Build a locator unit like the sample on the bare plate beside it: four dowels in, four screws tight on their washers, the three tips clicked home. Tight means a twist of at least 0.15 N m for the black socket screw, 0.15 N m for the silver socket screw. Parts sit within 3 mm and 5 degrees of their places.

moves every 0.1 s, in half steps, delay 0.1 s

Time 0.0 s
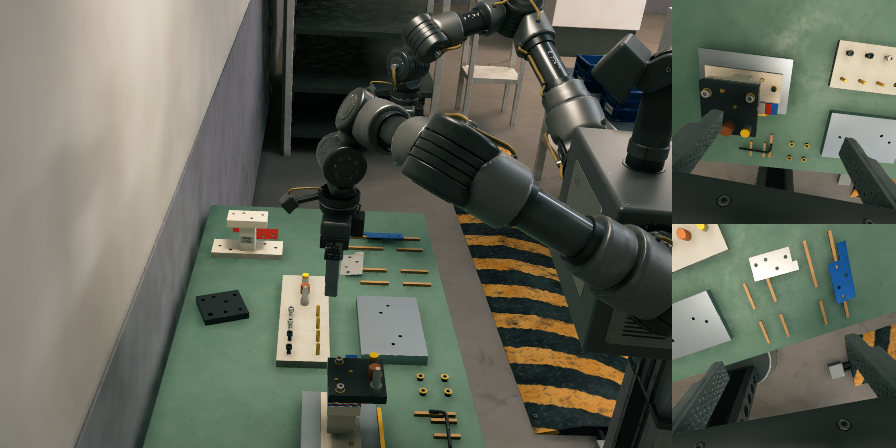C528 R544670664500600500510500600110e603584679 L505673532500600500510500600110e538595481

hold
R500496500 L500496500
R500486500e500486500 L500486500e500486500
R500470500e500470500 L500470500e500470500
R500454498e500456500 L500454500e500456500
R502444498e502448498 L502444498e502448500
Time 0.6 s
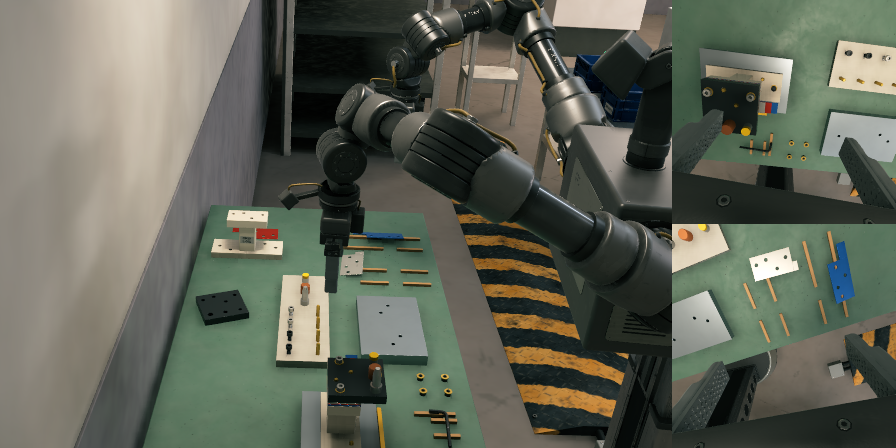C528 R544667665500600500510500600110e603582679 L504670532500600500510500600110e538592481

R502440498e503446496 L502440498e504446501
R500444500e502448498 L500446498e502448500
R500452500e500452500 L500452500e500452500
R500454500e498454502 L500454500e498454500
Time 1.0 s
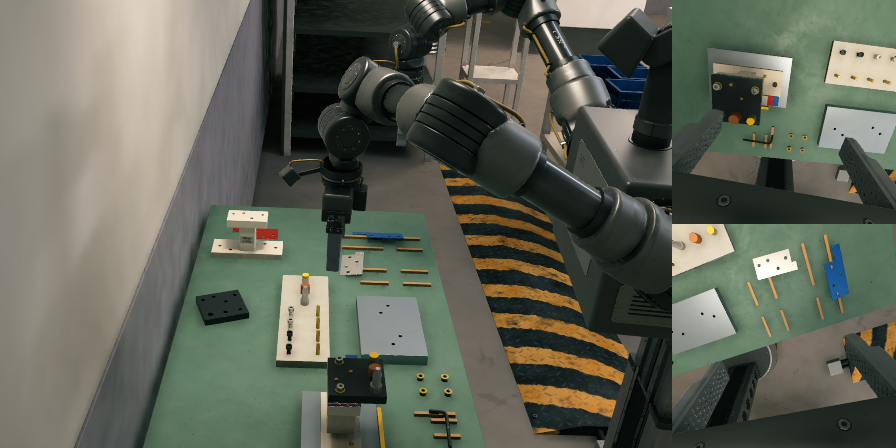C528 R544656664500600500510500600110e604572678 L505659532500600500510500600110e539582481

R500454500e500452500 L500452500e500452500
R500454500e500454500 L500454500e500454500
R500454500e500454500 L500454500e500454500
R500454500e500454500 L502454500e500454500
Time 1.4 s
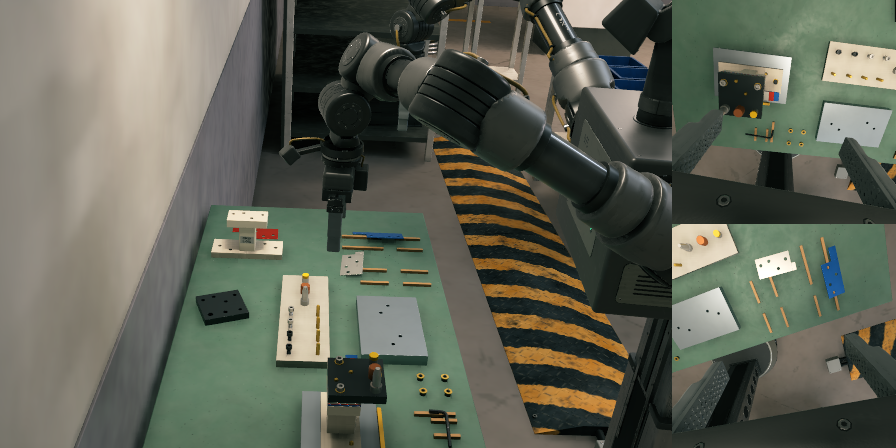C528 R544647664500600500510500600110e604563678 L504650532500600500510500600110e538573481

R500454500e500454500 L500454500e500454500
R500460500e500456502 L500460500e498458500
R500470500e497464504 L500470500e496464497
R500484500e497478504
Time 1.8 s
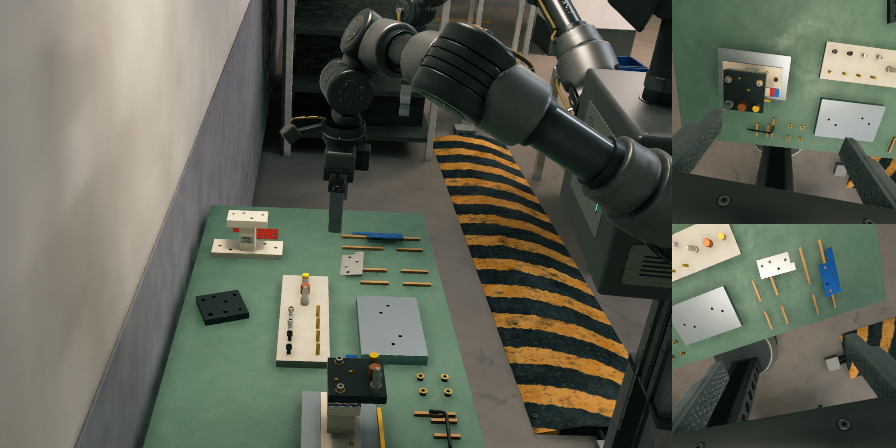C528 R544639664500600500510500600110e603554678 L505642532500600500510500600110e538564481

L500496498
hold
hold
hold
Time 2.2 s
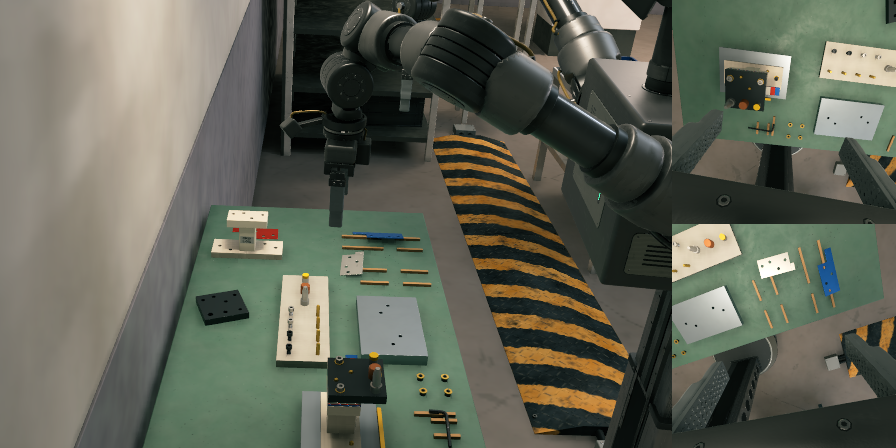C528 R544637665500600500510500600110e603551679 L505640532500600500510500600110e538562481

hold
hold
R504498503
R507498509500502502500
R513500520500504502500
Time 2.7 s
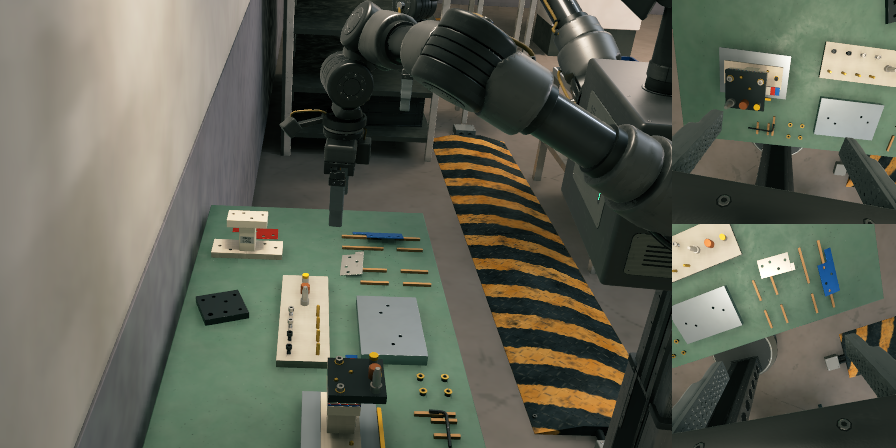C528 R544637665500600500510500600110e603551679 L505640532500600500510500600110e538562481

R518502529500506502500
R525502536500508502500e534504517
R531504542499510504500e546506520
R538508546497510506500e553512525
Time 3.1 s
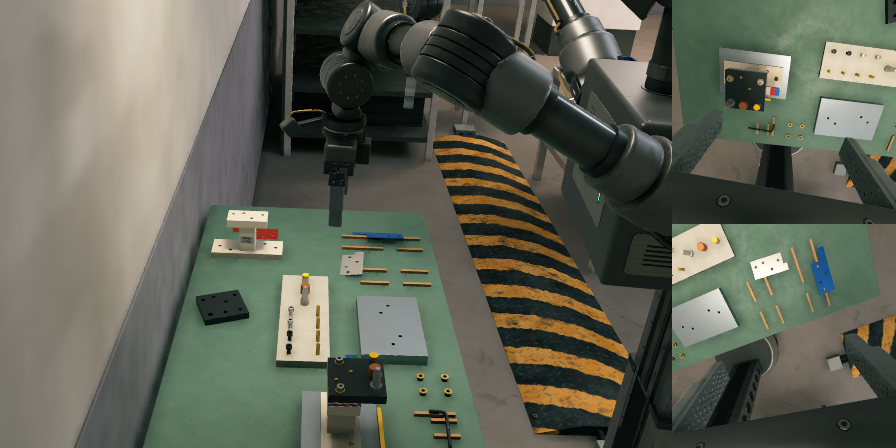C528 R548637670498600500514501599110e608553682 L505640532500600500510500600110e538562481

R544514548495510505500e560520530
R548518549495510505500e562526533
R550526547493512505500e564534533
R553536541491512505500e564544535
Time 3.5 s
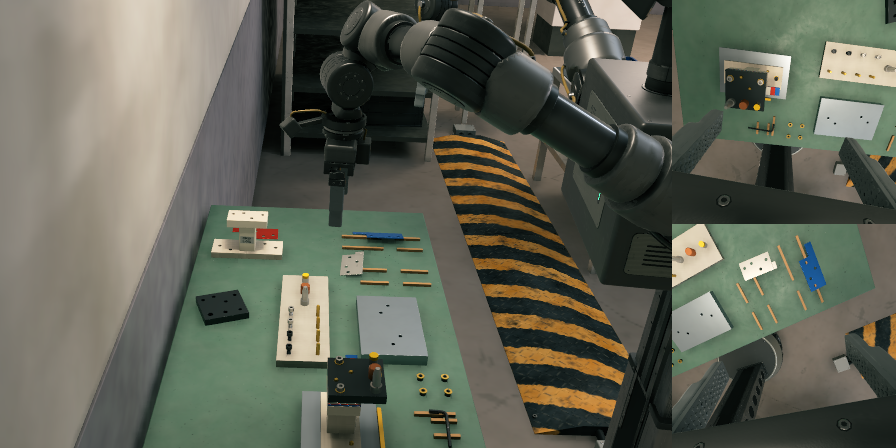C528 R556640680494600497521504598110e619556687 L505640532500600500510500600110e538562481

R554546534489510505500e566554535
R551556523487506504500e562562535
R549566509485504504500
R543572496483502504500
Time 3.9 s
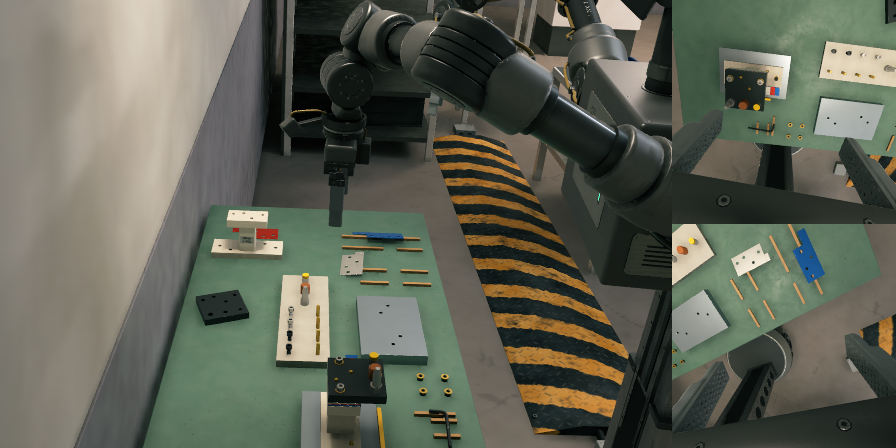C528 R566649685490599489526513596110e632566694 L505640532500600500510500600110e538562481

R535580480481498504500
R525584465481494504500e527596528
R513586445479488503500e511596524
R503584430479484503500e495602520
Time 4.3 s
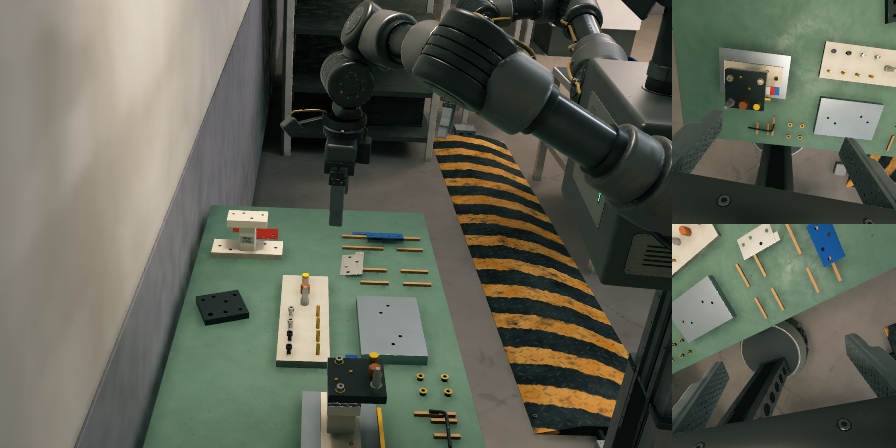C528 R572665681488597477524525594110e641583700 L505640532500600500510500600110e538562481

R493580416481478504500e481602518
R485572405483474506500e466604512
R478566394483470506500e455600506
R475554388485466508500e439588500
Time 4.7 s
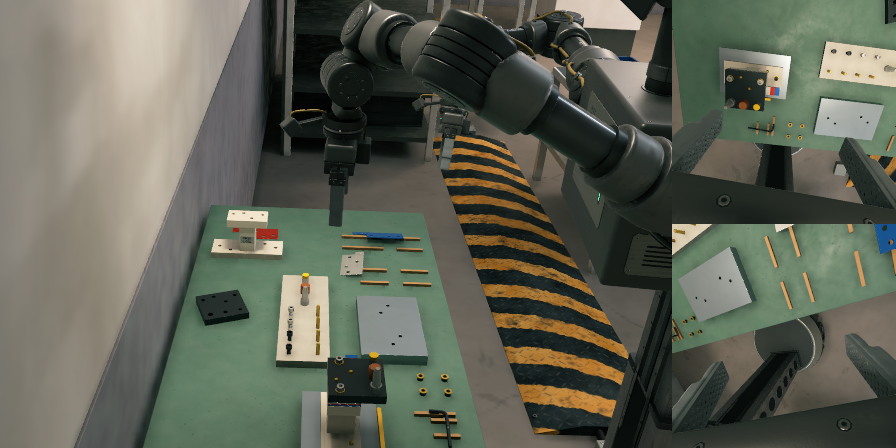C528 R571680665489592463509538592110e638603703 L505640532500600500510500600110e538562481

R471544385489460509500e424572494
R471536385493458509500e411558488
R471526389497456510500e403544483
R476516394499454510500e400528478
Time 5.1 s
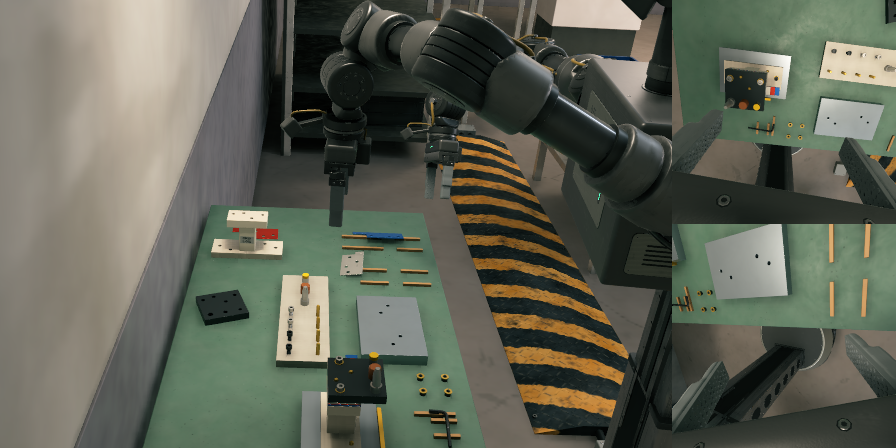C528 R565688643495589455483544588110e624618703 L505640532500600500510500600110e538562481

R479510404503452510500e397512474
R481504415507452511500e395498470
R483500429511452512500e398484466
R488498442515454512500e404478463
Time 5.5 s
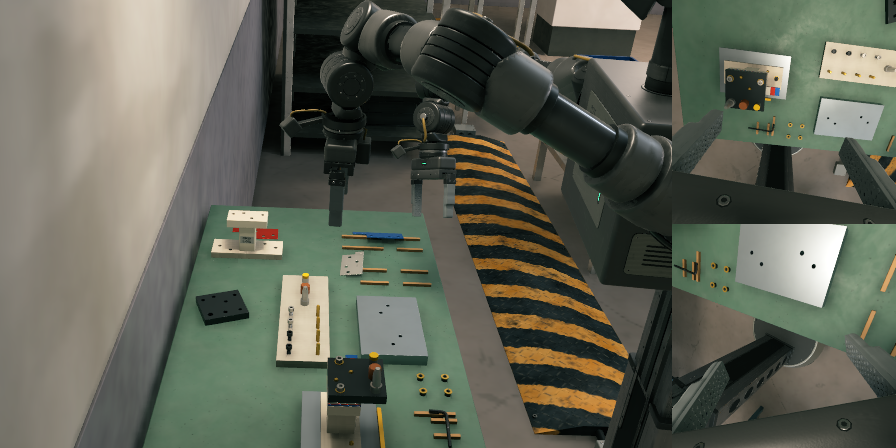C528 R561690625503590457453540579110e604622698 L505640532500600500510500600110e538562481

R490496456517456512500e412468462
R490494468518458513500e419454461
R491492481520462513500e423446459
R489490490522464513500e431442460
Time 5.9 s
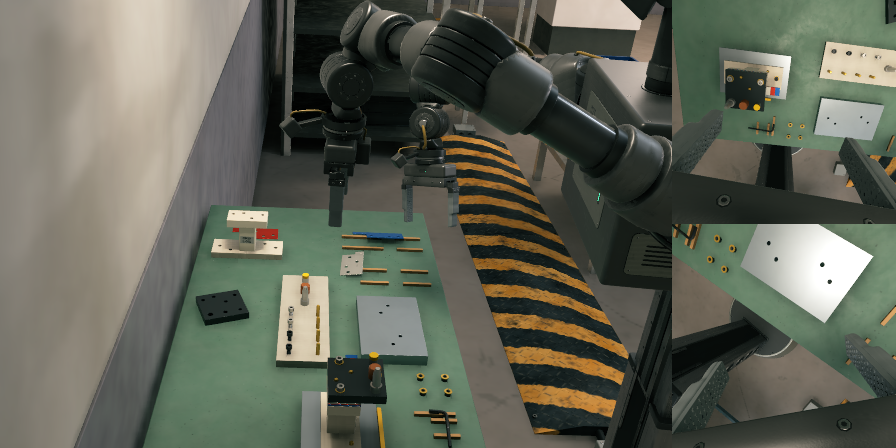C528 R558690617507595469429526565110e587616691 L505640532500600500510500600110e538562481

R490490499523468511500e441442460
R489488507521472509500e452444463
R490486511521476509500e460446466
R490488515519478509500e468450467
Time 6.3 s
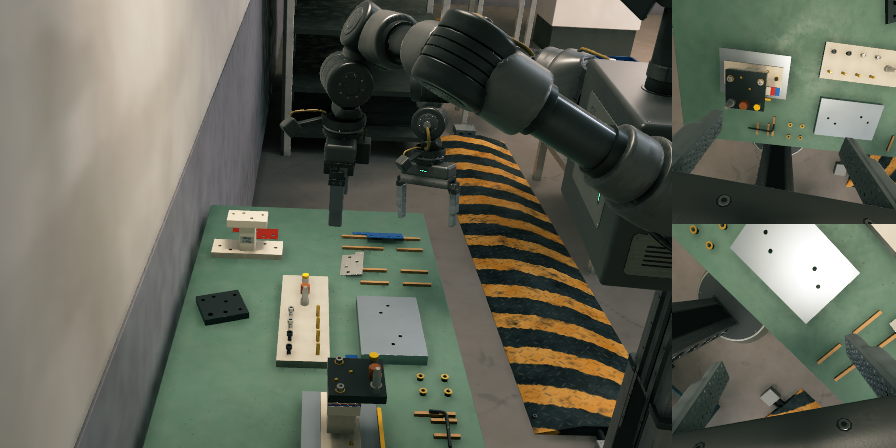C528 R556688617505599484415512552110e575605683 L505640532500600500510500600110e538562481

R490488517517482506500e474454470
R490488515516484504500e477460475
R492488513514488504500e483466479
R494492511510490503500e488474482
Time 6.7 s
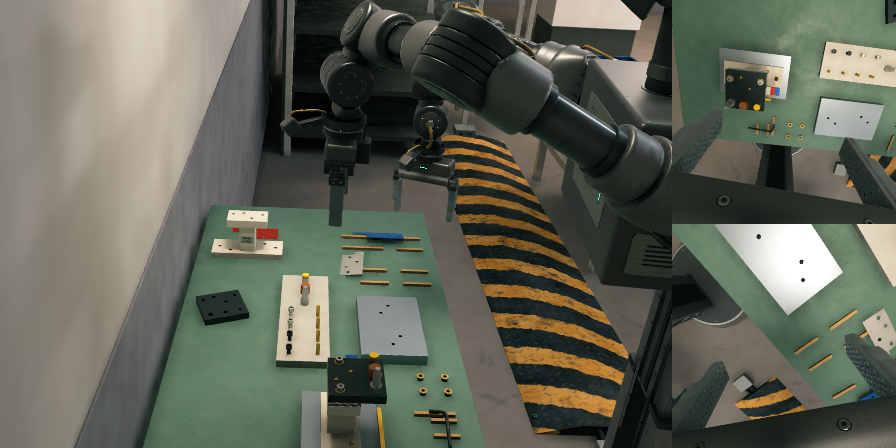C528 R554685620502600496409503542110e570596678 L505640532500600500510500600110e538562481

R497494508508494503500
hold
hold
hold
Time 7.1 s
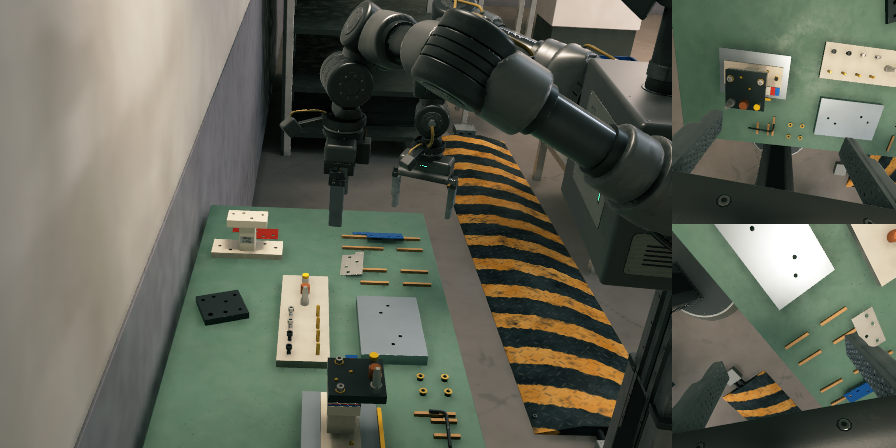C528 R554684622500600500408500539110e568592675 L505640532500600500510500600110e538562481

R500500500 B500500498
B500500493
B500500485
B500500475
L501498504 B500500466
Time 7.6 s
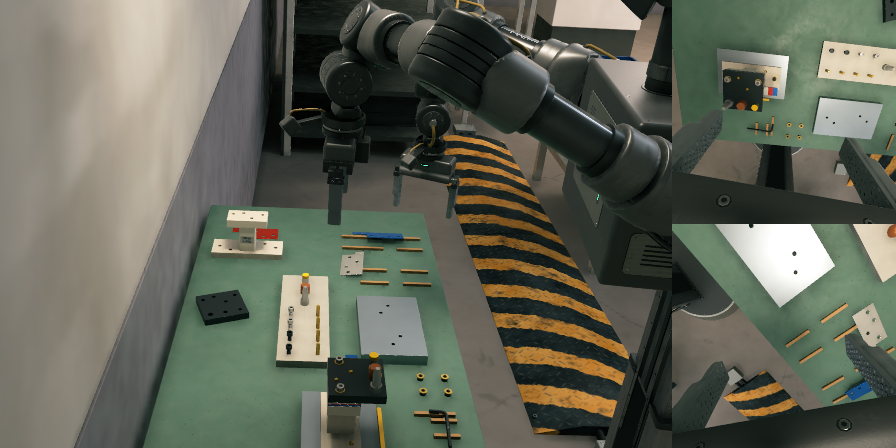C528 R555684623500600500409500541110e570592677 L504640535500600500512500599110e537562483

R503500504 L501498506 B500500458
B500500451
L502500502 B500500444
B500500437
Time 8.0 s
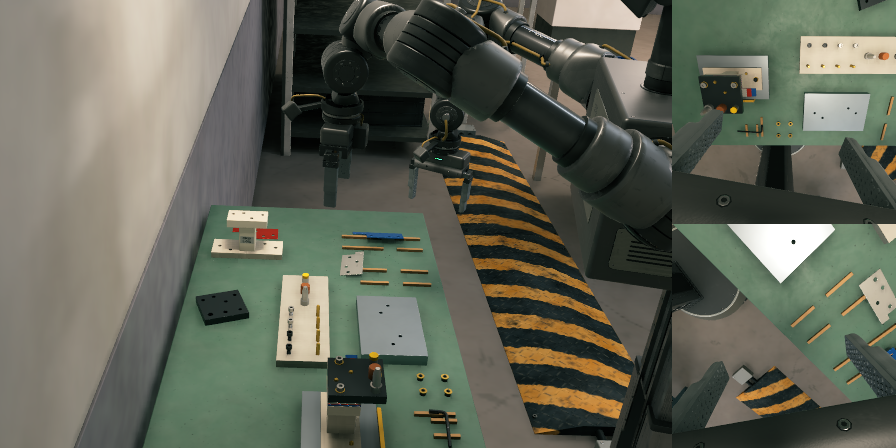C528 R566684633500600500414500551110e587592685 L504640552500600500523500597110e531562496

R502500500 L502500500 B500500431
B500500427
B500500422
L502500502 B500500418
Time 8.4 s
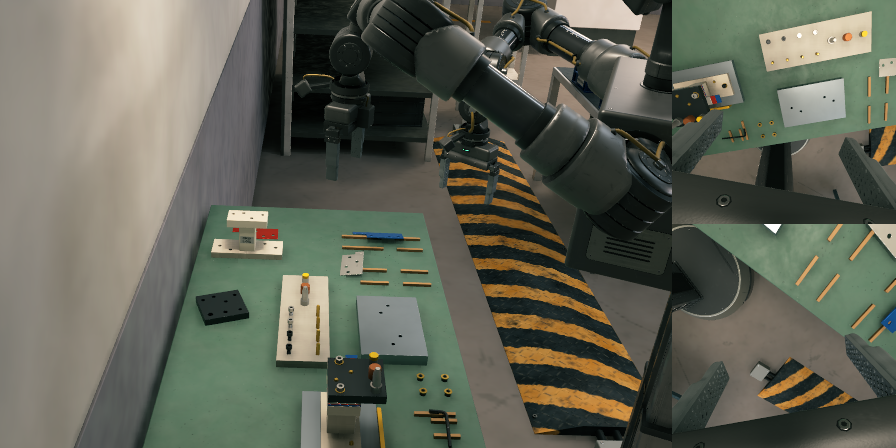C528 R585684647500600500426500567110e616592693 L509640579500600500542500591110e524562519

B500500417
B500500416
B500500415
L500498498 B500500416
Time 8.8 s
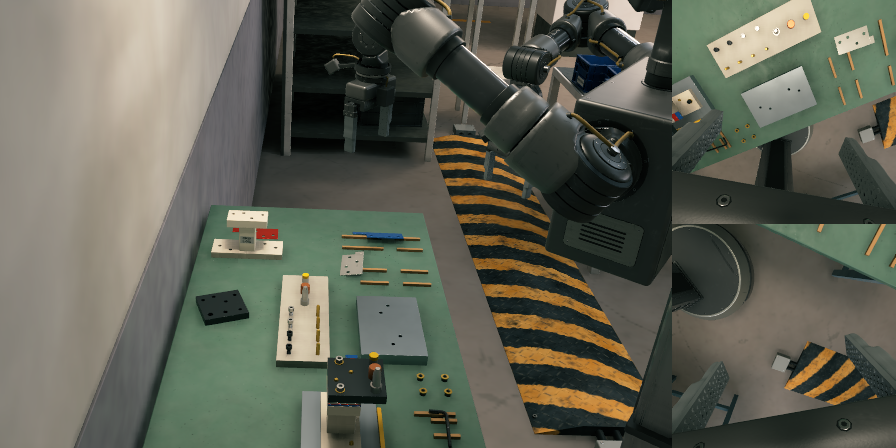C528 R612685659500600500444500583110e654592696 L522640611500600500563500578110e522562550

B500500417
B500500419
B500500423
B500500428
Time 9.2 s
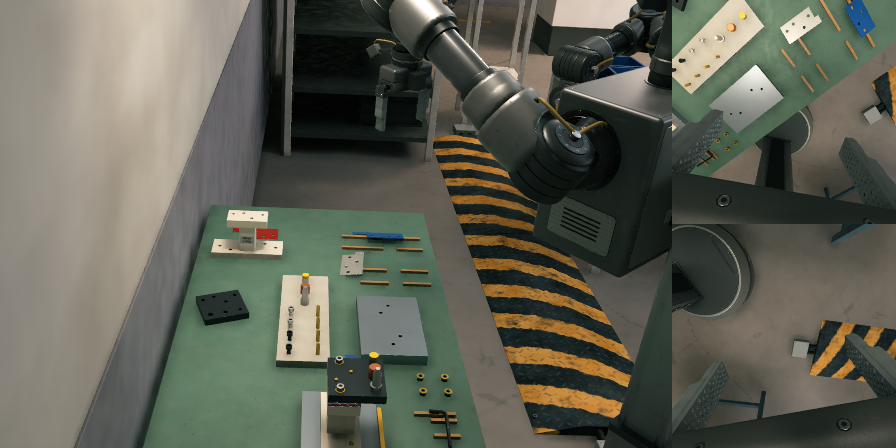C528 R642685663500600500466500594110e691592689 L542640639500600500580500560110e527562579

B500500433
B500500438
B500500445
L498500498 B500500452
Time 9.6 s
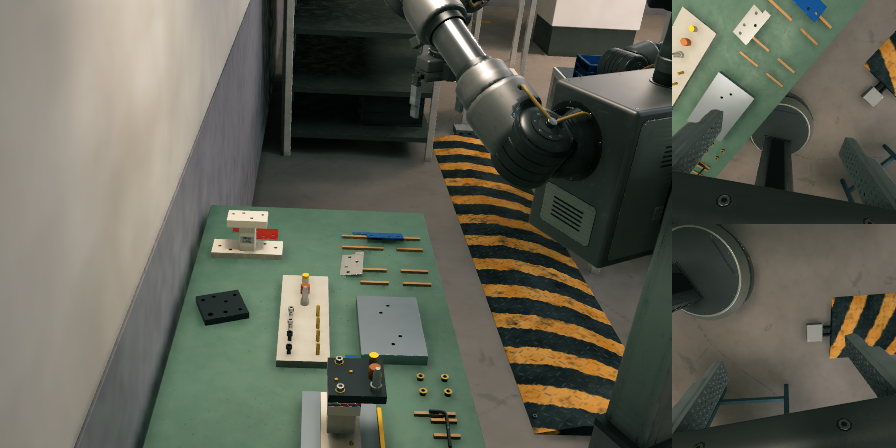C528 R666685661500600500485500599110e719592677 L564640657500600500590500543110e537562602

L498500498 B500500460
L496500497 B500500468
R496498499 B500500476
B500500485
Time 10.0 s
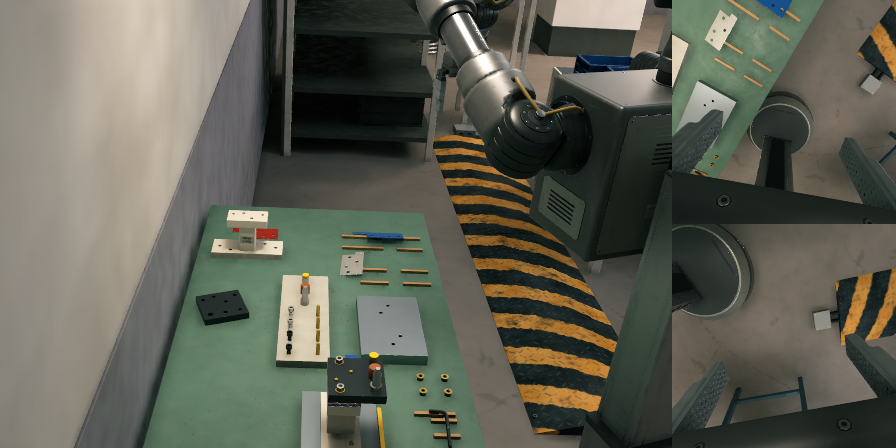C528 R681685658500600500498500600110e735592667 L579640666500600500595500532110e545562615

L494500497
R496500499 B505500499
B515500501
B526500501
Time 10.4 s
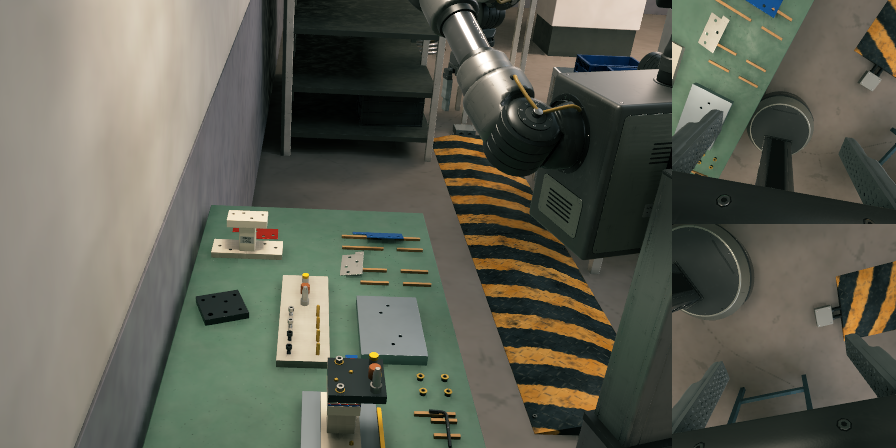C528 R683684657500600500501500600110e738592665 L582640668500600500596500529110e547562618

B536500501
L498506514 B545500500
B552500500
B558500500
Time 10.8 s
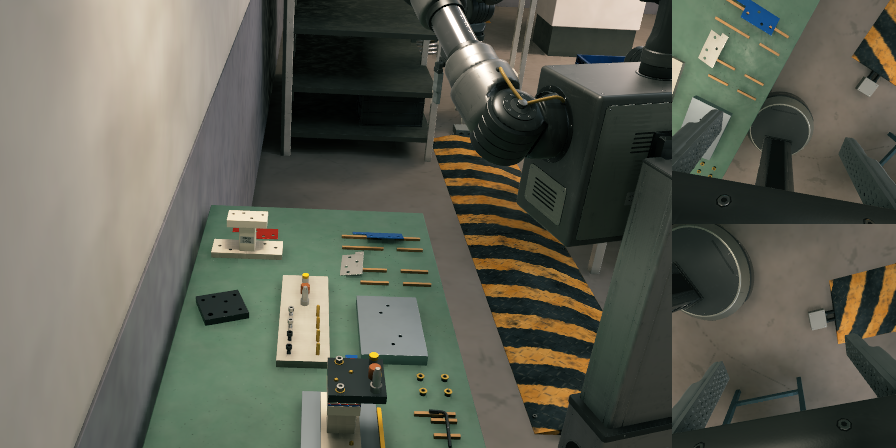C528 R679684670500600500500500600110e734592679 L577640681500600500596500529110e542562631

B562500500
B566500500
B566500500
B565500500
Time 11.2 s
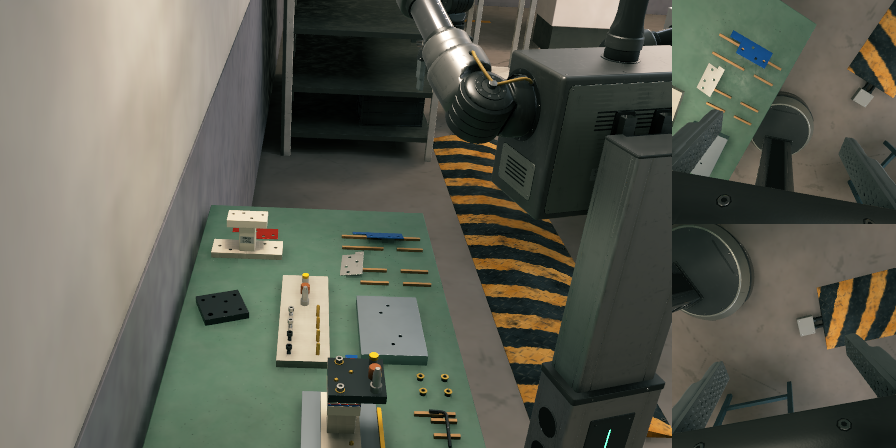C528 R671684695500600500500500600110e726592703 L570640706500600500596500529110e535562656

B561500500
B555500500
B549500500
B541500500
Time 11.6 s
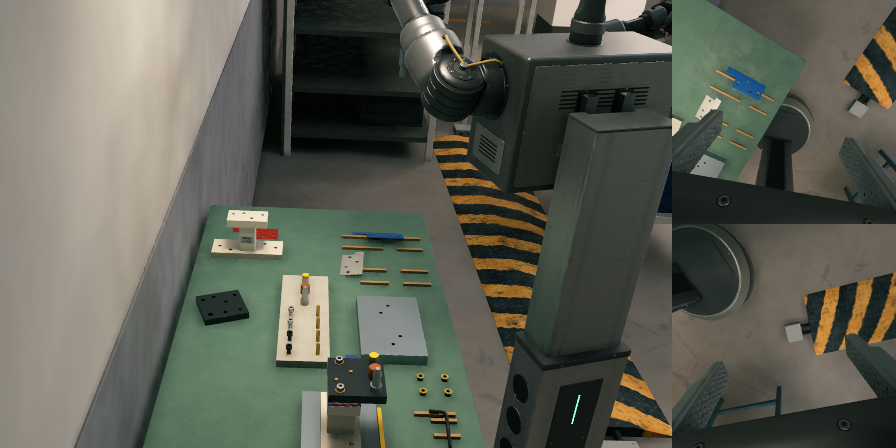C528 R664685721500600500500500600110e719592728 L562640732500600500596500529110e528562681

B531500500
B520500500
B510500500
B502500503
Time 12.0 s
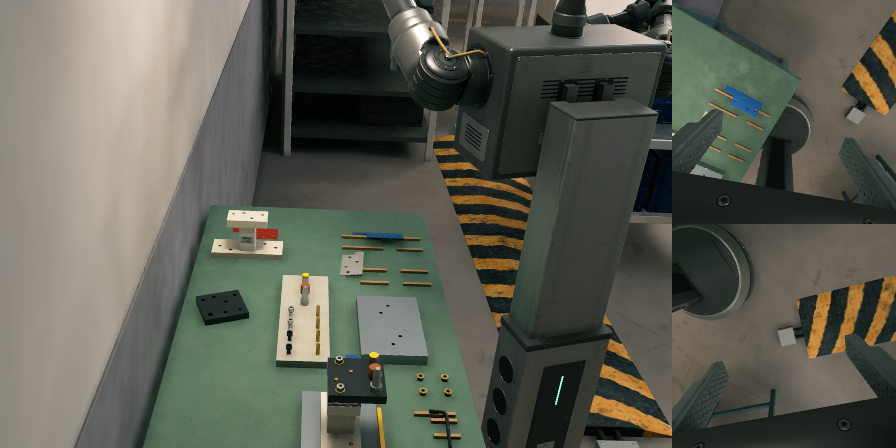C528 R659685734500600499500501600110e715592741 L558640746500600500596500529110e524562694

B500500508
B499500516
B500500523
R495502505 L494504503 B500500530
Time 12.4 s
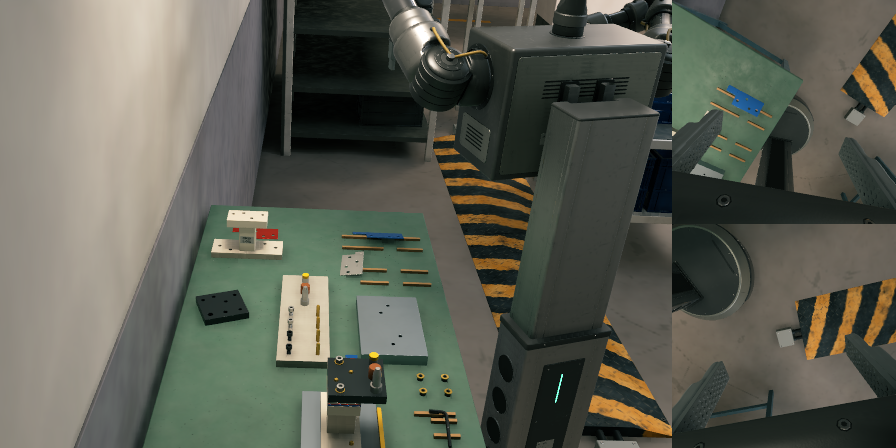C528 R657684734500600500498500600110e712592744 L556639743500600500595500531110e522562693

B500500537
B500500544
B500500550
R499498496 B500500556
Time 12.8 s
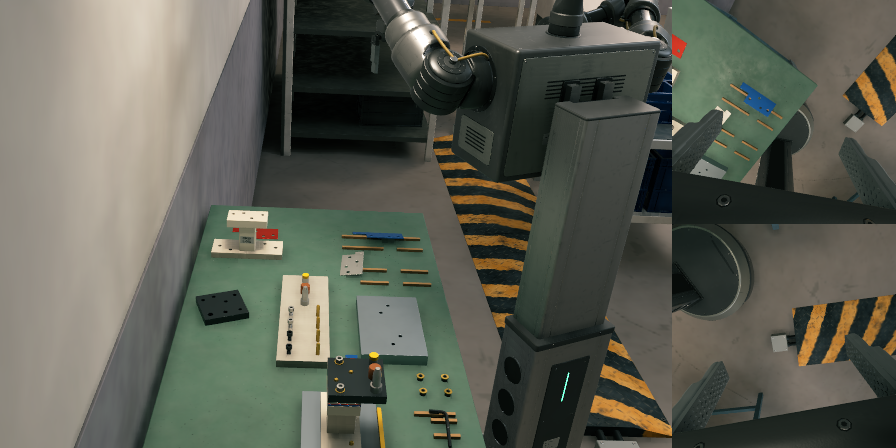C528 R645685739500600500488500599110e698592753 L543640737500600500591500541110e514562682

L498498498 B500500561
L496500499 B500500566
B500500570
B500500574
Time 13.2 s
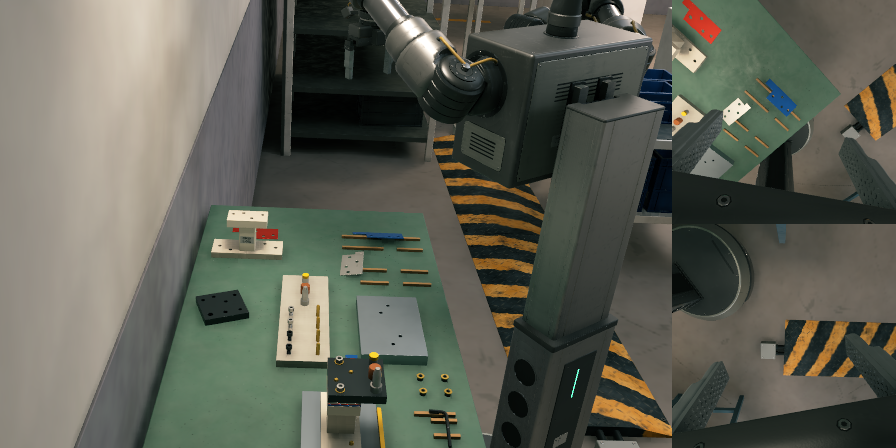C528 R623685740500600500471500596110e673592764 L523640720500600500583500556110e505562662

R500498498 B500500578
B500500582
B500500583
B500500585
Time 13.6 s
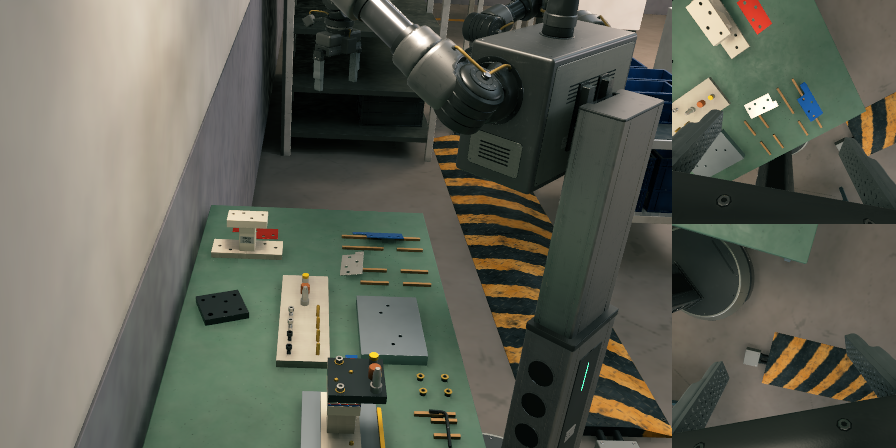C528 R596685738500600500450500586110e640592772 L503640696500600500568500574110e498562635

L500500498 B500500586
B500500588
B500500588
B500500587
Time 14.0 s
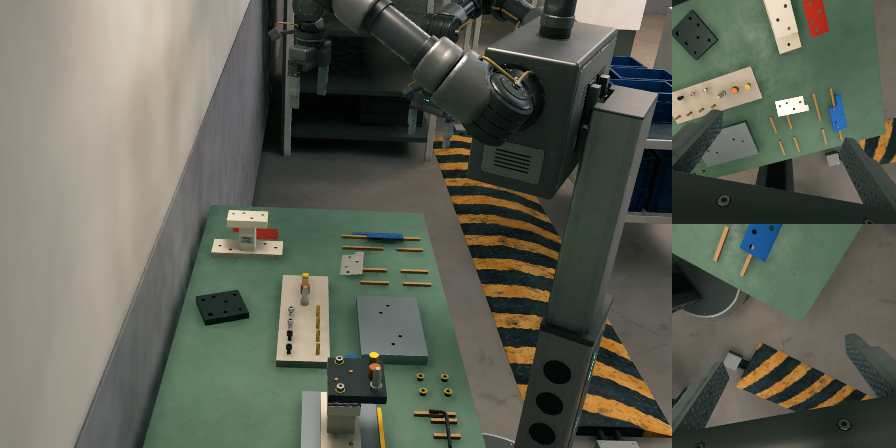C528 R567685728500600500430500571110e601592772 L488640664500600500547500588110e499562603

B500500585
B500500583
B500500581
B500500577
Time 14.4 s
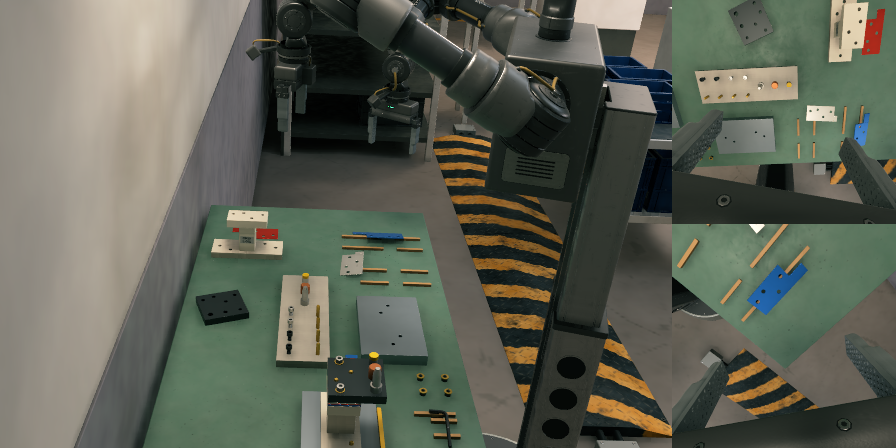C528 R542684711500600500414500551110e563592762 L481640628500600500524500597110e507562573

B500500575
B500500569
B500500565
B500500559
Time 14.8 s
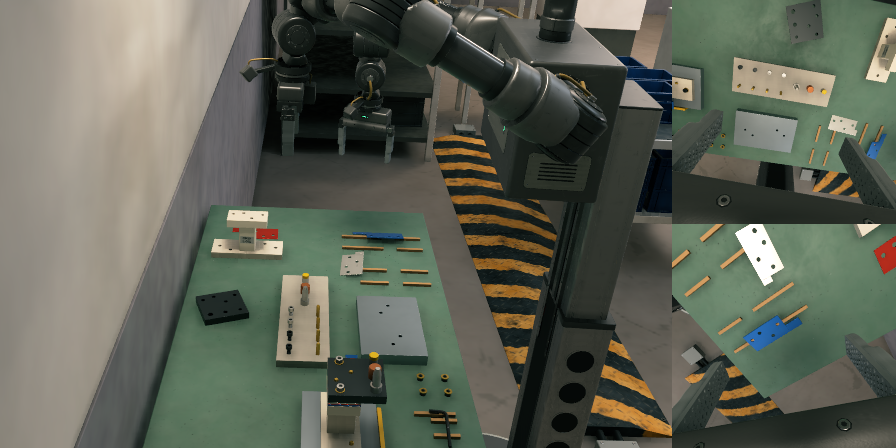C528 R524684691500600500405500531110e534592746 L482640598500600500502500600110e520562549

B500500554
L499498504 B500500549
B500500543
L500500502 B500500535
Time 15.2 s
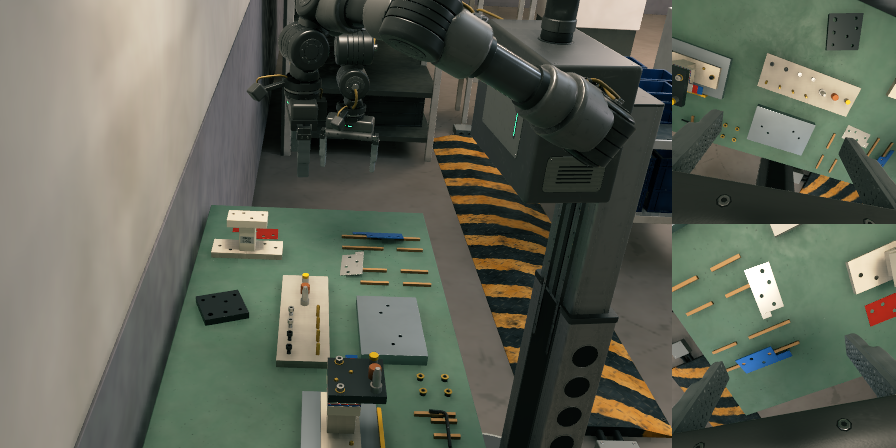C528 R514684674500600500401500515110e514592730 L488640576500600500486500599110e532562534

R502500502 B500500528
B500500521
B500500514
L499498504 B500500507
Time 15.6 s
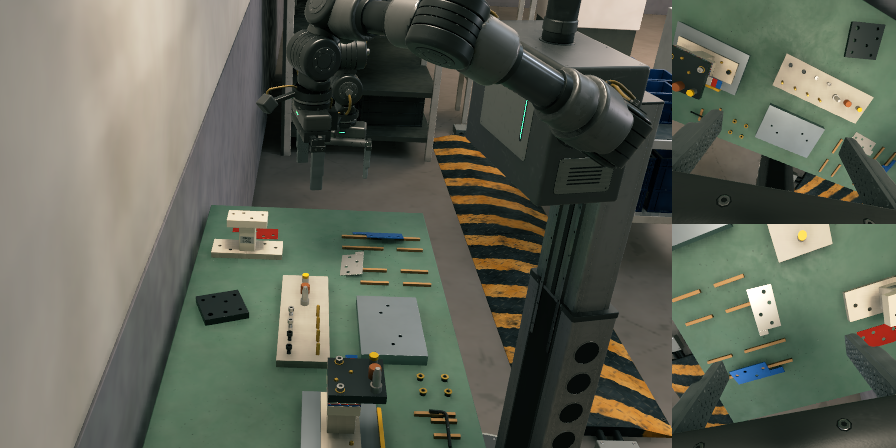C528 R509684665500600500400500507110e505592720 L492640564500600500477500597110e540562526

hold
hold
hold
hold
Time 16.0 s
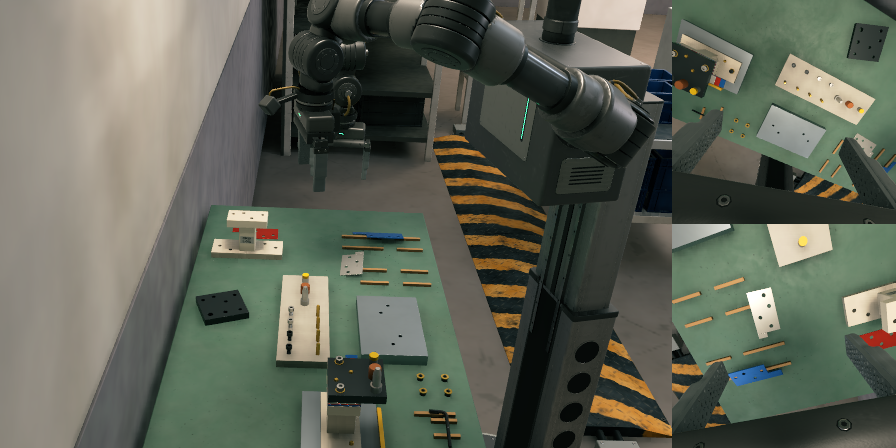C528 R509684664500600500400500505110e504592719 L493640563500600500476500597110e541562526

hold
L504524501502516500460e503500494
L508552501504536501460e500510486
L512590500506558501460e490538470
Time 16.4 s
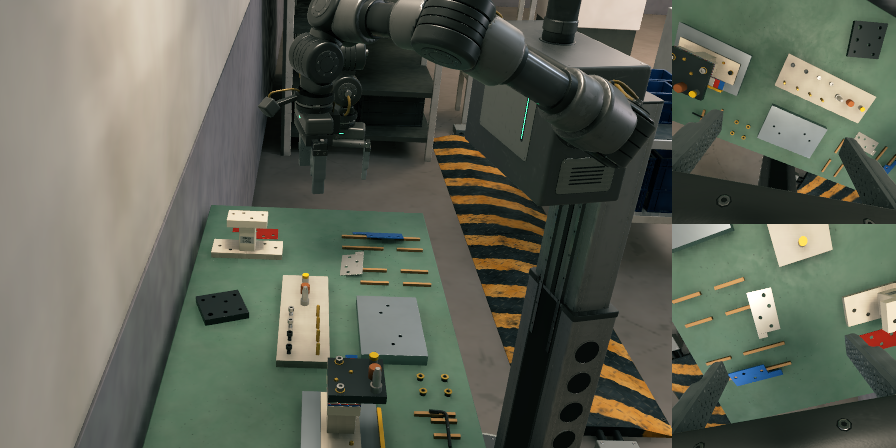C528 R509684664500600500400500505110e504592719 L493642563500600501482499598105e541562526

L514612500508574503460
L516630500510586503460
L518636498509590505460
L520638501509590507470
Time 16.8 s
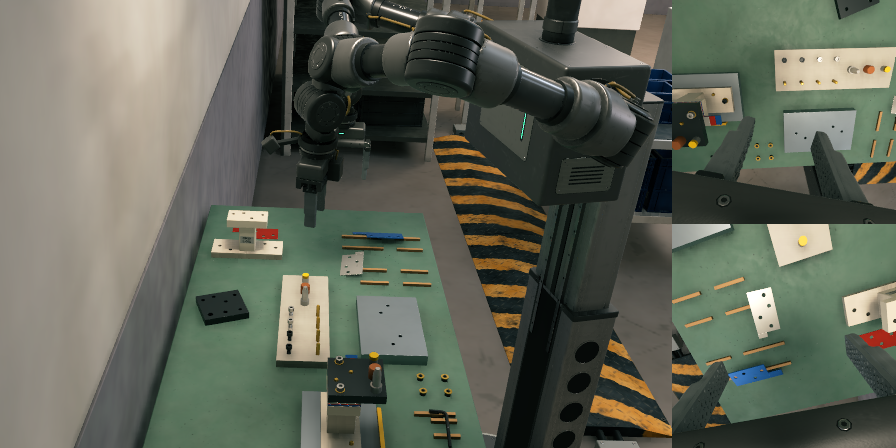C528 R509684664500600500400500506110e504592719 L496664563500600506531495595047e539571520

L518636504509588509500e482576483
L515638508509586509500e480578495
L513638508509582509500e479582505
L511638510507576511500e481596504
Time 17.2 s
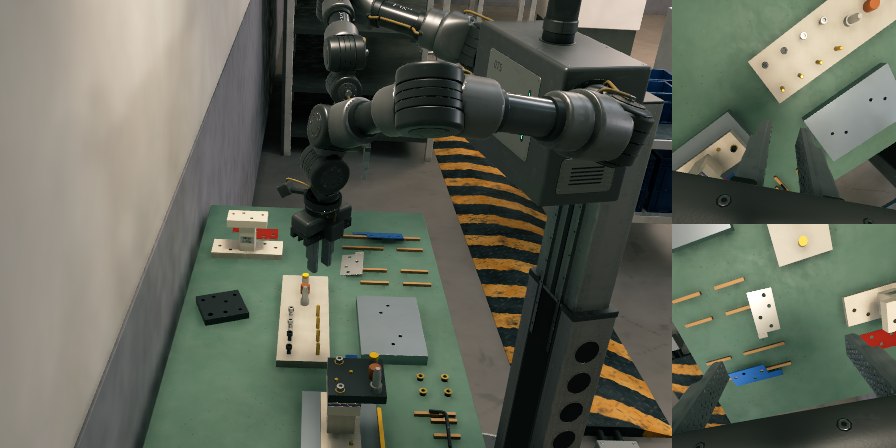C528 R509684664500600500400500506110e504592719 L499691564500599512579493561024e535587517

L507636511505572511500e484612502
L506632513503564510500e488616511
L504622515501556508500e493610519
L502598514501544508500e495586522
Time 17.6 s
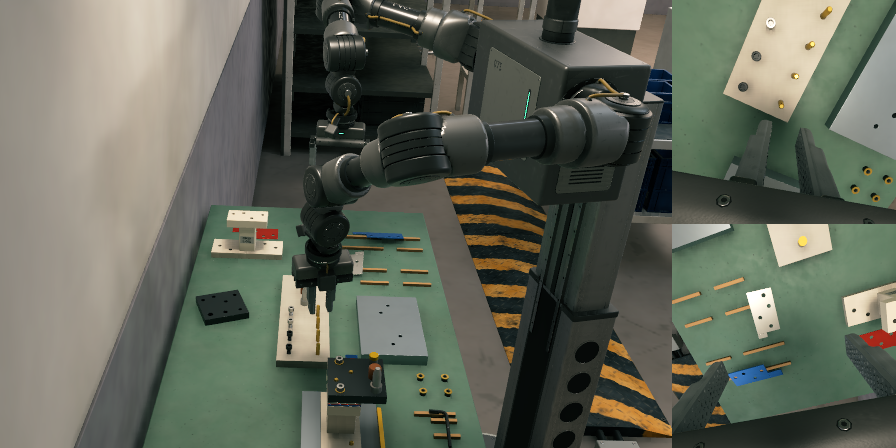C528 R509685663500600500400500505110e504592719 L500717566500599515598497519024e531607518

L500568512501530506500
L501538506499516504500
L500514502
hold
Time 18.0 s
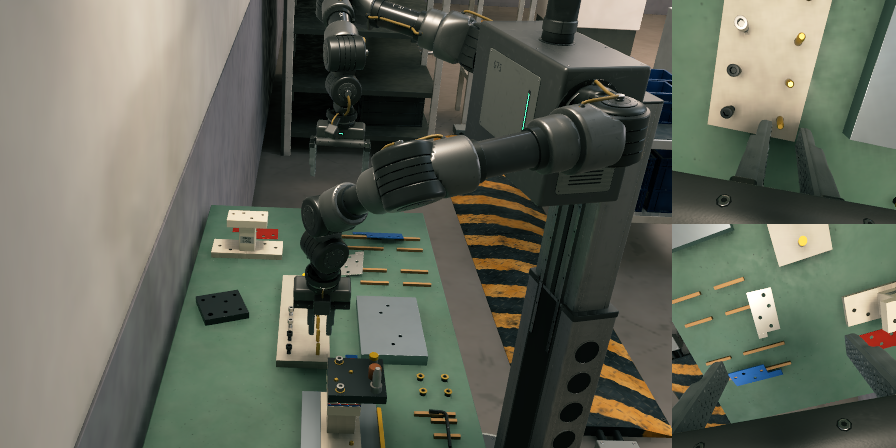C528 R509685664500600500400500505110e504592719 L501729568500599515600500501024e531619522

L500500498
hold
hold
L498520498e506522497
L498540498e508546501
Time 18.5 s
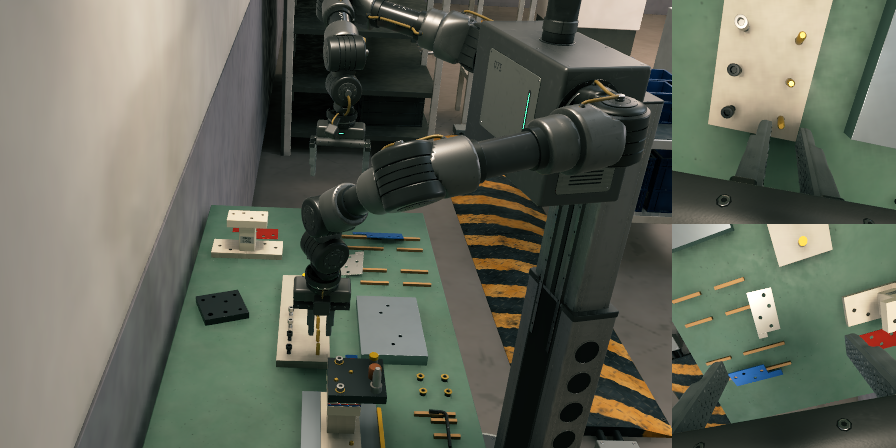C528 R509684664500600500400500505110e504592719 L500729568500599515600500501024e531620522

L500550498e510552503
L498540500e507538505
L498528500e505522505
L500516500500500502476e501512504
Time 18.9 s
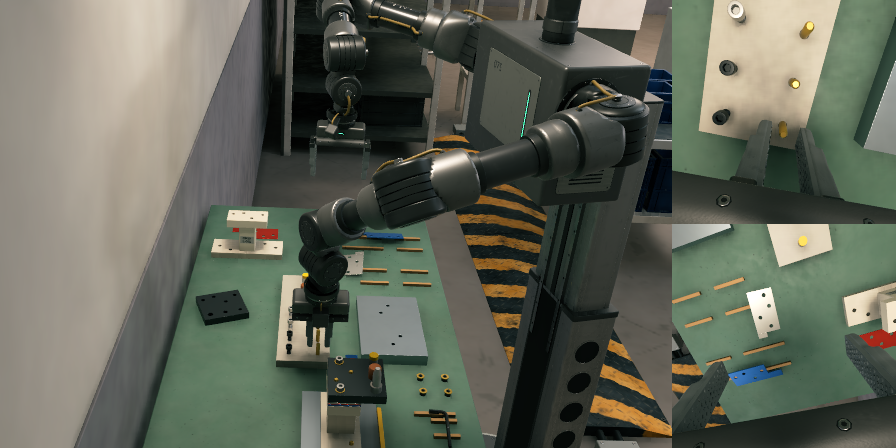C528 R509685664500600500400500506110e504592719 L500737568500599515600500501024e532628523

hold
L502502500
hold
L500498500
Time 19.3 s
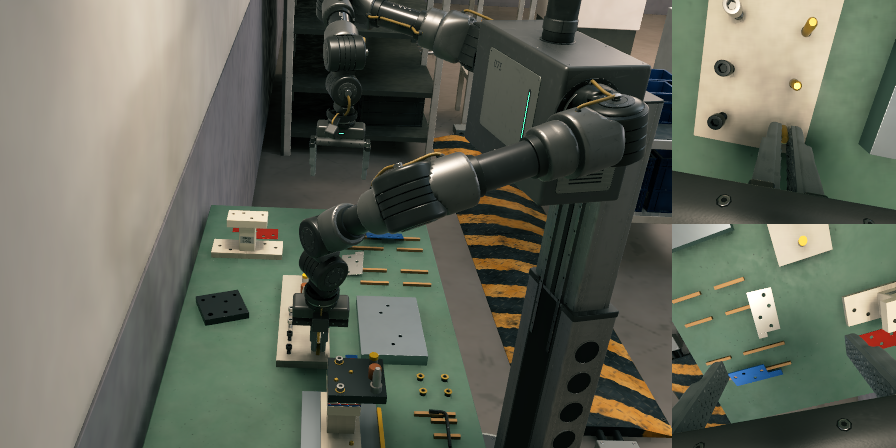C528 R509684664500600500400500505110e504592719 L500739568499599515600500501007e532629523

L500482500
L500464500
L505452505
L516454514
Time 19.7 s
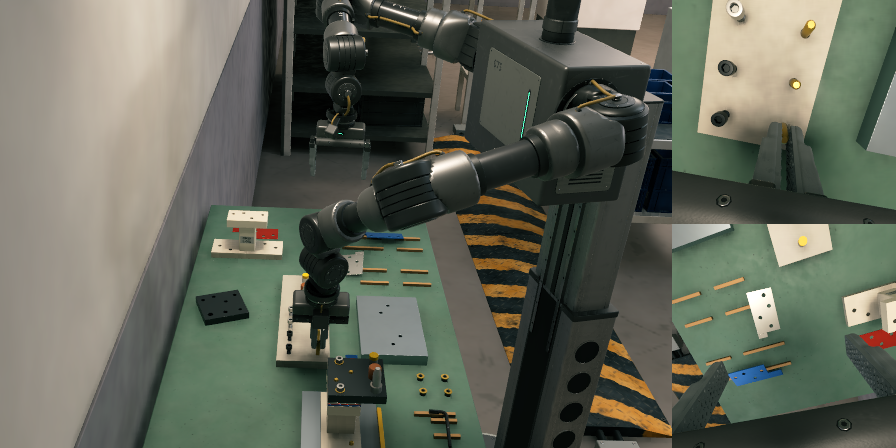C528 R509685664500600500400500505110e504592719 L500736568499599515600501501007e532627522

L541468540
L562482565e494494513
L577490585e490502529
L584490594e486504543
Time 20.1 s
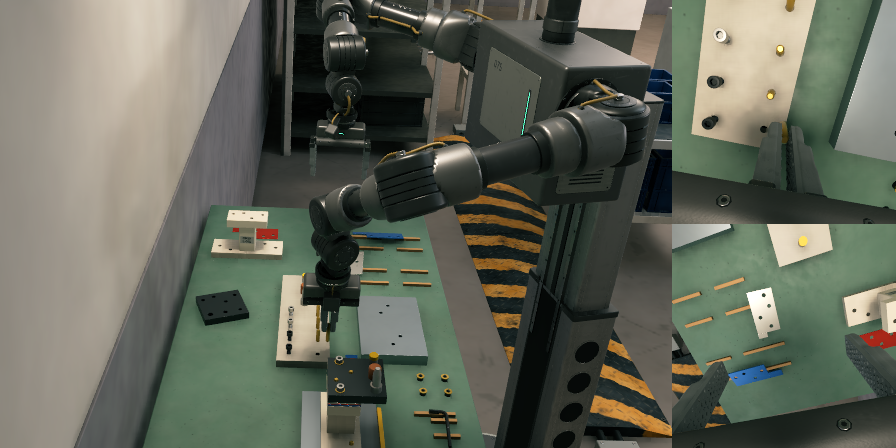C528 R509684663500600500400500505110e504592719 L507730574499599515600501501007e532623521

L588488597e487512549
L588488595e486512559
L586490592e487514567
L576496581e489514567
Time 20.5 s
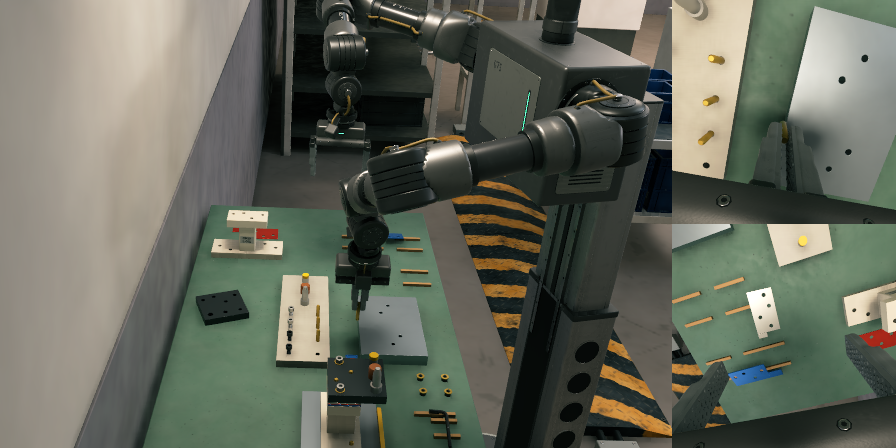C528 R509684664500600500400500505110e504592719 L523728592499599515600501501007e529625531

L554508562
L533522541502500498500
L514520518
hold
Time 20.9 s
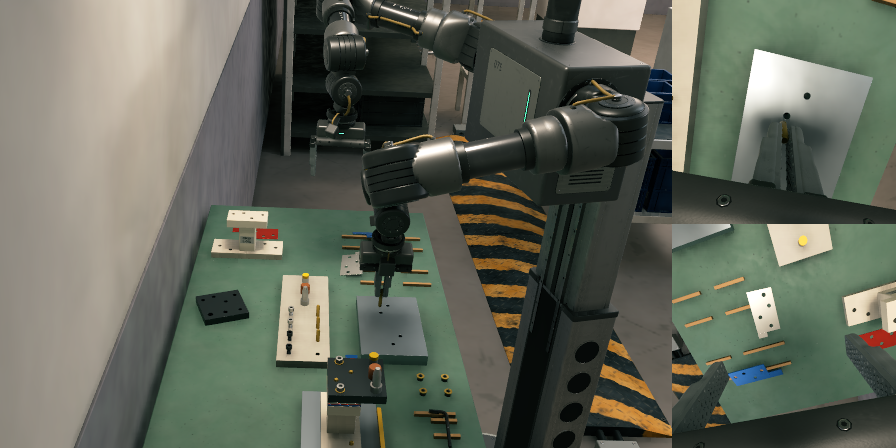C528 R509684664500600500400500505110e504592719 L535729605500599515600500501007e528629542

hold
hold
hold
L500506502498500500500
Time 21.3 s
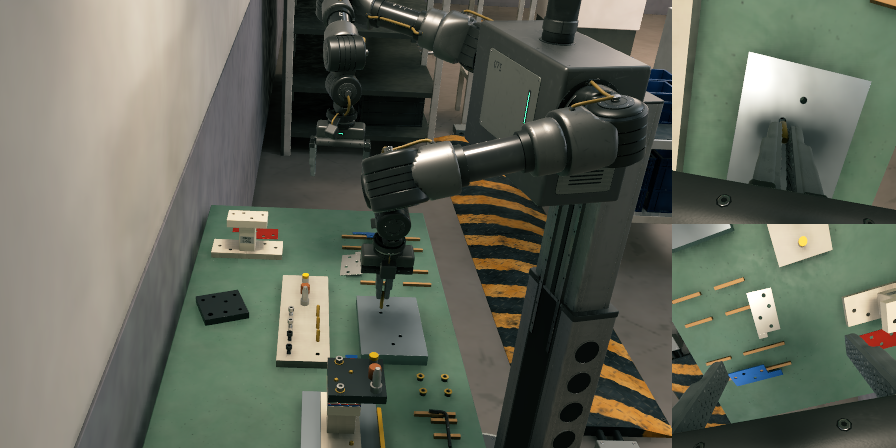C528 R509684663500600500400500505110e504592719 L535730605500599516600500501007e528630542

L500514500
L500518500498500500500
L500518498
L500516500
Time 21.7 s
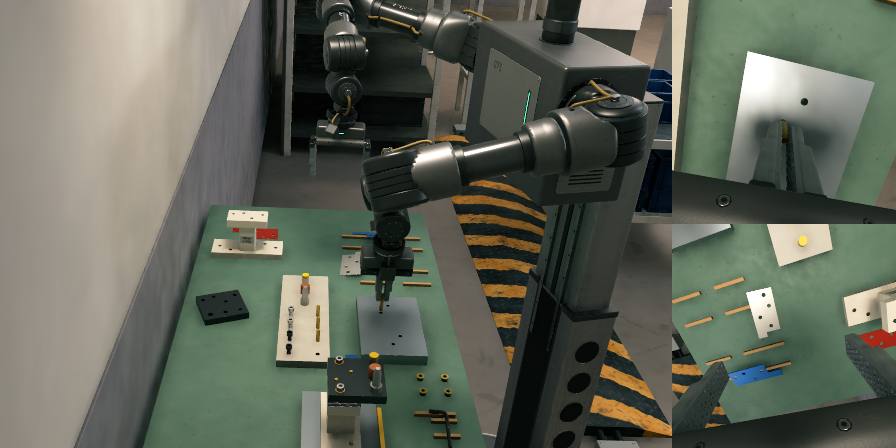C528 R509685664500600500400500505110e504592719 L535732605500599514600500501007e529632543

L500514500
L500510500
L500504500
hold
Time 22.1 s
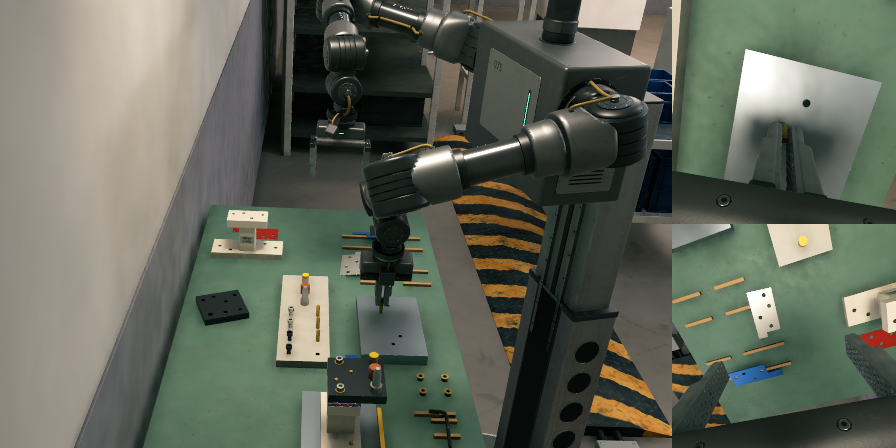C528 R509684664500600500400500505110e504592719 L535735605500599514600500501007e529634543

hold
L500512500
L500524500
L500528500
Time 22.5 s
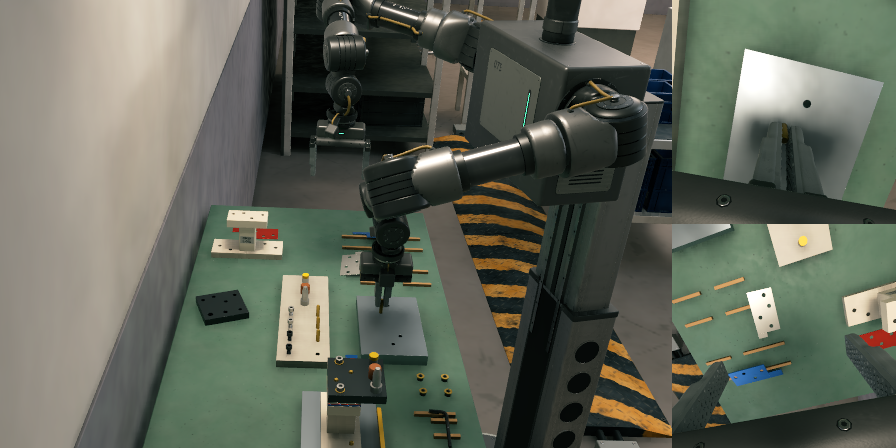C528 R509684664500600500400500505110e504592719 L535736605500599514600500501007e529634543

L500522500500500502517
hold
hold
hold
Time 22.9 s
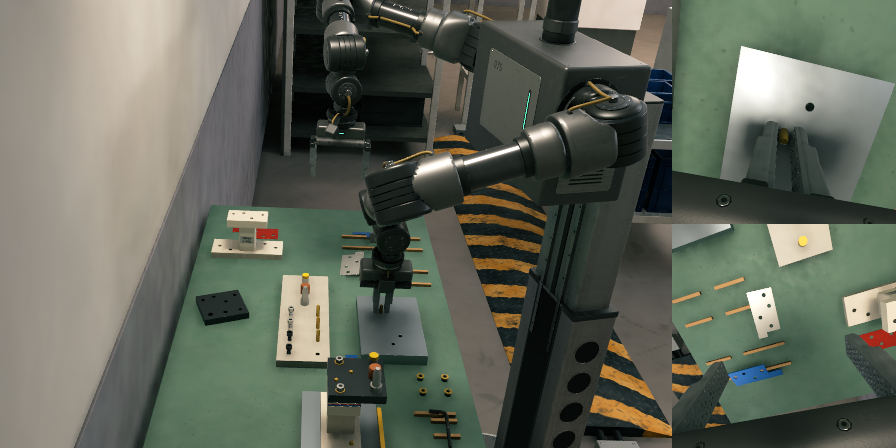C528 R509684664500600500400500505110e504592719 L535740605499599514600500501021e530637544

L500498500
L501480496
L499460492e491466493
L488454484
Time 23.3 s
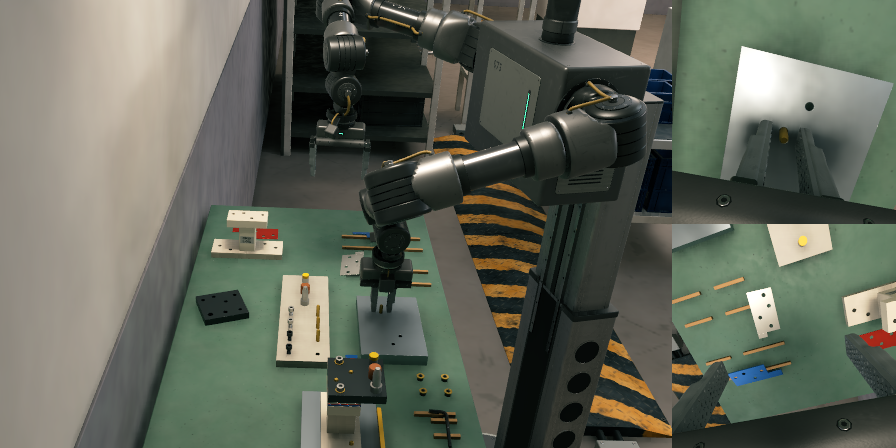C528 R509685664500600500400500505110e504592719 L535738605499599514600501501024e530637543

L471464476
L445480458
L421492441
L405500429e502474456
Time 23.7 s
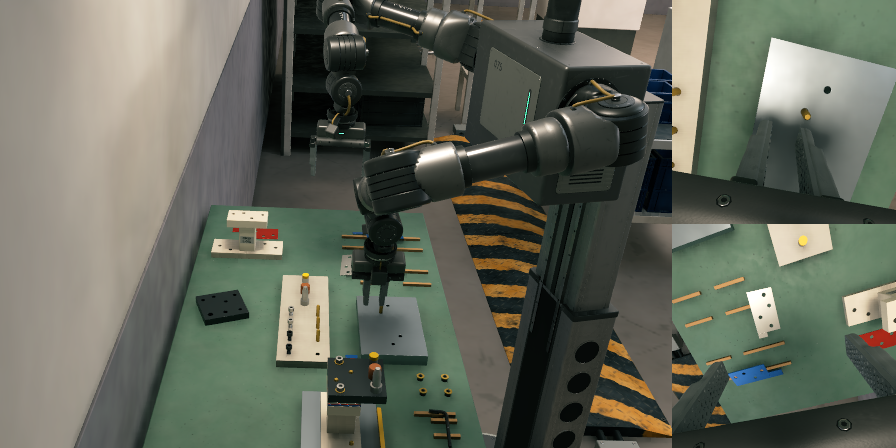C528 R509684664500600500400500505110e504592719 L528732599499599514600501501024e529630539

L397502426
L401502428
L410500435
L428500448
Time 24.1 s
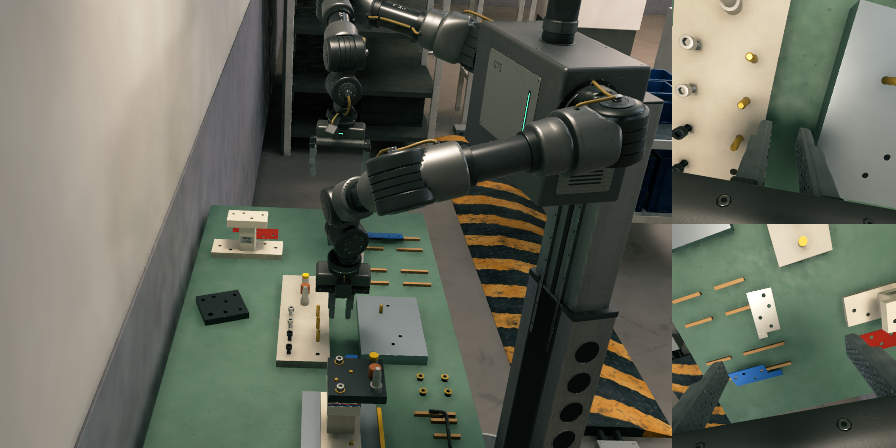C528 R509684664500600500400500505110e504592719 L509732586500599514600500501024e529626531

L449500463502500500500
L472500480
hold
L500500500
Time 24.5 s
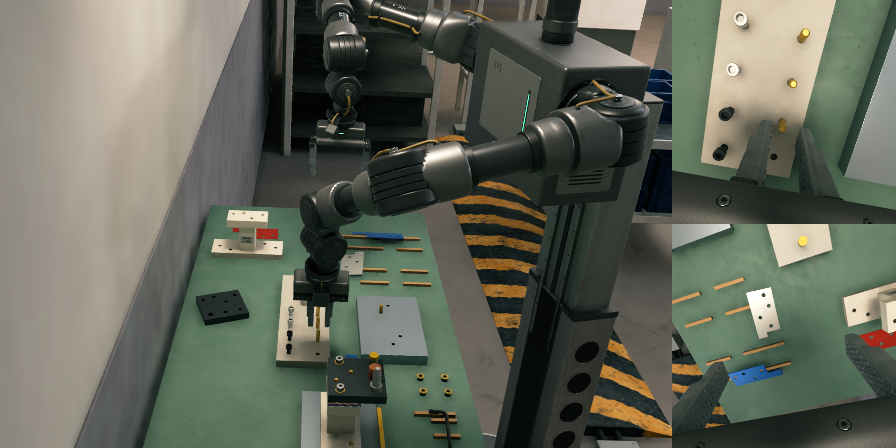C528 R509684664500600500400500505110e504592719 L500732579500599515600500501024e530626529

L500500500
hold
L500510500
L500524500
L502534498498500500500
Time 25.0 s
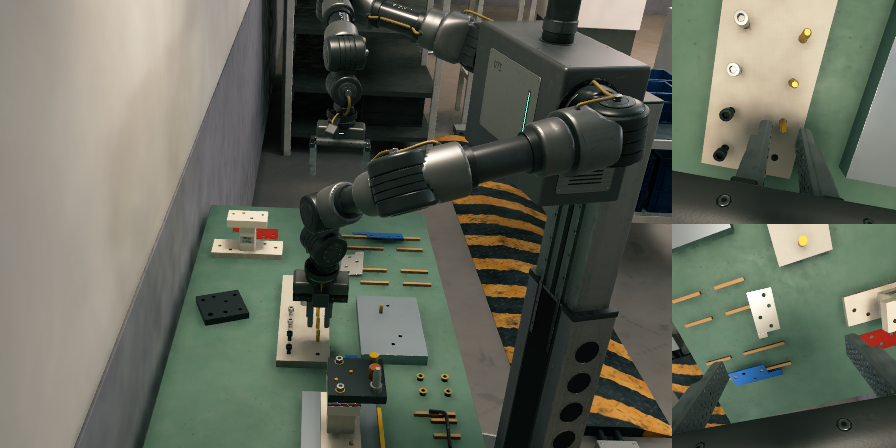C528 R509684664500600500400500505110e504592719 L500733579500599515600500501024e530626529

L500530498
L500522500
L500516500
L500510500500500500476
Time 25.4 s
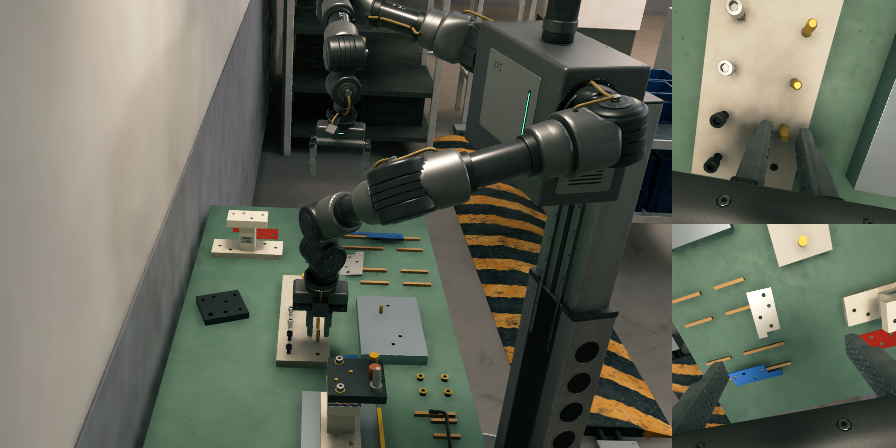C528 R509684664500600500400500505110e504592719 L500739579500599514600500501024e530630532

L500504500
hold
hold
hold
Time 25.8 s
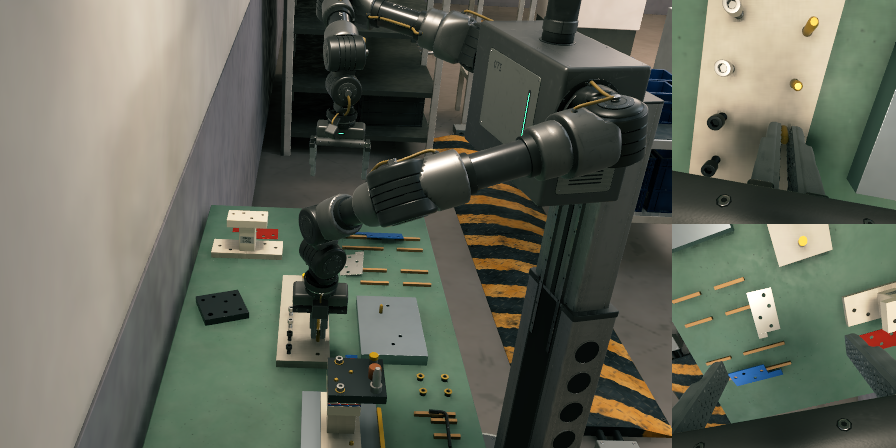C528 R509684664500600500400500505110e504592719 L500740579500599514600500501007e530631532

hold
L500488500e498486498
L500468498e495470491
L508454499e496462481
L522454499e500464474
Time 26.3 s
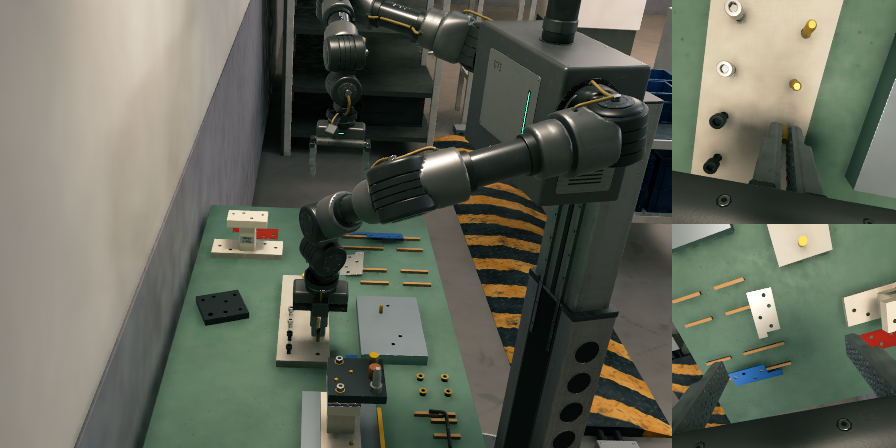C528 R509684664500600500400500505110e504592719 L500737579500599514600500501007e530629532

L552462503e505472466
L588474508e510484459
L619484512e512494459
L633490514e510502469
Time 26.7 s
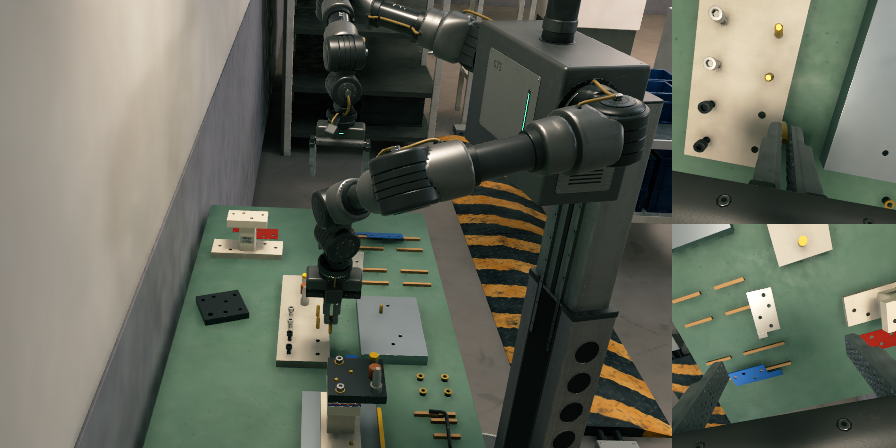C528 R509684664500600500400500505110e504592719 L509730580499599514600500501007e530623525

L637488514e509508479
L631488516e506512489
L609498515e504522501
L575516512e503530508
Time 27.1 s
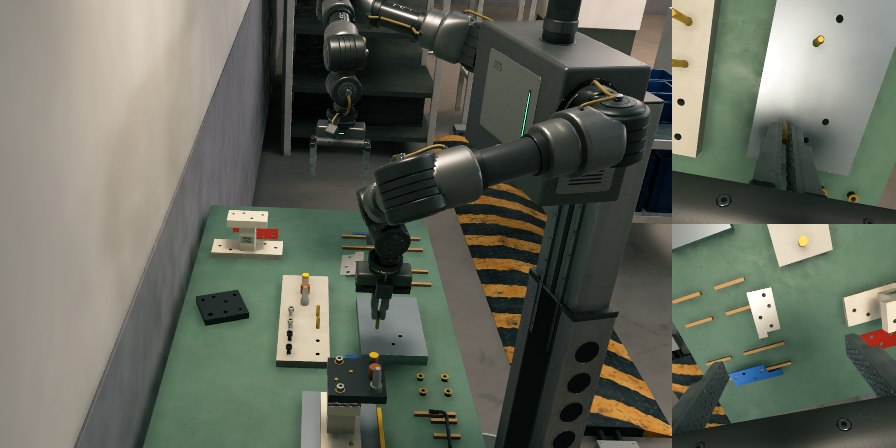C528 R509684664500600500400500505110e504592719 L534727582499599514600501501007e532625521

L539522509e503528508
L515516506e501516506
Le500504500
hold
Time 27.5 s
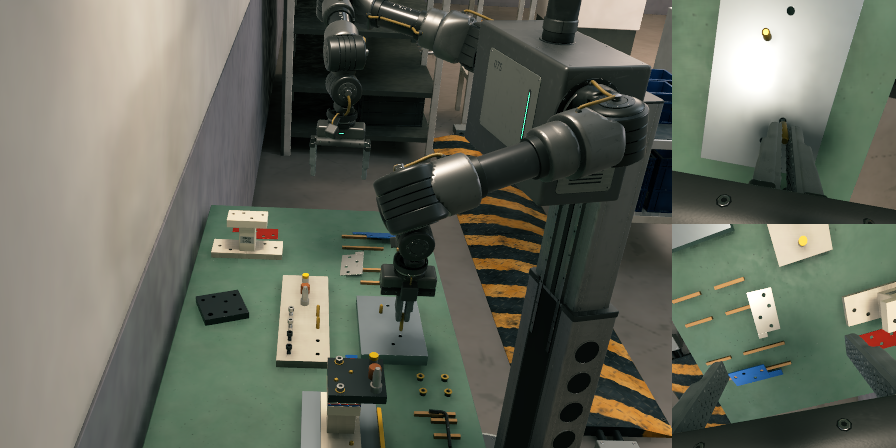C528 R509684664500600500400500505110e504592719 L544730584500599514600500501007e533629522

hold
L500506498
L499512496
L499516496
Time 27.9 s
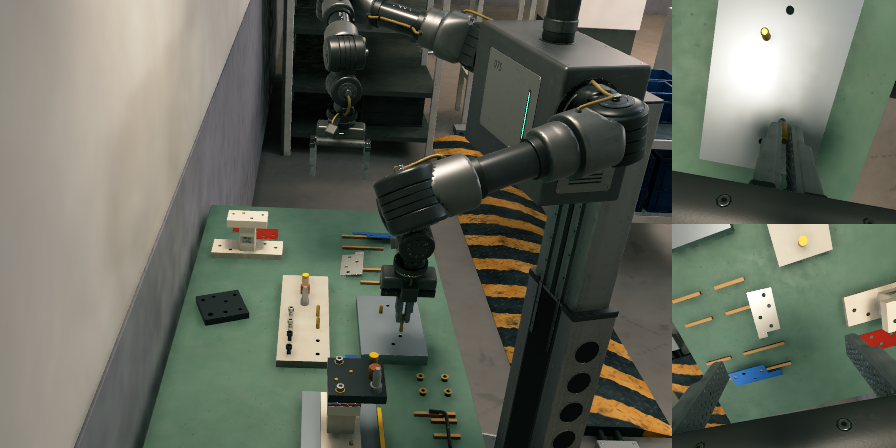C528 R509684664500600500400500505110e504592719 L545731584500599514600500501007e533630522

L498516498
L502516500
L502514500
L500510500
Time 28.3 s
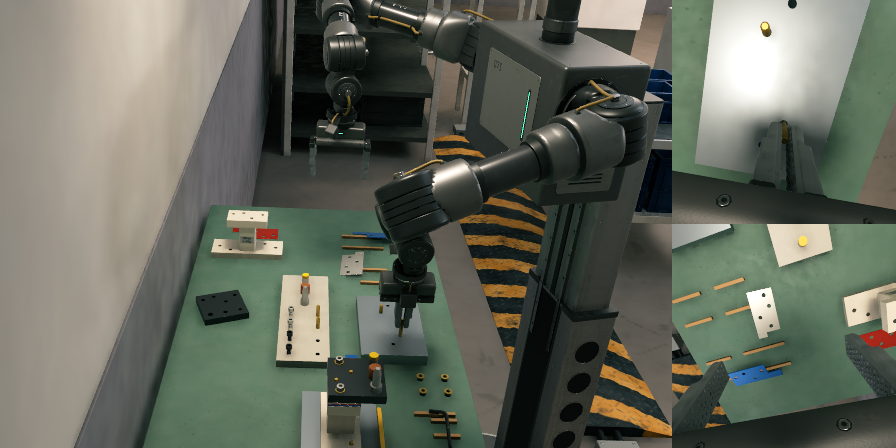C528 R509684664500600500400500505110e504592719 L544734584500599514600500501007e534632522

hold
hold
hold
R479510505500516500466 L500512500
R454524510500536500500 L500524500
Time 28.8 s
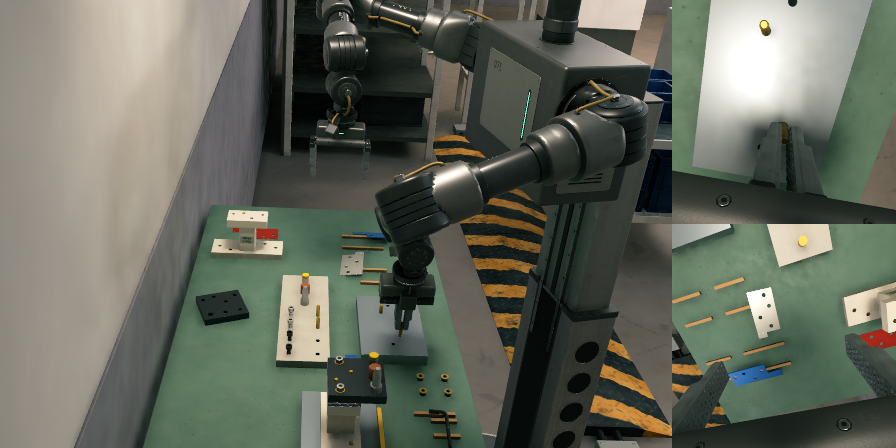C528 R509684664500600500400500505110e504592719 L544735584500599514600500501007e534633522

R421540518500562500500 L500530500
R400550521500578500500 L500522500502500500517
R386558525500588500500 L500512500
R379562528500594502500e493540493 L500500498
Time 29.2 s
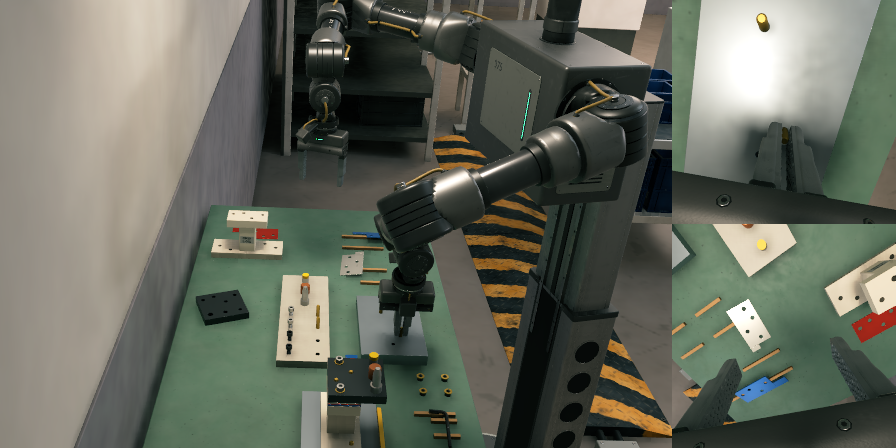C528 R496691666501600500408501539077e504598721 L544740584500599515600500501007e535637522

R377562528500596502500e489540478 L501480496e492478501
R377560528502596502500 L501454492e488458496
R381558526502592502500 L500436486498500500500
R392554524500584502500 L497432475
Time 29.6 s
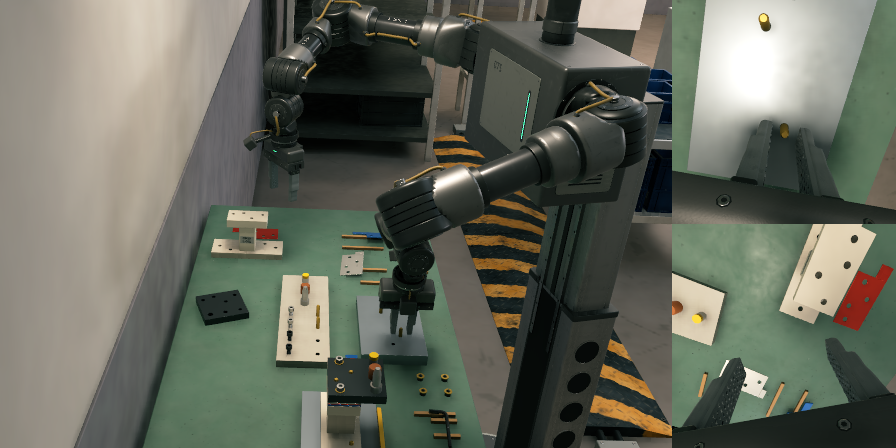C528 R473703672501600500449501586076e502606717 L544736583500599515600500501024e534634521

R413544518499568504500 L489426446496500499500
R436532514499550504500 L483422417494500499500
R467516506502528502500 L478418396492500501500
R488504500e498508488 L477416388492500501500e538402416
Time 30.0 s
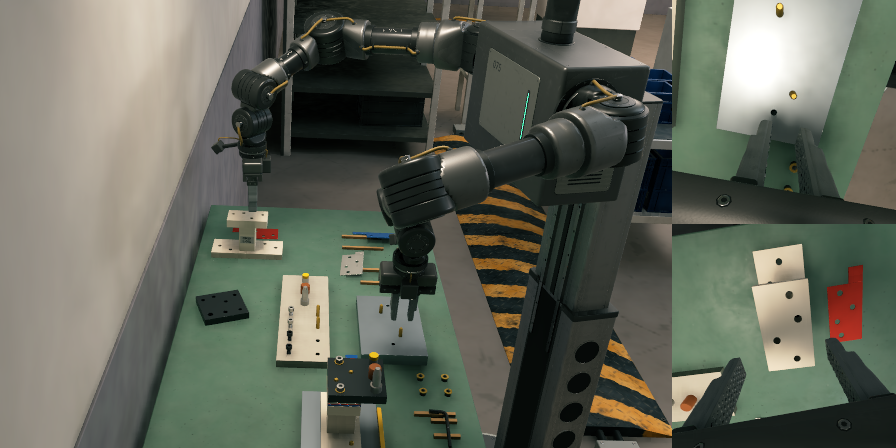C528 R455712676501600500493500600076e499614709 L542722574500599513600500501024e535621513

R498498498500502502500e500498500 L477416388492500499500
L475416388492500499500
L475418388490500499500
R500500500500500500500 L475416390490500499500
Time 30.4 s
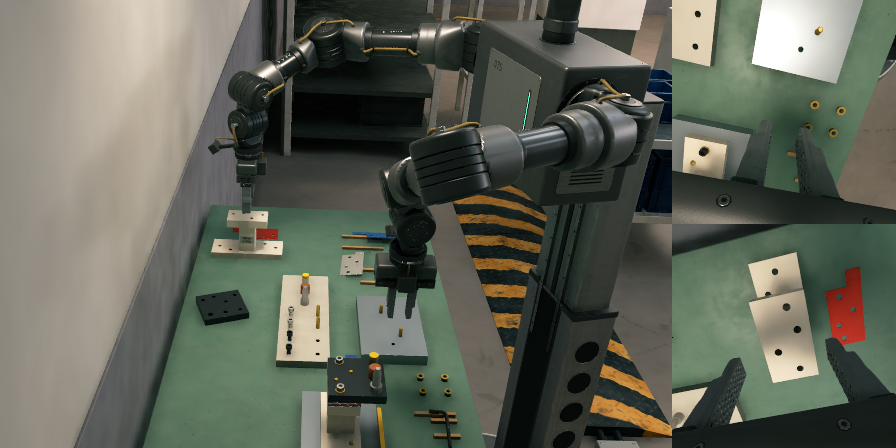C528 R454713676500600500498500600076e498615708 L538706552499600508600501501024e543602497

L476422394492500499500
L477426400492500499500e565434452
L483442419e551448468
L488456442494500499500e535462480
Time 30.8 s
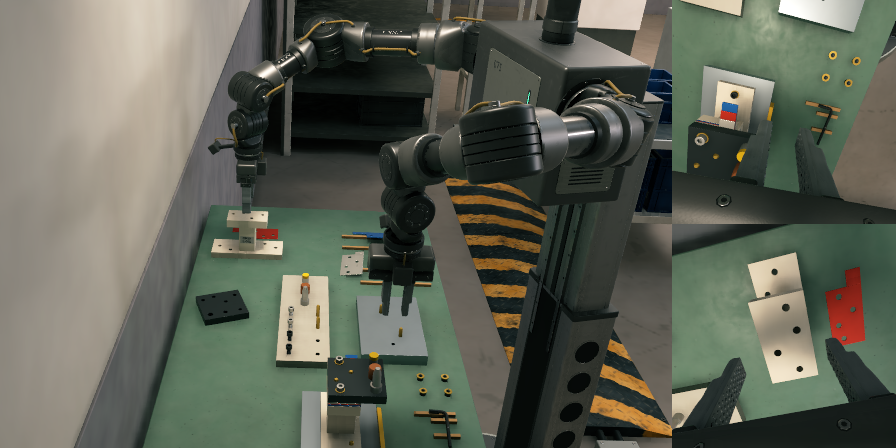C528 R454713676500600500499500600076e498615708 L533691532500600502600500501024e556589484

L494476471
L497490490
L498498498
hold
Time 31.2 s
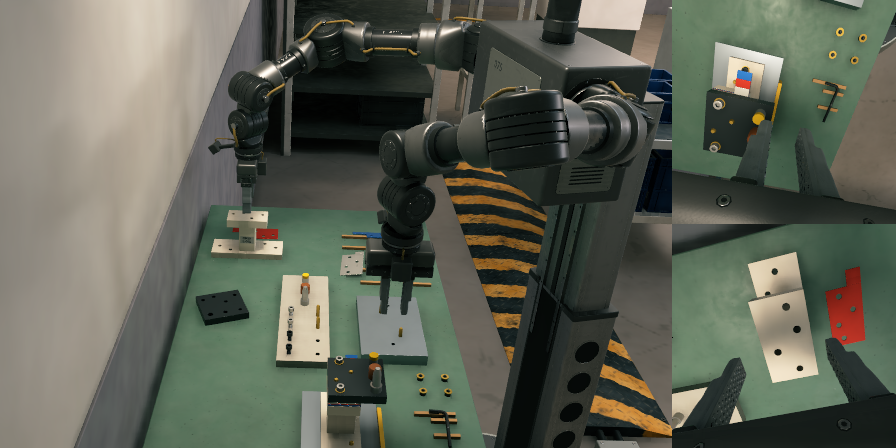C528 R454713676500600500498500600076e498615708 L531685524500600500600500501024e561584482

hold
hold
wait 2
R500500498
hold
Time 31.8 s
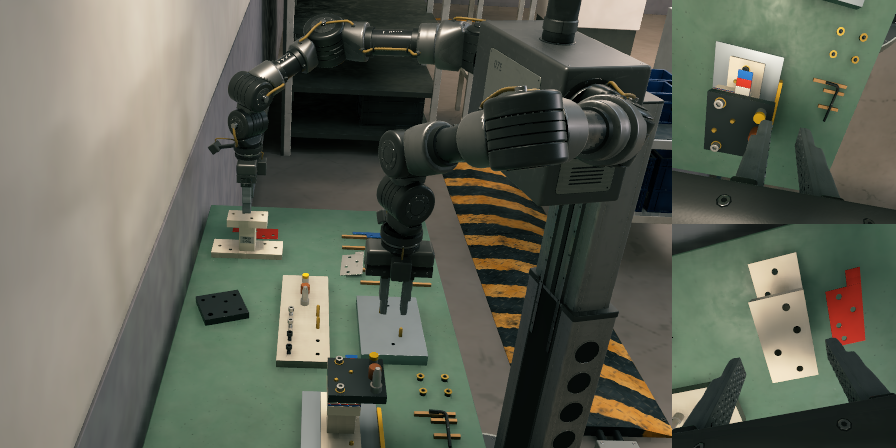C528 R454713676500600500498500600076e498615708 L531685524500600500600500501024e561584482

R500498498
hold
hold
R499518504
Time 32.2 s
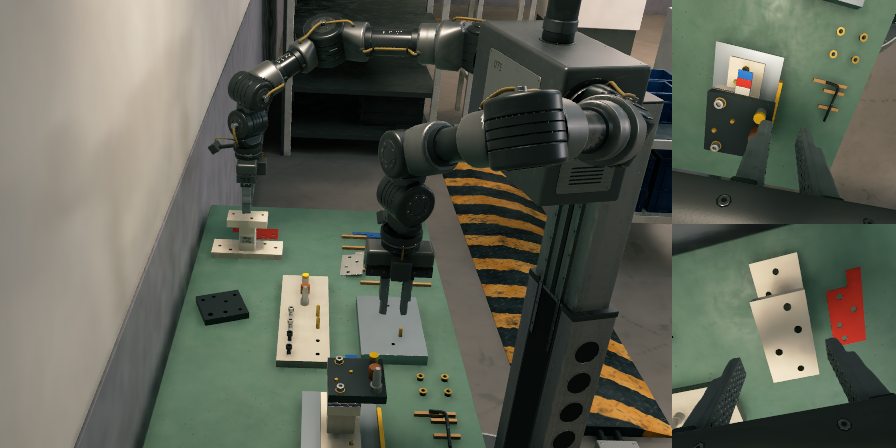C528 R454712676500600500498500600076e498615707 L531685524500600500600500501024e561584482

R499538506
R499554506
R499554504
R499544504
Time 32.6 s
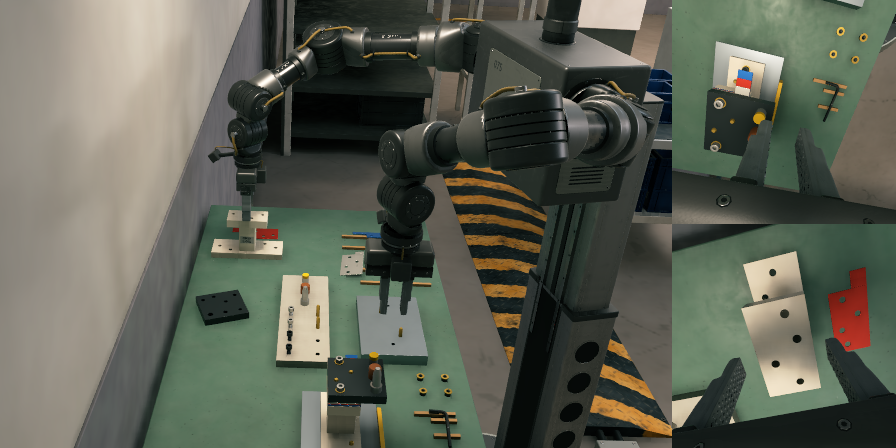C528 R454720677500600500498500600076e498619706 L531685524500600500600500501024e561584482

R500532502
R500520500
R502514498
hold
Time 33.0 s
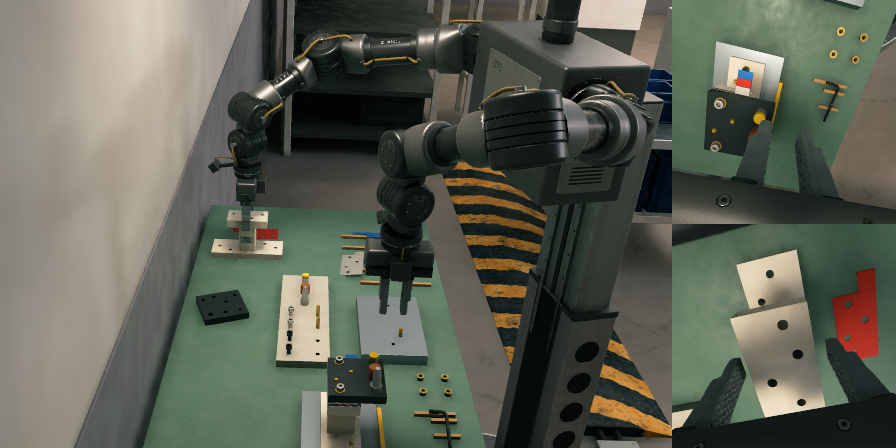C528 R454726677500600500498500600076e498624704 L531685524500600500600500501024e561584482

R500502500500502500500
hold
R500500500500500500467
hold
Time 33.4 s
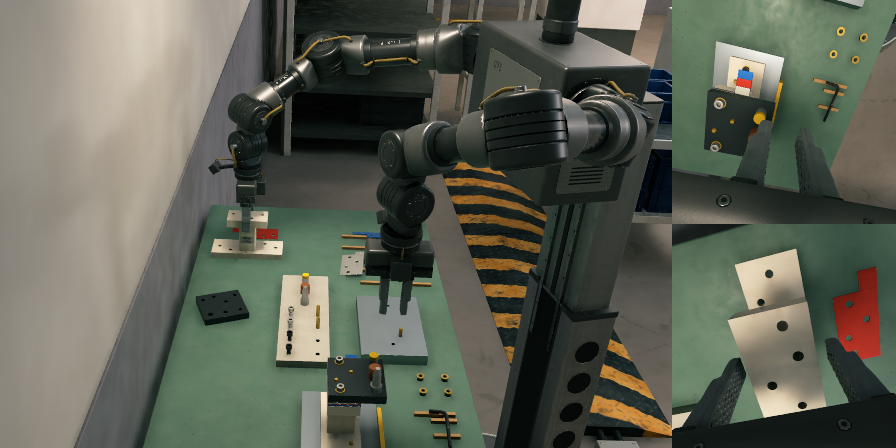C528 R454726677500600500499500600076e498624704 L531685524500600500600500501024e561584482

hold
hold
hold
hold
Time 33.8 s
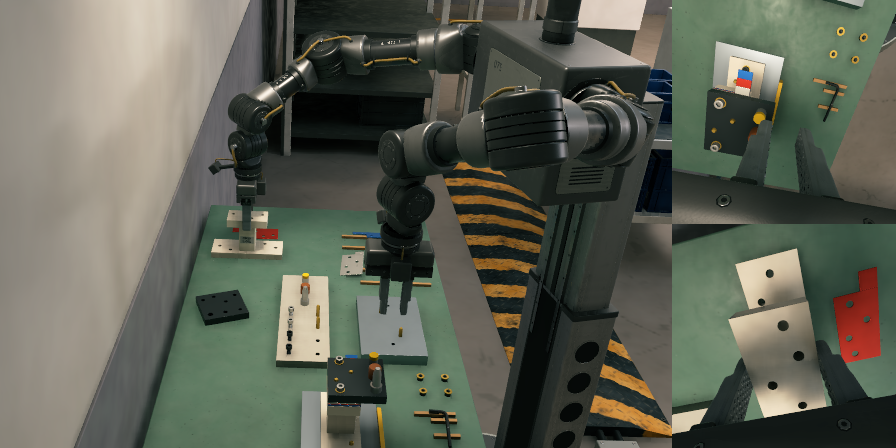C528 R454726677500600500499500600056e498624704 L531685524500600500600500501024e561584482

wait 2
R500478500500498500500
R500456500500492500500
R503424492500480502500e495442520
R515410478500468502500
R539406447500456502500
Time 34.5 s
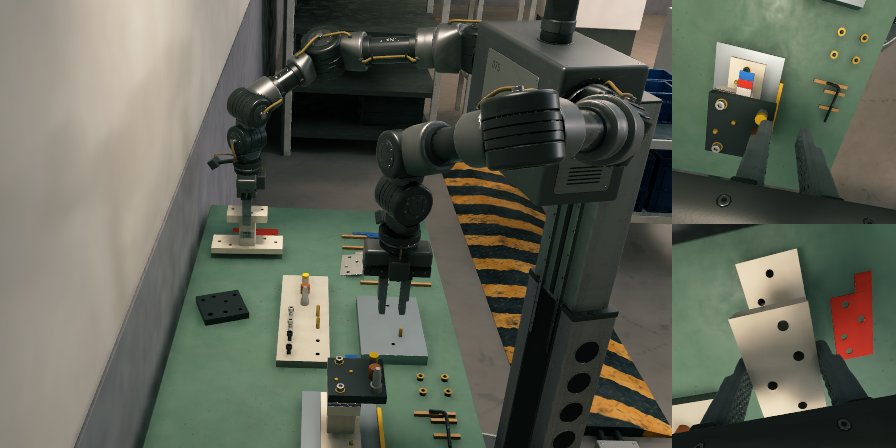C528 R453721677500600500493500600056e498620706 L530685524500600500600500501024e561584482

R564424416500448500500
R577450389500444500500
R583474382500446498500e487476450
R585486378500450498500e485488435
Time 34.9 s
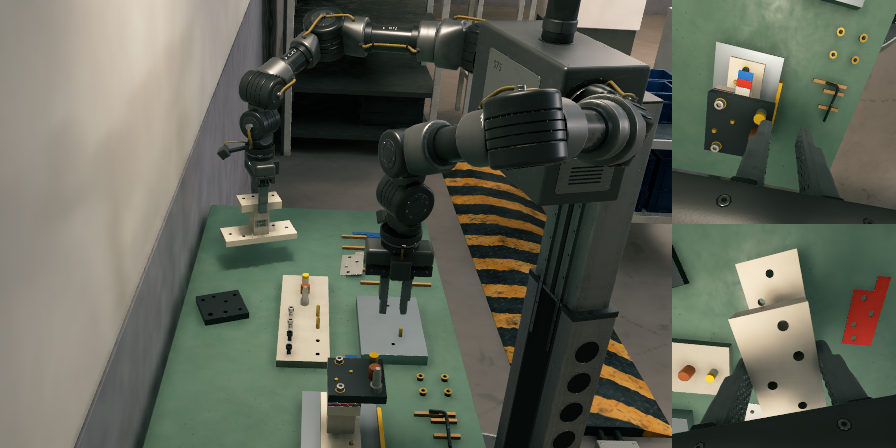C528 R463708664499600500462499593056e497610705 L531685524500600500600500501024e561584482

R585486380498450500500e483486429
R587486381498450500500
R586484383498450500500
R586486383500452500500
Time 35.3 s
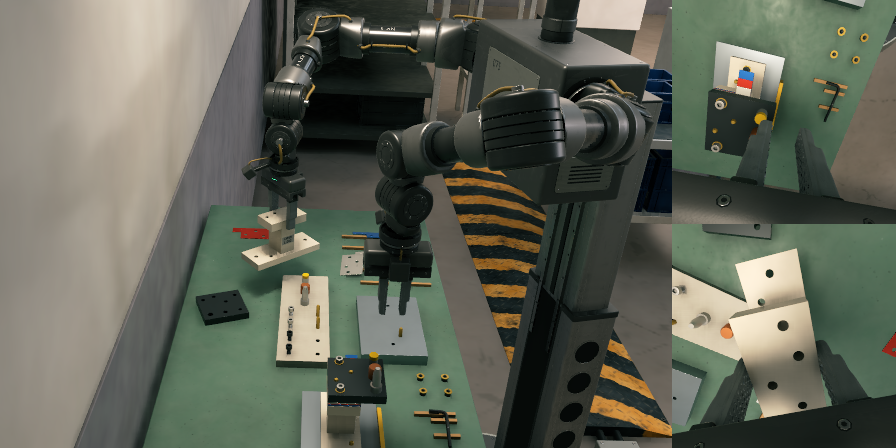C528 R479707641500600500433500574056e494609692 L530685524500600500600500501024e561584482

R586486383500452500500e496492393
R587486381500450498500e504490383
R586486383500450500500e510490380
R586484383498450500500e520498380 Le500500500
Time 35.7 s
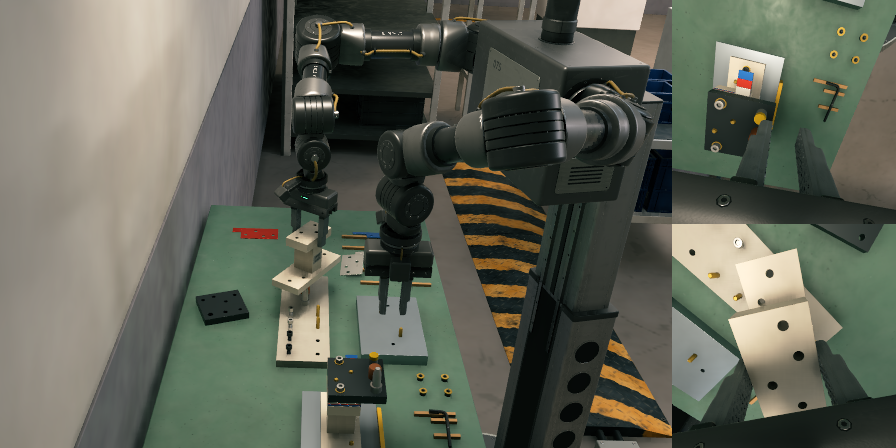C528 R495706618500600500413500549056e494608672 L530685524500600500600500501024e561584482

R586488384498450500500e528500379 Le500502500
R581494390498452500500e534502382 Le500502502
R574504401500454500500e539502390
R552522432500464500500e533512424
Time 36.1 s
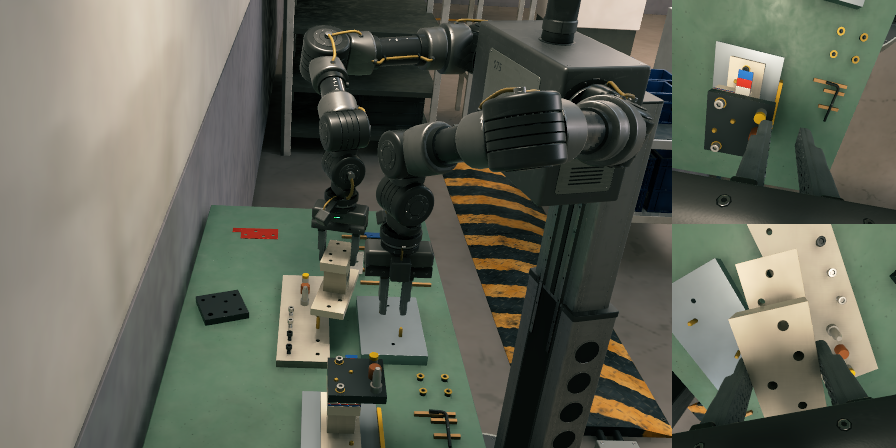C528 R510705596500600500402500518056e498609649 L531685524500600500600500501024e561584482

R527534465500476500500
R507526493
R502508502498496500500
hold
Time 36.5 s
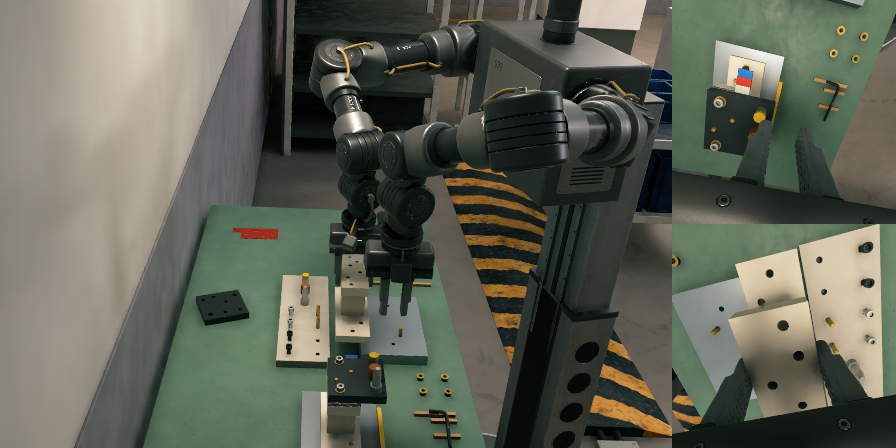C528 R517711586500600500400500499056e503613638 L531685524500600500600500501024e561584482

hold
hold
hold
hold
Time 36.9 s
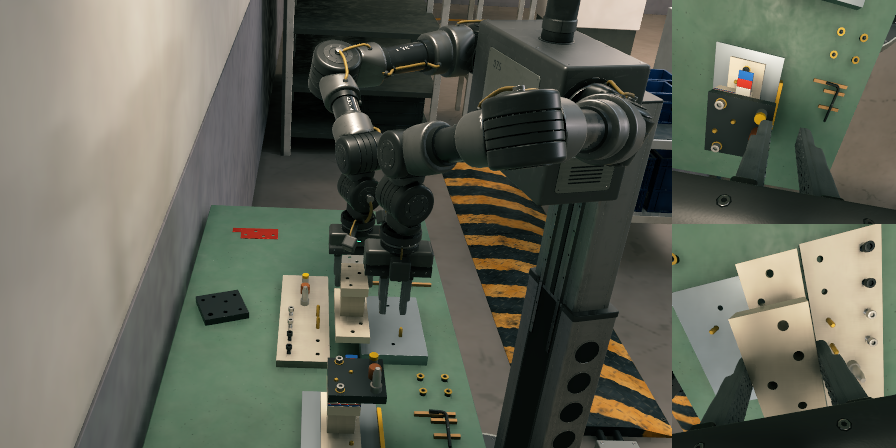C528 R517711587500600500400500499056e503613638 L531685524500600500600500501024e561584482

hold
R502492502
hold
hold
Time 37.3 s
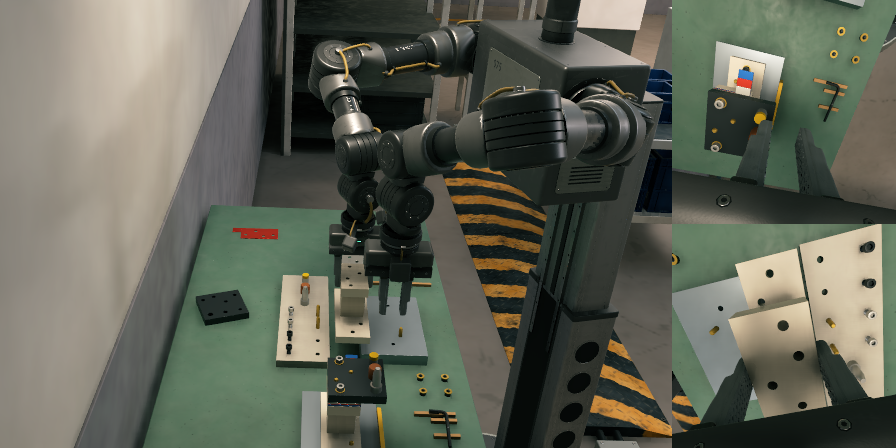C528 R517711586500600500400500499056e503613638 L530685524500600500600500501024e561584482

hold
R525494509
R550494519
R577496529502500500500
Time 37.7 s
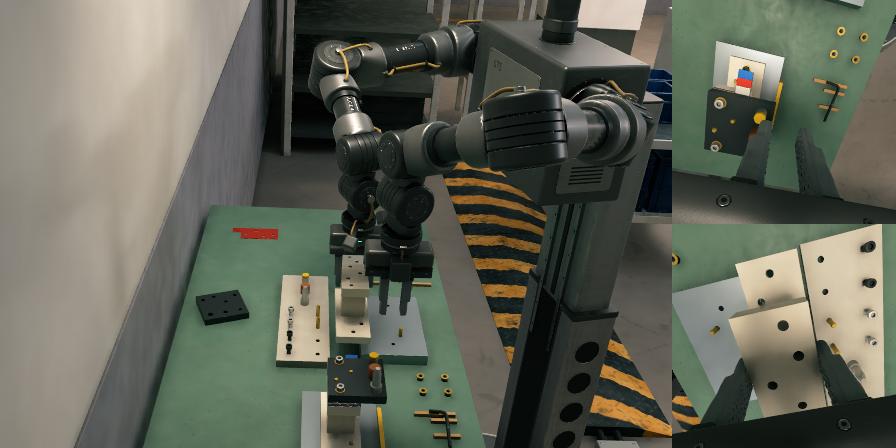C528 R518711587500600500400500499056e503613638 L531685524500600500600500501024e561584482

R587494532
R587496532e508508485
R575496526e508506485
R550504517e508510487
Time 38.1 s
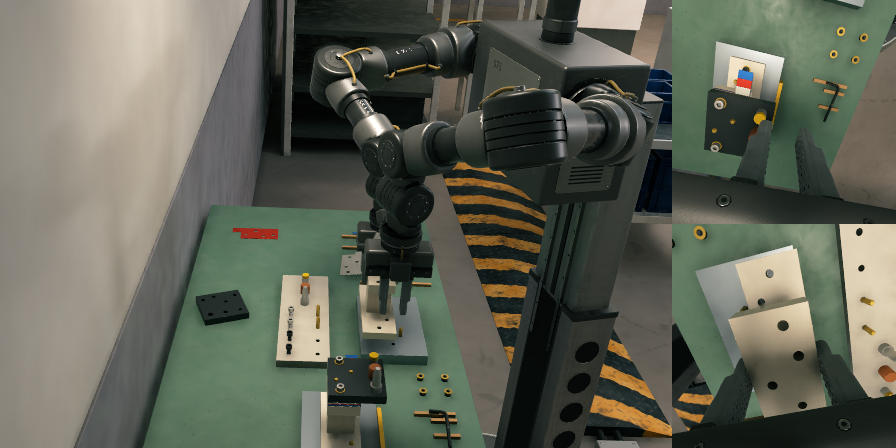C528 R533712592500600500400500499056e504616637 L531685524500600500600500501024e561584482

R525510509e505516495
R505514505e504516497
R502512502e502510498
R500506500e502506498
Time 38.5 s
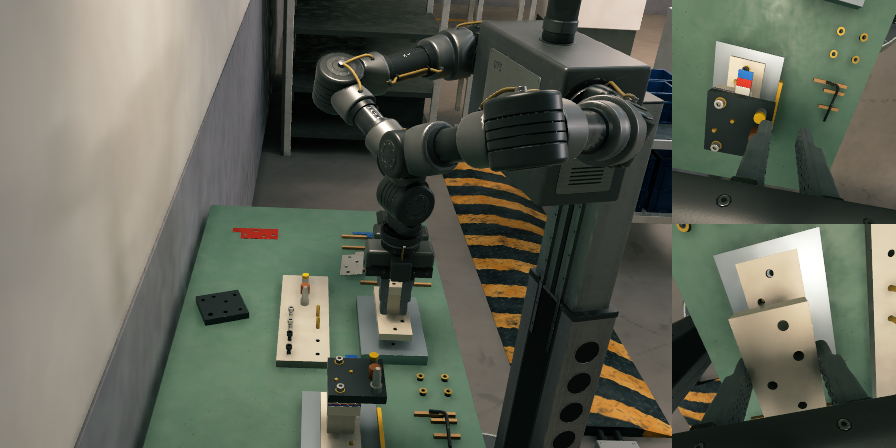C528 R540715594500600501400500499056e505619635 L531685524500600500600500501024e561584482

R502498500e500498500
Re500492498
hold
hold
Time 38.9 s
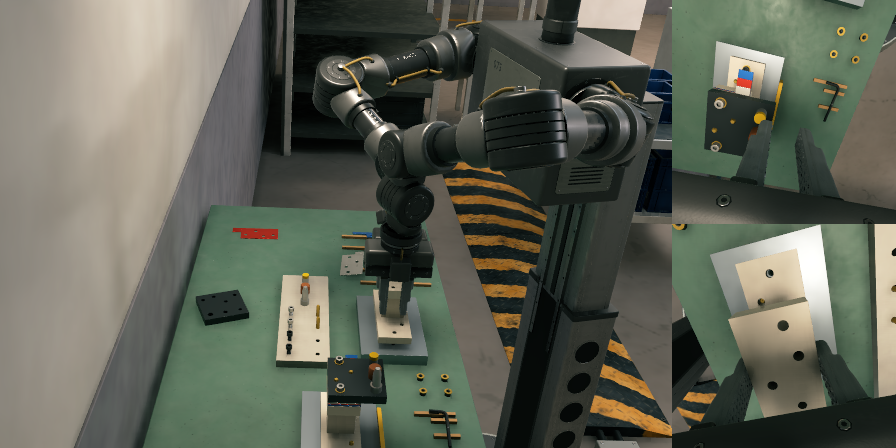C528 R540717594500600501400500499056e505620635 L531685524500600500600500501024e561584482

R502504500
R502514500
R502516500
R500514500500500500520
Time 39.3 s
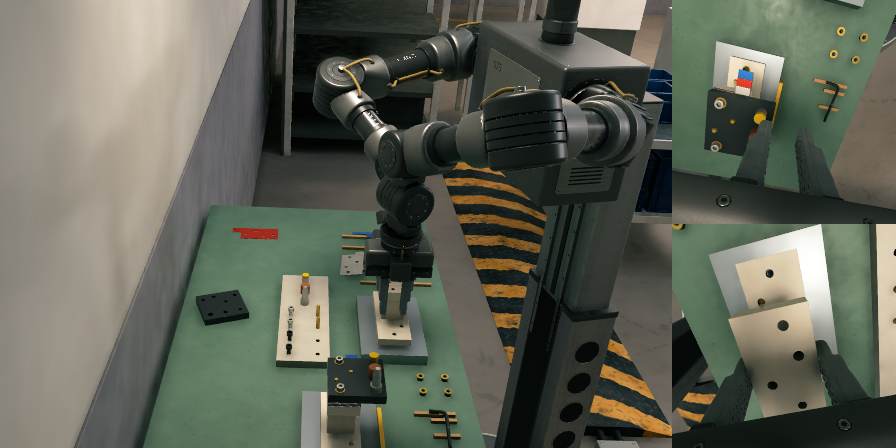C528 R540719594500600500400500499056e505621635 L531685524500600500600500501024e561584482

R502506500
hold
hold
hold
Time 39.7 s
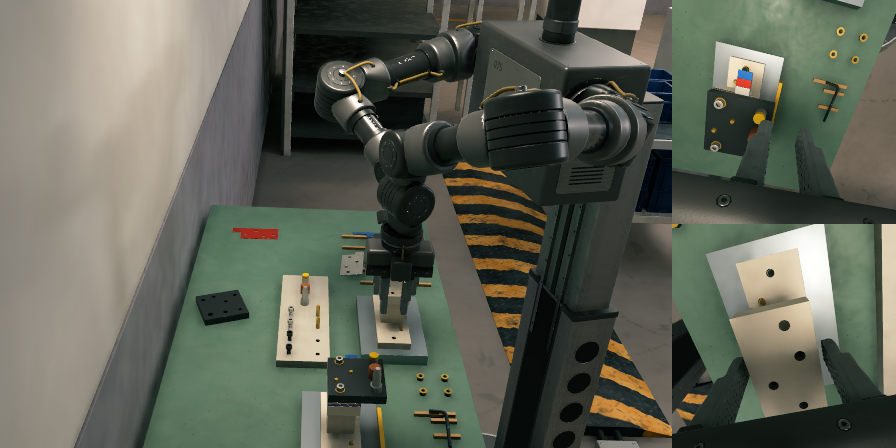C528 R540720594500600500400500499075e506623635 L531685524500600500600500501024e561584482

hold
R500496502
R500474502
R500450500500500500460
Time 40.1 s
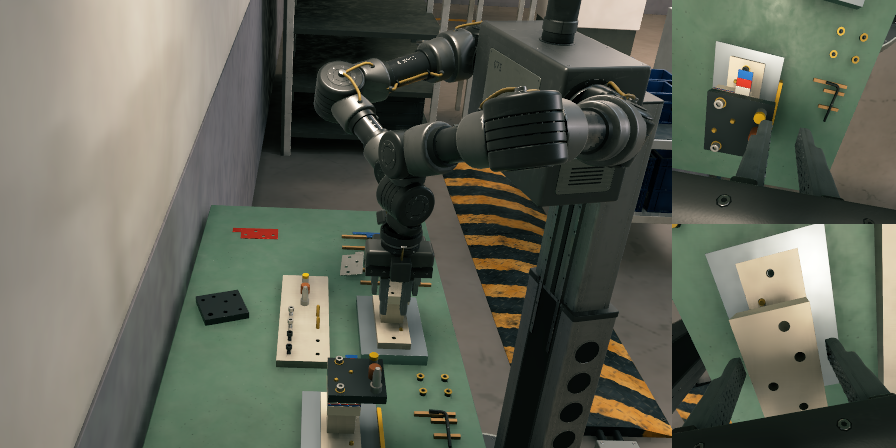C528 R540720594500600500400500499076e505623635 L531685524500600500600500501024e561584482

R500434498500498500460
R503434490498500500460e499444492
R517448462492500501468
R533472424482500500500
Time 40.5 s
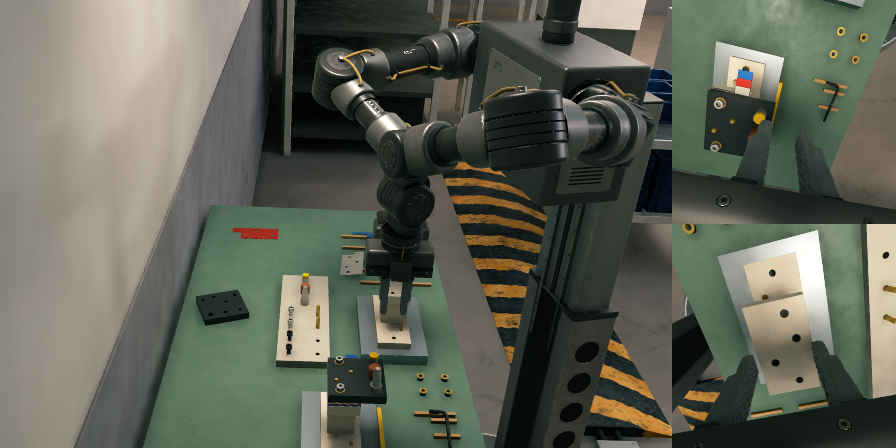C528 R540710594500600500400500499044e504615635 L531685524500600500600500501024e561584482

R543510393476500499500
R547544377474500499500
R545574379476500499500
R537592390478500501500e549602462
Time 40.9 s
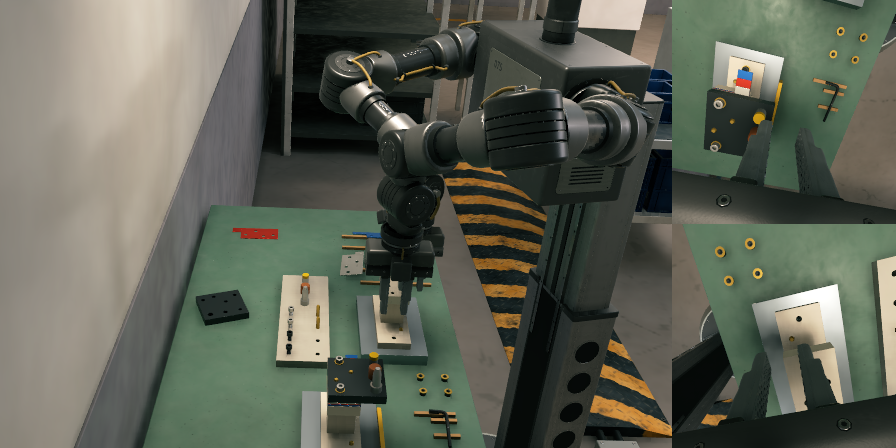C528 R547710576500599487400500499027e509618627 L531685524500600500600500501024e561584482

R526606411482500502500e551626483
R517612434488500500500e553632497
R508596459e546610506
R503574476
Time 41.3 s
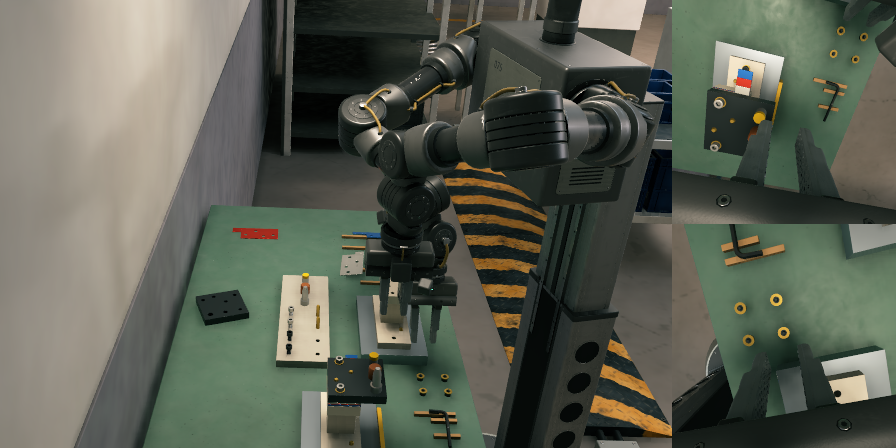C528 R553728558500597476400500499027e519639621 L531685524500600500600500501024e561584482

R500542488498500502500
R501518496
R500504500
hold
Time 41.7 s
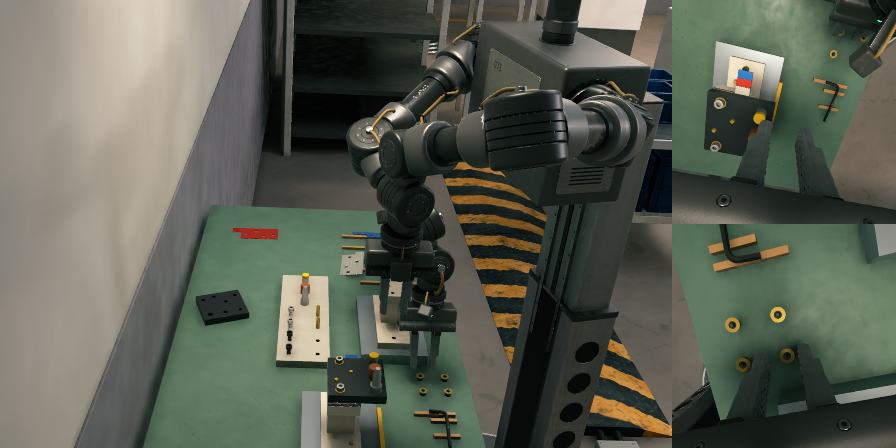C528 R553738554500597475400500499027e524648622 L531685524500600500600500501024e561584482

hold
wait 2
R500500502
hold
R498500502
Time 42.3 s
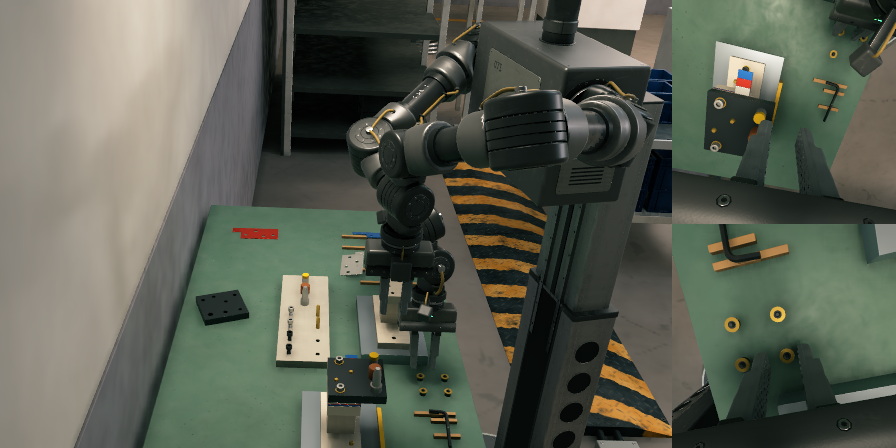C528 R553738555500597475400500499027e524648622 L531685524500600500600500501024e561584482

hold
hold
hold
R500514500
R500528500e511526508
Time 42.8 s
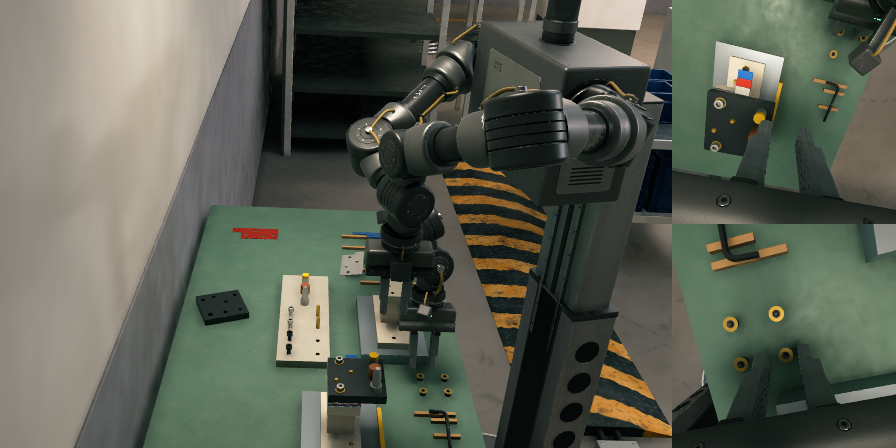C528 R553738555500597475400500499027e524648622 L531685524500600500600500501024e561584482

R502532500e515534512
R502524500e513530512
R502516500
R500512500498502500497
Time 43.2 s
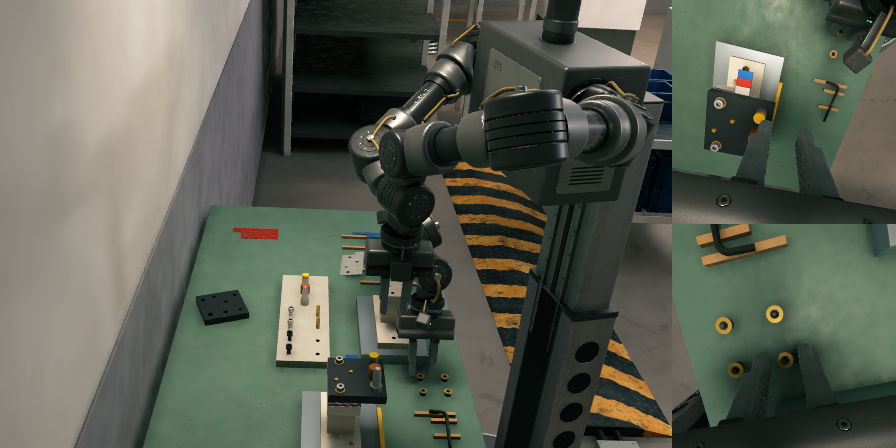C528 R553743555500597475400500499027e526654623 L531685524500600500600500501024e561584482

R500506500498502500496
hold
R500500500500500500497
hold
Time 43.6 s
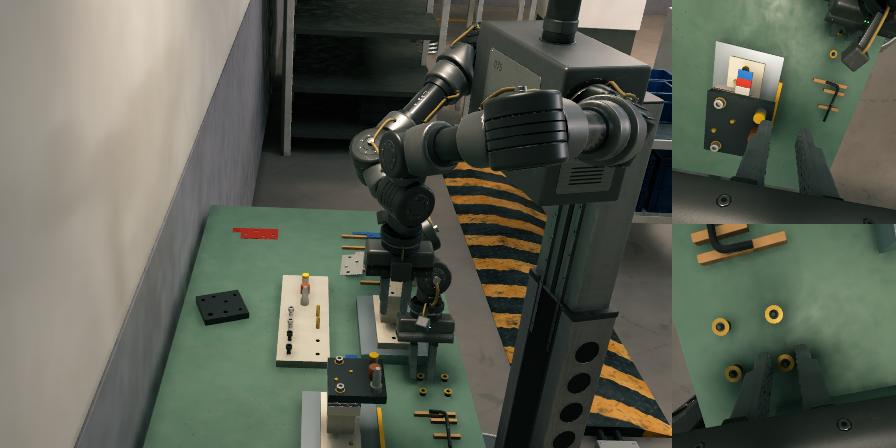C528 R553745554500597474400500500023e527655624 L531685524500600500600500501024e561584482

R500500500500500500497
hold
R500498500500500500497
hold
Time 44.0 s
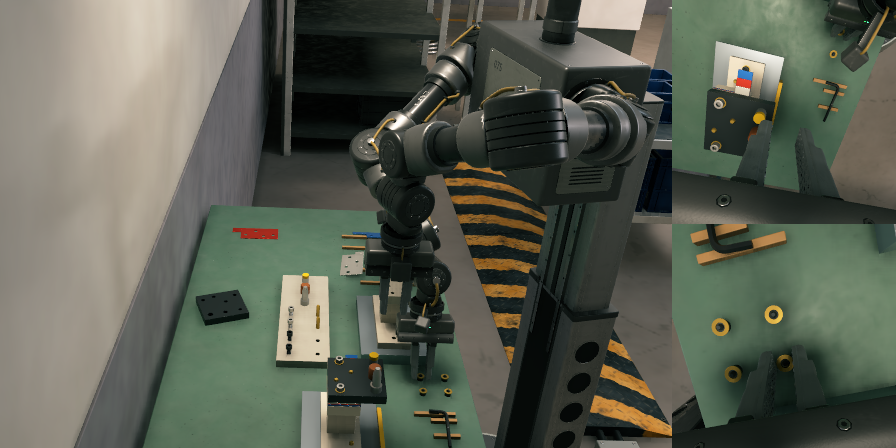C528 R553745554500597474400500500017e527655624 L531685524500600500600500501024e561584482

hold
R500496502
R499474506
R498448512
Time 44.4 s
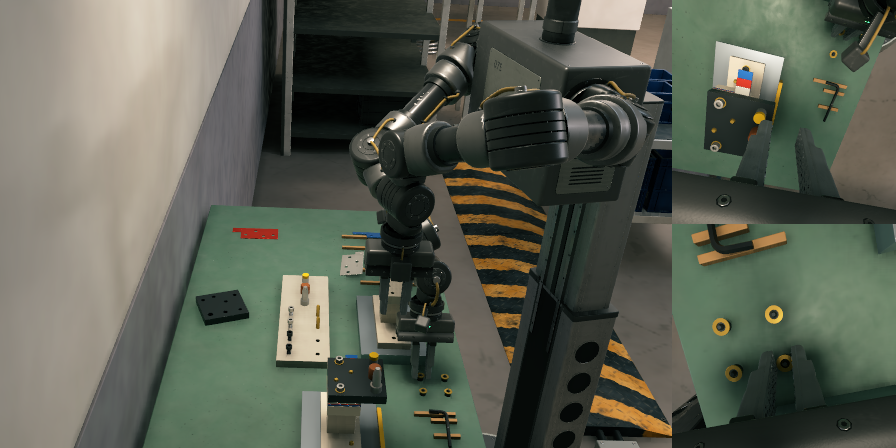C528 R553744555500597474400500500016e527655624 L531685524500600500600500501024e561584482

R499414526
R499392540e449442517
R492380557e442430524
R488380573e436406528
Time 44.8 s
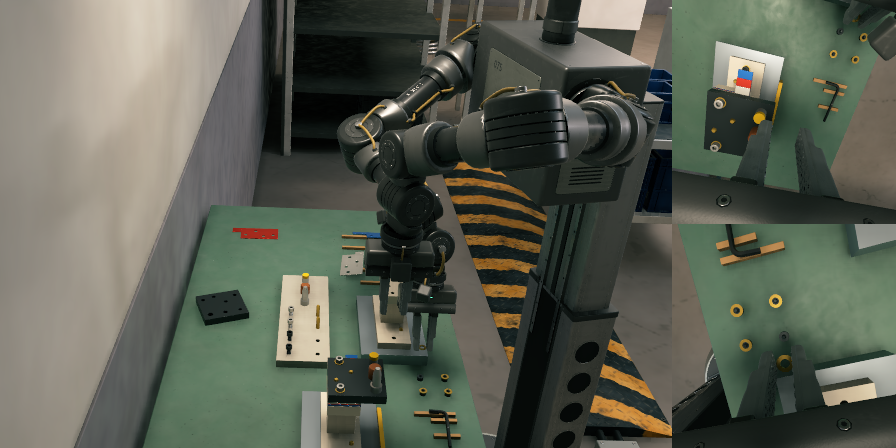C528 R552728560500596473400500500016e520648627 L531685524500600500600500501024e561584482

R483390593e430386537
R480404606e433376545
R476422620e437380562
R473434627e445406581
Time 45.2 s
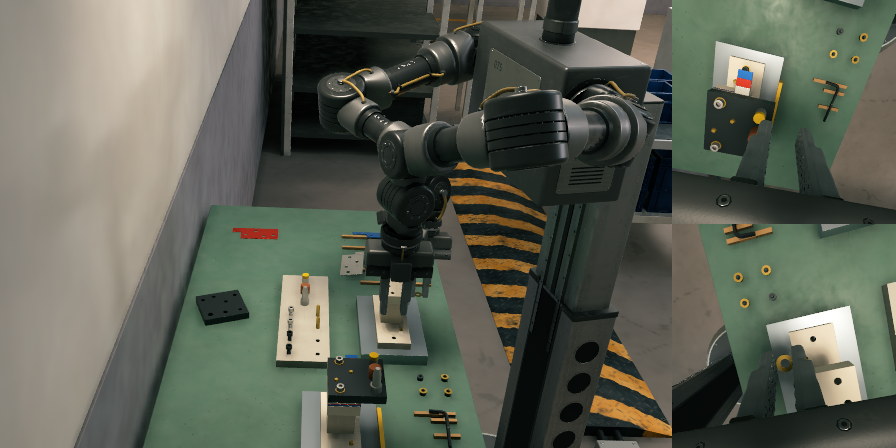C528 R549707577499596473400499500016e507628634 L531685524500600500600500501024e561584482

R472448635e450436600
R470466635502498498500e458466615
R468498633e465498628
R470536621
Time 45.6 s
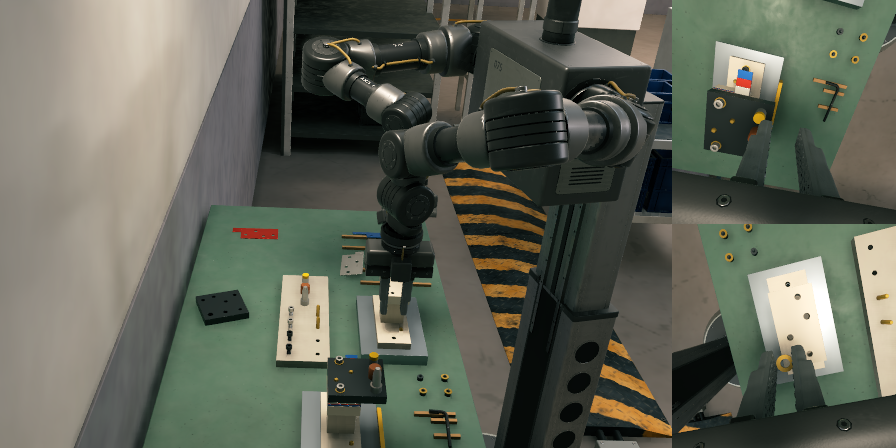C528 R544698602500596473400500499016e498615652 L531685524500600500600500501024e561584482

R477584580
R485618534
R495632495
R499626478
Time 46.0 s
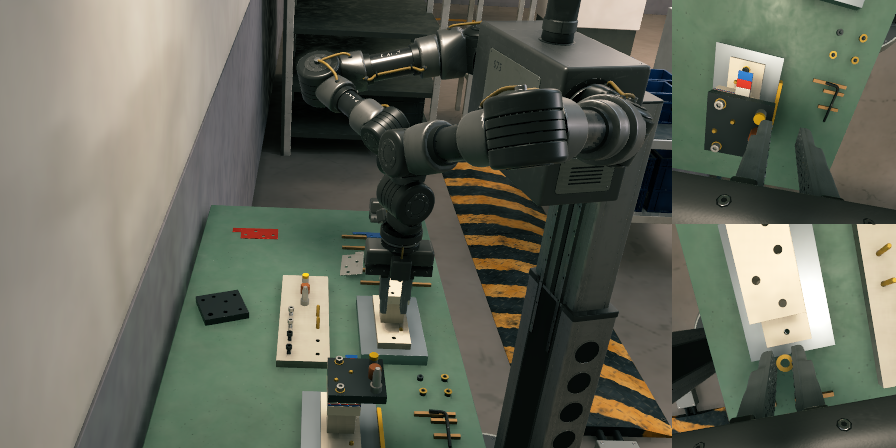C528 R540715616501597474400500499016e496628673 L531685525500600500600500501024e561584482

R501604474
R501574480
R500540488
hold
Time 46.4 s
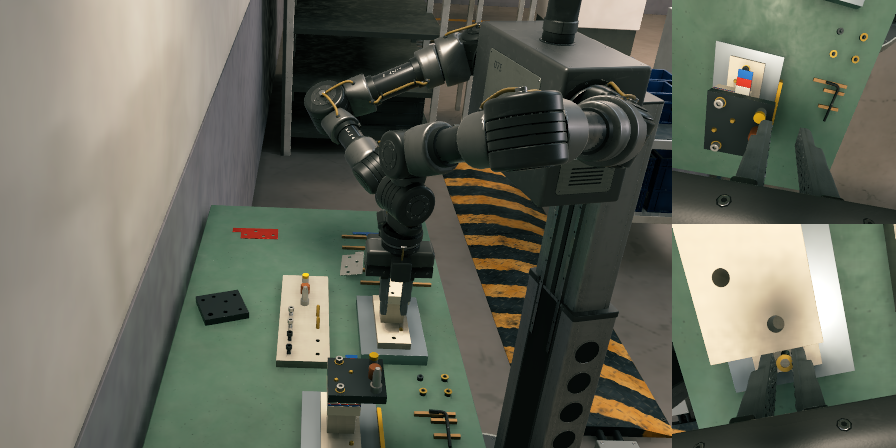C528 R540733612501597475400500499016e502647676 L531685524500600500600500501024e561584482

hold
hold
hold
hold
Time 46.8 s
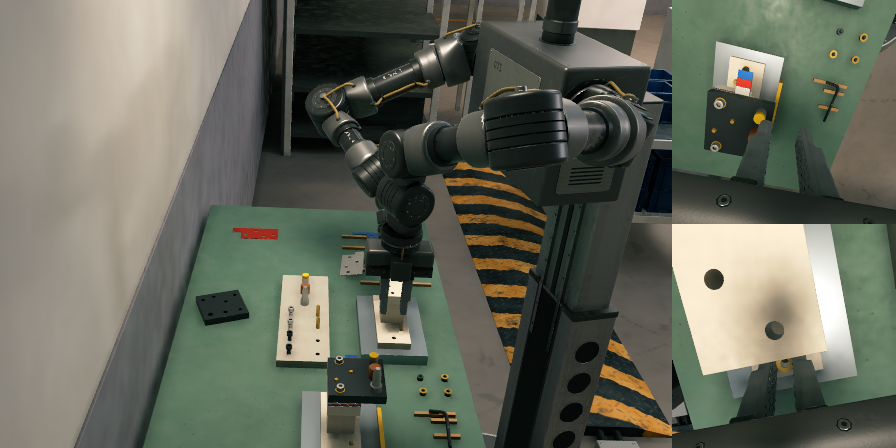C528 R540734611500597474400500499016e503648676 L531685524500600500600500501024e561584482

hold
R500498498
hold
hold
hold
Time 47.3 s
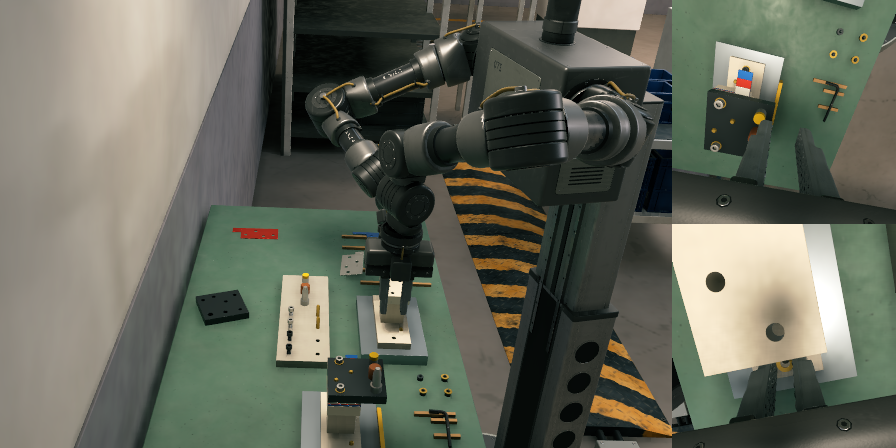C528 R540734611500597474400500499016e503648676 L531685524500600500600500501024e561584482

hold
R502504502
R502510502
R502514502
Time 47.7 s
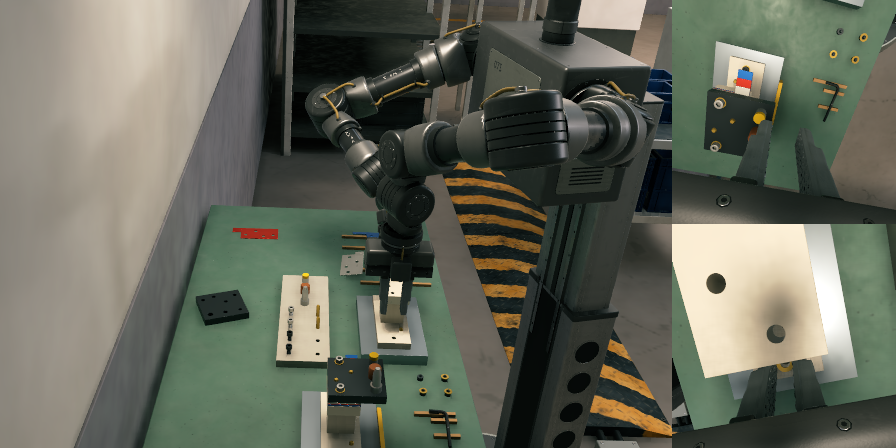C528 R540734611500597474400500499016e503648676 L531685524500600500600500501024e561584482

R500512502
hold
R500504500500500500511
hold
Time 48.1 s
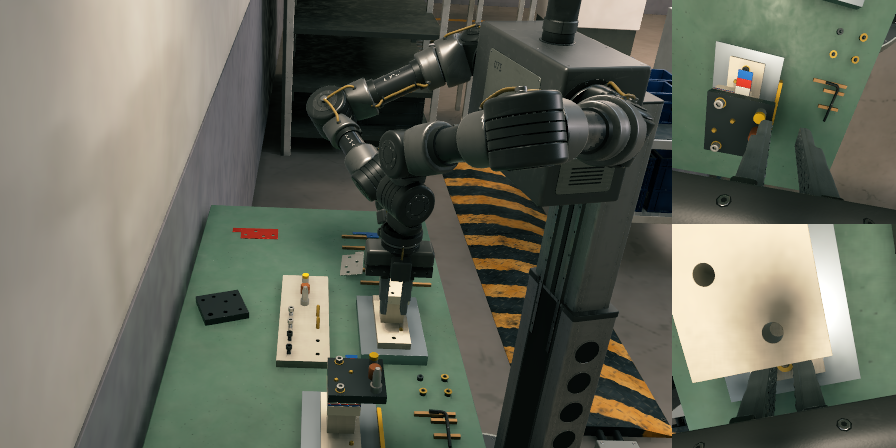C528 R540736611500597474400500499016e503650677 L531685524500600500600500501024e561584482

hold
hold
R500496502
R501476506500498502500
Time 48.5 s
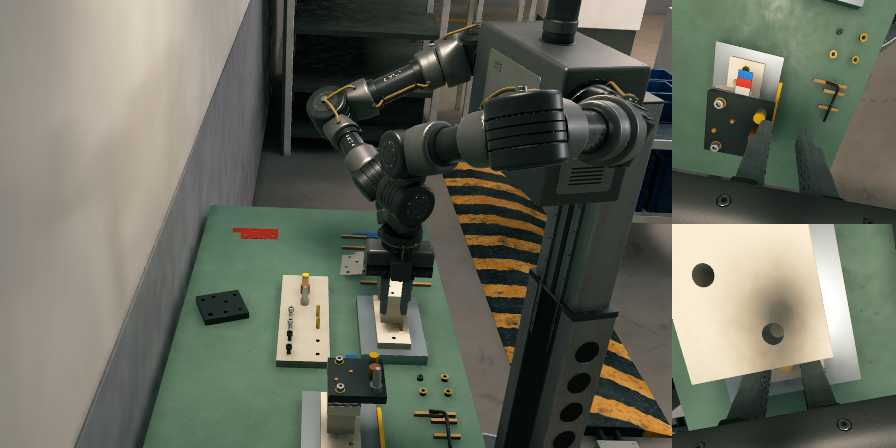C528 R540736611500597474400500499027e503650677 L531685524500600500600500501024e561584482

R500448514500492502500
R499412522499482504500
R494388527499474506500
R472384514501466506500
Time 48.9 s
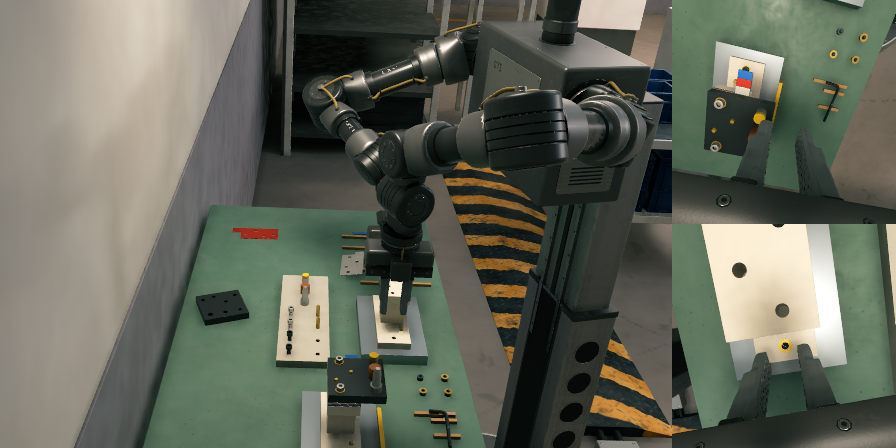C528 R540725614501596474400498491027e501644677 L531685524500600500600500501024e561584482

R444402494503460506500
R412444462504458503500e483426508
R393488439504462499500e493464495
R385518426503466494500e497484475
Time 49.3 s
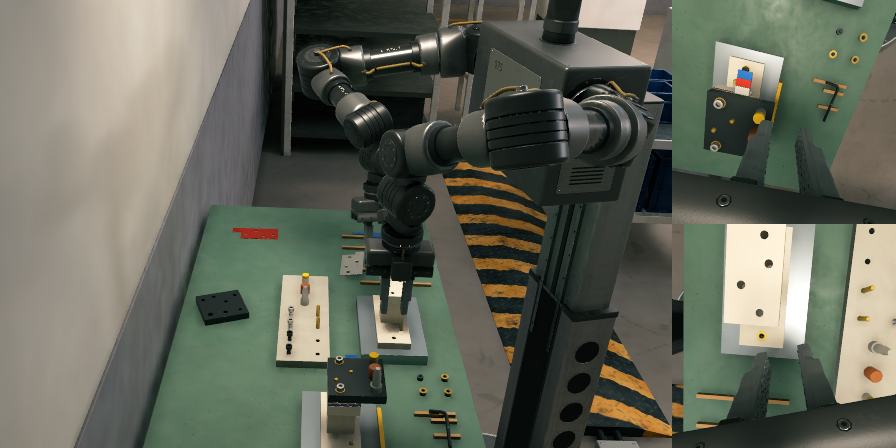C528 R528709612504597476406495466027e495626679 L531685524500600500600500501024e561584482

R383526422503468494500
R383528422501468496500
R387528422501468496500
R389530424499468496500
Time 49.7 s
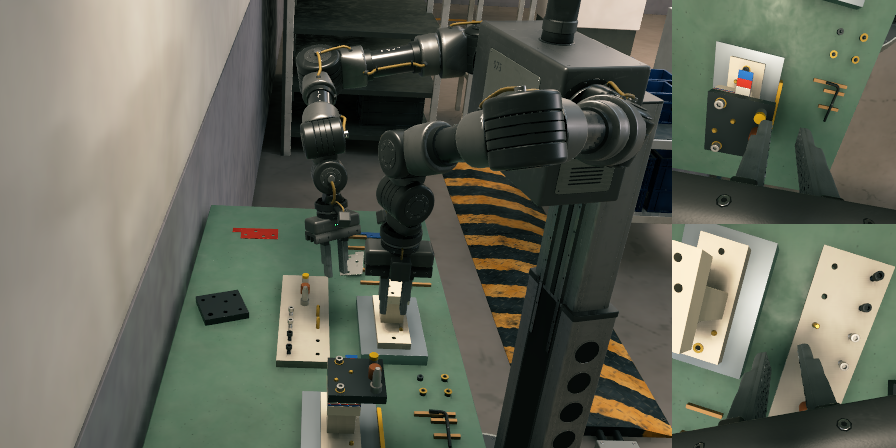C528 R506714597513597479415500447027e495624670 L531685524500600500600500501024e561584482

R395536425498468498500e529494373
R418552434498472500500
R441570444498474502500
R467576457498480502500
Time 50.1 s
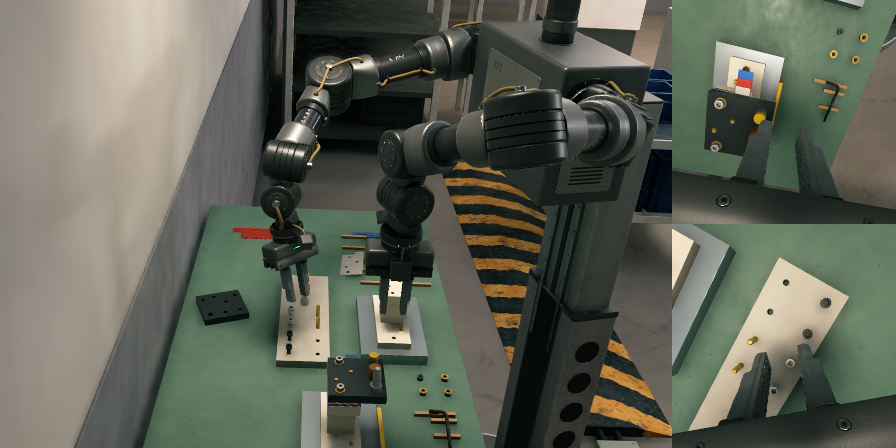C528 R487722584520596482428502431027e500624648 L531685524500600500600500501024e561584482

R490570472497486504500
R502550486499492504500
R504530497
hold
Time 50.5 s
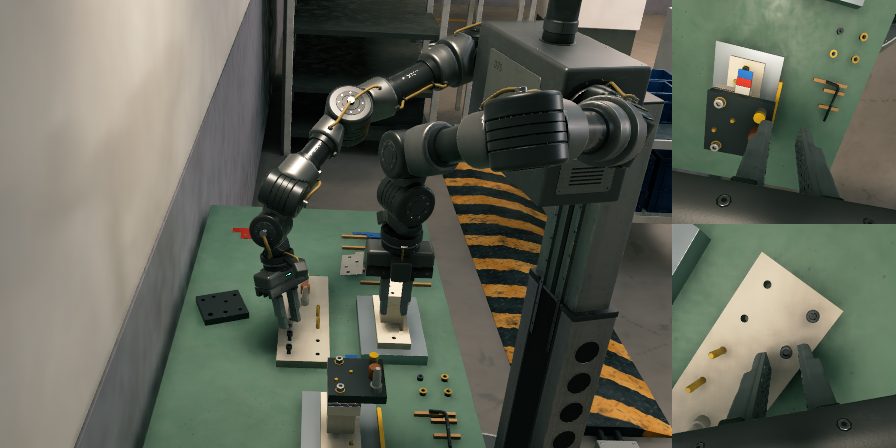C528 R485734579521596483435500424027e511635631 L531685524500600500600500501024e561584482

hold
hold
hold
hold
R500514500
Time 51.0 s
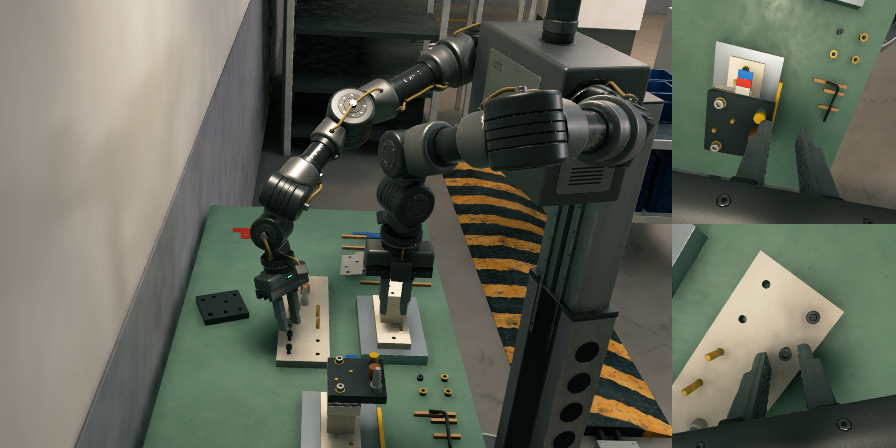C528 R485734579520596483435500424027e512636630 L531685524500600500600500501024e561584482

R500530500
R500532500
R500520498498500500473
R498508500
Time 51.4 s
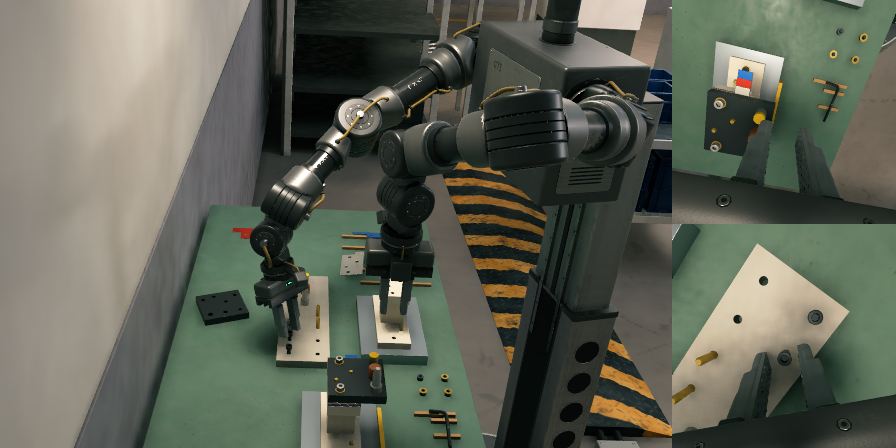C528 R485739579520596483435500424027e515640627 L531685524500600500600500501024e561584482

hold
hold
R500498500
R502484502
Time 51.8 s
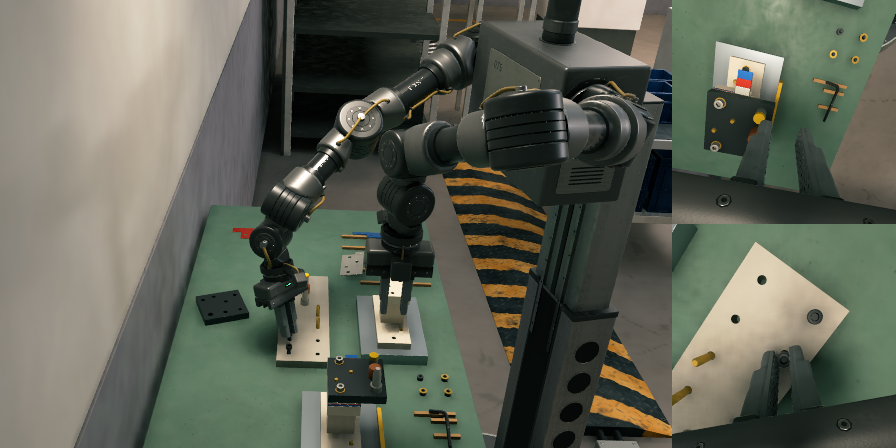C528 R485739579520596482434500424012e516641627 L531685524500600500600500501024e561584482

R507466505
R527456522
R551456537
R577452559e435478624
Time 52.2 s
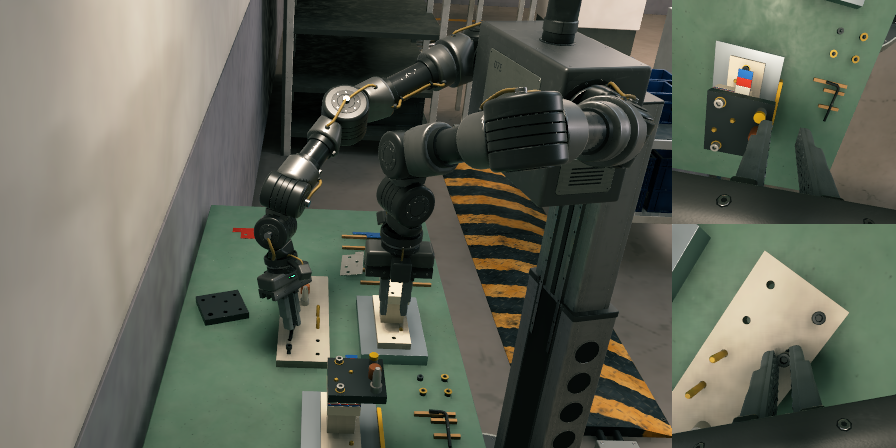C528 R488734581519596482434499425012e509636634 L531685524500600500600500501024e561584482

R590446567500498498500
R597444574
R601444574
R601446574
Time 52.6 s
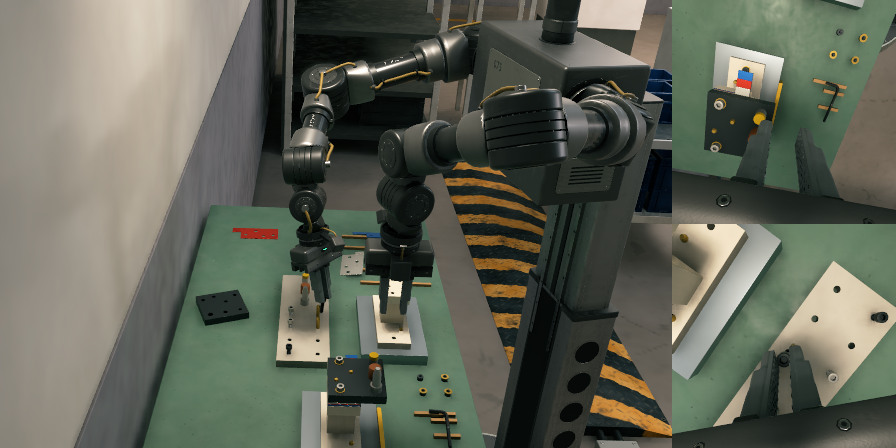C528 R505723593519596482435499424012e499631658 L531685524500600500600500501024e561584482

R601448574
R603448576
R601452572e493482552
R594476563
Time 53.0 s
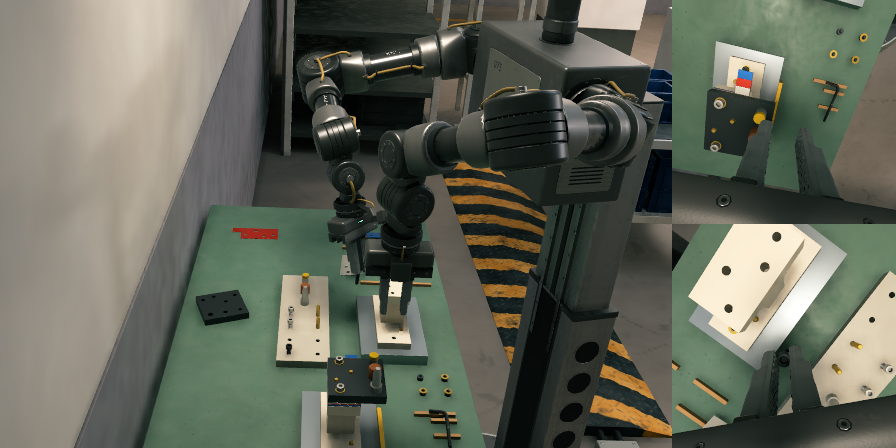C528 R523713607519596482435499424012e496629674 L531685524500600500600500501024e561584482

R584508548
R562548520
R538572499
R520574489
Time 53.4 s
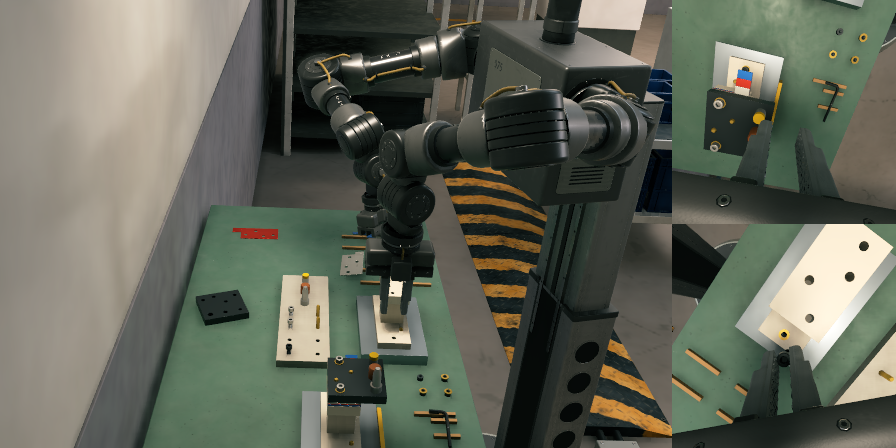C528 R538716614520596482435499424012e497632679 L531685524500600500600500501024e561584482

R512560489
R507534495
hold
hold
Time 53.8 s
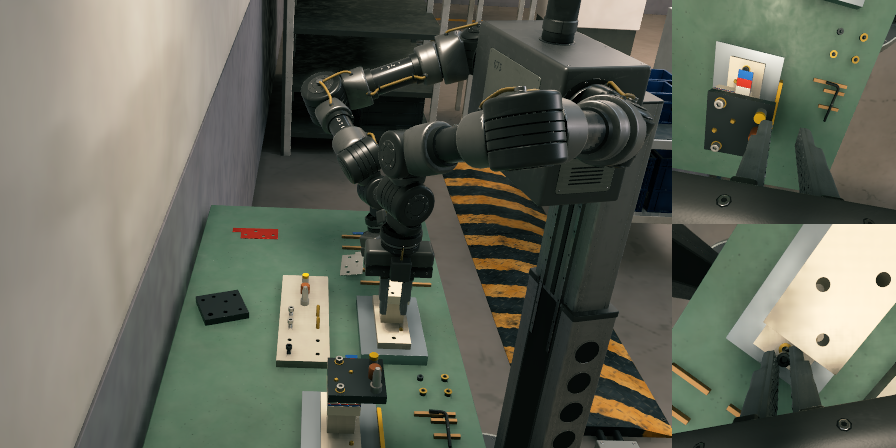C528 R540726612520596482435500424012e500641676 L531685524500600500600500501024e561584482

hold
hold
R502504500503500496500
R504510501505502495500
R504514501
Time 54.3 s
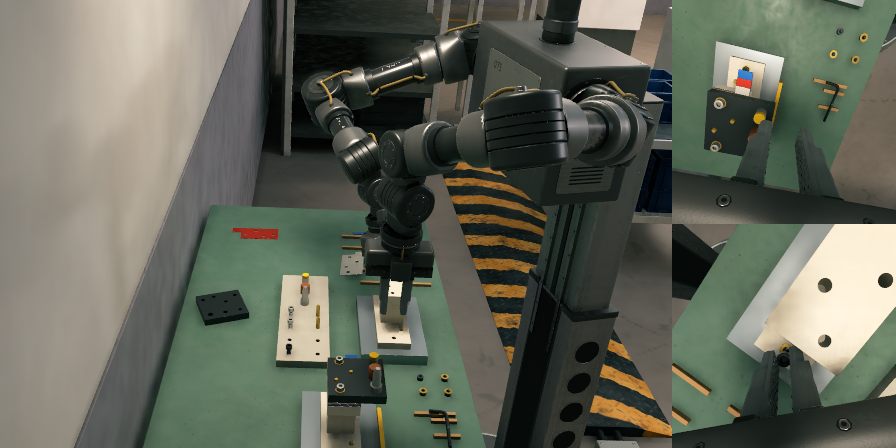C528 R540726612521596483435500424012e500641676 L531685524500600500600500501024e561584482

R500516500502500498500
R500516500
R500516500
hold
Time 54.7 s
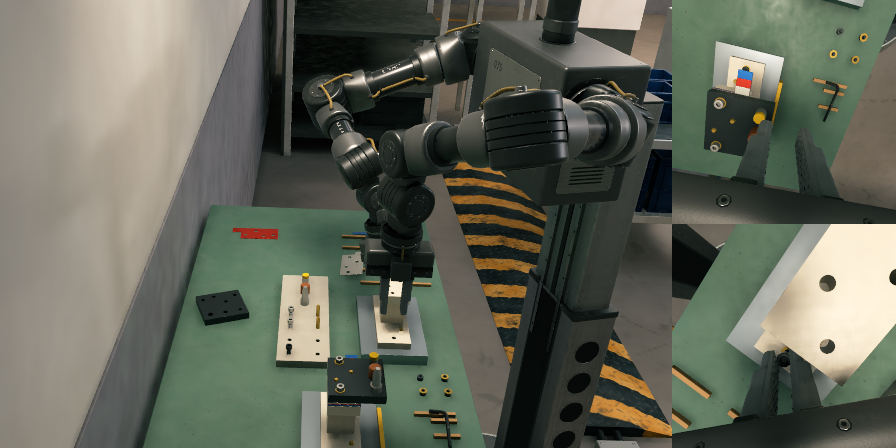C528 R540729612523596485435503424012e501643675 L531685524500600500600500501024e561584482

hold
hold
L521514511506500501503
L543532524514500500500e525544467
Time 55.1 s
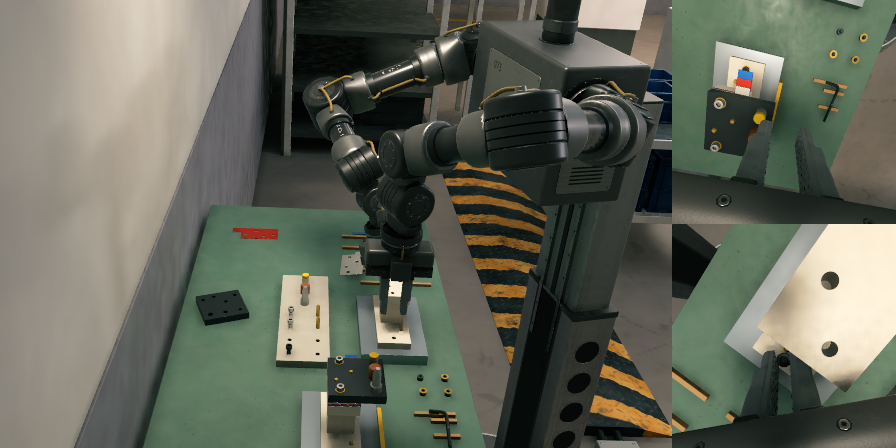C528 R540731612523596485435503424012e501644675 L531685524500600500600500501024e561584482

L574554538524500499500e543576449
L589568546530500500500
L588590552530500502500
L573608554526500501500
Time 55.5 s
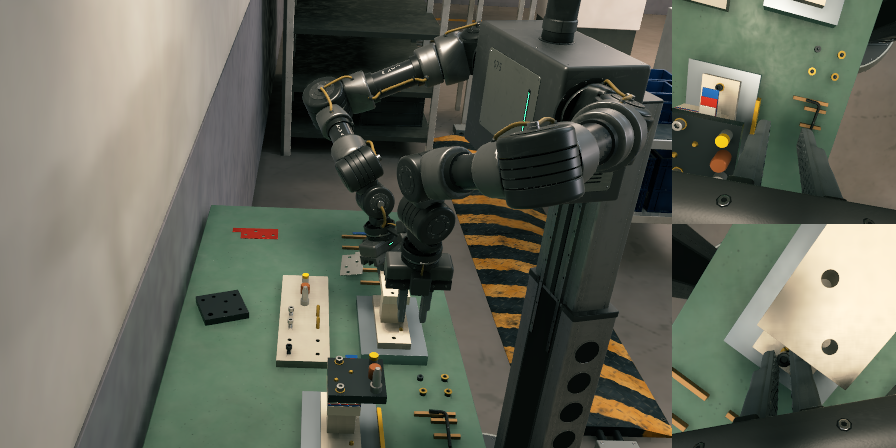C528 R540731612523596485435503424012e501644675 L542694530500599513600500501027e568595474

L546624551516500500500
L520632545508500501500e481608518
L505632539e472602530
L501626534e473596535
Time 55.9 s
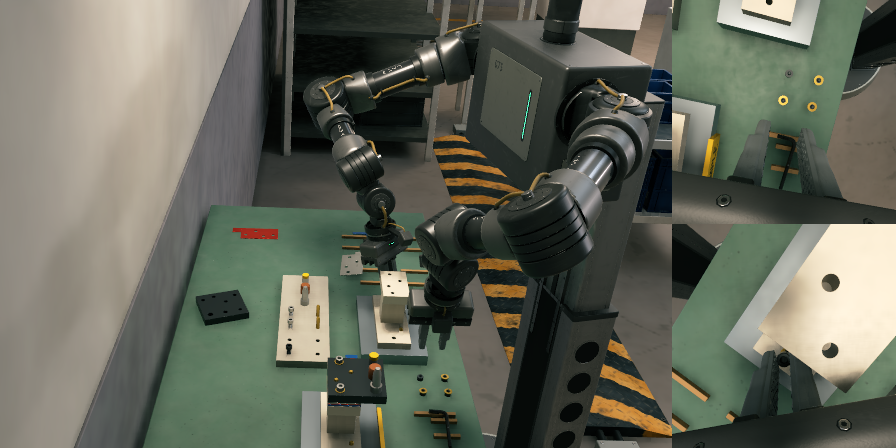C528 R541730612523596485435503424012e501644675 L553716540500597525600500501027e569616473

L500604526e482580532
L499574520e489558525
L499540510e494530513
L499516506
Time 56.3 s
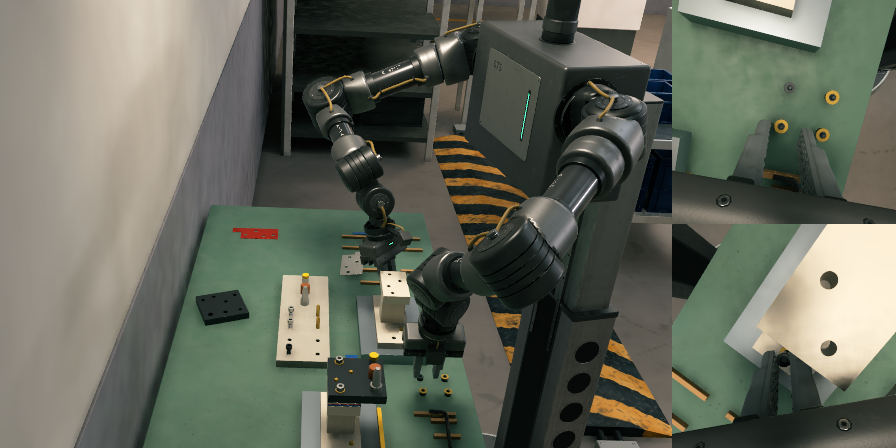C528 R540730612523596485435503424012e501644675 L553737545500597525600500501027e565632479

hold
hold
hold
L500514498
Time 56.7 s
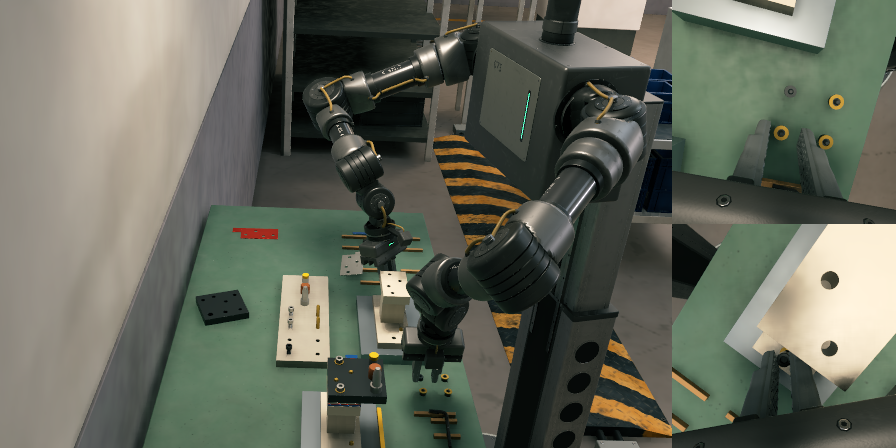C528 R540731612523596485435503424012e501644675 L553739546499597525600500501027e565634479

L500528498
L500532500502500498500
L500526500e510524503
L498516500e514522500
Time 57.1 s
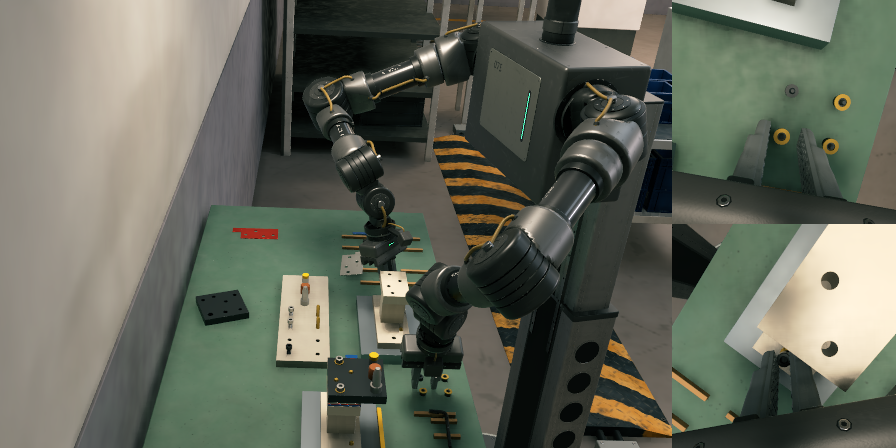C528 R540731612523596485435503424012e501644675 L553743546500597526600500501027e565636480

L500512500500500500497e514520498
hold
hold
L500500500500500500497
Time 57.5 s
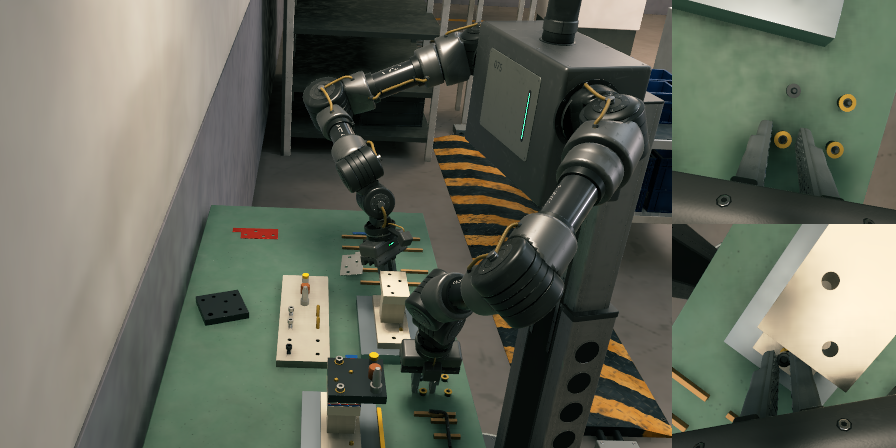C528 R540731612523596485435503424012e501644675 L553745546500597526600500501024e567640480

hold
L500500500500500500497
hold
L500498500500500500497
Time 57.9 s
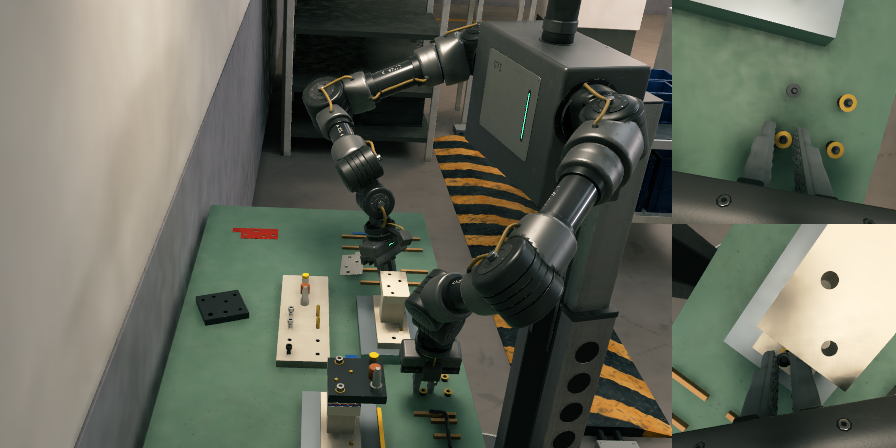C528 R540731612523596485435503424012e501644675 L553745546500597526600500501018e568640480

hold
hold
L500498500
L500482500
L497464504
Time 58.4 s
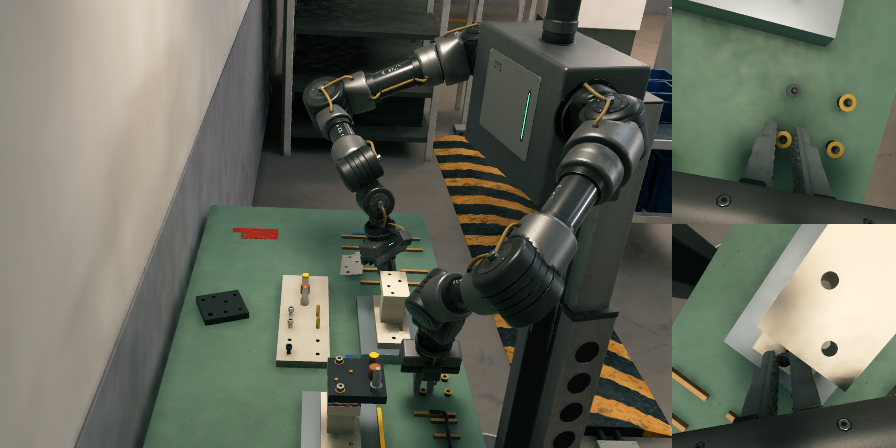C528 R540731612523596485435503424012e501644675 L553745546500597526600500501016e568640480

L486458528
L474462561
L461466594
L455466609498500500500e410498583
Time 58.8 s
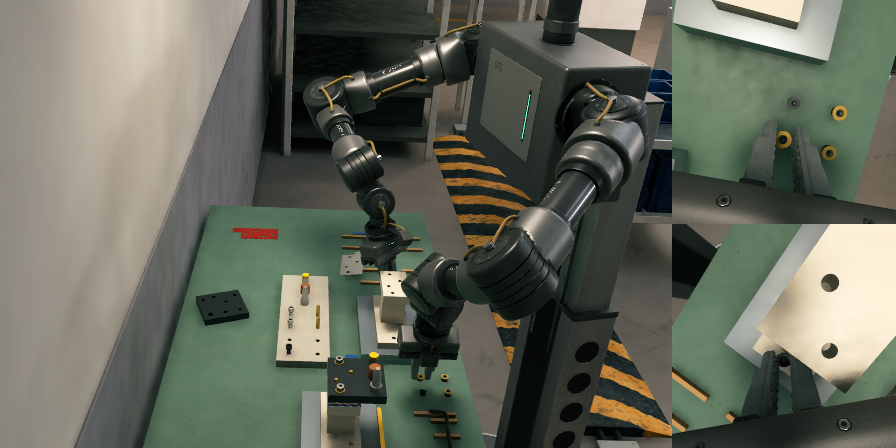C528 R541731612523596485435503424012e501644675 L551738550500596526600500501016e564637482

L455468611e409492593
L458472601e424494587
L471492577e448504570
L483510550e471514549
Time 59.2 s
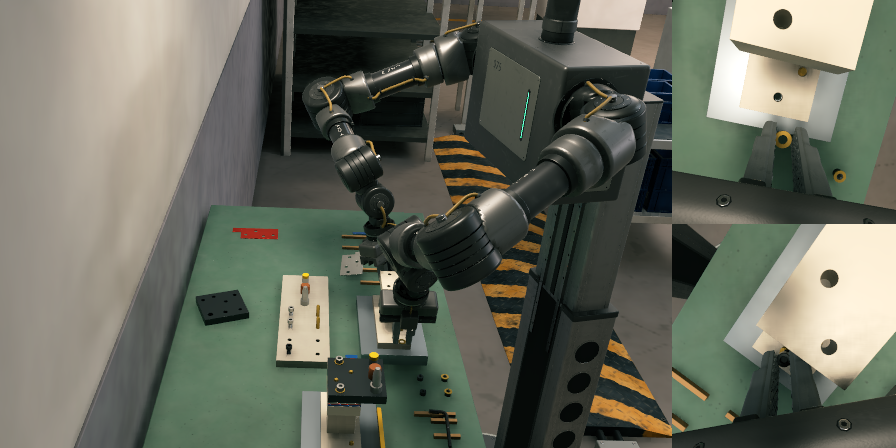C528 R540731612523596485435503424012e501644675 L542732571500597525600500501016e548636498

L495516524e489514525
Le497508508
hold
hold
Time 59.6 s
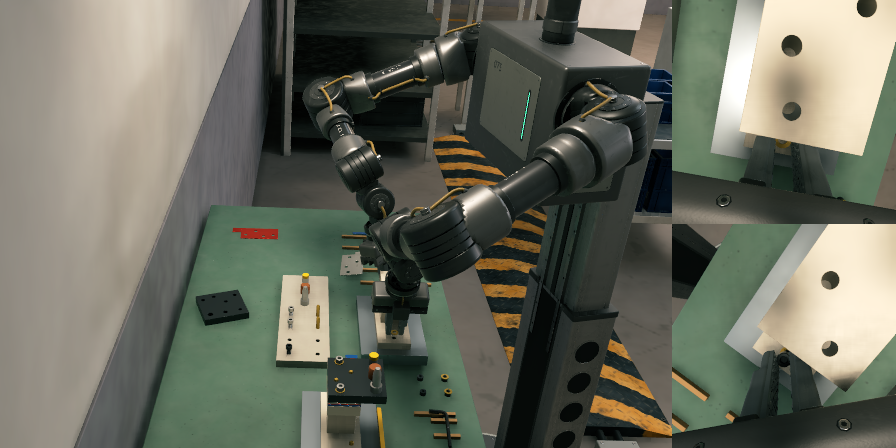C528 R540731612523596485435503424012e501644675 L540734578500597526600500501016e544638505

hold
L500504498
L501508496
L501512496
L500510498
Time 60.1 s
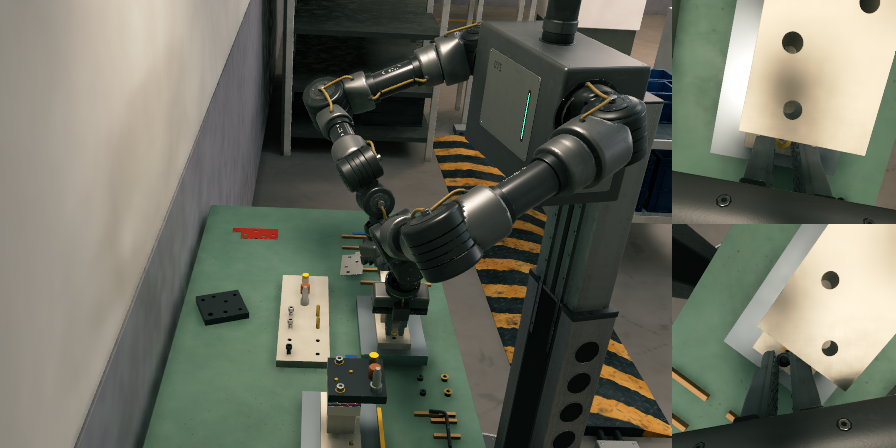C528 R540731612523596485435503424012e501644675 L540735577500597526600500501016e544639505

L500508500
L500504502500500500511
hold
hold
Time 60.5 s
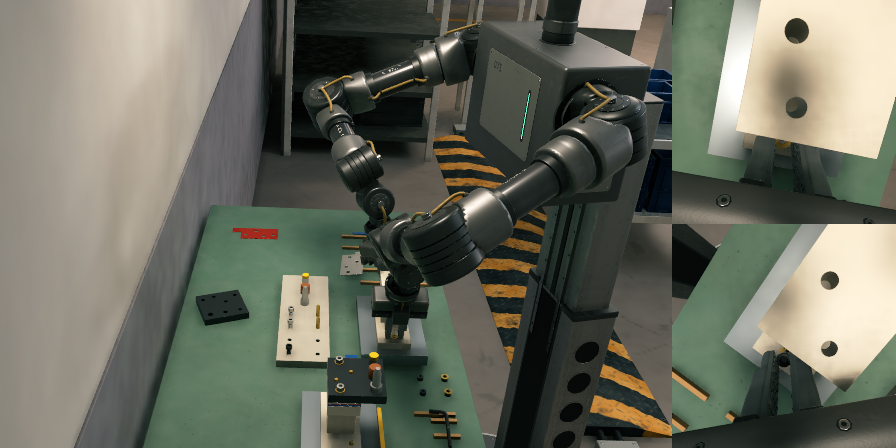C528 R540731612523596485435503424012e501644675 L540736577500597526600500501016e544640505

hold
L498498500
L499480494
L491464489
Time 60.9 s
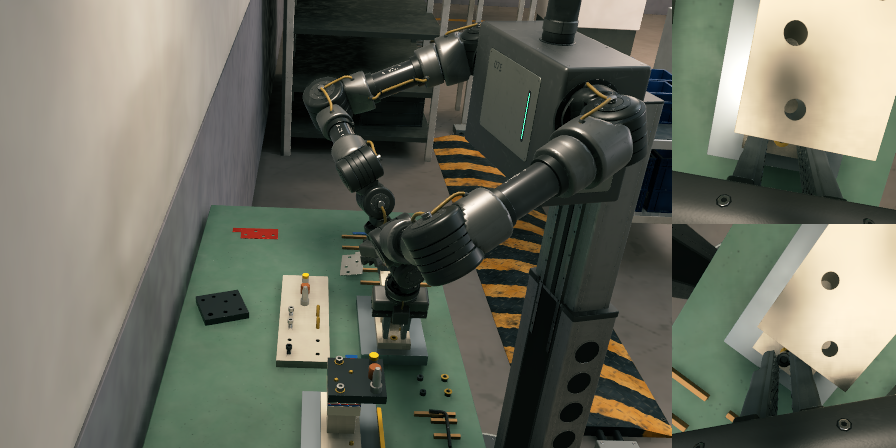C528 R540731612523596485435503424012e501644675 L540736577500597526600500501027e544640505

L460468484
L422488483498500502500
L386502481496500501500e474474527
L367508480496500499500e468476540
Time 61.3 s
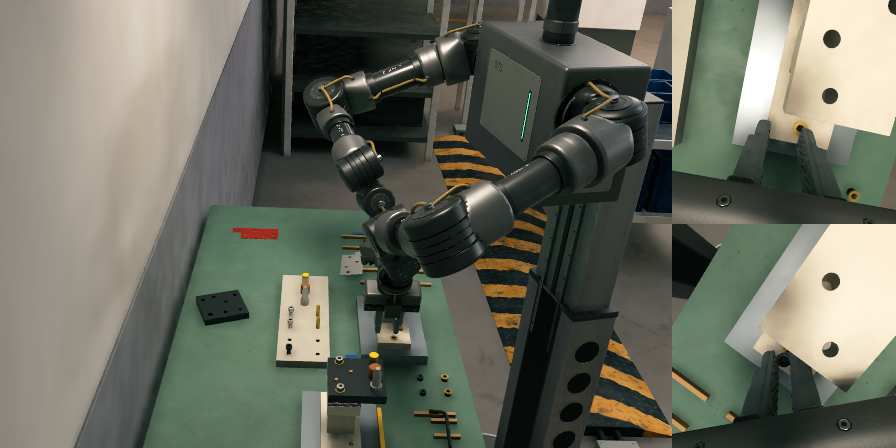C528 R541730612523596485435503424012e501644675 L533731575500597525600500501027e543635504

L358508479496500499500e465478552
L362508479496500499500
L366506478494500501500
L376506479
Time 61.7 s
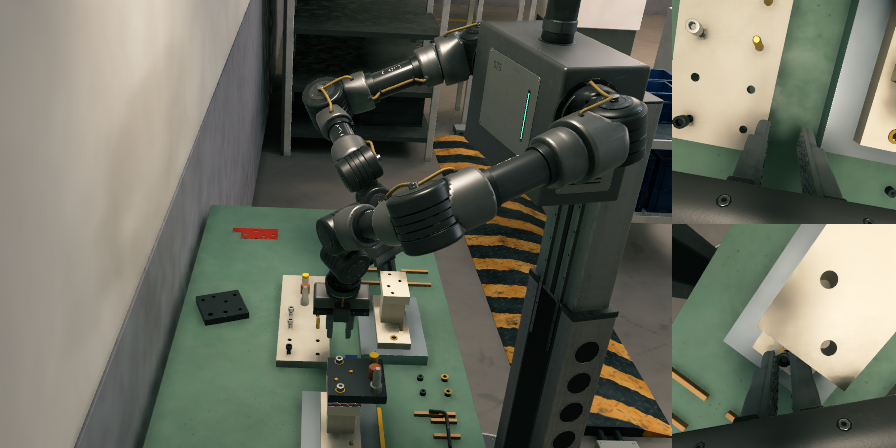C528 R540731612523596485435503424012e501644675 L507733571500597523600499501027e537631513

L401506483
L429506488498500502500
L461504493
hold
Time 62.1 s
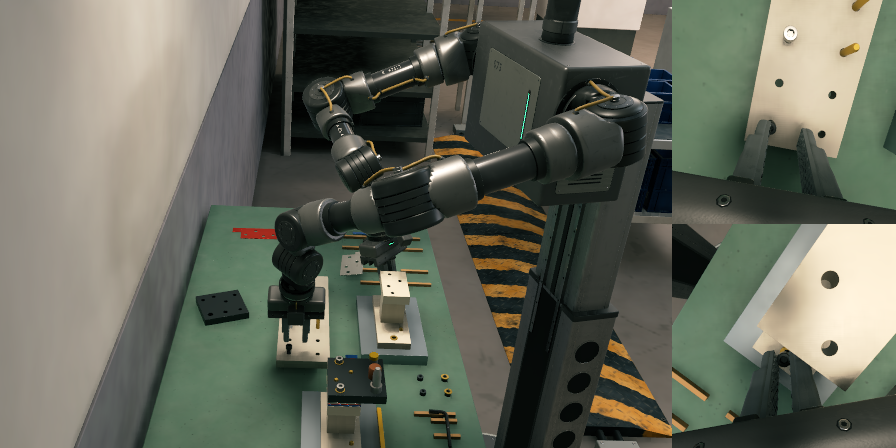C528 R540731612523596485435503424012e501644675 L487734568500598521600500501027e532632527

hold
hold
hold
L500514500498498500500
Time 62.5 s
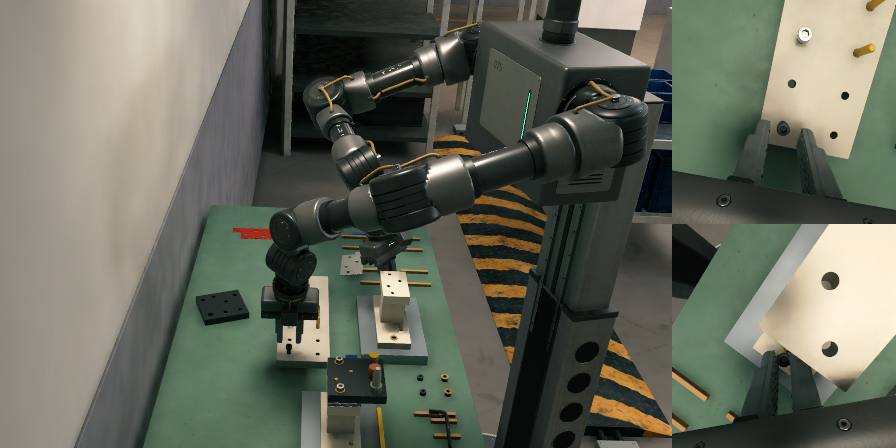C528 R540731612523596485435503424012e501644675 L485734567500598520600500501027e531632529

L500528500
L502530500
L502520500500500500473
L500510500
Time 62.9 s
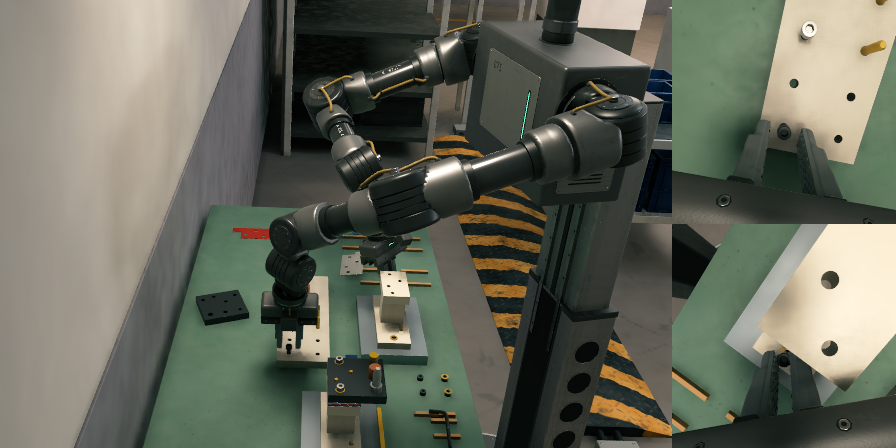C528 R540731612523596485435503424012e501644675 L485738567500598520600500501027e532635531

L500504500
hold
hold
hold
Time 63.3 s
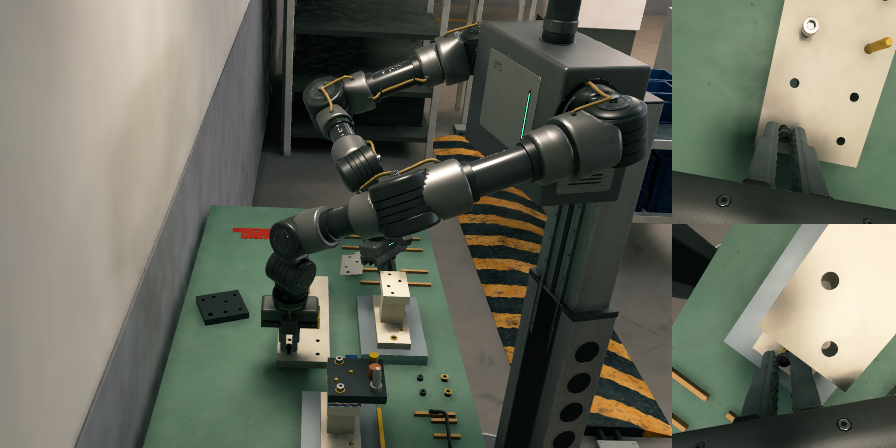C528 R540731612523596485435503424012e501644675 L485739567500598520600500501012e532636531

L500496500
L502480500
L508462501
L534456505e502462452
L568462507e511464435
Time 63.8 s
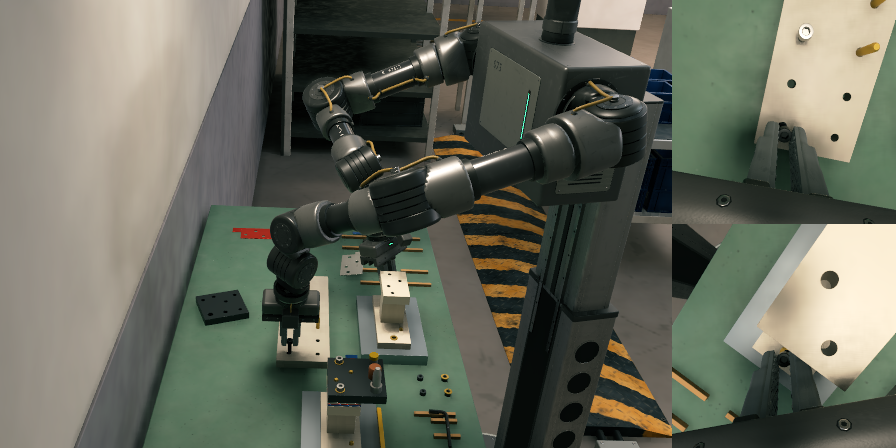C528 R540731612523596485435503424012e501644675 L486735568499598520600501502012e532634529

L597462513
L617458516
L627456517
L629456517
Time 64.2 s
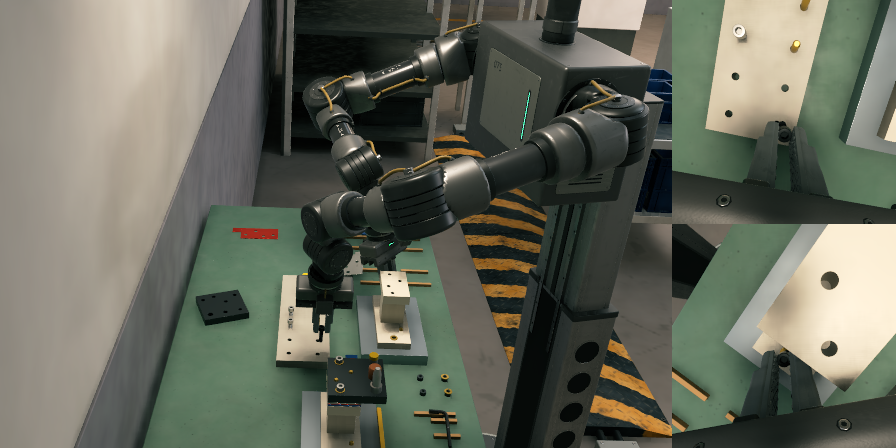C528 R540731612523596485435503424012e501644675 L505727570499598520600501502012e535628515

L629456517e520482454
L627460517e514484470
L616482520e510504485
L600510522e506526501
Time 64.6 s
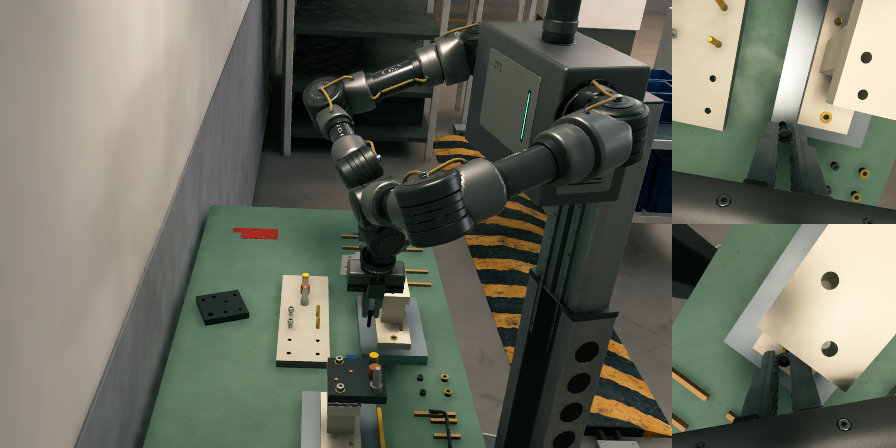C528 R540731612523596485435503424012e501644675 L529719573499598520600501502012e539625505

L566536519e503538510
L532544514e502540514
L509532509
hold
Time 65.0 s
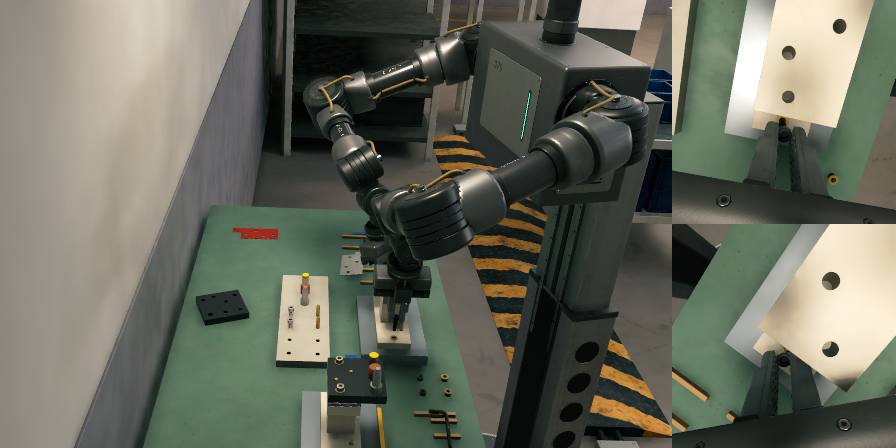C528 R540731612523596485435503424012e501644675 L540725576500598520600500501012e540630506

hold
L500500500
hold
L500504500
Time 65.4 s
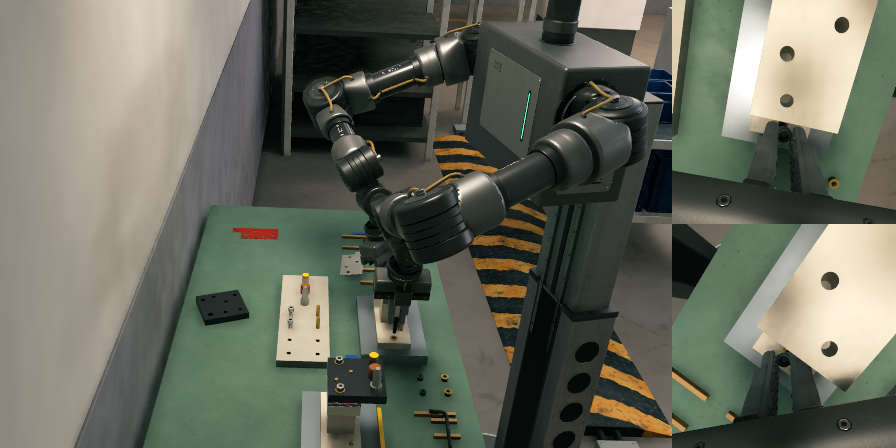C528 R540731612523596485435503424012e501644675 L540726576500598520600500501012e540632507

L500508498498502500500
L501514496496502497500
L500516498
L500516500
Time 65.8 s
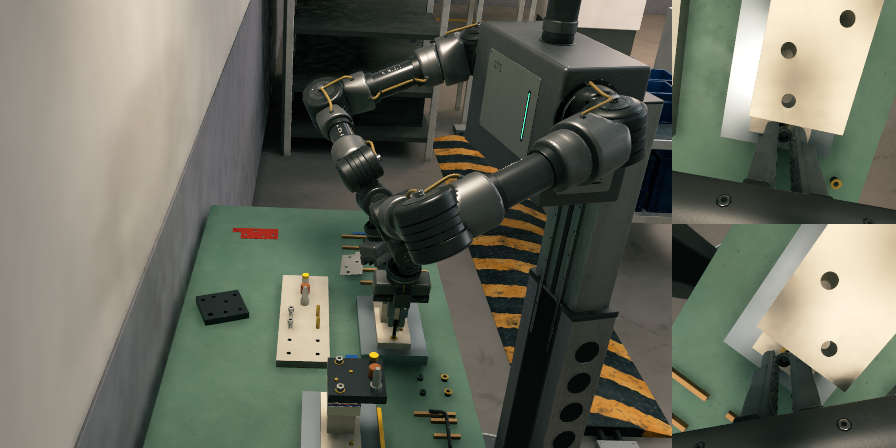C528 R540731612523596485435503424012e501644675 L540728576501598518600499501012e540633507

L500516500
L500512500
hold
hold
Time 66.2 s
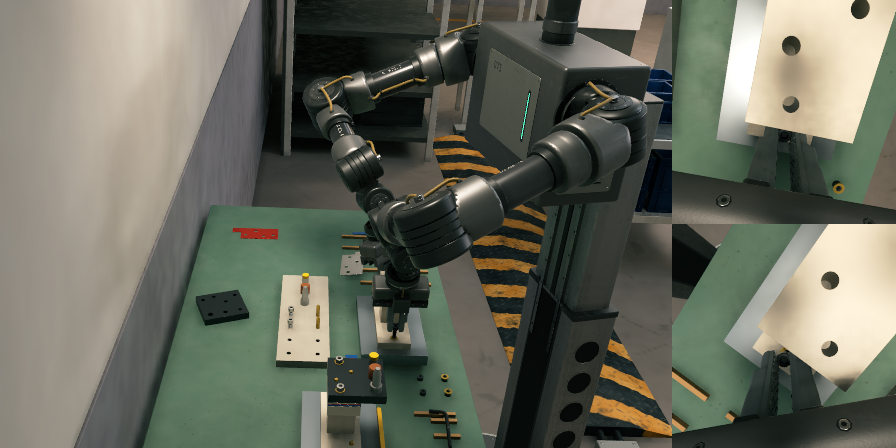C528 R540731612523596485435503424012e501644675 L540731576501598518600499501012e540635508

L500500500
hold
R500502500
R500508500 L500508500
R500514500 L500514500
R500518500e504508501 L502520500
R500518500e504506501 L502518500
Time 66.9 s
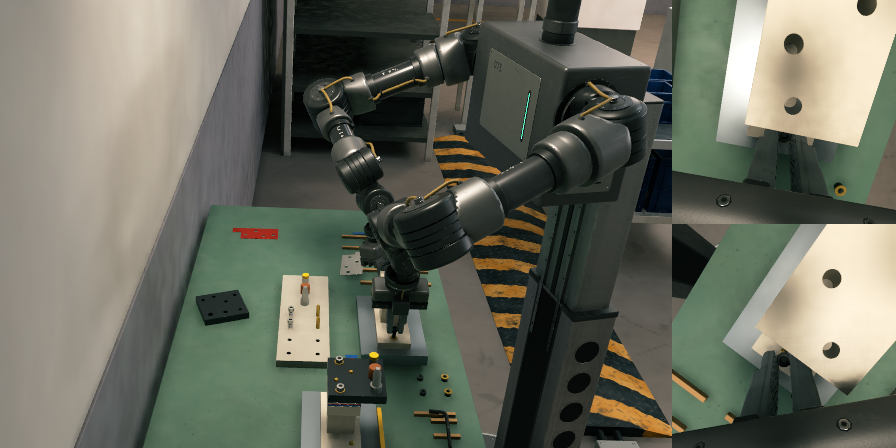C528 R540732612523596485435503424012e501645675 L540732576501598518600499501012e541636508

R500516500e502504500 L500516500
R500512500 L500510500500506502500
L500506500501546510500
L500504498500590518500e489484509
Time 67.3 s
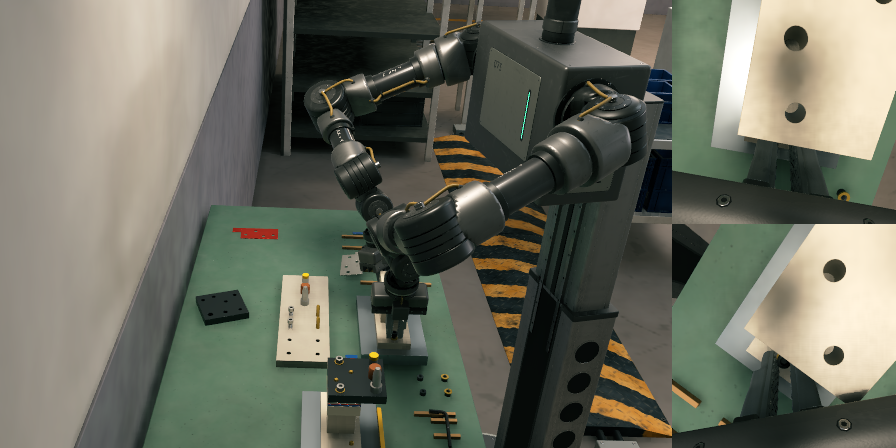C528 R540735612523596484435503424012e502646675 L540735576501598518600499500012e541638509

L500504500499618522500
L500504500499626524500
L500502500501628524500e484474514
L500502500501628524500
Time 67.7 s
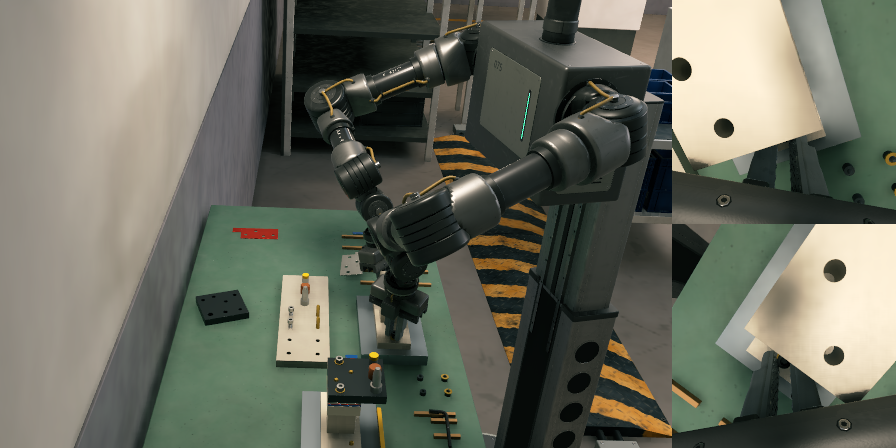C528 R540735612523596484435503424012e502646675 L540735576501598518577511438012e539635511

L502502500501628524500e493488507
L502502500501628524500
L502502498501628522500e502504498
R502504502502508498500 L502502498501630522500e503504496
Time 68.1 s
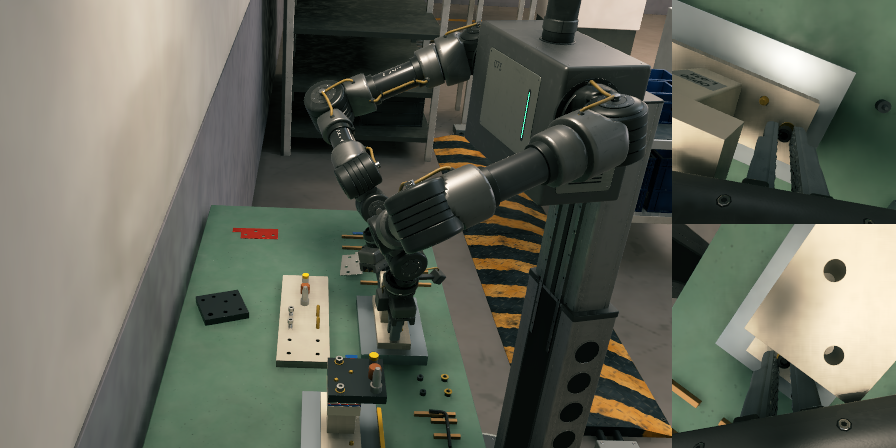C528 R540735612523596484435503424012e502646675 L540735576500598518504518402013e537631513

R502504500511544491500 L502502498501628522500
R502504500520584485500 L502502498501628524500e503504496
R502504500527610481500 L503502496501628524500
R502504500529616480500 L503502496501628524500e505506495
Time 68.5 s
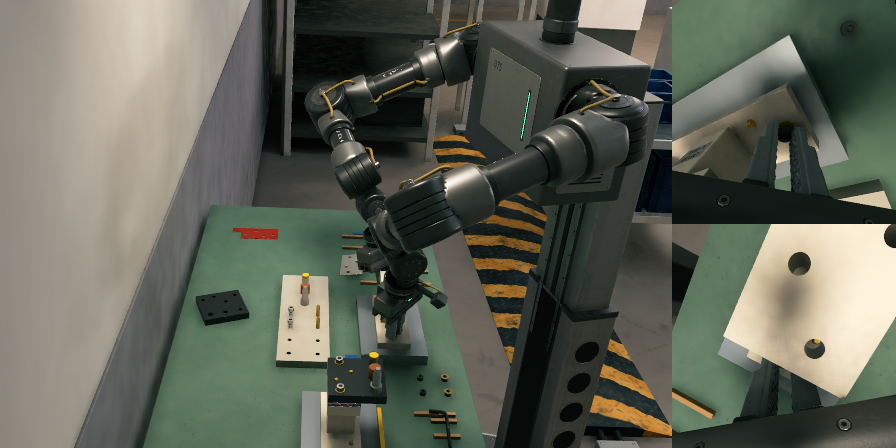C528 R540735612523596484418510444012e502648676 L540735577500598518427513433013e537631513

R502504500531618478500 L503502496499628522500
R502504502529618478500 L503502496499628524500e498496502
R502504502529620478500 L501500496499628524500e500500498
R502504502529618478500 L501500496499628524500
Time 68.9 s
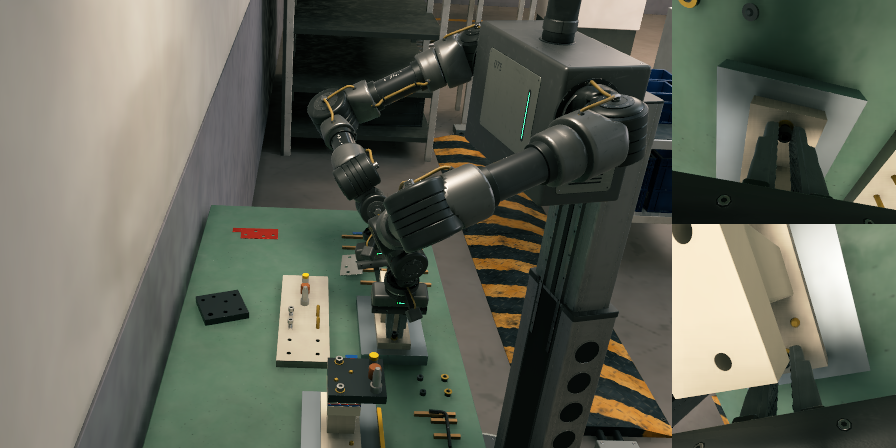C528 R540735612522596484405525518013e505652678 L540736577501598519400499510012e537631513

R502504502529618480500e509518505 L501500496499626524500
R502502502527610481510 L501500496501620522510
R502502502518576486507 L501500496500584516507
R502502500509538491500 L501500496501540508500
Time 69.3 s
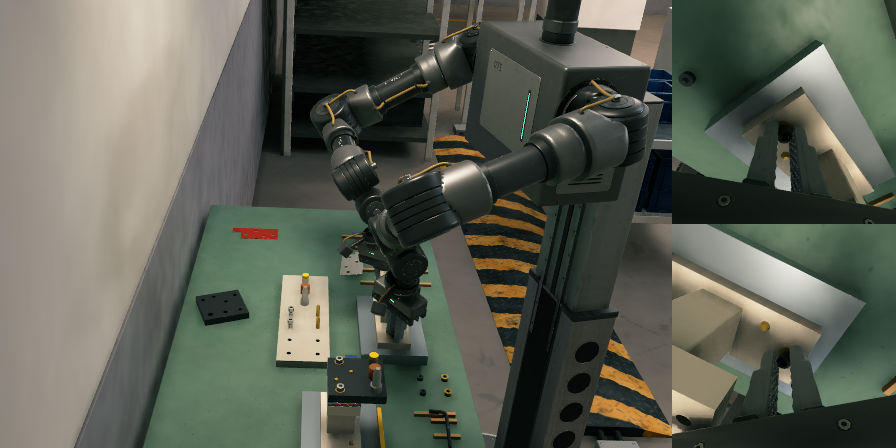C528 R539735612522596484450525583012e506656679 L540736577501598518441486580013e536629515

L500498498499512504500
hold
R500500500
hold
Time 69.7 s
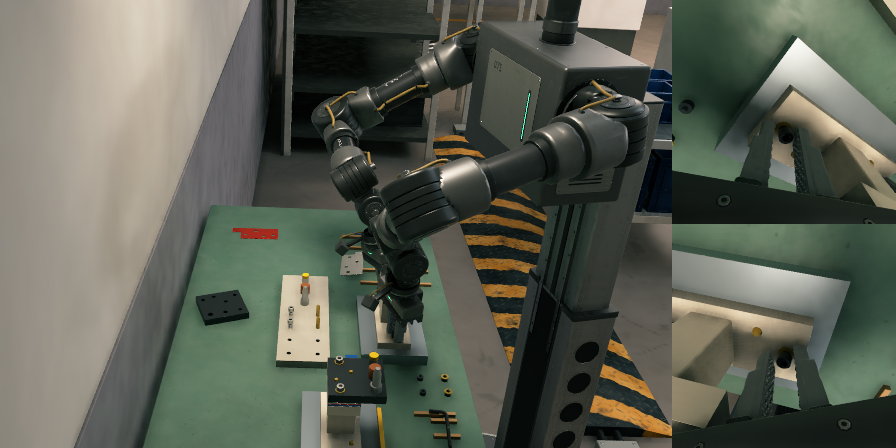C528 R540735612523596485465523591020e507657680 L540735576501598518457484589020e535628515

hold
hold
hold
R500500500488456511500 L500500500501452490500
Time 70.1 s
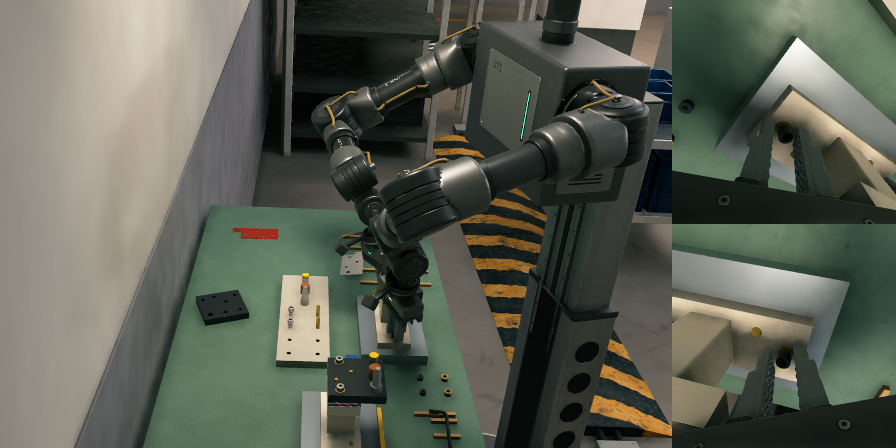C528 R540735612523596484465523591020e507657680 L540735576500598518457484589020e535628515

R500500500477410519500 L500500500500406482500
R500500500472380525500 L500502498501374478500
R500500498472378525500e487476488 L500502500499374478500
R502500500472376525500 L500500500499372476500
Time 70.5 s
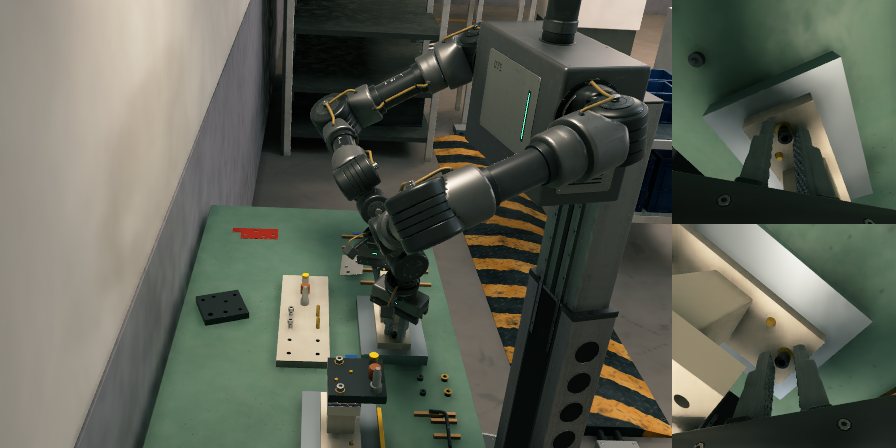C528 R540735612521597484419526553020e506655679 L540736576500598518413491549020e537632512

R500498500474376525500 L500498500499372476500
R500500502474376527500 L502500500501370476500e516522486
R500498500476376527500 L500500502501372478500
R502500500476374527500e488474486 L500500500499372476500
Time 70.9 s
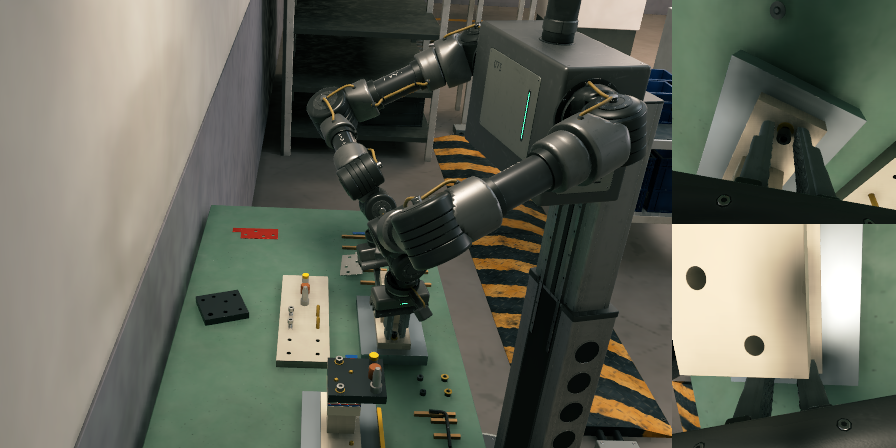C528 R540735612517597483405512473020e504651677 L540736576501598519406507467020e540636510

R500498498478376525500 L500500500499372476500
R500500500480376526500 L500500500499372476500
R500498500480376526500 L500500500499372476500
R502500500480374528500e490474483 L500500500501372476500
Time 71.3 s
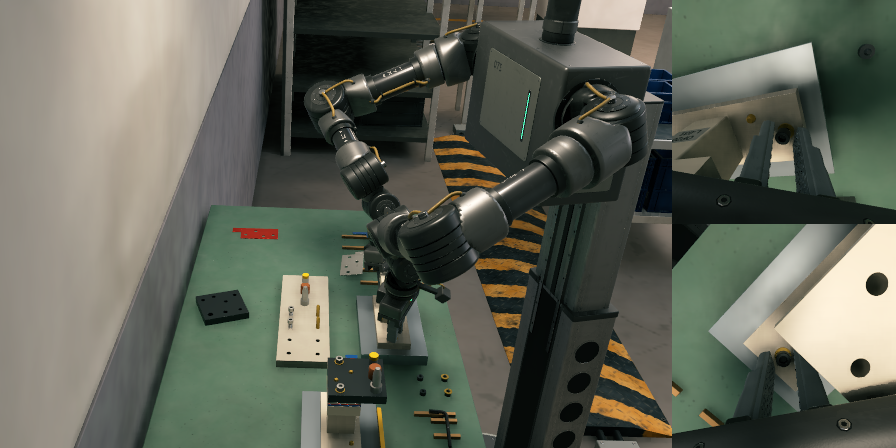C528 R540735612514597483456491411020e502646674 L540735576501598519465518408020e543641507

R500500500482376528500 L500500500499372478500
R500500500484376528500 L500500500499372476500e513518496
R500498500484374528500 L500500500499372476500
R500498500486376526500 L500500500501372476500
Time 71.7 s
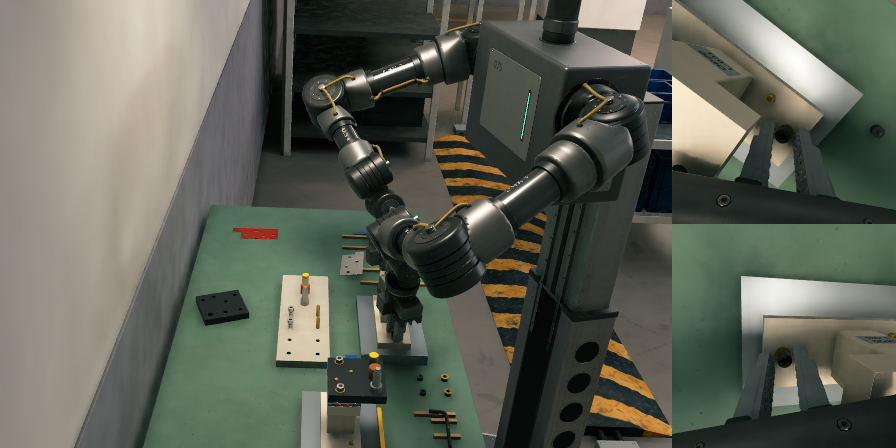C528 R540735612511598482538479410020e500641671 L540735576500598519549516414020e546646506

R500500502486374526500 L500500500501372476500
R500500502488374529500e495476477 L500500502501372476500e512520498
R500500500488374529500 L500500500500372474500
R500498500490374529500 L500500500500370474500
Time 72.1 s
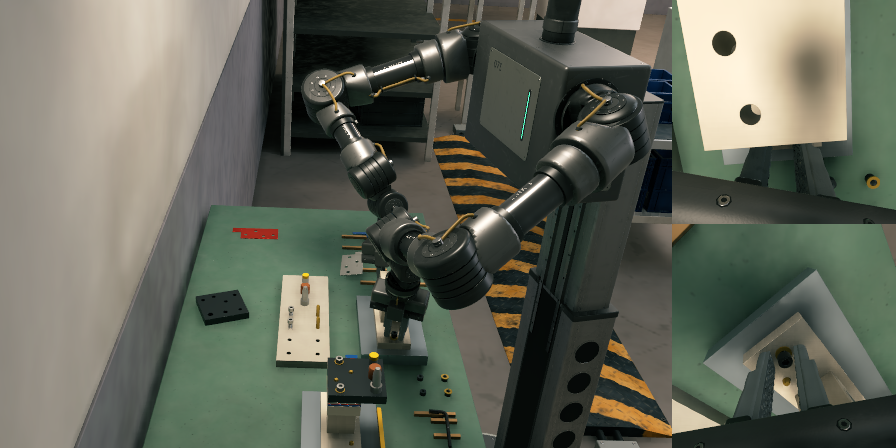C528 R540735612507598482595487470020e499637667 L540736576500598519598504480020e550650505

R500500500490374529500e499494492 L500500500500372474500
R500500500492376529500 L500500500501372476500
R502500500492376527500e502508502 L500498500501372476500
R500498500494374529500 L502500500501372476500e506508499
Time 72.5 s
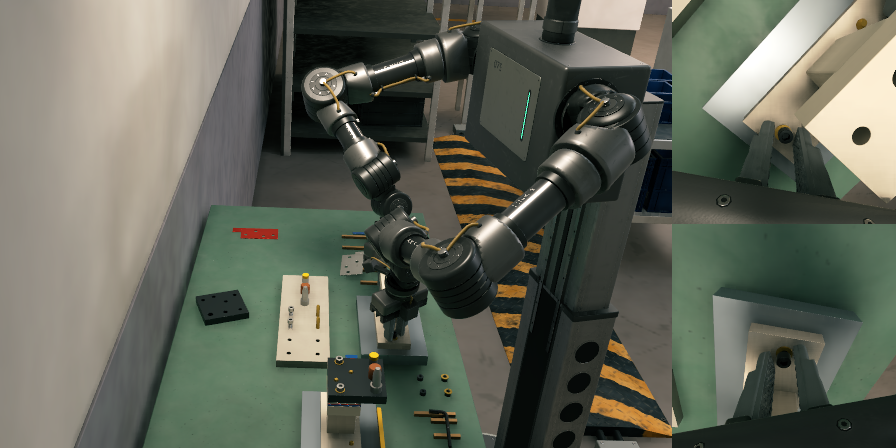C528 R540735612504598481586506551020e499635664 L540735576500598519578488561020e552654505

R500500500496374530500 L500500502501372474500e496494501
R500500500496376530500e499482478 L500500502501374474500
R500500500498382528480 L500498500501378476480
R502500500500420518500 L502500498500418484500
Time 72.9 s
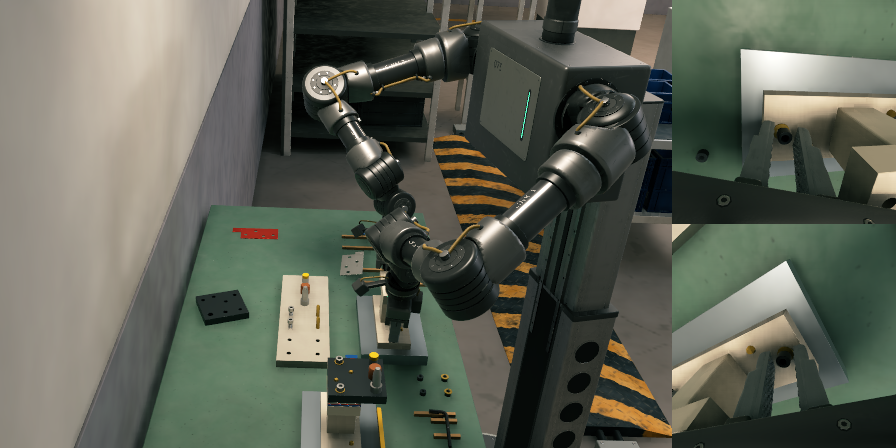C528 R540735612501598480518519596020e499633661 L540735576500598520503480598020e553655505

R502498500499460510500 L500500500501460492500
R500498500500488502500
hold
hold
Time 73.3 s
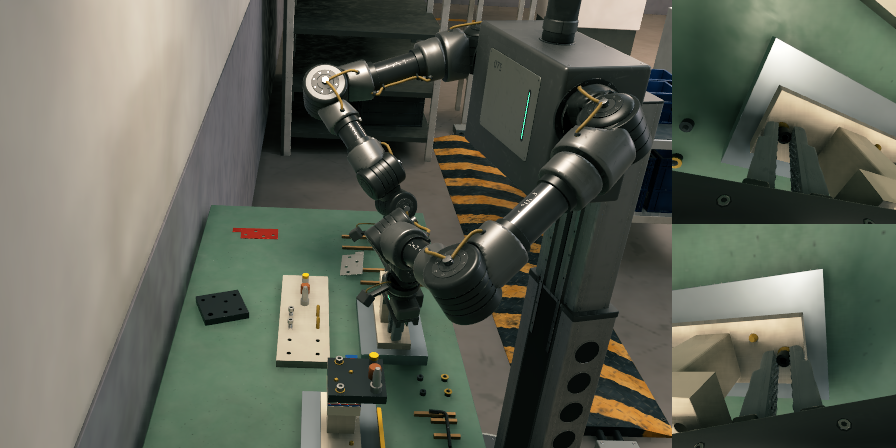C528 R540735612500598480490520598013e499632659 L540735576500598520475480595013e554657505

hold
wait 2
R500500502499548490500 L500500498499548510500
R500500502500596482500 L500502498499596520500e488482500
R500500502499626476500 L500502498499626526500
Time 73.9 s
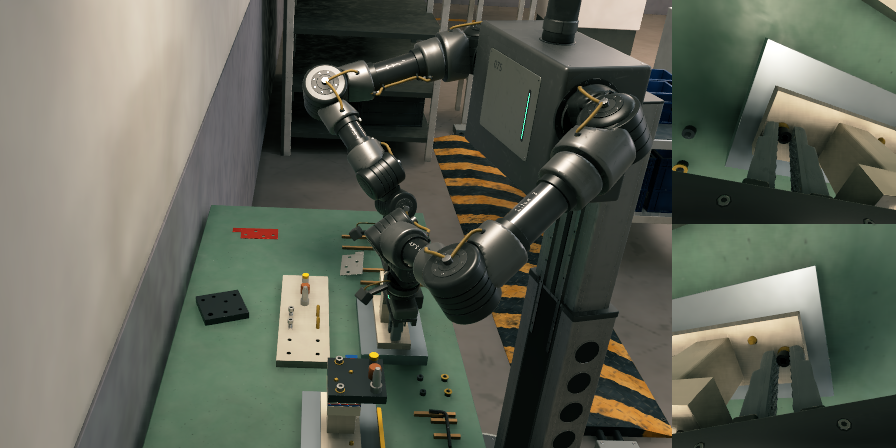C528 R540735612500598480508520598013e499632659 L540735576500598520493480598013e554656505

R500500502500628474500 L500500498499628526500
R500500502500628474500 L500500498499630526500
R500500502501628474500e505524521 L500500498499630526500e484476500
R500500502501630474500 L500500498499632526500
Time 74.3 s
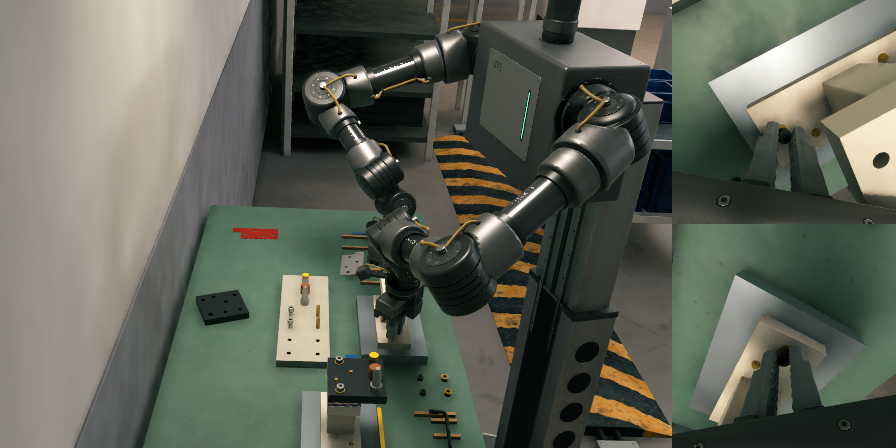C528 R540735612500598480581511558012e499637665 L540735576500598520570486570012e551653505

R502502500501630474500 L500500498499632526500
R502502500500628474500e508526517 L500500498499630526500
R502502500500628474500 L500502498498630528500
R502502500500628474500 L500500498498628528500e483474504
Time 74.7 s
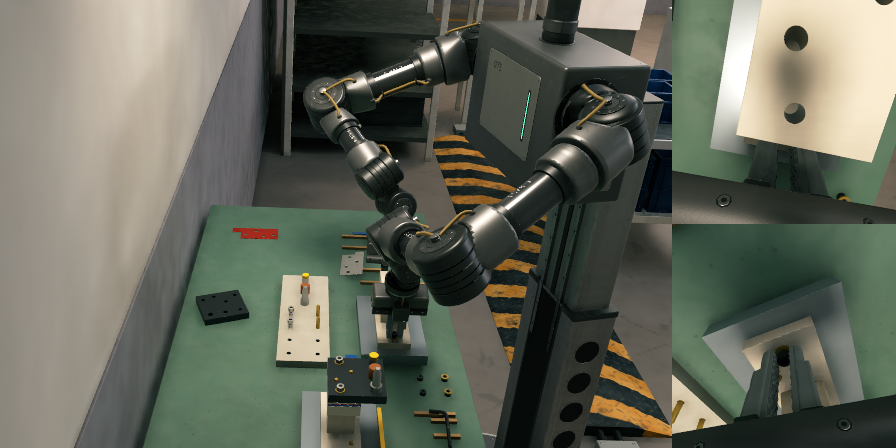C528 R540735612500598480597495476012e501642668 L540735576500598520600502491012e549649505

R502502500501630474500 L500500498498630528500
R500502500500628472500 L500500498499628526500
R500502500500628472500 L500500498499628526500
R500502500500628474500e510524517 L500500498500628526500e483474506
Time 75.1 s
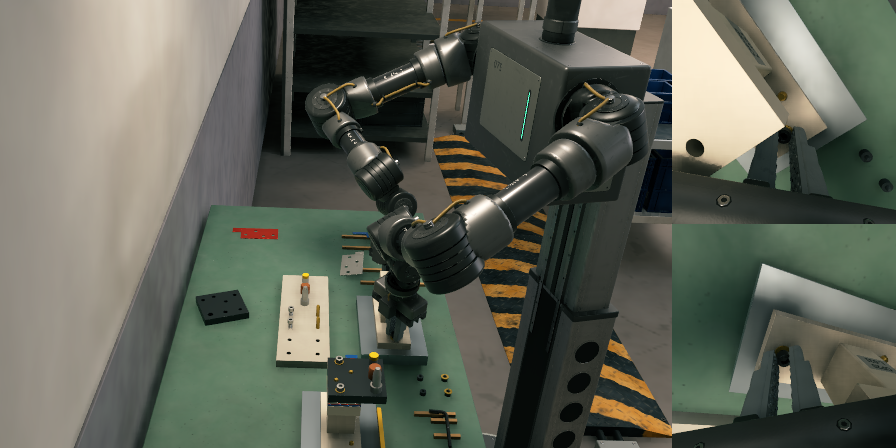C528 R540735612500598480544482412012e502647671 L540736576500598520557516420012e546644506

R500502500500628474500 L500500498500628526500
R500502500500628474500 L500500498500628526500
R500502500500630474500 L500500498500630526500
R500504500501630474500e511520510 L500500498499630526500e483474510
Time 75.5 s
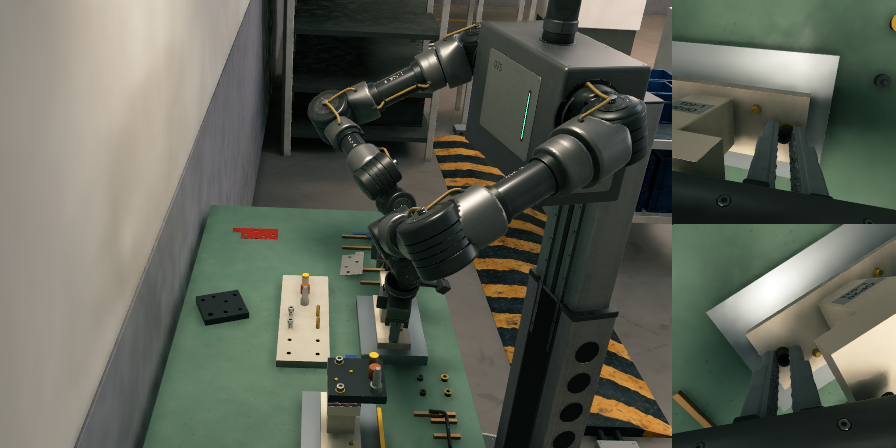C528 R540735612500598480460482410012e504652675 L540736576500598520475519405012e543640508

R500504500501628474500 L500500498499628526500
R500504500501628474500 L500500498499628526500
R500504502500630474500e509516509 L500500498500630526500e484472512
R500504502500628474500e500500502 L500498498500630526500
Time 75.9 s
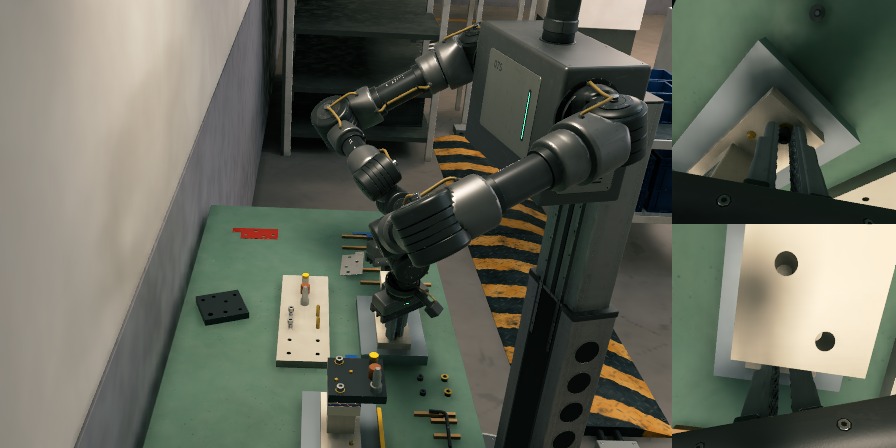C528 R540735612500598480404494472011e507656676 L540736576500598520410508458012e540635510

R500504502500628474500 L500498498499628526500e495492505
R502504502502628472500 L500498498499628526500
R502504502502624472500 L500500498499624524500
R502506502501604478500 L500500498499604522500
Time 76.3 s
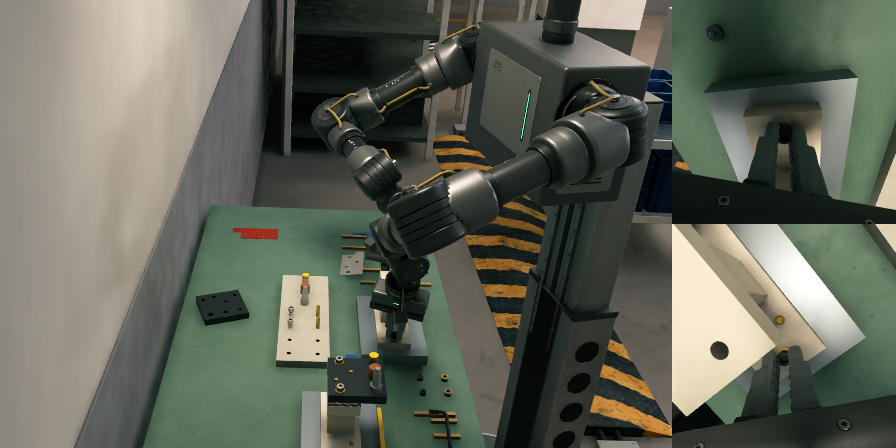C528 R540735612499598480416510553011e507657677 L540736576500598520409492540012e538633511

R502506500500582482500 L500500498498582518500
R502506500500566486500e520532515 L500500498500566514500
R500506500500556486510e549568527 L500500498500562512510
R500508500499536492509e551570529 L500500498501544510508
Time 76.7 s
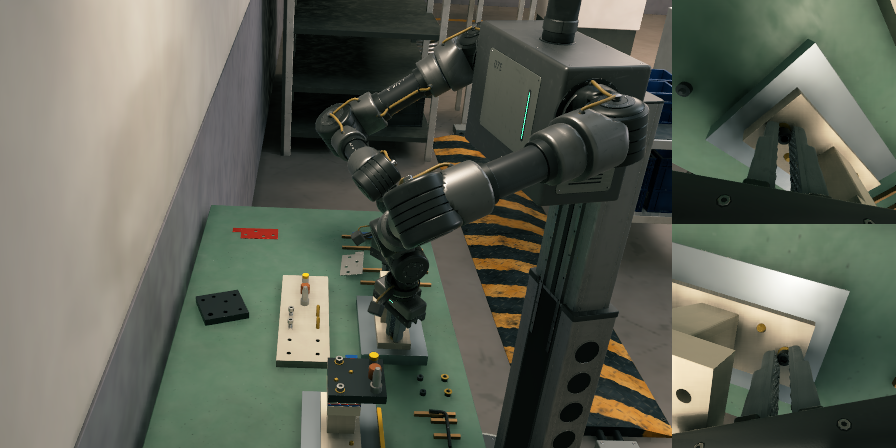C528 R540735612500598480458518589011e510661678 L540736576500598520445484582012e536630513

R500508500499516496500e536544521 L500500498499524506500
R500510502e515516512
Re503504506
hold
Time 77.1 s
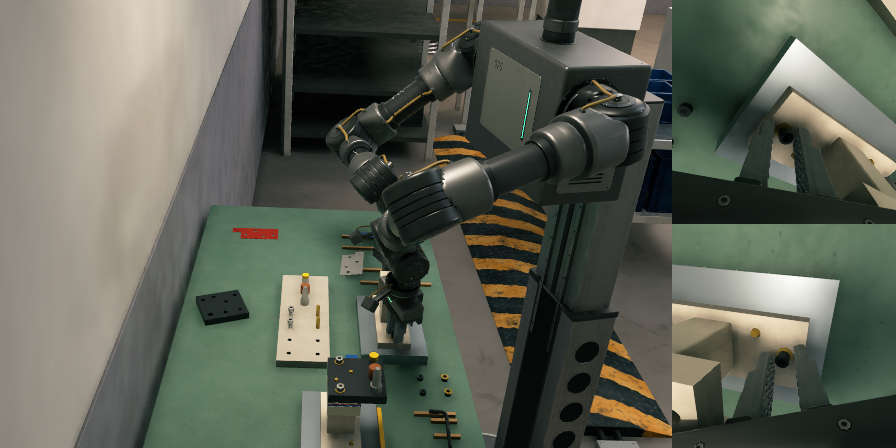C528 R540736612500598480468519593020e517669681 L540736576500598520459482589020e536628514

hold
hold
hold
hold
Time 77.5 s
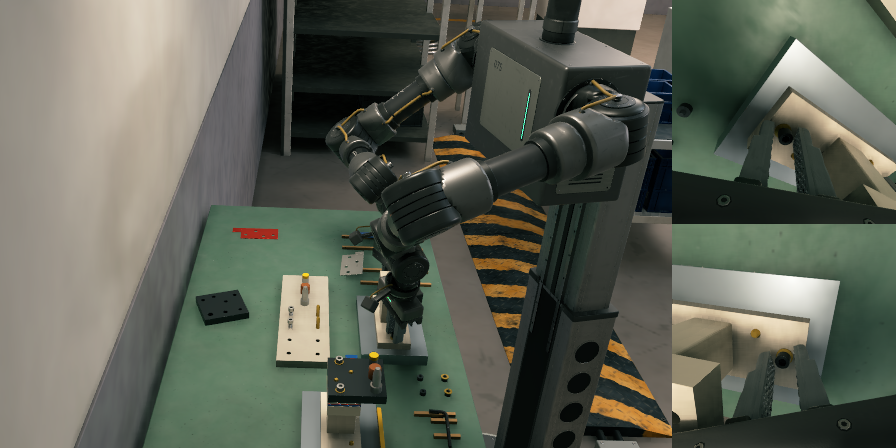C528 R540736612500598480468519593020e517669681 L540736576500598520458482589020e536628514

hold
hold
R500500498499452510500e465458489 L500500500501452490500
R500500500499404520500e442424480 L500498500500404482500
R498498502499372526500 L500500500499374476500
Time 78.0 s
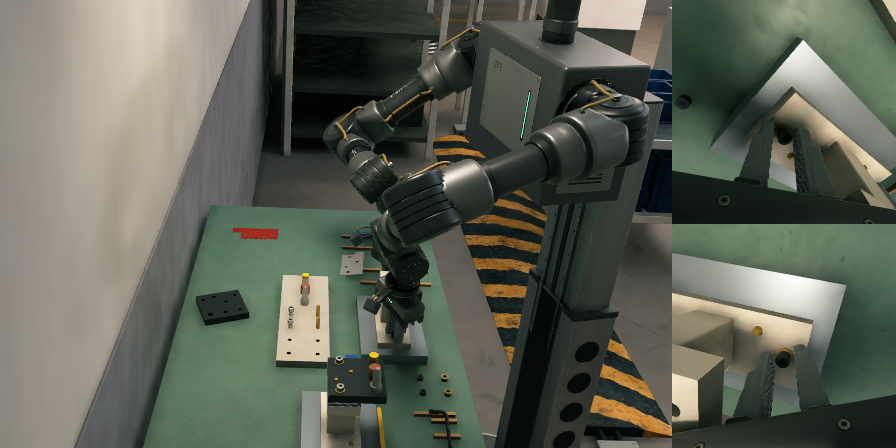C528 R540736612500598479452518586020e515668681 L540736576500598520442483580020e536629513

R500498500500368526500e470456486 L500500500501372474500
R502500500500370526500 L502500500501372474500e514522486
R500500500498368528500 L502498502501370474500
R500500500499368526500 L502500500500372474500
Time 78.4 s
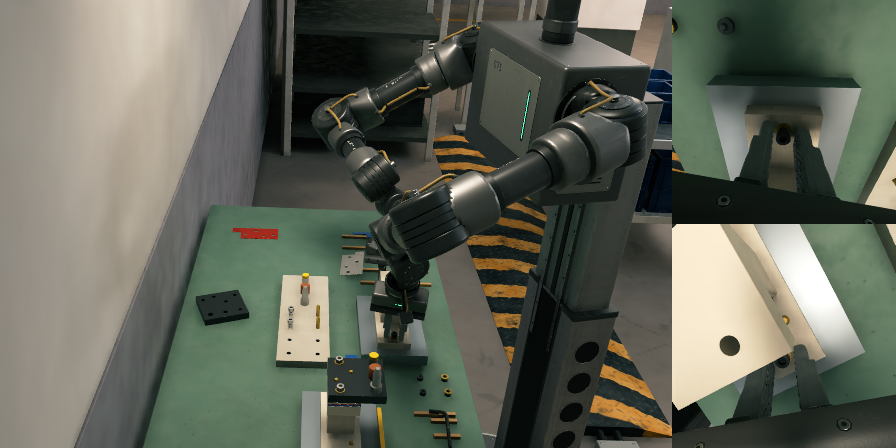C528 R539736612500598480402504518020e507657677 L540736576500598520400498509020e539634510

R500500502499368526500e485472488 L500502500500372474500
R500498500500370528500e487480488 L498500500501372476500
R500500500498370528500 L500500500501372476500
R500500500498368528500 L502500500501372474500
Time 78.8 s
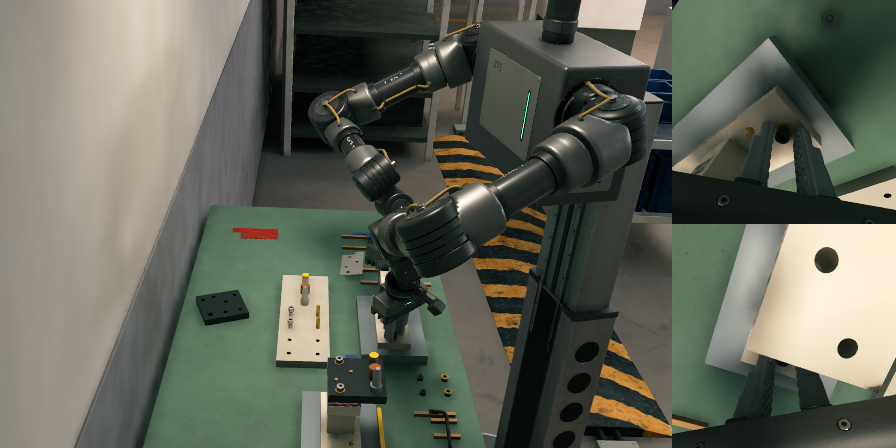C528 R539736612500598480424487436020e505653676 L540736576499598520429514431020e542638508

R500500500499370526500 L502500502500372474500e511520495
R502500500500368528500 L500500502500370474500
R500500500500370528500 L498500500500372474500
R500500500498368528500 L500500498501372474500
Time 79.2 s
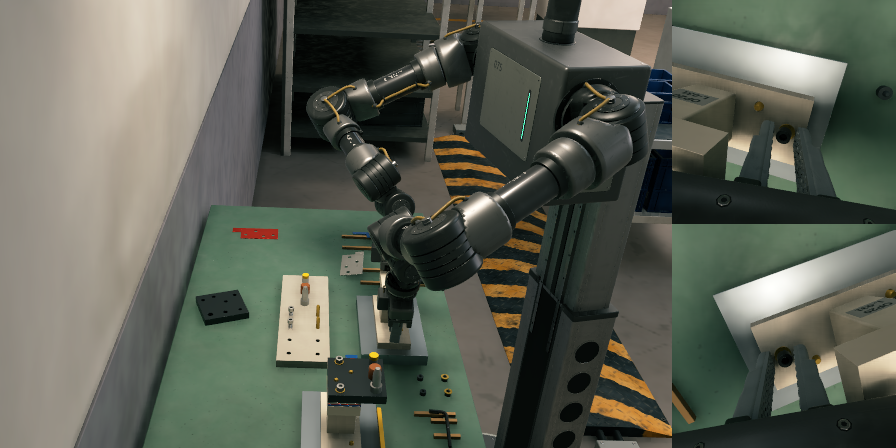C528 R539736612500598480503480402020e503650674 L540736576500598520508520402020e545643506

R500498500499370526500e490472485 L500500498501372474500
R500498500499370526500 L502500500501370474500
R500498500500368528500 L500500502500370474500e510518499
R500500500498368528500 L500500502500370474500
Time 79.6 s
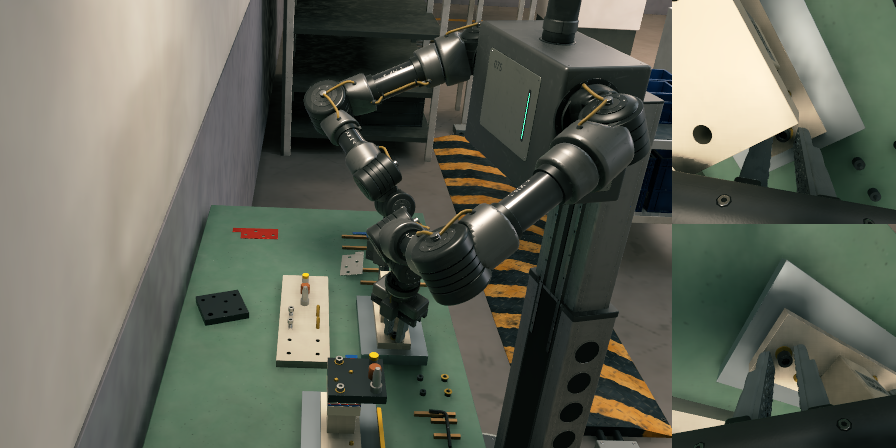C528 R539736612500598480579487440020e501645671 L540736576500598520582512444020e549648505

R500500500498368528500e491470479 L498498502500372474500
R500500502499368526500 L500500500500372474500
R500500500500368526500 L500500500500372474500
R502500500500368526500 L502500500501370474500e514520500
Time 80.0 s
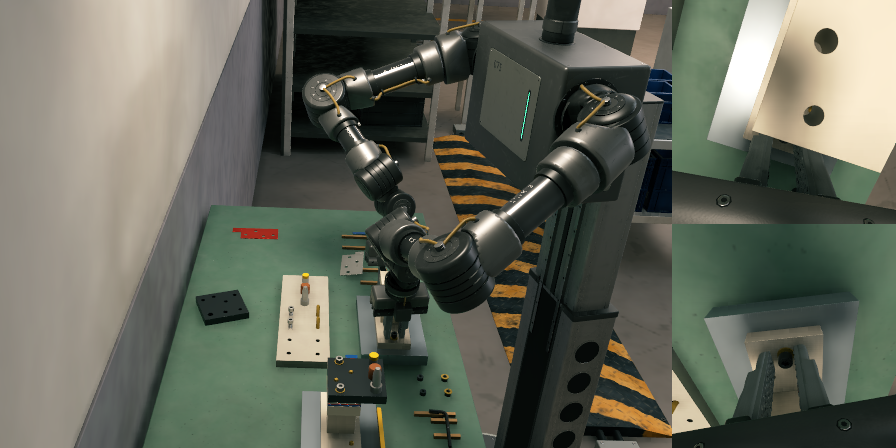C528 R539736612500598479597504523020e500639667 L540736576500598520597495525020e551652505

R502500500498370528500e499492492 L500500500501372476500
R500498500498370528500 L500500500501372474500
R500500502499370526500 L500500500500372474500
R500498500500368526500 L500500502500370474500e506510501
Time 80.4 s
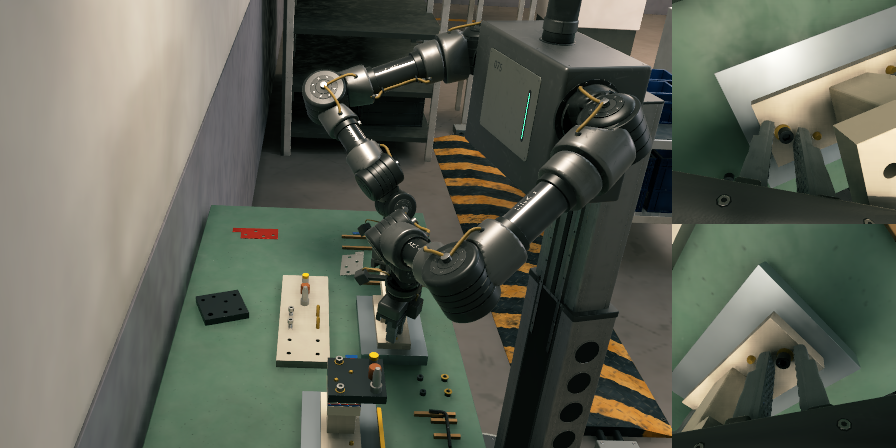C528 R539736612500598479543519588020e499636664 L540736576500598520543482589020e553656504

R500500500499376526480 L502500500501378476480e498496500
R500500498500414518500e499478476 L500500500500416484500
R500500500501460508500e499478478 L500500500501460492500
R500500500500488502500
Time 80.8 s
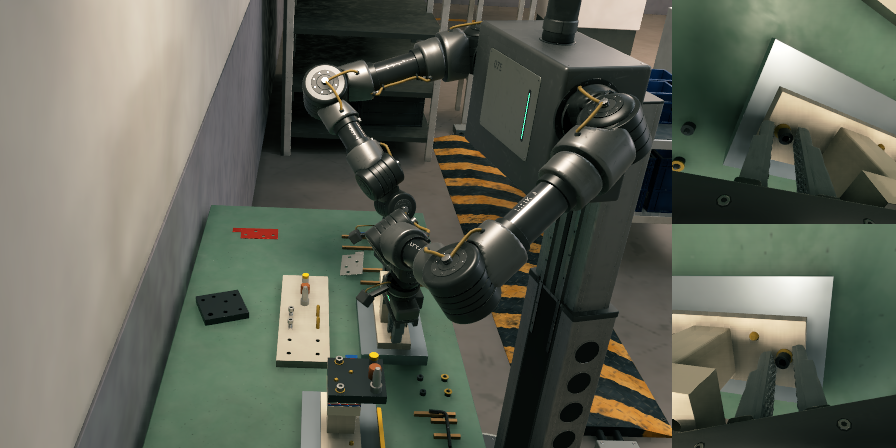C528 R540736612500598480474520595013e499632660 L540736576499598520475481595014e554656505

hold
hold
hold
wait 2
R500500502501548490500 L500500498499548510500
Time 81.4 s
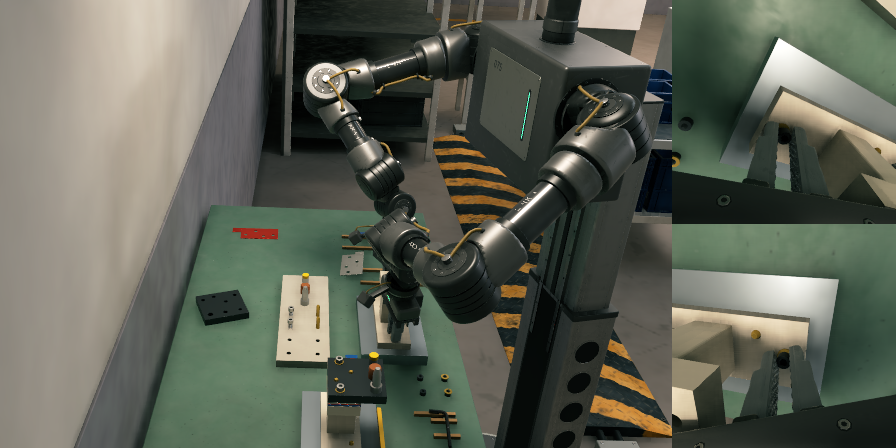C528 R539736612501598479471520594012e499630658 L540736576500598520473481594012e554656505

R500500502501596480500 L500500498500594518500
R500500502500628474500e502544545 L502500498499624524500e486478498
R500500502500632474500 L502500498499628526500
R500500502500632472500 L500500498499630526500
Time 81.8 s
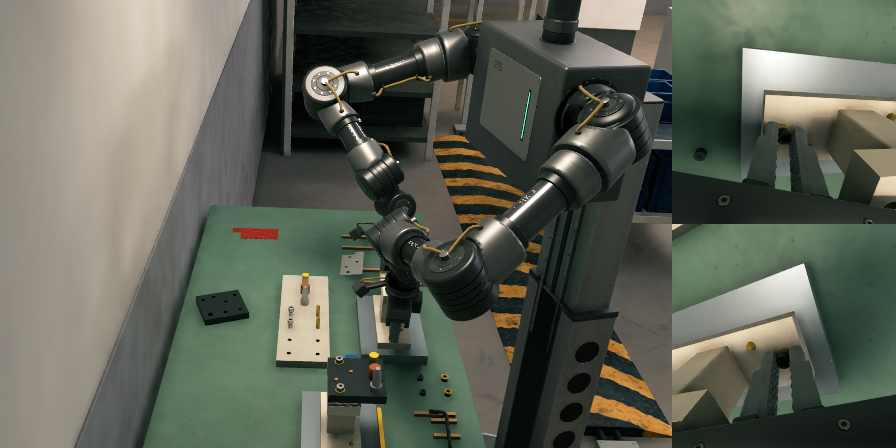C528 R540736612500598480522520596012e499634662 L540736576500598520521481596012e553654505

R500500500502628472500 L500500498499630526500e486478500
R500500500501630474500 L500500498499630526500
R500500500501630474500 L500500498499630526500
R500500500500632474500 L500500498499630526500e483474504
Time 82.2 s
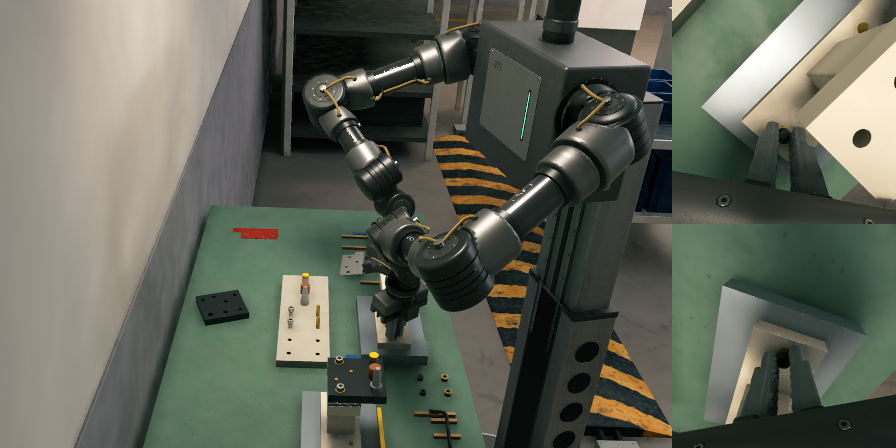C528 R540736612501598480589508544012e500641667 L540736576499598520589491546012e550650505

R498500500500630472500 L500500498499630526500
R498500500502630472500 L500500498499628526500
R498502500502630472500 L500500498499628526500
R498500500501630474500e508522513 L500500498498628528500e483474506
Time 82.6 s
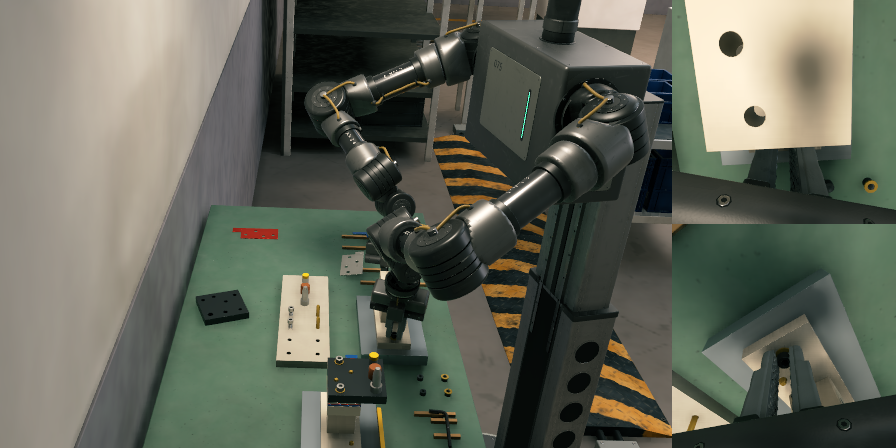C528 R540736612501598479591491460012e502646672 L540736576500598520593507463012e547646505

R498502500500632474500 L500500498500630528500
R498502500500632472500 L500502498500632528500
R498502500500630472500e510522515 L500502498499630526500
R498502502502630472500e505510507 L500502498499630526500
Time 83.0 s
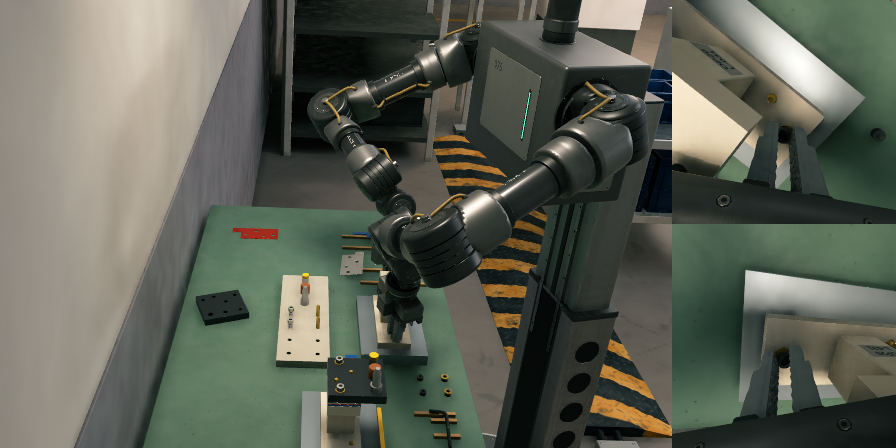C528 R540736612500598479527480406012e504651675 L540736576500598520532519407012e544642507

R498502502501630474500 L500502498499630526500
R498502502501630474500 L500502500500630526500e482472512
R498502502501632474500 L500502500499630526500
R498502502500630472500e512520514 L500500500499628526500
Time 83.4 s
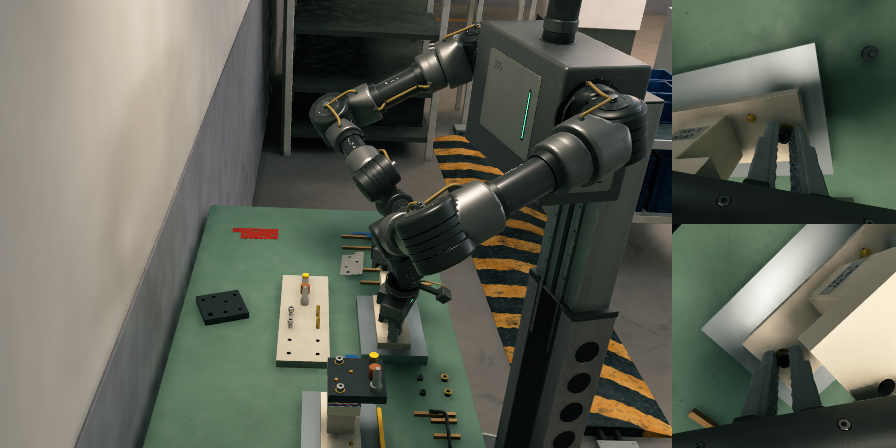C528 R540736612500598480443484420012e506654676 L540736576499598520448517416012e541637509

R498502502500630474500 L500500500499628526500
R498502502501630474500e507512507 L500500500499630524500e493488505
R498500502502630472500e506508501 L500500500499630526500
R500500500502628472500e495492495 L500500500499628524500
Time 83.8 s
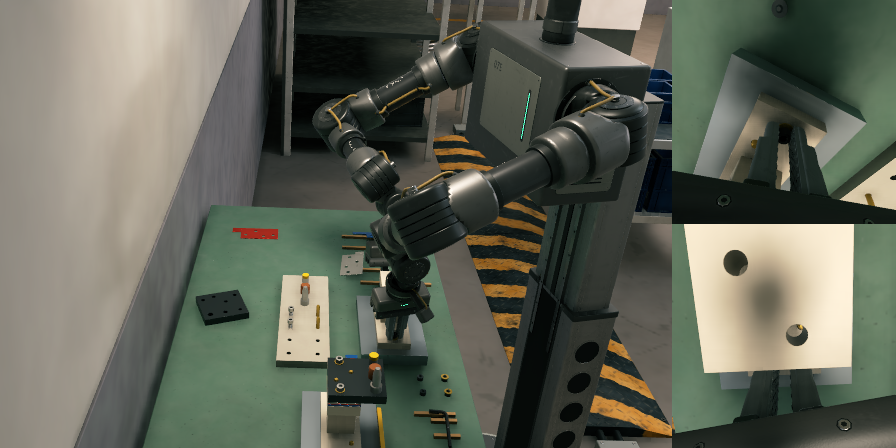C528 R540736612500598479400499493012e508658678 L540736576499598520401502486012e538633511

R498500500502630472500 L500500500499628526500
R498500500502630472500e504504503 L500500500499628526500
R498500502500624474510 L500500500501620524510
R500500502498586482508 L500500500500584516508
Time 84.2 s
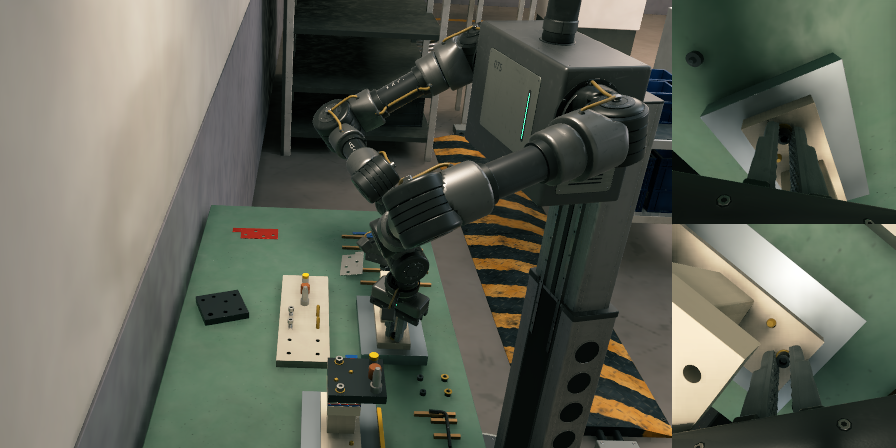C528 R540736612501598480430515570012e508658678 L540736576500598519424487564012e536629514

R500502502499542492500 L500500500501542508500
L500500500499512504500
R502502498500502500500
hold
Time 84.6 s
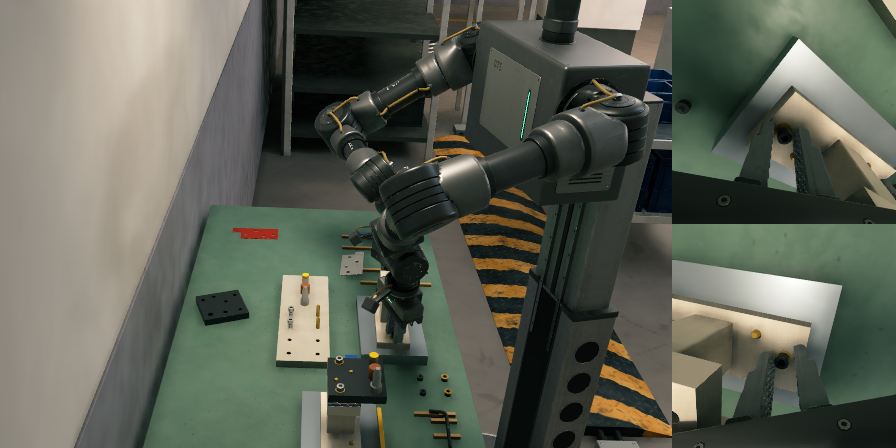C528 R539736612500598480464519591020e509660679 L540736576500598520455482588020e535627515

hold
hold
hold
R502500498499452508500 L500500500501454490500
R502500498500404518500e489484492 L500500500501406480500
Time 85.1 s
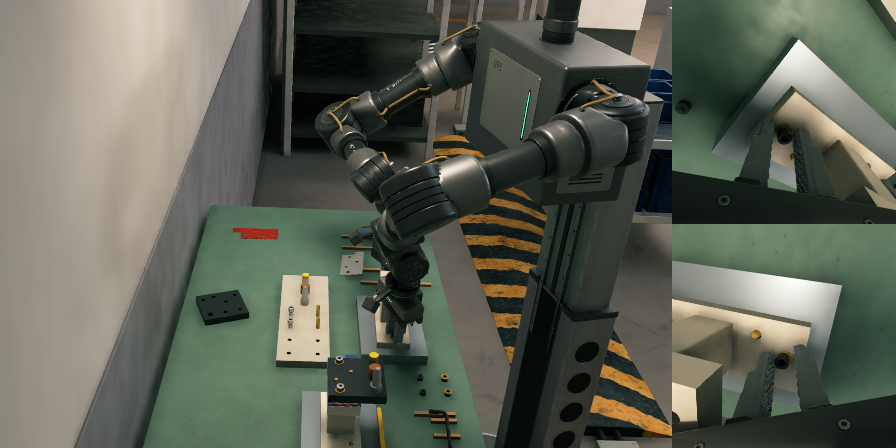C528 R539736612500598480464519591020e509660679 L540736576499598520455482588020e535627515

R500500498499374526500 L500500498501376474500
R500500498499370526500e483474488 L500500498501372476500
R500500498499370526500 L500500500501370476500
R500500498498370528500 L500500500500370474500
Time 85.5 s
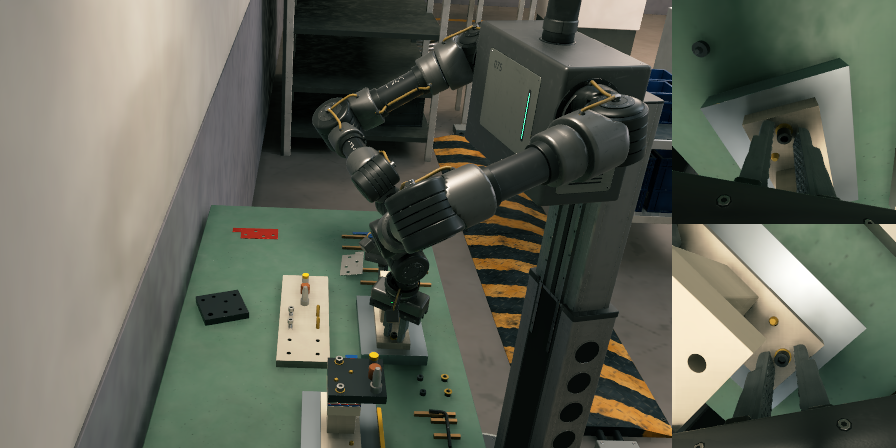C528 R540736612500598480411510545020e507657678 L540736576500598520408492538020e538632512

R500500500498372528500 L500500500501372474500
R500500502498370528500e488474486 L500500500501372474500
R500500502500372526500 L500500500501372474500
R500500500500370526500 L500500500500372474500e511520493
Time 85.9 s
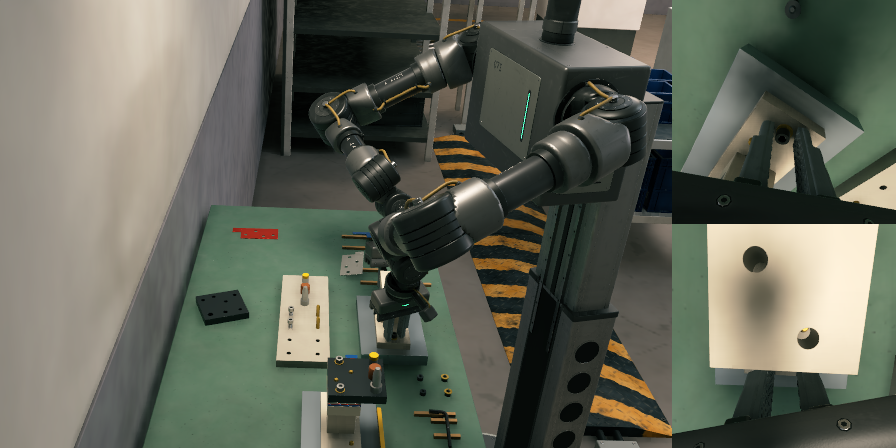C528 R539736612500598479408492463020e505653676 L540736576499598520411509455020e541637508

R500500500500372526500 L500500500500372474500
R498500500499370526500 L500500502500372474500
R500500502499372526500e490472485 L500500502501372474500
R500500502498372528500 L502500500501372476500
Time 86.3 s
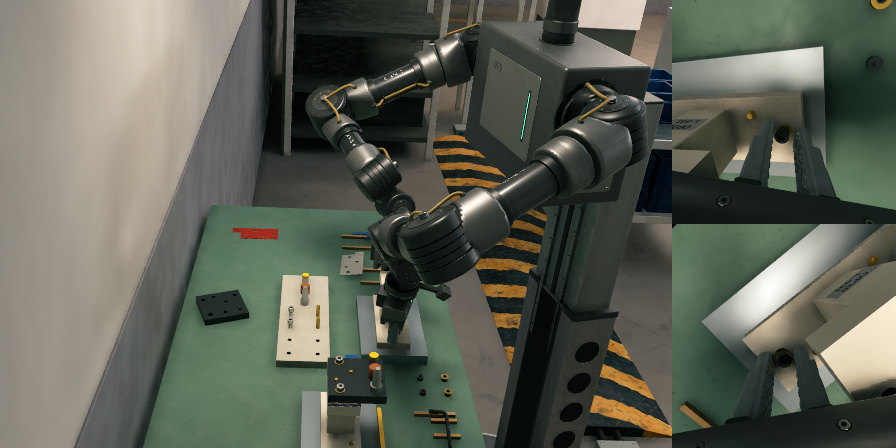C528 R540736612501598480470481406020e502648672 L540736576500598520478519404020e544642507

R500500500498372528500 L500500500499372476500e513520496
R500502498499370526500 L500500500500372474500
R498500498499370526500e491470479 L500500500501372474500
R498500500499370526500 L500500500501372474500
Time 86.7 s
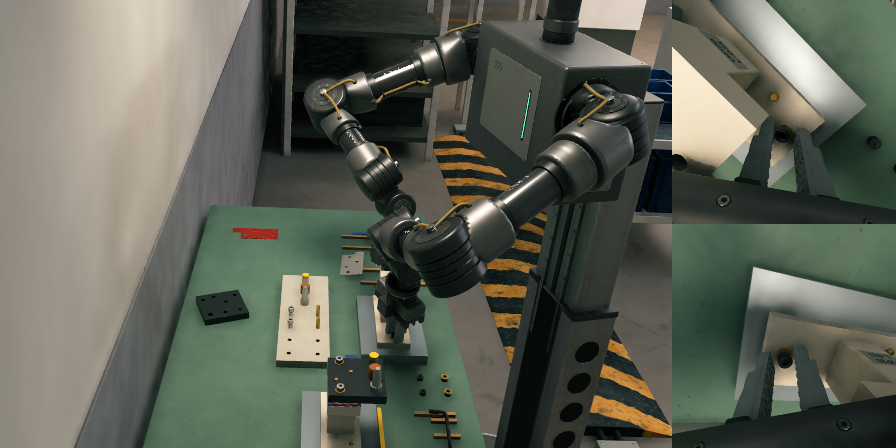C528 R540736612500598480554483418020e501643669 L540736576499598520560516422020e547646506

R498500500498372528500 L500500500501374474500
R500500500499372526500 L498500500500372474500e510518501
R502500500499370526500e497488490 L500500500500370474500
R502500500499370526500e501494492 L500500502500372474500
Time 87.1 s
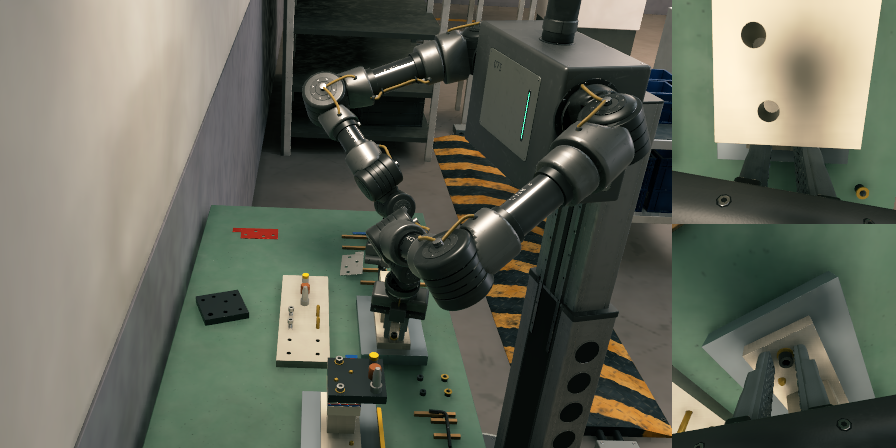C528 R539736612500598479599497488020e499637665 L540736576500598520600502494020e550651505

R500500502498370528500e500498498 L502500500501372474500
R498498500498372528500e500500502 L500500500501372474500
R500500500500372526500 L500500500501372474500
R502500500500372526500 L500500500500372474500
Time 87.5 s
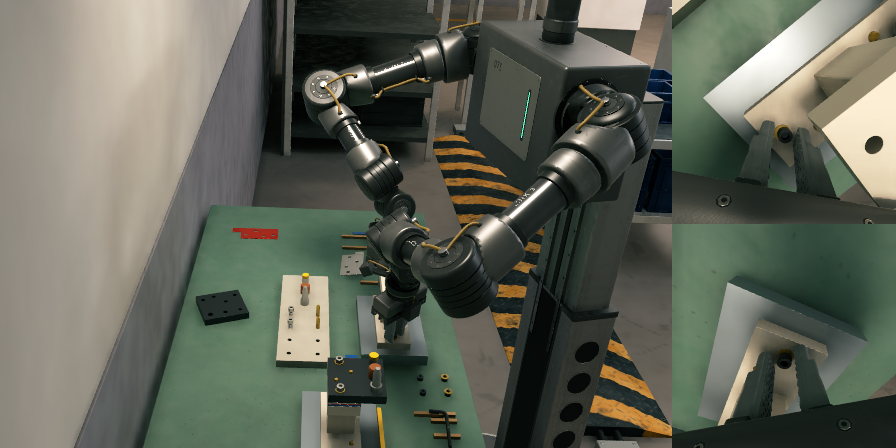C528 R539736612500598479573514567020e499636664 L540736576500598520569486571020e553654504

R500500500499370526500 L500500500500372474500
R500500500499378526480 L502500500501380476480e510514501
R498500500500416518500 L500500500500418484500
R500500500501460508500 L500500500501460492500
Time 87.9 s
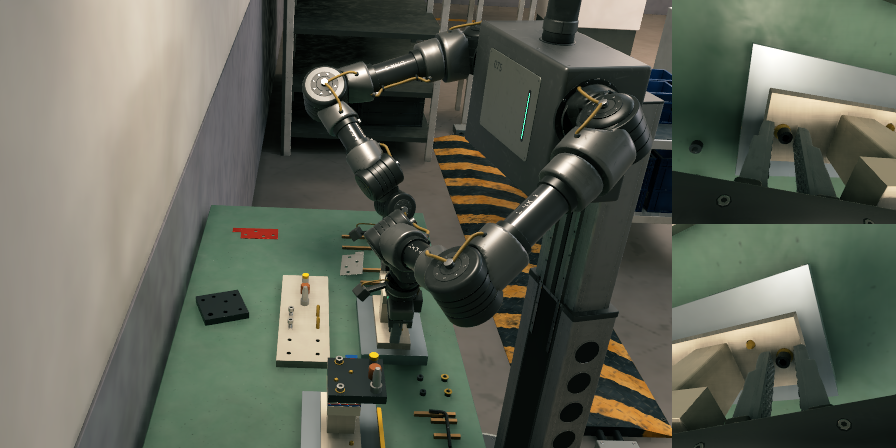C528 R539736612500598479496521598020e499633661 L540736576500598520491480598020e555658505

hold
R500500502500498500500 L500500498500498500500
hold
hold
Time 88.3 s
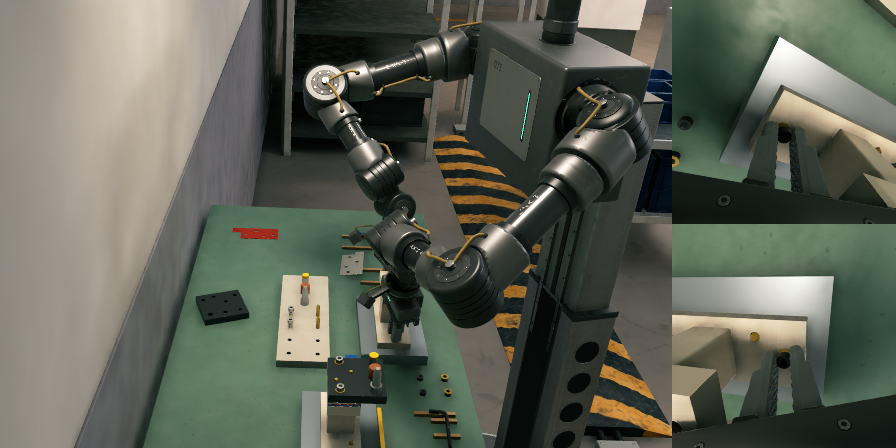C528 R539736612500598480478520595013e499632659 L540736576500598520472481594013e555659505

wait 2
R500500502499548490500 L500500498499548510500
R500500502501596480500 L500500498499596520500
R500500502501624474500e503524525 L500500498499626526500
R500500502500628474500 L500500498499630526500
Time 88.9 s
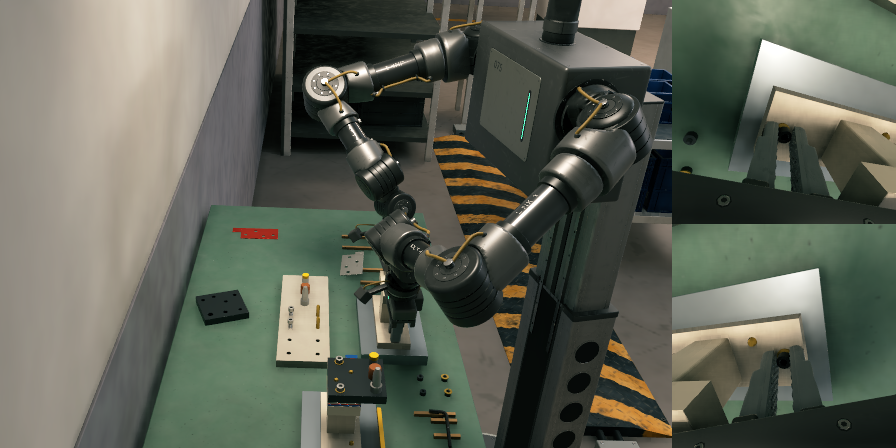C528 R539736612500598480506520598013e499634661 L540736576500598520500480598013e555658505

R500500500500630474500 L500500498499632526500
R500500500500628474500 L500500498499630526500e482476500
R500500500501626474500 L500500500499630526500
R500502500501628474500e506524517 L500500500499632526500
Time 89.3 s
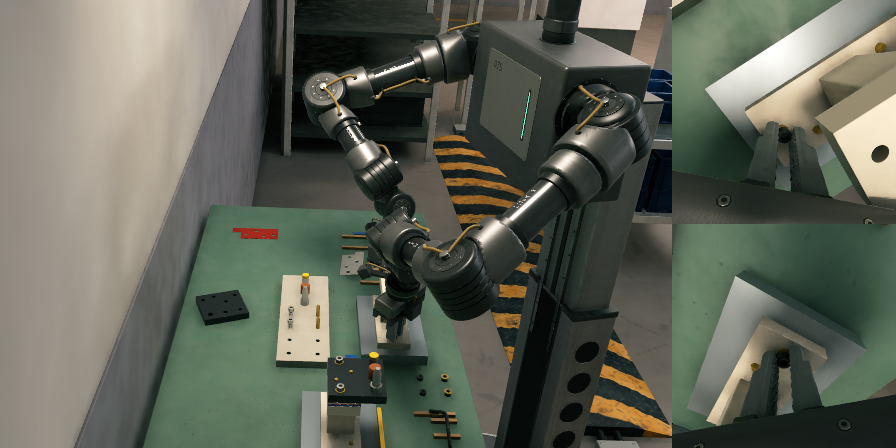C528 R539736612501598480580512559012e500639666 L540736576500598520576487564012e552654505

R500502500501630474500 L500500500499632526500
R500502500500628474500 L500500500500628526500
R498500500500628474500 L500500500500628526500e486476502
R498500500500628474500 L500500500499628526500
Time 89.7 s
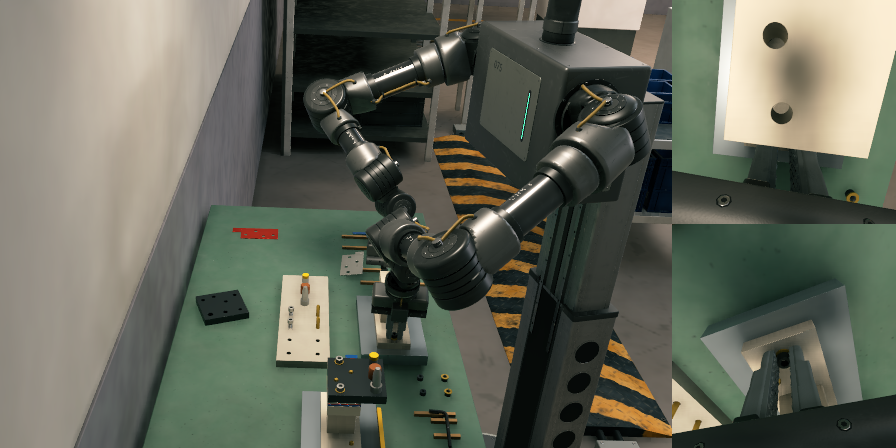C528 R540736612500598480598495479012e501644670 L540736576500598520598504483012e549650505

R498500500502628472500 L500500500498628528500
R498502500500628472500e510522515 L500500500500628526500
R498502500500628474500 L500500500500628526500
R498502500500630474500 L500500500500630526500e483472506
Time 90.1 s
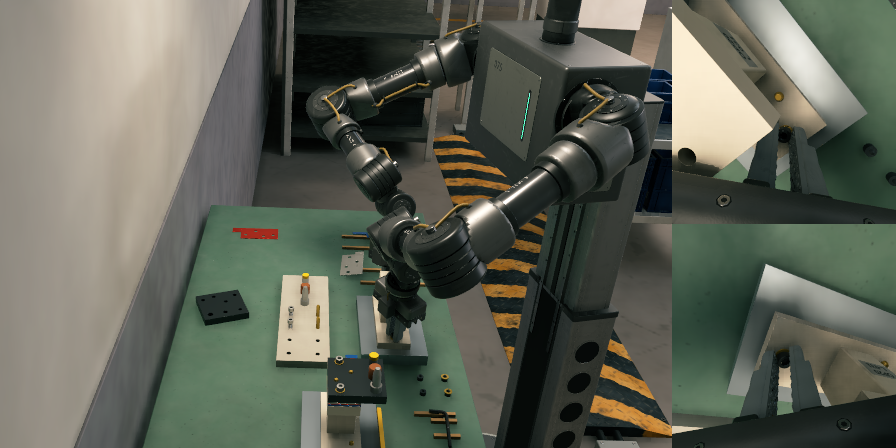C528 R540736612501598480547482413012e503649673 L540736576500598519550517415012e546645506

R498502500500630474500 L500500500500630526500
R498502500500628474500 L500500500500628526500
R498502502501628474500 L500500500499628526500
R498502502502628472500e511520512 L500502498499628526500
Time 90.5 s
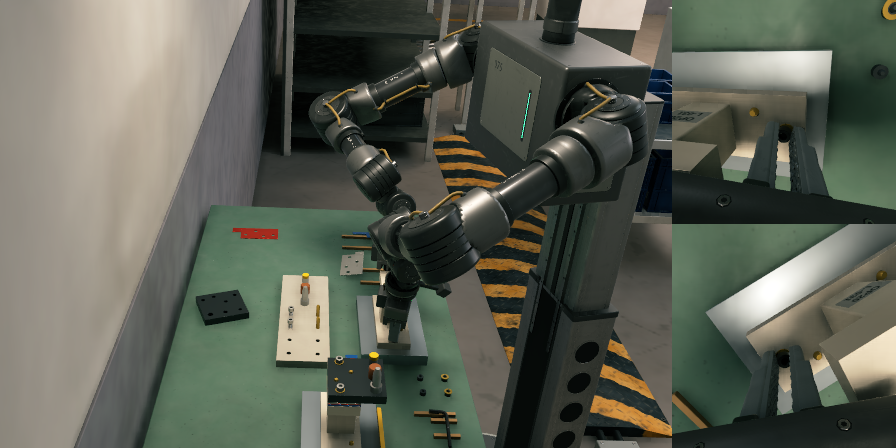C528 R540736612500598479462481409012e505653676 L540736576500598520466518408012e543641507

R498502502502630472500 L500502498499630526500
R498502502501628474500 L500502498499630524500e485474510
R498504502501628474500e504506503 L500502498499630524500
R498504502501628474500e500498500 L500502498499630526500
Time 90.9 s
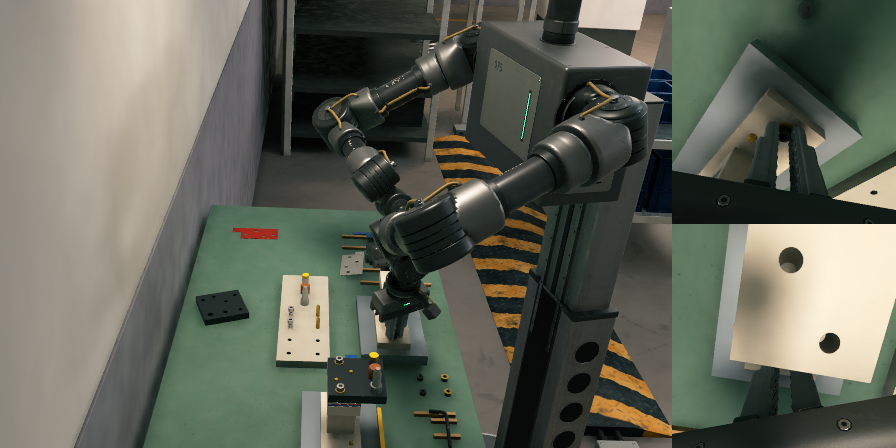C528 R540736612501598479405494469012e508658678 L540736576499598520406506466011e541636509

R500502502502628472500 L500502498499628526500
R500502502502628472500 L500504500499628526500e481472518
R500502502502628472500e509516507 L500504500499628526500
R500502502501620474510e498498500 L500504500499622524510
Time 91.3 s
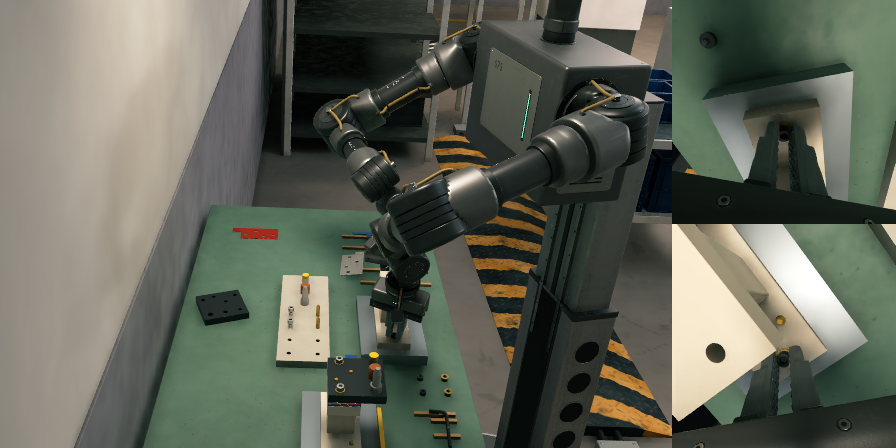C528 R540736612500598480415511551012e509659678 L540735576500598520413490548011e537631512

R500502502500582482508 L500504500500584516509
R500502500499540490500 L500504498499540508500
hold
L498500502500502502500
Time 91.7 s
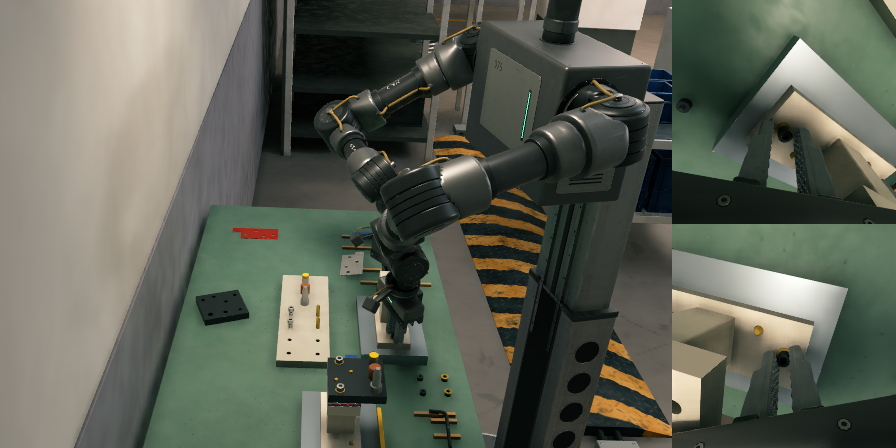C528 R540736612500598480459519589012e509659678 L540736576500598520456482588020e535627515

hold
hold
hold
L500500500
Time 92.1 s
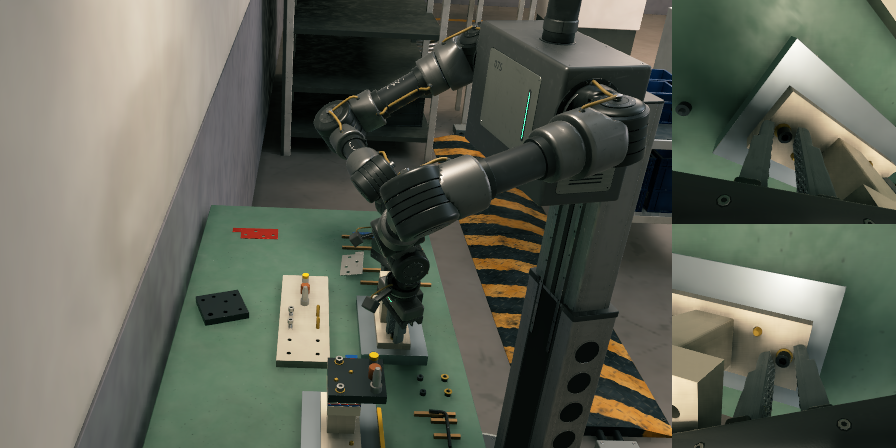C528 R539736612501598480460519590020e509659679 L540736576499598519457482589020e535627515

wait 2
R500502500501454510500e491488493 L500500500501452490500
R500502500499406520500 L500500500501406480500
R498500500499376526500 L500500498501376474500
R498500498499372526500 L498500498501372474500
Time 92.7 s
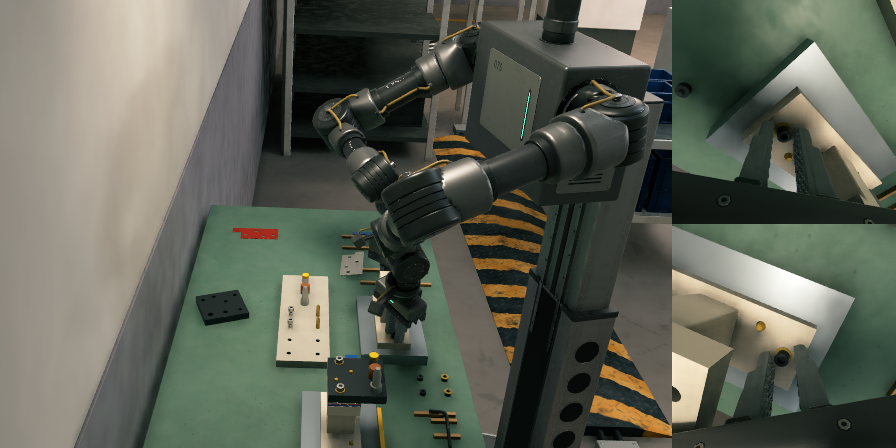C528 R540736613500598480436516575020e507657678 L540736576500598520433485573020e536629513

R500500498499372526500e488476486 L498500500501370474500
R500500498499372526500 L500500500500372474500
R500500500498370528500 L502500500500370474500e513522490
R500500500498370528500 L502500500500372474500
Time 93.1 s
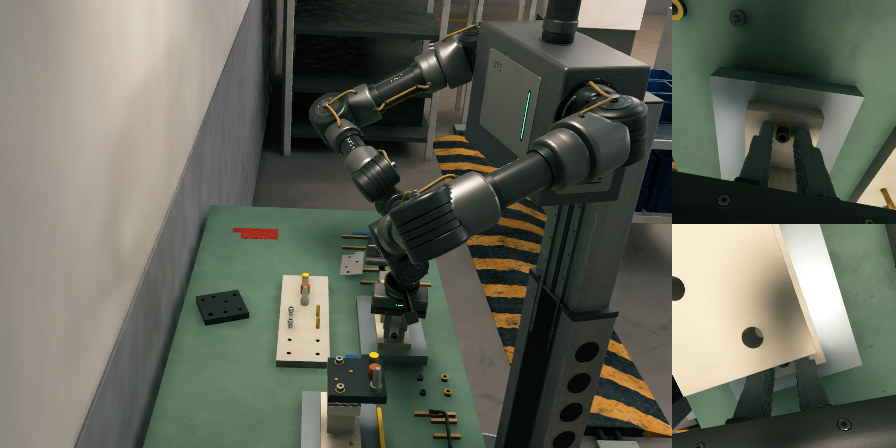C528 R539736612501598480400501501020e505653676 L540736576500598520400501497020e540634510

R500500500498370528500e488472484 L500500502501370476500
R500500500500372526500 L500500500501370476500
R498502502500372526500 L500500500500370474500
R498500502500372526500 L500500500500370474500e513524494
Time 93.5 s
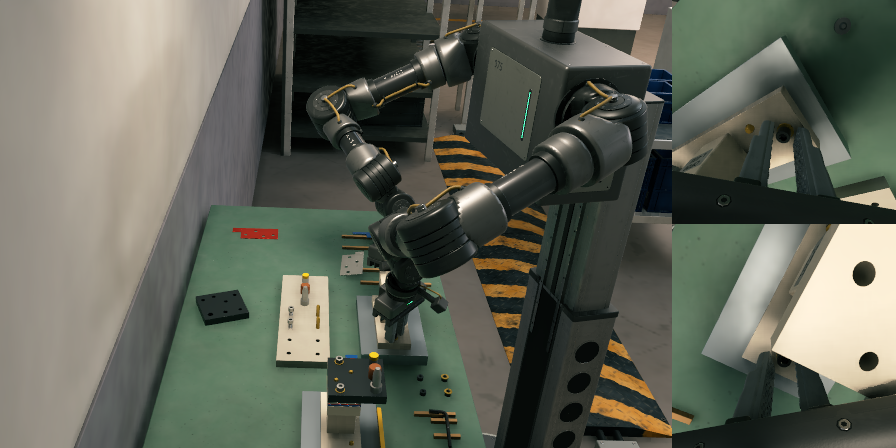C528 R540736612500598479435485426020e503648673 L540736576499598520438515423020e543639507

R500500502499372526500 L500500502500372474500
R500500500499372526500e491474481 L500500500501372474500
R500500500499372526500 L500500500501372474500
R498500500498372528500e491470479 L500502500501370474500e513520496
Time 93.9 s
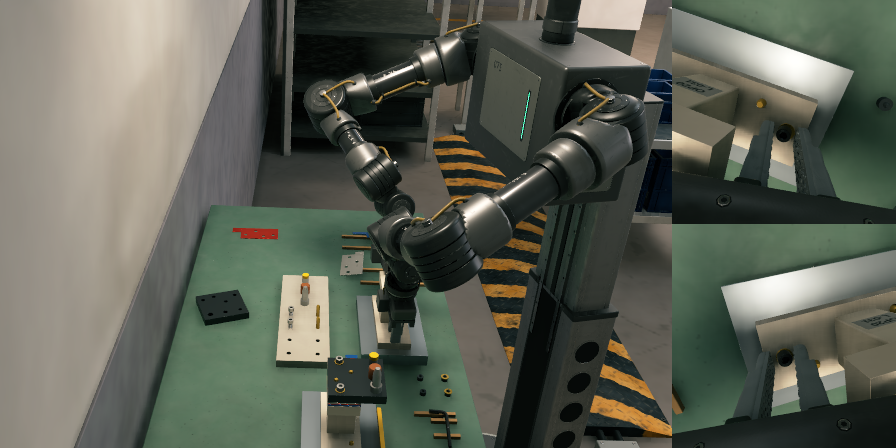C528 R540736612501598480515480403020e501644670 L540736576500598520520519404020e546644506

R500500500499372526500 L500500500500372474500
R500500500499372526500 L500500500500372474500
R500500500499372526500 L500500500500372474500
R500500500499372526500e499492492 L500500500500370474500
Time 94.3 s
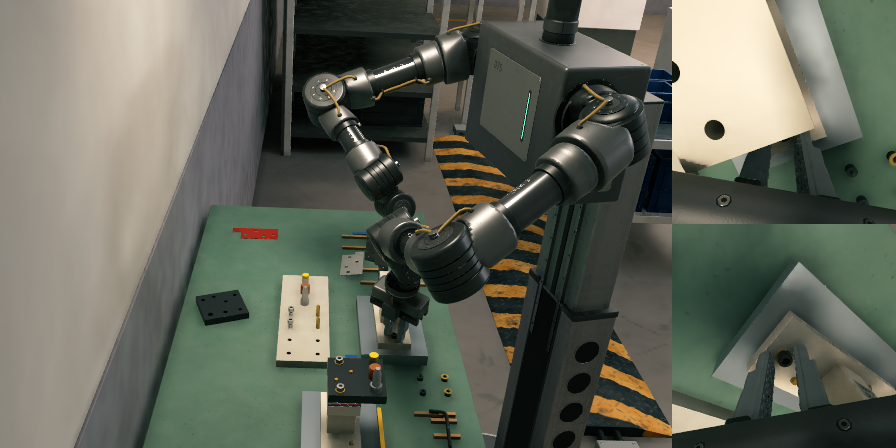C528 R539736612500598480585489449020e499638666 L540736576500598520588510453020e548648505

R502500498499372526500 L500500500501370476500
R502500500499370526500e500498500 L500500500501370474500e512518500
R500500500498372528500e500498500 L500500500501372474500
R500500502498372528500e500498500 L498500500500372474500
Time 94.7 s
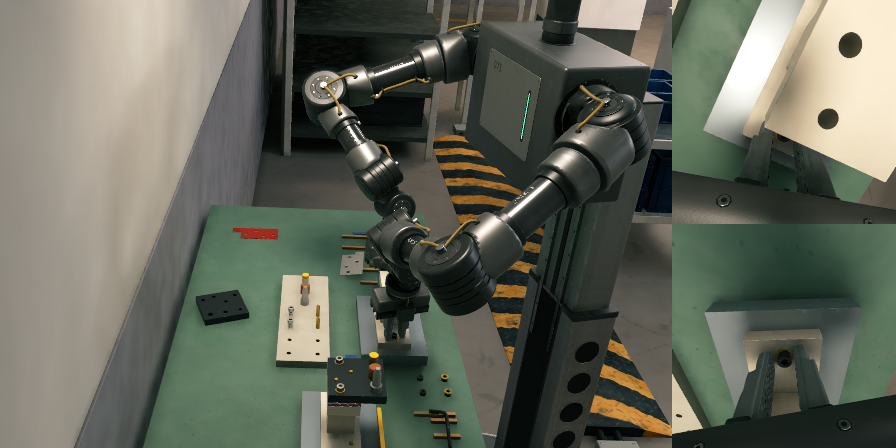C528 R540736612501598480595506531020e499636664 L540736576499598520593493536020e551653504

R498500502500372528500e500502502 L500500502500372474500
R498500502500372526500 L502500502501372474500
R500500500500372526500 L500500500501372474500
R500500500499378524480 L502500500501378476480
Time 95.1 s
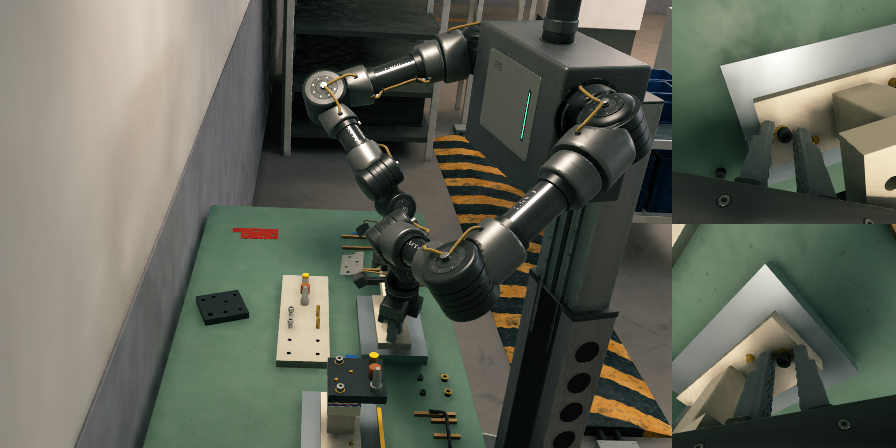C528 R539736612500598480538519591020e499636664 L540736576500598520532481593020e554656505

R502500498500418516500 L500500500500416484500
R500500500499460508500 L502500500499460492500
hold
hold
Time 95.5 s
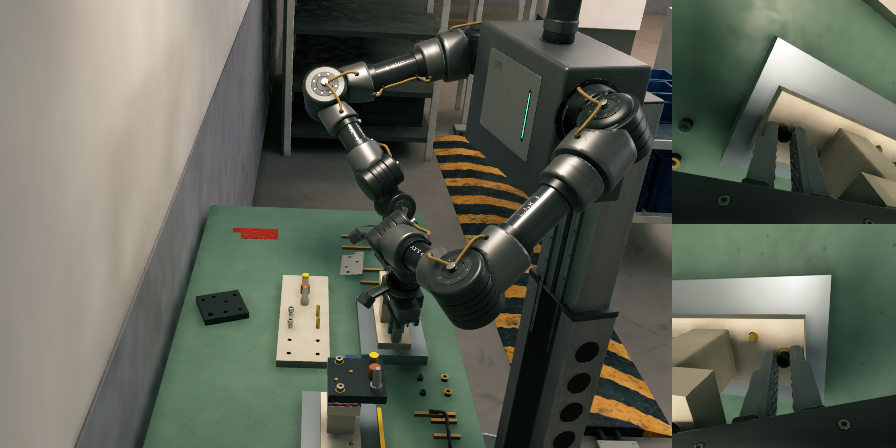C528 R539736612500598480479520596013e499633661 L540736576500598520473481594013e556659505

hold
hold
hold
R500500502501546490500 L500500498501546510500
R500500502501592480500 L500500498500590518500e489482494
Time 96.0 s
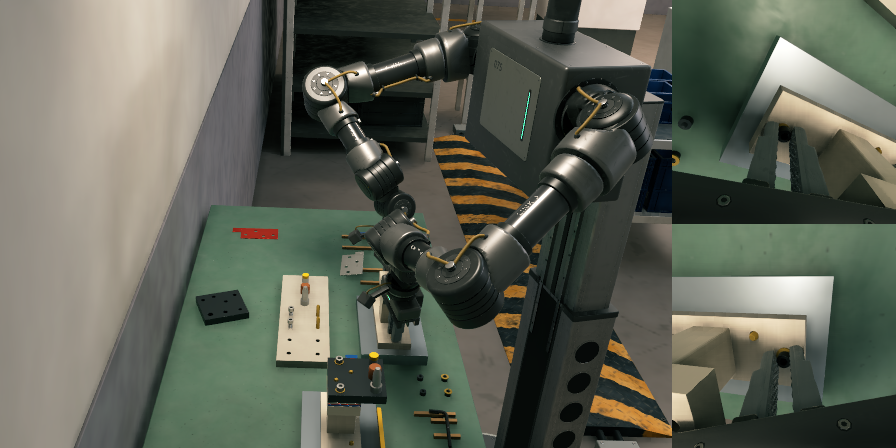C528 R539736612501598479479520596013e499633661 L540736576500598520474481595012e556659505

R500500502501622476500 L500500498499618524500
R500502500499624476500 L500500500499622524500
R500502500499624476500e505526523 L500500500499624524500
R500502500500624474500 L500500500499624524500
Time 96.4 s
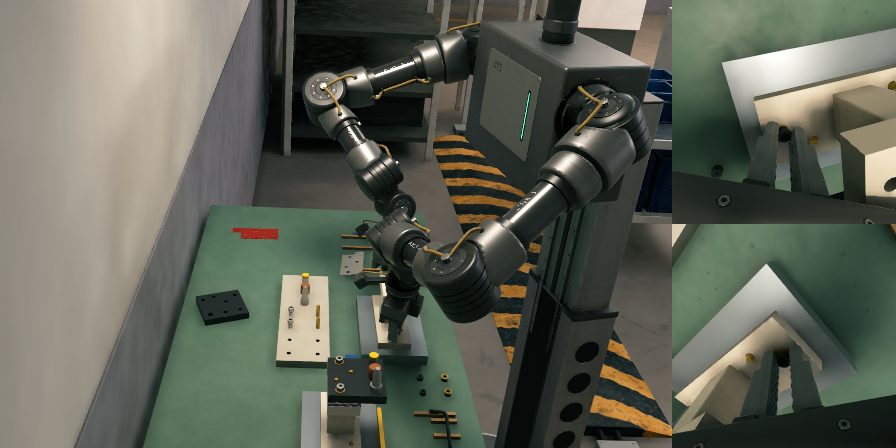C528 R539736612500598480555517582012e499638665 L540736576500598520548483586012e554656505

R500502500501626474500 L500500500499624524500
R500502500501624474500 L500502500501624524500e486478498
R500502500500624474500 L500502500501624524500
R500502500500626474500 L500502500501622524500
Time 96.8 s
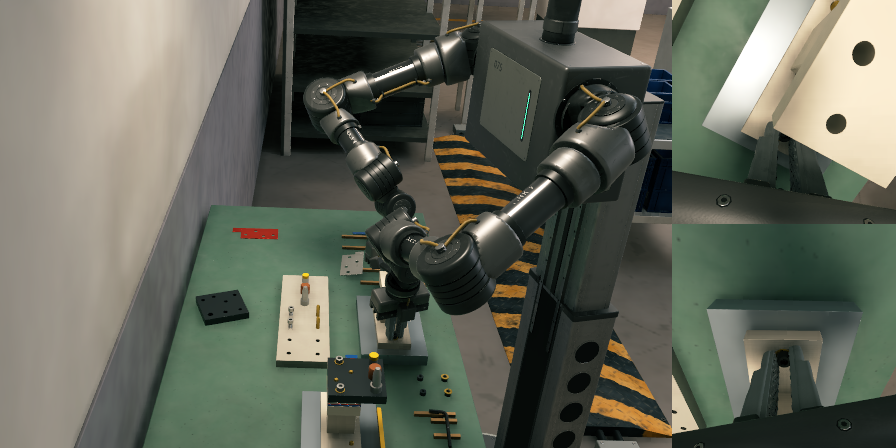C528 R540736612500598480599503515012e501642669 L540736576500598520597496522011e551652505

R498500500500624474500e510522515 L500502500499620524500
R498500500501624474500 L500502500499622526500
R498500500501626474500 L500502500499624526500e483476504
R498502500501626474500 L500502500500624526500
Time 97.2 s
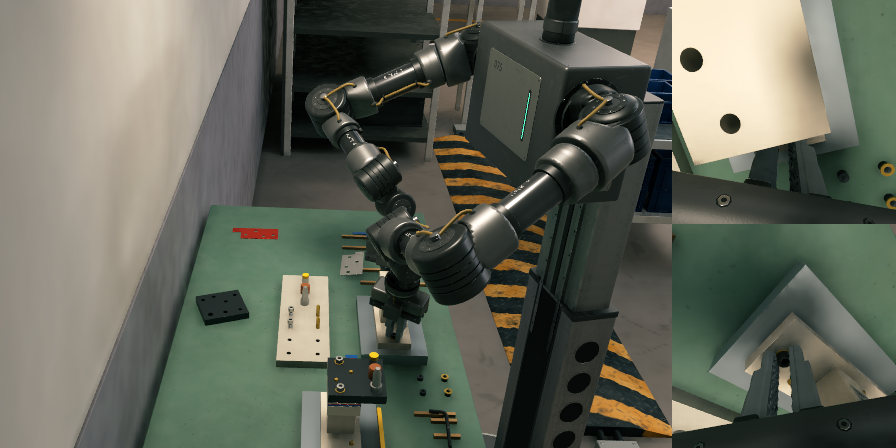C528 R540736612500598480577487438012e502647672 L540736576500598520583511445011e548648505

R498502500500624474500 L500502500499624524500
R498502500500624474500 L500504500499624526500
R498502500500624474500e510522515 L500504500499624524500e485476506
R498502500501624474500 L498504498501616524510
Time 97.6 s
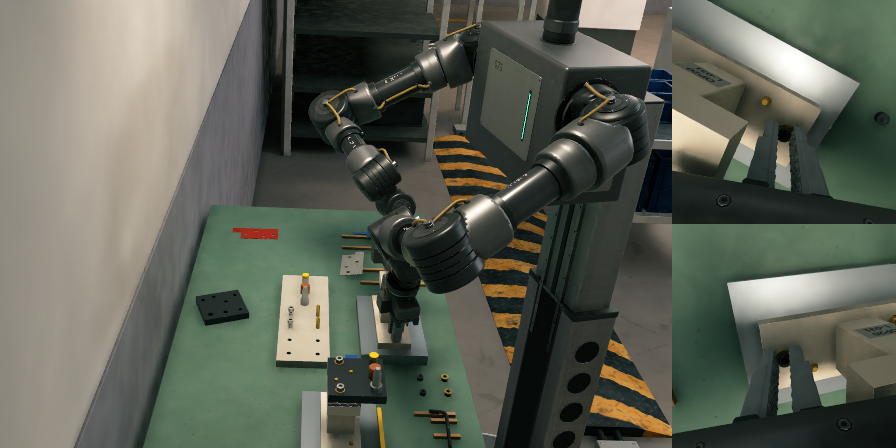C528 R540736612501598480504480402012e505652675 L540735576499598519515519403012e545644506

R498502500501624474500 L498504500500580516508
R498502502501624474500 L498504500501540508500
R498502502501624476500
R498502502501624476500e511518510 L500500500500502500500
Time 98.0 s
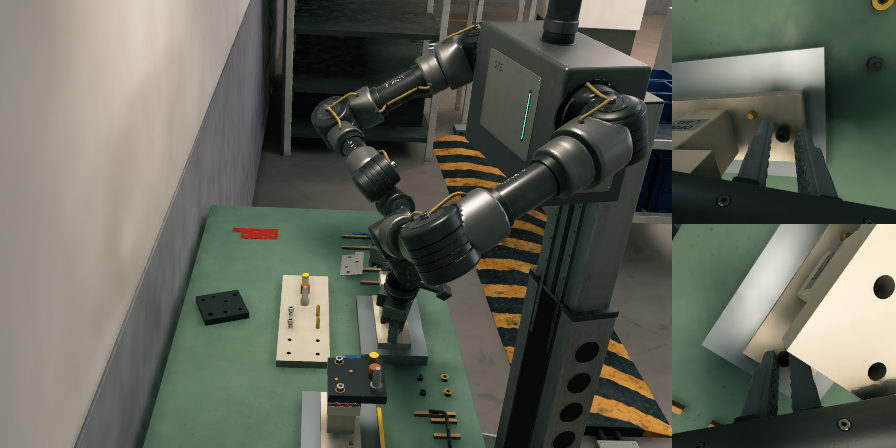C528 R540736612501598480428487432012e507656677 L540736576500598520467519407020e544641507

R498502502501624476500e500500502
R498502502500626474500e499498504 L500500502
R500502500500626474500e502502502
R500502498501626474500e498498498
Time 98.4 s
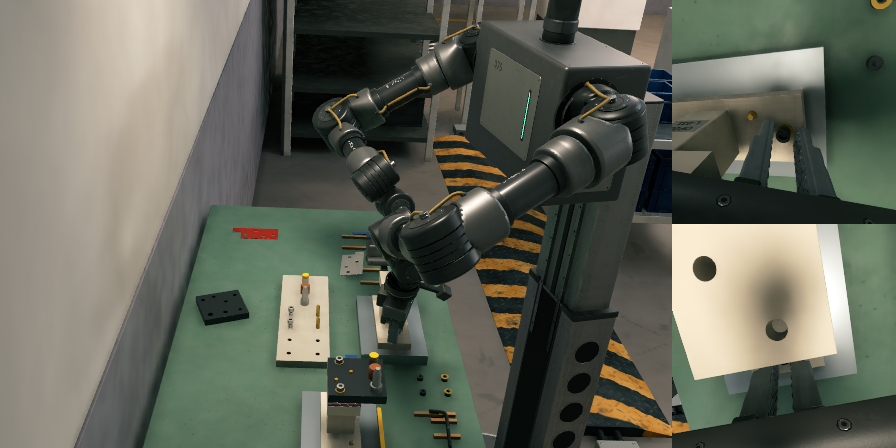C528 R540736613501598480400502507013e508658678 L540736576500598520467518407020e544641507

R498502498501624474500
R498502498501618476510e504506503
R498502498500582484508
R500502498499540492500
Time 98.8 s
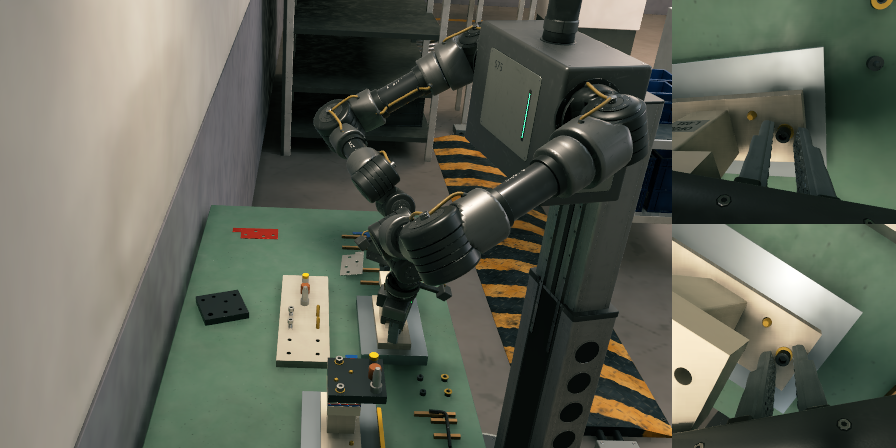C528 R539736612500598480436515575022e508658678 L540736576500598520467518407020e544641507

R502500500499512496500
hold
hold
hold
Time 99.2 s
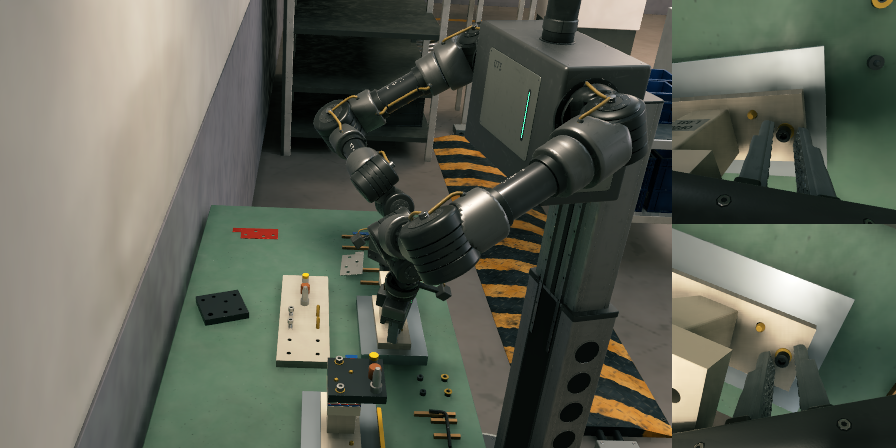C528 R539736612500598479445517581020e509659679 L540736576500598520467518407020e544641507

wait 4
R502502500
hold
hold
R502502500501454510500 L500500500501474494500
R502502500500410518500 L500500500501448490500
R498502498499382524500e487480490 L500500498500432486500
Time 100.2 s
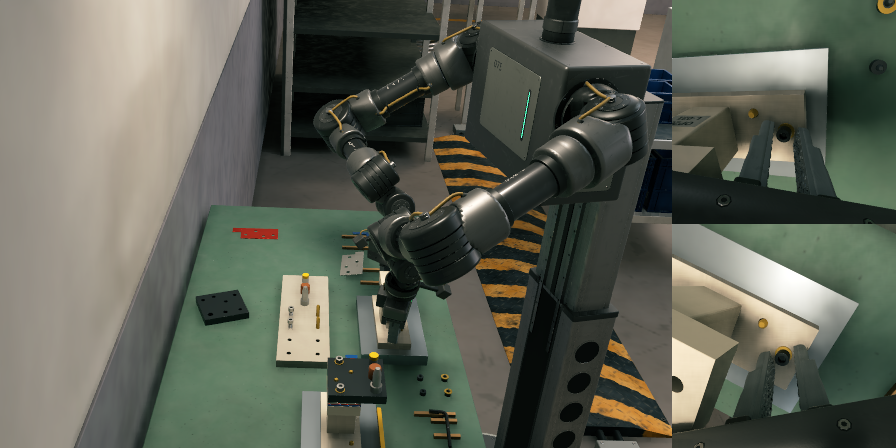C528 R540736613500598480431515571020e508659679 L540736576500598520477519405020e544641507

R498502498499378524500 L500500498500434486480
R497500496499378526500 L500500500499452490500
R500500500499376526500 L500500500501474496500
R500500500499378526500e487476488
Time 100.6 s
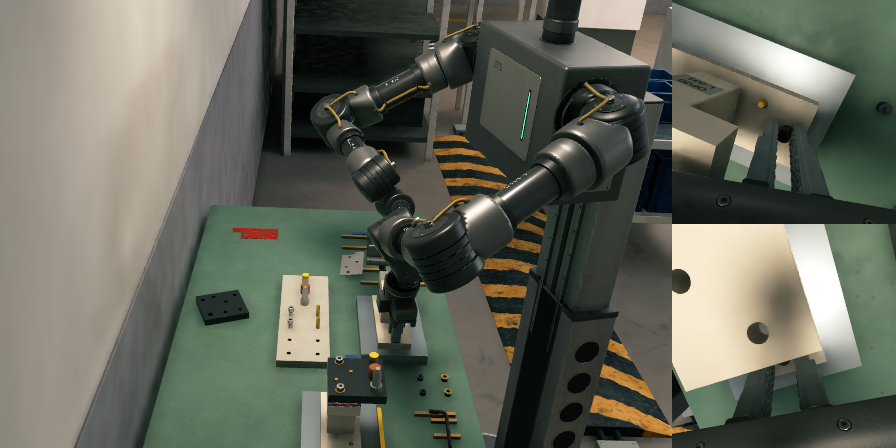C528 R539736612500598480400500499020e506655677 L540736576500598520515519403013e545644506

R500500500499376526500
R500500500499376526500
R498502502499384524480
R498502502500422516500e491482489
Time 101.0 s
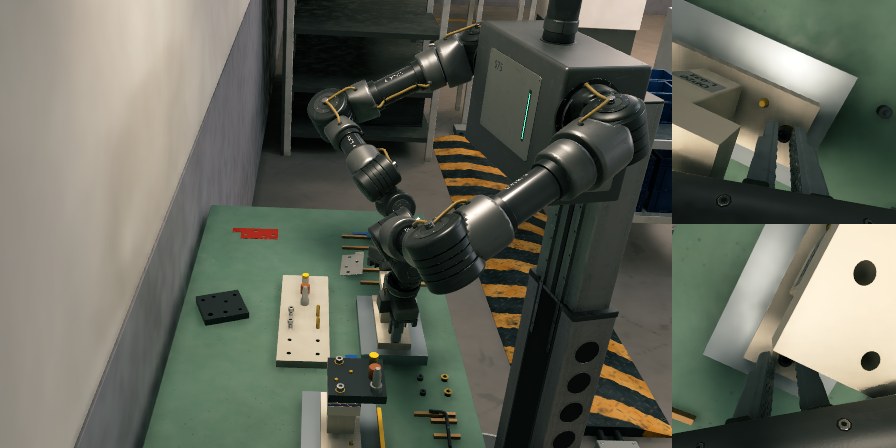C528 R540736612501598479433485427020e504651675 L540736576499598520517520403013e546644506

R498502502501462508500
R500502502
hold
R500502502500500500500
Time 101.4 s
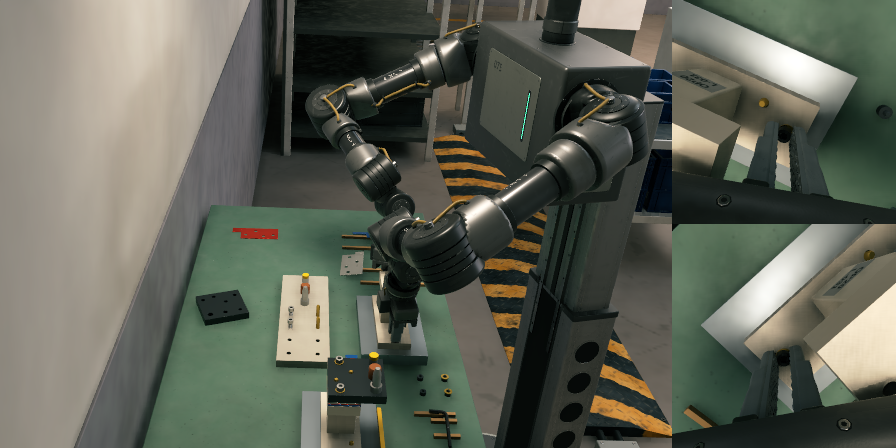C528 R540736612501598480456482412013e503648673 L540736576499598520517520403013e546644506

hold
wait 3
R500502502501540492500 L498500498499540508500e492486503
R500502502500580484500 L498500498500580516500
R500502502501606478500 L500500500499606520500
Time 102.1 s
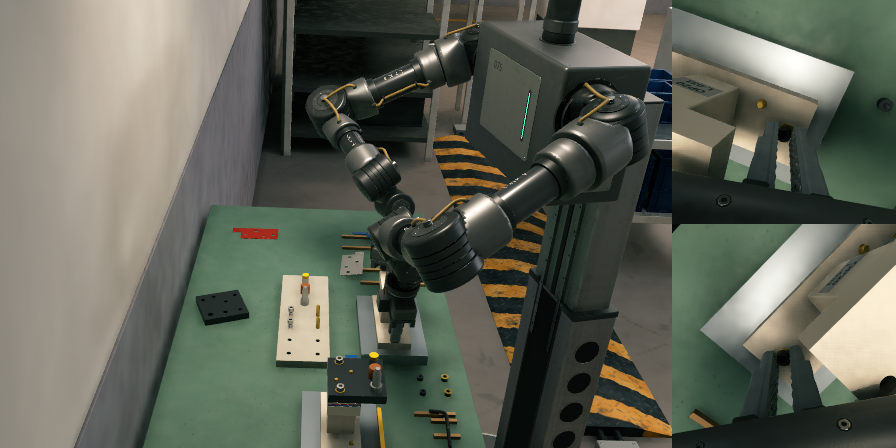C528 R539736612501598480443484419013e503648673 L540736576500598520502520402012e545644506

R502502500501610478500 L502502500499608522500
R502502500501612478500 L502502498499610522500e485478510
R500504498501606478500 L502502498499604520500
R500504500500572484500 L500502498500572514500
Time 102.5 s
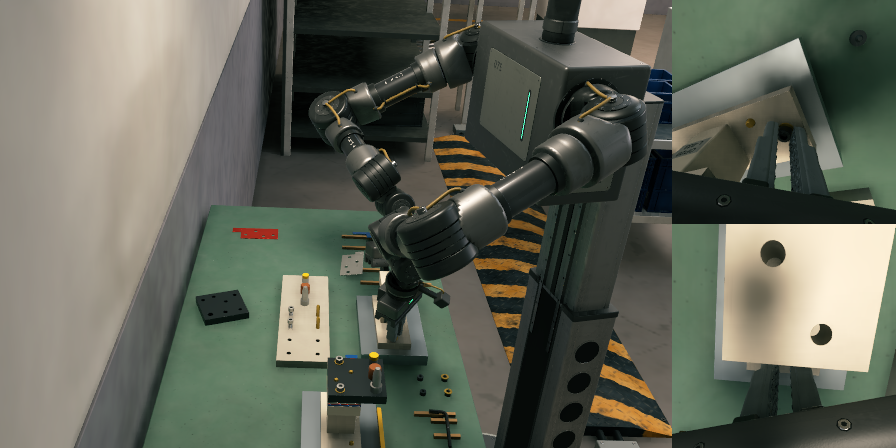C528 R540736612500598479403495476012e505653676 L540736576499598519435514425013e543640508

R500504500501534492500
hold
hold
hold
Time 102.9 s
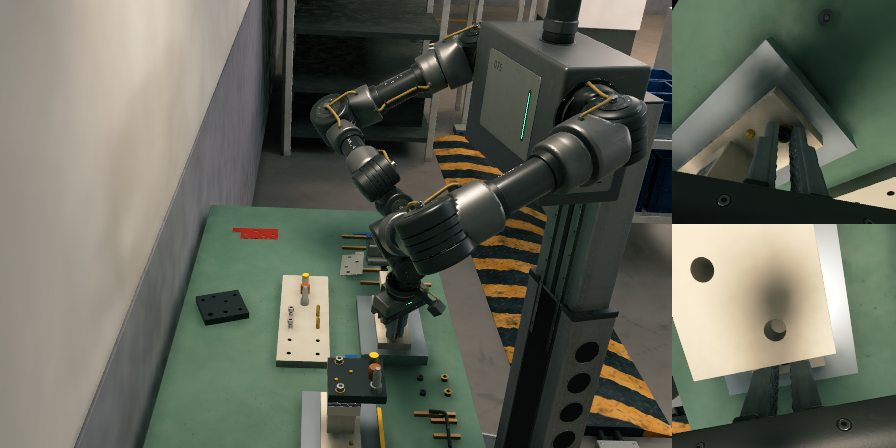C528 R540736612501598480400500498012e506655677 L540736576499598519420511441012e541638508

R500502500501542492500e502504502 L500500500501540506500
R500502500500574484500 L500500500500572514500
R500502498500566486500 L498500500500564512500
hold
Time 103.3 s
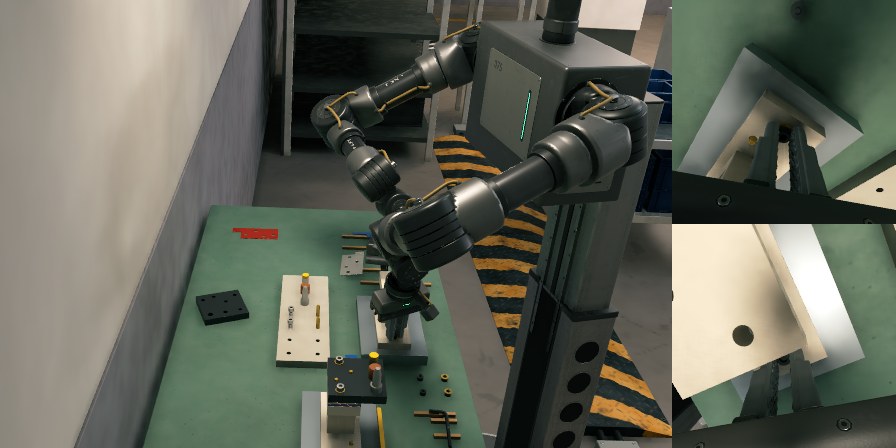C528 R540736613501598480404506526012e506655677 L540736576499598520406506467011e541636509

hold
L500502502500502500500
R498502500500502500500
hold
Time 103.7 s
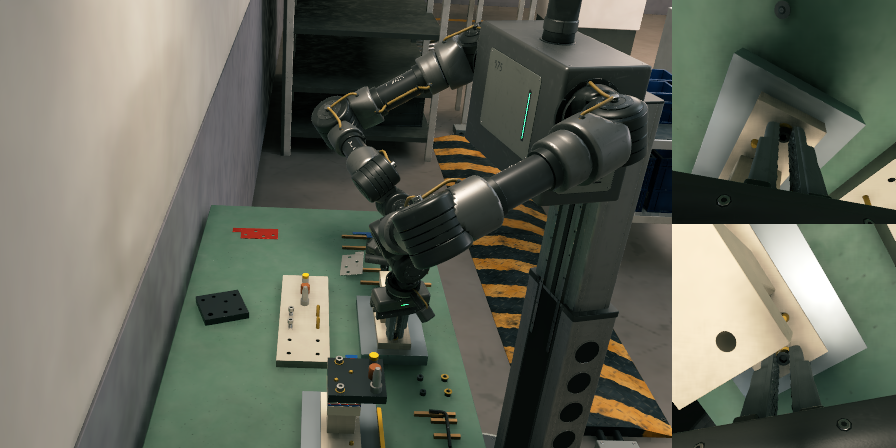C528 R540736612500598480406507532012e507656677 L540736576499598519404505473011e540636509

hold
R498502500501540492500 L500502502501540508500
R498502500500574484500 L500502502500572514500
R498502500500566486500 L500502502500564512500
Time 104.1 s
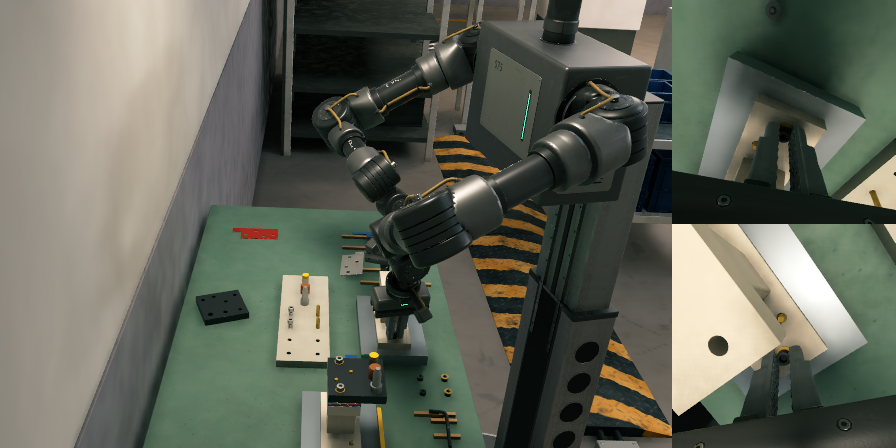C528 R540736612500598480411509545012e507657678 L540736576499598520401502487012e540635509

Re502502502 L500502500499532504500
R498502500500510498500
L500502500500502500500
hold
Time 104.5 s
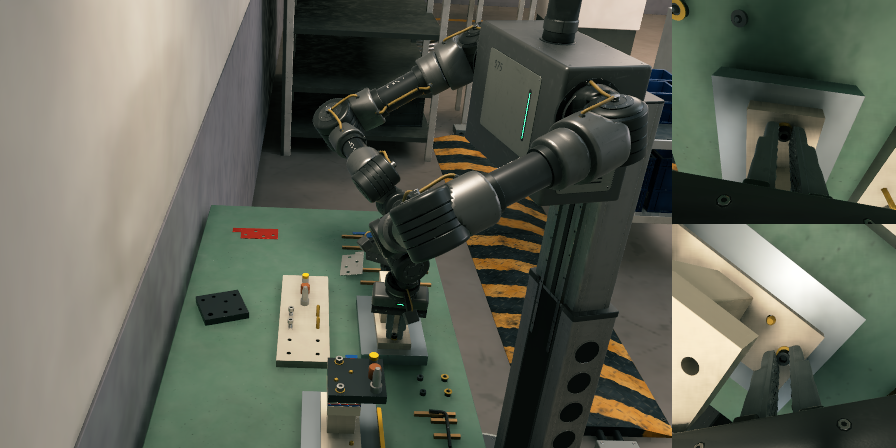C528 R540736612500598480424513563012e508658678 L540736576500598520400498508012e539634510

hold
R498502500499540492500
R498502500500572484500
R498502500500566486500
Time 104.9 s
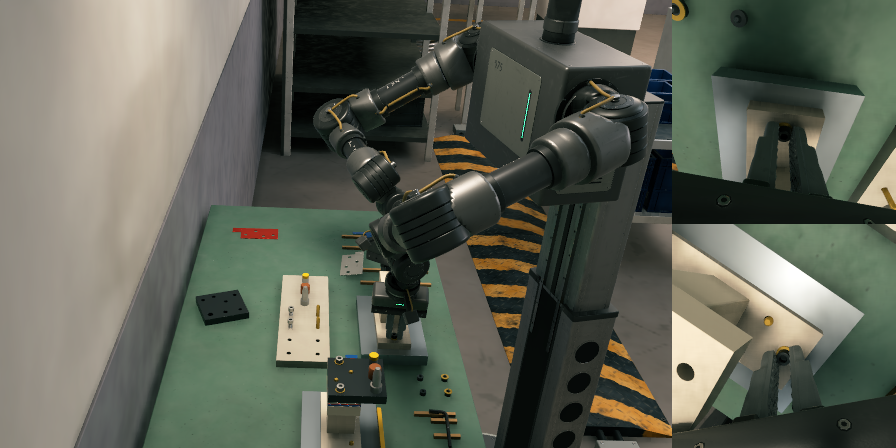C528 R540736612500598479434515573012e508658678 L540736576500598520400498508012e539634510

R498502502501532492500
R498502502500510498500
hold
hold
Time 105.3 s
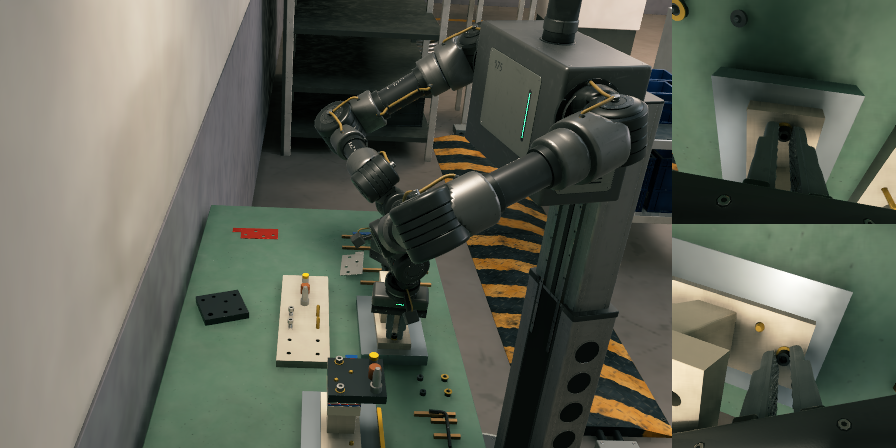C528 R540736612501598480451518585013e509660679 L540736576500598520400498508012e539634510

R498502502500502500510 L500502500500500500510
hold
hold
R500502500
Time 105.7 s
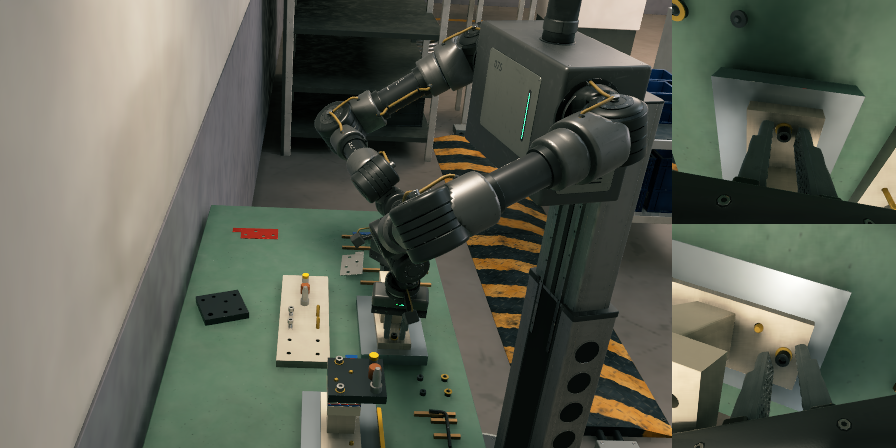C528 R540736612500598480452518586022e509660679 L540736576500598520400498508022e539634510

R500498500500492502500 L500490498500494500500
R500492500499474506500 L501474494500484498500
R499474504499460508500e479464491 L499456490501466494500e498466486
R501450510499454510500e461428479 L498446484500444488500
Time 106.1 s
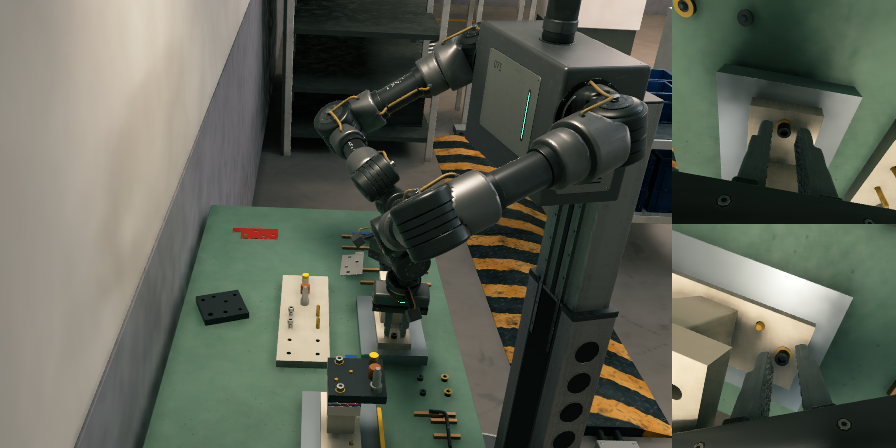C528 R539735613500598479443517580023e509659679 L540733576499598520400499501022e539633509

R498426514501456508500e447398471 L497440475498420484500
R492414513501462508500e452390469 L495436463497400479500
R479410505501464506500e457380474 L493434449497388479500
R465416493503460508500e464386479 L490436438495384479500
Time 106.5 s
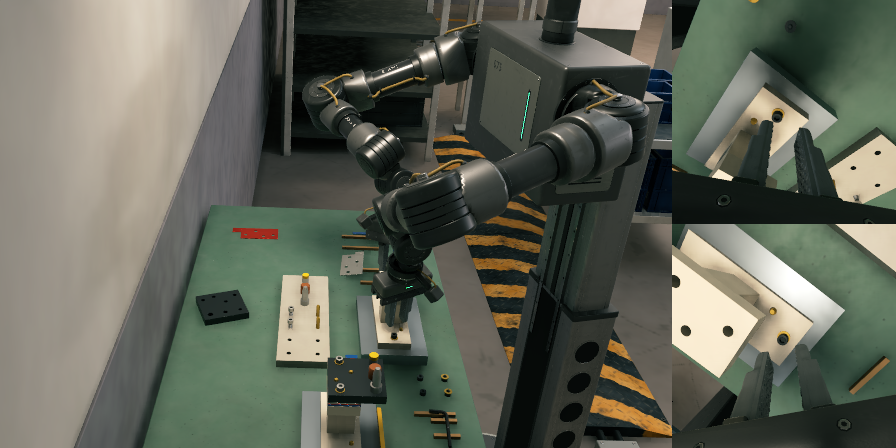C528 R538721615500598479422513561023e500643675 L539721570500598518414509449022e540625504

R441436474503456508500e477412489 L489442430492384481500
R418462453503452508500e489444488 L486444427492382481500
R400492436505452509500e494470481 L486444425492380483500
R393514427505456509500e501486464 L486444427492380485500
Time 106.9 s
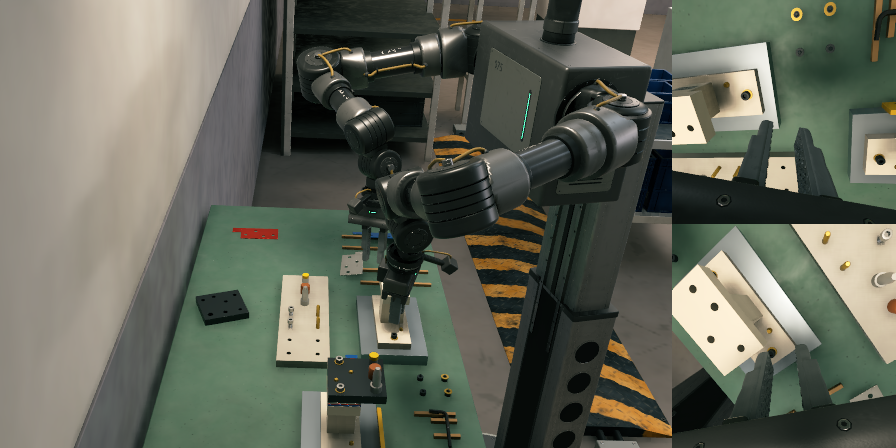C528 R526711609500598481407507536023e495626672 L537710557499599514476513404022e545615495

R397534426503460506500e508510455 L488444426490382487500
R405548427503464506500e513524447 L488444424491382489500
R424560437501468506500e518534444 L488444426491382491500
R444572450501472506500e520534444 L486444427491380491500
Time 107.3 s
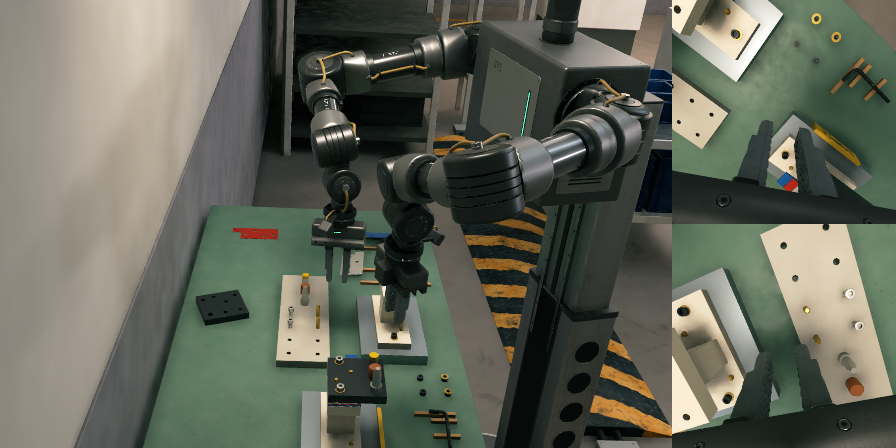C528 R507717595501599484401503510023e496626664 L534699542499600508553507415022e552605486

R466576467499478506500 L487444430491384493500
R484568482499484506500 L487448432493392495500
R495550491499490504500 L490456442494408497500e531458482
L494466457494430499500e519452494
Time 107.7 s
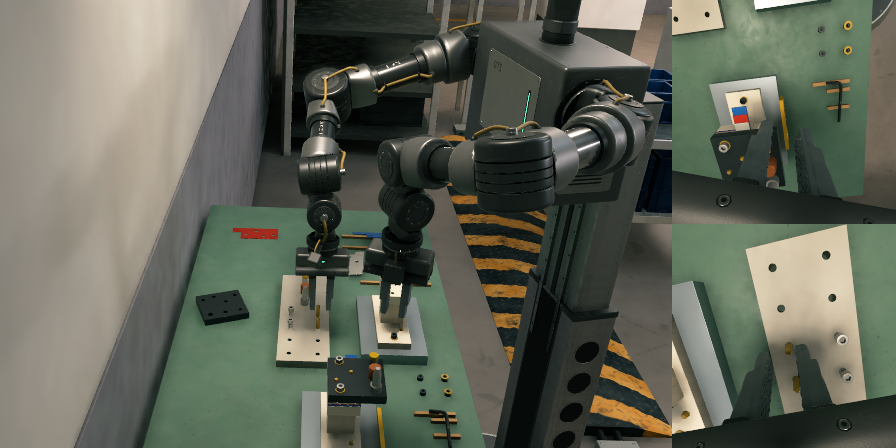C528 R500730589501599484400500496023e500633655 L531689529500600502597501474022e559597480

L496478473496454499500e510464499
L497490490498478500500
R500500502
L500500500
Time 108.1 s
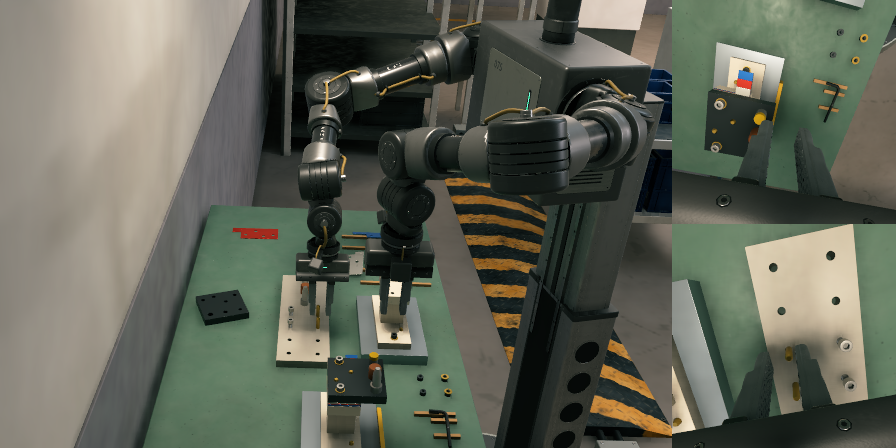C528 R501732589500599484400499495023e501634653 L531685524500600500600500501022e562591479

hold
hold
hold
R499514508500504500500
R496528512502508498500
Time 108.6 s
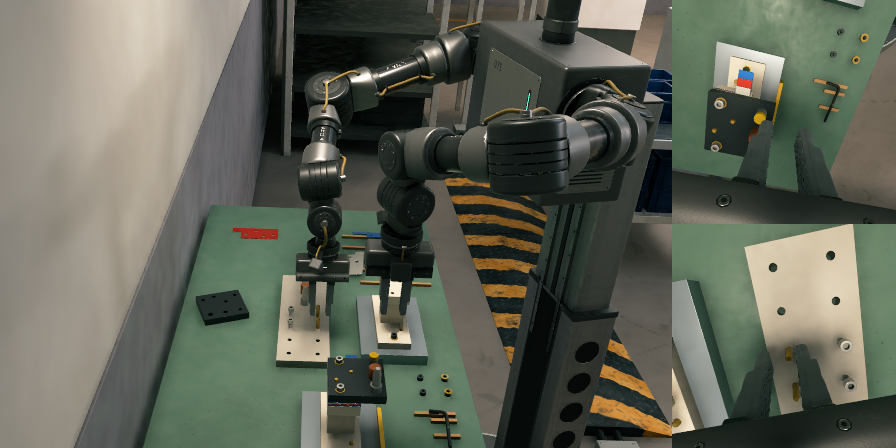C528 R501732589500599484400499495023e501635654 L531685524500600500600500501022e562591479

R494534511502508498500
R497528504
R500520500
R500514498500500500477
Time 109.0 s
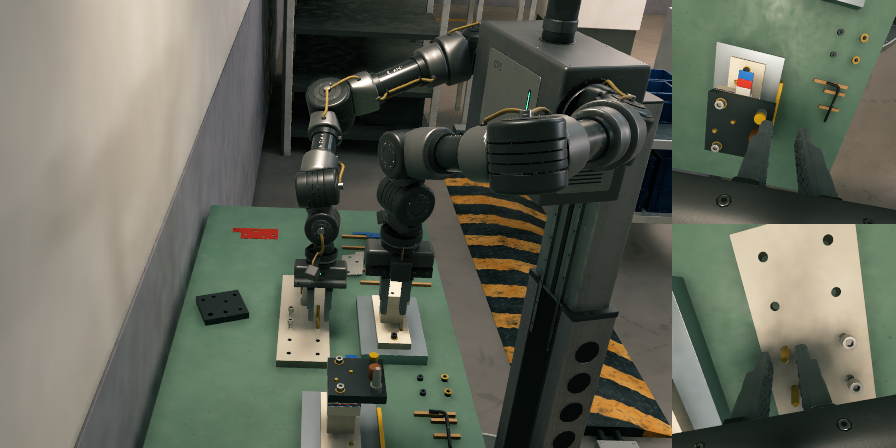C528 R500738591500599485400500499023e502638654 L531685524500600500600500501022e562591479

hold
hold
hold
R500496502
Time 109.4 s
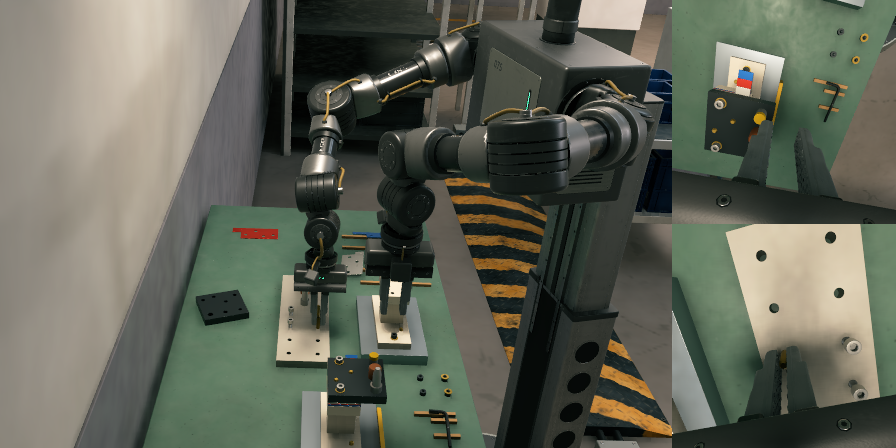C528 R500739590500599485400500499007e503639653 L531685524500600500600500501022e562591479

R500478502
R502454502
R503426506
R509406511e475436523
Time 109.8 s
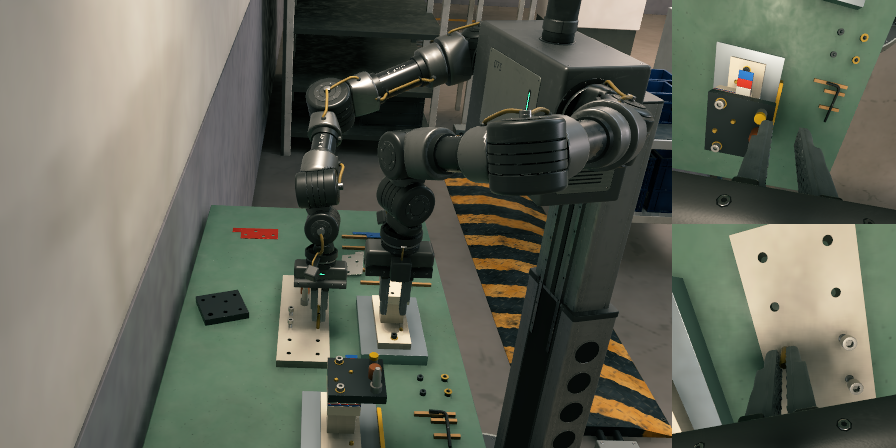C528 R500736590500599485400500499007e502637654 L531685524500600500600500501022e562591479

R533390512
R561386512
R596400505
R619422502e500454474
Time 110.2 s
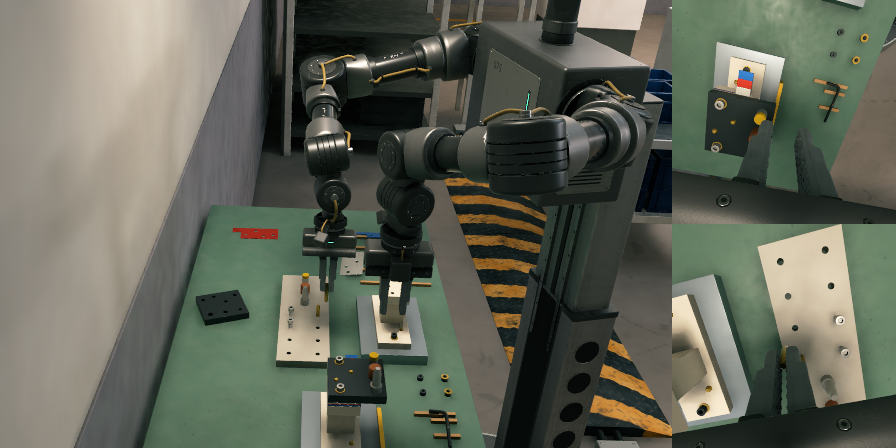C528 R505716592500599485400500499007e497625659 L530685524500600500600500501022e562591479

R630440495e507446446
R624452495e513446435
R598478495
R563502496
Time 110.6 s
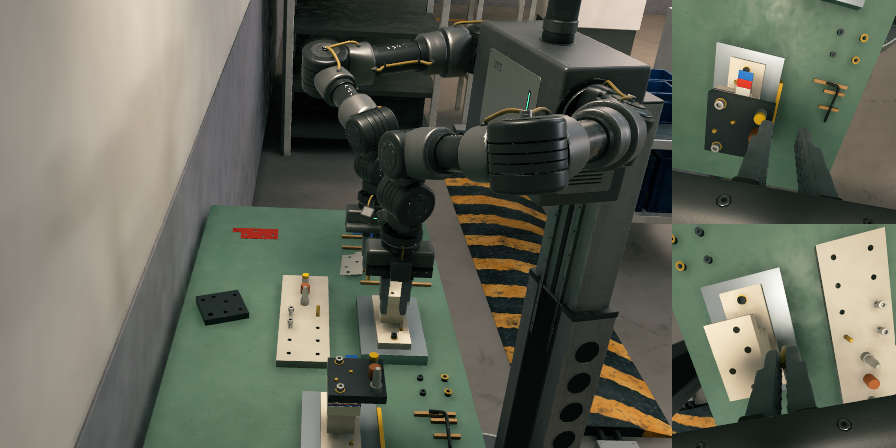C528 R528703592500599485400500499007e498615651 L531685524500600500600500501022e562591479

R533512496
R512508500
hold
hold
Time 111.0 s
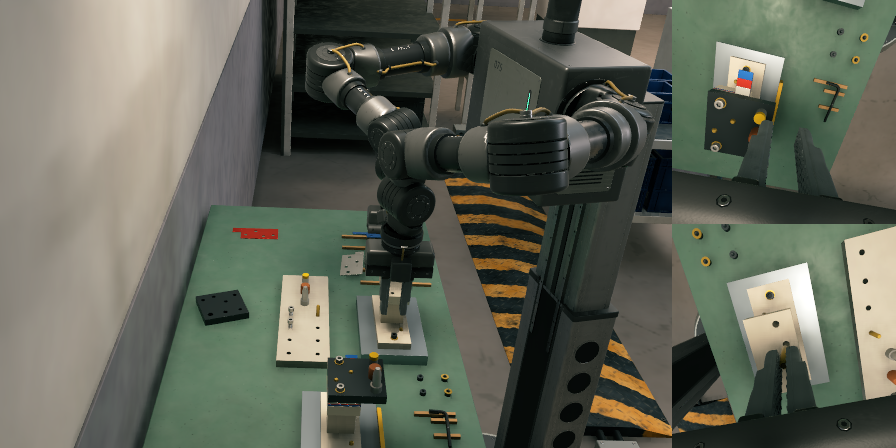C528 R537704591500599486400500499007e500616645 L531685524500600500600500501022e562591479

hold
R500506498
R498512498
R498516500
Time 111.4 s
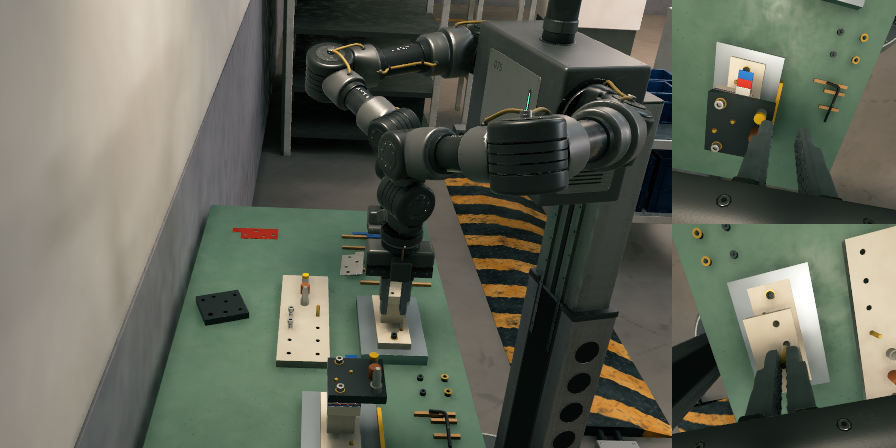C528 R537704591500599485400500499007e500616645 L531685524500600500600500501022e562591479

R498516500
R500516502
R502514500
R502510500
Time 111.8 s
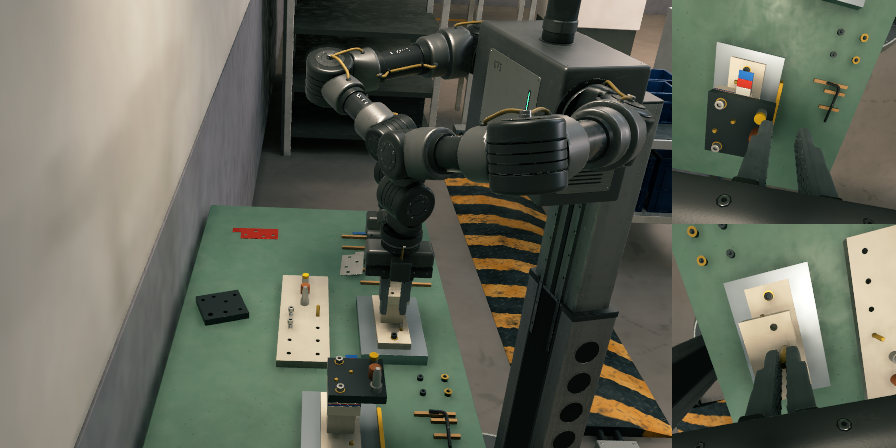C528 R536707591500599485400500499007e500619645 L531685524500600500600500501022e562591479

R500504500
hold
hold
R500508500
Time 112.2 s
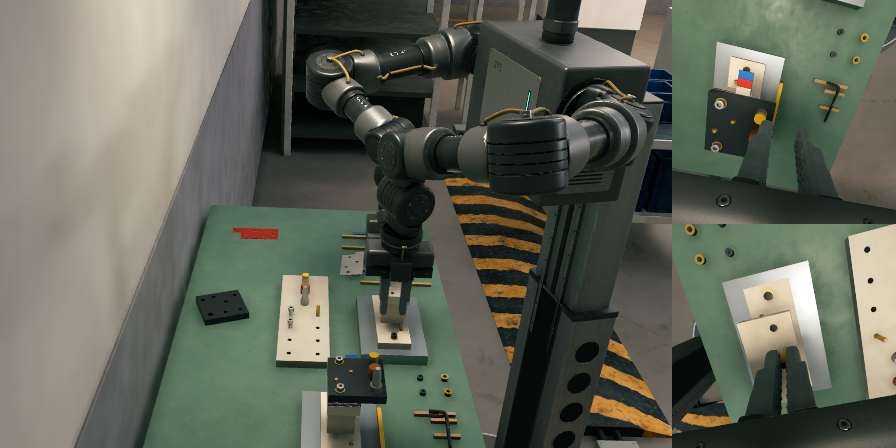C528 R536708591500599485400500499007e500620646 L531685524500600500600500501022e562591479

R500518500
R500522500
R502516500498500500517
R502508500
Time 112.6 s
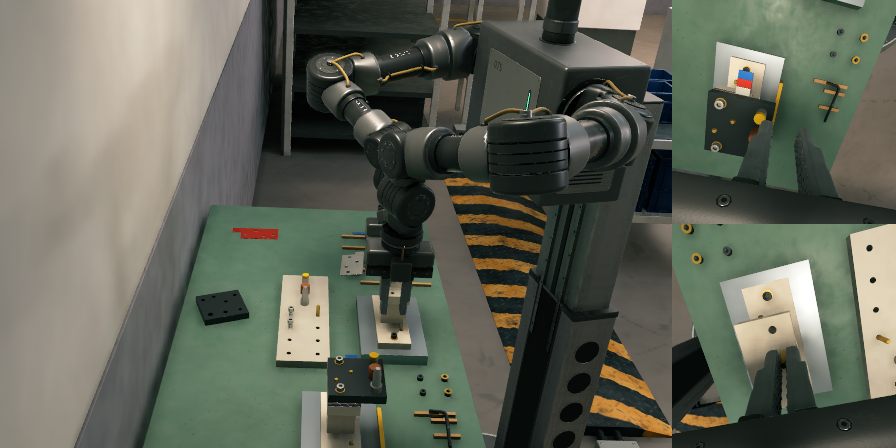C528 R536711591500599486400500499007e501622646 L531685524500600500600500501022e562591479

hold
hold
R500496502
R499478504
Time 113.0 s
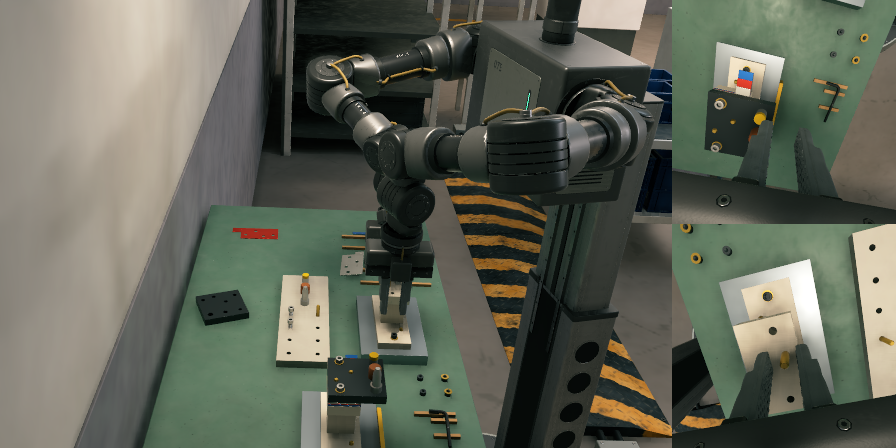C528 R536712591501599485400500499024e501623646 L531685524500600500600500501022e562591479

R497458508
R492444511
R479450517
R446478525
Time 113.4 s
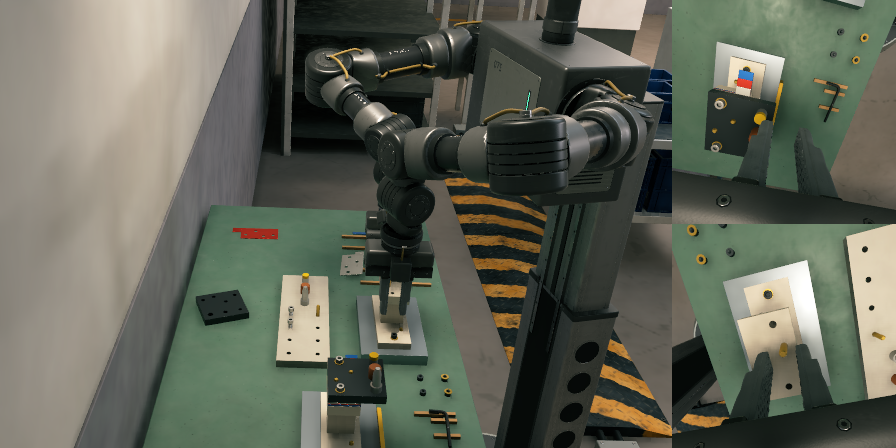C528 R536706592500599484400500499024e499618647 L531685524500600500600500501022e562591479

R413508531
R390532536e482506576
R382544539
R389560533500500502500
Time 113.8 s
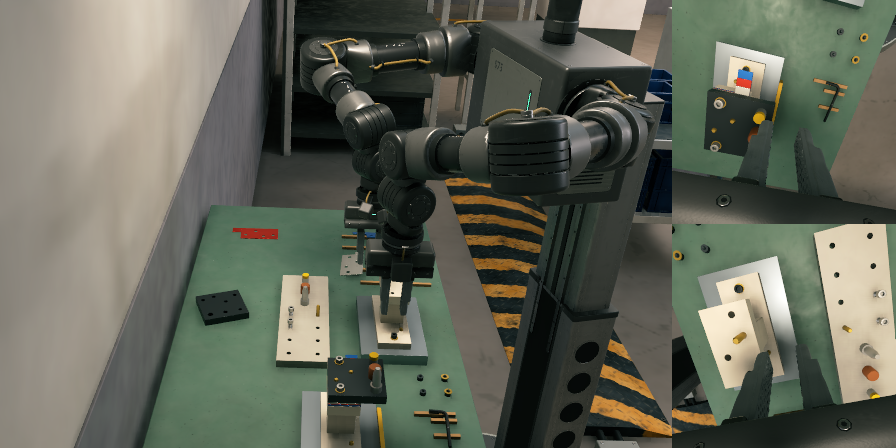C528 R522705597501599485400501499024e496616659 L531685524499600500600501501022e562591479

R401576527
R427592514
R451598503
R478586495
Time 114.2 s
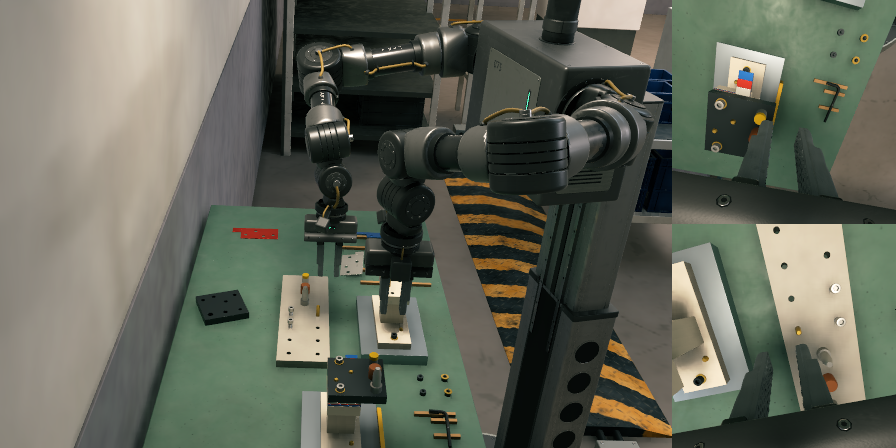C528 R503719603500599485400500499024e495624668 L531685524500600500600500501022e562591479

R493564493
R501536494
hold
hold
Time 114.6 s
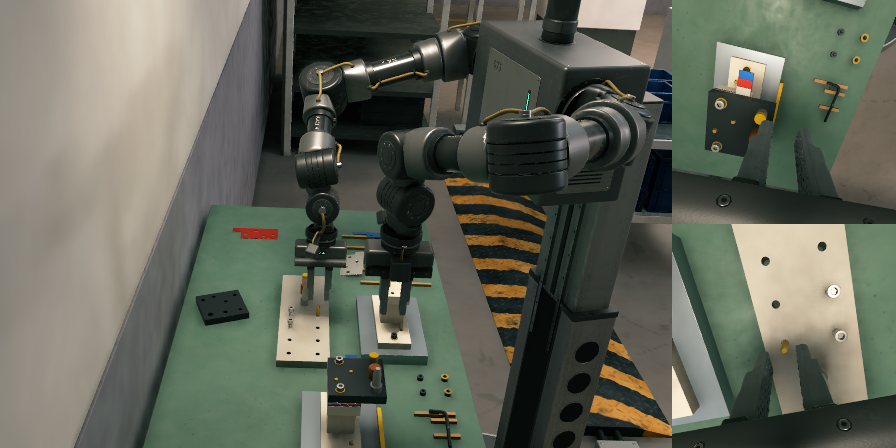C528 R500732602500599485400500499024e498633666 L531685524500600500600500501022e562591479

hold
hold
R500516498e503506494
R500532498e506514489
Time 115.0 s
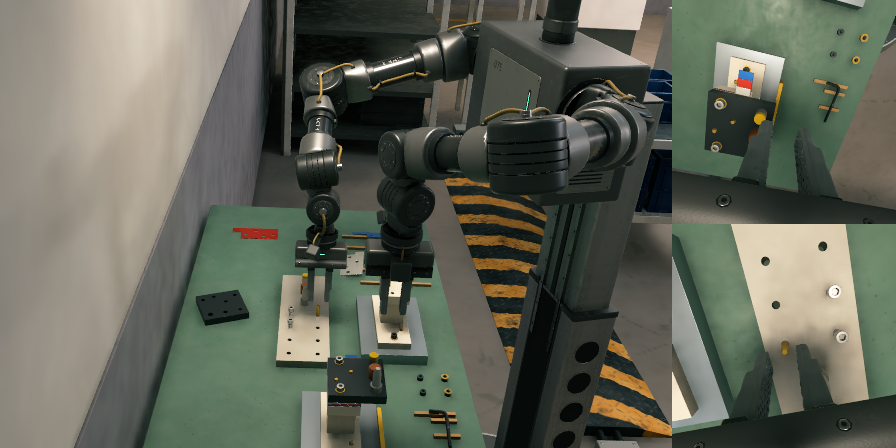C528 R500732602500599485400500499024e498633666 L531685524500600500600500501022e562591479

R500536498
R500528500
R500518500
R500512500500500500476
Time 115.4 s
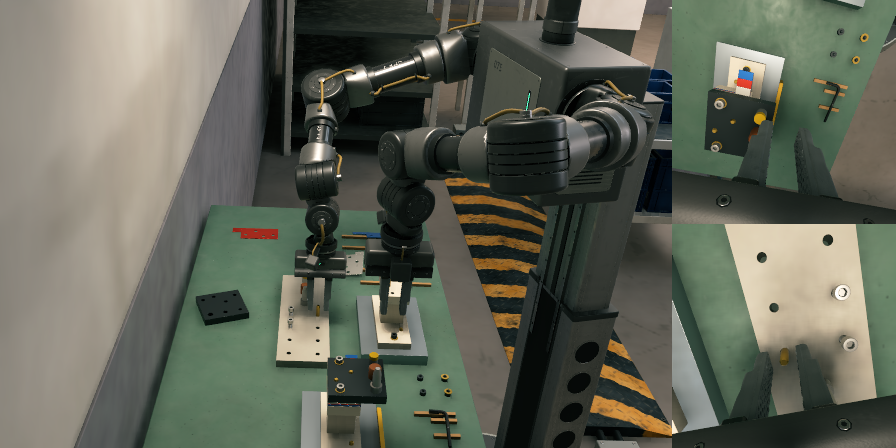C528 R500738602500599485400500499024e499636664 L531685524500600500600500501022e562591479

hold
hold
hold
hold
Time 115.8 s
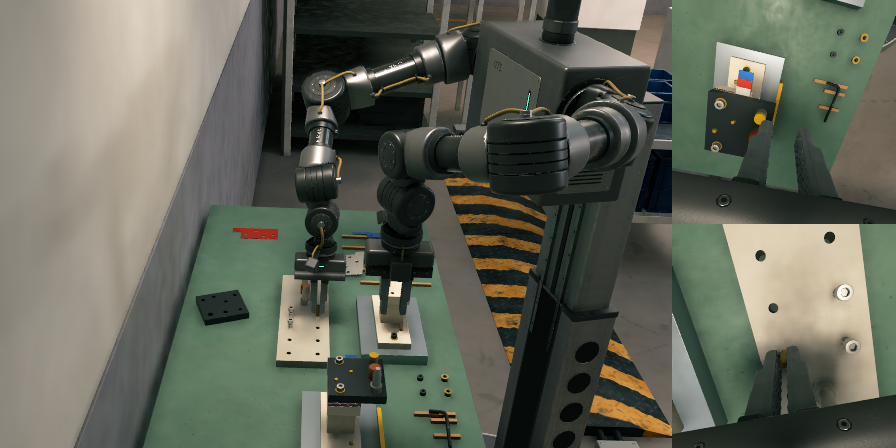C528 R500740602500599485400500499007e499637664 L531685524500600500600500501022e562591479

hold
R500496500
R502478500
R502458502
R501438504
R505428509
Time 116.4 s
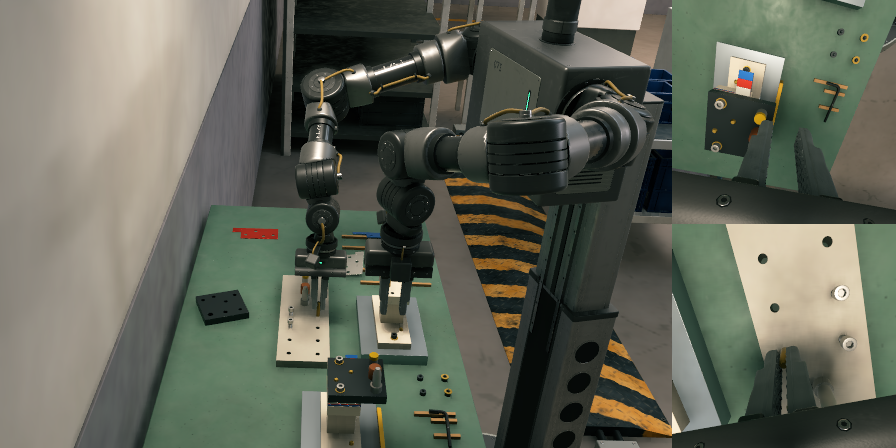C528 R500736602500599485400500499007e499635665 L531685524500600500600500501022e562591479

R523408509
R546394506e484430512
R575396498e489432494
R602410494e496444473
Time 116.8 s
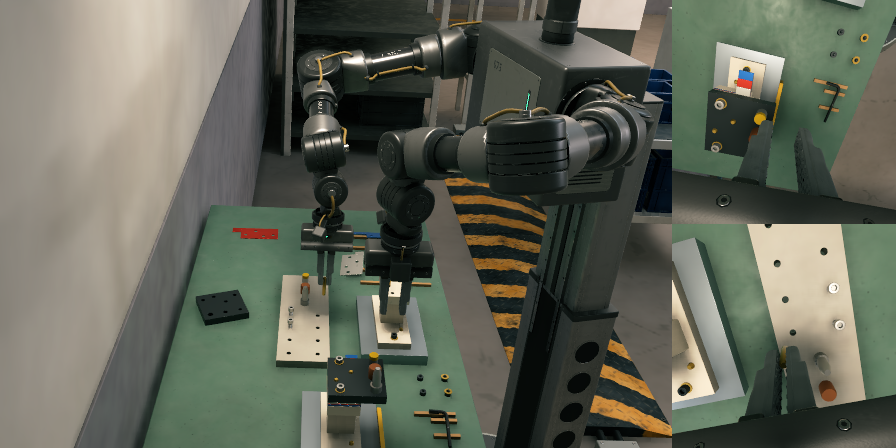C528 R504719603499599484400499499007e496625668 L531685524500600500600500501022e562591479

R623426484e503458448
R630438481e510464427
R630450477e519456404
R622464480e524452398
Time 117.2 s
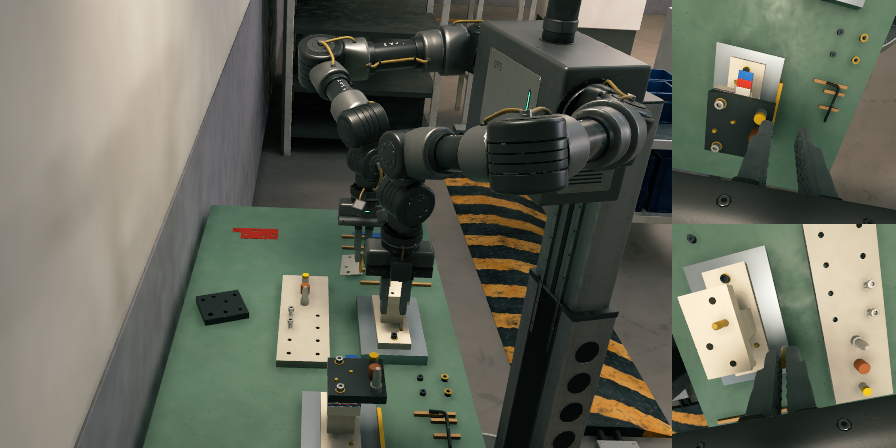C528 R525704601499599484400499499007e496615660 L531685524500600500600500501022e562591479

R587498483e523482420
R550526487e519516450
R519532492
hold
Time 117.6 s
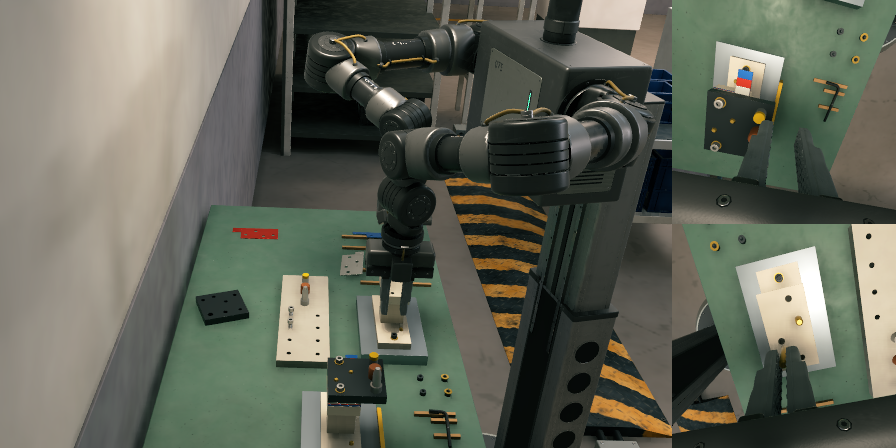C528 R542702597500599485400500499007e500612645 L531685524499600500600501501022e562591479

hold
hold
hold
hold
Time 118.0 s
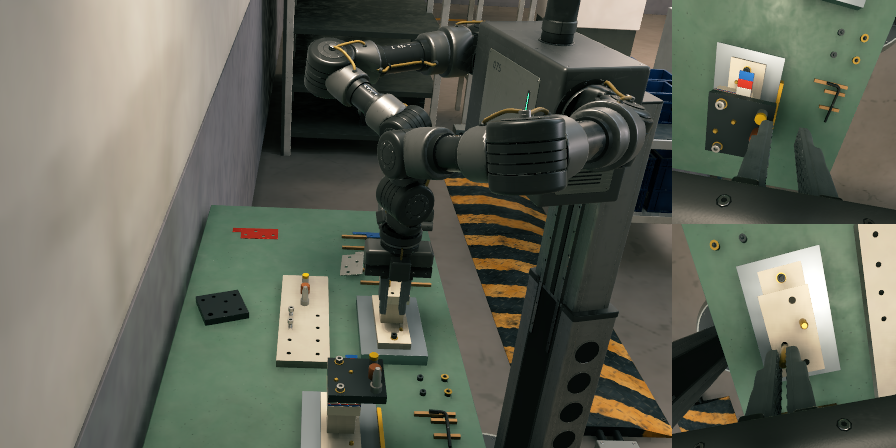C528 R543704597500599485400500499007e500613644 L530685524500600500600500501022e562591479

R500506500
R500512502
R500516502
R500516502
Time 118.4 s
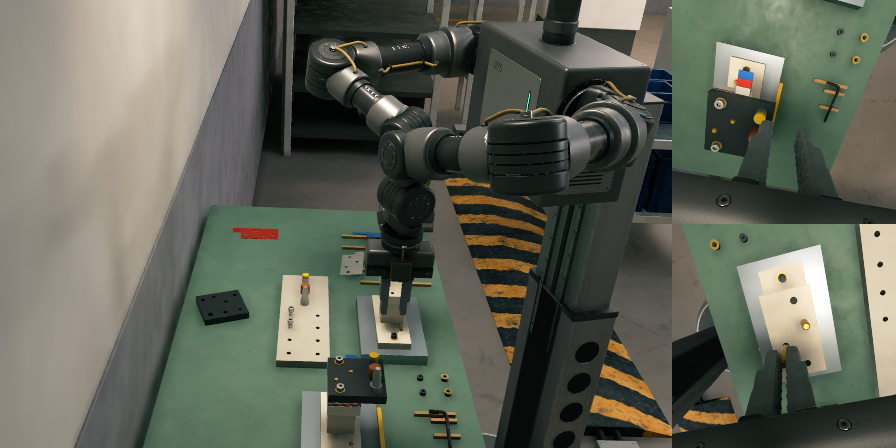C528 R543705597500599485400500499007e500614644 L531685524500600500600500501022e562591479

R500514500
R500514500
hold
hold
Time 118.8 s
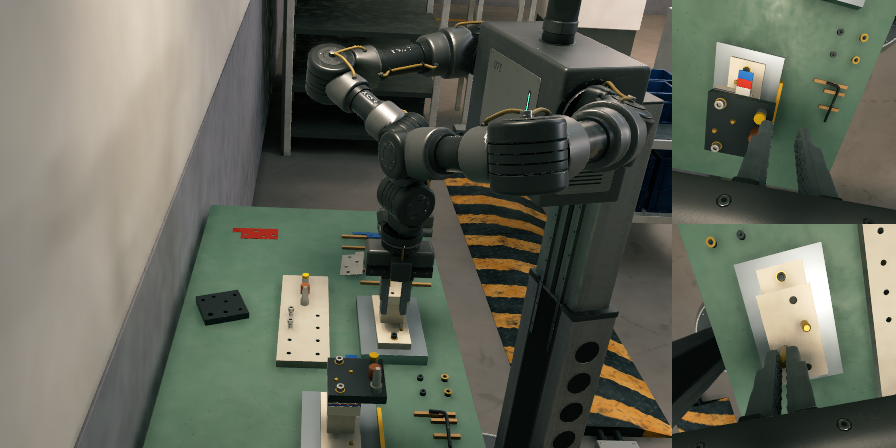C528 R543708597500599485400500499007e500617644 L531685524500600500600500501022e562591479

R502500500
hold
hold
R500510500500498498500
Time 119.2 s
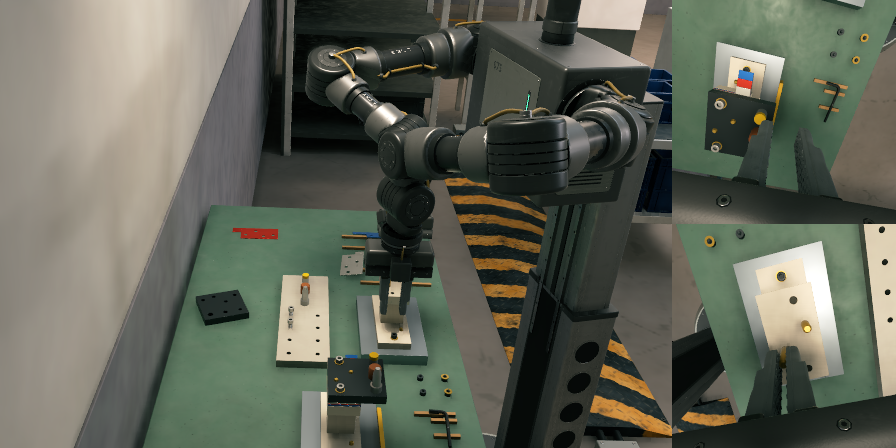C528 R543708597500599485400500499007e500617644 L531685524500600500600500501022e562591479

R500518500
R502522500
R502516500500500500517
hold
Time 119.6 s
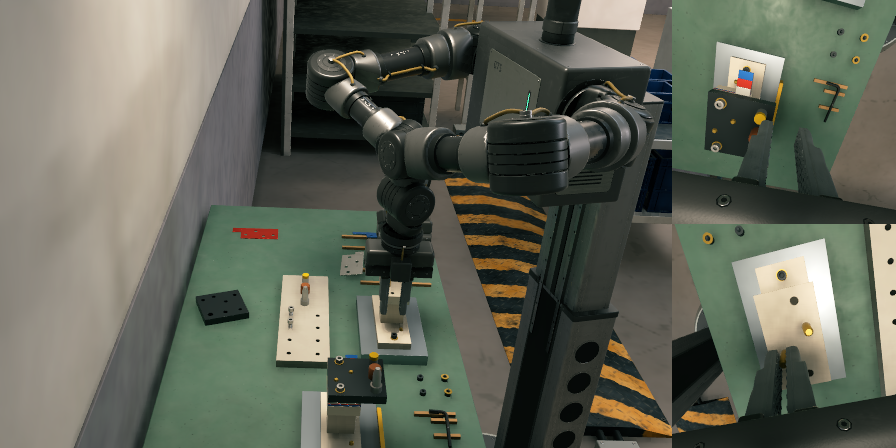C528 R543711597501599485400500499007e500620645 L531685524500600500600500501022e562591479

hold
R500502500
R500498502498500500540
R498484512500498500540
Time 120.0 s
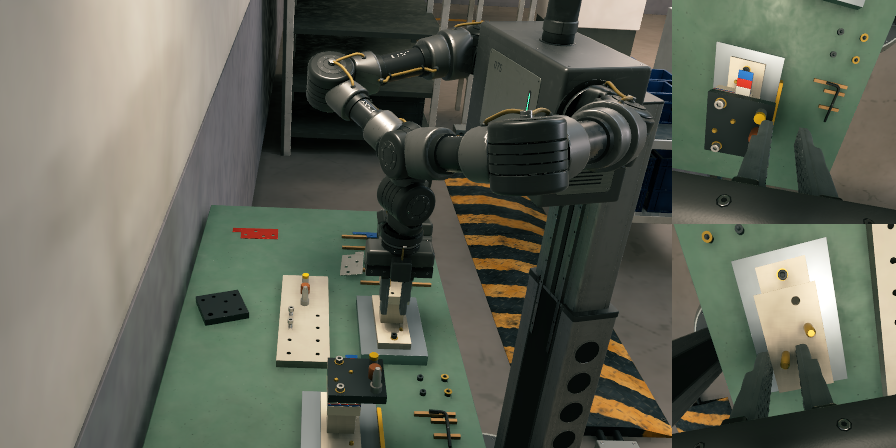C528 R543712597501599485400500498030e501621645 L531685524500600500600500501022e562591479

R500472530500490502532
R499484566501476504500
R502510601503460506500
R501528625505450507500e479516580
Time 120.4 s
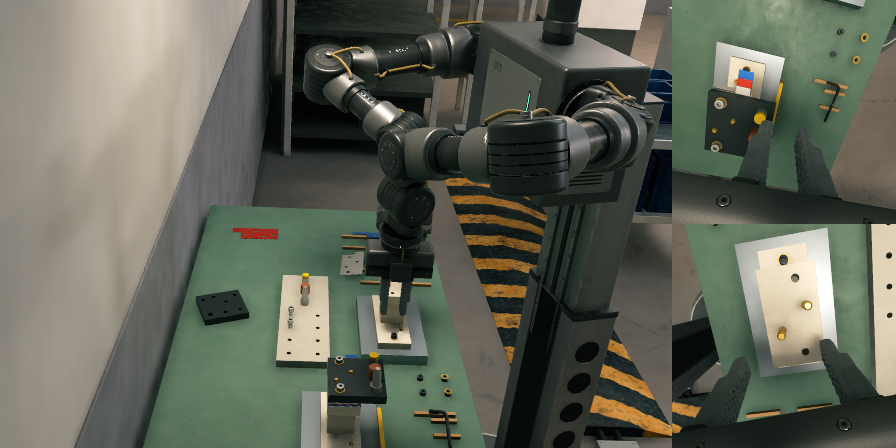C528 R543709605500599485401499488070e499618648 L531685524500600500600500501022e562591479

R502532635507446507500e482526588
R501532639507444507500e486534603
R502532637505444505500e494538620
R502532635505444505500
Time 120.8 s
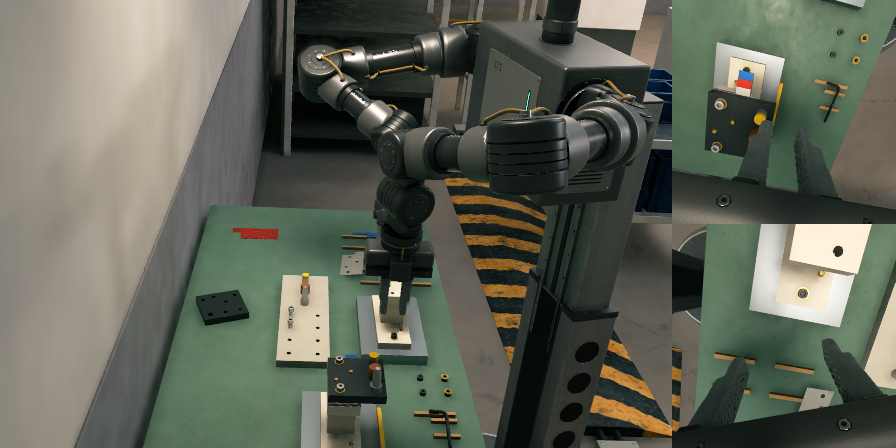C528 R543715630500599489411495454070e496623666 L531685524500600500600500501022e562591479

R502532637505444505500
R501532639507442505500
R501532639505444505500
R501534639505442505500
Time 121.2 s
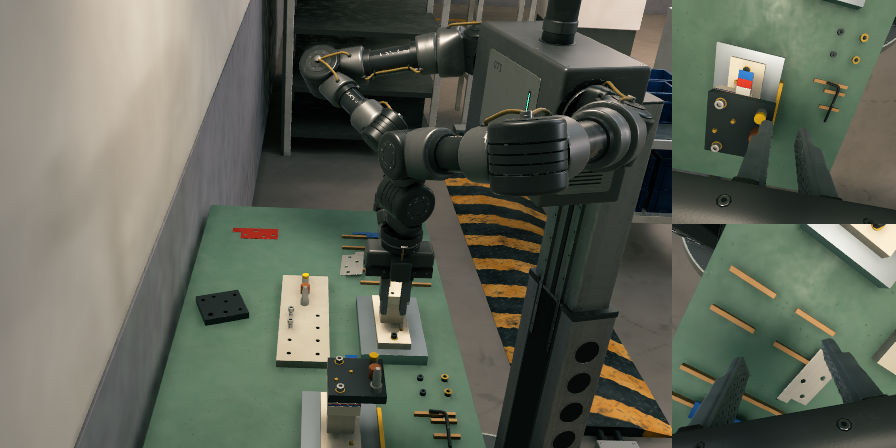C528 R544721656501600493435495425070e497630694 L531685524500600500600500501022e563591479

R502532637505442505500
R502532637506442503500e610492688
R502532635506444503500
R501538625506446503500
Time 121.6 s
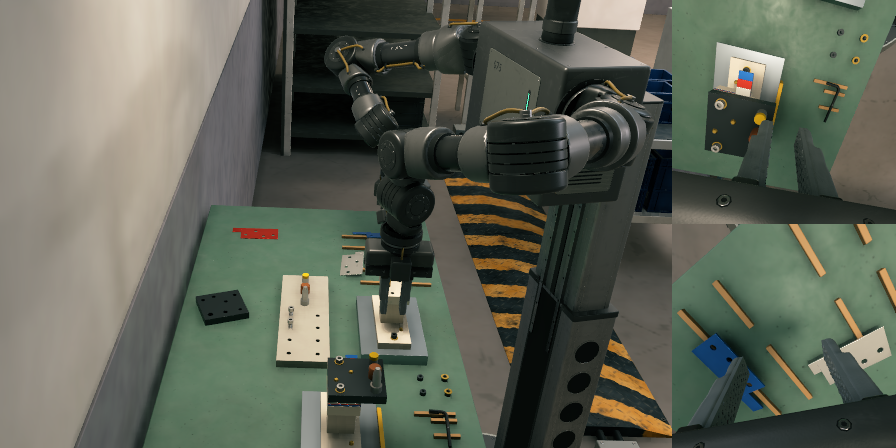C528 R544728683501600497467497406070e514633732 L531685524500600500600500501022e562591479

R501544609504448503500
R500550573502460500500
R499548536502472500500
R499534510
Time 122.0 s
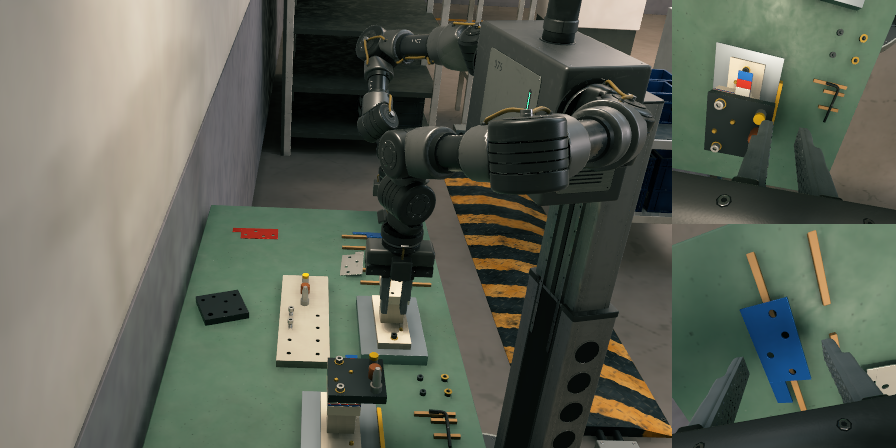C528 R545736701500600500496500400070e535630753 L531685524499600500600501501022e562591479

R500514502500494502500
R500502500
hold
hold
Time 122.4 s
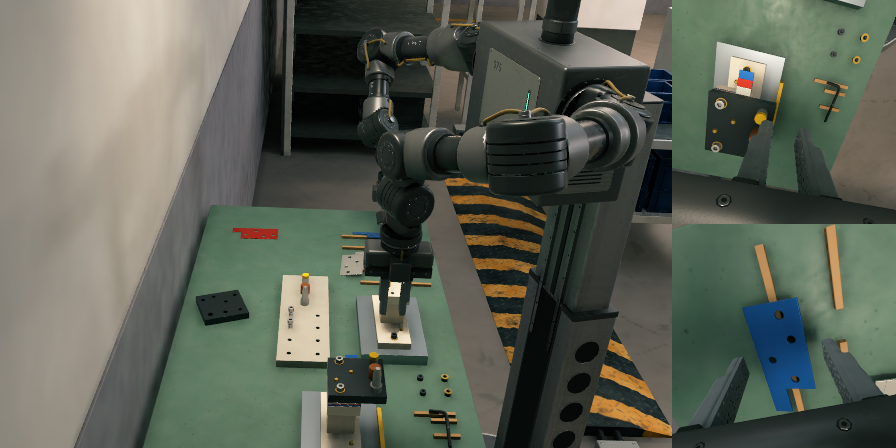C528 R545739702500600500501500400070e536632754 L531685524500600500600500501022e562591479

R500516500494500499500
R498532502490500499500
R497538504
R498528502
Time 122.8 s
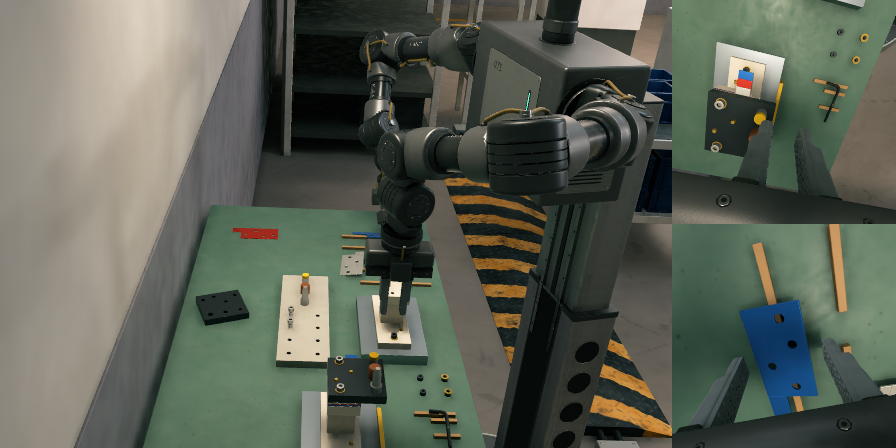C528 R545743702500600496501496400070e538633755 L531685524500600500600500501022e562591479

R500520500
R500512498498500500500
R500506500
hold
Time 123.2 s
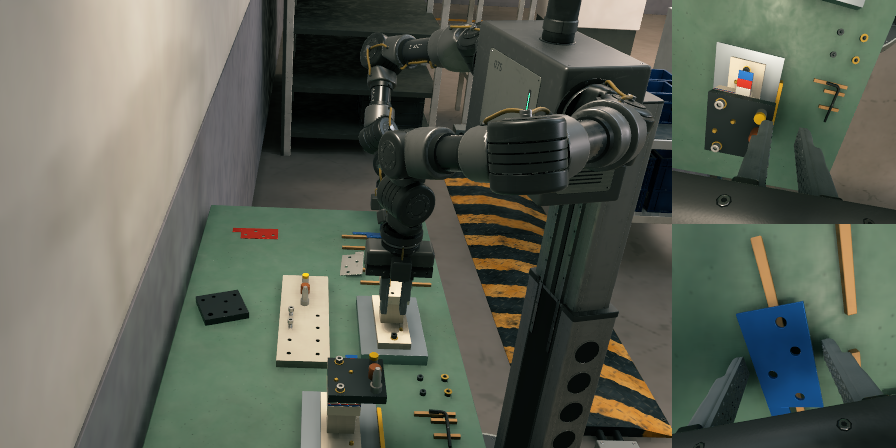C528 R544747703500600495501495400070e538635754 L531685524500600500600500501022e562591479

hold
R500504498498500500497
hold
R500504498498500500497
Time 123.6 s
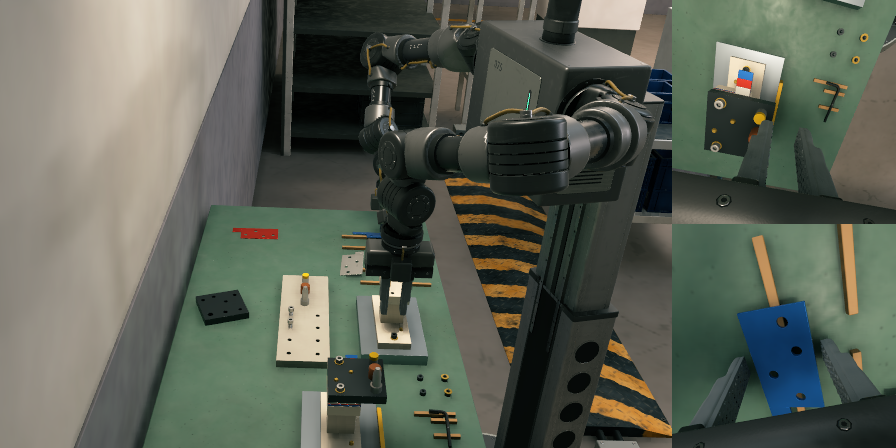C528 R544747703500600496501496400067e538635754 L531685524500600500600500501022e562591479

hold
R501504494498500500497
hold
R501504492496500499497
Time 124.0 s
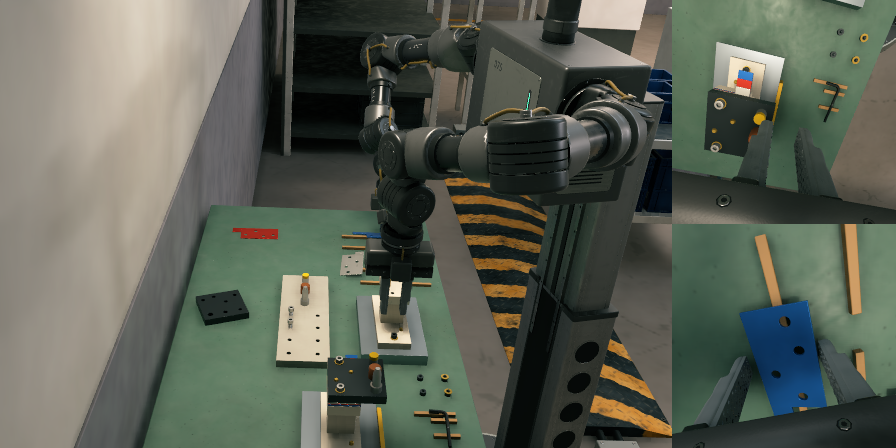C528 R544747703500600497501497400063e538635754 L531685524500600500600500501022e562591479

L500500498
hold
R499504492496500499497
hold
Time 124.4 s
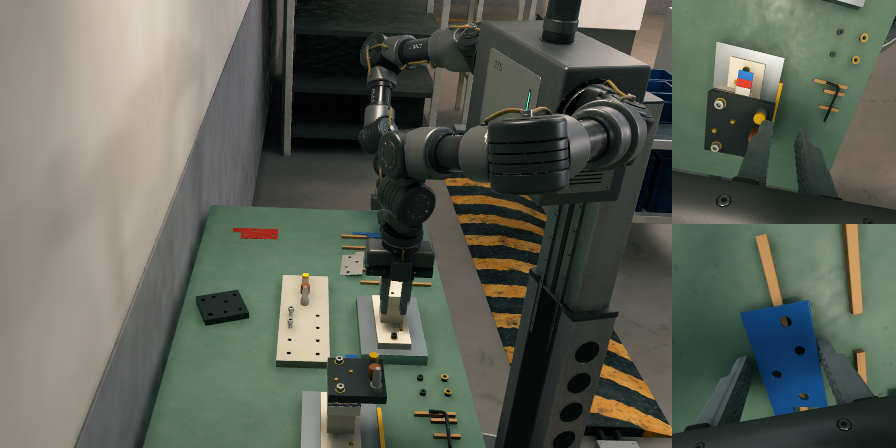C528 R544747704500600497501497400060e538635754 L531685524500600500600500501022e562591479

R499502490494500499497
hold
R499502490496498499497
hold
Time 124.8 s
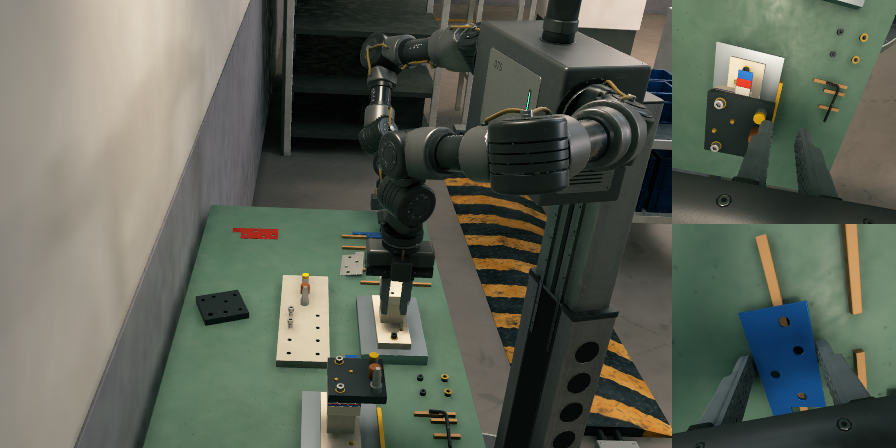C528 R544747703500600496501496400056e538635754 L531685524500600500600500501022e563591479

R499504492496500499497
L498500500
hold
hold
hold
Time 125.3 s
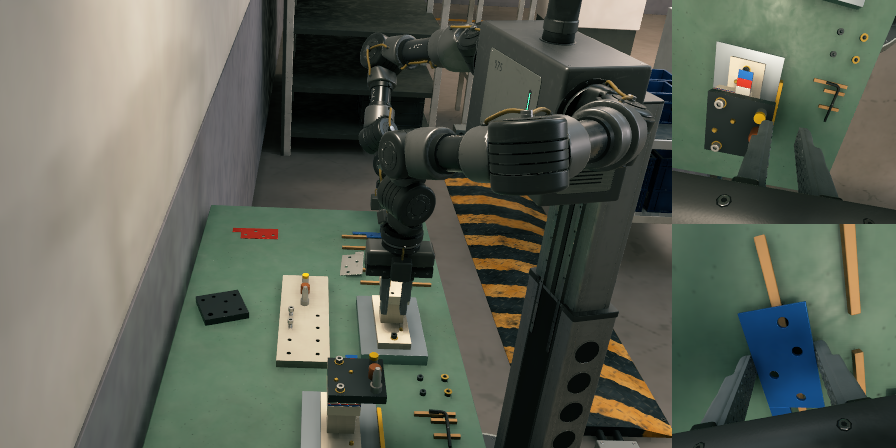C528 R544747703500600496501496400055e538635754 L531685524499600500600501501022e562591479

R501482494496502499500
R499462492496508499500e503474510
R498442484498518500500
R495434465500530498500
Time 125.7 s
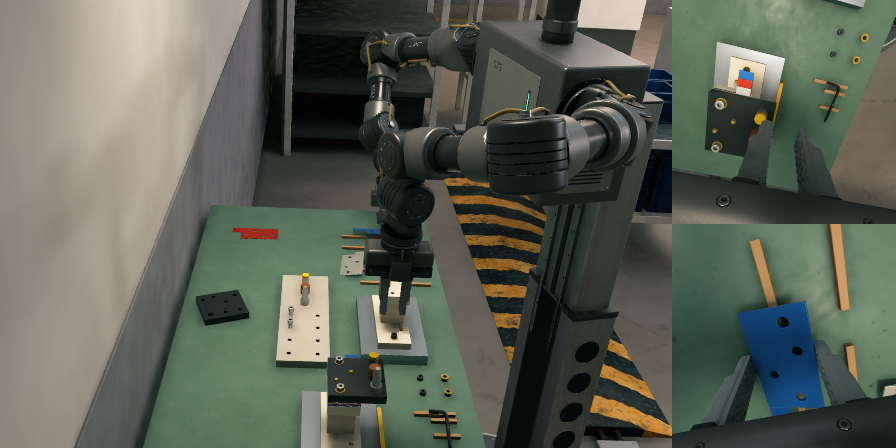C528 R544742702500600495498495400055e538633755 L530685524500600500600500501022e562591479

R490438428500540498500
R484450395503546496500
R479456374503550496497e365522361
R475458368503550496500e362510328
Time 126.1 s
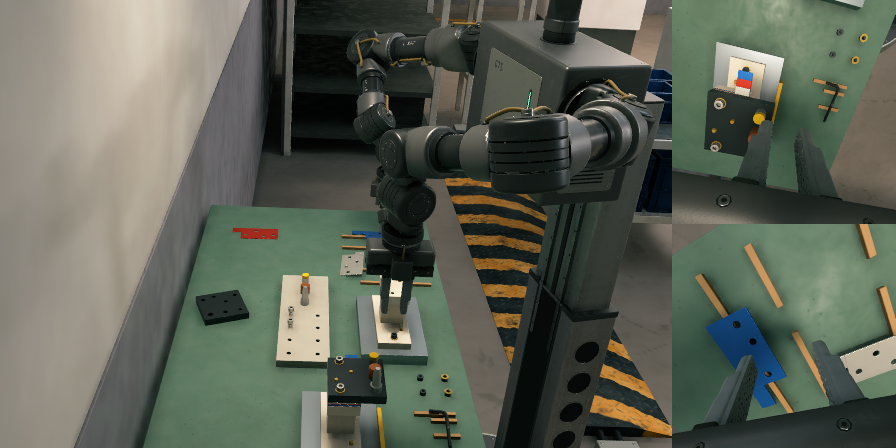C528 R542731688501600495471495404053e528632748 L531685524499600500600501501022e562591479

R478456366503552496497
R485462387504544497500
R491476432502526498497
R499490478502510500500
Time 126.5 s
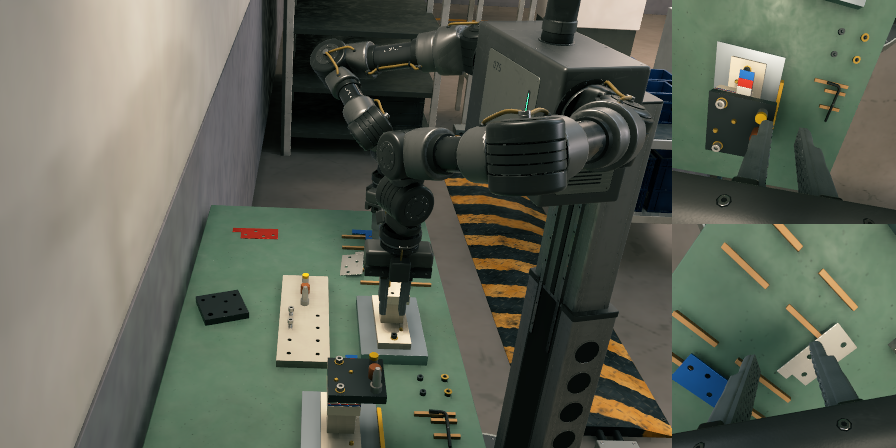C528 R538724664501600496444498418045e505632716 L530685524500600500600500501022e562591479

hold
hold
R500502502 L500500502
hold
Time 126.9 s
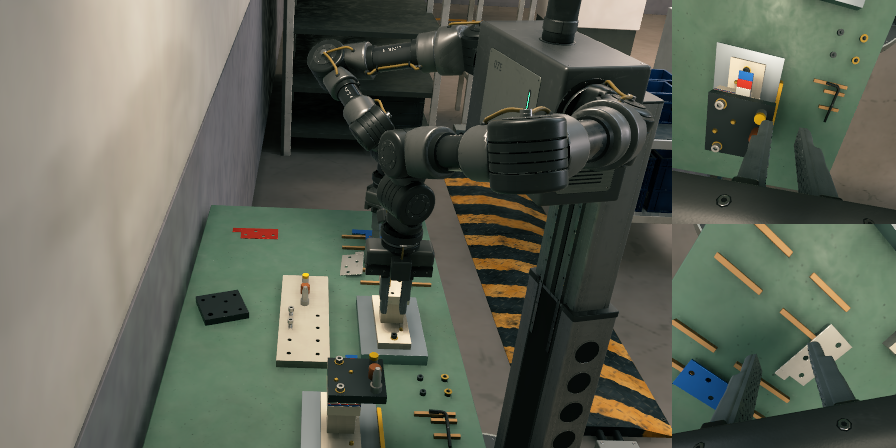C528 R538723664501600497442498419045e502631711 L531685525500600500600500501022e562591479

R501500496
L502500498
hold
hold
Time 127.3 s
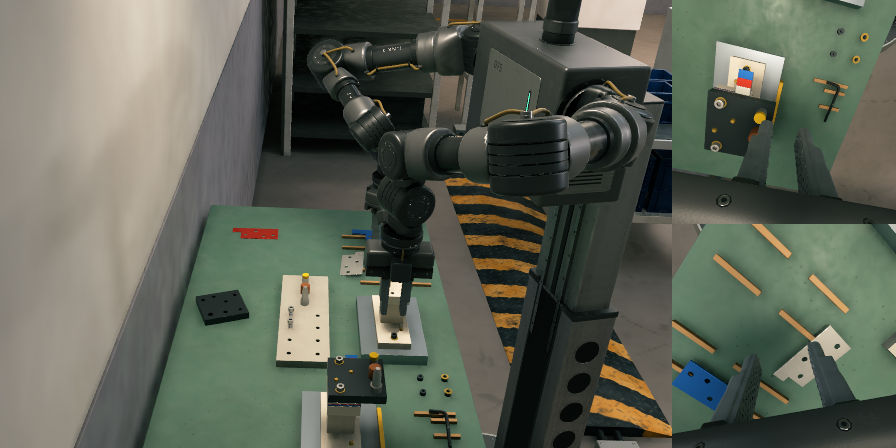C528 R538723663501600497442498419045e502631711 L531685524500600500600500501022e562591479

R499502504500498500525
R504508519500492500500
R507516539500482500500
R511524566502470502500
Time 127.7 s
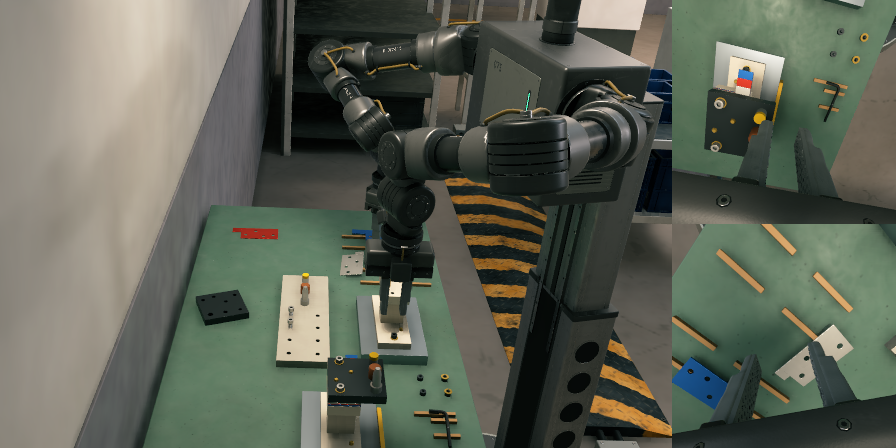C528 R538724665501600497445498417053e503632712 L531685524500600500600500501022e563591479

R512532588502460502500
R516540605502452502500
R515544611502450502500
R516542605502452502500
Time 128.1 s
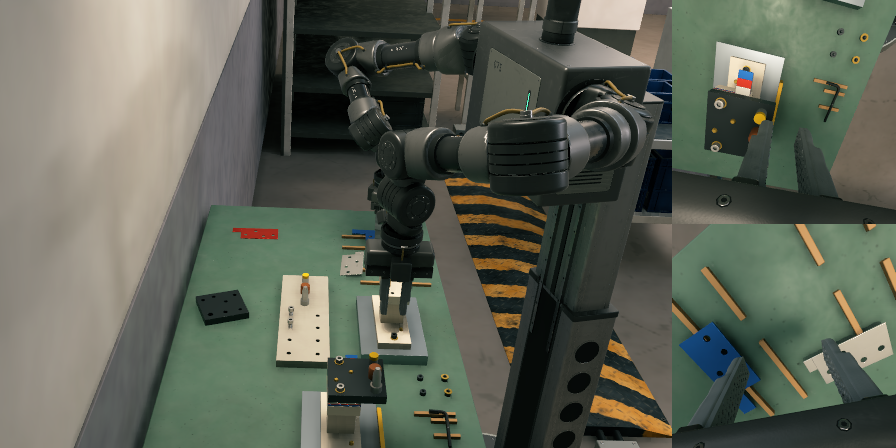C528 R541731682501600498469499405070e515635732 L531685524500600500600500501022e563591479

R513536595502456502500
R510528574502464502500e568482566
R507518553500474502500e547482541
R504510529500484500500e523490521
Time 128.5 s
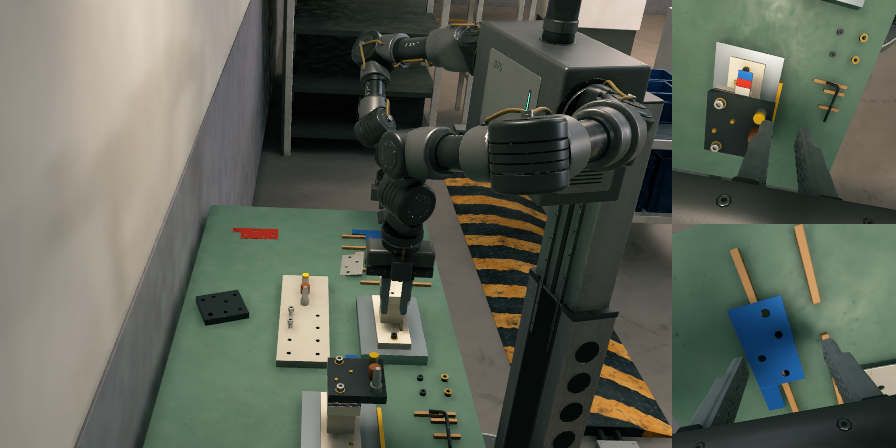C528 R544738699500600500495500400070e532633751 L531685524499600500600501501022e563591479

hold
hold
hold
hold
R500516500500502500500
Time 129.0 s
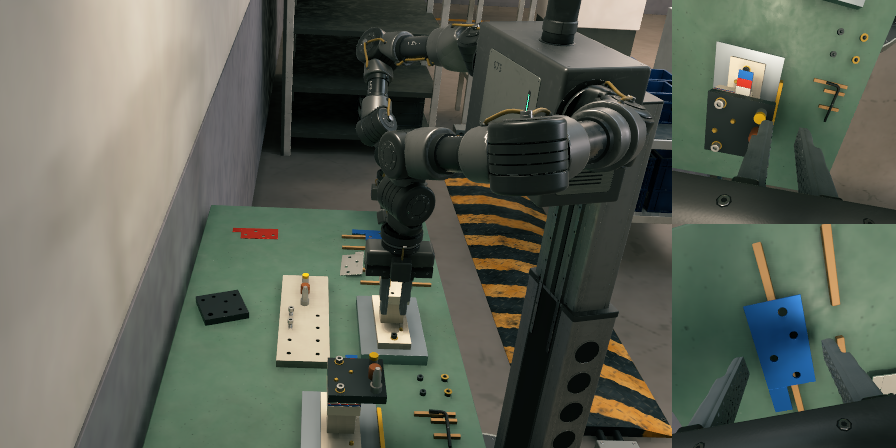C528 R544738702500600500500500400070e535631753 L531685524500600500600500501022e563591479

R498530502500504500500
R500534502
R500528502
R500518500
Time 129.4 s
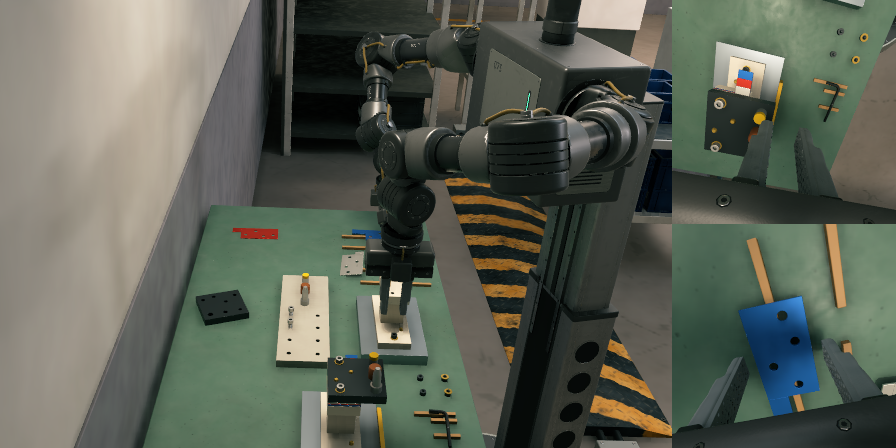C528 R544743702500600500498500400070e535634752 L531685524500600500600500501022e563591479

R500512500
hold
hold
hold
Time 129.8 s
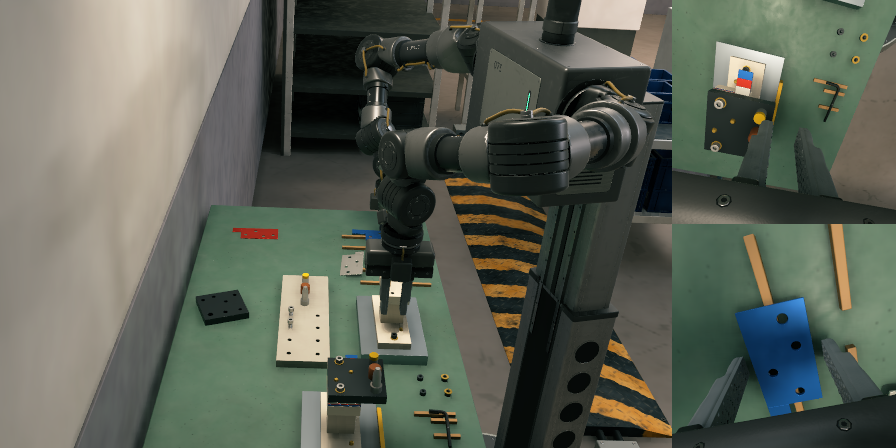C528 R544746702500600500498500400070e535636752 L531685524500600500600500501022e563591479

R500500500500500500497
hold
hold
R502500500500500500497
hold
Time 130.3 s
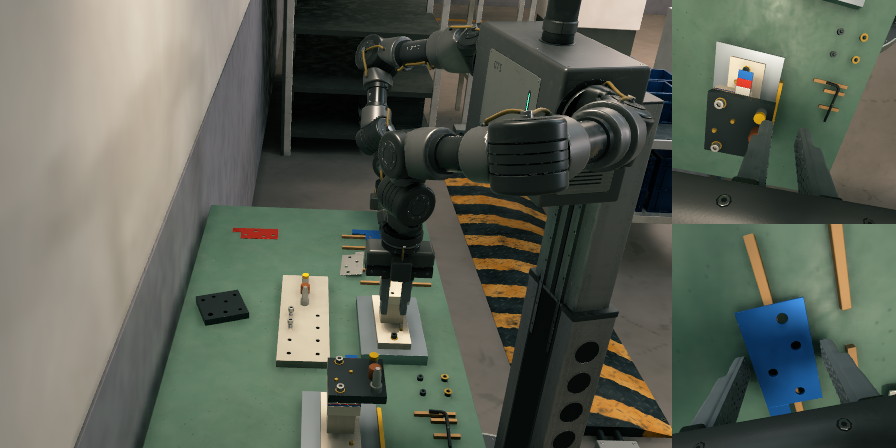C528 R544746702500600500498500400064e535636752 L531685524500600500600500501022e563591479

R500500500500500500497
R500500500
R500500500500500500497
hold
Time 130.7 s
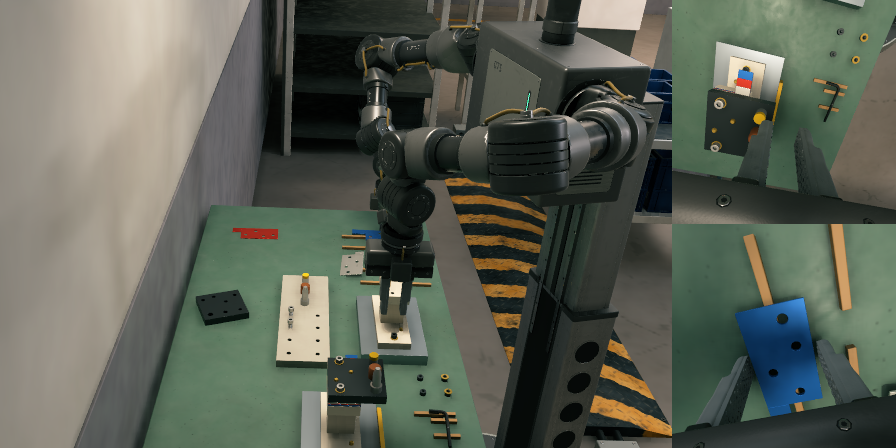C528 R544746702500600500498500400058e535636752 L531685524500600500600500501022e563591479

R500500500500500500497
hold
R500500500500500500497
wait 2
R500480500500504500508
R500458498500508500500
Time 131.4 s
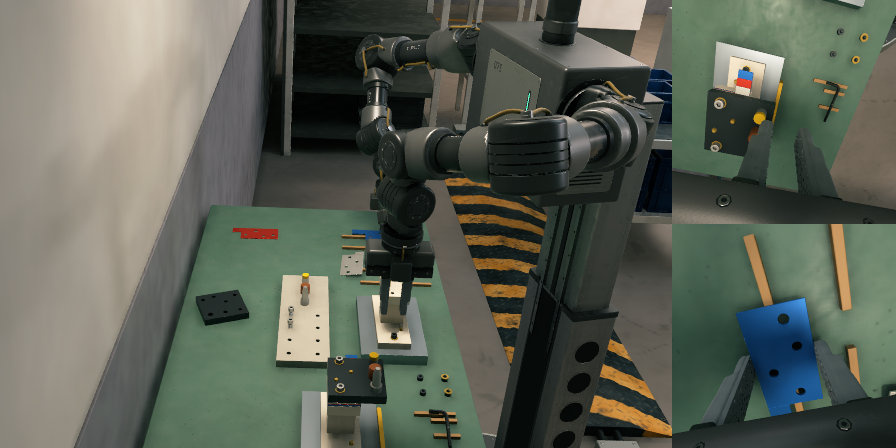C528 R544746702500600500498500400056e535636752 L531685524500600500600500501022e563591479

R497434490500518500500
R497426475500530500500
R490428438500540500500e436486451
R485438403500548500500e392502401
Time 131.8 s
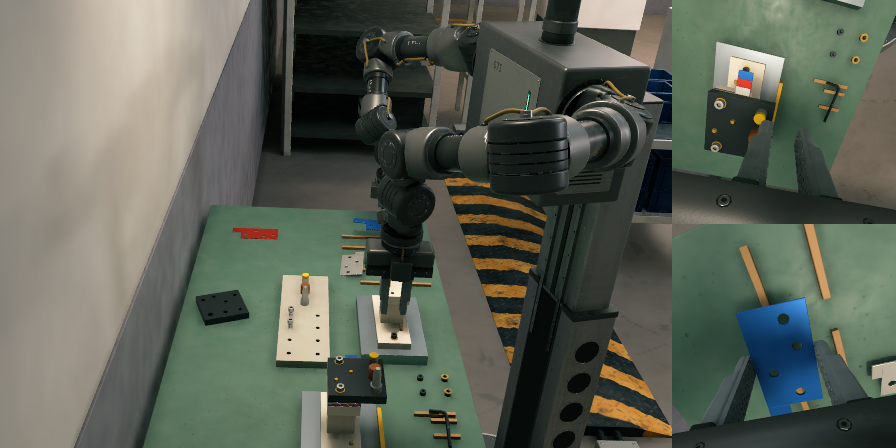C528 R543735700500600500487500401056e535631753 L531685524500600500600500501022e563591479

R480450378502550498500e361510350
R477458368502550498500e363506320
R478460364502550498500e379492306
R480460364502550500500e401478305
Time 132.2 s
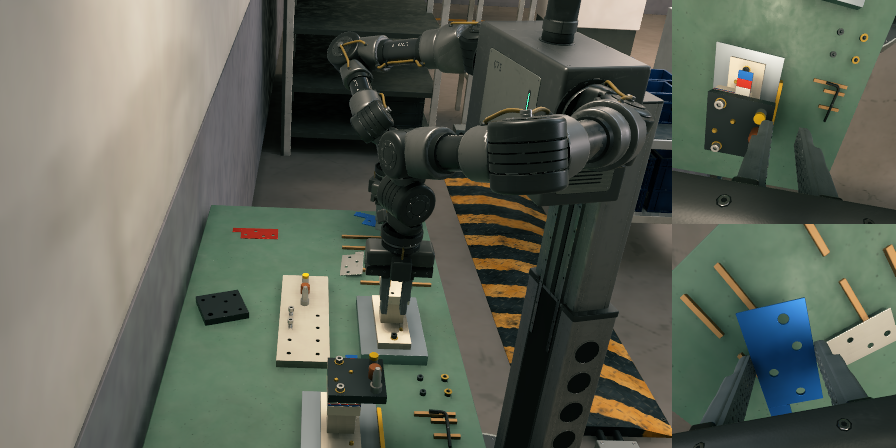C528 R540725680500600499457500410056e512631730 L531685524500600500600500501022e563591479

R484460367500550500500e430466315
R484460367500550500500
R481460368500550500500e467446340
R479460368500550500500e482434346
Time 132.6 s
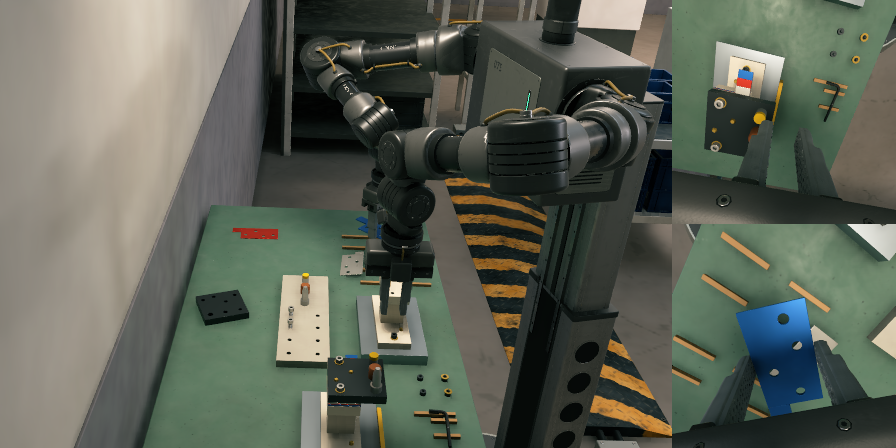C528 R536717654500600500430500429056e497626695 L531685524500600500600500501022e562591479

R480460366500550500500e494438362
R481460368500550500500e504450383
R481460368498550500500e512458397
R481460370498550502500
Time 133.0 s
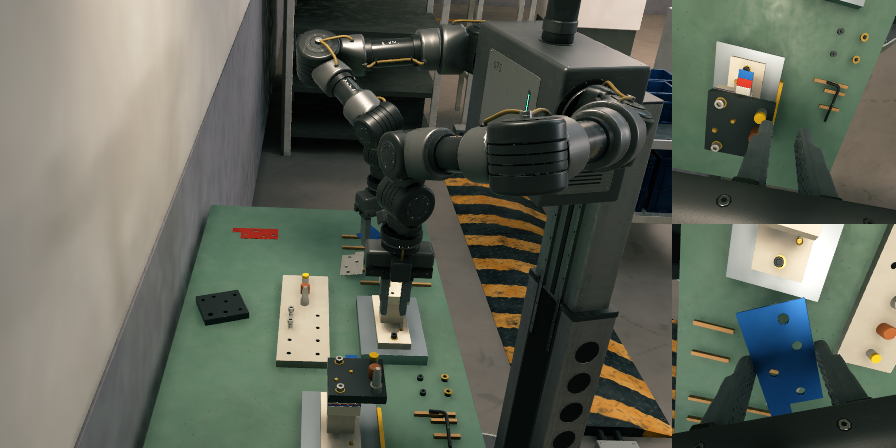C528 R532710629500600500410501456056e494615668 L531685524500600500600500501022e562591479

R483464375498546502500
R483468385500542500500
R487490414500534500500
R491508446500526500500
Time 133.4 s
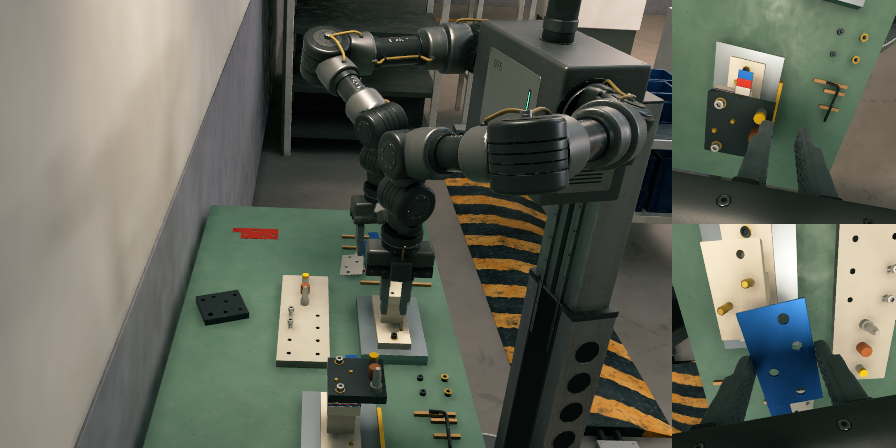C528 R528703605500600500401500486056e498609650 L531685524500600500600500501022e562591479

R497516479498514502500
R499508496498506500500
hold
R500498502500500500500
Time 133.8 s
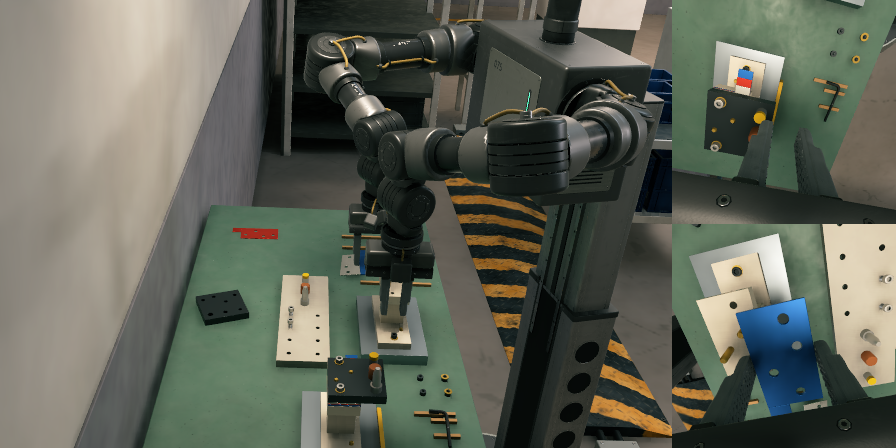C528 R527705597500600500400500498056e500611645 L531685524500600500600500501022e562591479

hold
R513500496
R536502491e512492467
R556504485e521482448
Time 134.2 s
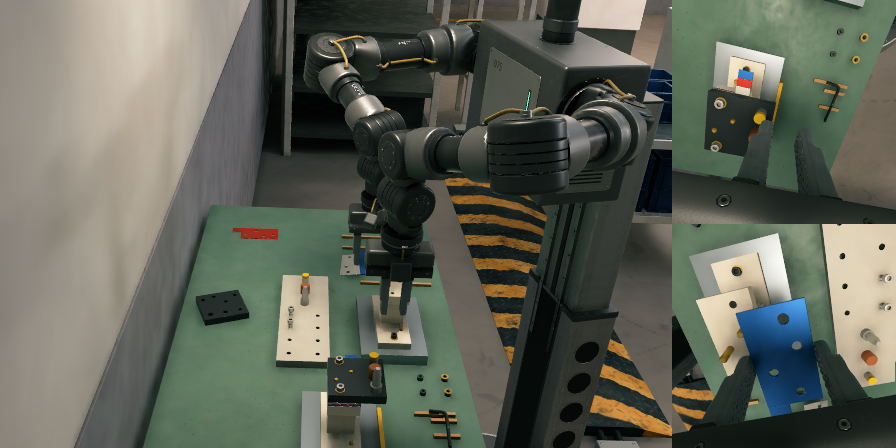C528 R527705597500600500400500498056e500611645 L531685524500600500600500501022e562591479

R565504485502500500500e526484439
R554508487502500500500
R533514492
R512518498
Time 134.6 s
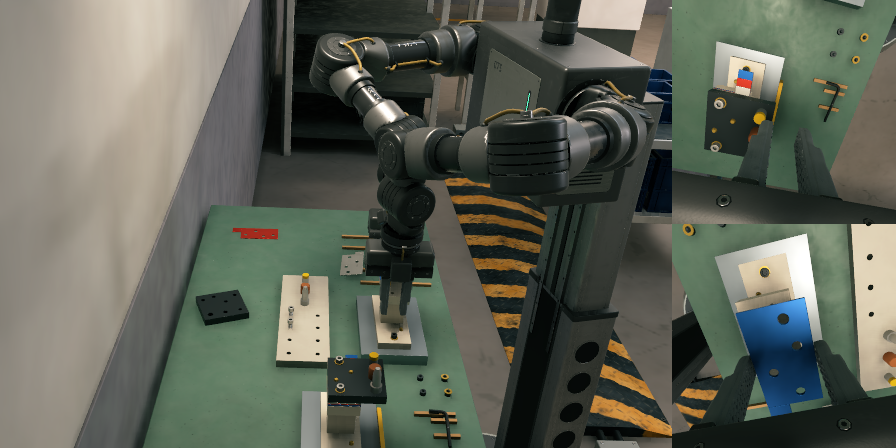C528 R538706594499600500400499498056e504609635 L531685524500600500600500501022e563591479

R502520500
R500516502
R500508500
hold
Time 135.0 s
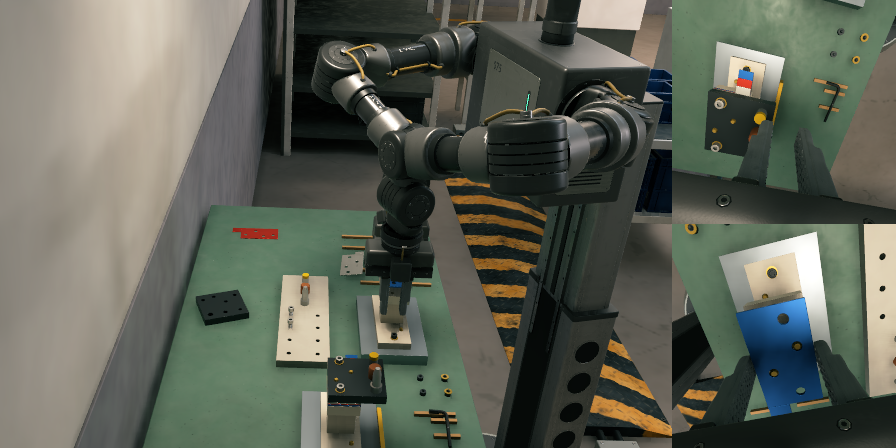C528 R540710594500600500400500498056e505613634 L531685524500600500600500501022e563591479

hold
hold
hold
hold
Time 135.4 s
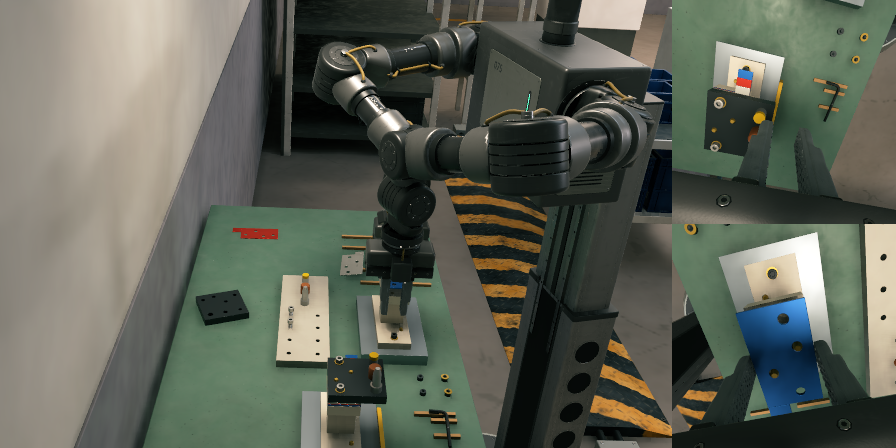C528 R540710594500600500400500498056e505613634 L531685524500600500600500501022e563591479

R500498502
R500498502
hold
hold
R500512502
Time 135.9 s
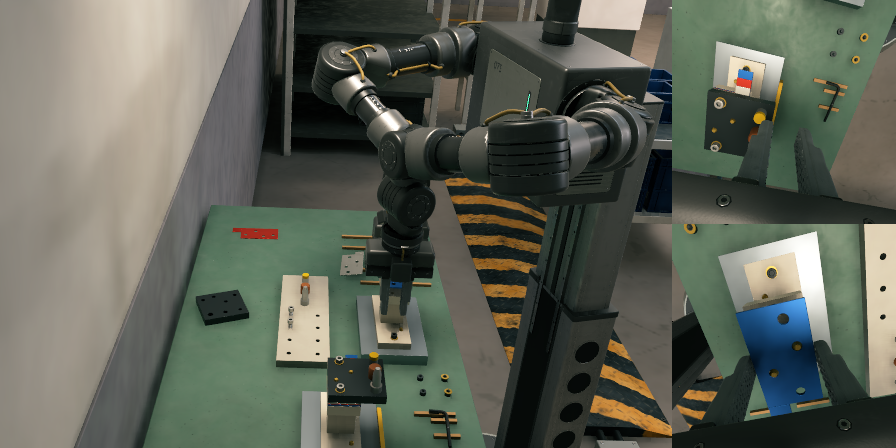C528 R540710594500600500400500498056e505613634 L531685524500600500600500501022e563591479

R500524502
R500526500
R500518500500500500514
R500510500
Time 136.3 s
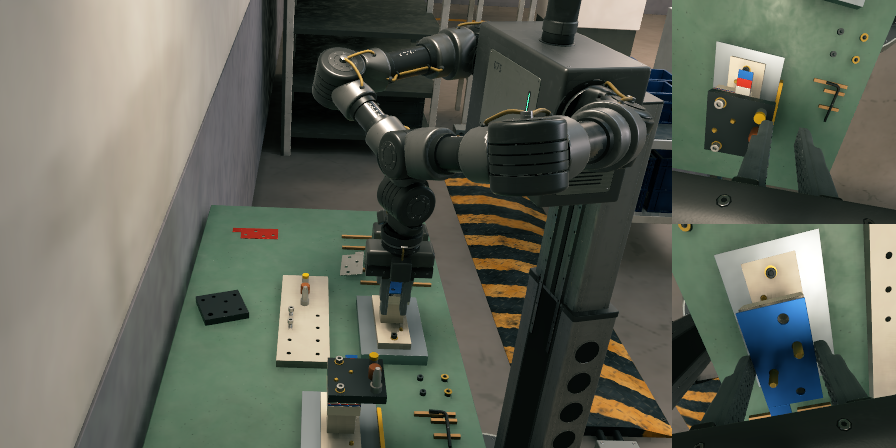C528 R540714594500600500400500498056e505616634 L531685524500600500600500501022e563591479

hold
hold
R500496500
R500476500500496500500
R498450502500490500500
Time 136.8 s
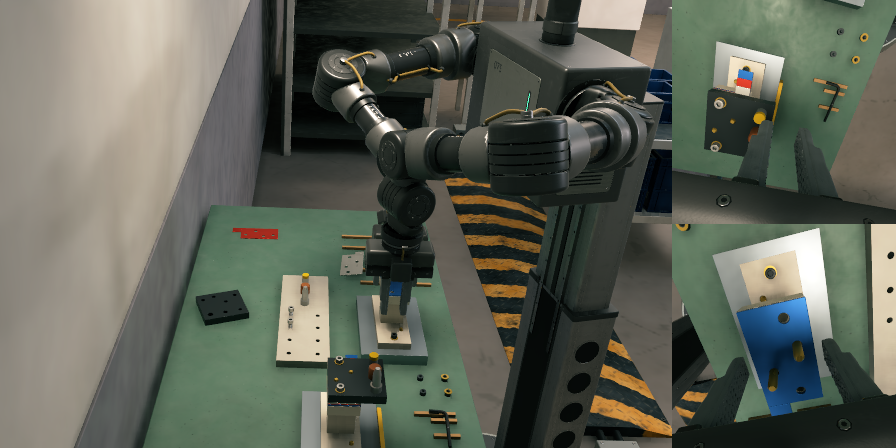C528 R540715594500600500400500498070e505617634 L531685524500600500600500501022e563591479

R490422513500476500500e490428515 Le500500498
R480414530500464500500
R456450559500458500500
R436500586500458500500
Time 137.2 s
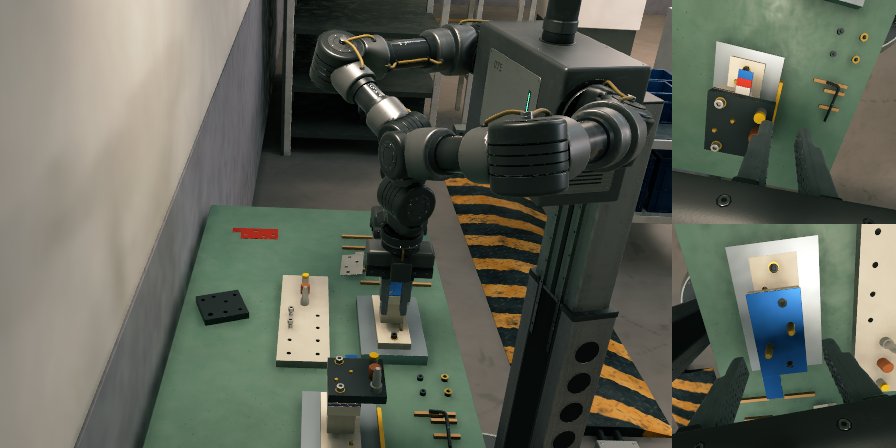C528 R538702596499600500401499484070e503605637 L531685524500600500600500501022e563591479

R421534604500458500500
R417542608500458500500e466516620
R419542608500460500500
R421542606502460500500
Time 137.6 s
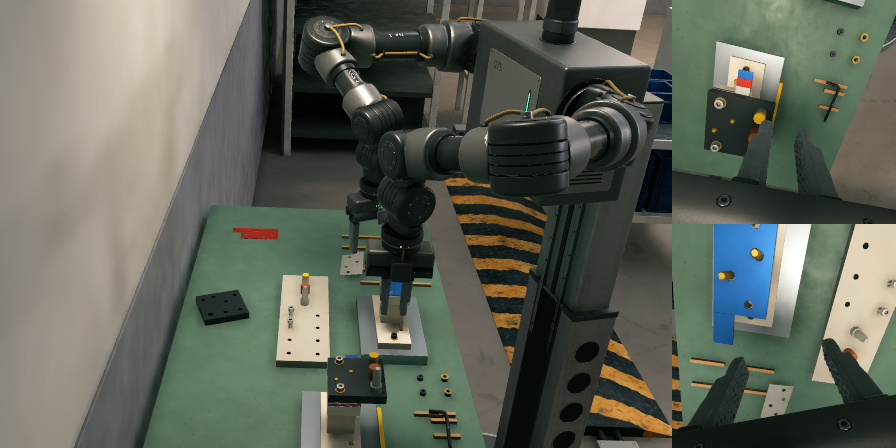C528 R524705614499600500410499457070e496605658 L531685524500600500600500501022e563591479

R421540604502460500500
R421540604500460500500
R419542606500460500500
R419542606500460500500e513526613
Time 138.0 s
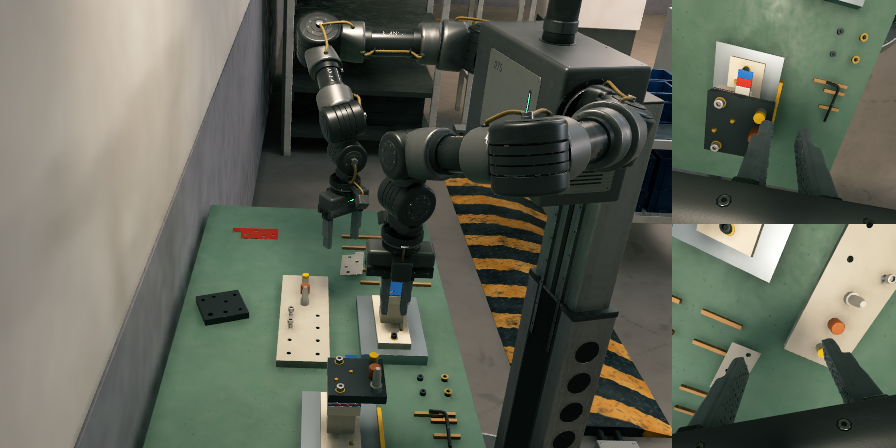C528 R509713634500600500424500435070e494609682 L531685524499600500600501501022e563591479

R419542604500458500500e518526607
R422540602500458500500e524534604
R421542604500458500500e526532590
R421540606500460502500e529532583
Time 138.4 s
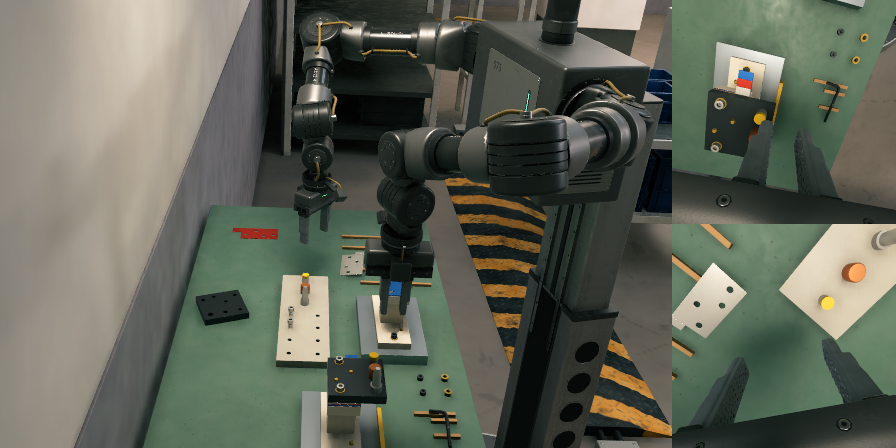C528 R494721655500600500444500417070e497614703 L531685524500600500600500501022e563591479

R421540604500460502500e526528564
R419542604500460502500
R419542604500458502500e518526535
R421540604500460500500e517526524
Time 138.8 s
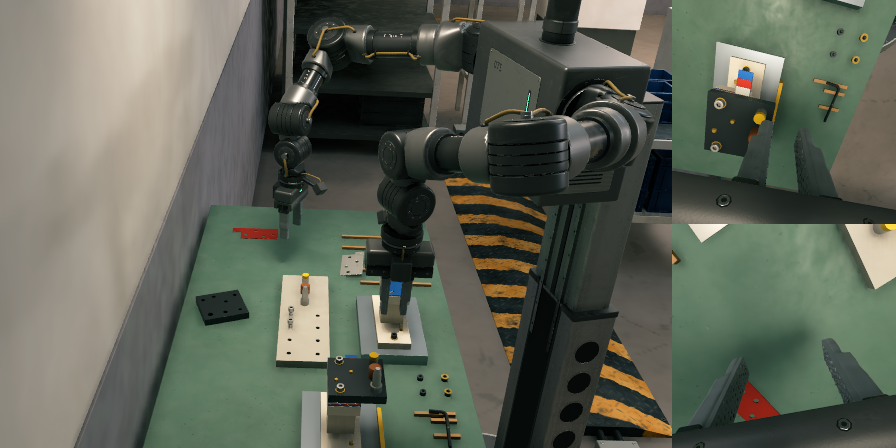C528 R479729675500600500468500405070e502619716 L531685524500600500600500501022e563591479

R424538599500460500500
R429536593500464502500
R444530571500470502500
R459520553500478502500
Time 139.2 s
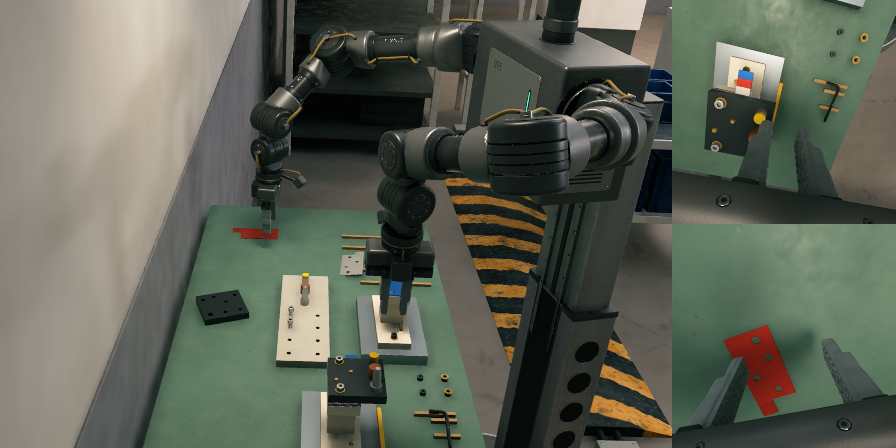C528 R465737694501600500493500400070e504625718 L531685524500600500600500501022e563591479

R478510525
hold
hold
R500498500
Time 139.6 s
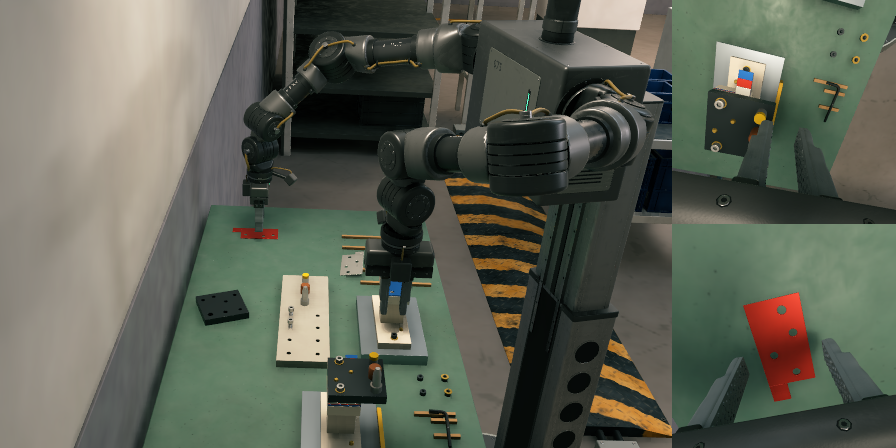C528 R459739702500600499503499400070e503627716 L531685524500600500600500501022e563591479

hold
R500510502
R500526502502500500500
R502538502
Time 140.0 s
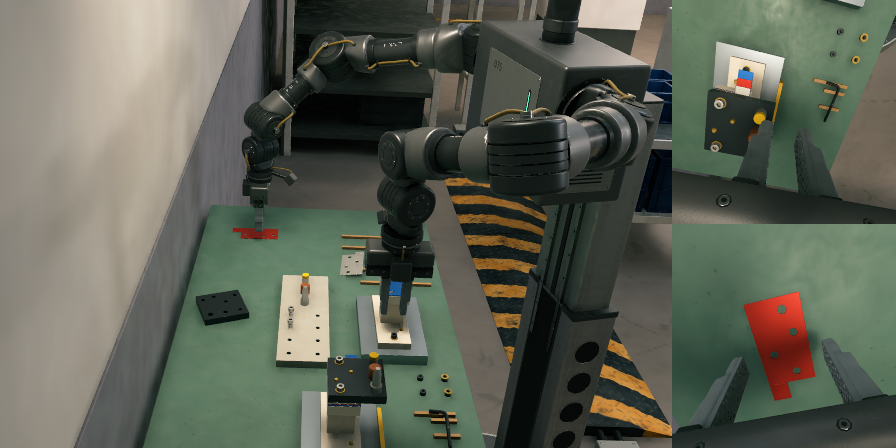C528 R459740702500600500503500400070e503628716 L531685524500600500600500501022e563591479

R500536500
R500526500
R500518500
R500510500
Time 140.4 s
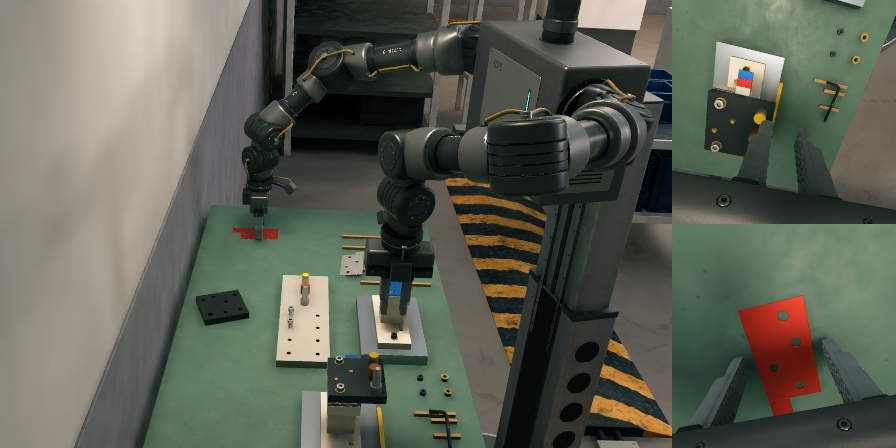C528 R459746702500600500503500400070e503633712 L531685524500600500600500501022e563591479

hold
hold
hold
R500502500500500500497
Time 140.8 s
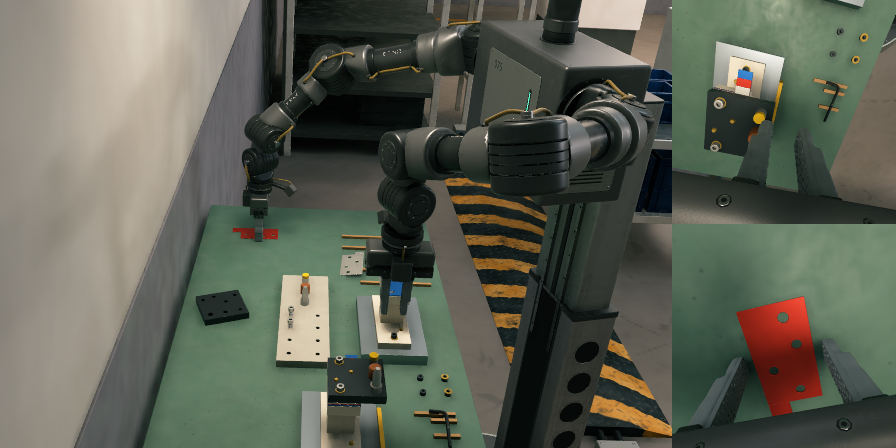C528 R459747702500600500503500400070e504634712 L531685524499600500600501501022e563591479

hold
R500502500500500500497
hold
R502502500500500500497
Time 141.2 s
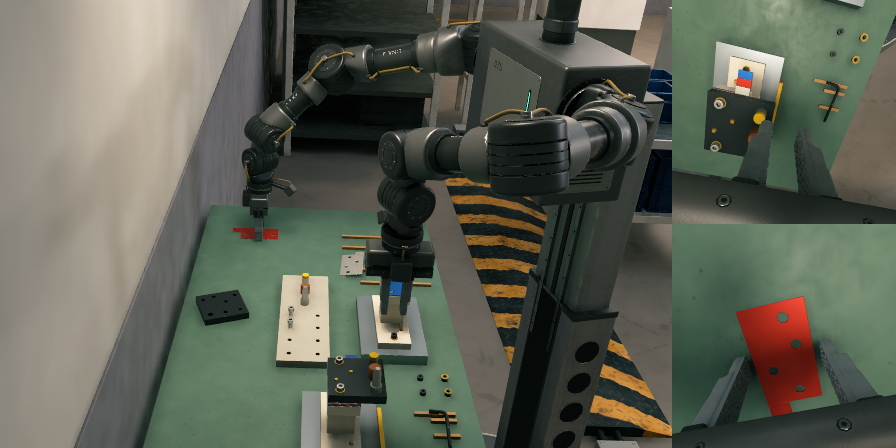C528 R459747702500600500503500400065e504634712 L531685524500600500600500501022e563591479

hold
R502502500500500500497
hold
R500502502500500500497
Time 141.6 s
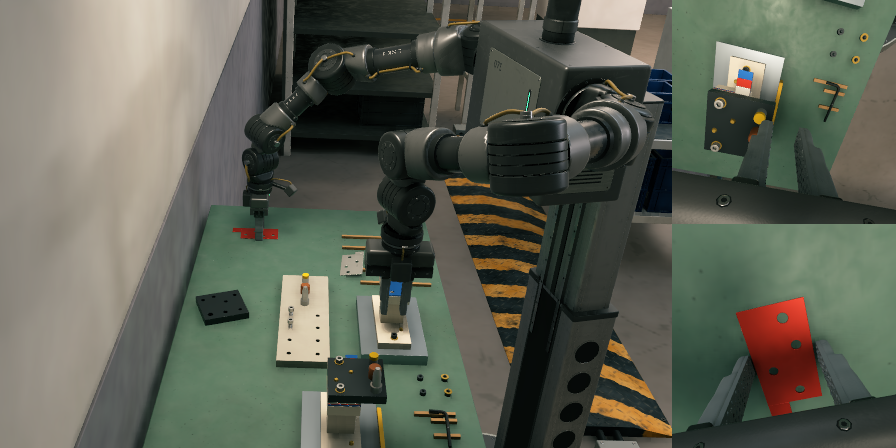C528 R459747702500600500503500400059e504634712 L531685524500600500600500501022e563591479

hold
R500502500500500500497
hold
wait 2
R505486491500504500500
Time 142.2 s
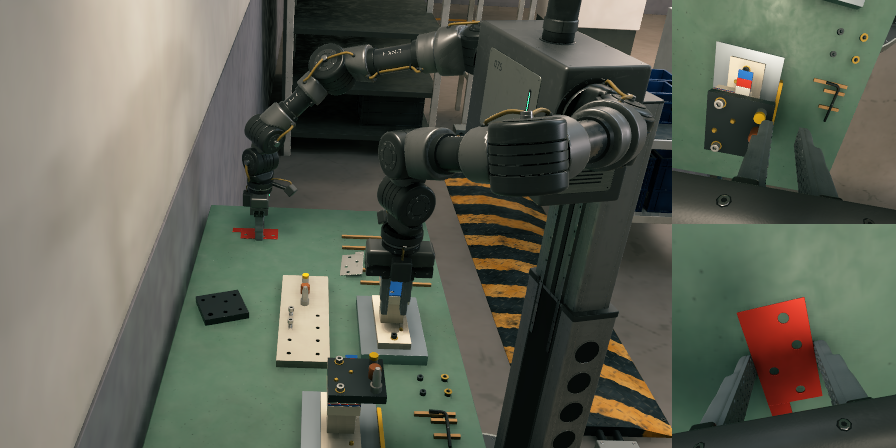C528 R459747702500600500503500400056e504634712 L531685524500600500600500501022e563591479

R515472476500510500500
R530460445500522500500
R547460420500532500500
R561460395500540500500
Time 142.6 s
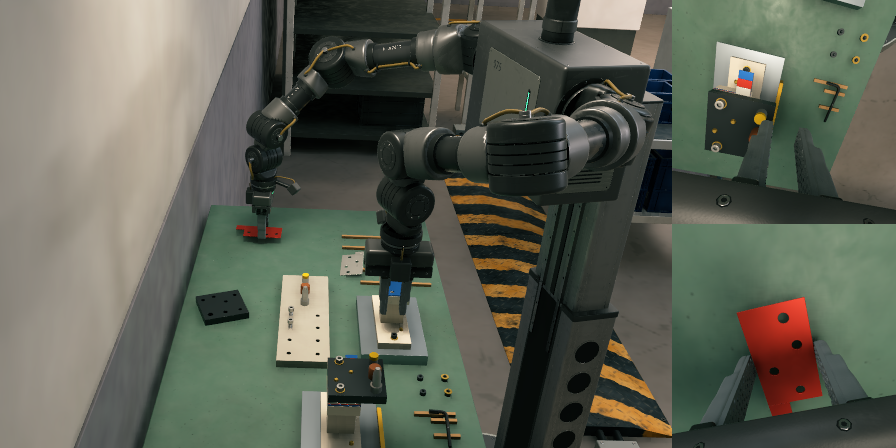C528 R463742695500600500493500400056e504630715 L531685524500600500600500501022e563591479

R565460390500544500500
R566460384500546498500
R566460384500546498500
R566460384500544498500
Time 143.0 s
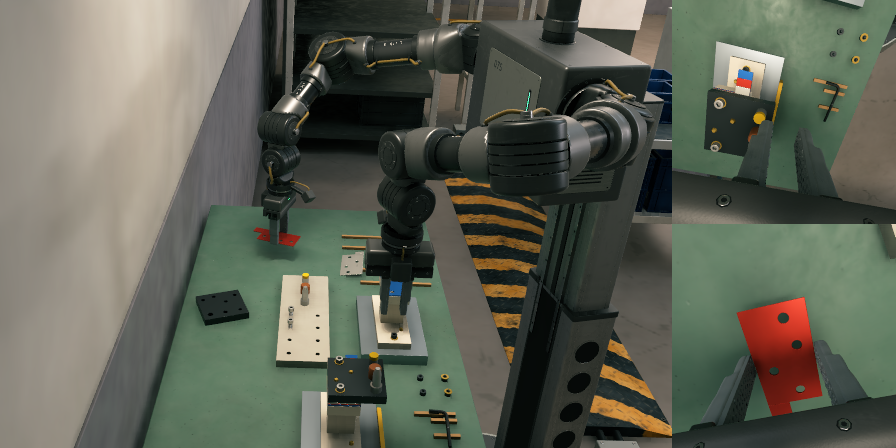C528 R475735674500600500465500406056e503628715 L531685524500600500600500501022e563591479

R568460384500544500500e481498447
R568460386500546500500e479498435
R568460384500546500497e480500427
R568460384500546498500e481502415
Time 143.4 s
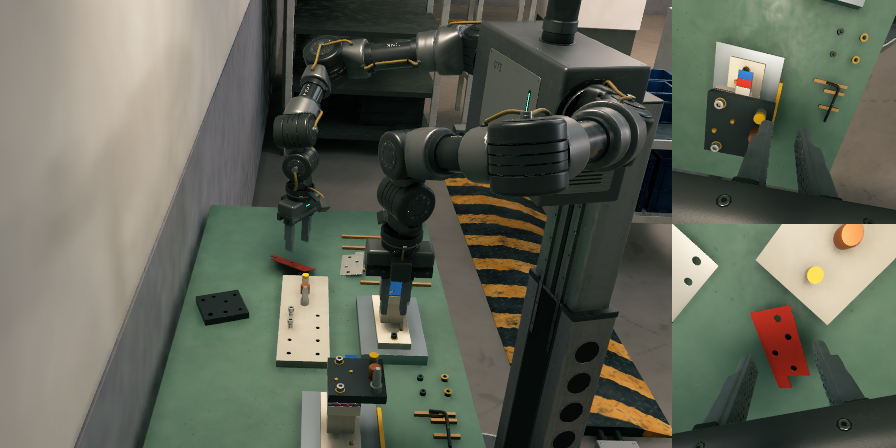C528 R488727652499600500439500421053e499627705 L531685524500600500600500501022e563591479

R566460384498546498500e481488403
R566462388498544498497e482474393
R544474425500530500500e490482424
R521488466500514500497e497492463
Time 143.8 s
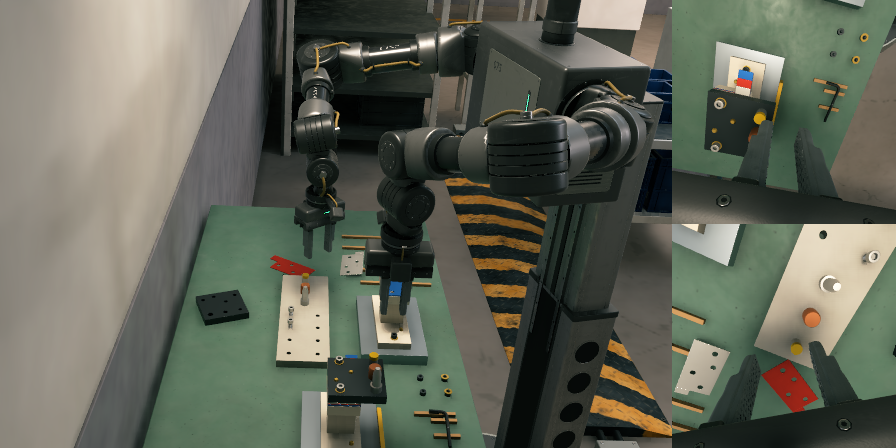C528 R500719630500600500419500441047e496626687 L531685524500600500600500501022e563591479

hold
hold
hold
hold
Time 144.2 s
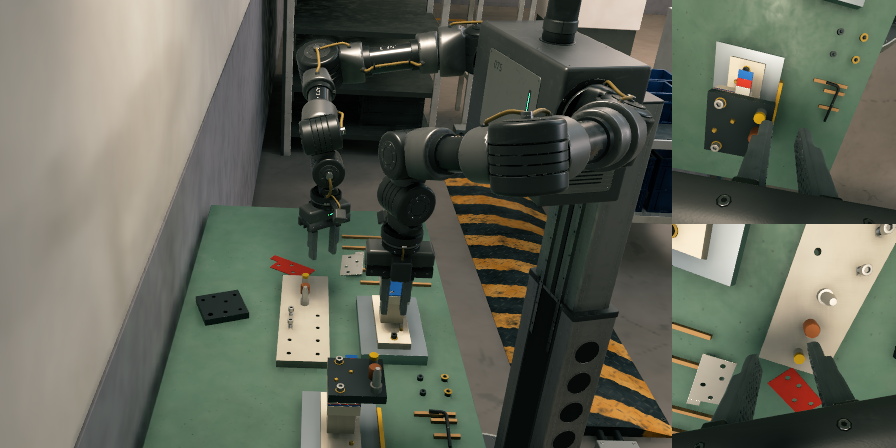C528 R501719628500600500417500444044e495624683 L531685524500600500600500501022e563591479

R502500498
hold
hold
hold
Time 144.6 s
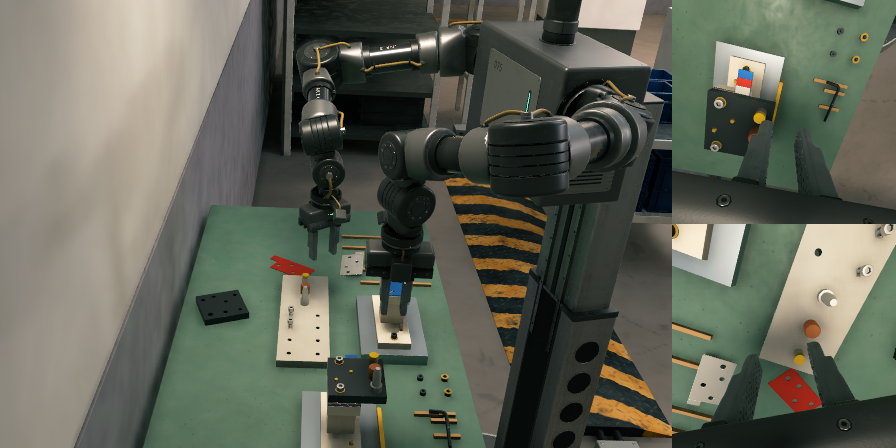C528 R501719628500600500417500444044e495625683 L531685524500600500600500501022e563591479

R492510517500494500526
R482522532500486500500
R469538552500478500500
R459548567500472500500
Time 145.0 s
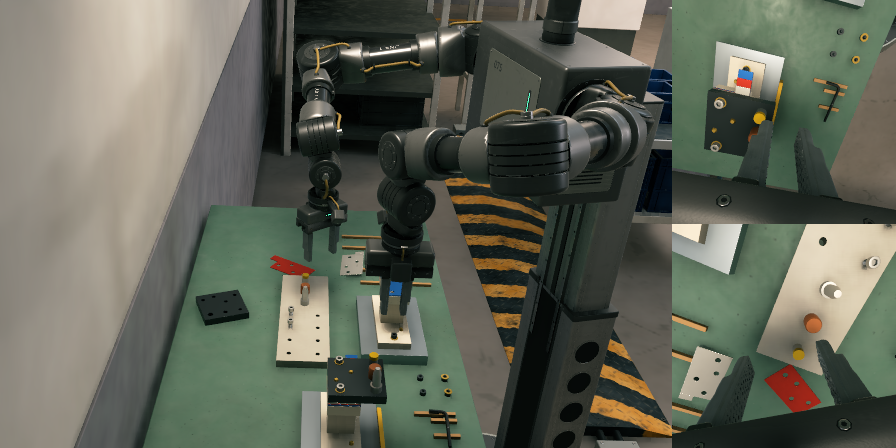C528 R499721632500600500421500439067e495625685 L531685524500600500600500501022e563591479

R451558580500468500500
R448560586500466500500
R451558582500466500500
R458552575500470502500e511510540
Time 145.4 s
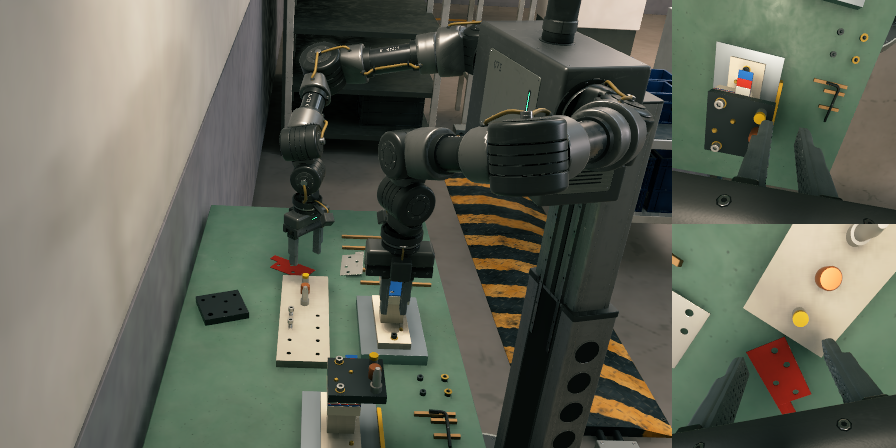C528 R490732647500600500435500424070e498629696 L531685524500600500600500501022e563591479

R466540558500476502500e508510527
R474526541500482502500e506506519
R485516522e504502513
R495506509
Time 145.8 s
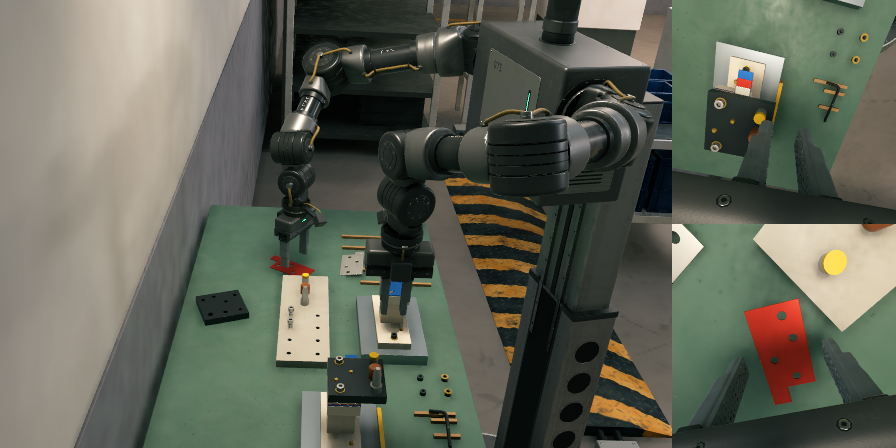C528 R484740657500600500447500415070e499631702 L531685524500600500600500501022e563591479

R500500502500500500500
hold
hold
R500516500
R500532500
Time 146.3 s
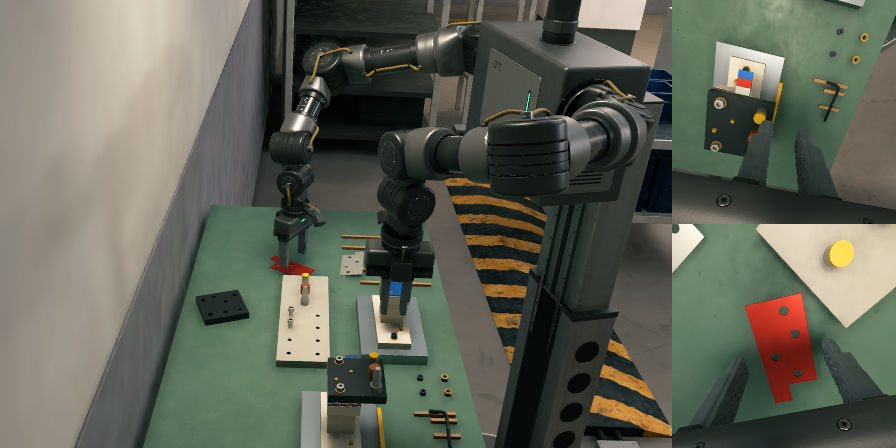C528 R484740658500600500448500415070e500631702 L531685524500600500600500501022e563591479

R500538500
R498528500
R500518500
R502512500
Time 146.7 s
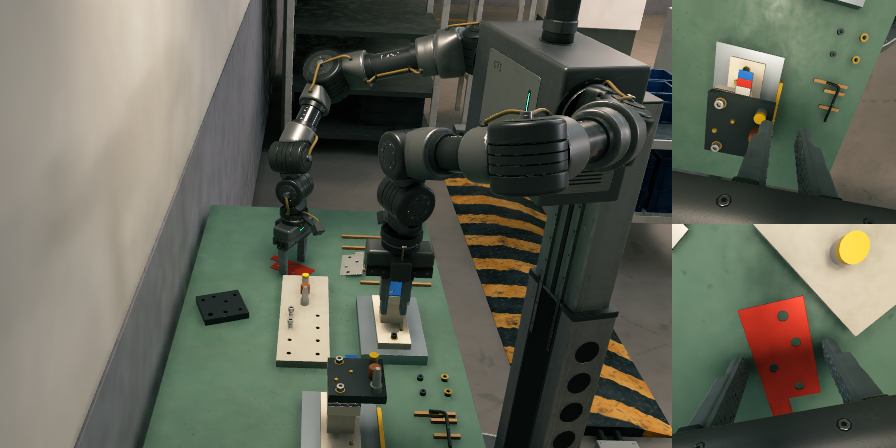C528 R483746658500600500448500415070e500635701 L531685524500600500600500501022e563591479

R500506500
hold
hold
R500504500500500500497
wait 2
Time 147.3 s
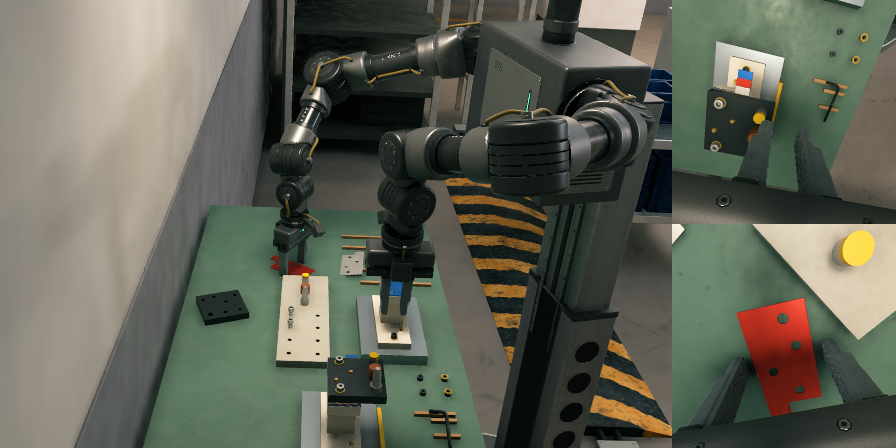C528 R483747658500600500448500415070e500636700 L531685524500600500600500501022e563591479

hold
R500504502500500500497
hold
R500504502500500500497
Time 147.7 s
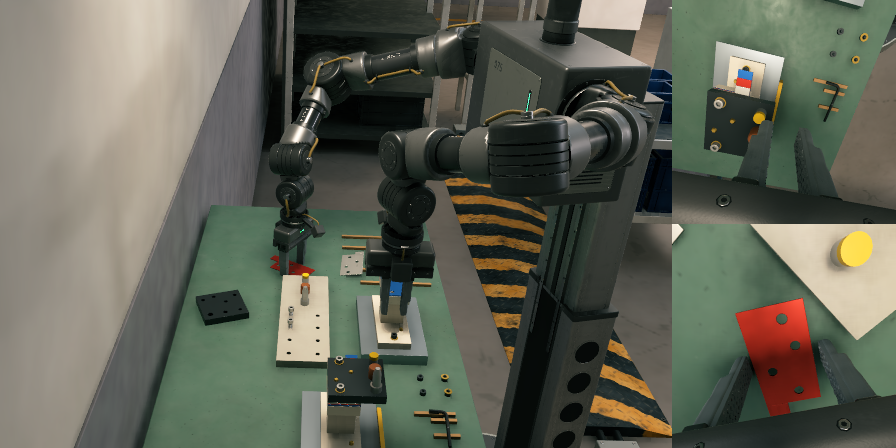C528 R483747658500600500448500415063e500636700 L531685524500600500600500501022e563591479

hold
R500502500500500500497
hold
R500502500500500500497
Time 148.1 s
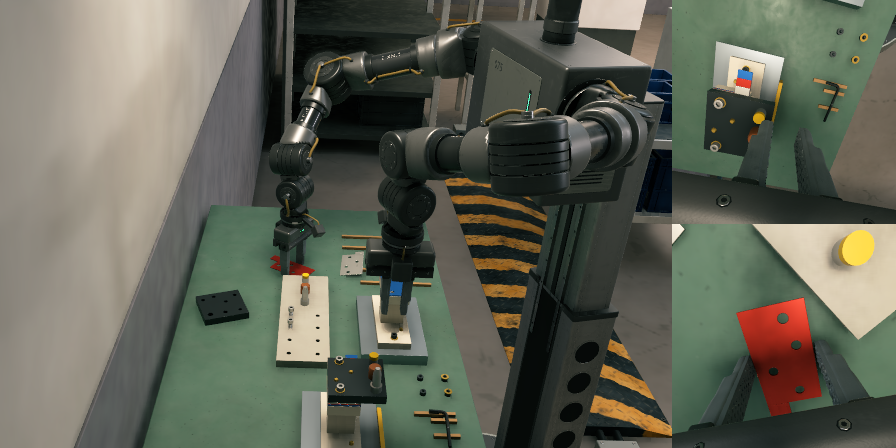C528 R483747658500600500448500415057e500636700 L531685524499600500600501501022e563591479

hold
hold
hold
R500490502
R500478502
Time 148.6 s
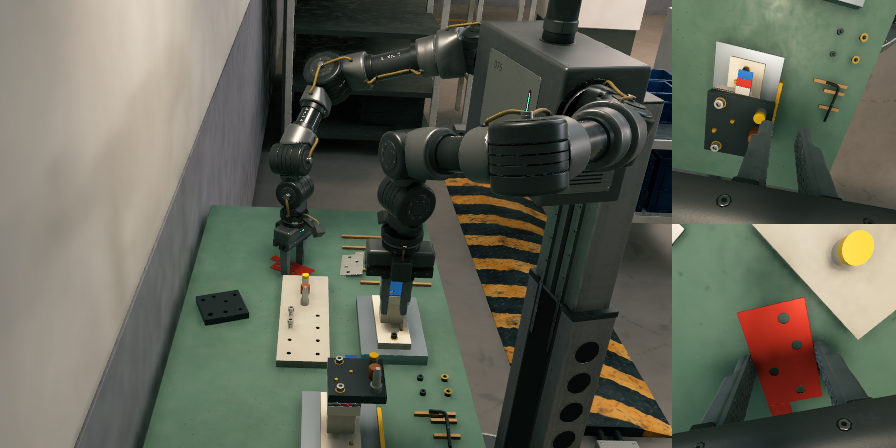C528 R483747658500600500448500415056e500636700 L531685524500600500600500501022e563591479

R498478500
hold
R502496500
hold
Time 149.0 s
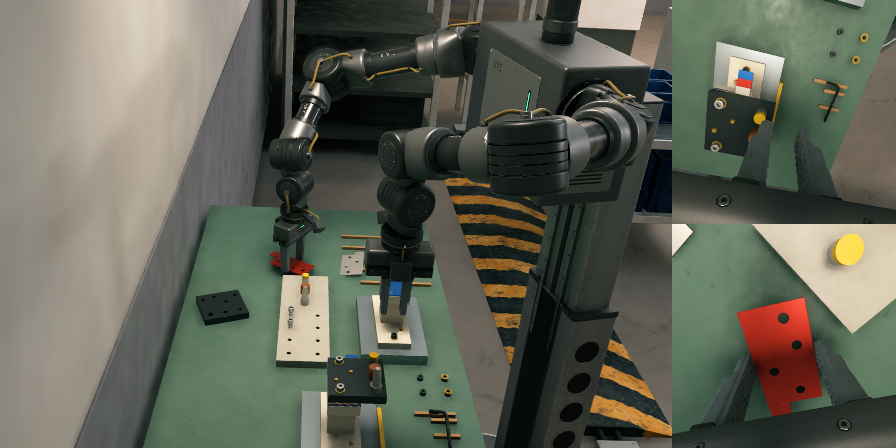C528 R483744658500600500448500415056e500634701 L531685524500600500600500501022e563591479

hold
R500480500500506500500
R502456498500512500500
R505430491500522500500
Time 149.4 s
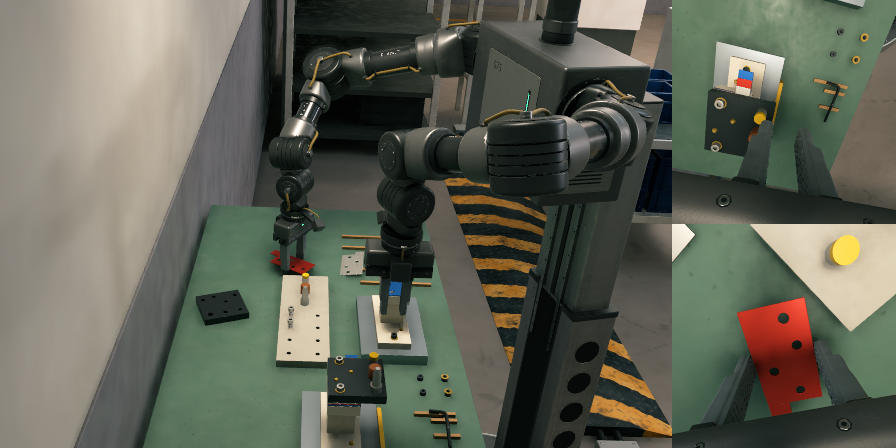C528 R483742658500600500446500416056e500634702 L531685524500600500600500501022e563591479

R513418480500528500500
R523416463500532500500
R534422444500534498500e487458480
R542438427500534498500
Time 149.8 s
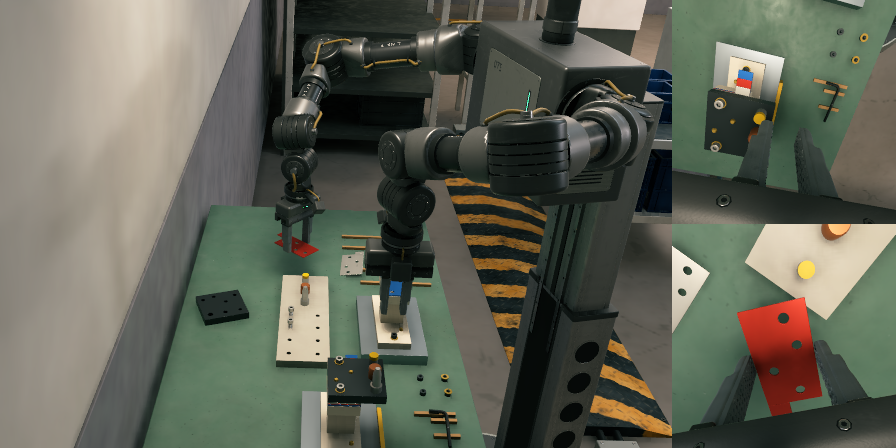C528 R486727653499600500431499427056e499626704 L531685524500600500600500501022e563591479

R548454416500532498500
R552466410500530500500
R555472408500530500500
R555474408500530500500e490488412
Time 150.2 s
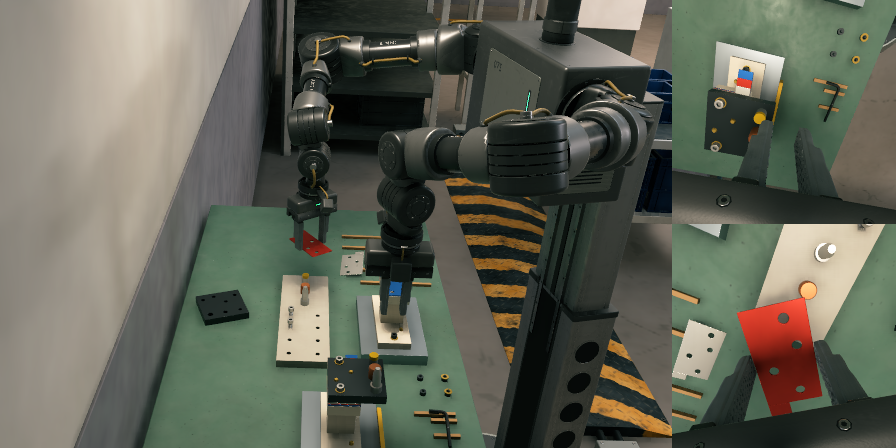C528 R495718637500600500417500444056e496623694 L531685524500600500600500501022e563591479

R555476408500530498500e491474402
R552474410500528498500e495470400
R554474410500528498500e502470397
R555472408500528500500e508474398
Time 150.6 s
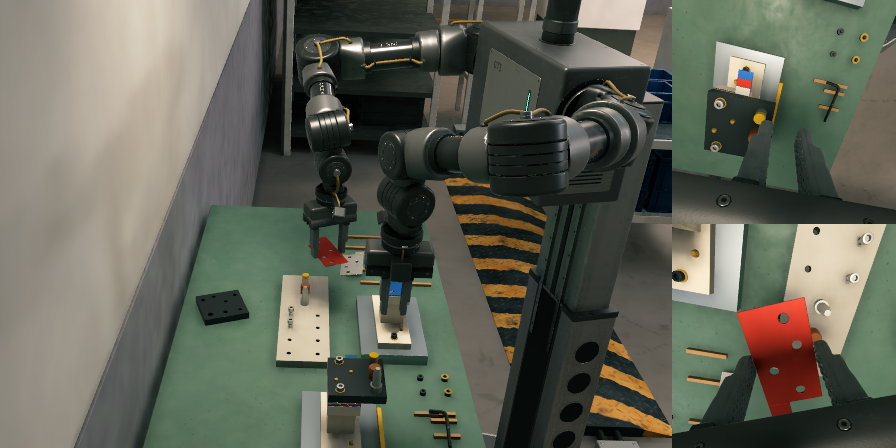C528 R505714620500600500408500461056e494620676 L531685524500600500600500501022e563591479

R554474410500530500500e513478401
R554474410500530500500e520474396
R552476412500528500500e524472400
R552476414500526500500e528480409
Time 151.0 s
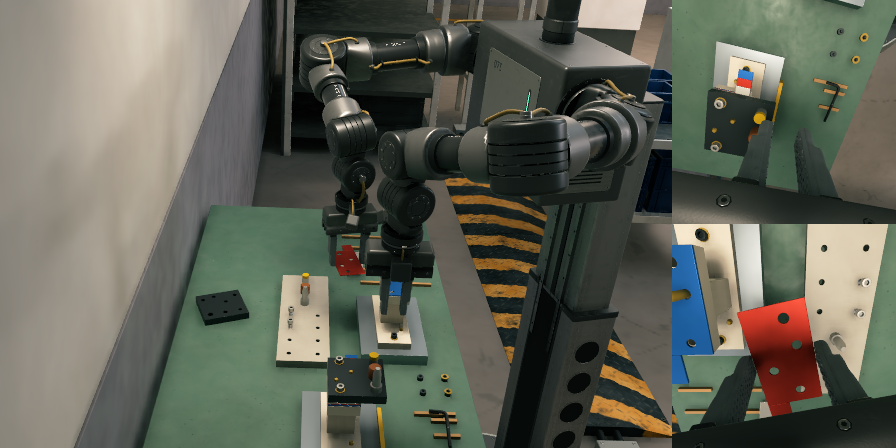C528 R515709603500600500402500479056e496615657 L531685524500600500600500501022e563591479

R547478422498526498500e527492423
R537478436498520498500e525490437
R528490457500514500500e521490452
R515490476500508500500e512486469
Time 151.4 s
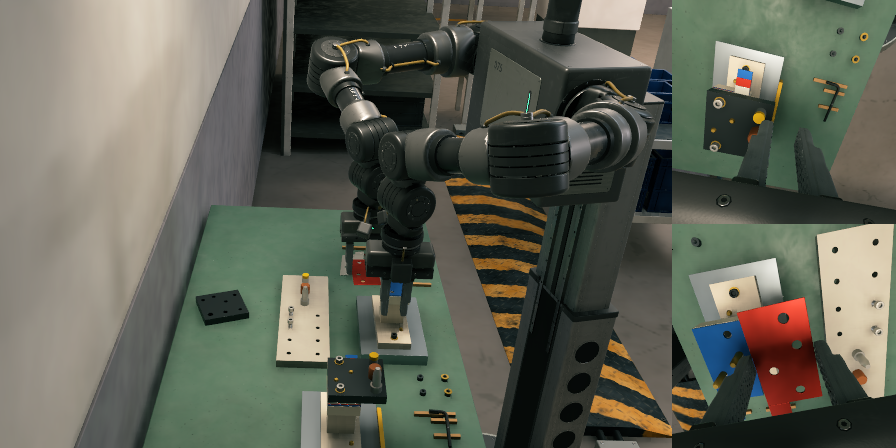C528 R524705589501600500400501495056e501612641 L531685524500600500600500501022e563591479

hold
hold
R500498500
hold
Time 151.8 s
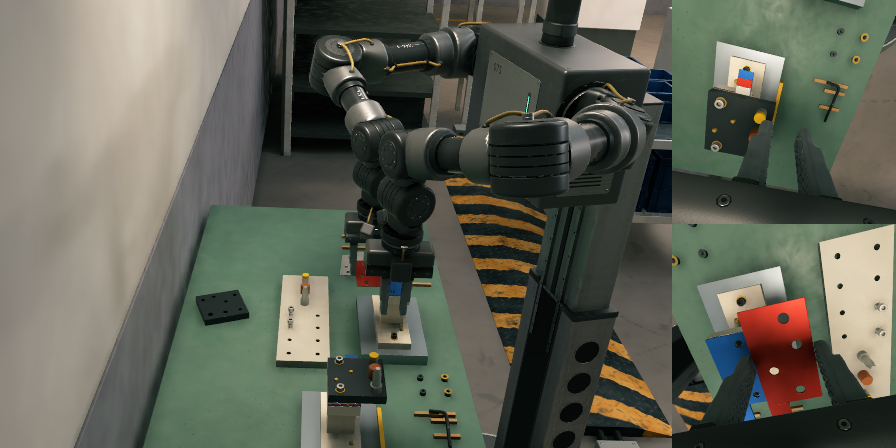C528 R525704587501600500400501497056e503610637 L531685524499600500600501501022e563591479

R513500506
R536502519500500502500
R559504530
R572504538500502502500e506492487
R564506535e507482481
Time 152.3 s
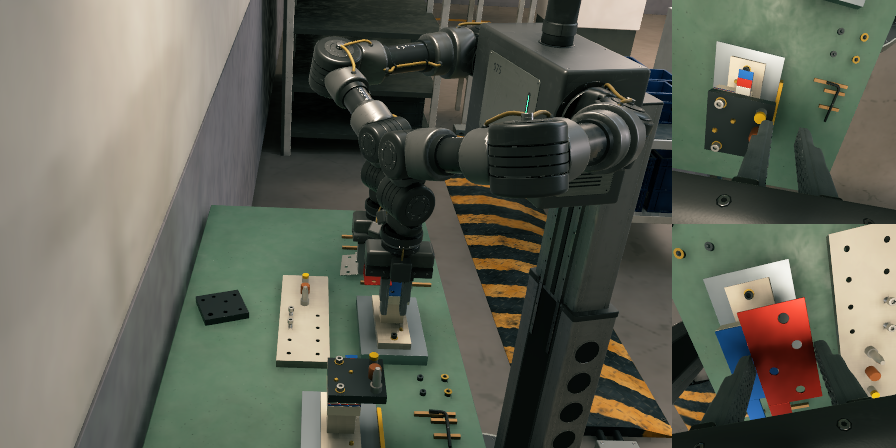C528 R530705589500600500400500497056e503611637 L531685524500600500600500501022e563591479

R541512524
R519518511
R506522503
R500518500
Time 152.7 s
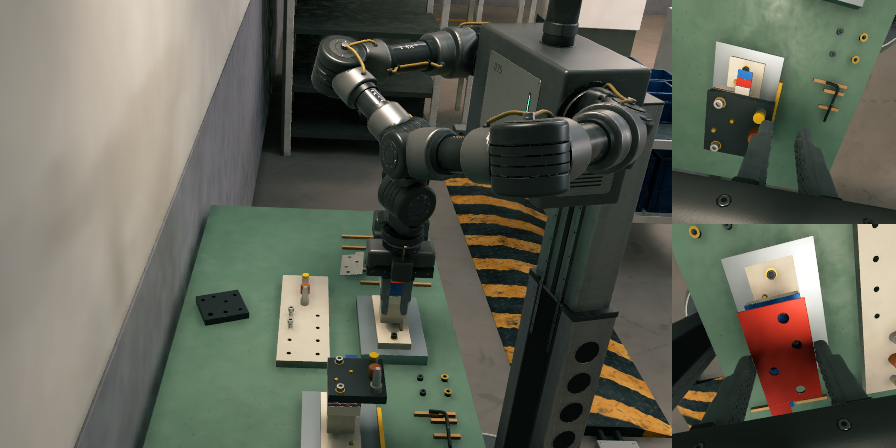C528 R540707594499600500400499498056e504610635 L531685524499600500600501501022e563591479

hold
hold
hold
hold
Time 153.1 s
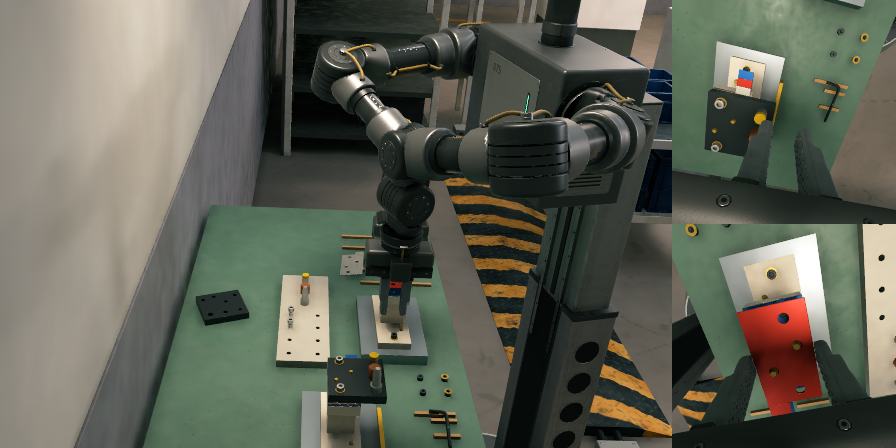C528 R540709594500600500400500498056e504612635 L531685524500600500600500501022e563591479

hold
R498512500
R500524500
R500526502
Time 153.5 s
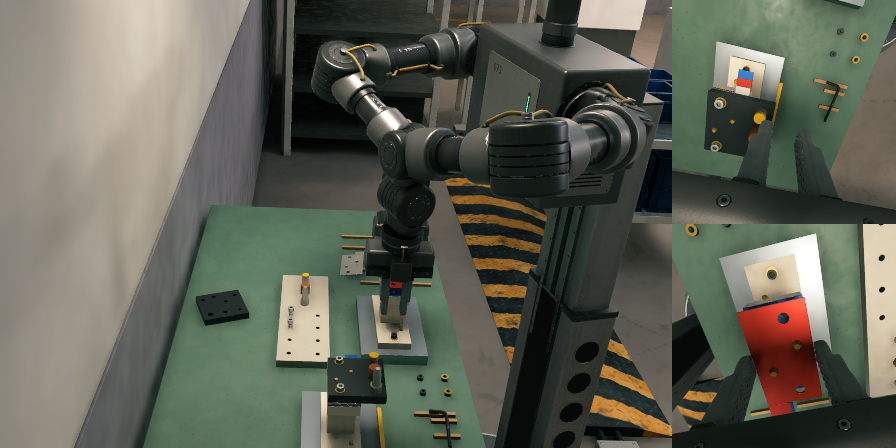C528 R540710594500600500400500498056e504613635 L531685524500600500600500501022e563591479

R500516502500500500514
R500508500
hold
hold
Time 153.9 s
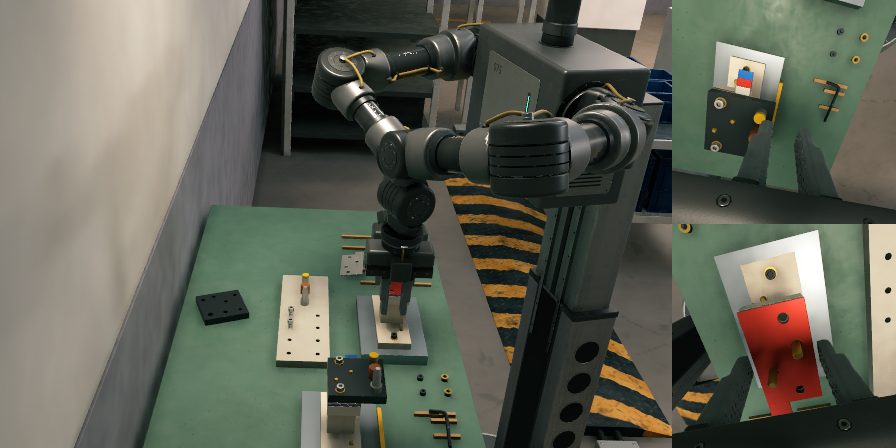C528 R539714594500600500400500498068e505616635 L531685524500600500600500501022e563591479

R500496500
R500478500
R499456504
R498434514500502500500
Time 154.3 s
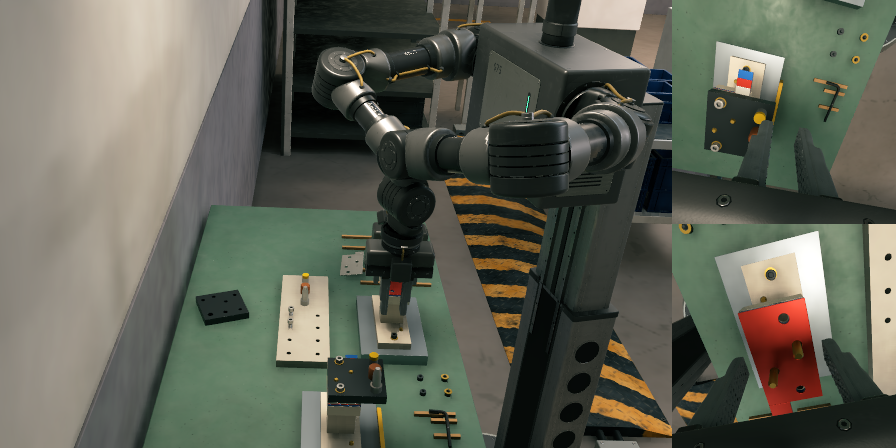C528 R540713594500600500400500498070e505615634 L531685524500600500600500501022e563591479

R494432529500504500500
R485462567500504500500e474460555
R474504603500506500500
R467538625
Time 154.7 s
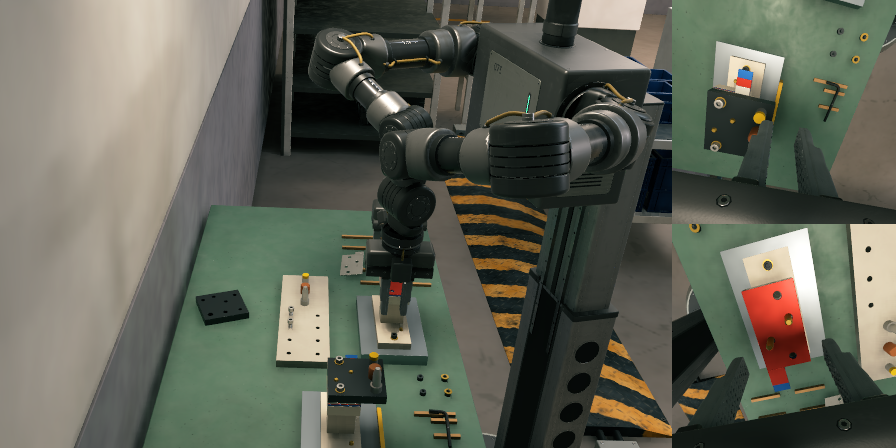C528 R538702599499600499400499500070e502606640 L531685524500600500600500501022e563591479

R466554629500506498500
R468562629
R471562627502504500500
R471562627502504500500e491548638
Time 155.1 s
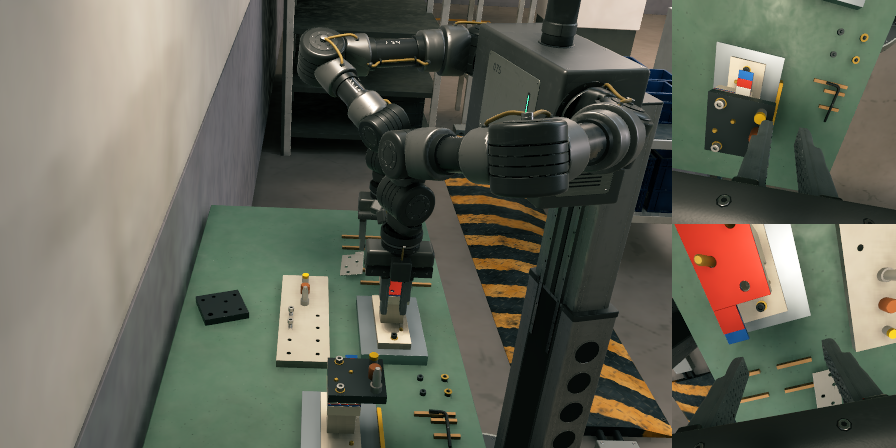C528 R532710623500600499400500503070e495613662 L531685524500600500600500501022e563591479

R469560625500504500500e504544648
R469560625500504500500e515542655
R469562625500504500500
R472566617500506500500e546552655
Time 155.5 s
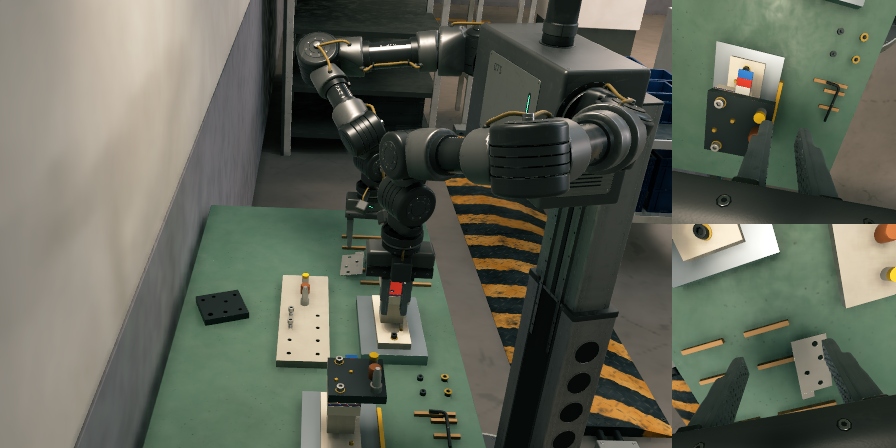C528 R527722647500600500400500506070e495622691 L531685524499600500600501501022e563591479

R474568601e552552636
R483566568500504502500e543546587
R491556533
R497536508
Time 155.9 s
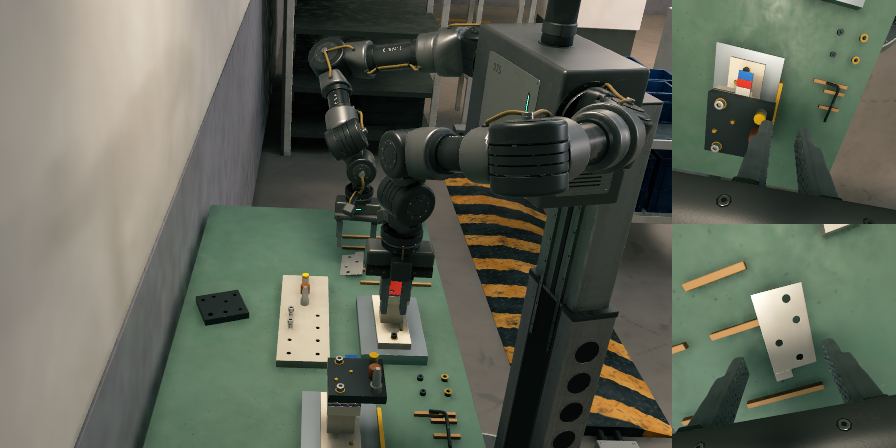C528 R522735667500600500400500509070e504632716 L531685524500600500600500501022e563591479

hold
hold
hold
hold
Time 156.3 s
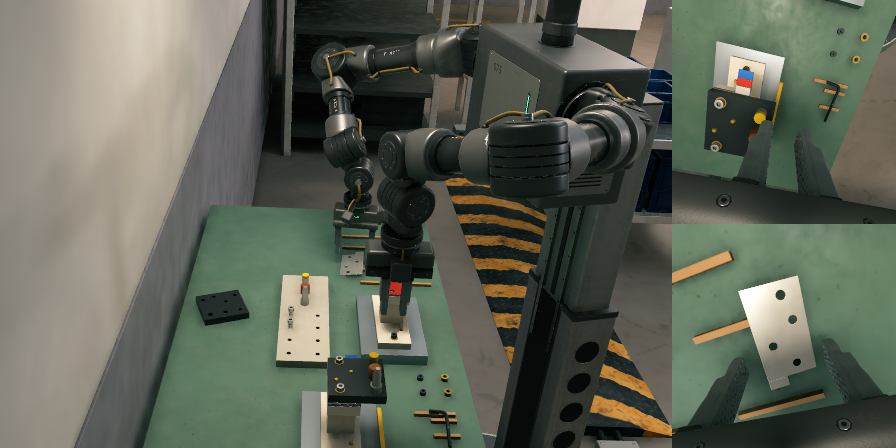C528 R522740668500600500400500509070e505635717 L531685524500600500600500501022e563591479

R499514492501500494500
R498528484499498490500
R498534484
R499530490501498496500
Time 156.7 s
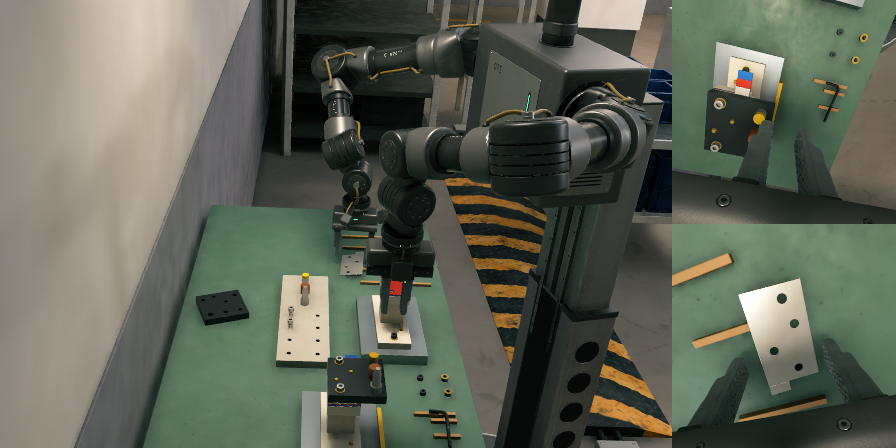C528 R522742667503600500400503509070e505636715 L531685524500600500600500501022e563591479

R501522496500500498500
R500514500
hold
hold
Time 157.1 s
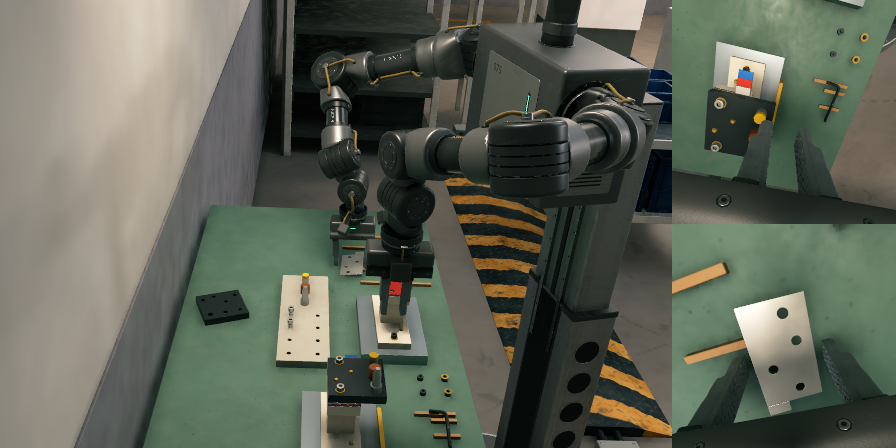C528 R521747665505600500400505508070e505639713 L531685524500600500600500501022e563591479

hold
R500504502500500498497
hold
hold
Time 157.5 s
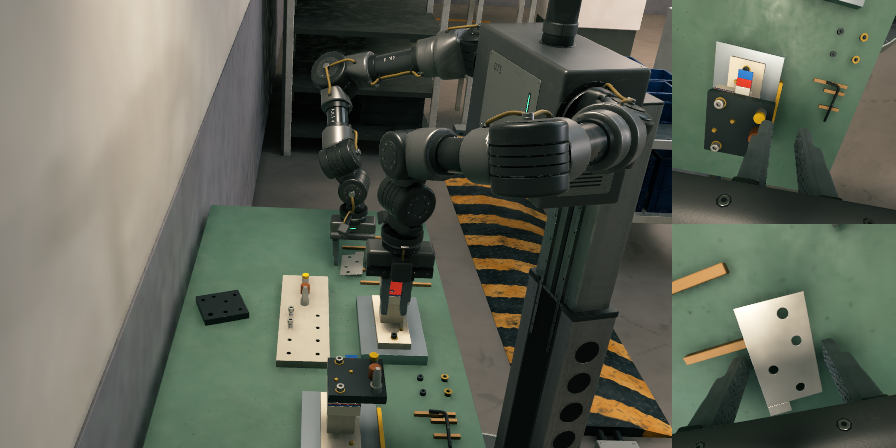C528 R521747665504600500400504508070e505639713 L531685524500600500600500501022e563591479

R504504501500500498497
hold
R504504501500500498497
hold
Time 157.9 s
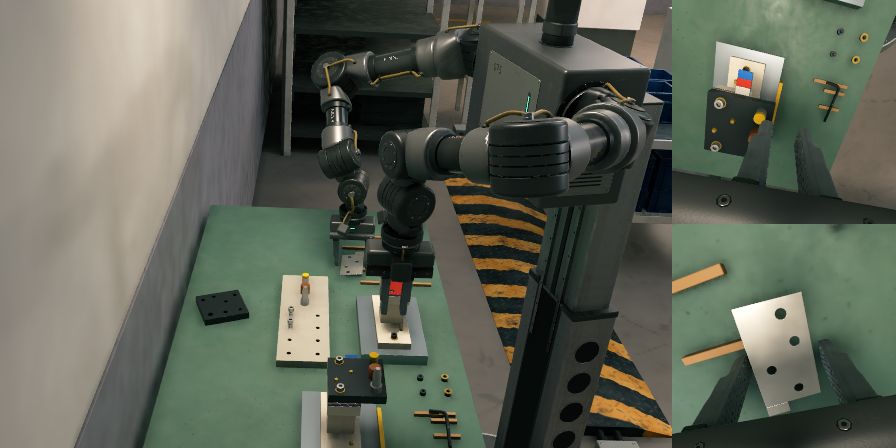C528 R521747665504600500400504508064e505639713 L531685524500600500600500501022e563591479

R504504501500500498497
hold
R504502501500500498497
hold
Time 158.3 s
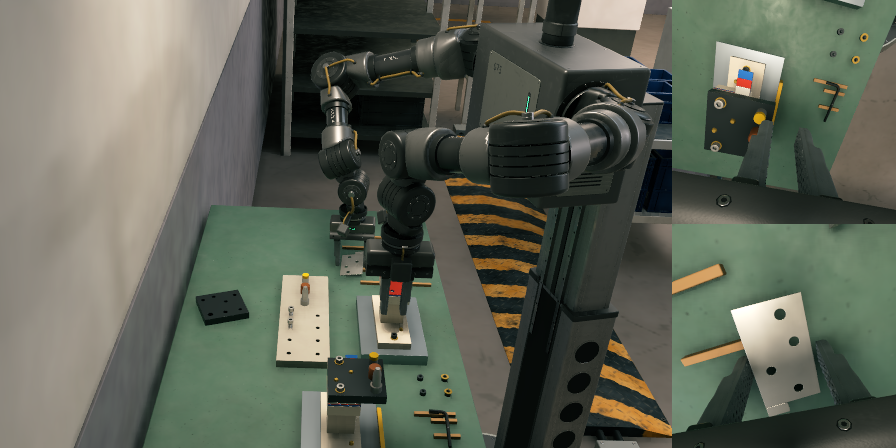C528 R521747665504600500400504509059e505639713 L531685524500600500600500501022e563591479

R506502503501498496497
hold
hold
R504504501500500498500
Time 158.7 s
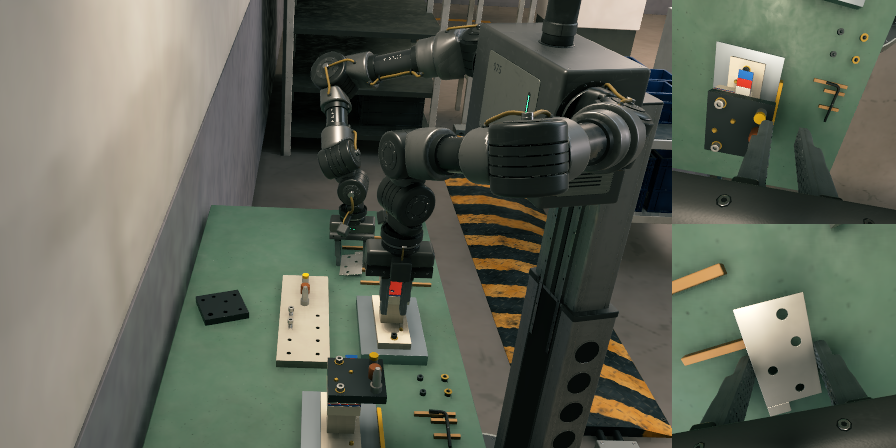C528 R521747665504600500400504508056e505639713 L531685524500600500600500501022e563591479

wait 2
R504488501
R504474501
R502474500
R502486500
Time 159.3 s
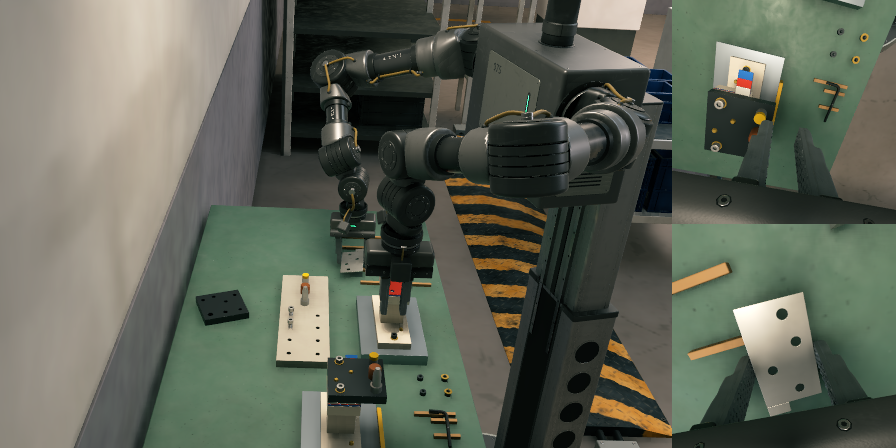C528 R521744665505600500400505508056e505638713 L531685524500600500600500501022e563591479

hold
hold
hold
R498480500
R498456500
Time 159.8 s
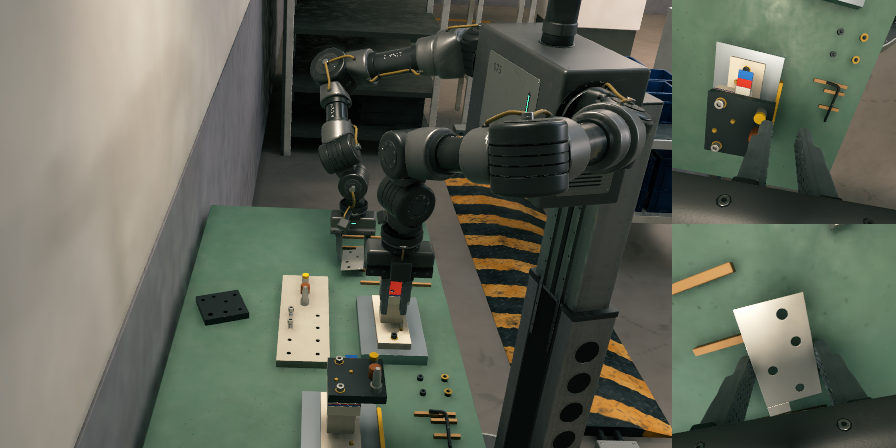C528 R521743666505600500400505508056e505637714 L531685524500600500600500501022e563591479

R497428492498498500500e488450502
R498414482e481438489
R499408466500496500500
R499412447502496502500
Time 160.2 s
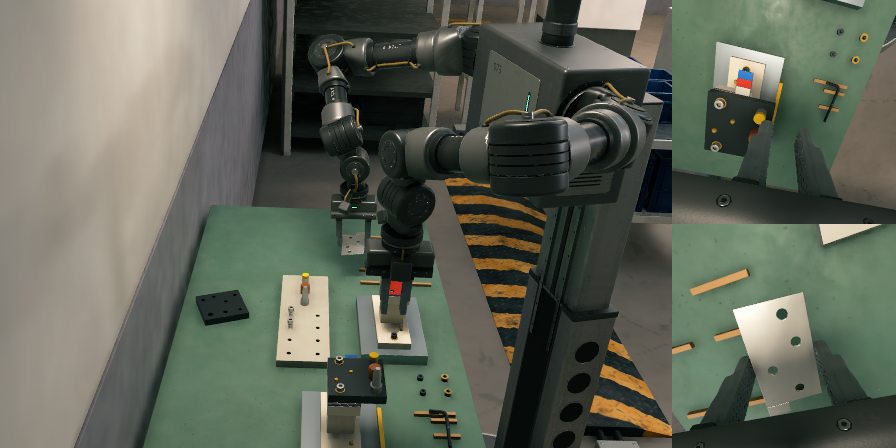C528 R521729663505600499400505507056e503629714 L531685524500600500600500501022e563591479

R502424428502496502500
R504436414500496502500
R505454404500496502500
R507466400e482476382
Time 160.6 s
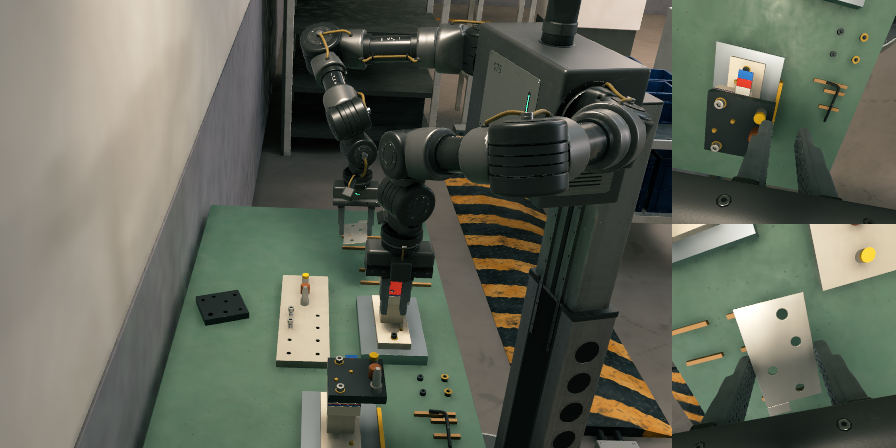C528 R521715650503600500400503504056e497619701 L531685524500600500600500501022e563591479

R508474396500498502500e486474379
R508474394499498504500e494476380
R508474392499496504500
R508474392499496504500
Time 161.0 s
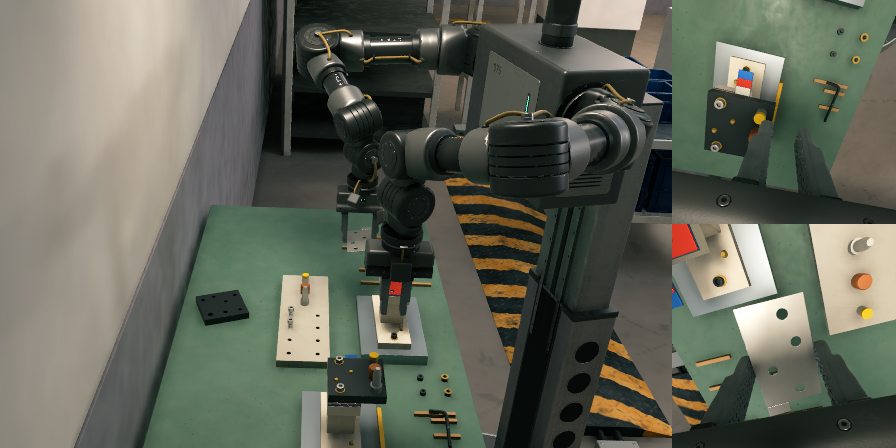C528 R522710630501600500400501503056e494614679 L531685524500600500600500501022e563592479

R508476396
R508476396499498504500
R508476394499498504500
R508476394499496504500e532466397
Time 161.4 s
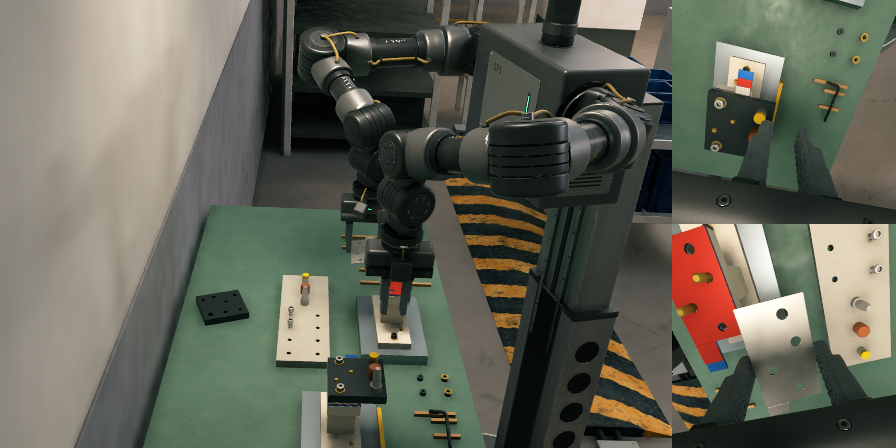C528 R523706609499600500400499501056e496612659 L531685524500600500600500501022e563591479

R507478400e533454406
R506482412499498504500e536466416
R505500436500498502500e526492443
R501514462
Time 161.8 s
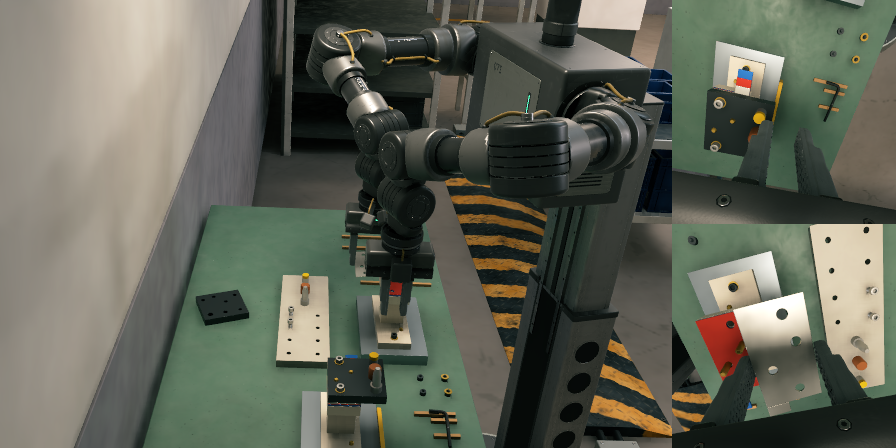C528 R525702591497600500400497499056e502605640 L531685524500600500600500501022e563591479

R498516486
hold
hold
R502500500
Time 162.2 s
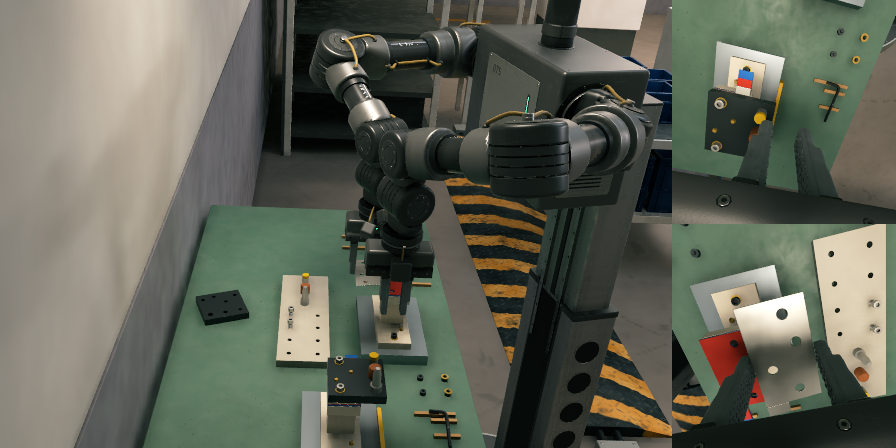C528 R524704588497600500400497499056e504607636 L531685524500600500600500501022e563592479

hold
hold
R521500511
R541502524
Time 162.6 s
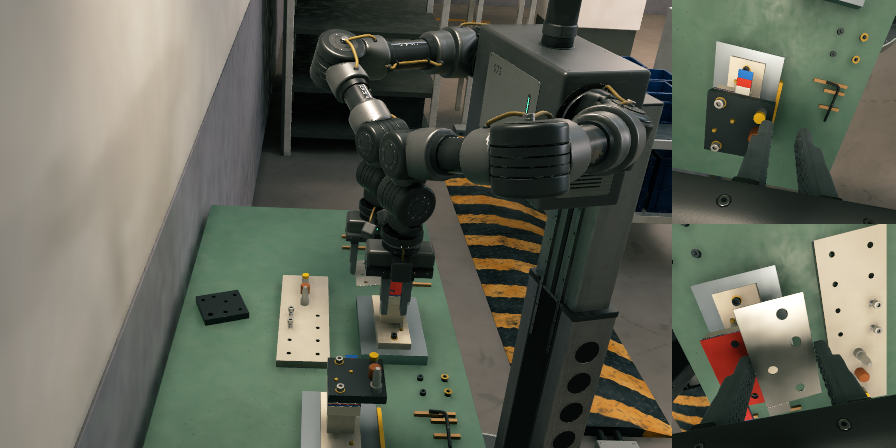C528 R525704587497600500400497499056e504607636 L531685524500600500600500501022e563592479

R562504533
R568504535
R559508528500498502500
R538510519
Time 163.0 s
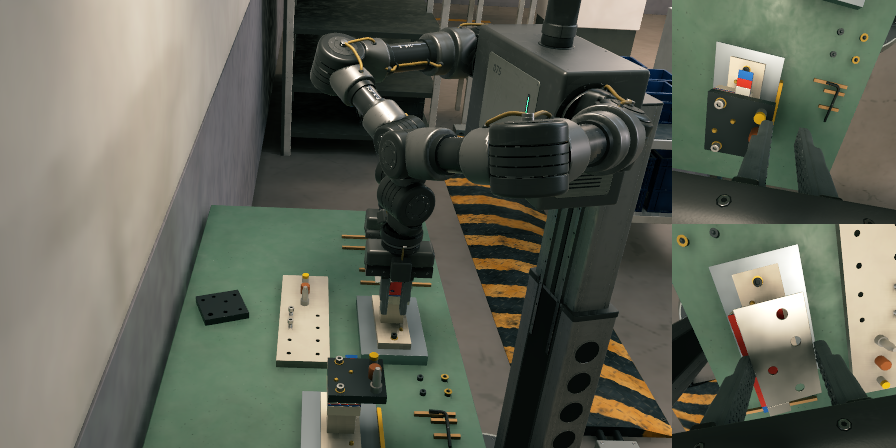C528 R536705593497600500400497499056e504609635 L531685524500600500600500501022e563592479

R519516511
R506518503
R502520500
R500518500
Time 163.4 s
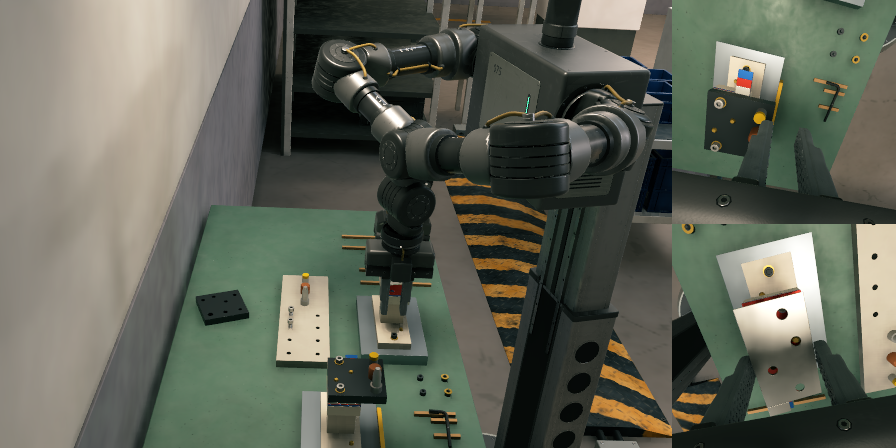C528 R540708595496600500400496498056e505612634 L531685524500600500600500501022e563592479

hold
R500504500
R500500500
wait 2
R500510500
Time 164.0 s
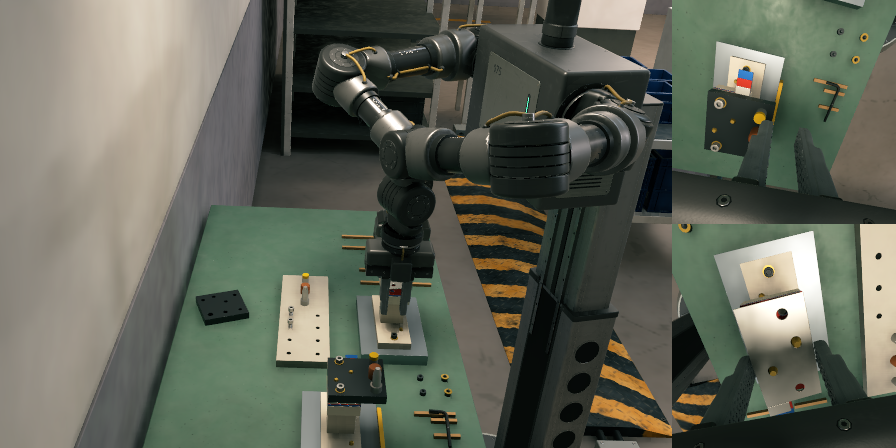C528 R540710595496600500400496498056e505614634 L531685524500600500600500501022e563592479

R500518502500500500514
R500516502
R500508500
hold
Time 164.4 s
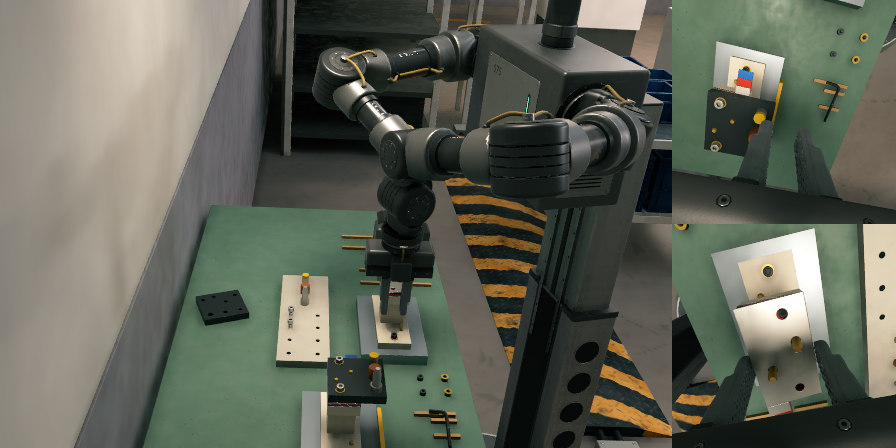C528 R540713595496600500400496498062e505616634 L531685524500600500600500501022e563592479

R502496500500502500540
R502476500500504500500e500478498
R498454502500510500500e496456503
R481438506498522500500
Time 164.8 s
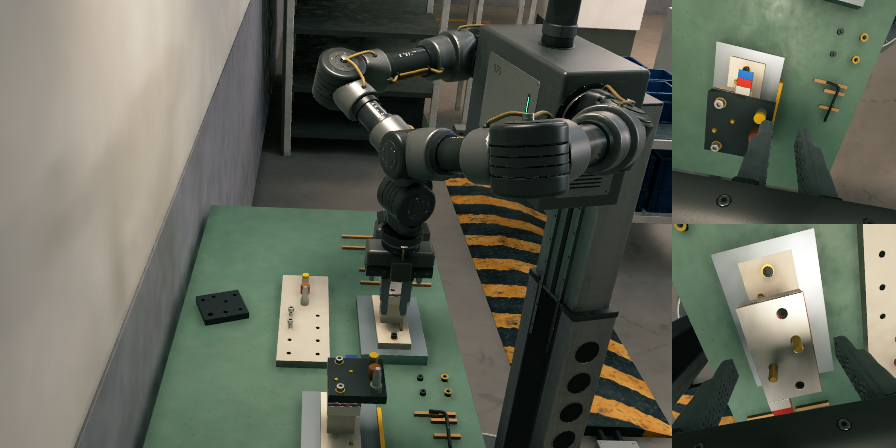C528 R540712595496600500400496499098e505615634 L531685524500600500600500501022e563592479

R458436514498536500500
R422458524498544498500
R397492532500544498500
R399510533500538498500
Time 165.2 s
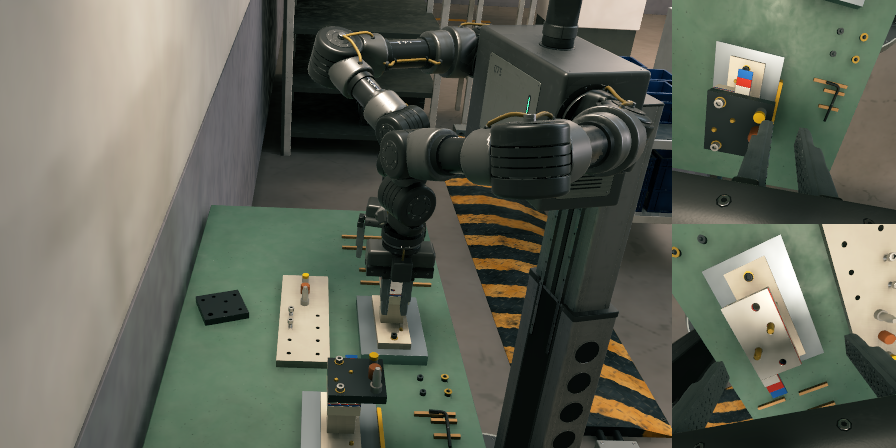C528 R533701597497600499402497519110e501606641 L531685524499600500600501501022e563592479

R422512526500528498500
R460506513
hold
R500498498500500502500
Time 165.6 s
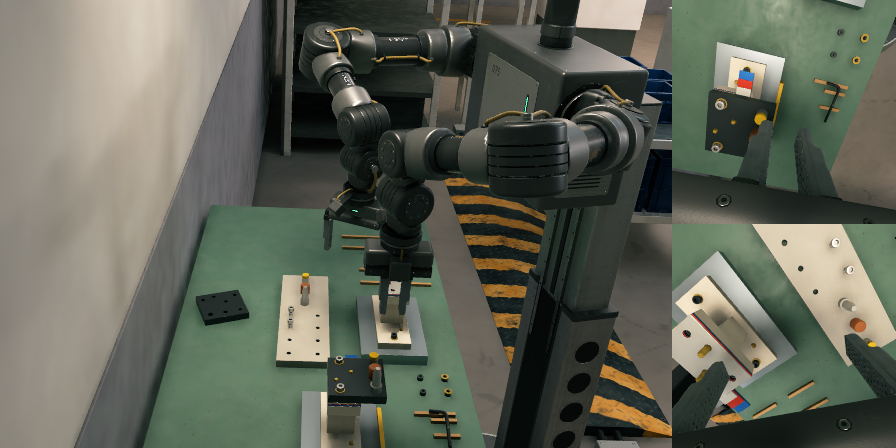C528 R517703602498600500408498538110e497607652 L530685524500600500600500501022e563592479

hold
R500500500
B504500500
B516500500
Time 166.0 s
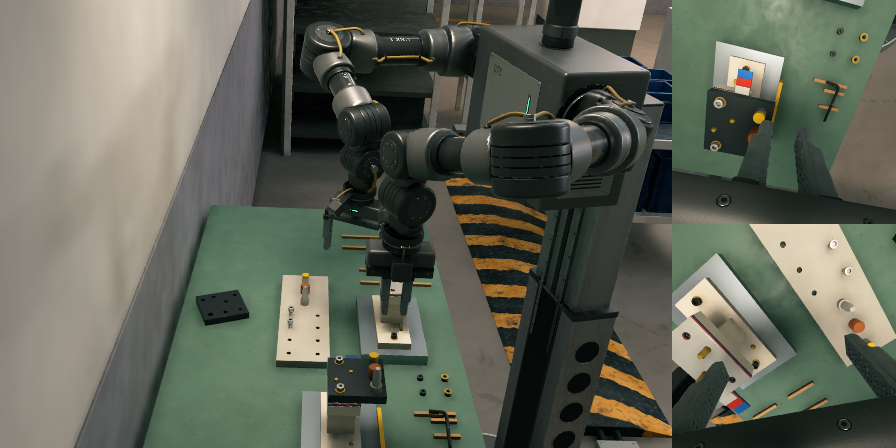C528 R517702602497600500408498538110e497607652 L531685524500600500600500501022e563592479

B532500500
B544500500
B549500500
B546500500
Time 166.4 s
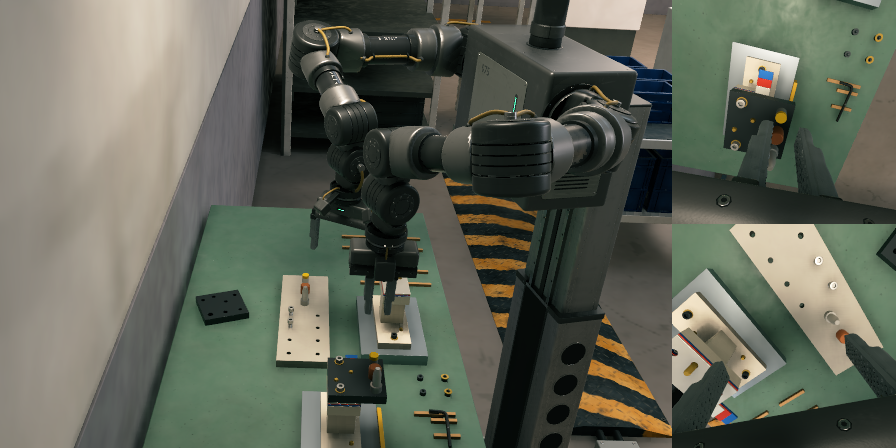C528 R507702600497600500408497538110e486607649 L521684522499600500600501501022e552592476

B538500500
B521500500
hold
hold
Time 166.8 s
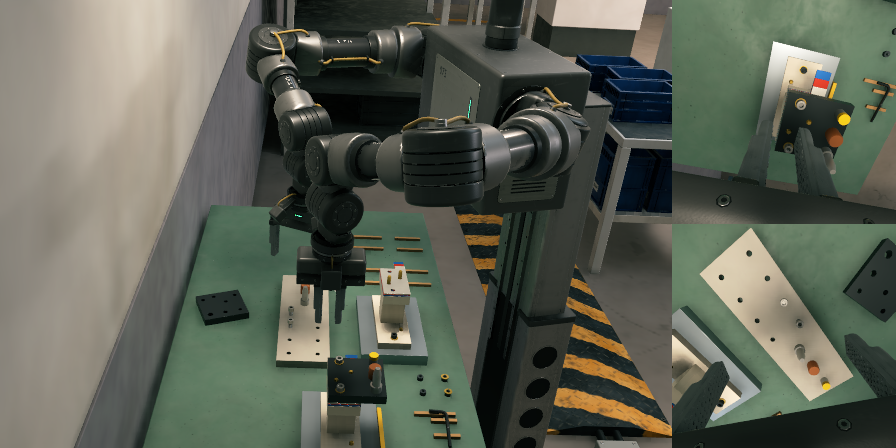C528 R488703595498600500408499538110e471607646 L502686517501600500600499501022e537592472

hold
hold
hold
hold
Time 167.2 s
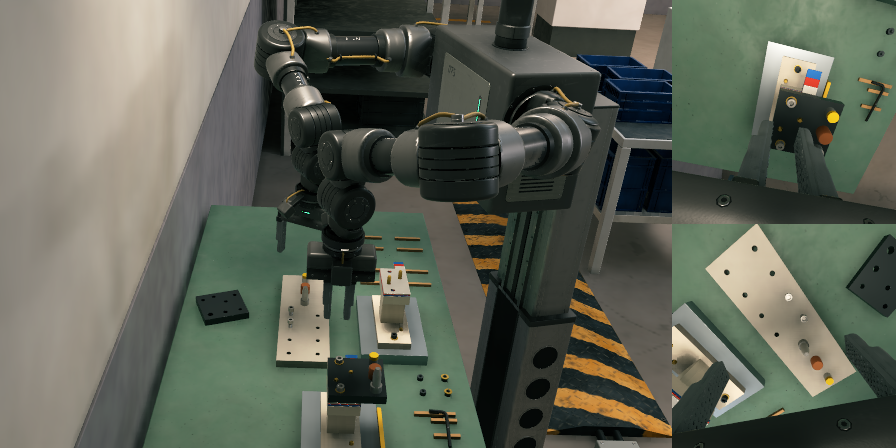C528 R493702596497600500408497538110e471607646 L506684518499600500600501501022e537592472

hold
hold
hold
hold
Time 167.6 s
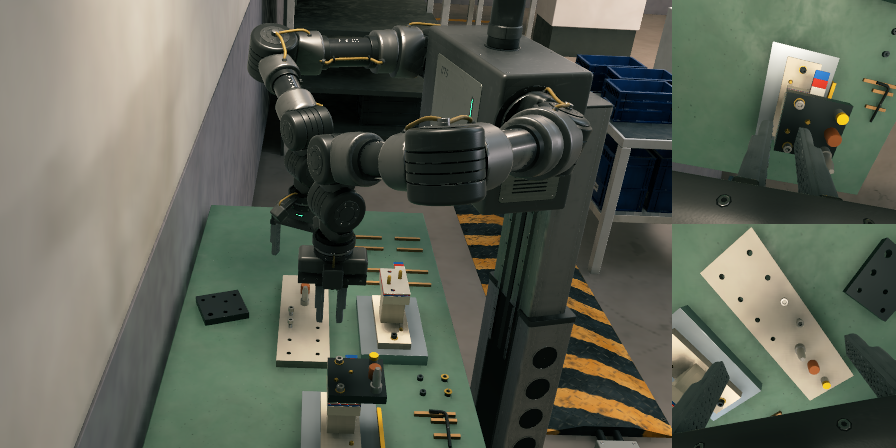C528 R490703596498600500408498538110e471607646 L503685517500600500600500501022e536592472

hold
R477516505500508500500
R458530511500520498500
R437548520500532498500
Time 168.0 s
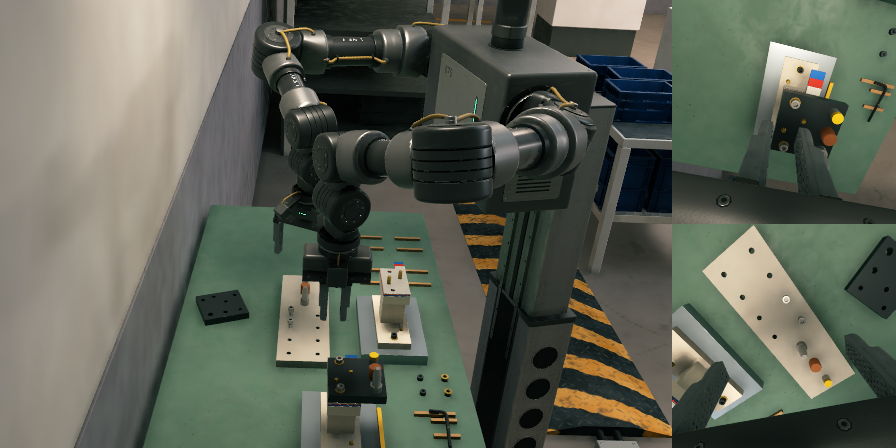C528 R490703596497600500408498540110e471608646 L504685518499600500600501501022e537592472

R422558526498540500500
R409570530498548500500
R401576529498550500500
R395580530500552498500e502554518
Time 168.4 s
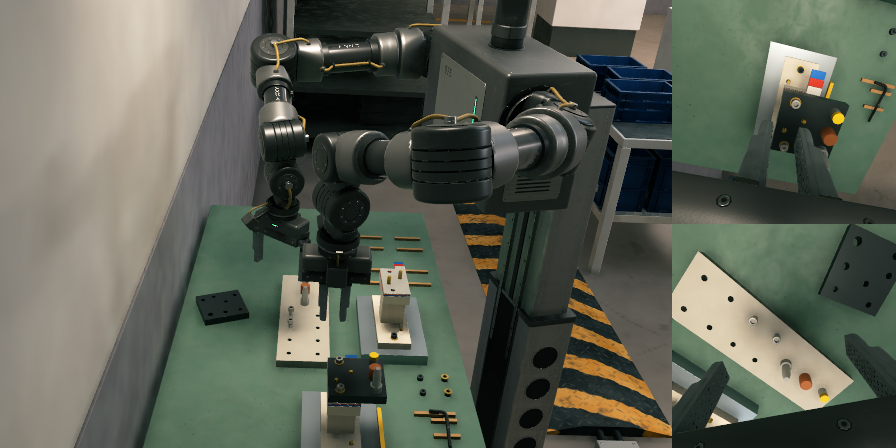C528 R476714600498600500421499561110e469616653 L505685518499600500600501501022e537592472

R397578529500552500500
R403570527498550500500
R414566525498546500500
R431552521500536500500
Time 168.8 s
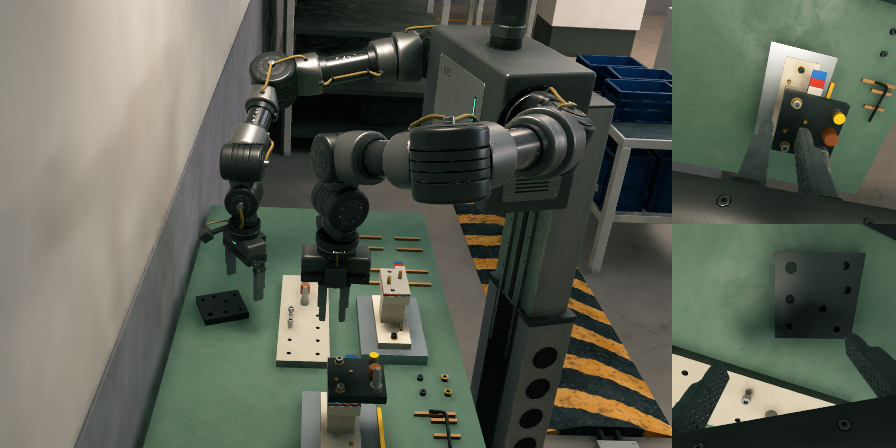C528 R456729606500600500446500584110e470627656 L504685518500600500600500501022e537592472

R449538515500526502500
R473520506500514502500
hold
hold
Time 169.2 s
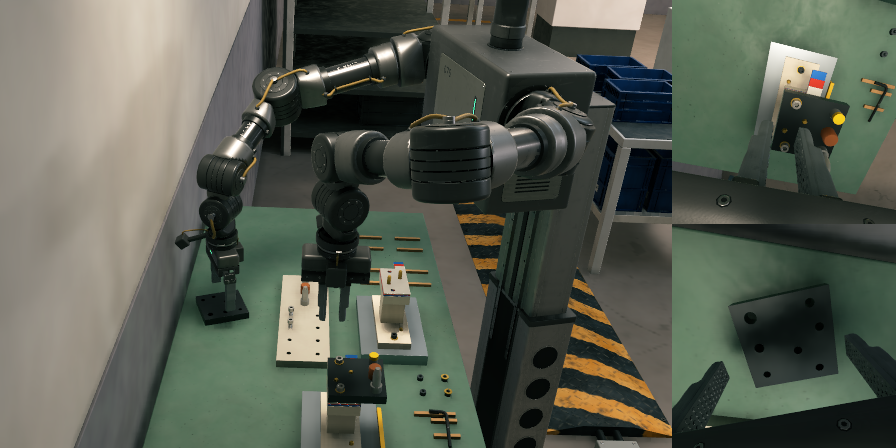C528 R446737610500600500463500593110e472634653 L504685518500600500600500501022e537592472

R500498500
hold
R498510502
R497530506500502500500
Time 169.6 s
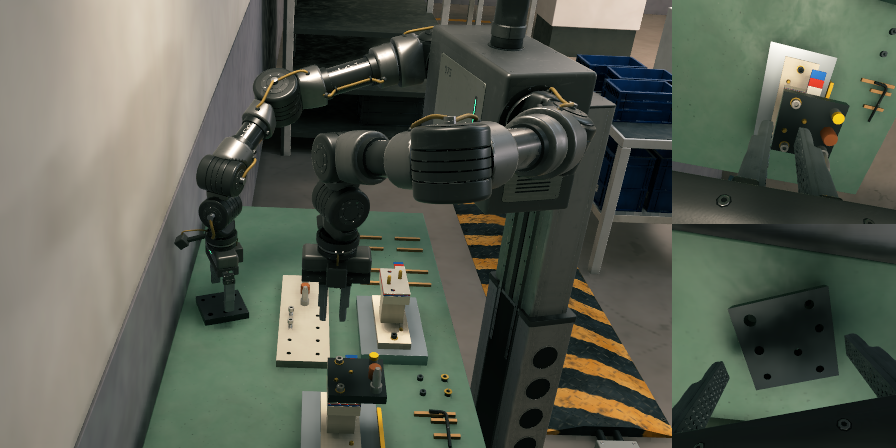C528 R446737609500600500463500593110e472634653 L504685518500600500600500501022e537592472

R499542506
R497542504
R500532500
R500522500
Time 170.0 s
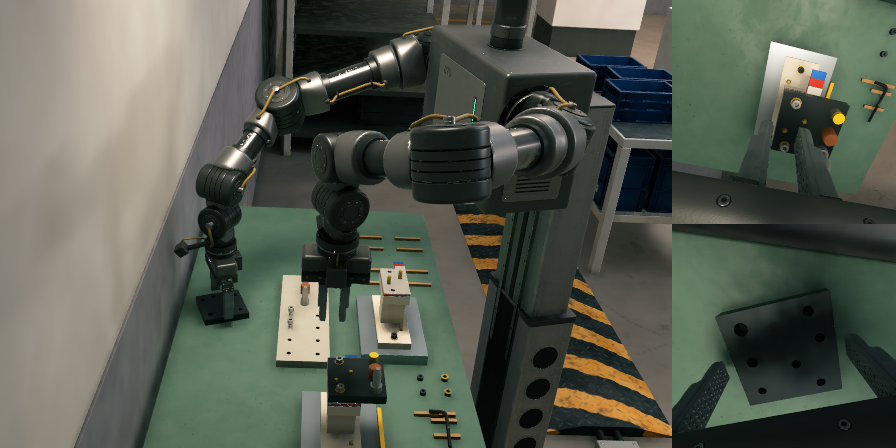C528 R445743610500600500464500593110e474639651 L504685518500600500600500501022e537592472

R500512500
hold
hold
hold
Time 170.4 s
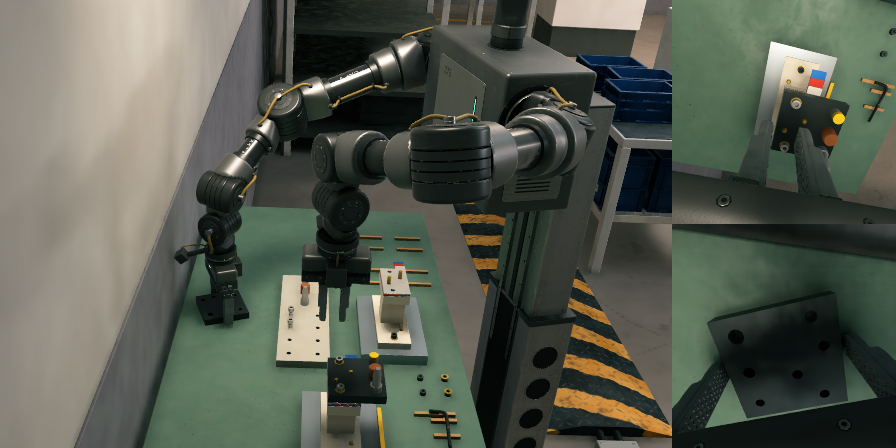C528 R445746610500600500464500593110e475641650 L504685518500600500600500501022e537592472

R500498500500500500475
hold
hold
hold
hold
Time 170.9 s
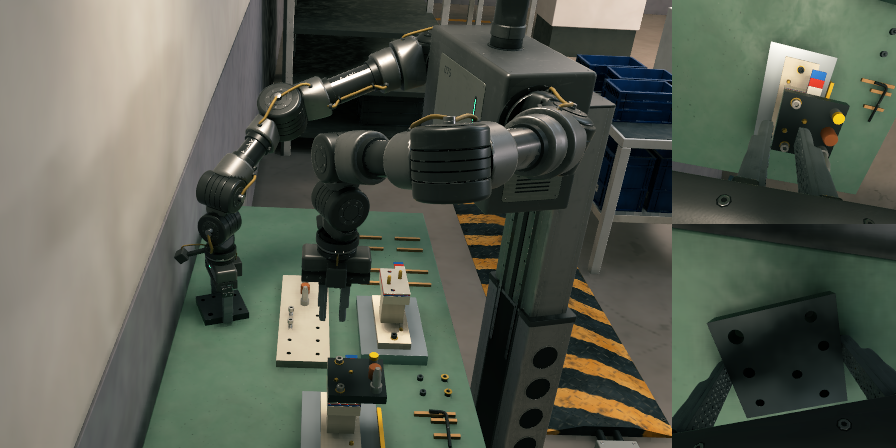C528 R445746610500600500464500593098e475641650 L504685518500600500600500501022e537592472

hold
R500480500500498502500
R504460501500492502500e483464520
R515440492500482502500e479446523
R536424485500472500500e477440519
R560418474500464500500e480440513
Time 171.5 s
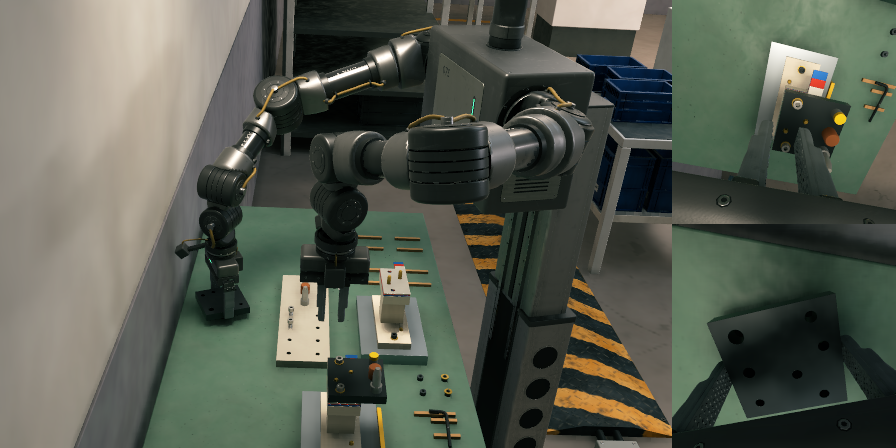C528 R446742610499600500459499591098e473636653 L504685518500600500600500501022e537592472

R569418471500462500500e485442510
R564434474500466498500e490452501
R549450482500474498500e494464501
R526470489e497480496
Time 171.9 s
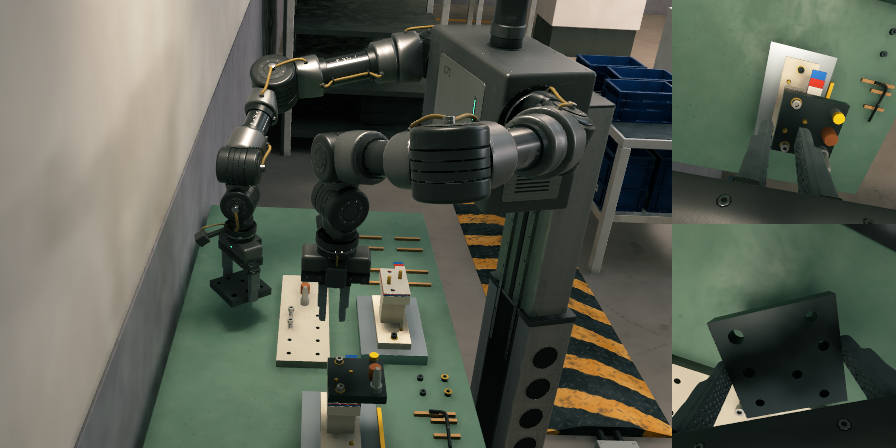C528 R457728605499600500439499579098e470626655 L504685518500600500600500501022e537592472

R511484495498494500500e498490502
Re498494500
hold
hold
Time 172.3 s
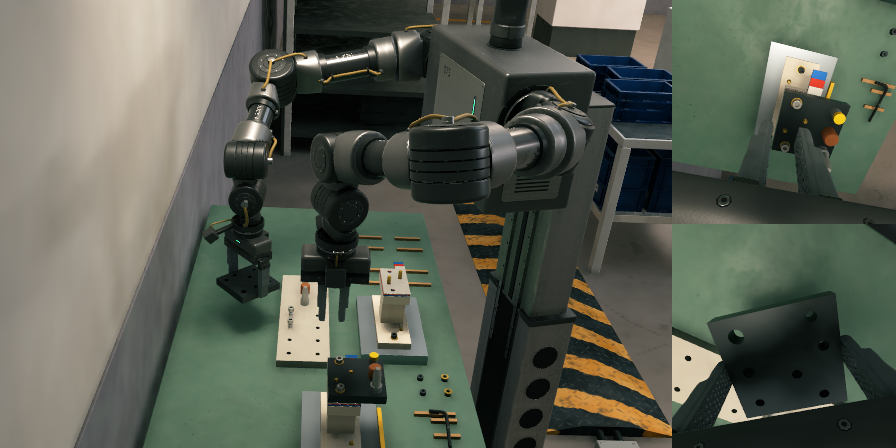C528 R460725604500600500434500575098e470624655 L504685518500600500600500501022e537592472

hold
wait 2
R502490498
hold
hold
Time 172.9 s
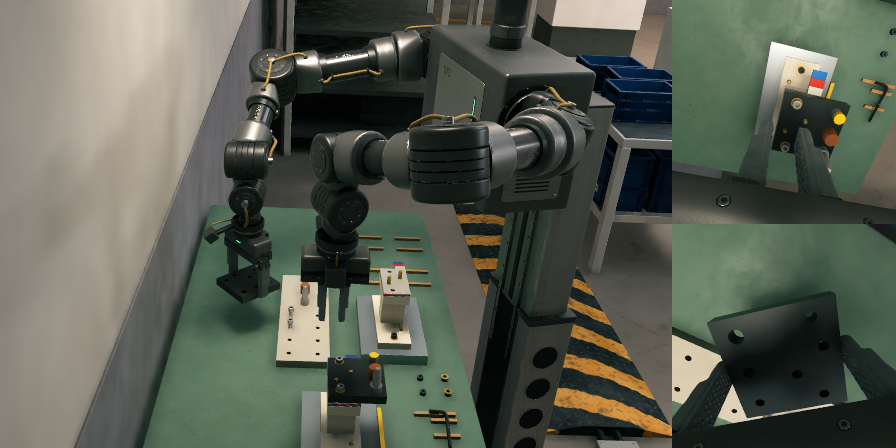C528 R461725604500600499434500575098e470624655 L504685518500600500600500501022e537592472

hold
B499500500
B491500500
B476500500
B460500500
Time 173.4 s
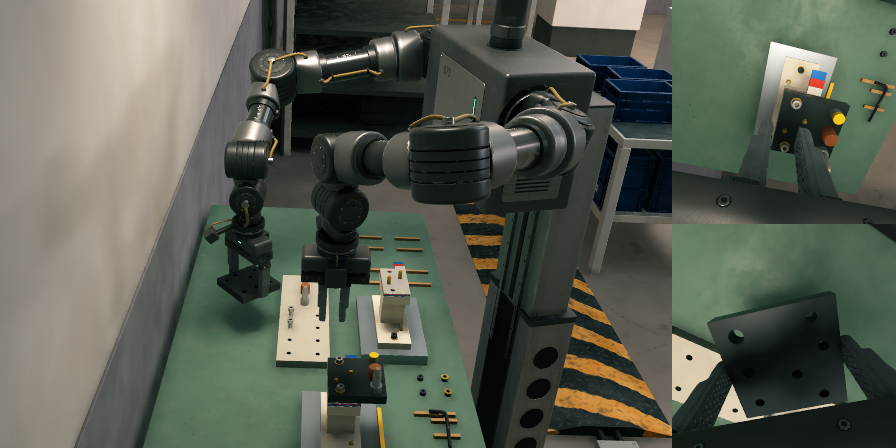C528 R461726604500600500434500575098e471624655 L505685518500600500600500501022e538592472

B452500500
B451500500
B458500500
B471500501
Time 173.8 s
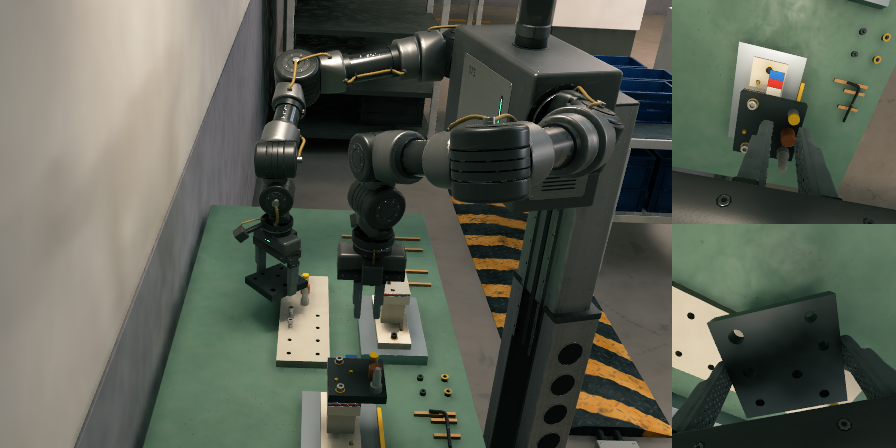C528 R479725608500600500434500575098e489623660 L523685522500600500600500501022e556591477

hold
hold
hold
hold
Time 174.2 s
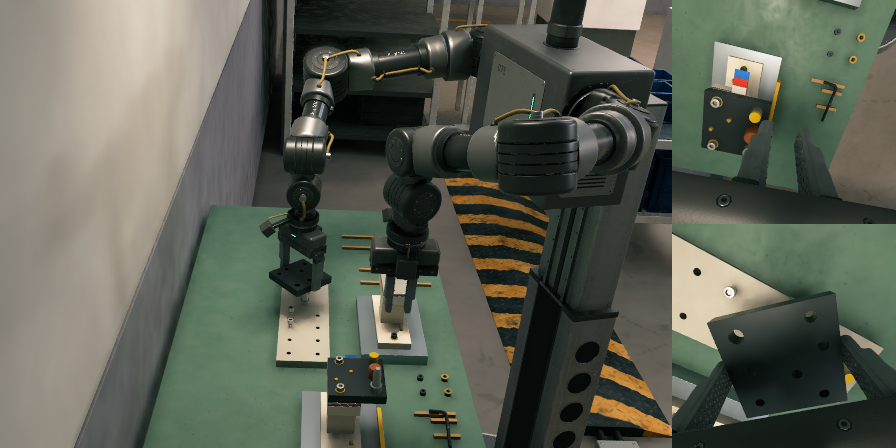C528 R487725610499600499434500575098e496624661 L531685524499600500600501501022e563592479

R516484504
hold
hold
hold
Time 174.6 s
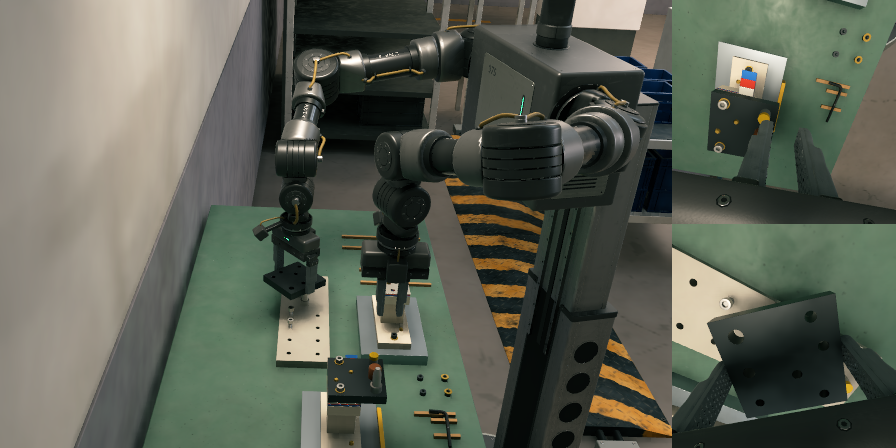C528 R487725610500600499434500575098e496624661 L530685524500600500600500501022e563592478

hold
hold
hold
R527476494500488500500
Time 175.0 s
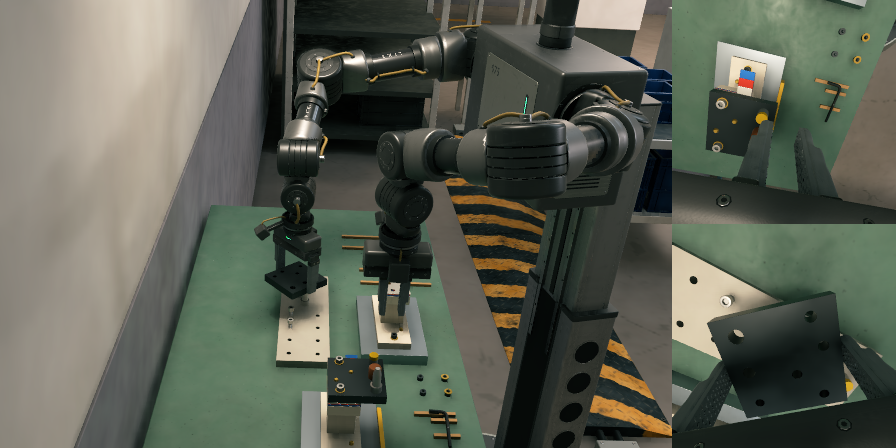C528 R486726610500600500434500575098e496624661 L529685524500600500600500501022e563592479

R551458485500474502500
R577442470500456502500
R590434462500444500500
R603426455502436498500
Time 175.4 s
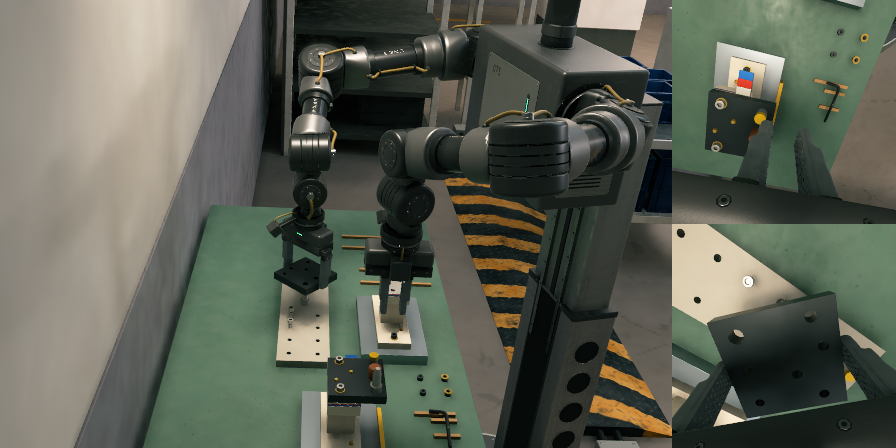C528 R494720607499600499423500564098e496620660 L531685524500600500600500501022e563592479

R609422454502432498500e514440441 Le500502500
R611422456500434500500e518436438
R604430462500438500500e520442440
R579458470500450500500e519464450
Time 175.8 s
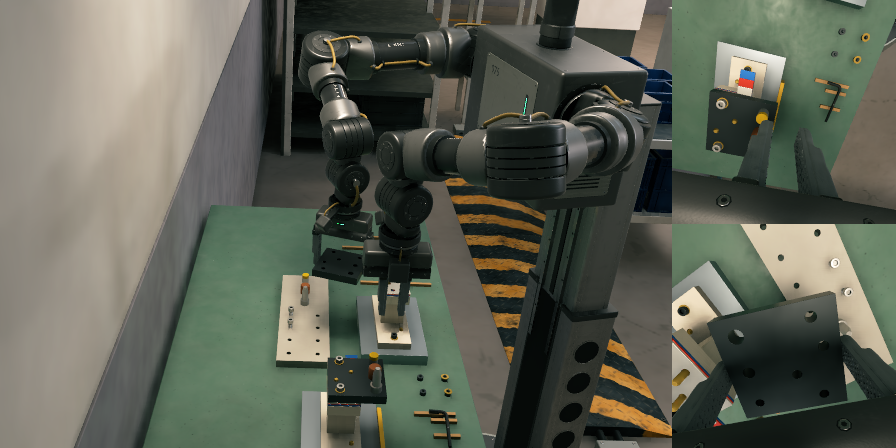C528 R513707598500600500403500526098e498610650 L530685524500600500600500501022e563592478

R551486481500462498500
R523502491500478498500
hold
hold
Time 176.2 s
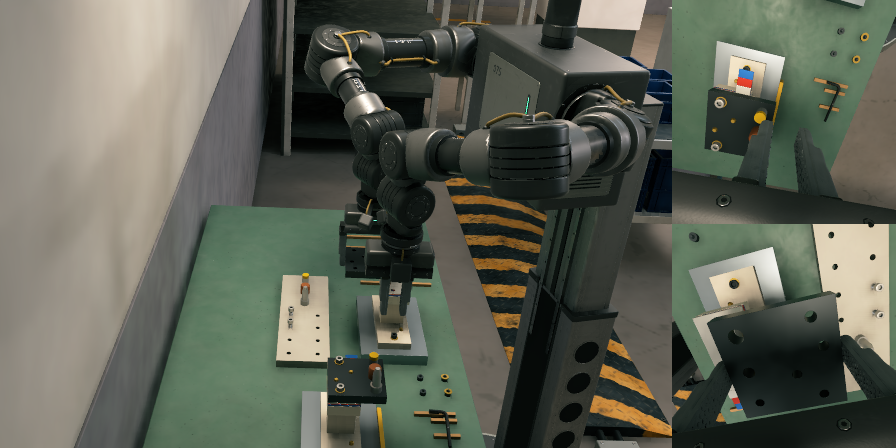C528 R525703594500600500400500499098e500606642 L530685524500600500600500501022e563592478

hold
hold
hold
R522494501
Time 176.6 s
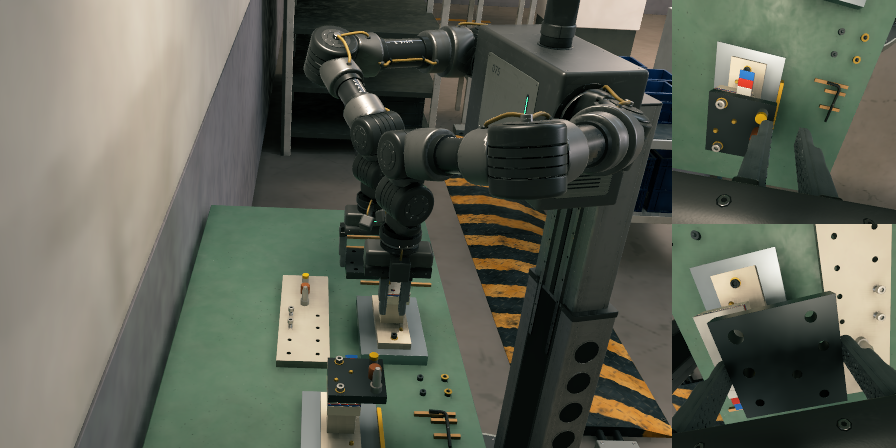C528 R525704594500600500400500498098e501606642 L530685524500600500600500501022e563592478

R546496502
R574496504
R584496503
R582496503502500500500
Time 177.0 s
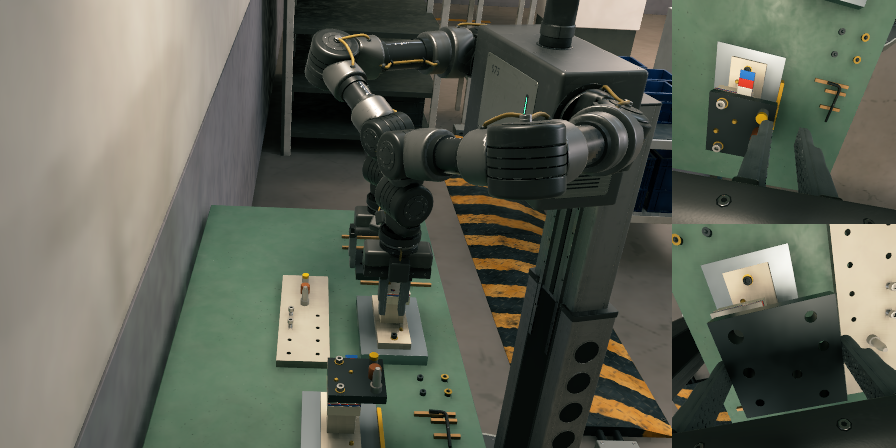C528 R532704594500600500400500498098e502608639 L530685524500600500600500501022e563592478

R564498503
R538504501e514502474
R518510500
R504514501
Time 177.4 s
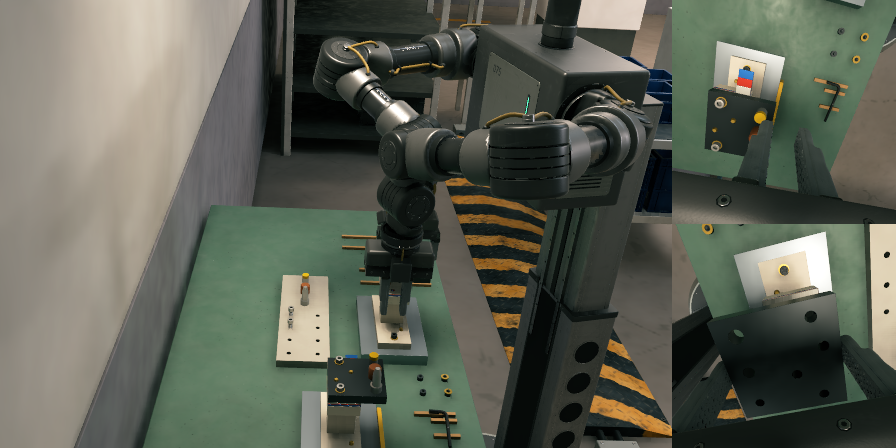C528 R545705594500600501400500498098e505610632 L531685524500600500600500501022e563592478

R500512502
hold
hold
R502492500
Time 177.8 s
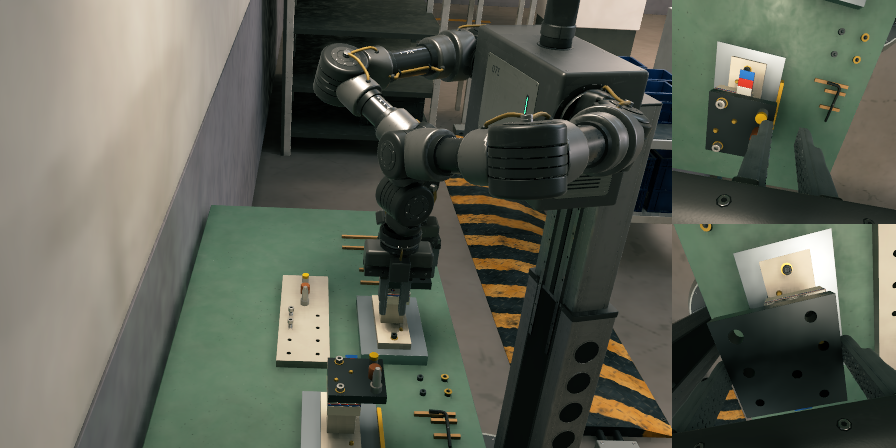C528 R545709594500600501400500498098e506613631 L530685524500600500600500501022e563592478

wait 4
R502494502
hold
hold
hold
R502502500 L517512510500500500505
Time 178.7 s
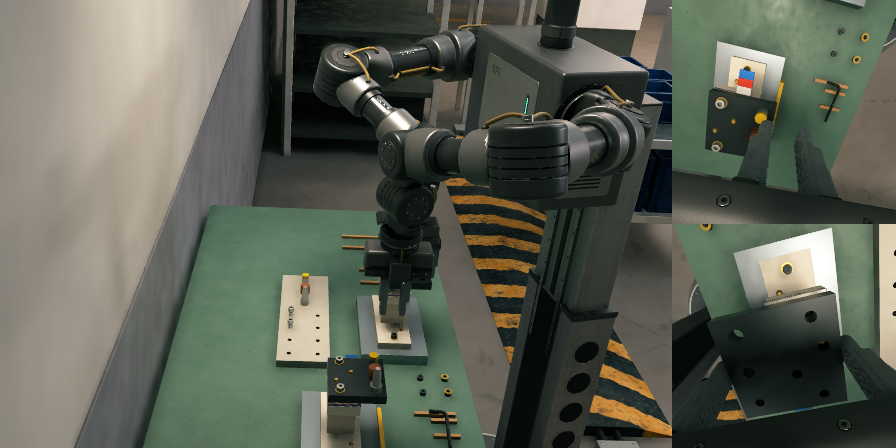C528 R545709594500600501400500498098e506613631 L530685524500600500600500501022e563592478

R502510500 L536528521
R502512502 L560548536
R502512502500500502512 L573560544
R502508500 L586570552e470552516
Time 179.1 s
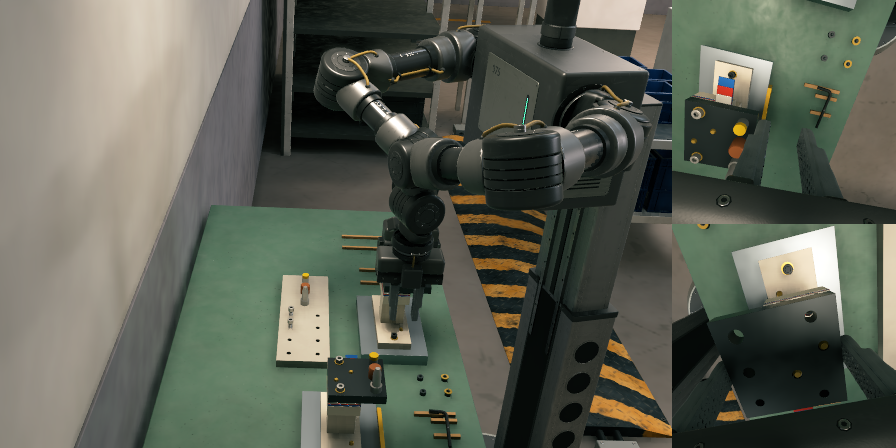C528 R545712594500600501400500498098e506615631 L538691528500600500600500501027e562596479

R502500500 L590574554
R502480500500496500500 L588582554
R498456502500488500500 L580592549
R495450509500468500500 L569604544
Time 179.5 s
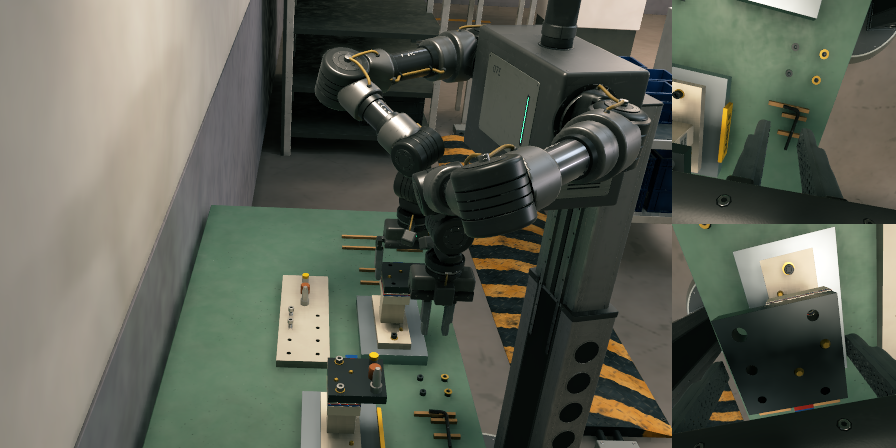C528 R545710594499600500400499496110e506615631 L554706538499600500600501501027e555608483

R491462519500448498500 L556610534
R480478544500422498500e481464538 L539612523e505610521
R467488566500402500500 L524608513
R457492581500388500500 L511588508500500500500
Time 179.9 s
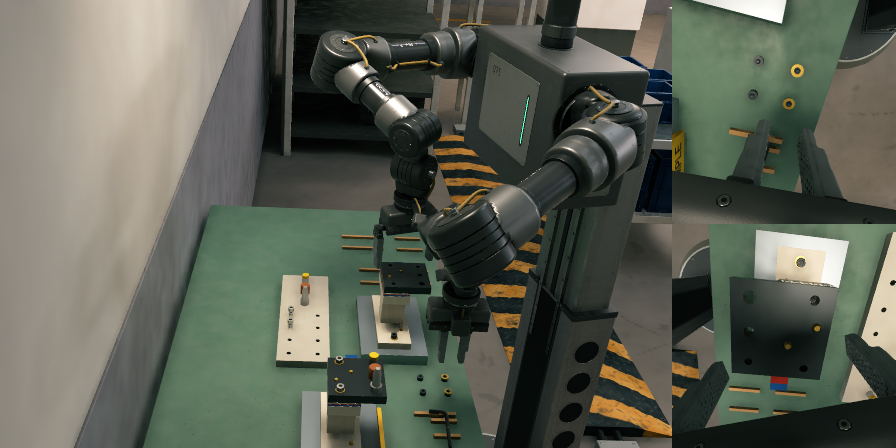C528 R543703599500600500409500458110e504607634 L564728544500600500600500501027e551630489

R456494587500382500500 L506564503
R456494589502380500500 L500534502
R458496589502380500500 L500512500
R456494589502380500500e476484600
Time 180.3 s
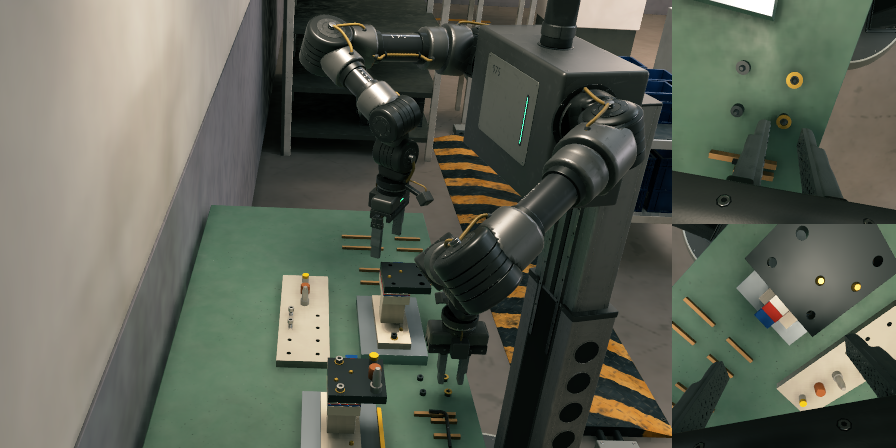C528 R534702616499600500464500407110e498603650 L565739545500600500600500501027e556641490

R456494589500378498500e481482608
R456494589500378498500
R456496587500378500500
R456496589500378500500
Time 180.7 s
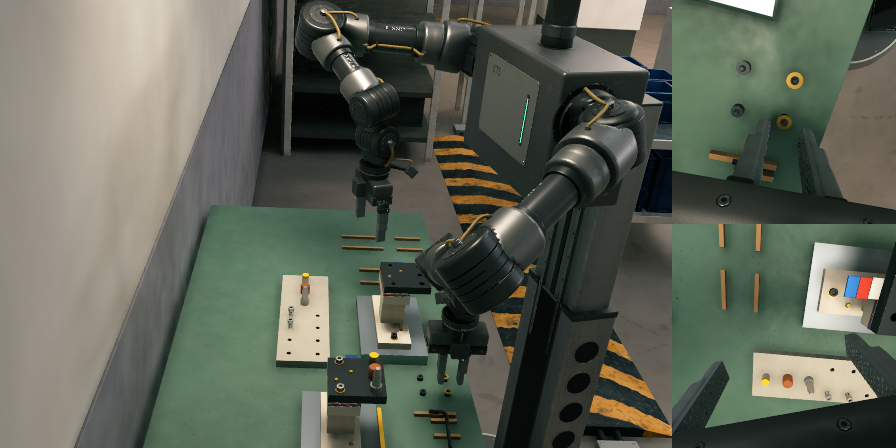C528 R526701633500600500542500409110e494600671 L565739545500600500600500501027e556642490

R456494587500380500500
R460494583502386500500e512488609
R464496576502396500500e515488597
R472496561500416500500
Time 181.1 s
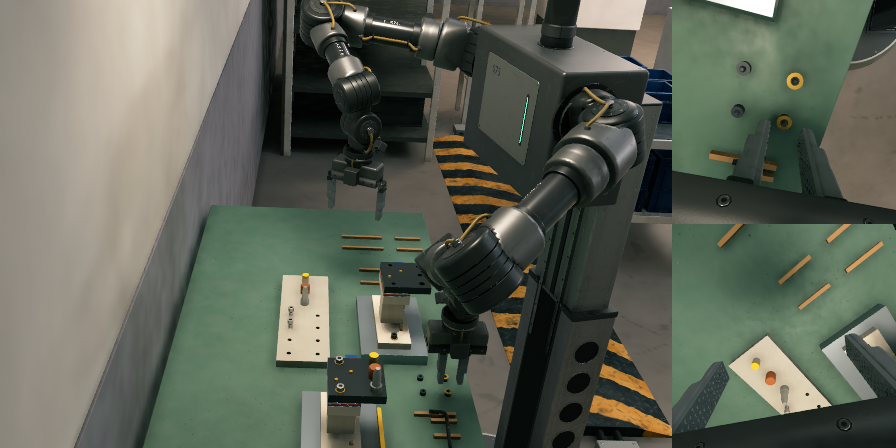C528 R518700649500600500594500465110e495600694 L565739545500600500600500501027e556641490

R478498543500440500500
R489498523500466500500
hold
hold
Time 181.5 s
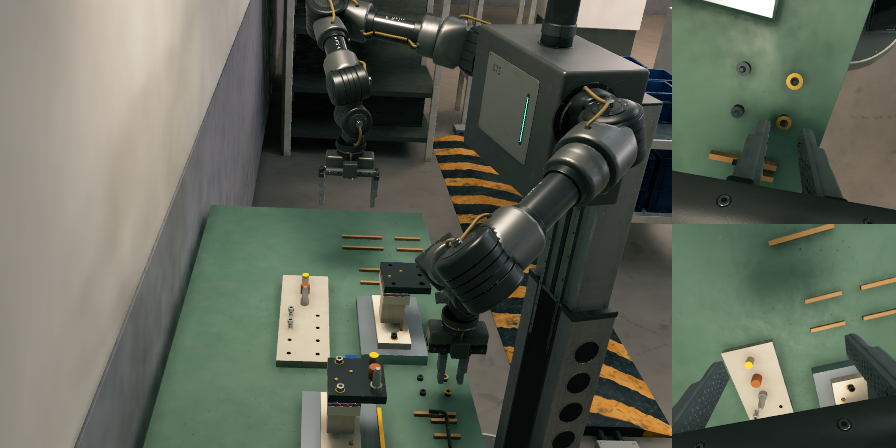C528 R515700657500600500600500501110e498599706 L565739545500600500600500501027e556641490

hold
hold
L500516500
L500530500
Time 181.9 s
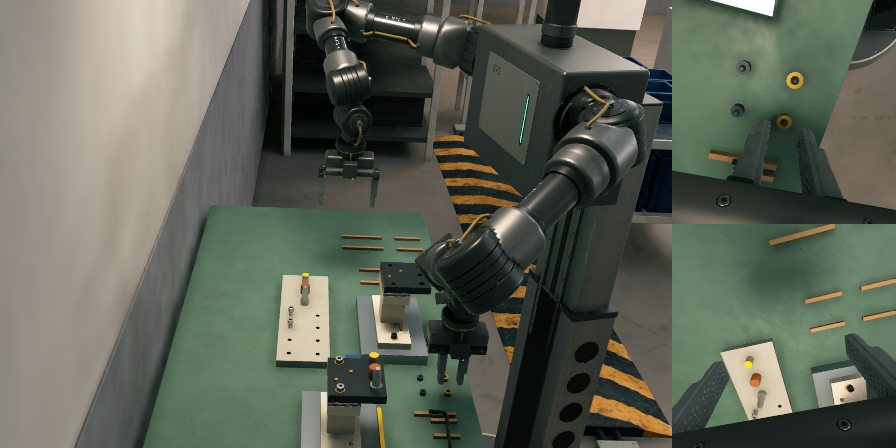C528 R515700657500600500600500501110e498599706 L565739544500600500600500501027e556641490

L502532500
L500524500
L500518500
L500512500500500500497
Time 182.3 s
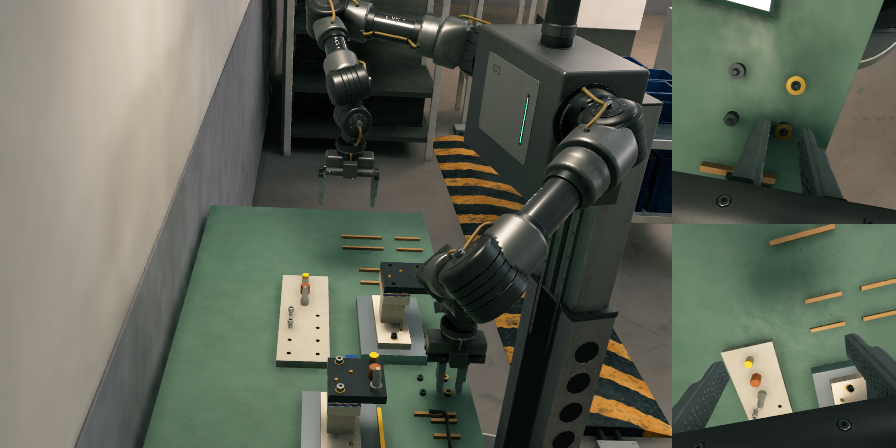C528 R515700657500600500600500501110e498599706 L565745544500600500600500501027e558645490

L502506502500500500496
hold
L500500500500500500497
hold
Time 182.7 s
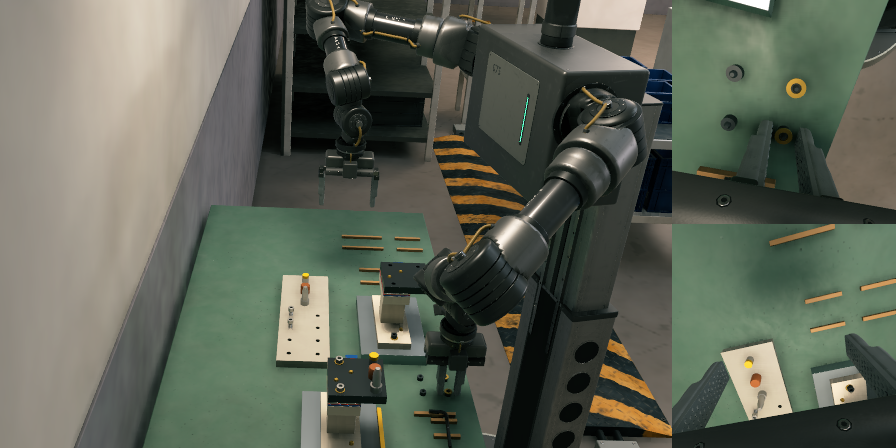C528 R515700657500600500600500501110e498599706 L565746545500600500600500501020e558646490

L500500500500500500497
hold
L500500500500500500497
hold
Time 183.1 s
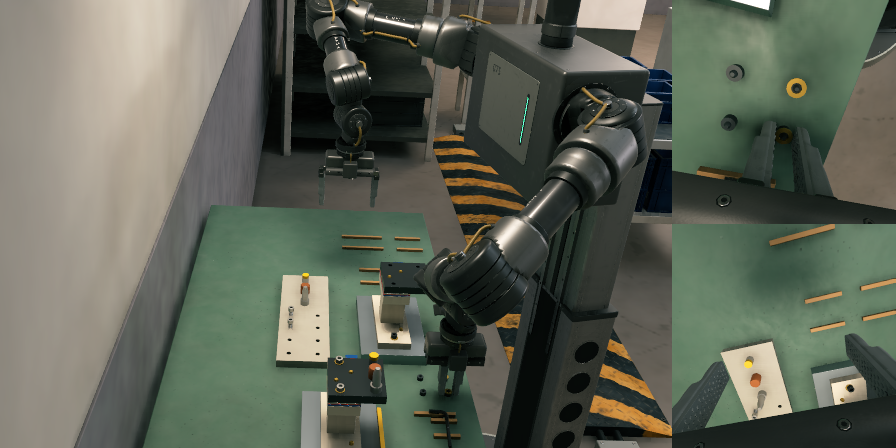C528 R515700657500600500600500501110e498599706 L565746545500600500600500501016e558646490

hold
L500496500
L500476500
L500450502e478464501
L497418508e461440507
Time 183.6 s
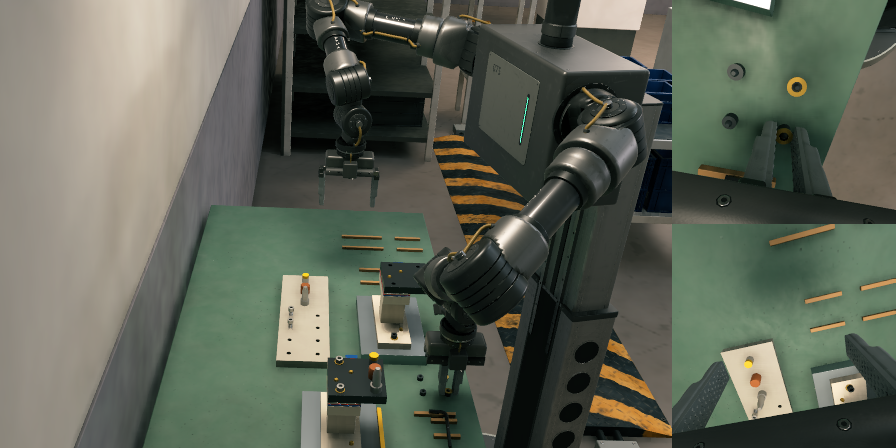C528 R515700657500600500600500501110e498599706 L565744545500600500600500501016e558646490

L494396515e445422521
L486384532e428412543
L475386549e416404567
L464398570e413406593
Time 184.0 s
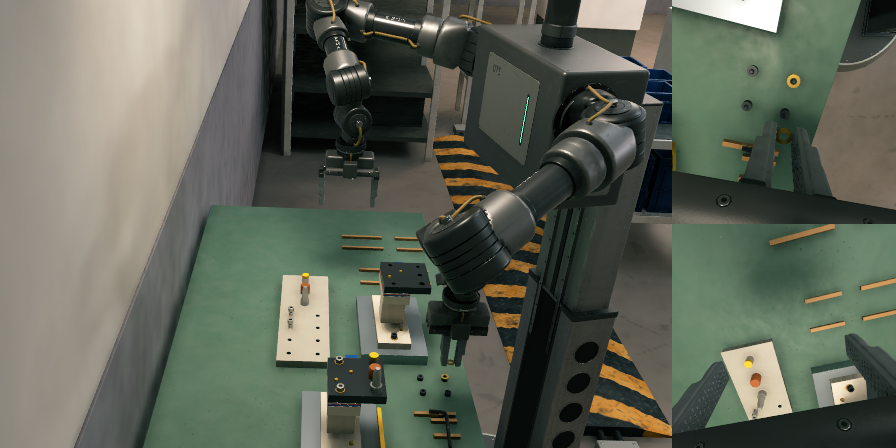C528 R515700657500600500600500501110e498599706 L564726547500600501600500501016e549632493

L458412587e418410612
L452430604
L449446612
L444456616
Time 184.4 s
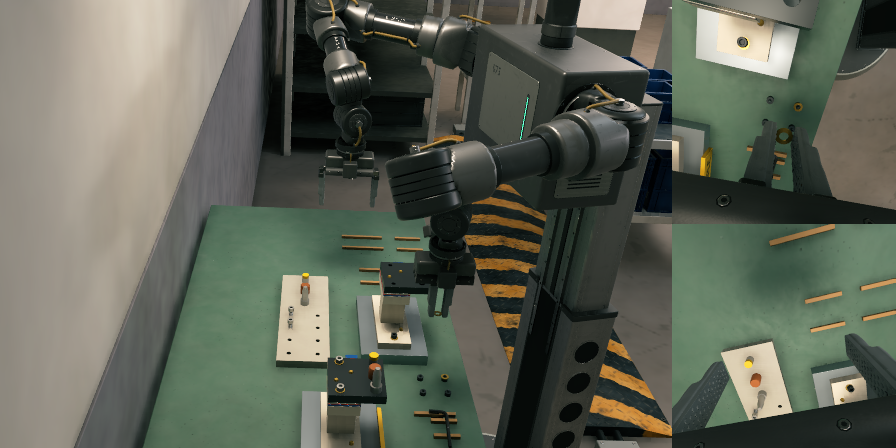C528 R515700657500600500600500501110e498599706 L557709563500600500600500501016e533615513

L444460616e467450611
L444462616e475434612
L446466616e483440611
L451488608e489474597
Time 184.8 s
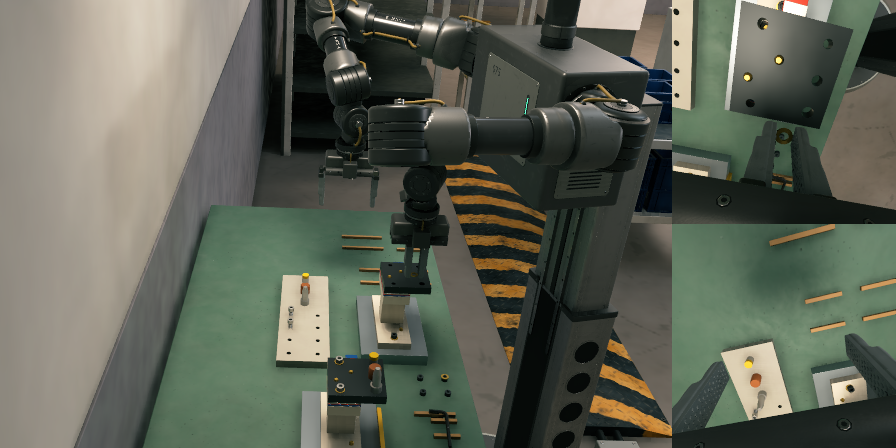C528 R515700657500600500600500501110e498599706 L546701585500600500600500501016e527605535

L457516591
L472538557
R498500498 L487546524e495550520
L497534504e496542499
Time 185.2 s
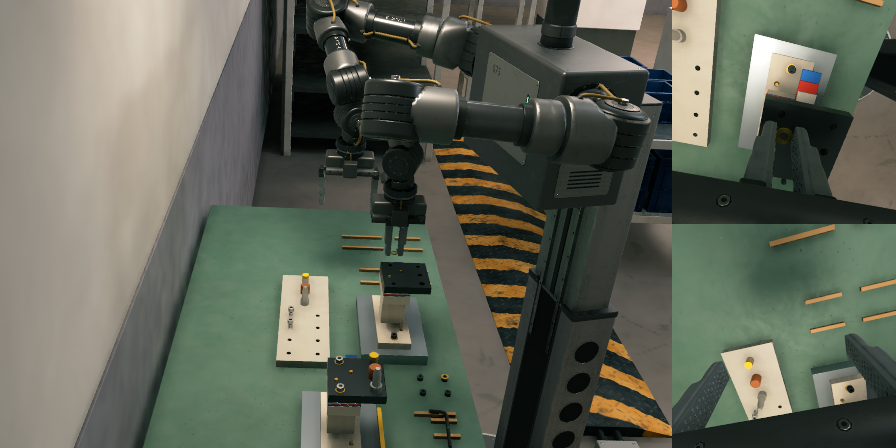C528 R515700657500600500600500501110e498599706 L538702603501600499600499501016e525604551

hold
hold
hold
hold
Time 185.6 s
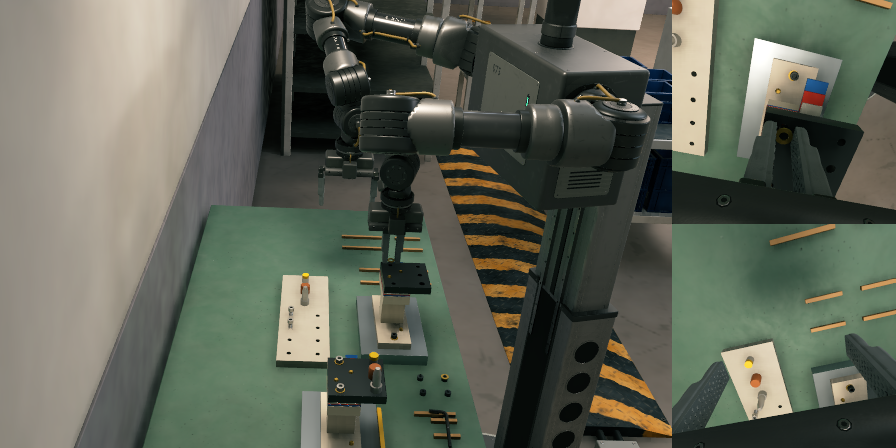C528 R514700657500600500600500501110e498599706 L538706603500600500600500501016e525609551

hold
L500506498502500500500
L500510498504500501500
L500512500
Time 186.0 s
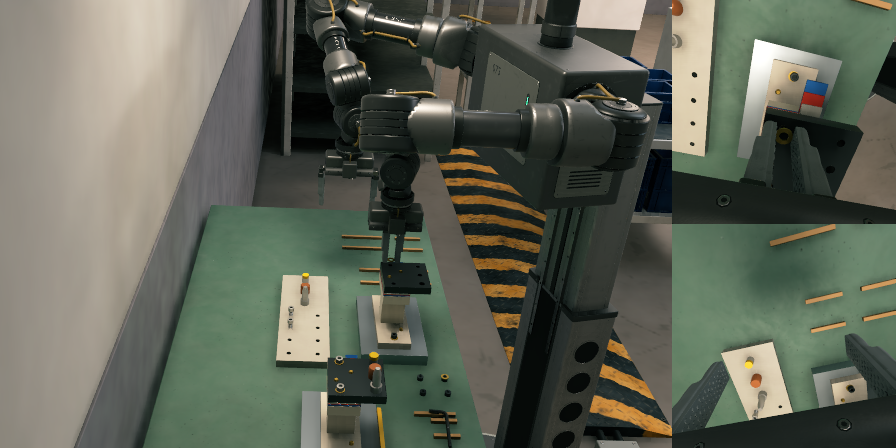C528 R514700657500600500600500501110e498599706 L538706604500600500600500501016e525609551

L500510500
L500508500
L500506500500500500511
L500502500
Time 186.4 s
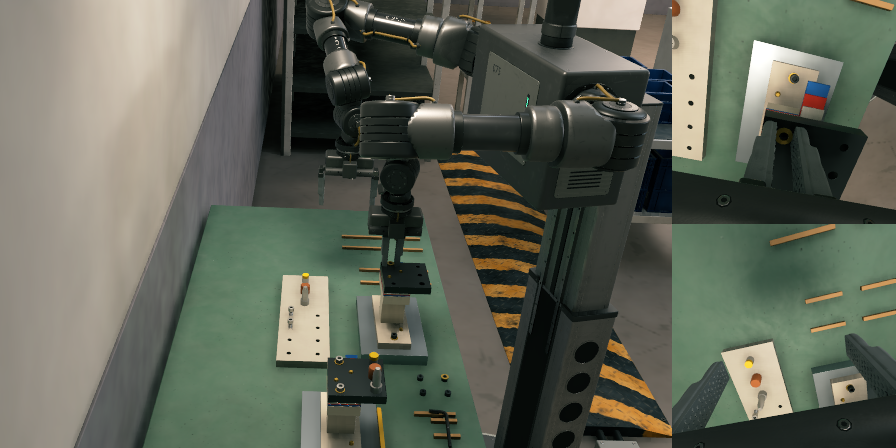C528 R514700657500600500600500501110e498599706 L538708604500600502600500501016e525612550

hold
hold
L502498500
L502482498
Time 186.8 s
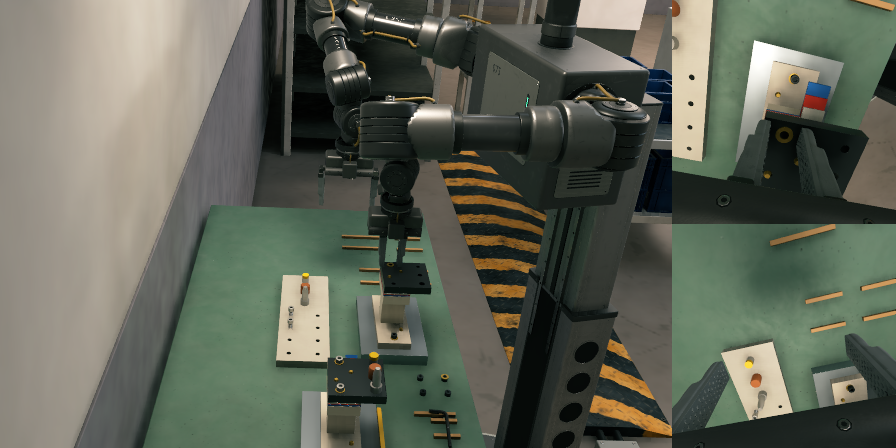C528 R514700657500600500600500501110e498599706 L538709604500600502600500501027e525612550

L505464493
L519466466
L537482436
L555496407
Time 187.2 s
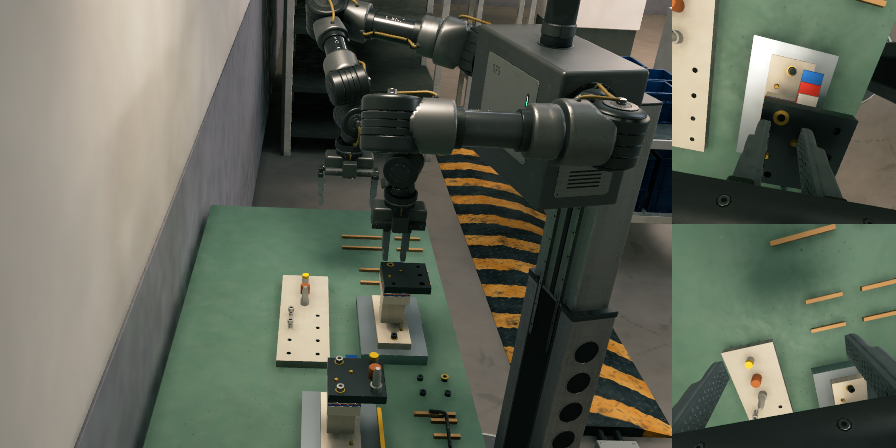C528 R514700657500600500600500501110e498599706 L540703600500600502600500501027e525608548

L563500389498500500500e513496415
L569506380e516502409
L568514382e520514408
L568530388
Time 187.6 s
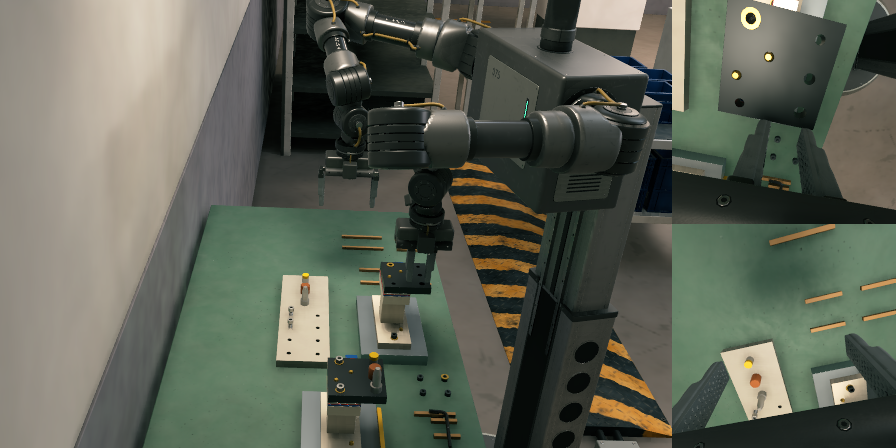C528 R514700657500600500600500501110e498599706 L551704579499600501600501501027e527608532

L564558398
L552582412
L542602431498500500500
L526614455
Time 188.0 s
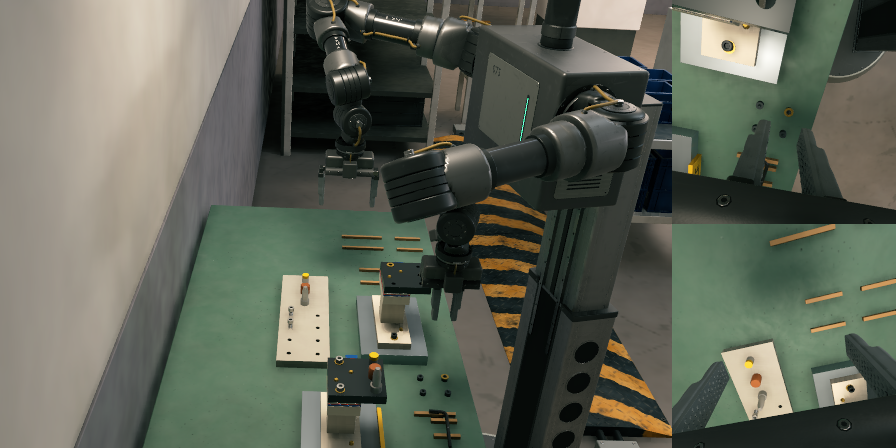C528 R514700657500600500600500501110e498599706 L562716560500600501600500501027e534620513

L515614476e552602461
L505594491
L502568498
L500536500
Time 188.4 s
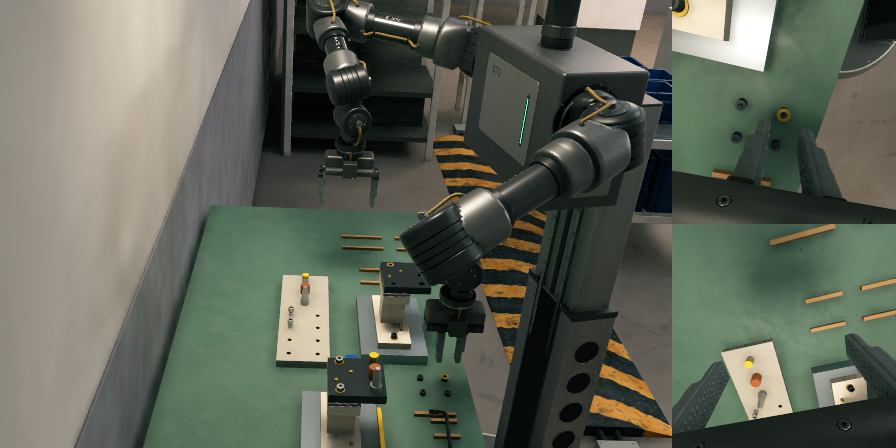C528 R514700657500600500600500501110e498599706 L565736556500600500600500501027e543639504

L500514502
hold
hold
hold
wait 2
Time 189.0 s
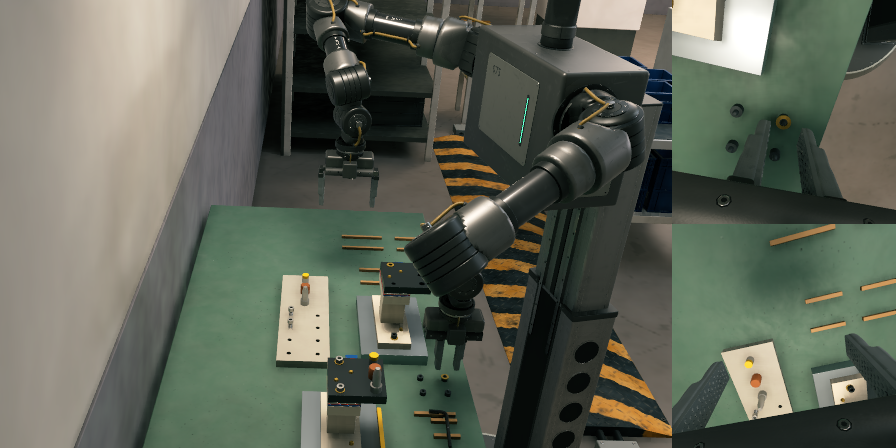C528 R514700657500600500600500501110e498599706 L565739556500600500600500501027e546643503

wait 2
L500514502
L500528502
L500532500
L500524498e519524494
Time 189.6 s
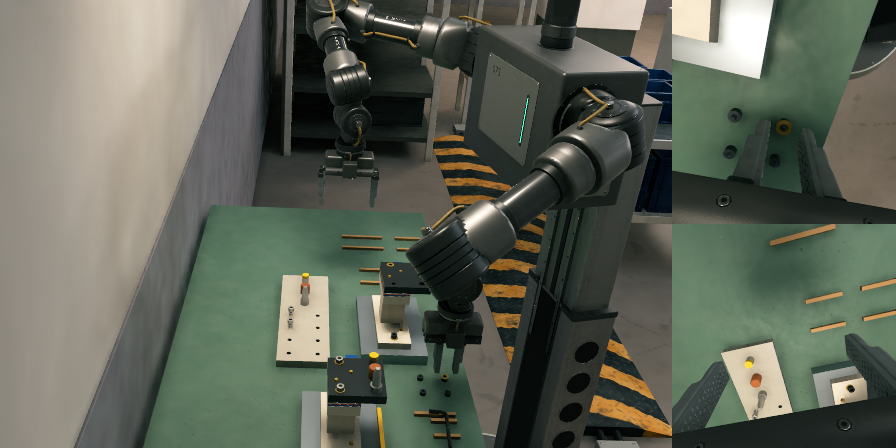C528 R514700657500600500600500501110e498599706 L565742556500600500600500501027e547645503

L500516498e521524493
L502512500500500500497e519522492
Le510514497
L500504500
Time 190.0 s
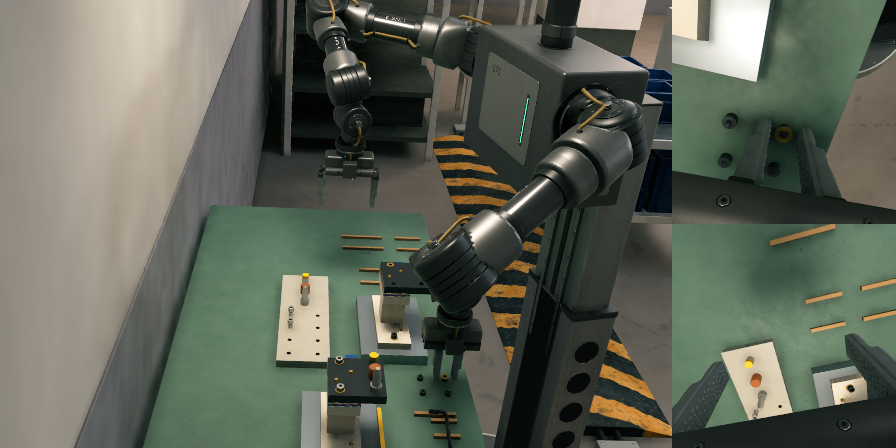C528 R515700657500600500600500501110e498599706 L565745556500600500600500501024e550649501

L498500500500500500497
hold
L500500500500500500497
hold
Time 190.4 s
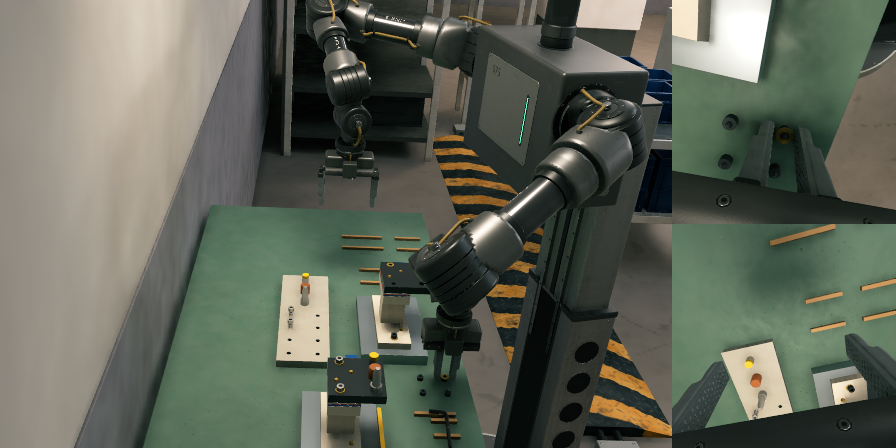C528 R514700657500600500600500501110e498599706 L565746556500600500600500501018e550650501

L502500500500500500497
hold
hold
L498496500
L498476500
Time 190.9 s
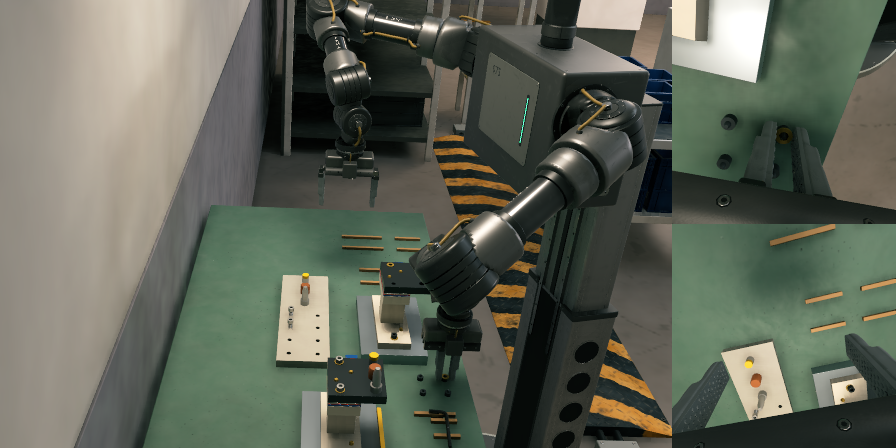C528 R514700657500600500600500501110e498599706 L565746556500600500600500501016e551650501

L498450502
L493420507
L486398516
L471388532e430398553
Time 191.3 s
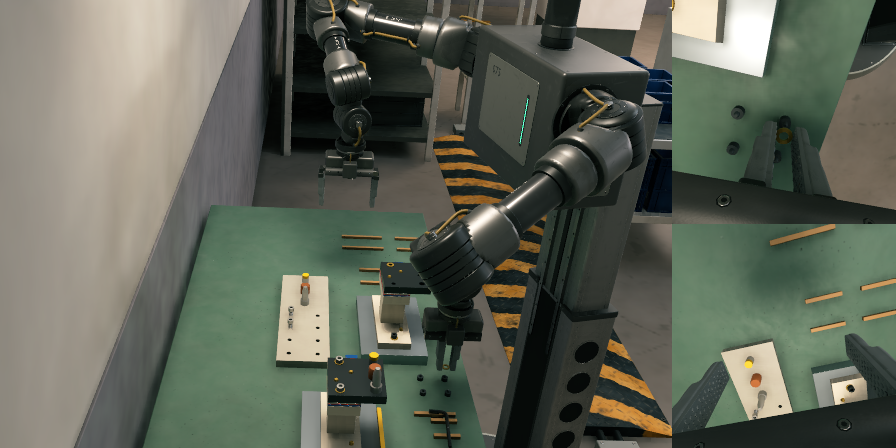C528 R514700657500600500600500501110e498599706 L565737556500600500600500501016e547644502

L457388547e421370576
L441398563e430370585
L432408572e449386578
L427416579e464402572
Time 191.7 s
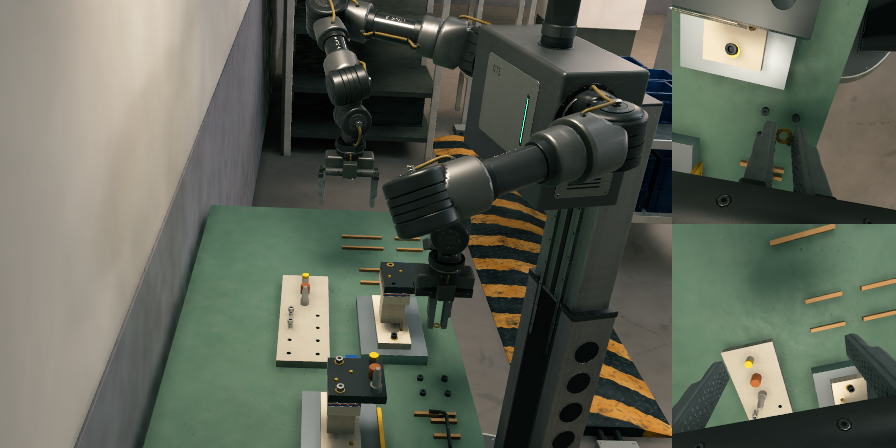C528 R514700657500600500600500501110e498599706 L557716564499600500600501501016e534622514

L427422579
L429446575
L437474566
L458512545
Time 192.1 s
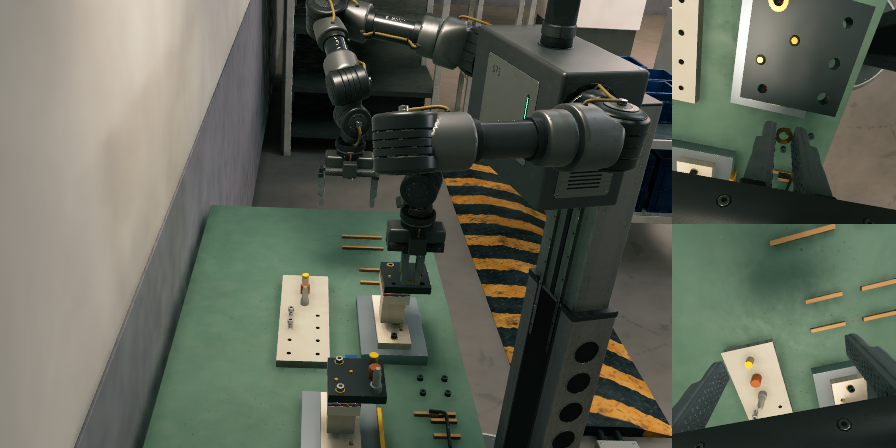C528 R515700657500600500600500501110e498599706 L544702579500600500600500501016e528606527

L479534521
L496532503
L500516498
hold
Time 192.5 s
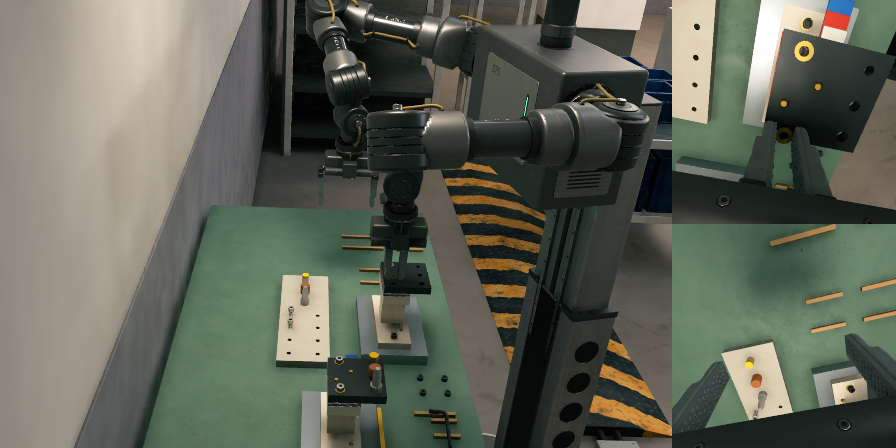C528 R514700657500600500600500501110e498599706 L538706585500600500600500501016e527610532

hold
hold
L500504502
L500510500
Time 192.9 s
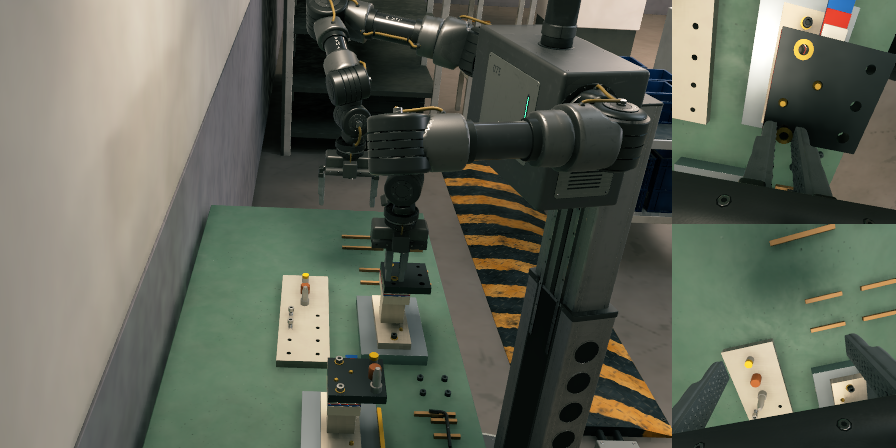C528 R515700657500600500600500501110e498599706 L538706585500600500600500501016e527610532

L500512500
L500512500
hold
L502504500500500500511
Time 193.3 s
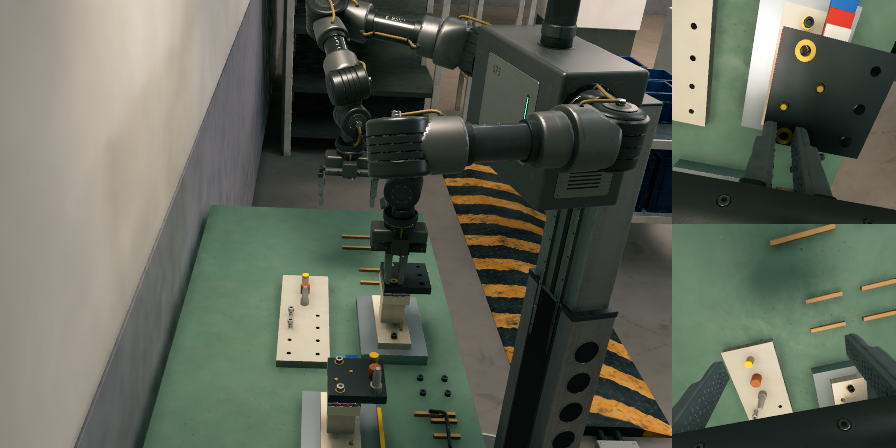C528 R514700657500600500600500501110e498599706 L538708585500600500600500501016e527612532

hold
hold
hold
L500496500
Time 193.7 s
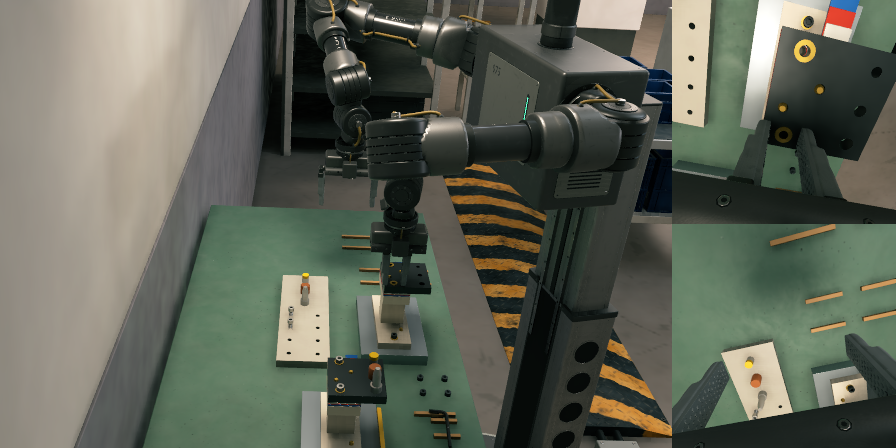C528 R514700657500600500600500501110e498599706 L538709585500600500600500501027e527612532

L500478500
L492460501
L464462501502500500500
L427478504504500501500
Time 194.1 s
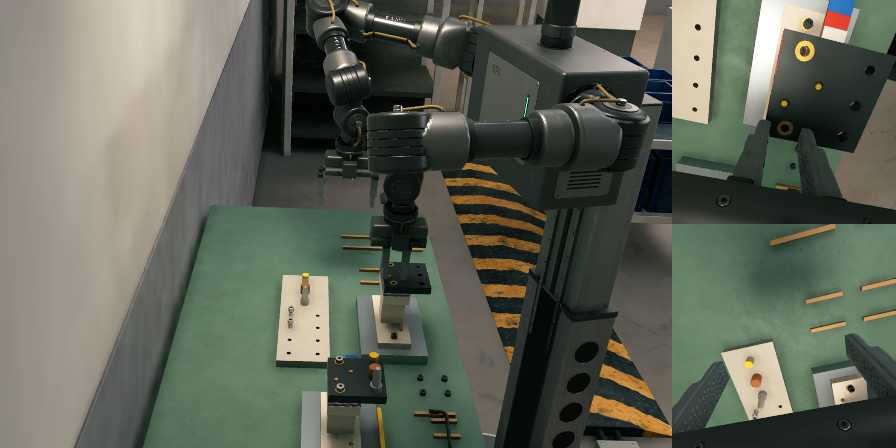C528 R514700657500600500600500501110e498599706 L537704585500600500600500501027e527609532

L393504504506500501500e503498490
L370524505506500499500e497510504
L360538507508500501500e494522517
L359542509508500501500
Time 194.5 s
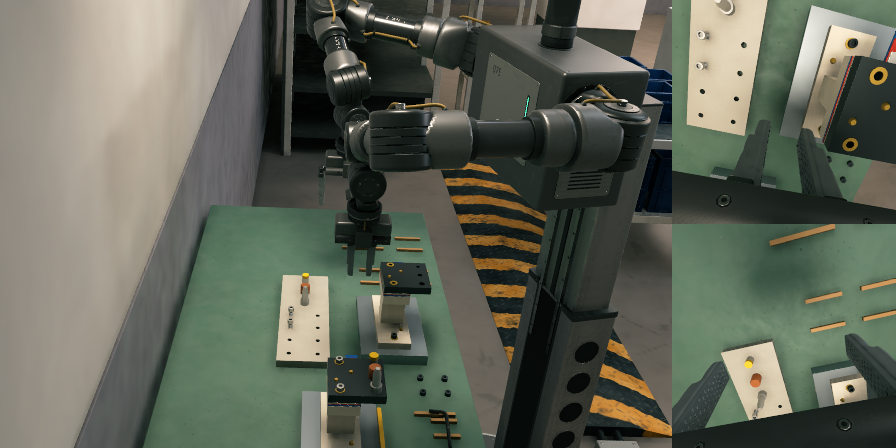C528 R515700657500600500600500501110e498599706 L516705586501600504600499501027e527608530

L367554510508500501500
L376568509506500501500
L404592511506500503500
L432606513
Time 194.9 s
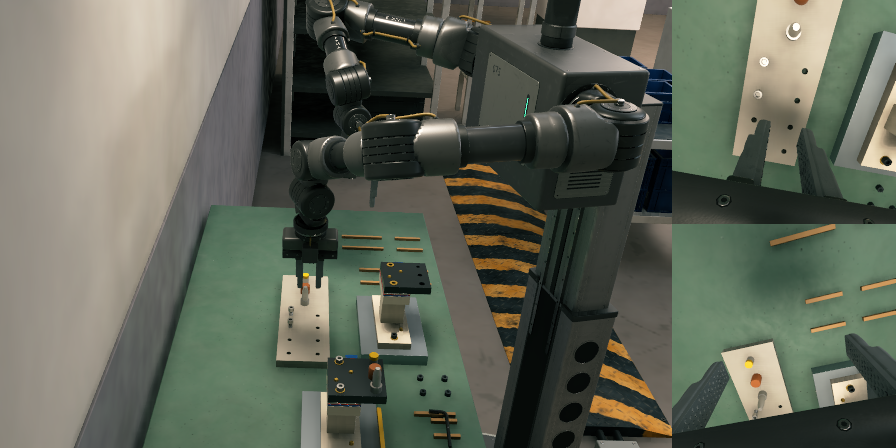C528 R514700657500600500600500501110e498599706 L491716589501600509600499501027e526616540

L466598512
L487574508
L497542506
L501518504
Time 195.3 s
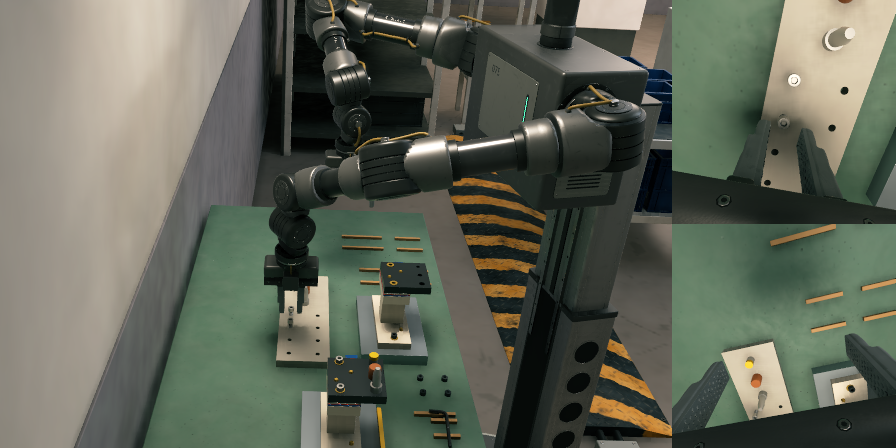C528 R514700657500600500600500501110e498599706 L485733590501600510600499501027e527630552

hold
hold
hold
hold
hold
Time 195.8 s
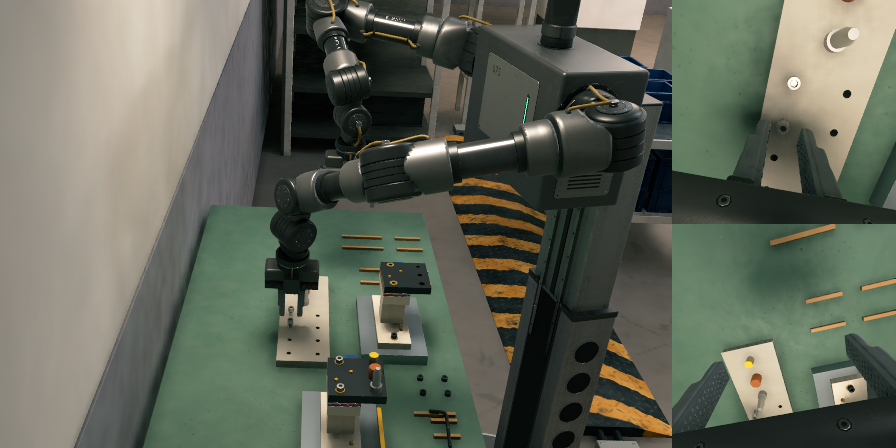C528 R514700657500600500600500501110e498599706 L485734591500600510600500501027e527632553

L500500498
hold
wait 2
L502516498
L502530498
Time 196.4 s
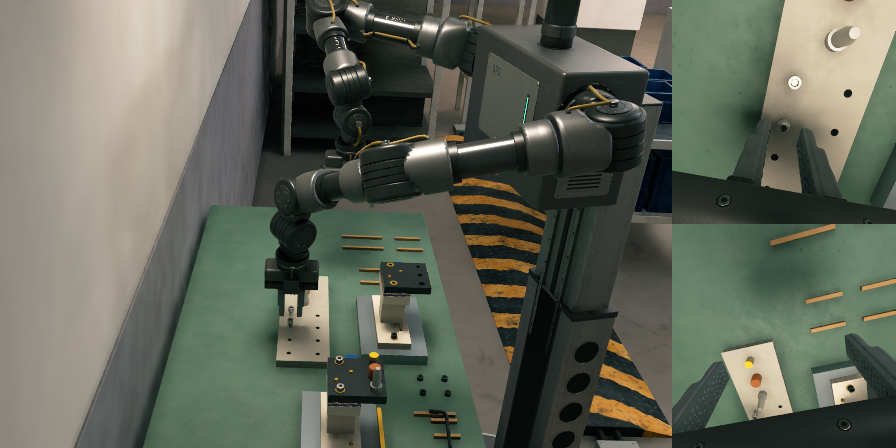C528 R514700657500600500600500501110e498599706 L485734590500600510600500501027e527632553

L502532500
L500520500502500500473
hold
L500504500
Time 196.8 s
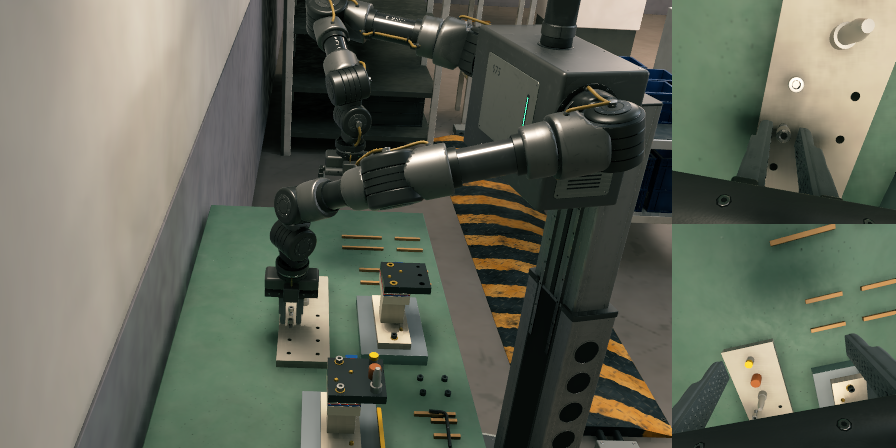C528 R514700657500600500600500501110e498599706 L485739590500599510600500501016e528636554

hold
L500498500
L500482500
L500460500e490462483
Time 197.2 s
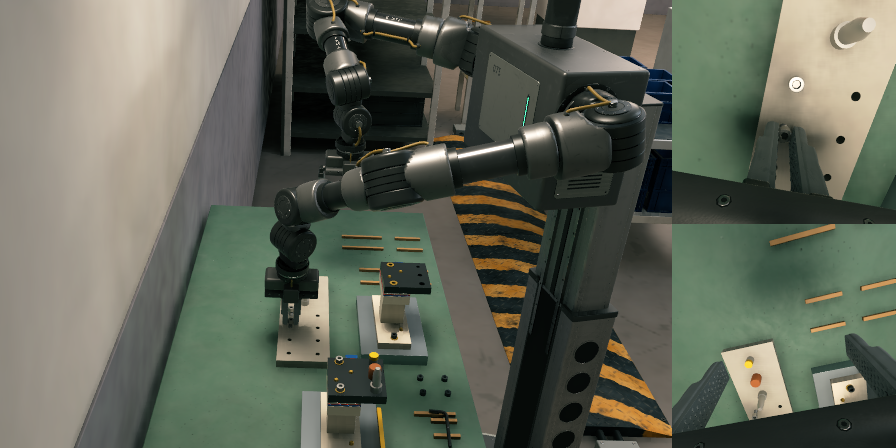C528 R515700657500600500600500501110e498599706 L485739590500599510600500501012e529636554

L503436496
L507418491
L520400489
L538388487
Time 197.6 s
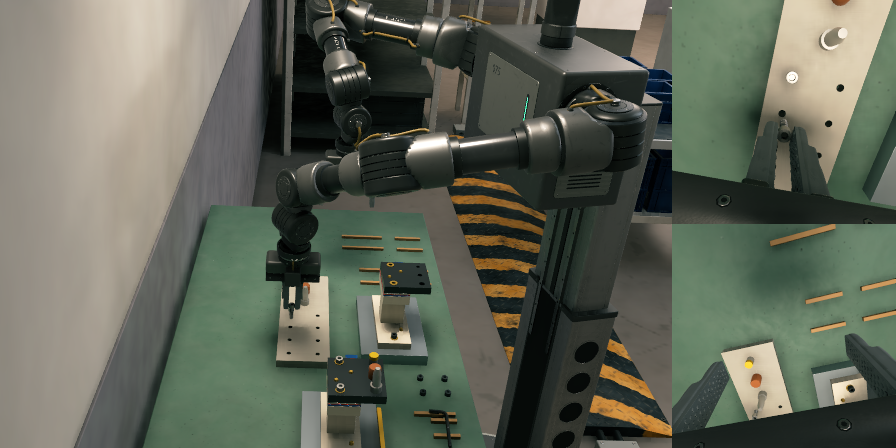C528 R514700657500600500600500501110e498599706 L486727590499599510600501501013e526627549

L566392489
Re500498500 L590406488e508428424
Re500498500 L610426491e513442431
Re500498498 L622444492e514458441
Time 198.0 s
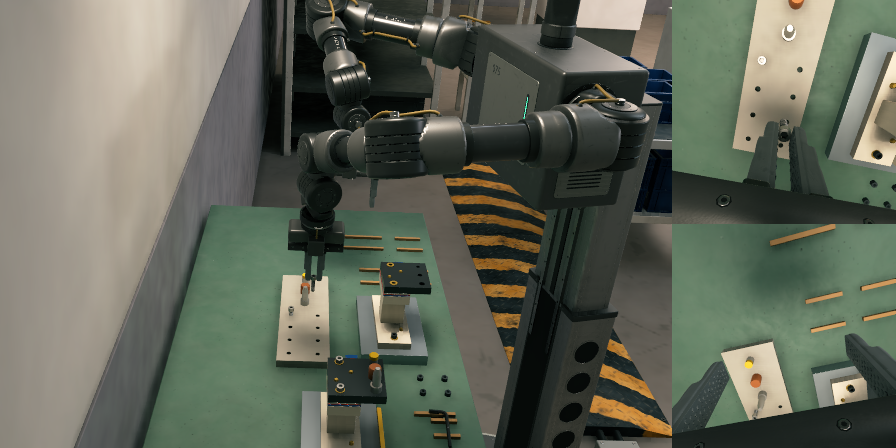C528 R514700657500600500600500501110e498599706 L499707587499599510600501501012e527613534

L630458493
L630462493
L624466493
L614472495
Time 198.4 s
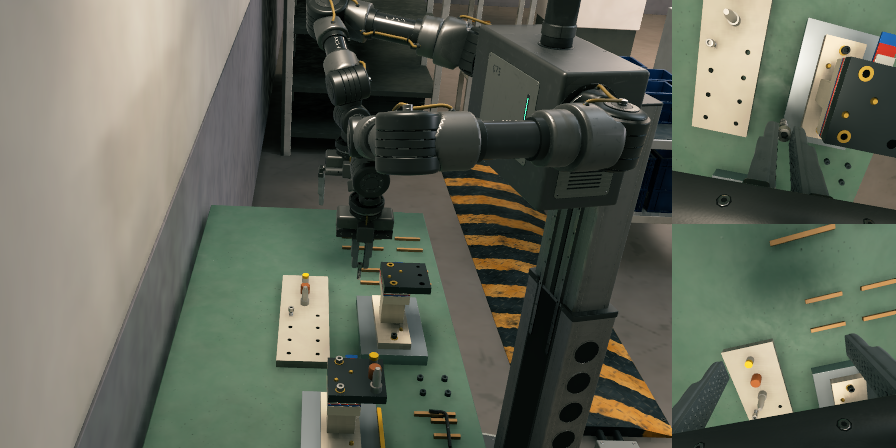C528 R514700657500600500600500501110e498599706 L523698586499599511600501501012e529606524

L585492497498500498500
L554512501e496508514
L526518501e496510512
hold
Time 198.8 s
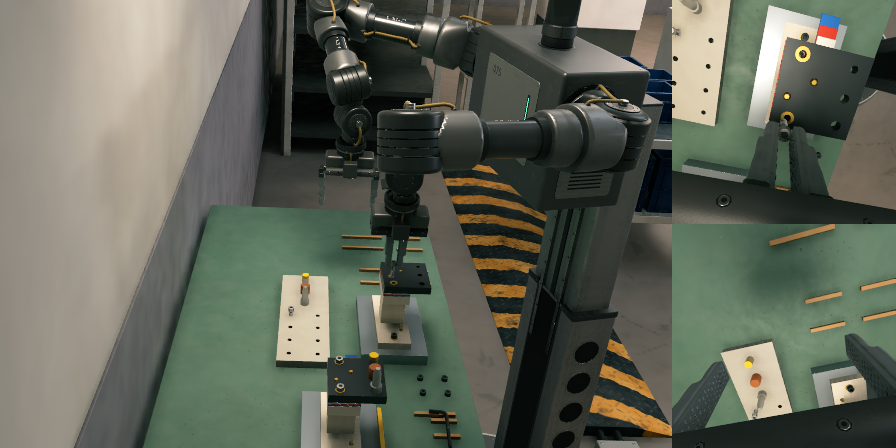C528 R515700657500600500600500501110e498599706 L538697585499600510600500501012e530605523

hold
hold
L502500500
hold
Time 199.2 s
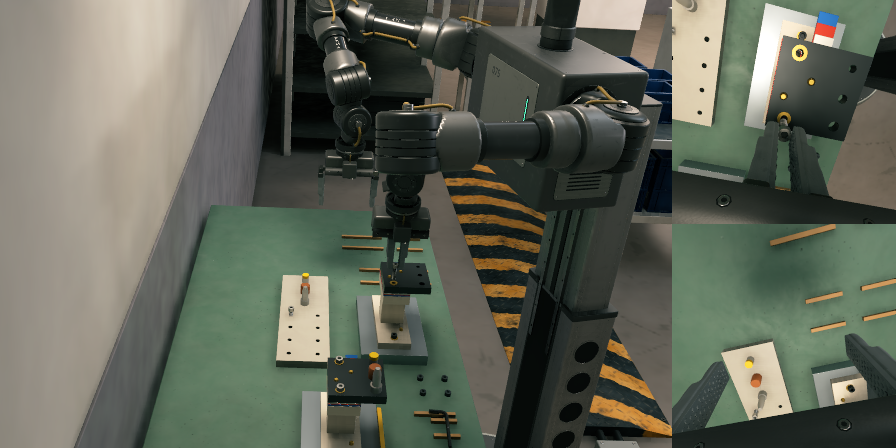C528 R514700657500600500600500501110e498599706 L538698585500600510600500501012e530606523

hold
L500506502
L502512502
L502516502
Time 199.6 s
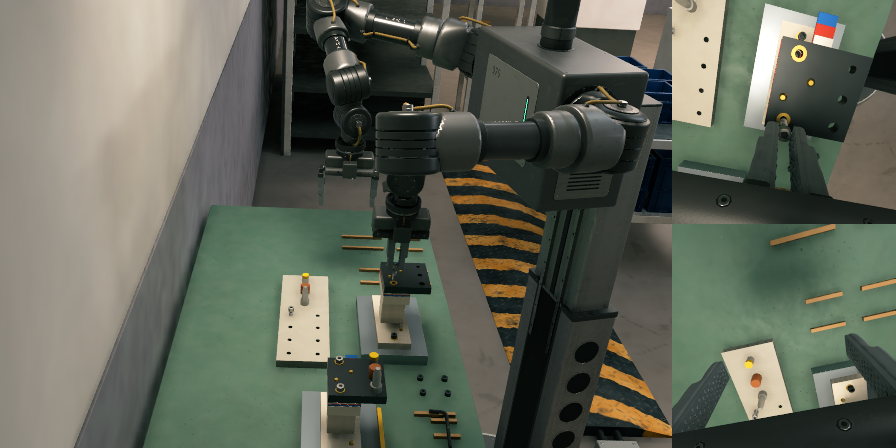C528 R514700657500600500600500501110e498599706 L538699585500600510600500501012e529606523

L502516500
L500516500
L500516500
L500518500
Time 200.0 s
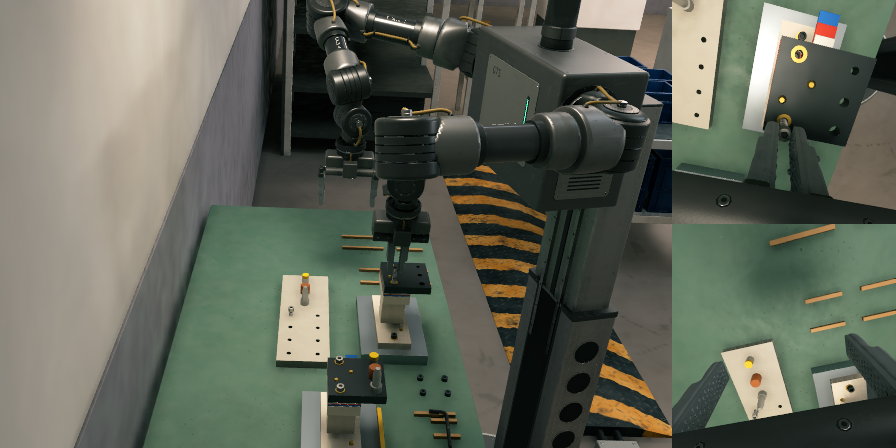C528 R515700657500600500600500501110e498599706 L538701585500600510600500501012e529608524

R498500500
hold
hold
hold
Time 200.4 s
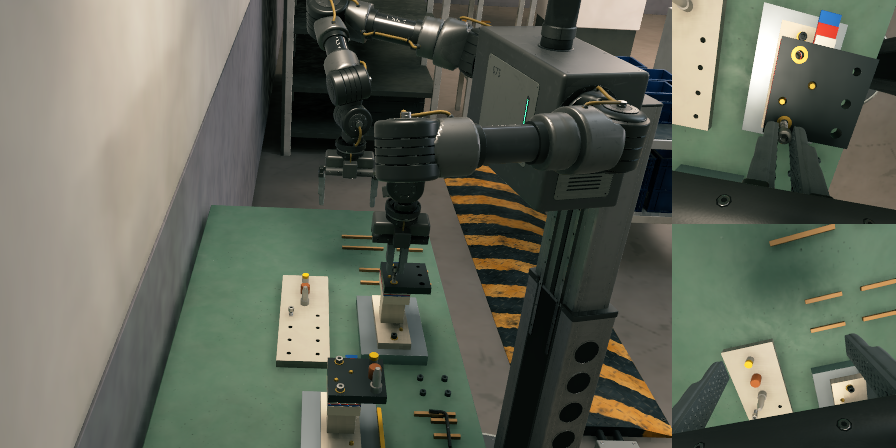C528 R515700657500600500600500501110e498599706 L538702586500599510600500501012e529609524

L502502498
L500494498
L500486498
L500482500
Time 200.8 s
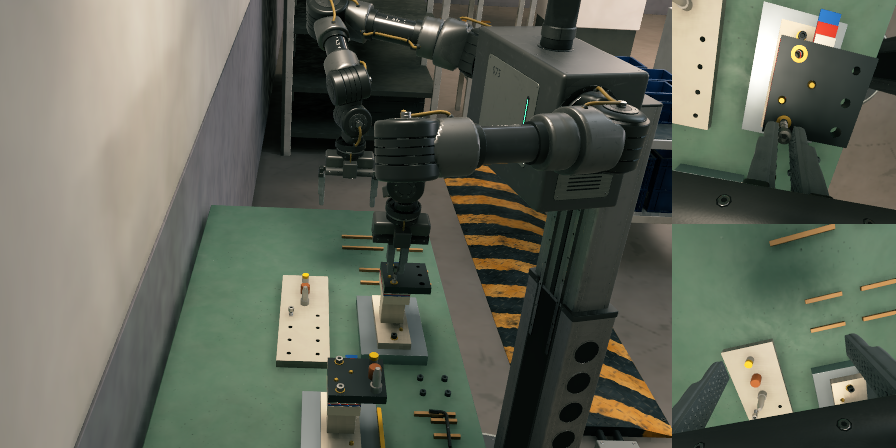C528 R514700657500600500600500501110e498599706 L538701585500600510600500501012e529609524

L502486500
hold
hold
hold
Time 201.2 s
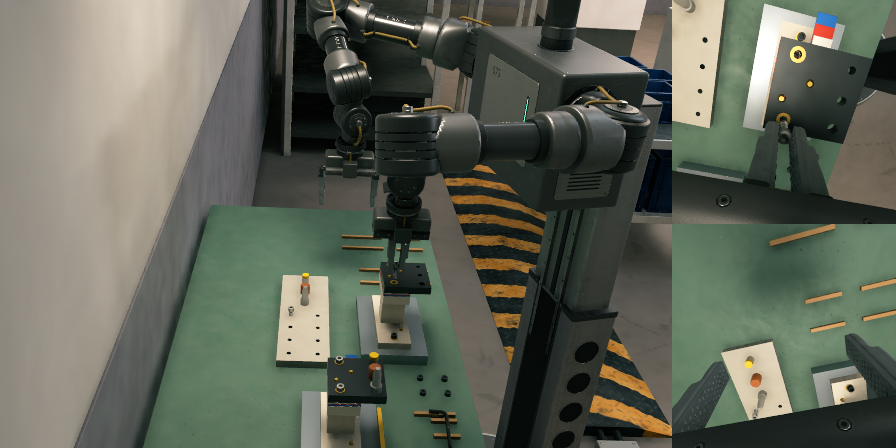C528 R515700657500600500600500501110e498599706 L538699585500600510600500501012e529607523

L499504496502502500500
L501508494504502501500
L501512496
L502514498
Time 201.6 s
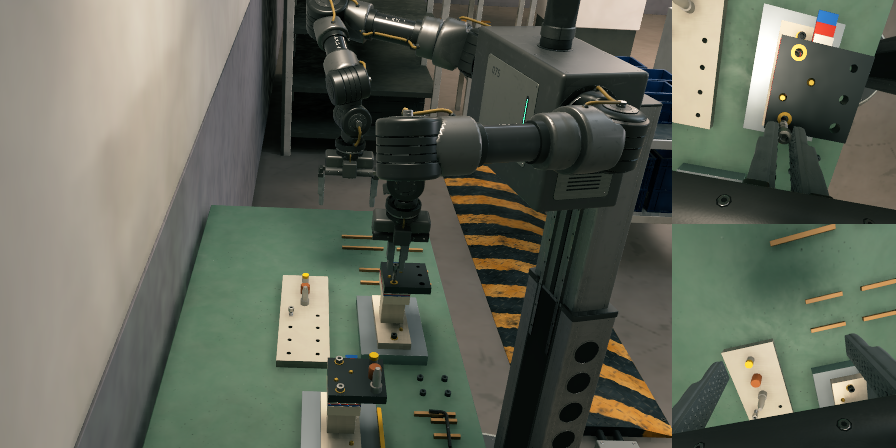C528 R514700657500600500600500501110e498599706 L538700585500599511600500500012e530608522

L500516500
L500516500
hold
hold
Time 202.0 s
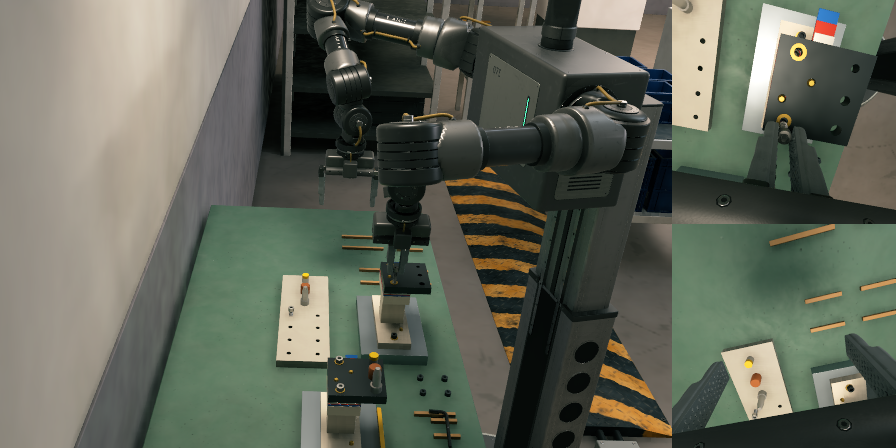C528 R515700657500600500600500501110e498599706 L538701585499599512600501500012e530610521

hold
L501504496
L500496498
L500488498
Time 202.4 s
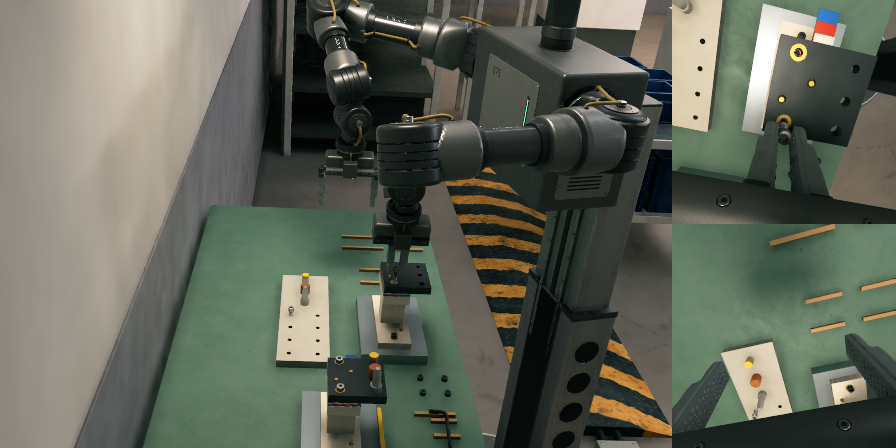C528 R515700657500600500600500501110e498599706 L538702585500599512600500500012e530610521

L500482500
L500486500
hold
hold
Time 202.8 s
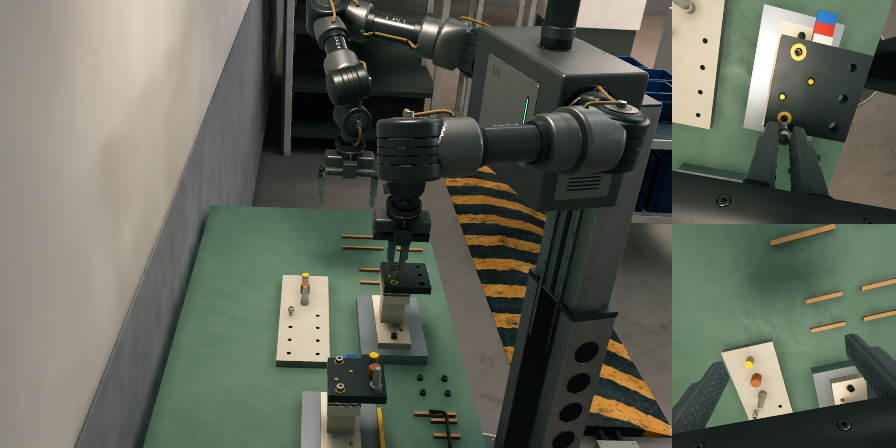C528 R515700657500600500600500501110e498599706 L538699585500599512600500500012e530608521

hold
L500504502504498501500
L502508502506498503500
L502512502
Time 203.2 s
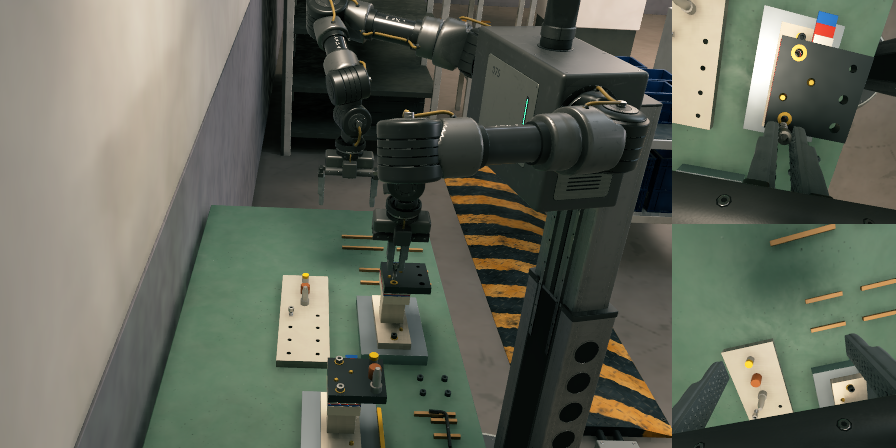C528 R514700657500600500600500501110e498599706 L538700585499599513600500501012e530608521

L502514500
L500516500
L500516500
hold
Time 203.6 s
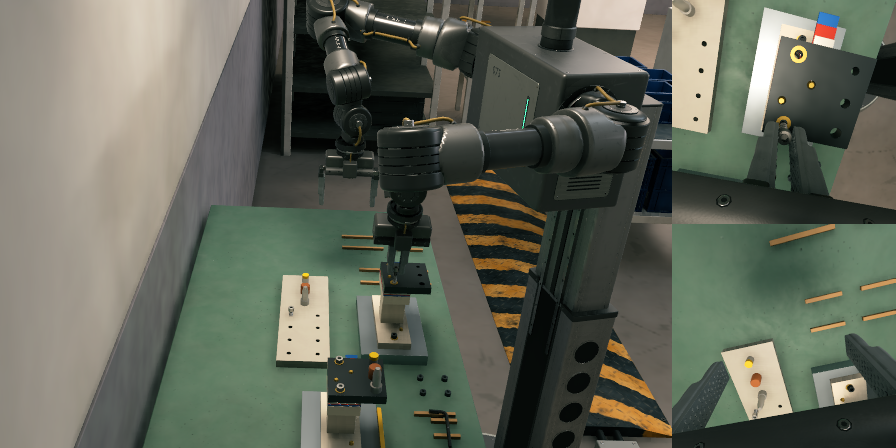C528 R515700657500600500600500501110e498599706 L538702585498599514600501501012e530611520

L499512496500500500500
hold
hold
hold
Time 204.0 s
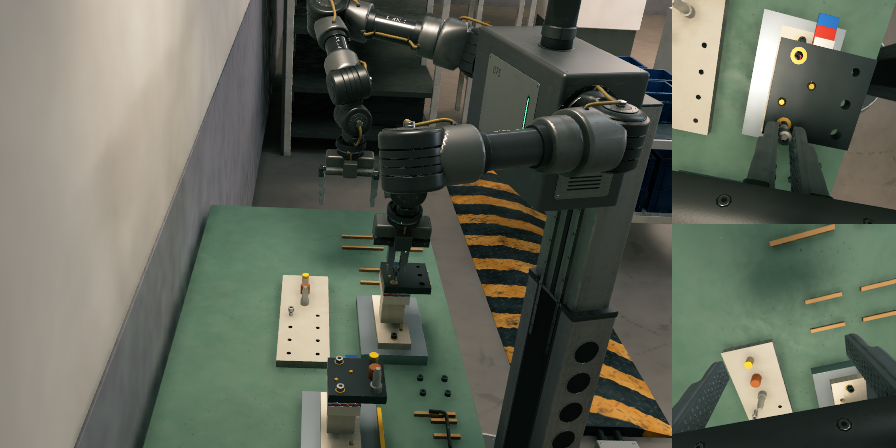C528 R515700657500600500600500501110e498599706 L538702585498599515600502501012e531611519

L501502496
L498494498
L498488498e497482506
L500482500e500478502
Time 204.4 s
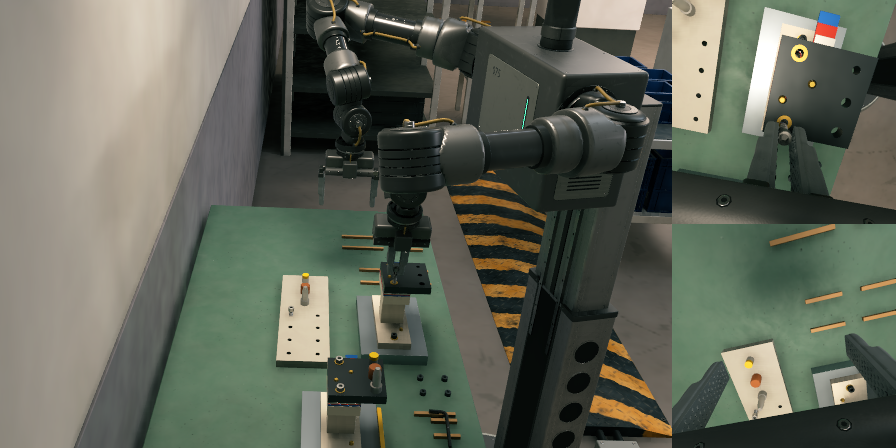C528 R514700657500600500600500501110e498599706 L538701585498599514600501501012e531611519

Le500486502
hold
L500496500
hold
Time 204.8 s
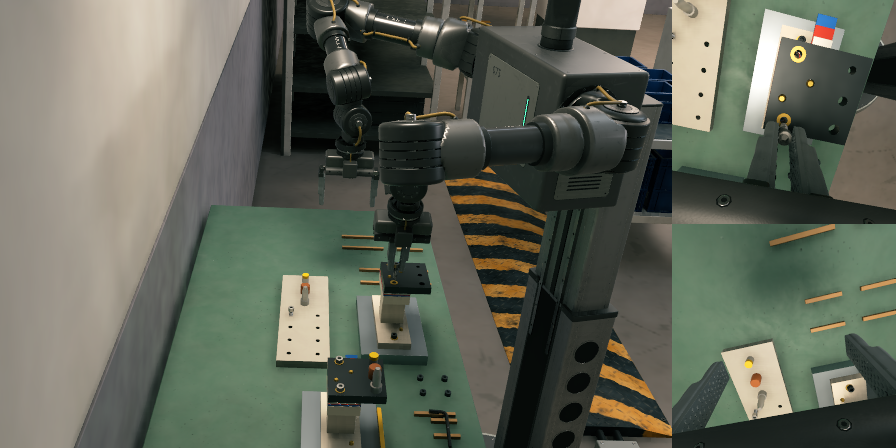C528 R515700657500600500600500501110e498599706 L538699585498599514600502501012e531608519

hold
L498504500502500500500
L498508500504500501500
L500512500
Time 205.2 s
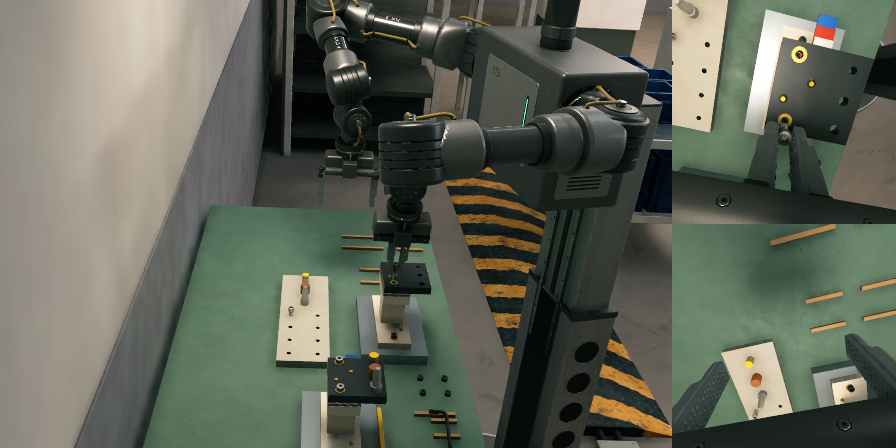C528 R514700657500600500600500501110e498599706 L538700585498599515600502501012e531608519

L500514498
L500516500
L500516500
hold
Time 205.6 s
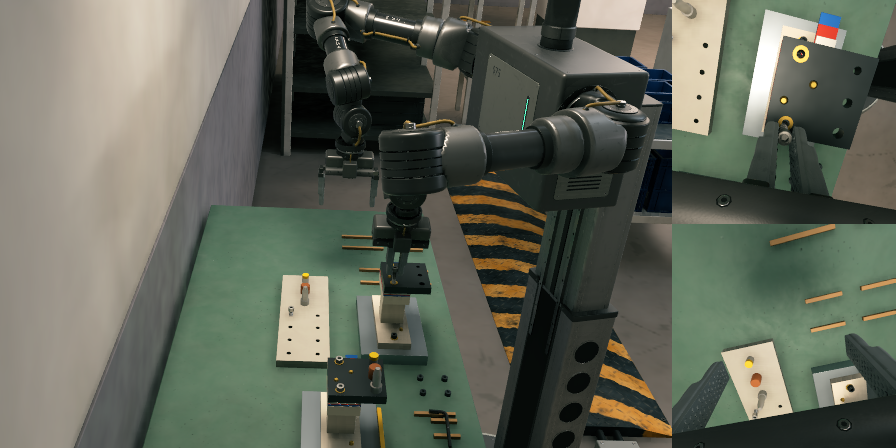C528 R515700657500600500600500501110e498599706 L538702585498599516600502501012e531611518

hold
L500510498500500498500
hold
hold
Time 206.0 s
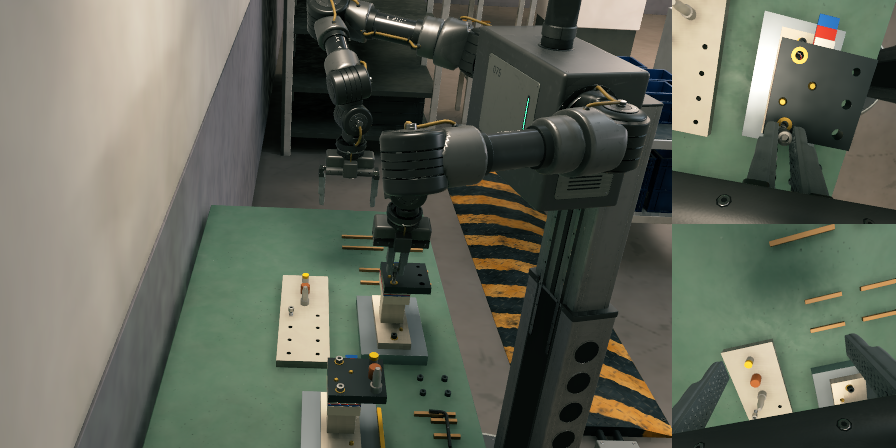C528 R515700657500600500600500501110e498599706 L538702585498599517600502501012e531611518

L501502496
L501494496
L501486496
L500482500
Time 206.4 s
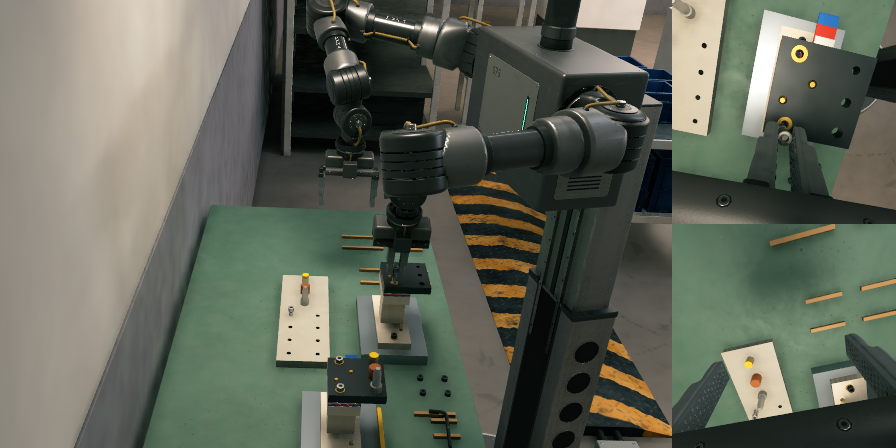C528 R514700657500600500600500501110e498599706 L538702585499599517600501501012e531611517

hold
L502494502
hold
hold
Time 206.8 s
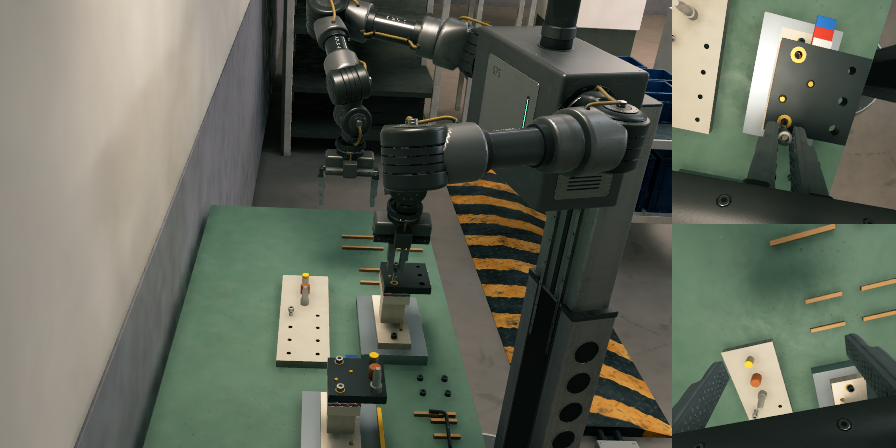C528 R515700657500600500600500501110e498599706 L538699585499599516600501501012e531609517

hold
L500506500504500499500
L502510502508500499500
L502514500
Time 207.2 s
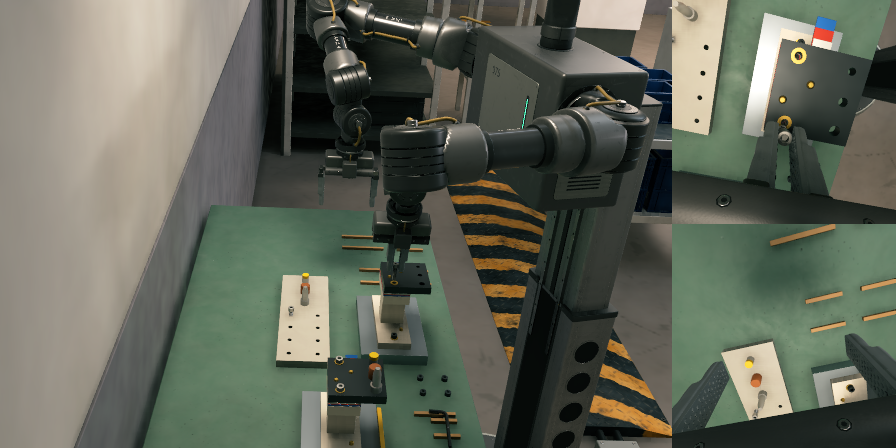C528 R514700657500600500600500501110e498599706 L538700585499598518600501501012e532610517

L502514500
L500516500
L500516502
hold
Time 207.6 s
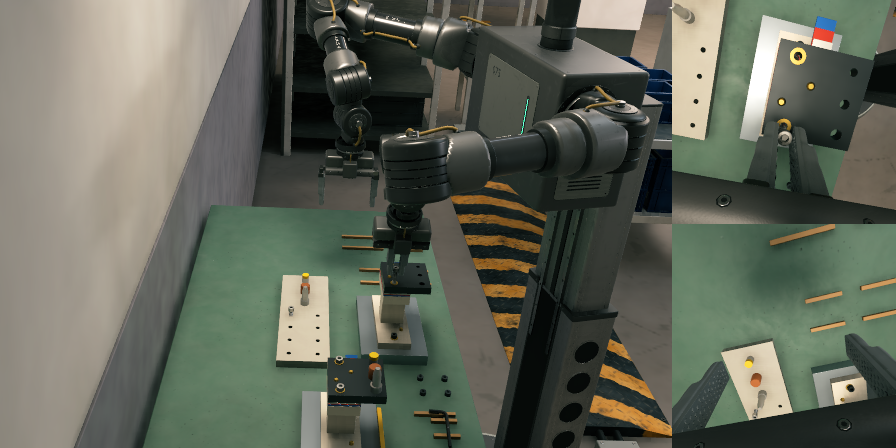C528 R515700657500600500600500501110e498599706 L538702585499598520600501501012e533613515

hold
hold
hold
L499502494
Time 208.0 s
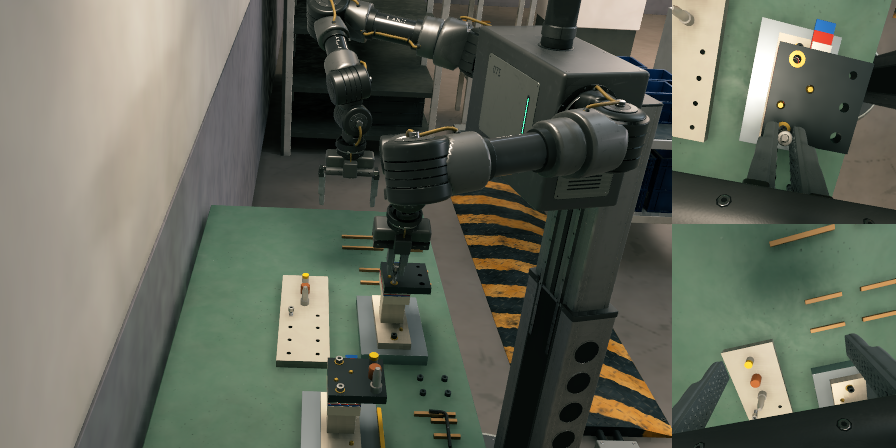C528 R515700657500600500600500501110e498599706 L538702586499598521600501501012e533614515

L499494496
L499488496
L500482500
hold
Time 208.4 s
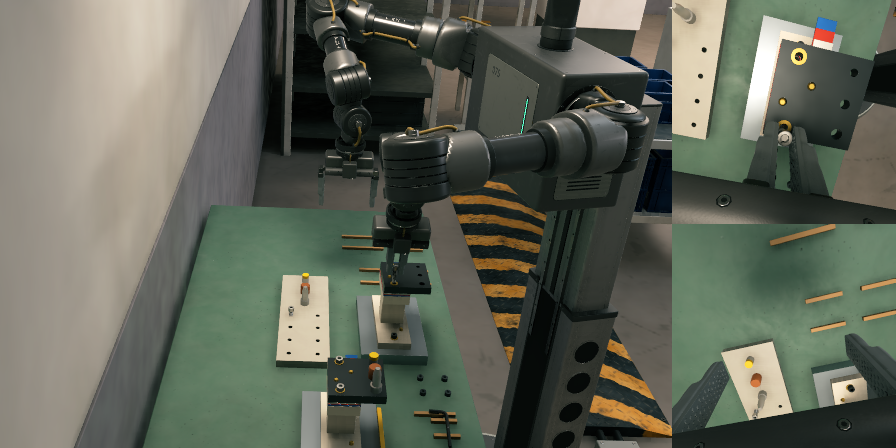C528 R514700657500600500600500501110e498599706 L538701585499598520600501501012e533613515

hold
hold
hold
L500502500508500499500
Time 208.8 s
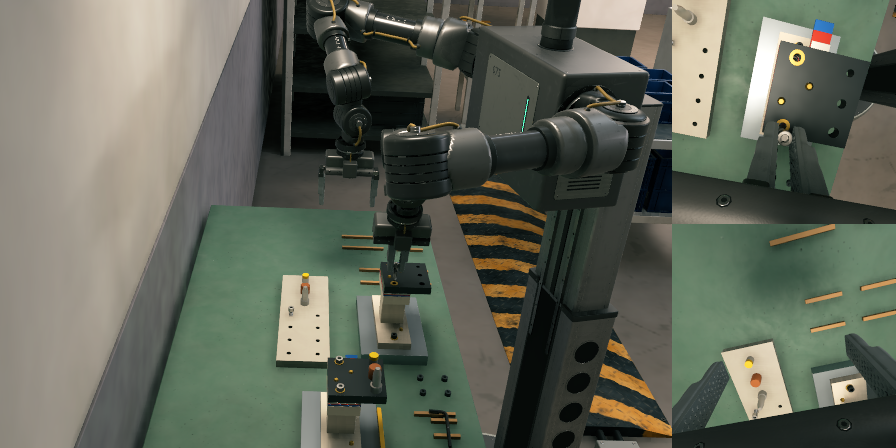C528 R515700657500600500600500501110e498599706 L538700585499598520600501501012e533611515

L500506500518500498500
L500508500524500499500e535532438
L500508498522500499500
L500504500514500500500
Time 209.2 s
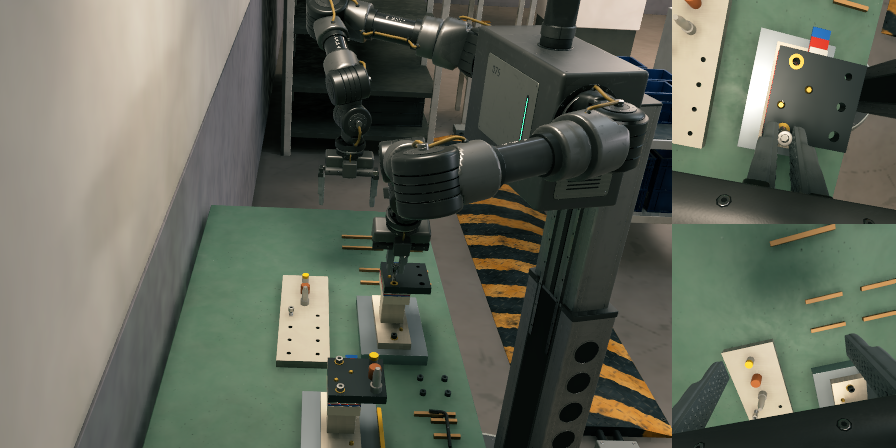C528 R514700657500600500600500500110e498599706 L538701585500595531600500501012e536615508

hold
L500500502502500500500
hold
hold
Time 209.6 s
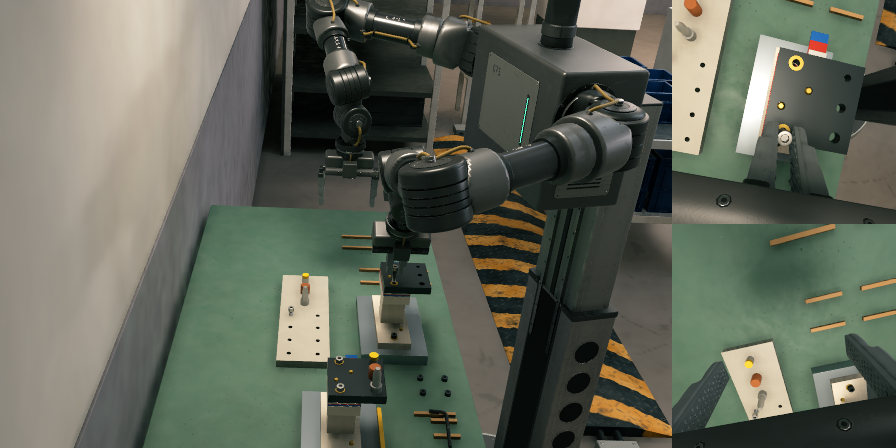C528 R514700657500600500600500501110e498599706 L538702585500594535600499501012e539617503

hold
L502500500
L502502502
L502504502
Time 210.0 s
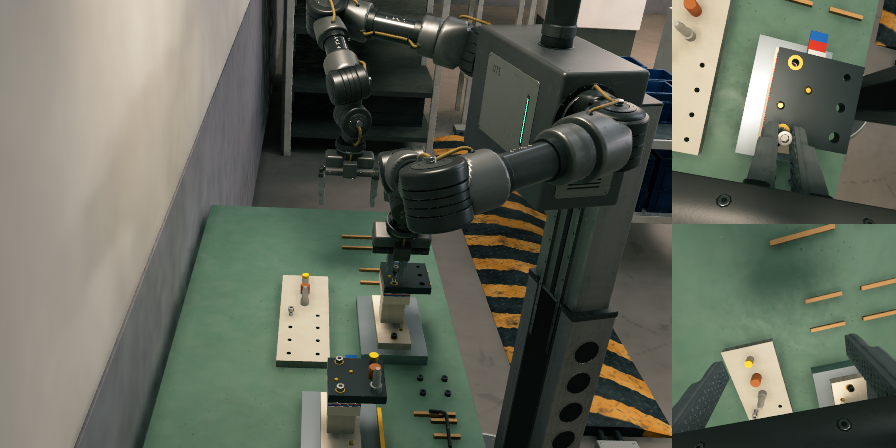C528 R515700657500600500600500501110e498599706 L538702585500594535600499501012e539618503

L502506502
L502506500
L500506498
L500506498
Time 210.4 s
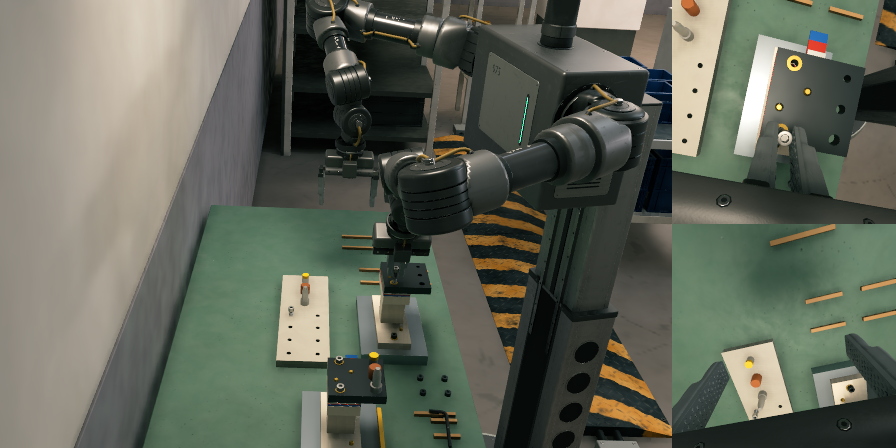C528 R514700657500600500600500501110e498599706 L538703586500594535600499501012e539619503

hold
hold
L500502502
hold
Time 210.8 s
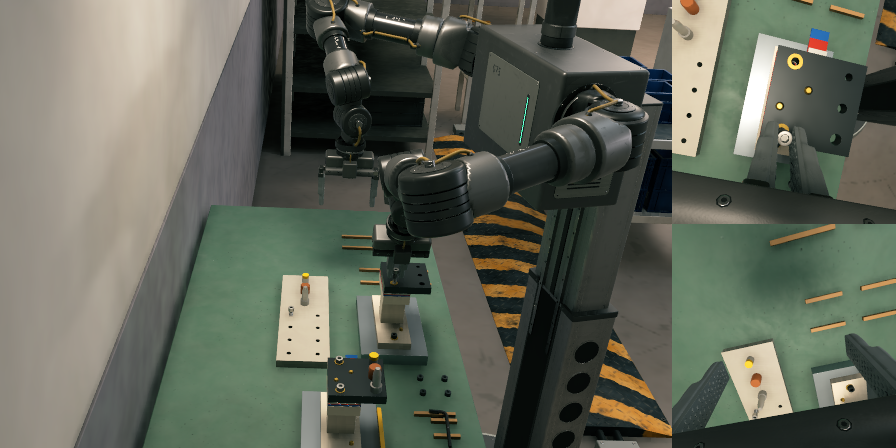C528 R514700657500600500600500501110e498599706 L538703585500594535600499501012e539619503

L500500500
hold
L500502498
L500508500
L500514500
L500520500
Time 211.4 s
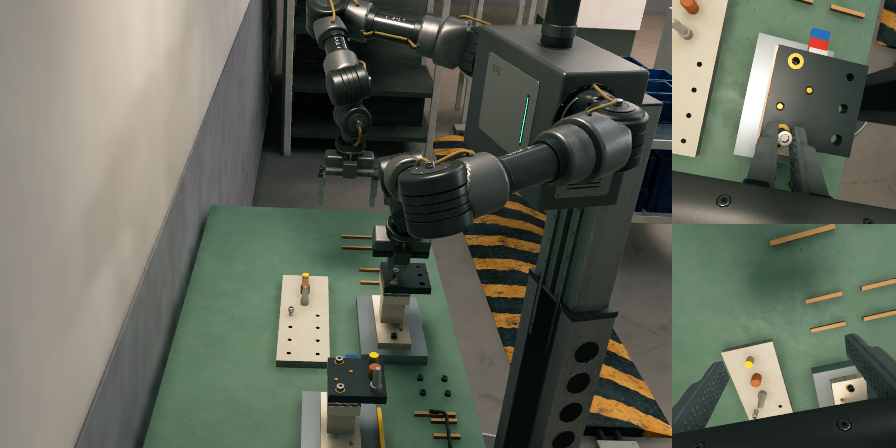C528 R514700657500600500600500501110e498599706 L538704585500594535600499501012e539620503

L500518498500500500512
hold
L500502500
hold
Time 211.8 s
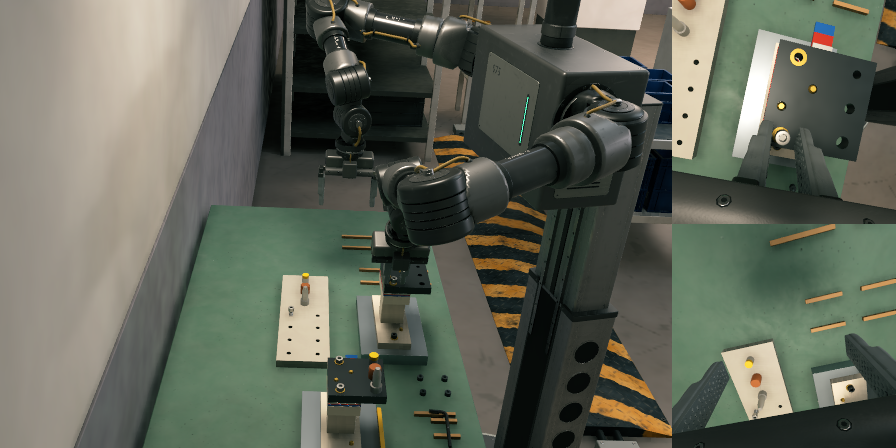C528 R514700657500600500600500501110e498599706 L538707585500594535600499501024e540622503

L500498500490500499500
L500494500476500499500
L500490500462500501500
L498488502453500502500
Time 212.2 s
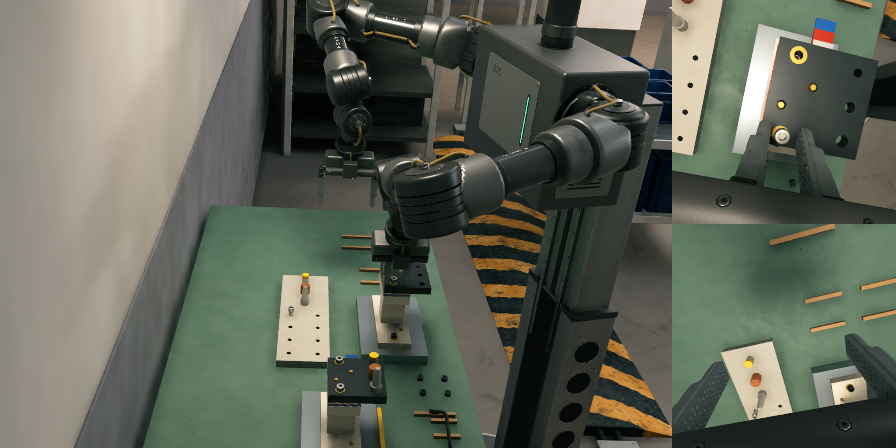C528 R515700657500600500600500501110e498599706 L538707585501596529600499501024e537620508

L498492500458500500496
L498502500468500500500
L501508496482500500500
L501508496
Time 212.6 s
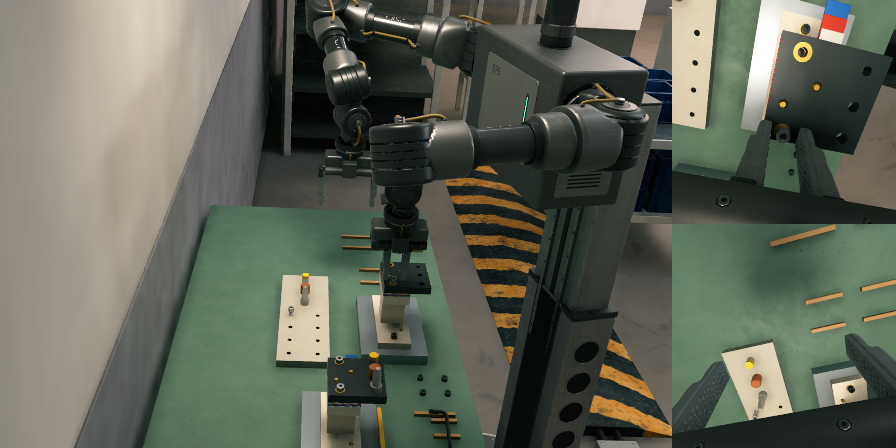C528 R514700657500600500600500500110e498599706 L538706586500600503600500501021e528612528

hold
hold
hold
hold
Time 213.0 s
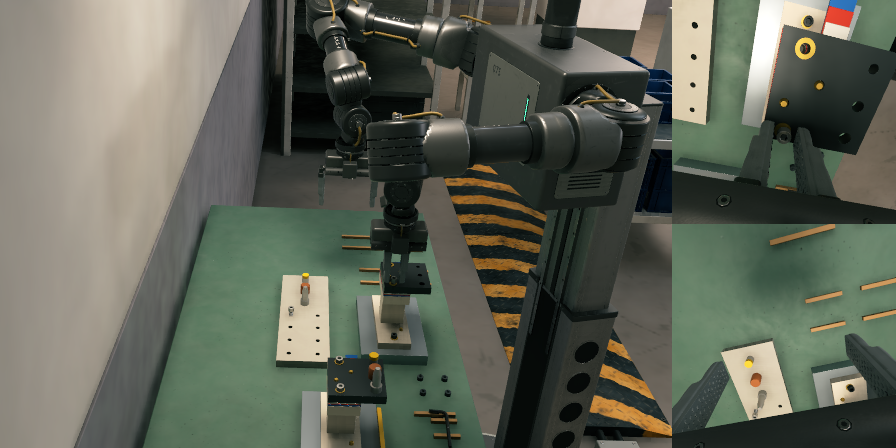C528 R514700657500600500600500501110e498599706 L538707585500600500600500501020e527612531

hold
hold
hold
hold
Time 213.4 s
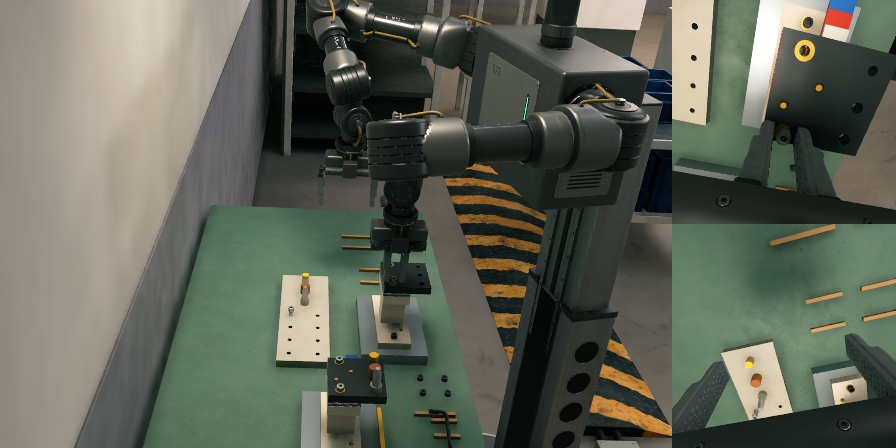C528 R514700657500600500600500501110e498599706 L538707585500600500600500501020e527612531

L502500500500456500500e500498502
L502500500500412500500e499496504
L500500500500386500500e497482508
L500500498500382500500
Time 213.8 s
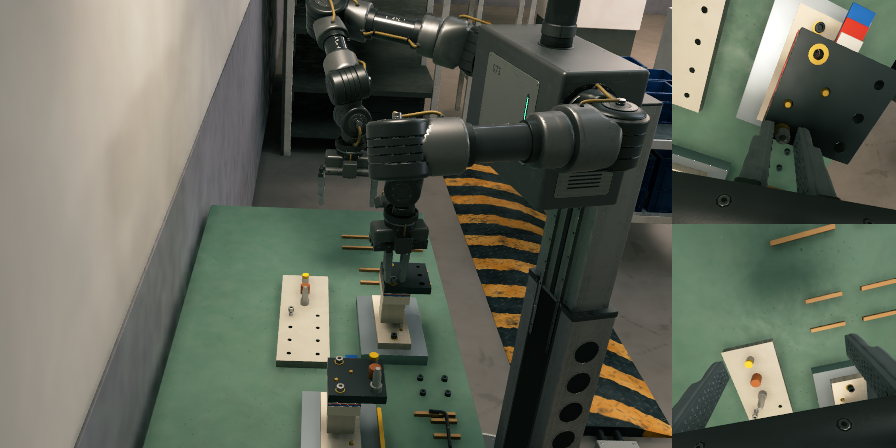C528 R514700657500600500600500501110e498599706 L538707585500600500596500527020e527612532

L500498498500382500500e500496502
L502500500500388500480
L500500500500422500500
L500500500500462500500
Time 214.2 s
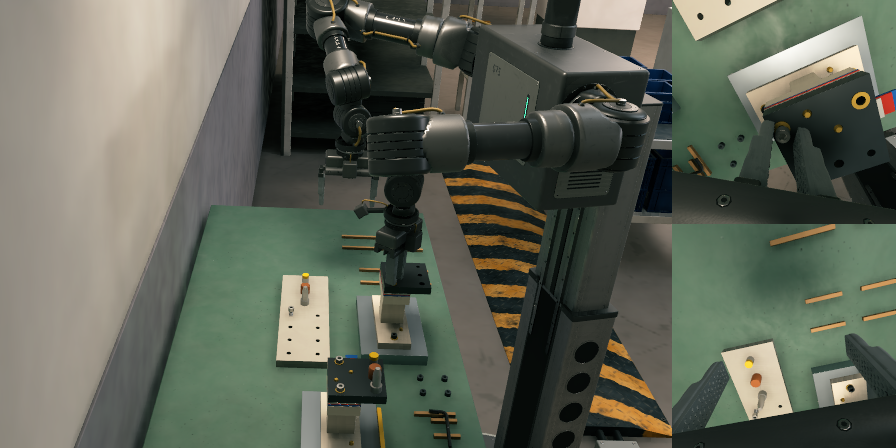C528 R514700657500600500600500501110e498599706 L538707585500600500550500586020e527611532

hold
hold
hold
hold
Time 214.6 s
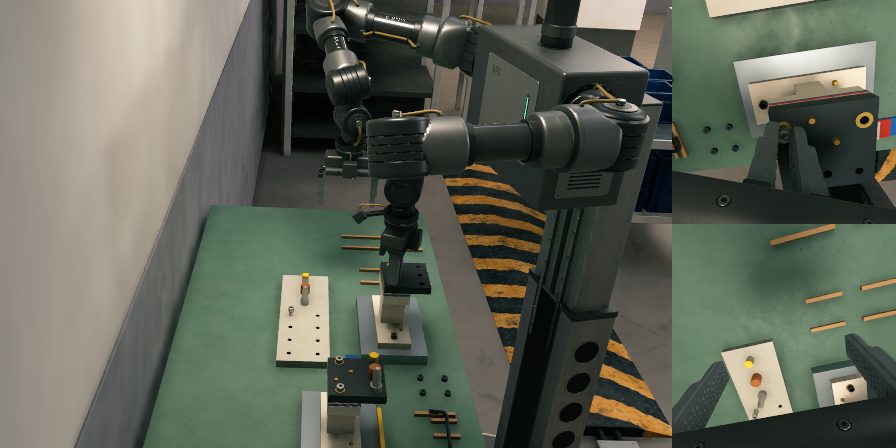C528 R514700657500600500600500501110e498599706 L538707585500600500535500594012e527612532

hold
L502500502500546500500
L502500502500594500500e497486506
L502500502500626500500
L502500502500628500500
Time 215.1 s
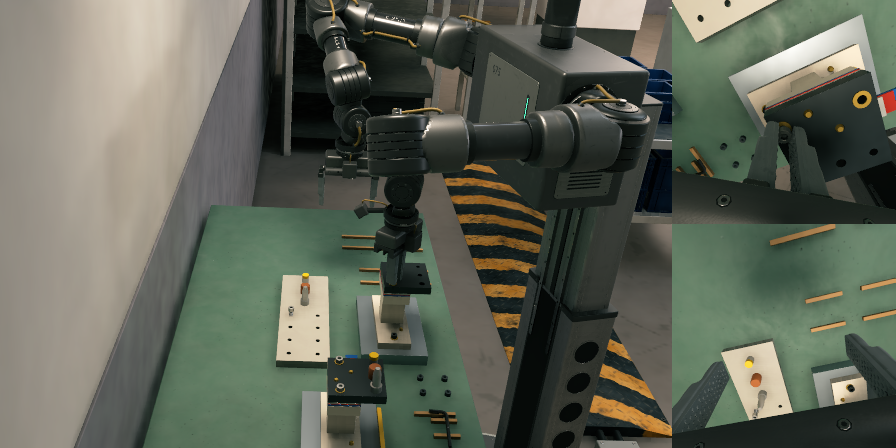C528 R514700657500600500600500501110e498599706 L538707585500600500567500574012e527611532

L502500502500628500500
L502500502500630500500e499488508
L502500502500630500500
L502500502500630500500
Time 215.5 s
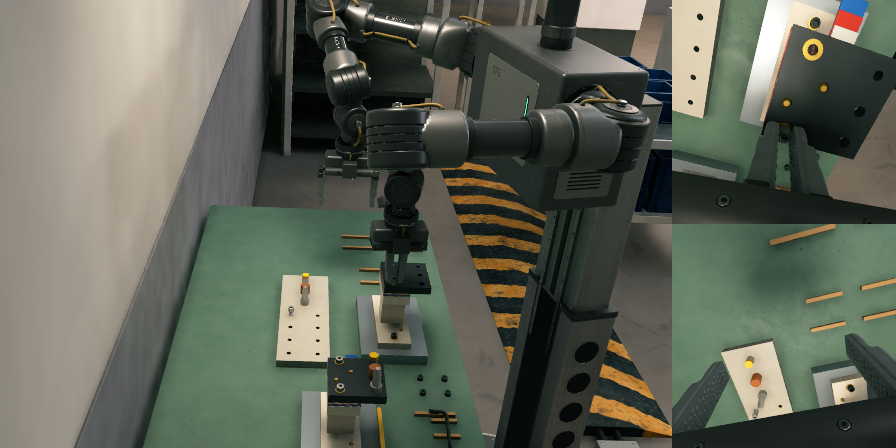C528 R514700657500600500600500501110e498599706 L538707585500600500600500498012e527608533

L502500502500630500500e499488508
L502500502500628500500
L502500502500628500500
L502500502500628500500e499486508
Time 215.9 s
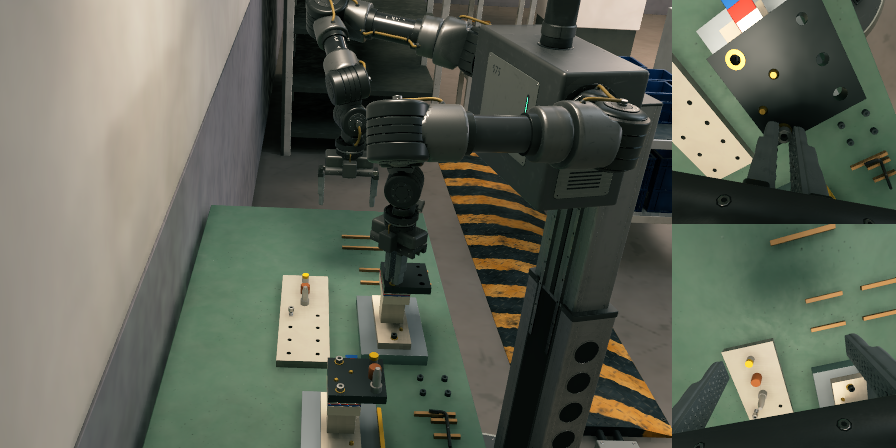C528 R514700657500600500600500501110e498598706 L538707585500600500564500423012e527606534

L502500502500628500500
L502500502500630500500
L502500500500630500500e500486512
L502500500500630500500
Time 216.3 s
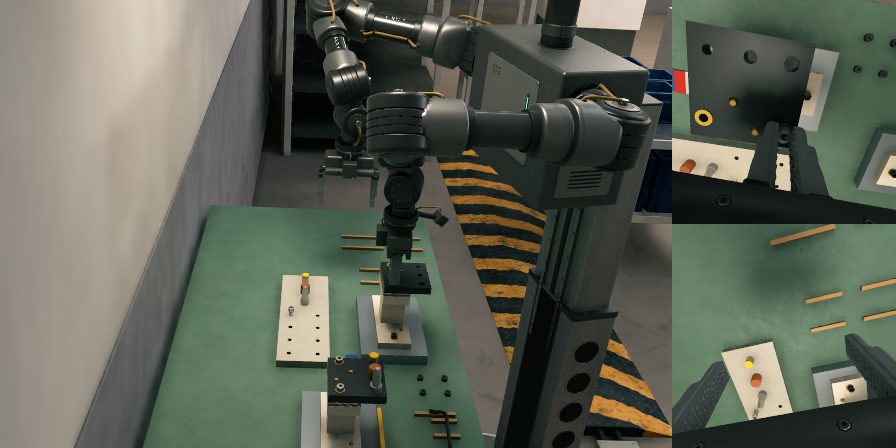C528 R514700657500600500600500501110e498599706 L538707585500600500485500401012e526604535

L502500500500628500500
L502500500498628500500
L502500500500628500500e500486514
L502500500500628500500
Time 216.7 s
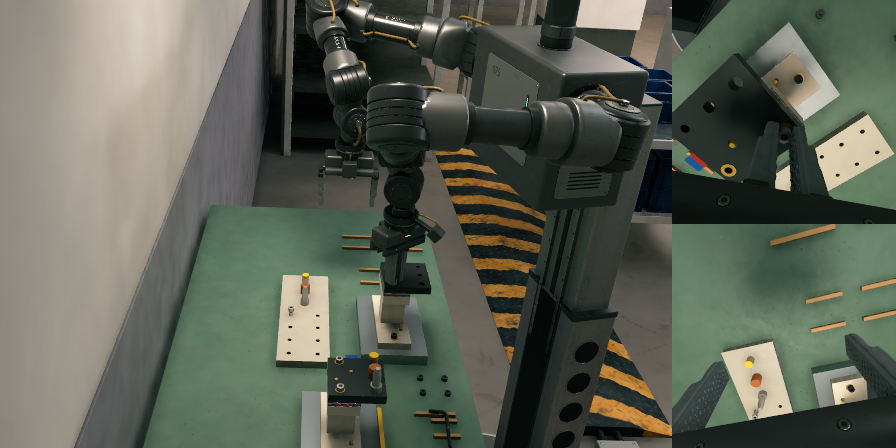C528 R514700657500600500600500501110e498599706 L538707585500600500416500446012e526601537

L502500500500630500500
L502500500500628500500
L502500500500630500500e500486514
L502500500500628500500
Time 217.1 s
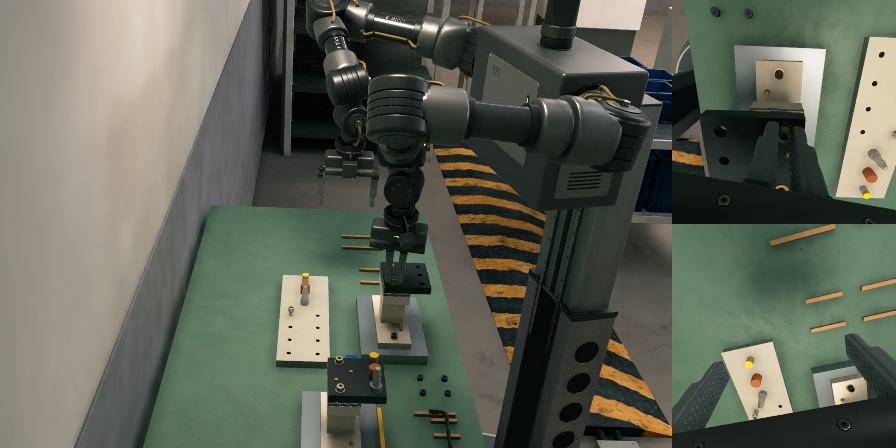C528 R514700657500600500600500501110e498599706 L538707585500600500404500528012e526599539

L502500500500628500500
L502500500500628500500
L502500500500628500500e500486512
L502500500498622500510
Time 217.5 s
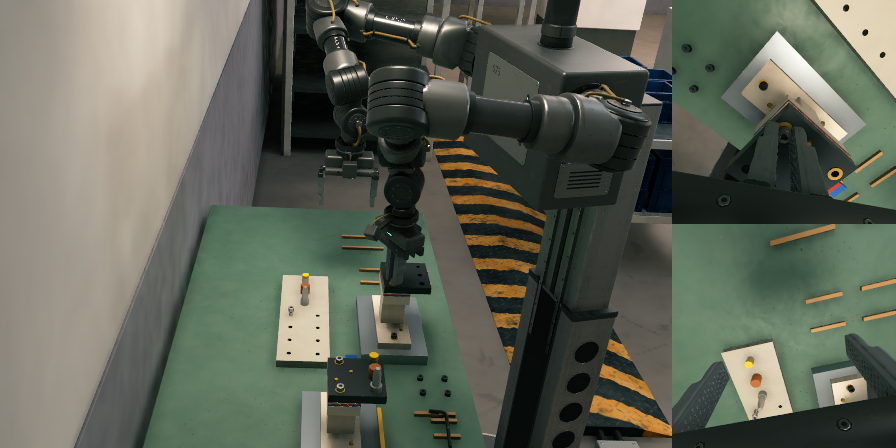C528 R514700657500600500600500501110e498599706 L538707585500600500458500591012e526596541

L502500500498584500508
L502500500500542500500
L500500500
hold
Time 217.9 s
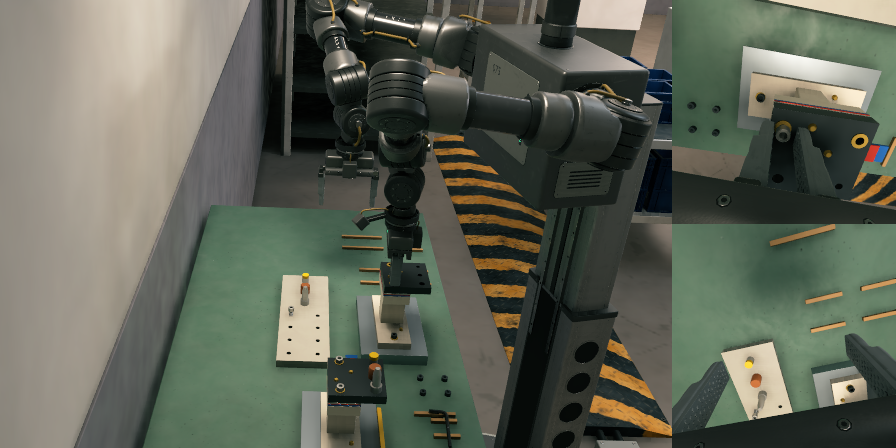C528 R515700657500600500600500501110e498599706 L538707585500600500505500600020e526594543

hold
hold
hold
L500500500500452500500
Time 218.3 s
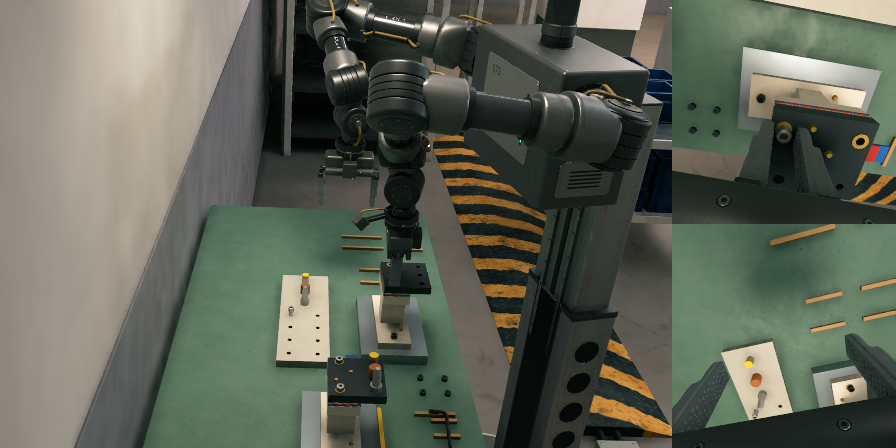C528 R514700657500600500600500501110e498599706 L538707585500600500505500600020e527594542

L500500500500406500500
L500500500500376500500e499508492
L500500500500374500500
L500500500500372500500
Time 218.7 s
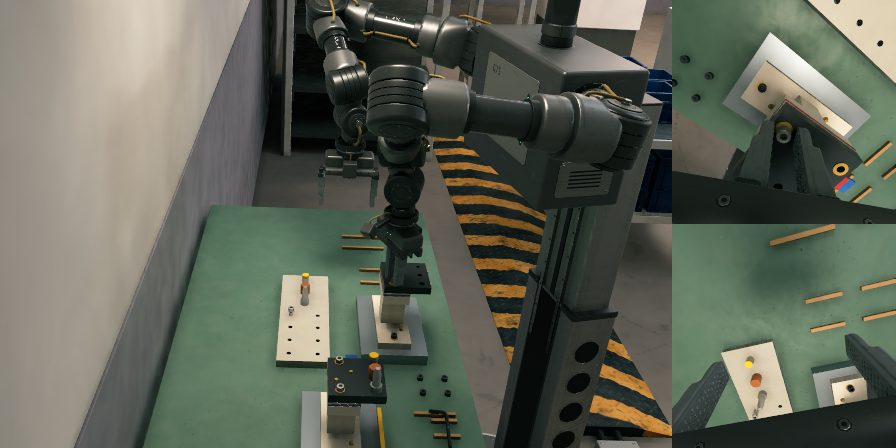C528 R514700657500600500600500501110e498599706 L538707585500600500448500586020e526596541

L502500500500374500500
L502500500500374500500e500512488
L500500500500372500500
L500500500500372500500
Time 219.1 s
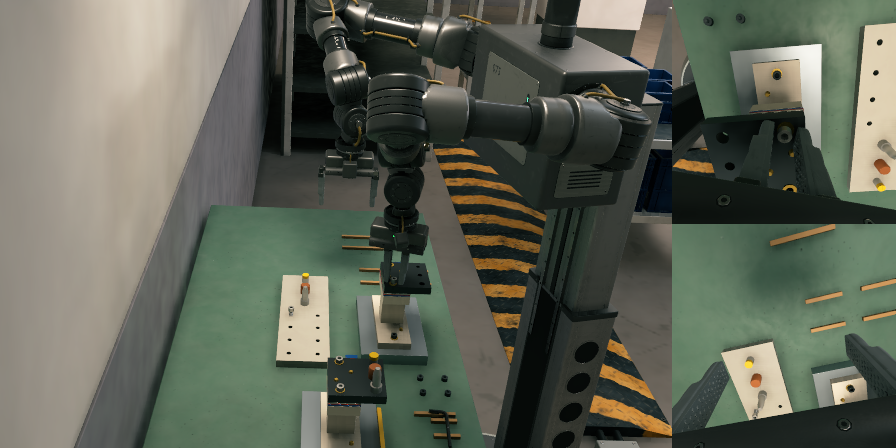C528 R514700657500600500600500501110e498599706 L538707585500600500402500519020e526599539

L500500500500372500500e499510490
L500500500500372500500
L500498500500372500500
L502500500500372500500e501514494
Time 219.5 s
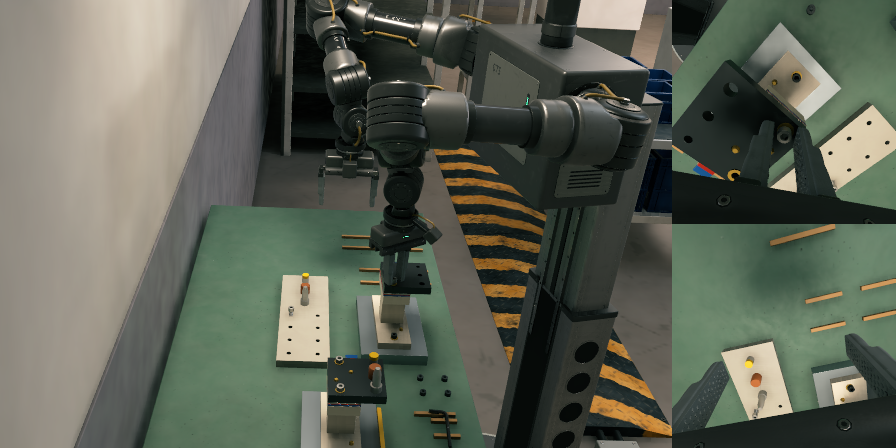C528 R514700657500600500600500501110e498598706 L538707585500600500421500439020e526601538

L502500498500372500500
L500500500500372500500
L500498500500372500500e501512494
L500500500500372500500
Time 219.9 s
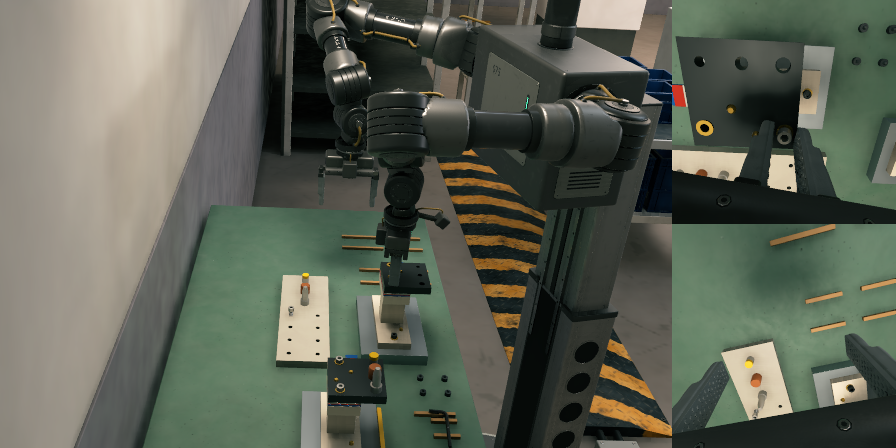C528 R514700657500600500600500501110e498599706 L538707585500600500494500400020e527604535

L500500500500374500500
L500500500500372500500e501508496
L500500500500372500500
L500500500500372500500
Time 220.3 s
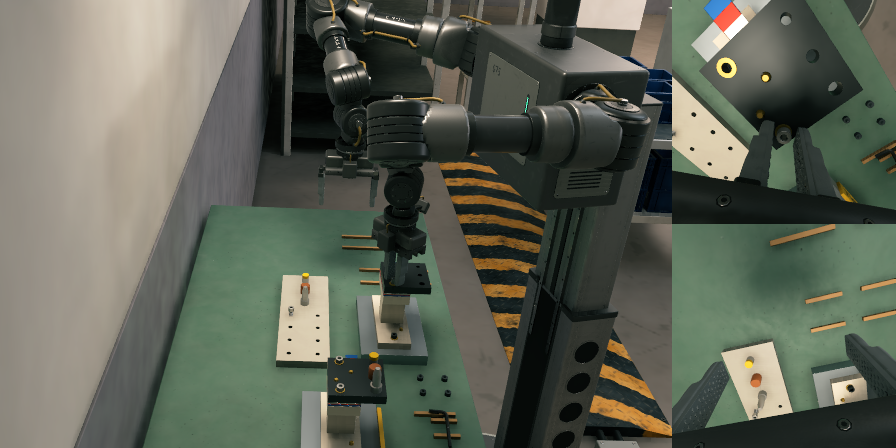C528 R514700657500600500600500501110e498599706 L538707585500600500571500429020e527606534

L502500500500372500500
L500500500498374500500
Re500500500 L500500500500374500500e500508498
L500500500500372500500
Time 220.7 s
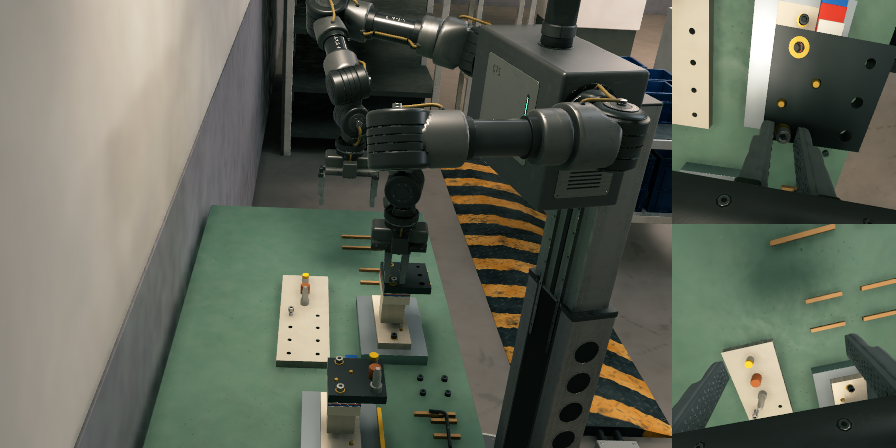C528 R514700657500600500600500501110e498599706 L538707585500600500600500506020e527609533

L502500500500372500500
L502500500500372498500
L500500500500378500480e501510496
L500500498500416500500
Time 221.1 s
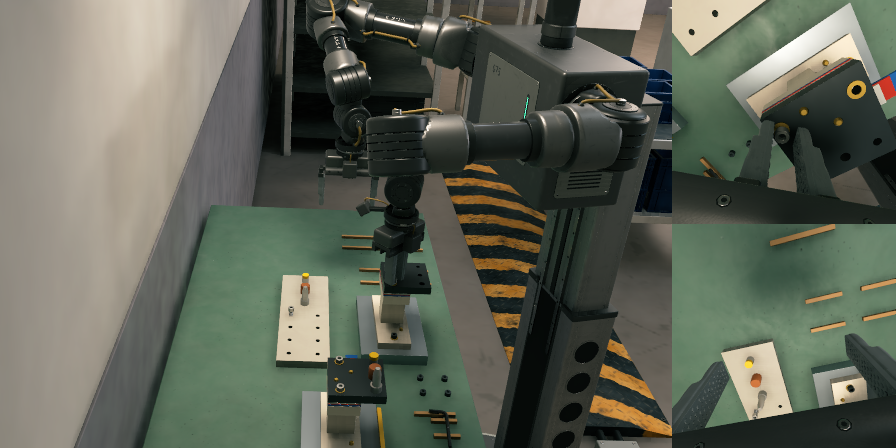C528 R514700657500600500600500501110e498599706 L538707585500600500562500578020e527611532

L500500500500458500500
hold
hold
hold
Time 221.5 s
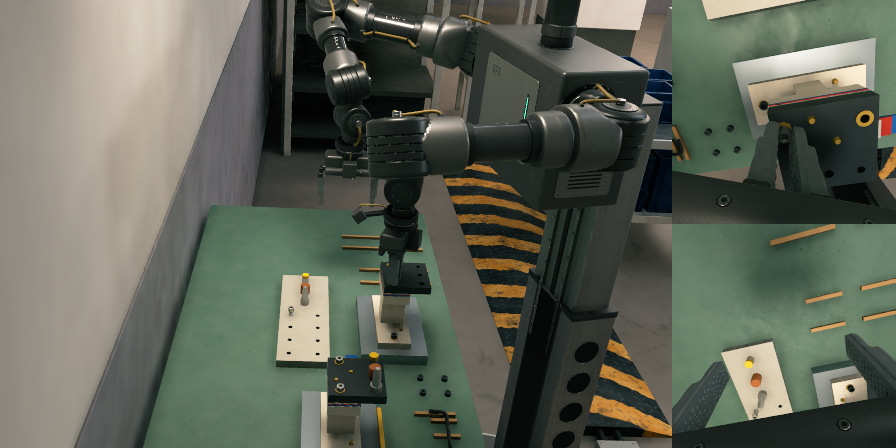C528 R514700657500600500600500501110e498599706 L538707585500600500538500593012e527612532

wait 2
L502500502500548500500
L502500502500594500500
L502500502500624500500e497486506
L502500502500628500500
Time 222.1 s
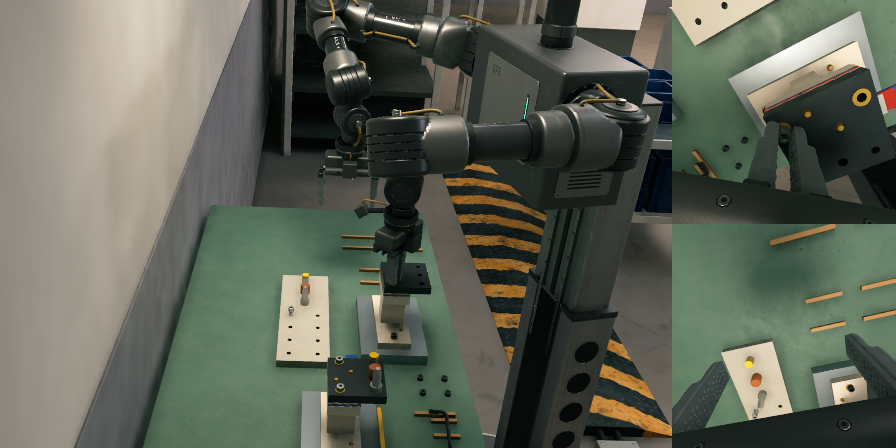C528 R514700657500600500600500501110e498599706 L538707585500600500570500572012e527611532

L502500502500628500500
L502500502500628500500e498486502
L502500502500628500500
L502500502500628500500
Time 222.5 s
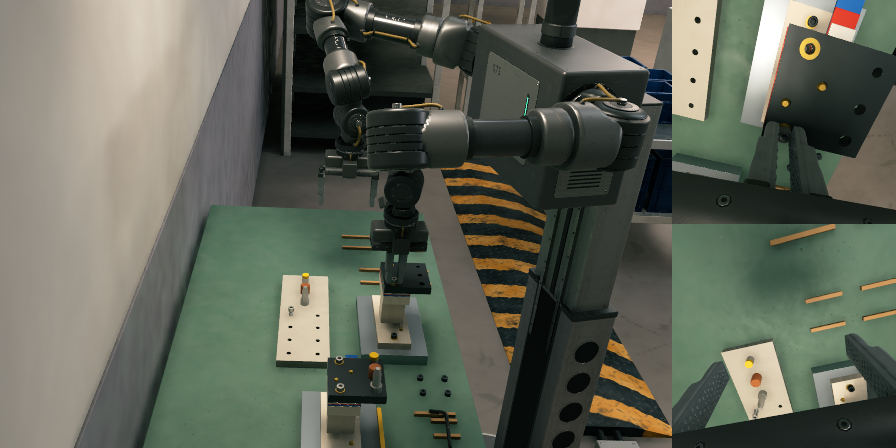C528 R514700657500600500600500501110e498599706 L538707585500600500600500495012e527609533

L502500502500628500500e499484508
L502500502500628498500
L502500502500628498500
L502500502500628500500
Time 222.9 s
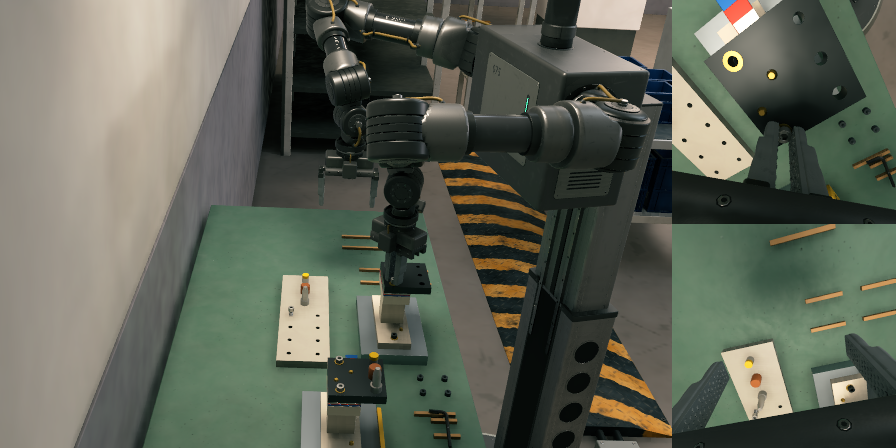C528 R514700657500600500600500501110e498599706 L538707585500600500562500422012e526606535

L502500502500628500500e499488510
L502500502500628500500
L502500500500626500500
L502500500500626500500e499486504
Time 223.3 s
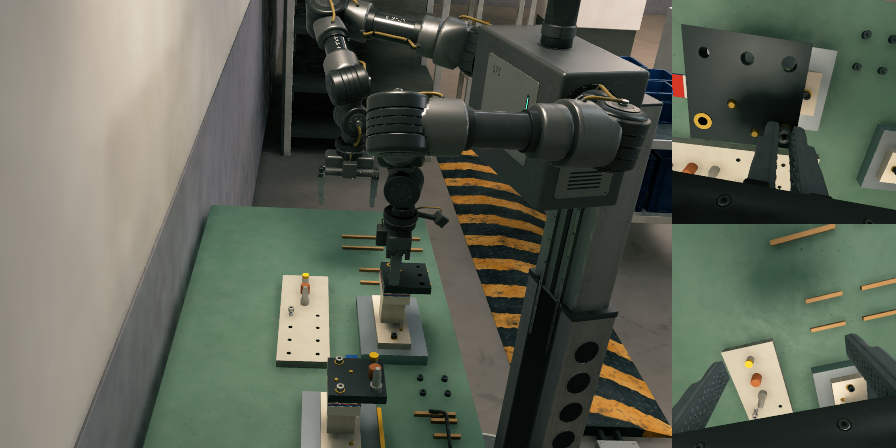C528 R514700657500600500600500501110e498599706 L538707585500600499482499402012e526604536

L502500500500628498500
L502500500500630498500e500484512
L502500500500630500500
L502500500500628500500
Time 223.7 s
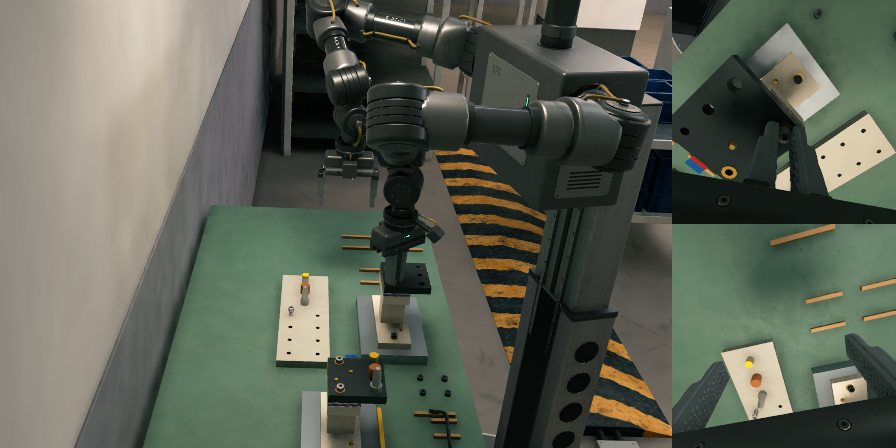C528 R514700657500600500600500501110e498599706 L538707585500600500414500448012e526601538

L502500500500628500500e499484506
L502500500500628498500
L502500500500628498500
L502500500500626500500
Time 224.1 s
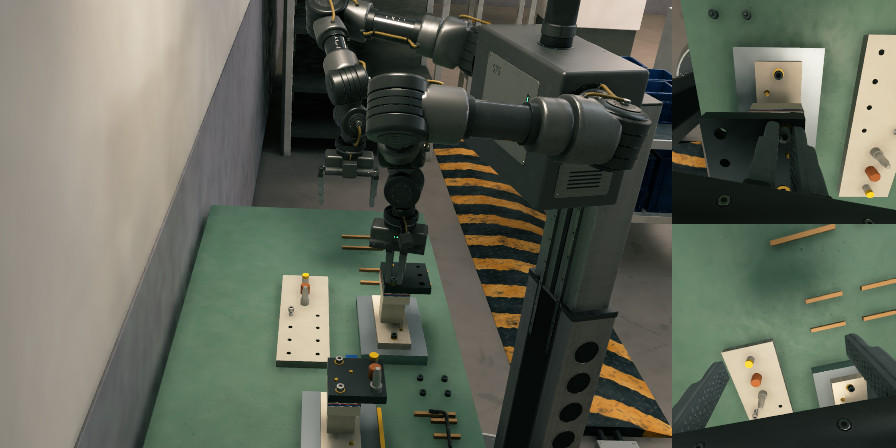C528 R514700657500600500600500501110e498599706 L538707585500600500405500530012e526598539

L502500500500628500500e500486512
L502500500500628500500
L502500500500628500500
L502500500500622500510e502486516
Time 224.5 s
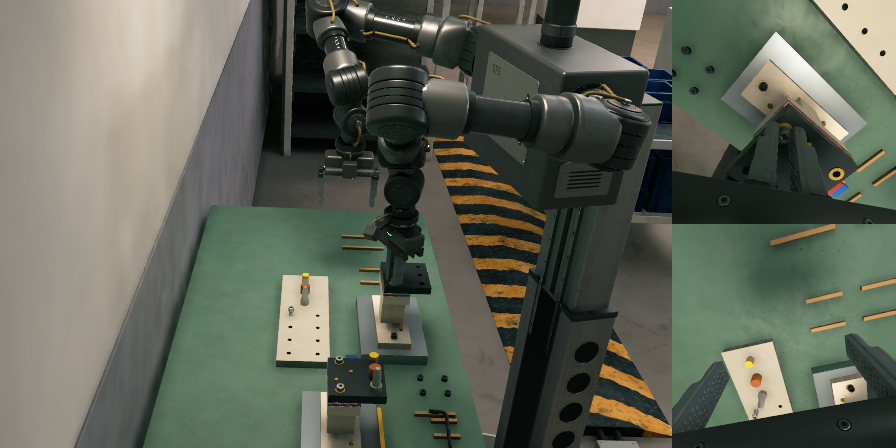C528 R514700657500600500600500501110e498599706 L538707585500600500459500591012e526596541

L502500500500584500508
L500500500500540500500
hold
hold
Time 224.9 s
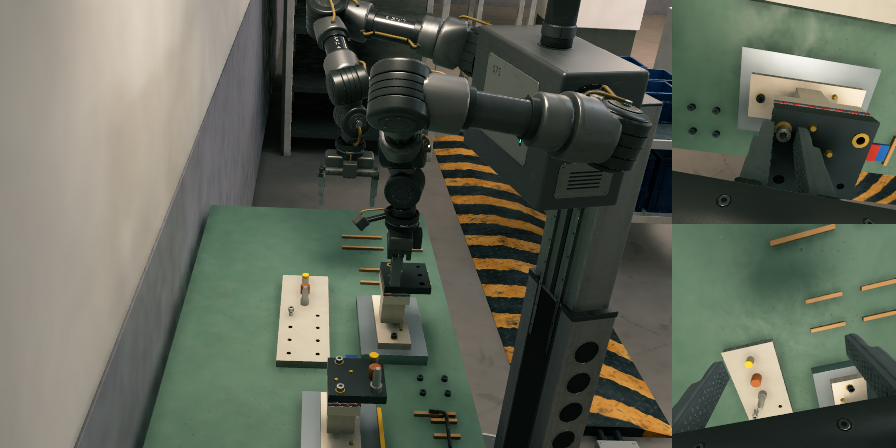C528 R515700657500600500600500501110e498599706 L538707585500600500507500600020e527594543

hold
hold
hold
L500500500500454500500
L500500500500406500500
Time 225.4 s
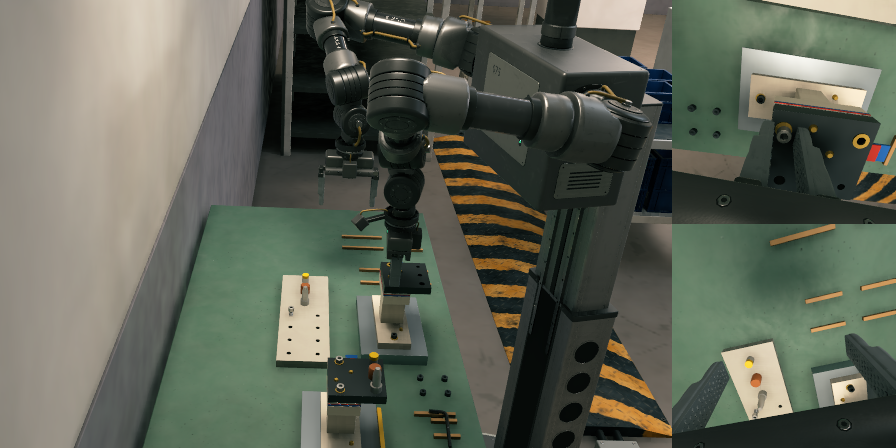C528 R514700657500600500600500501110e498599706 L538707585500600500507500600020e527594543

L500500500500376500500
L500498500500372500500
L500500500500372500500e499510492
L500500500500372500500
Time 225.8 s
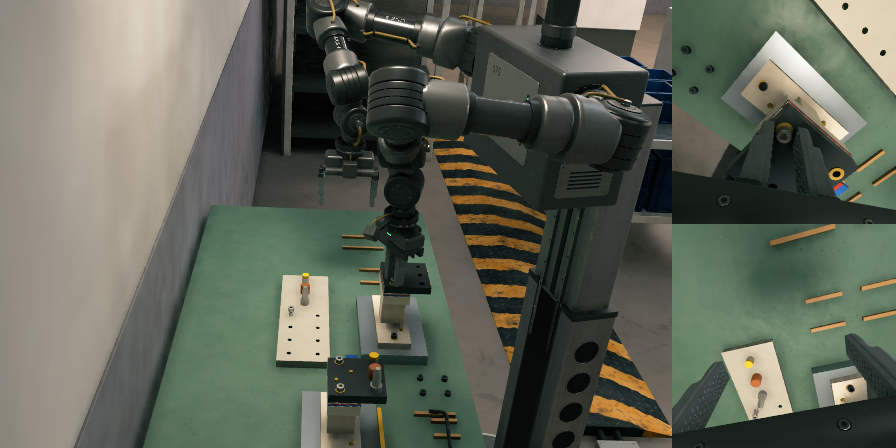C528 R514700657500600500600500501110e498599706 L538707585500600500441500581020e526597540

L500500500500372500500
L502500500500372500500
L502500500500374500500e499510492
L500500500500372500500
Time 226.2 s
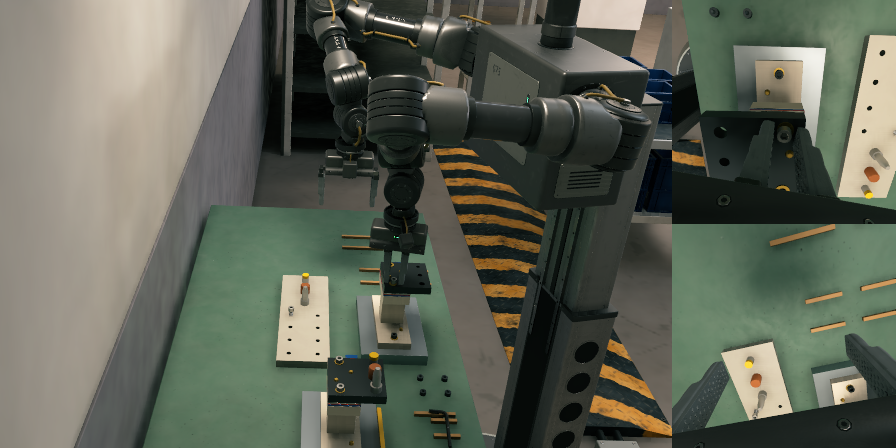C528 R514700657500600500600500501110e498599706 L538707585500600500400500509020e526599539

L500500500500372500500
L500500500500372500500
L500500500500372500500e501512494
L500500500500372500500
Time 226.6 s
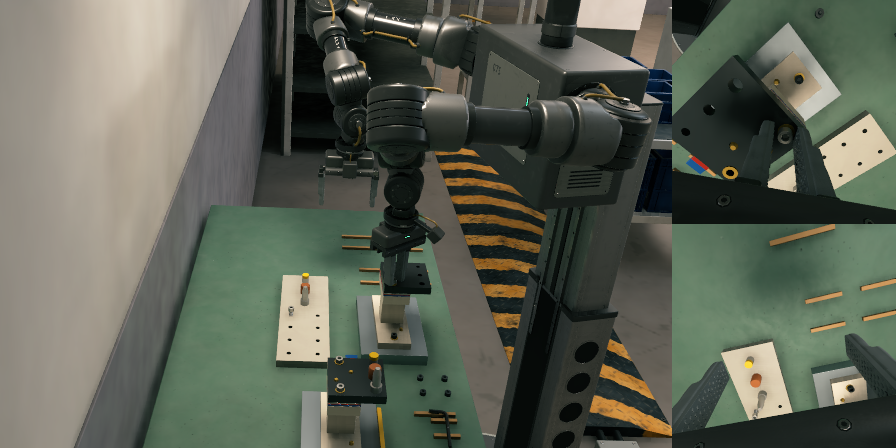C528 R515700657500600500600500501110e498599706 L538707585500600500427500431020e526602537

L500500500500372500500
L502498500500372500500e501510496
L500500500500372500500
L500500500500372500500
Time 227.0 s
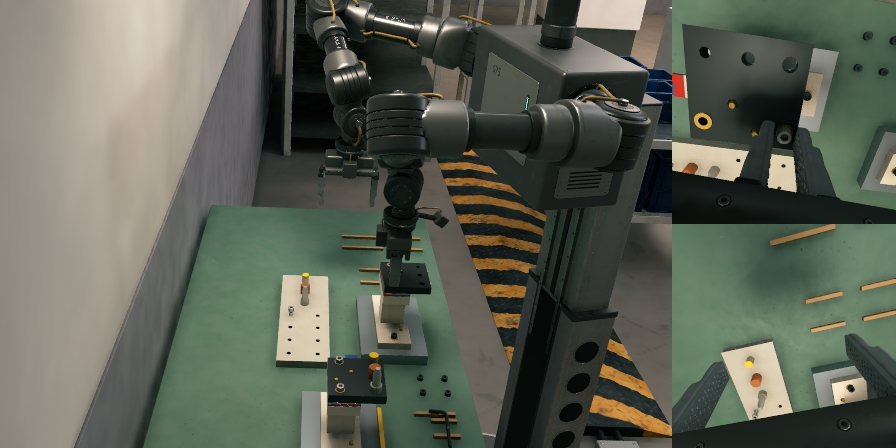C528 R514700657500600500600500501110e498599706 L538707585500600500504500400020e526604535

L500500500500372500500
Re500500498 L500500498500372500500e501510496
L502500500500372500500
L502500500500372500500
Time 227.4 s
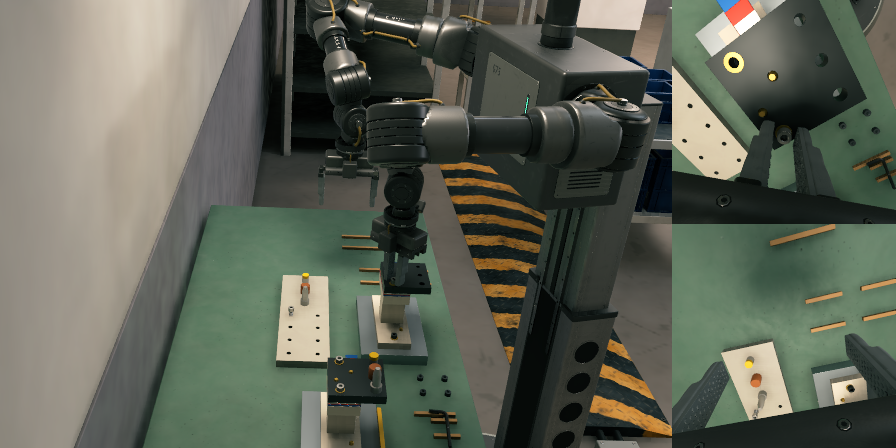C528 R514700657500600500600500501110e498599706 L538707585500600500577500437020e527607534

L502500500500372500500
Re500500500 L500500500500372500500e501510496
L500500500500370498500
L500500500500372498500
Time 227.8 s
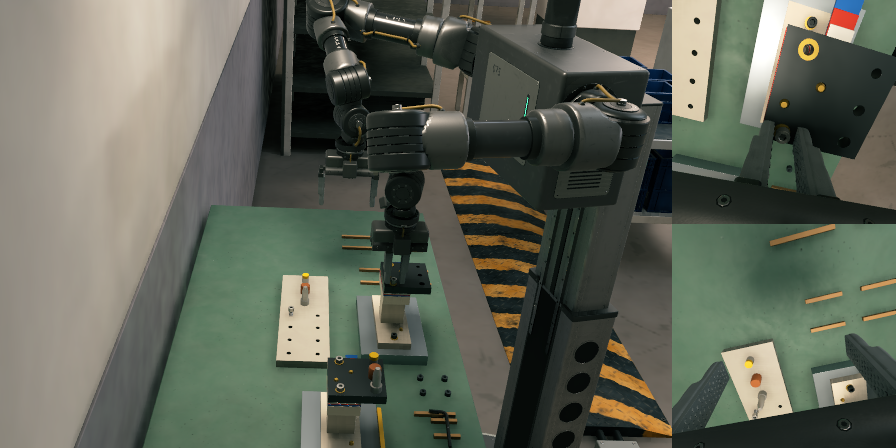C528 R514700657500600500600500501110e498599706 L538707585499600500599500516020e527610533

L500500500500372500500
L500500500500380500480e501506496
L500500498500416500500
L500500500500458500500
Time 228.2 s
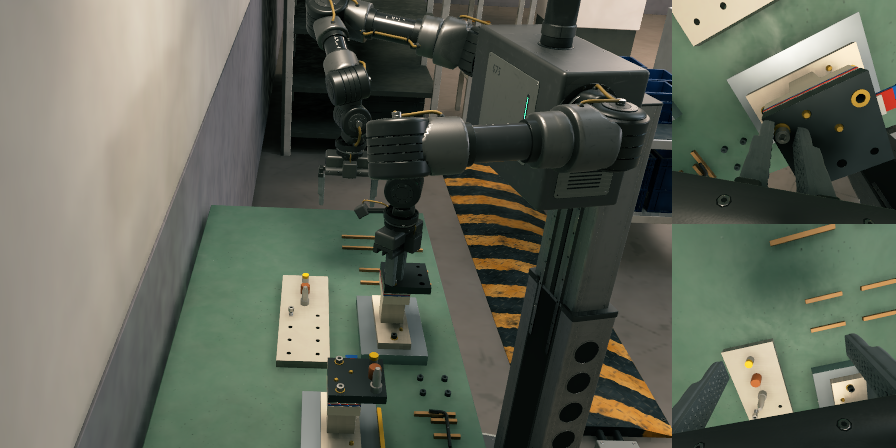C528 R514700657500600500600500501110e498599706 L538707585500600500554500584020e527612532

hold
hold
hold
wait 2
L502500502500548500500
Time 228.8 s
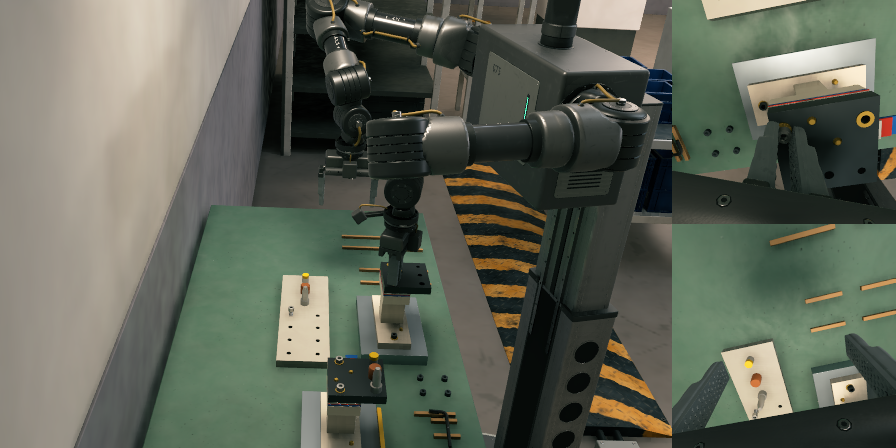C528 R514700657500600500600500501110e498599706 L538707585500600500537500593012e527612532

L502500502500596500500
L502500502500624500500
L502500502500628500500e497488506
L502500502500630500500
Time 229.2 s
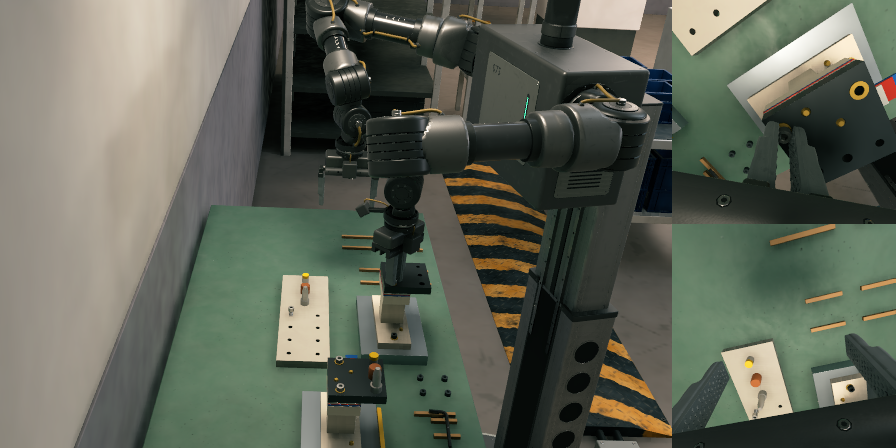C528 R514700657500600500600500501110e498599706 L538707585500600500576500564012e527611532

L502500502500630500500
L502500502500628500500e499486510
L502500502500630500500
L502500502500630500500
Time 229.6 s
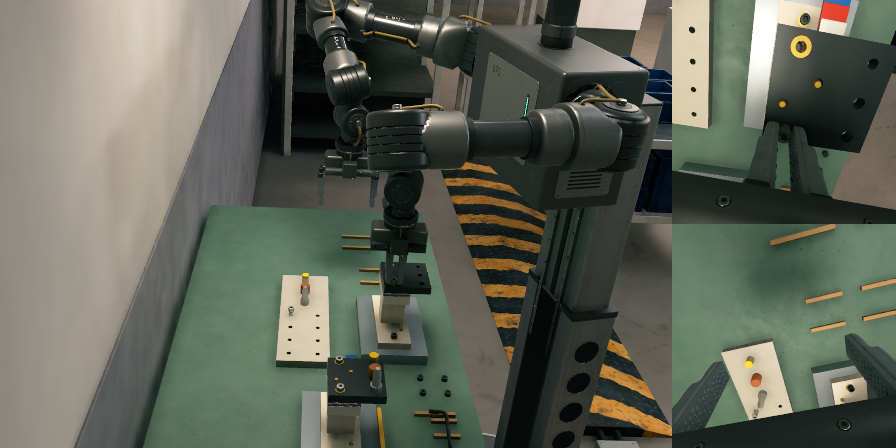C528 R514700657500600500600500501110e498599706 L538707585500600500599500485012e527609533

L502500502500630500500e499488510
L502500502500630500500
L502500502500628500500
L502500502500628500500e499484508
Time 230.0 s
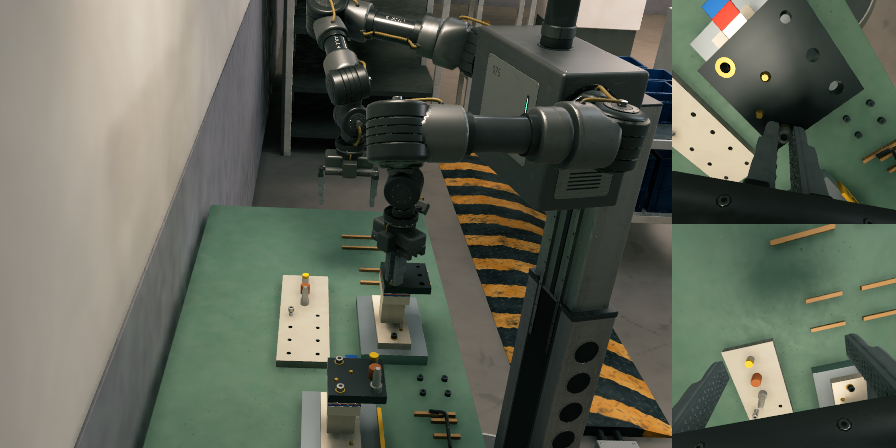C528 R514699657500600500600500501110e498598706 L538708585500600500554500416012e526606535

L502500500500628500500
L502500500500630500500
L502500500500628500500e499486508
L502500500500628500500
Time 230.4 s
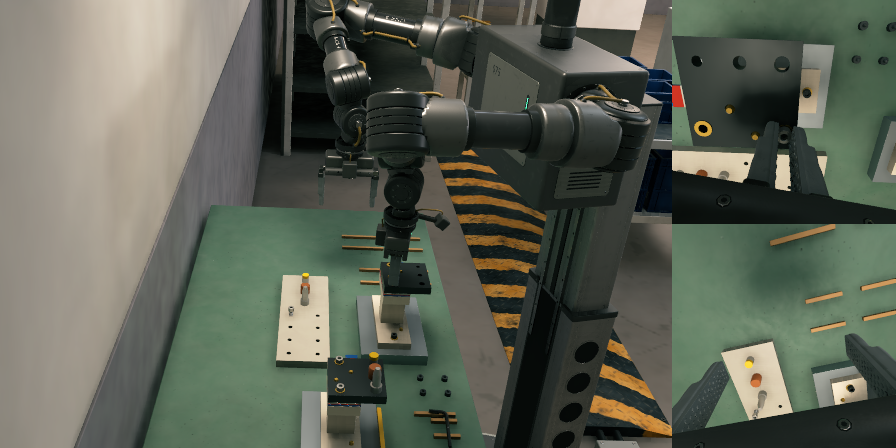C528 R514700657500600500600500501110e498599706 L538708585500600500472500404012e526604536

L502500500500628500500
L502500500500628500500
L502500500500630500500e500484512
L502500500500630500500
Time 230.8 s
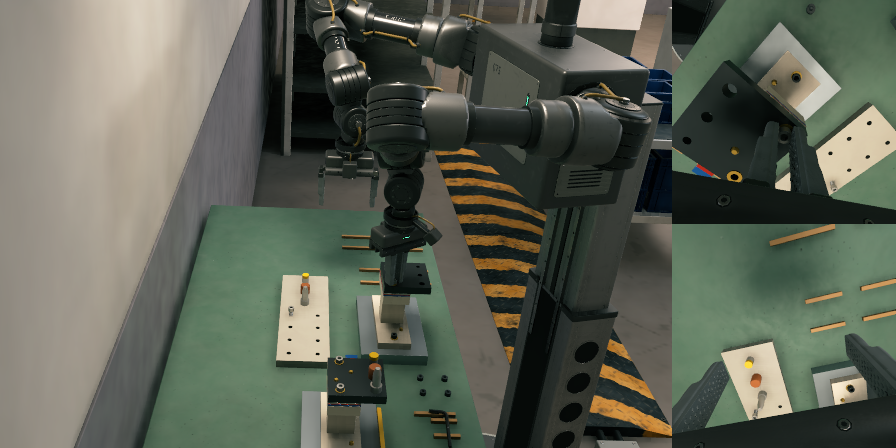C528 R514700657500600500600500501110e498599706 L538708585500600500410500457012e526601537

L502500500500630500500
L502500500500628500500
L502500500500628500500e500484514
L502500500500628500500
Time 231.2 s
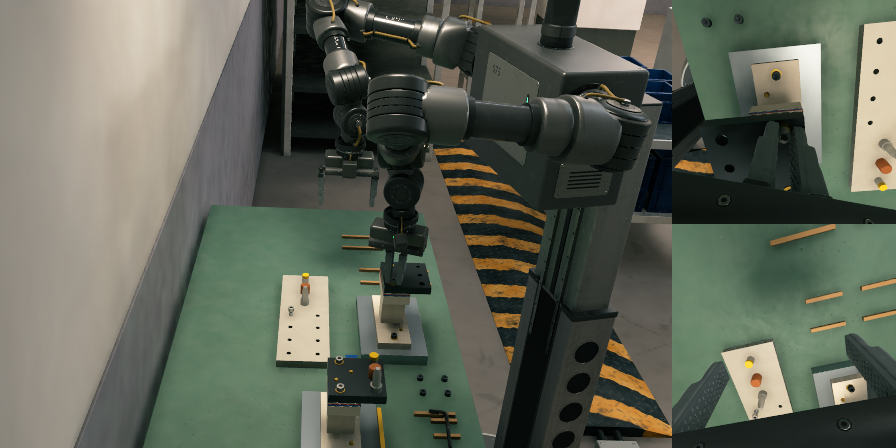C528 R514700657500600500600500501110e498599706 L538708585500600500409500540012e526599539

L502500500500628500500
L502500500500626500500
L502500500500620500510
L502500500500582500508
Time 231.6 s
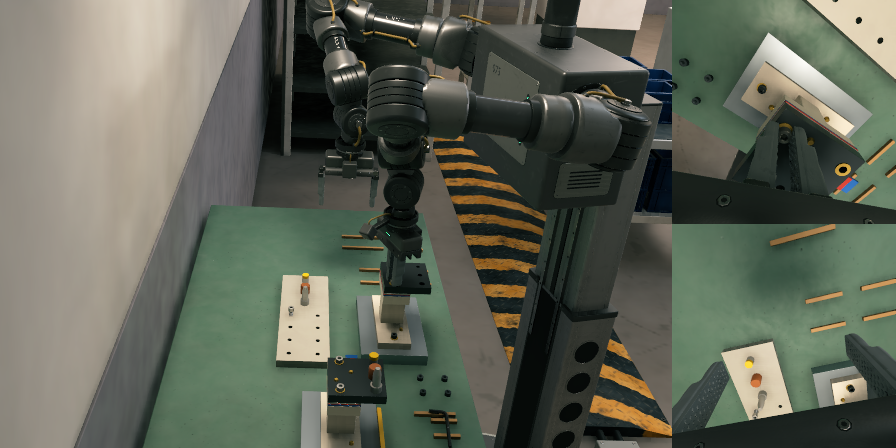C528 R514700657500600500600500501110e498599706 L538708585500600500470500595012e526596541

L502500500500540500500e501492510
hold
L498500500
L498500500500500500500
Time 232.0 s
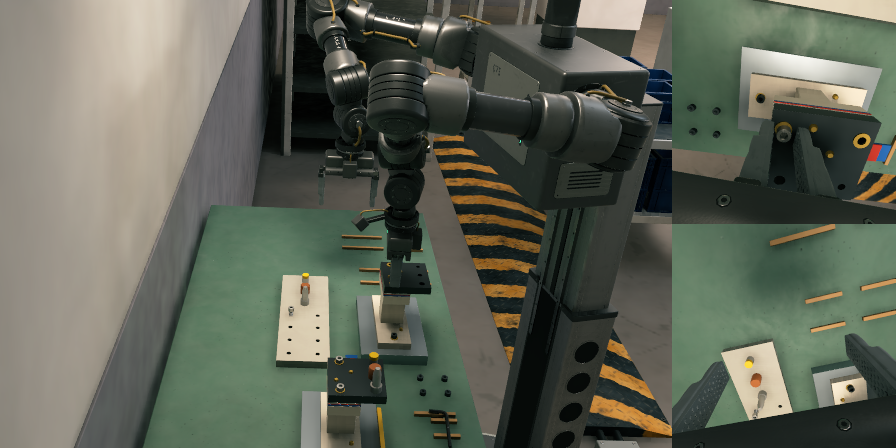C528 R515700657500600500600500501110e498599706 L538708585500600500507500600020e527594543

hold
hold
hold
hold
L500500500500452500500
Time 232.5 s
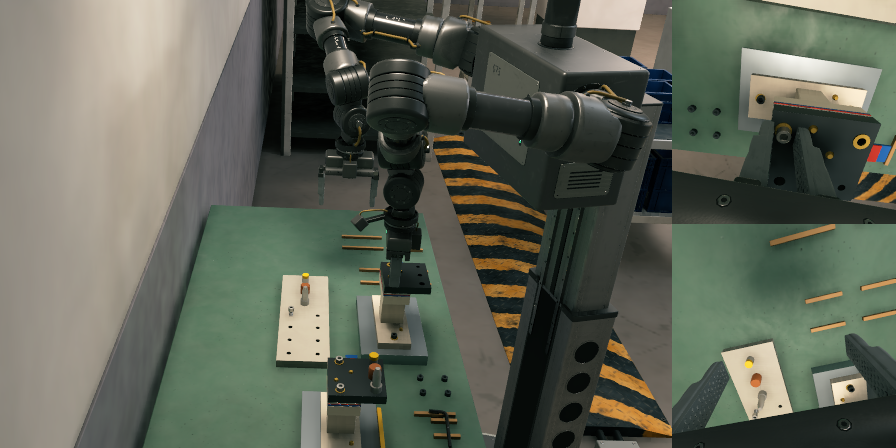C528 R514700657500600500600500501110e498599706 L538708585500600500507500600020e527594543

L500500500500406500500
L500500500500376500500
L500500500500372500500e499512490
L502500500500372500500
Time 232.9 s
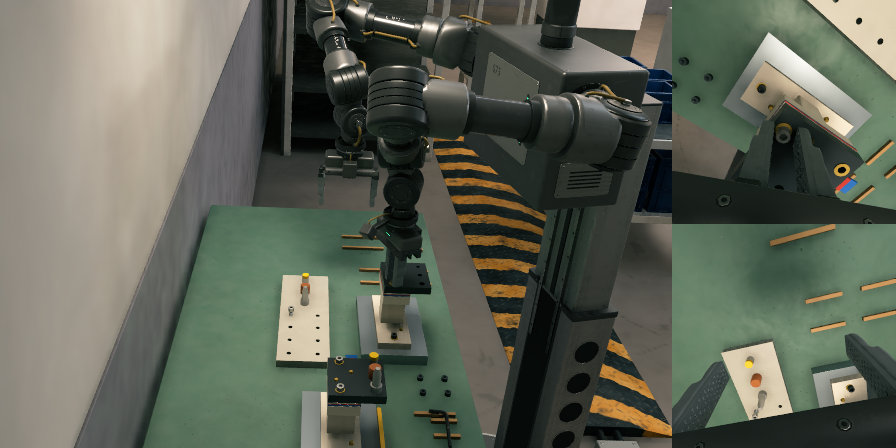C528 R514700657500600500600500501110e498599706 L538708585500600500450500586020e526596541

L502500500500372500500
L502500500500372500500
L500500498500374500500e501510496
L500500500500374500500
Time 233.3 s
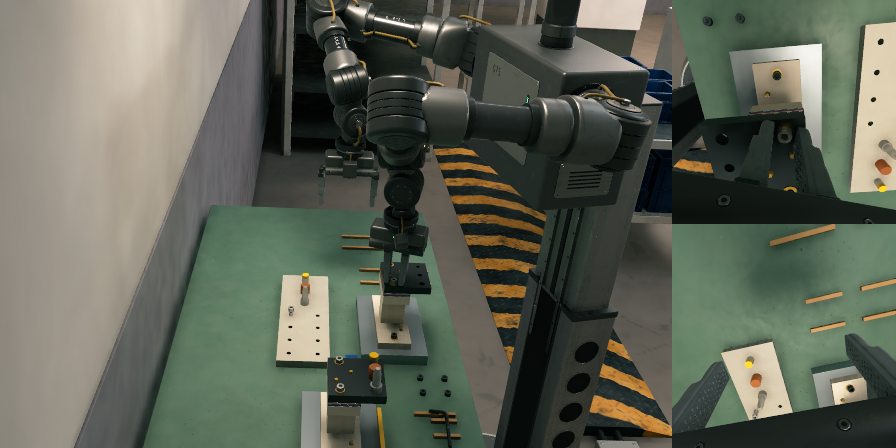C528 R514700657500600500600500501110e498599706 L538708585500600500402500520020e526599539

L500500500500372500500
L500500500500372500500
L500500500500372500500
L500500500500372500500e500510498
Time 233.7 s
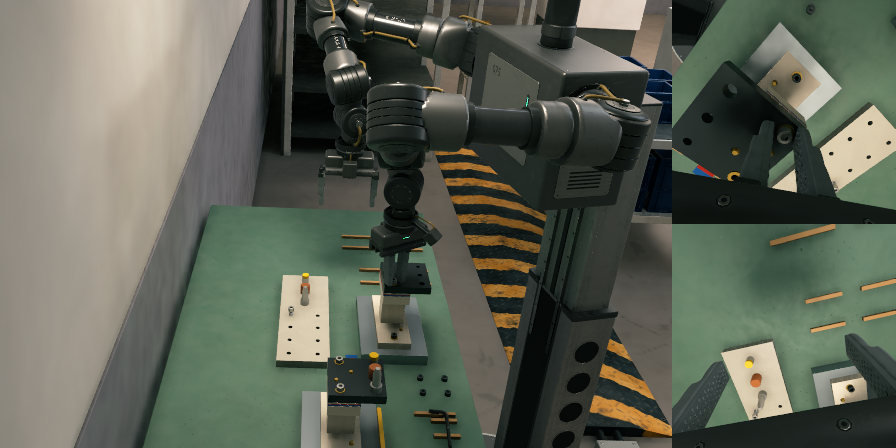C528 R514700657500600500600500501110e498599706 L538708585500600500420500439020e526602537

L500500500500372500500
L500498500500372500500
L502500500500372500500
L502500500500372500500e501514496
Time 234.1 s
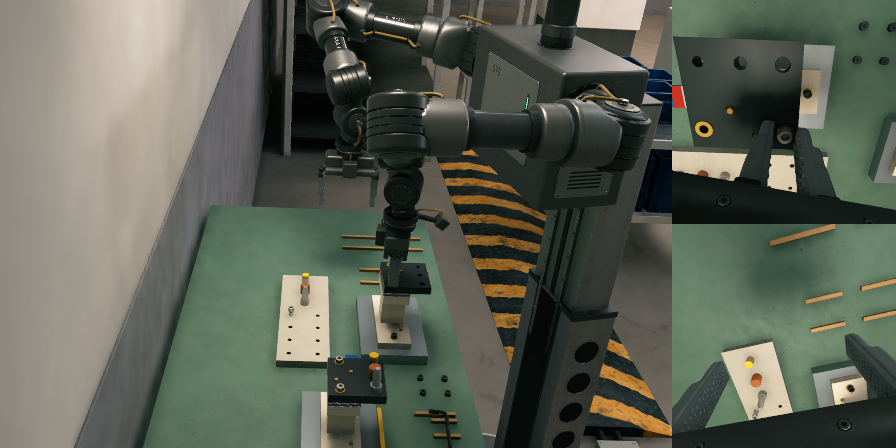C528 R514700657500600500600500501110e498599706 L538708585500600500493500400020e526604536

L500500500500372500500
L500498500500372500500
Re500500500 L500500500500372500500e501512496
L502500500500372500500
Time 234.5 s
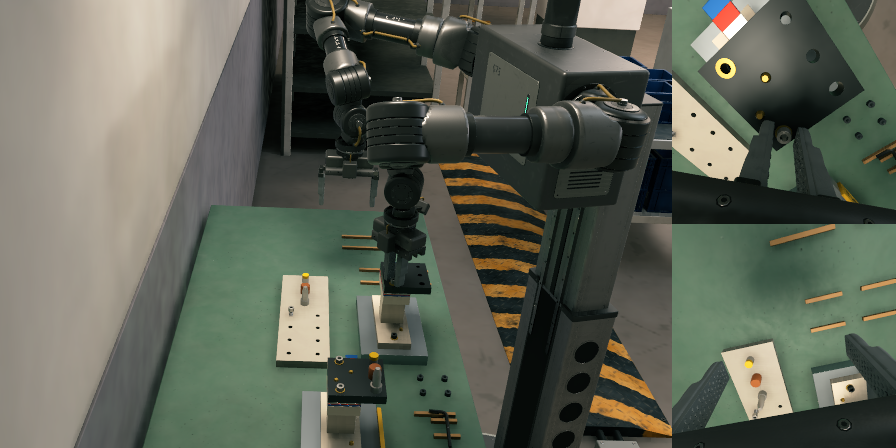C528 R514700657500600500600500501110e498599706 L538708585500600500570500429020e527607534

L500500500500372500500
L500500500500372498500e501512496
L500500500500372500500
L500500500500372500500
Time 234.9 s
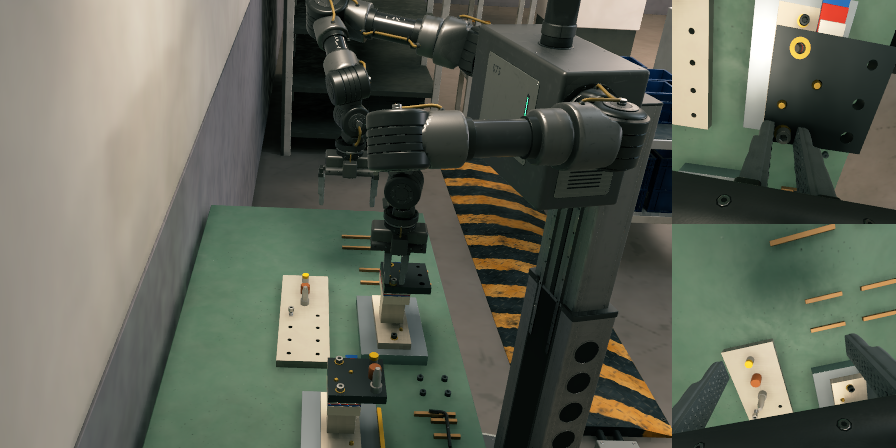C528 R514700657500600500600500501110e498599706 L538708585500600500600500506020e527609533

L502500500500370500500
L500500498500372500500e501508494
L500500500500380500480
L500500500500418500500
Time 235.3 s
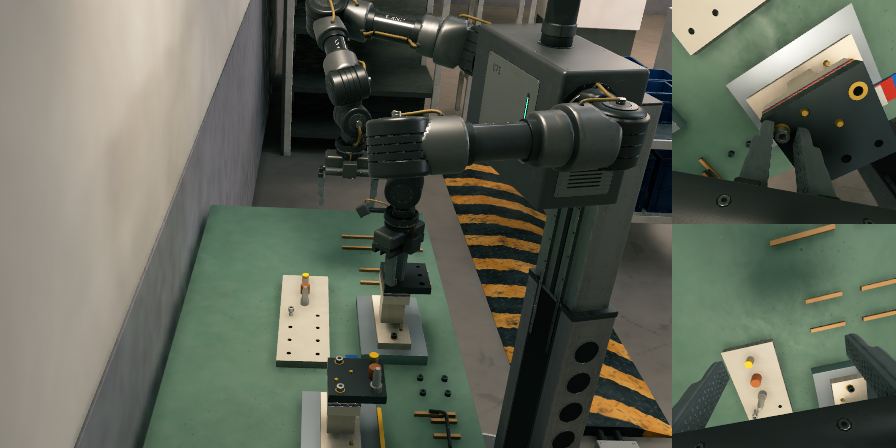C528 R514700657500600500600500501110e498599706 L538708585500600500561500579020e527612532

L500500500500460500500
hold
hold
hold
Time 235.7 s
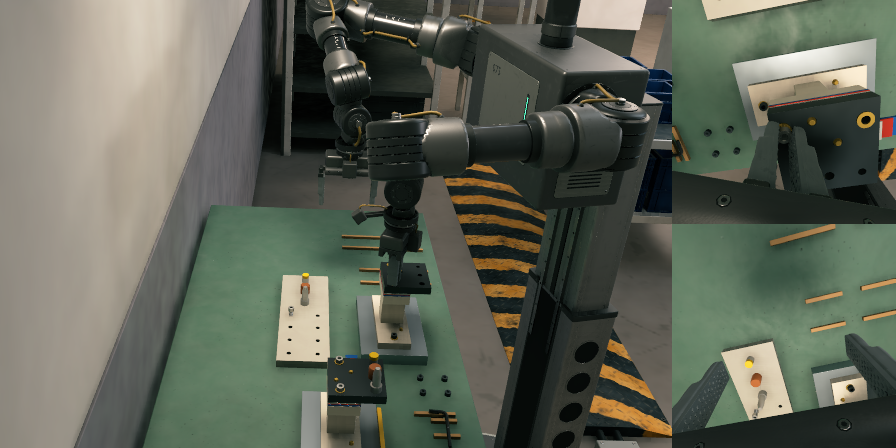C528 R514700657500600500600500501110e498599706 L538708585500600500538500593012e527612532

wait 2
L502500500500546500500
L502500500500594500500
Re500500498 L502500502500624498500e499486506
L502500500500628498500
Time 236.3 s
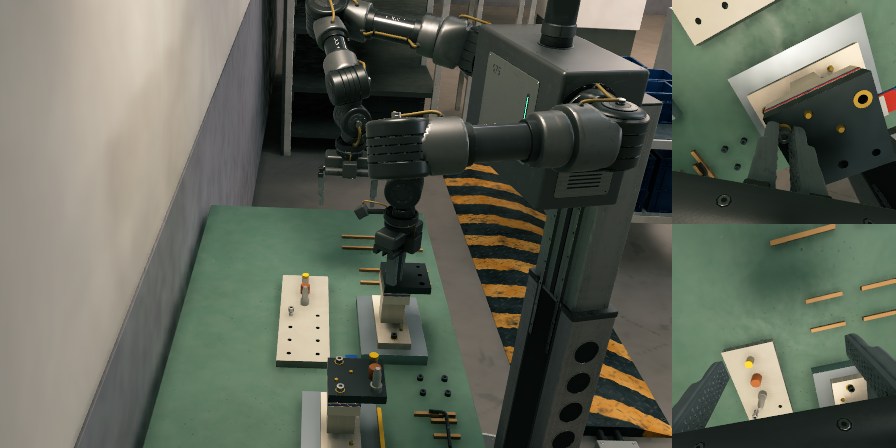C528 R514700657500600500600500501110e498599706 L538708585500600500570500572012e527612532

L502500500500628500500
L502500500500630500500
L502500500500628500500e499486510
L502500500500628500500
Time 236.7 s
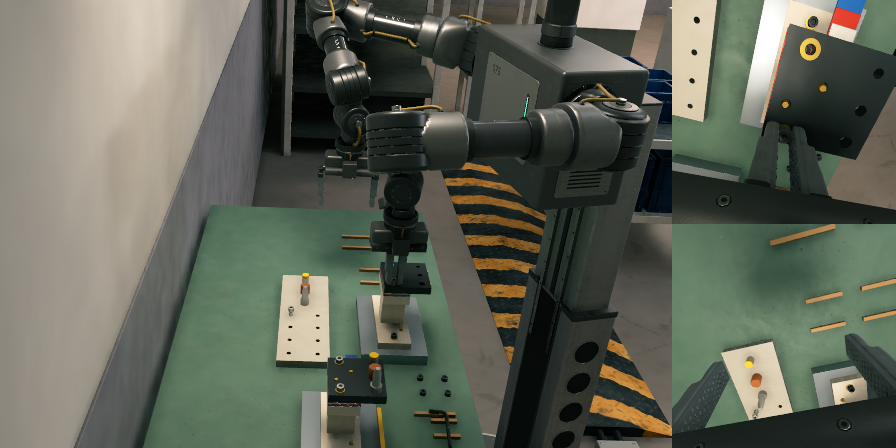C528 R514700657500600500600500501110e498599706 L538708585500600500600500495012e527610533

L502500500500628500500
L502500500500628500500e499486510
L502500500500628500500
L502500500500628500500
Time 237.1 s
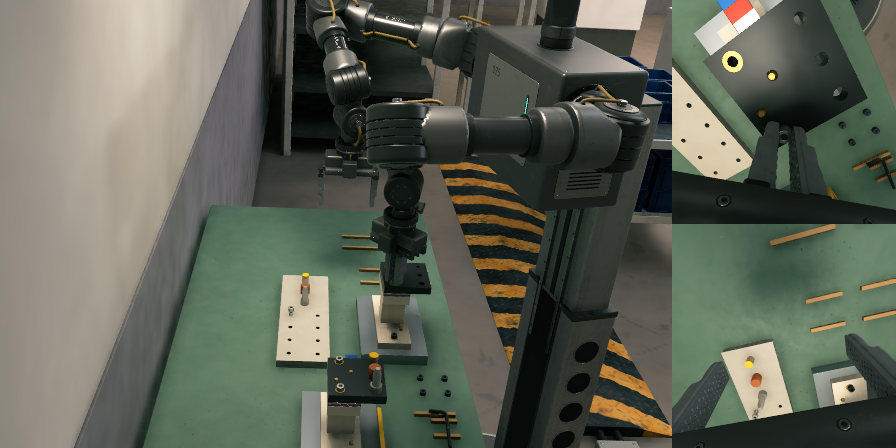C528 R514700657500600500600500501110e498599706 L538708585500600500562500422012e527607534

L502500500500628500500
L502500500500628500500e499484510
L502500500500628500500
L502500500500628500500
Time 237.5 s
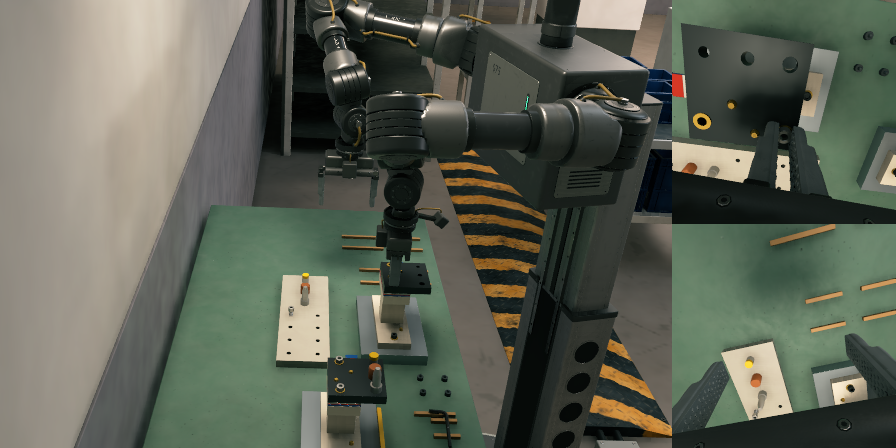C528 R514700657500600500600500501110e498598706 L538708585500600500483500401012e526605535

L502500500500630500500
L502500500500630500500e500484514
L502500500500628500500
L502500502500628500500
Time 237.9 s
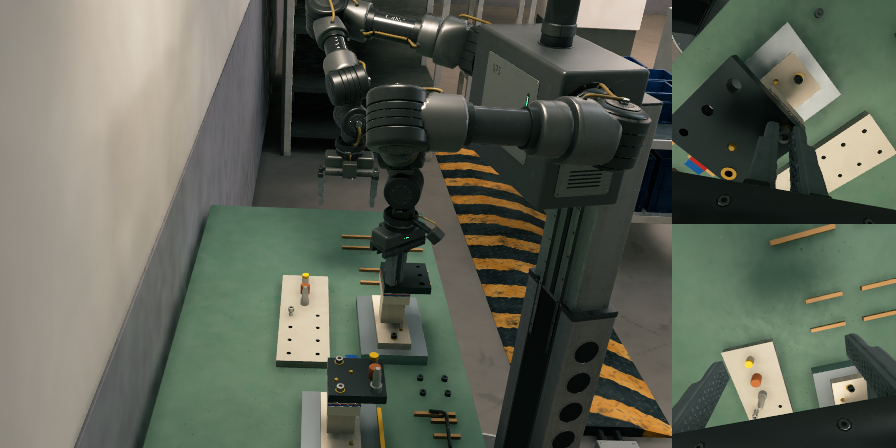C528 R514700657500600500600500501110e498599706 L538708585500600500414500448012e526602537

L502500502500628500500
L502500502500628500500e500488514
L502500502500628500500
L502500502500628500500
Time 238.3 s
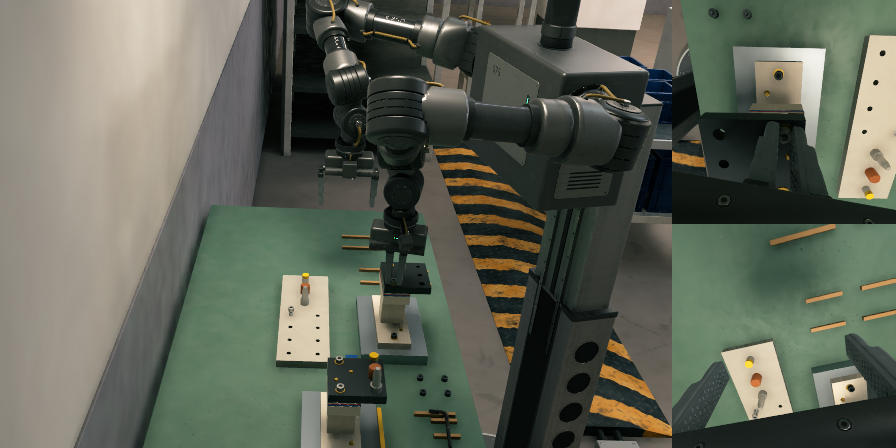C528 R514700657500600500600500501110e498599706 L538708585500600500404500530012e526599539

L502500500500628500500e500486512
L502500500500630500500
L502500500500628500500
L502500500500620500510
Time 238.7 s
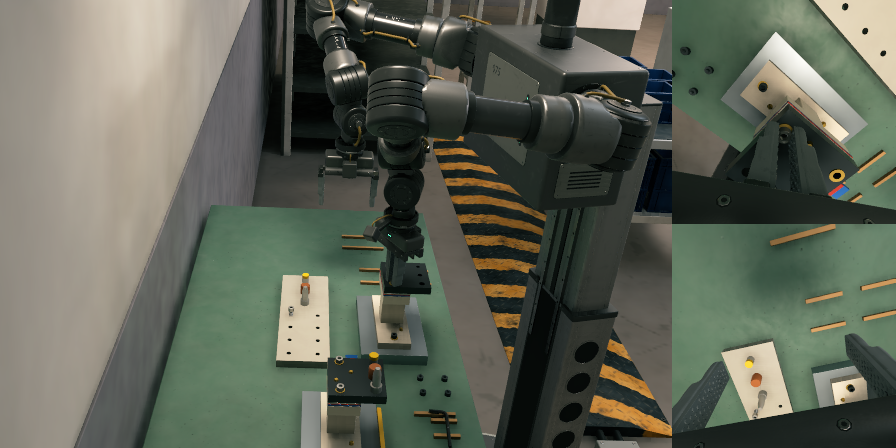C528 R514700657500600500600500501110e498598706 L538708585500600500459500591012e526596541

L502500500500584500508
L502500500500540500500
L500500500498510500500
hold
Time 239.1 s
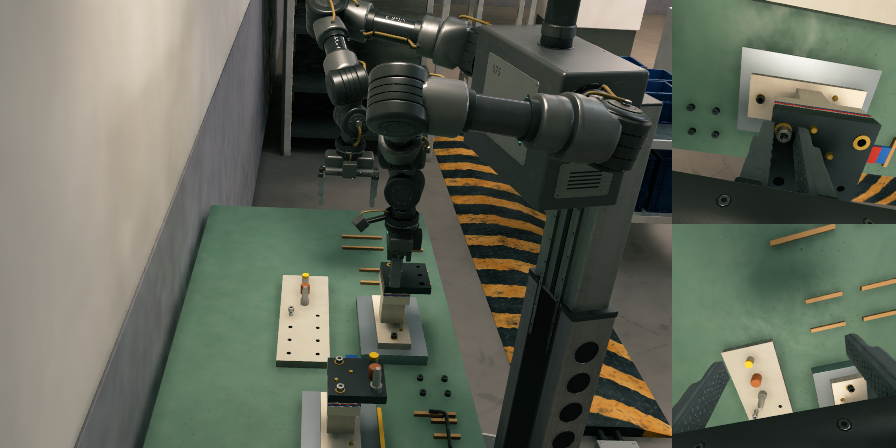C528 R514700657500600500600500501110e498599706 L538708585500600500506500600020e526595542

L500500500500500500500
L500500500
hold
hold
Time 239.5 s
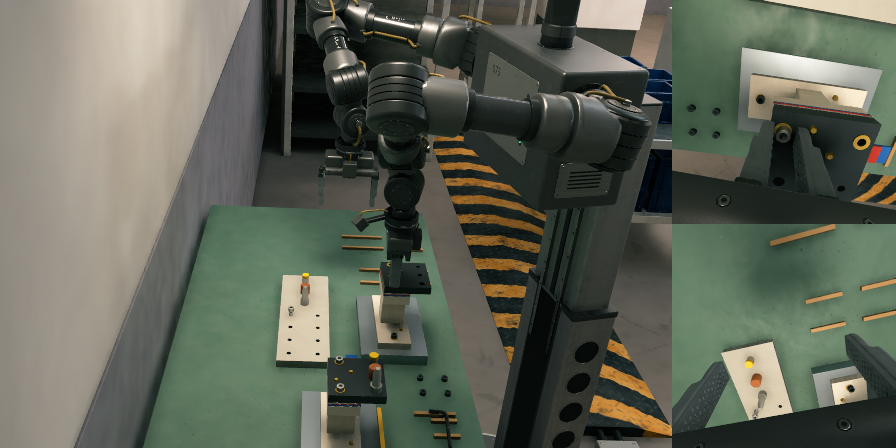C528 R514700657500600500600500501110e498599706 L538708585500600500507500600020e526595542

hold
L500498500500450500500e500496500
L500498500500400500500
L500500500500370500500
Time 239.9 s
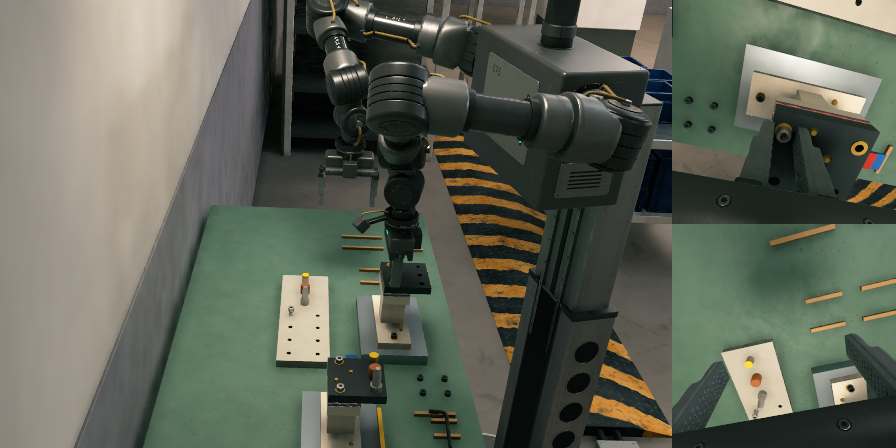C528 R514700657500600500600500501110e498599706 L538708585500600500488500599020e526595542

L500502500500366500500
L500500500500366500500e499514490
L500500500500366500500
L502500500500366500500
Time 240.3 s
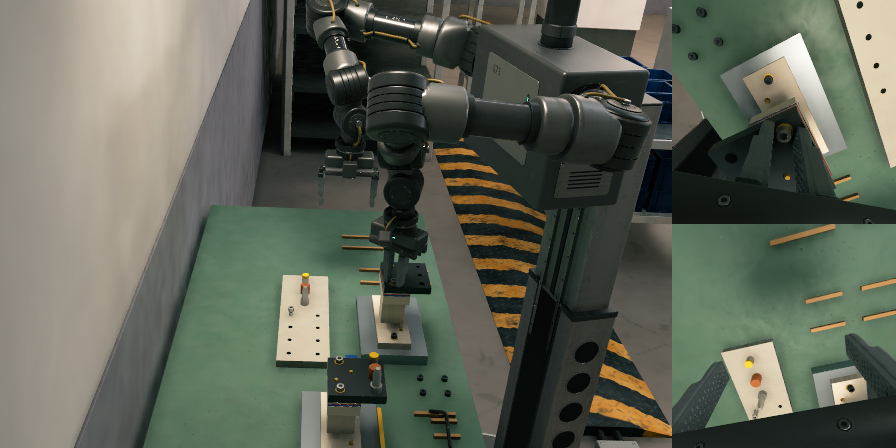C528 R514700657500600500600500501110e498599706 L538708585500600500416500554020e526598540

L502500500500364500500e500510488
L500498500500364500500
L500500500500366500500
L500500500500366500500
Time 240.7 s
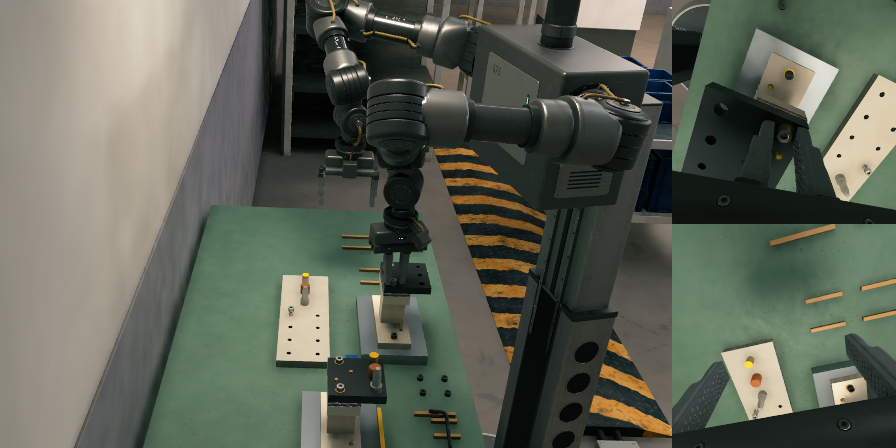C528 R514700657500600500600500501110e498599706 L538708585500600500405500468020e526600538

L500500500500366500500e501514494
L500500500500364500500
L500500500500374500480
L502500500500412500500
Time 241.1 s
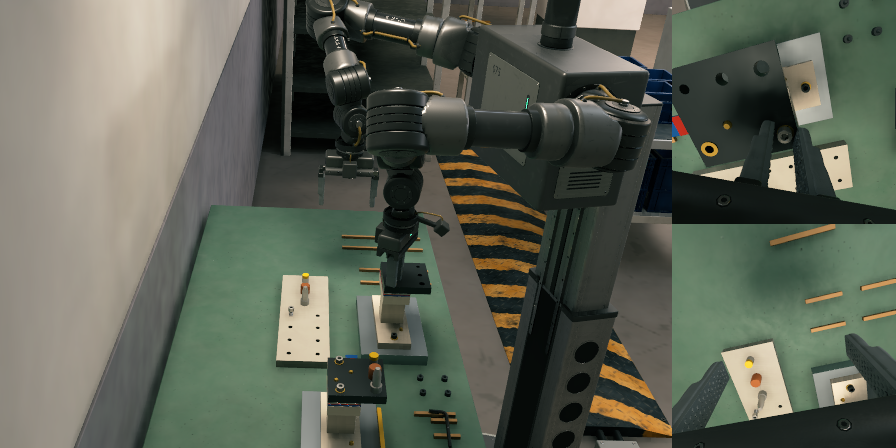C528 R514700657500600500600500501110e498599706 L538708585500600500465500406020e526603536

L500500498498456500500
hold
hold
hold
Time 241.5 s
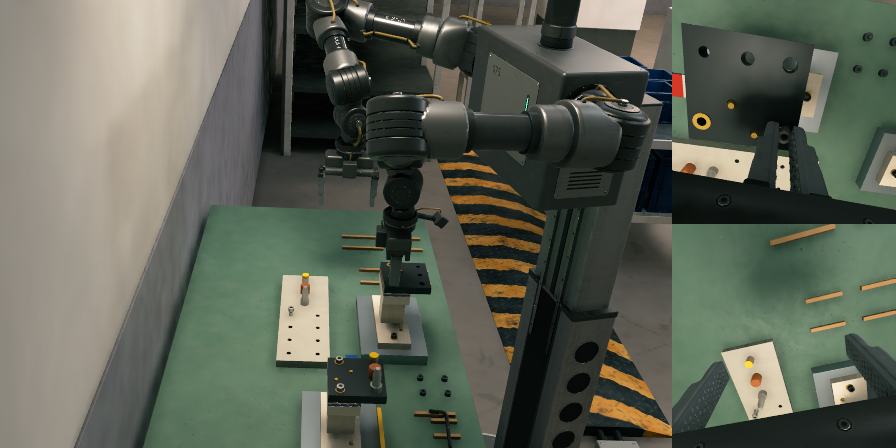C528 R514700657500600500600500501110e498599706 L538708585500600500494500400012e526605535

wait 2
L502500502500544500500e499492508
L502500502500586500500
L502500502502614500500
L502500502502616500500e501486510
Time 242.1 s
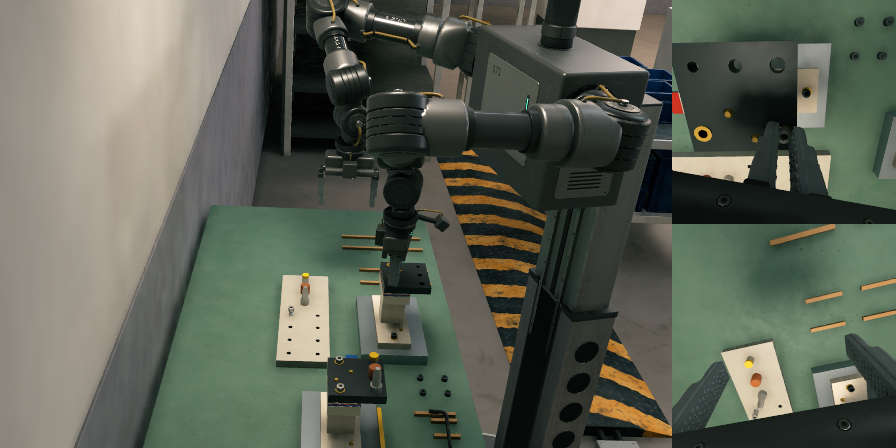C528 R514700657500600500600500501110e498599706 L538708585500600500468500405012e526604536

L502500502500618500500
L502500502500618500500
L502500502500620500500
L502500502500618500500e499488508
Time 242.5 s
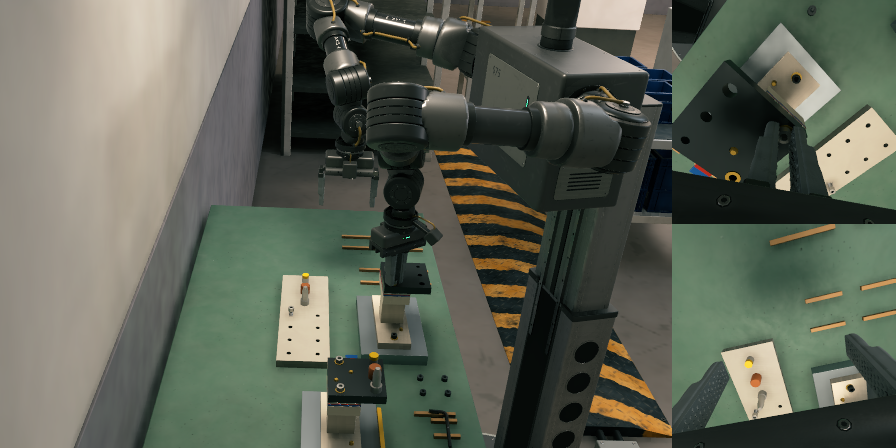C528 R514700657500600500600500501110e498599706 L538708585500600499411500455012e526601538

L502500502500618498500
L502500502500618498500
L502500502500618498500e501488510
L502500500502618500500
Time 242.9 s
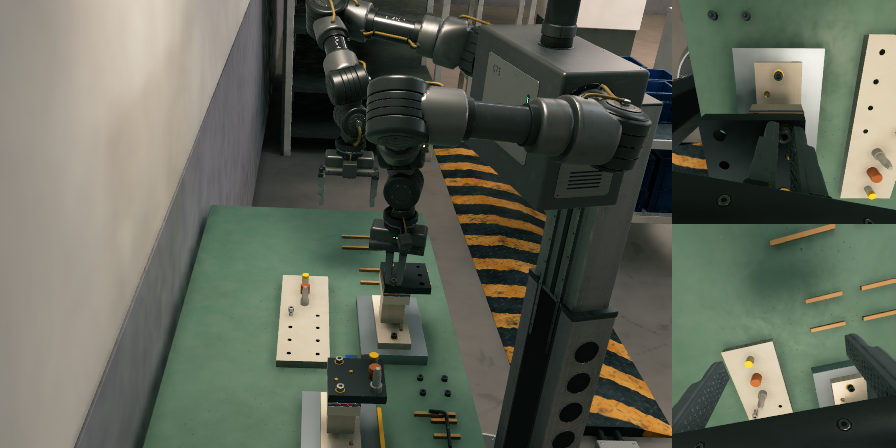C528 R514700657500600500600500501110e498599706 L538708585500600499405500530012e526599540

L502500500502618500500
L500500500500612500510e500488512
L500500500500578500508
L500500500500538500500
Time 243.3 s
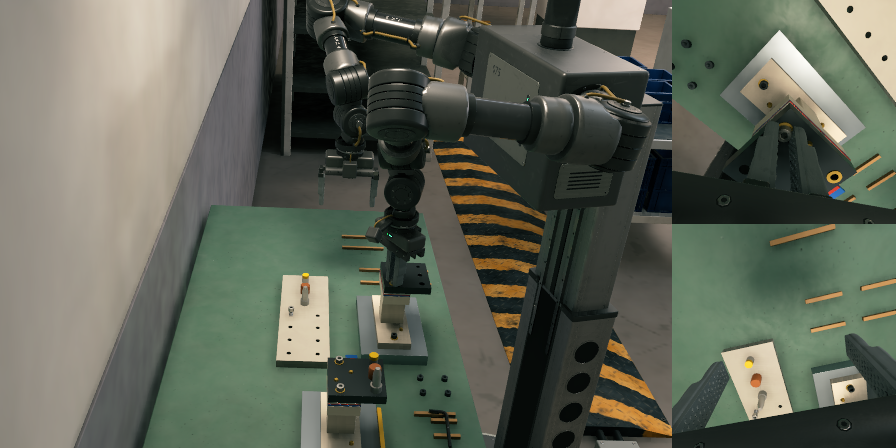C528 R514700657500600500600500501110e498599706 L538708585500600500453500588012e526597541

hold
hold
hold
hold
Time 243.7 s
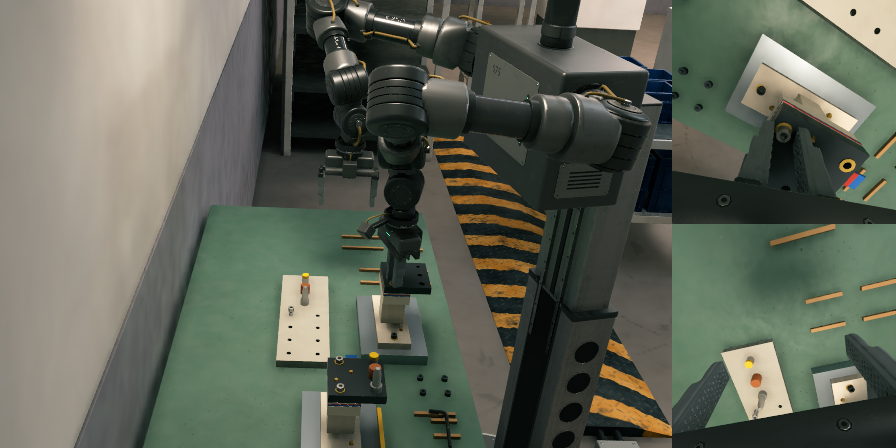C528 R514700657500600500600500501110e498599706 L538708585500600500468500595020e526596542

hold
L500500500500460500500
L500500500500418500500
L500500500500390500500e499506492
L500498500500388500500
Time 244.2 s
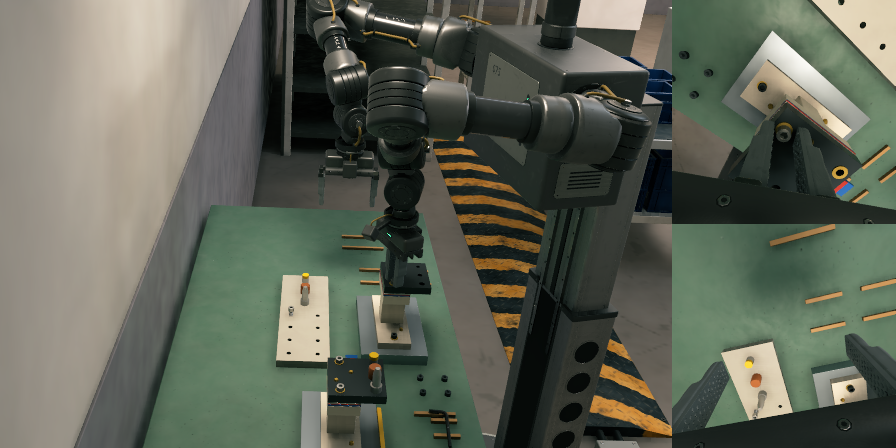C528 R514700657500600500600500501110e498599706 L538708585500600500447500584020e526597541

L500498500500388500500
L500500500500388500500
L500500498500388500500
L500500500500388500500e501512496
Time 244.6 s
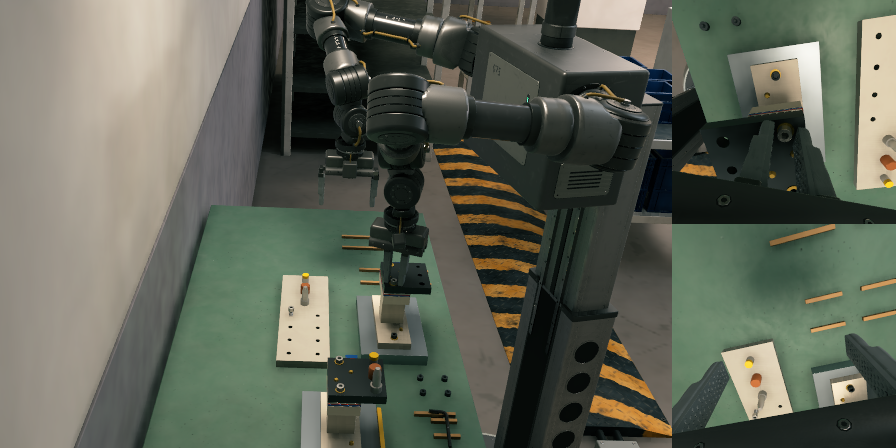C528 R514700657500600500600500501110e498599706 L538708585500600500403500526020e526599539

L500500500500388500500
L500500500500394500480
L500498500500426500500
L502500500500464500500
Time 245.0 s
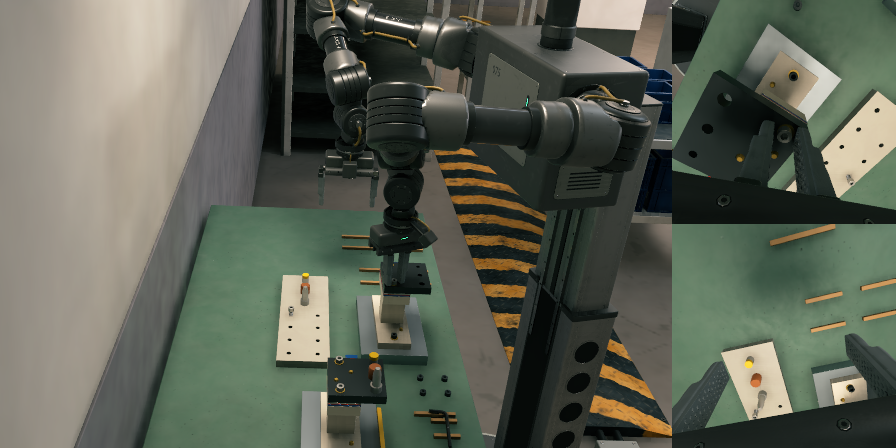C528 R514700657500600500600500501110e498599706 L538708585500600500411500454020e526601537

L502500500500490500500
hold
hold
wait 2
L502500500500540500500
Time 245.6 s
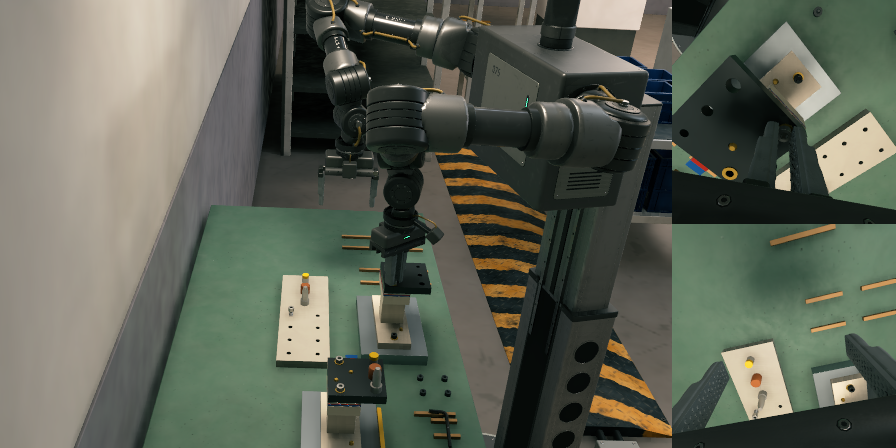C528 R514700657500600500600500501110e498599706 L538708585500600500420500441012e526602537

L502500500500582500500e499486508
L502500500500608500500
L502500500500610500500
L502500502500610500500
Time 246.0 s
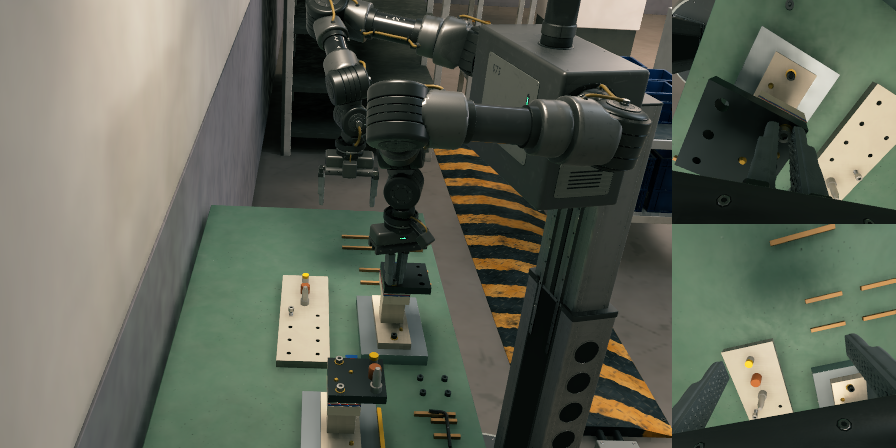C528 R514700657500600500600500501110e498598706 L538708585500600500402500479012e526600538

L502500500500606500500
L502500500500572500500e501492510
hold
hold
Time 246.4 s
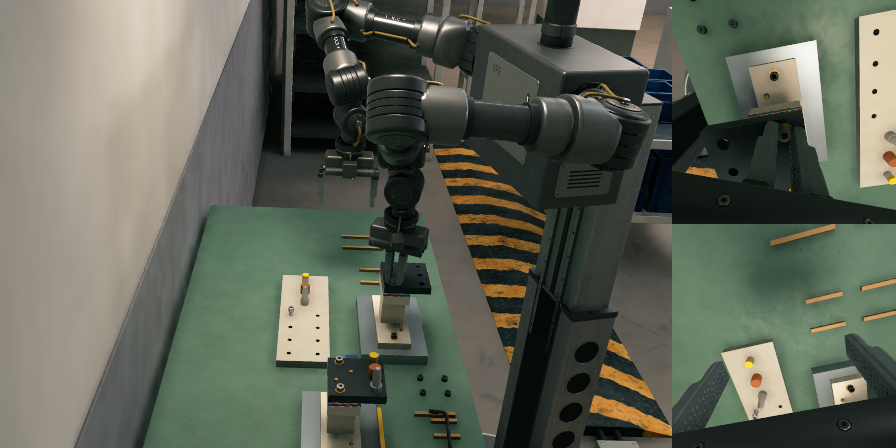C528 R514700657500600500600500501110e498599706 L538708585499600500409500542013e526599540

hold
L500500500500540498500
L500500500500574498500
L500500498500566500500
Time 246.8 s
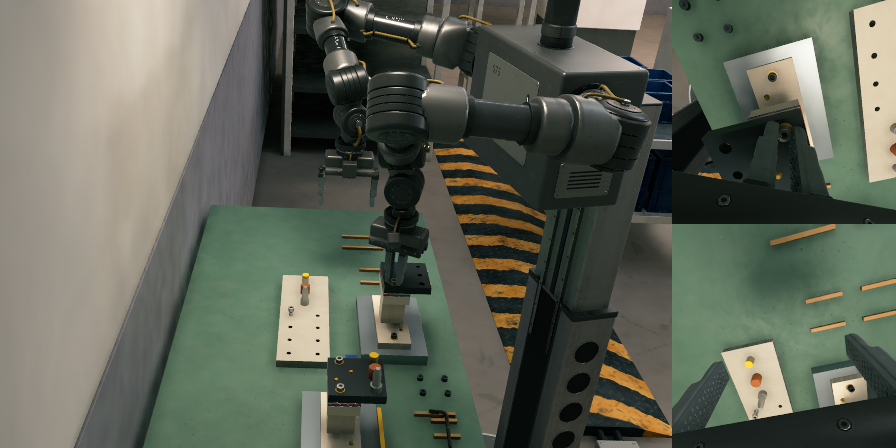C528 R514700657500600500600500501110e498599706 L538708585500600500414500551012e526598540

hold
hold
L500500500
hold
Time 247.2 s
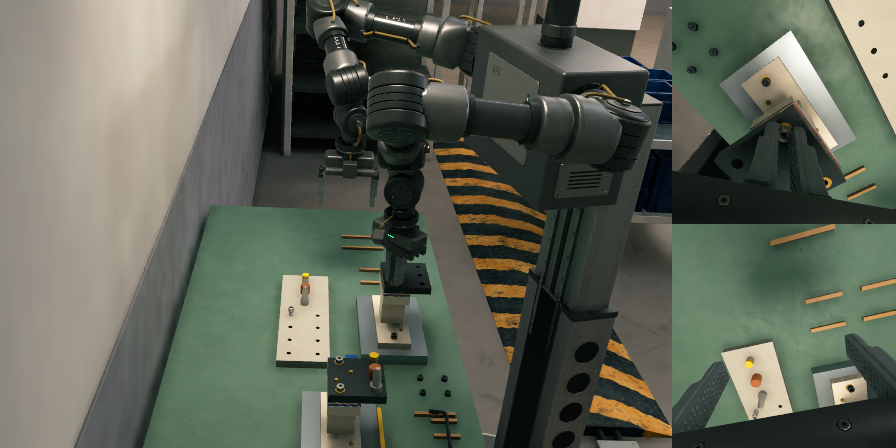C528 R514700657500600500600500501110e498599706 L538708585500600500432500573012e526598540

L500500500500522500500
L500500500500560500500e501490510
L500500500500572500500
L500500500500546500500
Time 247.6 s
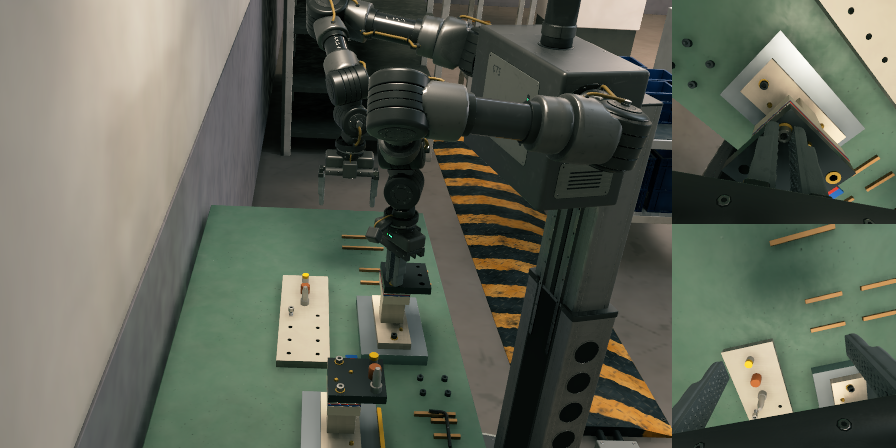C528 R515700657500600500600500501110e498599706 L538708585500600500450500587012e526597541

hold
L500500500500504500500
hold
hold
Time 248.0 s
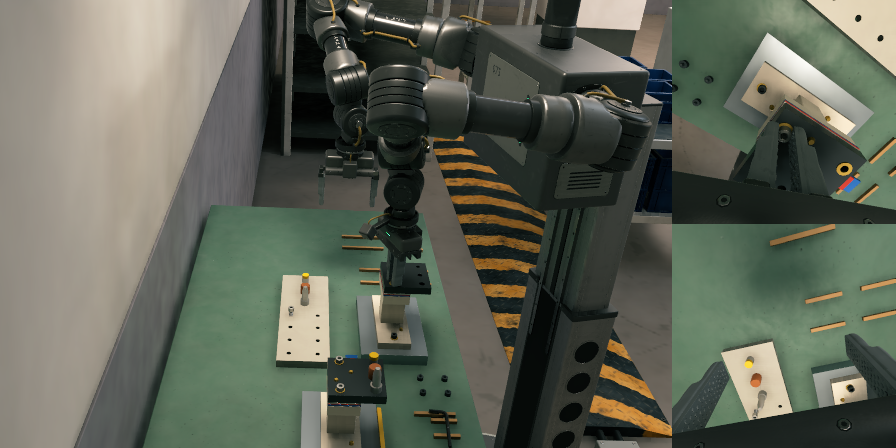C528 R514700657500600500600500501110e498599706 L538708585500600500462500593012e526596541

L500500500500540500500
L500500500500572500500
L500500500500566500500
hold
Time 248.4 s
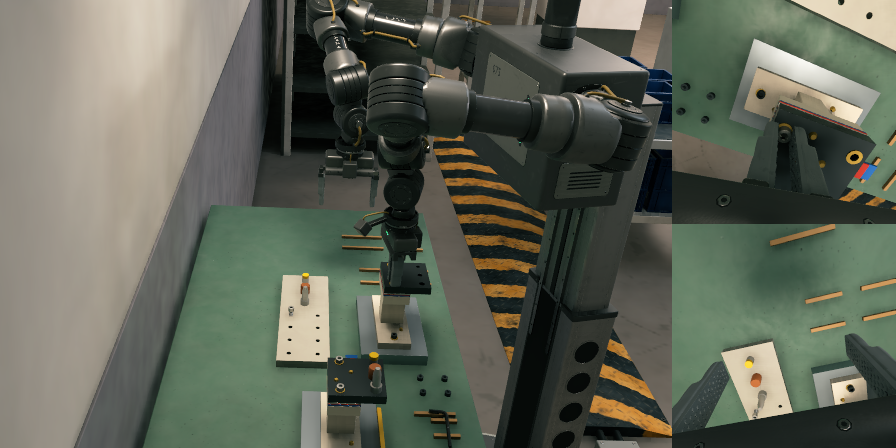C528 R514700657500600500600500501110e498599706 L538708585500600500490500600013e526596542

hold
hold
L500500502500500500510
L500500502500500500508
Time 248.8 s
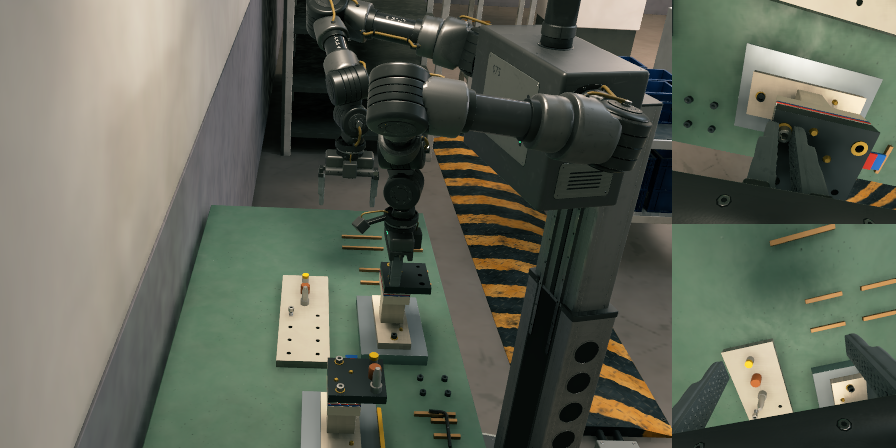C528 R514700657500600500600500501110e498599706 L538708585500600500497500600012e526595542

hold
hold
hold
hold
L500500498500452500500
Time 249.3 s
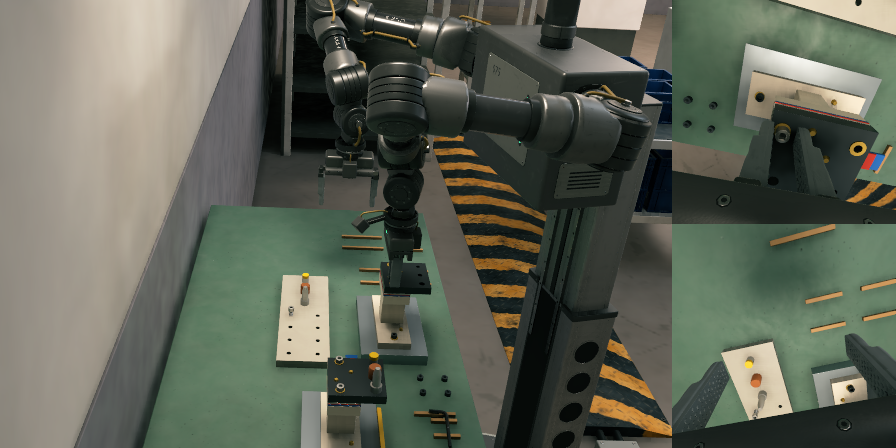C528 R514700657500600500600500501110e498599706 L538708585500600500497500600020e526596542

L500500498500404500500e499504492
L500500500500372500500
L502500500500370500500
L502500500500370500500
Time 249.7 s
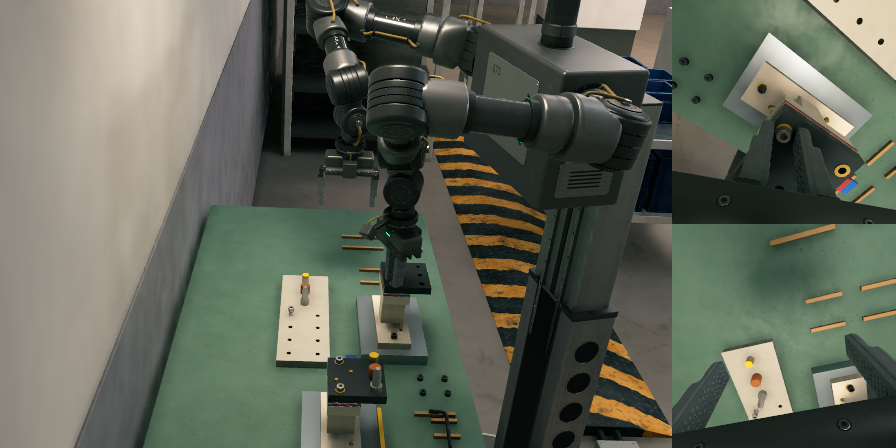C528 R514700657500600500600500501110e498598706 L538708585500600500450500586020e526596541

L500498500500370500500e501510494
L500500498500370500500
L500500500500368500500
L502500500500368500500
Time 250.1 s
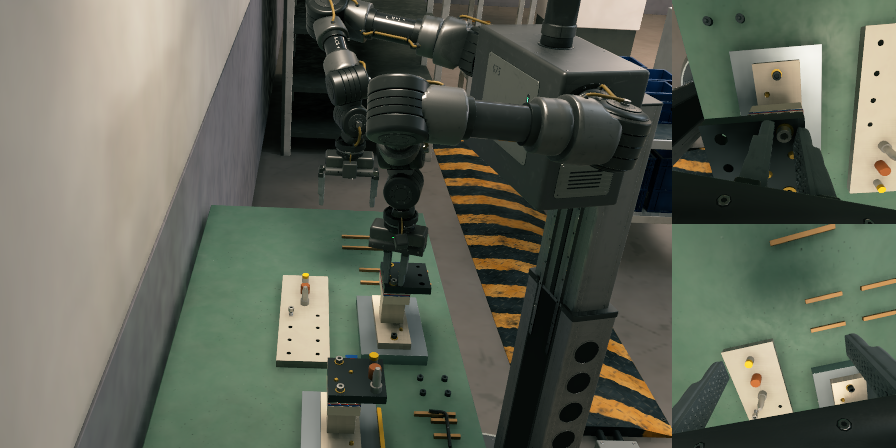C528 R514700657500600500600500501110e498599706 L538708585500600500402500518020e526599539

L500500500500378500480
L500500500500414500500e500506498
L500500500500458500500
hold
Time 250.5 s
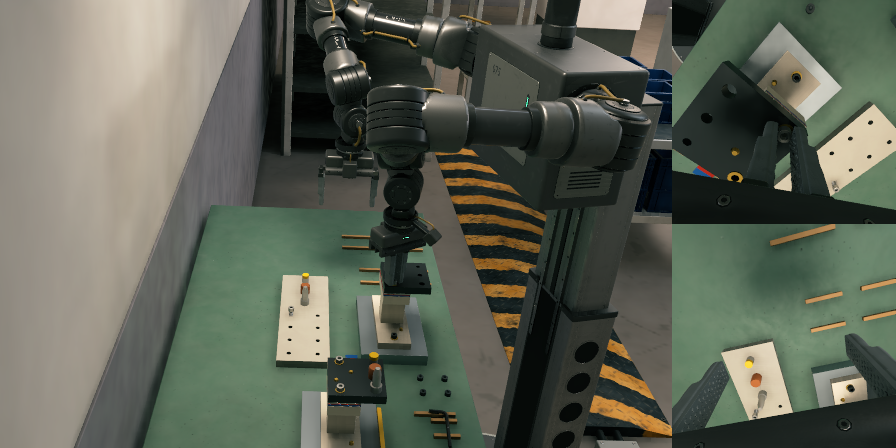C528 R514700657500600500600500501110e498599706 L538708585500600500417500444013e526602537

hold
hold
hold
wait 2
L502500500500542500500
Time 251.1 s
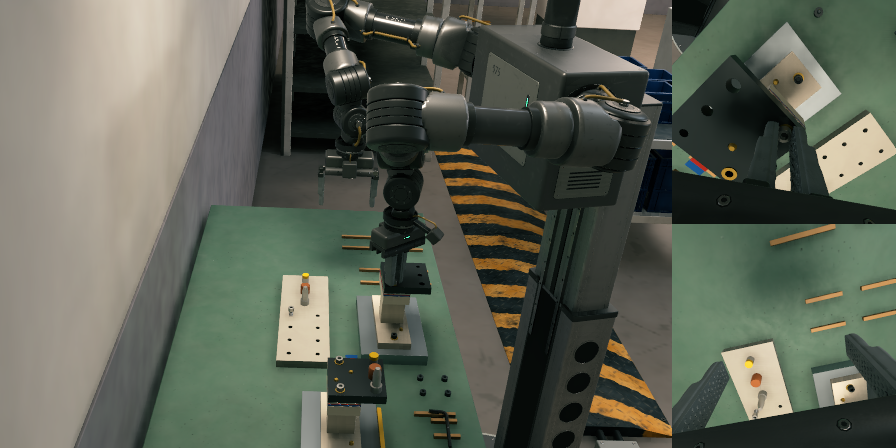C528 R514700657500600500600500501110e498599706 L538708585500600500420500440012e526602537

L502500500500582500500
L502500500500606500500
L502500502500610500500e499484510
L502500502500612500500
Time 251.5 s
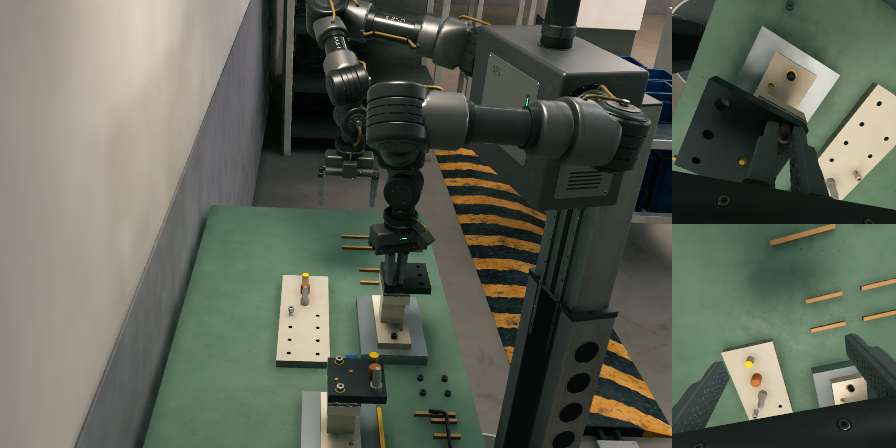C528 R514700657500600500600500501110e498599706 L538708585500600500402500478012e526601538

L502500500500606500500
L502500500500570500500
L500500498500532500500
hold
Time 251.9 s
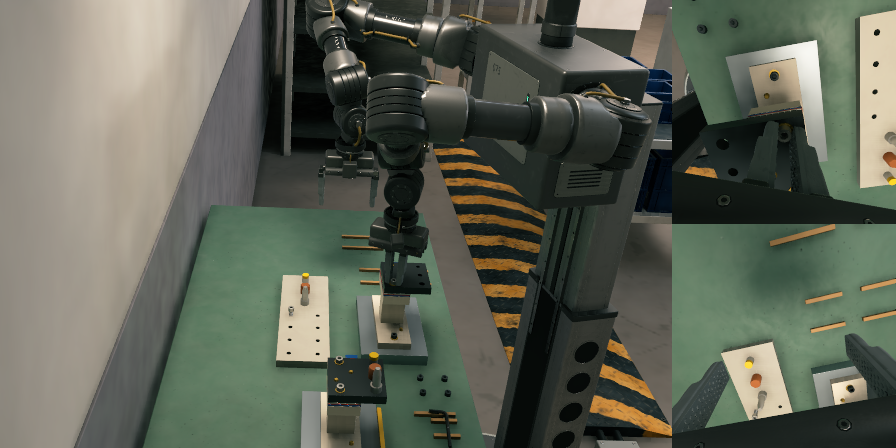C528 R515700657500600500600500501110e498599706 L538708585500600500409500541013e526599540

L500500498
hold
L500500498500522500500
L500500498500560500500
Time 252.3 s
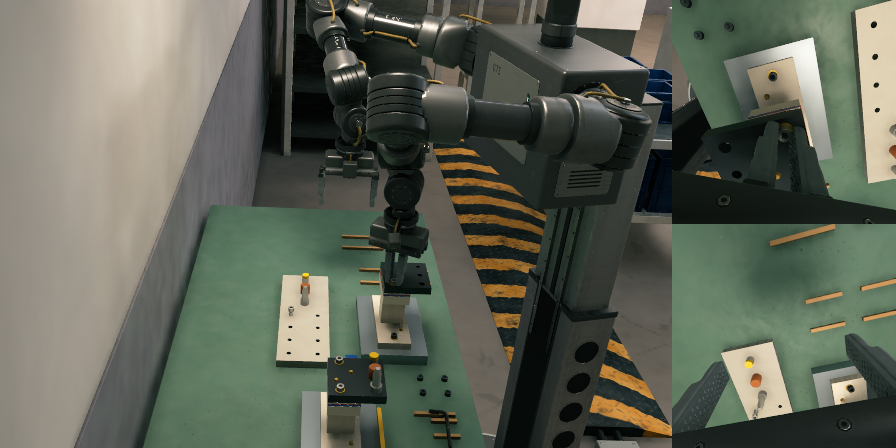C528 R515700657500600500600500501110e498599706 L538708585500600500411500545012e526599540

L500500500500570500500
L500500500500546500500
hold
hold
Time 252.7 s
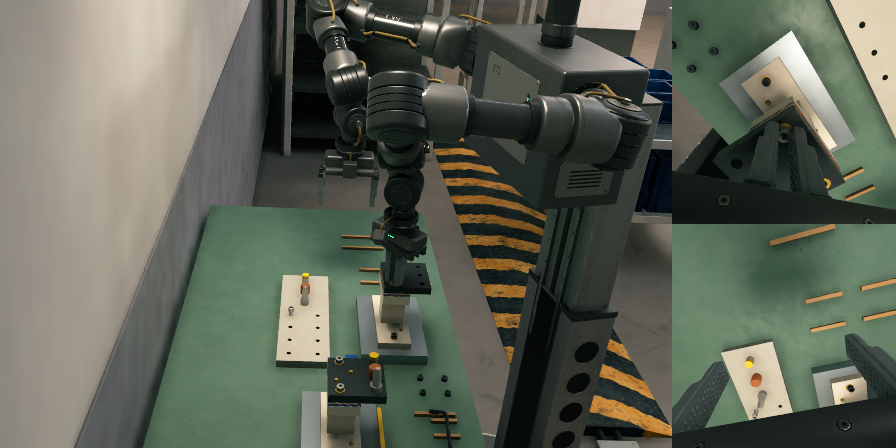C528 R514700657500600500600500501110e498599706 L538708585500600500431500573012e526598540

hold
L500500500500540500500e501490510
L500500500500574500500
L500500500500566500500
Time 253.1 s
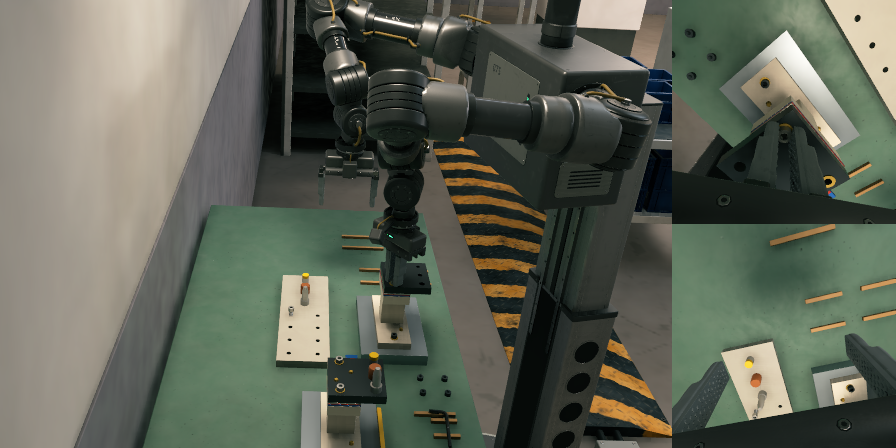C528 R514700657500600500600500501110e498599706 L538708585500600500443500582012e526597540

L500500500500532500500
hold
hold
hold
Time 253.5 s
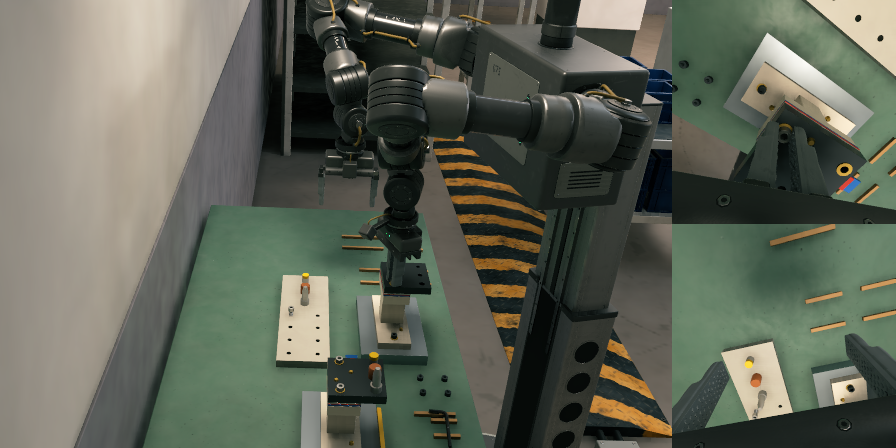C528 R514700657500600500600500501110e498599706 L538708585500600500462500593012e526596541

L500500500500540500500
L500500500500574500500
L502500500500564500500
L502498500500530500500
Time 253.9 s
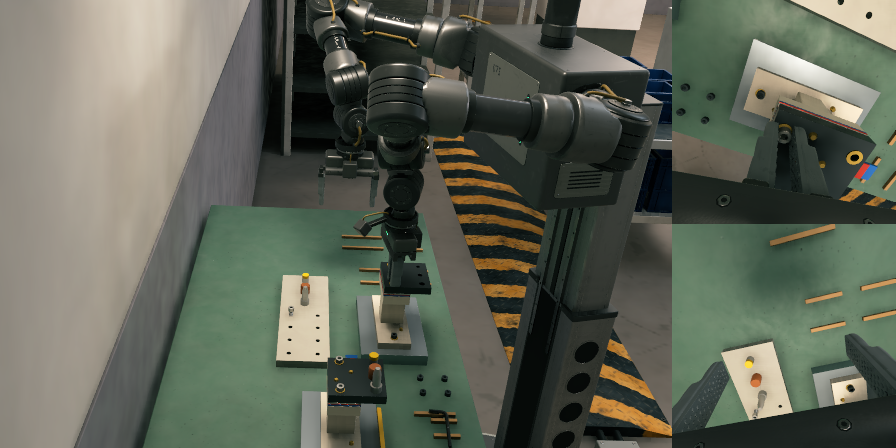C528 R514700657500600500600500501110e498599706 L538708585500600500490500600013e526596542

hold
hold
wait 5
L502498502500500500510
L502498502500500500508
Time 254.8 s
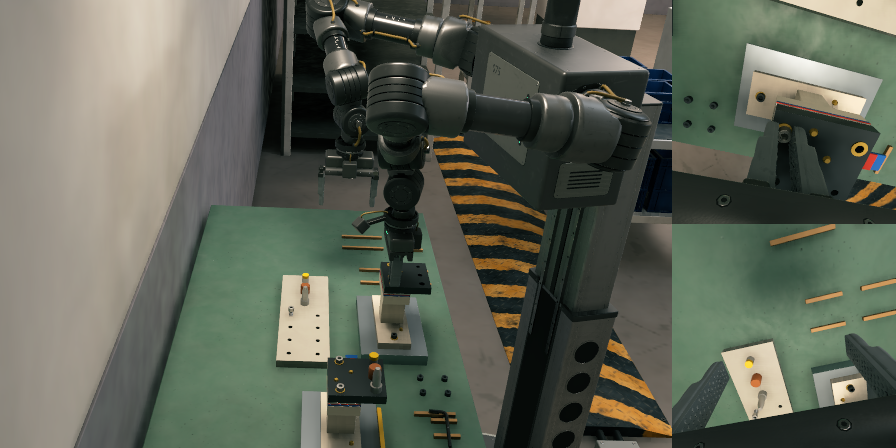C528 R514700657500600500600500501110e498599706 L538708585500600500497500600012e526596542

hold
L500498500
hold
hold
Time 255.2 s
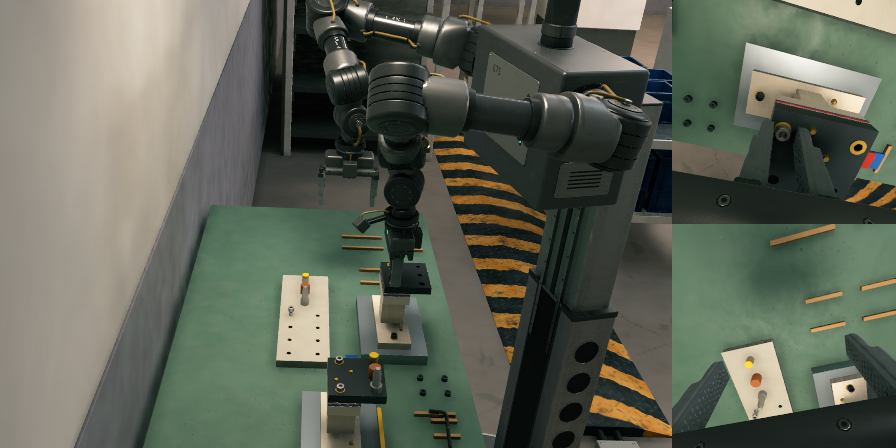C528 R515700657500600500600500501110e498599706 L538708585500600500497500600020e526595542

hold
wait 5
L500502500500456500500
L500502500500410500500e500510498
L500500500500380500500
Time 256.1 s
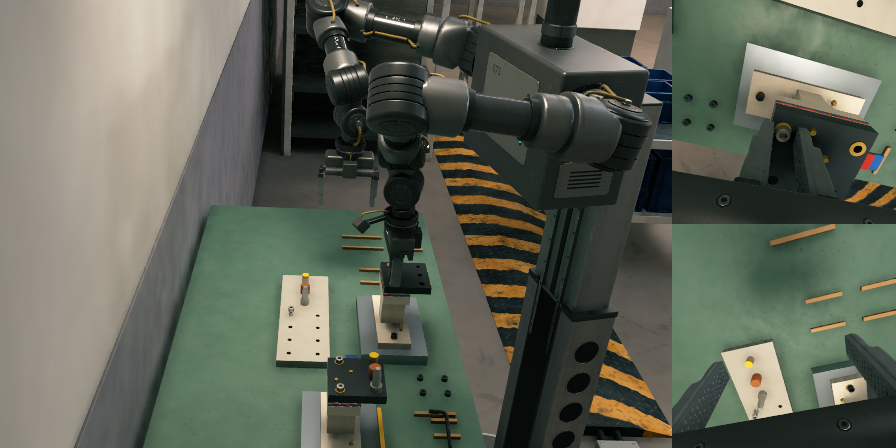C528 R514700657500600500600500501110e498599706 L538708585500600500489500599020e526596542

L502500498500378500500
L502500498500378500500
L500500500500376500500e499508492
L498498500500376500500
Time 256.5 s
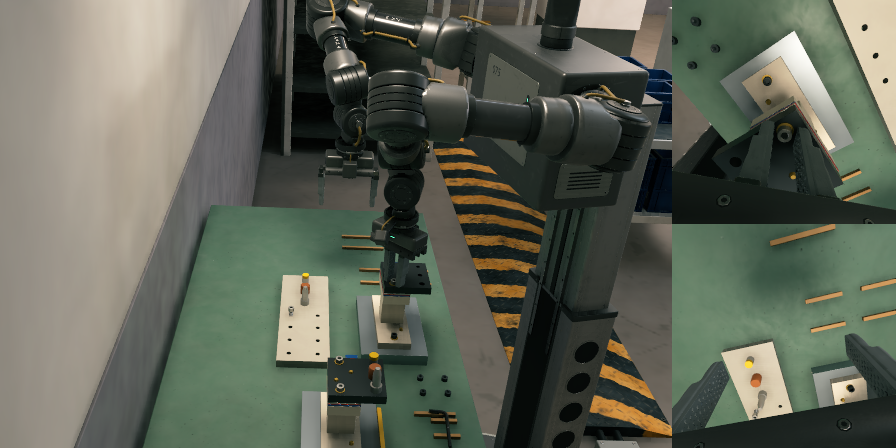C528 R514700657500600500600500501110e498599706 L538708585500600500422500562020e526598540

L500500500500378500500
L502500500500378500500
L502500500500378500500
L500500500500376500500e501512496
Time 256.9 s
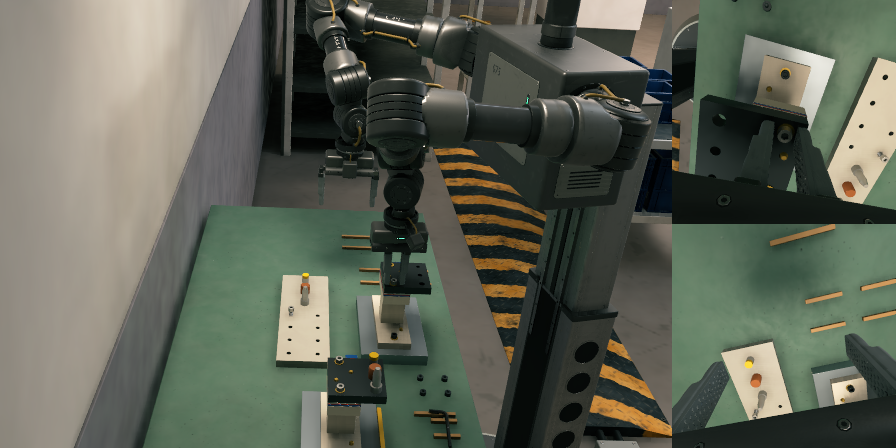C528 R514700657500600500600500501110e498599706 L538708585500600500401500486020e526601538

L500500500500376500500
L500500500500378500500
L500500500500378500500
L500500500500378500500e500508498
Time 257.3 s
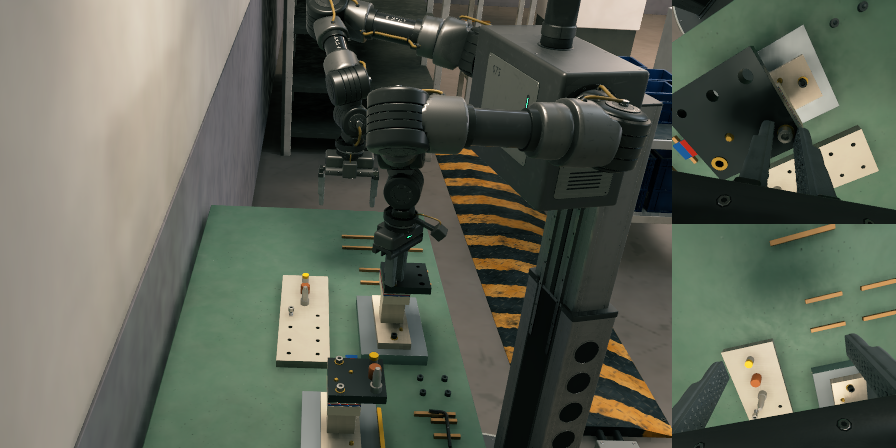C528 R514700657500600500600500501110e498599706 L538708585500600500442500418020e526603536

L500500500500378500500
L502500500500378500500
L502500500500378500500
L500498500500378500500
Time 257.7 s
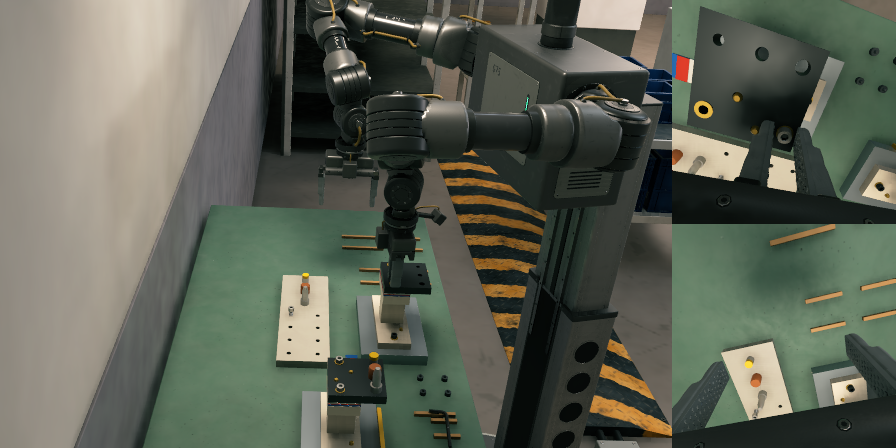C528 R514700657500600500600500501110e498599706 L538708585500600500520500402020e526605535

L500500498498384500480e501510496
L500500500500418500500
L500500500500460500500
hold
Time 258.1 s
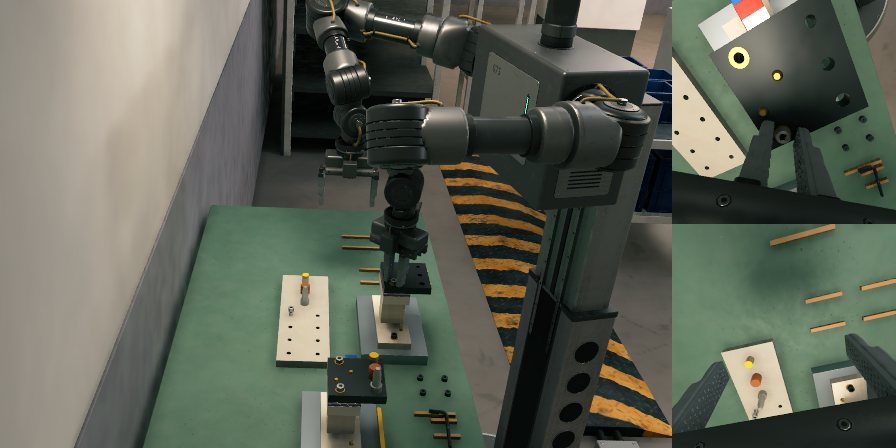C528 R514700657500600500600500501110e498599706 L538708585500600500580500440015e527608534

hold
hold
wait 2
L500500500500548500500
L500500500500596500500e499486508
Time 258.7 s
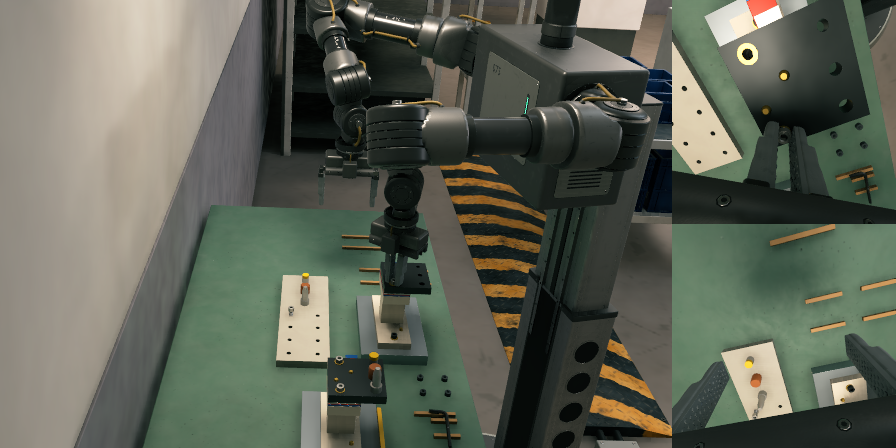C528 R514700657500600500600500501110e498599706 L538708585500600500583500443012e527608534

L500500500500626500500
L500500500500628500500
L500500500500630500500
L500500500500632500500e499484508
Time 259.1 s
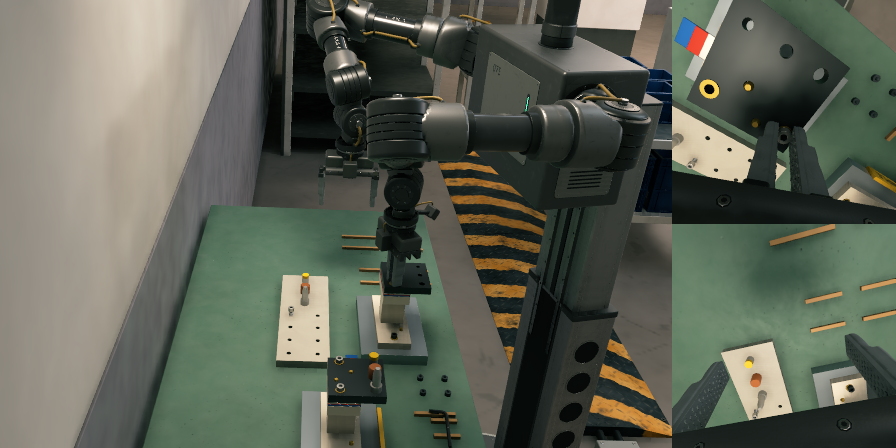C528 R515700657500600500600500501110e498599706 L538708585500600500527500404013e526606535

L500500502500630500500
L502500502500628500500
L502498502500630500500e499484508
L502498502502630500500
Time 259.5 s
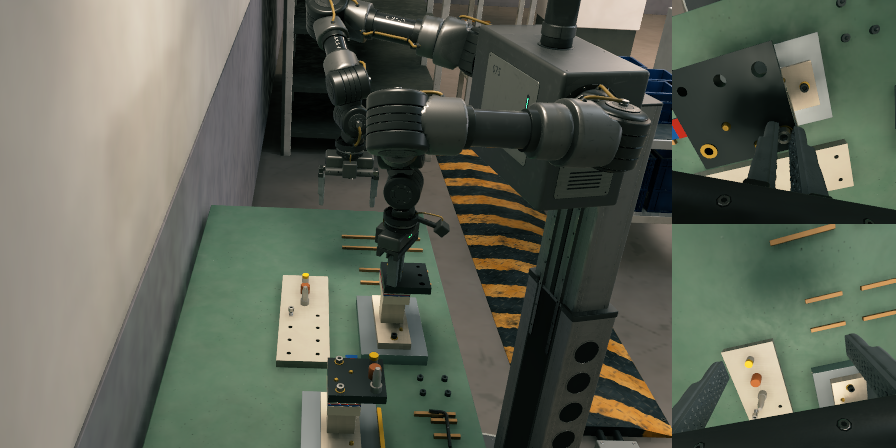C528 R514700657500600500600500501110e498599706 L538708585500600499444500417012e526603537

L502498502502632500500
L502500502500630500500e500486512
L502500500500630500500
L502500500500622500500
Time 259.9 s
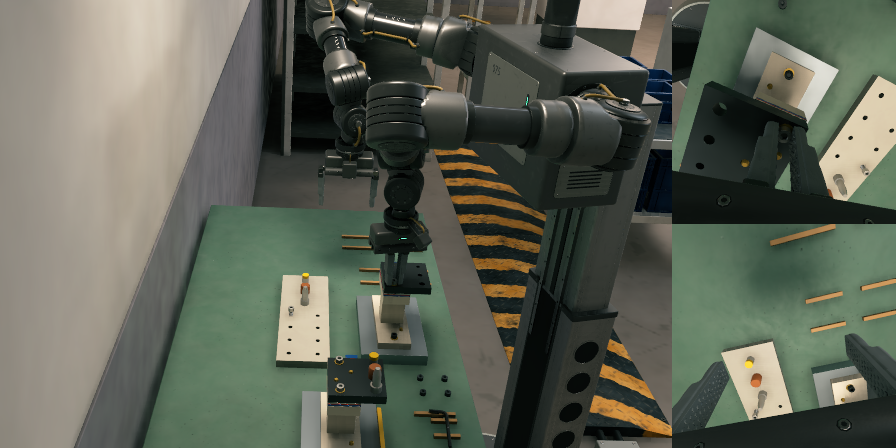C528 R514700657500600500600500501110e498599706 L538708585500600500401500488012e526600538

L502500498500584498500
hold
hold
L500500500500502500500
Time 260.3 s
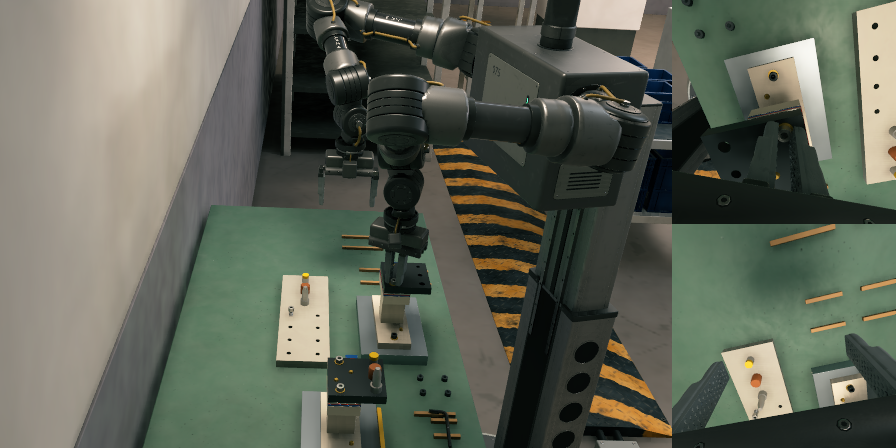C528 R514700657500600500600500501110e498599706 L538708585500600500410500544012e526599539

hold
hold
hold
L500500500500540500500e499488508
L500500500500574500500
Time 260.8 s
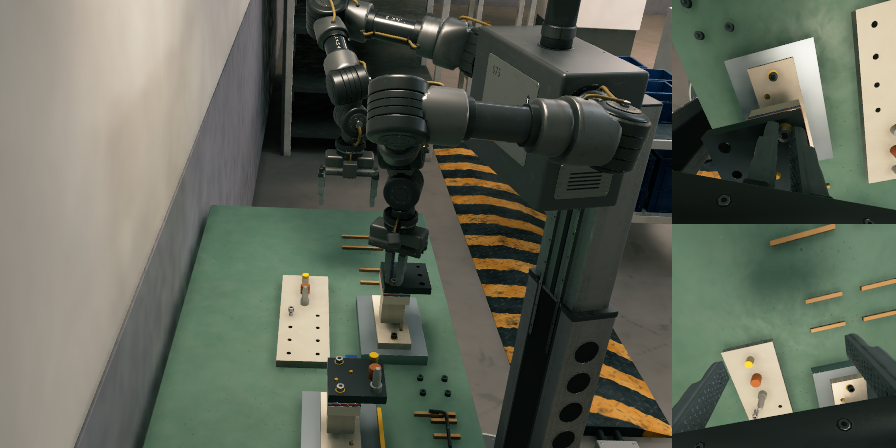C528 R514700657500600500600500501110e498599706 L538708585500600500411500546012e526599539

L500500500500564500500
L500498500500530500500
hold
hold
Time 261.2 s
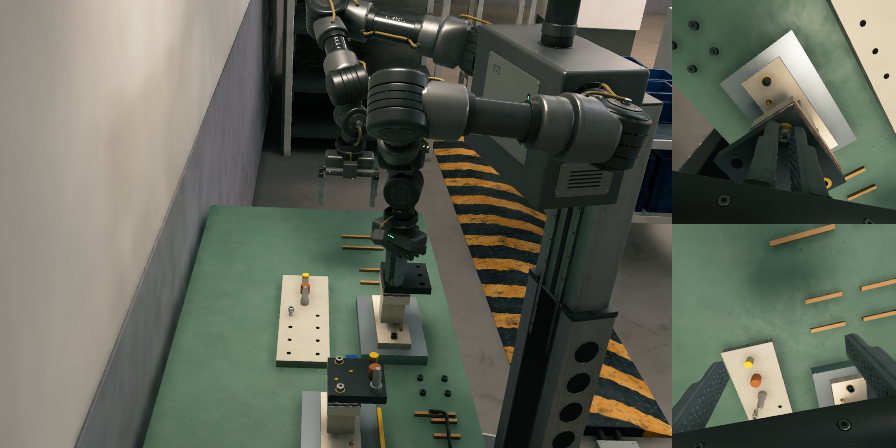C528 R515700657500600500600500501110e498599706 L538708585501600500432500573012e526597541

hold
L500498500500540502500
L500498500500572502500
L500498500500566500500
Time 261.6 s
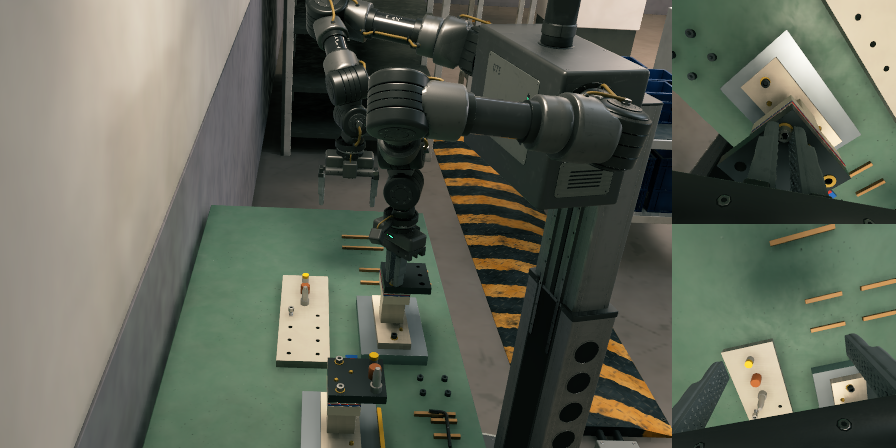C528 R515700657500600500600500501110e498599706 L538708585500600500443500582012e526597541

hold
hold
hold
L500500500500540502500
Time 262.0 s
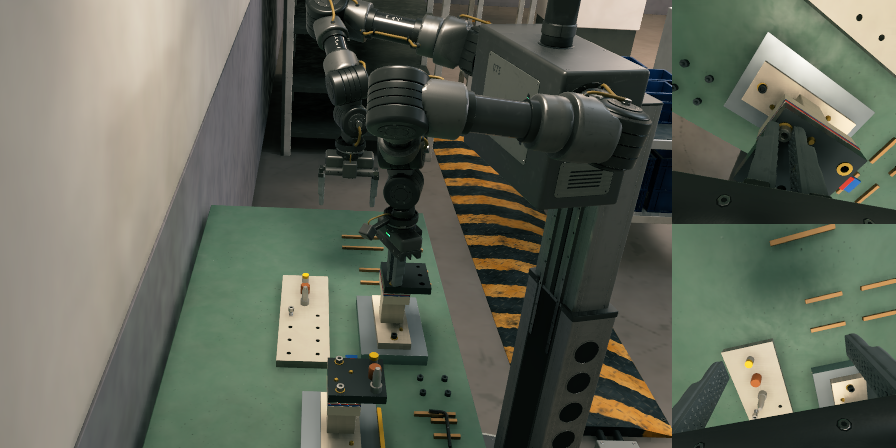C528 R514700657500600500600500501110e498599706 L538708585501600500462500592012e526596541

L500500500500574502500
L500500500500566500500
hold
hold
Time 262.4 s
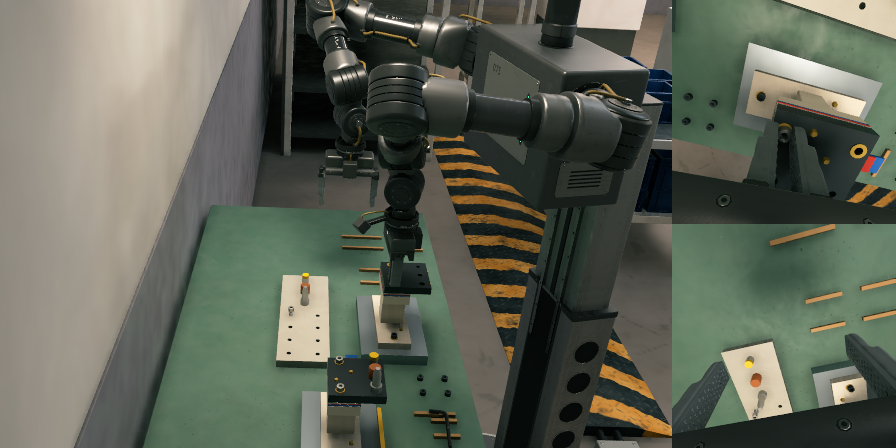C528 R515700657500600500600500501110e498599706 L538708585500600500496500600012e526596542

L500500502500502500500
hold
hold
L500500502502500500510
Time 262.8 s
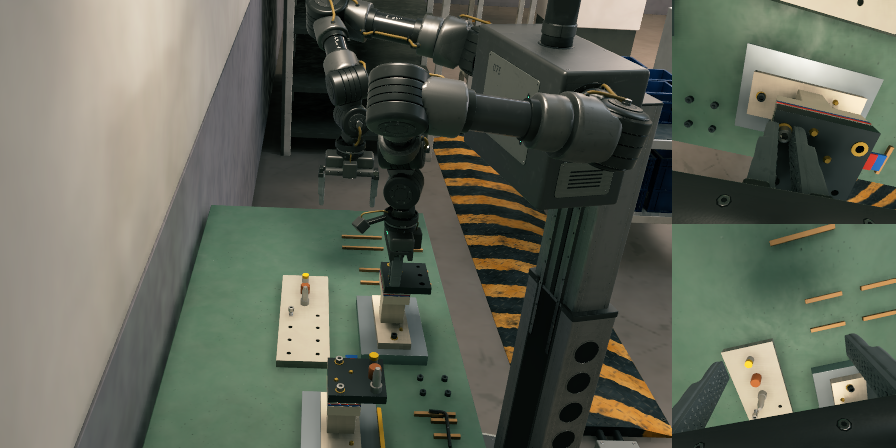C528 R515700657500600500600500501110e498599706 L538708585500600500497500600012e526596542

L500500502502500500508
hold
hold
hold
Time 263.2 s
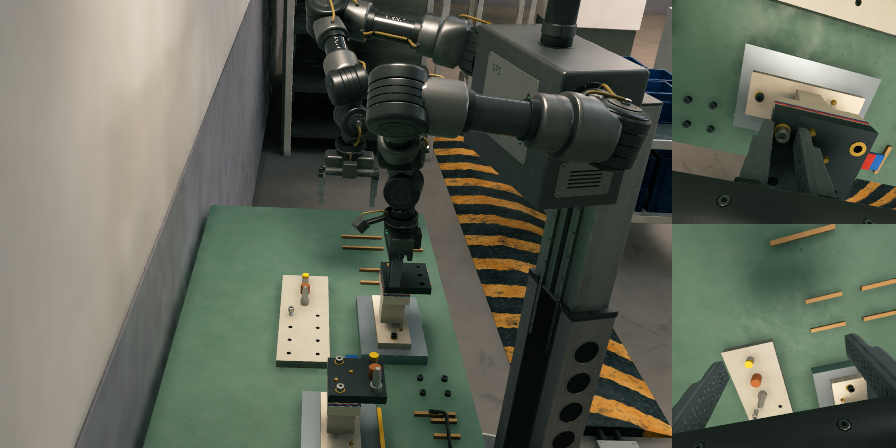C528 R514700657500600500600500501110e498599706 L538708585500600500497500600020e526596542

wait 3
R492512483500500500460 L500492500498482500500e501488506
R481524461500500500460 L501486494498462500540e503484496
R466538435500500500460 L497474465500442500540e511476465
R457548417500500500460 L491466430500430500540
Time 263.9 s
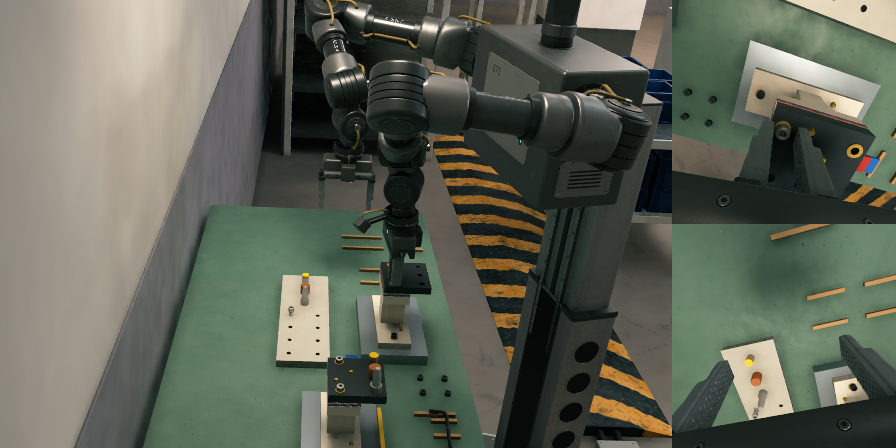C528 R513702654500600500600500501093e497600703 L538707585500600500486500599020e527594542

R450558404500500500460 L488460397500424500540e532480379
R449562398500500502462 L486460379500424500540e546484355
R447562396 L487458369500424500540
R447562396 L487456371500426500540e574484355
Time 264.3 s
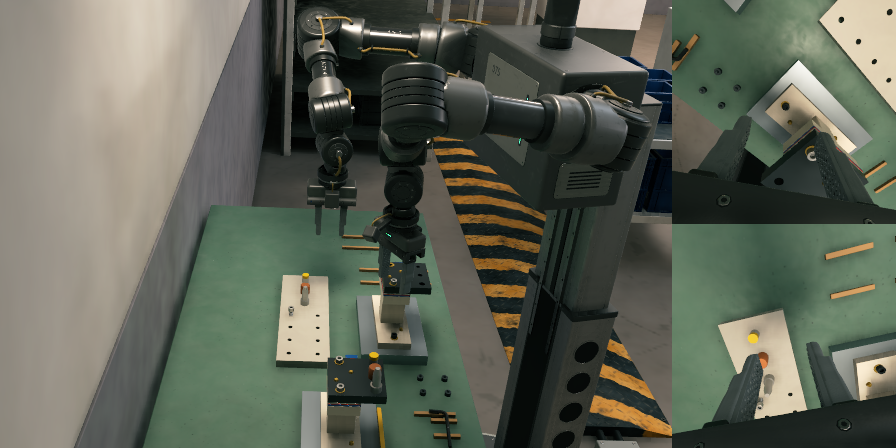C528 R504712637501600500600499501035e493609686 L536700568500600500442500581067e532590522

R447562398 L487456373500426500528e585484362
R447562398 L489458375500426500500
R449560402 L488460379498430500500
R453554411 L489464388498436500500e582498414
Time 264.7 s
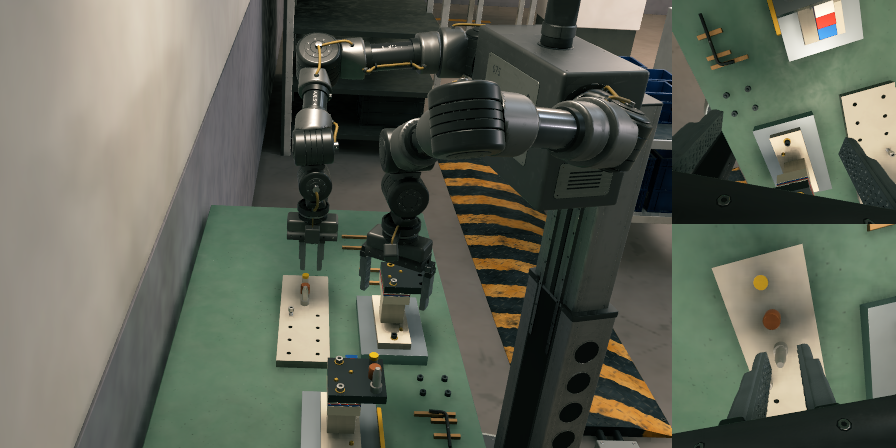C528 R493724618500600500600500500026e494619667 L533691544500600501410500543110e547586495

R463542430 L490470412500448500500e567508434
R472532450 L492478436500462500500
R485518474 L496486467498480500500
L498494488498492500500
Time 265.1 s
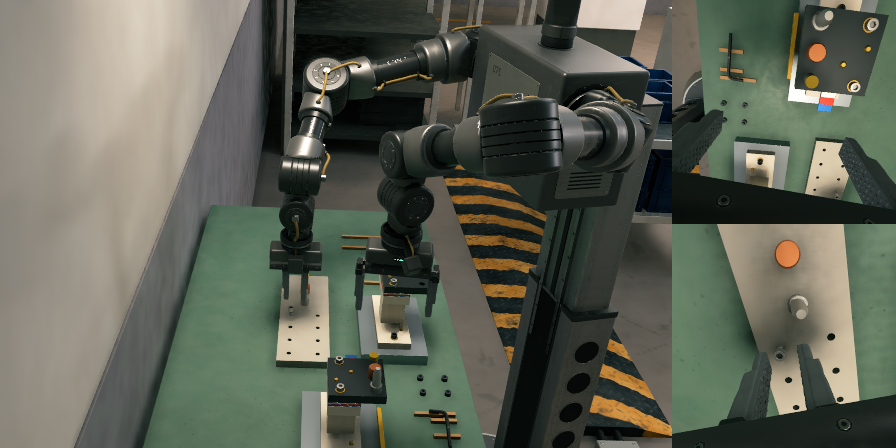C528 R486733603500600500600500500026e499627651 L531686525500600501400500508110e561586482

R498500502
hold
hold
hold
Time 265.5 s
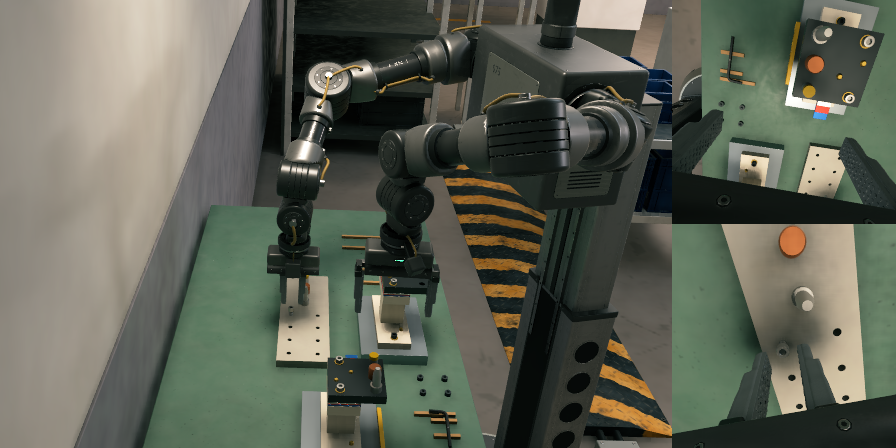C528 R485734602500600500600500500026e500628649 L531685524500600500400500505110e562586481

L502500500
R500500498
hold
hold
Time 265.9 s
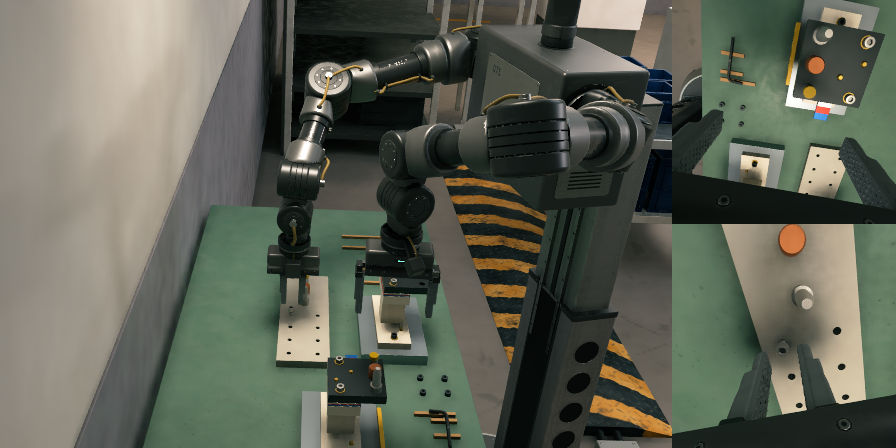C528 R485734602500600500600500500026e500628649 L531685524500600500400500505110e562586481

hold
hold
R498514500
R498528500500498500500
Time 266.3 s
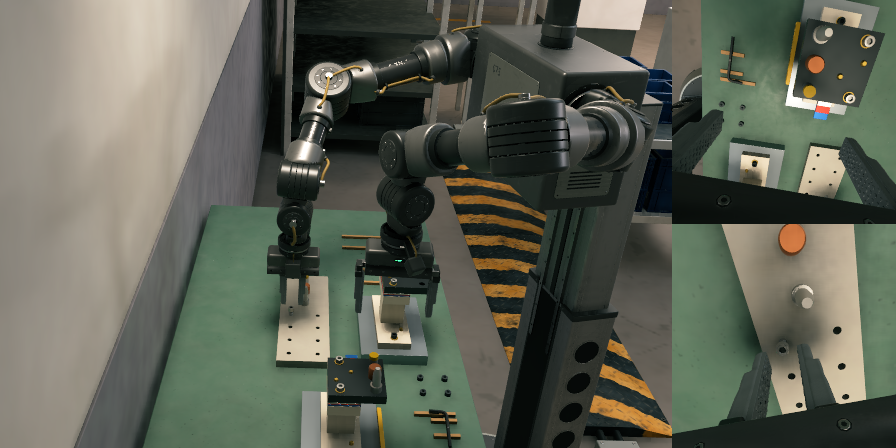C528 R485734602500600500600500500026e500628649 L531685524500600500400500505110e562586481

R498532500
R498520502500500500474
R498510502500500500500
hold
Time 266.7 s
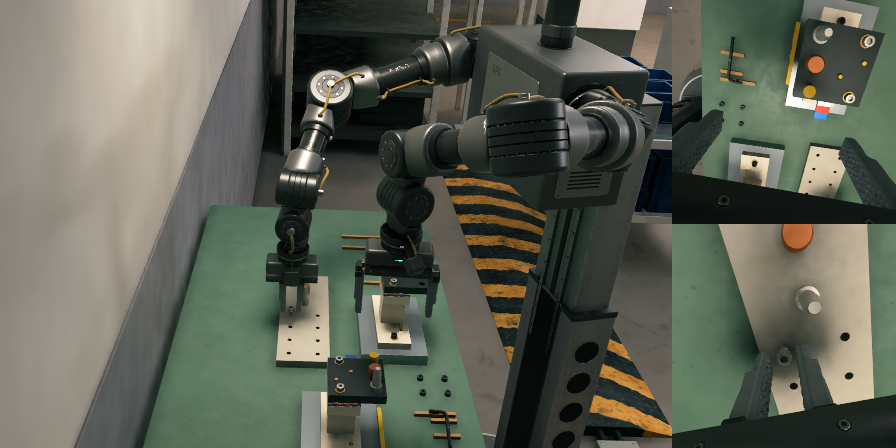C528 R485739602500600500600500501016e501631648 L531685524500600500400500505110e562586481

hold
R502498500
R502482500
R500460500
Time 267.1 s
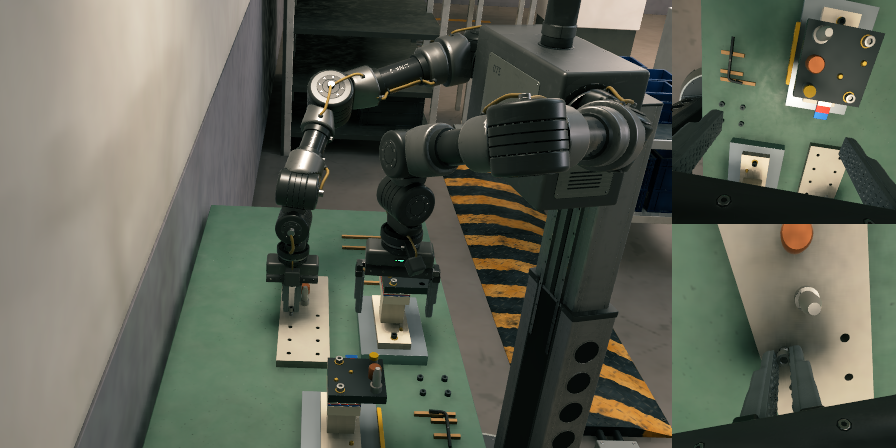C528 R485739602500600500600500501012e501632648 L531685524500600500400500505110e562586481

R500436500
R504418501
R520398501
R538388503
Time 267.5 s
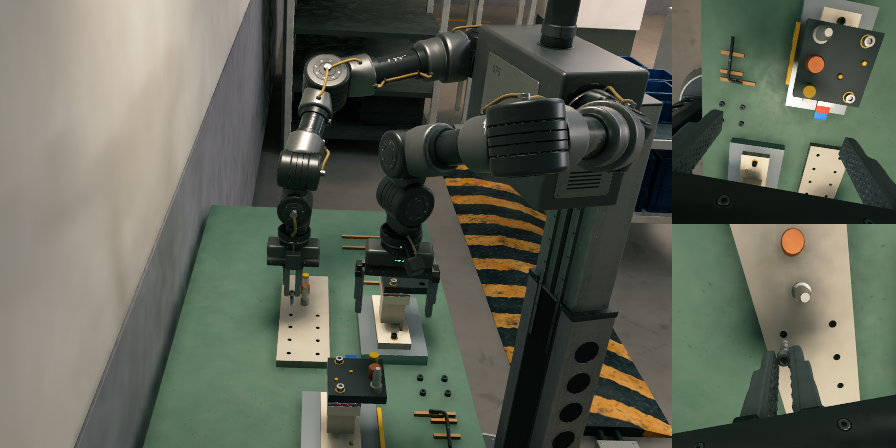C528 R485726602499600500600501501012e499624650 L531685524500600500400500505110e562586481

R566392505
R590406504e494428515
R610428505
R622444506
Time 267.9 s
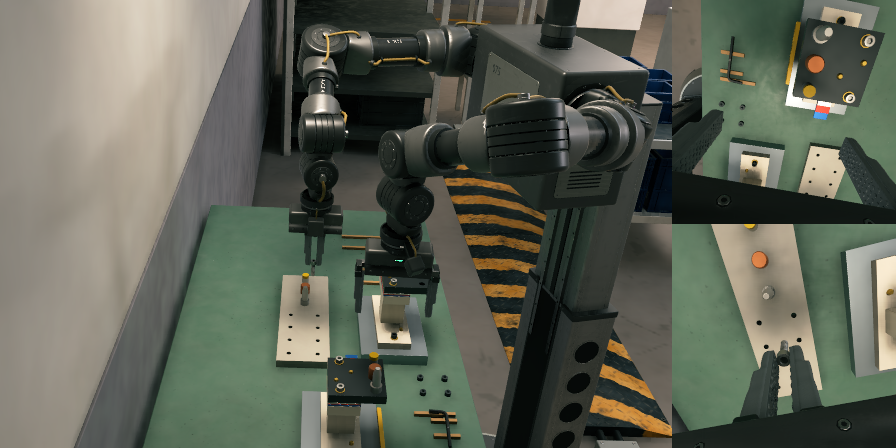C528 R498707602499600499600501501012e496609655 L531685524500600500400500505110e562586481

R628458507
R630462505
R624466505
R614472505
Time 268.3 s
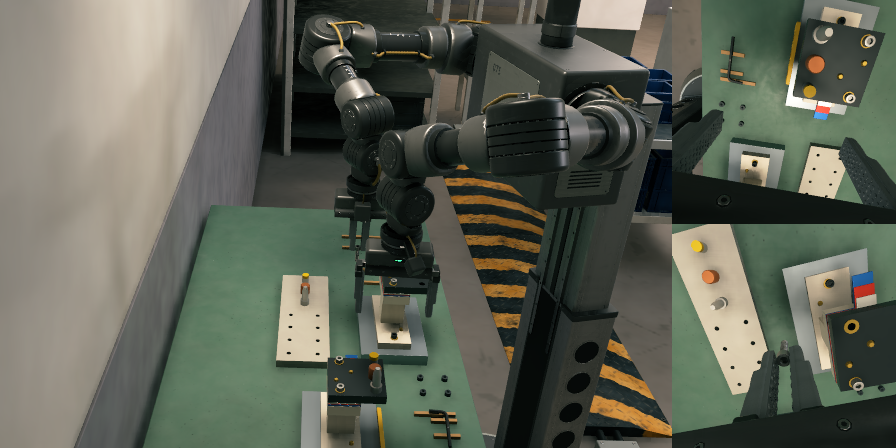C528 R522698603499600500600501501012e497603653 L531685524500600500400500505110e562586481

R586492506
R556512504
R526518501
hold
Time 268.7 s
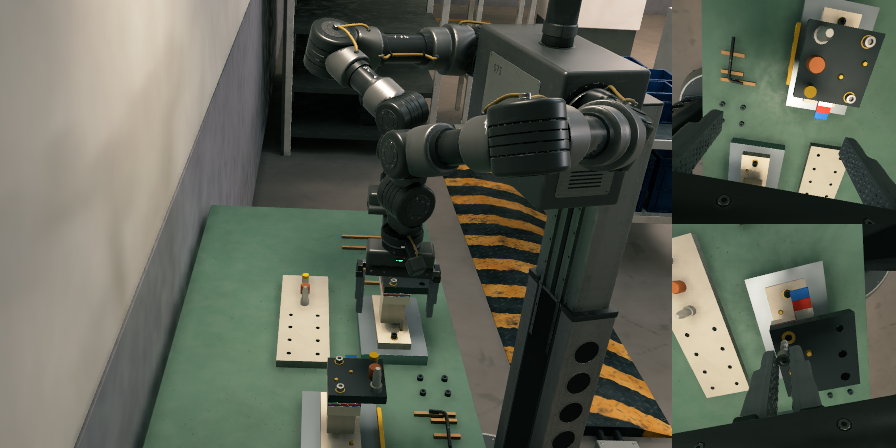C528 R537697604500600500600500501012e500603645 L531685524500600500400500505110e562586481

hold
hold
hold
hold
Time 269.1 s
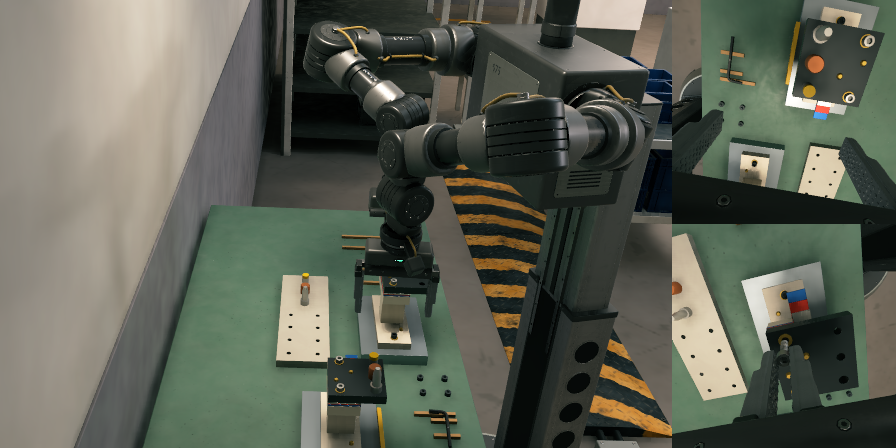C528 R537698604500600500600500501012e500604644 L531685524500600500400500505110e562586481

R502504500500500502500
R502510498500502502500
R502516498
R500516498
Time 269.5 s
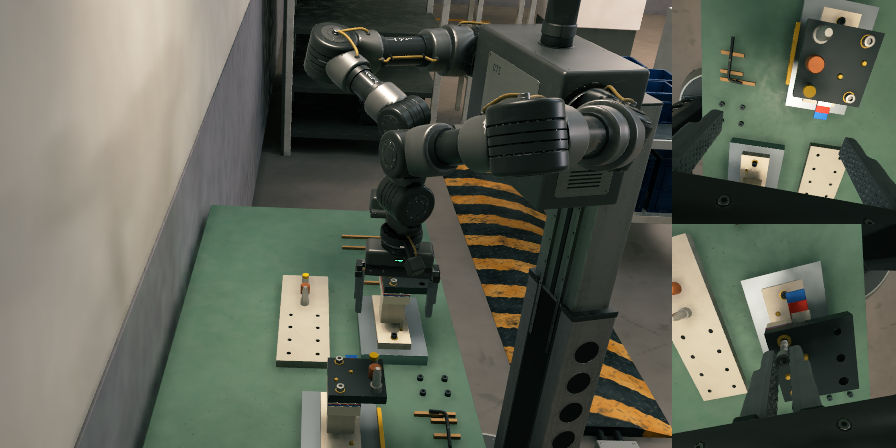C528 R538699603499600500600501501012e500605643 L531685524500600500400500505110e562586481

R500516500
R500514502
R500510502
hold
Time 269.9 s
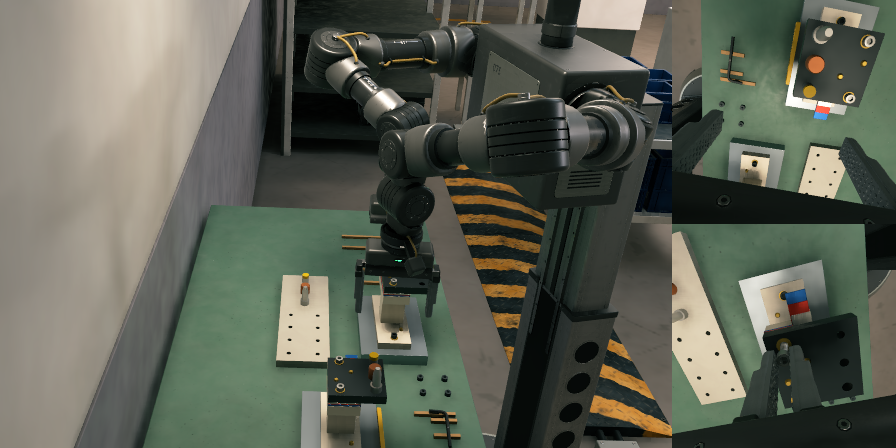C528 R538702603499600500600501501012e500608643 L531685524500600500400500505110e562586481

hold
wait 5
R502506502
R502514502e503506496
R502520500
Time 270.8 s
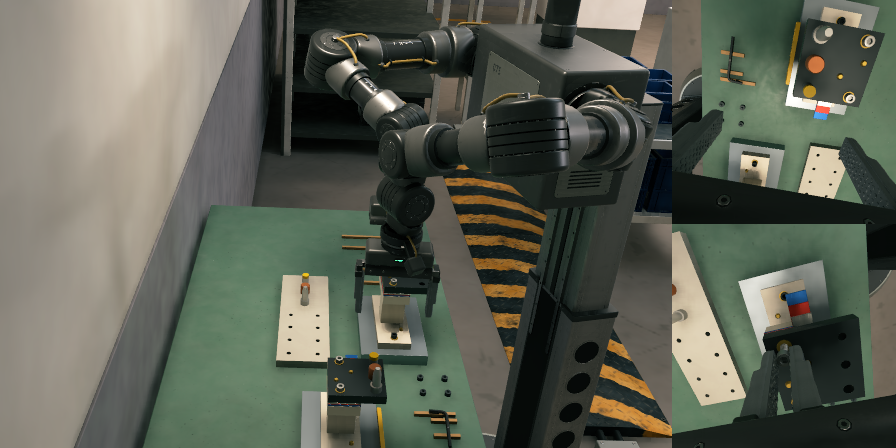C528 R538703604499600500600501500012e500608643 L531685524500600500400500505110e562586481

R500518500
R500514500
R500512502500508500500
R500512502500546500500
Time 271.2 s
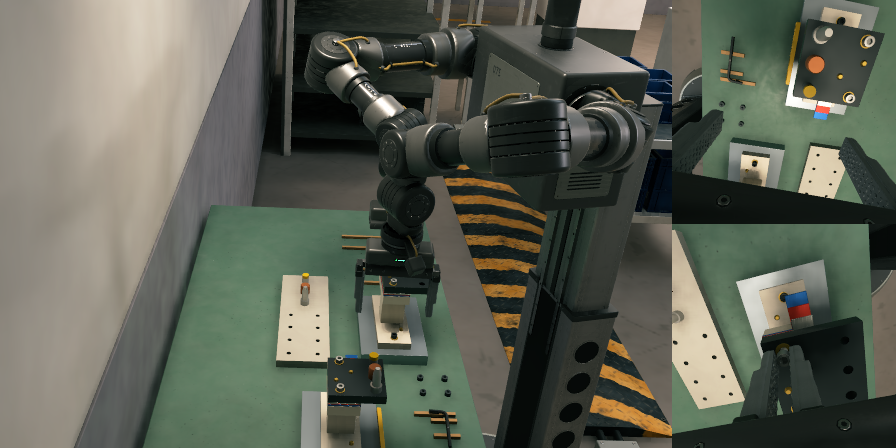C528 R538705603499600500600501500012e500610642 L531685524500600500400500505110e562586481

R500512502500588500500e501502496
R498510500498618500500e503494492
R498508500498624500500e501496494
R500508500498626500500
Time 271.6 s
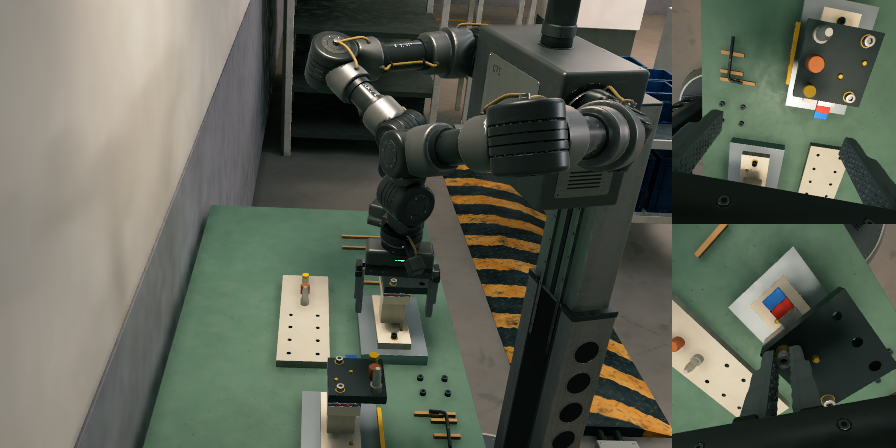C528 R538706603499600500584501446012e501609642 L531685524500600500400500505110e562586481

R500508502498628500500
R502506502498626500500e500512500
R502506502498626500500e503494492
R502506500498626500500
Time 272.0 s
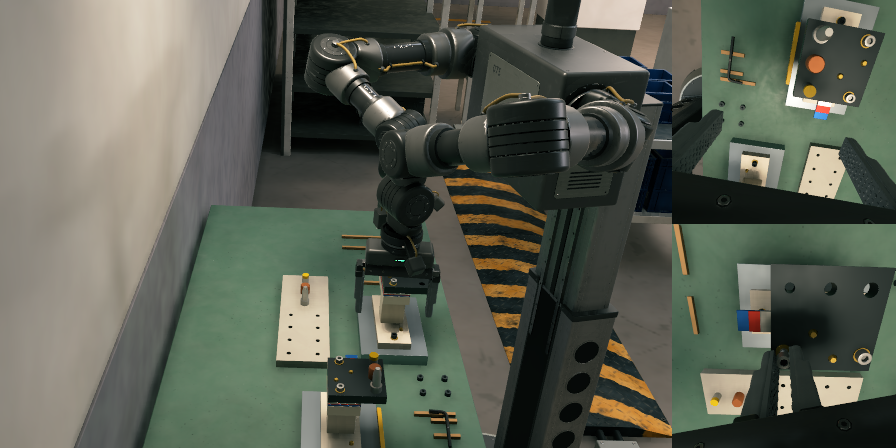C528 R538706604498600499517500402012e500611642 L531685524500600500400500505110e562586481

R502506500498626498500e500504500
R500506500498626498500
R500506500498626498500
R500506500498628500500e500506498
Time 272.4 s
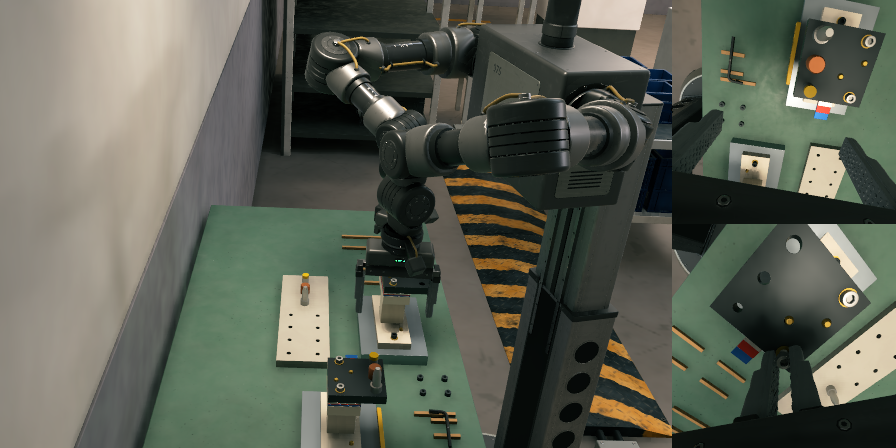C528 R538706604498600500440499420012e500610642 L531685524500600500400500505110e562586481

R500506500498628500500e503492490
R500506500498626500500
R500506500498626500500
R500506500498626500500e497514504
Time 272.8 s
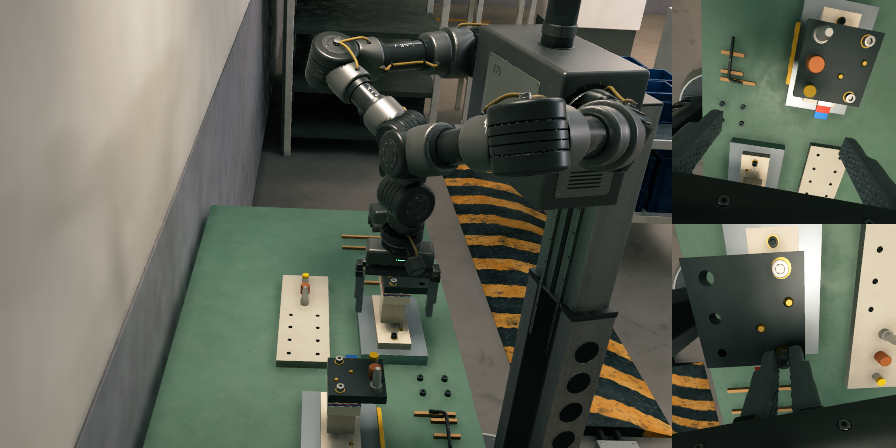C528 R538706604498600500400498491012e501610641 L531685524500600500400500505110e562586481

R498506502498620500510
R498506502498582498508
R500506500500540498500
R500500500500512500500
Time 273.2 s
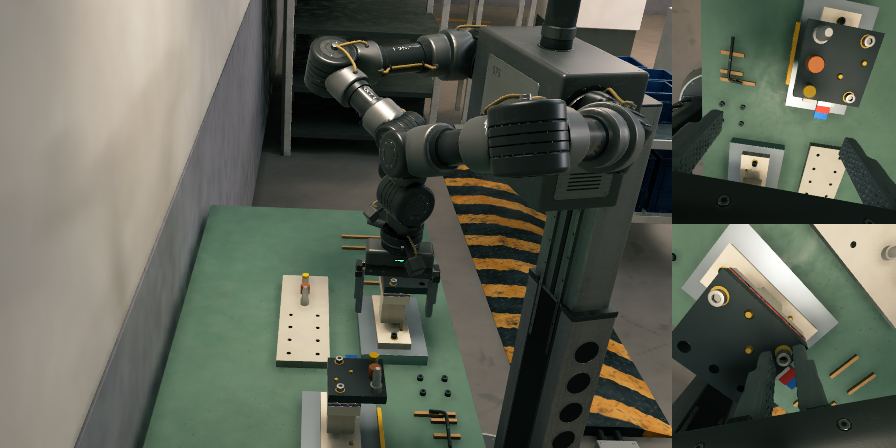C528 R538707604499600500416499554020e500612642 L531685524500600500400500505110e562586481

hold
hold
hold
hold
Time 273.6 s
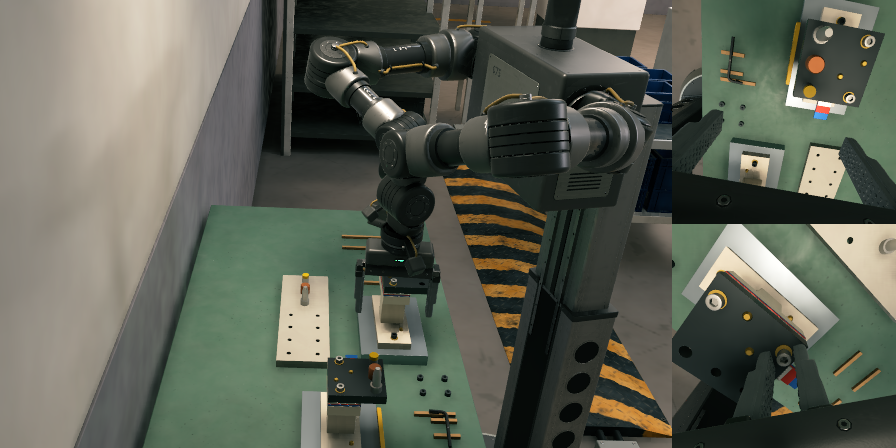C528 R538707604498600500417499556020e500612642 L531685524500600500400500505110e562586481

hold
hold
hold
R502500500500454500500
R500500500502406500500
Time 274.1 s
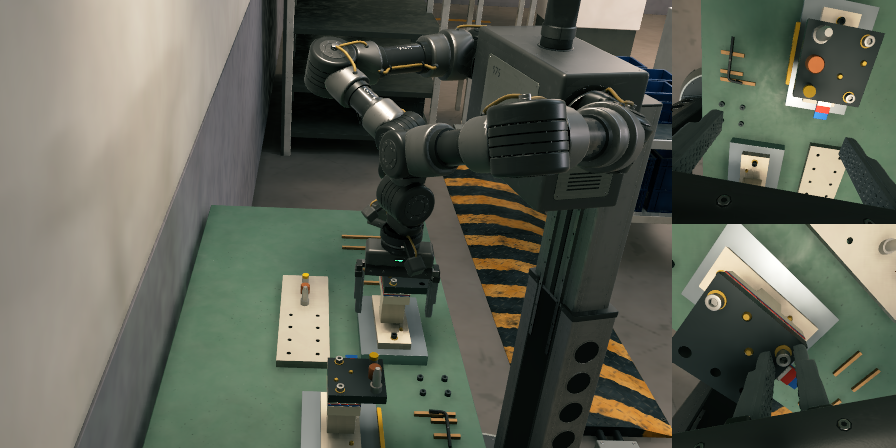C528 R538707604498600500417499555020e500612642 L531685524500600500400500505110e562586481

R500500500502376500500e501482492
R500500500502374500500
R500500500502372498500
R502500500502372498500
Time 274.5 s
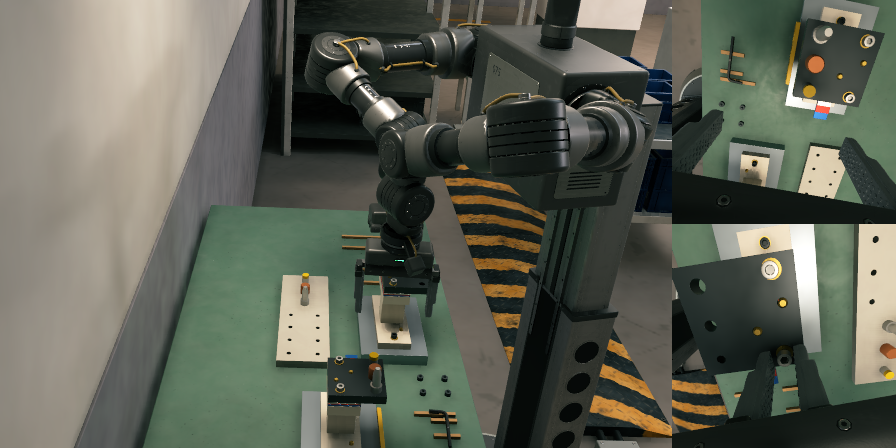C528 R538707604498600500402498480020e501610641 L531685524500600500400500505110e562586481

R500498500500372500500e503480494
R500498502500372500500
R500500500500372500500
R502502500502372500500
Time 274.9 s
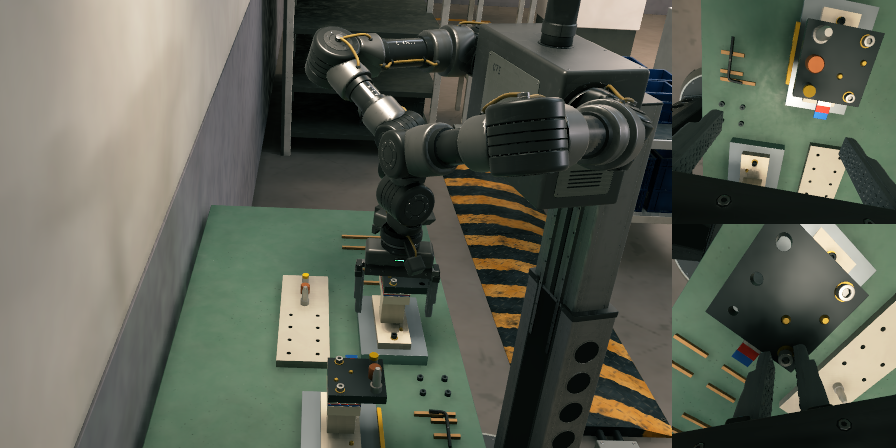C528 R538707604499600500450499413020e501607640 L531685524500600500400500505110e562586481

R500500500502372500500
R500498500502372500500e503482494
R500498500500372500500
R500500500500372500500e505480493
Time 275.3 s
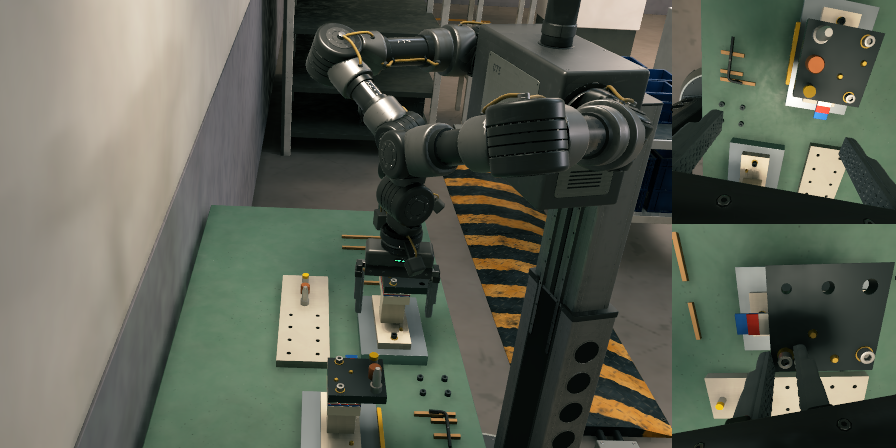C528 R538707604499600500532500405020e502605639 L531685524500600500400500505110e562586481

R500500502502372500500
R500500500502372500500
R502498500502372498500
R500500500500372498500e505482495
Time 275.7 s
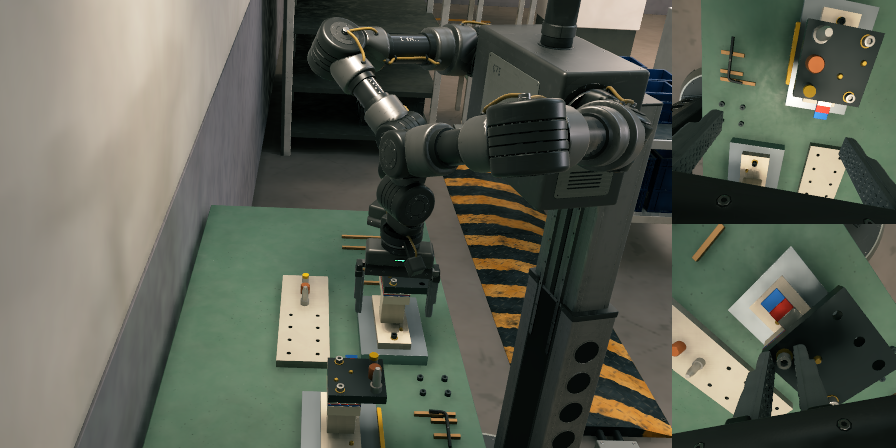C528 R538707604499600500592501462020e503601638 L531685524500600500400500505110e562586481

R500500500500372500500
R500500500500372500500
R502500500500372500500
R500498500500372498500e497504506
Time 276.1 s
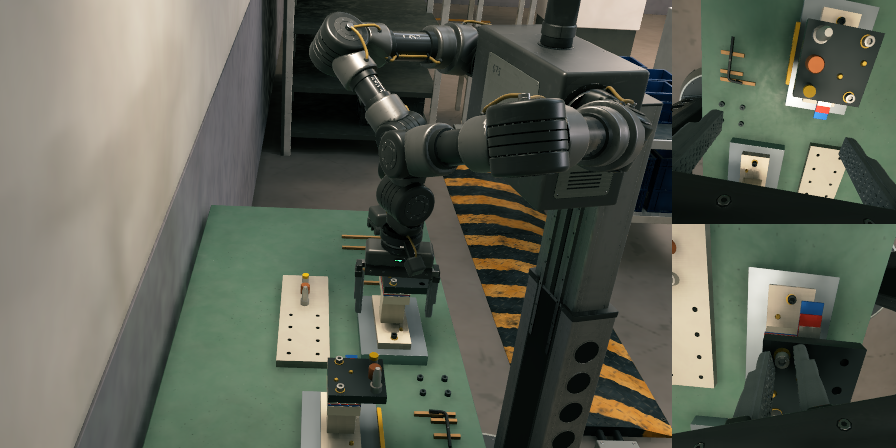C528 R538707604499600500590501544020e504598636 L531685524500600500400500505110e562586481

R500498500500372498500
R500500502500372500500
R498500502500372500500
R500500500500370500500
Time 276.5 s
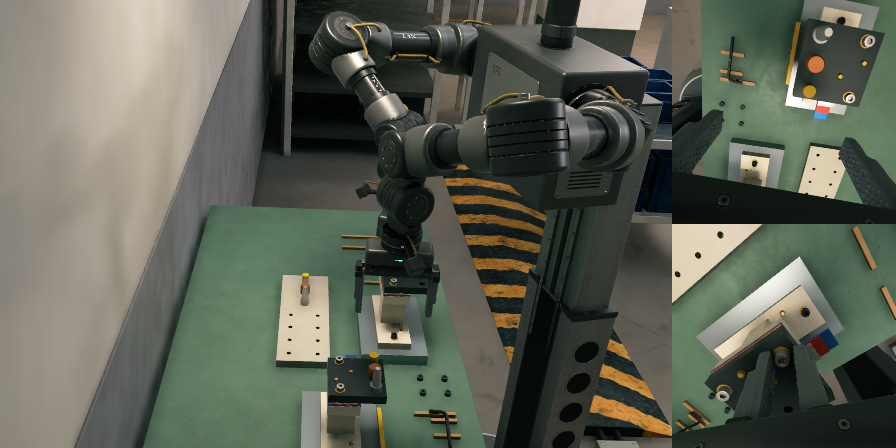C528 R538707604500600500527500596020e504598636 L531685524500600500400500505110e562586481

R500498498502372500500
R502500500502380500480
R500500500500416500500
R500500500500460500500
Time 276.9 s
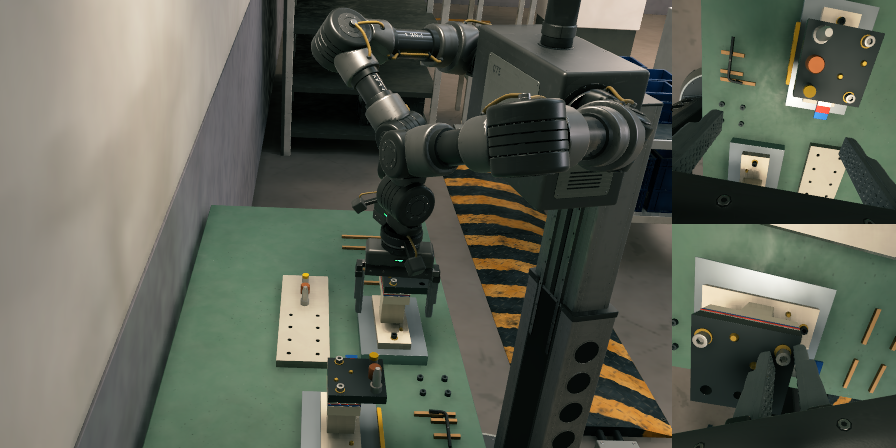C528 R538707604500600500448499586020e505596635 L531685524500600500400500505110e562586481

R500500502500488500500
R500500500500498500500
hold
hold
hold
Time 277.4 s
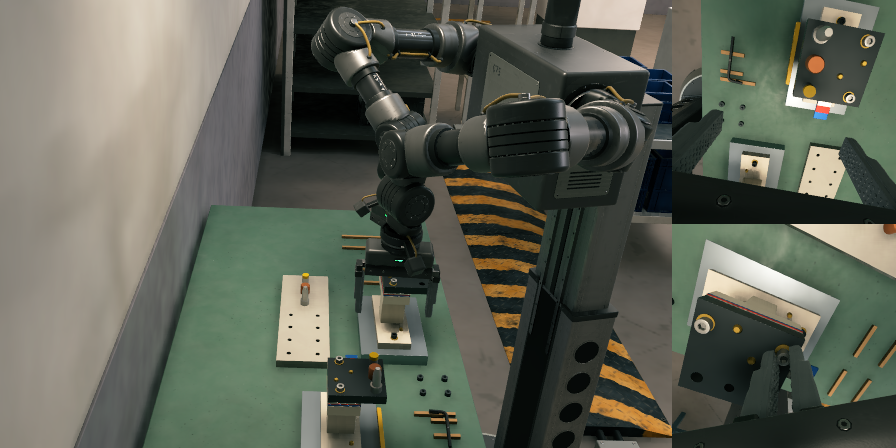C528 R538707604500600500440500580012e505596635 L531685524500600500400500505110e562586481

hold
R500500500500548500500
R500500500500594500500e495508505
R500500502500624500500
R500500502500628500500
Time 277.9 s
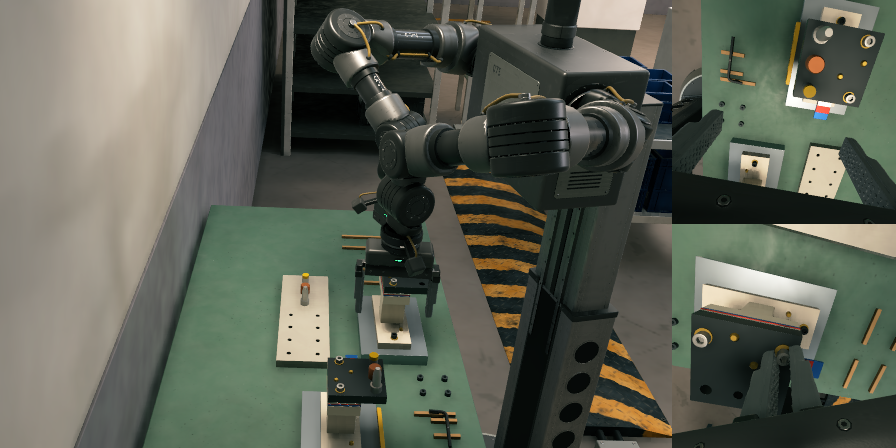C528 R538707603500600500464500593012e505597635 L531685524500600500400500505110e562586481

R500500502500628500500
R500500502500626500500e495510507
R499500504500628500500
R499500504500628500500
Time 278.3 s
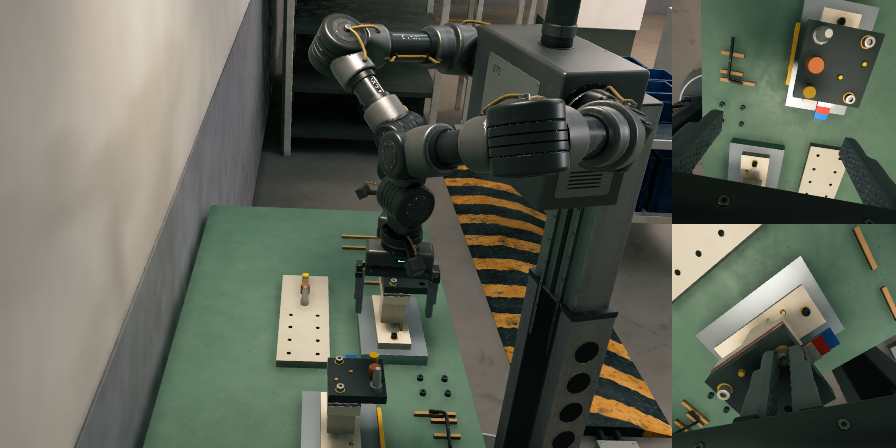C528 R538707603500600500546500589012e503599637 L531685524500600500400500505110e562586481

R499500504500628500500
R499500506500628500500
R501500506502628500500
R501500506502628500500e497512504
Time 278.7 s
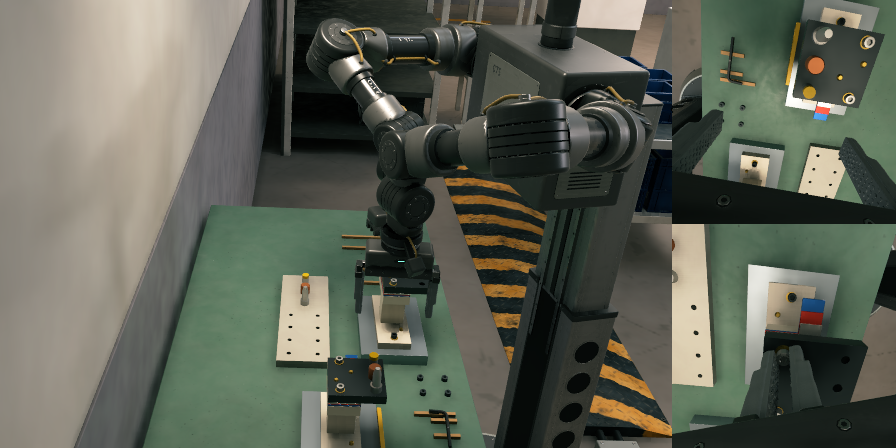C528 R538707603500600499597500524012e502603639 L531685524500600500400500505110e562586481

R503500506502626500500
R503500506500628500500
R503500506500626500500
R503500504500628498500e499514504
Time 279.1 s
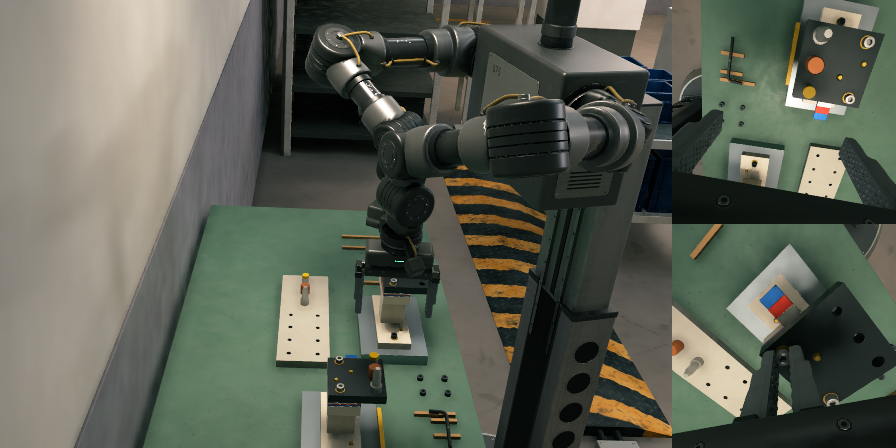C528 R537707603500600499582500443012e501606640 L531685524500600500400500505110e562586481

R505500505502628498500
R505500505502628498500
R505500505500626498500
R506500503500626500500e497516504
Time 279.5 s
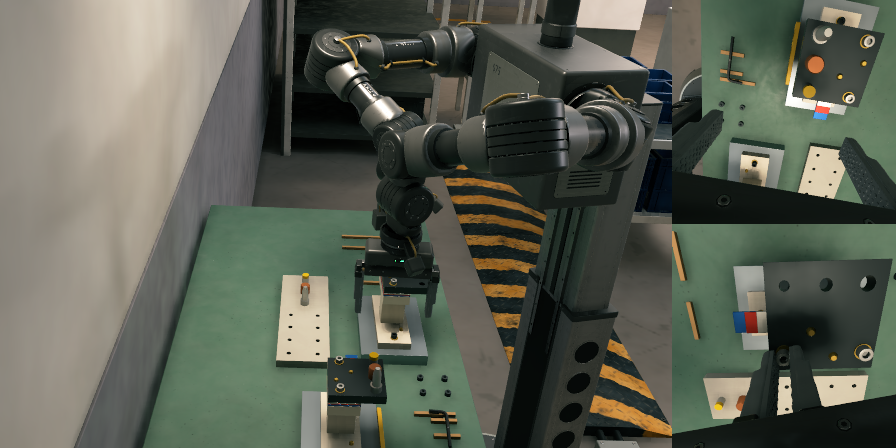C528 R537707603499600500511500401012e501608641 L531685524500600500400500505110e562586481

R506500503500626500500
R506500503500626500500
R506500501500628498500e497510506
R504500501500628498500e500494498
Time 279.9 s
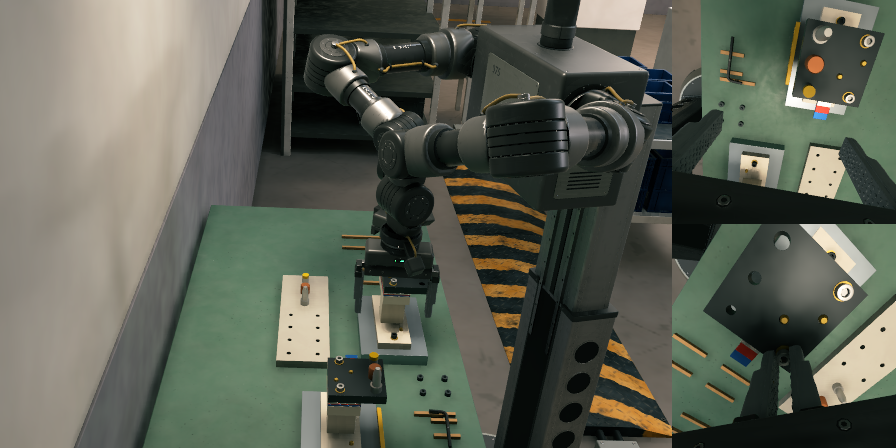C528 R537707604499600500433499425012e500612643 L531685524500600500400500505110e562586481

R504500501498628500500e501486496
R504500501498626500500
R504500501500628500500e497506504
R502500500500620498510
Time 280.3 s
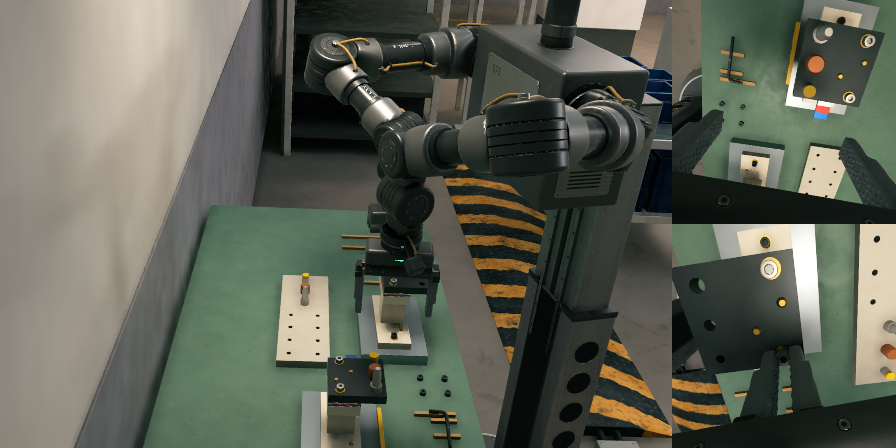C528 R538707604499600500400499500012e500611642 L531685524500600500400500505110e562586481

R502500500500582498508
R502500500500540500500
R500500500500512500500
R500500500
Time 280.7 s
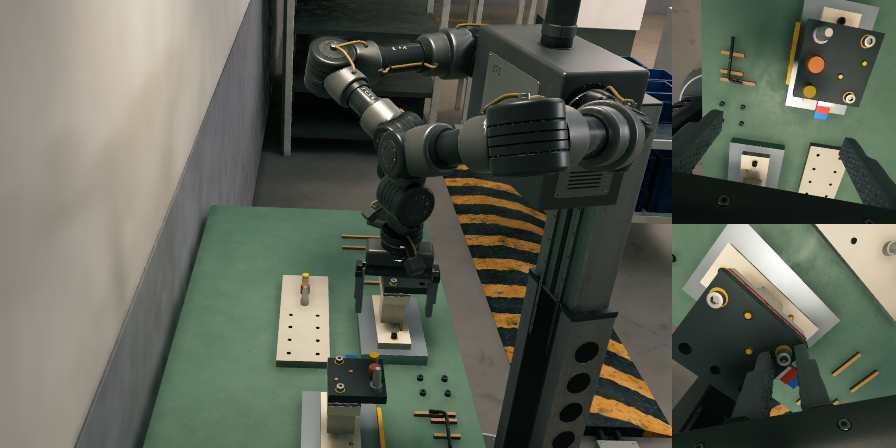C528 R538707604500600500417500555020e500613643 L531685524500600500400500505110e562586481

hold
hold
hold
hold
R500500500500452500500
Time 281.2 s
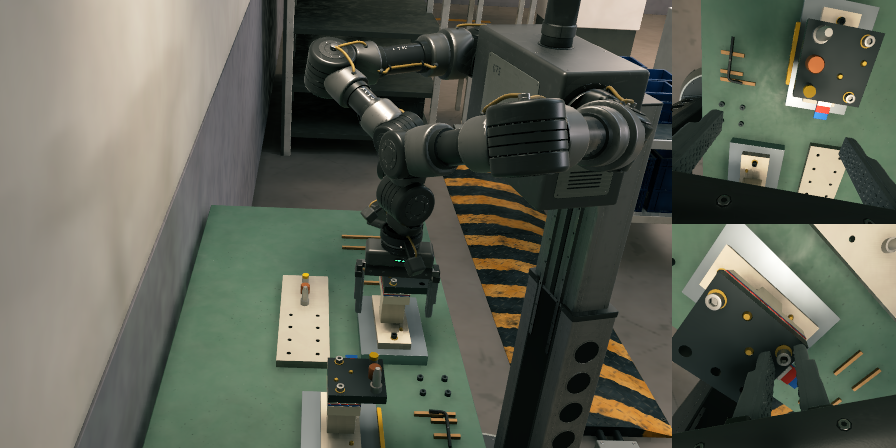C528 R538707604500600500417500556020e500613643 L531685524500600500400500505110e562586481

R500500500500406500500e503484494 Le500502500
R500500500500376500500
R500498500500372500500
R500498500500372500500
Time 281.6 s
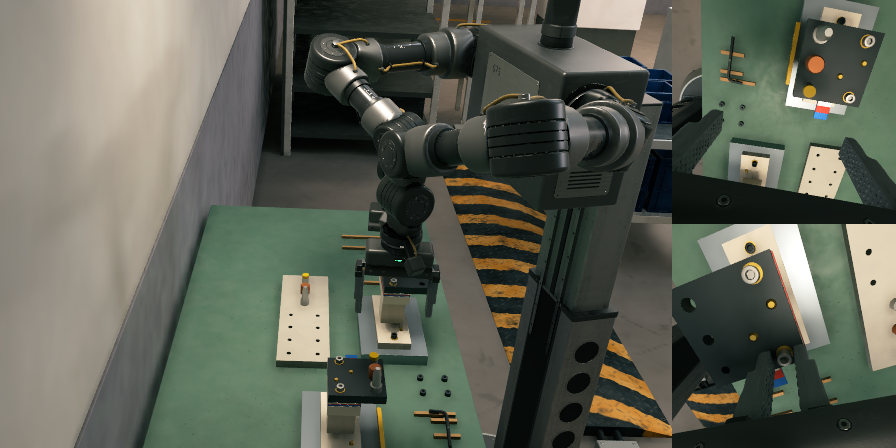C528 R538707604500600500400500500020e500611642 L531685524500600500400500505110e562586481

R500500500500372500500e503480492
R502500502500372500500
R500500500500372500500
R500500500500372500500
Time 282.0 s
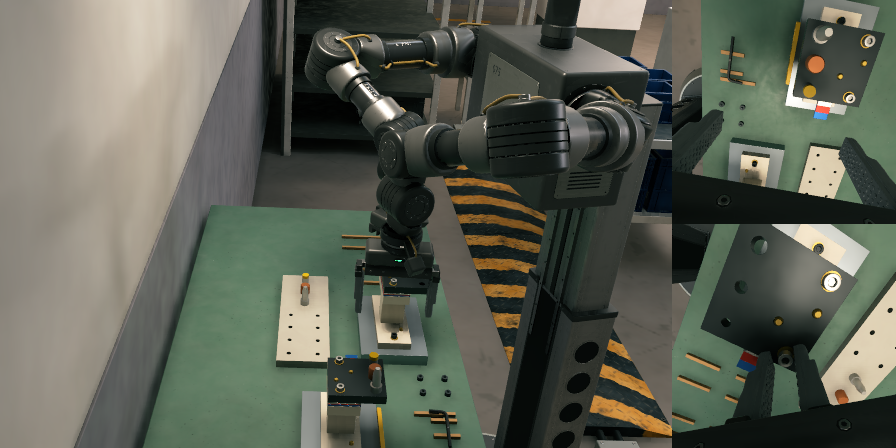C528 R538707604500600500434500425020e501608641 L531685524500600500400500505110e562586481

R500500500500374500500e503482494
R500498500500372500500
R500498500500374500500
R502500500500372500500
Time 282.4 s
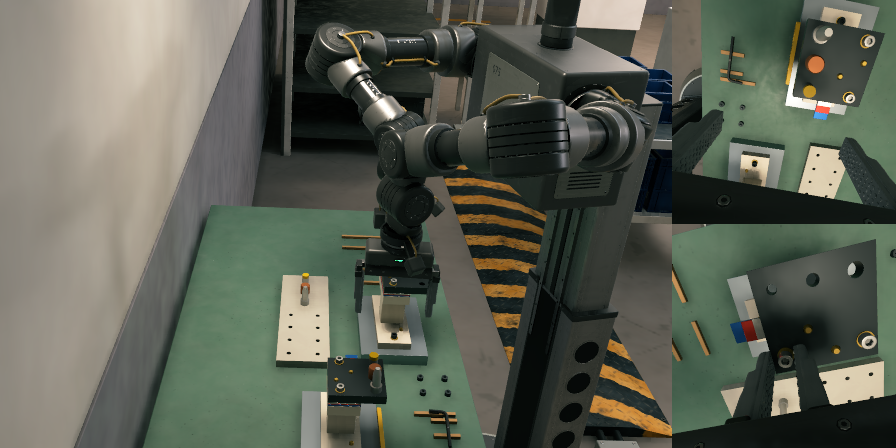C528 R538707604500600500513500401020e502605640 L531685524500600500400500505110e562586481

R500500500500374500500e508484489
R500500502500372500500
R498500500500372500500
R502500500500372500500
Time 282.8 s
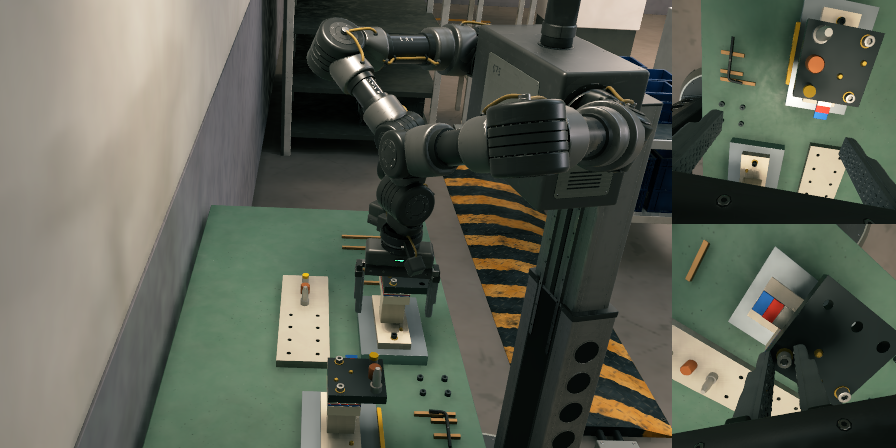C528 R538707604500600500583500444020e503602638 L531685524500600500400500505110e562586481

R500500500500372500500e508480489
R500498500500372500500
R500498500500372500500
R502500500500374500500e497508504
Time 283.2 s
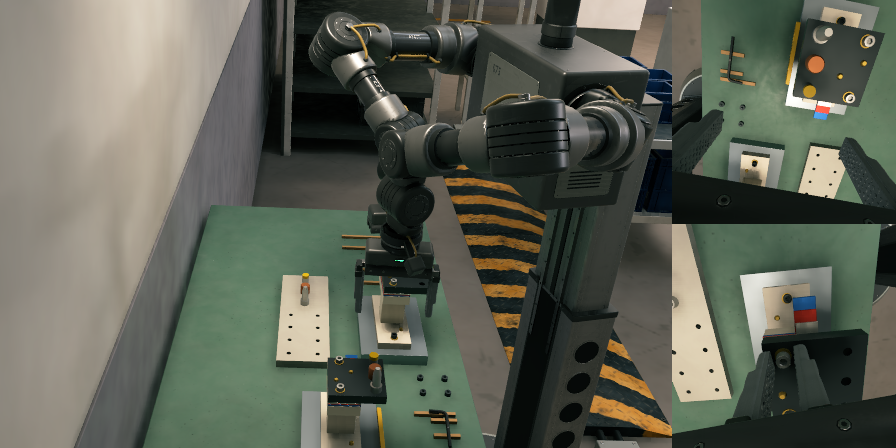C528 R538707604500600500597500525020e504598636 L531685524500600500400500505110e562586481

R500500502500372500500
R500500502500372500500
R498500502500372500500
R500500500502372500500e500498498
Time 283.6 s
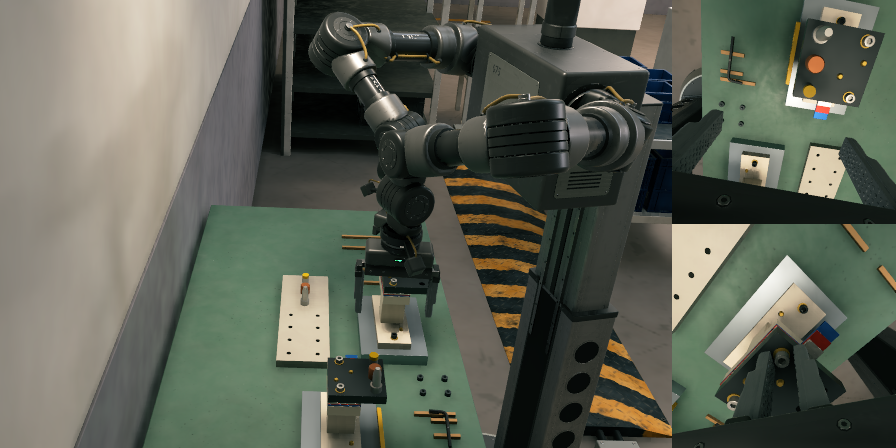C528 R538707604500600500546500589020e504599636 L531685524500600500400500505110e562586481

R500500498502372500500e495512505
R502500498500372500500
R500500502500380498480
R500498502500418500500
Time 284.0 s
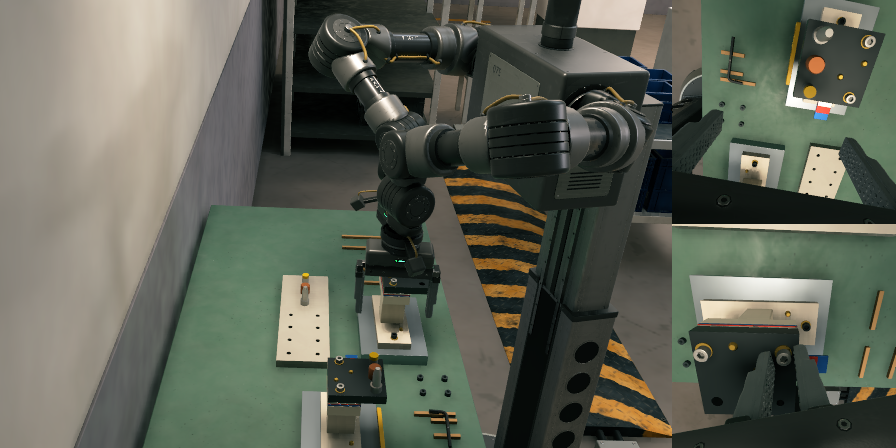C528 R538707603500600500463500593020e503600637 L531685524500600500400500505110e562586481

R500500500500460500500
hold
hold
hold
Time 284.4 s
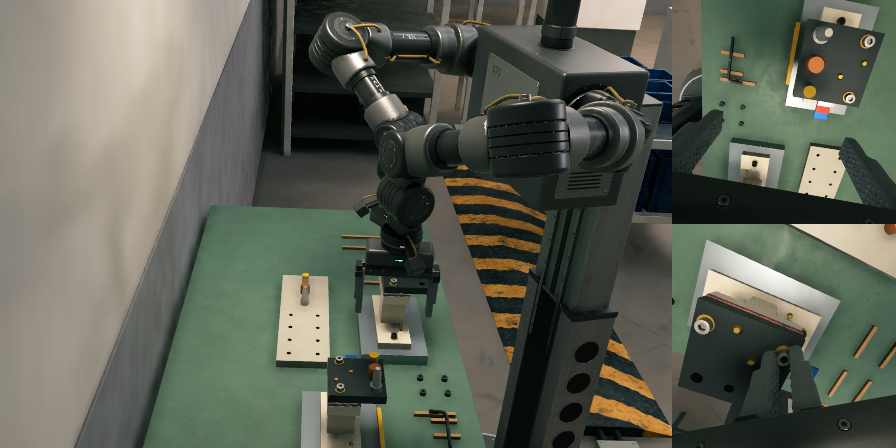C528 R538707604500600500440500580012e504599637 L531685524500600500400500505110e562586481

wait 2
R500500502500546500500
R500500502500594500500e497508504
R500500502500624500500
R500500502500628500500
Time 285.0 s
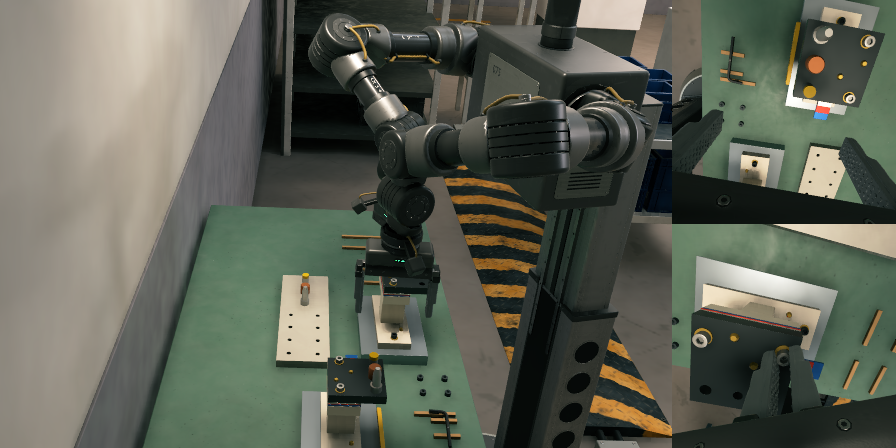C528 R538707603500600500464500593012e503599637 L531685524500600500400500505110e562586481

R500500502500628500500
R500500502500628500500
R499500504500630500500e495510507
R499500504500630500500
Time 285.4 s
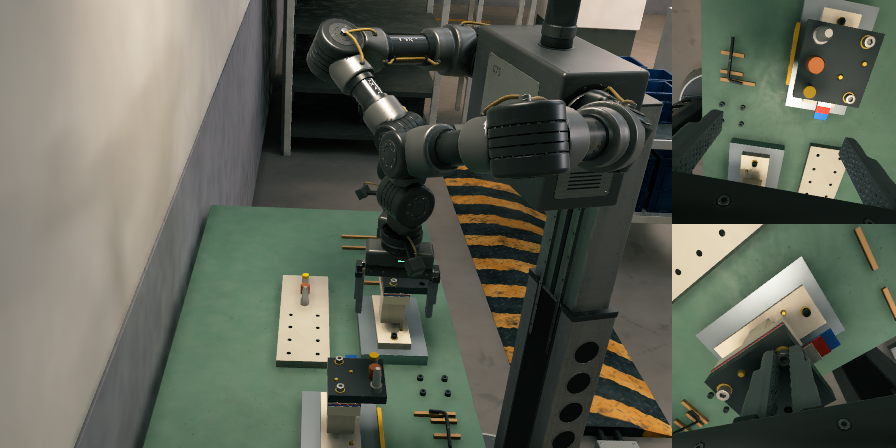C528 R538707603500600500546500589012e502603639 L531685524500600500400500505110e562586481

R499500504500628500500
R501500504500628500500
R501500504500630500500
R501500504500628500500
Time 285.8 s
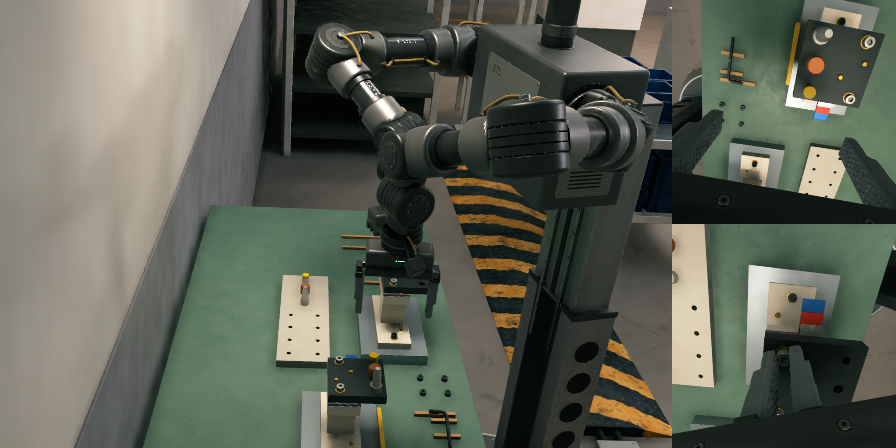C528 R538707603500600499597500524012e501605640 L531685524500600500400500505110e562586481

R501500504502628498500e497512504 Le500500502
R503500504502626498500
R503500504500626500500
R503500504500628500500
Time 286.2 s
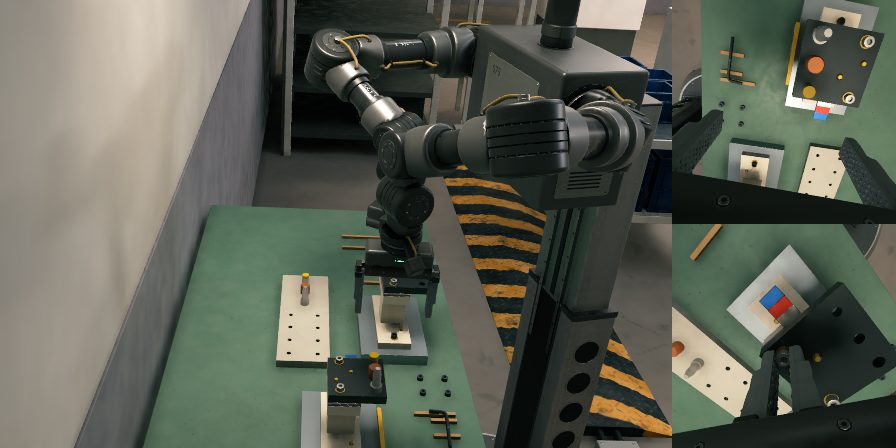C528 R537707603500600500582500443012e501608641 L531685524500600500400500505110e562586481

R503500504500630500500
R503500504500628498500e500512502
R504500503500628498500
R504500503500628498500e500496498
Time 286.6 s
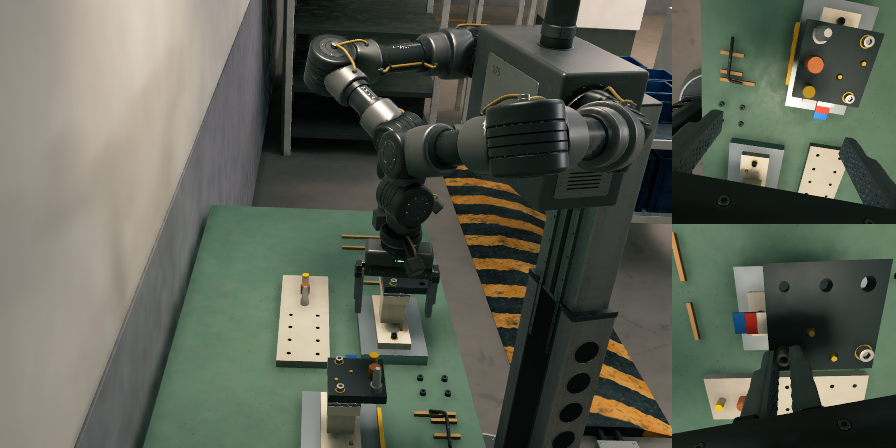C528 R537707603499600500511500401012e500611643 L531685524500600500400500505110e562586481

R504500503500628500500e501488492
R504500503500628500500
R504500503500628500500
R504500503500626498500e497514508
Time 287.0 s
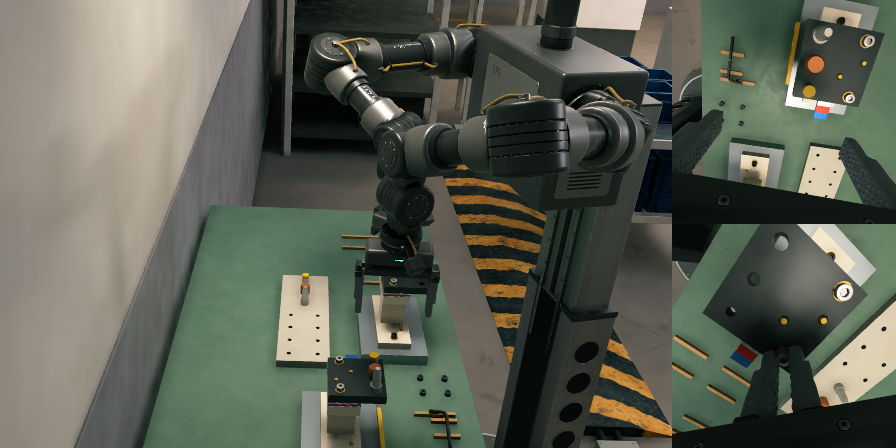C528 R537707603499600500432499426012e500611642 L531685524500600500400500505110e562586481

R504500501500628498500e500510502
R504500501500628500500e503488494 Le500500500
R502500500500628500500e503490492
R502500500500620500510
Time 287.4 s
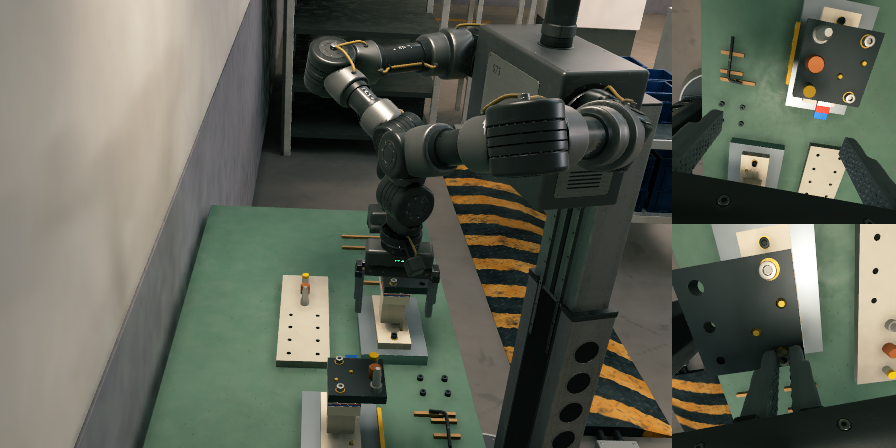C528 R538707604500600500400500502012e500612642 L531685524500600500400500505110e562586481

R502500500500584500508
R502500500500542500500
hold
hold
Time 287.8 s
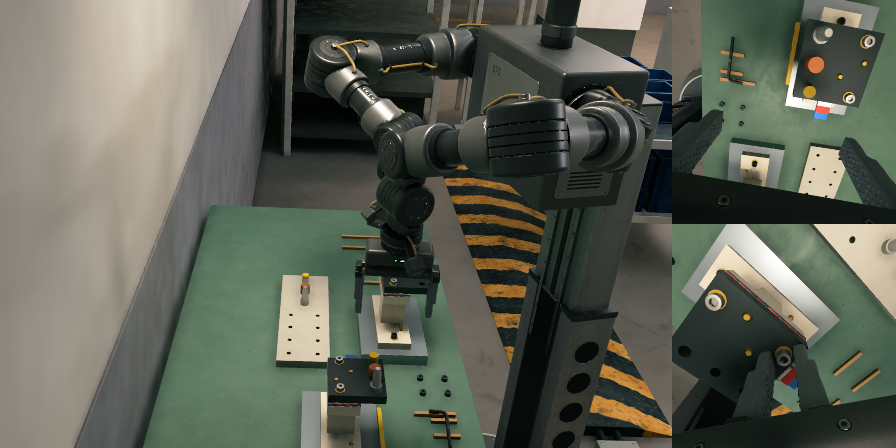C528 R538707604500600500418500557020e500612643 L531685524500600500400500505110e562586481

R500500500
hold
hold
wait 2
R500500500500452500500e500490498 Le500500500
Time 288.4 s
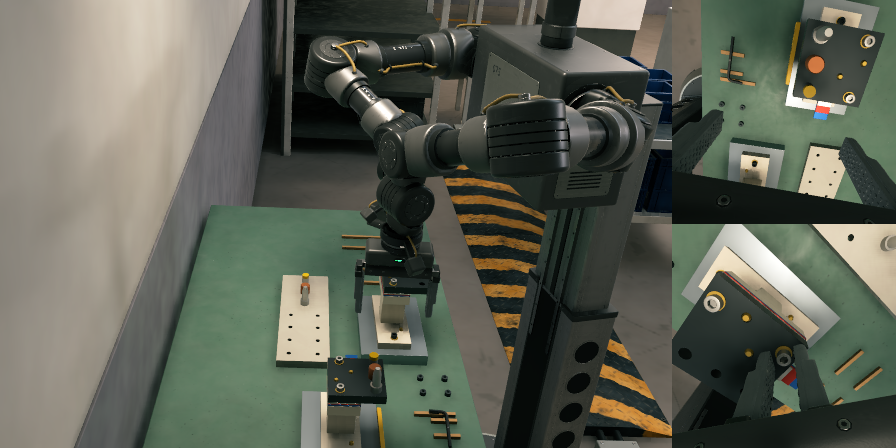C528 R538707604500600500418500557020e500612643 L531685524500600500400500505110e562586481

R500500500500406500500
R500500500500376500500
R500500502500374500500e501482496
R500500502500372500500
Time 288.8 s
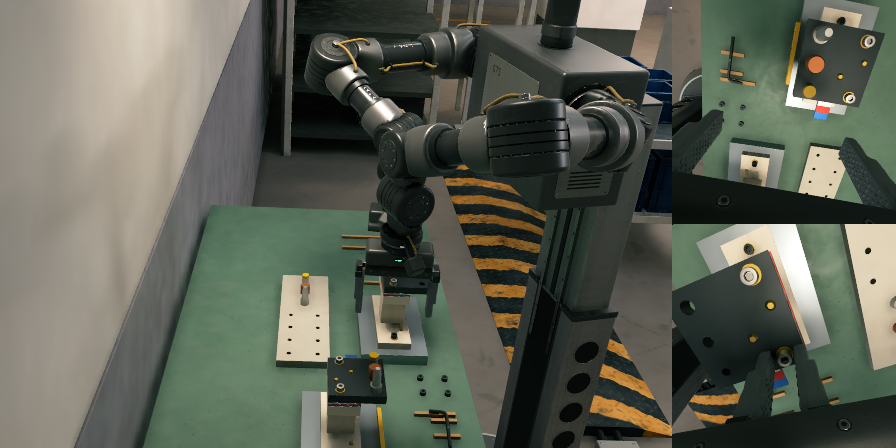C528 R538707603500600500400500501020e501610642 L531685524500600500400500505110e562586481

R500498502500372500500
R502500500500374500500e503480492
R500500500500374500500
R500500500500372500500
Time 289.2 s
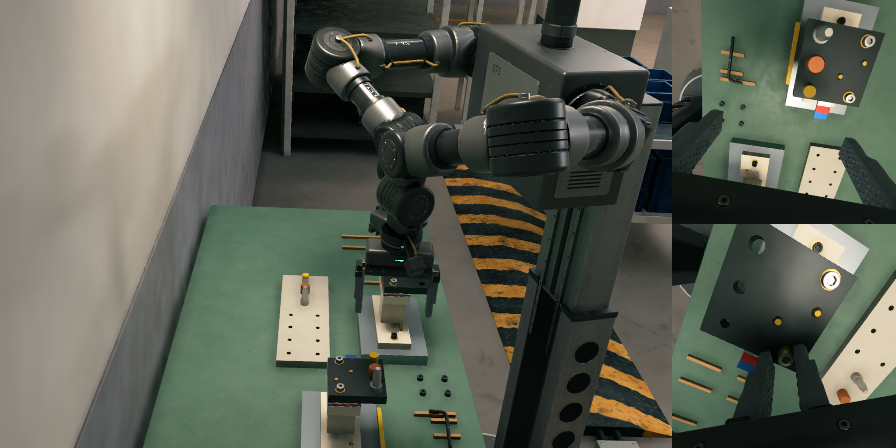C528 R538707604500600500432500426020e501607641 L531685524500600500400500505110e562586481

R500500500500372500500
R500498500500370500500
R500498500500372500500e508480489
R502500500500372500500
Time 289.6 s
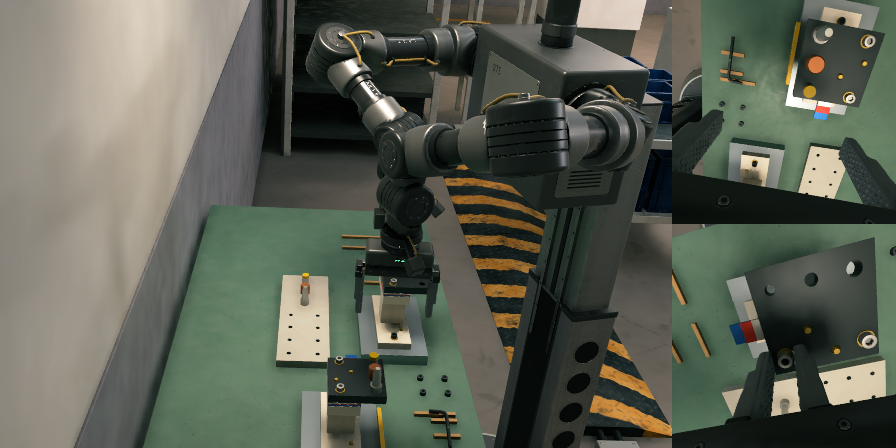C528 R538707604500600500511500401020e502605639 L531685524500600500400500505110e562586481

R502500500500372500500
R500498500500372500500
R500500502500372500500e505482493
R500500500500374500500
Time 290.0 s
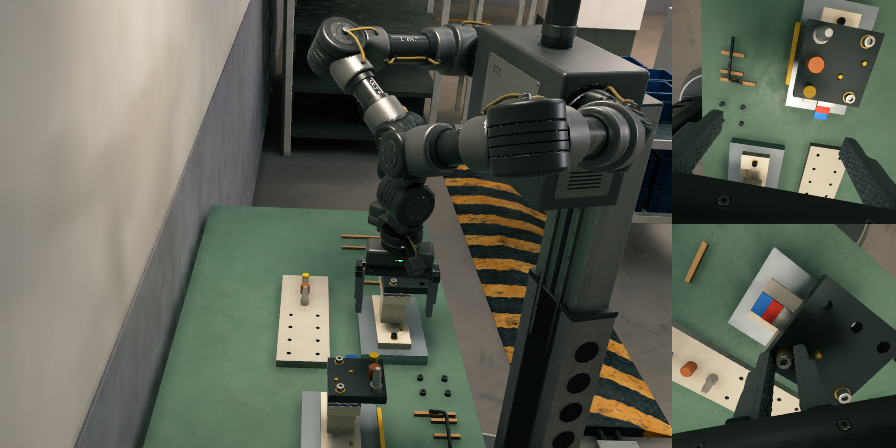C528 R538707604500600500582500443020e503601638 L531685524500600500400500505110e562586481

R500500500500372500500
R500500500500372500500e500498500
R500500500500372500500e497504504
R500500500500372500500
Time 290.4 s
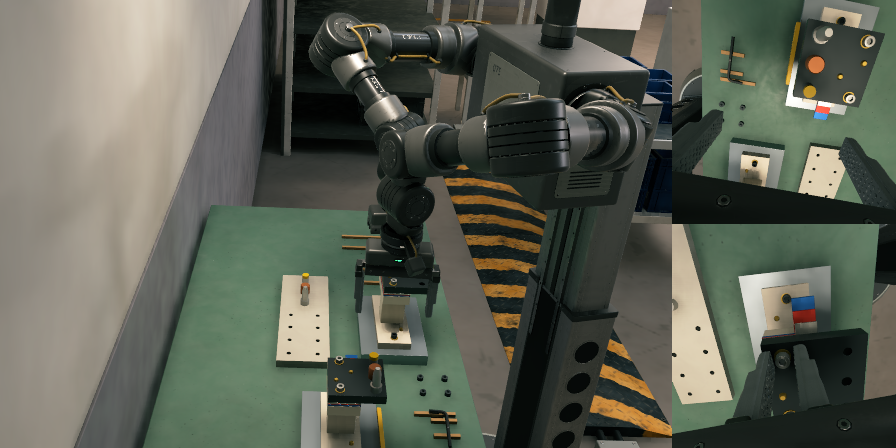C528 R538707604500600500597500523020e504599636 L531685524500600500400500505110e562586481

R500500500500372500500
R500498502500374500500
R500498500500372500500e495508507
R500500500500372500500
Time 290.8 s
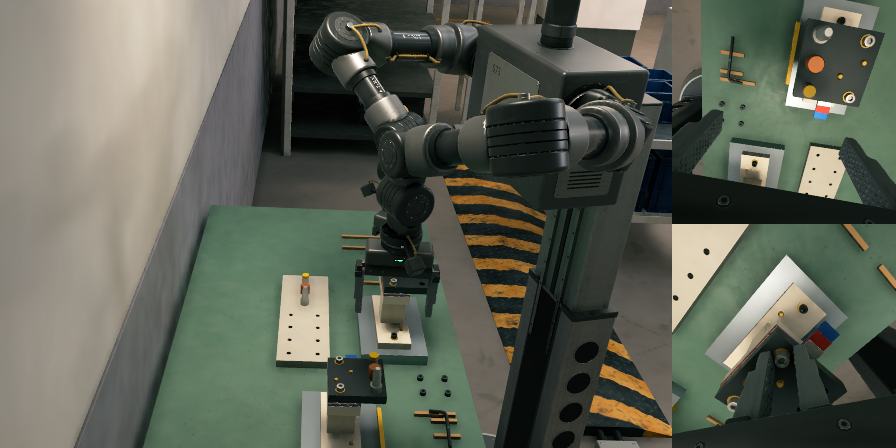C528 R538707604500600500547500588020e504598636 L531685524500600500400500505110e562586481

R500500500500372500500
R500500502502372500500
R500500500502380500480
R500500500500416500500
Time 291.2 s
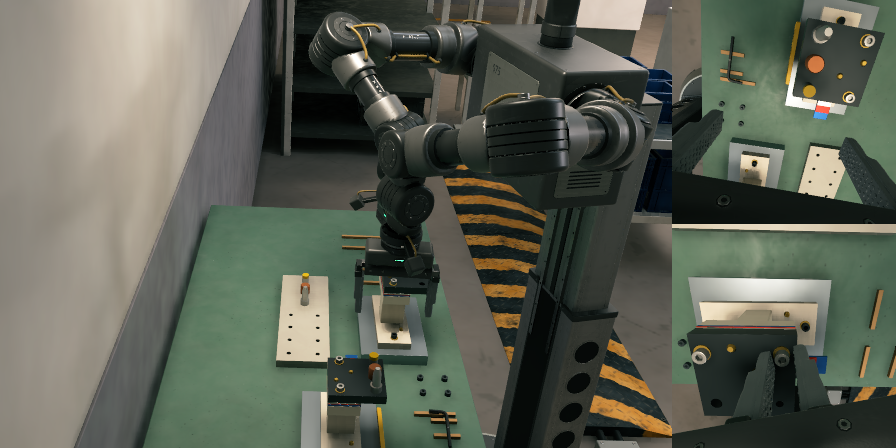C528 R538707604500600500465500594020e504598636 L531685524500600500400500505110e562586481

R500500500500458500500
hold
hold
hold
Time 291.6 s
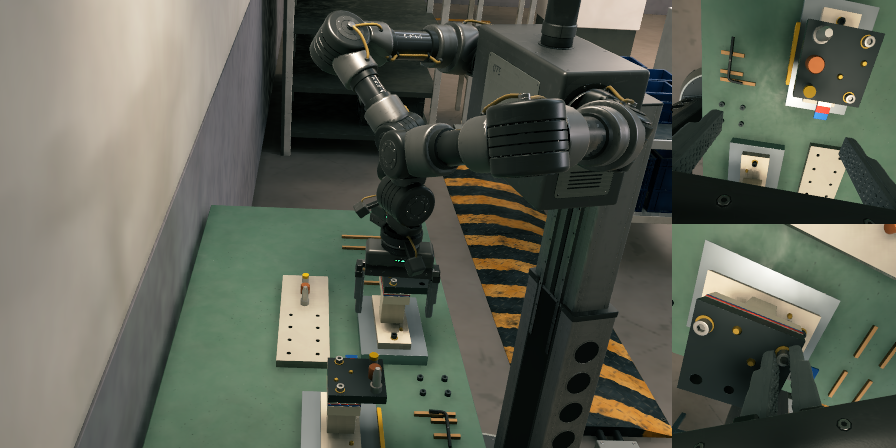C528 R538707603500600500440500580012e504597635 L531685524500600500400500505110e562586481

hold
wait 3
R500500502500546500500
R500500502500594500500
R500500502500624500500e495512507
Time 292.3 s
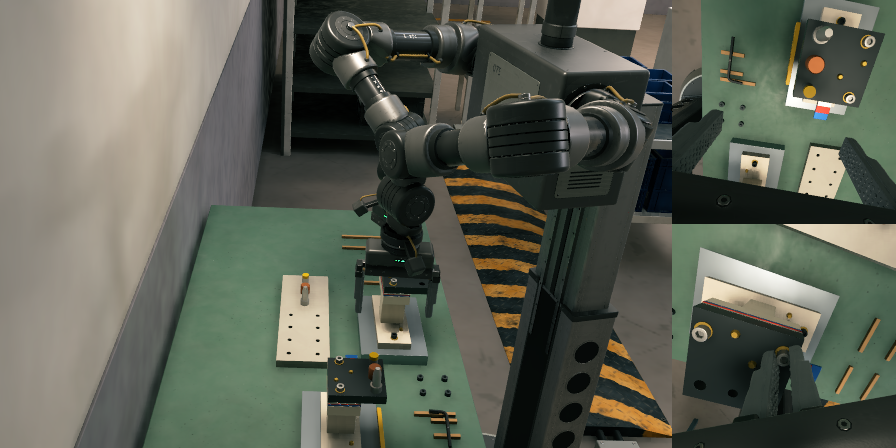C528 R538707603500600500455500589012e504598636 L531685524500600500400500505110e562586481

R500500502500628500500
R500500502500628500500
R500500502500630500500
R499500504500628500500e492514511
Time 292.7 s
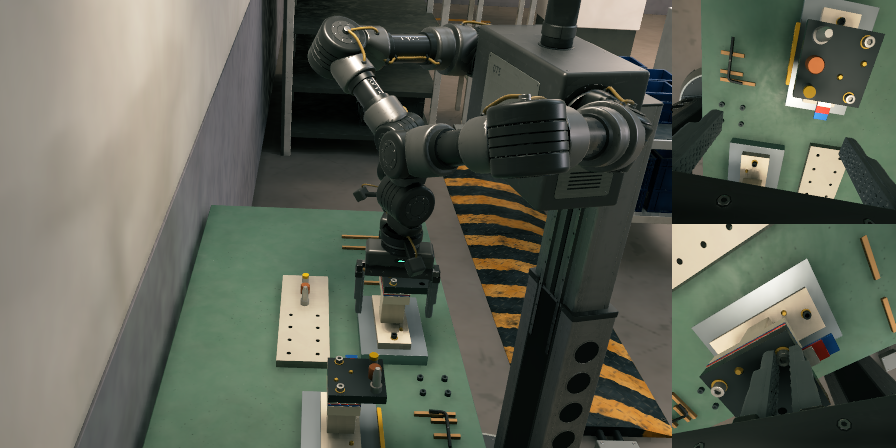C528 R538707603500600500537500593012e503601637 L531685524500600500400500505110e562586481

R499500504500628500500
R501500504500628500500
R501500504500630500500
R501500504500630500500e497514506
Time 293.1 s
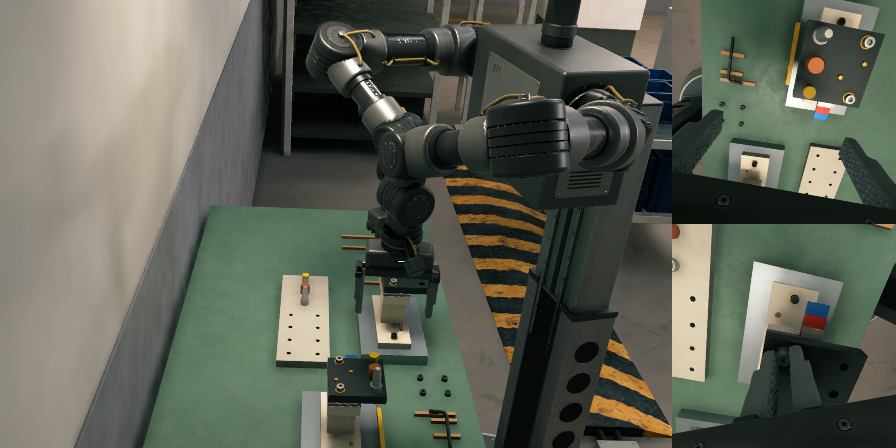C528 R538707603500600500594500534012e502604639 L531685524500600500400500505110e562586481

R501500504500628500500
R501500504502628500500
R503500504502628500500
R503500504500628500500e497514504 Le500500500
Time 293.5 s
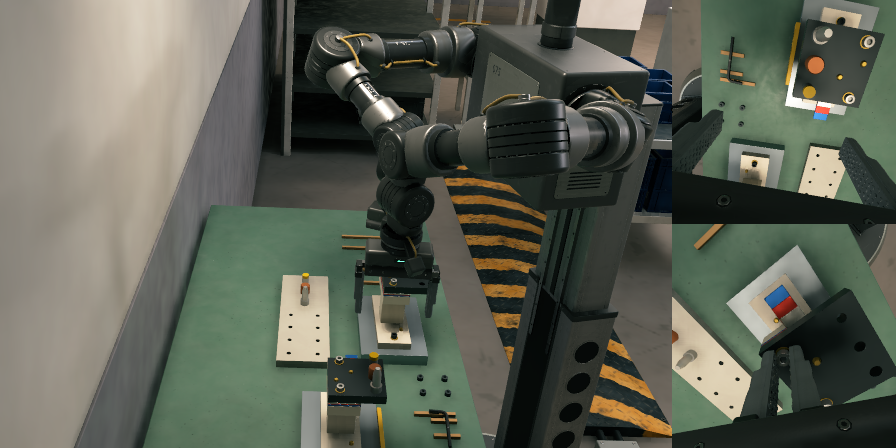C528 R537707603500600500587500452012e501607641 L531685524500600500400500505110e562586481

R503500504500628500500
R503500504500628498500
R503500504500630498500
R506500503500628498500e497514506
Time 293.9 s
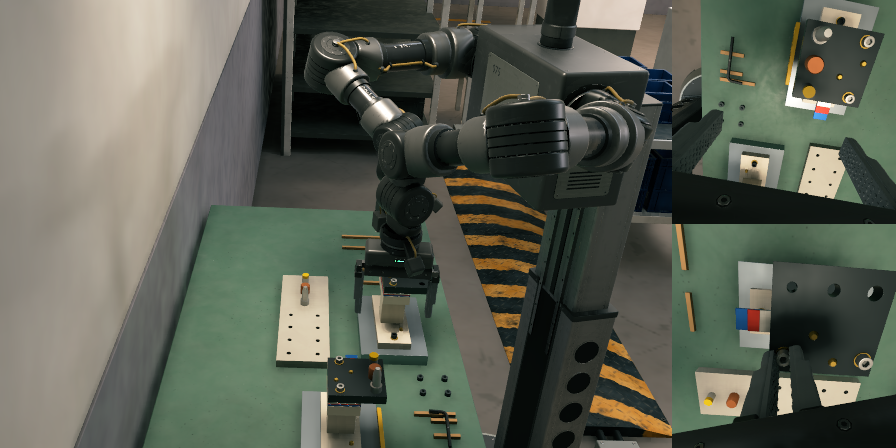C528 R537707603500600500521500402012e501610642 L531685524500600500400500505110e562586481

R506500503500628500500
R506500503500628500500
R504500503500628500500e500496498
R504500503500630498500e503488494
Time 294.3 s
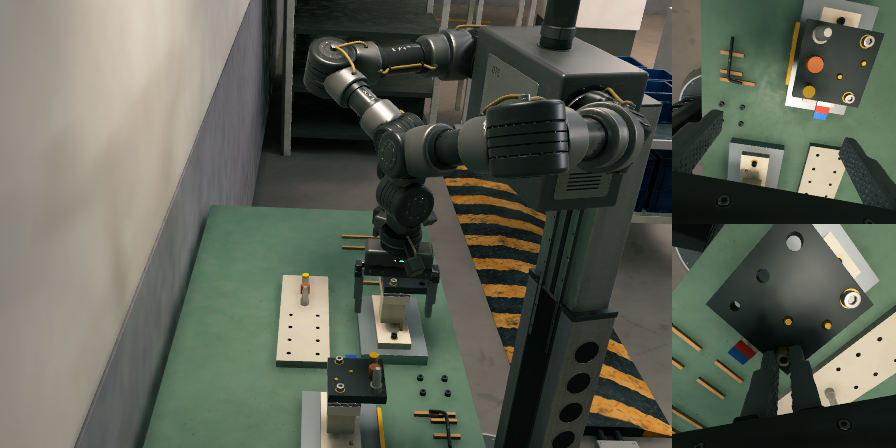C528 R537708603499600500441500419012e500613643 L531685524500600500400500505110e562586481

R504500501500630498500
R504500501500630500500
R504500501498628500500e497510506
R504500501498628500500
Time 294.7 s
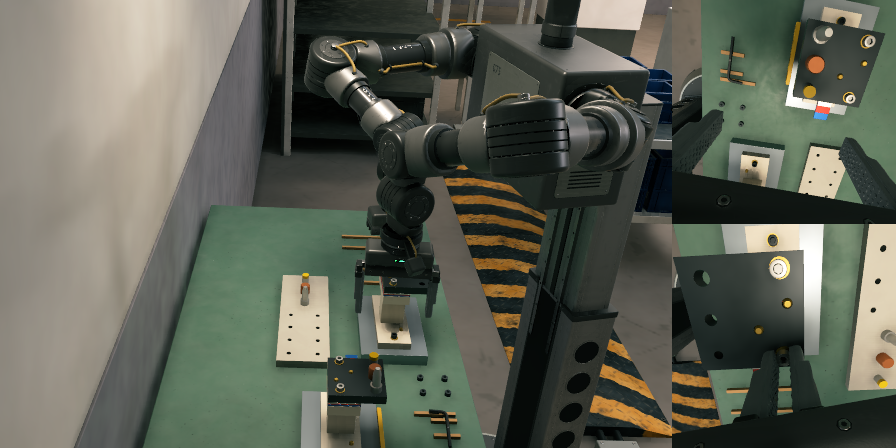C528 R537708604499600501400499491012e500612642 L531685524500600500400500505110e562586481

R502500500498622500510e500504502
R502500500500584498508
R502500500500540498500
R500500500
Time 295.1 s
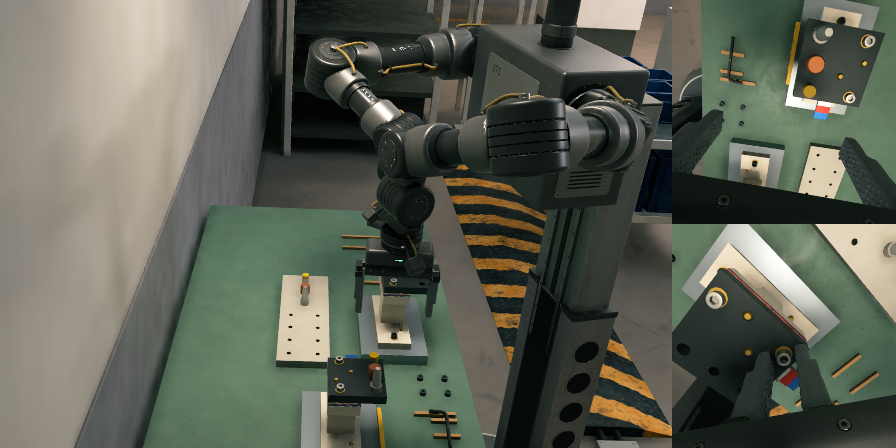C528 R538708604500600500417500555020e500613643 L531685524500600500400500505110e562586481

hold
hold
hold
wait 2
R500500500500452500500e503488494
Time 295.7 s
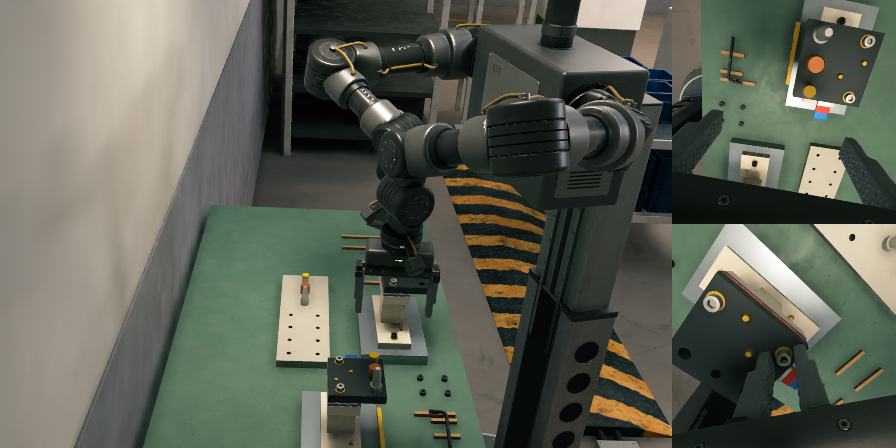C528 R538708604500600500418500557020e500614643 L531685524500600500400500505110e562586481

R500500500500404500500
R500500500500374500500
R502498500500370500500e503484490
R502498500500368500500
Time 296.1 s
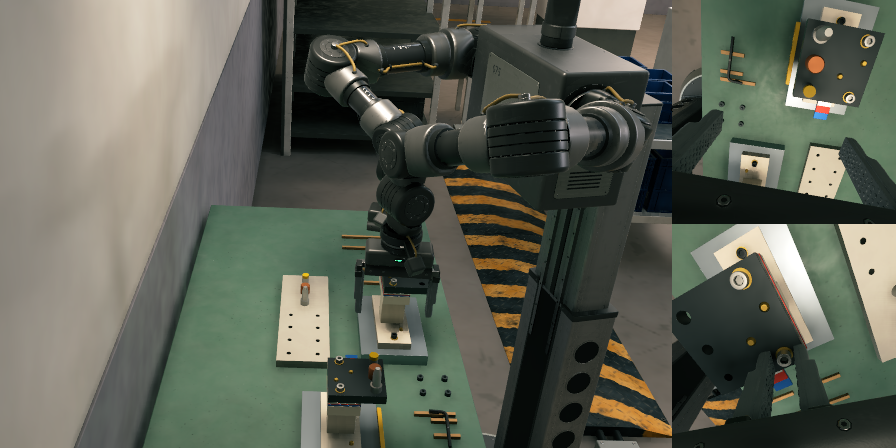C528 R538708604500600500401500512020e500611642 L531685524500600500400500505110e562586481

R500500502500368500500
R500500502500368500500e505482491
R500500500500368500500
R500500500500368500500
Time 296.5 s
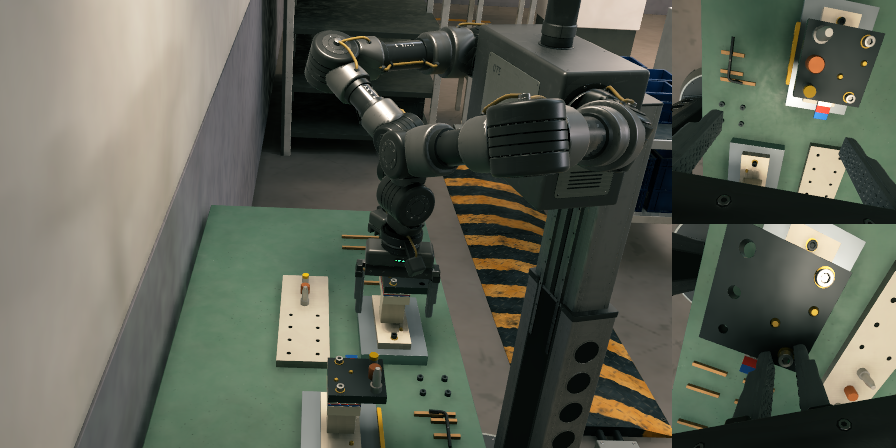C528 R538708604500600500427500431020e501608641 L531685524500600500400500505110e562586481

R502500500500370500500e505484491
R500500502500370500500
R500498500500370500500
R500500500500370500500e503480494
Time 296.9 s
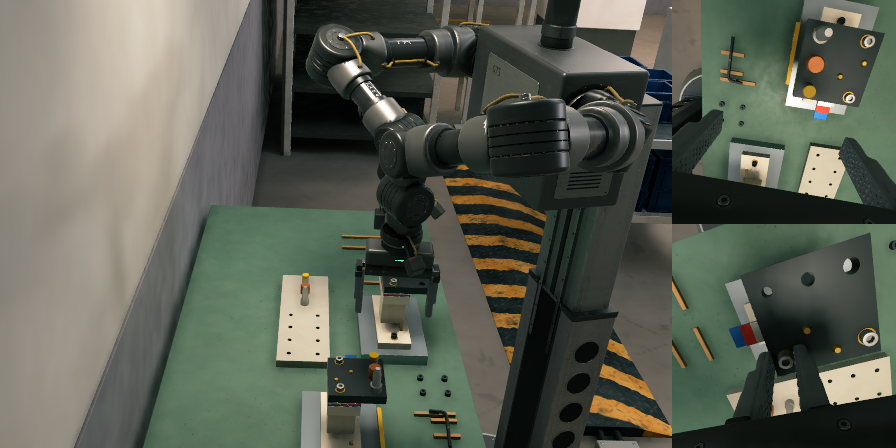C528 R538708604500600500506500400020e502605639 L531685524500600500400500505110e562586481

R500500500500368500500
R500500500500370500500
R500498500500368500500
R500498500500368500500e507482491
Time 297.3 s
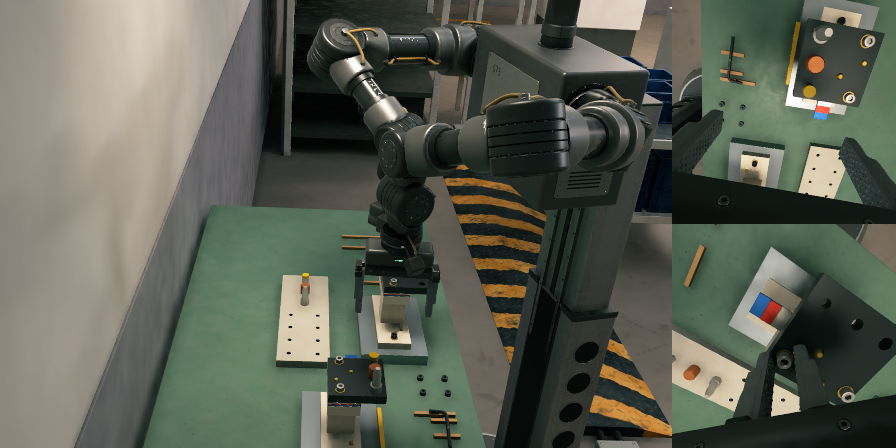C528 R538708604499600500580500440020e503602638 L531685524500600500400500505110e562586481

R500500500500368500500
R500500502500368500500e505492495
R500500500500370498500e495506507
R500500500500370498500
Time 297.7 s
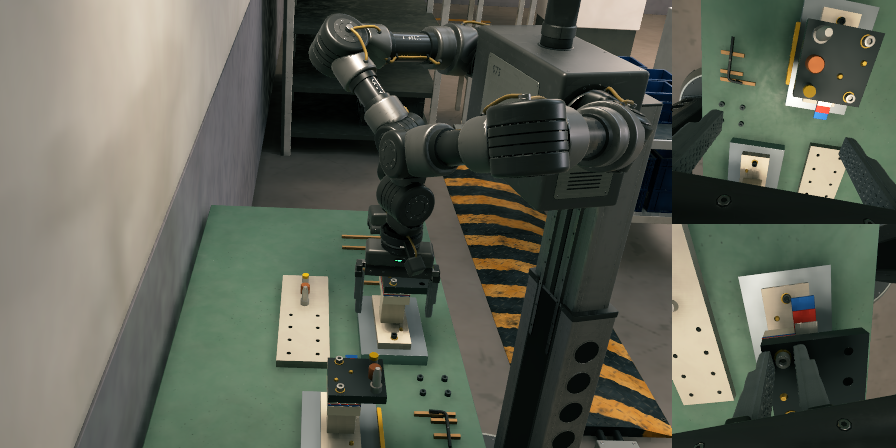C528 R538708604499600500597501522020e504599636 L531685524500600500400500505110e562586481

R500500500500370500500
R500500502500368500500
R500498500500376500480e500508502
R502500500500414500500
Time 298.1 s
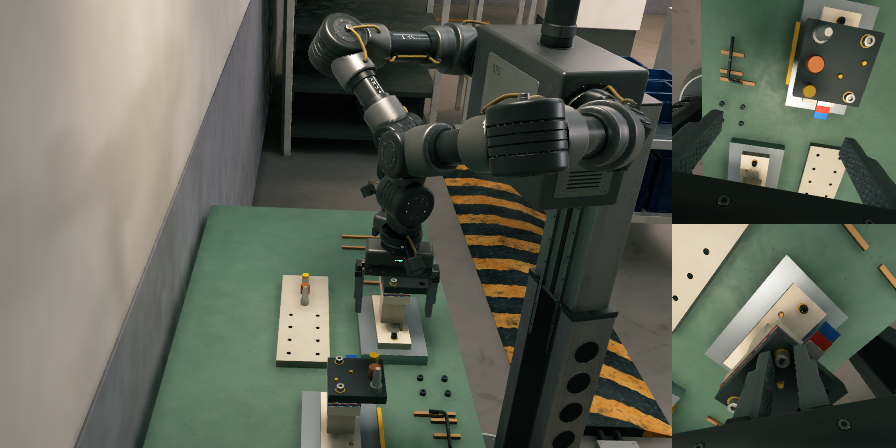C528 R538708604500600500546500589020e504599636 L531685524500600500400500505110e562586481

R502500500500458500500
hold
hold
hold
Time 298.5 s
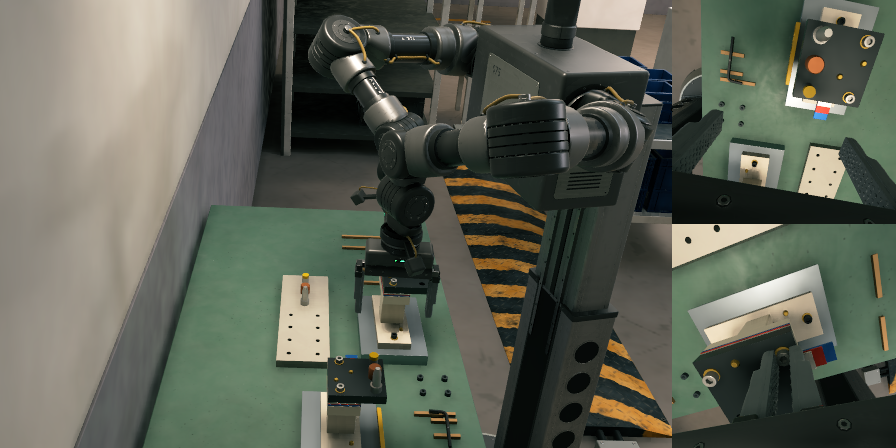C528 R538708603500600500508500600012e503600637 L531685524500600500400500505110e562586481

hold
hold
R500500502500548500500
R500500502500594500500
R499500504500624500500
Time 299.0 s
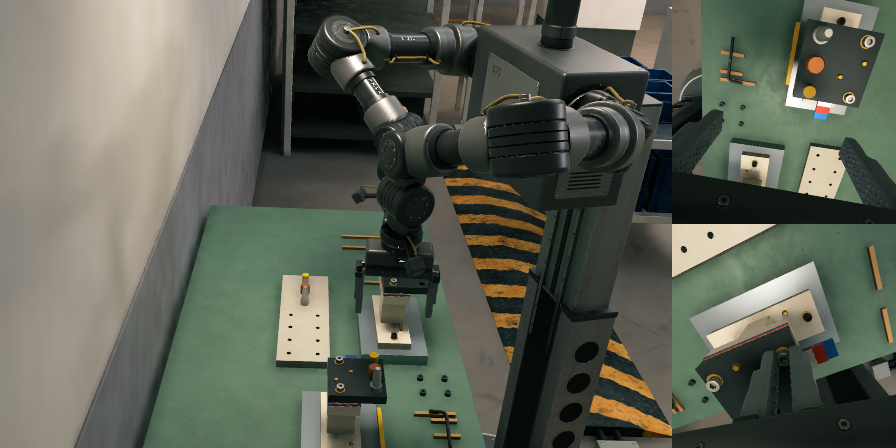C528 R538708603500600500526500597012e503600637 L531685524500600500400500505110e562586481

R499500504500626500500
R499500504500628500500
R501500504500628500500
R501500504500630500500
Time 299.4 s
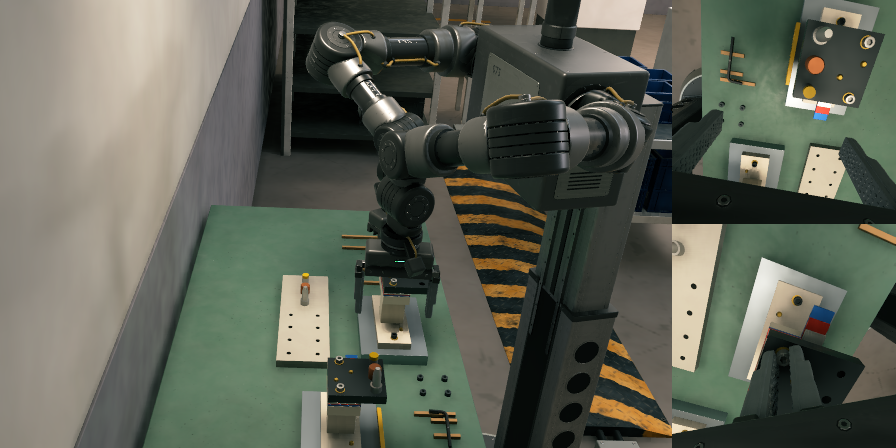C528 R538708603500600500589500546012e502604639 L531685524500600500400500505110e562586481

R501500504500628500500e497514506
R501500504502628500500
R503500504502628500500
R503500504500630498500
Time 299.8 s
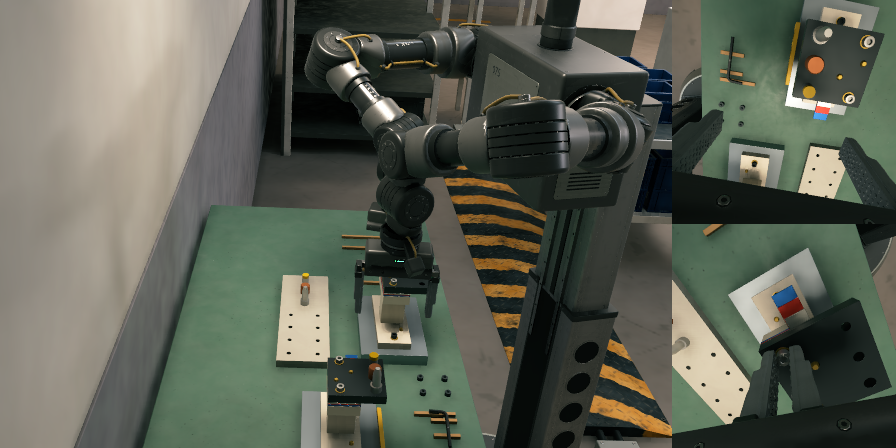C528 R537708603499600500594500465012e501607640 L531685524500600500400500505110e562586481

R503500504500630500500e495514507
R503500504500628500500
R503500504500628500500
R505500505500628498500e497516508
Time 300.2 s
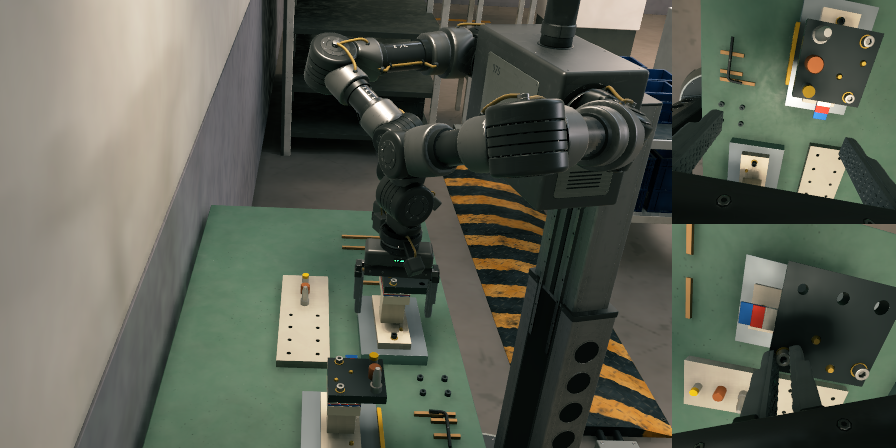C528 R537708603499600500536500407012e501610642 L531685524500600500400500505110e562586481

R506500503500628498500
R506500503500628498500e500510502
R506500503500630498500e501488496
R504500503500628500500
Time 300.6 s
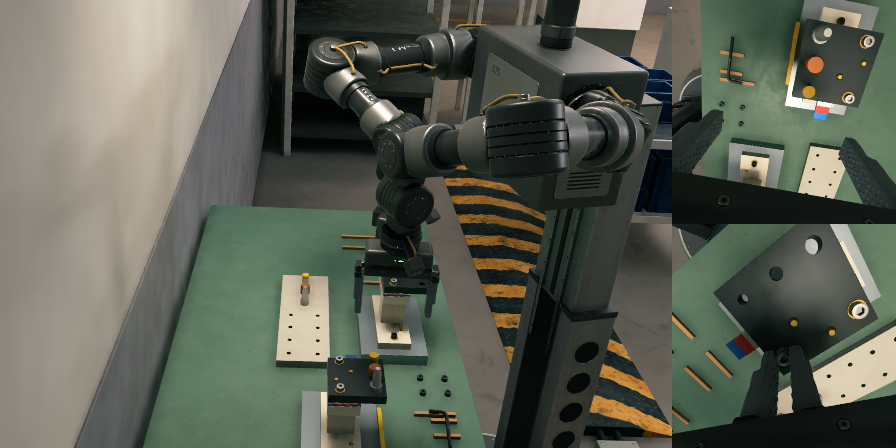C528 R537708603499600500454500411012e500613643 L531685524500600500400500505110e562586481

R504500501500628500500
R504500501500628500500e497508504
R504500501498628498500
R504500501498628500500e500494498
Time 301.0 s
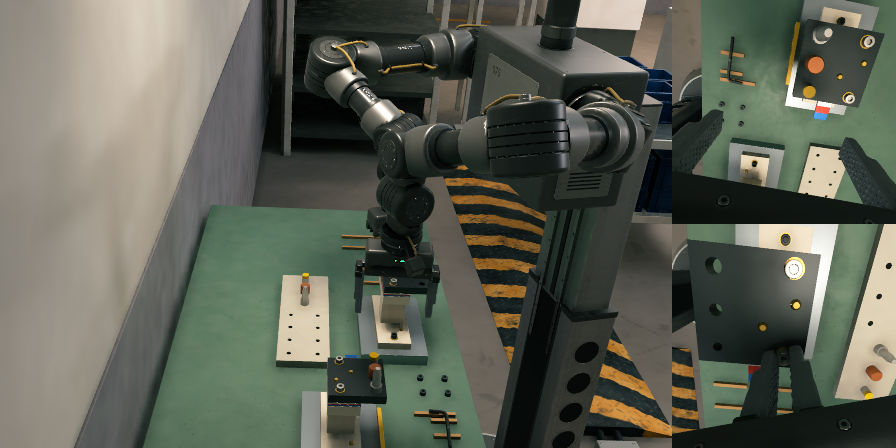C528 R537708604499600500403499475012e500612643 L531685524500600500400500505110e562586481

R502500500500622500510e501488496
R502498500500582500508
R502498500500540498500
hold
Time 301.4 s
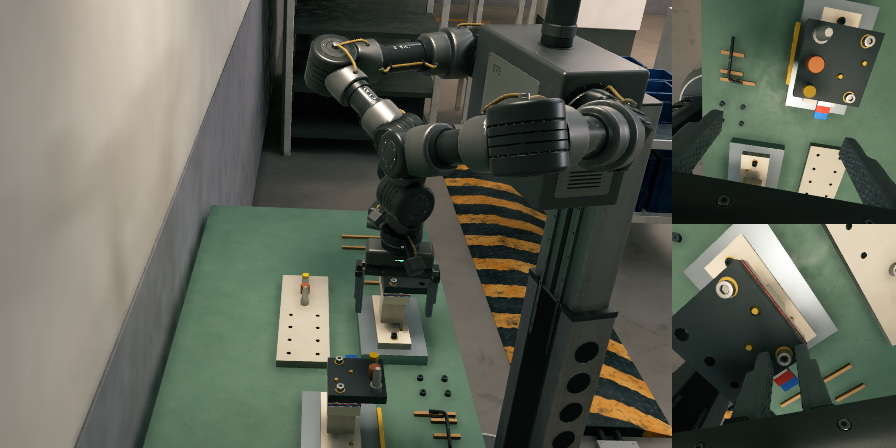C528 R538708604499600500409500541022e500611642 L531685524500600500400500505110e562586481

R498500502500502500500
hold
R500500500
hold
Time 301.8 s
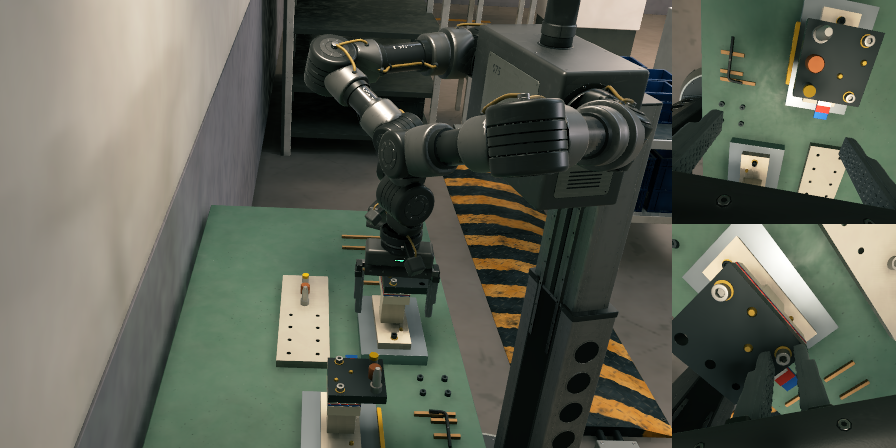C528 R538708604500600500410500544020e500611642 L531685524500600500400500505110e562586481

hold
hold
hold
R500500500500454500500
R500500500500408500500e501486494
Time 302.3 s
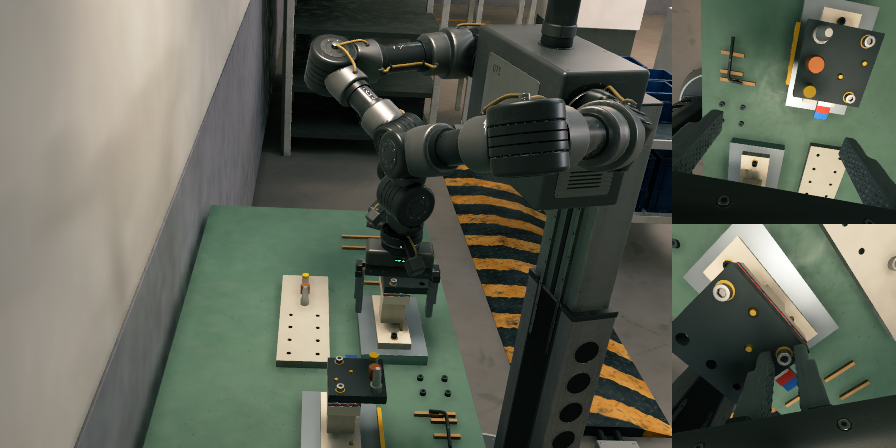C528 R538708604500600500410500543020e500611642 L531685524500600500400500505110e562586481

R500500500500378500500
R500498500500374500500
R502500500500374500500e505484491
R500500502500374500500
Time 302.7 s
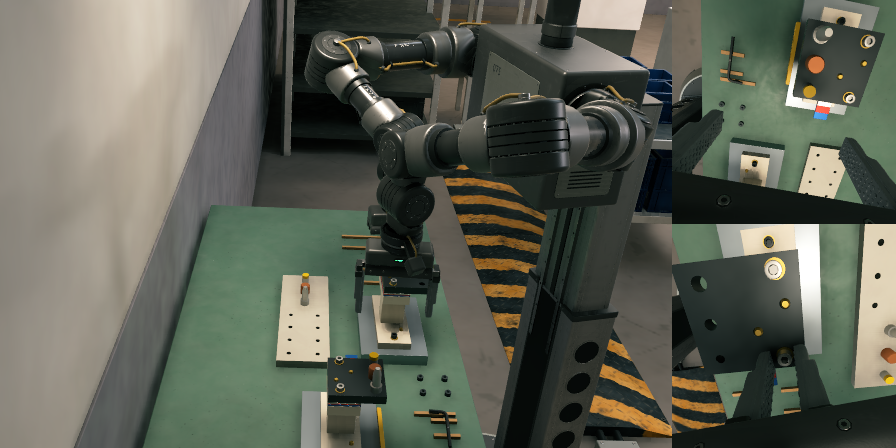C528 R538708603500600500403500476020e501609641 L531685524500600500400500505110e562586481

R500500502500374500500
R500498500500374500500
R500498500500374500500e505480491
R500500500500380500480
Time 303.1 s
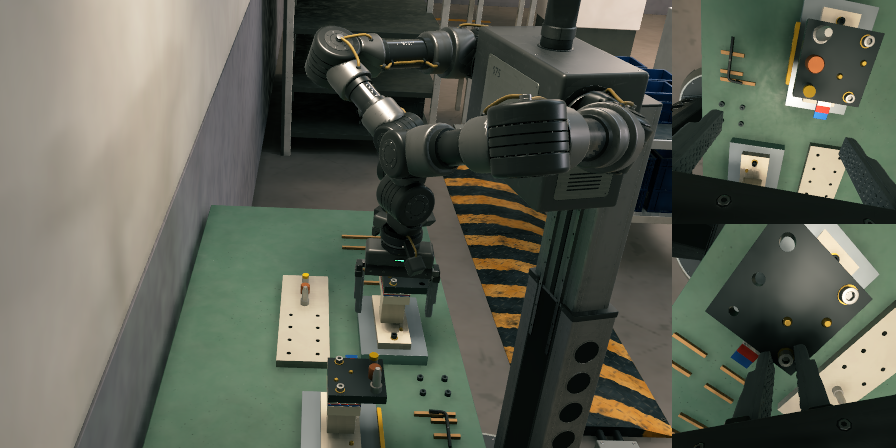C528 R538708604500600500452500412020e501606640 L531685524500600500400500505110e562586481

R500500500500416500500
R502500500500460500500
R502502502
hold
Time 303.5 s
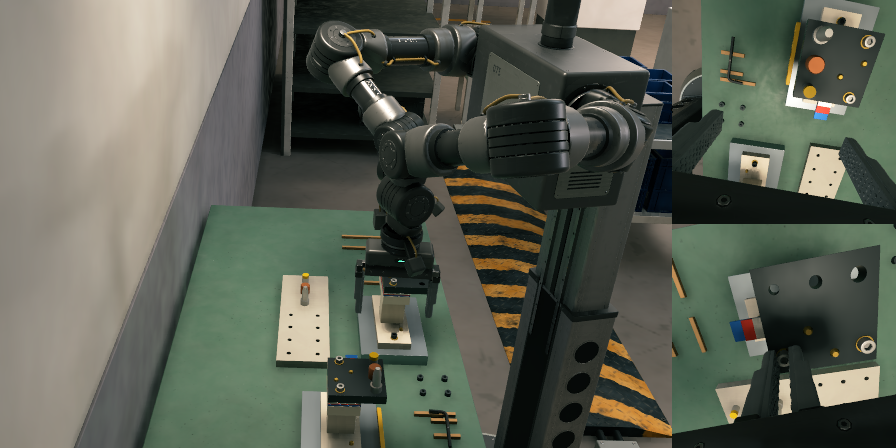C528 R538707603500600500509500400011e502603639 L531685524500600500400500505110e562586481

hold
hold
hold
R502502502500542500500
R502502502500582500500
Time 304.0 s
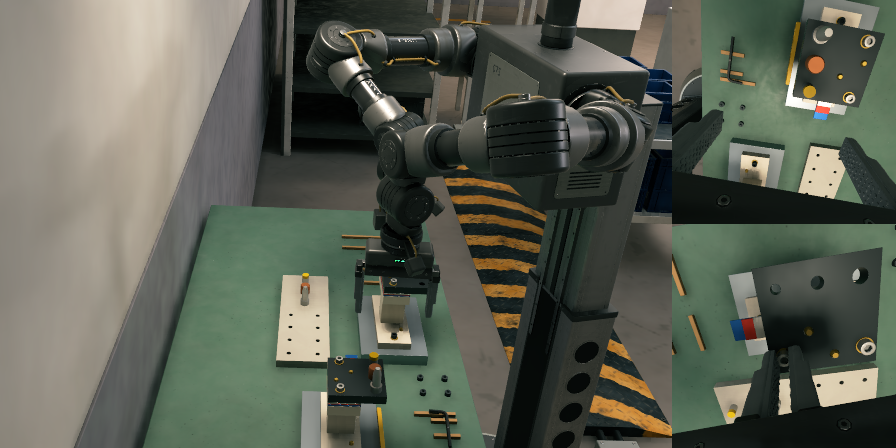C528 R538707603500600500508500400011e502603639 L531685524500600500400500505110e562586481

R502502502500608500500e495514507
R502502502500612500500
R502502502500614500500
R501502504500608498500e497514508
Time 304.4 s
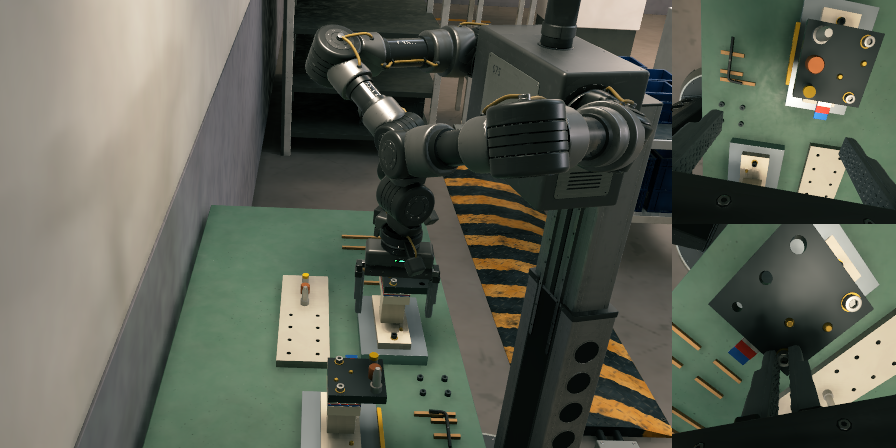C528 R538707603499600500444499417011e502606640 L531685524500600500400500505110e562586481

R501502504500572498500
R501502504500534498500
hold
hold
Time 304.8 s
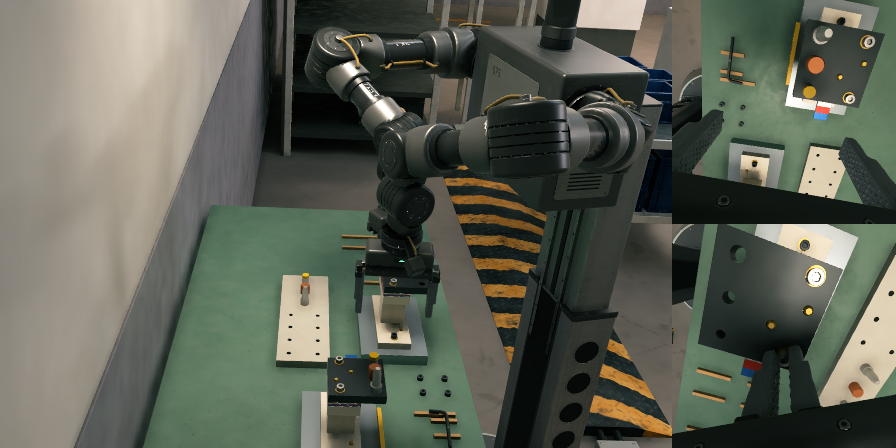C528 R538707603500600500416500446011e501607641 L531685524500600500400500505110e562586481

hold
R501502504502540500500
R501502504502574500500
R501502504500568500500
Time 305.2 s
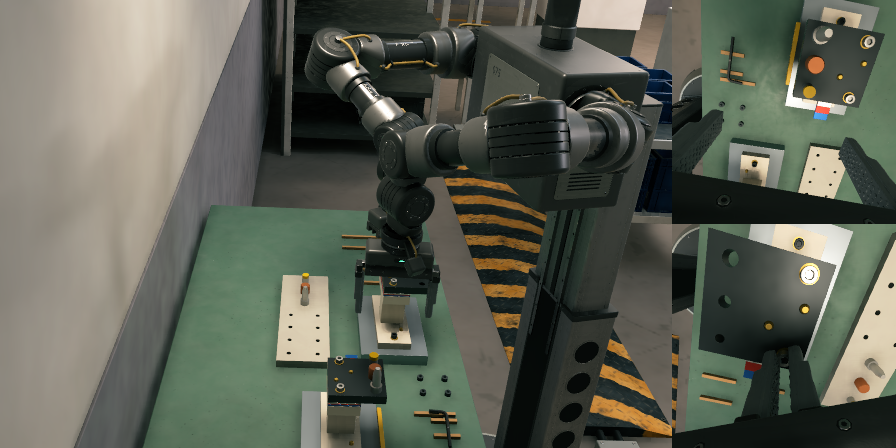C528 R538707603500600500409500459011e501607641 L531685524500600500400500505110e562586481

hold
hold
hold
R501502504502542498500
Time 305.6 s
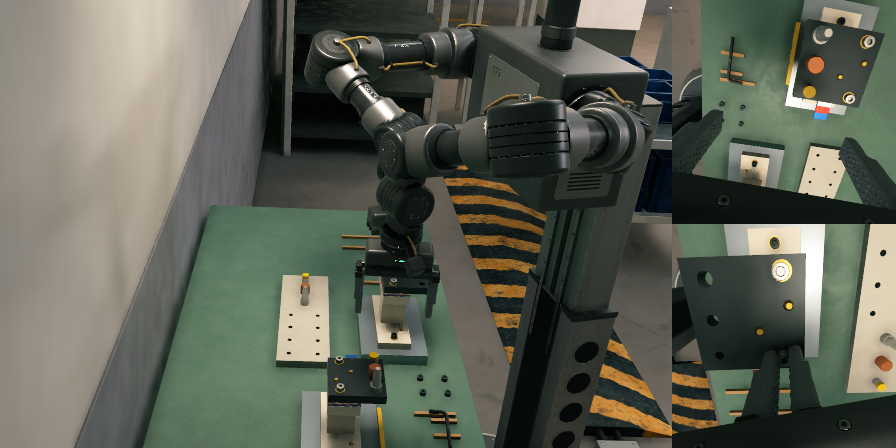C528 R538707603499600499402499479011e501609641 L531685524500600500400500505110e562586481

R501502504502576498500
R501502504500566500500e500506502
R501502504500532500500
hold
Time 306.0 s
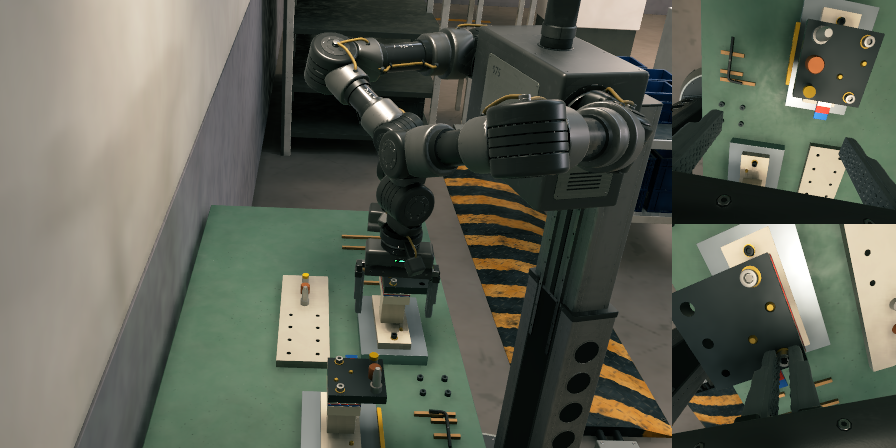C528 R537707603499600500401500513011e500610642 L531685524500600500400500505110e562586481

hold
hold
R503502504500542498500
R503502504500576498500
R503502504500566500500
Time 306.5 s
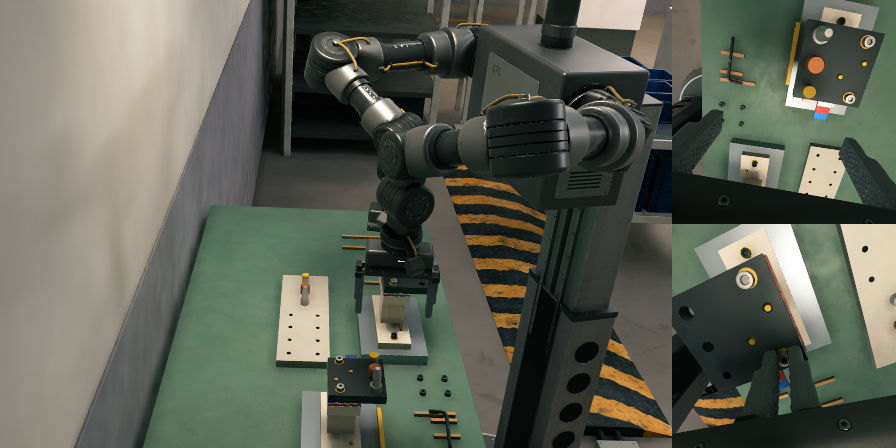C528 R537707603500600500402500522011e500610642 L531685524500600500400500505110e562586481

R503502504502532500500
hold
hold
hold
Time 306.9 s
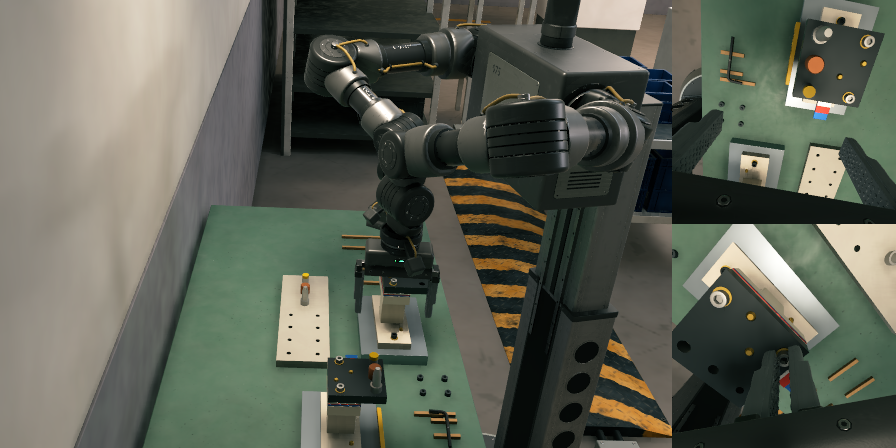C528 R537707603499600500413499549011e500611642 L531685524500600500400500505110e562586481

R503502504500500498510
hold
hold
R500500500
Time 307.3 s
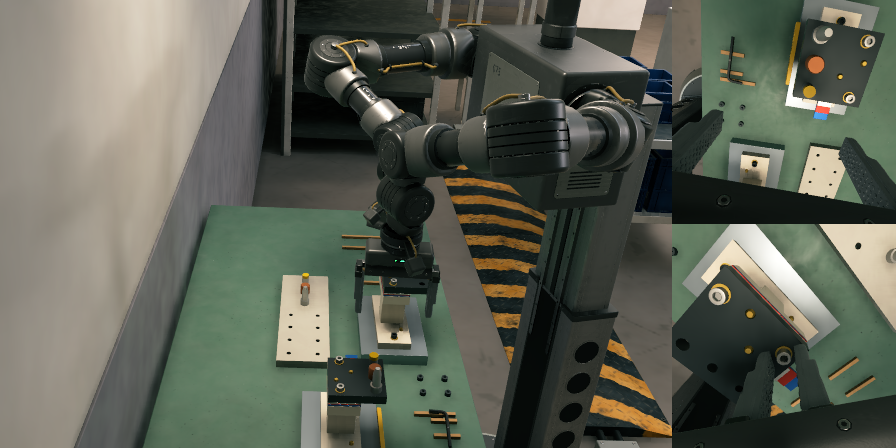C528 R538708604500600500413500549021e500612643 L531685524500600500400500505110e562586481

R500500500500476500500
R500500498500432500500e501486492
R500500500500394500500
R500498500500380500500
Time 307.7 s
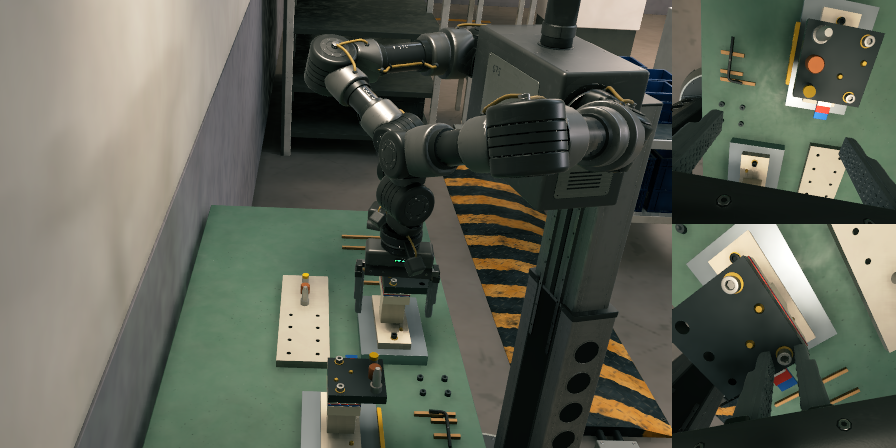C528 R538708604500600500403500523021e500611642 L531685524500600500400500505110e562586481

R500498502500376500500
R500500500500374500500e503482492
R500500500500374500500
R500500500500374500500
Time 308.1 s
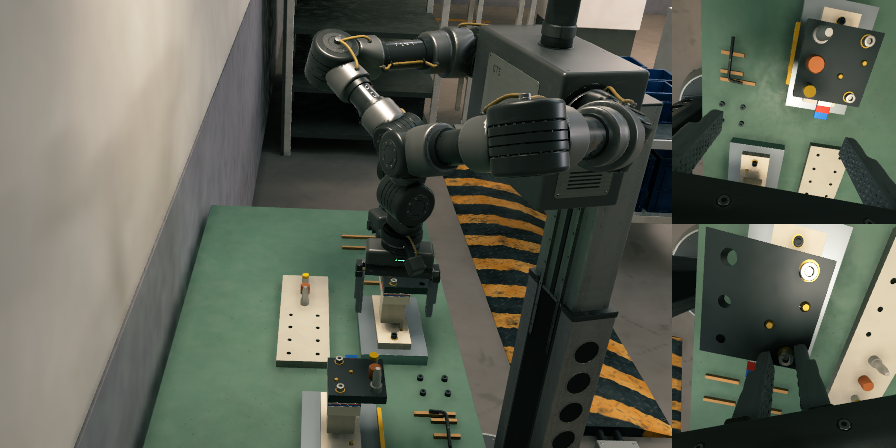C528 R538708604500600500416500445021e501608641 L531685524500600500400500505110e562586481

R500500500500376500500
R500500500500376500500e505482491
R500498500500398500479
R500498502500438500500
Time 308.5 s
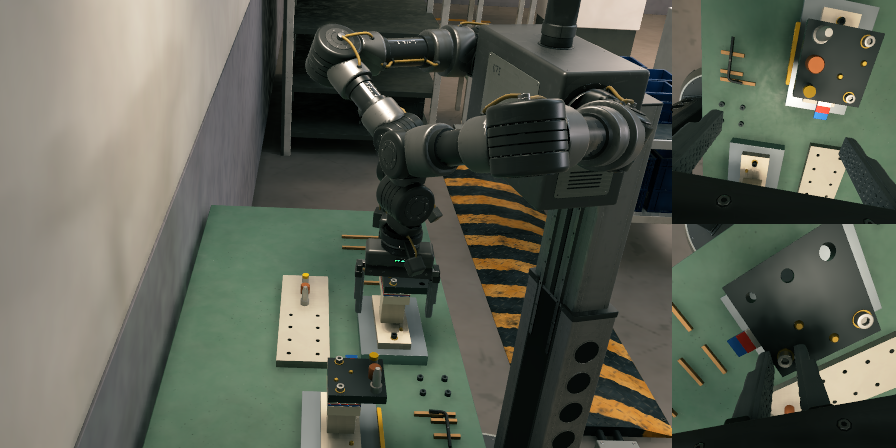C528 R538708603500600500483500401021e502605640 L531685524500600500400500505110e562586481

hold
R502500502500496500500
hold
hold
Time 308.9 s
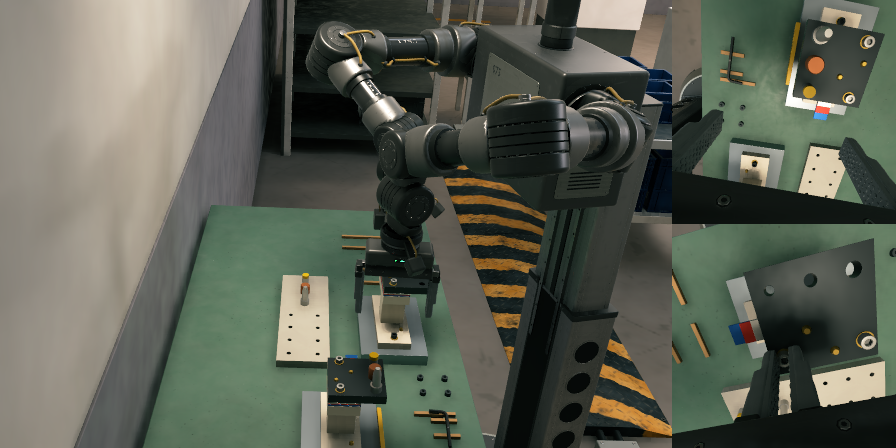C528 R538707603500600500501500400011e502604639 L531685524500600500400500505110e562586481

hold
hold
R502500502500542500500
R502500502500584500500
R502500502500610500500
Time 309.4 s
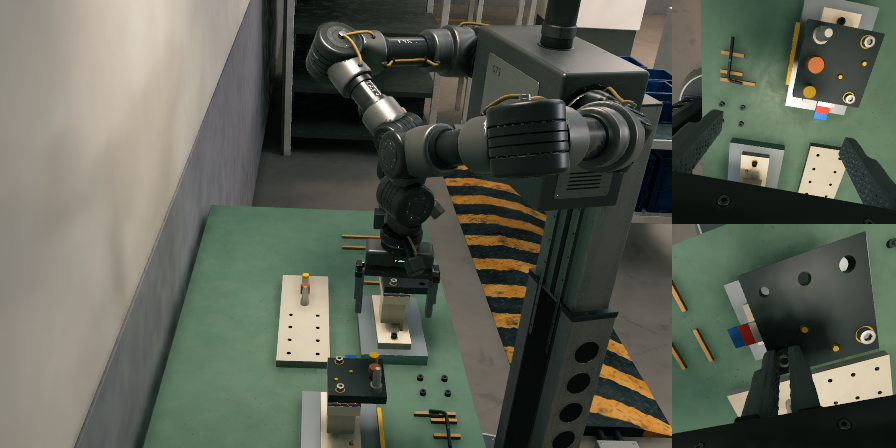C528 R538707603500600500485500401011e502604639 L531685524500600500400500505110e562586481

R501500504500606500500e500510502
R501500504500574500500
hold
R501500504
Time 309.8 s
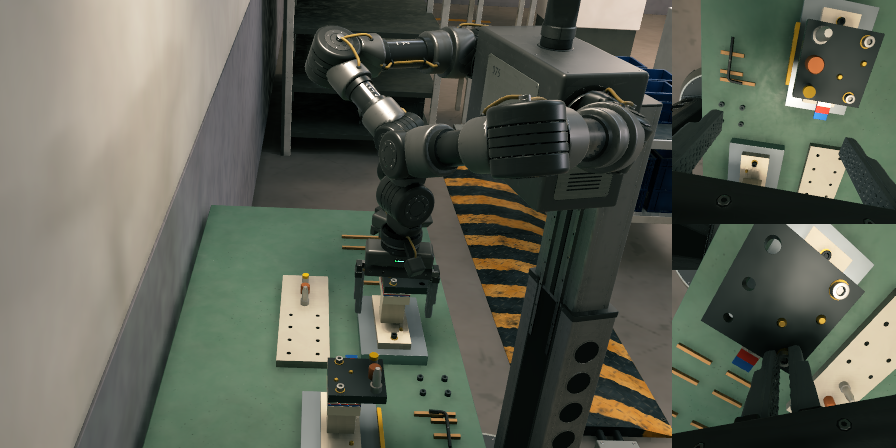C528 R538708603499600499434499425011e501606640 L531685524500600500400500505110e562586481

hold
hold
R501500504502538498500
R501500504502570498500
R501500504500564500500
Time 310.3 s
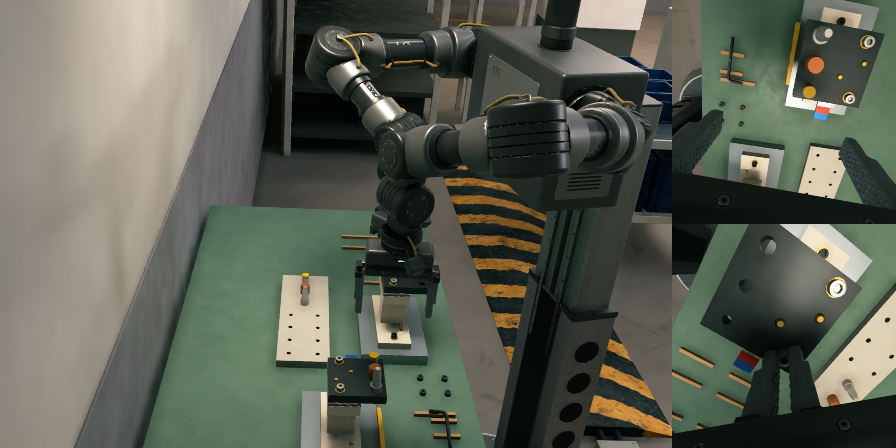C528 R538708603500600500429499430011e501607640 L531685524500600500400500505110e562586481

R501500504500530500500
hold
hold
R501500504502538500500
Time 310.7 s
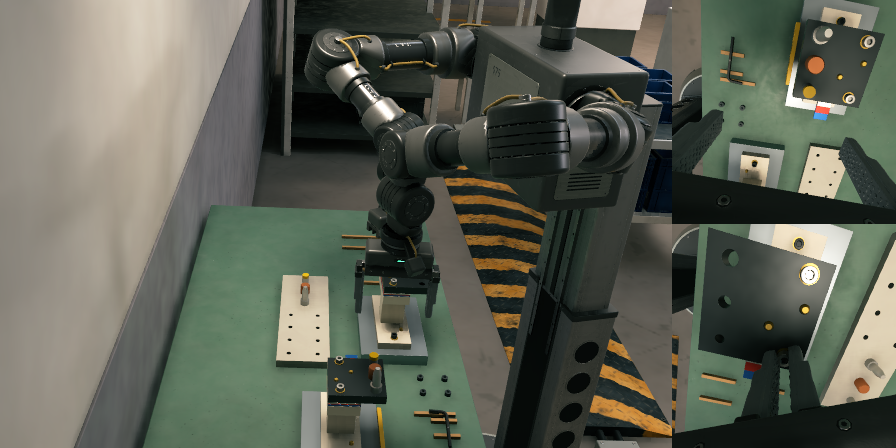C528 R538707603500600500412499452011e501608641 L531685524500600500400500505110e562586481

R501500504500568500500
R501500504500562500500
hold
R501500504502510498500
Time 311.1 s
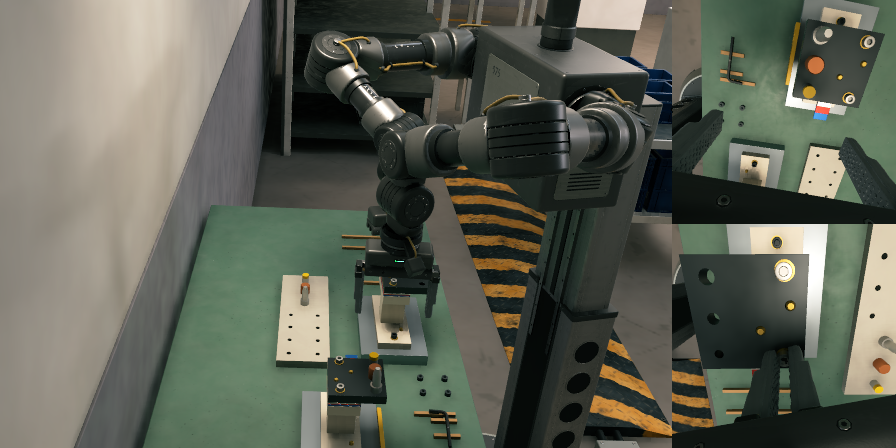C528 R538708603499600499402499479011e501609641 L531685524500600500400500505110e562586481

hold
hold
hold
R501500504500538500500e498500502
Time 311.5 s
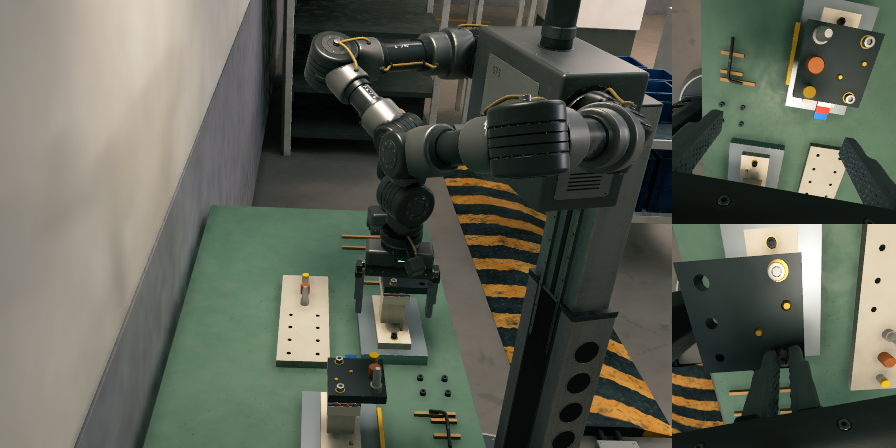C528 R538708603500600500401500483011e501609642 L531685524500600500400500505110e562586481

R501500504500568500500
R501500504500562500500
hold
hold
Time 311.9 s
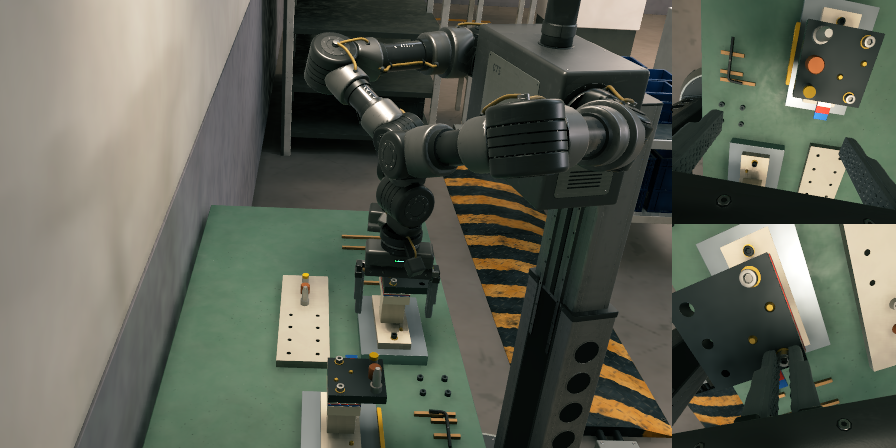C528 R537708603499600500401499514011e501610642 L531685524500600500400500505110e562586481

hold
R503500504500540498500
R503500504500570498500
R502500502500562500500
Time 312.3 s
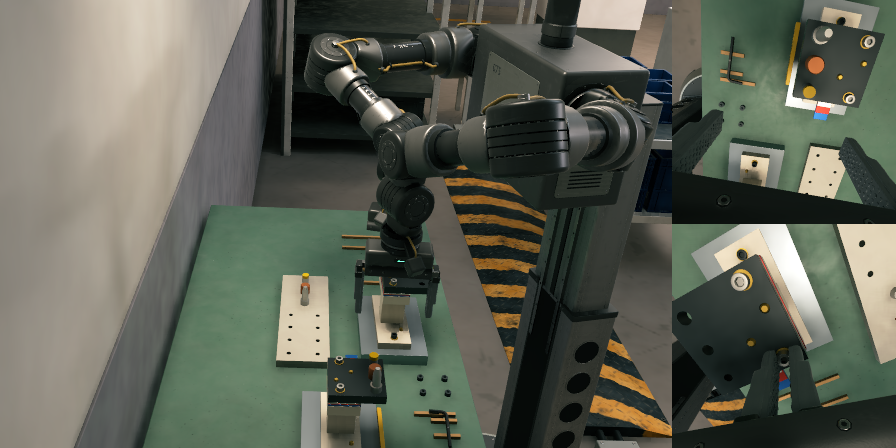C528 R538708603500600500404500528012e500611642 L531685524500600500400500505110e562586481

R502500502500532500500
hold
hold
hold
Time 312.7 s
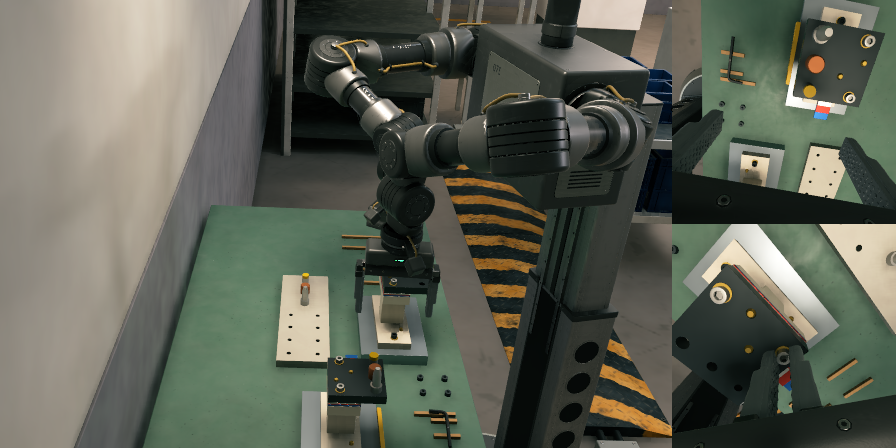C528 R538708604500600500412500547012e500612643 L531685524500600500400500505110e562586481

R502500500500500500510
hold
hold
R500500500
R500496500500492500500e501486494
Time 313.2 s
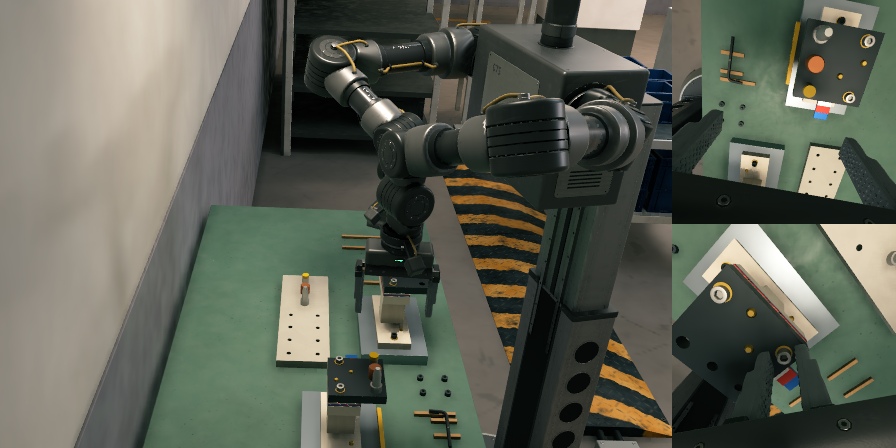C528 R538708604500600500412500547022e500612643 L531685524500600500400500505110e562586481

R500490500500474500500e501482496
R500478500500462500508e503474496
R500466500500462500500
R485464504500470500500
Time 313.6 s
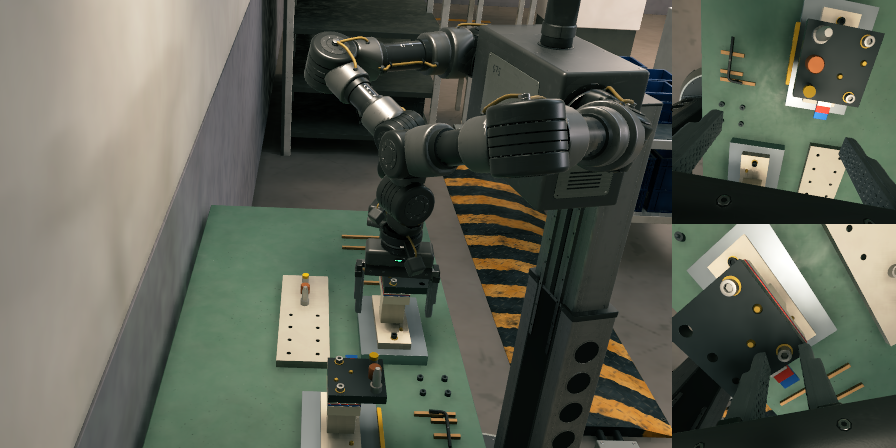C528 R538706604500600500406500535030e500609642 L531685524500600500400500505110e562586481

R458472511496478499500
R427492518494484499500
R400516527490486501500
R383534533490486501500
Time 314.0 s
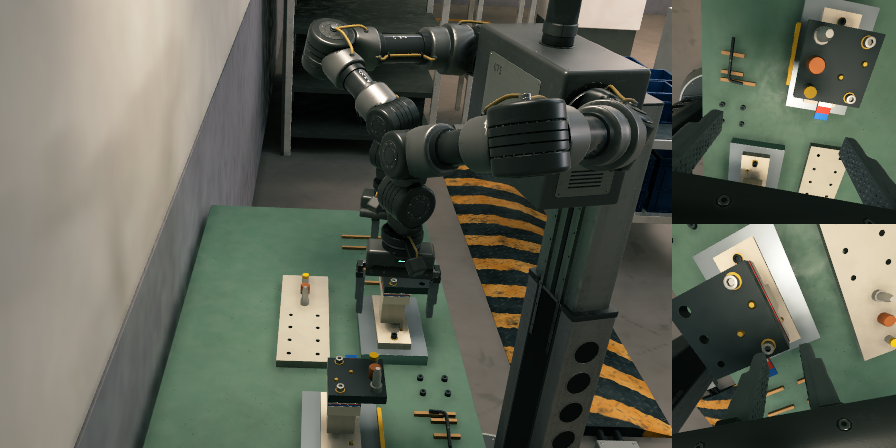C528 R531700605500600498402500518030e498604650 L531685524500600500400500505110e562586481

R378540534488486500500e480524600
R381544530488486500500
R385548527488486502500
R402560521490486503500
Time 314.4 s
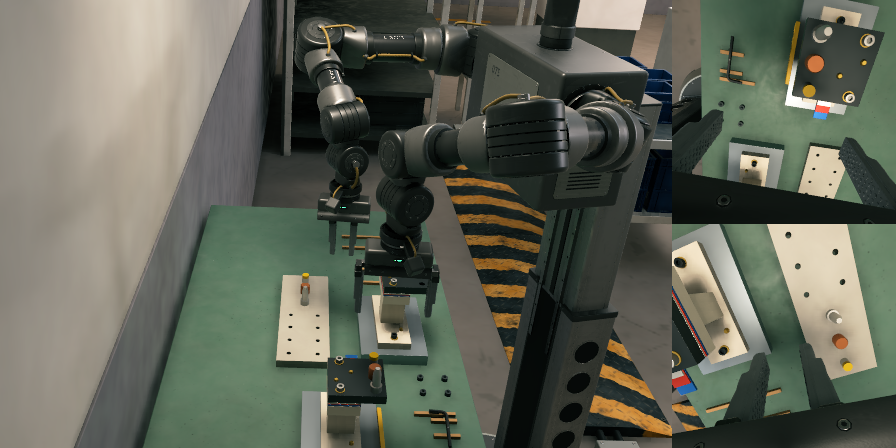C528 R508708611501600491400502509030e494609669 L531685524500600500400500505110e562586481

R426578512494488503500
R455584502496490501500e504556499
R479572493498494502500e506548487
R495548493e504530484
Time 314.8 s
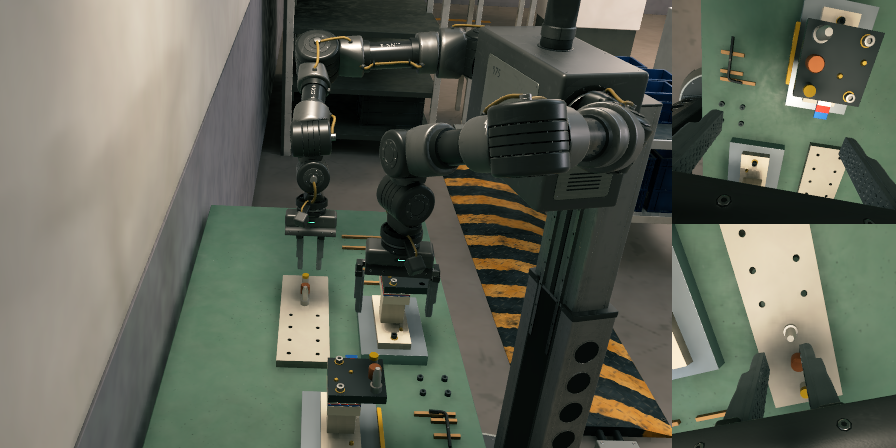C528 R493721614501599486400501501030e494619675 L531685524500600500400500505110e562586481

R503524494500498502500e503520494
Re501504496
hold
hold
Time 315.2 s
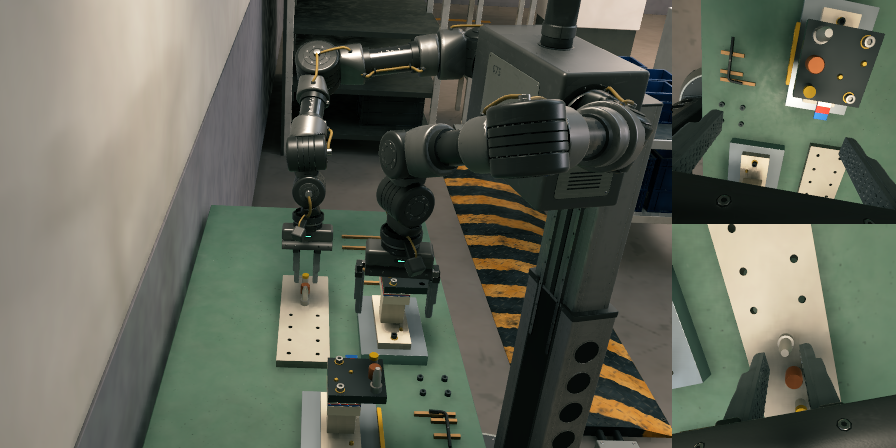C528 R492728613500599485400500499030e494623674 L531685524500600500400500505110e562586481

R500522500
R500544500
R500556500
R500548498
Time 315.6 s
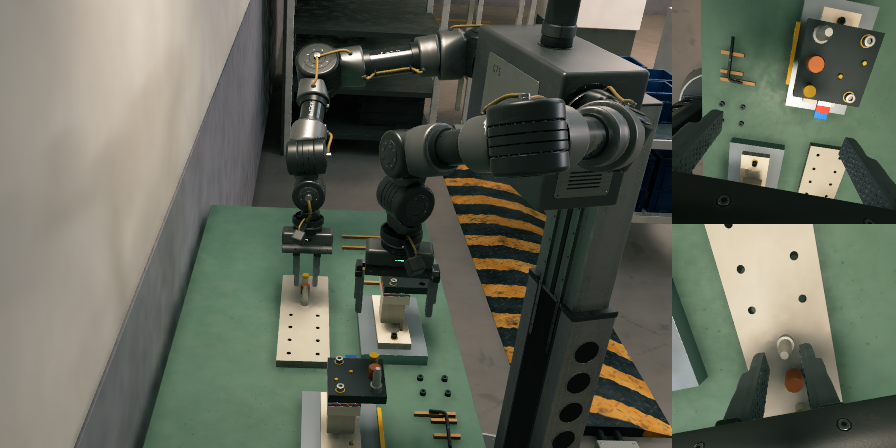C528 R492731614500599485400500499030e495625673 L531685524500600500400500505110e562586481

R500534500
R500522500498500502470
hold
hold
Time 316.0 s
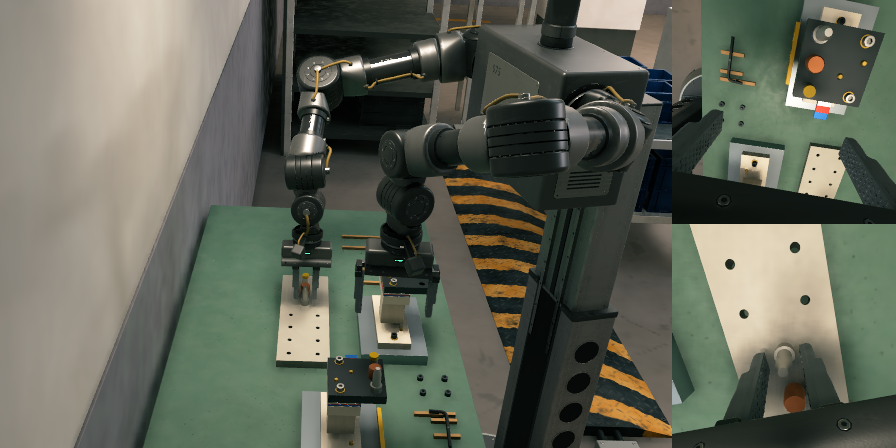C528 R492739613500599485400500499030e496631672 L531685524500600500400500505110e562586481

hold
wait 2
R502496500
R502480502
R502456502
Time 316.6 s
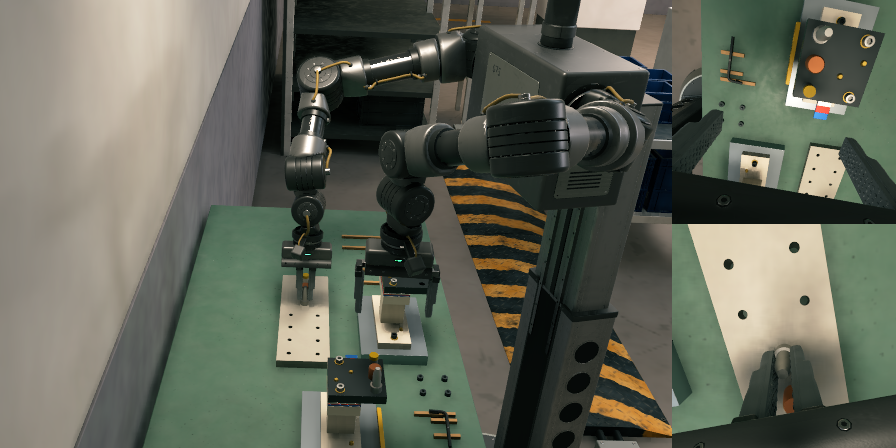C528 R492739613500599485400500499013e496631672 L531685524500600500400500505110e562586481

R501428506e488442513
R507406509
R522388505
R541378495
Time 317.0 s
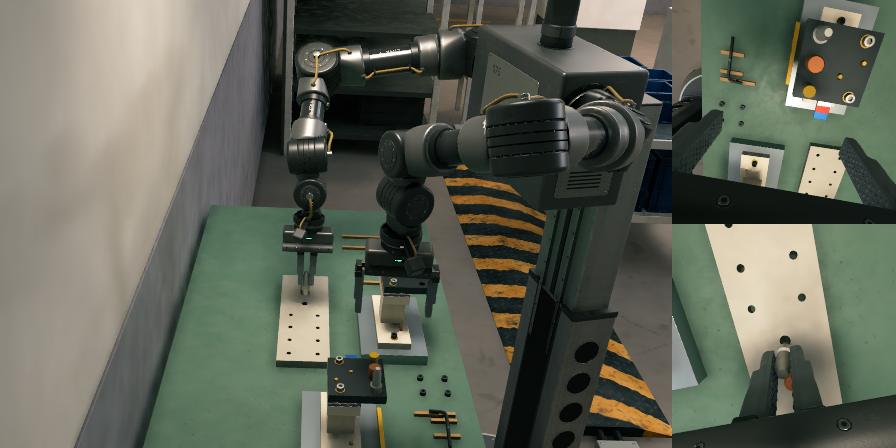C528 R492727614499599484400499499013e494622675 L531685524500600500400500505110e562586481

R567386481
R589404470502500498500e500430468
R607428454e504446438
R616448445e509464416
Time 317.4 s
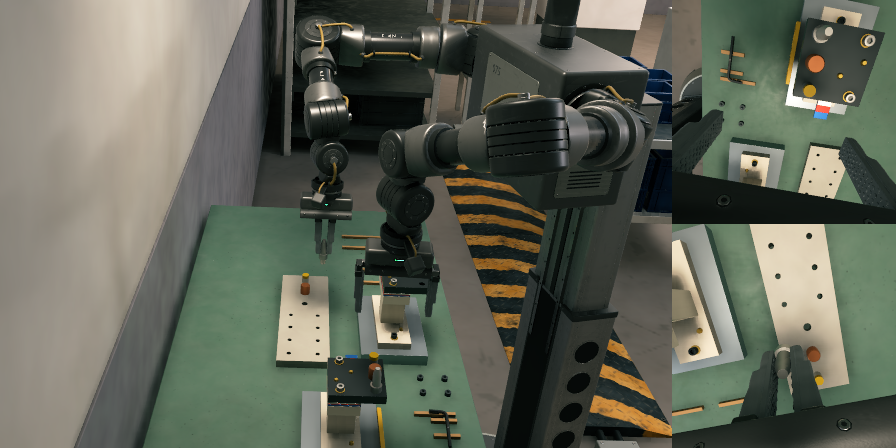C528 R504706612499599484400499499013e493608675 L531685524500600500400500505110e562586481

R623466440e518480395
R623466438
R623472440
R625472438
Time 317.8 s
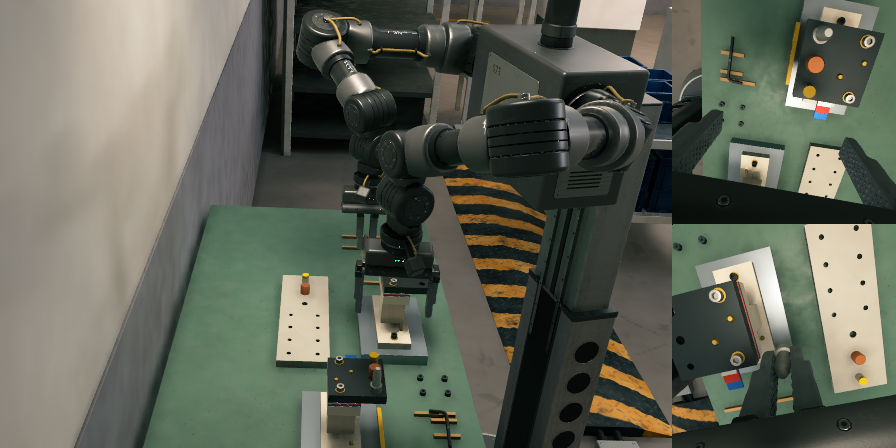C528 R526697601500599485400499499013e496602657 L531685524500600500400500505110e562586481

R617480441
R606492446
R572518461e541514423
R537536477
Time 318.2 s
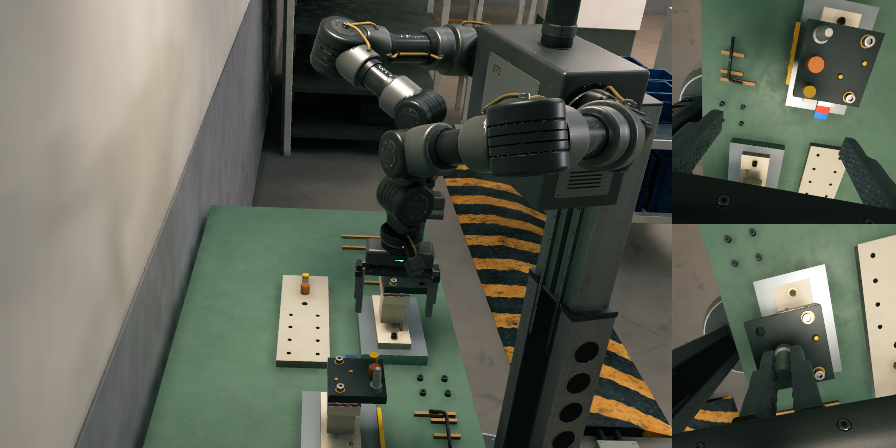C528 R548694589500599485400499499013e505600634 L531685524500600500400500505110e562586481

R509532491
hold
hold
hold
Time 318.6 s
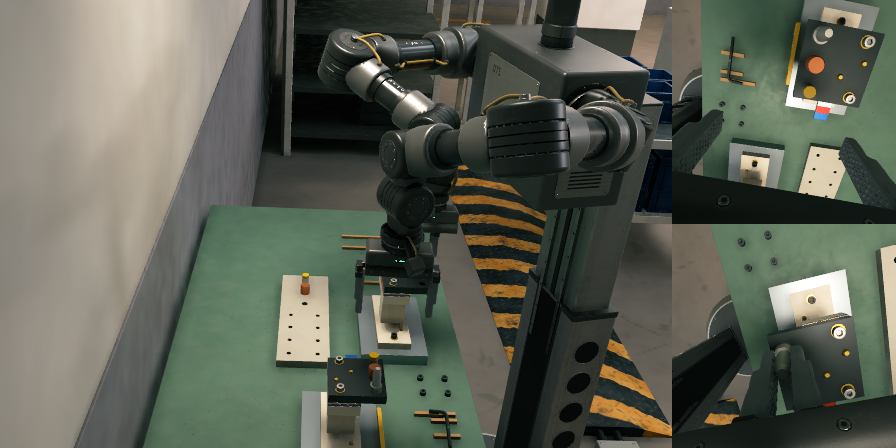C528 R553699586500599485400500499013e508604628 L531685524500600500400500505110e562586481

hold
hold
R502504500498500500500
R502510500
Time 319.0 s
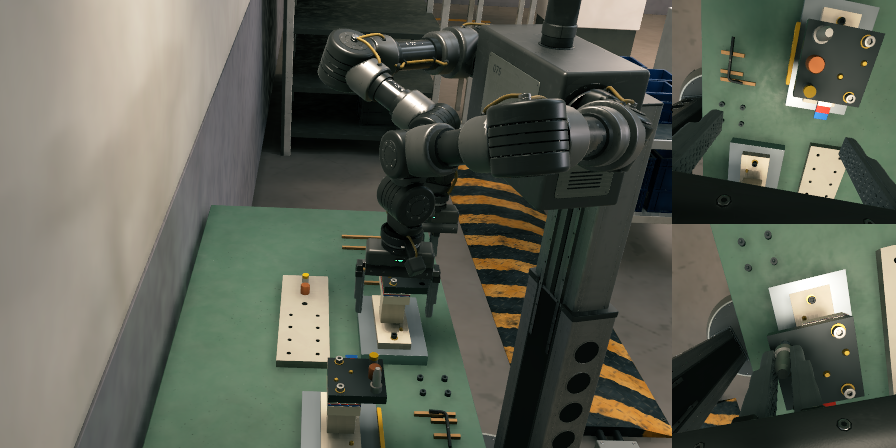C528 R553699586500599485400500499013e508604628 L531685524500600500400500505110e562586481

R502514502
R500514500498500500500
R500516500
R500516500
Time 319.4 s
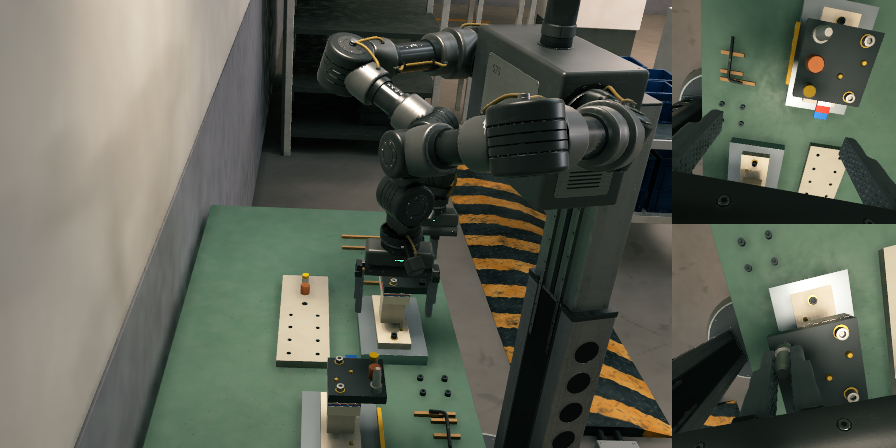C528 R553701586500599484400500499013e508607628 L531685524500600500400500505110e562586481

hold
hold
hold
R502508500
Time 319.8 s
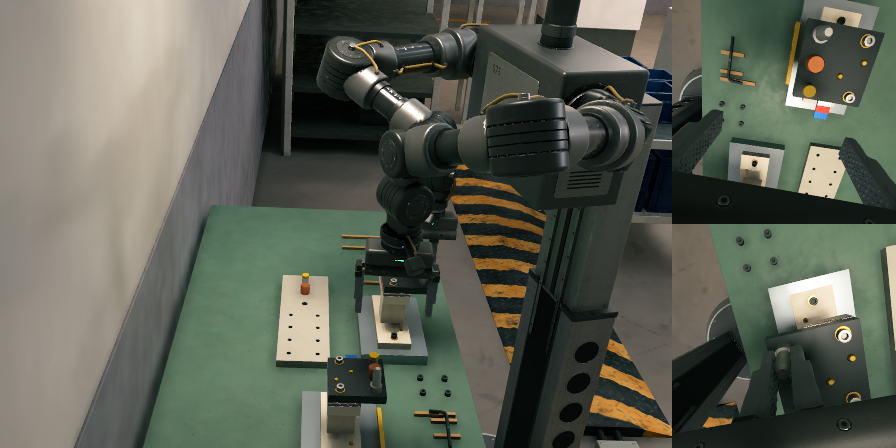C528 R553703586500599484400500499013e508608628 L531685524500600500400500505110e562586481

R500516500
R500520500
R500520500
hold
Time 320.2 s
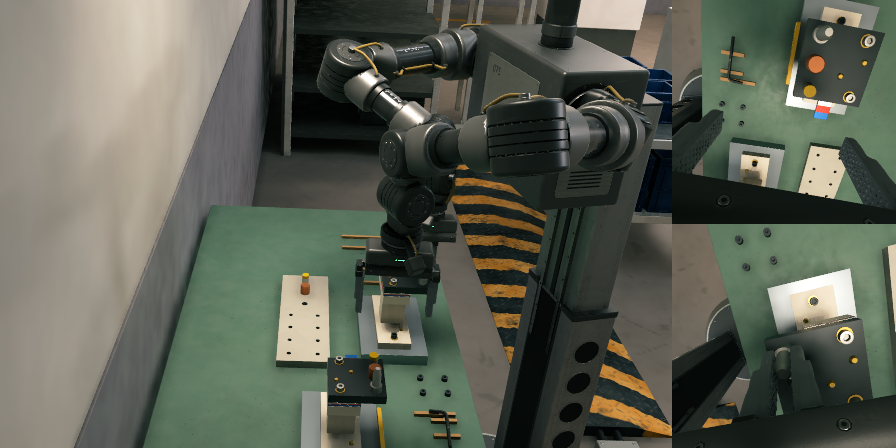C528 R553704586500599483400500499013e508610628 L531685524500600500400500505110e562586481

hold
R502506500
R502502500
R502498500
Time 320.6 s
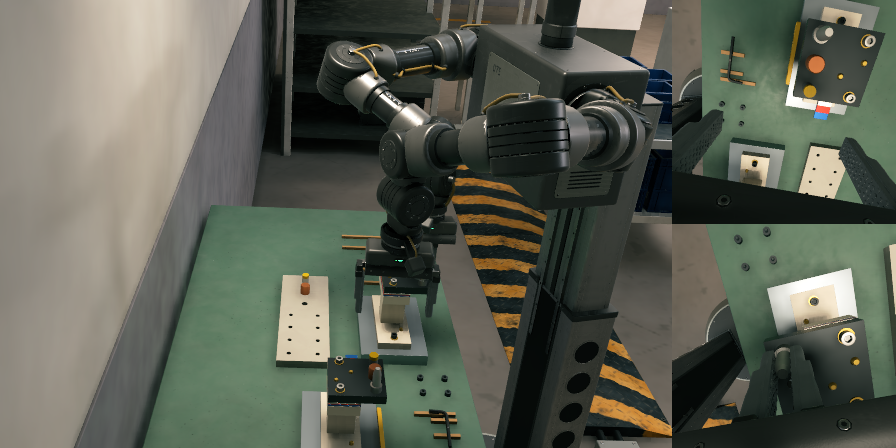C528 R553705586500599483400500499013e508611628 L531685524500600500400500505110e562586481

R502494500
hold
hold
R502494500500500500517
hold
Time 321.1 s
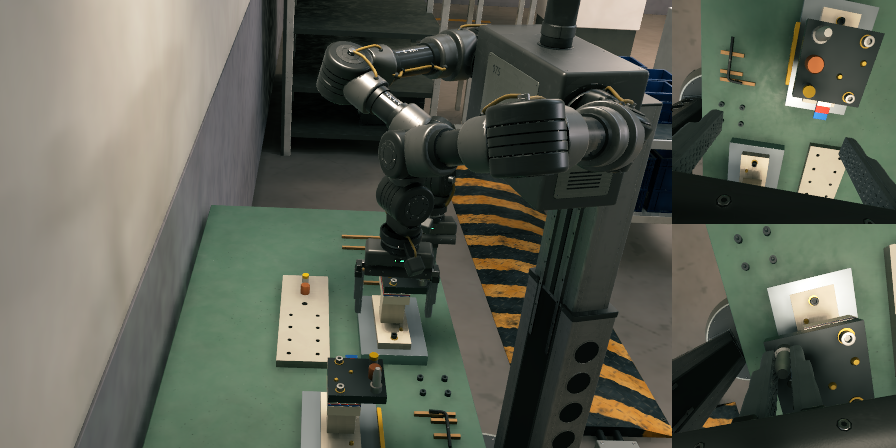C528 R553705586500599484400500499013e508611628 L531685524500600500400500505110e562586481

hold
hold
R498496502
R497478504
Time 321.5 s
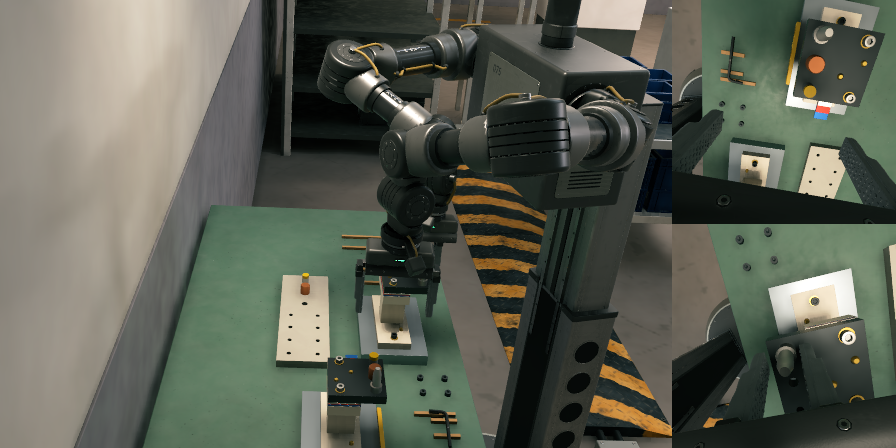C528 R553704586500599484400500499030e508610628 L531685524500600500400500505110e562586481

R499456508500500500507
R501440510
R498436514e498438512
R478452525
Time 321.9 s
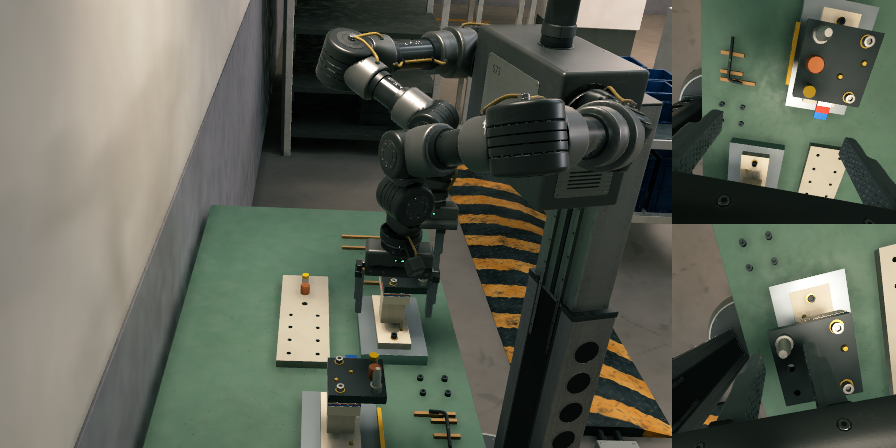C528 R553696587500599484400500499037e507604629 L531685524500600500400500505110e562586481

R452478538
R422512552
R403538562
R392552568
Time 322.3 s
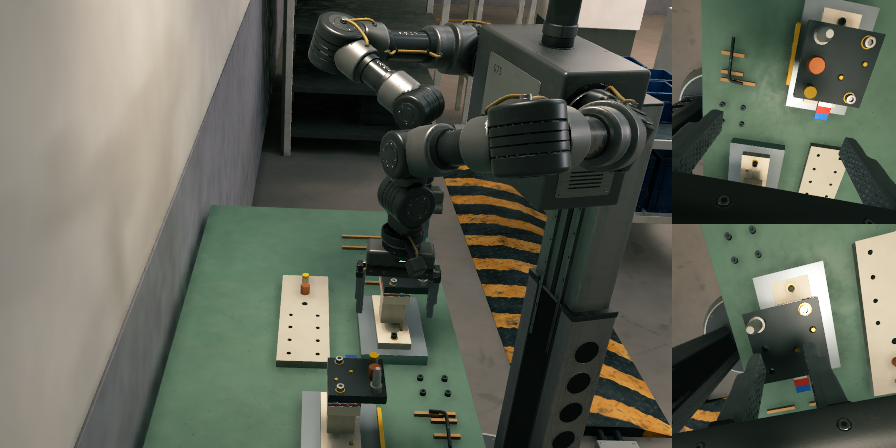C528 R543693595500599484400500499037e502599639 L531685524500600500400500505110e562586481

R392554568
R394554566e472536615
R394554566
R394554566
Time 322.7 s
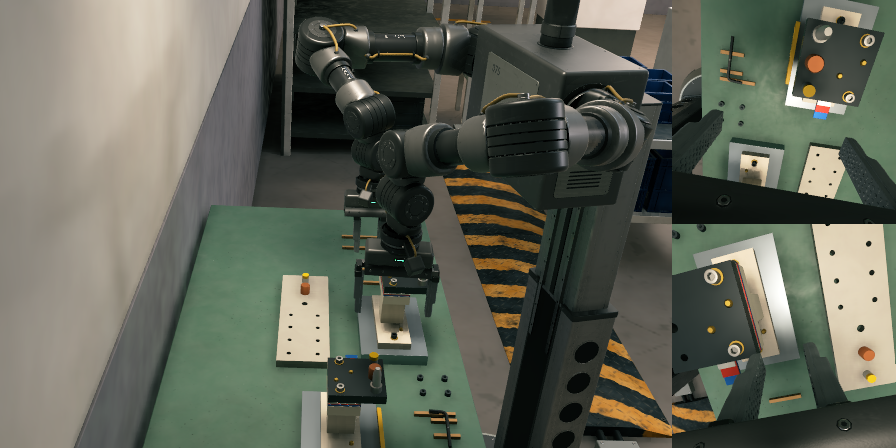C528 R522704608500599484400500499037e494607663 L531685524500600500400500505110e562586481

R394554566502500500500
R394560566
R399564561
R419580546e505546537
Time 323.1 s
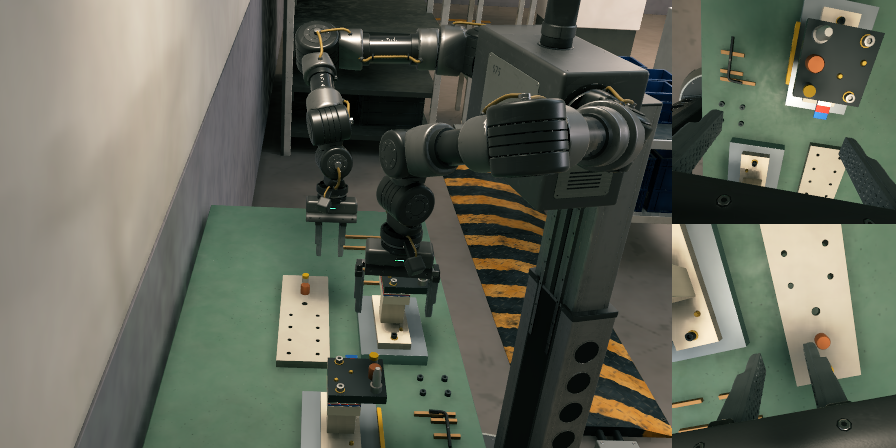C528 R502715621501599485400501499037e493614681 L531685524500600500400500505110e562586481

R444590525e507556511
R471586508e506554489
R488566496e506546487
R497536494
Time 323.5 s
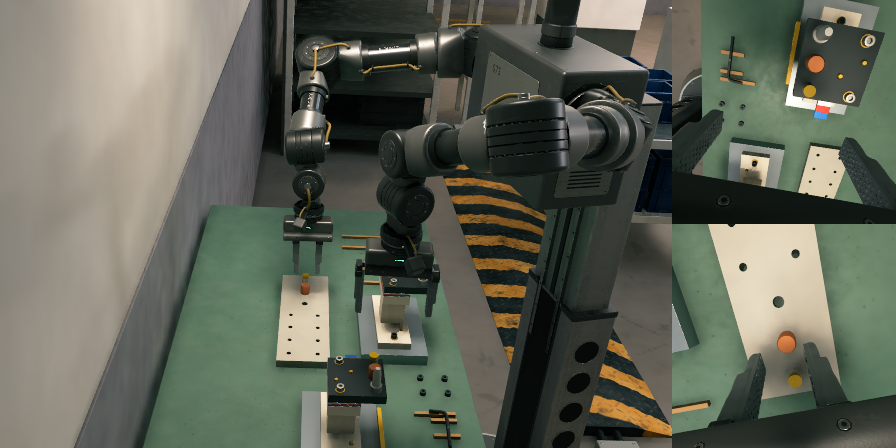C528 R492731626501599485400501499037e494623686 L531685524500600500400500505110e562586481

hold
R500500498
hold
hold
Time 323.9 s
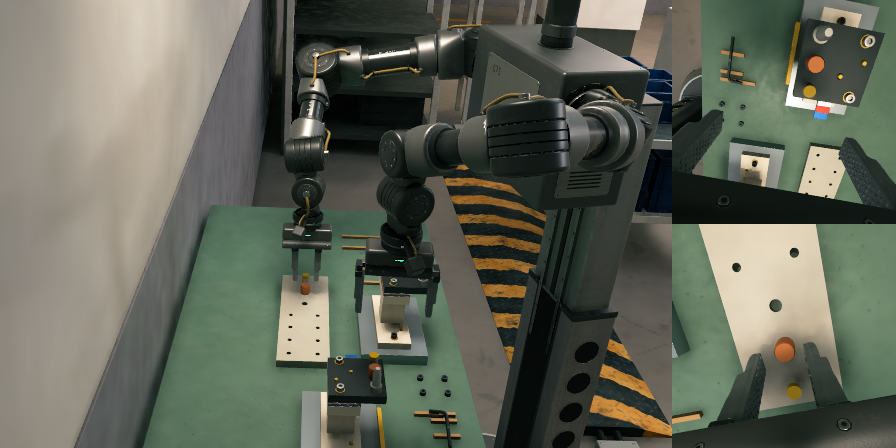C528 R492734625500599485400500499037e495627684 L531685524500600500400500505110e562586481

R500516498
R500532498
R502538500
R500528500500502502500
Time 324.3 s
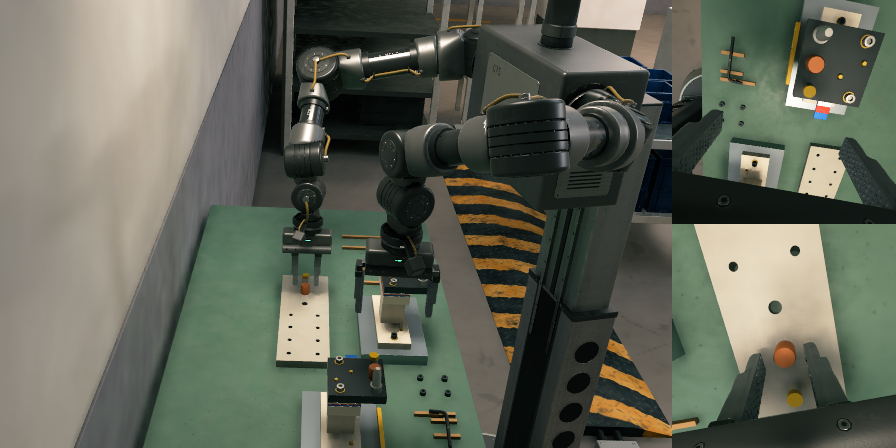C528 R492738625500599485400500499037e495629683 L531685524500600500400500505110e562586481

R500518500
R502512500500500500463
R500506500
hold
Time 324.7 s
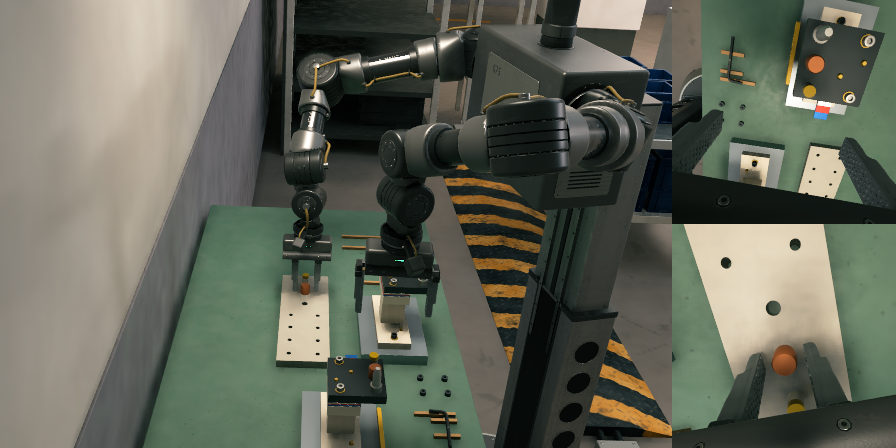C528 R492741625500599485400500499036e496632683 L531685524500600500400500505110e562586481

hold
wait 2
R500496500
R500480502
R502456502
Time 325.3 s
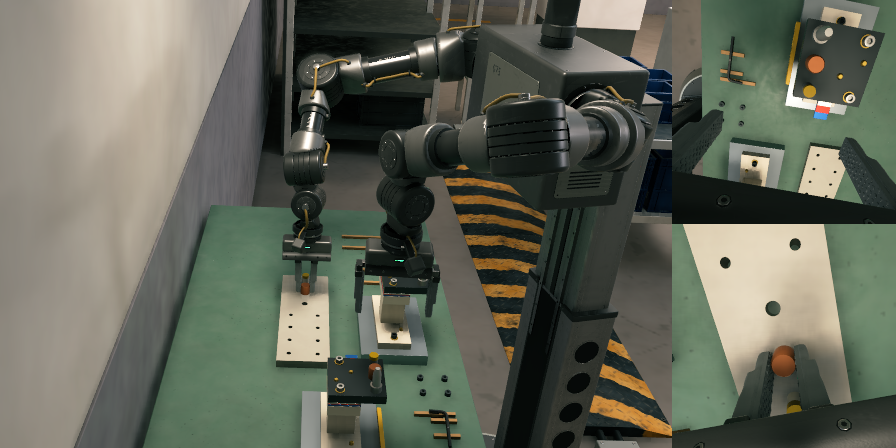C528 R492741625500599485400500499021e496633683 L531685524500600500400500505110e562586481

R503426504e489442519
R511404508e489426523
R528384500e490414517
R552380489
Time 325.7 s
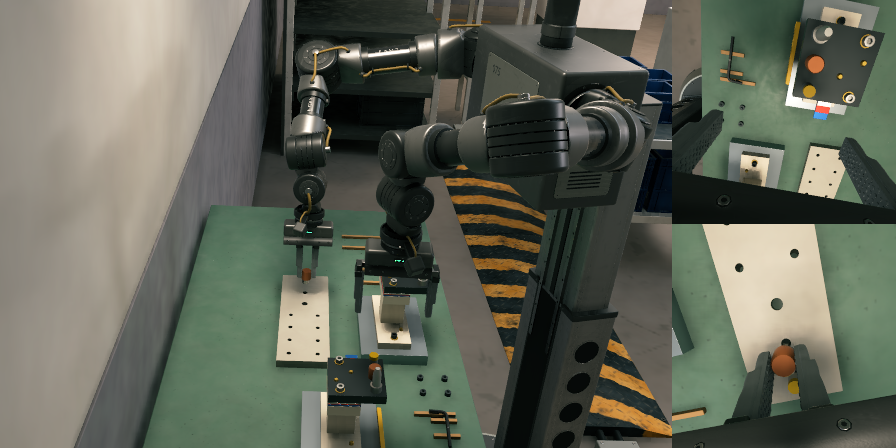C528 R493729626500599485400499499021e494623686 L531685524500600500400500505110e562586481

R576394472
R596412459
R612432445
R619446439e504466398
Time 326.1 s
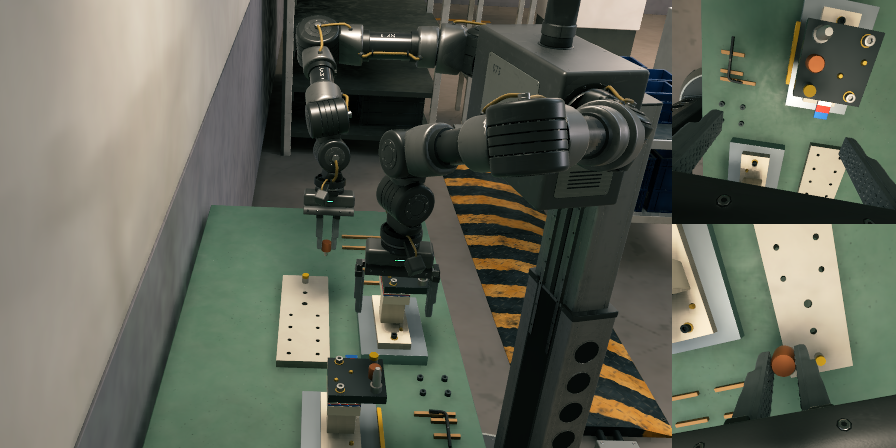C528 R505709621500599485400499499021e493610684 L531685524500600500400500505110e562586481

R622454436e510466380
R622456436e519464371
R621454438
R619460439
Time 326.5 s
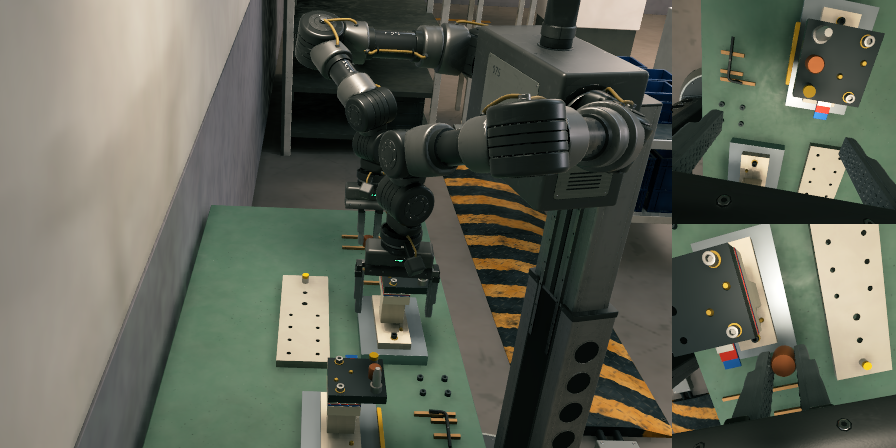C528 R528699609500599485400499499021e495603663 L531685524500600500400500505110e562586481

R611480440
R596506444
R564532458
R530544476
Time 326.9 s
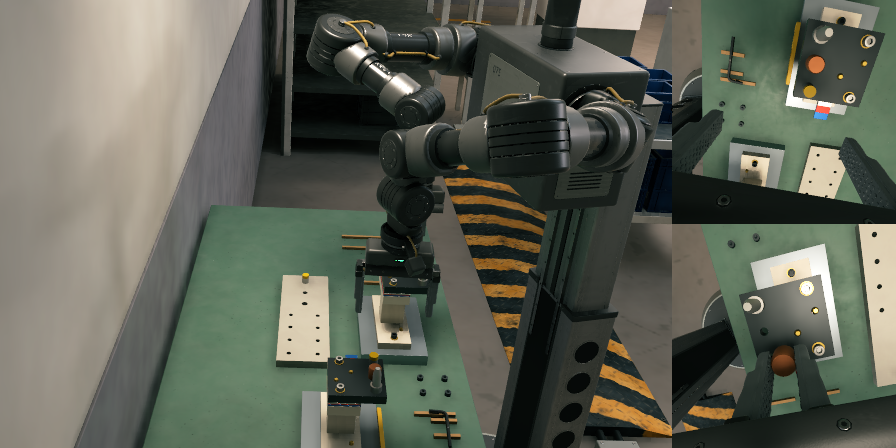C528 R549695597500599485400500499021e503600637 L531685524500600500400500505110e562586481

R507534493
hold
R498502502
hold
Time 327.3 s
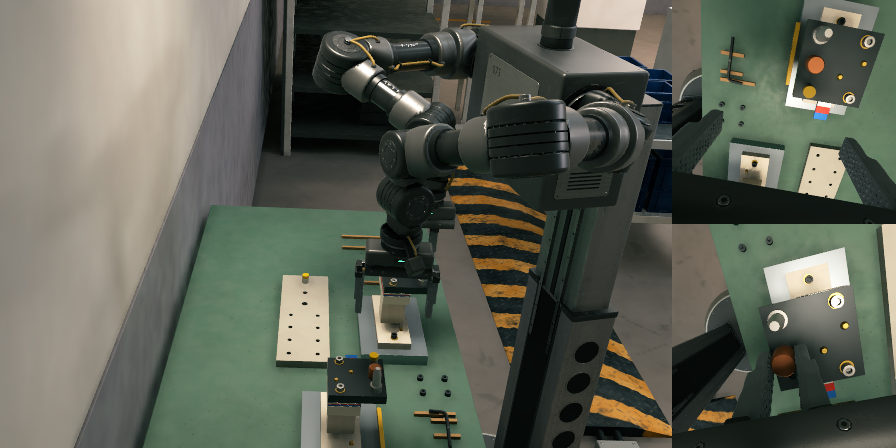C528 R553701594500599485400500499021e505607632 L531685524500600500400500505110e562586481

hold
R502504500
R500510500498500500500
R500514502
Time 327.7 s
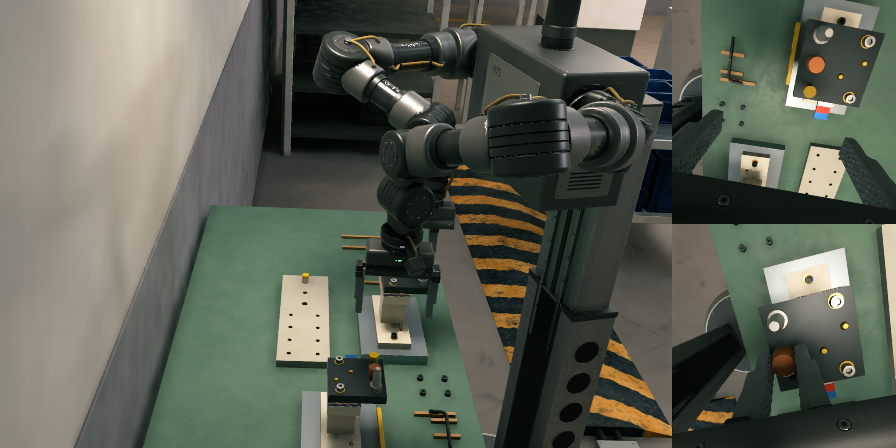C528 R553701594500599485400500499021e505607632 L531685524500600500400500505110e562586481

R500516502
R500516502
R500514500
R500508498
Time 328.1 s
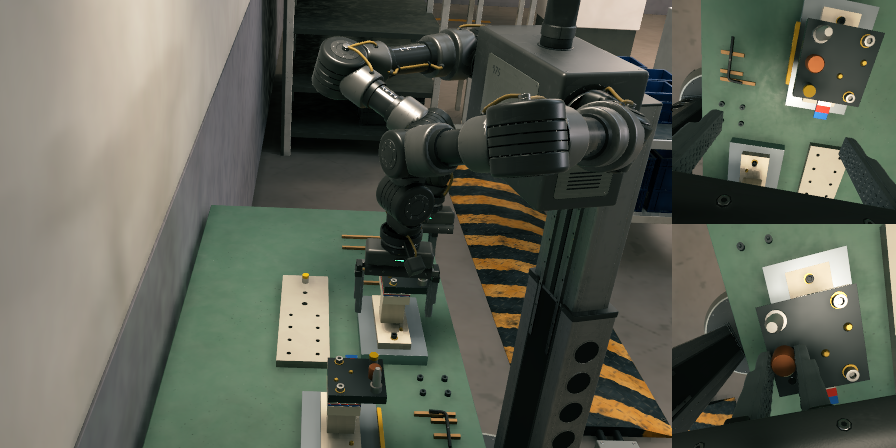C528 R553704594500599484400500499021e505610633 L531685524500600500400500505110e562586481

hold
hold
hold
R500506500
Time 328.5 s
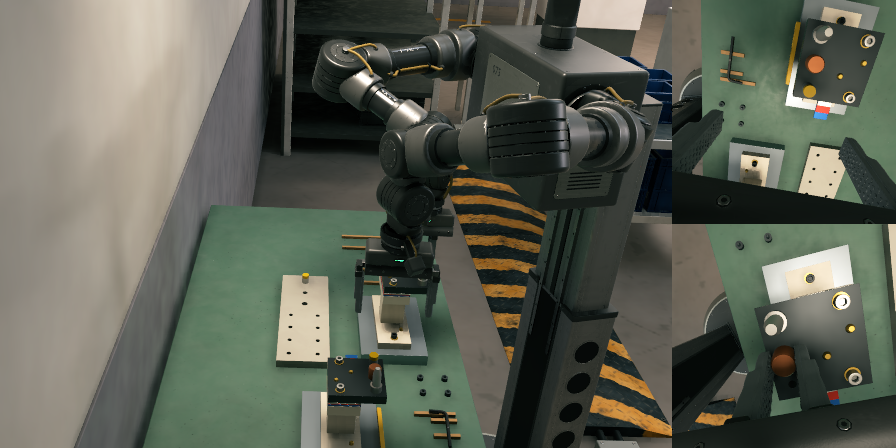C528 R553705594500599484400500499021e505611633 L531685524500600500400500505110e562586481

R500514500e502506498
R500520500
R500518500
R502514500
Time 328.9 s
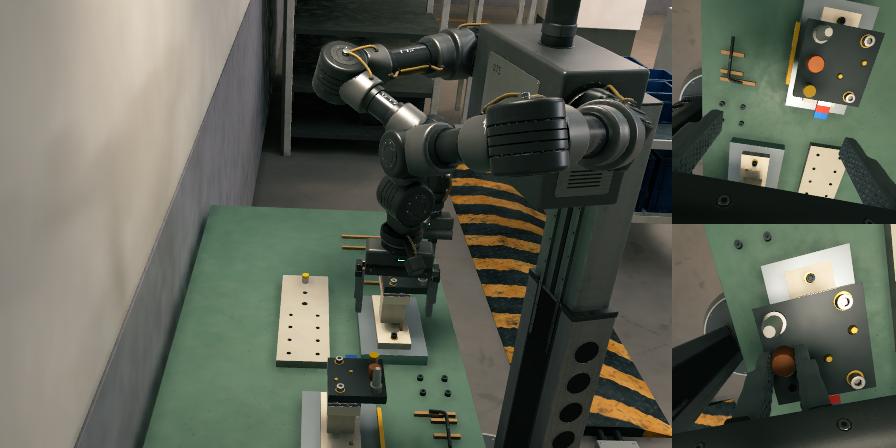C528 R553707594500599484400500499021e505612632 L531685524500600500400500505110e562586481

hold
R500508500
R500504500
R500498500
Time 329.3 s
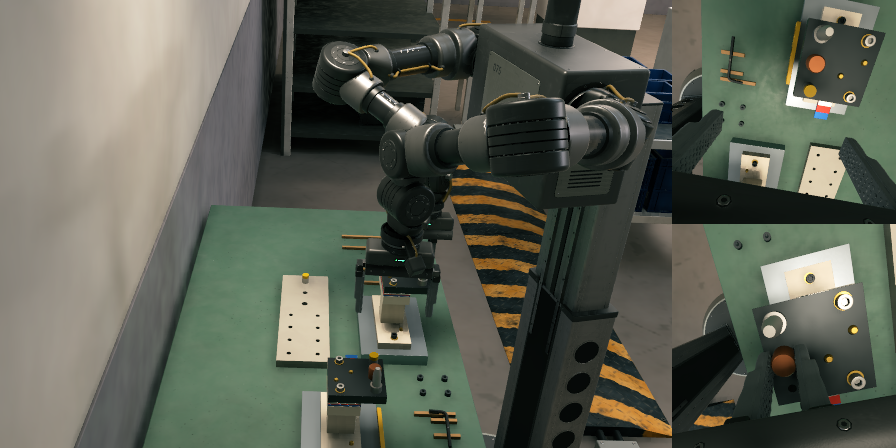C528 R553707594500599484400500499021e505612632 L531685524500600500400500505110e562586481

R500496500
R500494500
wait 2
R502494500500500500516
hold
R500496500
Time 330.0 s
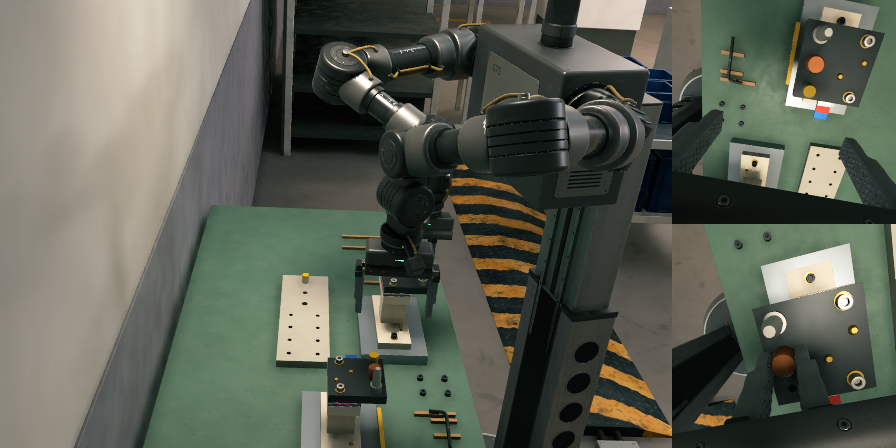C528 R553707594500599484400500499025e505612632 L531685524500600500400500505110e562586481

hold
R499488504500500500495
R501466508
R492454515
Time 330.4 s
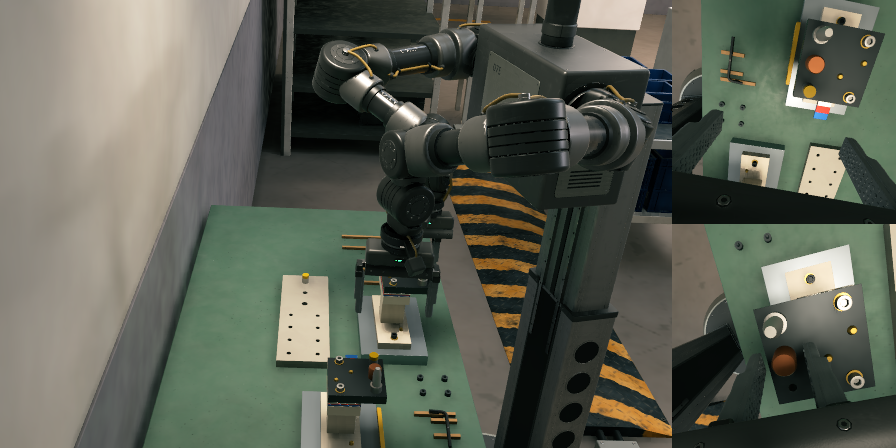C528 R553706594500599484400500499037e505611632 L531685524500600500400500505110e562586481

R474460527
R446480543
R417502563
R395518577
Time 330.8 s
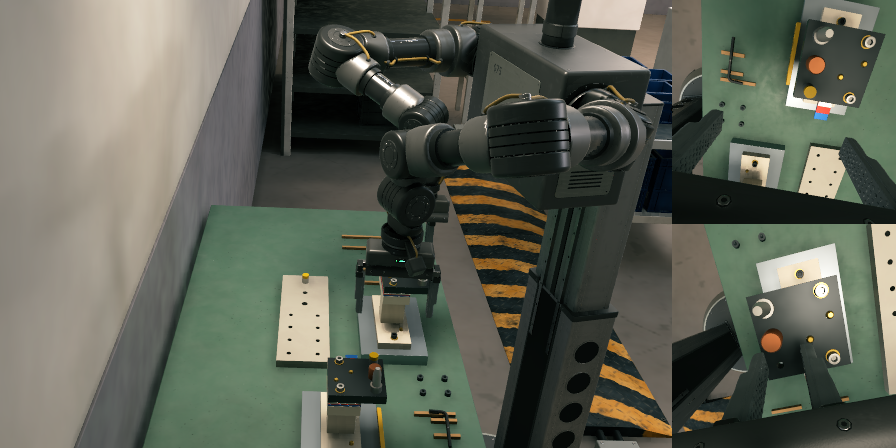C528 R548699599500599484400500499032e502605640 L531685524500600500400500505110e562586481

R384522585502500500500e459510652
R384522585e471510652
R384522583e484508647
R386524581e495512641
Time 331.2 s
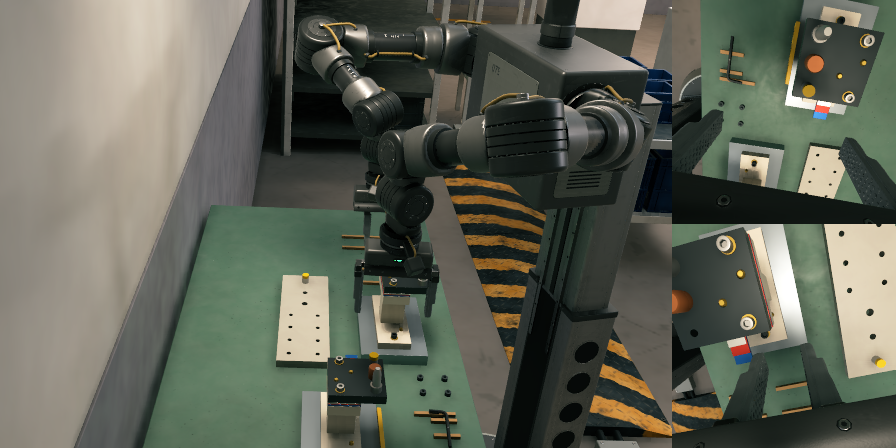C528 R527703614500599485400500499032e494607668 L531685524500600500400500505110e562586481

R384526585e505512630
R386538580e510518608
R394560568e512532578 Le502502498
R414588551e509552542
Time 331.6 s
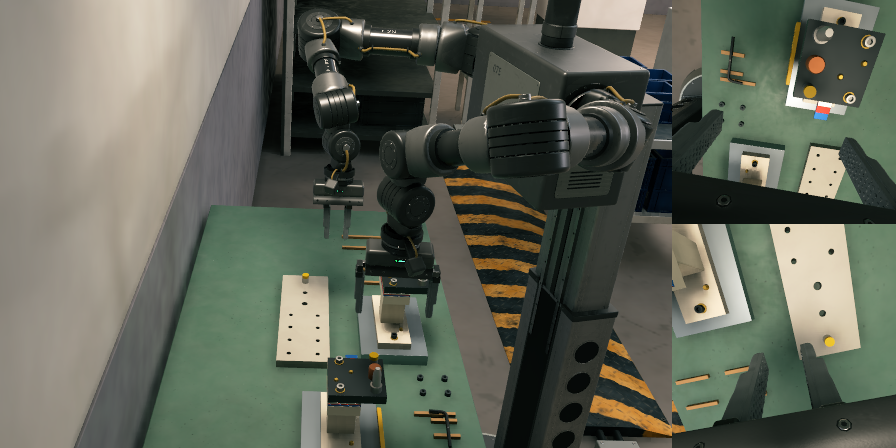C528 R506708630500599485400500499032e494609693 L531685524500600500400500505110e562586481

R440608528
R469608508
R486590496
R497556494
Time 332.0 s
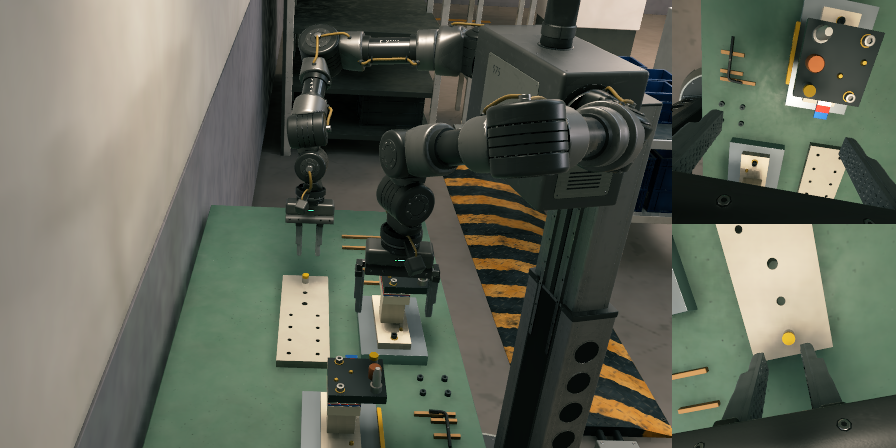C528 R492727637501599485400500499032e496621697 L531685524500600500400500505110e562586481

R501526494
hold
R502500498
hold
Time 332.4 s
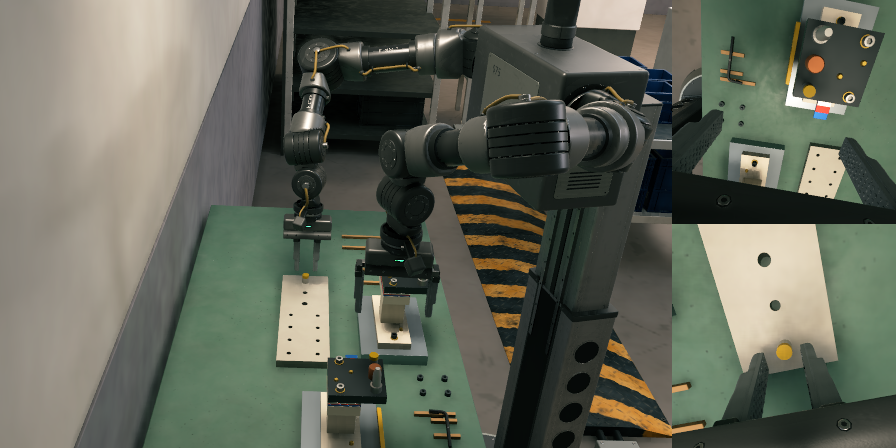C528 R492734637500599485400500499032e496627695 L531685524500600500400500505110e562586481

R500502500
R500516498
R500530498
R502534498
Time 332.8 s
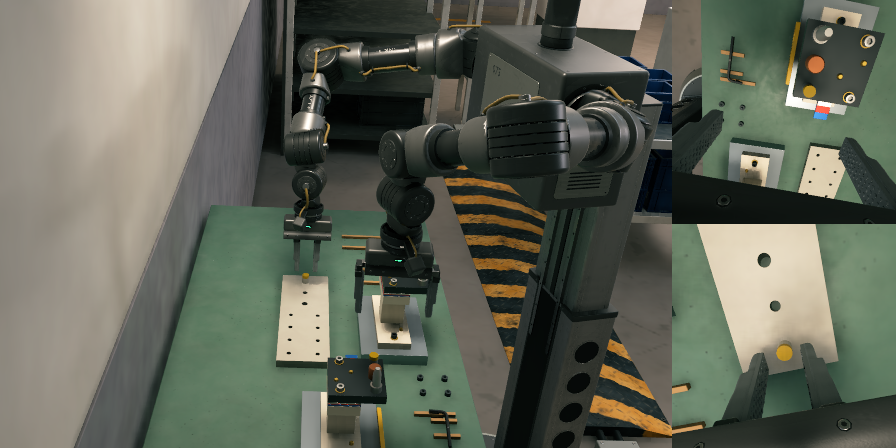C528 R492735636500599485400500499032e496628695 L531685524500600500400500505110e562586481

R500528500
R500520500
R500512500500500500468
R500506500
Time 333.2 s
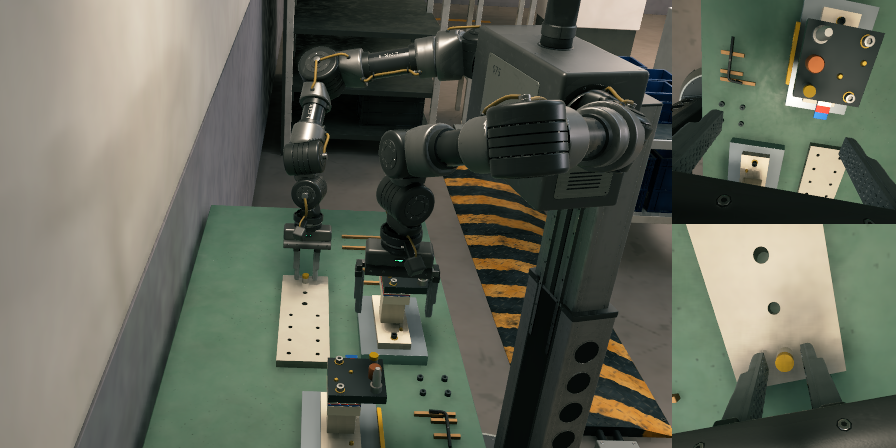C528 R492741636500599485400500499032e497632694 L531685524500600500400500505110e562586481

hold
hold
hold
hold
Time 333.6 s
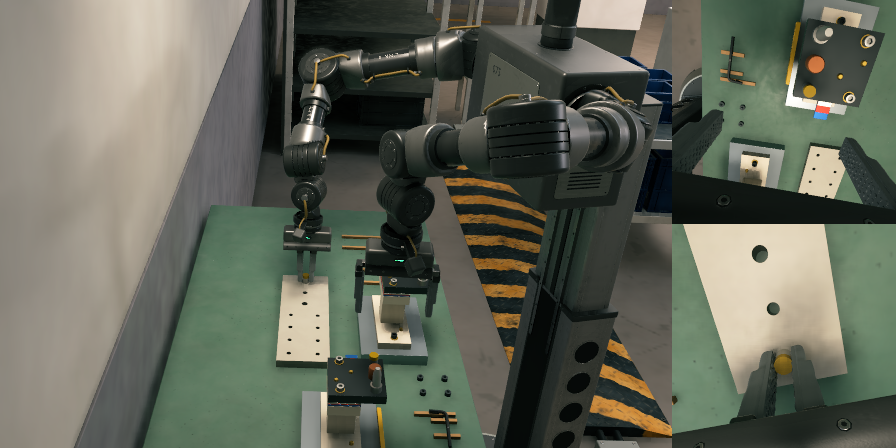C528 R492741636500599485400500499015e497632694 L531685524500600500400500505110e562586481

R500496500
R500480500e496480499
R502458502
R503438504
R510430503
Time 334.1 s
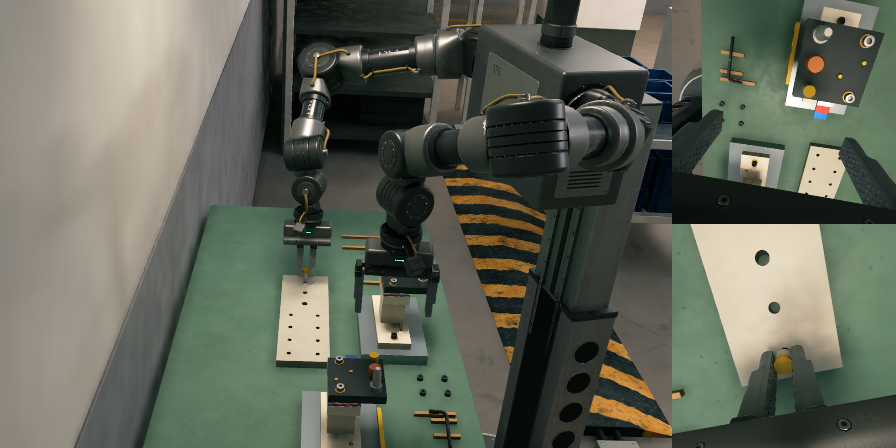C528 R492736636500599485400500499015e497629694 L531685524500600500400500505110e562586481

R529416494
R555408479e491436493
R582416461e490448468
R600430445e490464440
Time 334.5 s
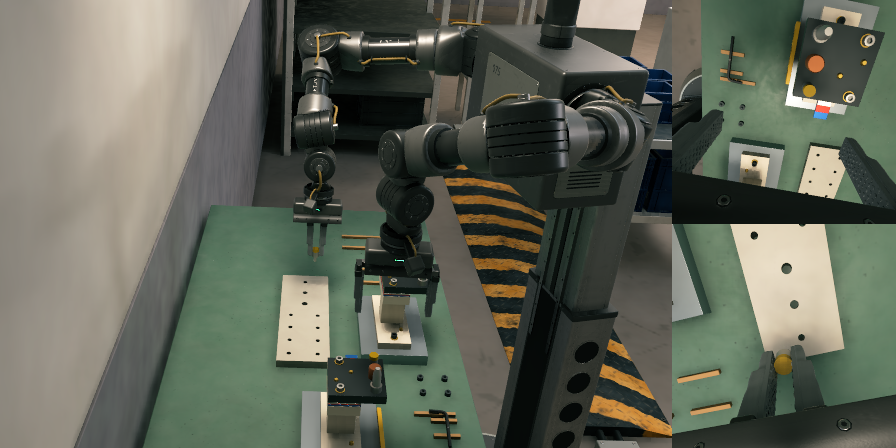C528 R499720634499599484400499499015e495619697 L531685524500600500400500505110e562586481

R612442436e489472420
R615448437
R611448438
R613446439
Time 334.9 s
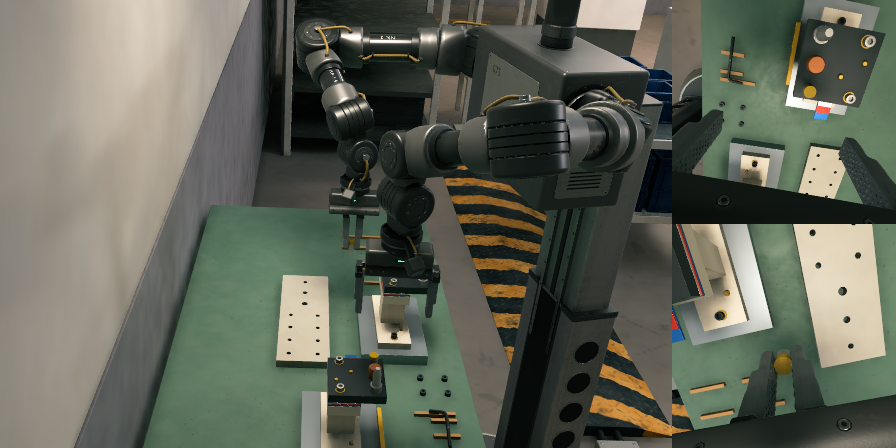C528 R520709623500599485400499499015e493613683 L531685524500600500400500505110e562586481

R613448437
R613448437e531452349
R607456438
R598470445
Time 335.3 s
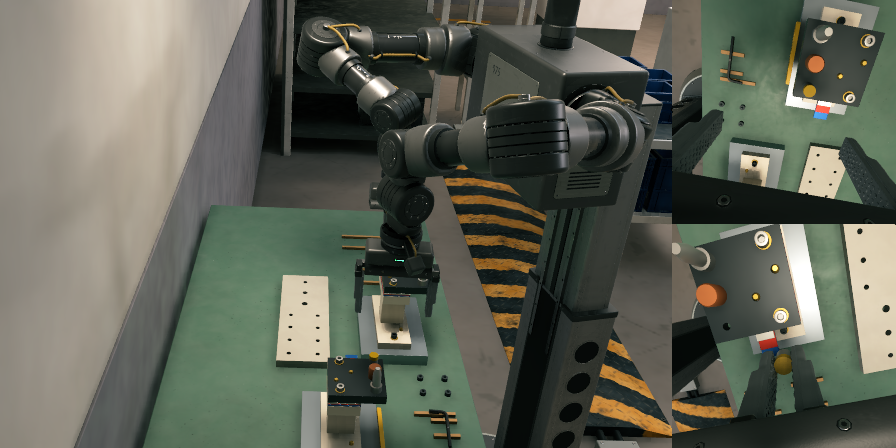C528 R541699610500599485400499499015e496606657 L531685524500600500400500505110e562586481

R570502459
R536528475
R512530489
hold
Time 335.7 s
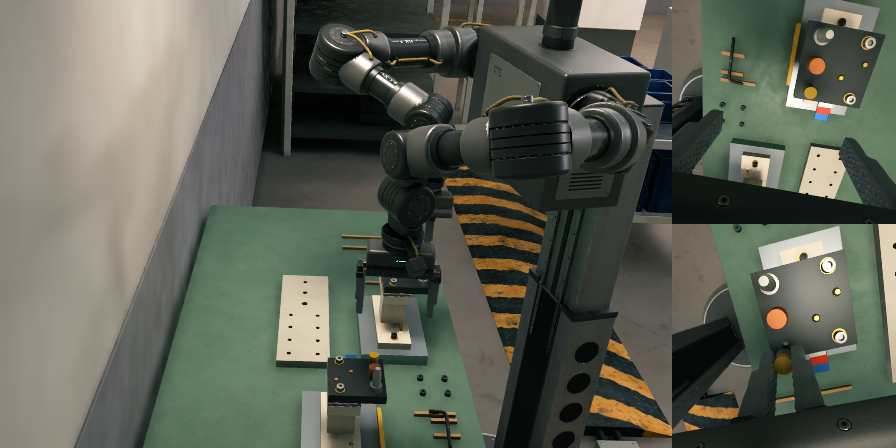C528 R553700603500599485400500499015e503604637 L531685524500600500400500505110e562586481

hold
hold
hold
hold
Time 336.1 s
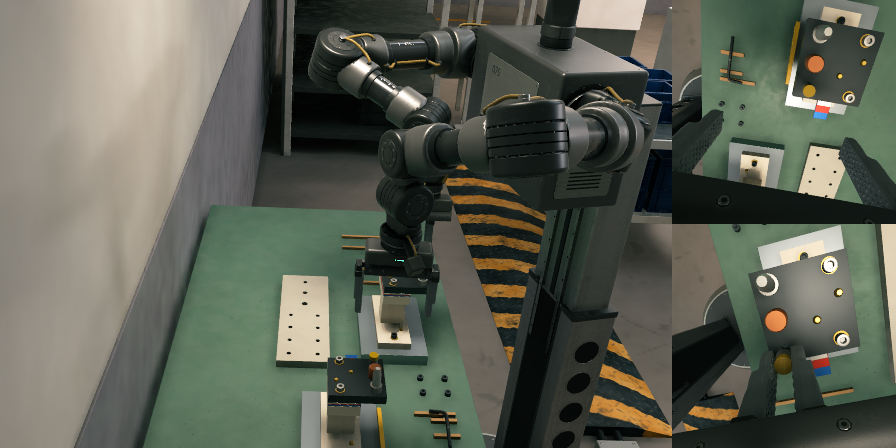C528 R553701603500599485400500499015e503606637 L531685524500600500400500505110e562586481

R500506500
R498512500
R500516500
R500516500
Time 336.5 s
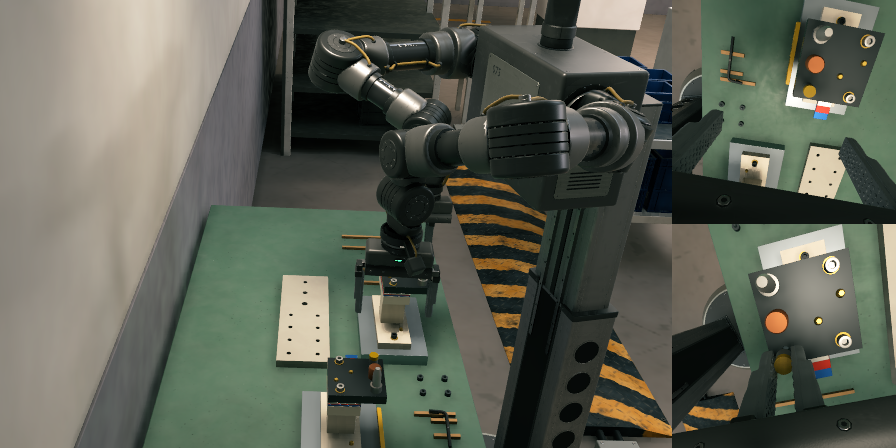C528 R553702603500599485400500499015e503607636 L531685524500600500400500505110e562586481

R500516500
R500514500
R500510500
hold
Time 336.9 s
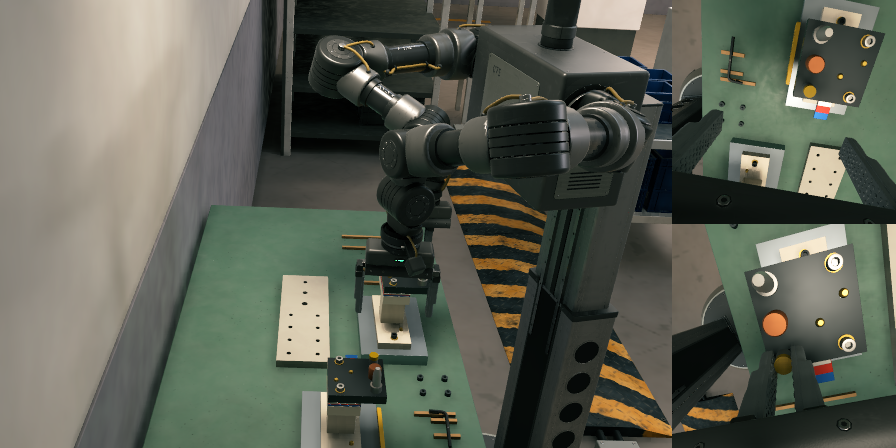C528 R553705603500599485400500499015e503610637 L531685524500600500400500505110e562586481

hold
hold
R502506500
R502514500
R500522500
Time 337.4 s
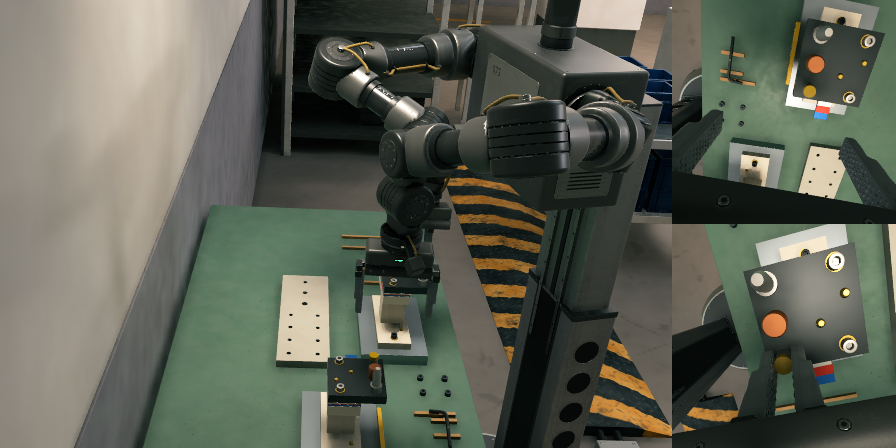C528 R553706603500599485400500499015e503612637 L531685524500600500400500505110e562586481

R500522500
hold
hold
R500508500
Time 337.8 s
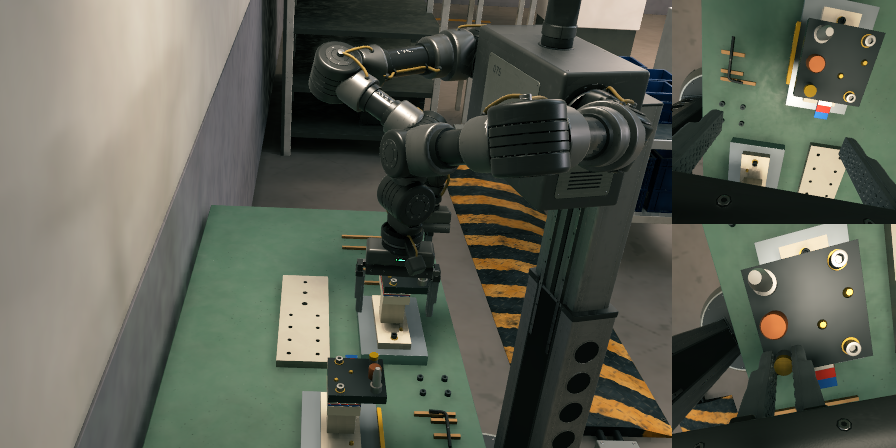C528 R553708603500599484400500499015e503614637 L531685524500600500400500505110e562586481

R500500500
R500496500
R500492500
hold
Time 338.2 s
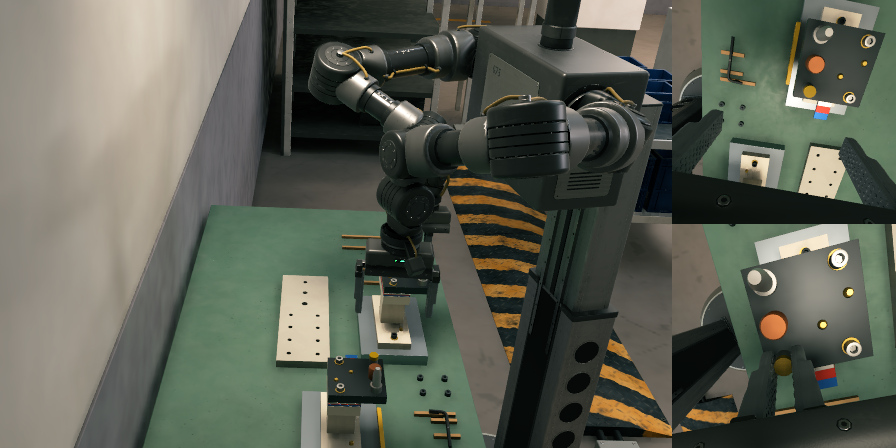C528 R553708603500599485400500499015e503614637 L531685524500600500400500505110e562586481

hold
R500492500500500500517
hold
hold
R502500500
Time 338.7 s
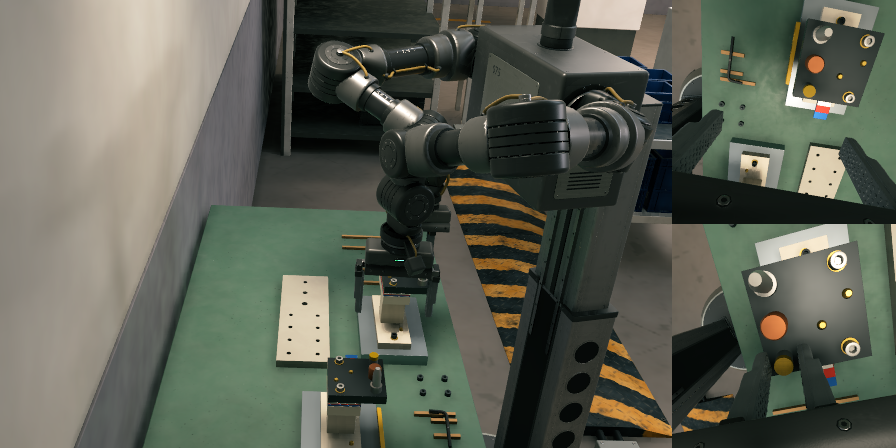C528 R553707602500599485400500499032e503613637 L531685524500600500400500505110e562586481

R502498500500500500540
R501480504500500500540
R499460508500500500540
R499444510500500500540
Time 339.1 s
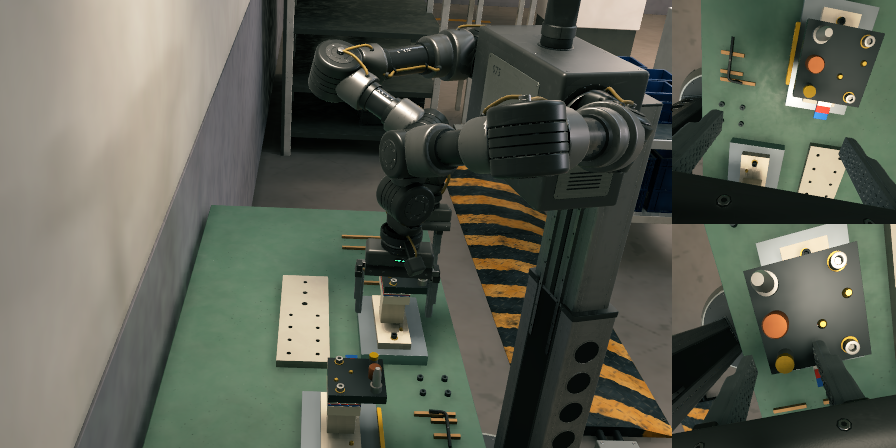C528 R553706603500599485400500499060e503612637 L531685524500600500400500505110e562586481

R496440512502500500535
R484428516506500501500e500416518
R467420522510500501500e497404536
R450418530516500500500e492400557
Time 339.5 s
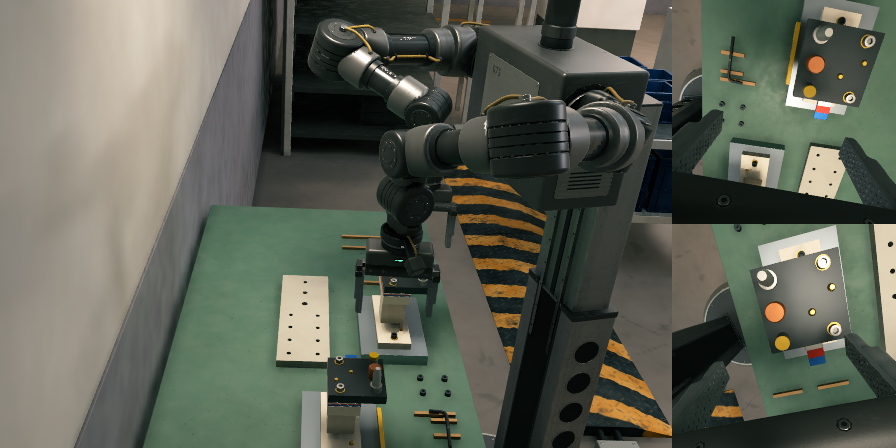C528 R552694605500599486400500499110e503600639 L531685524500600500400500505110e562586481

R441428532518500498500
R444442529518500498500
R457458520514500500500
R476478511
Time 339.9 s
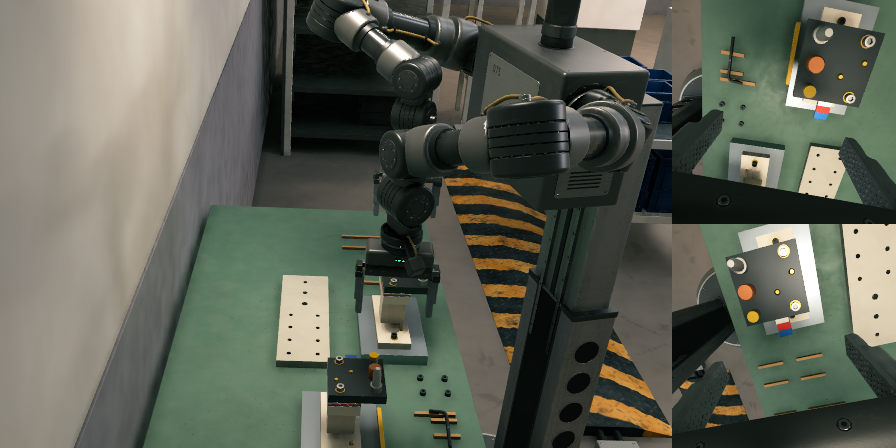C528 R542680611500600496400500499110e502583650 L531685524500600500400500505110e562586481

hold
hold
R500500500
hold
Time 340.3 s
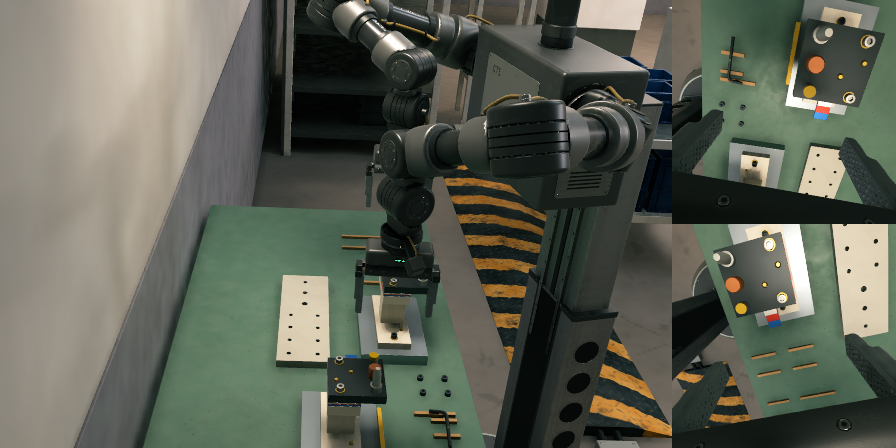C528 R539677612500600500400500499110e502580652 L531685524500600500400500505110e562586481

hold
hold
hold
hold
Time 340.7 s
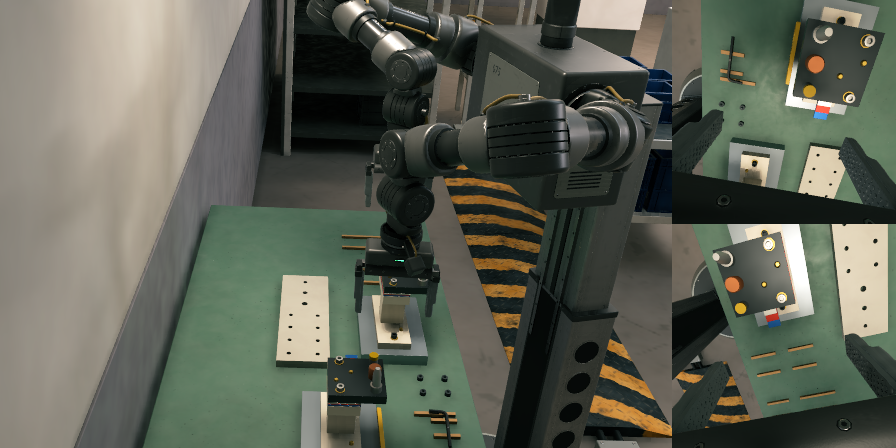C528 R539677612500600500400500499110e502580652 L531685524500600500400500505110e562586481

hold
hold
hold
hold
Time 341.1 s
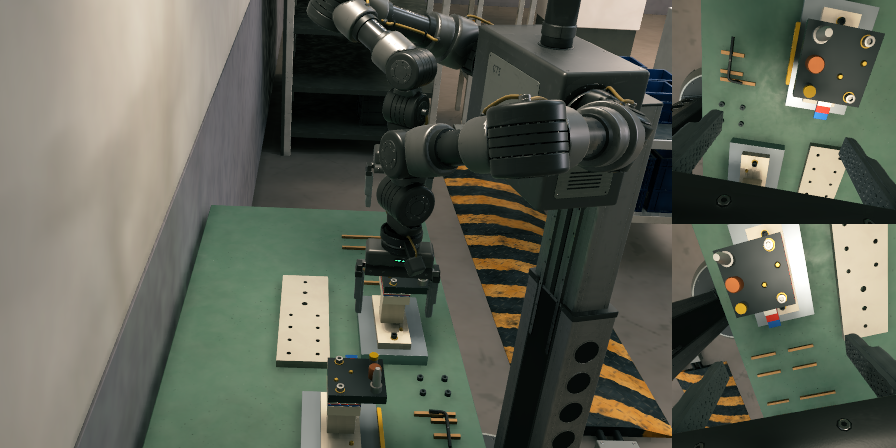C528 R539677612500600500400500499110e502580652 L531685524500600500400500505110e562586481

hold
hold
hold
hold
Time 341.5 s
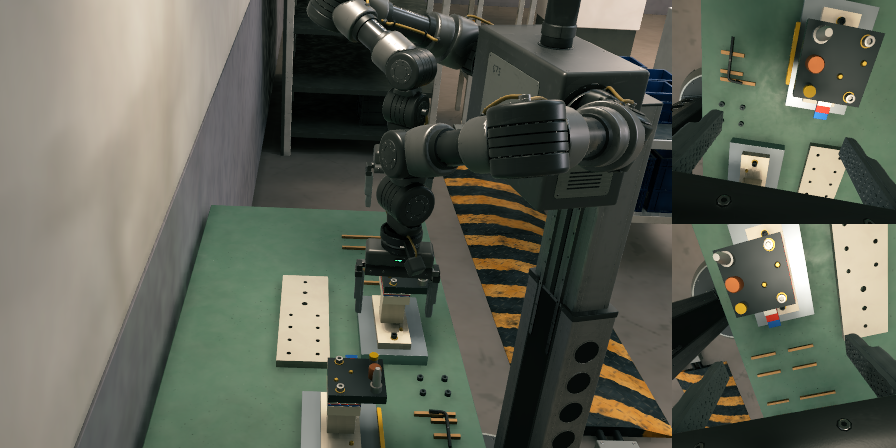C528 R539677612500600500400500499110e502580652 L531685524500600500400500505110e562586481

done
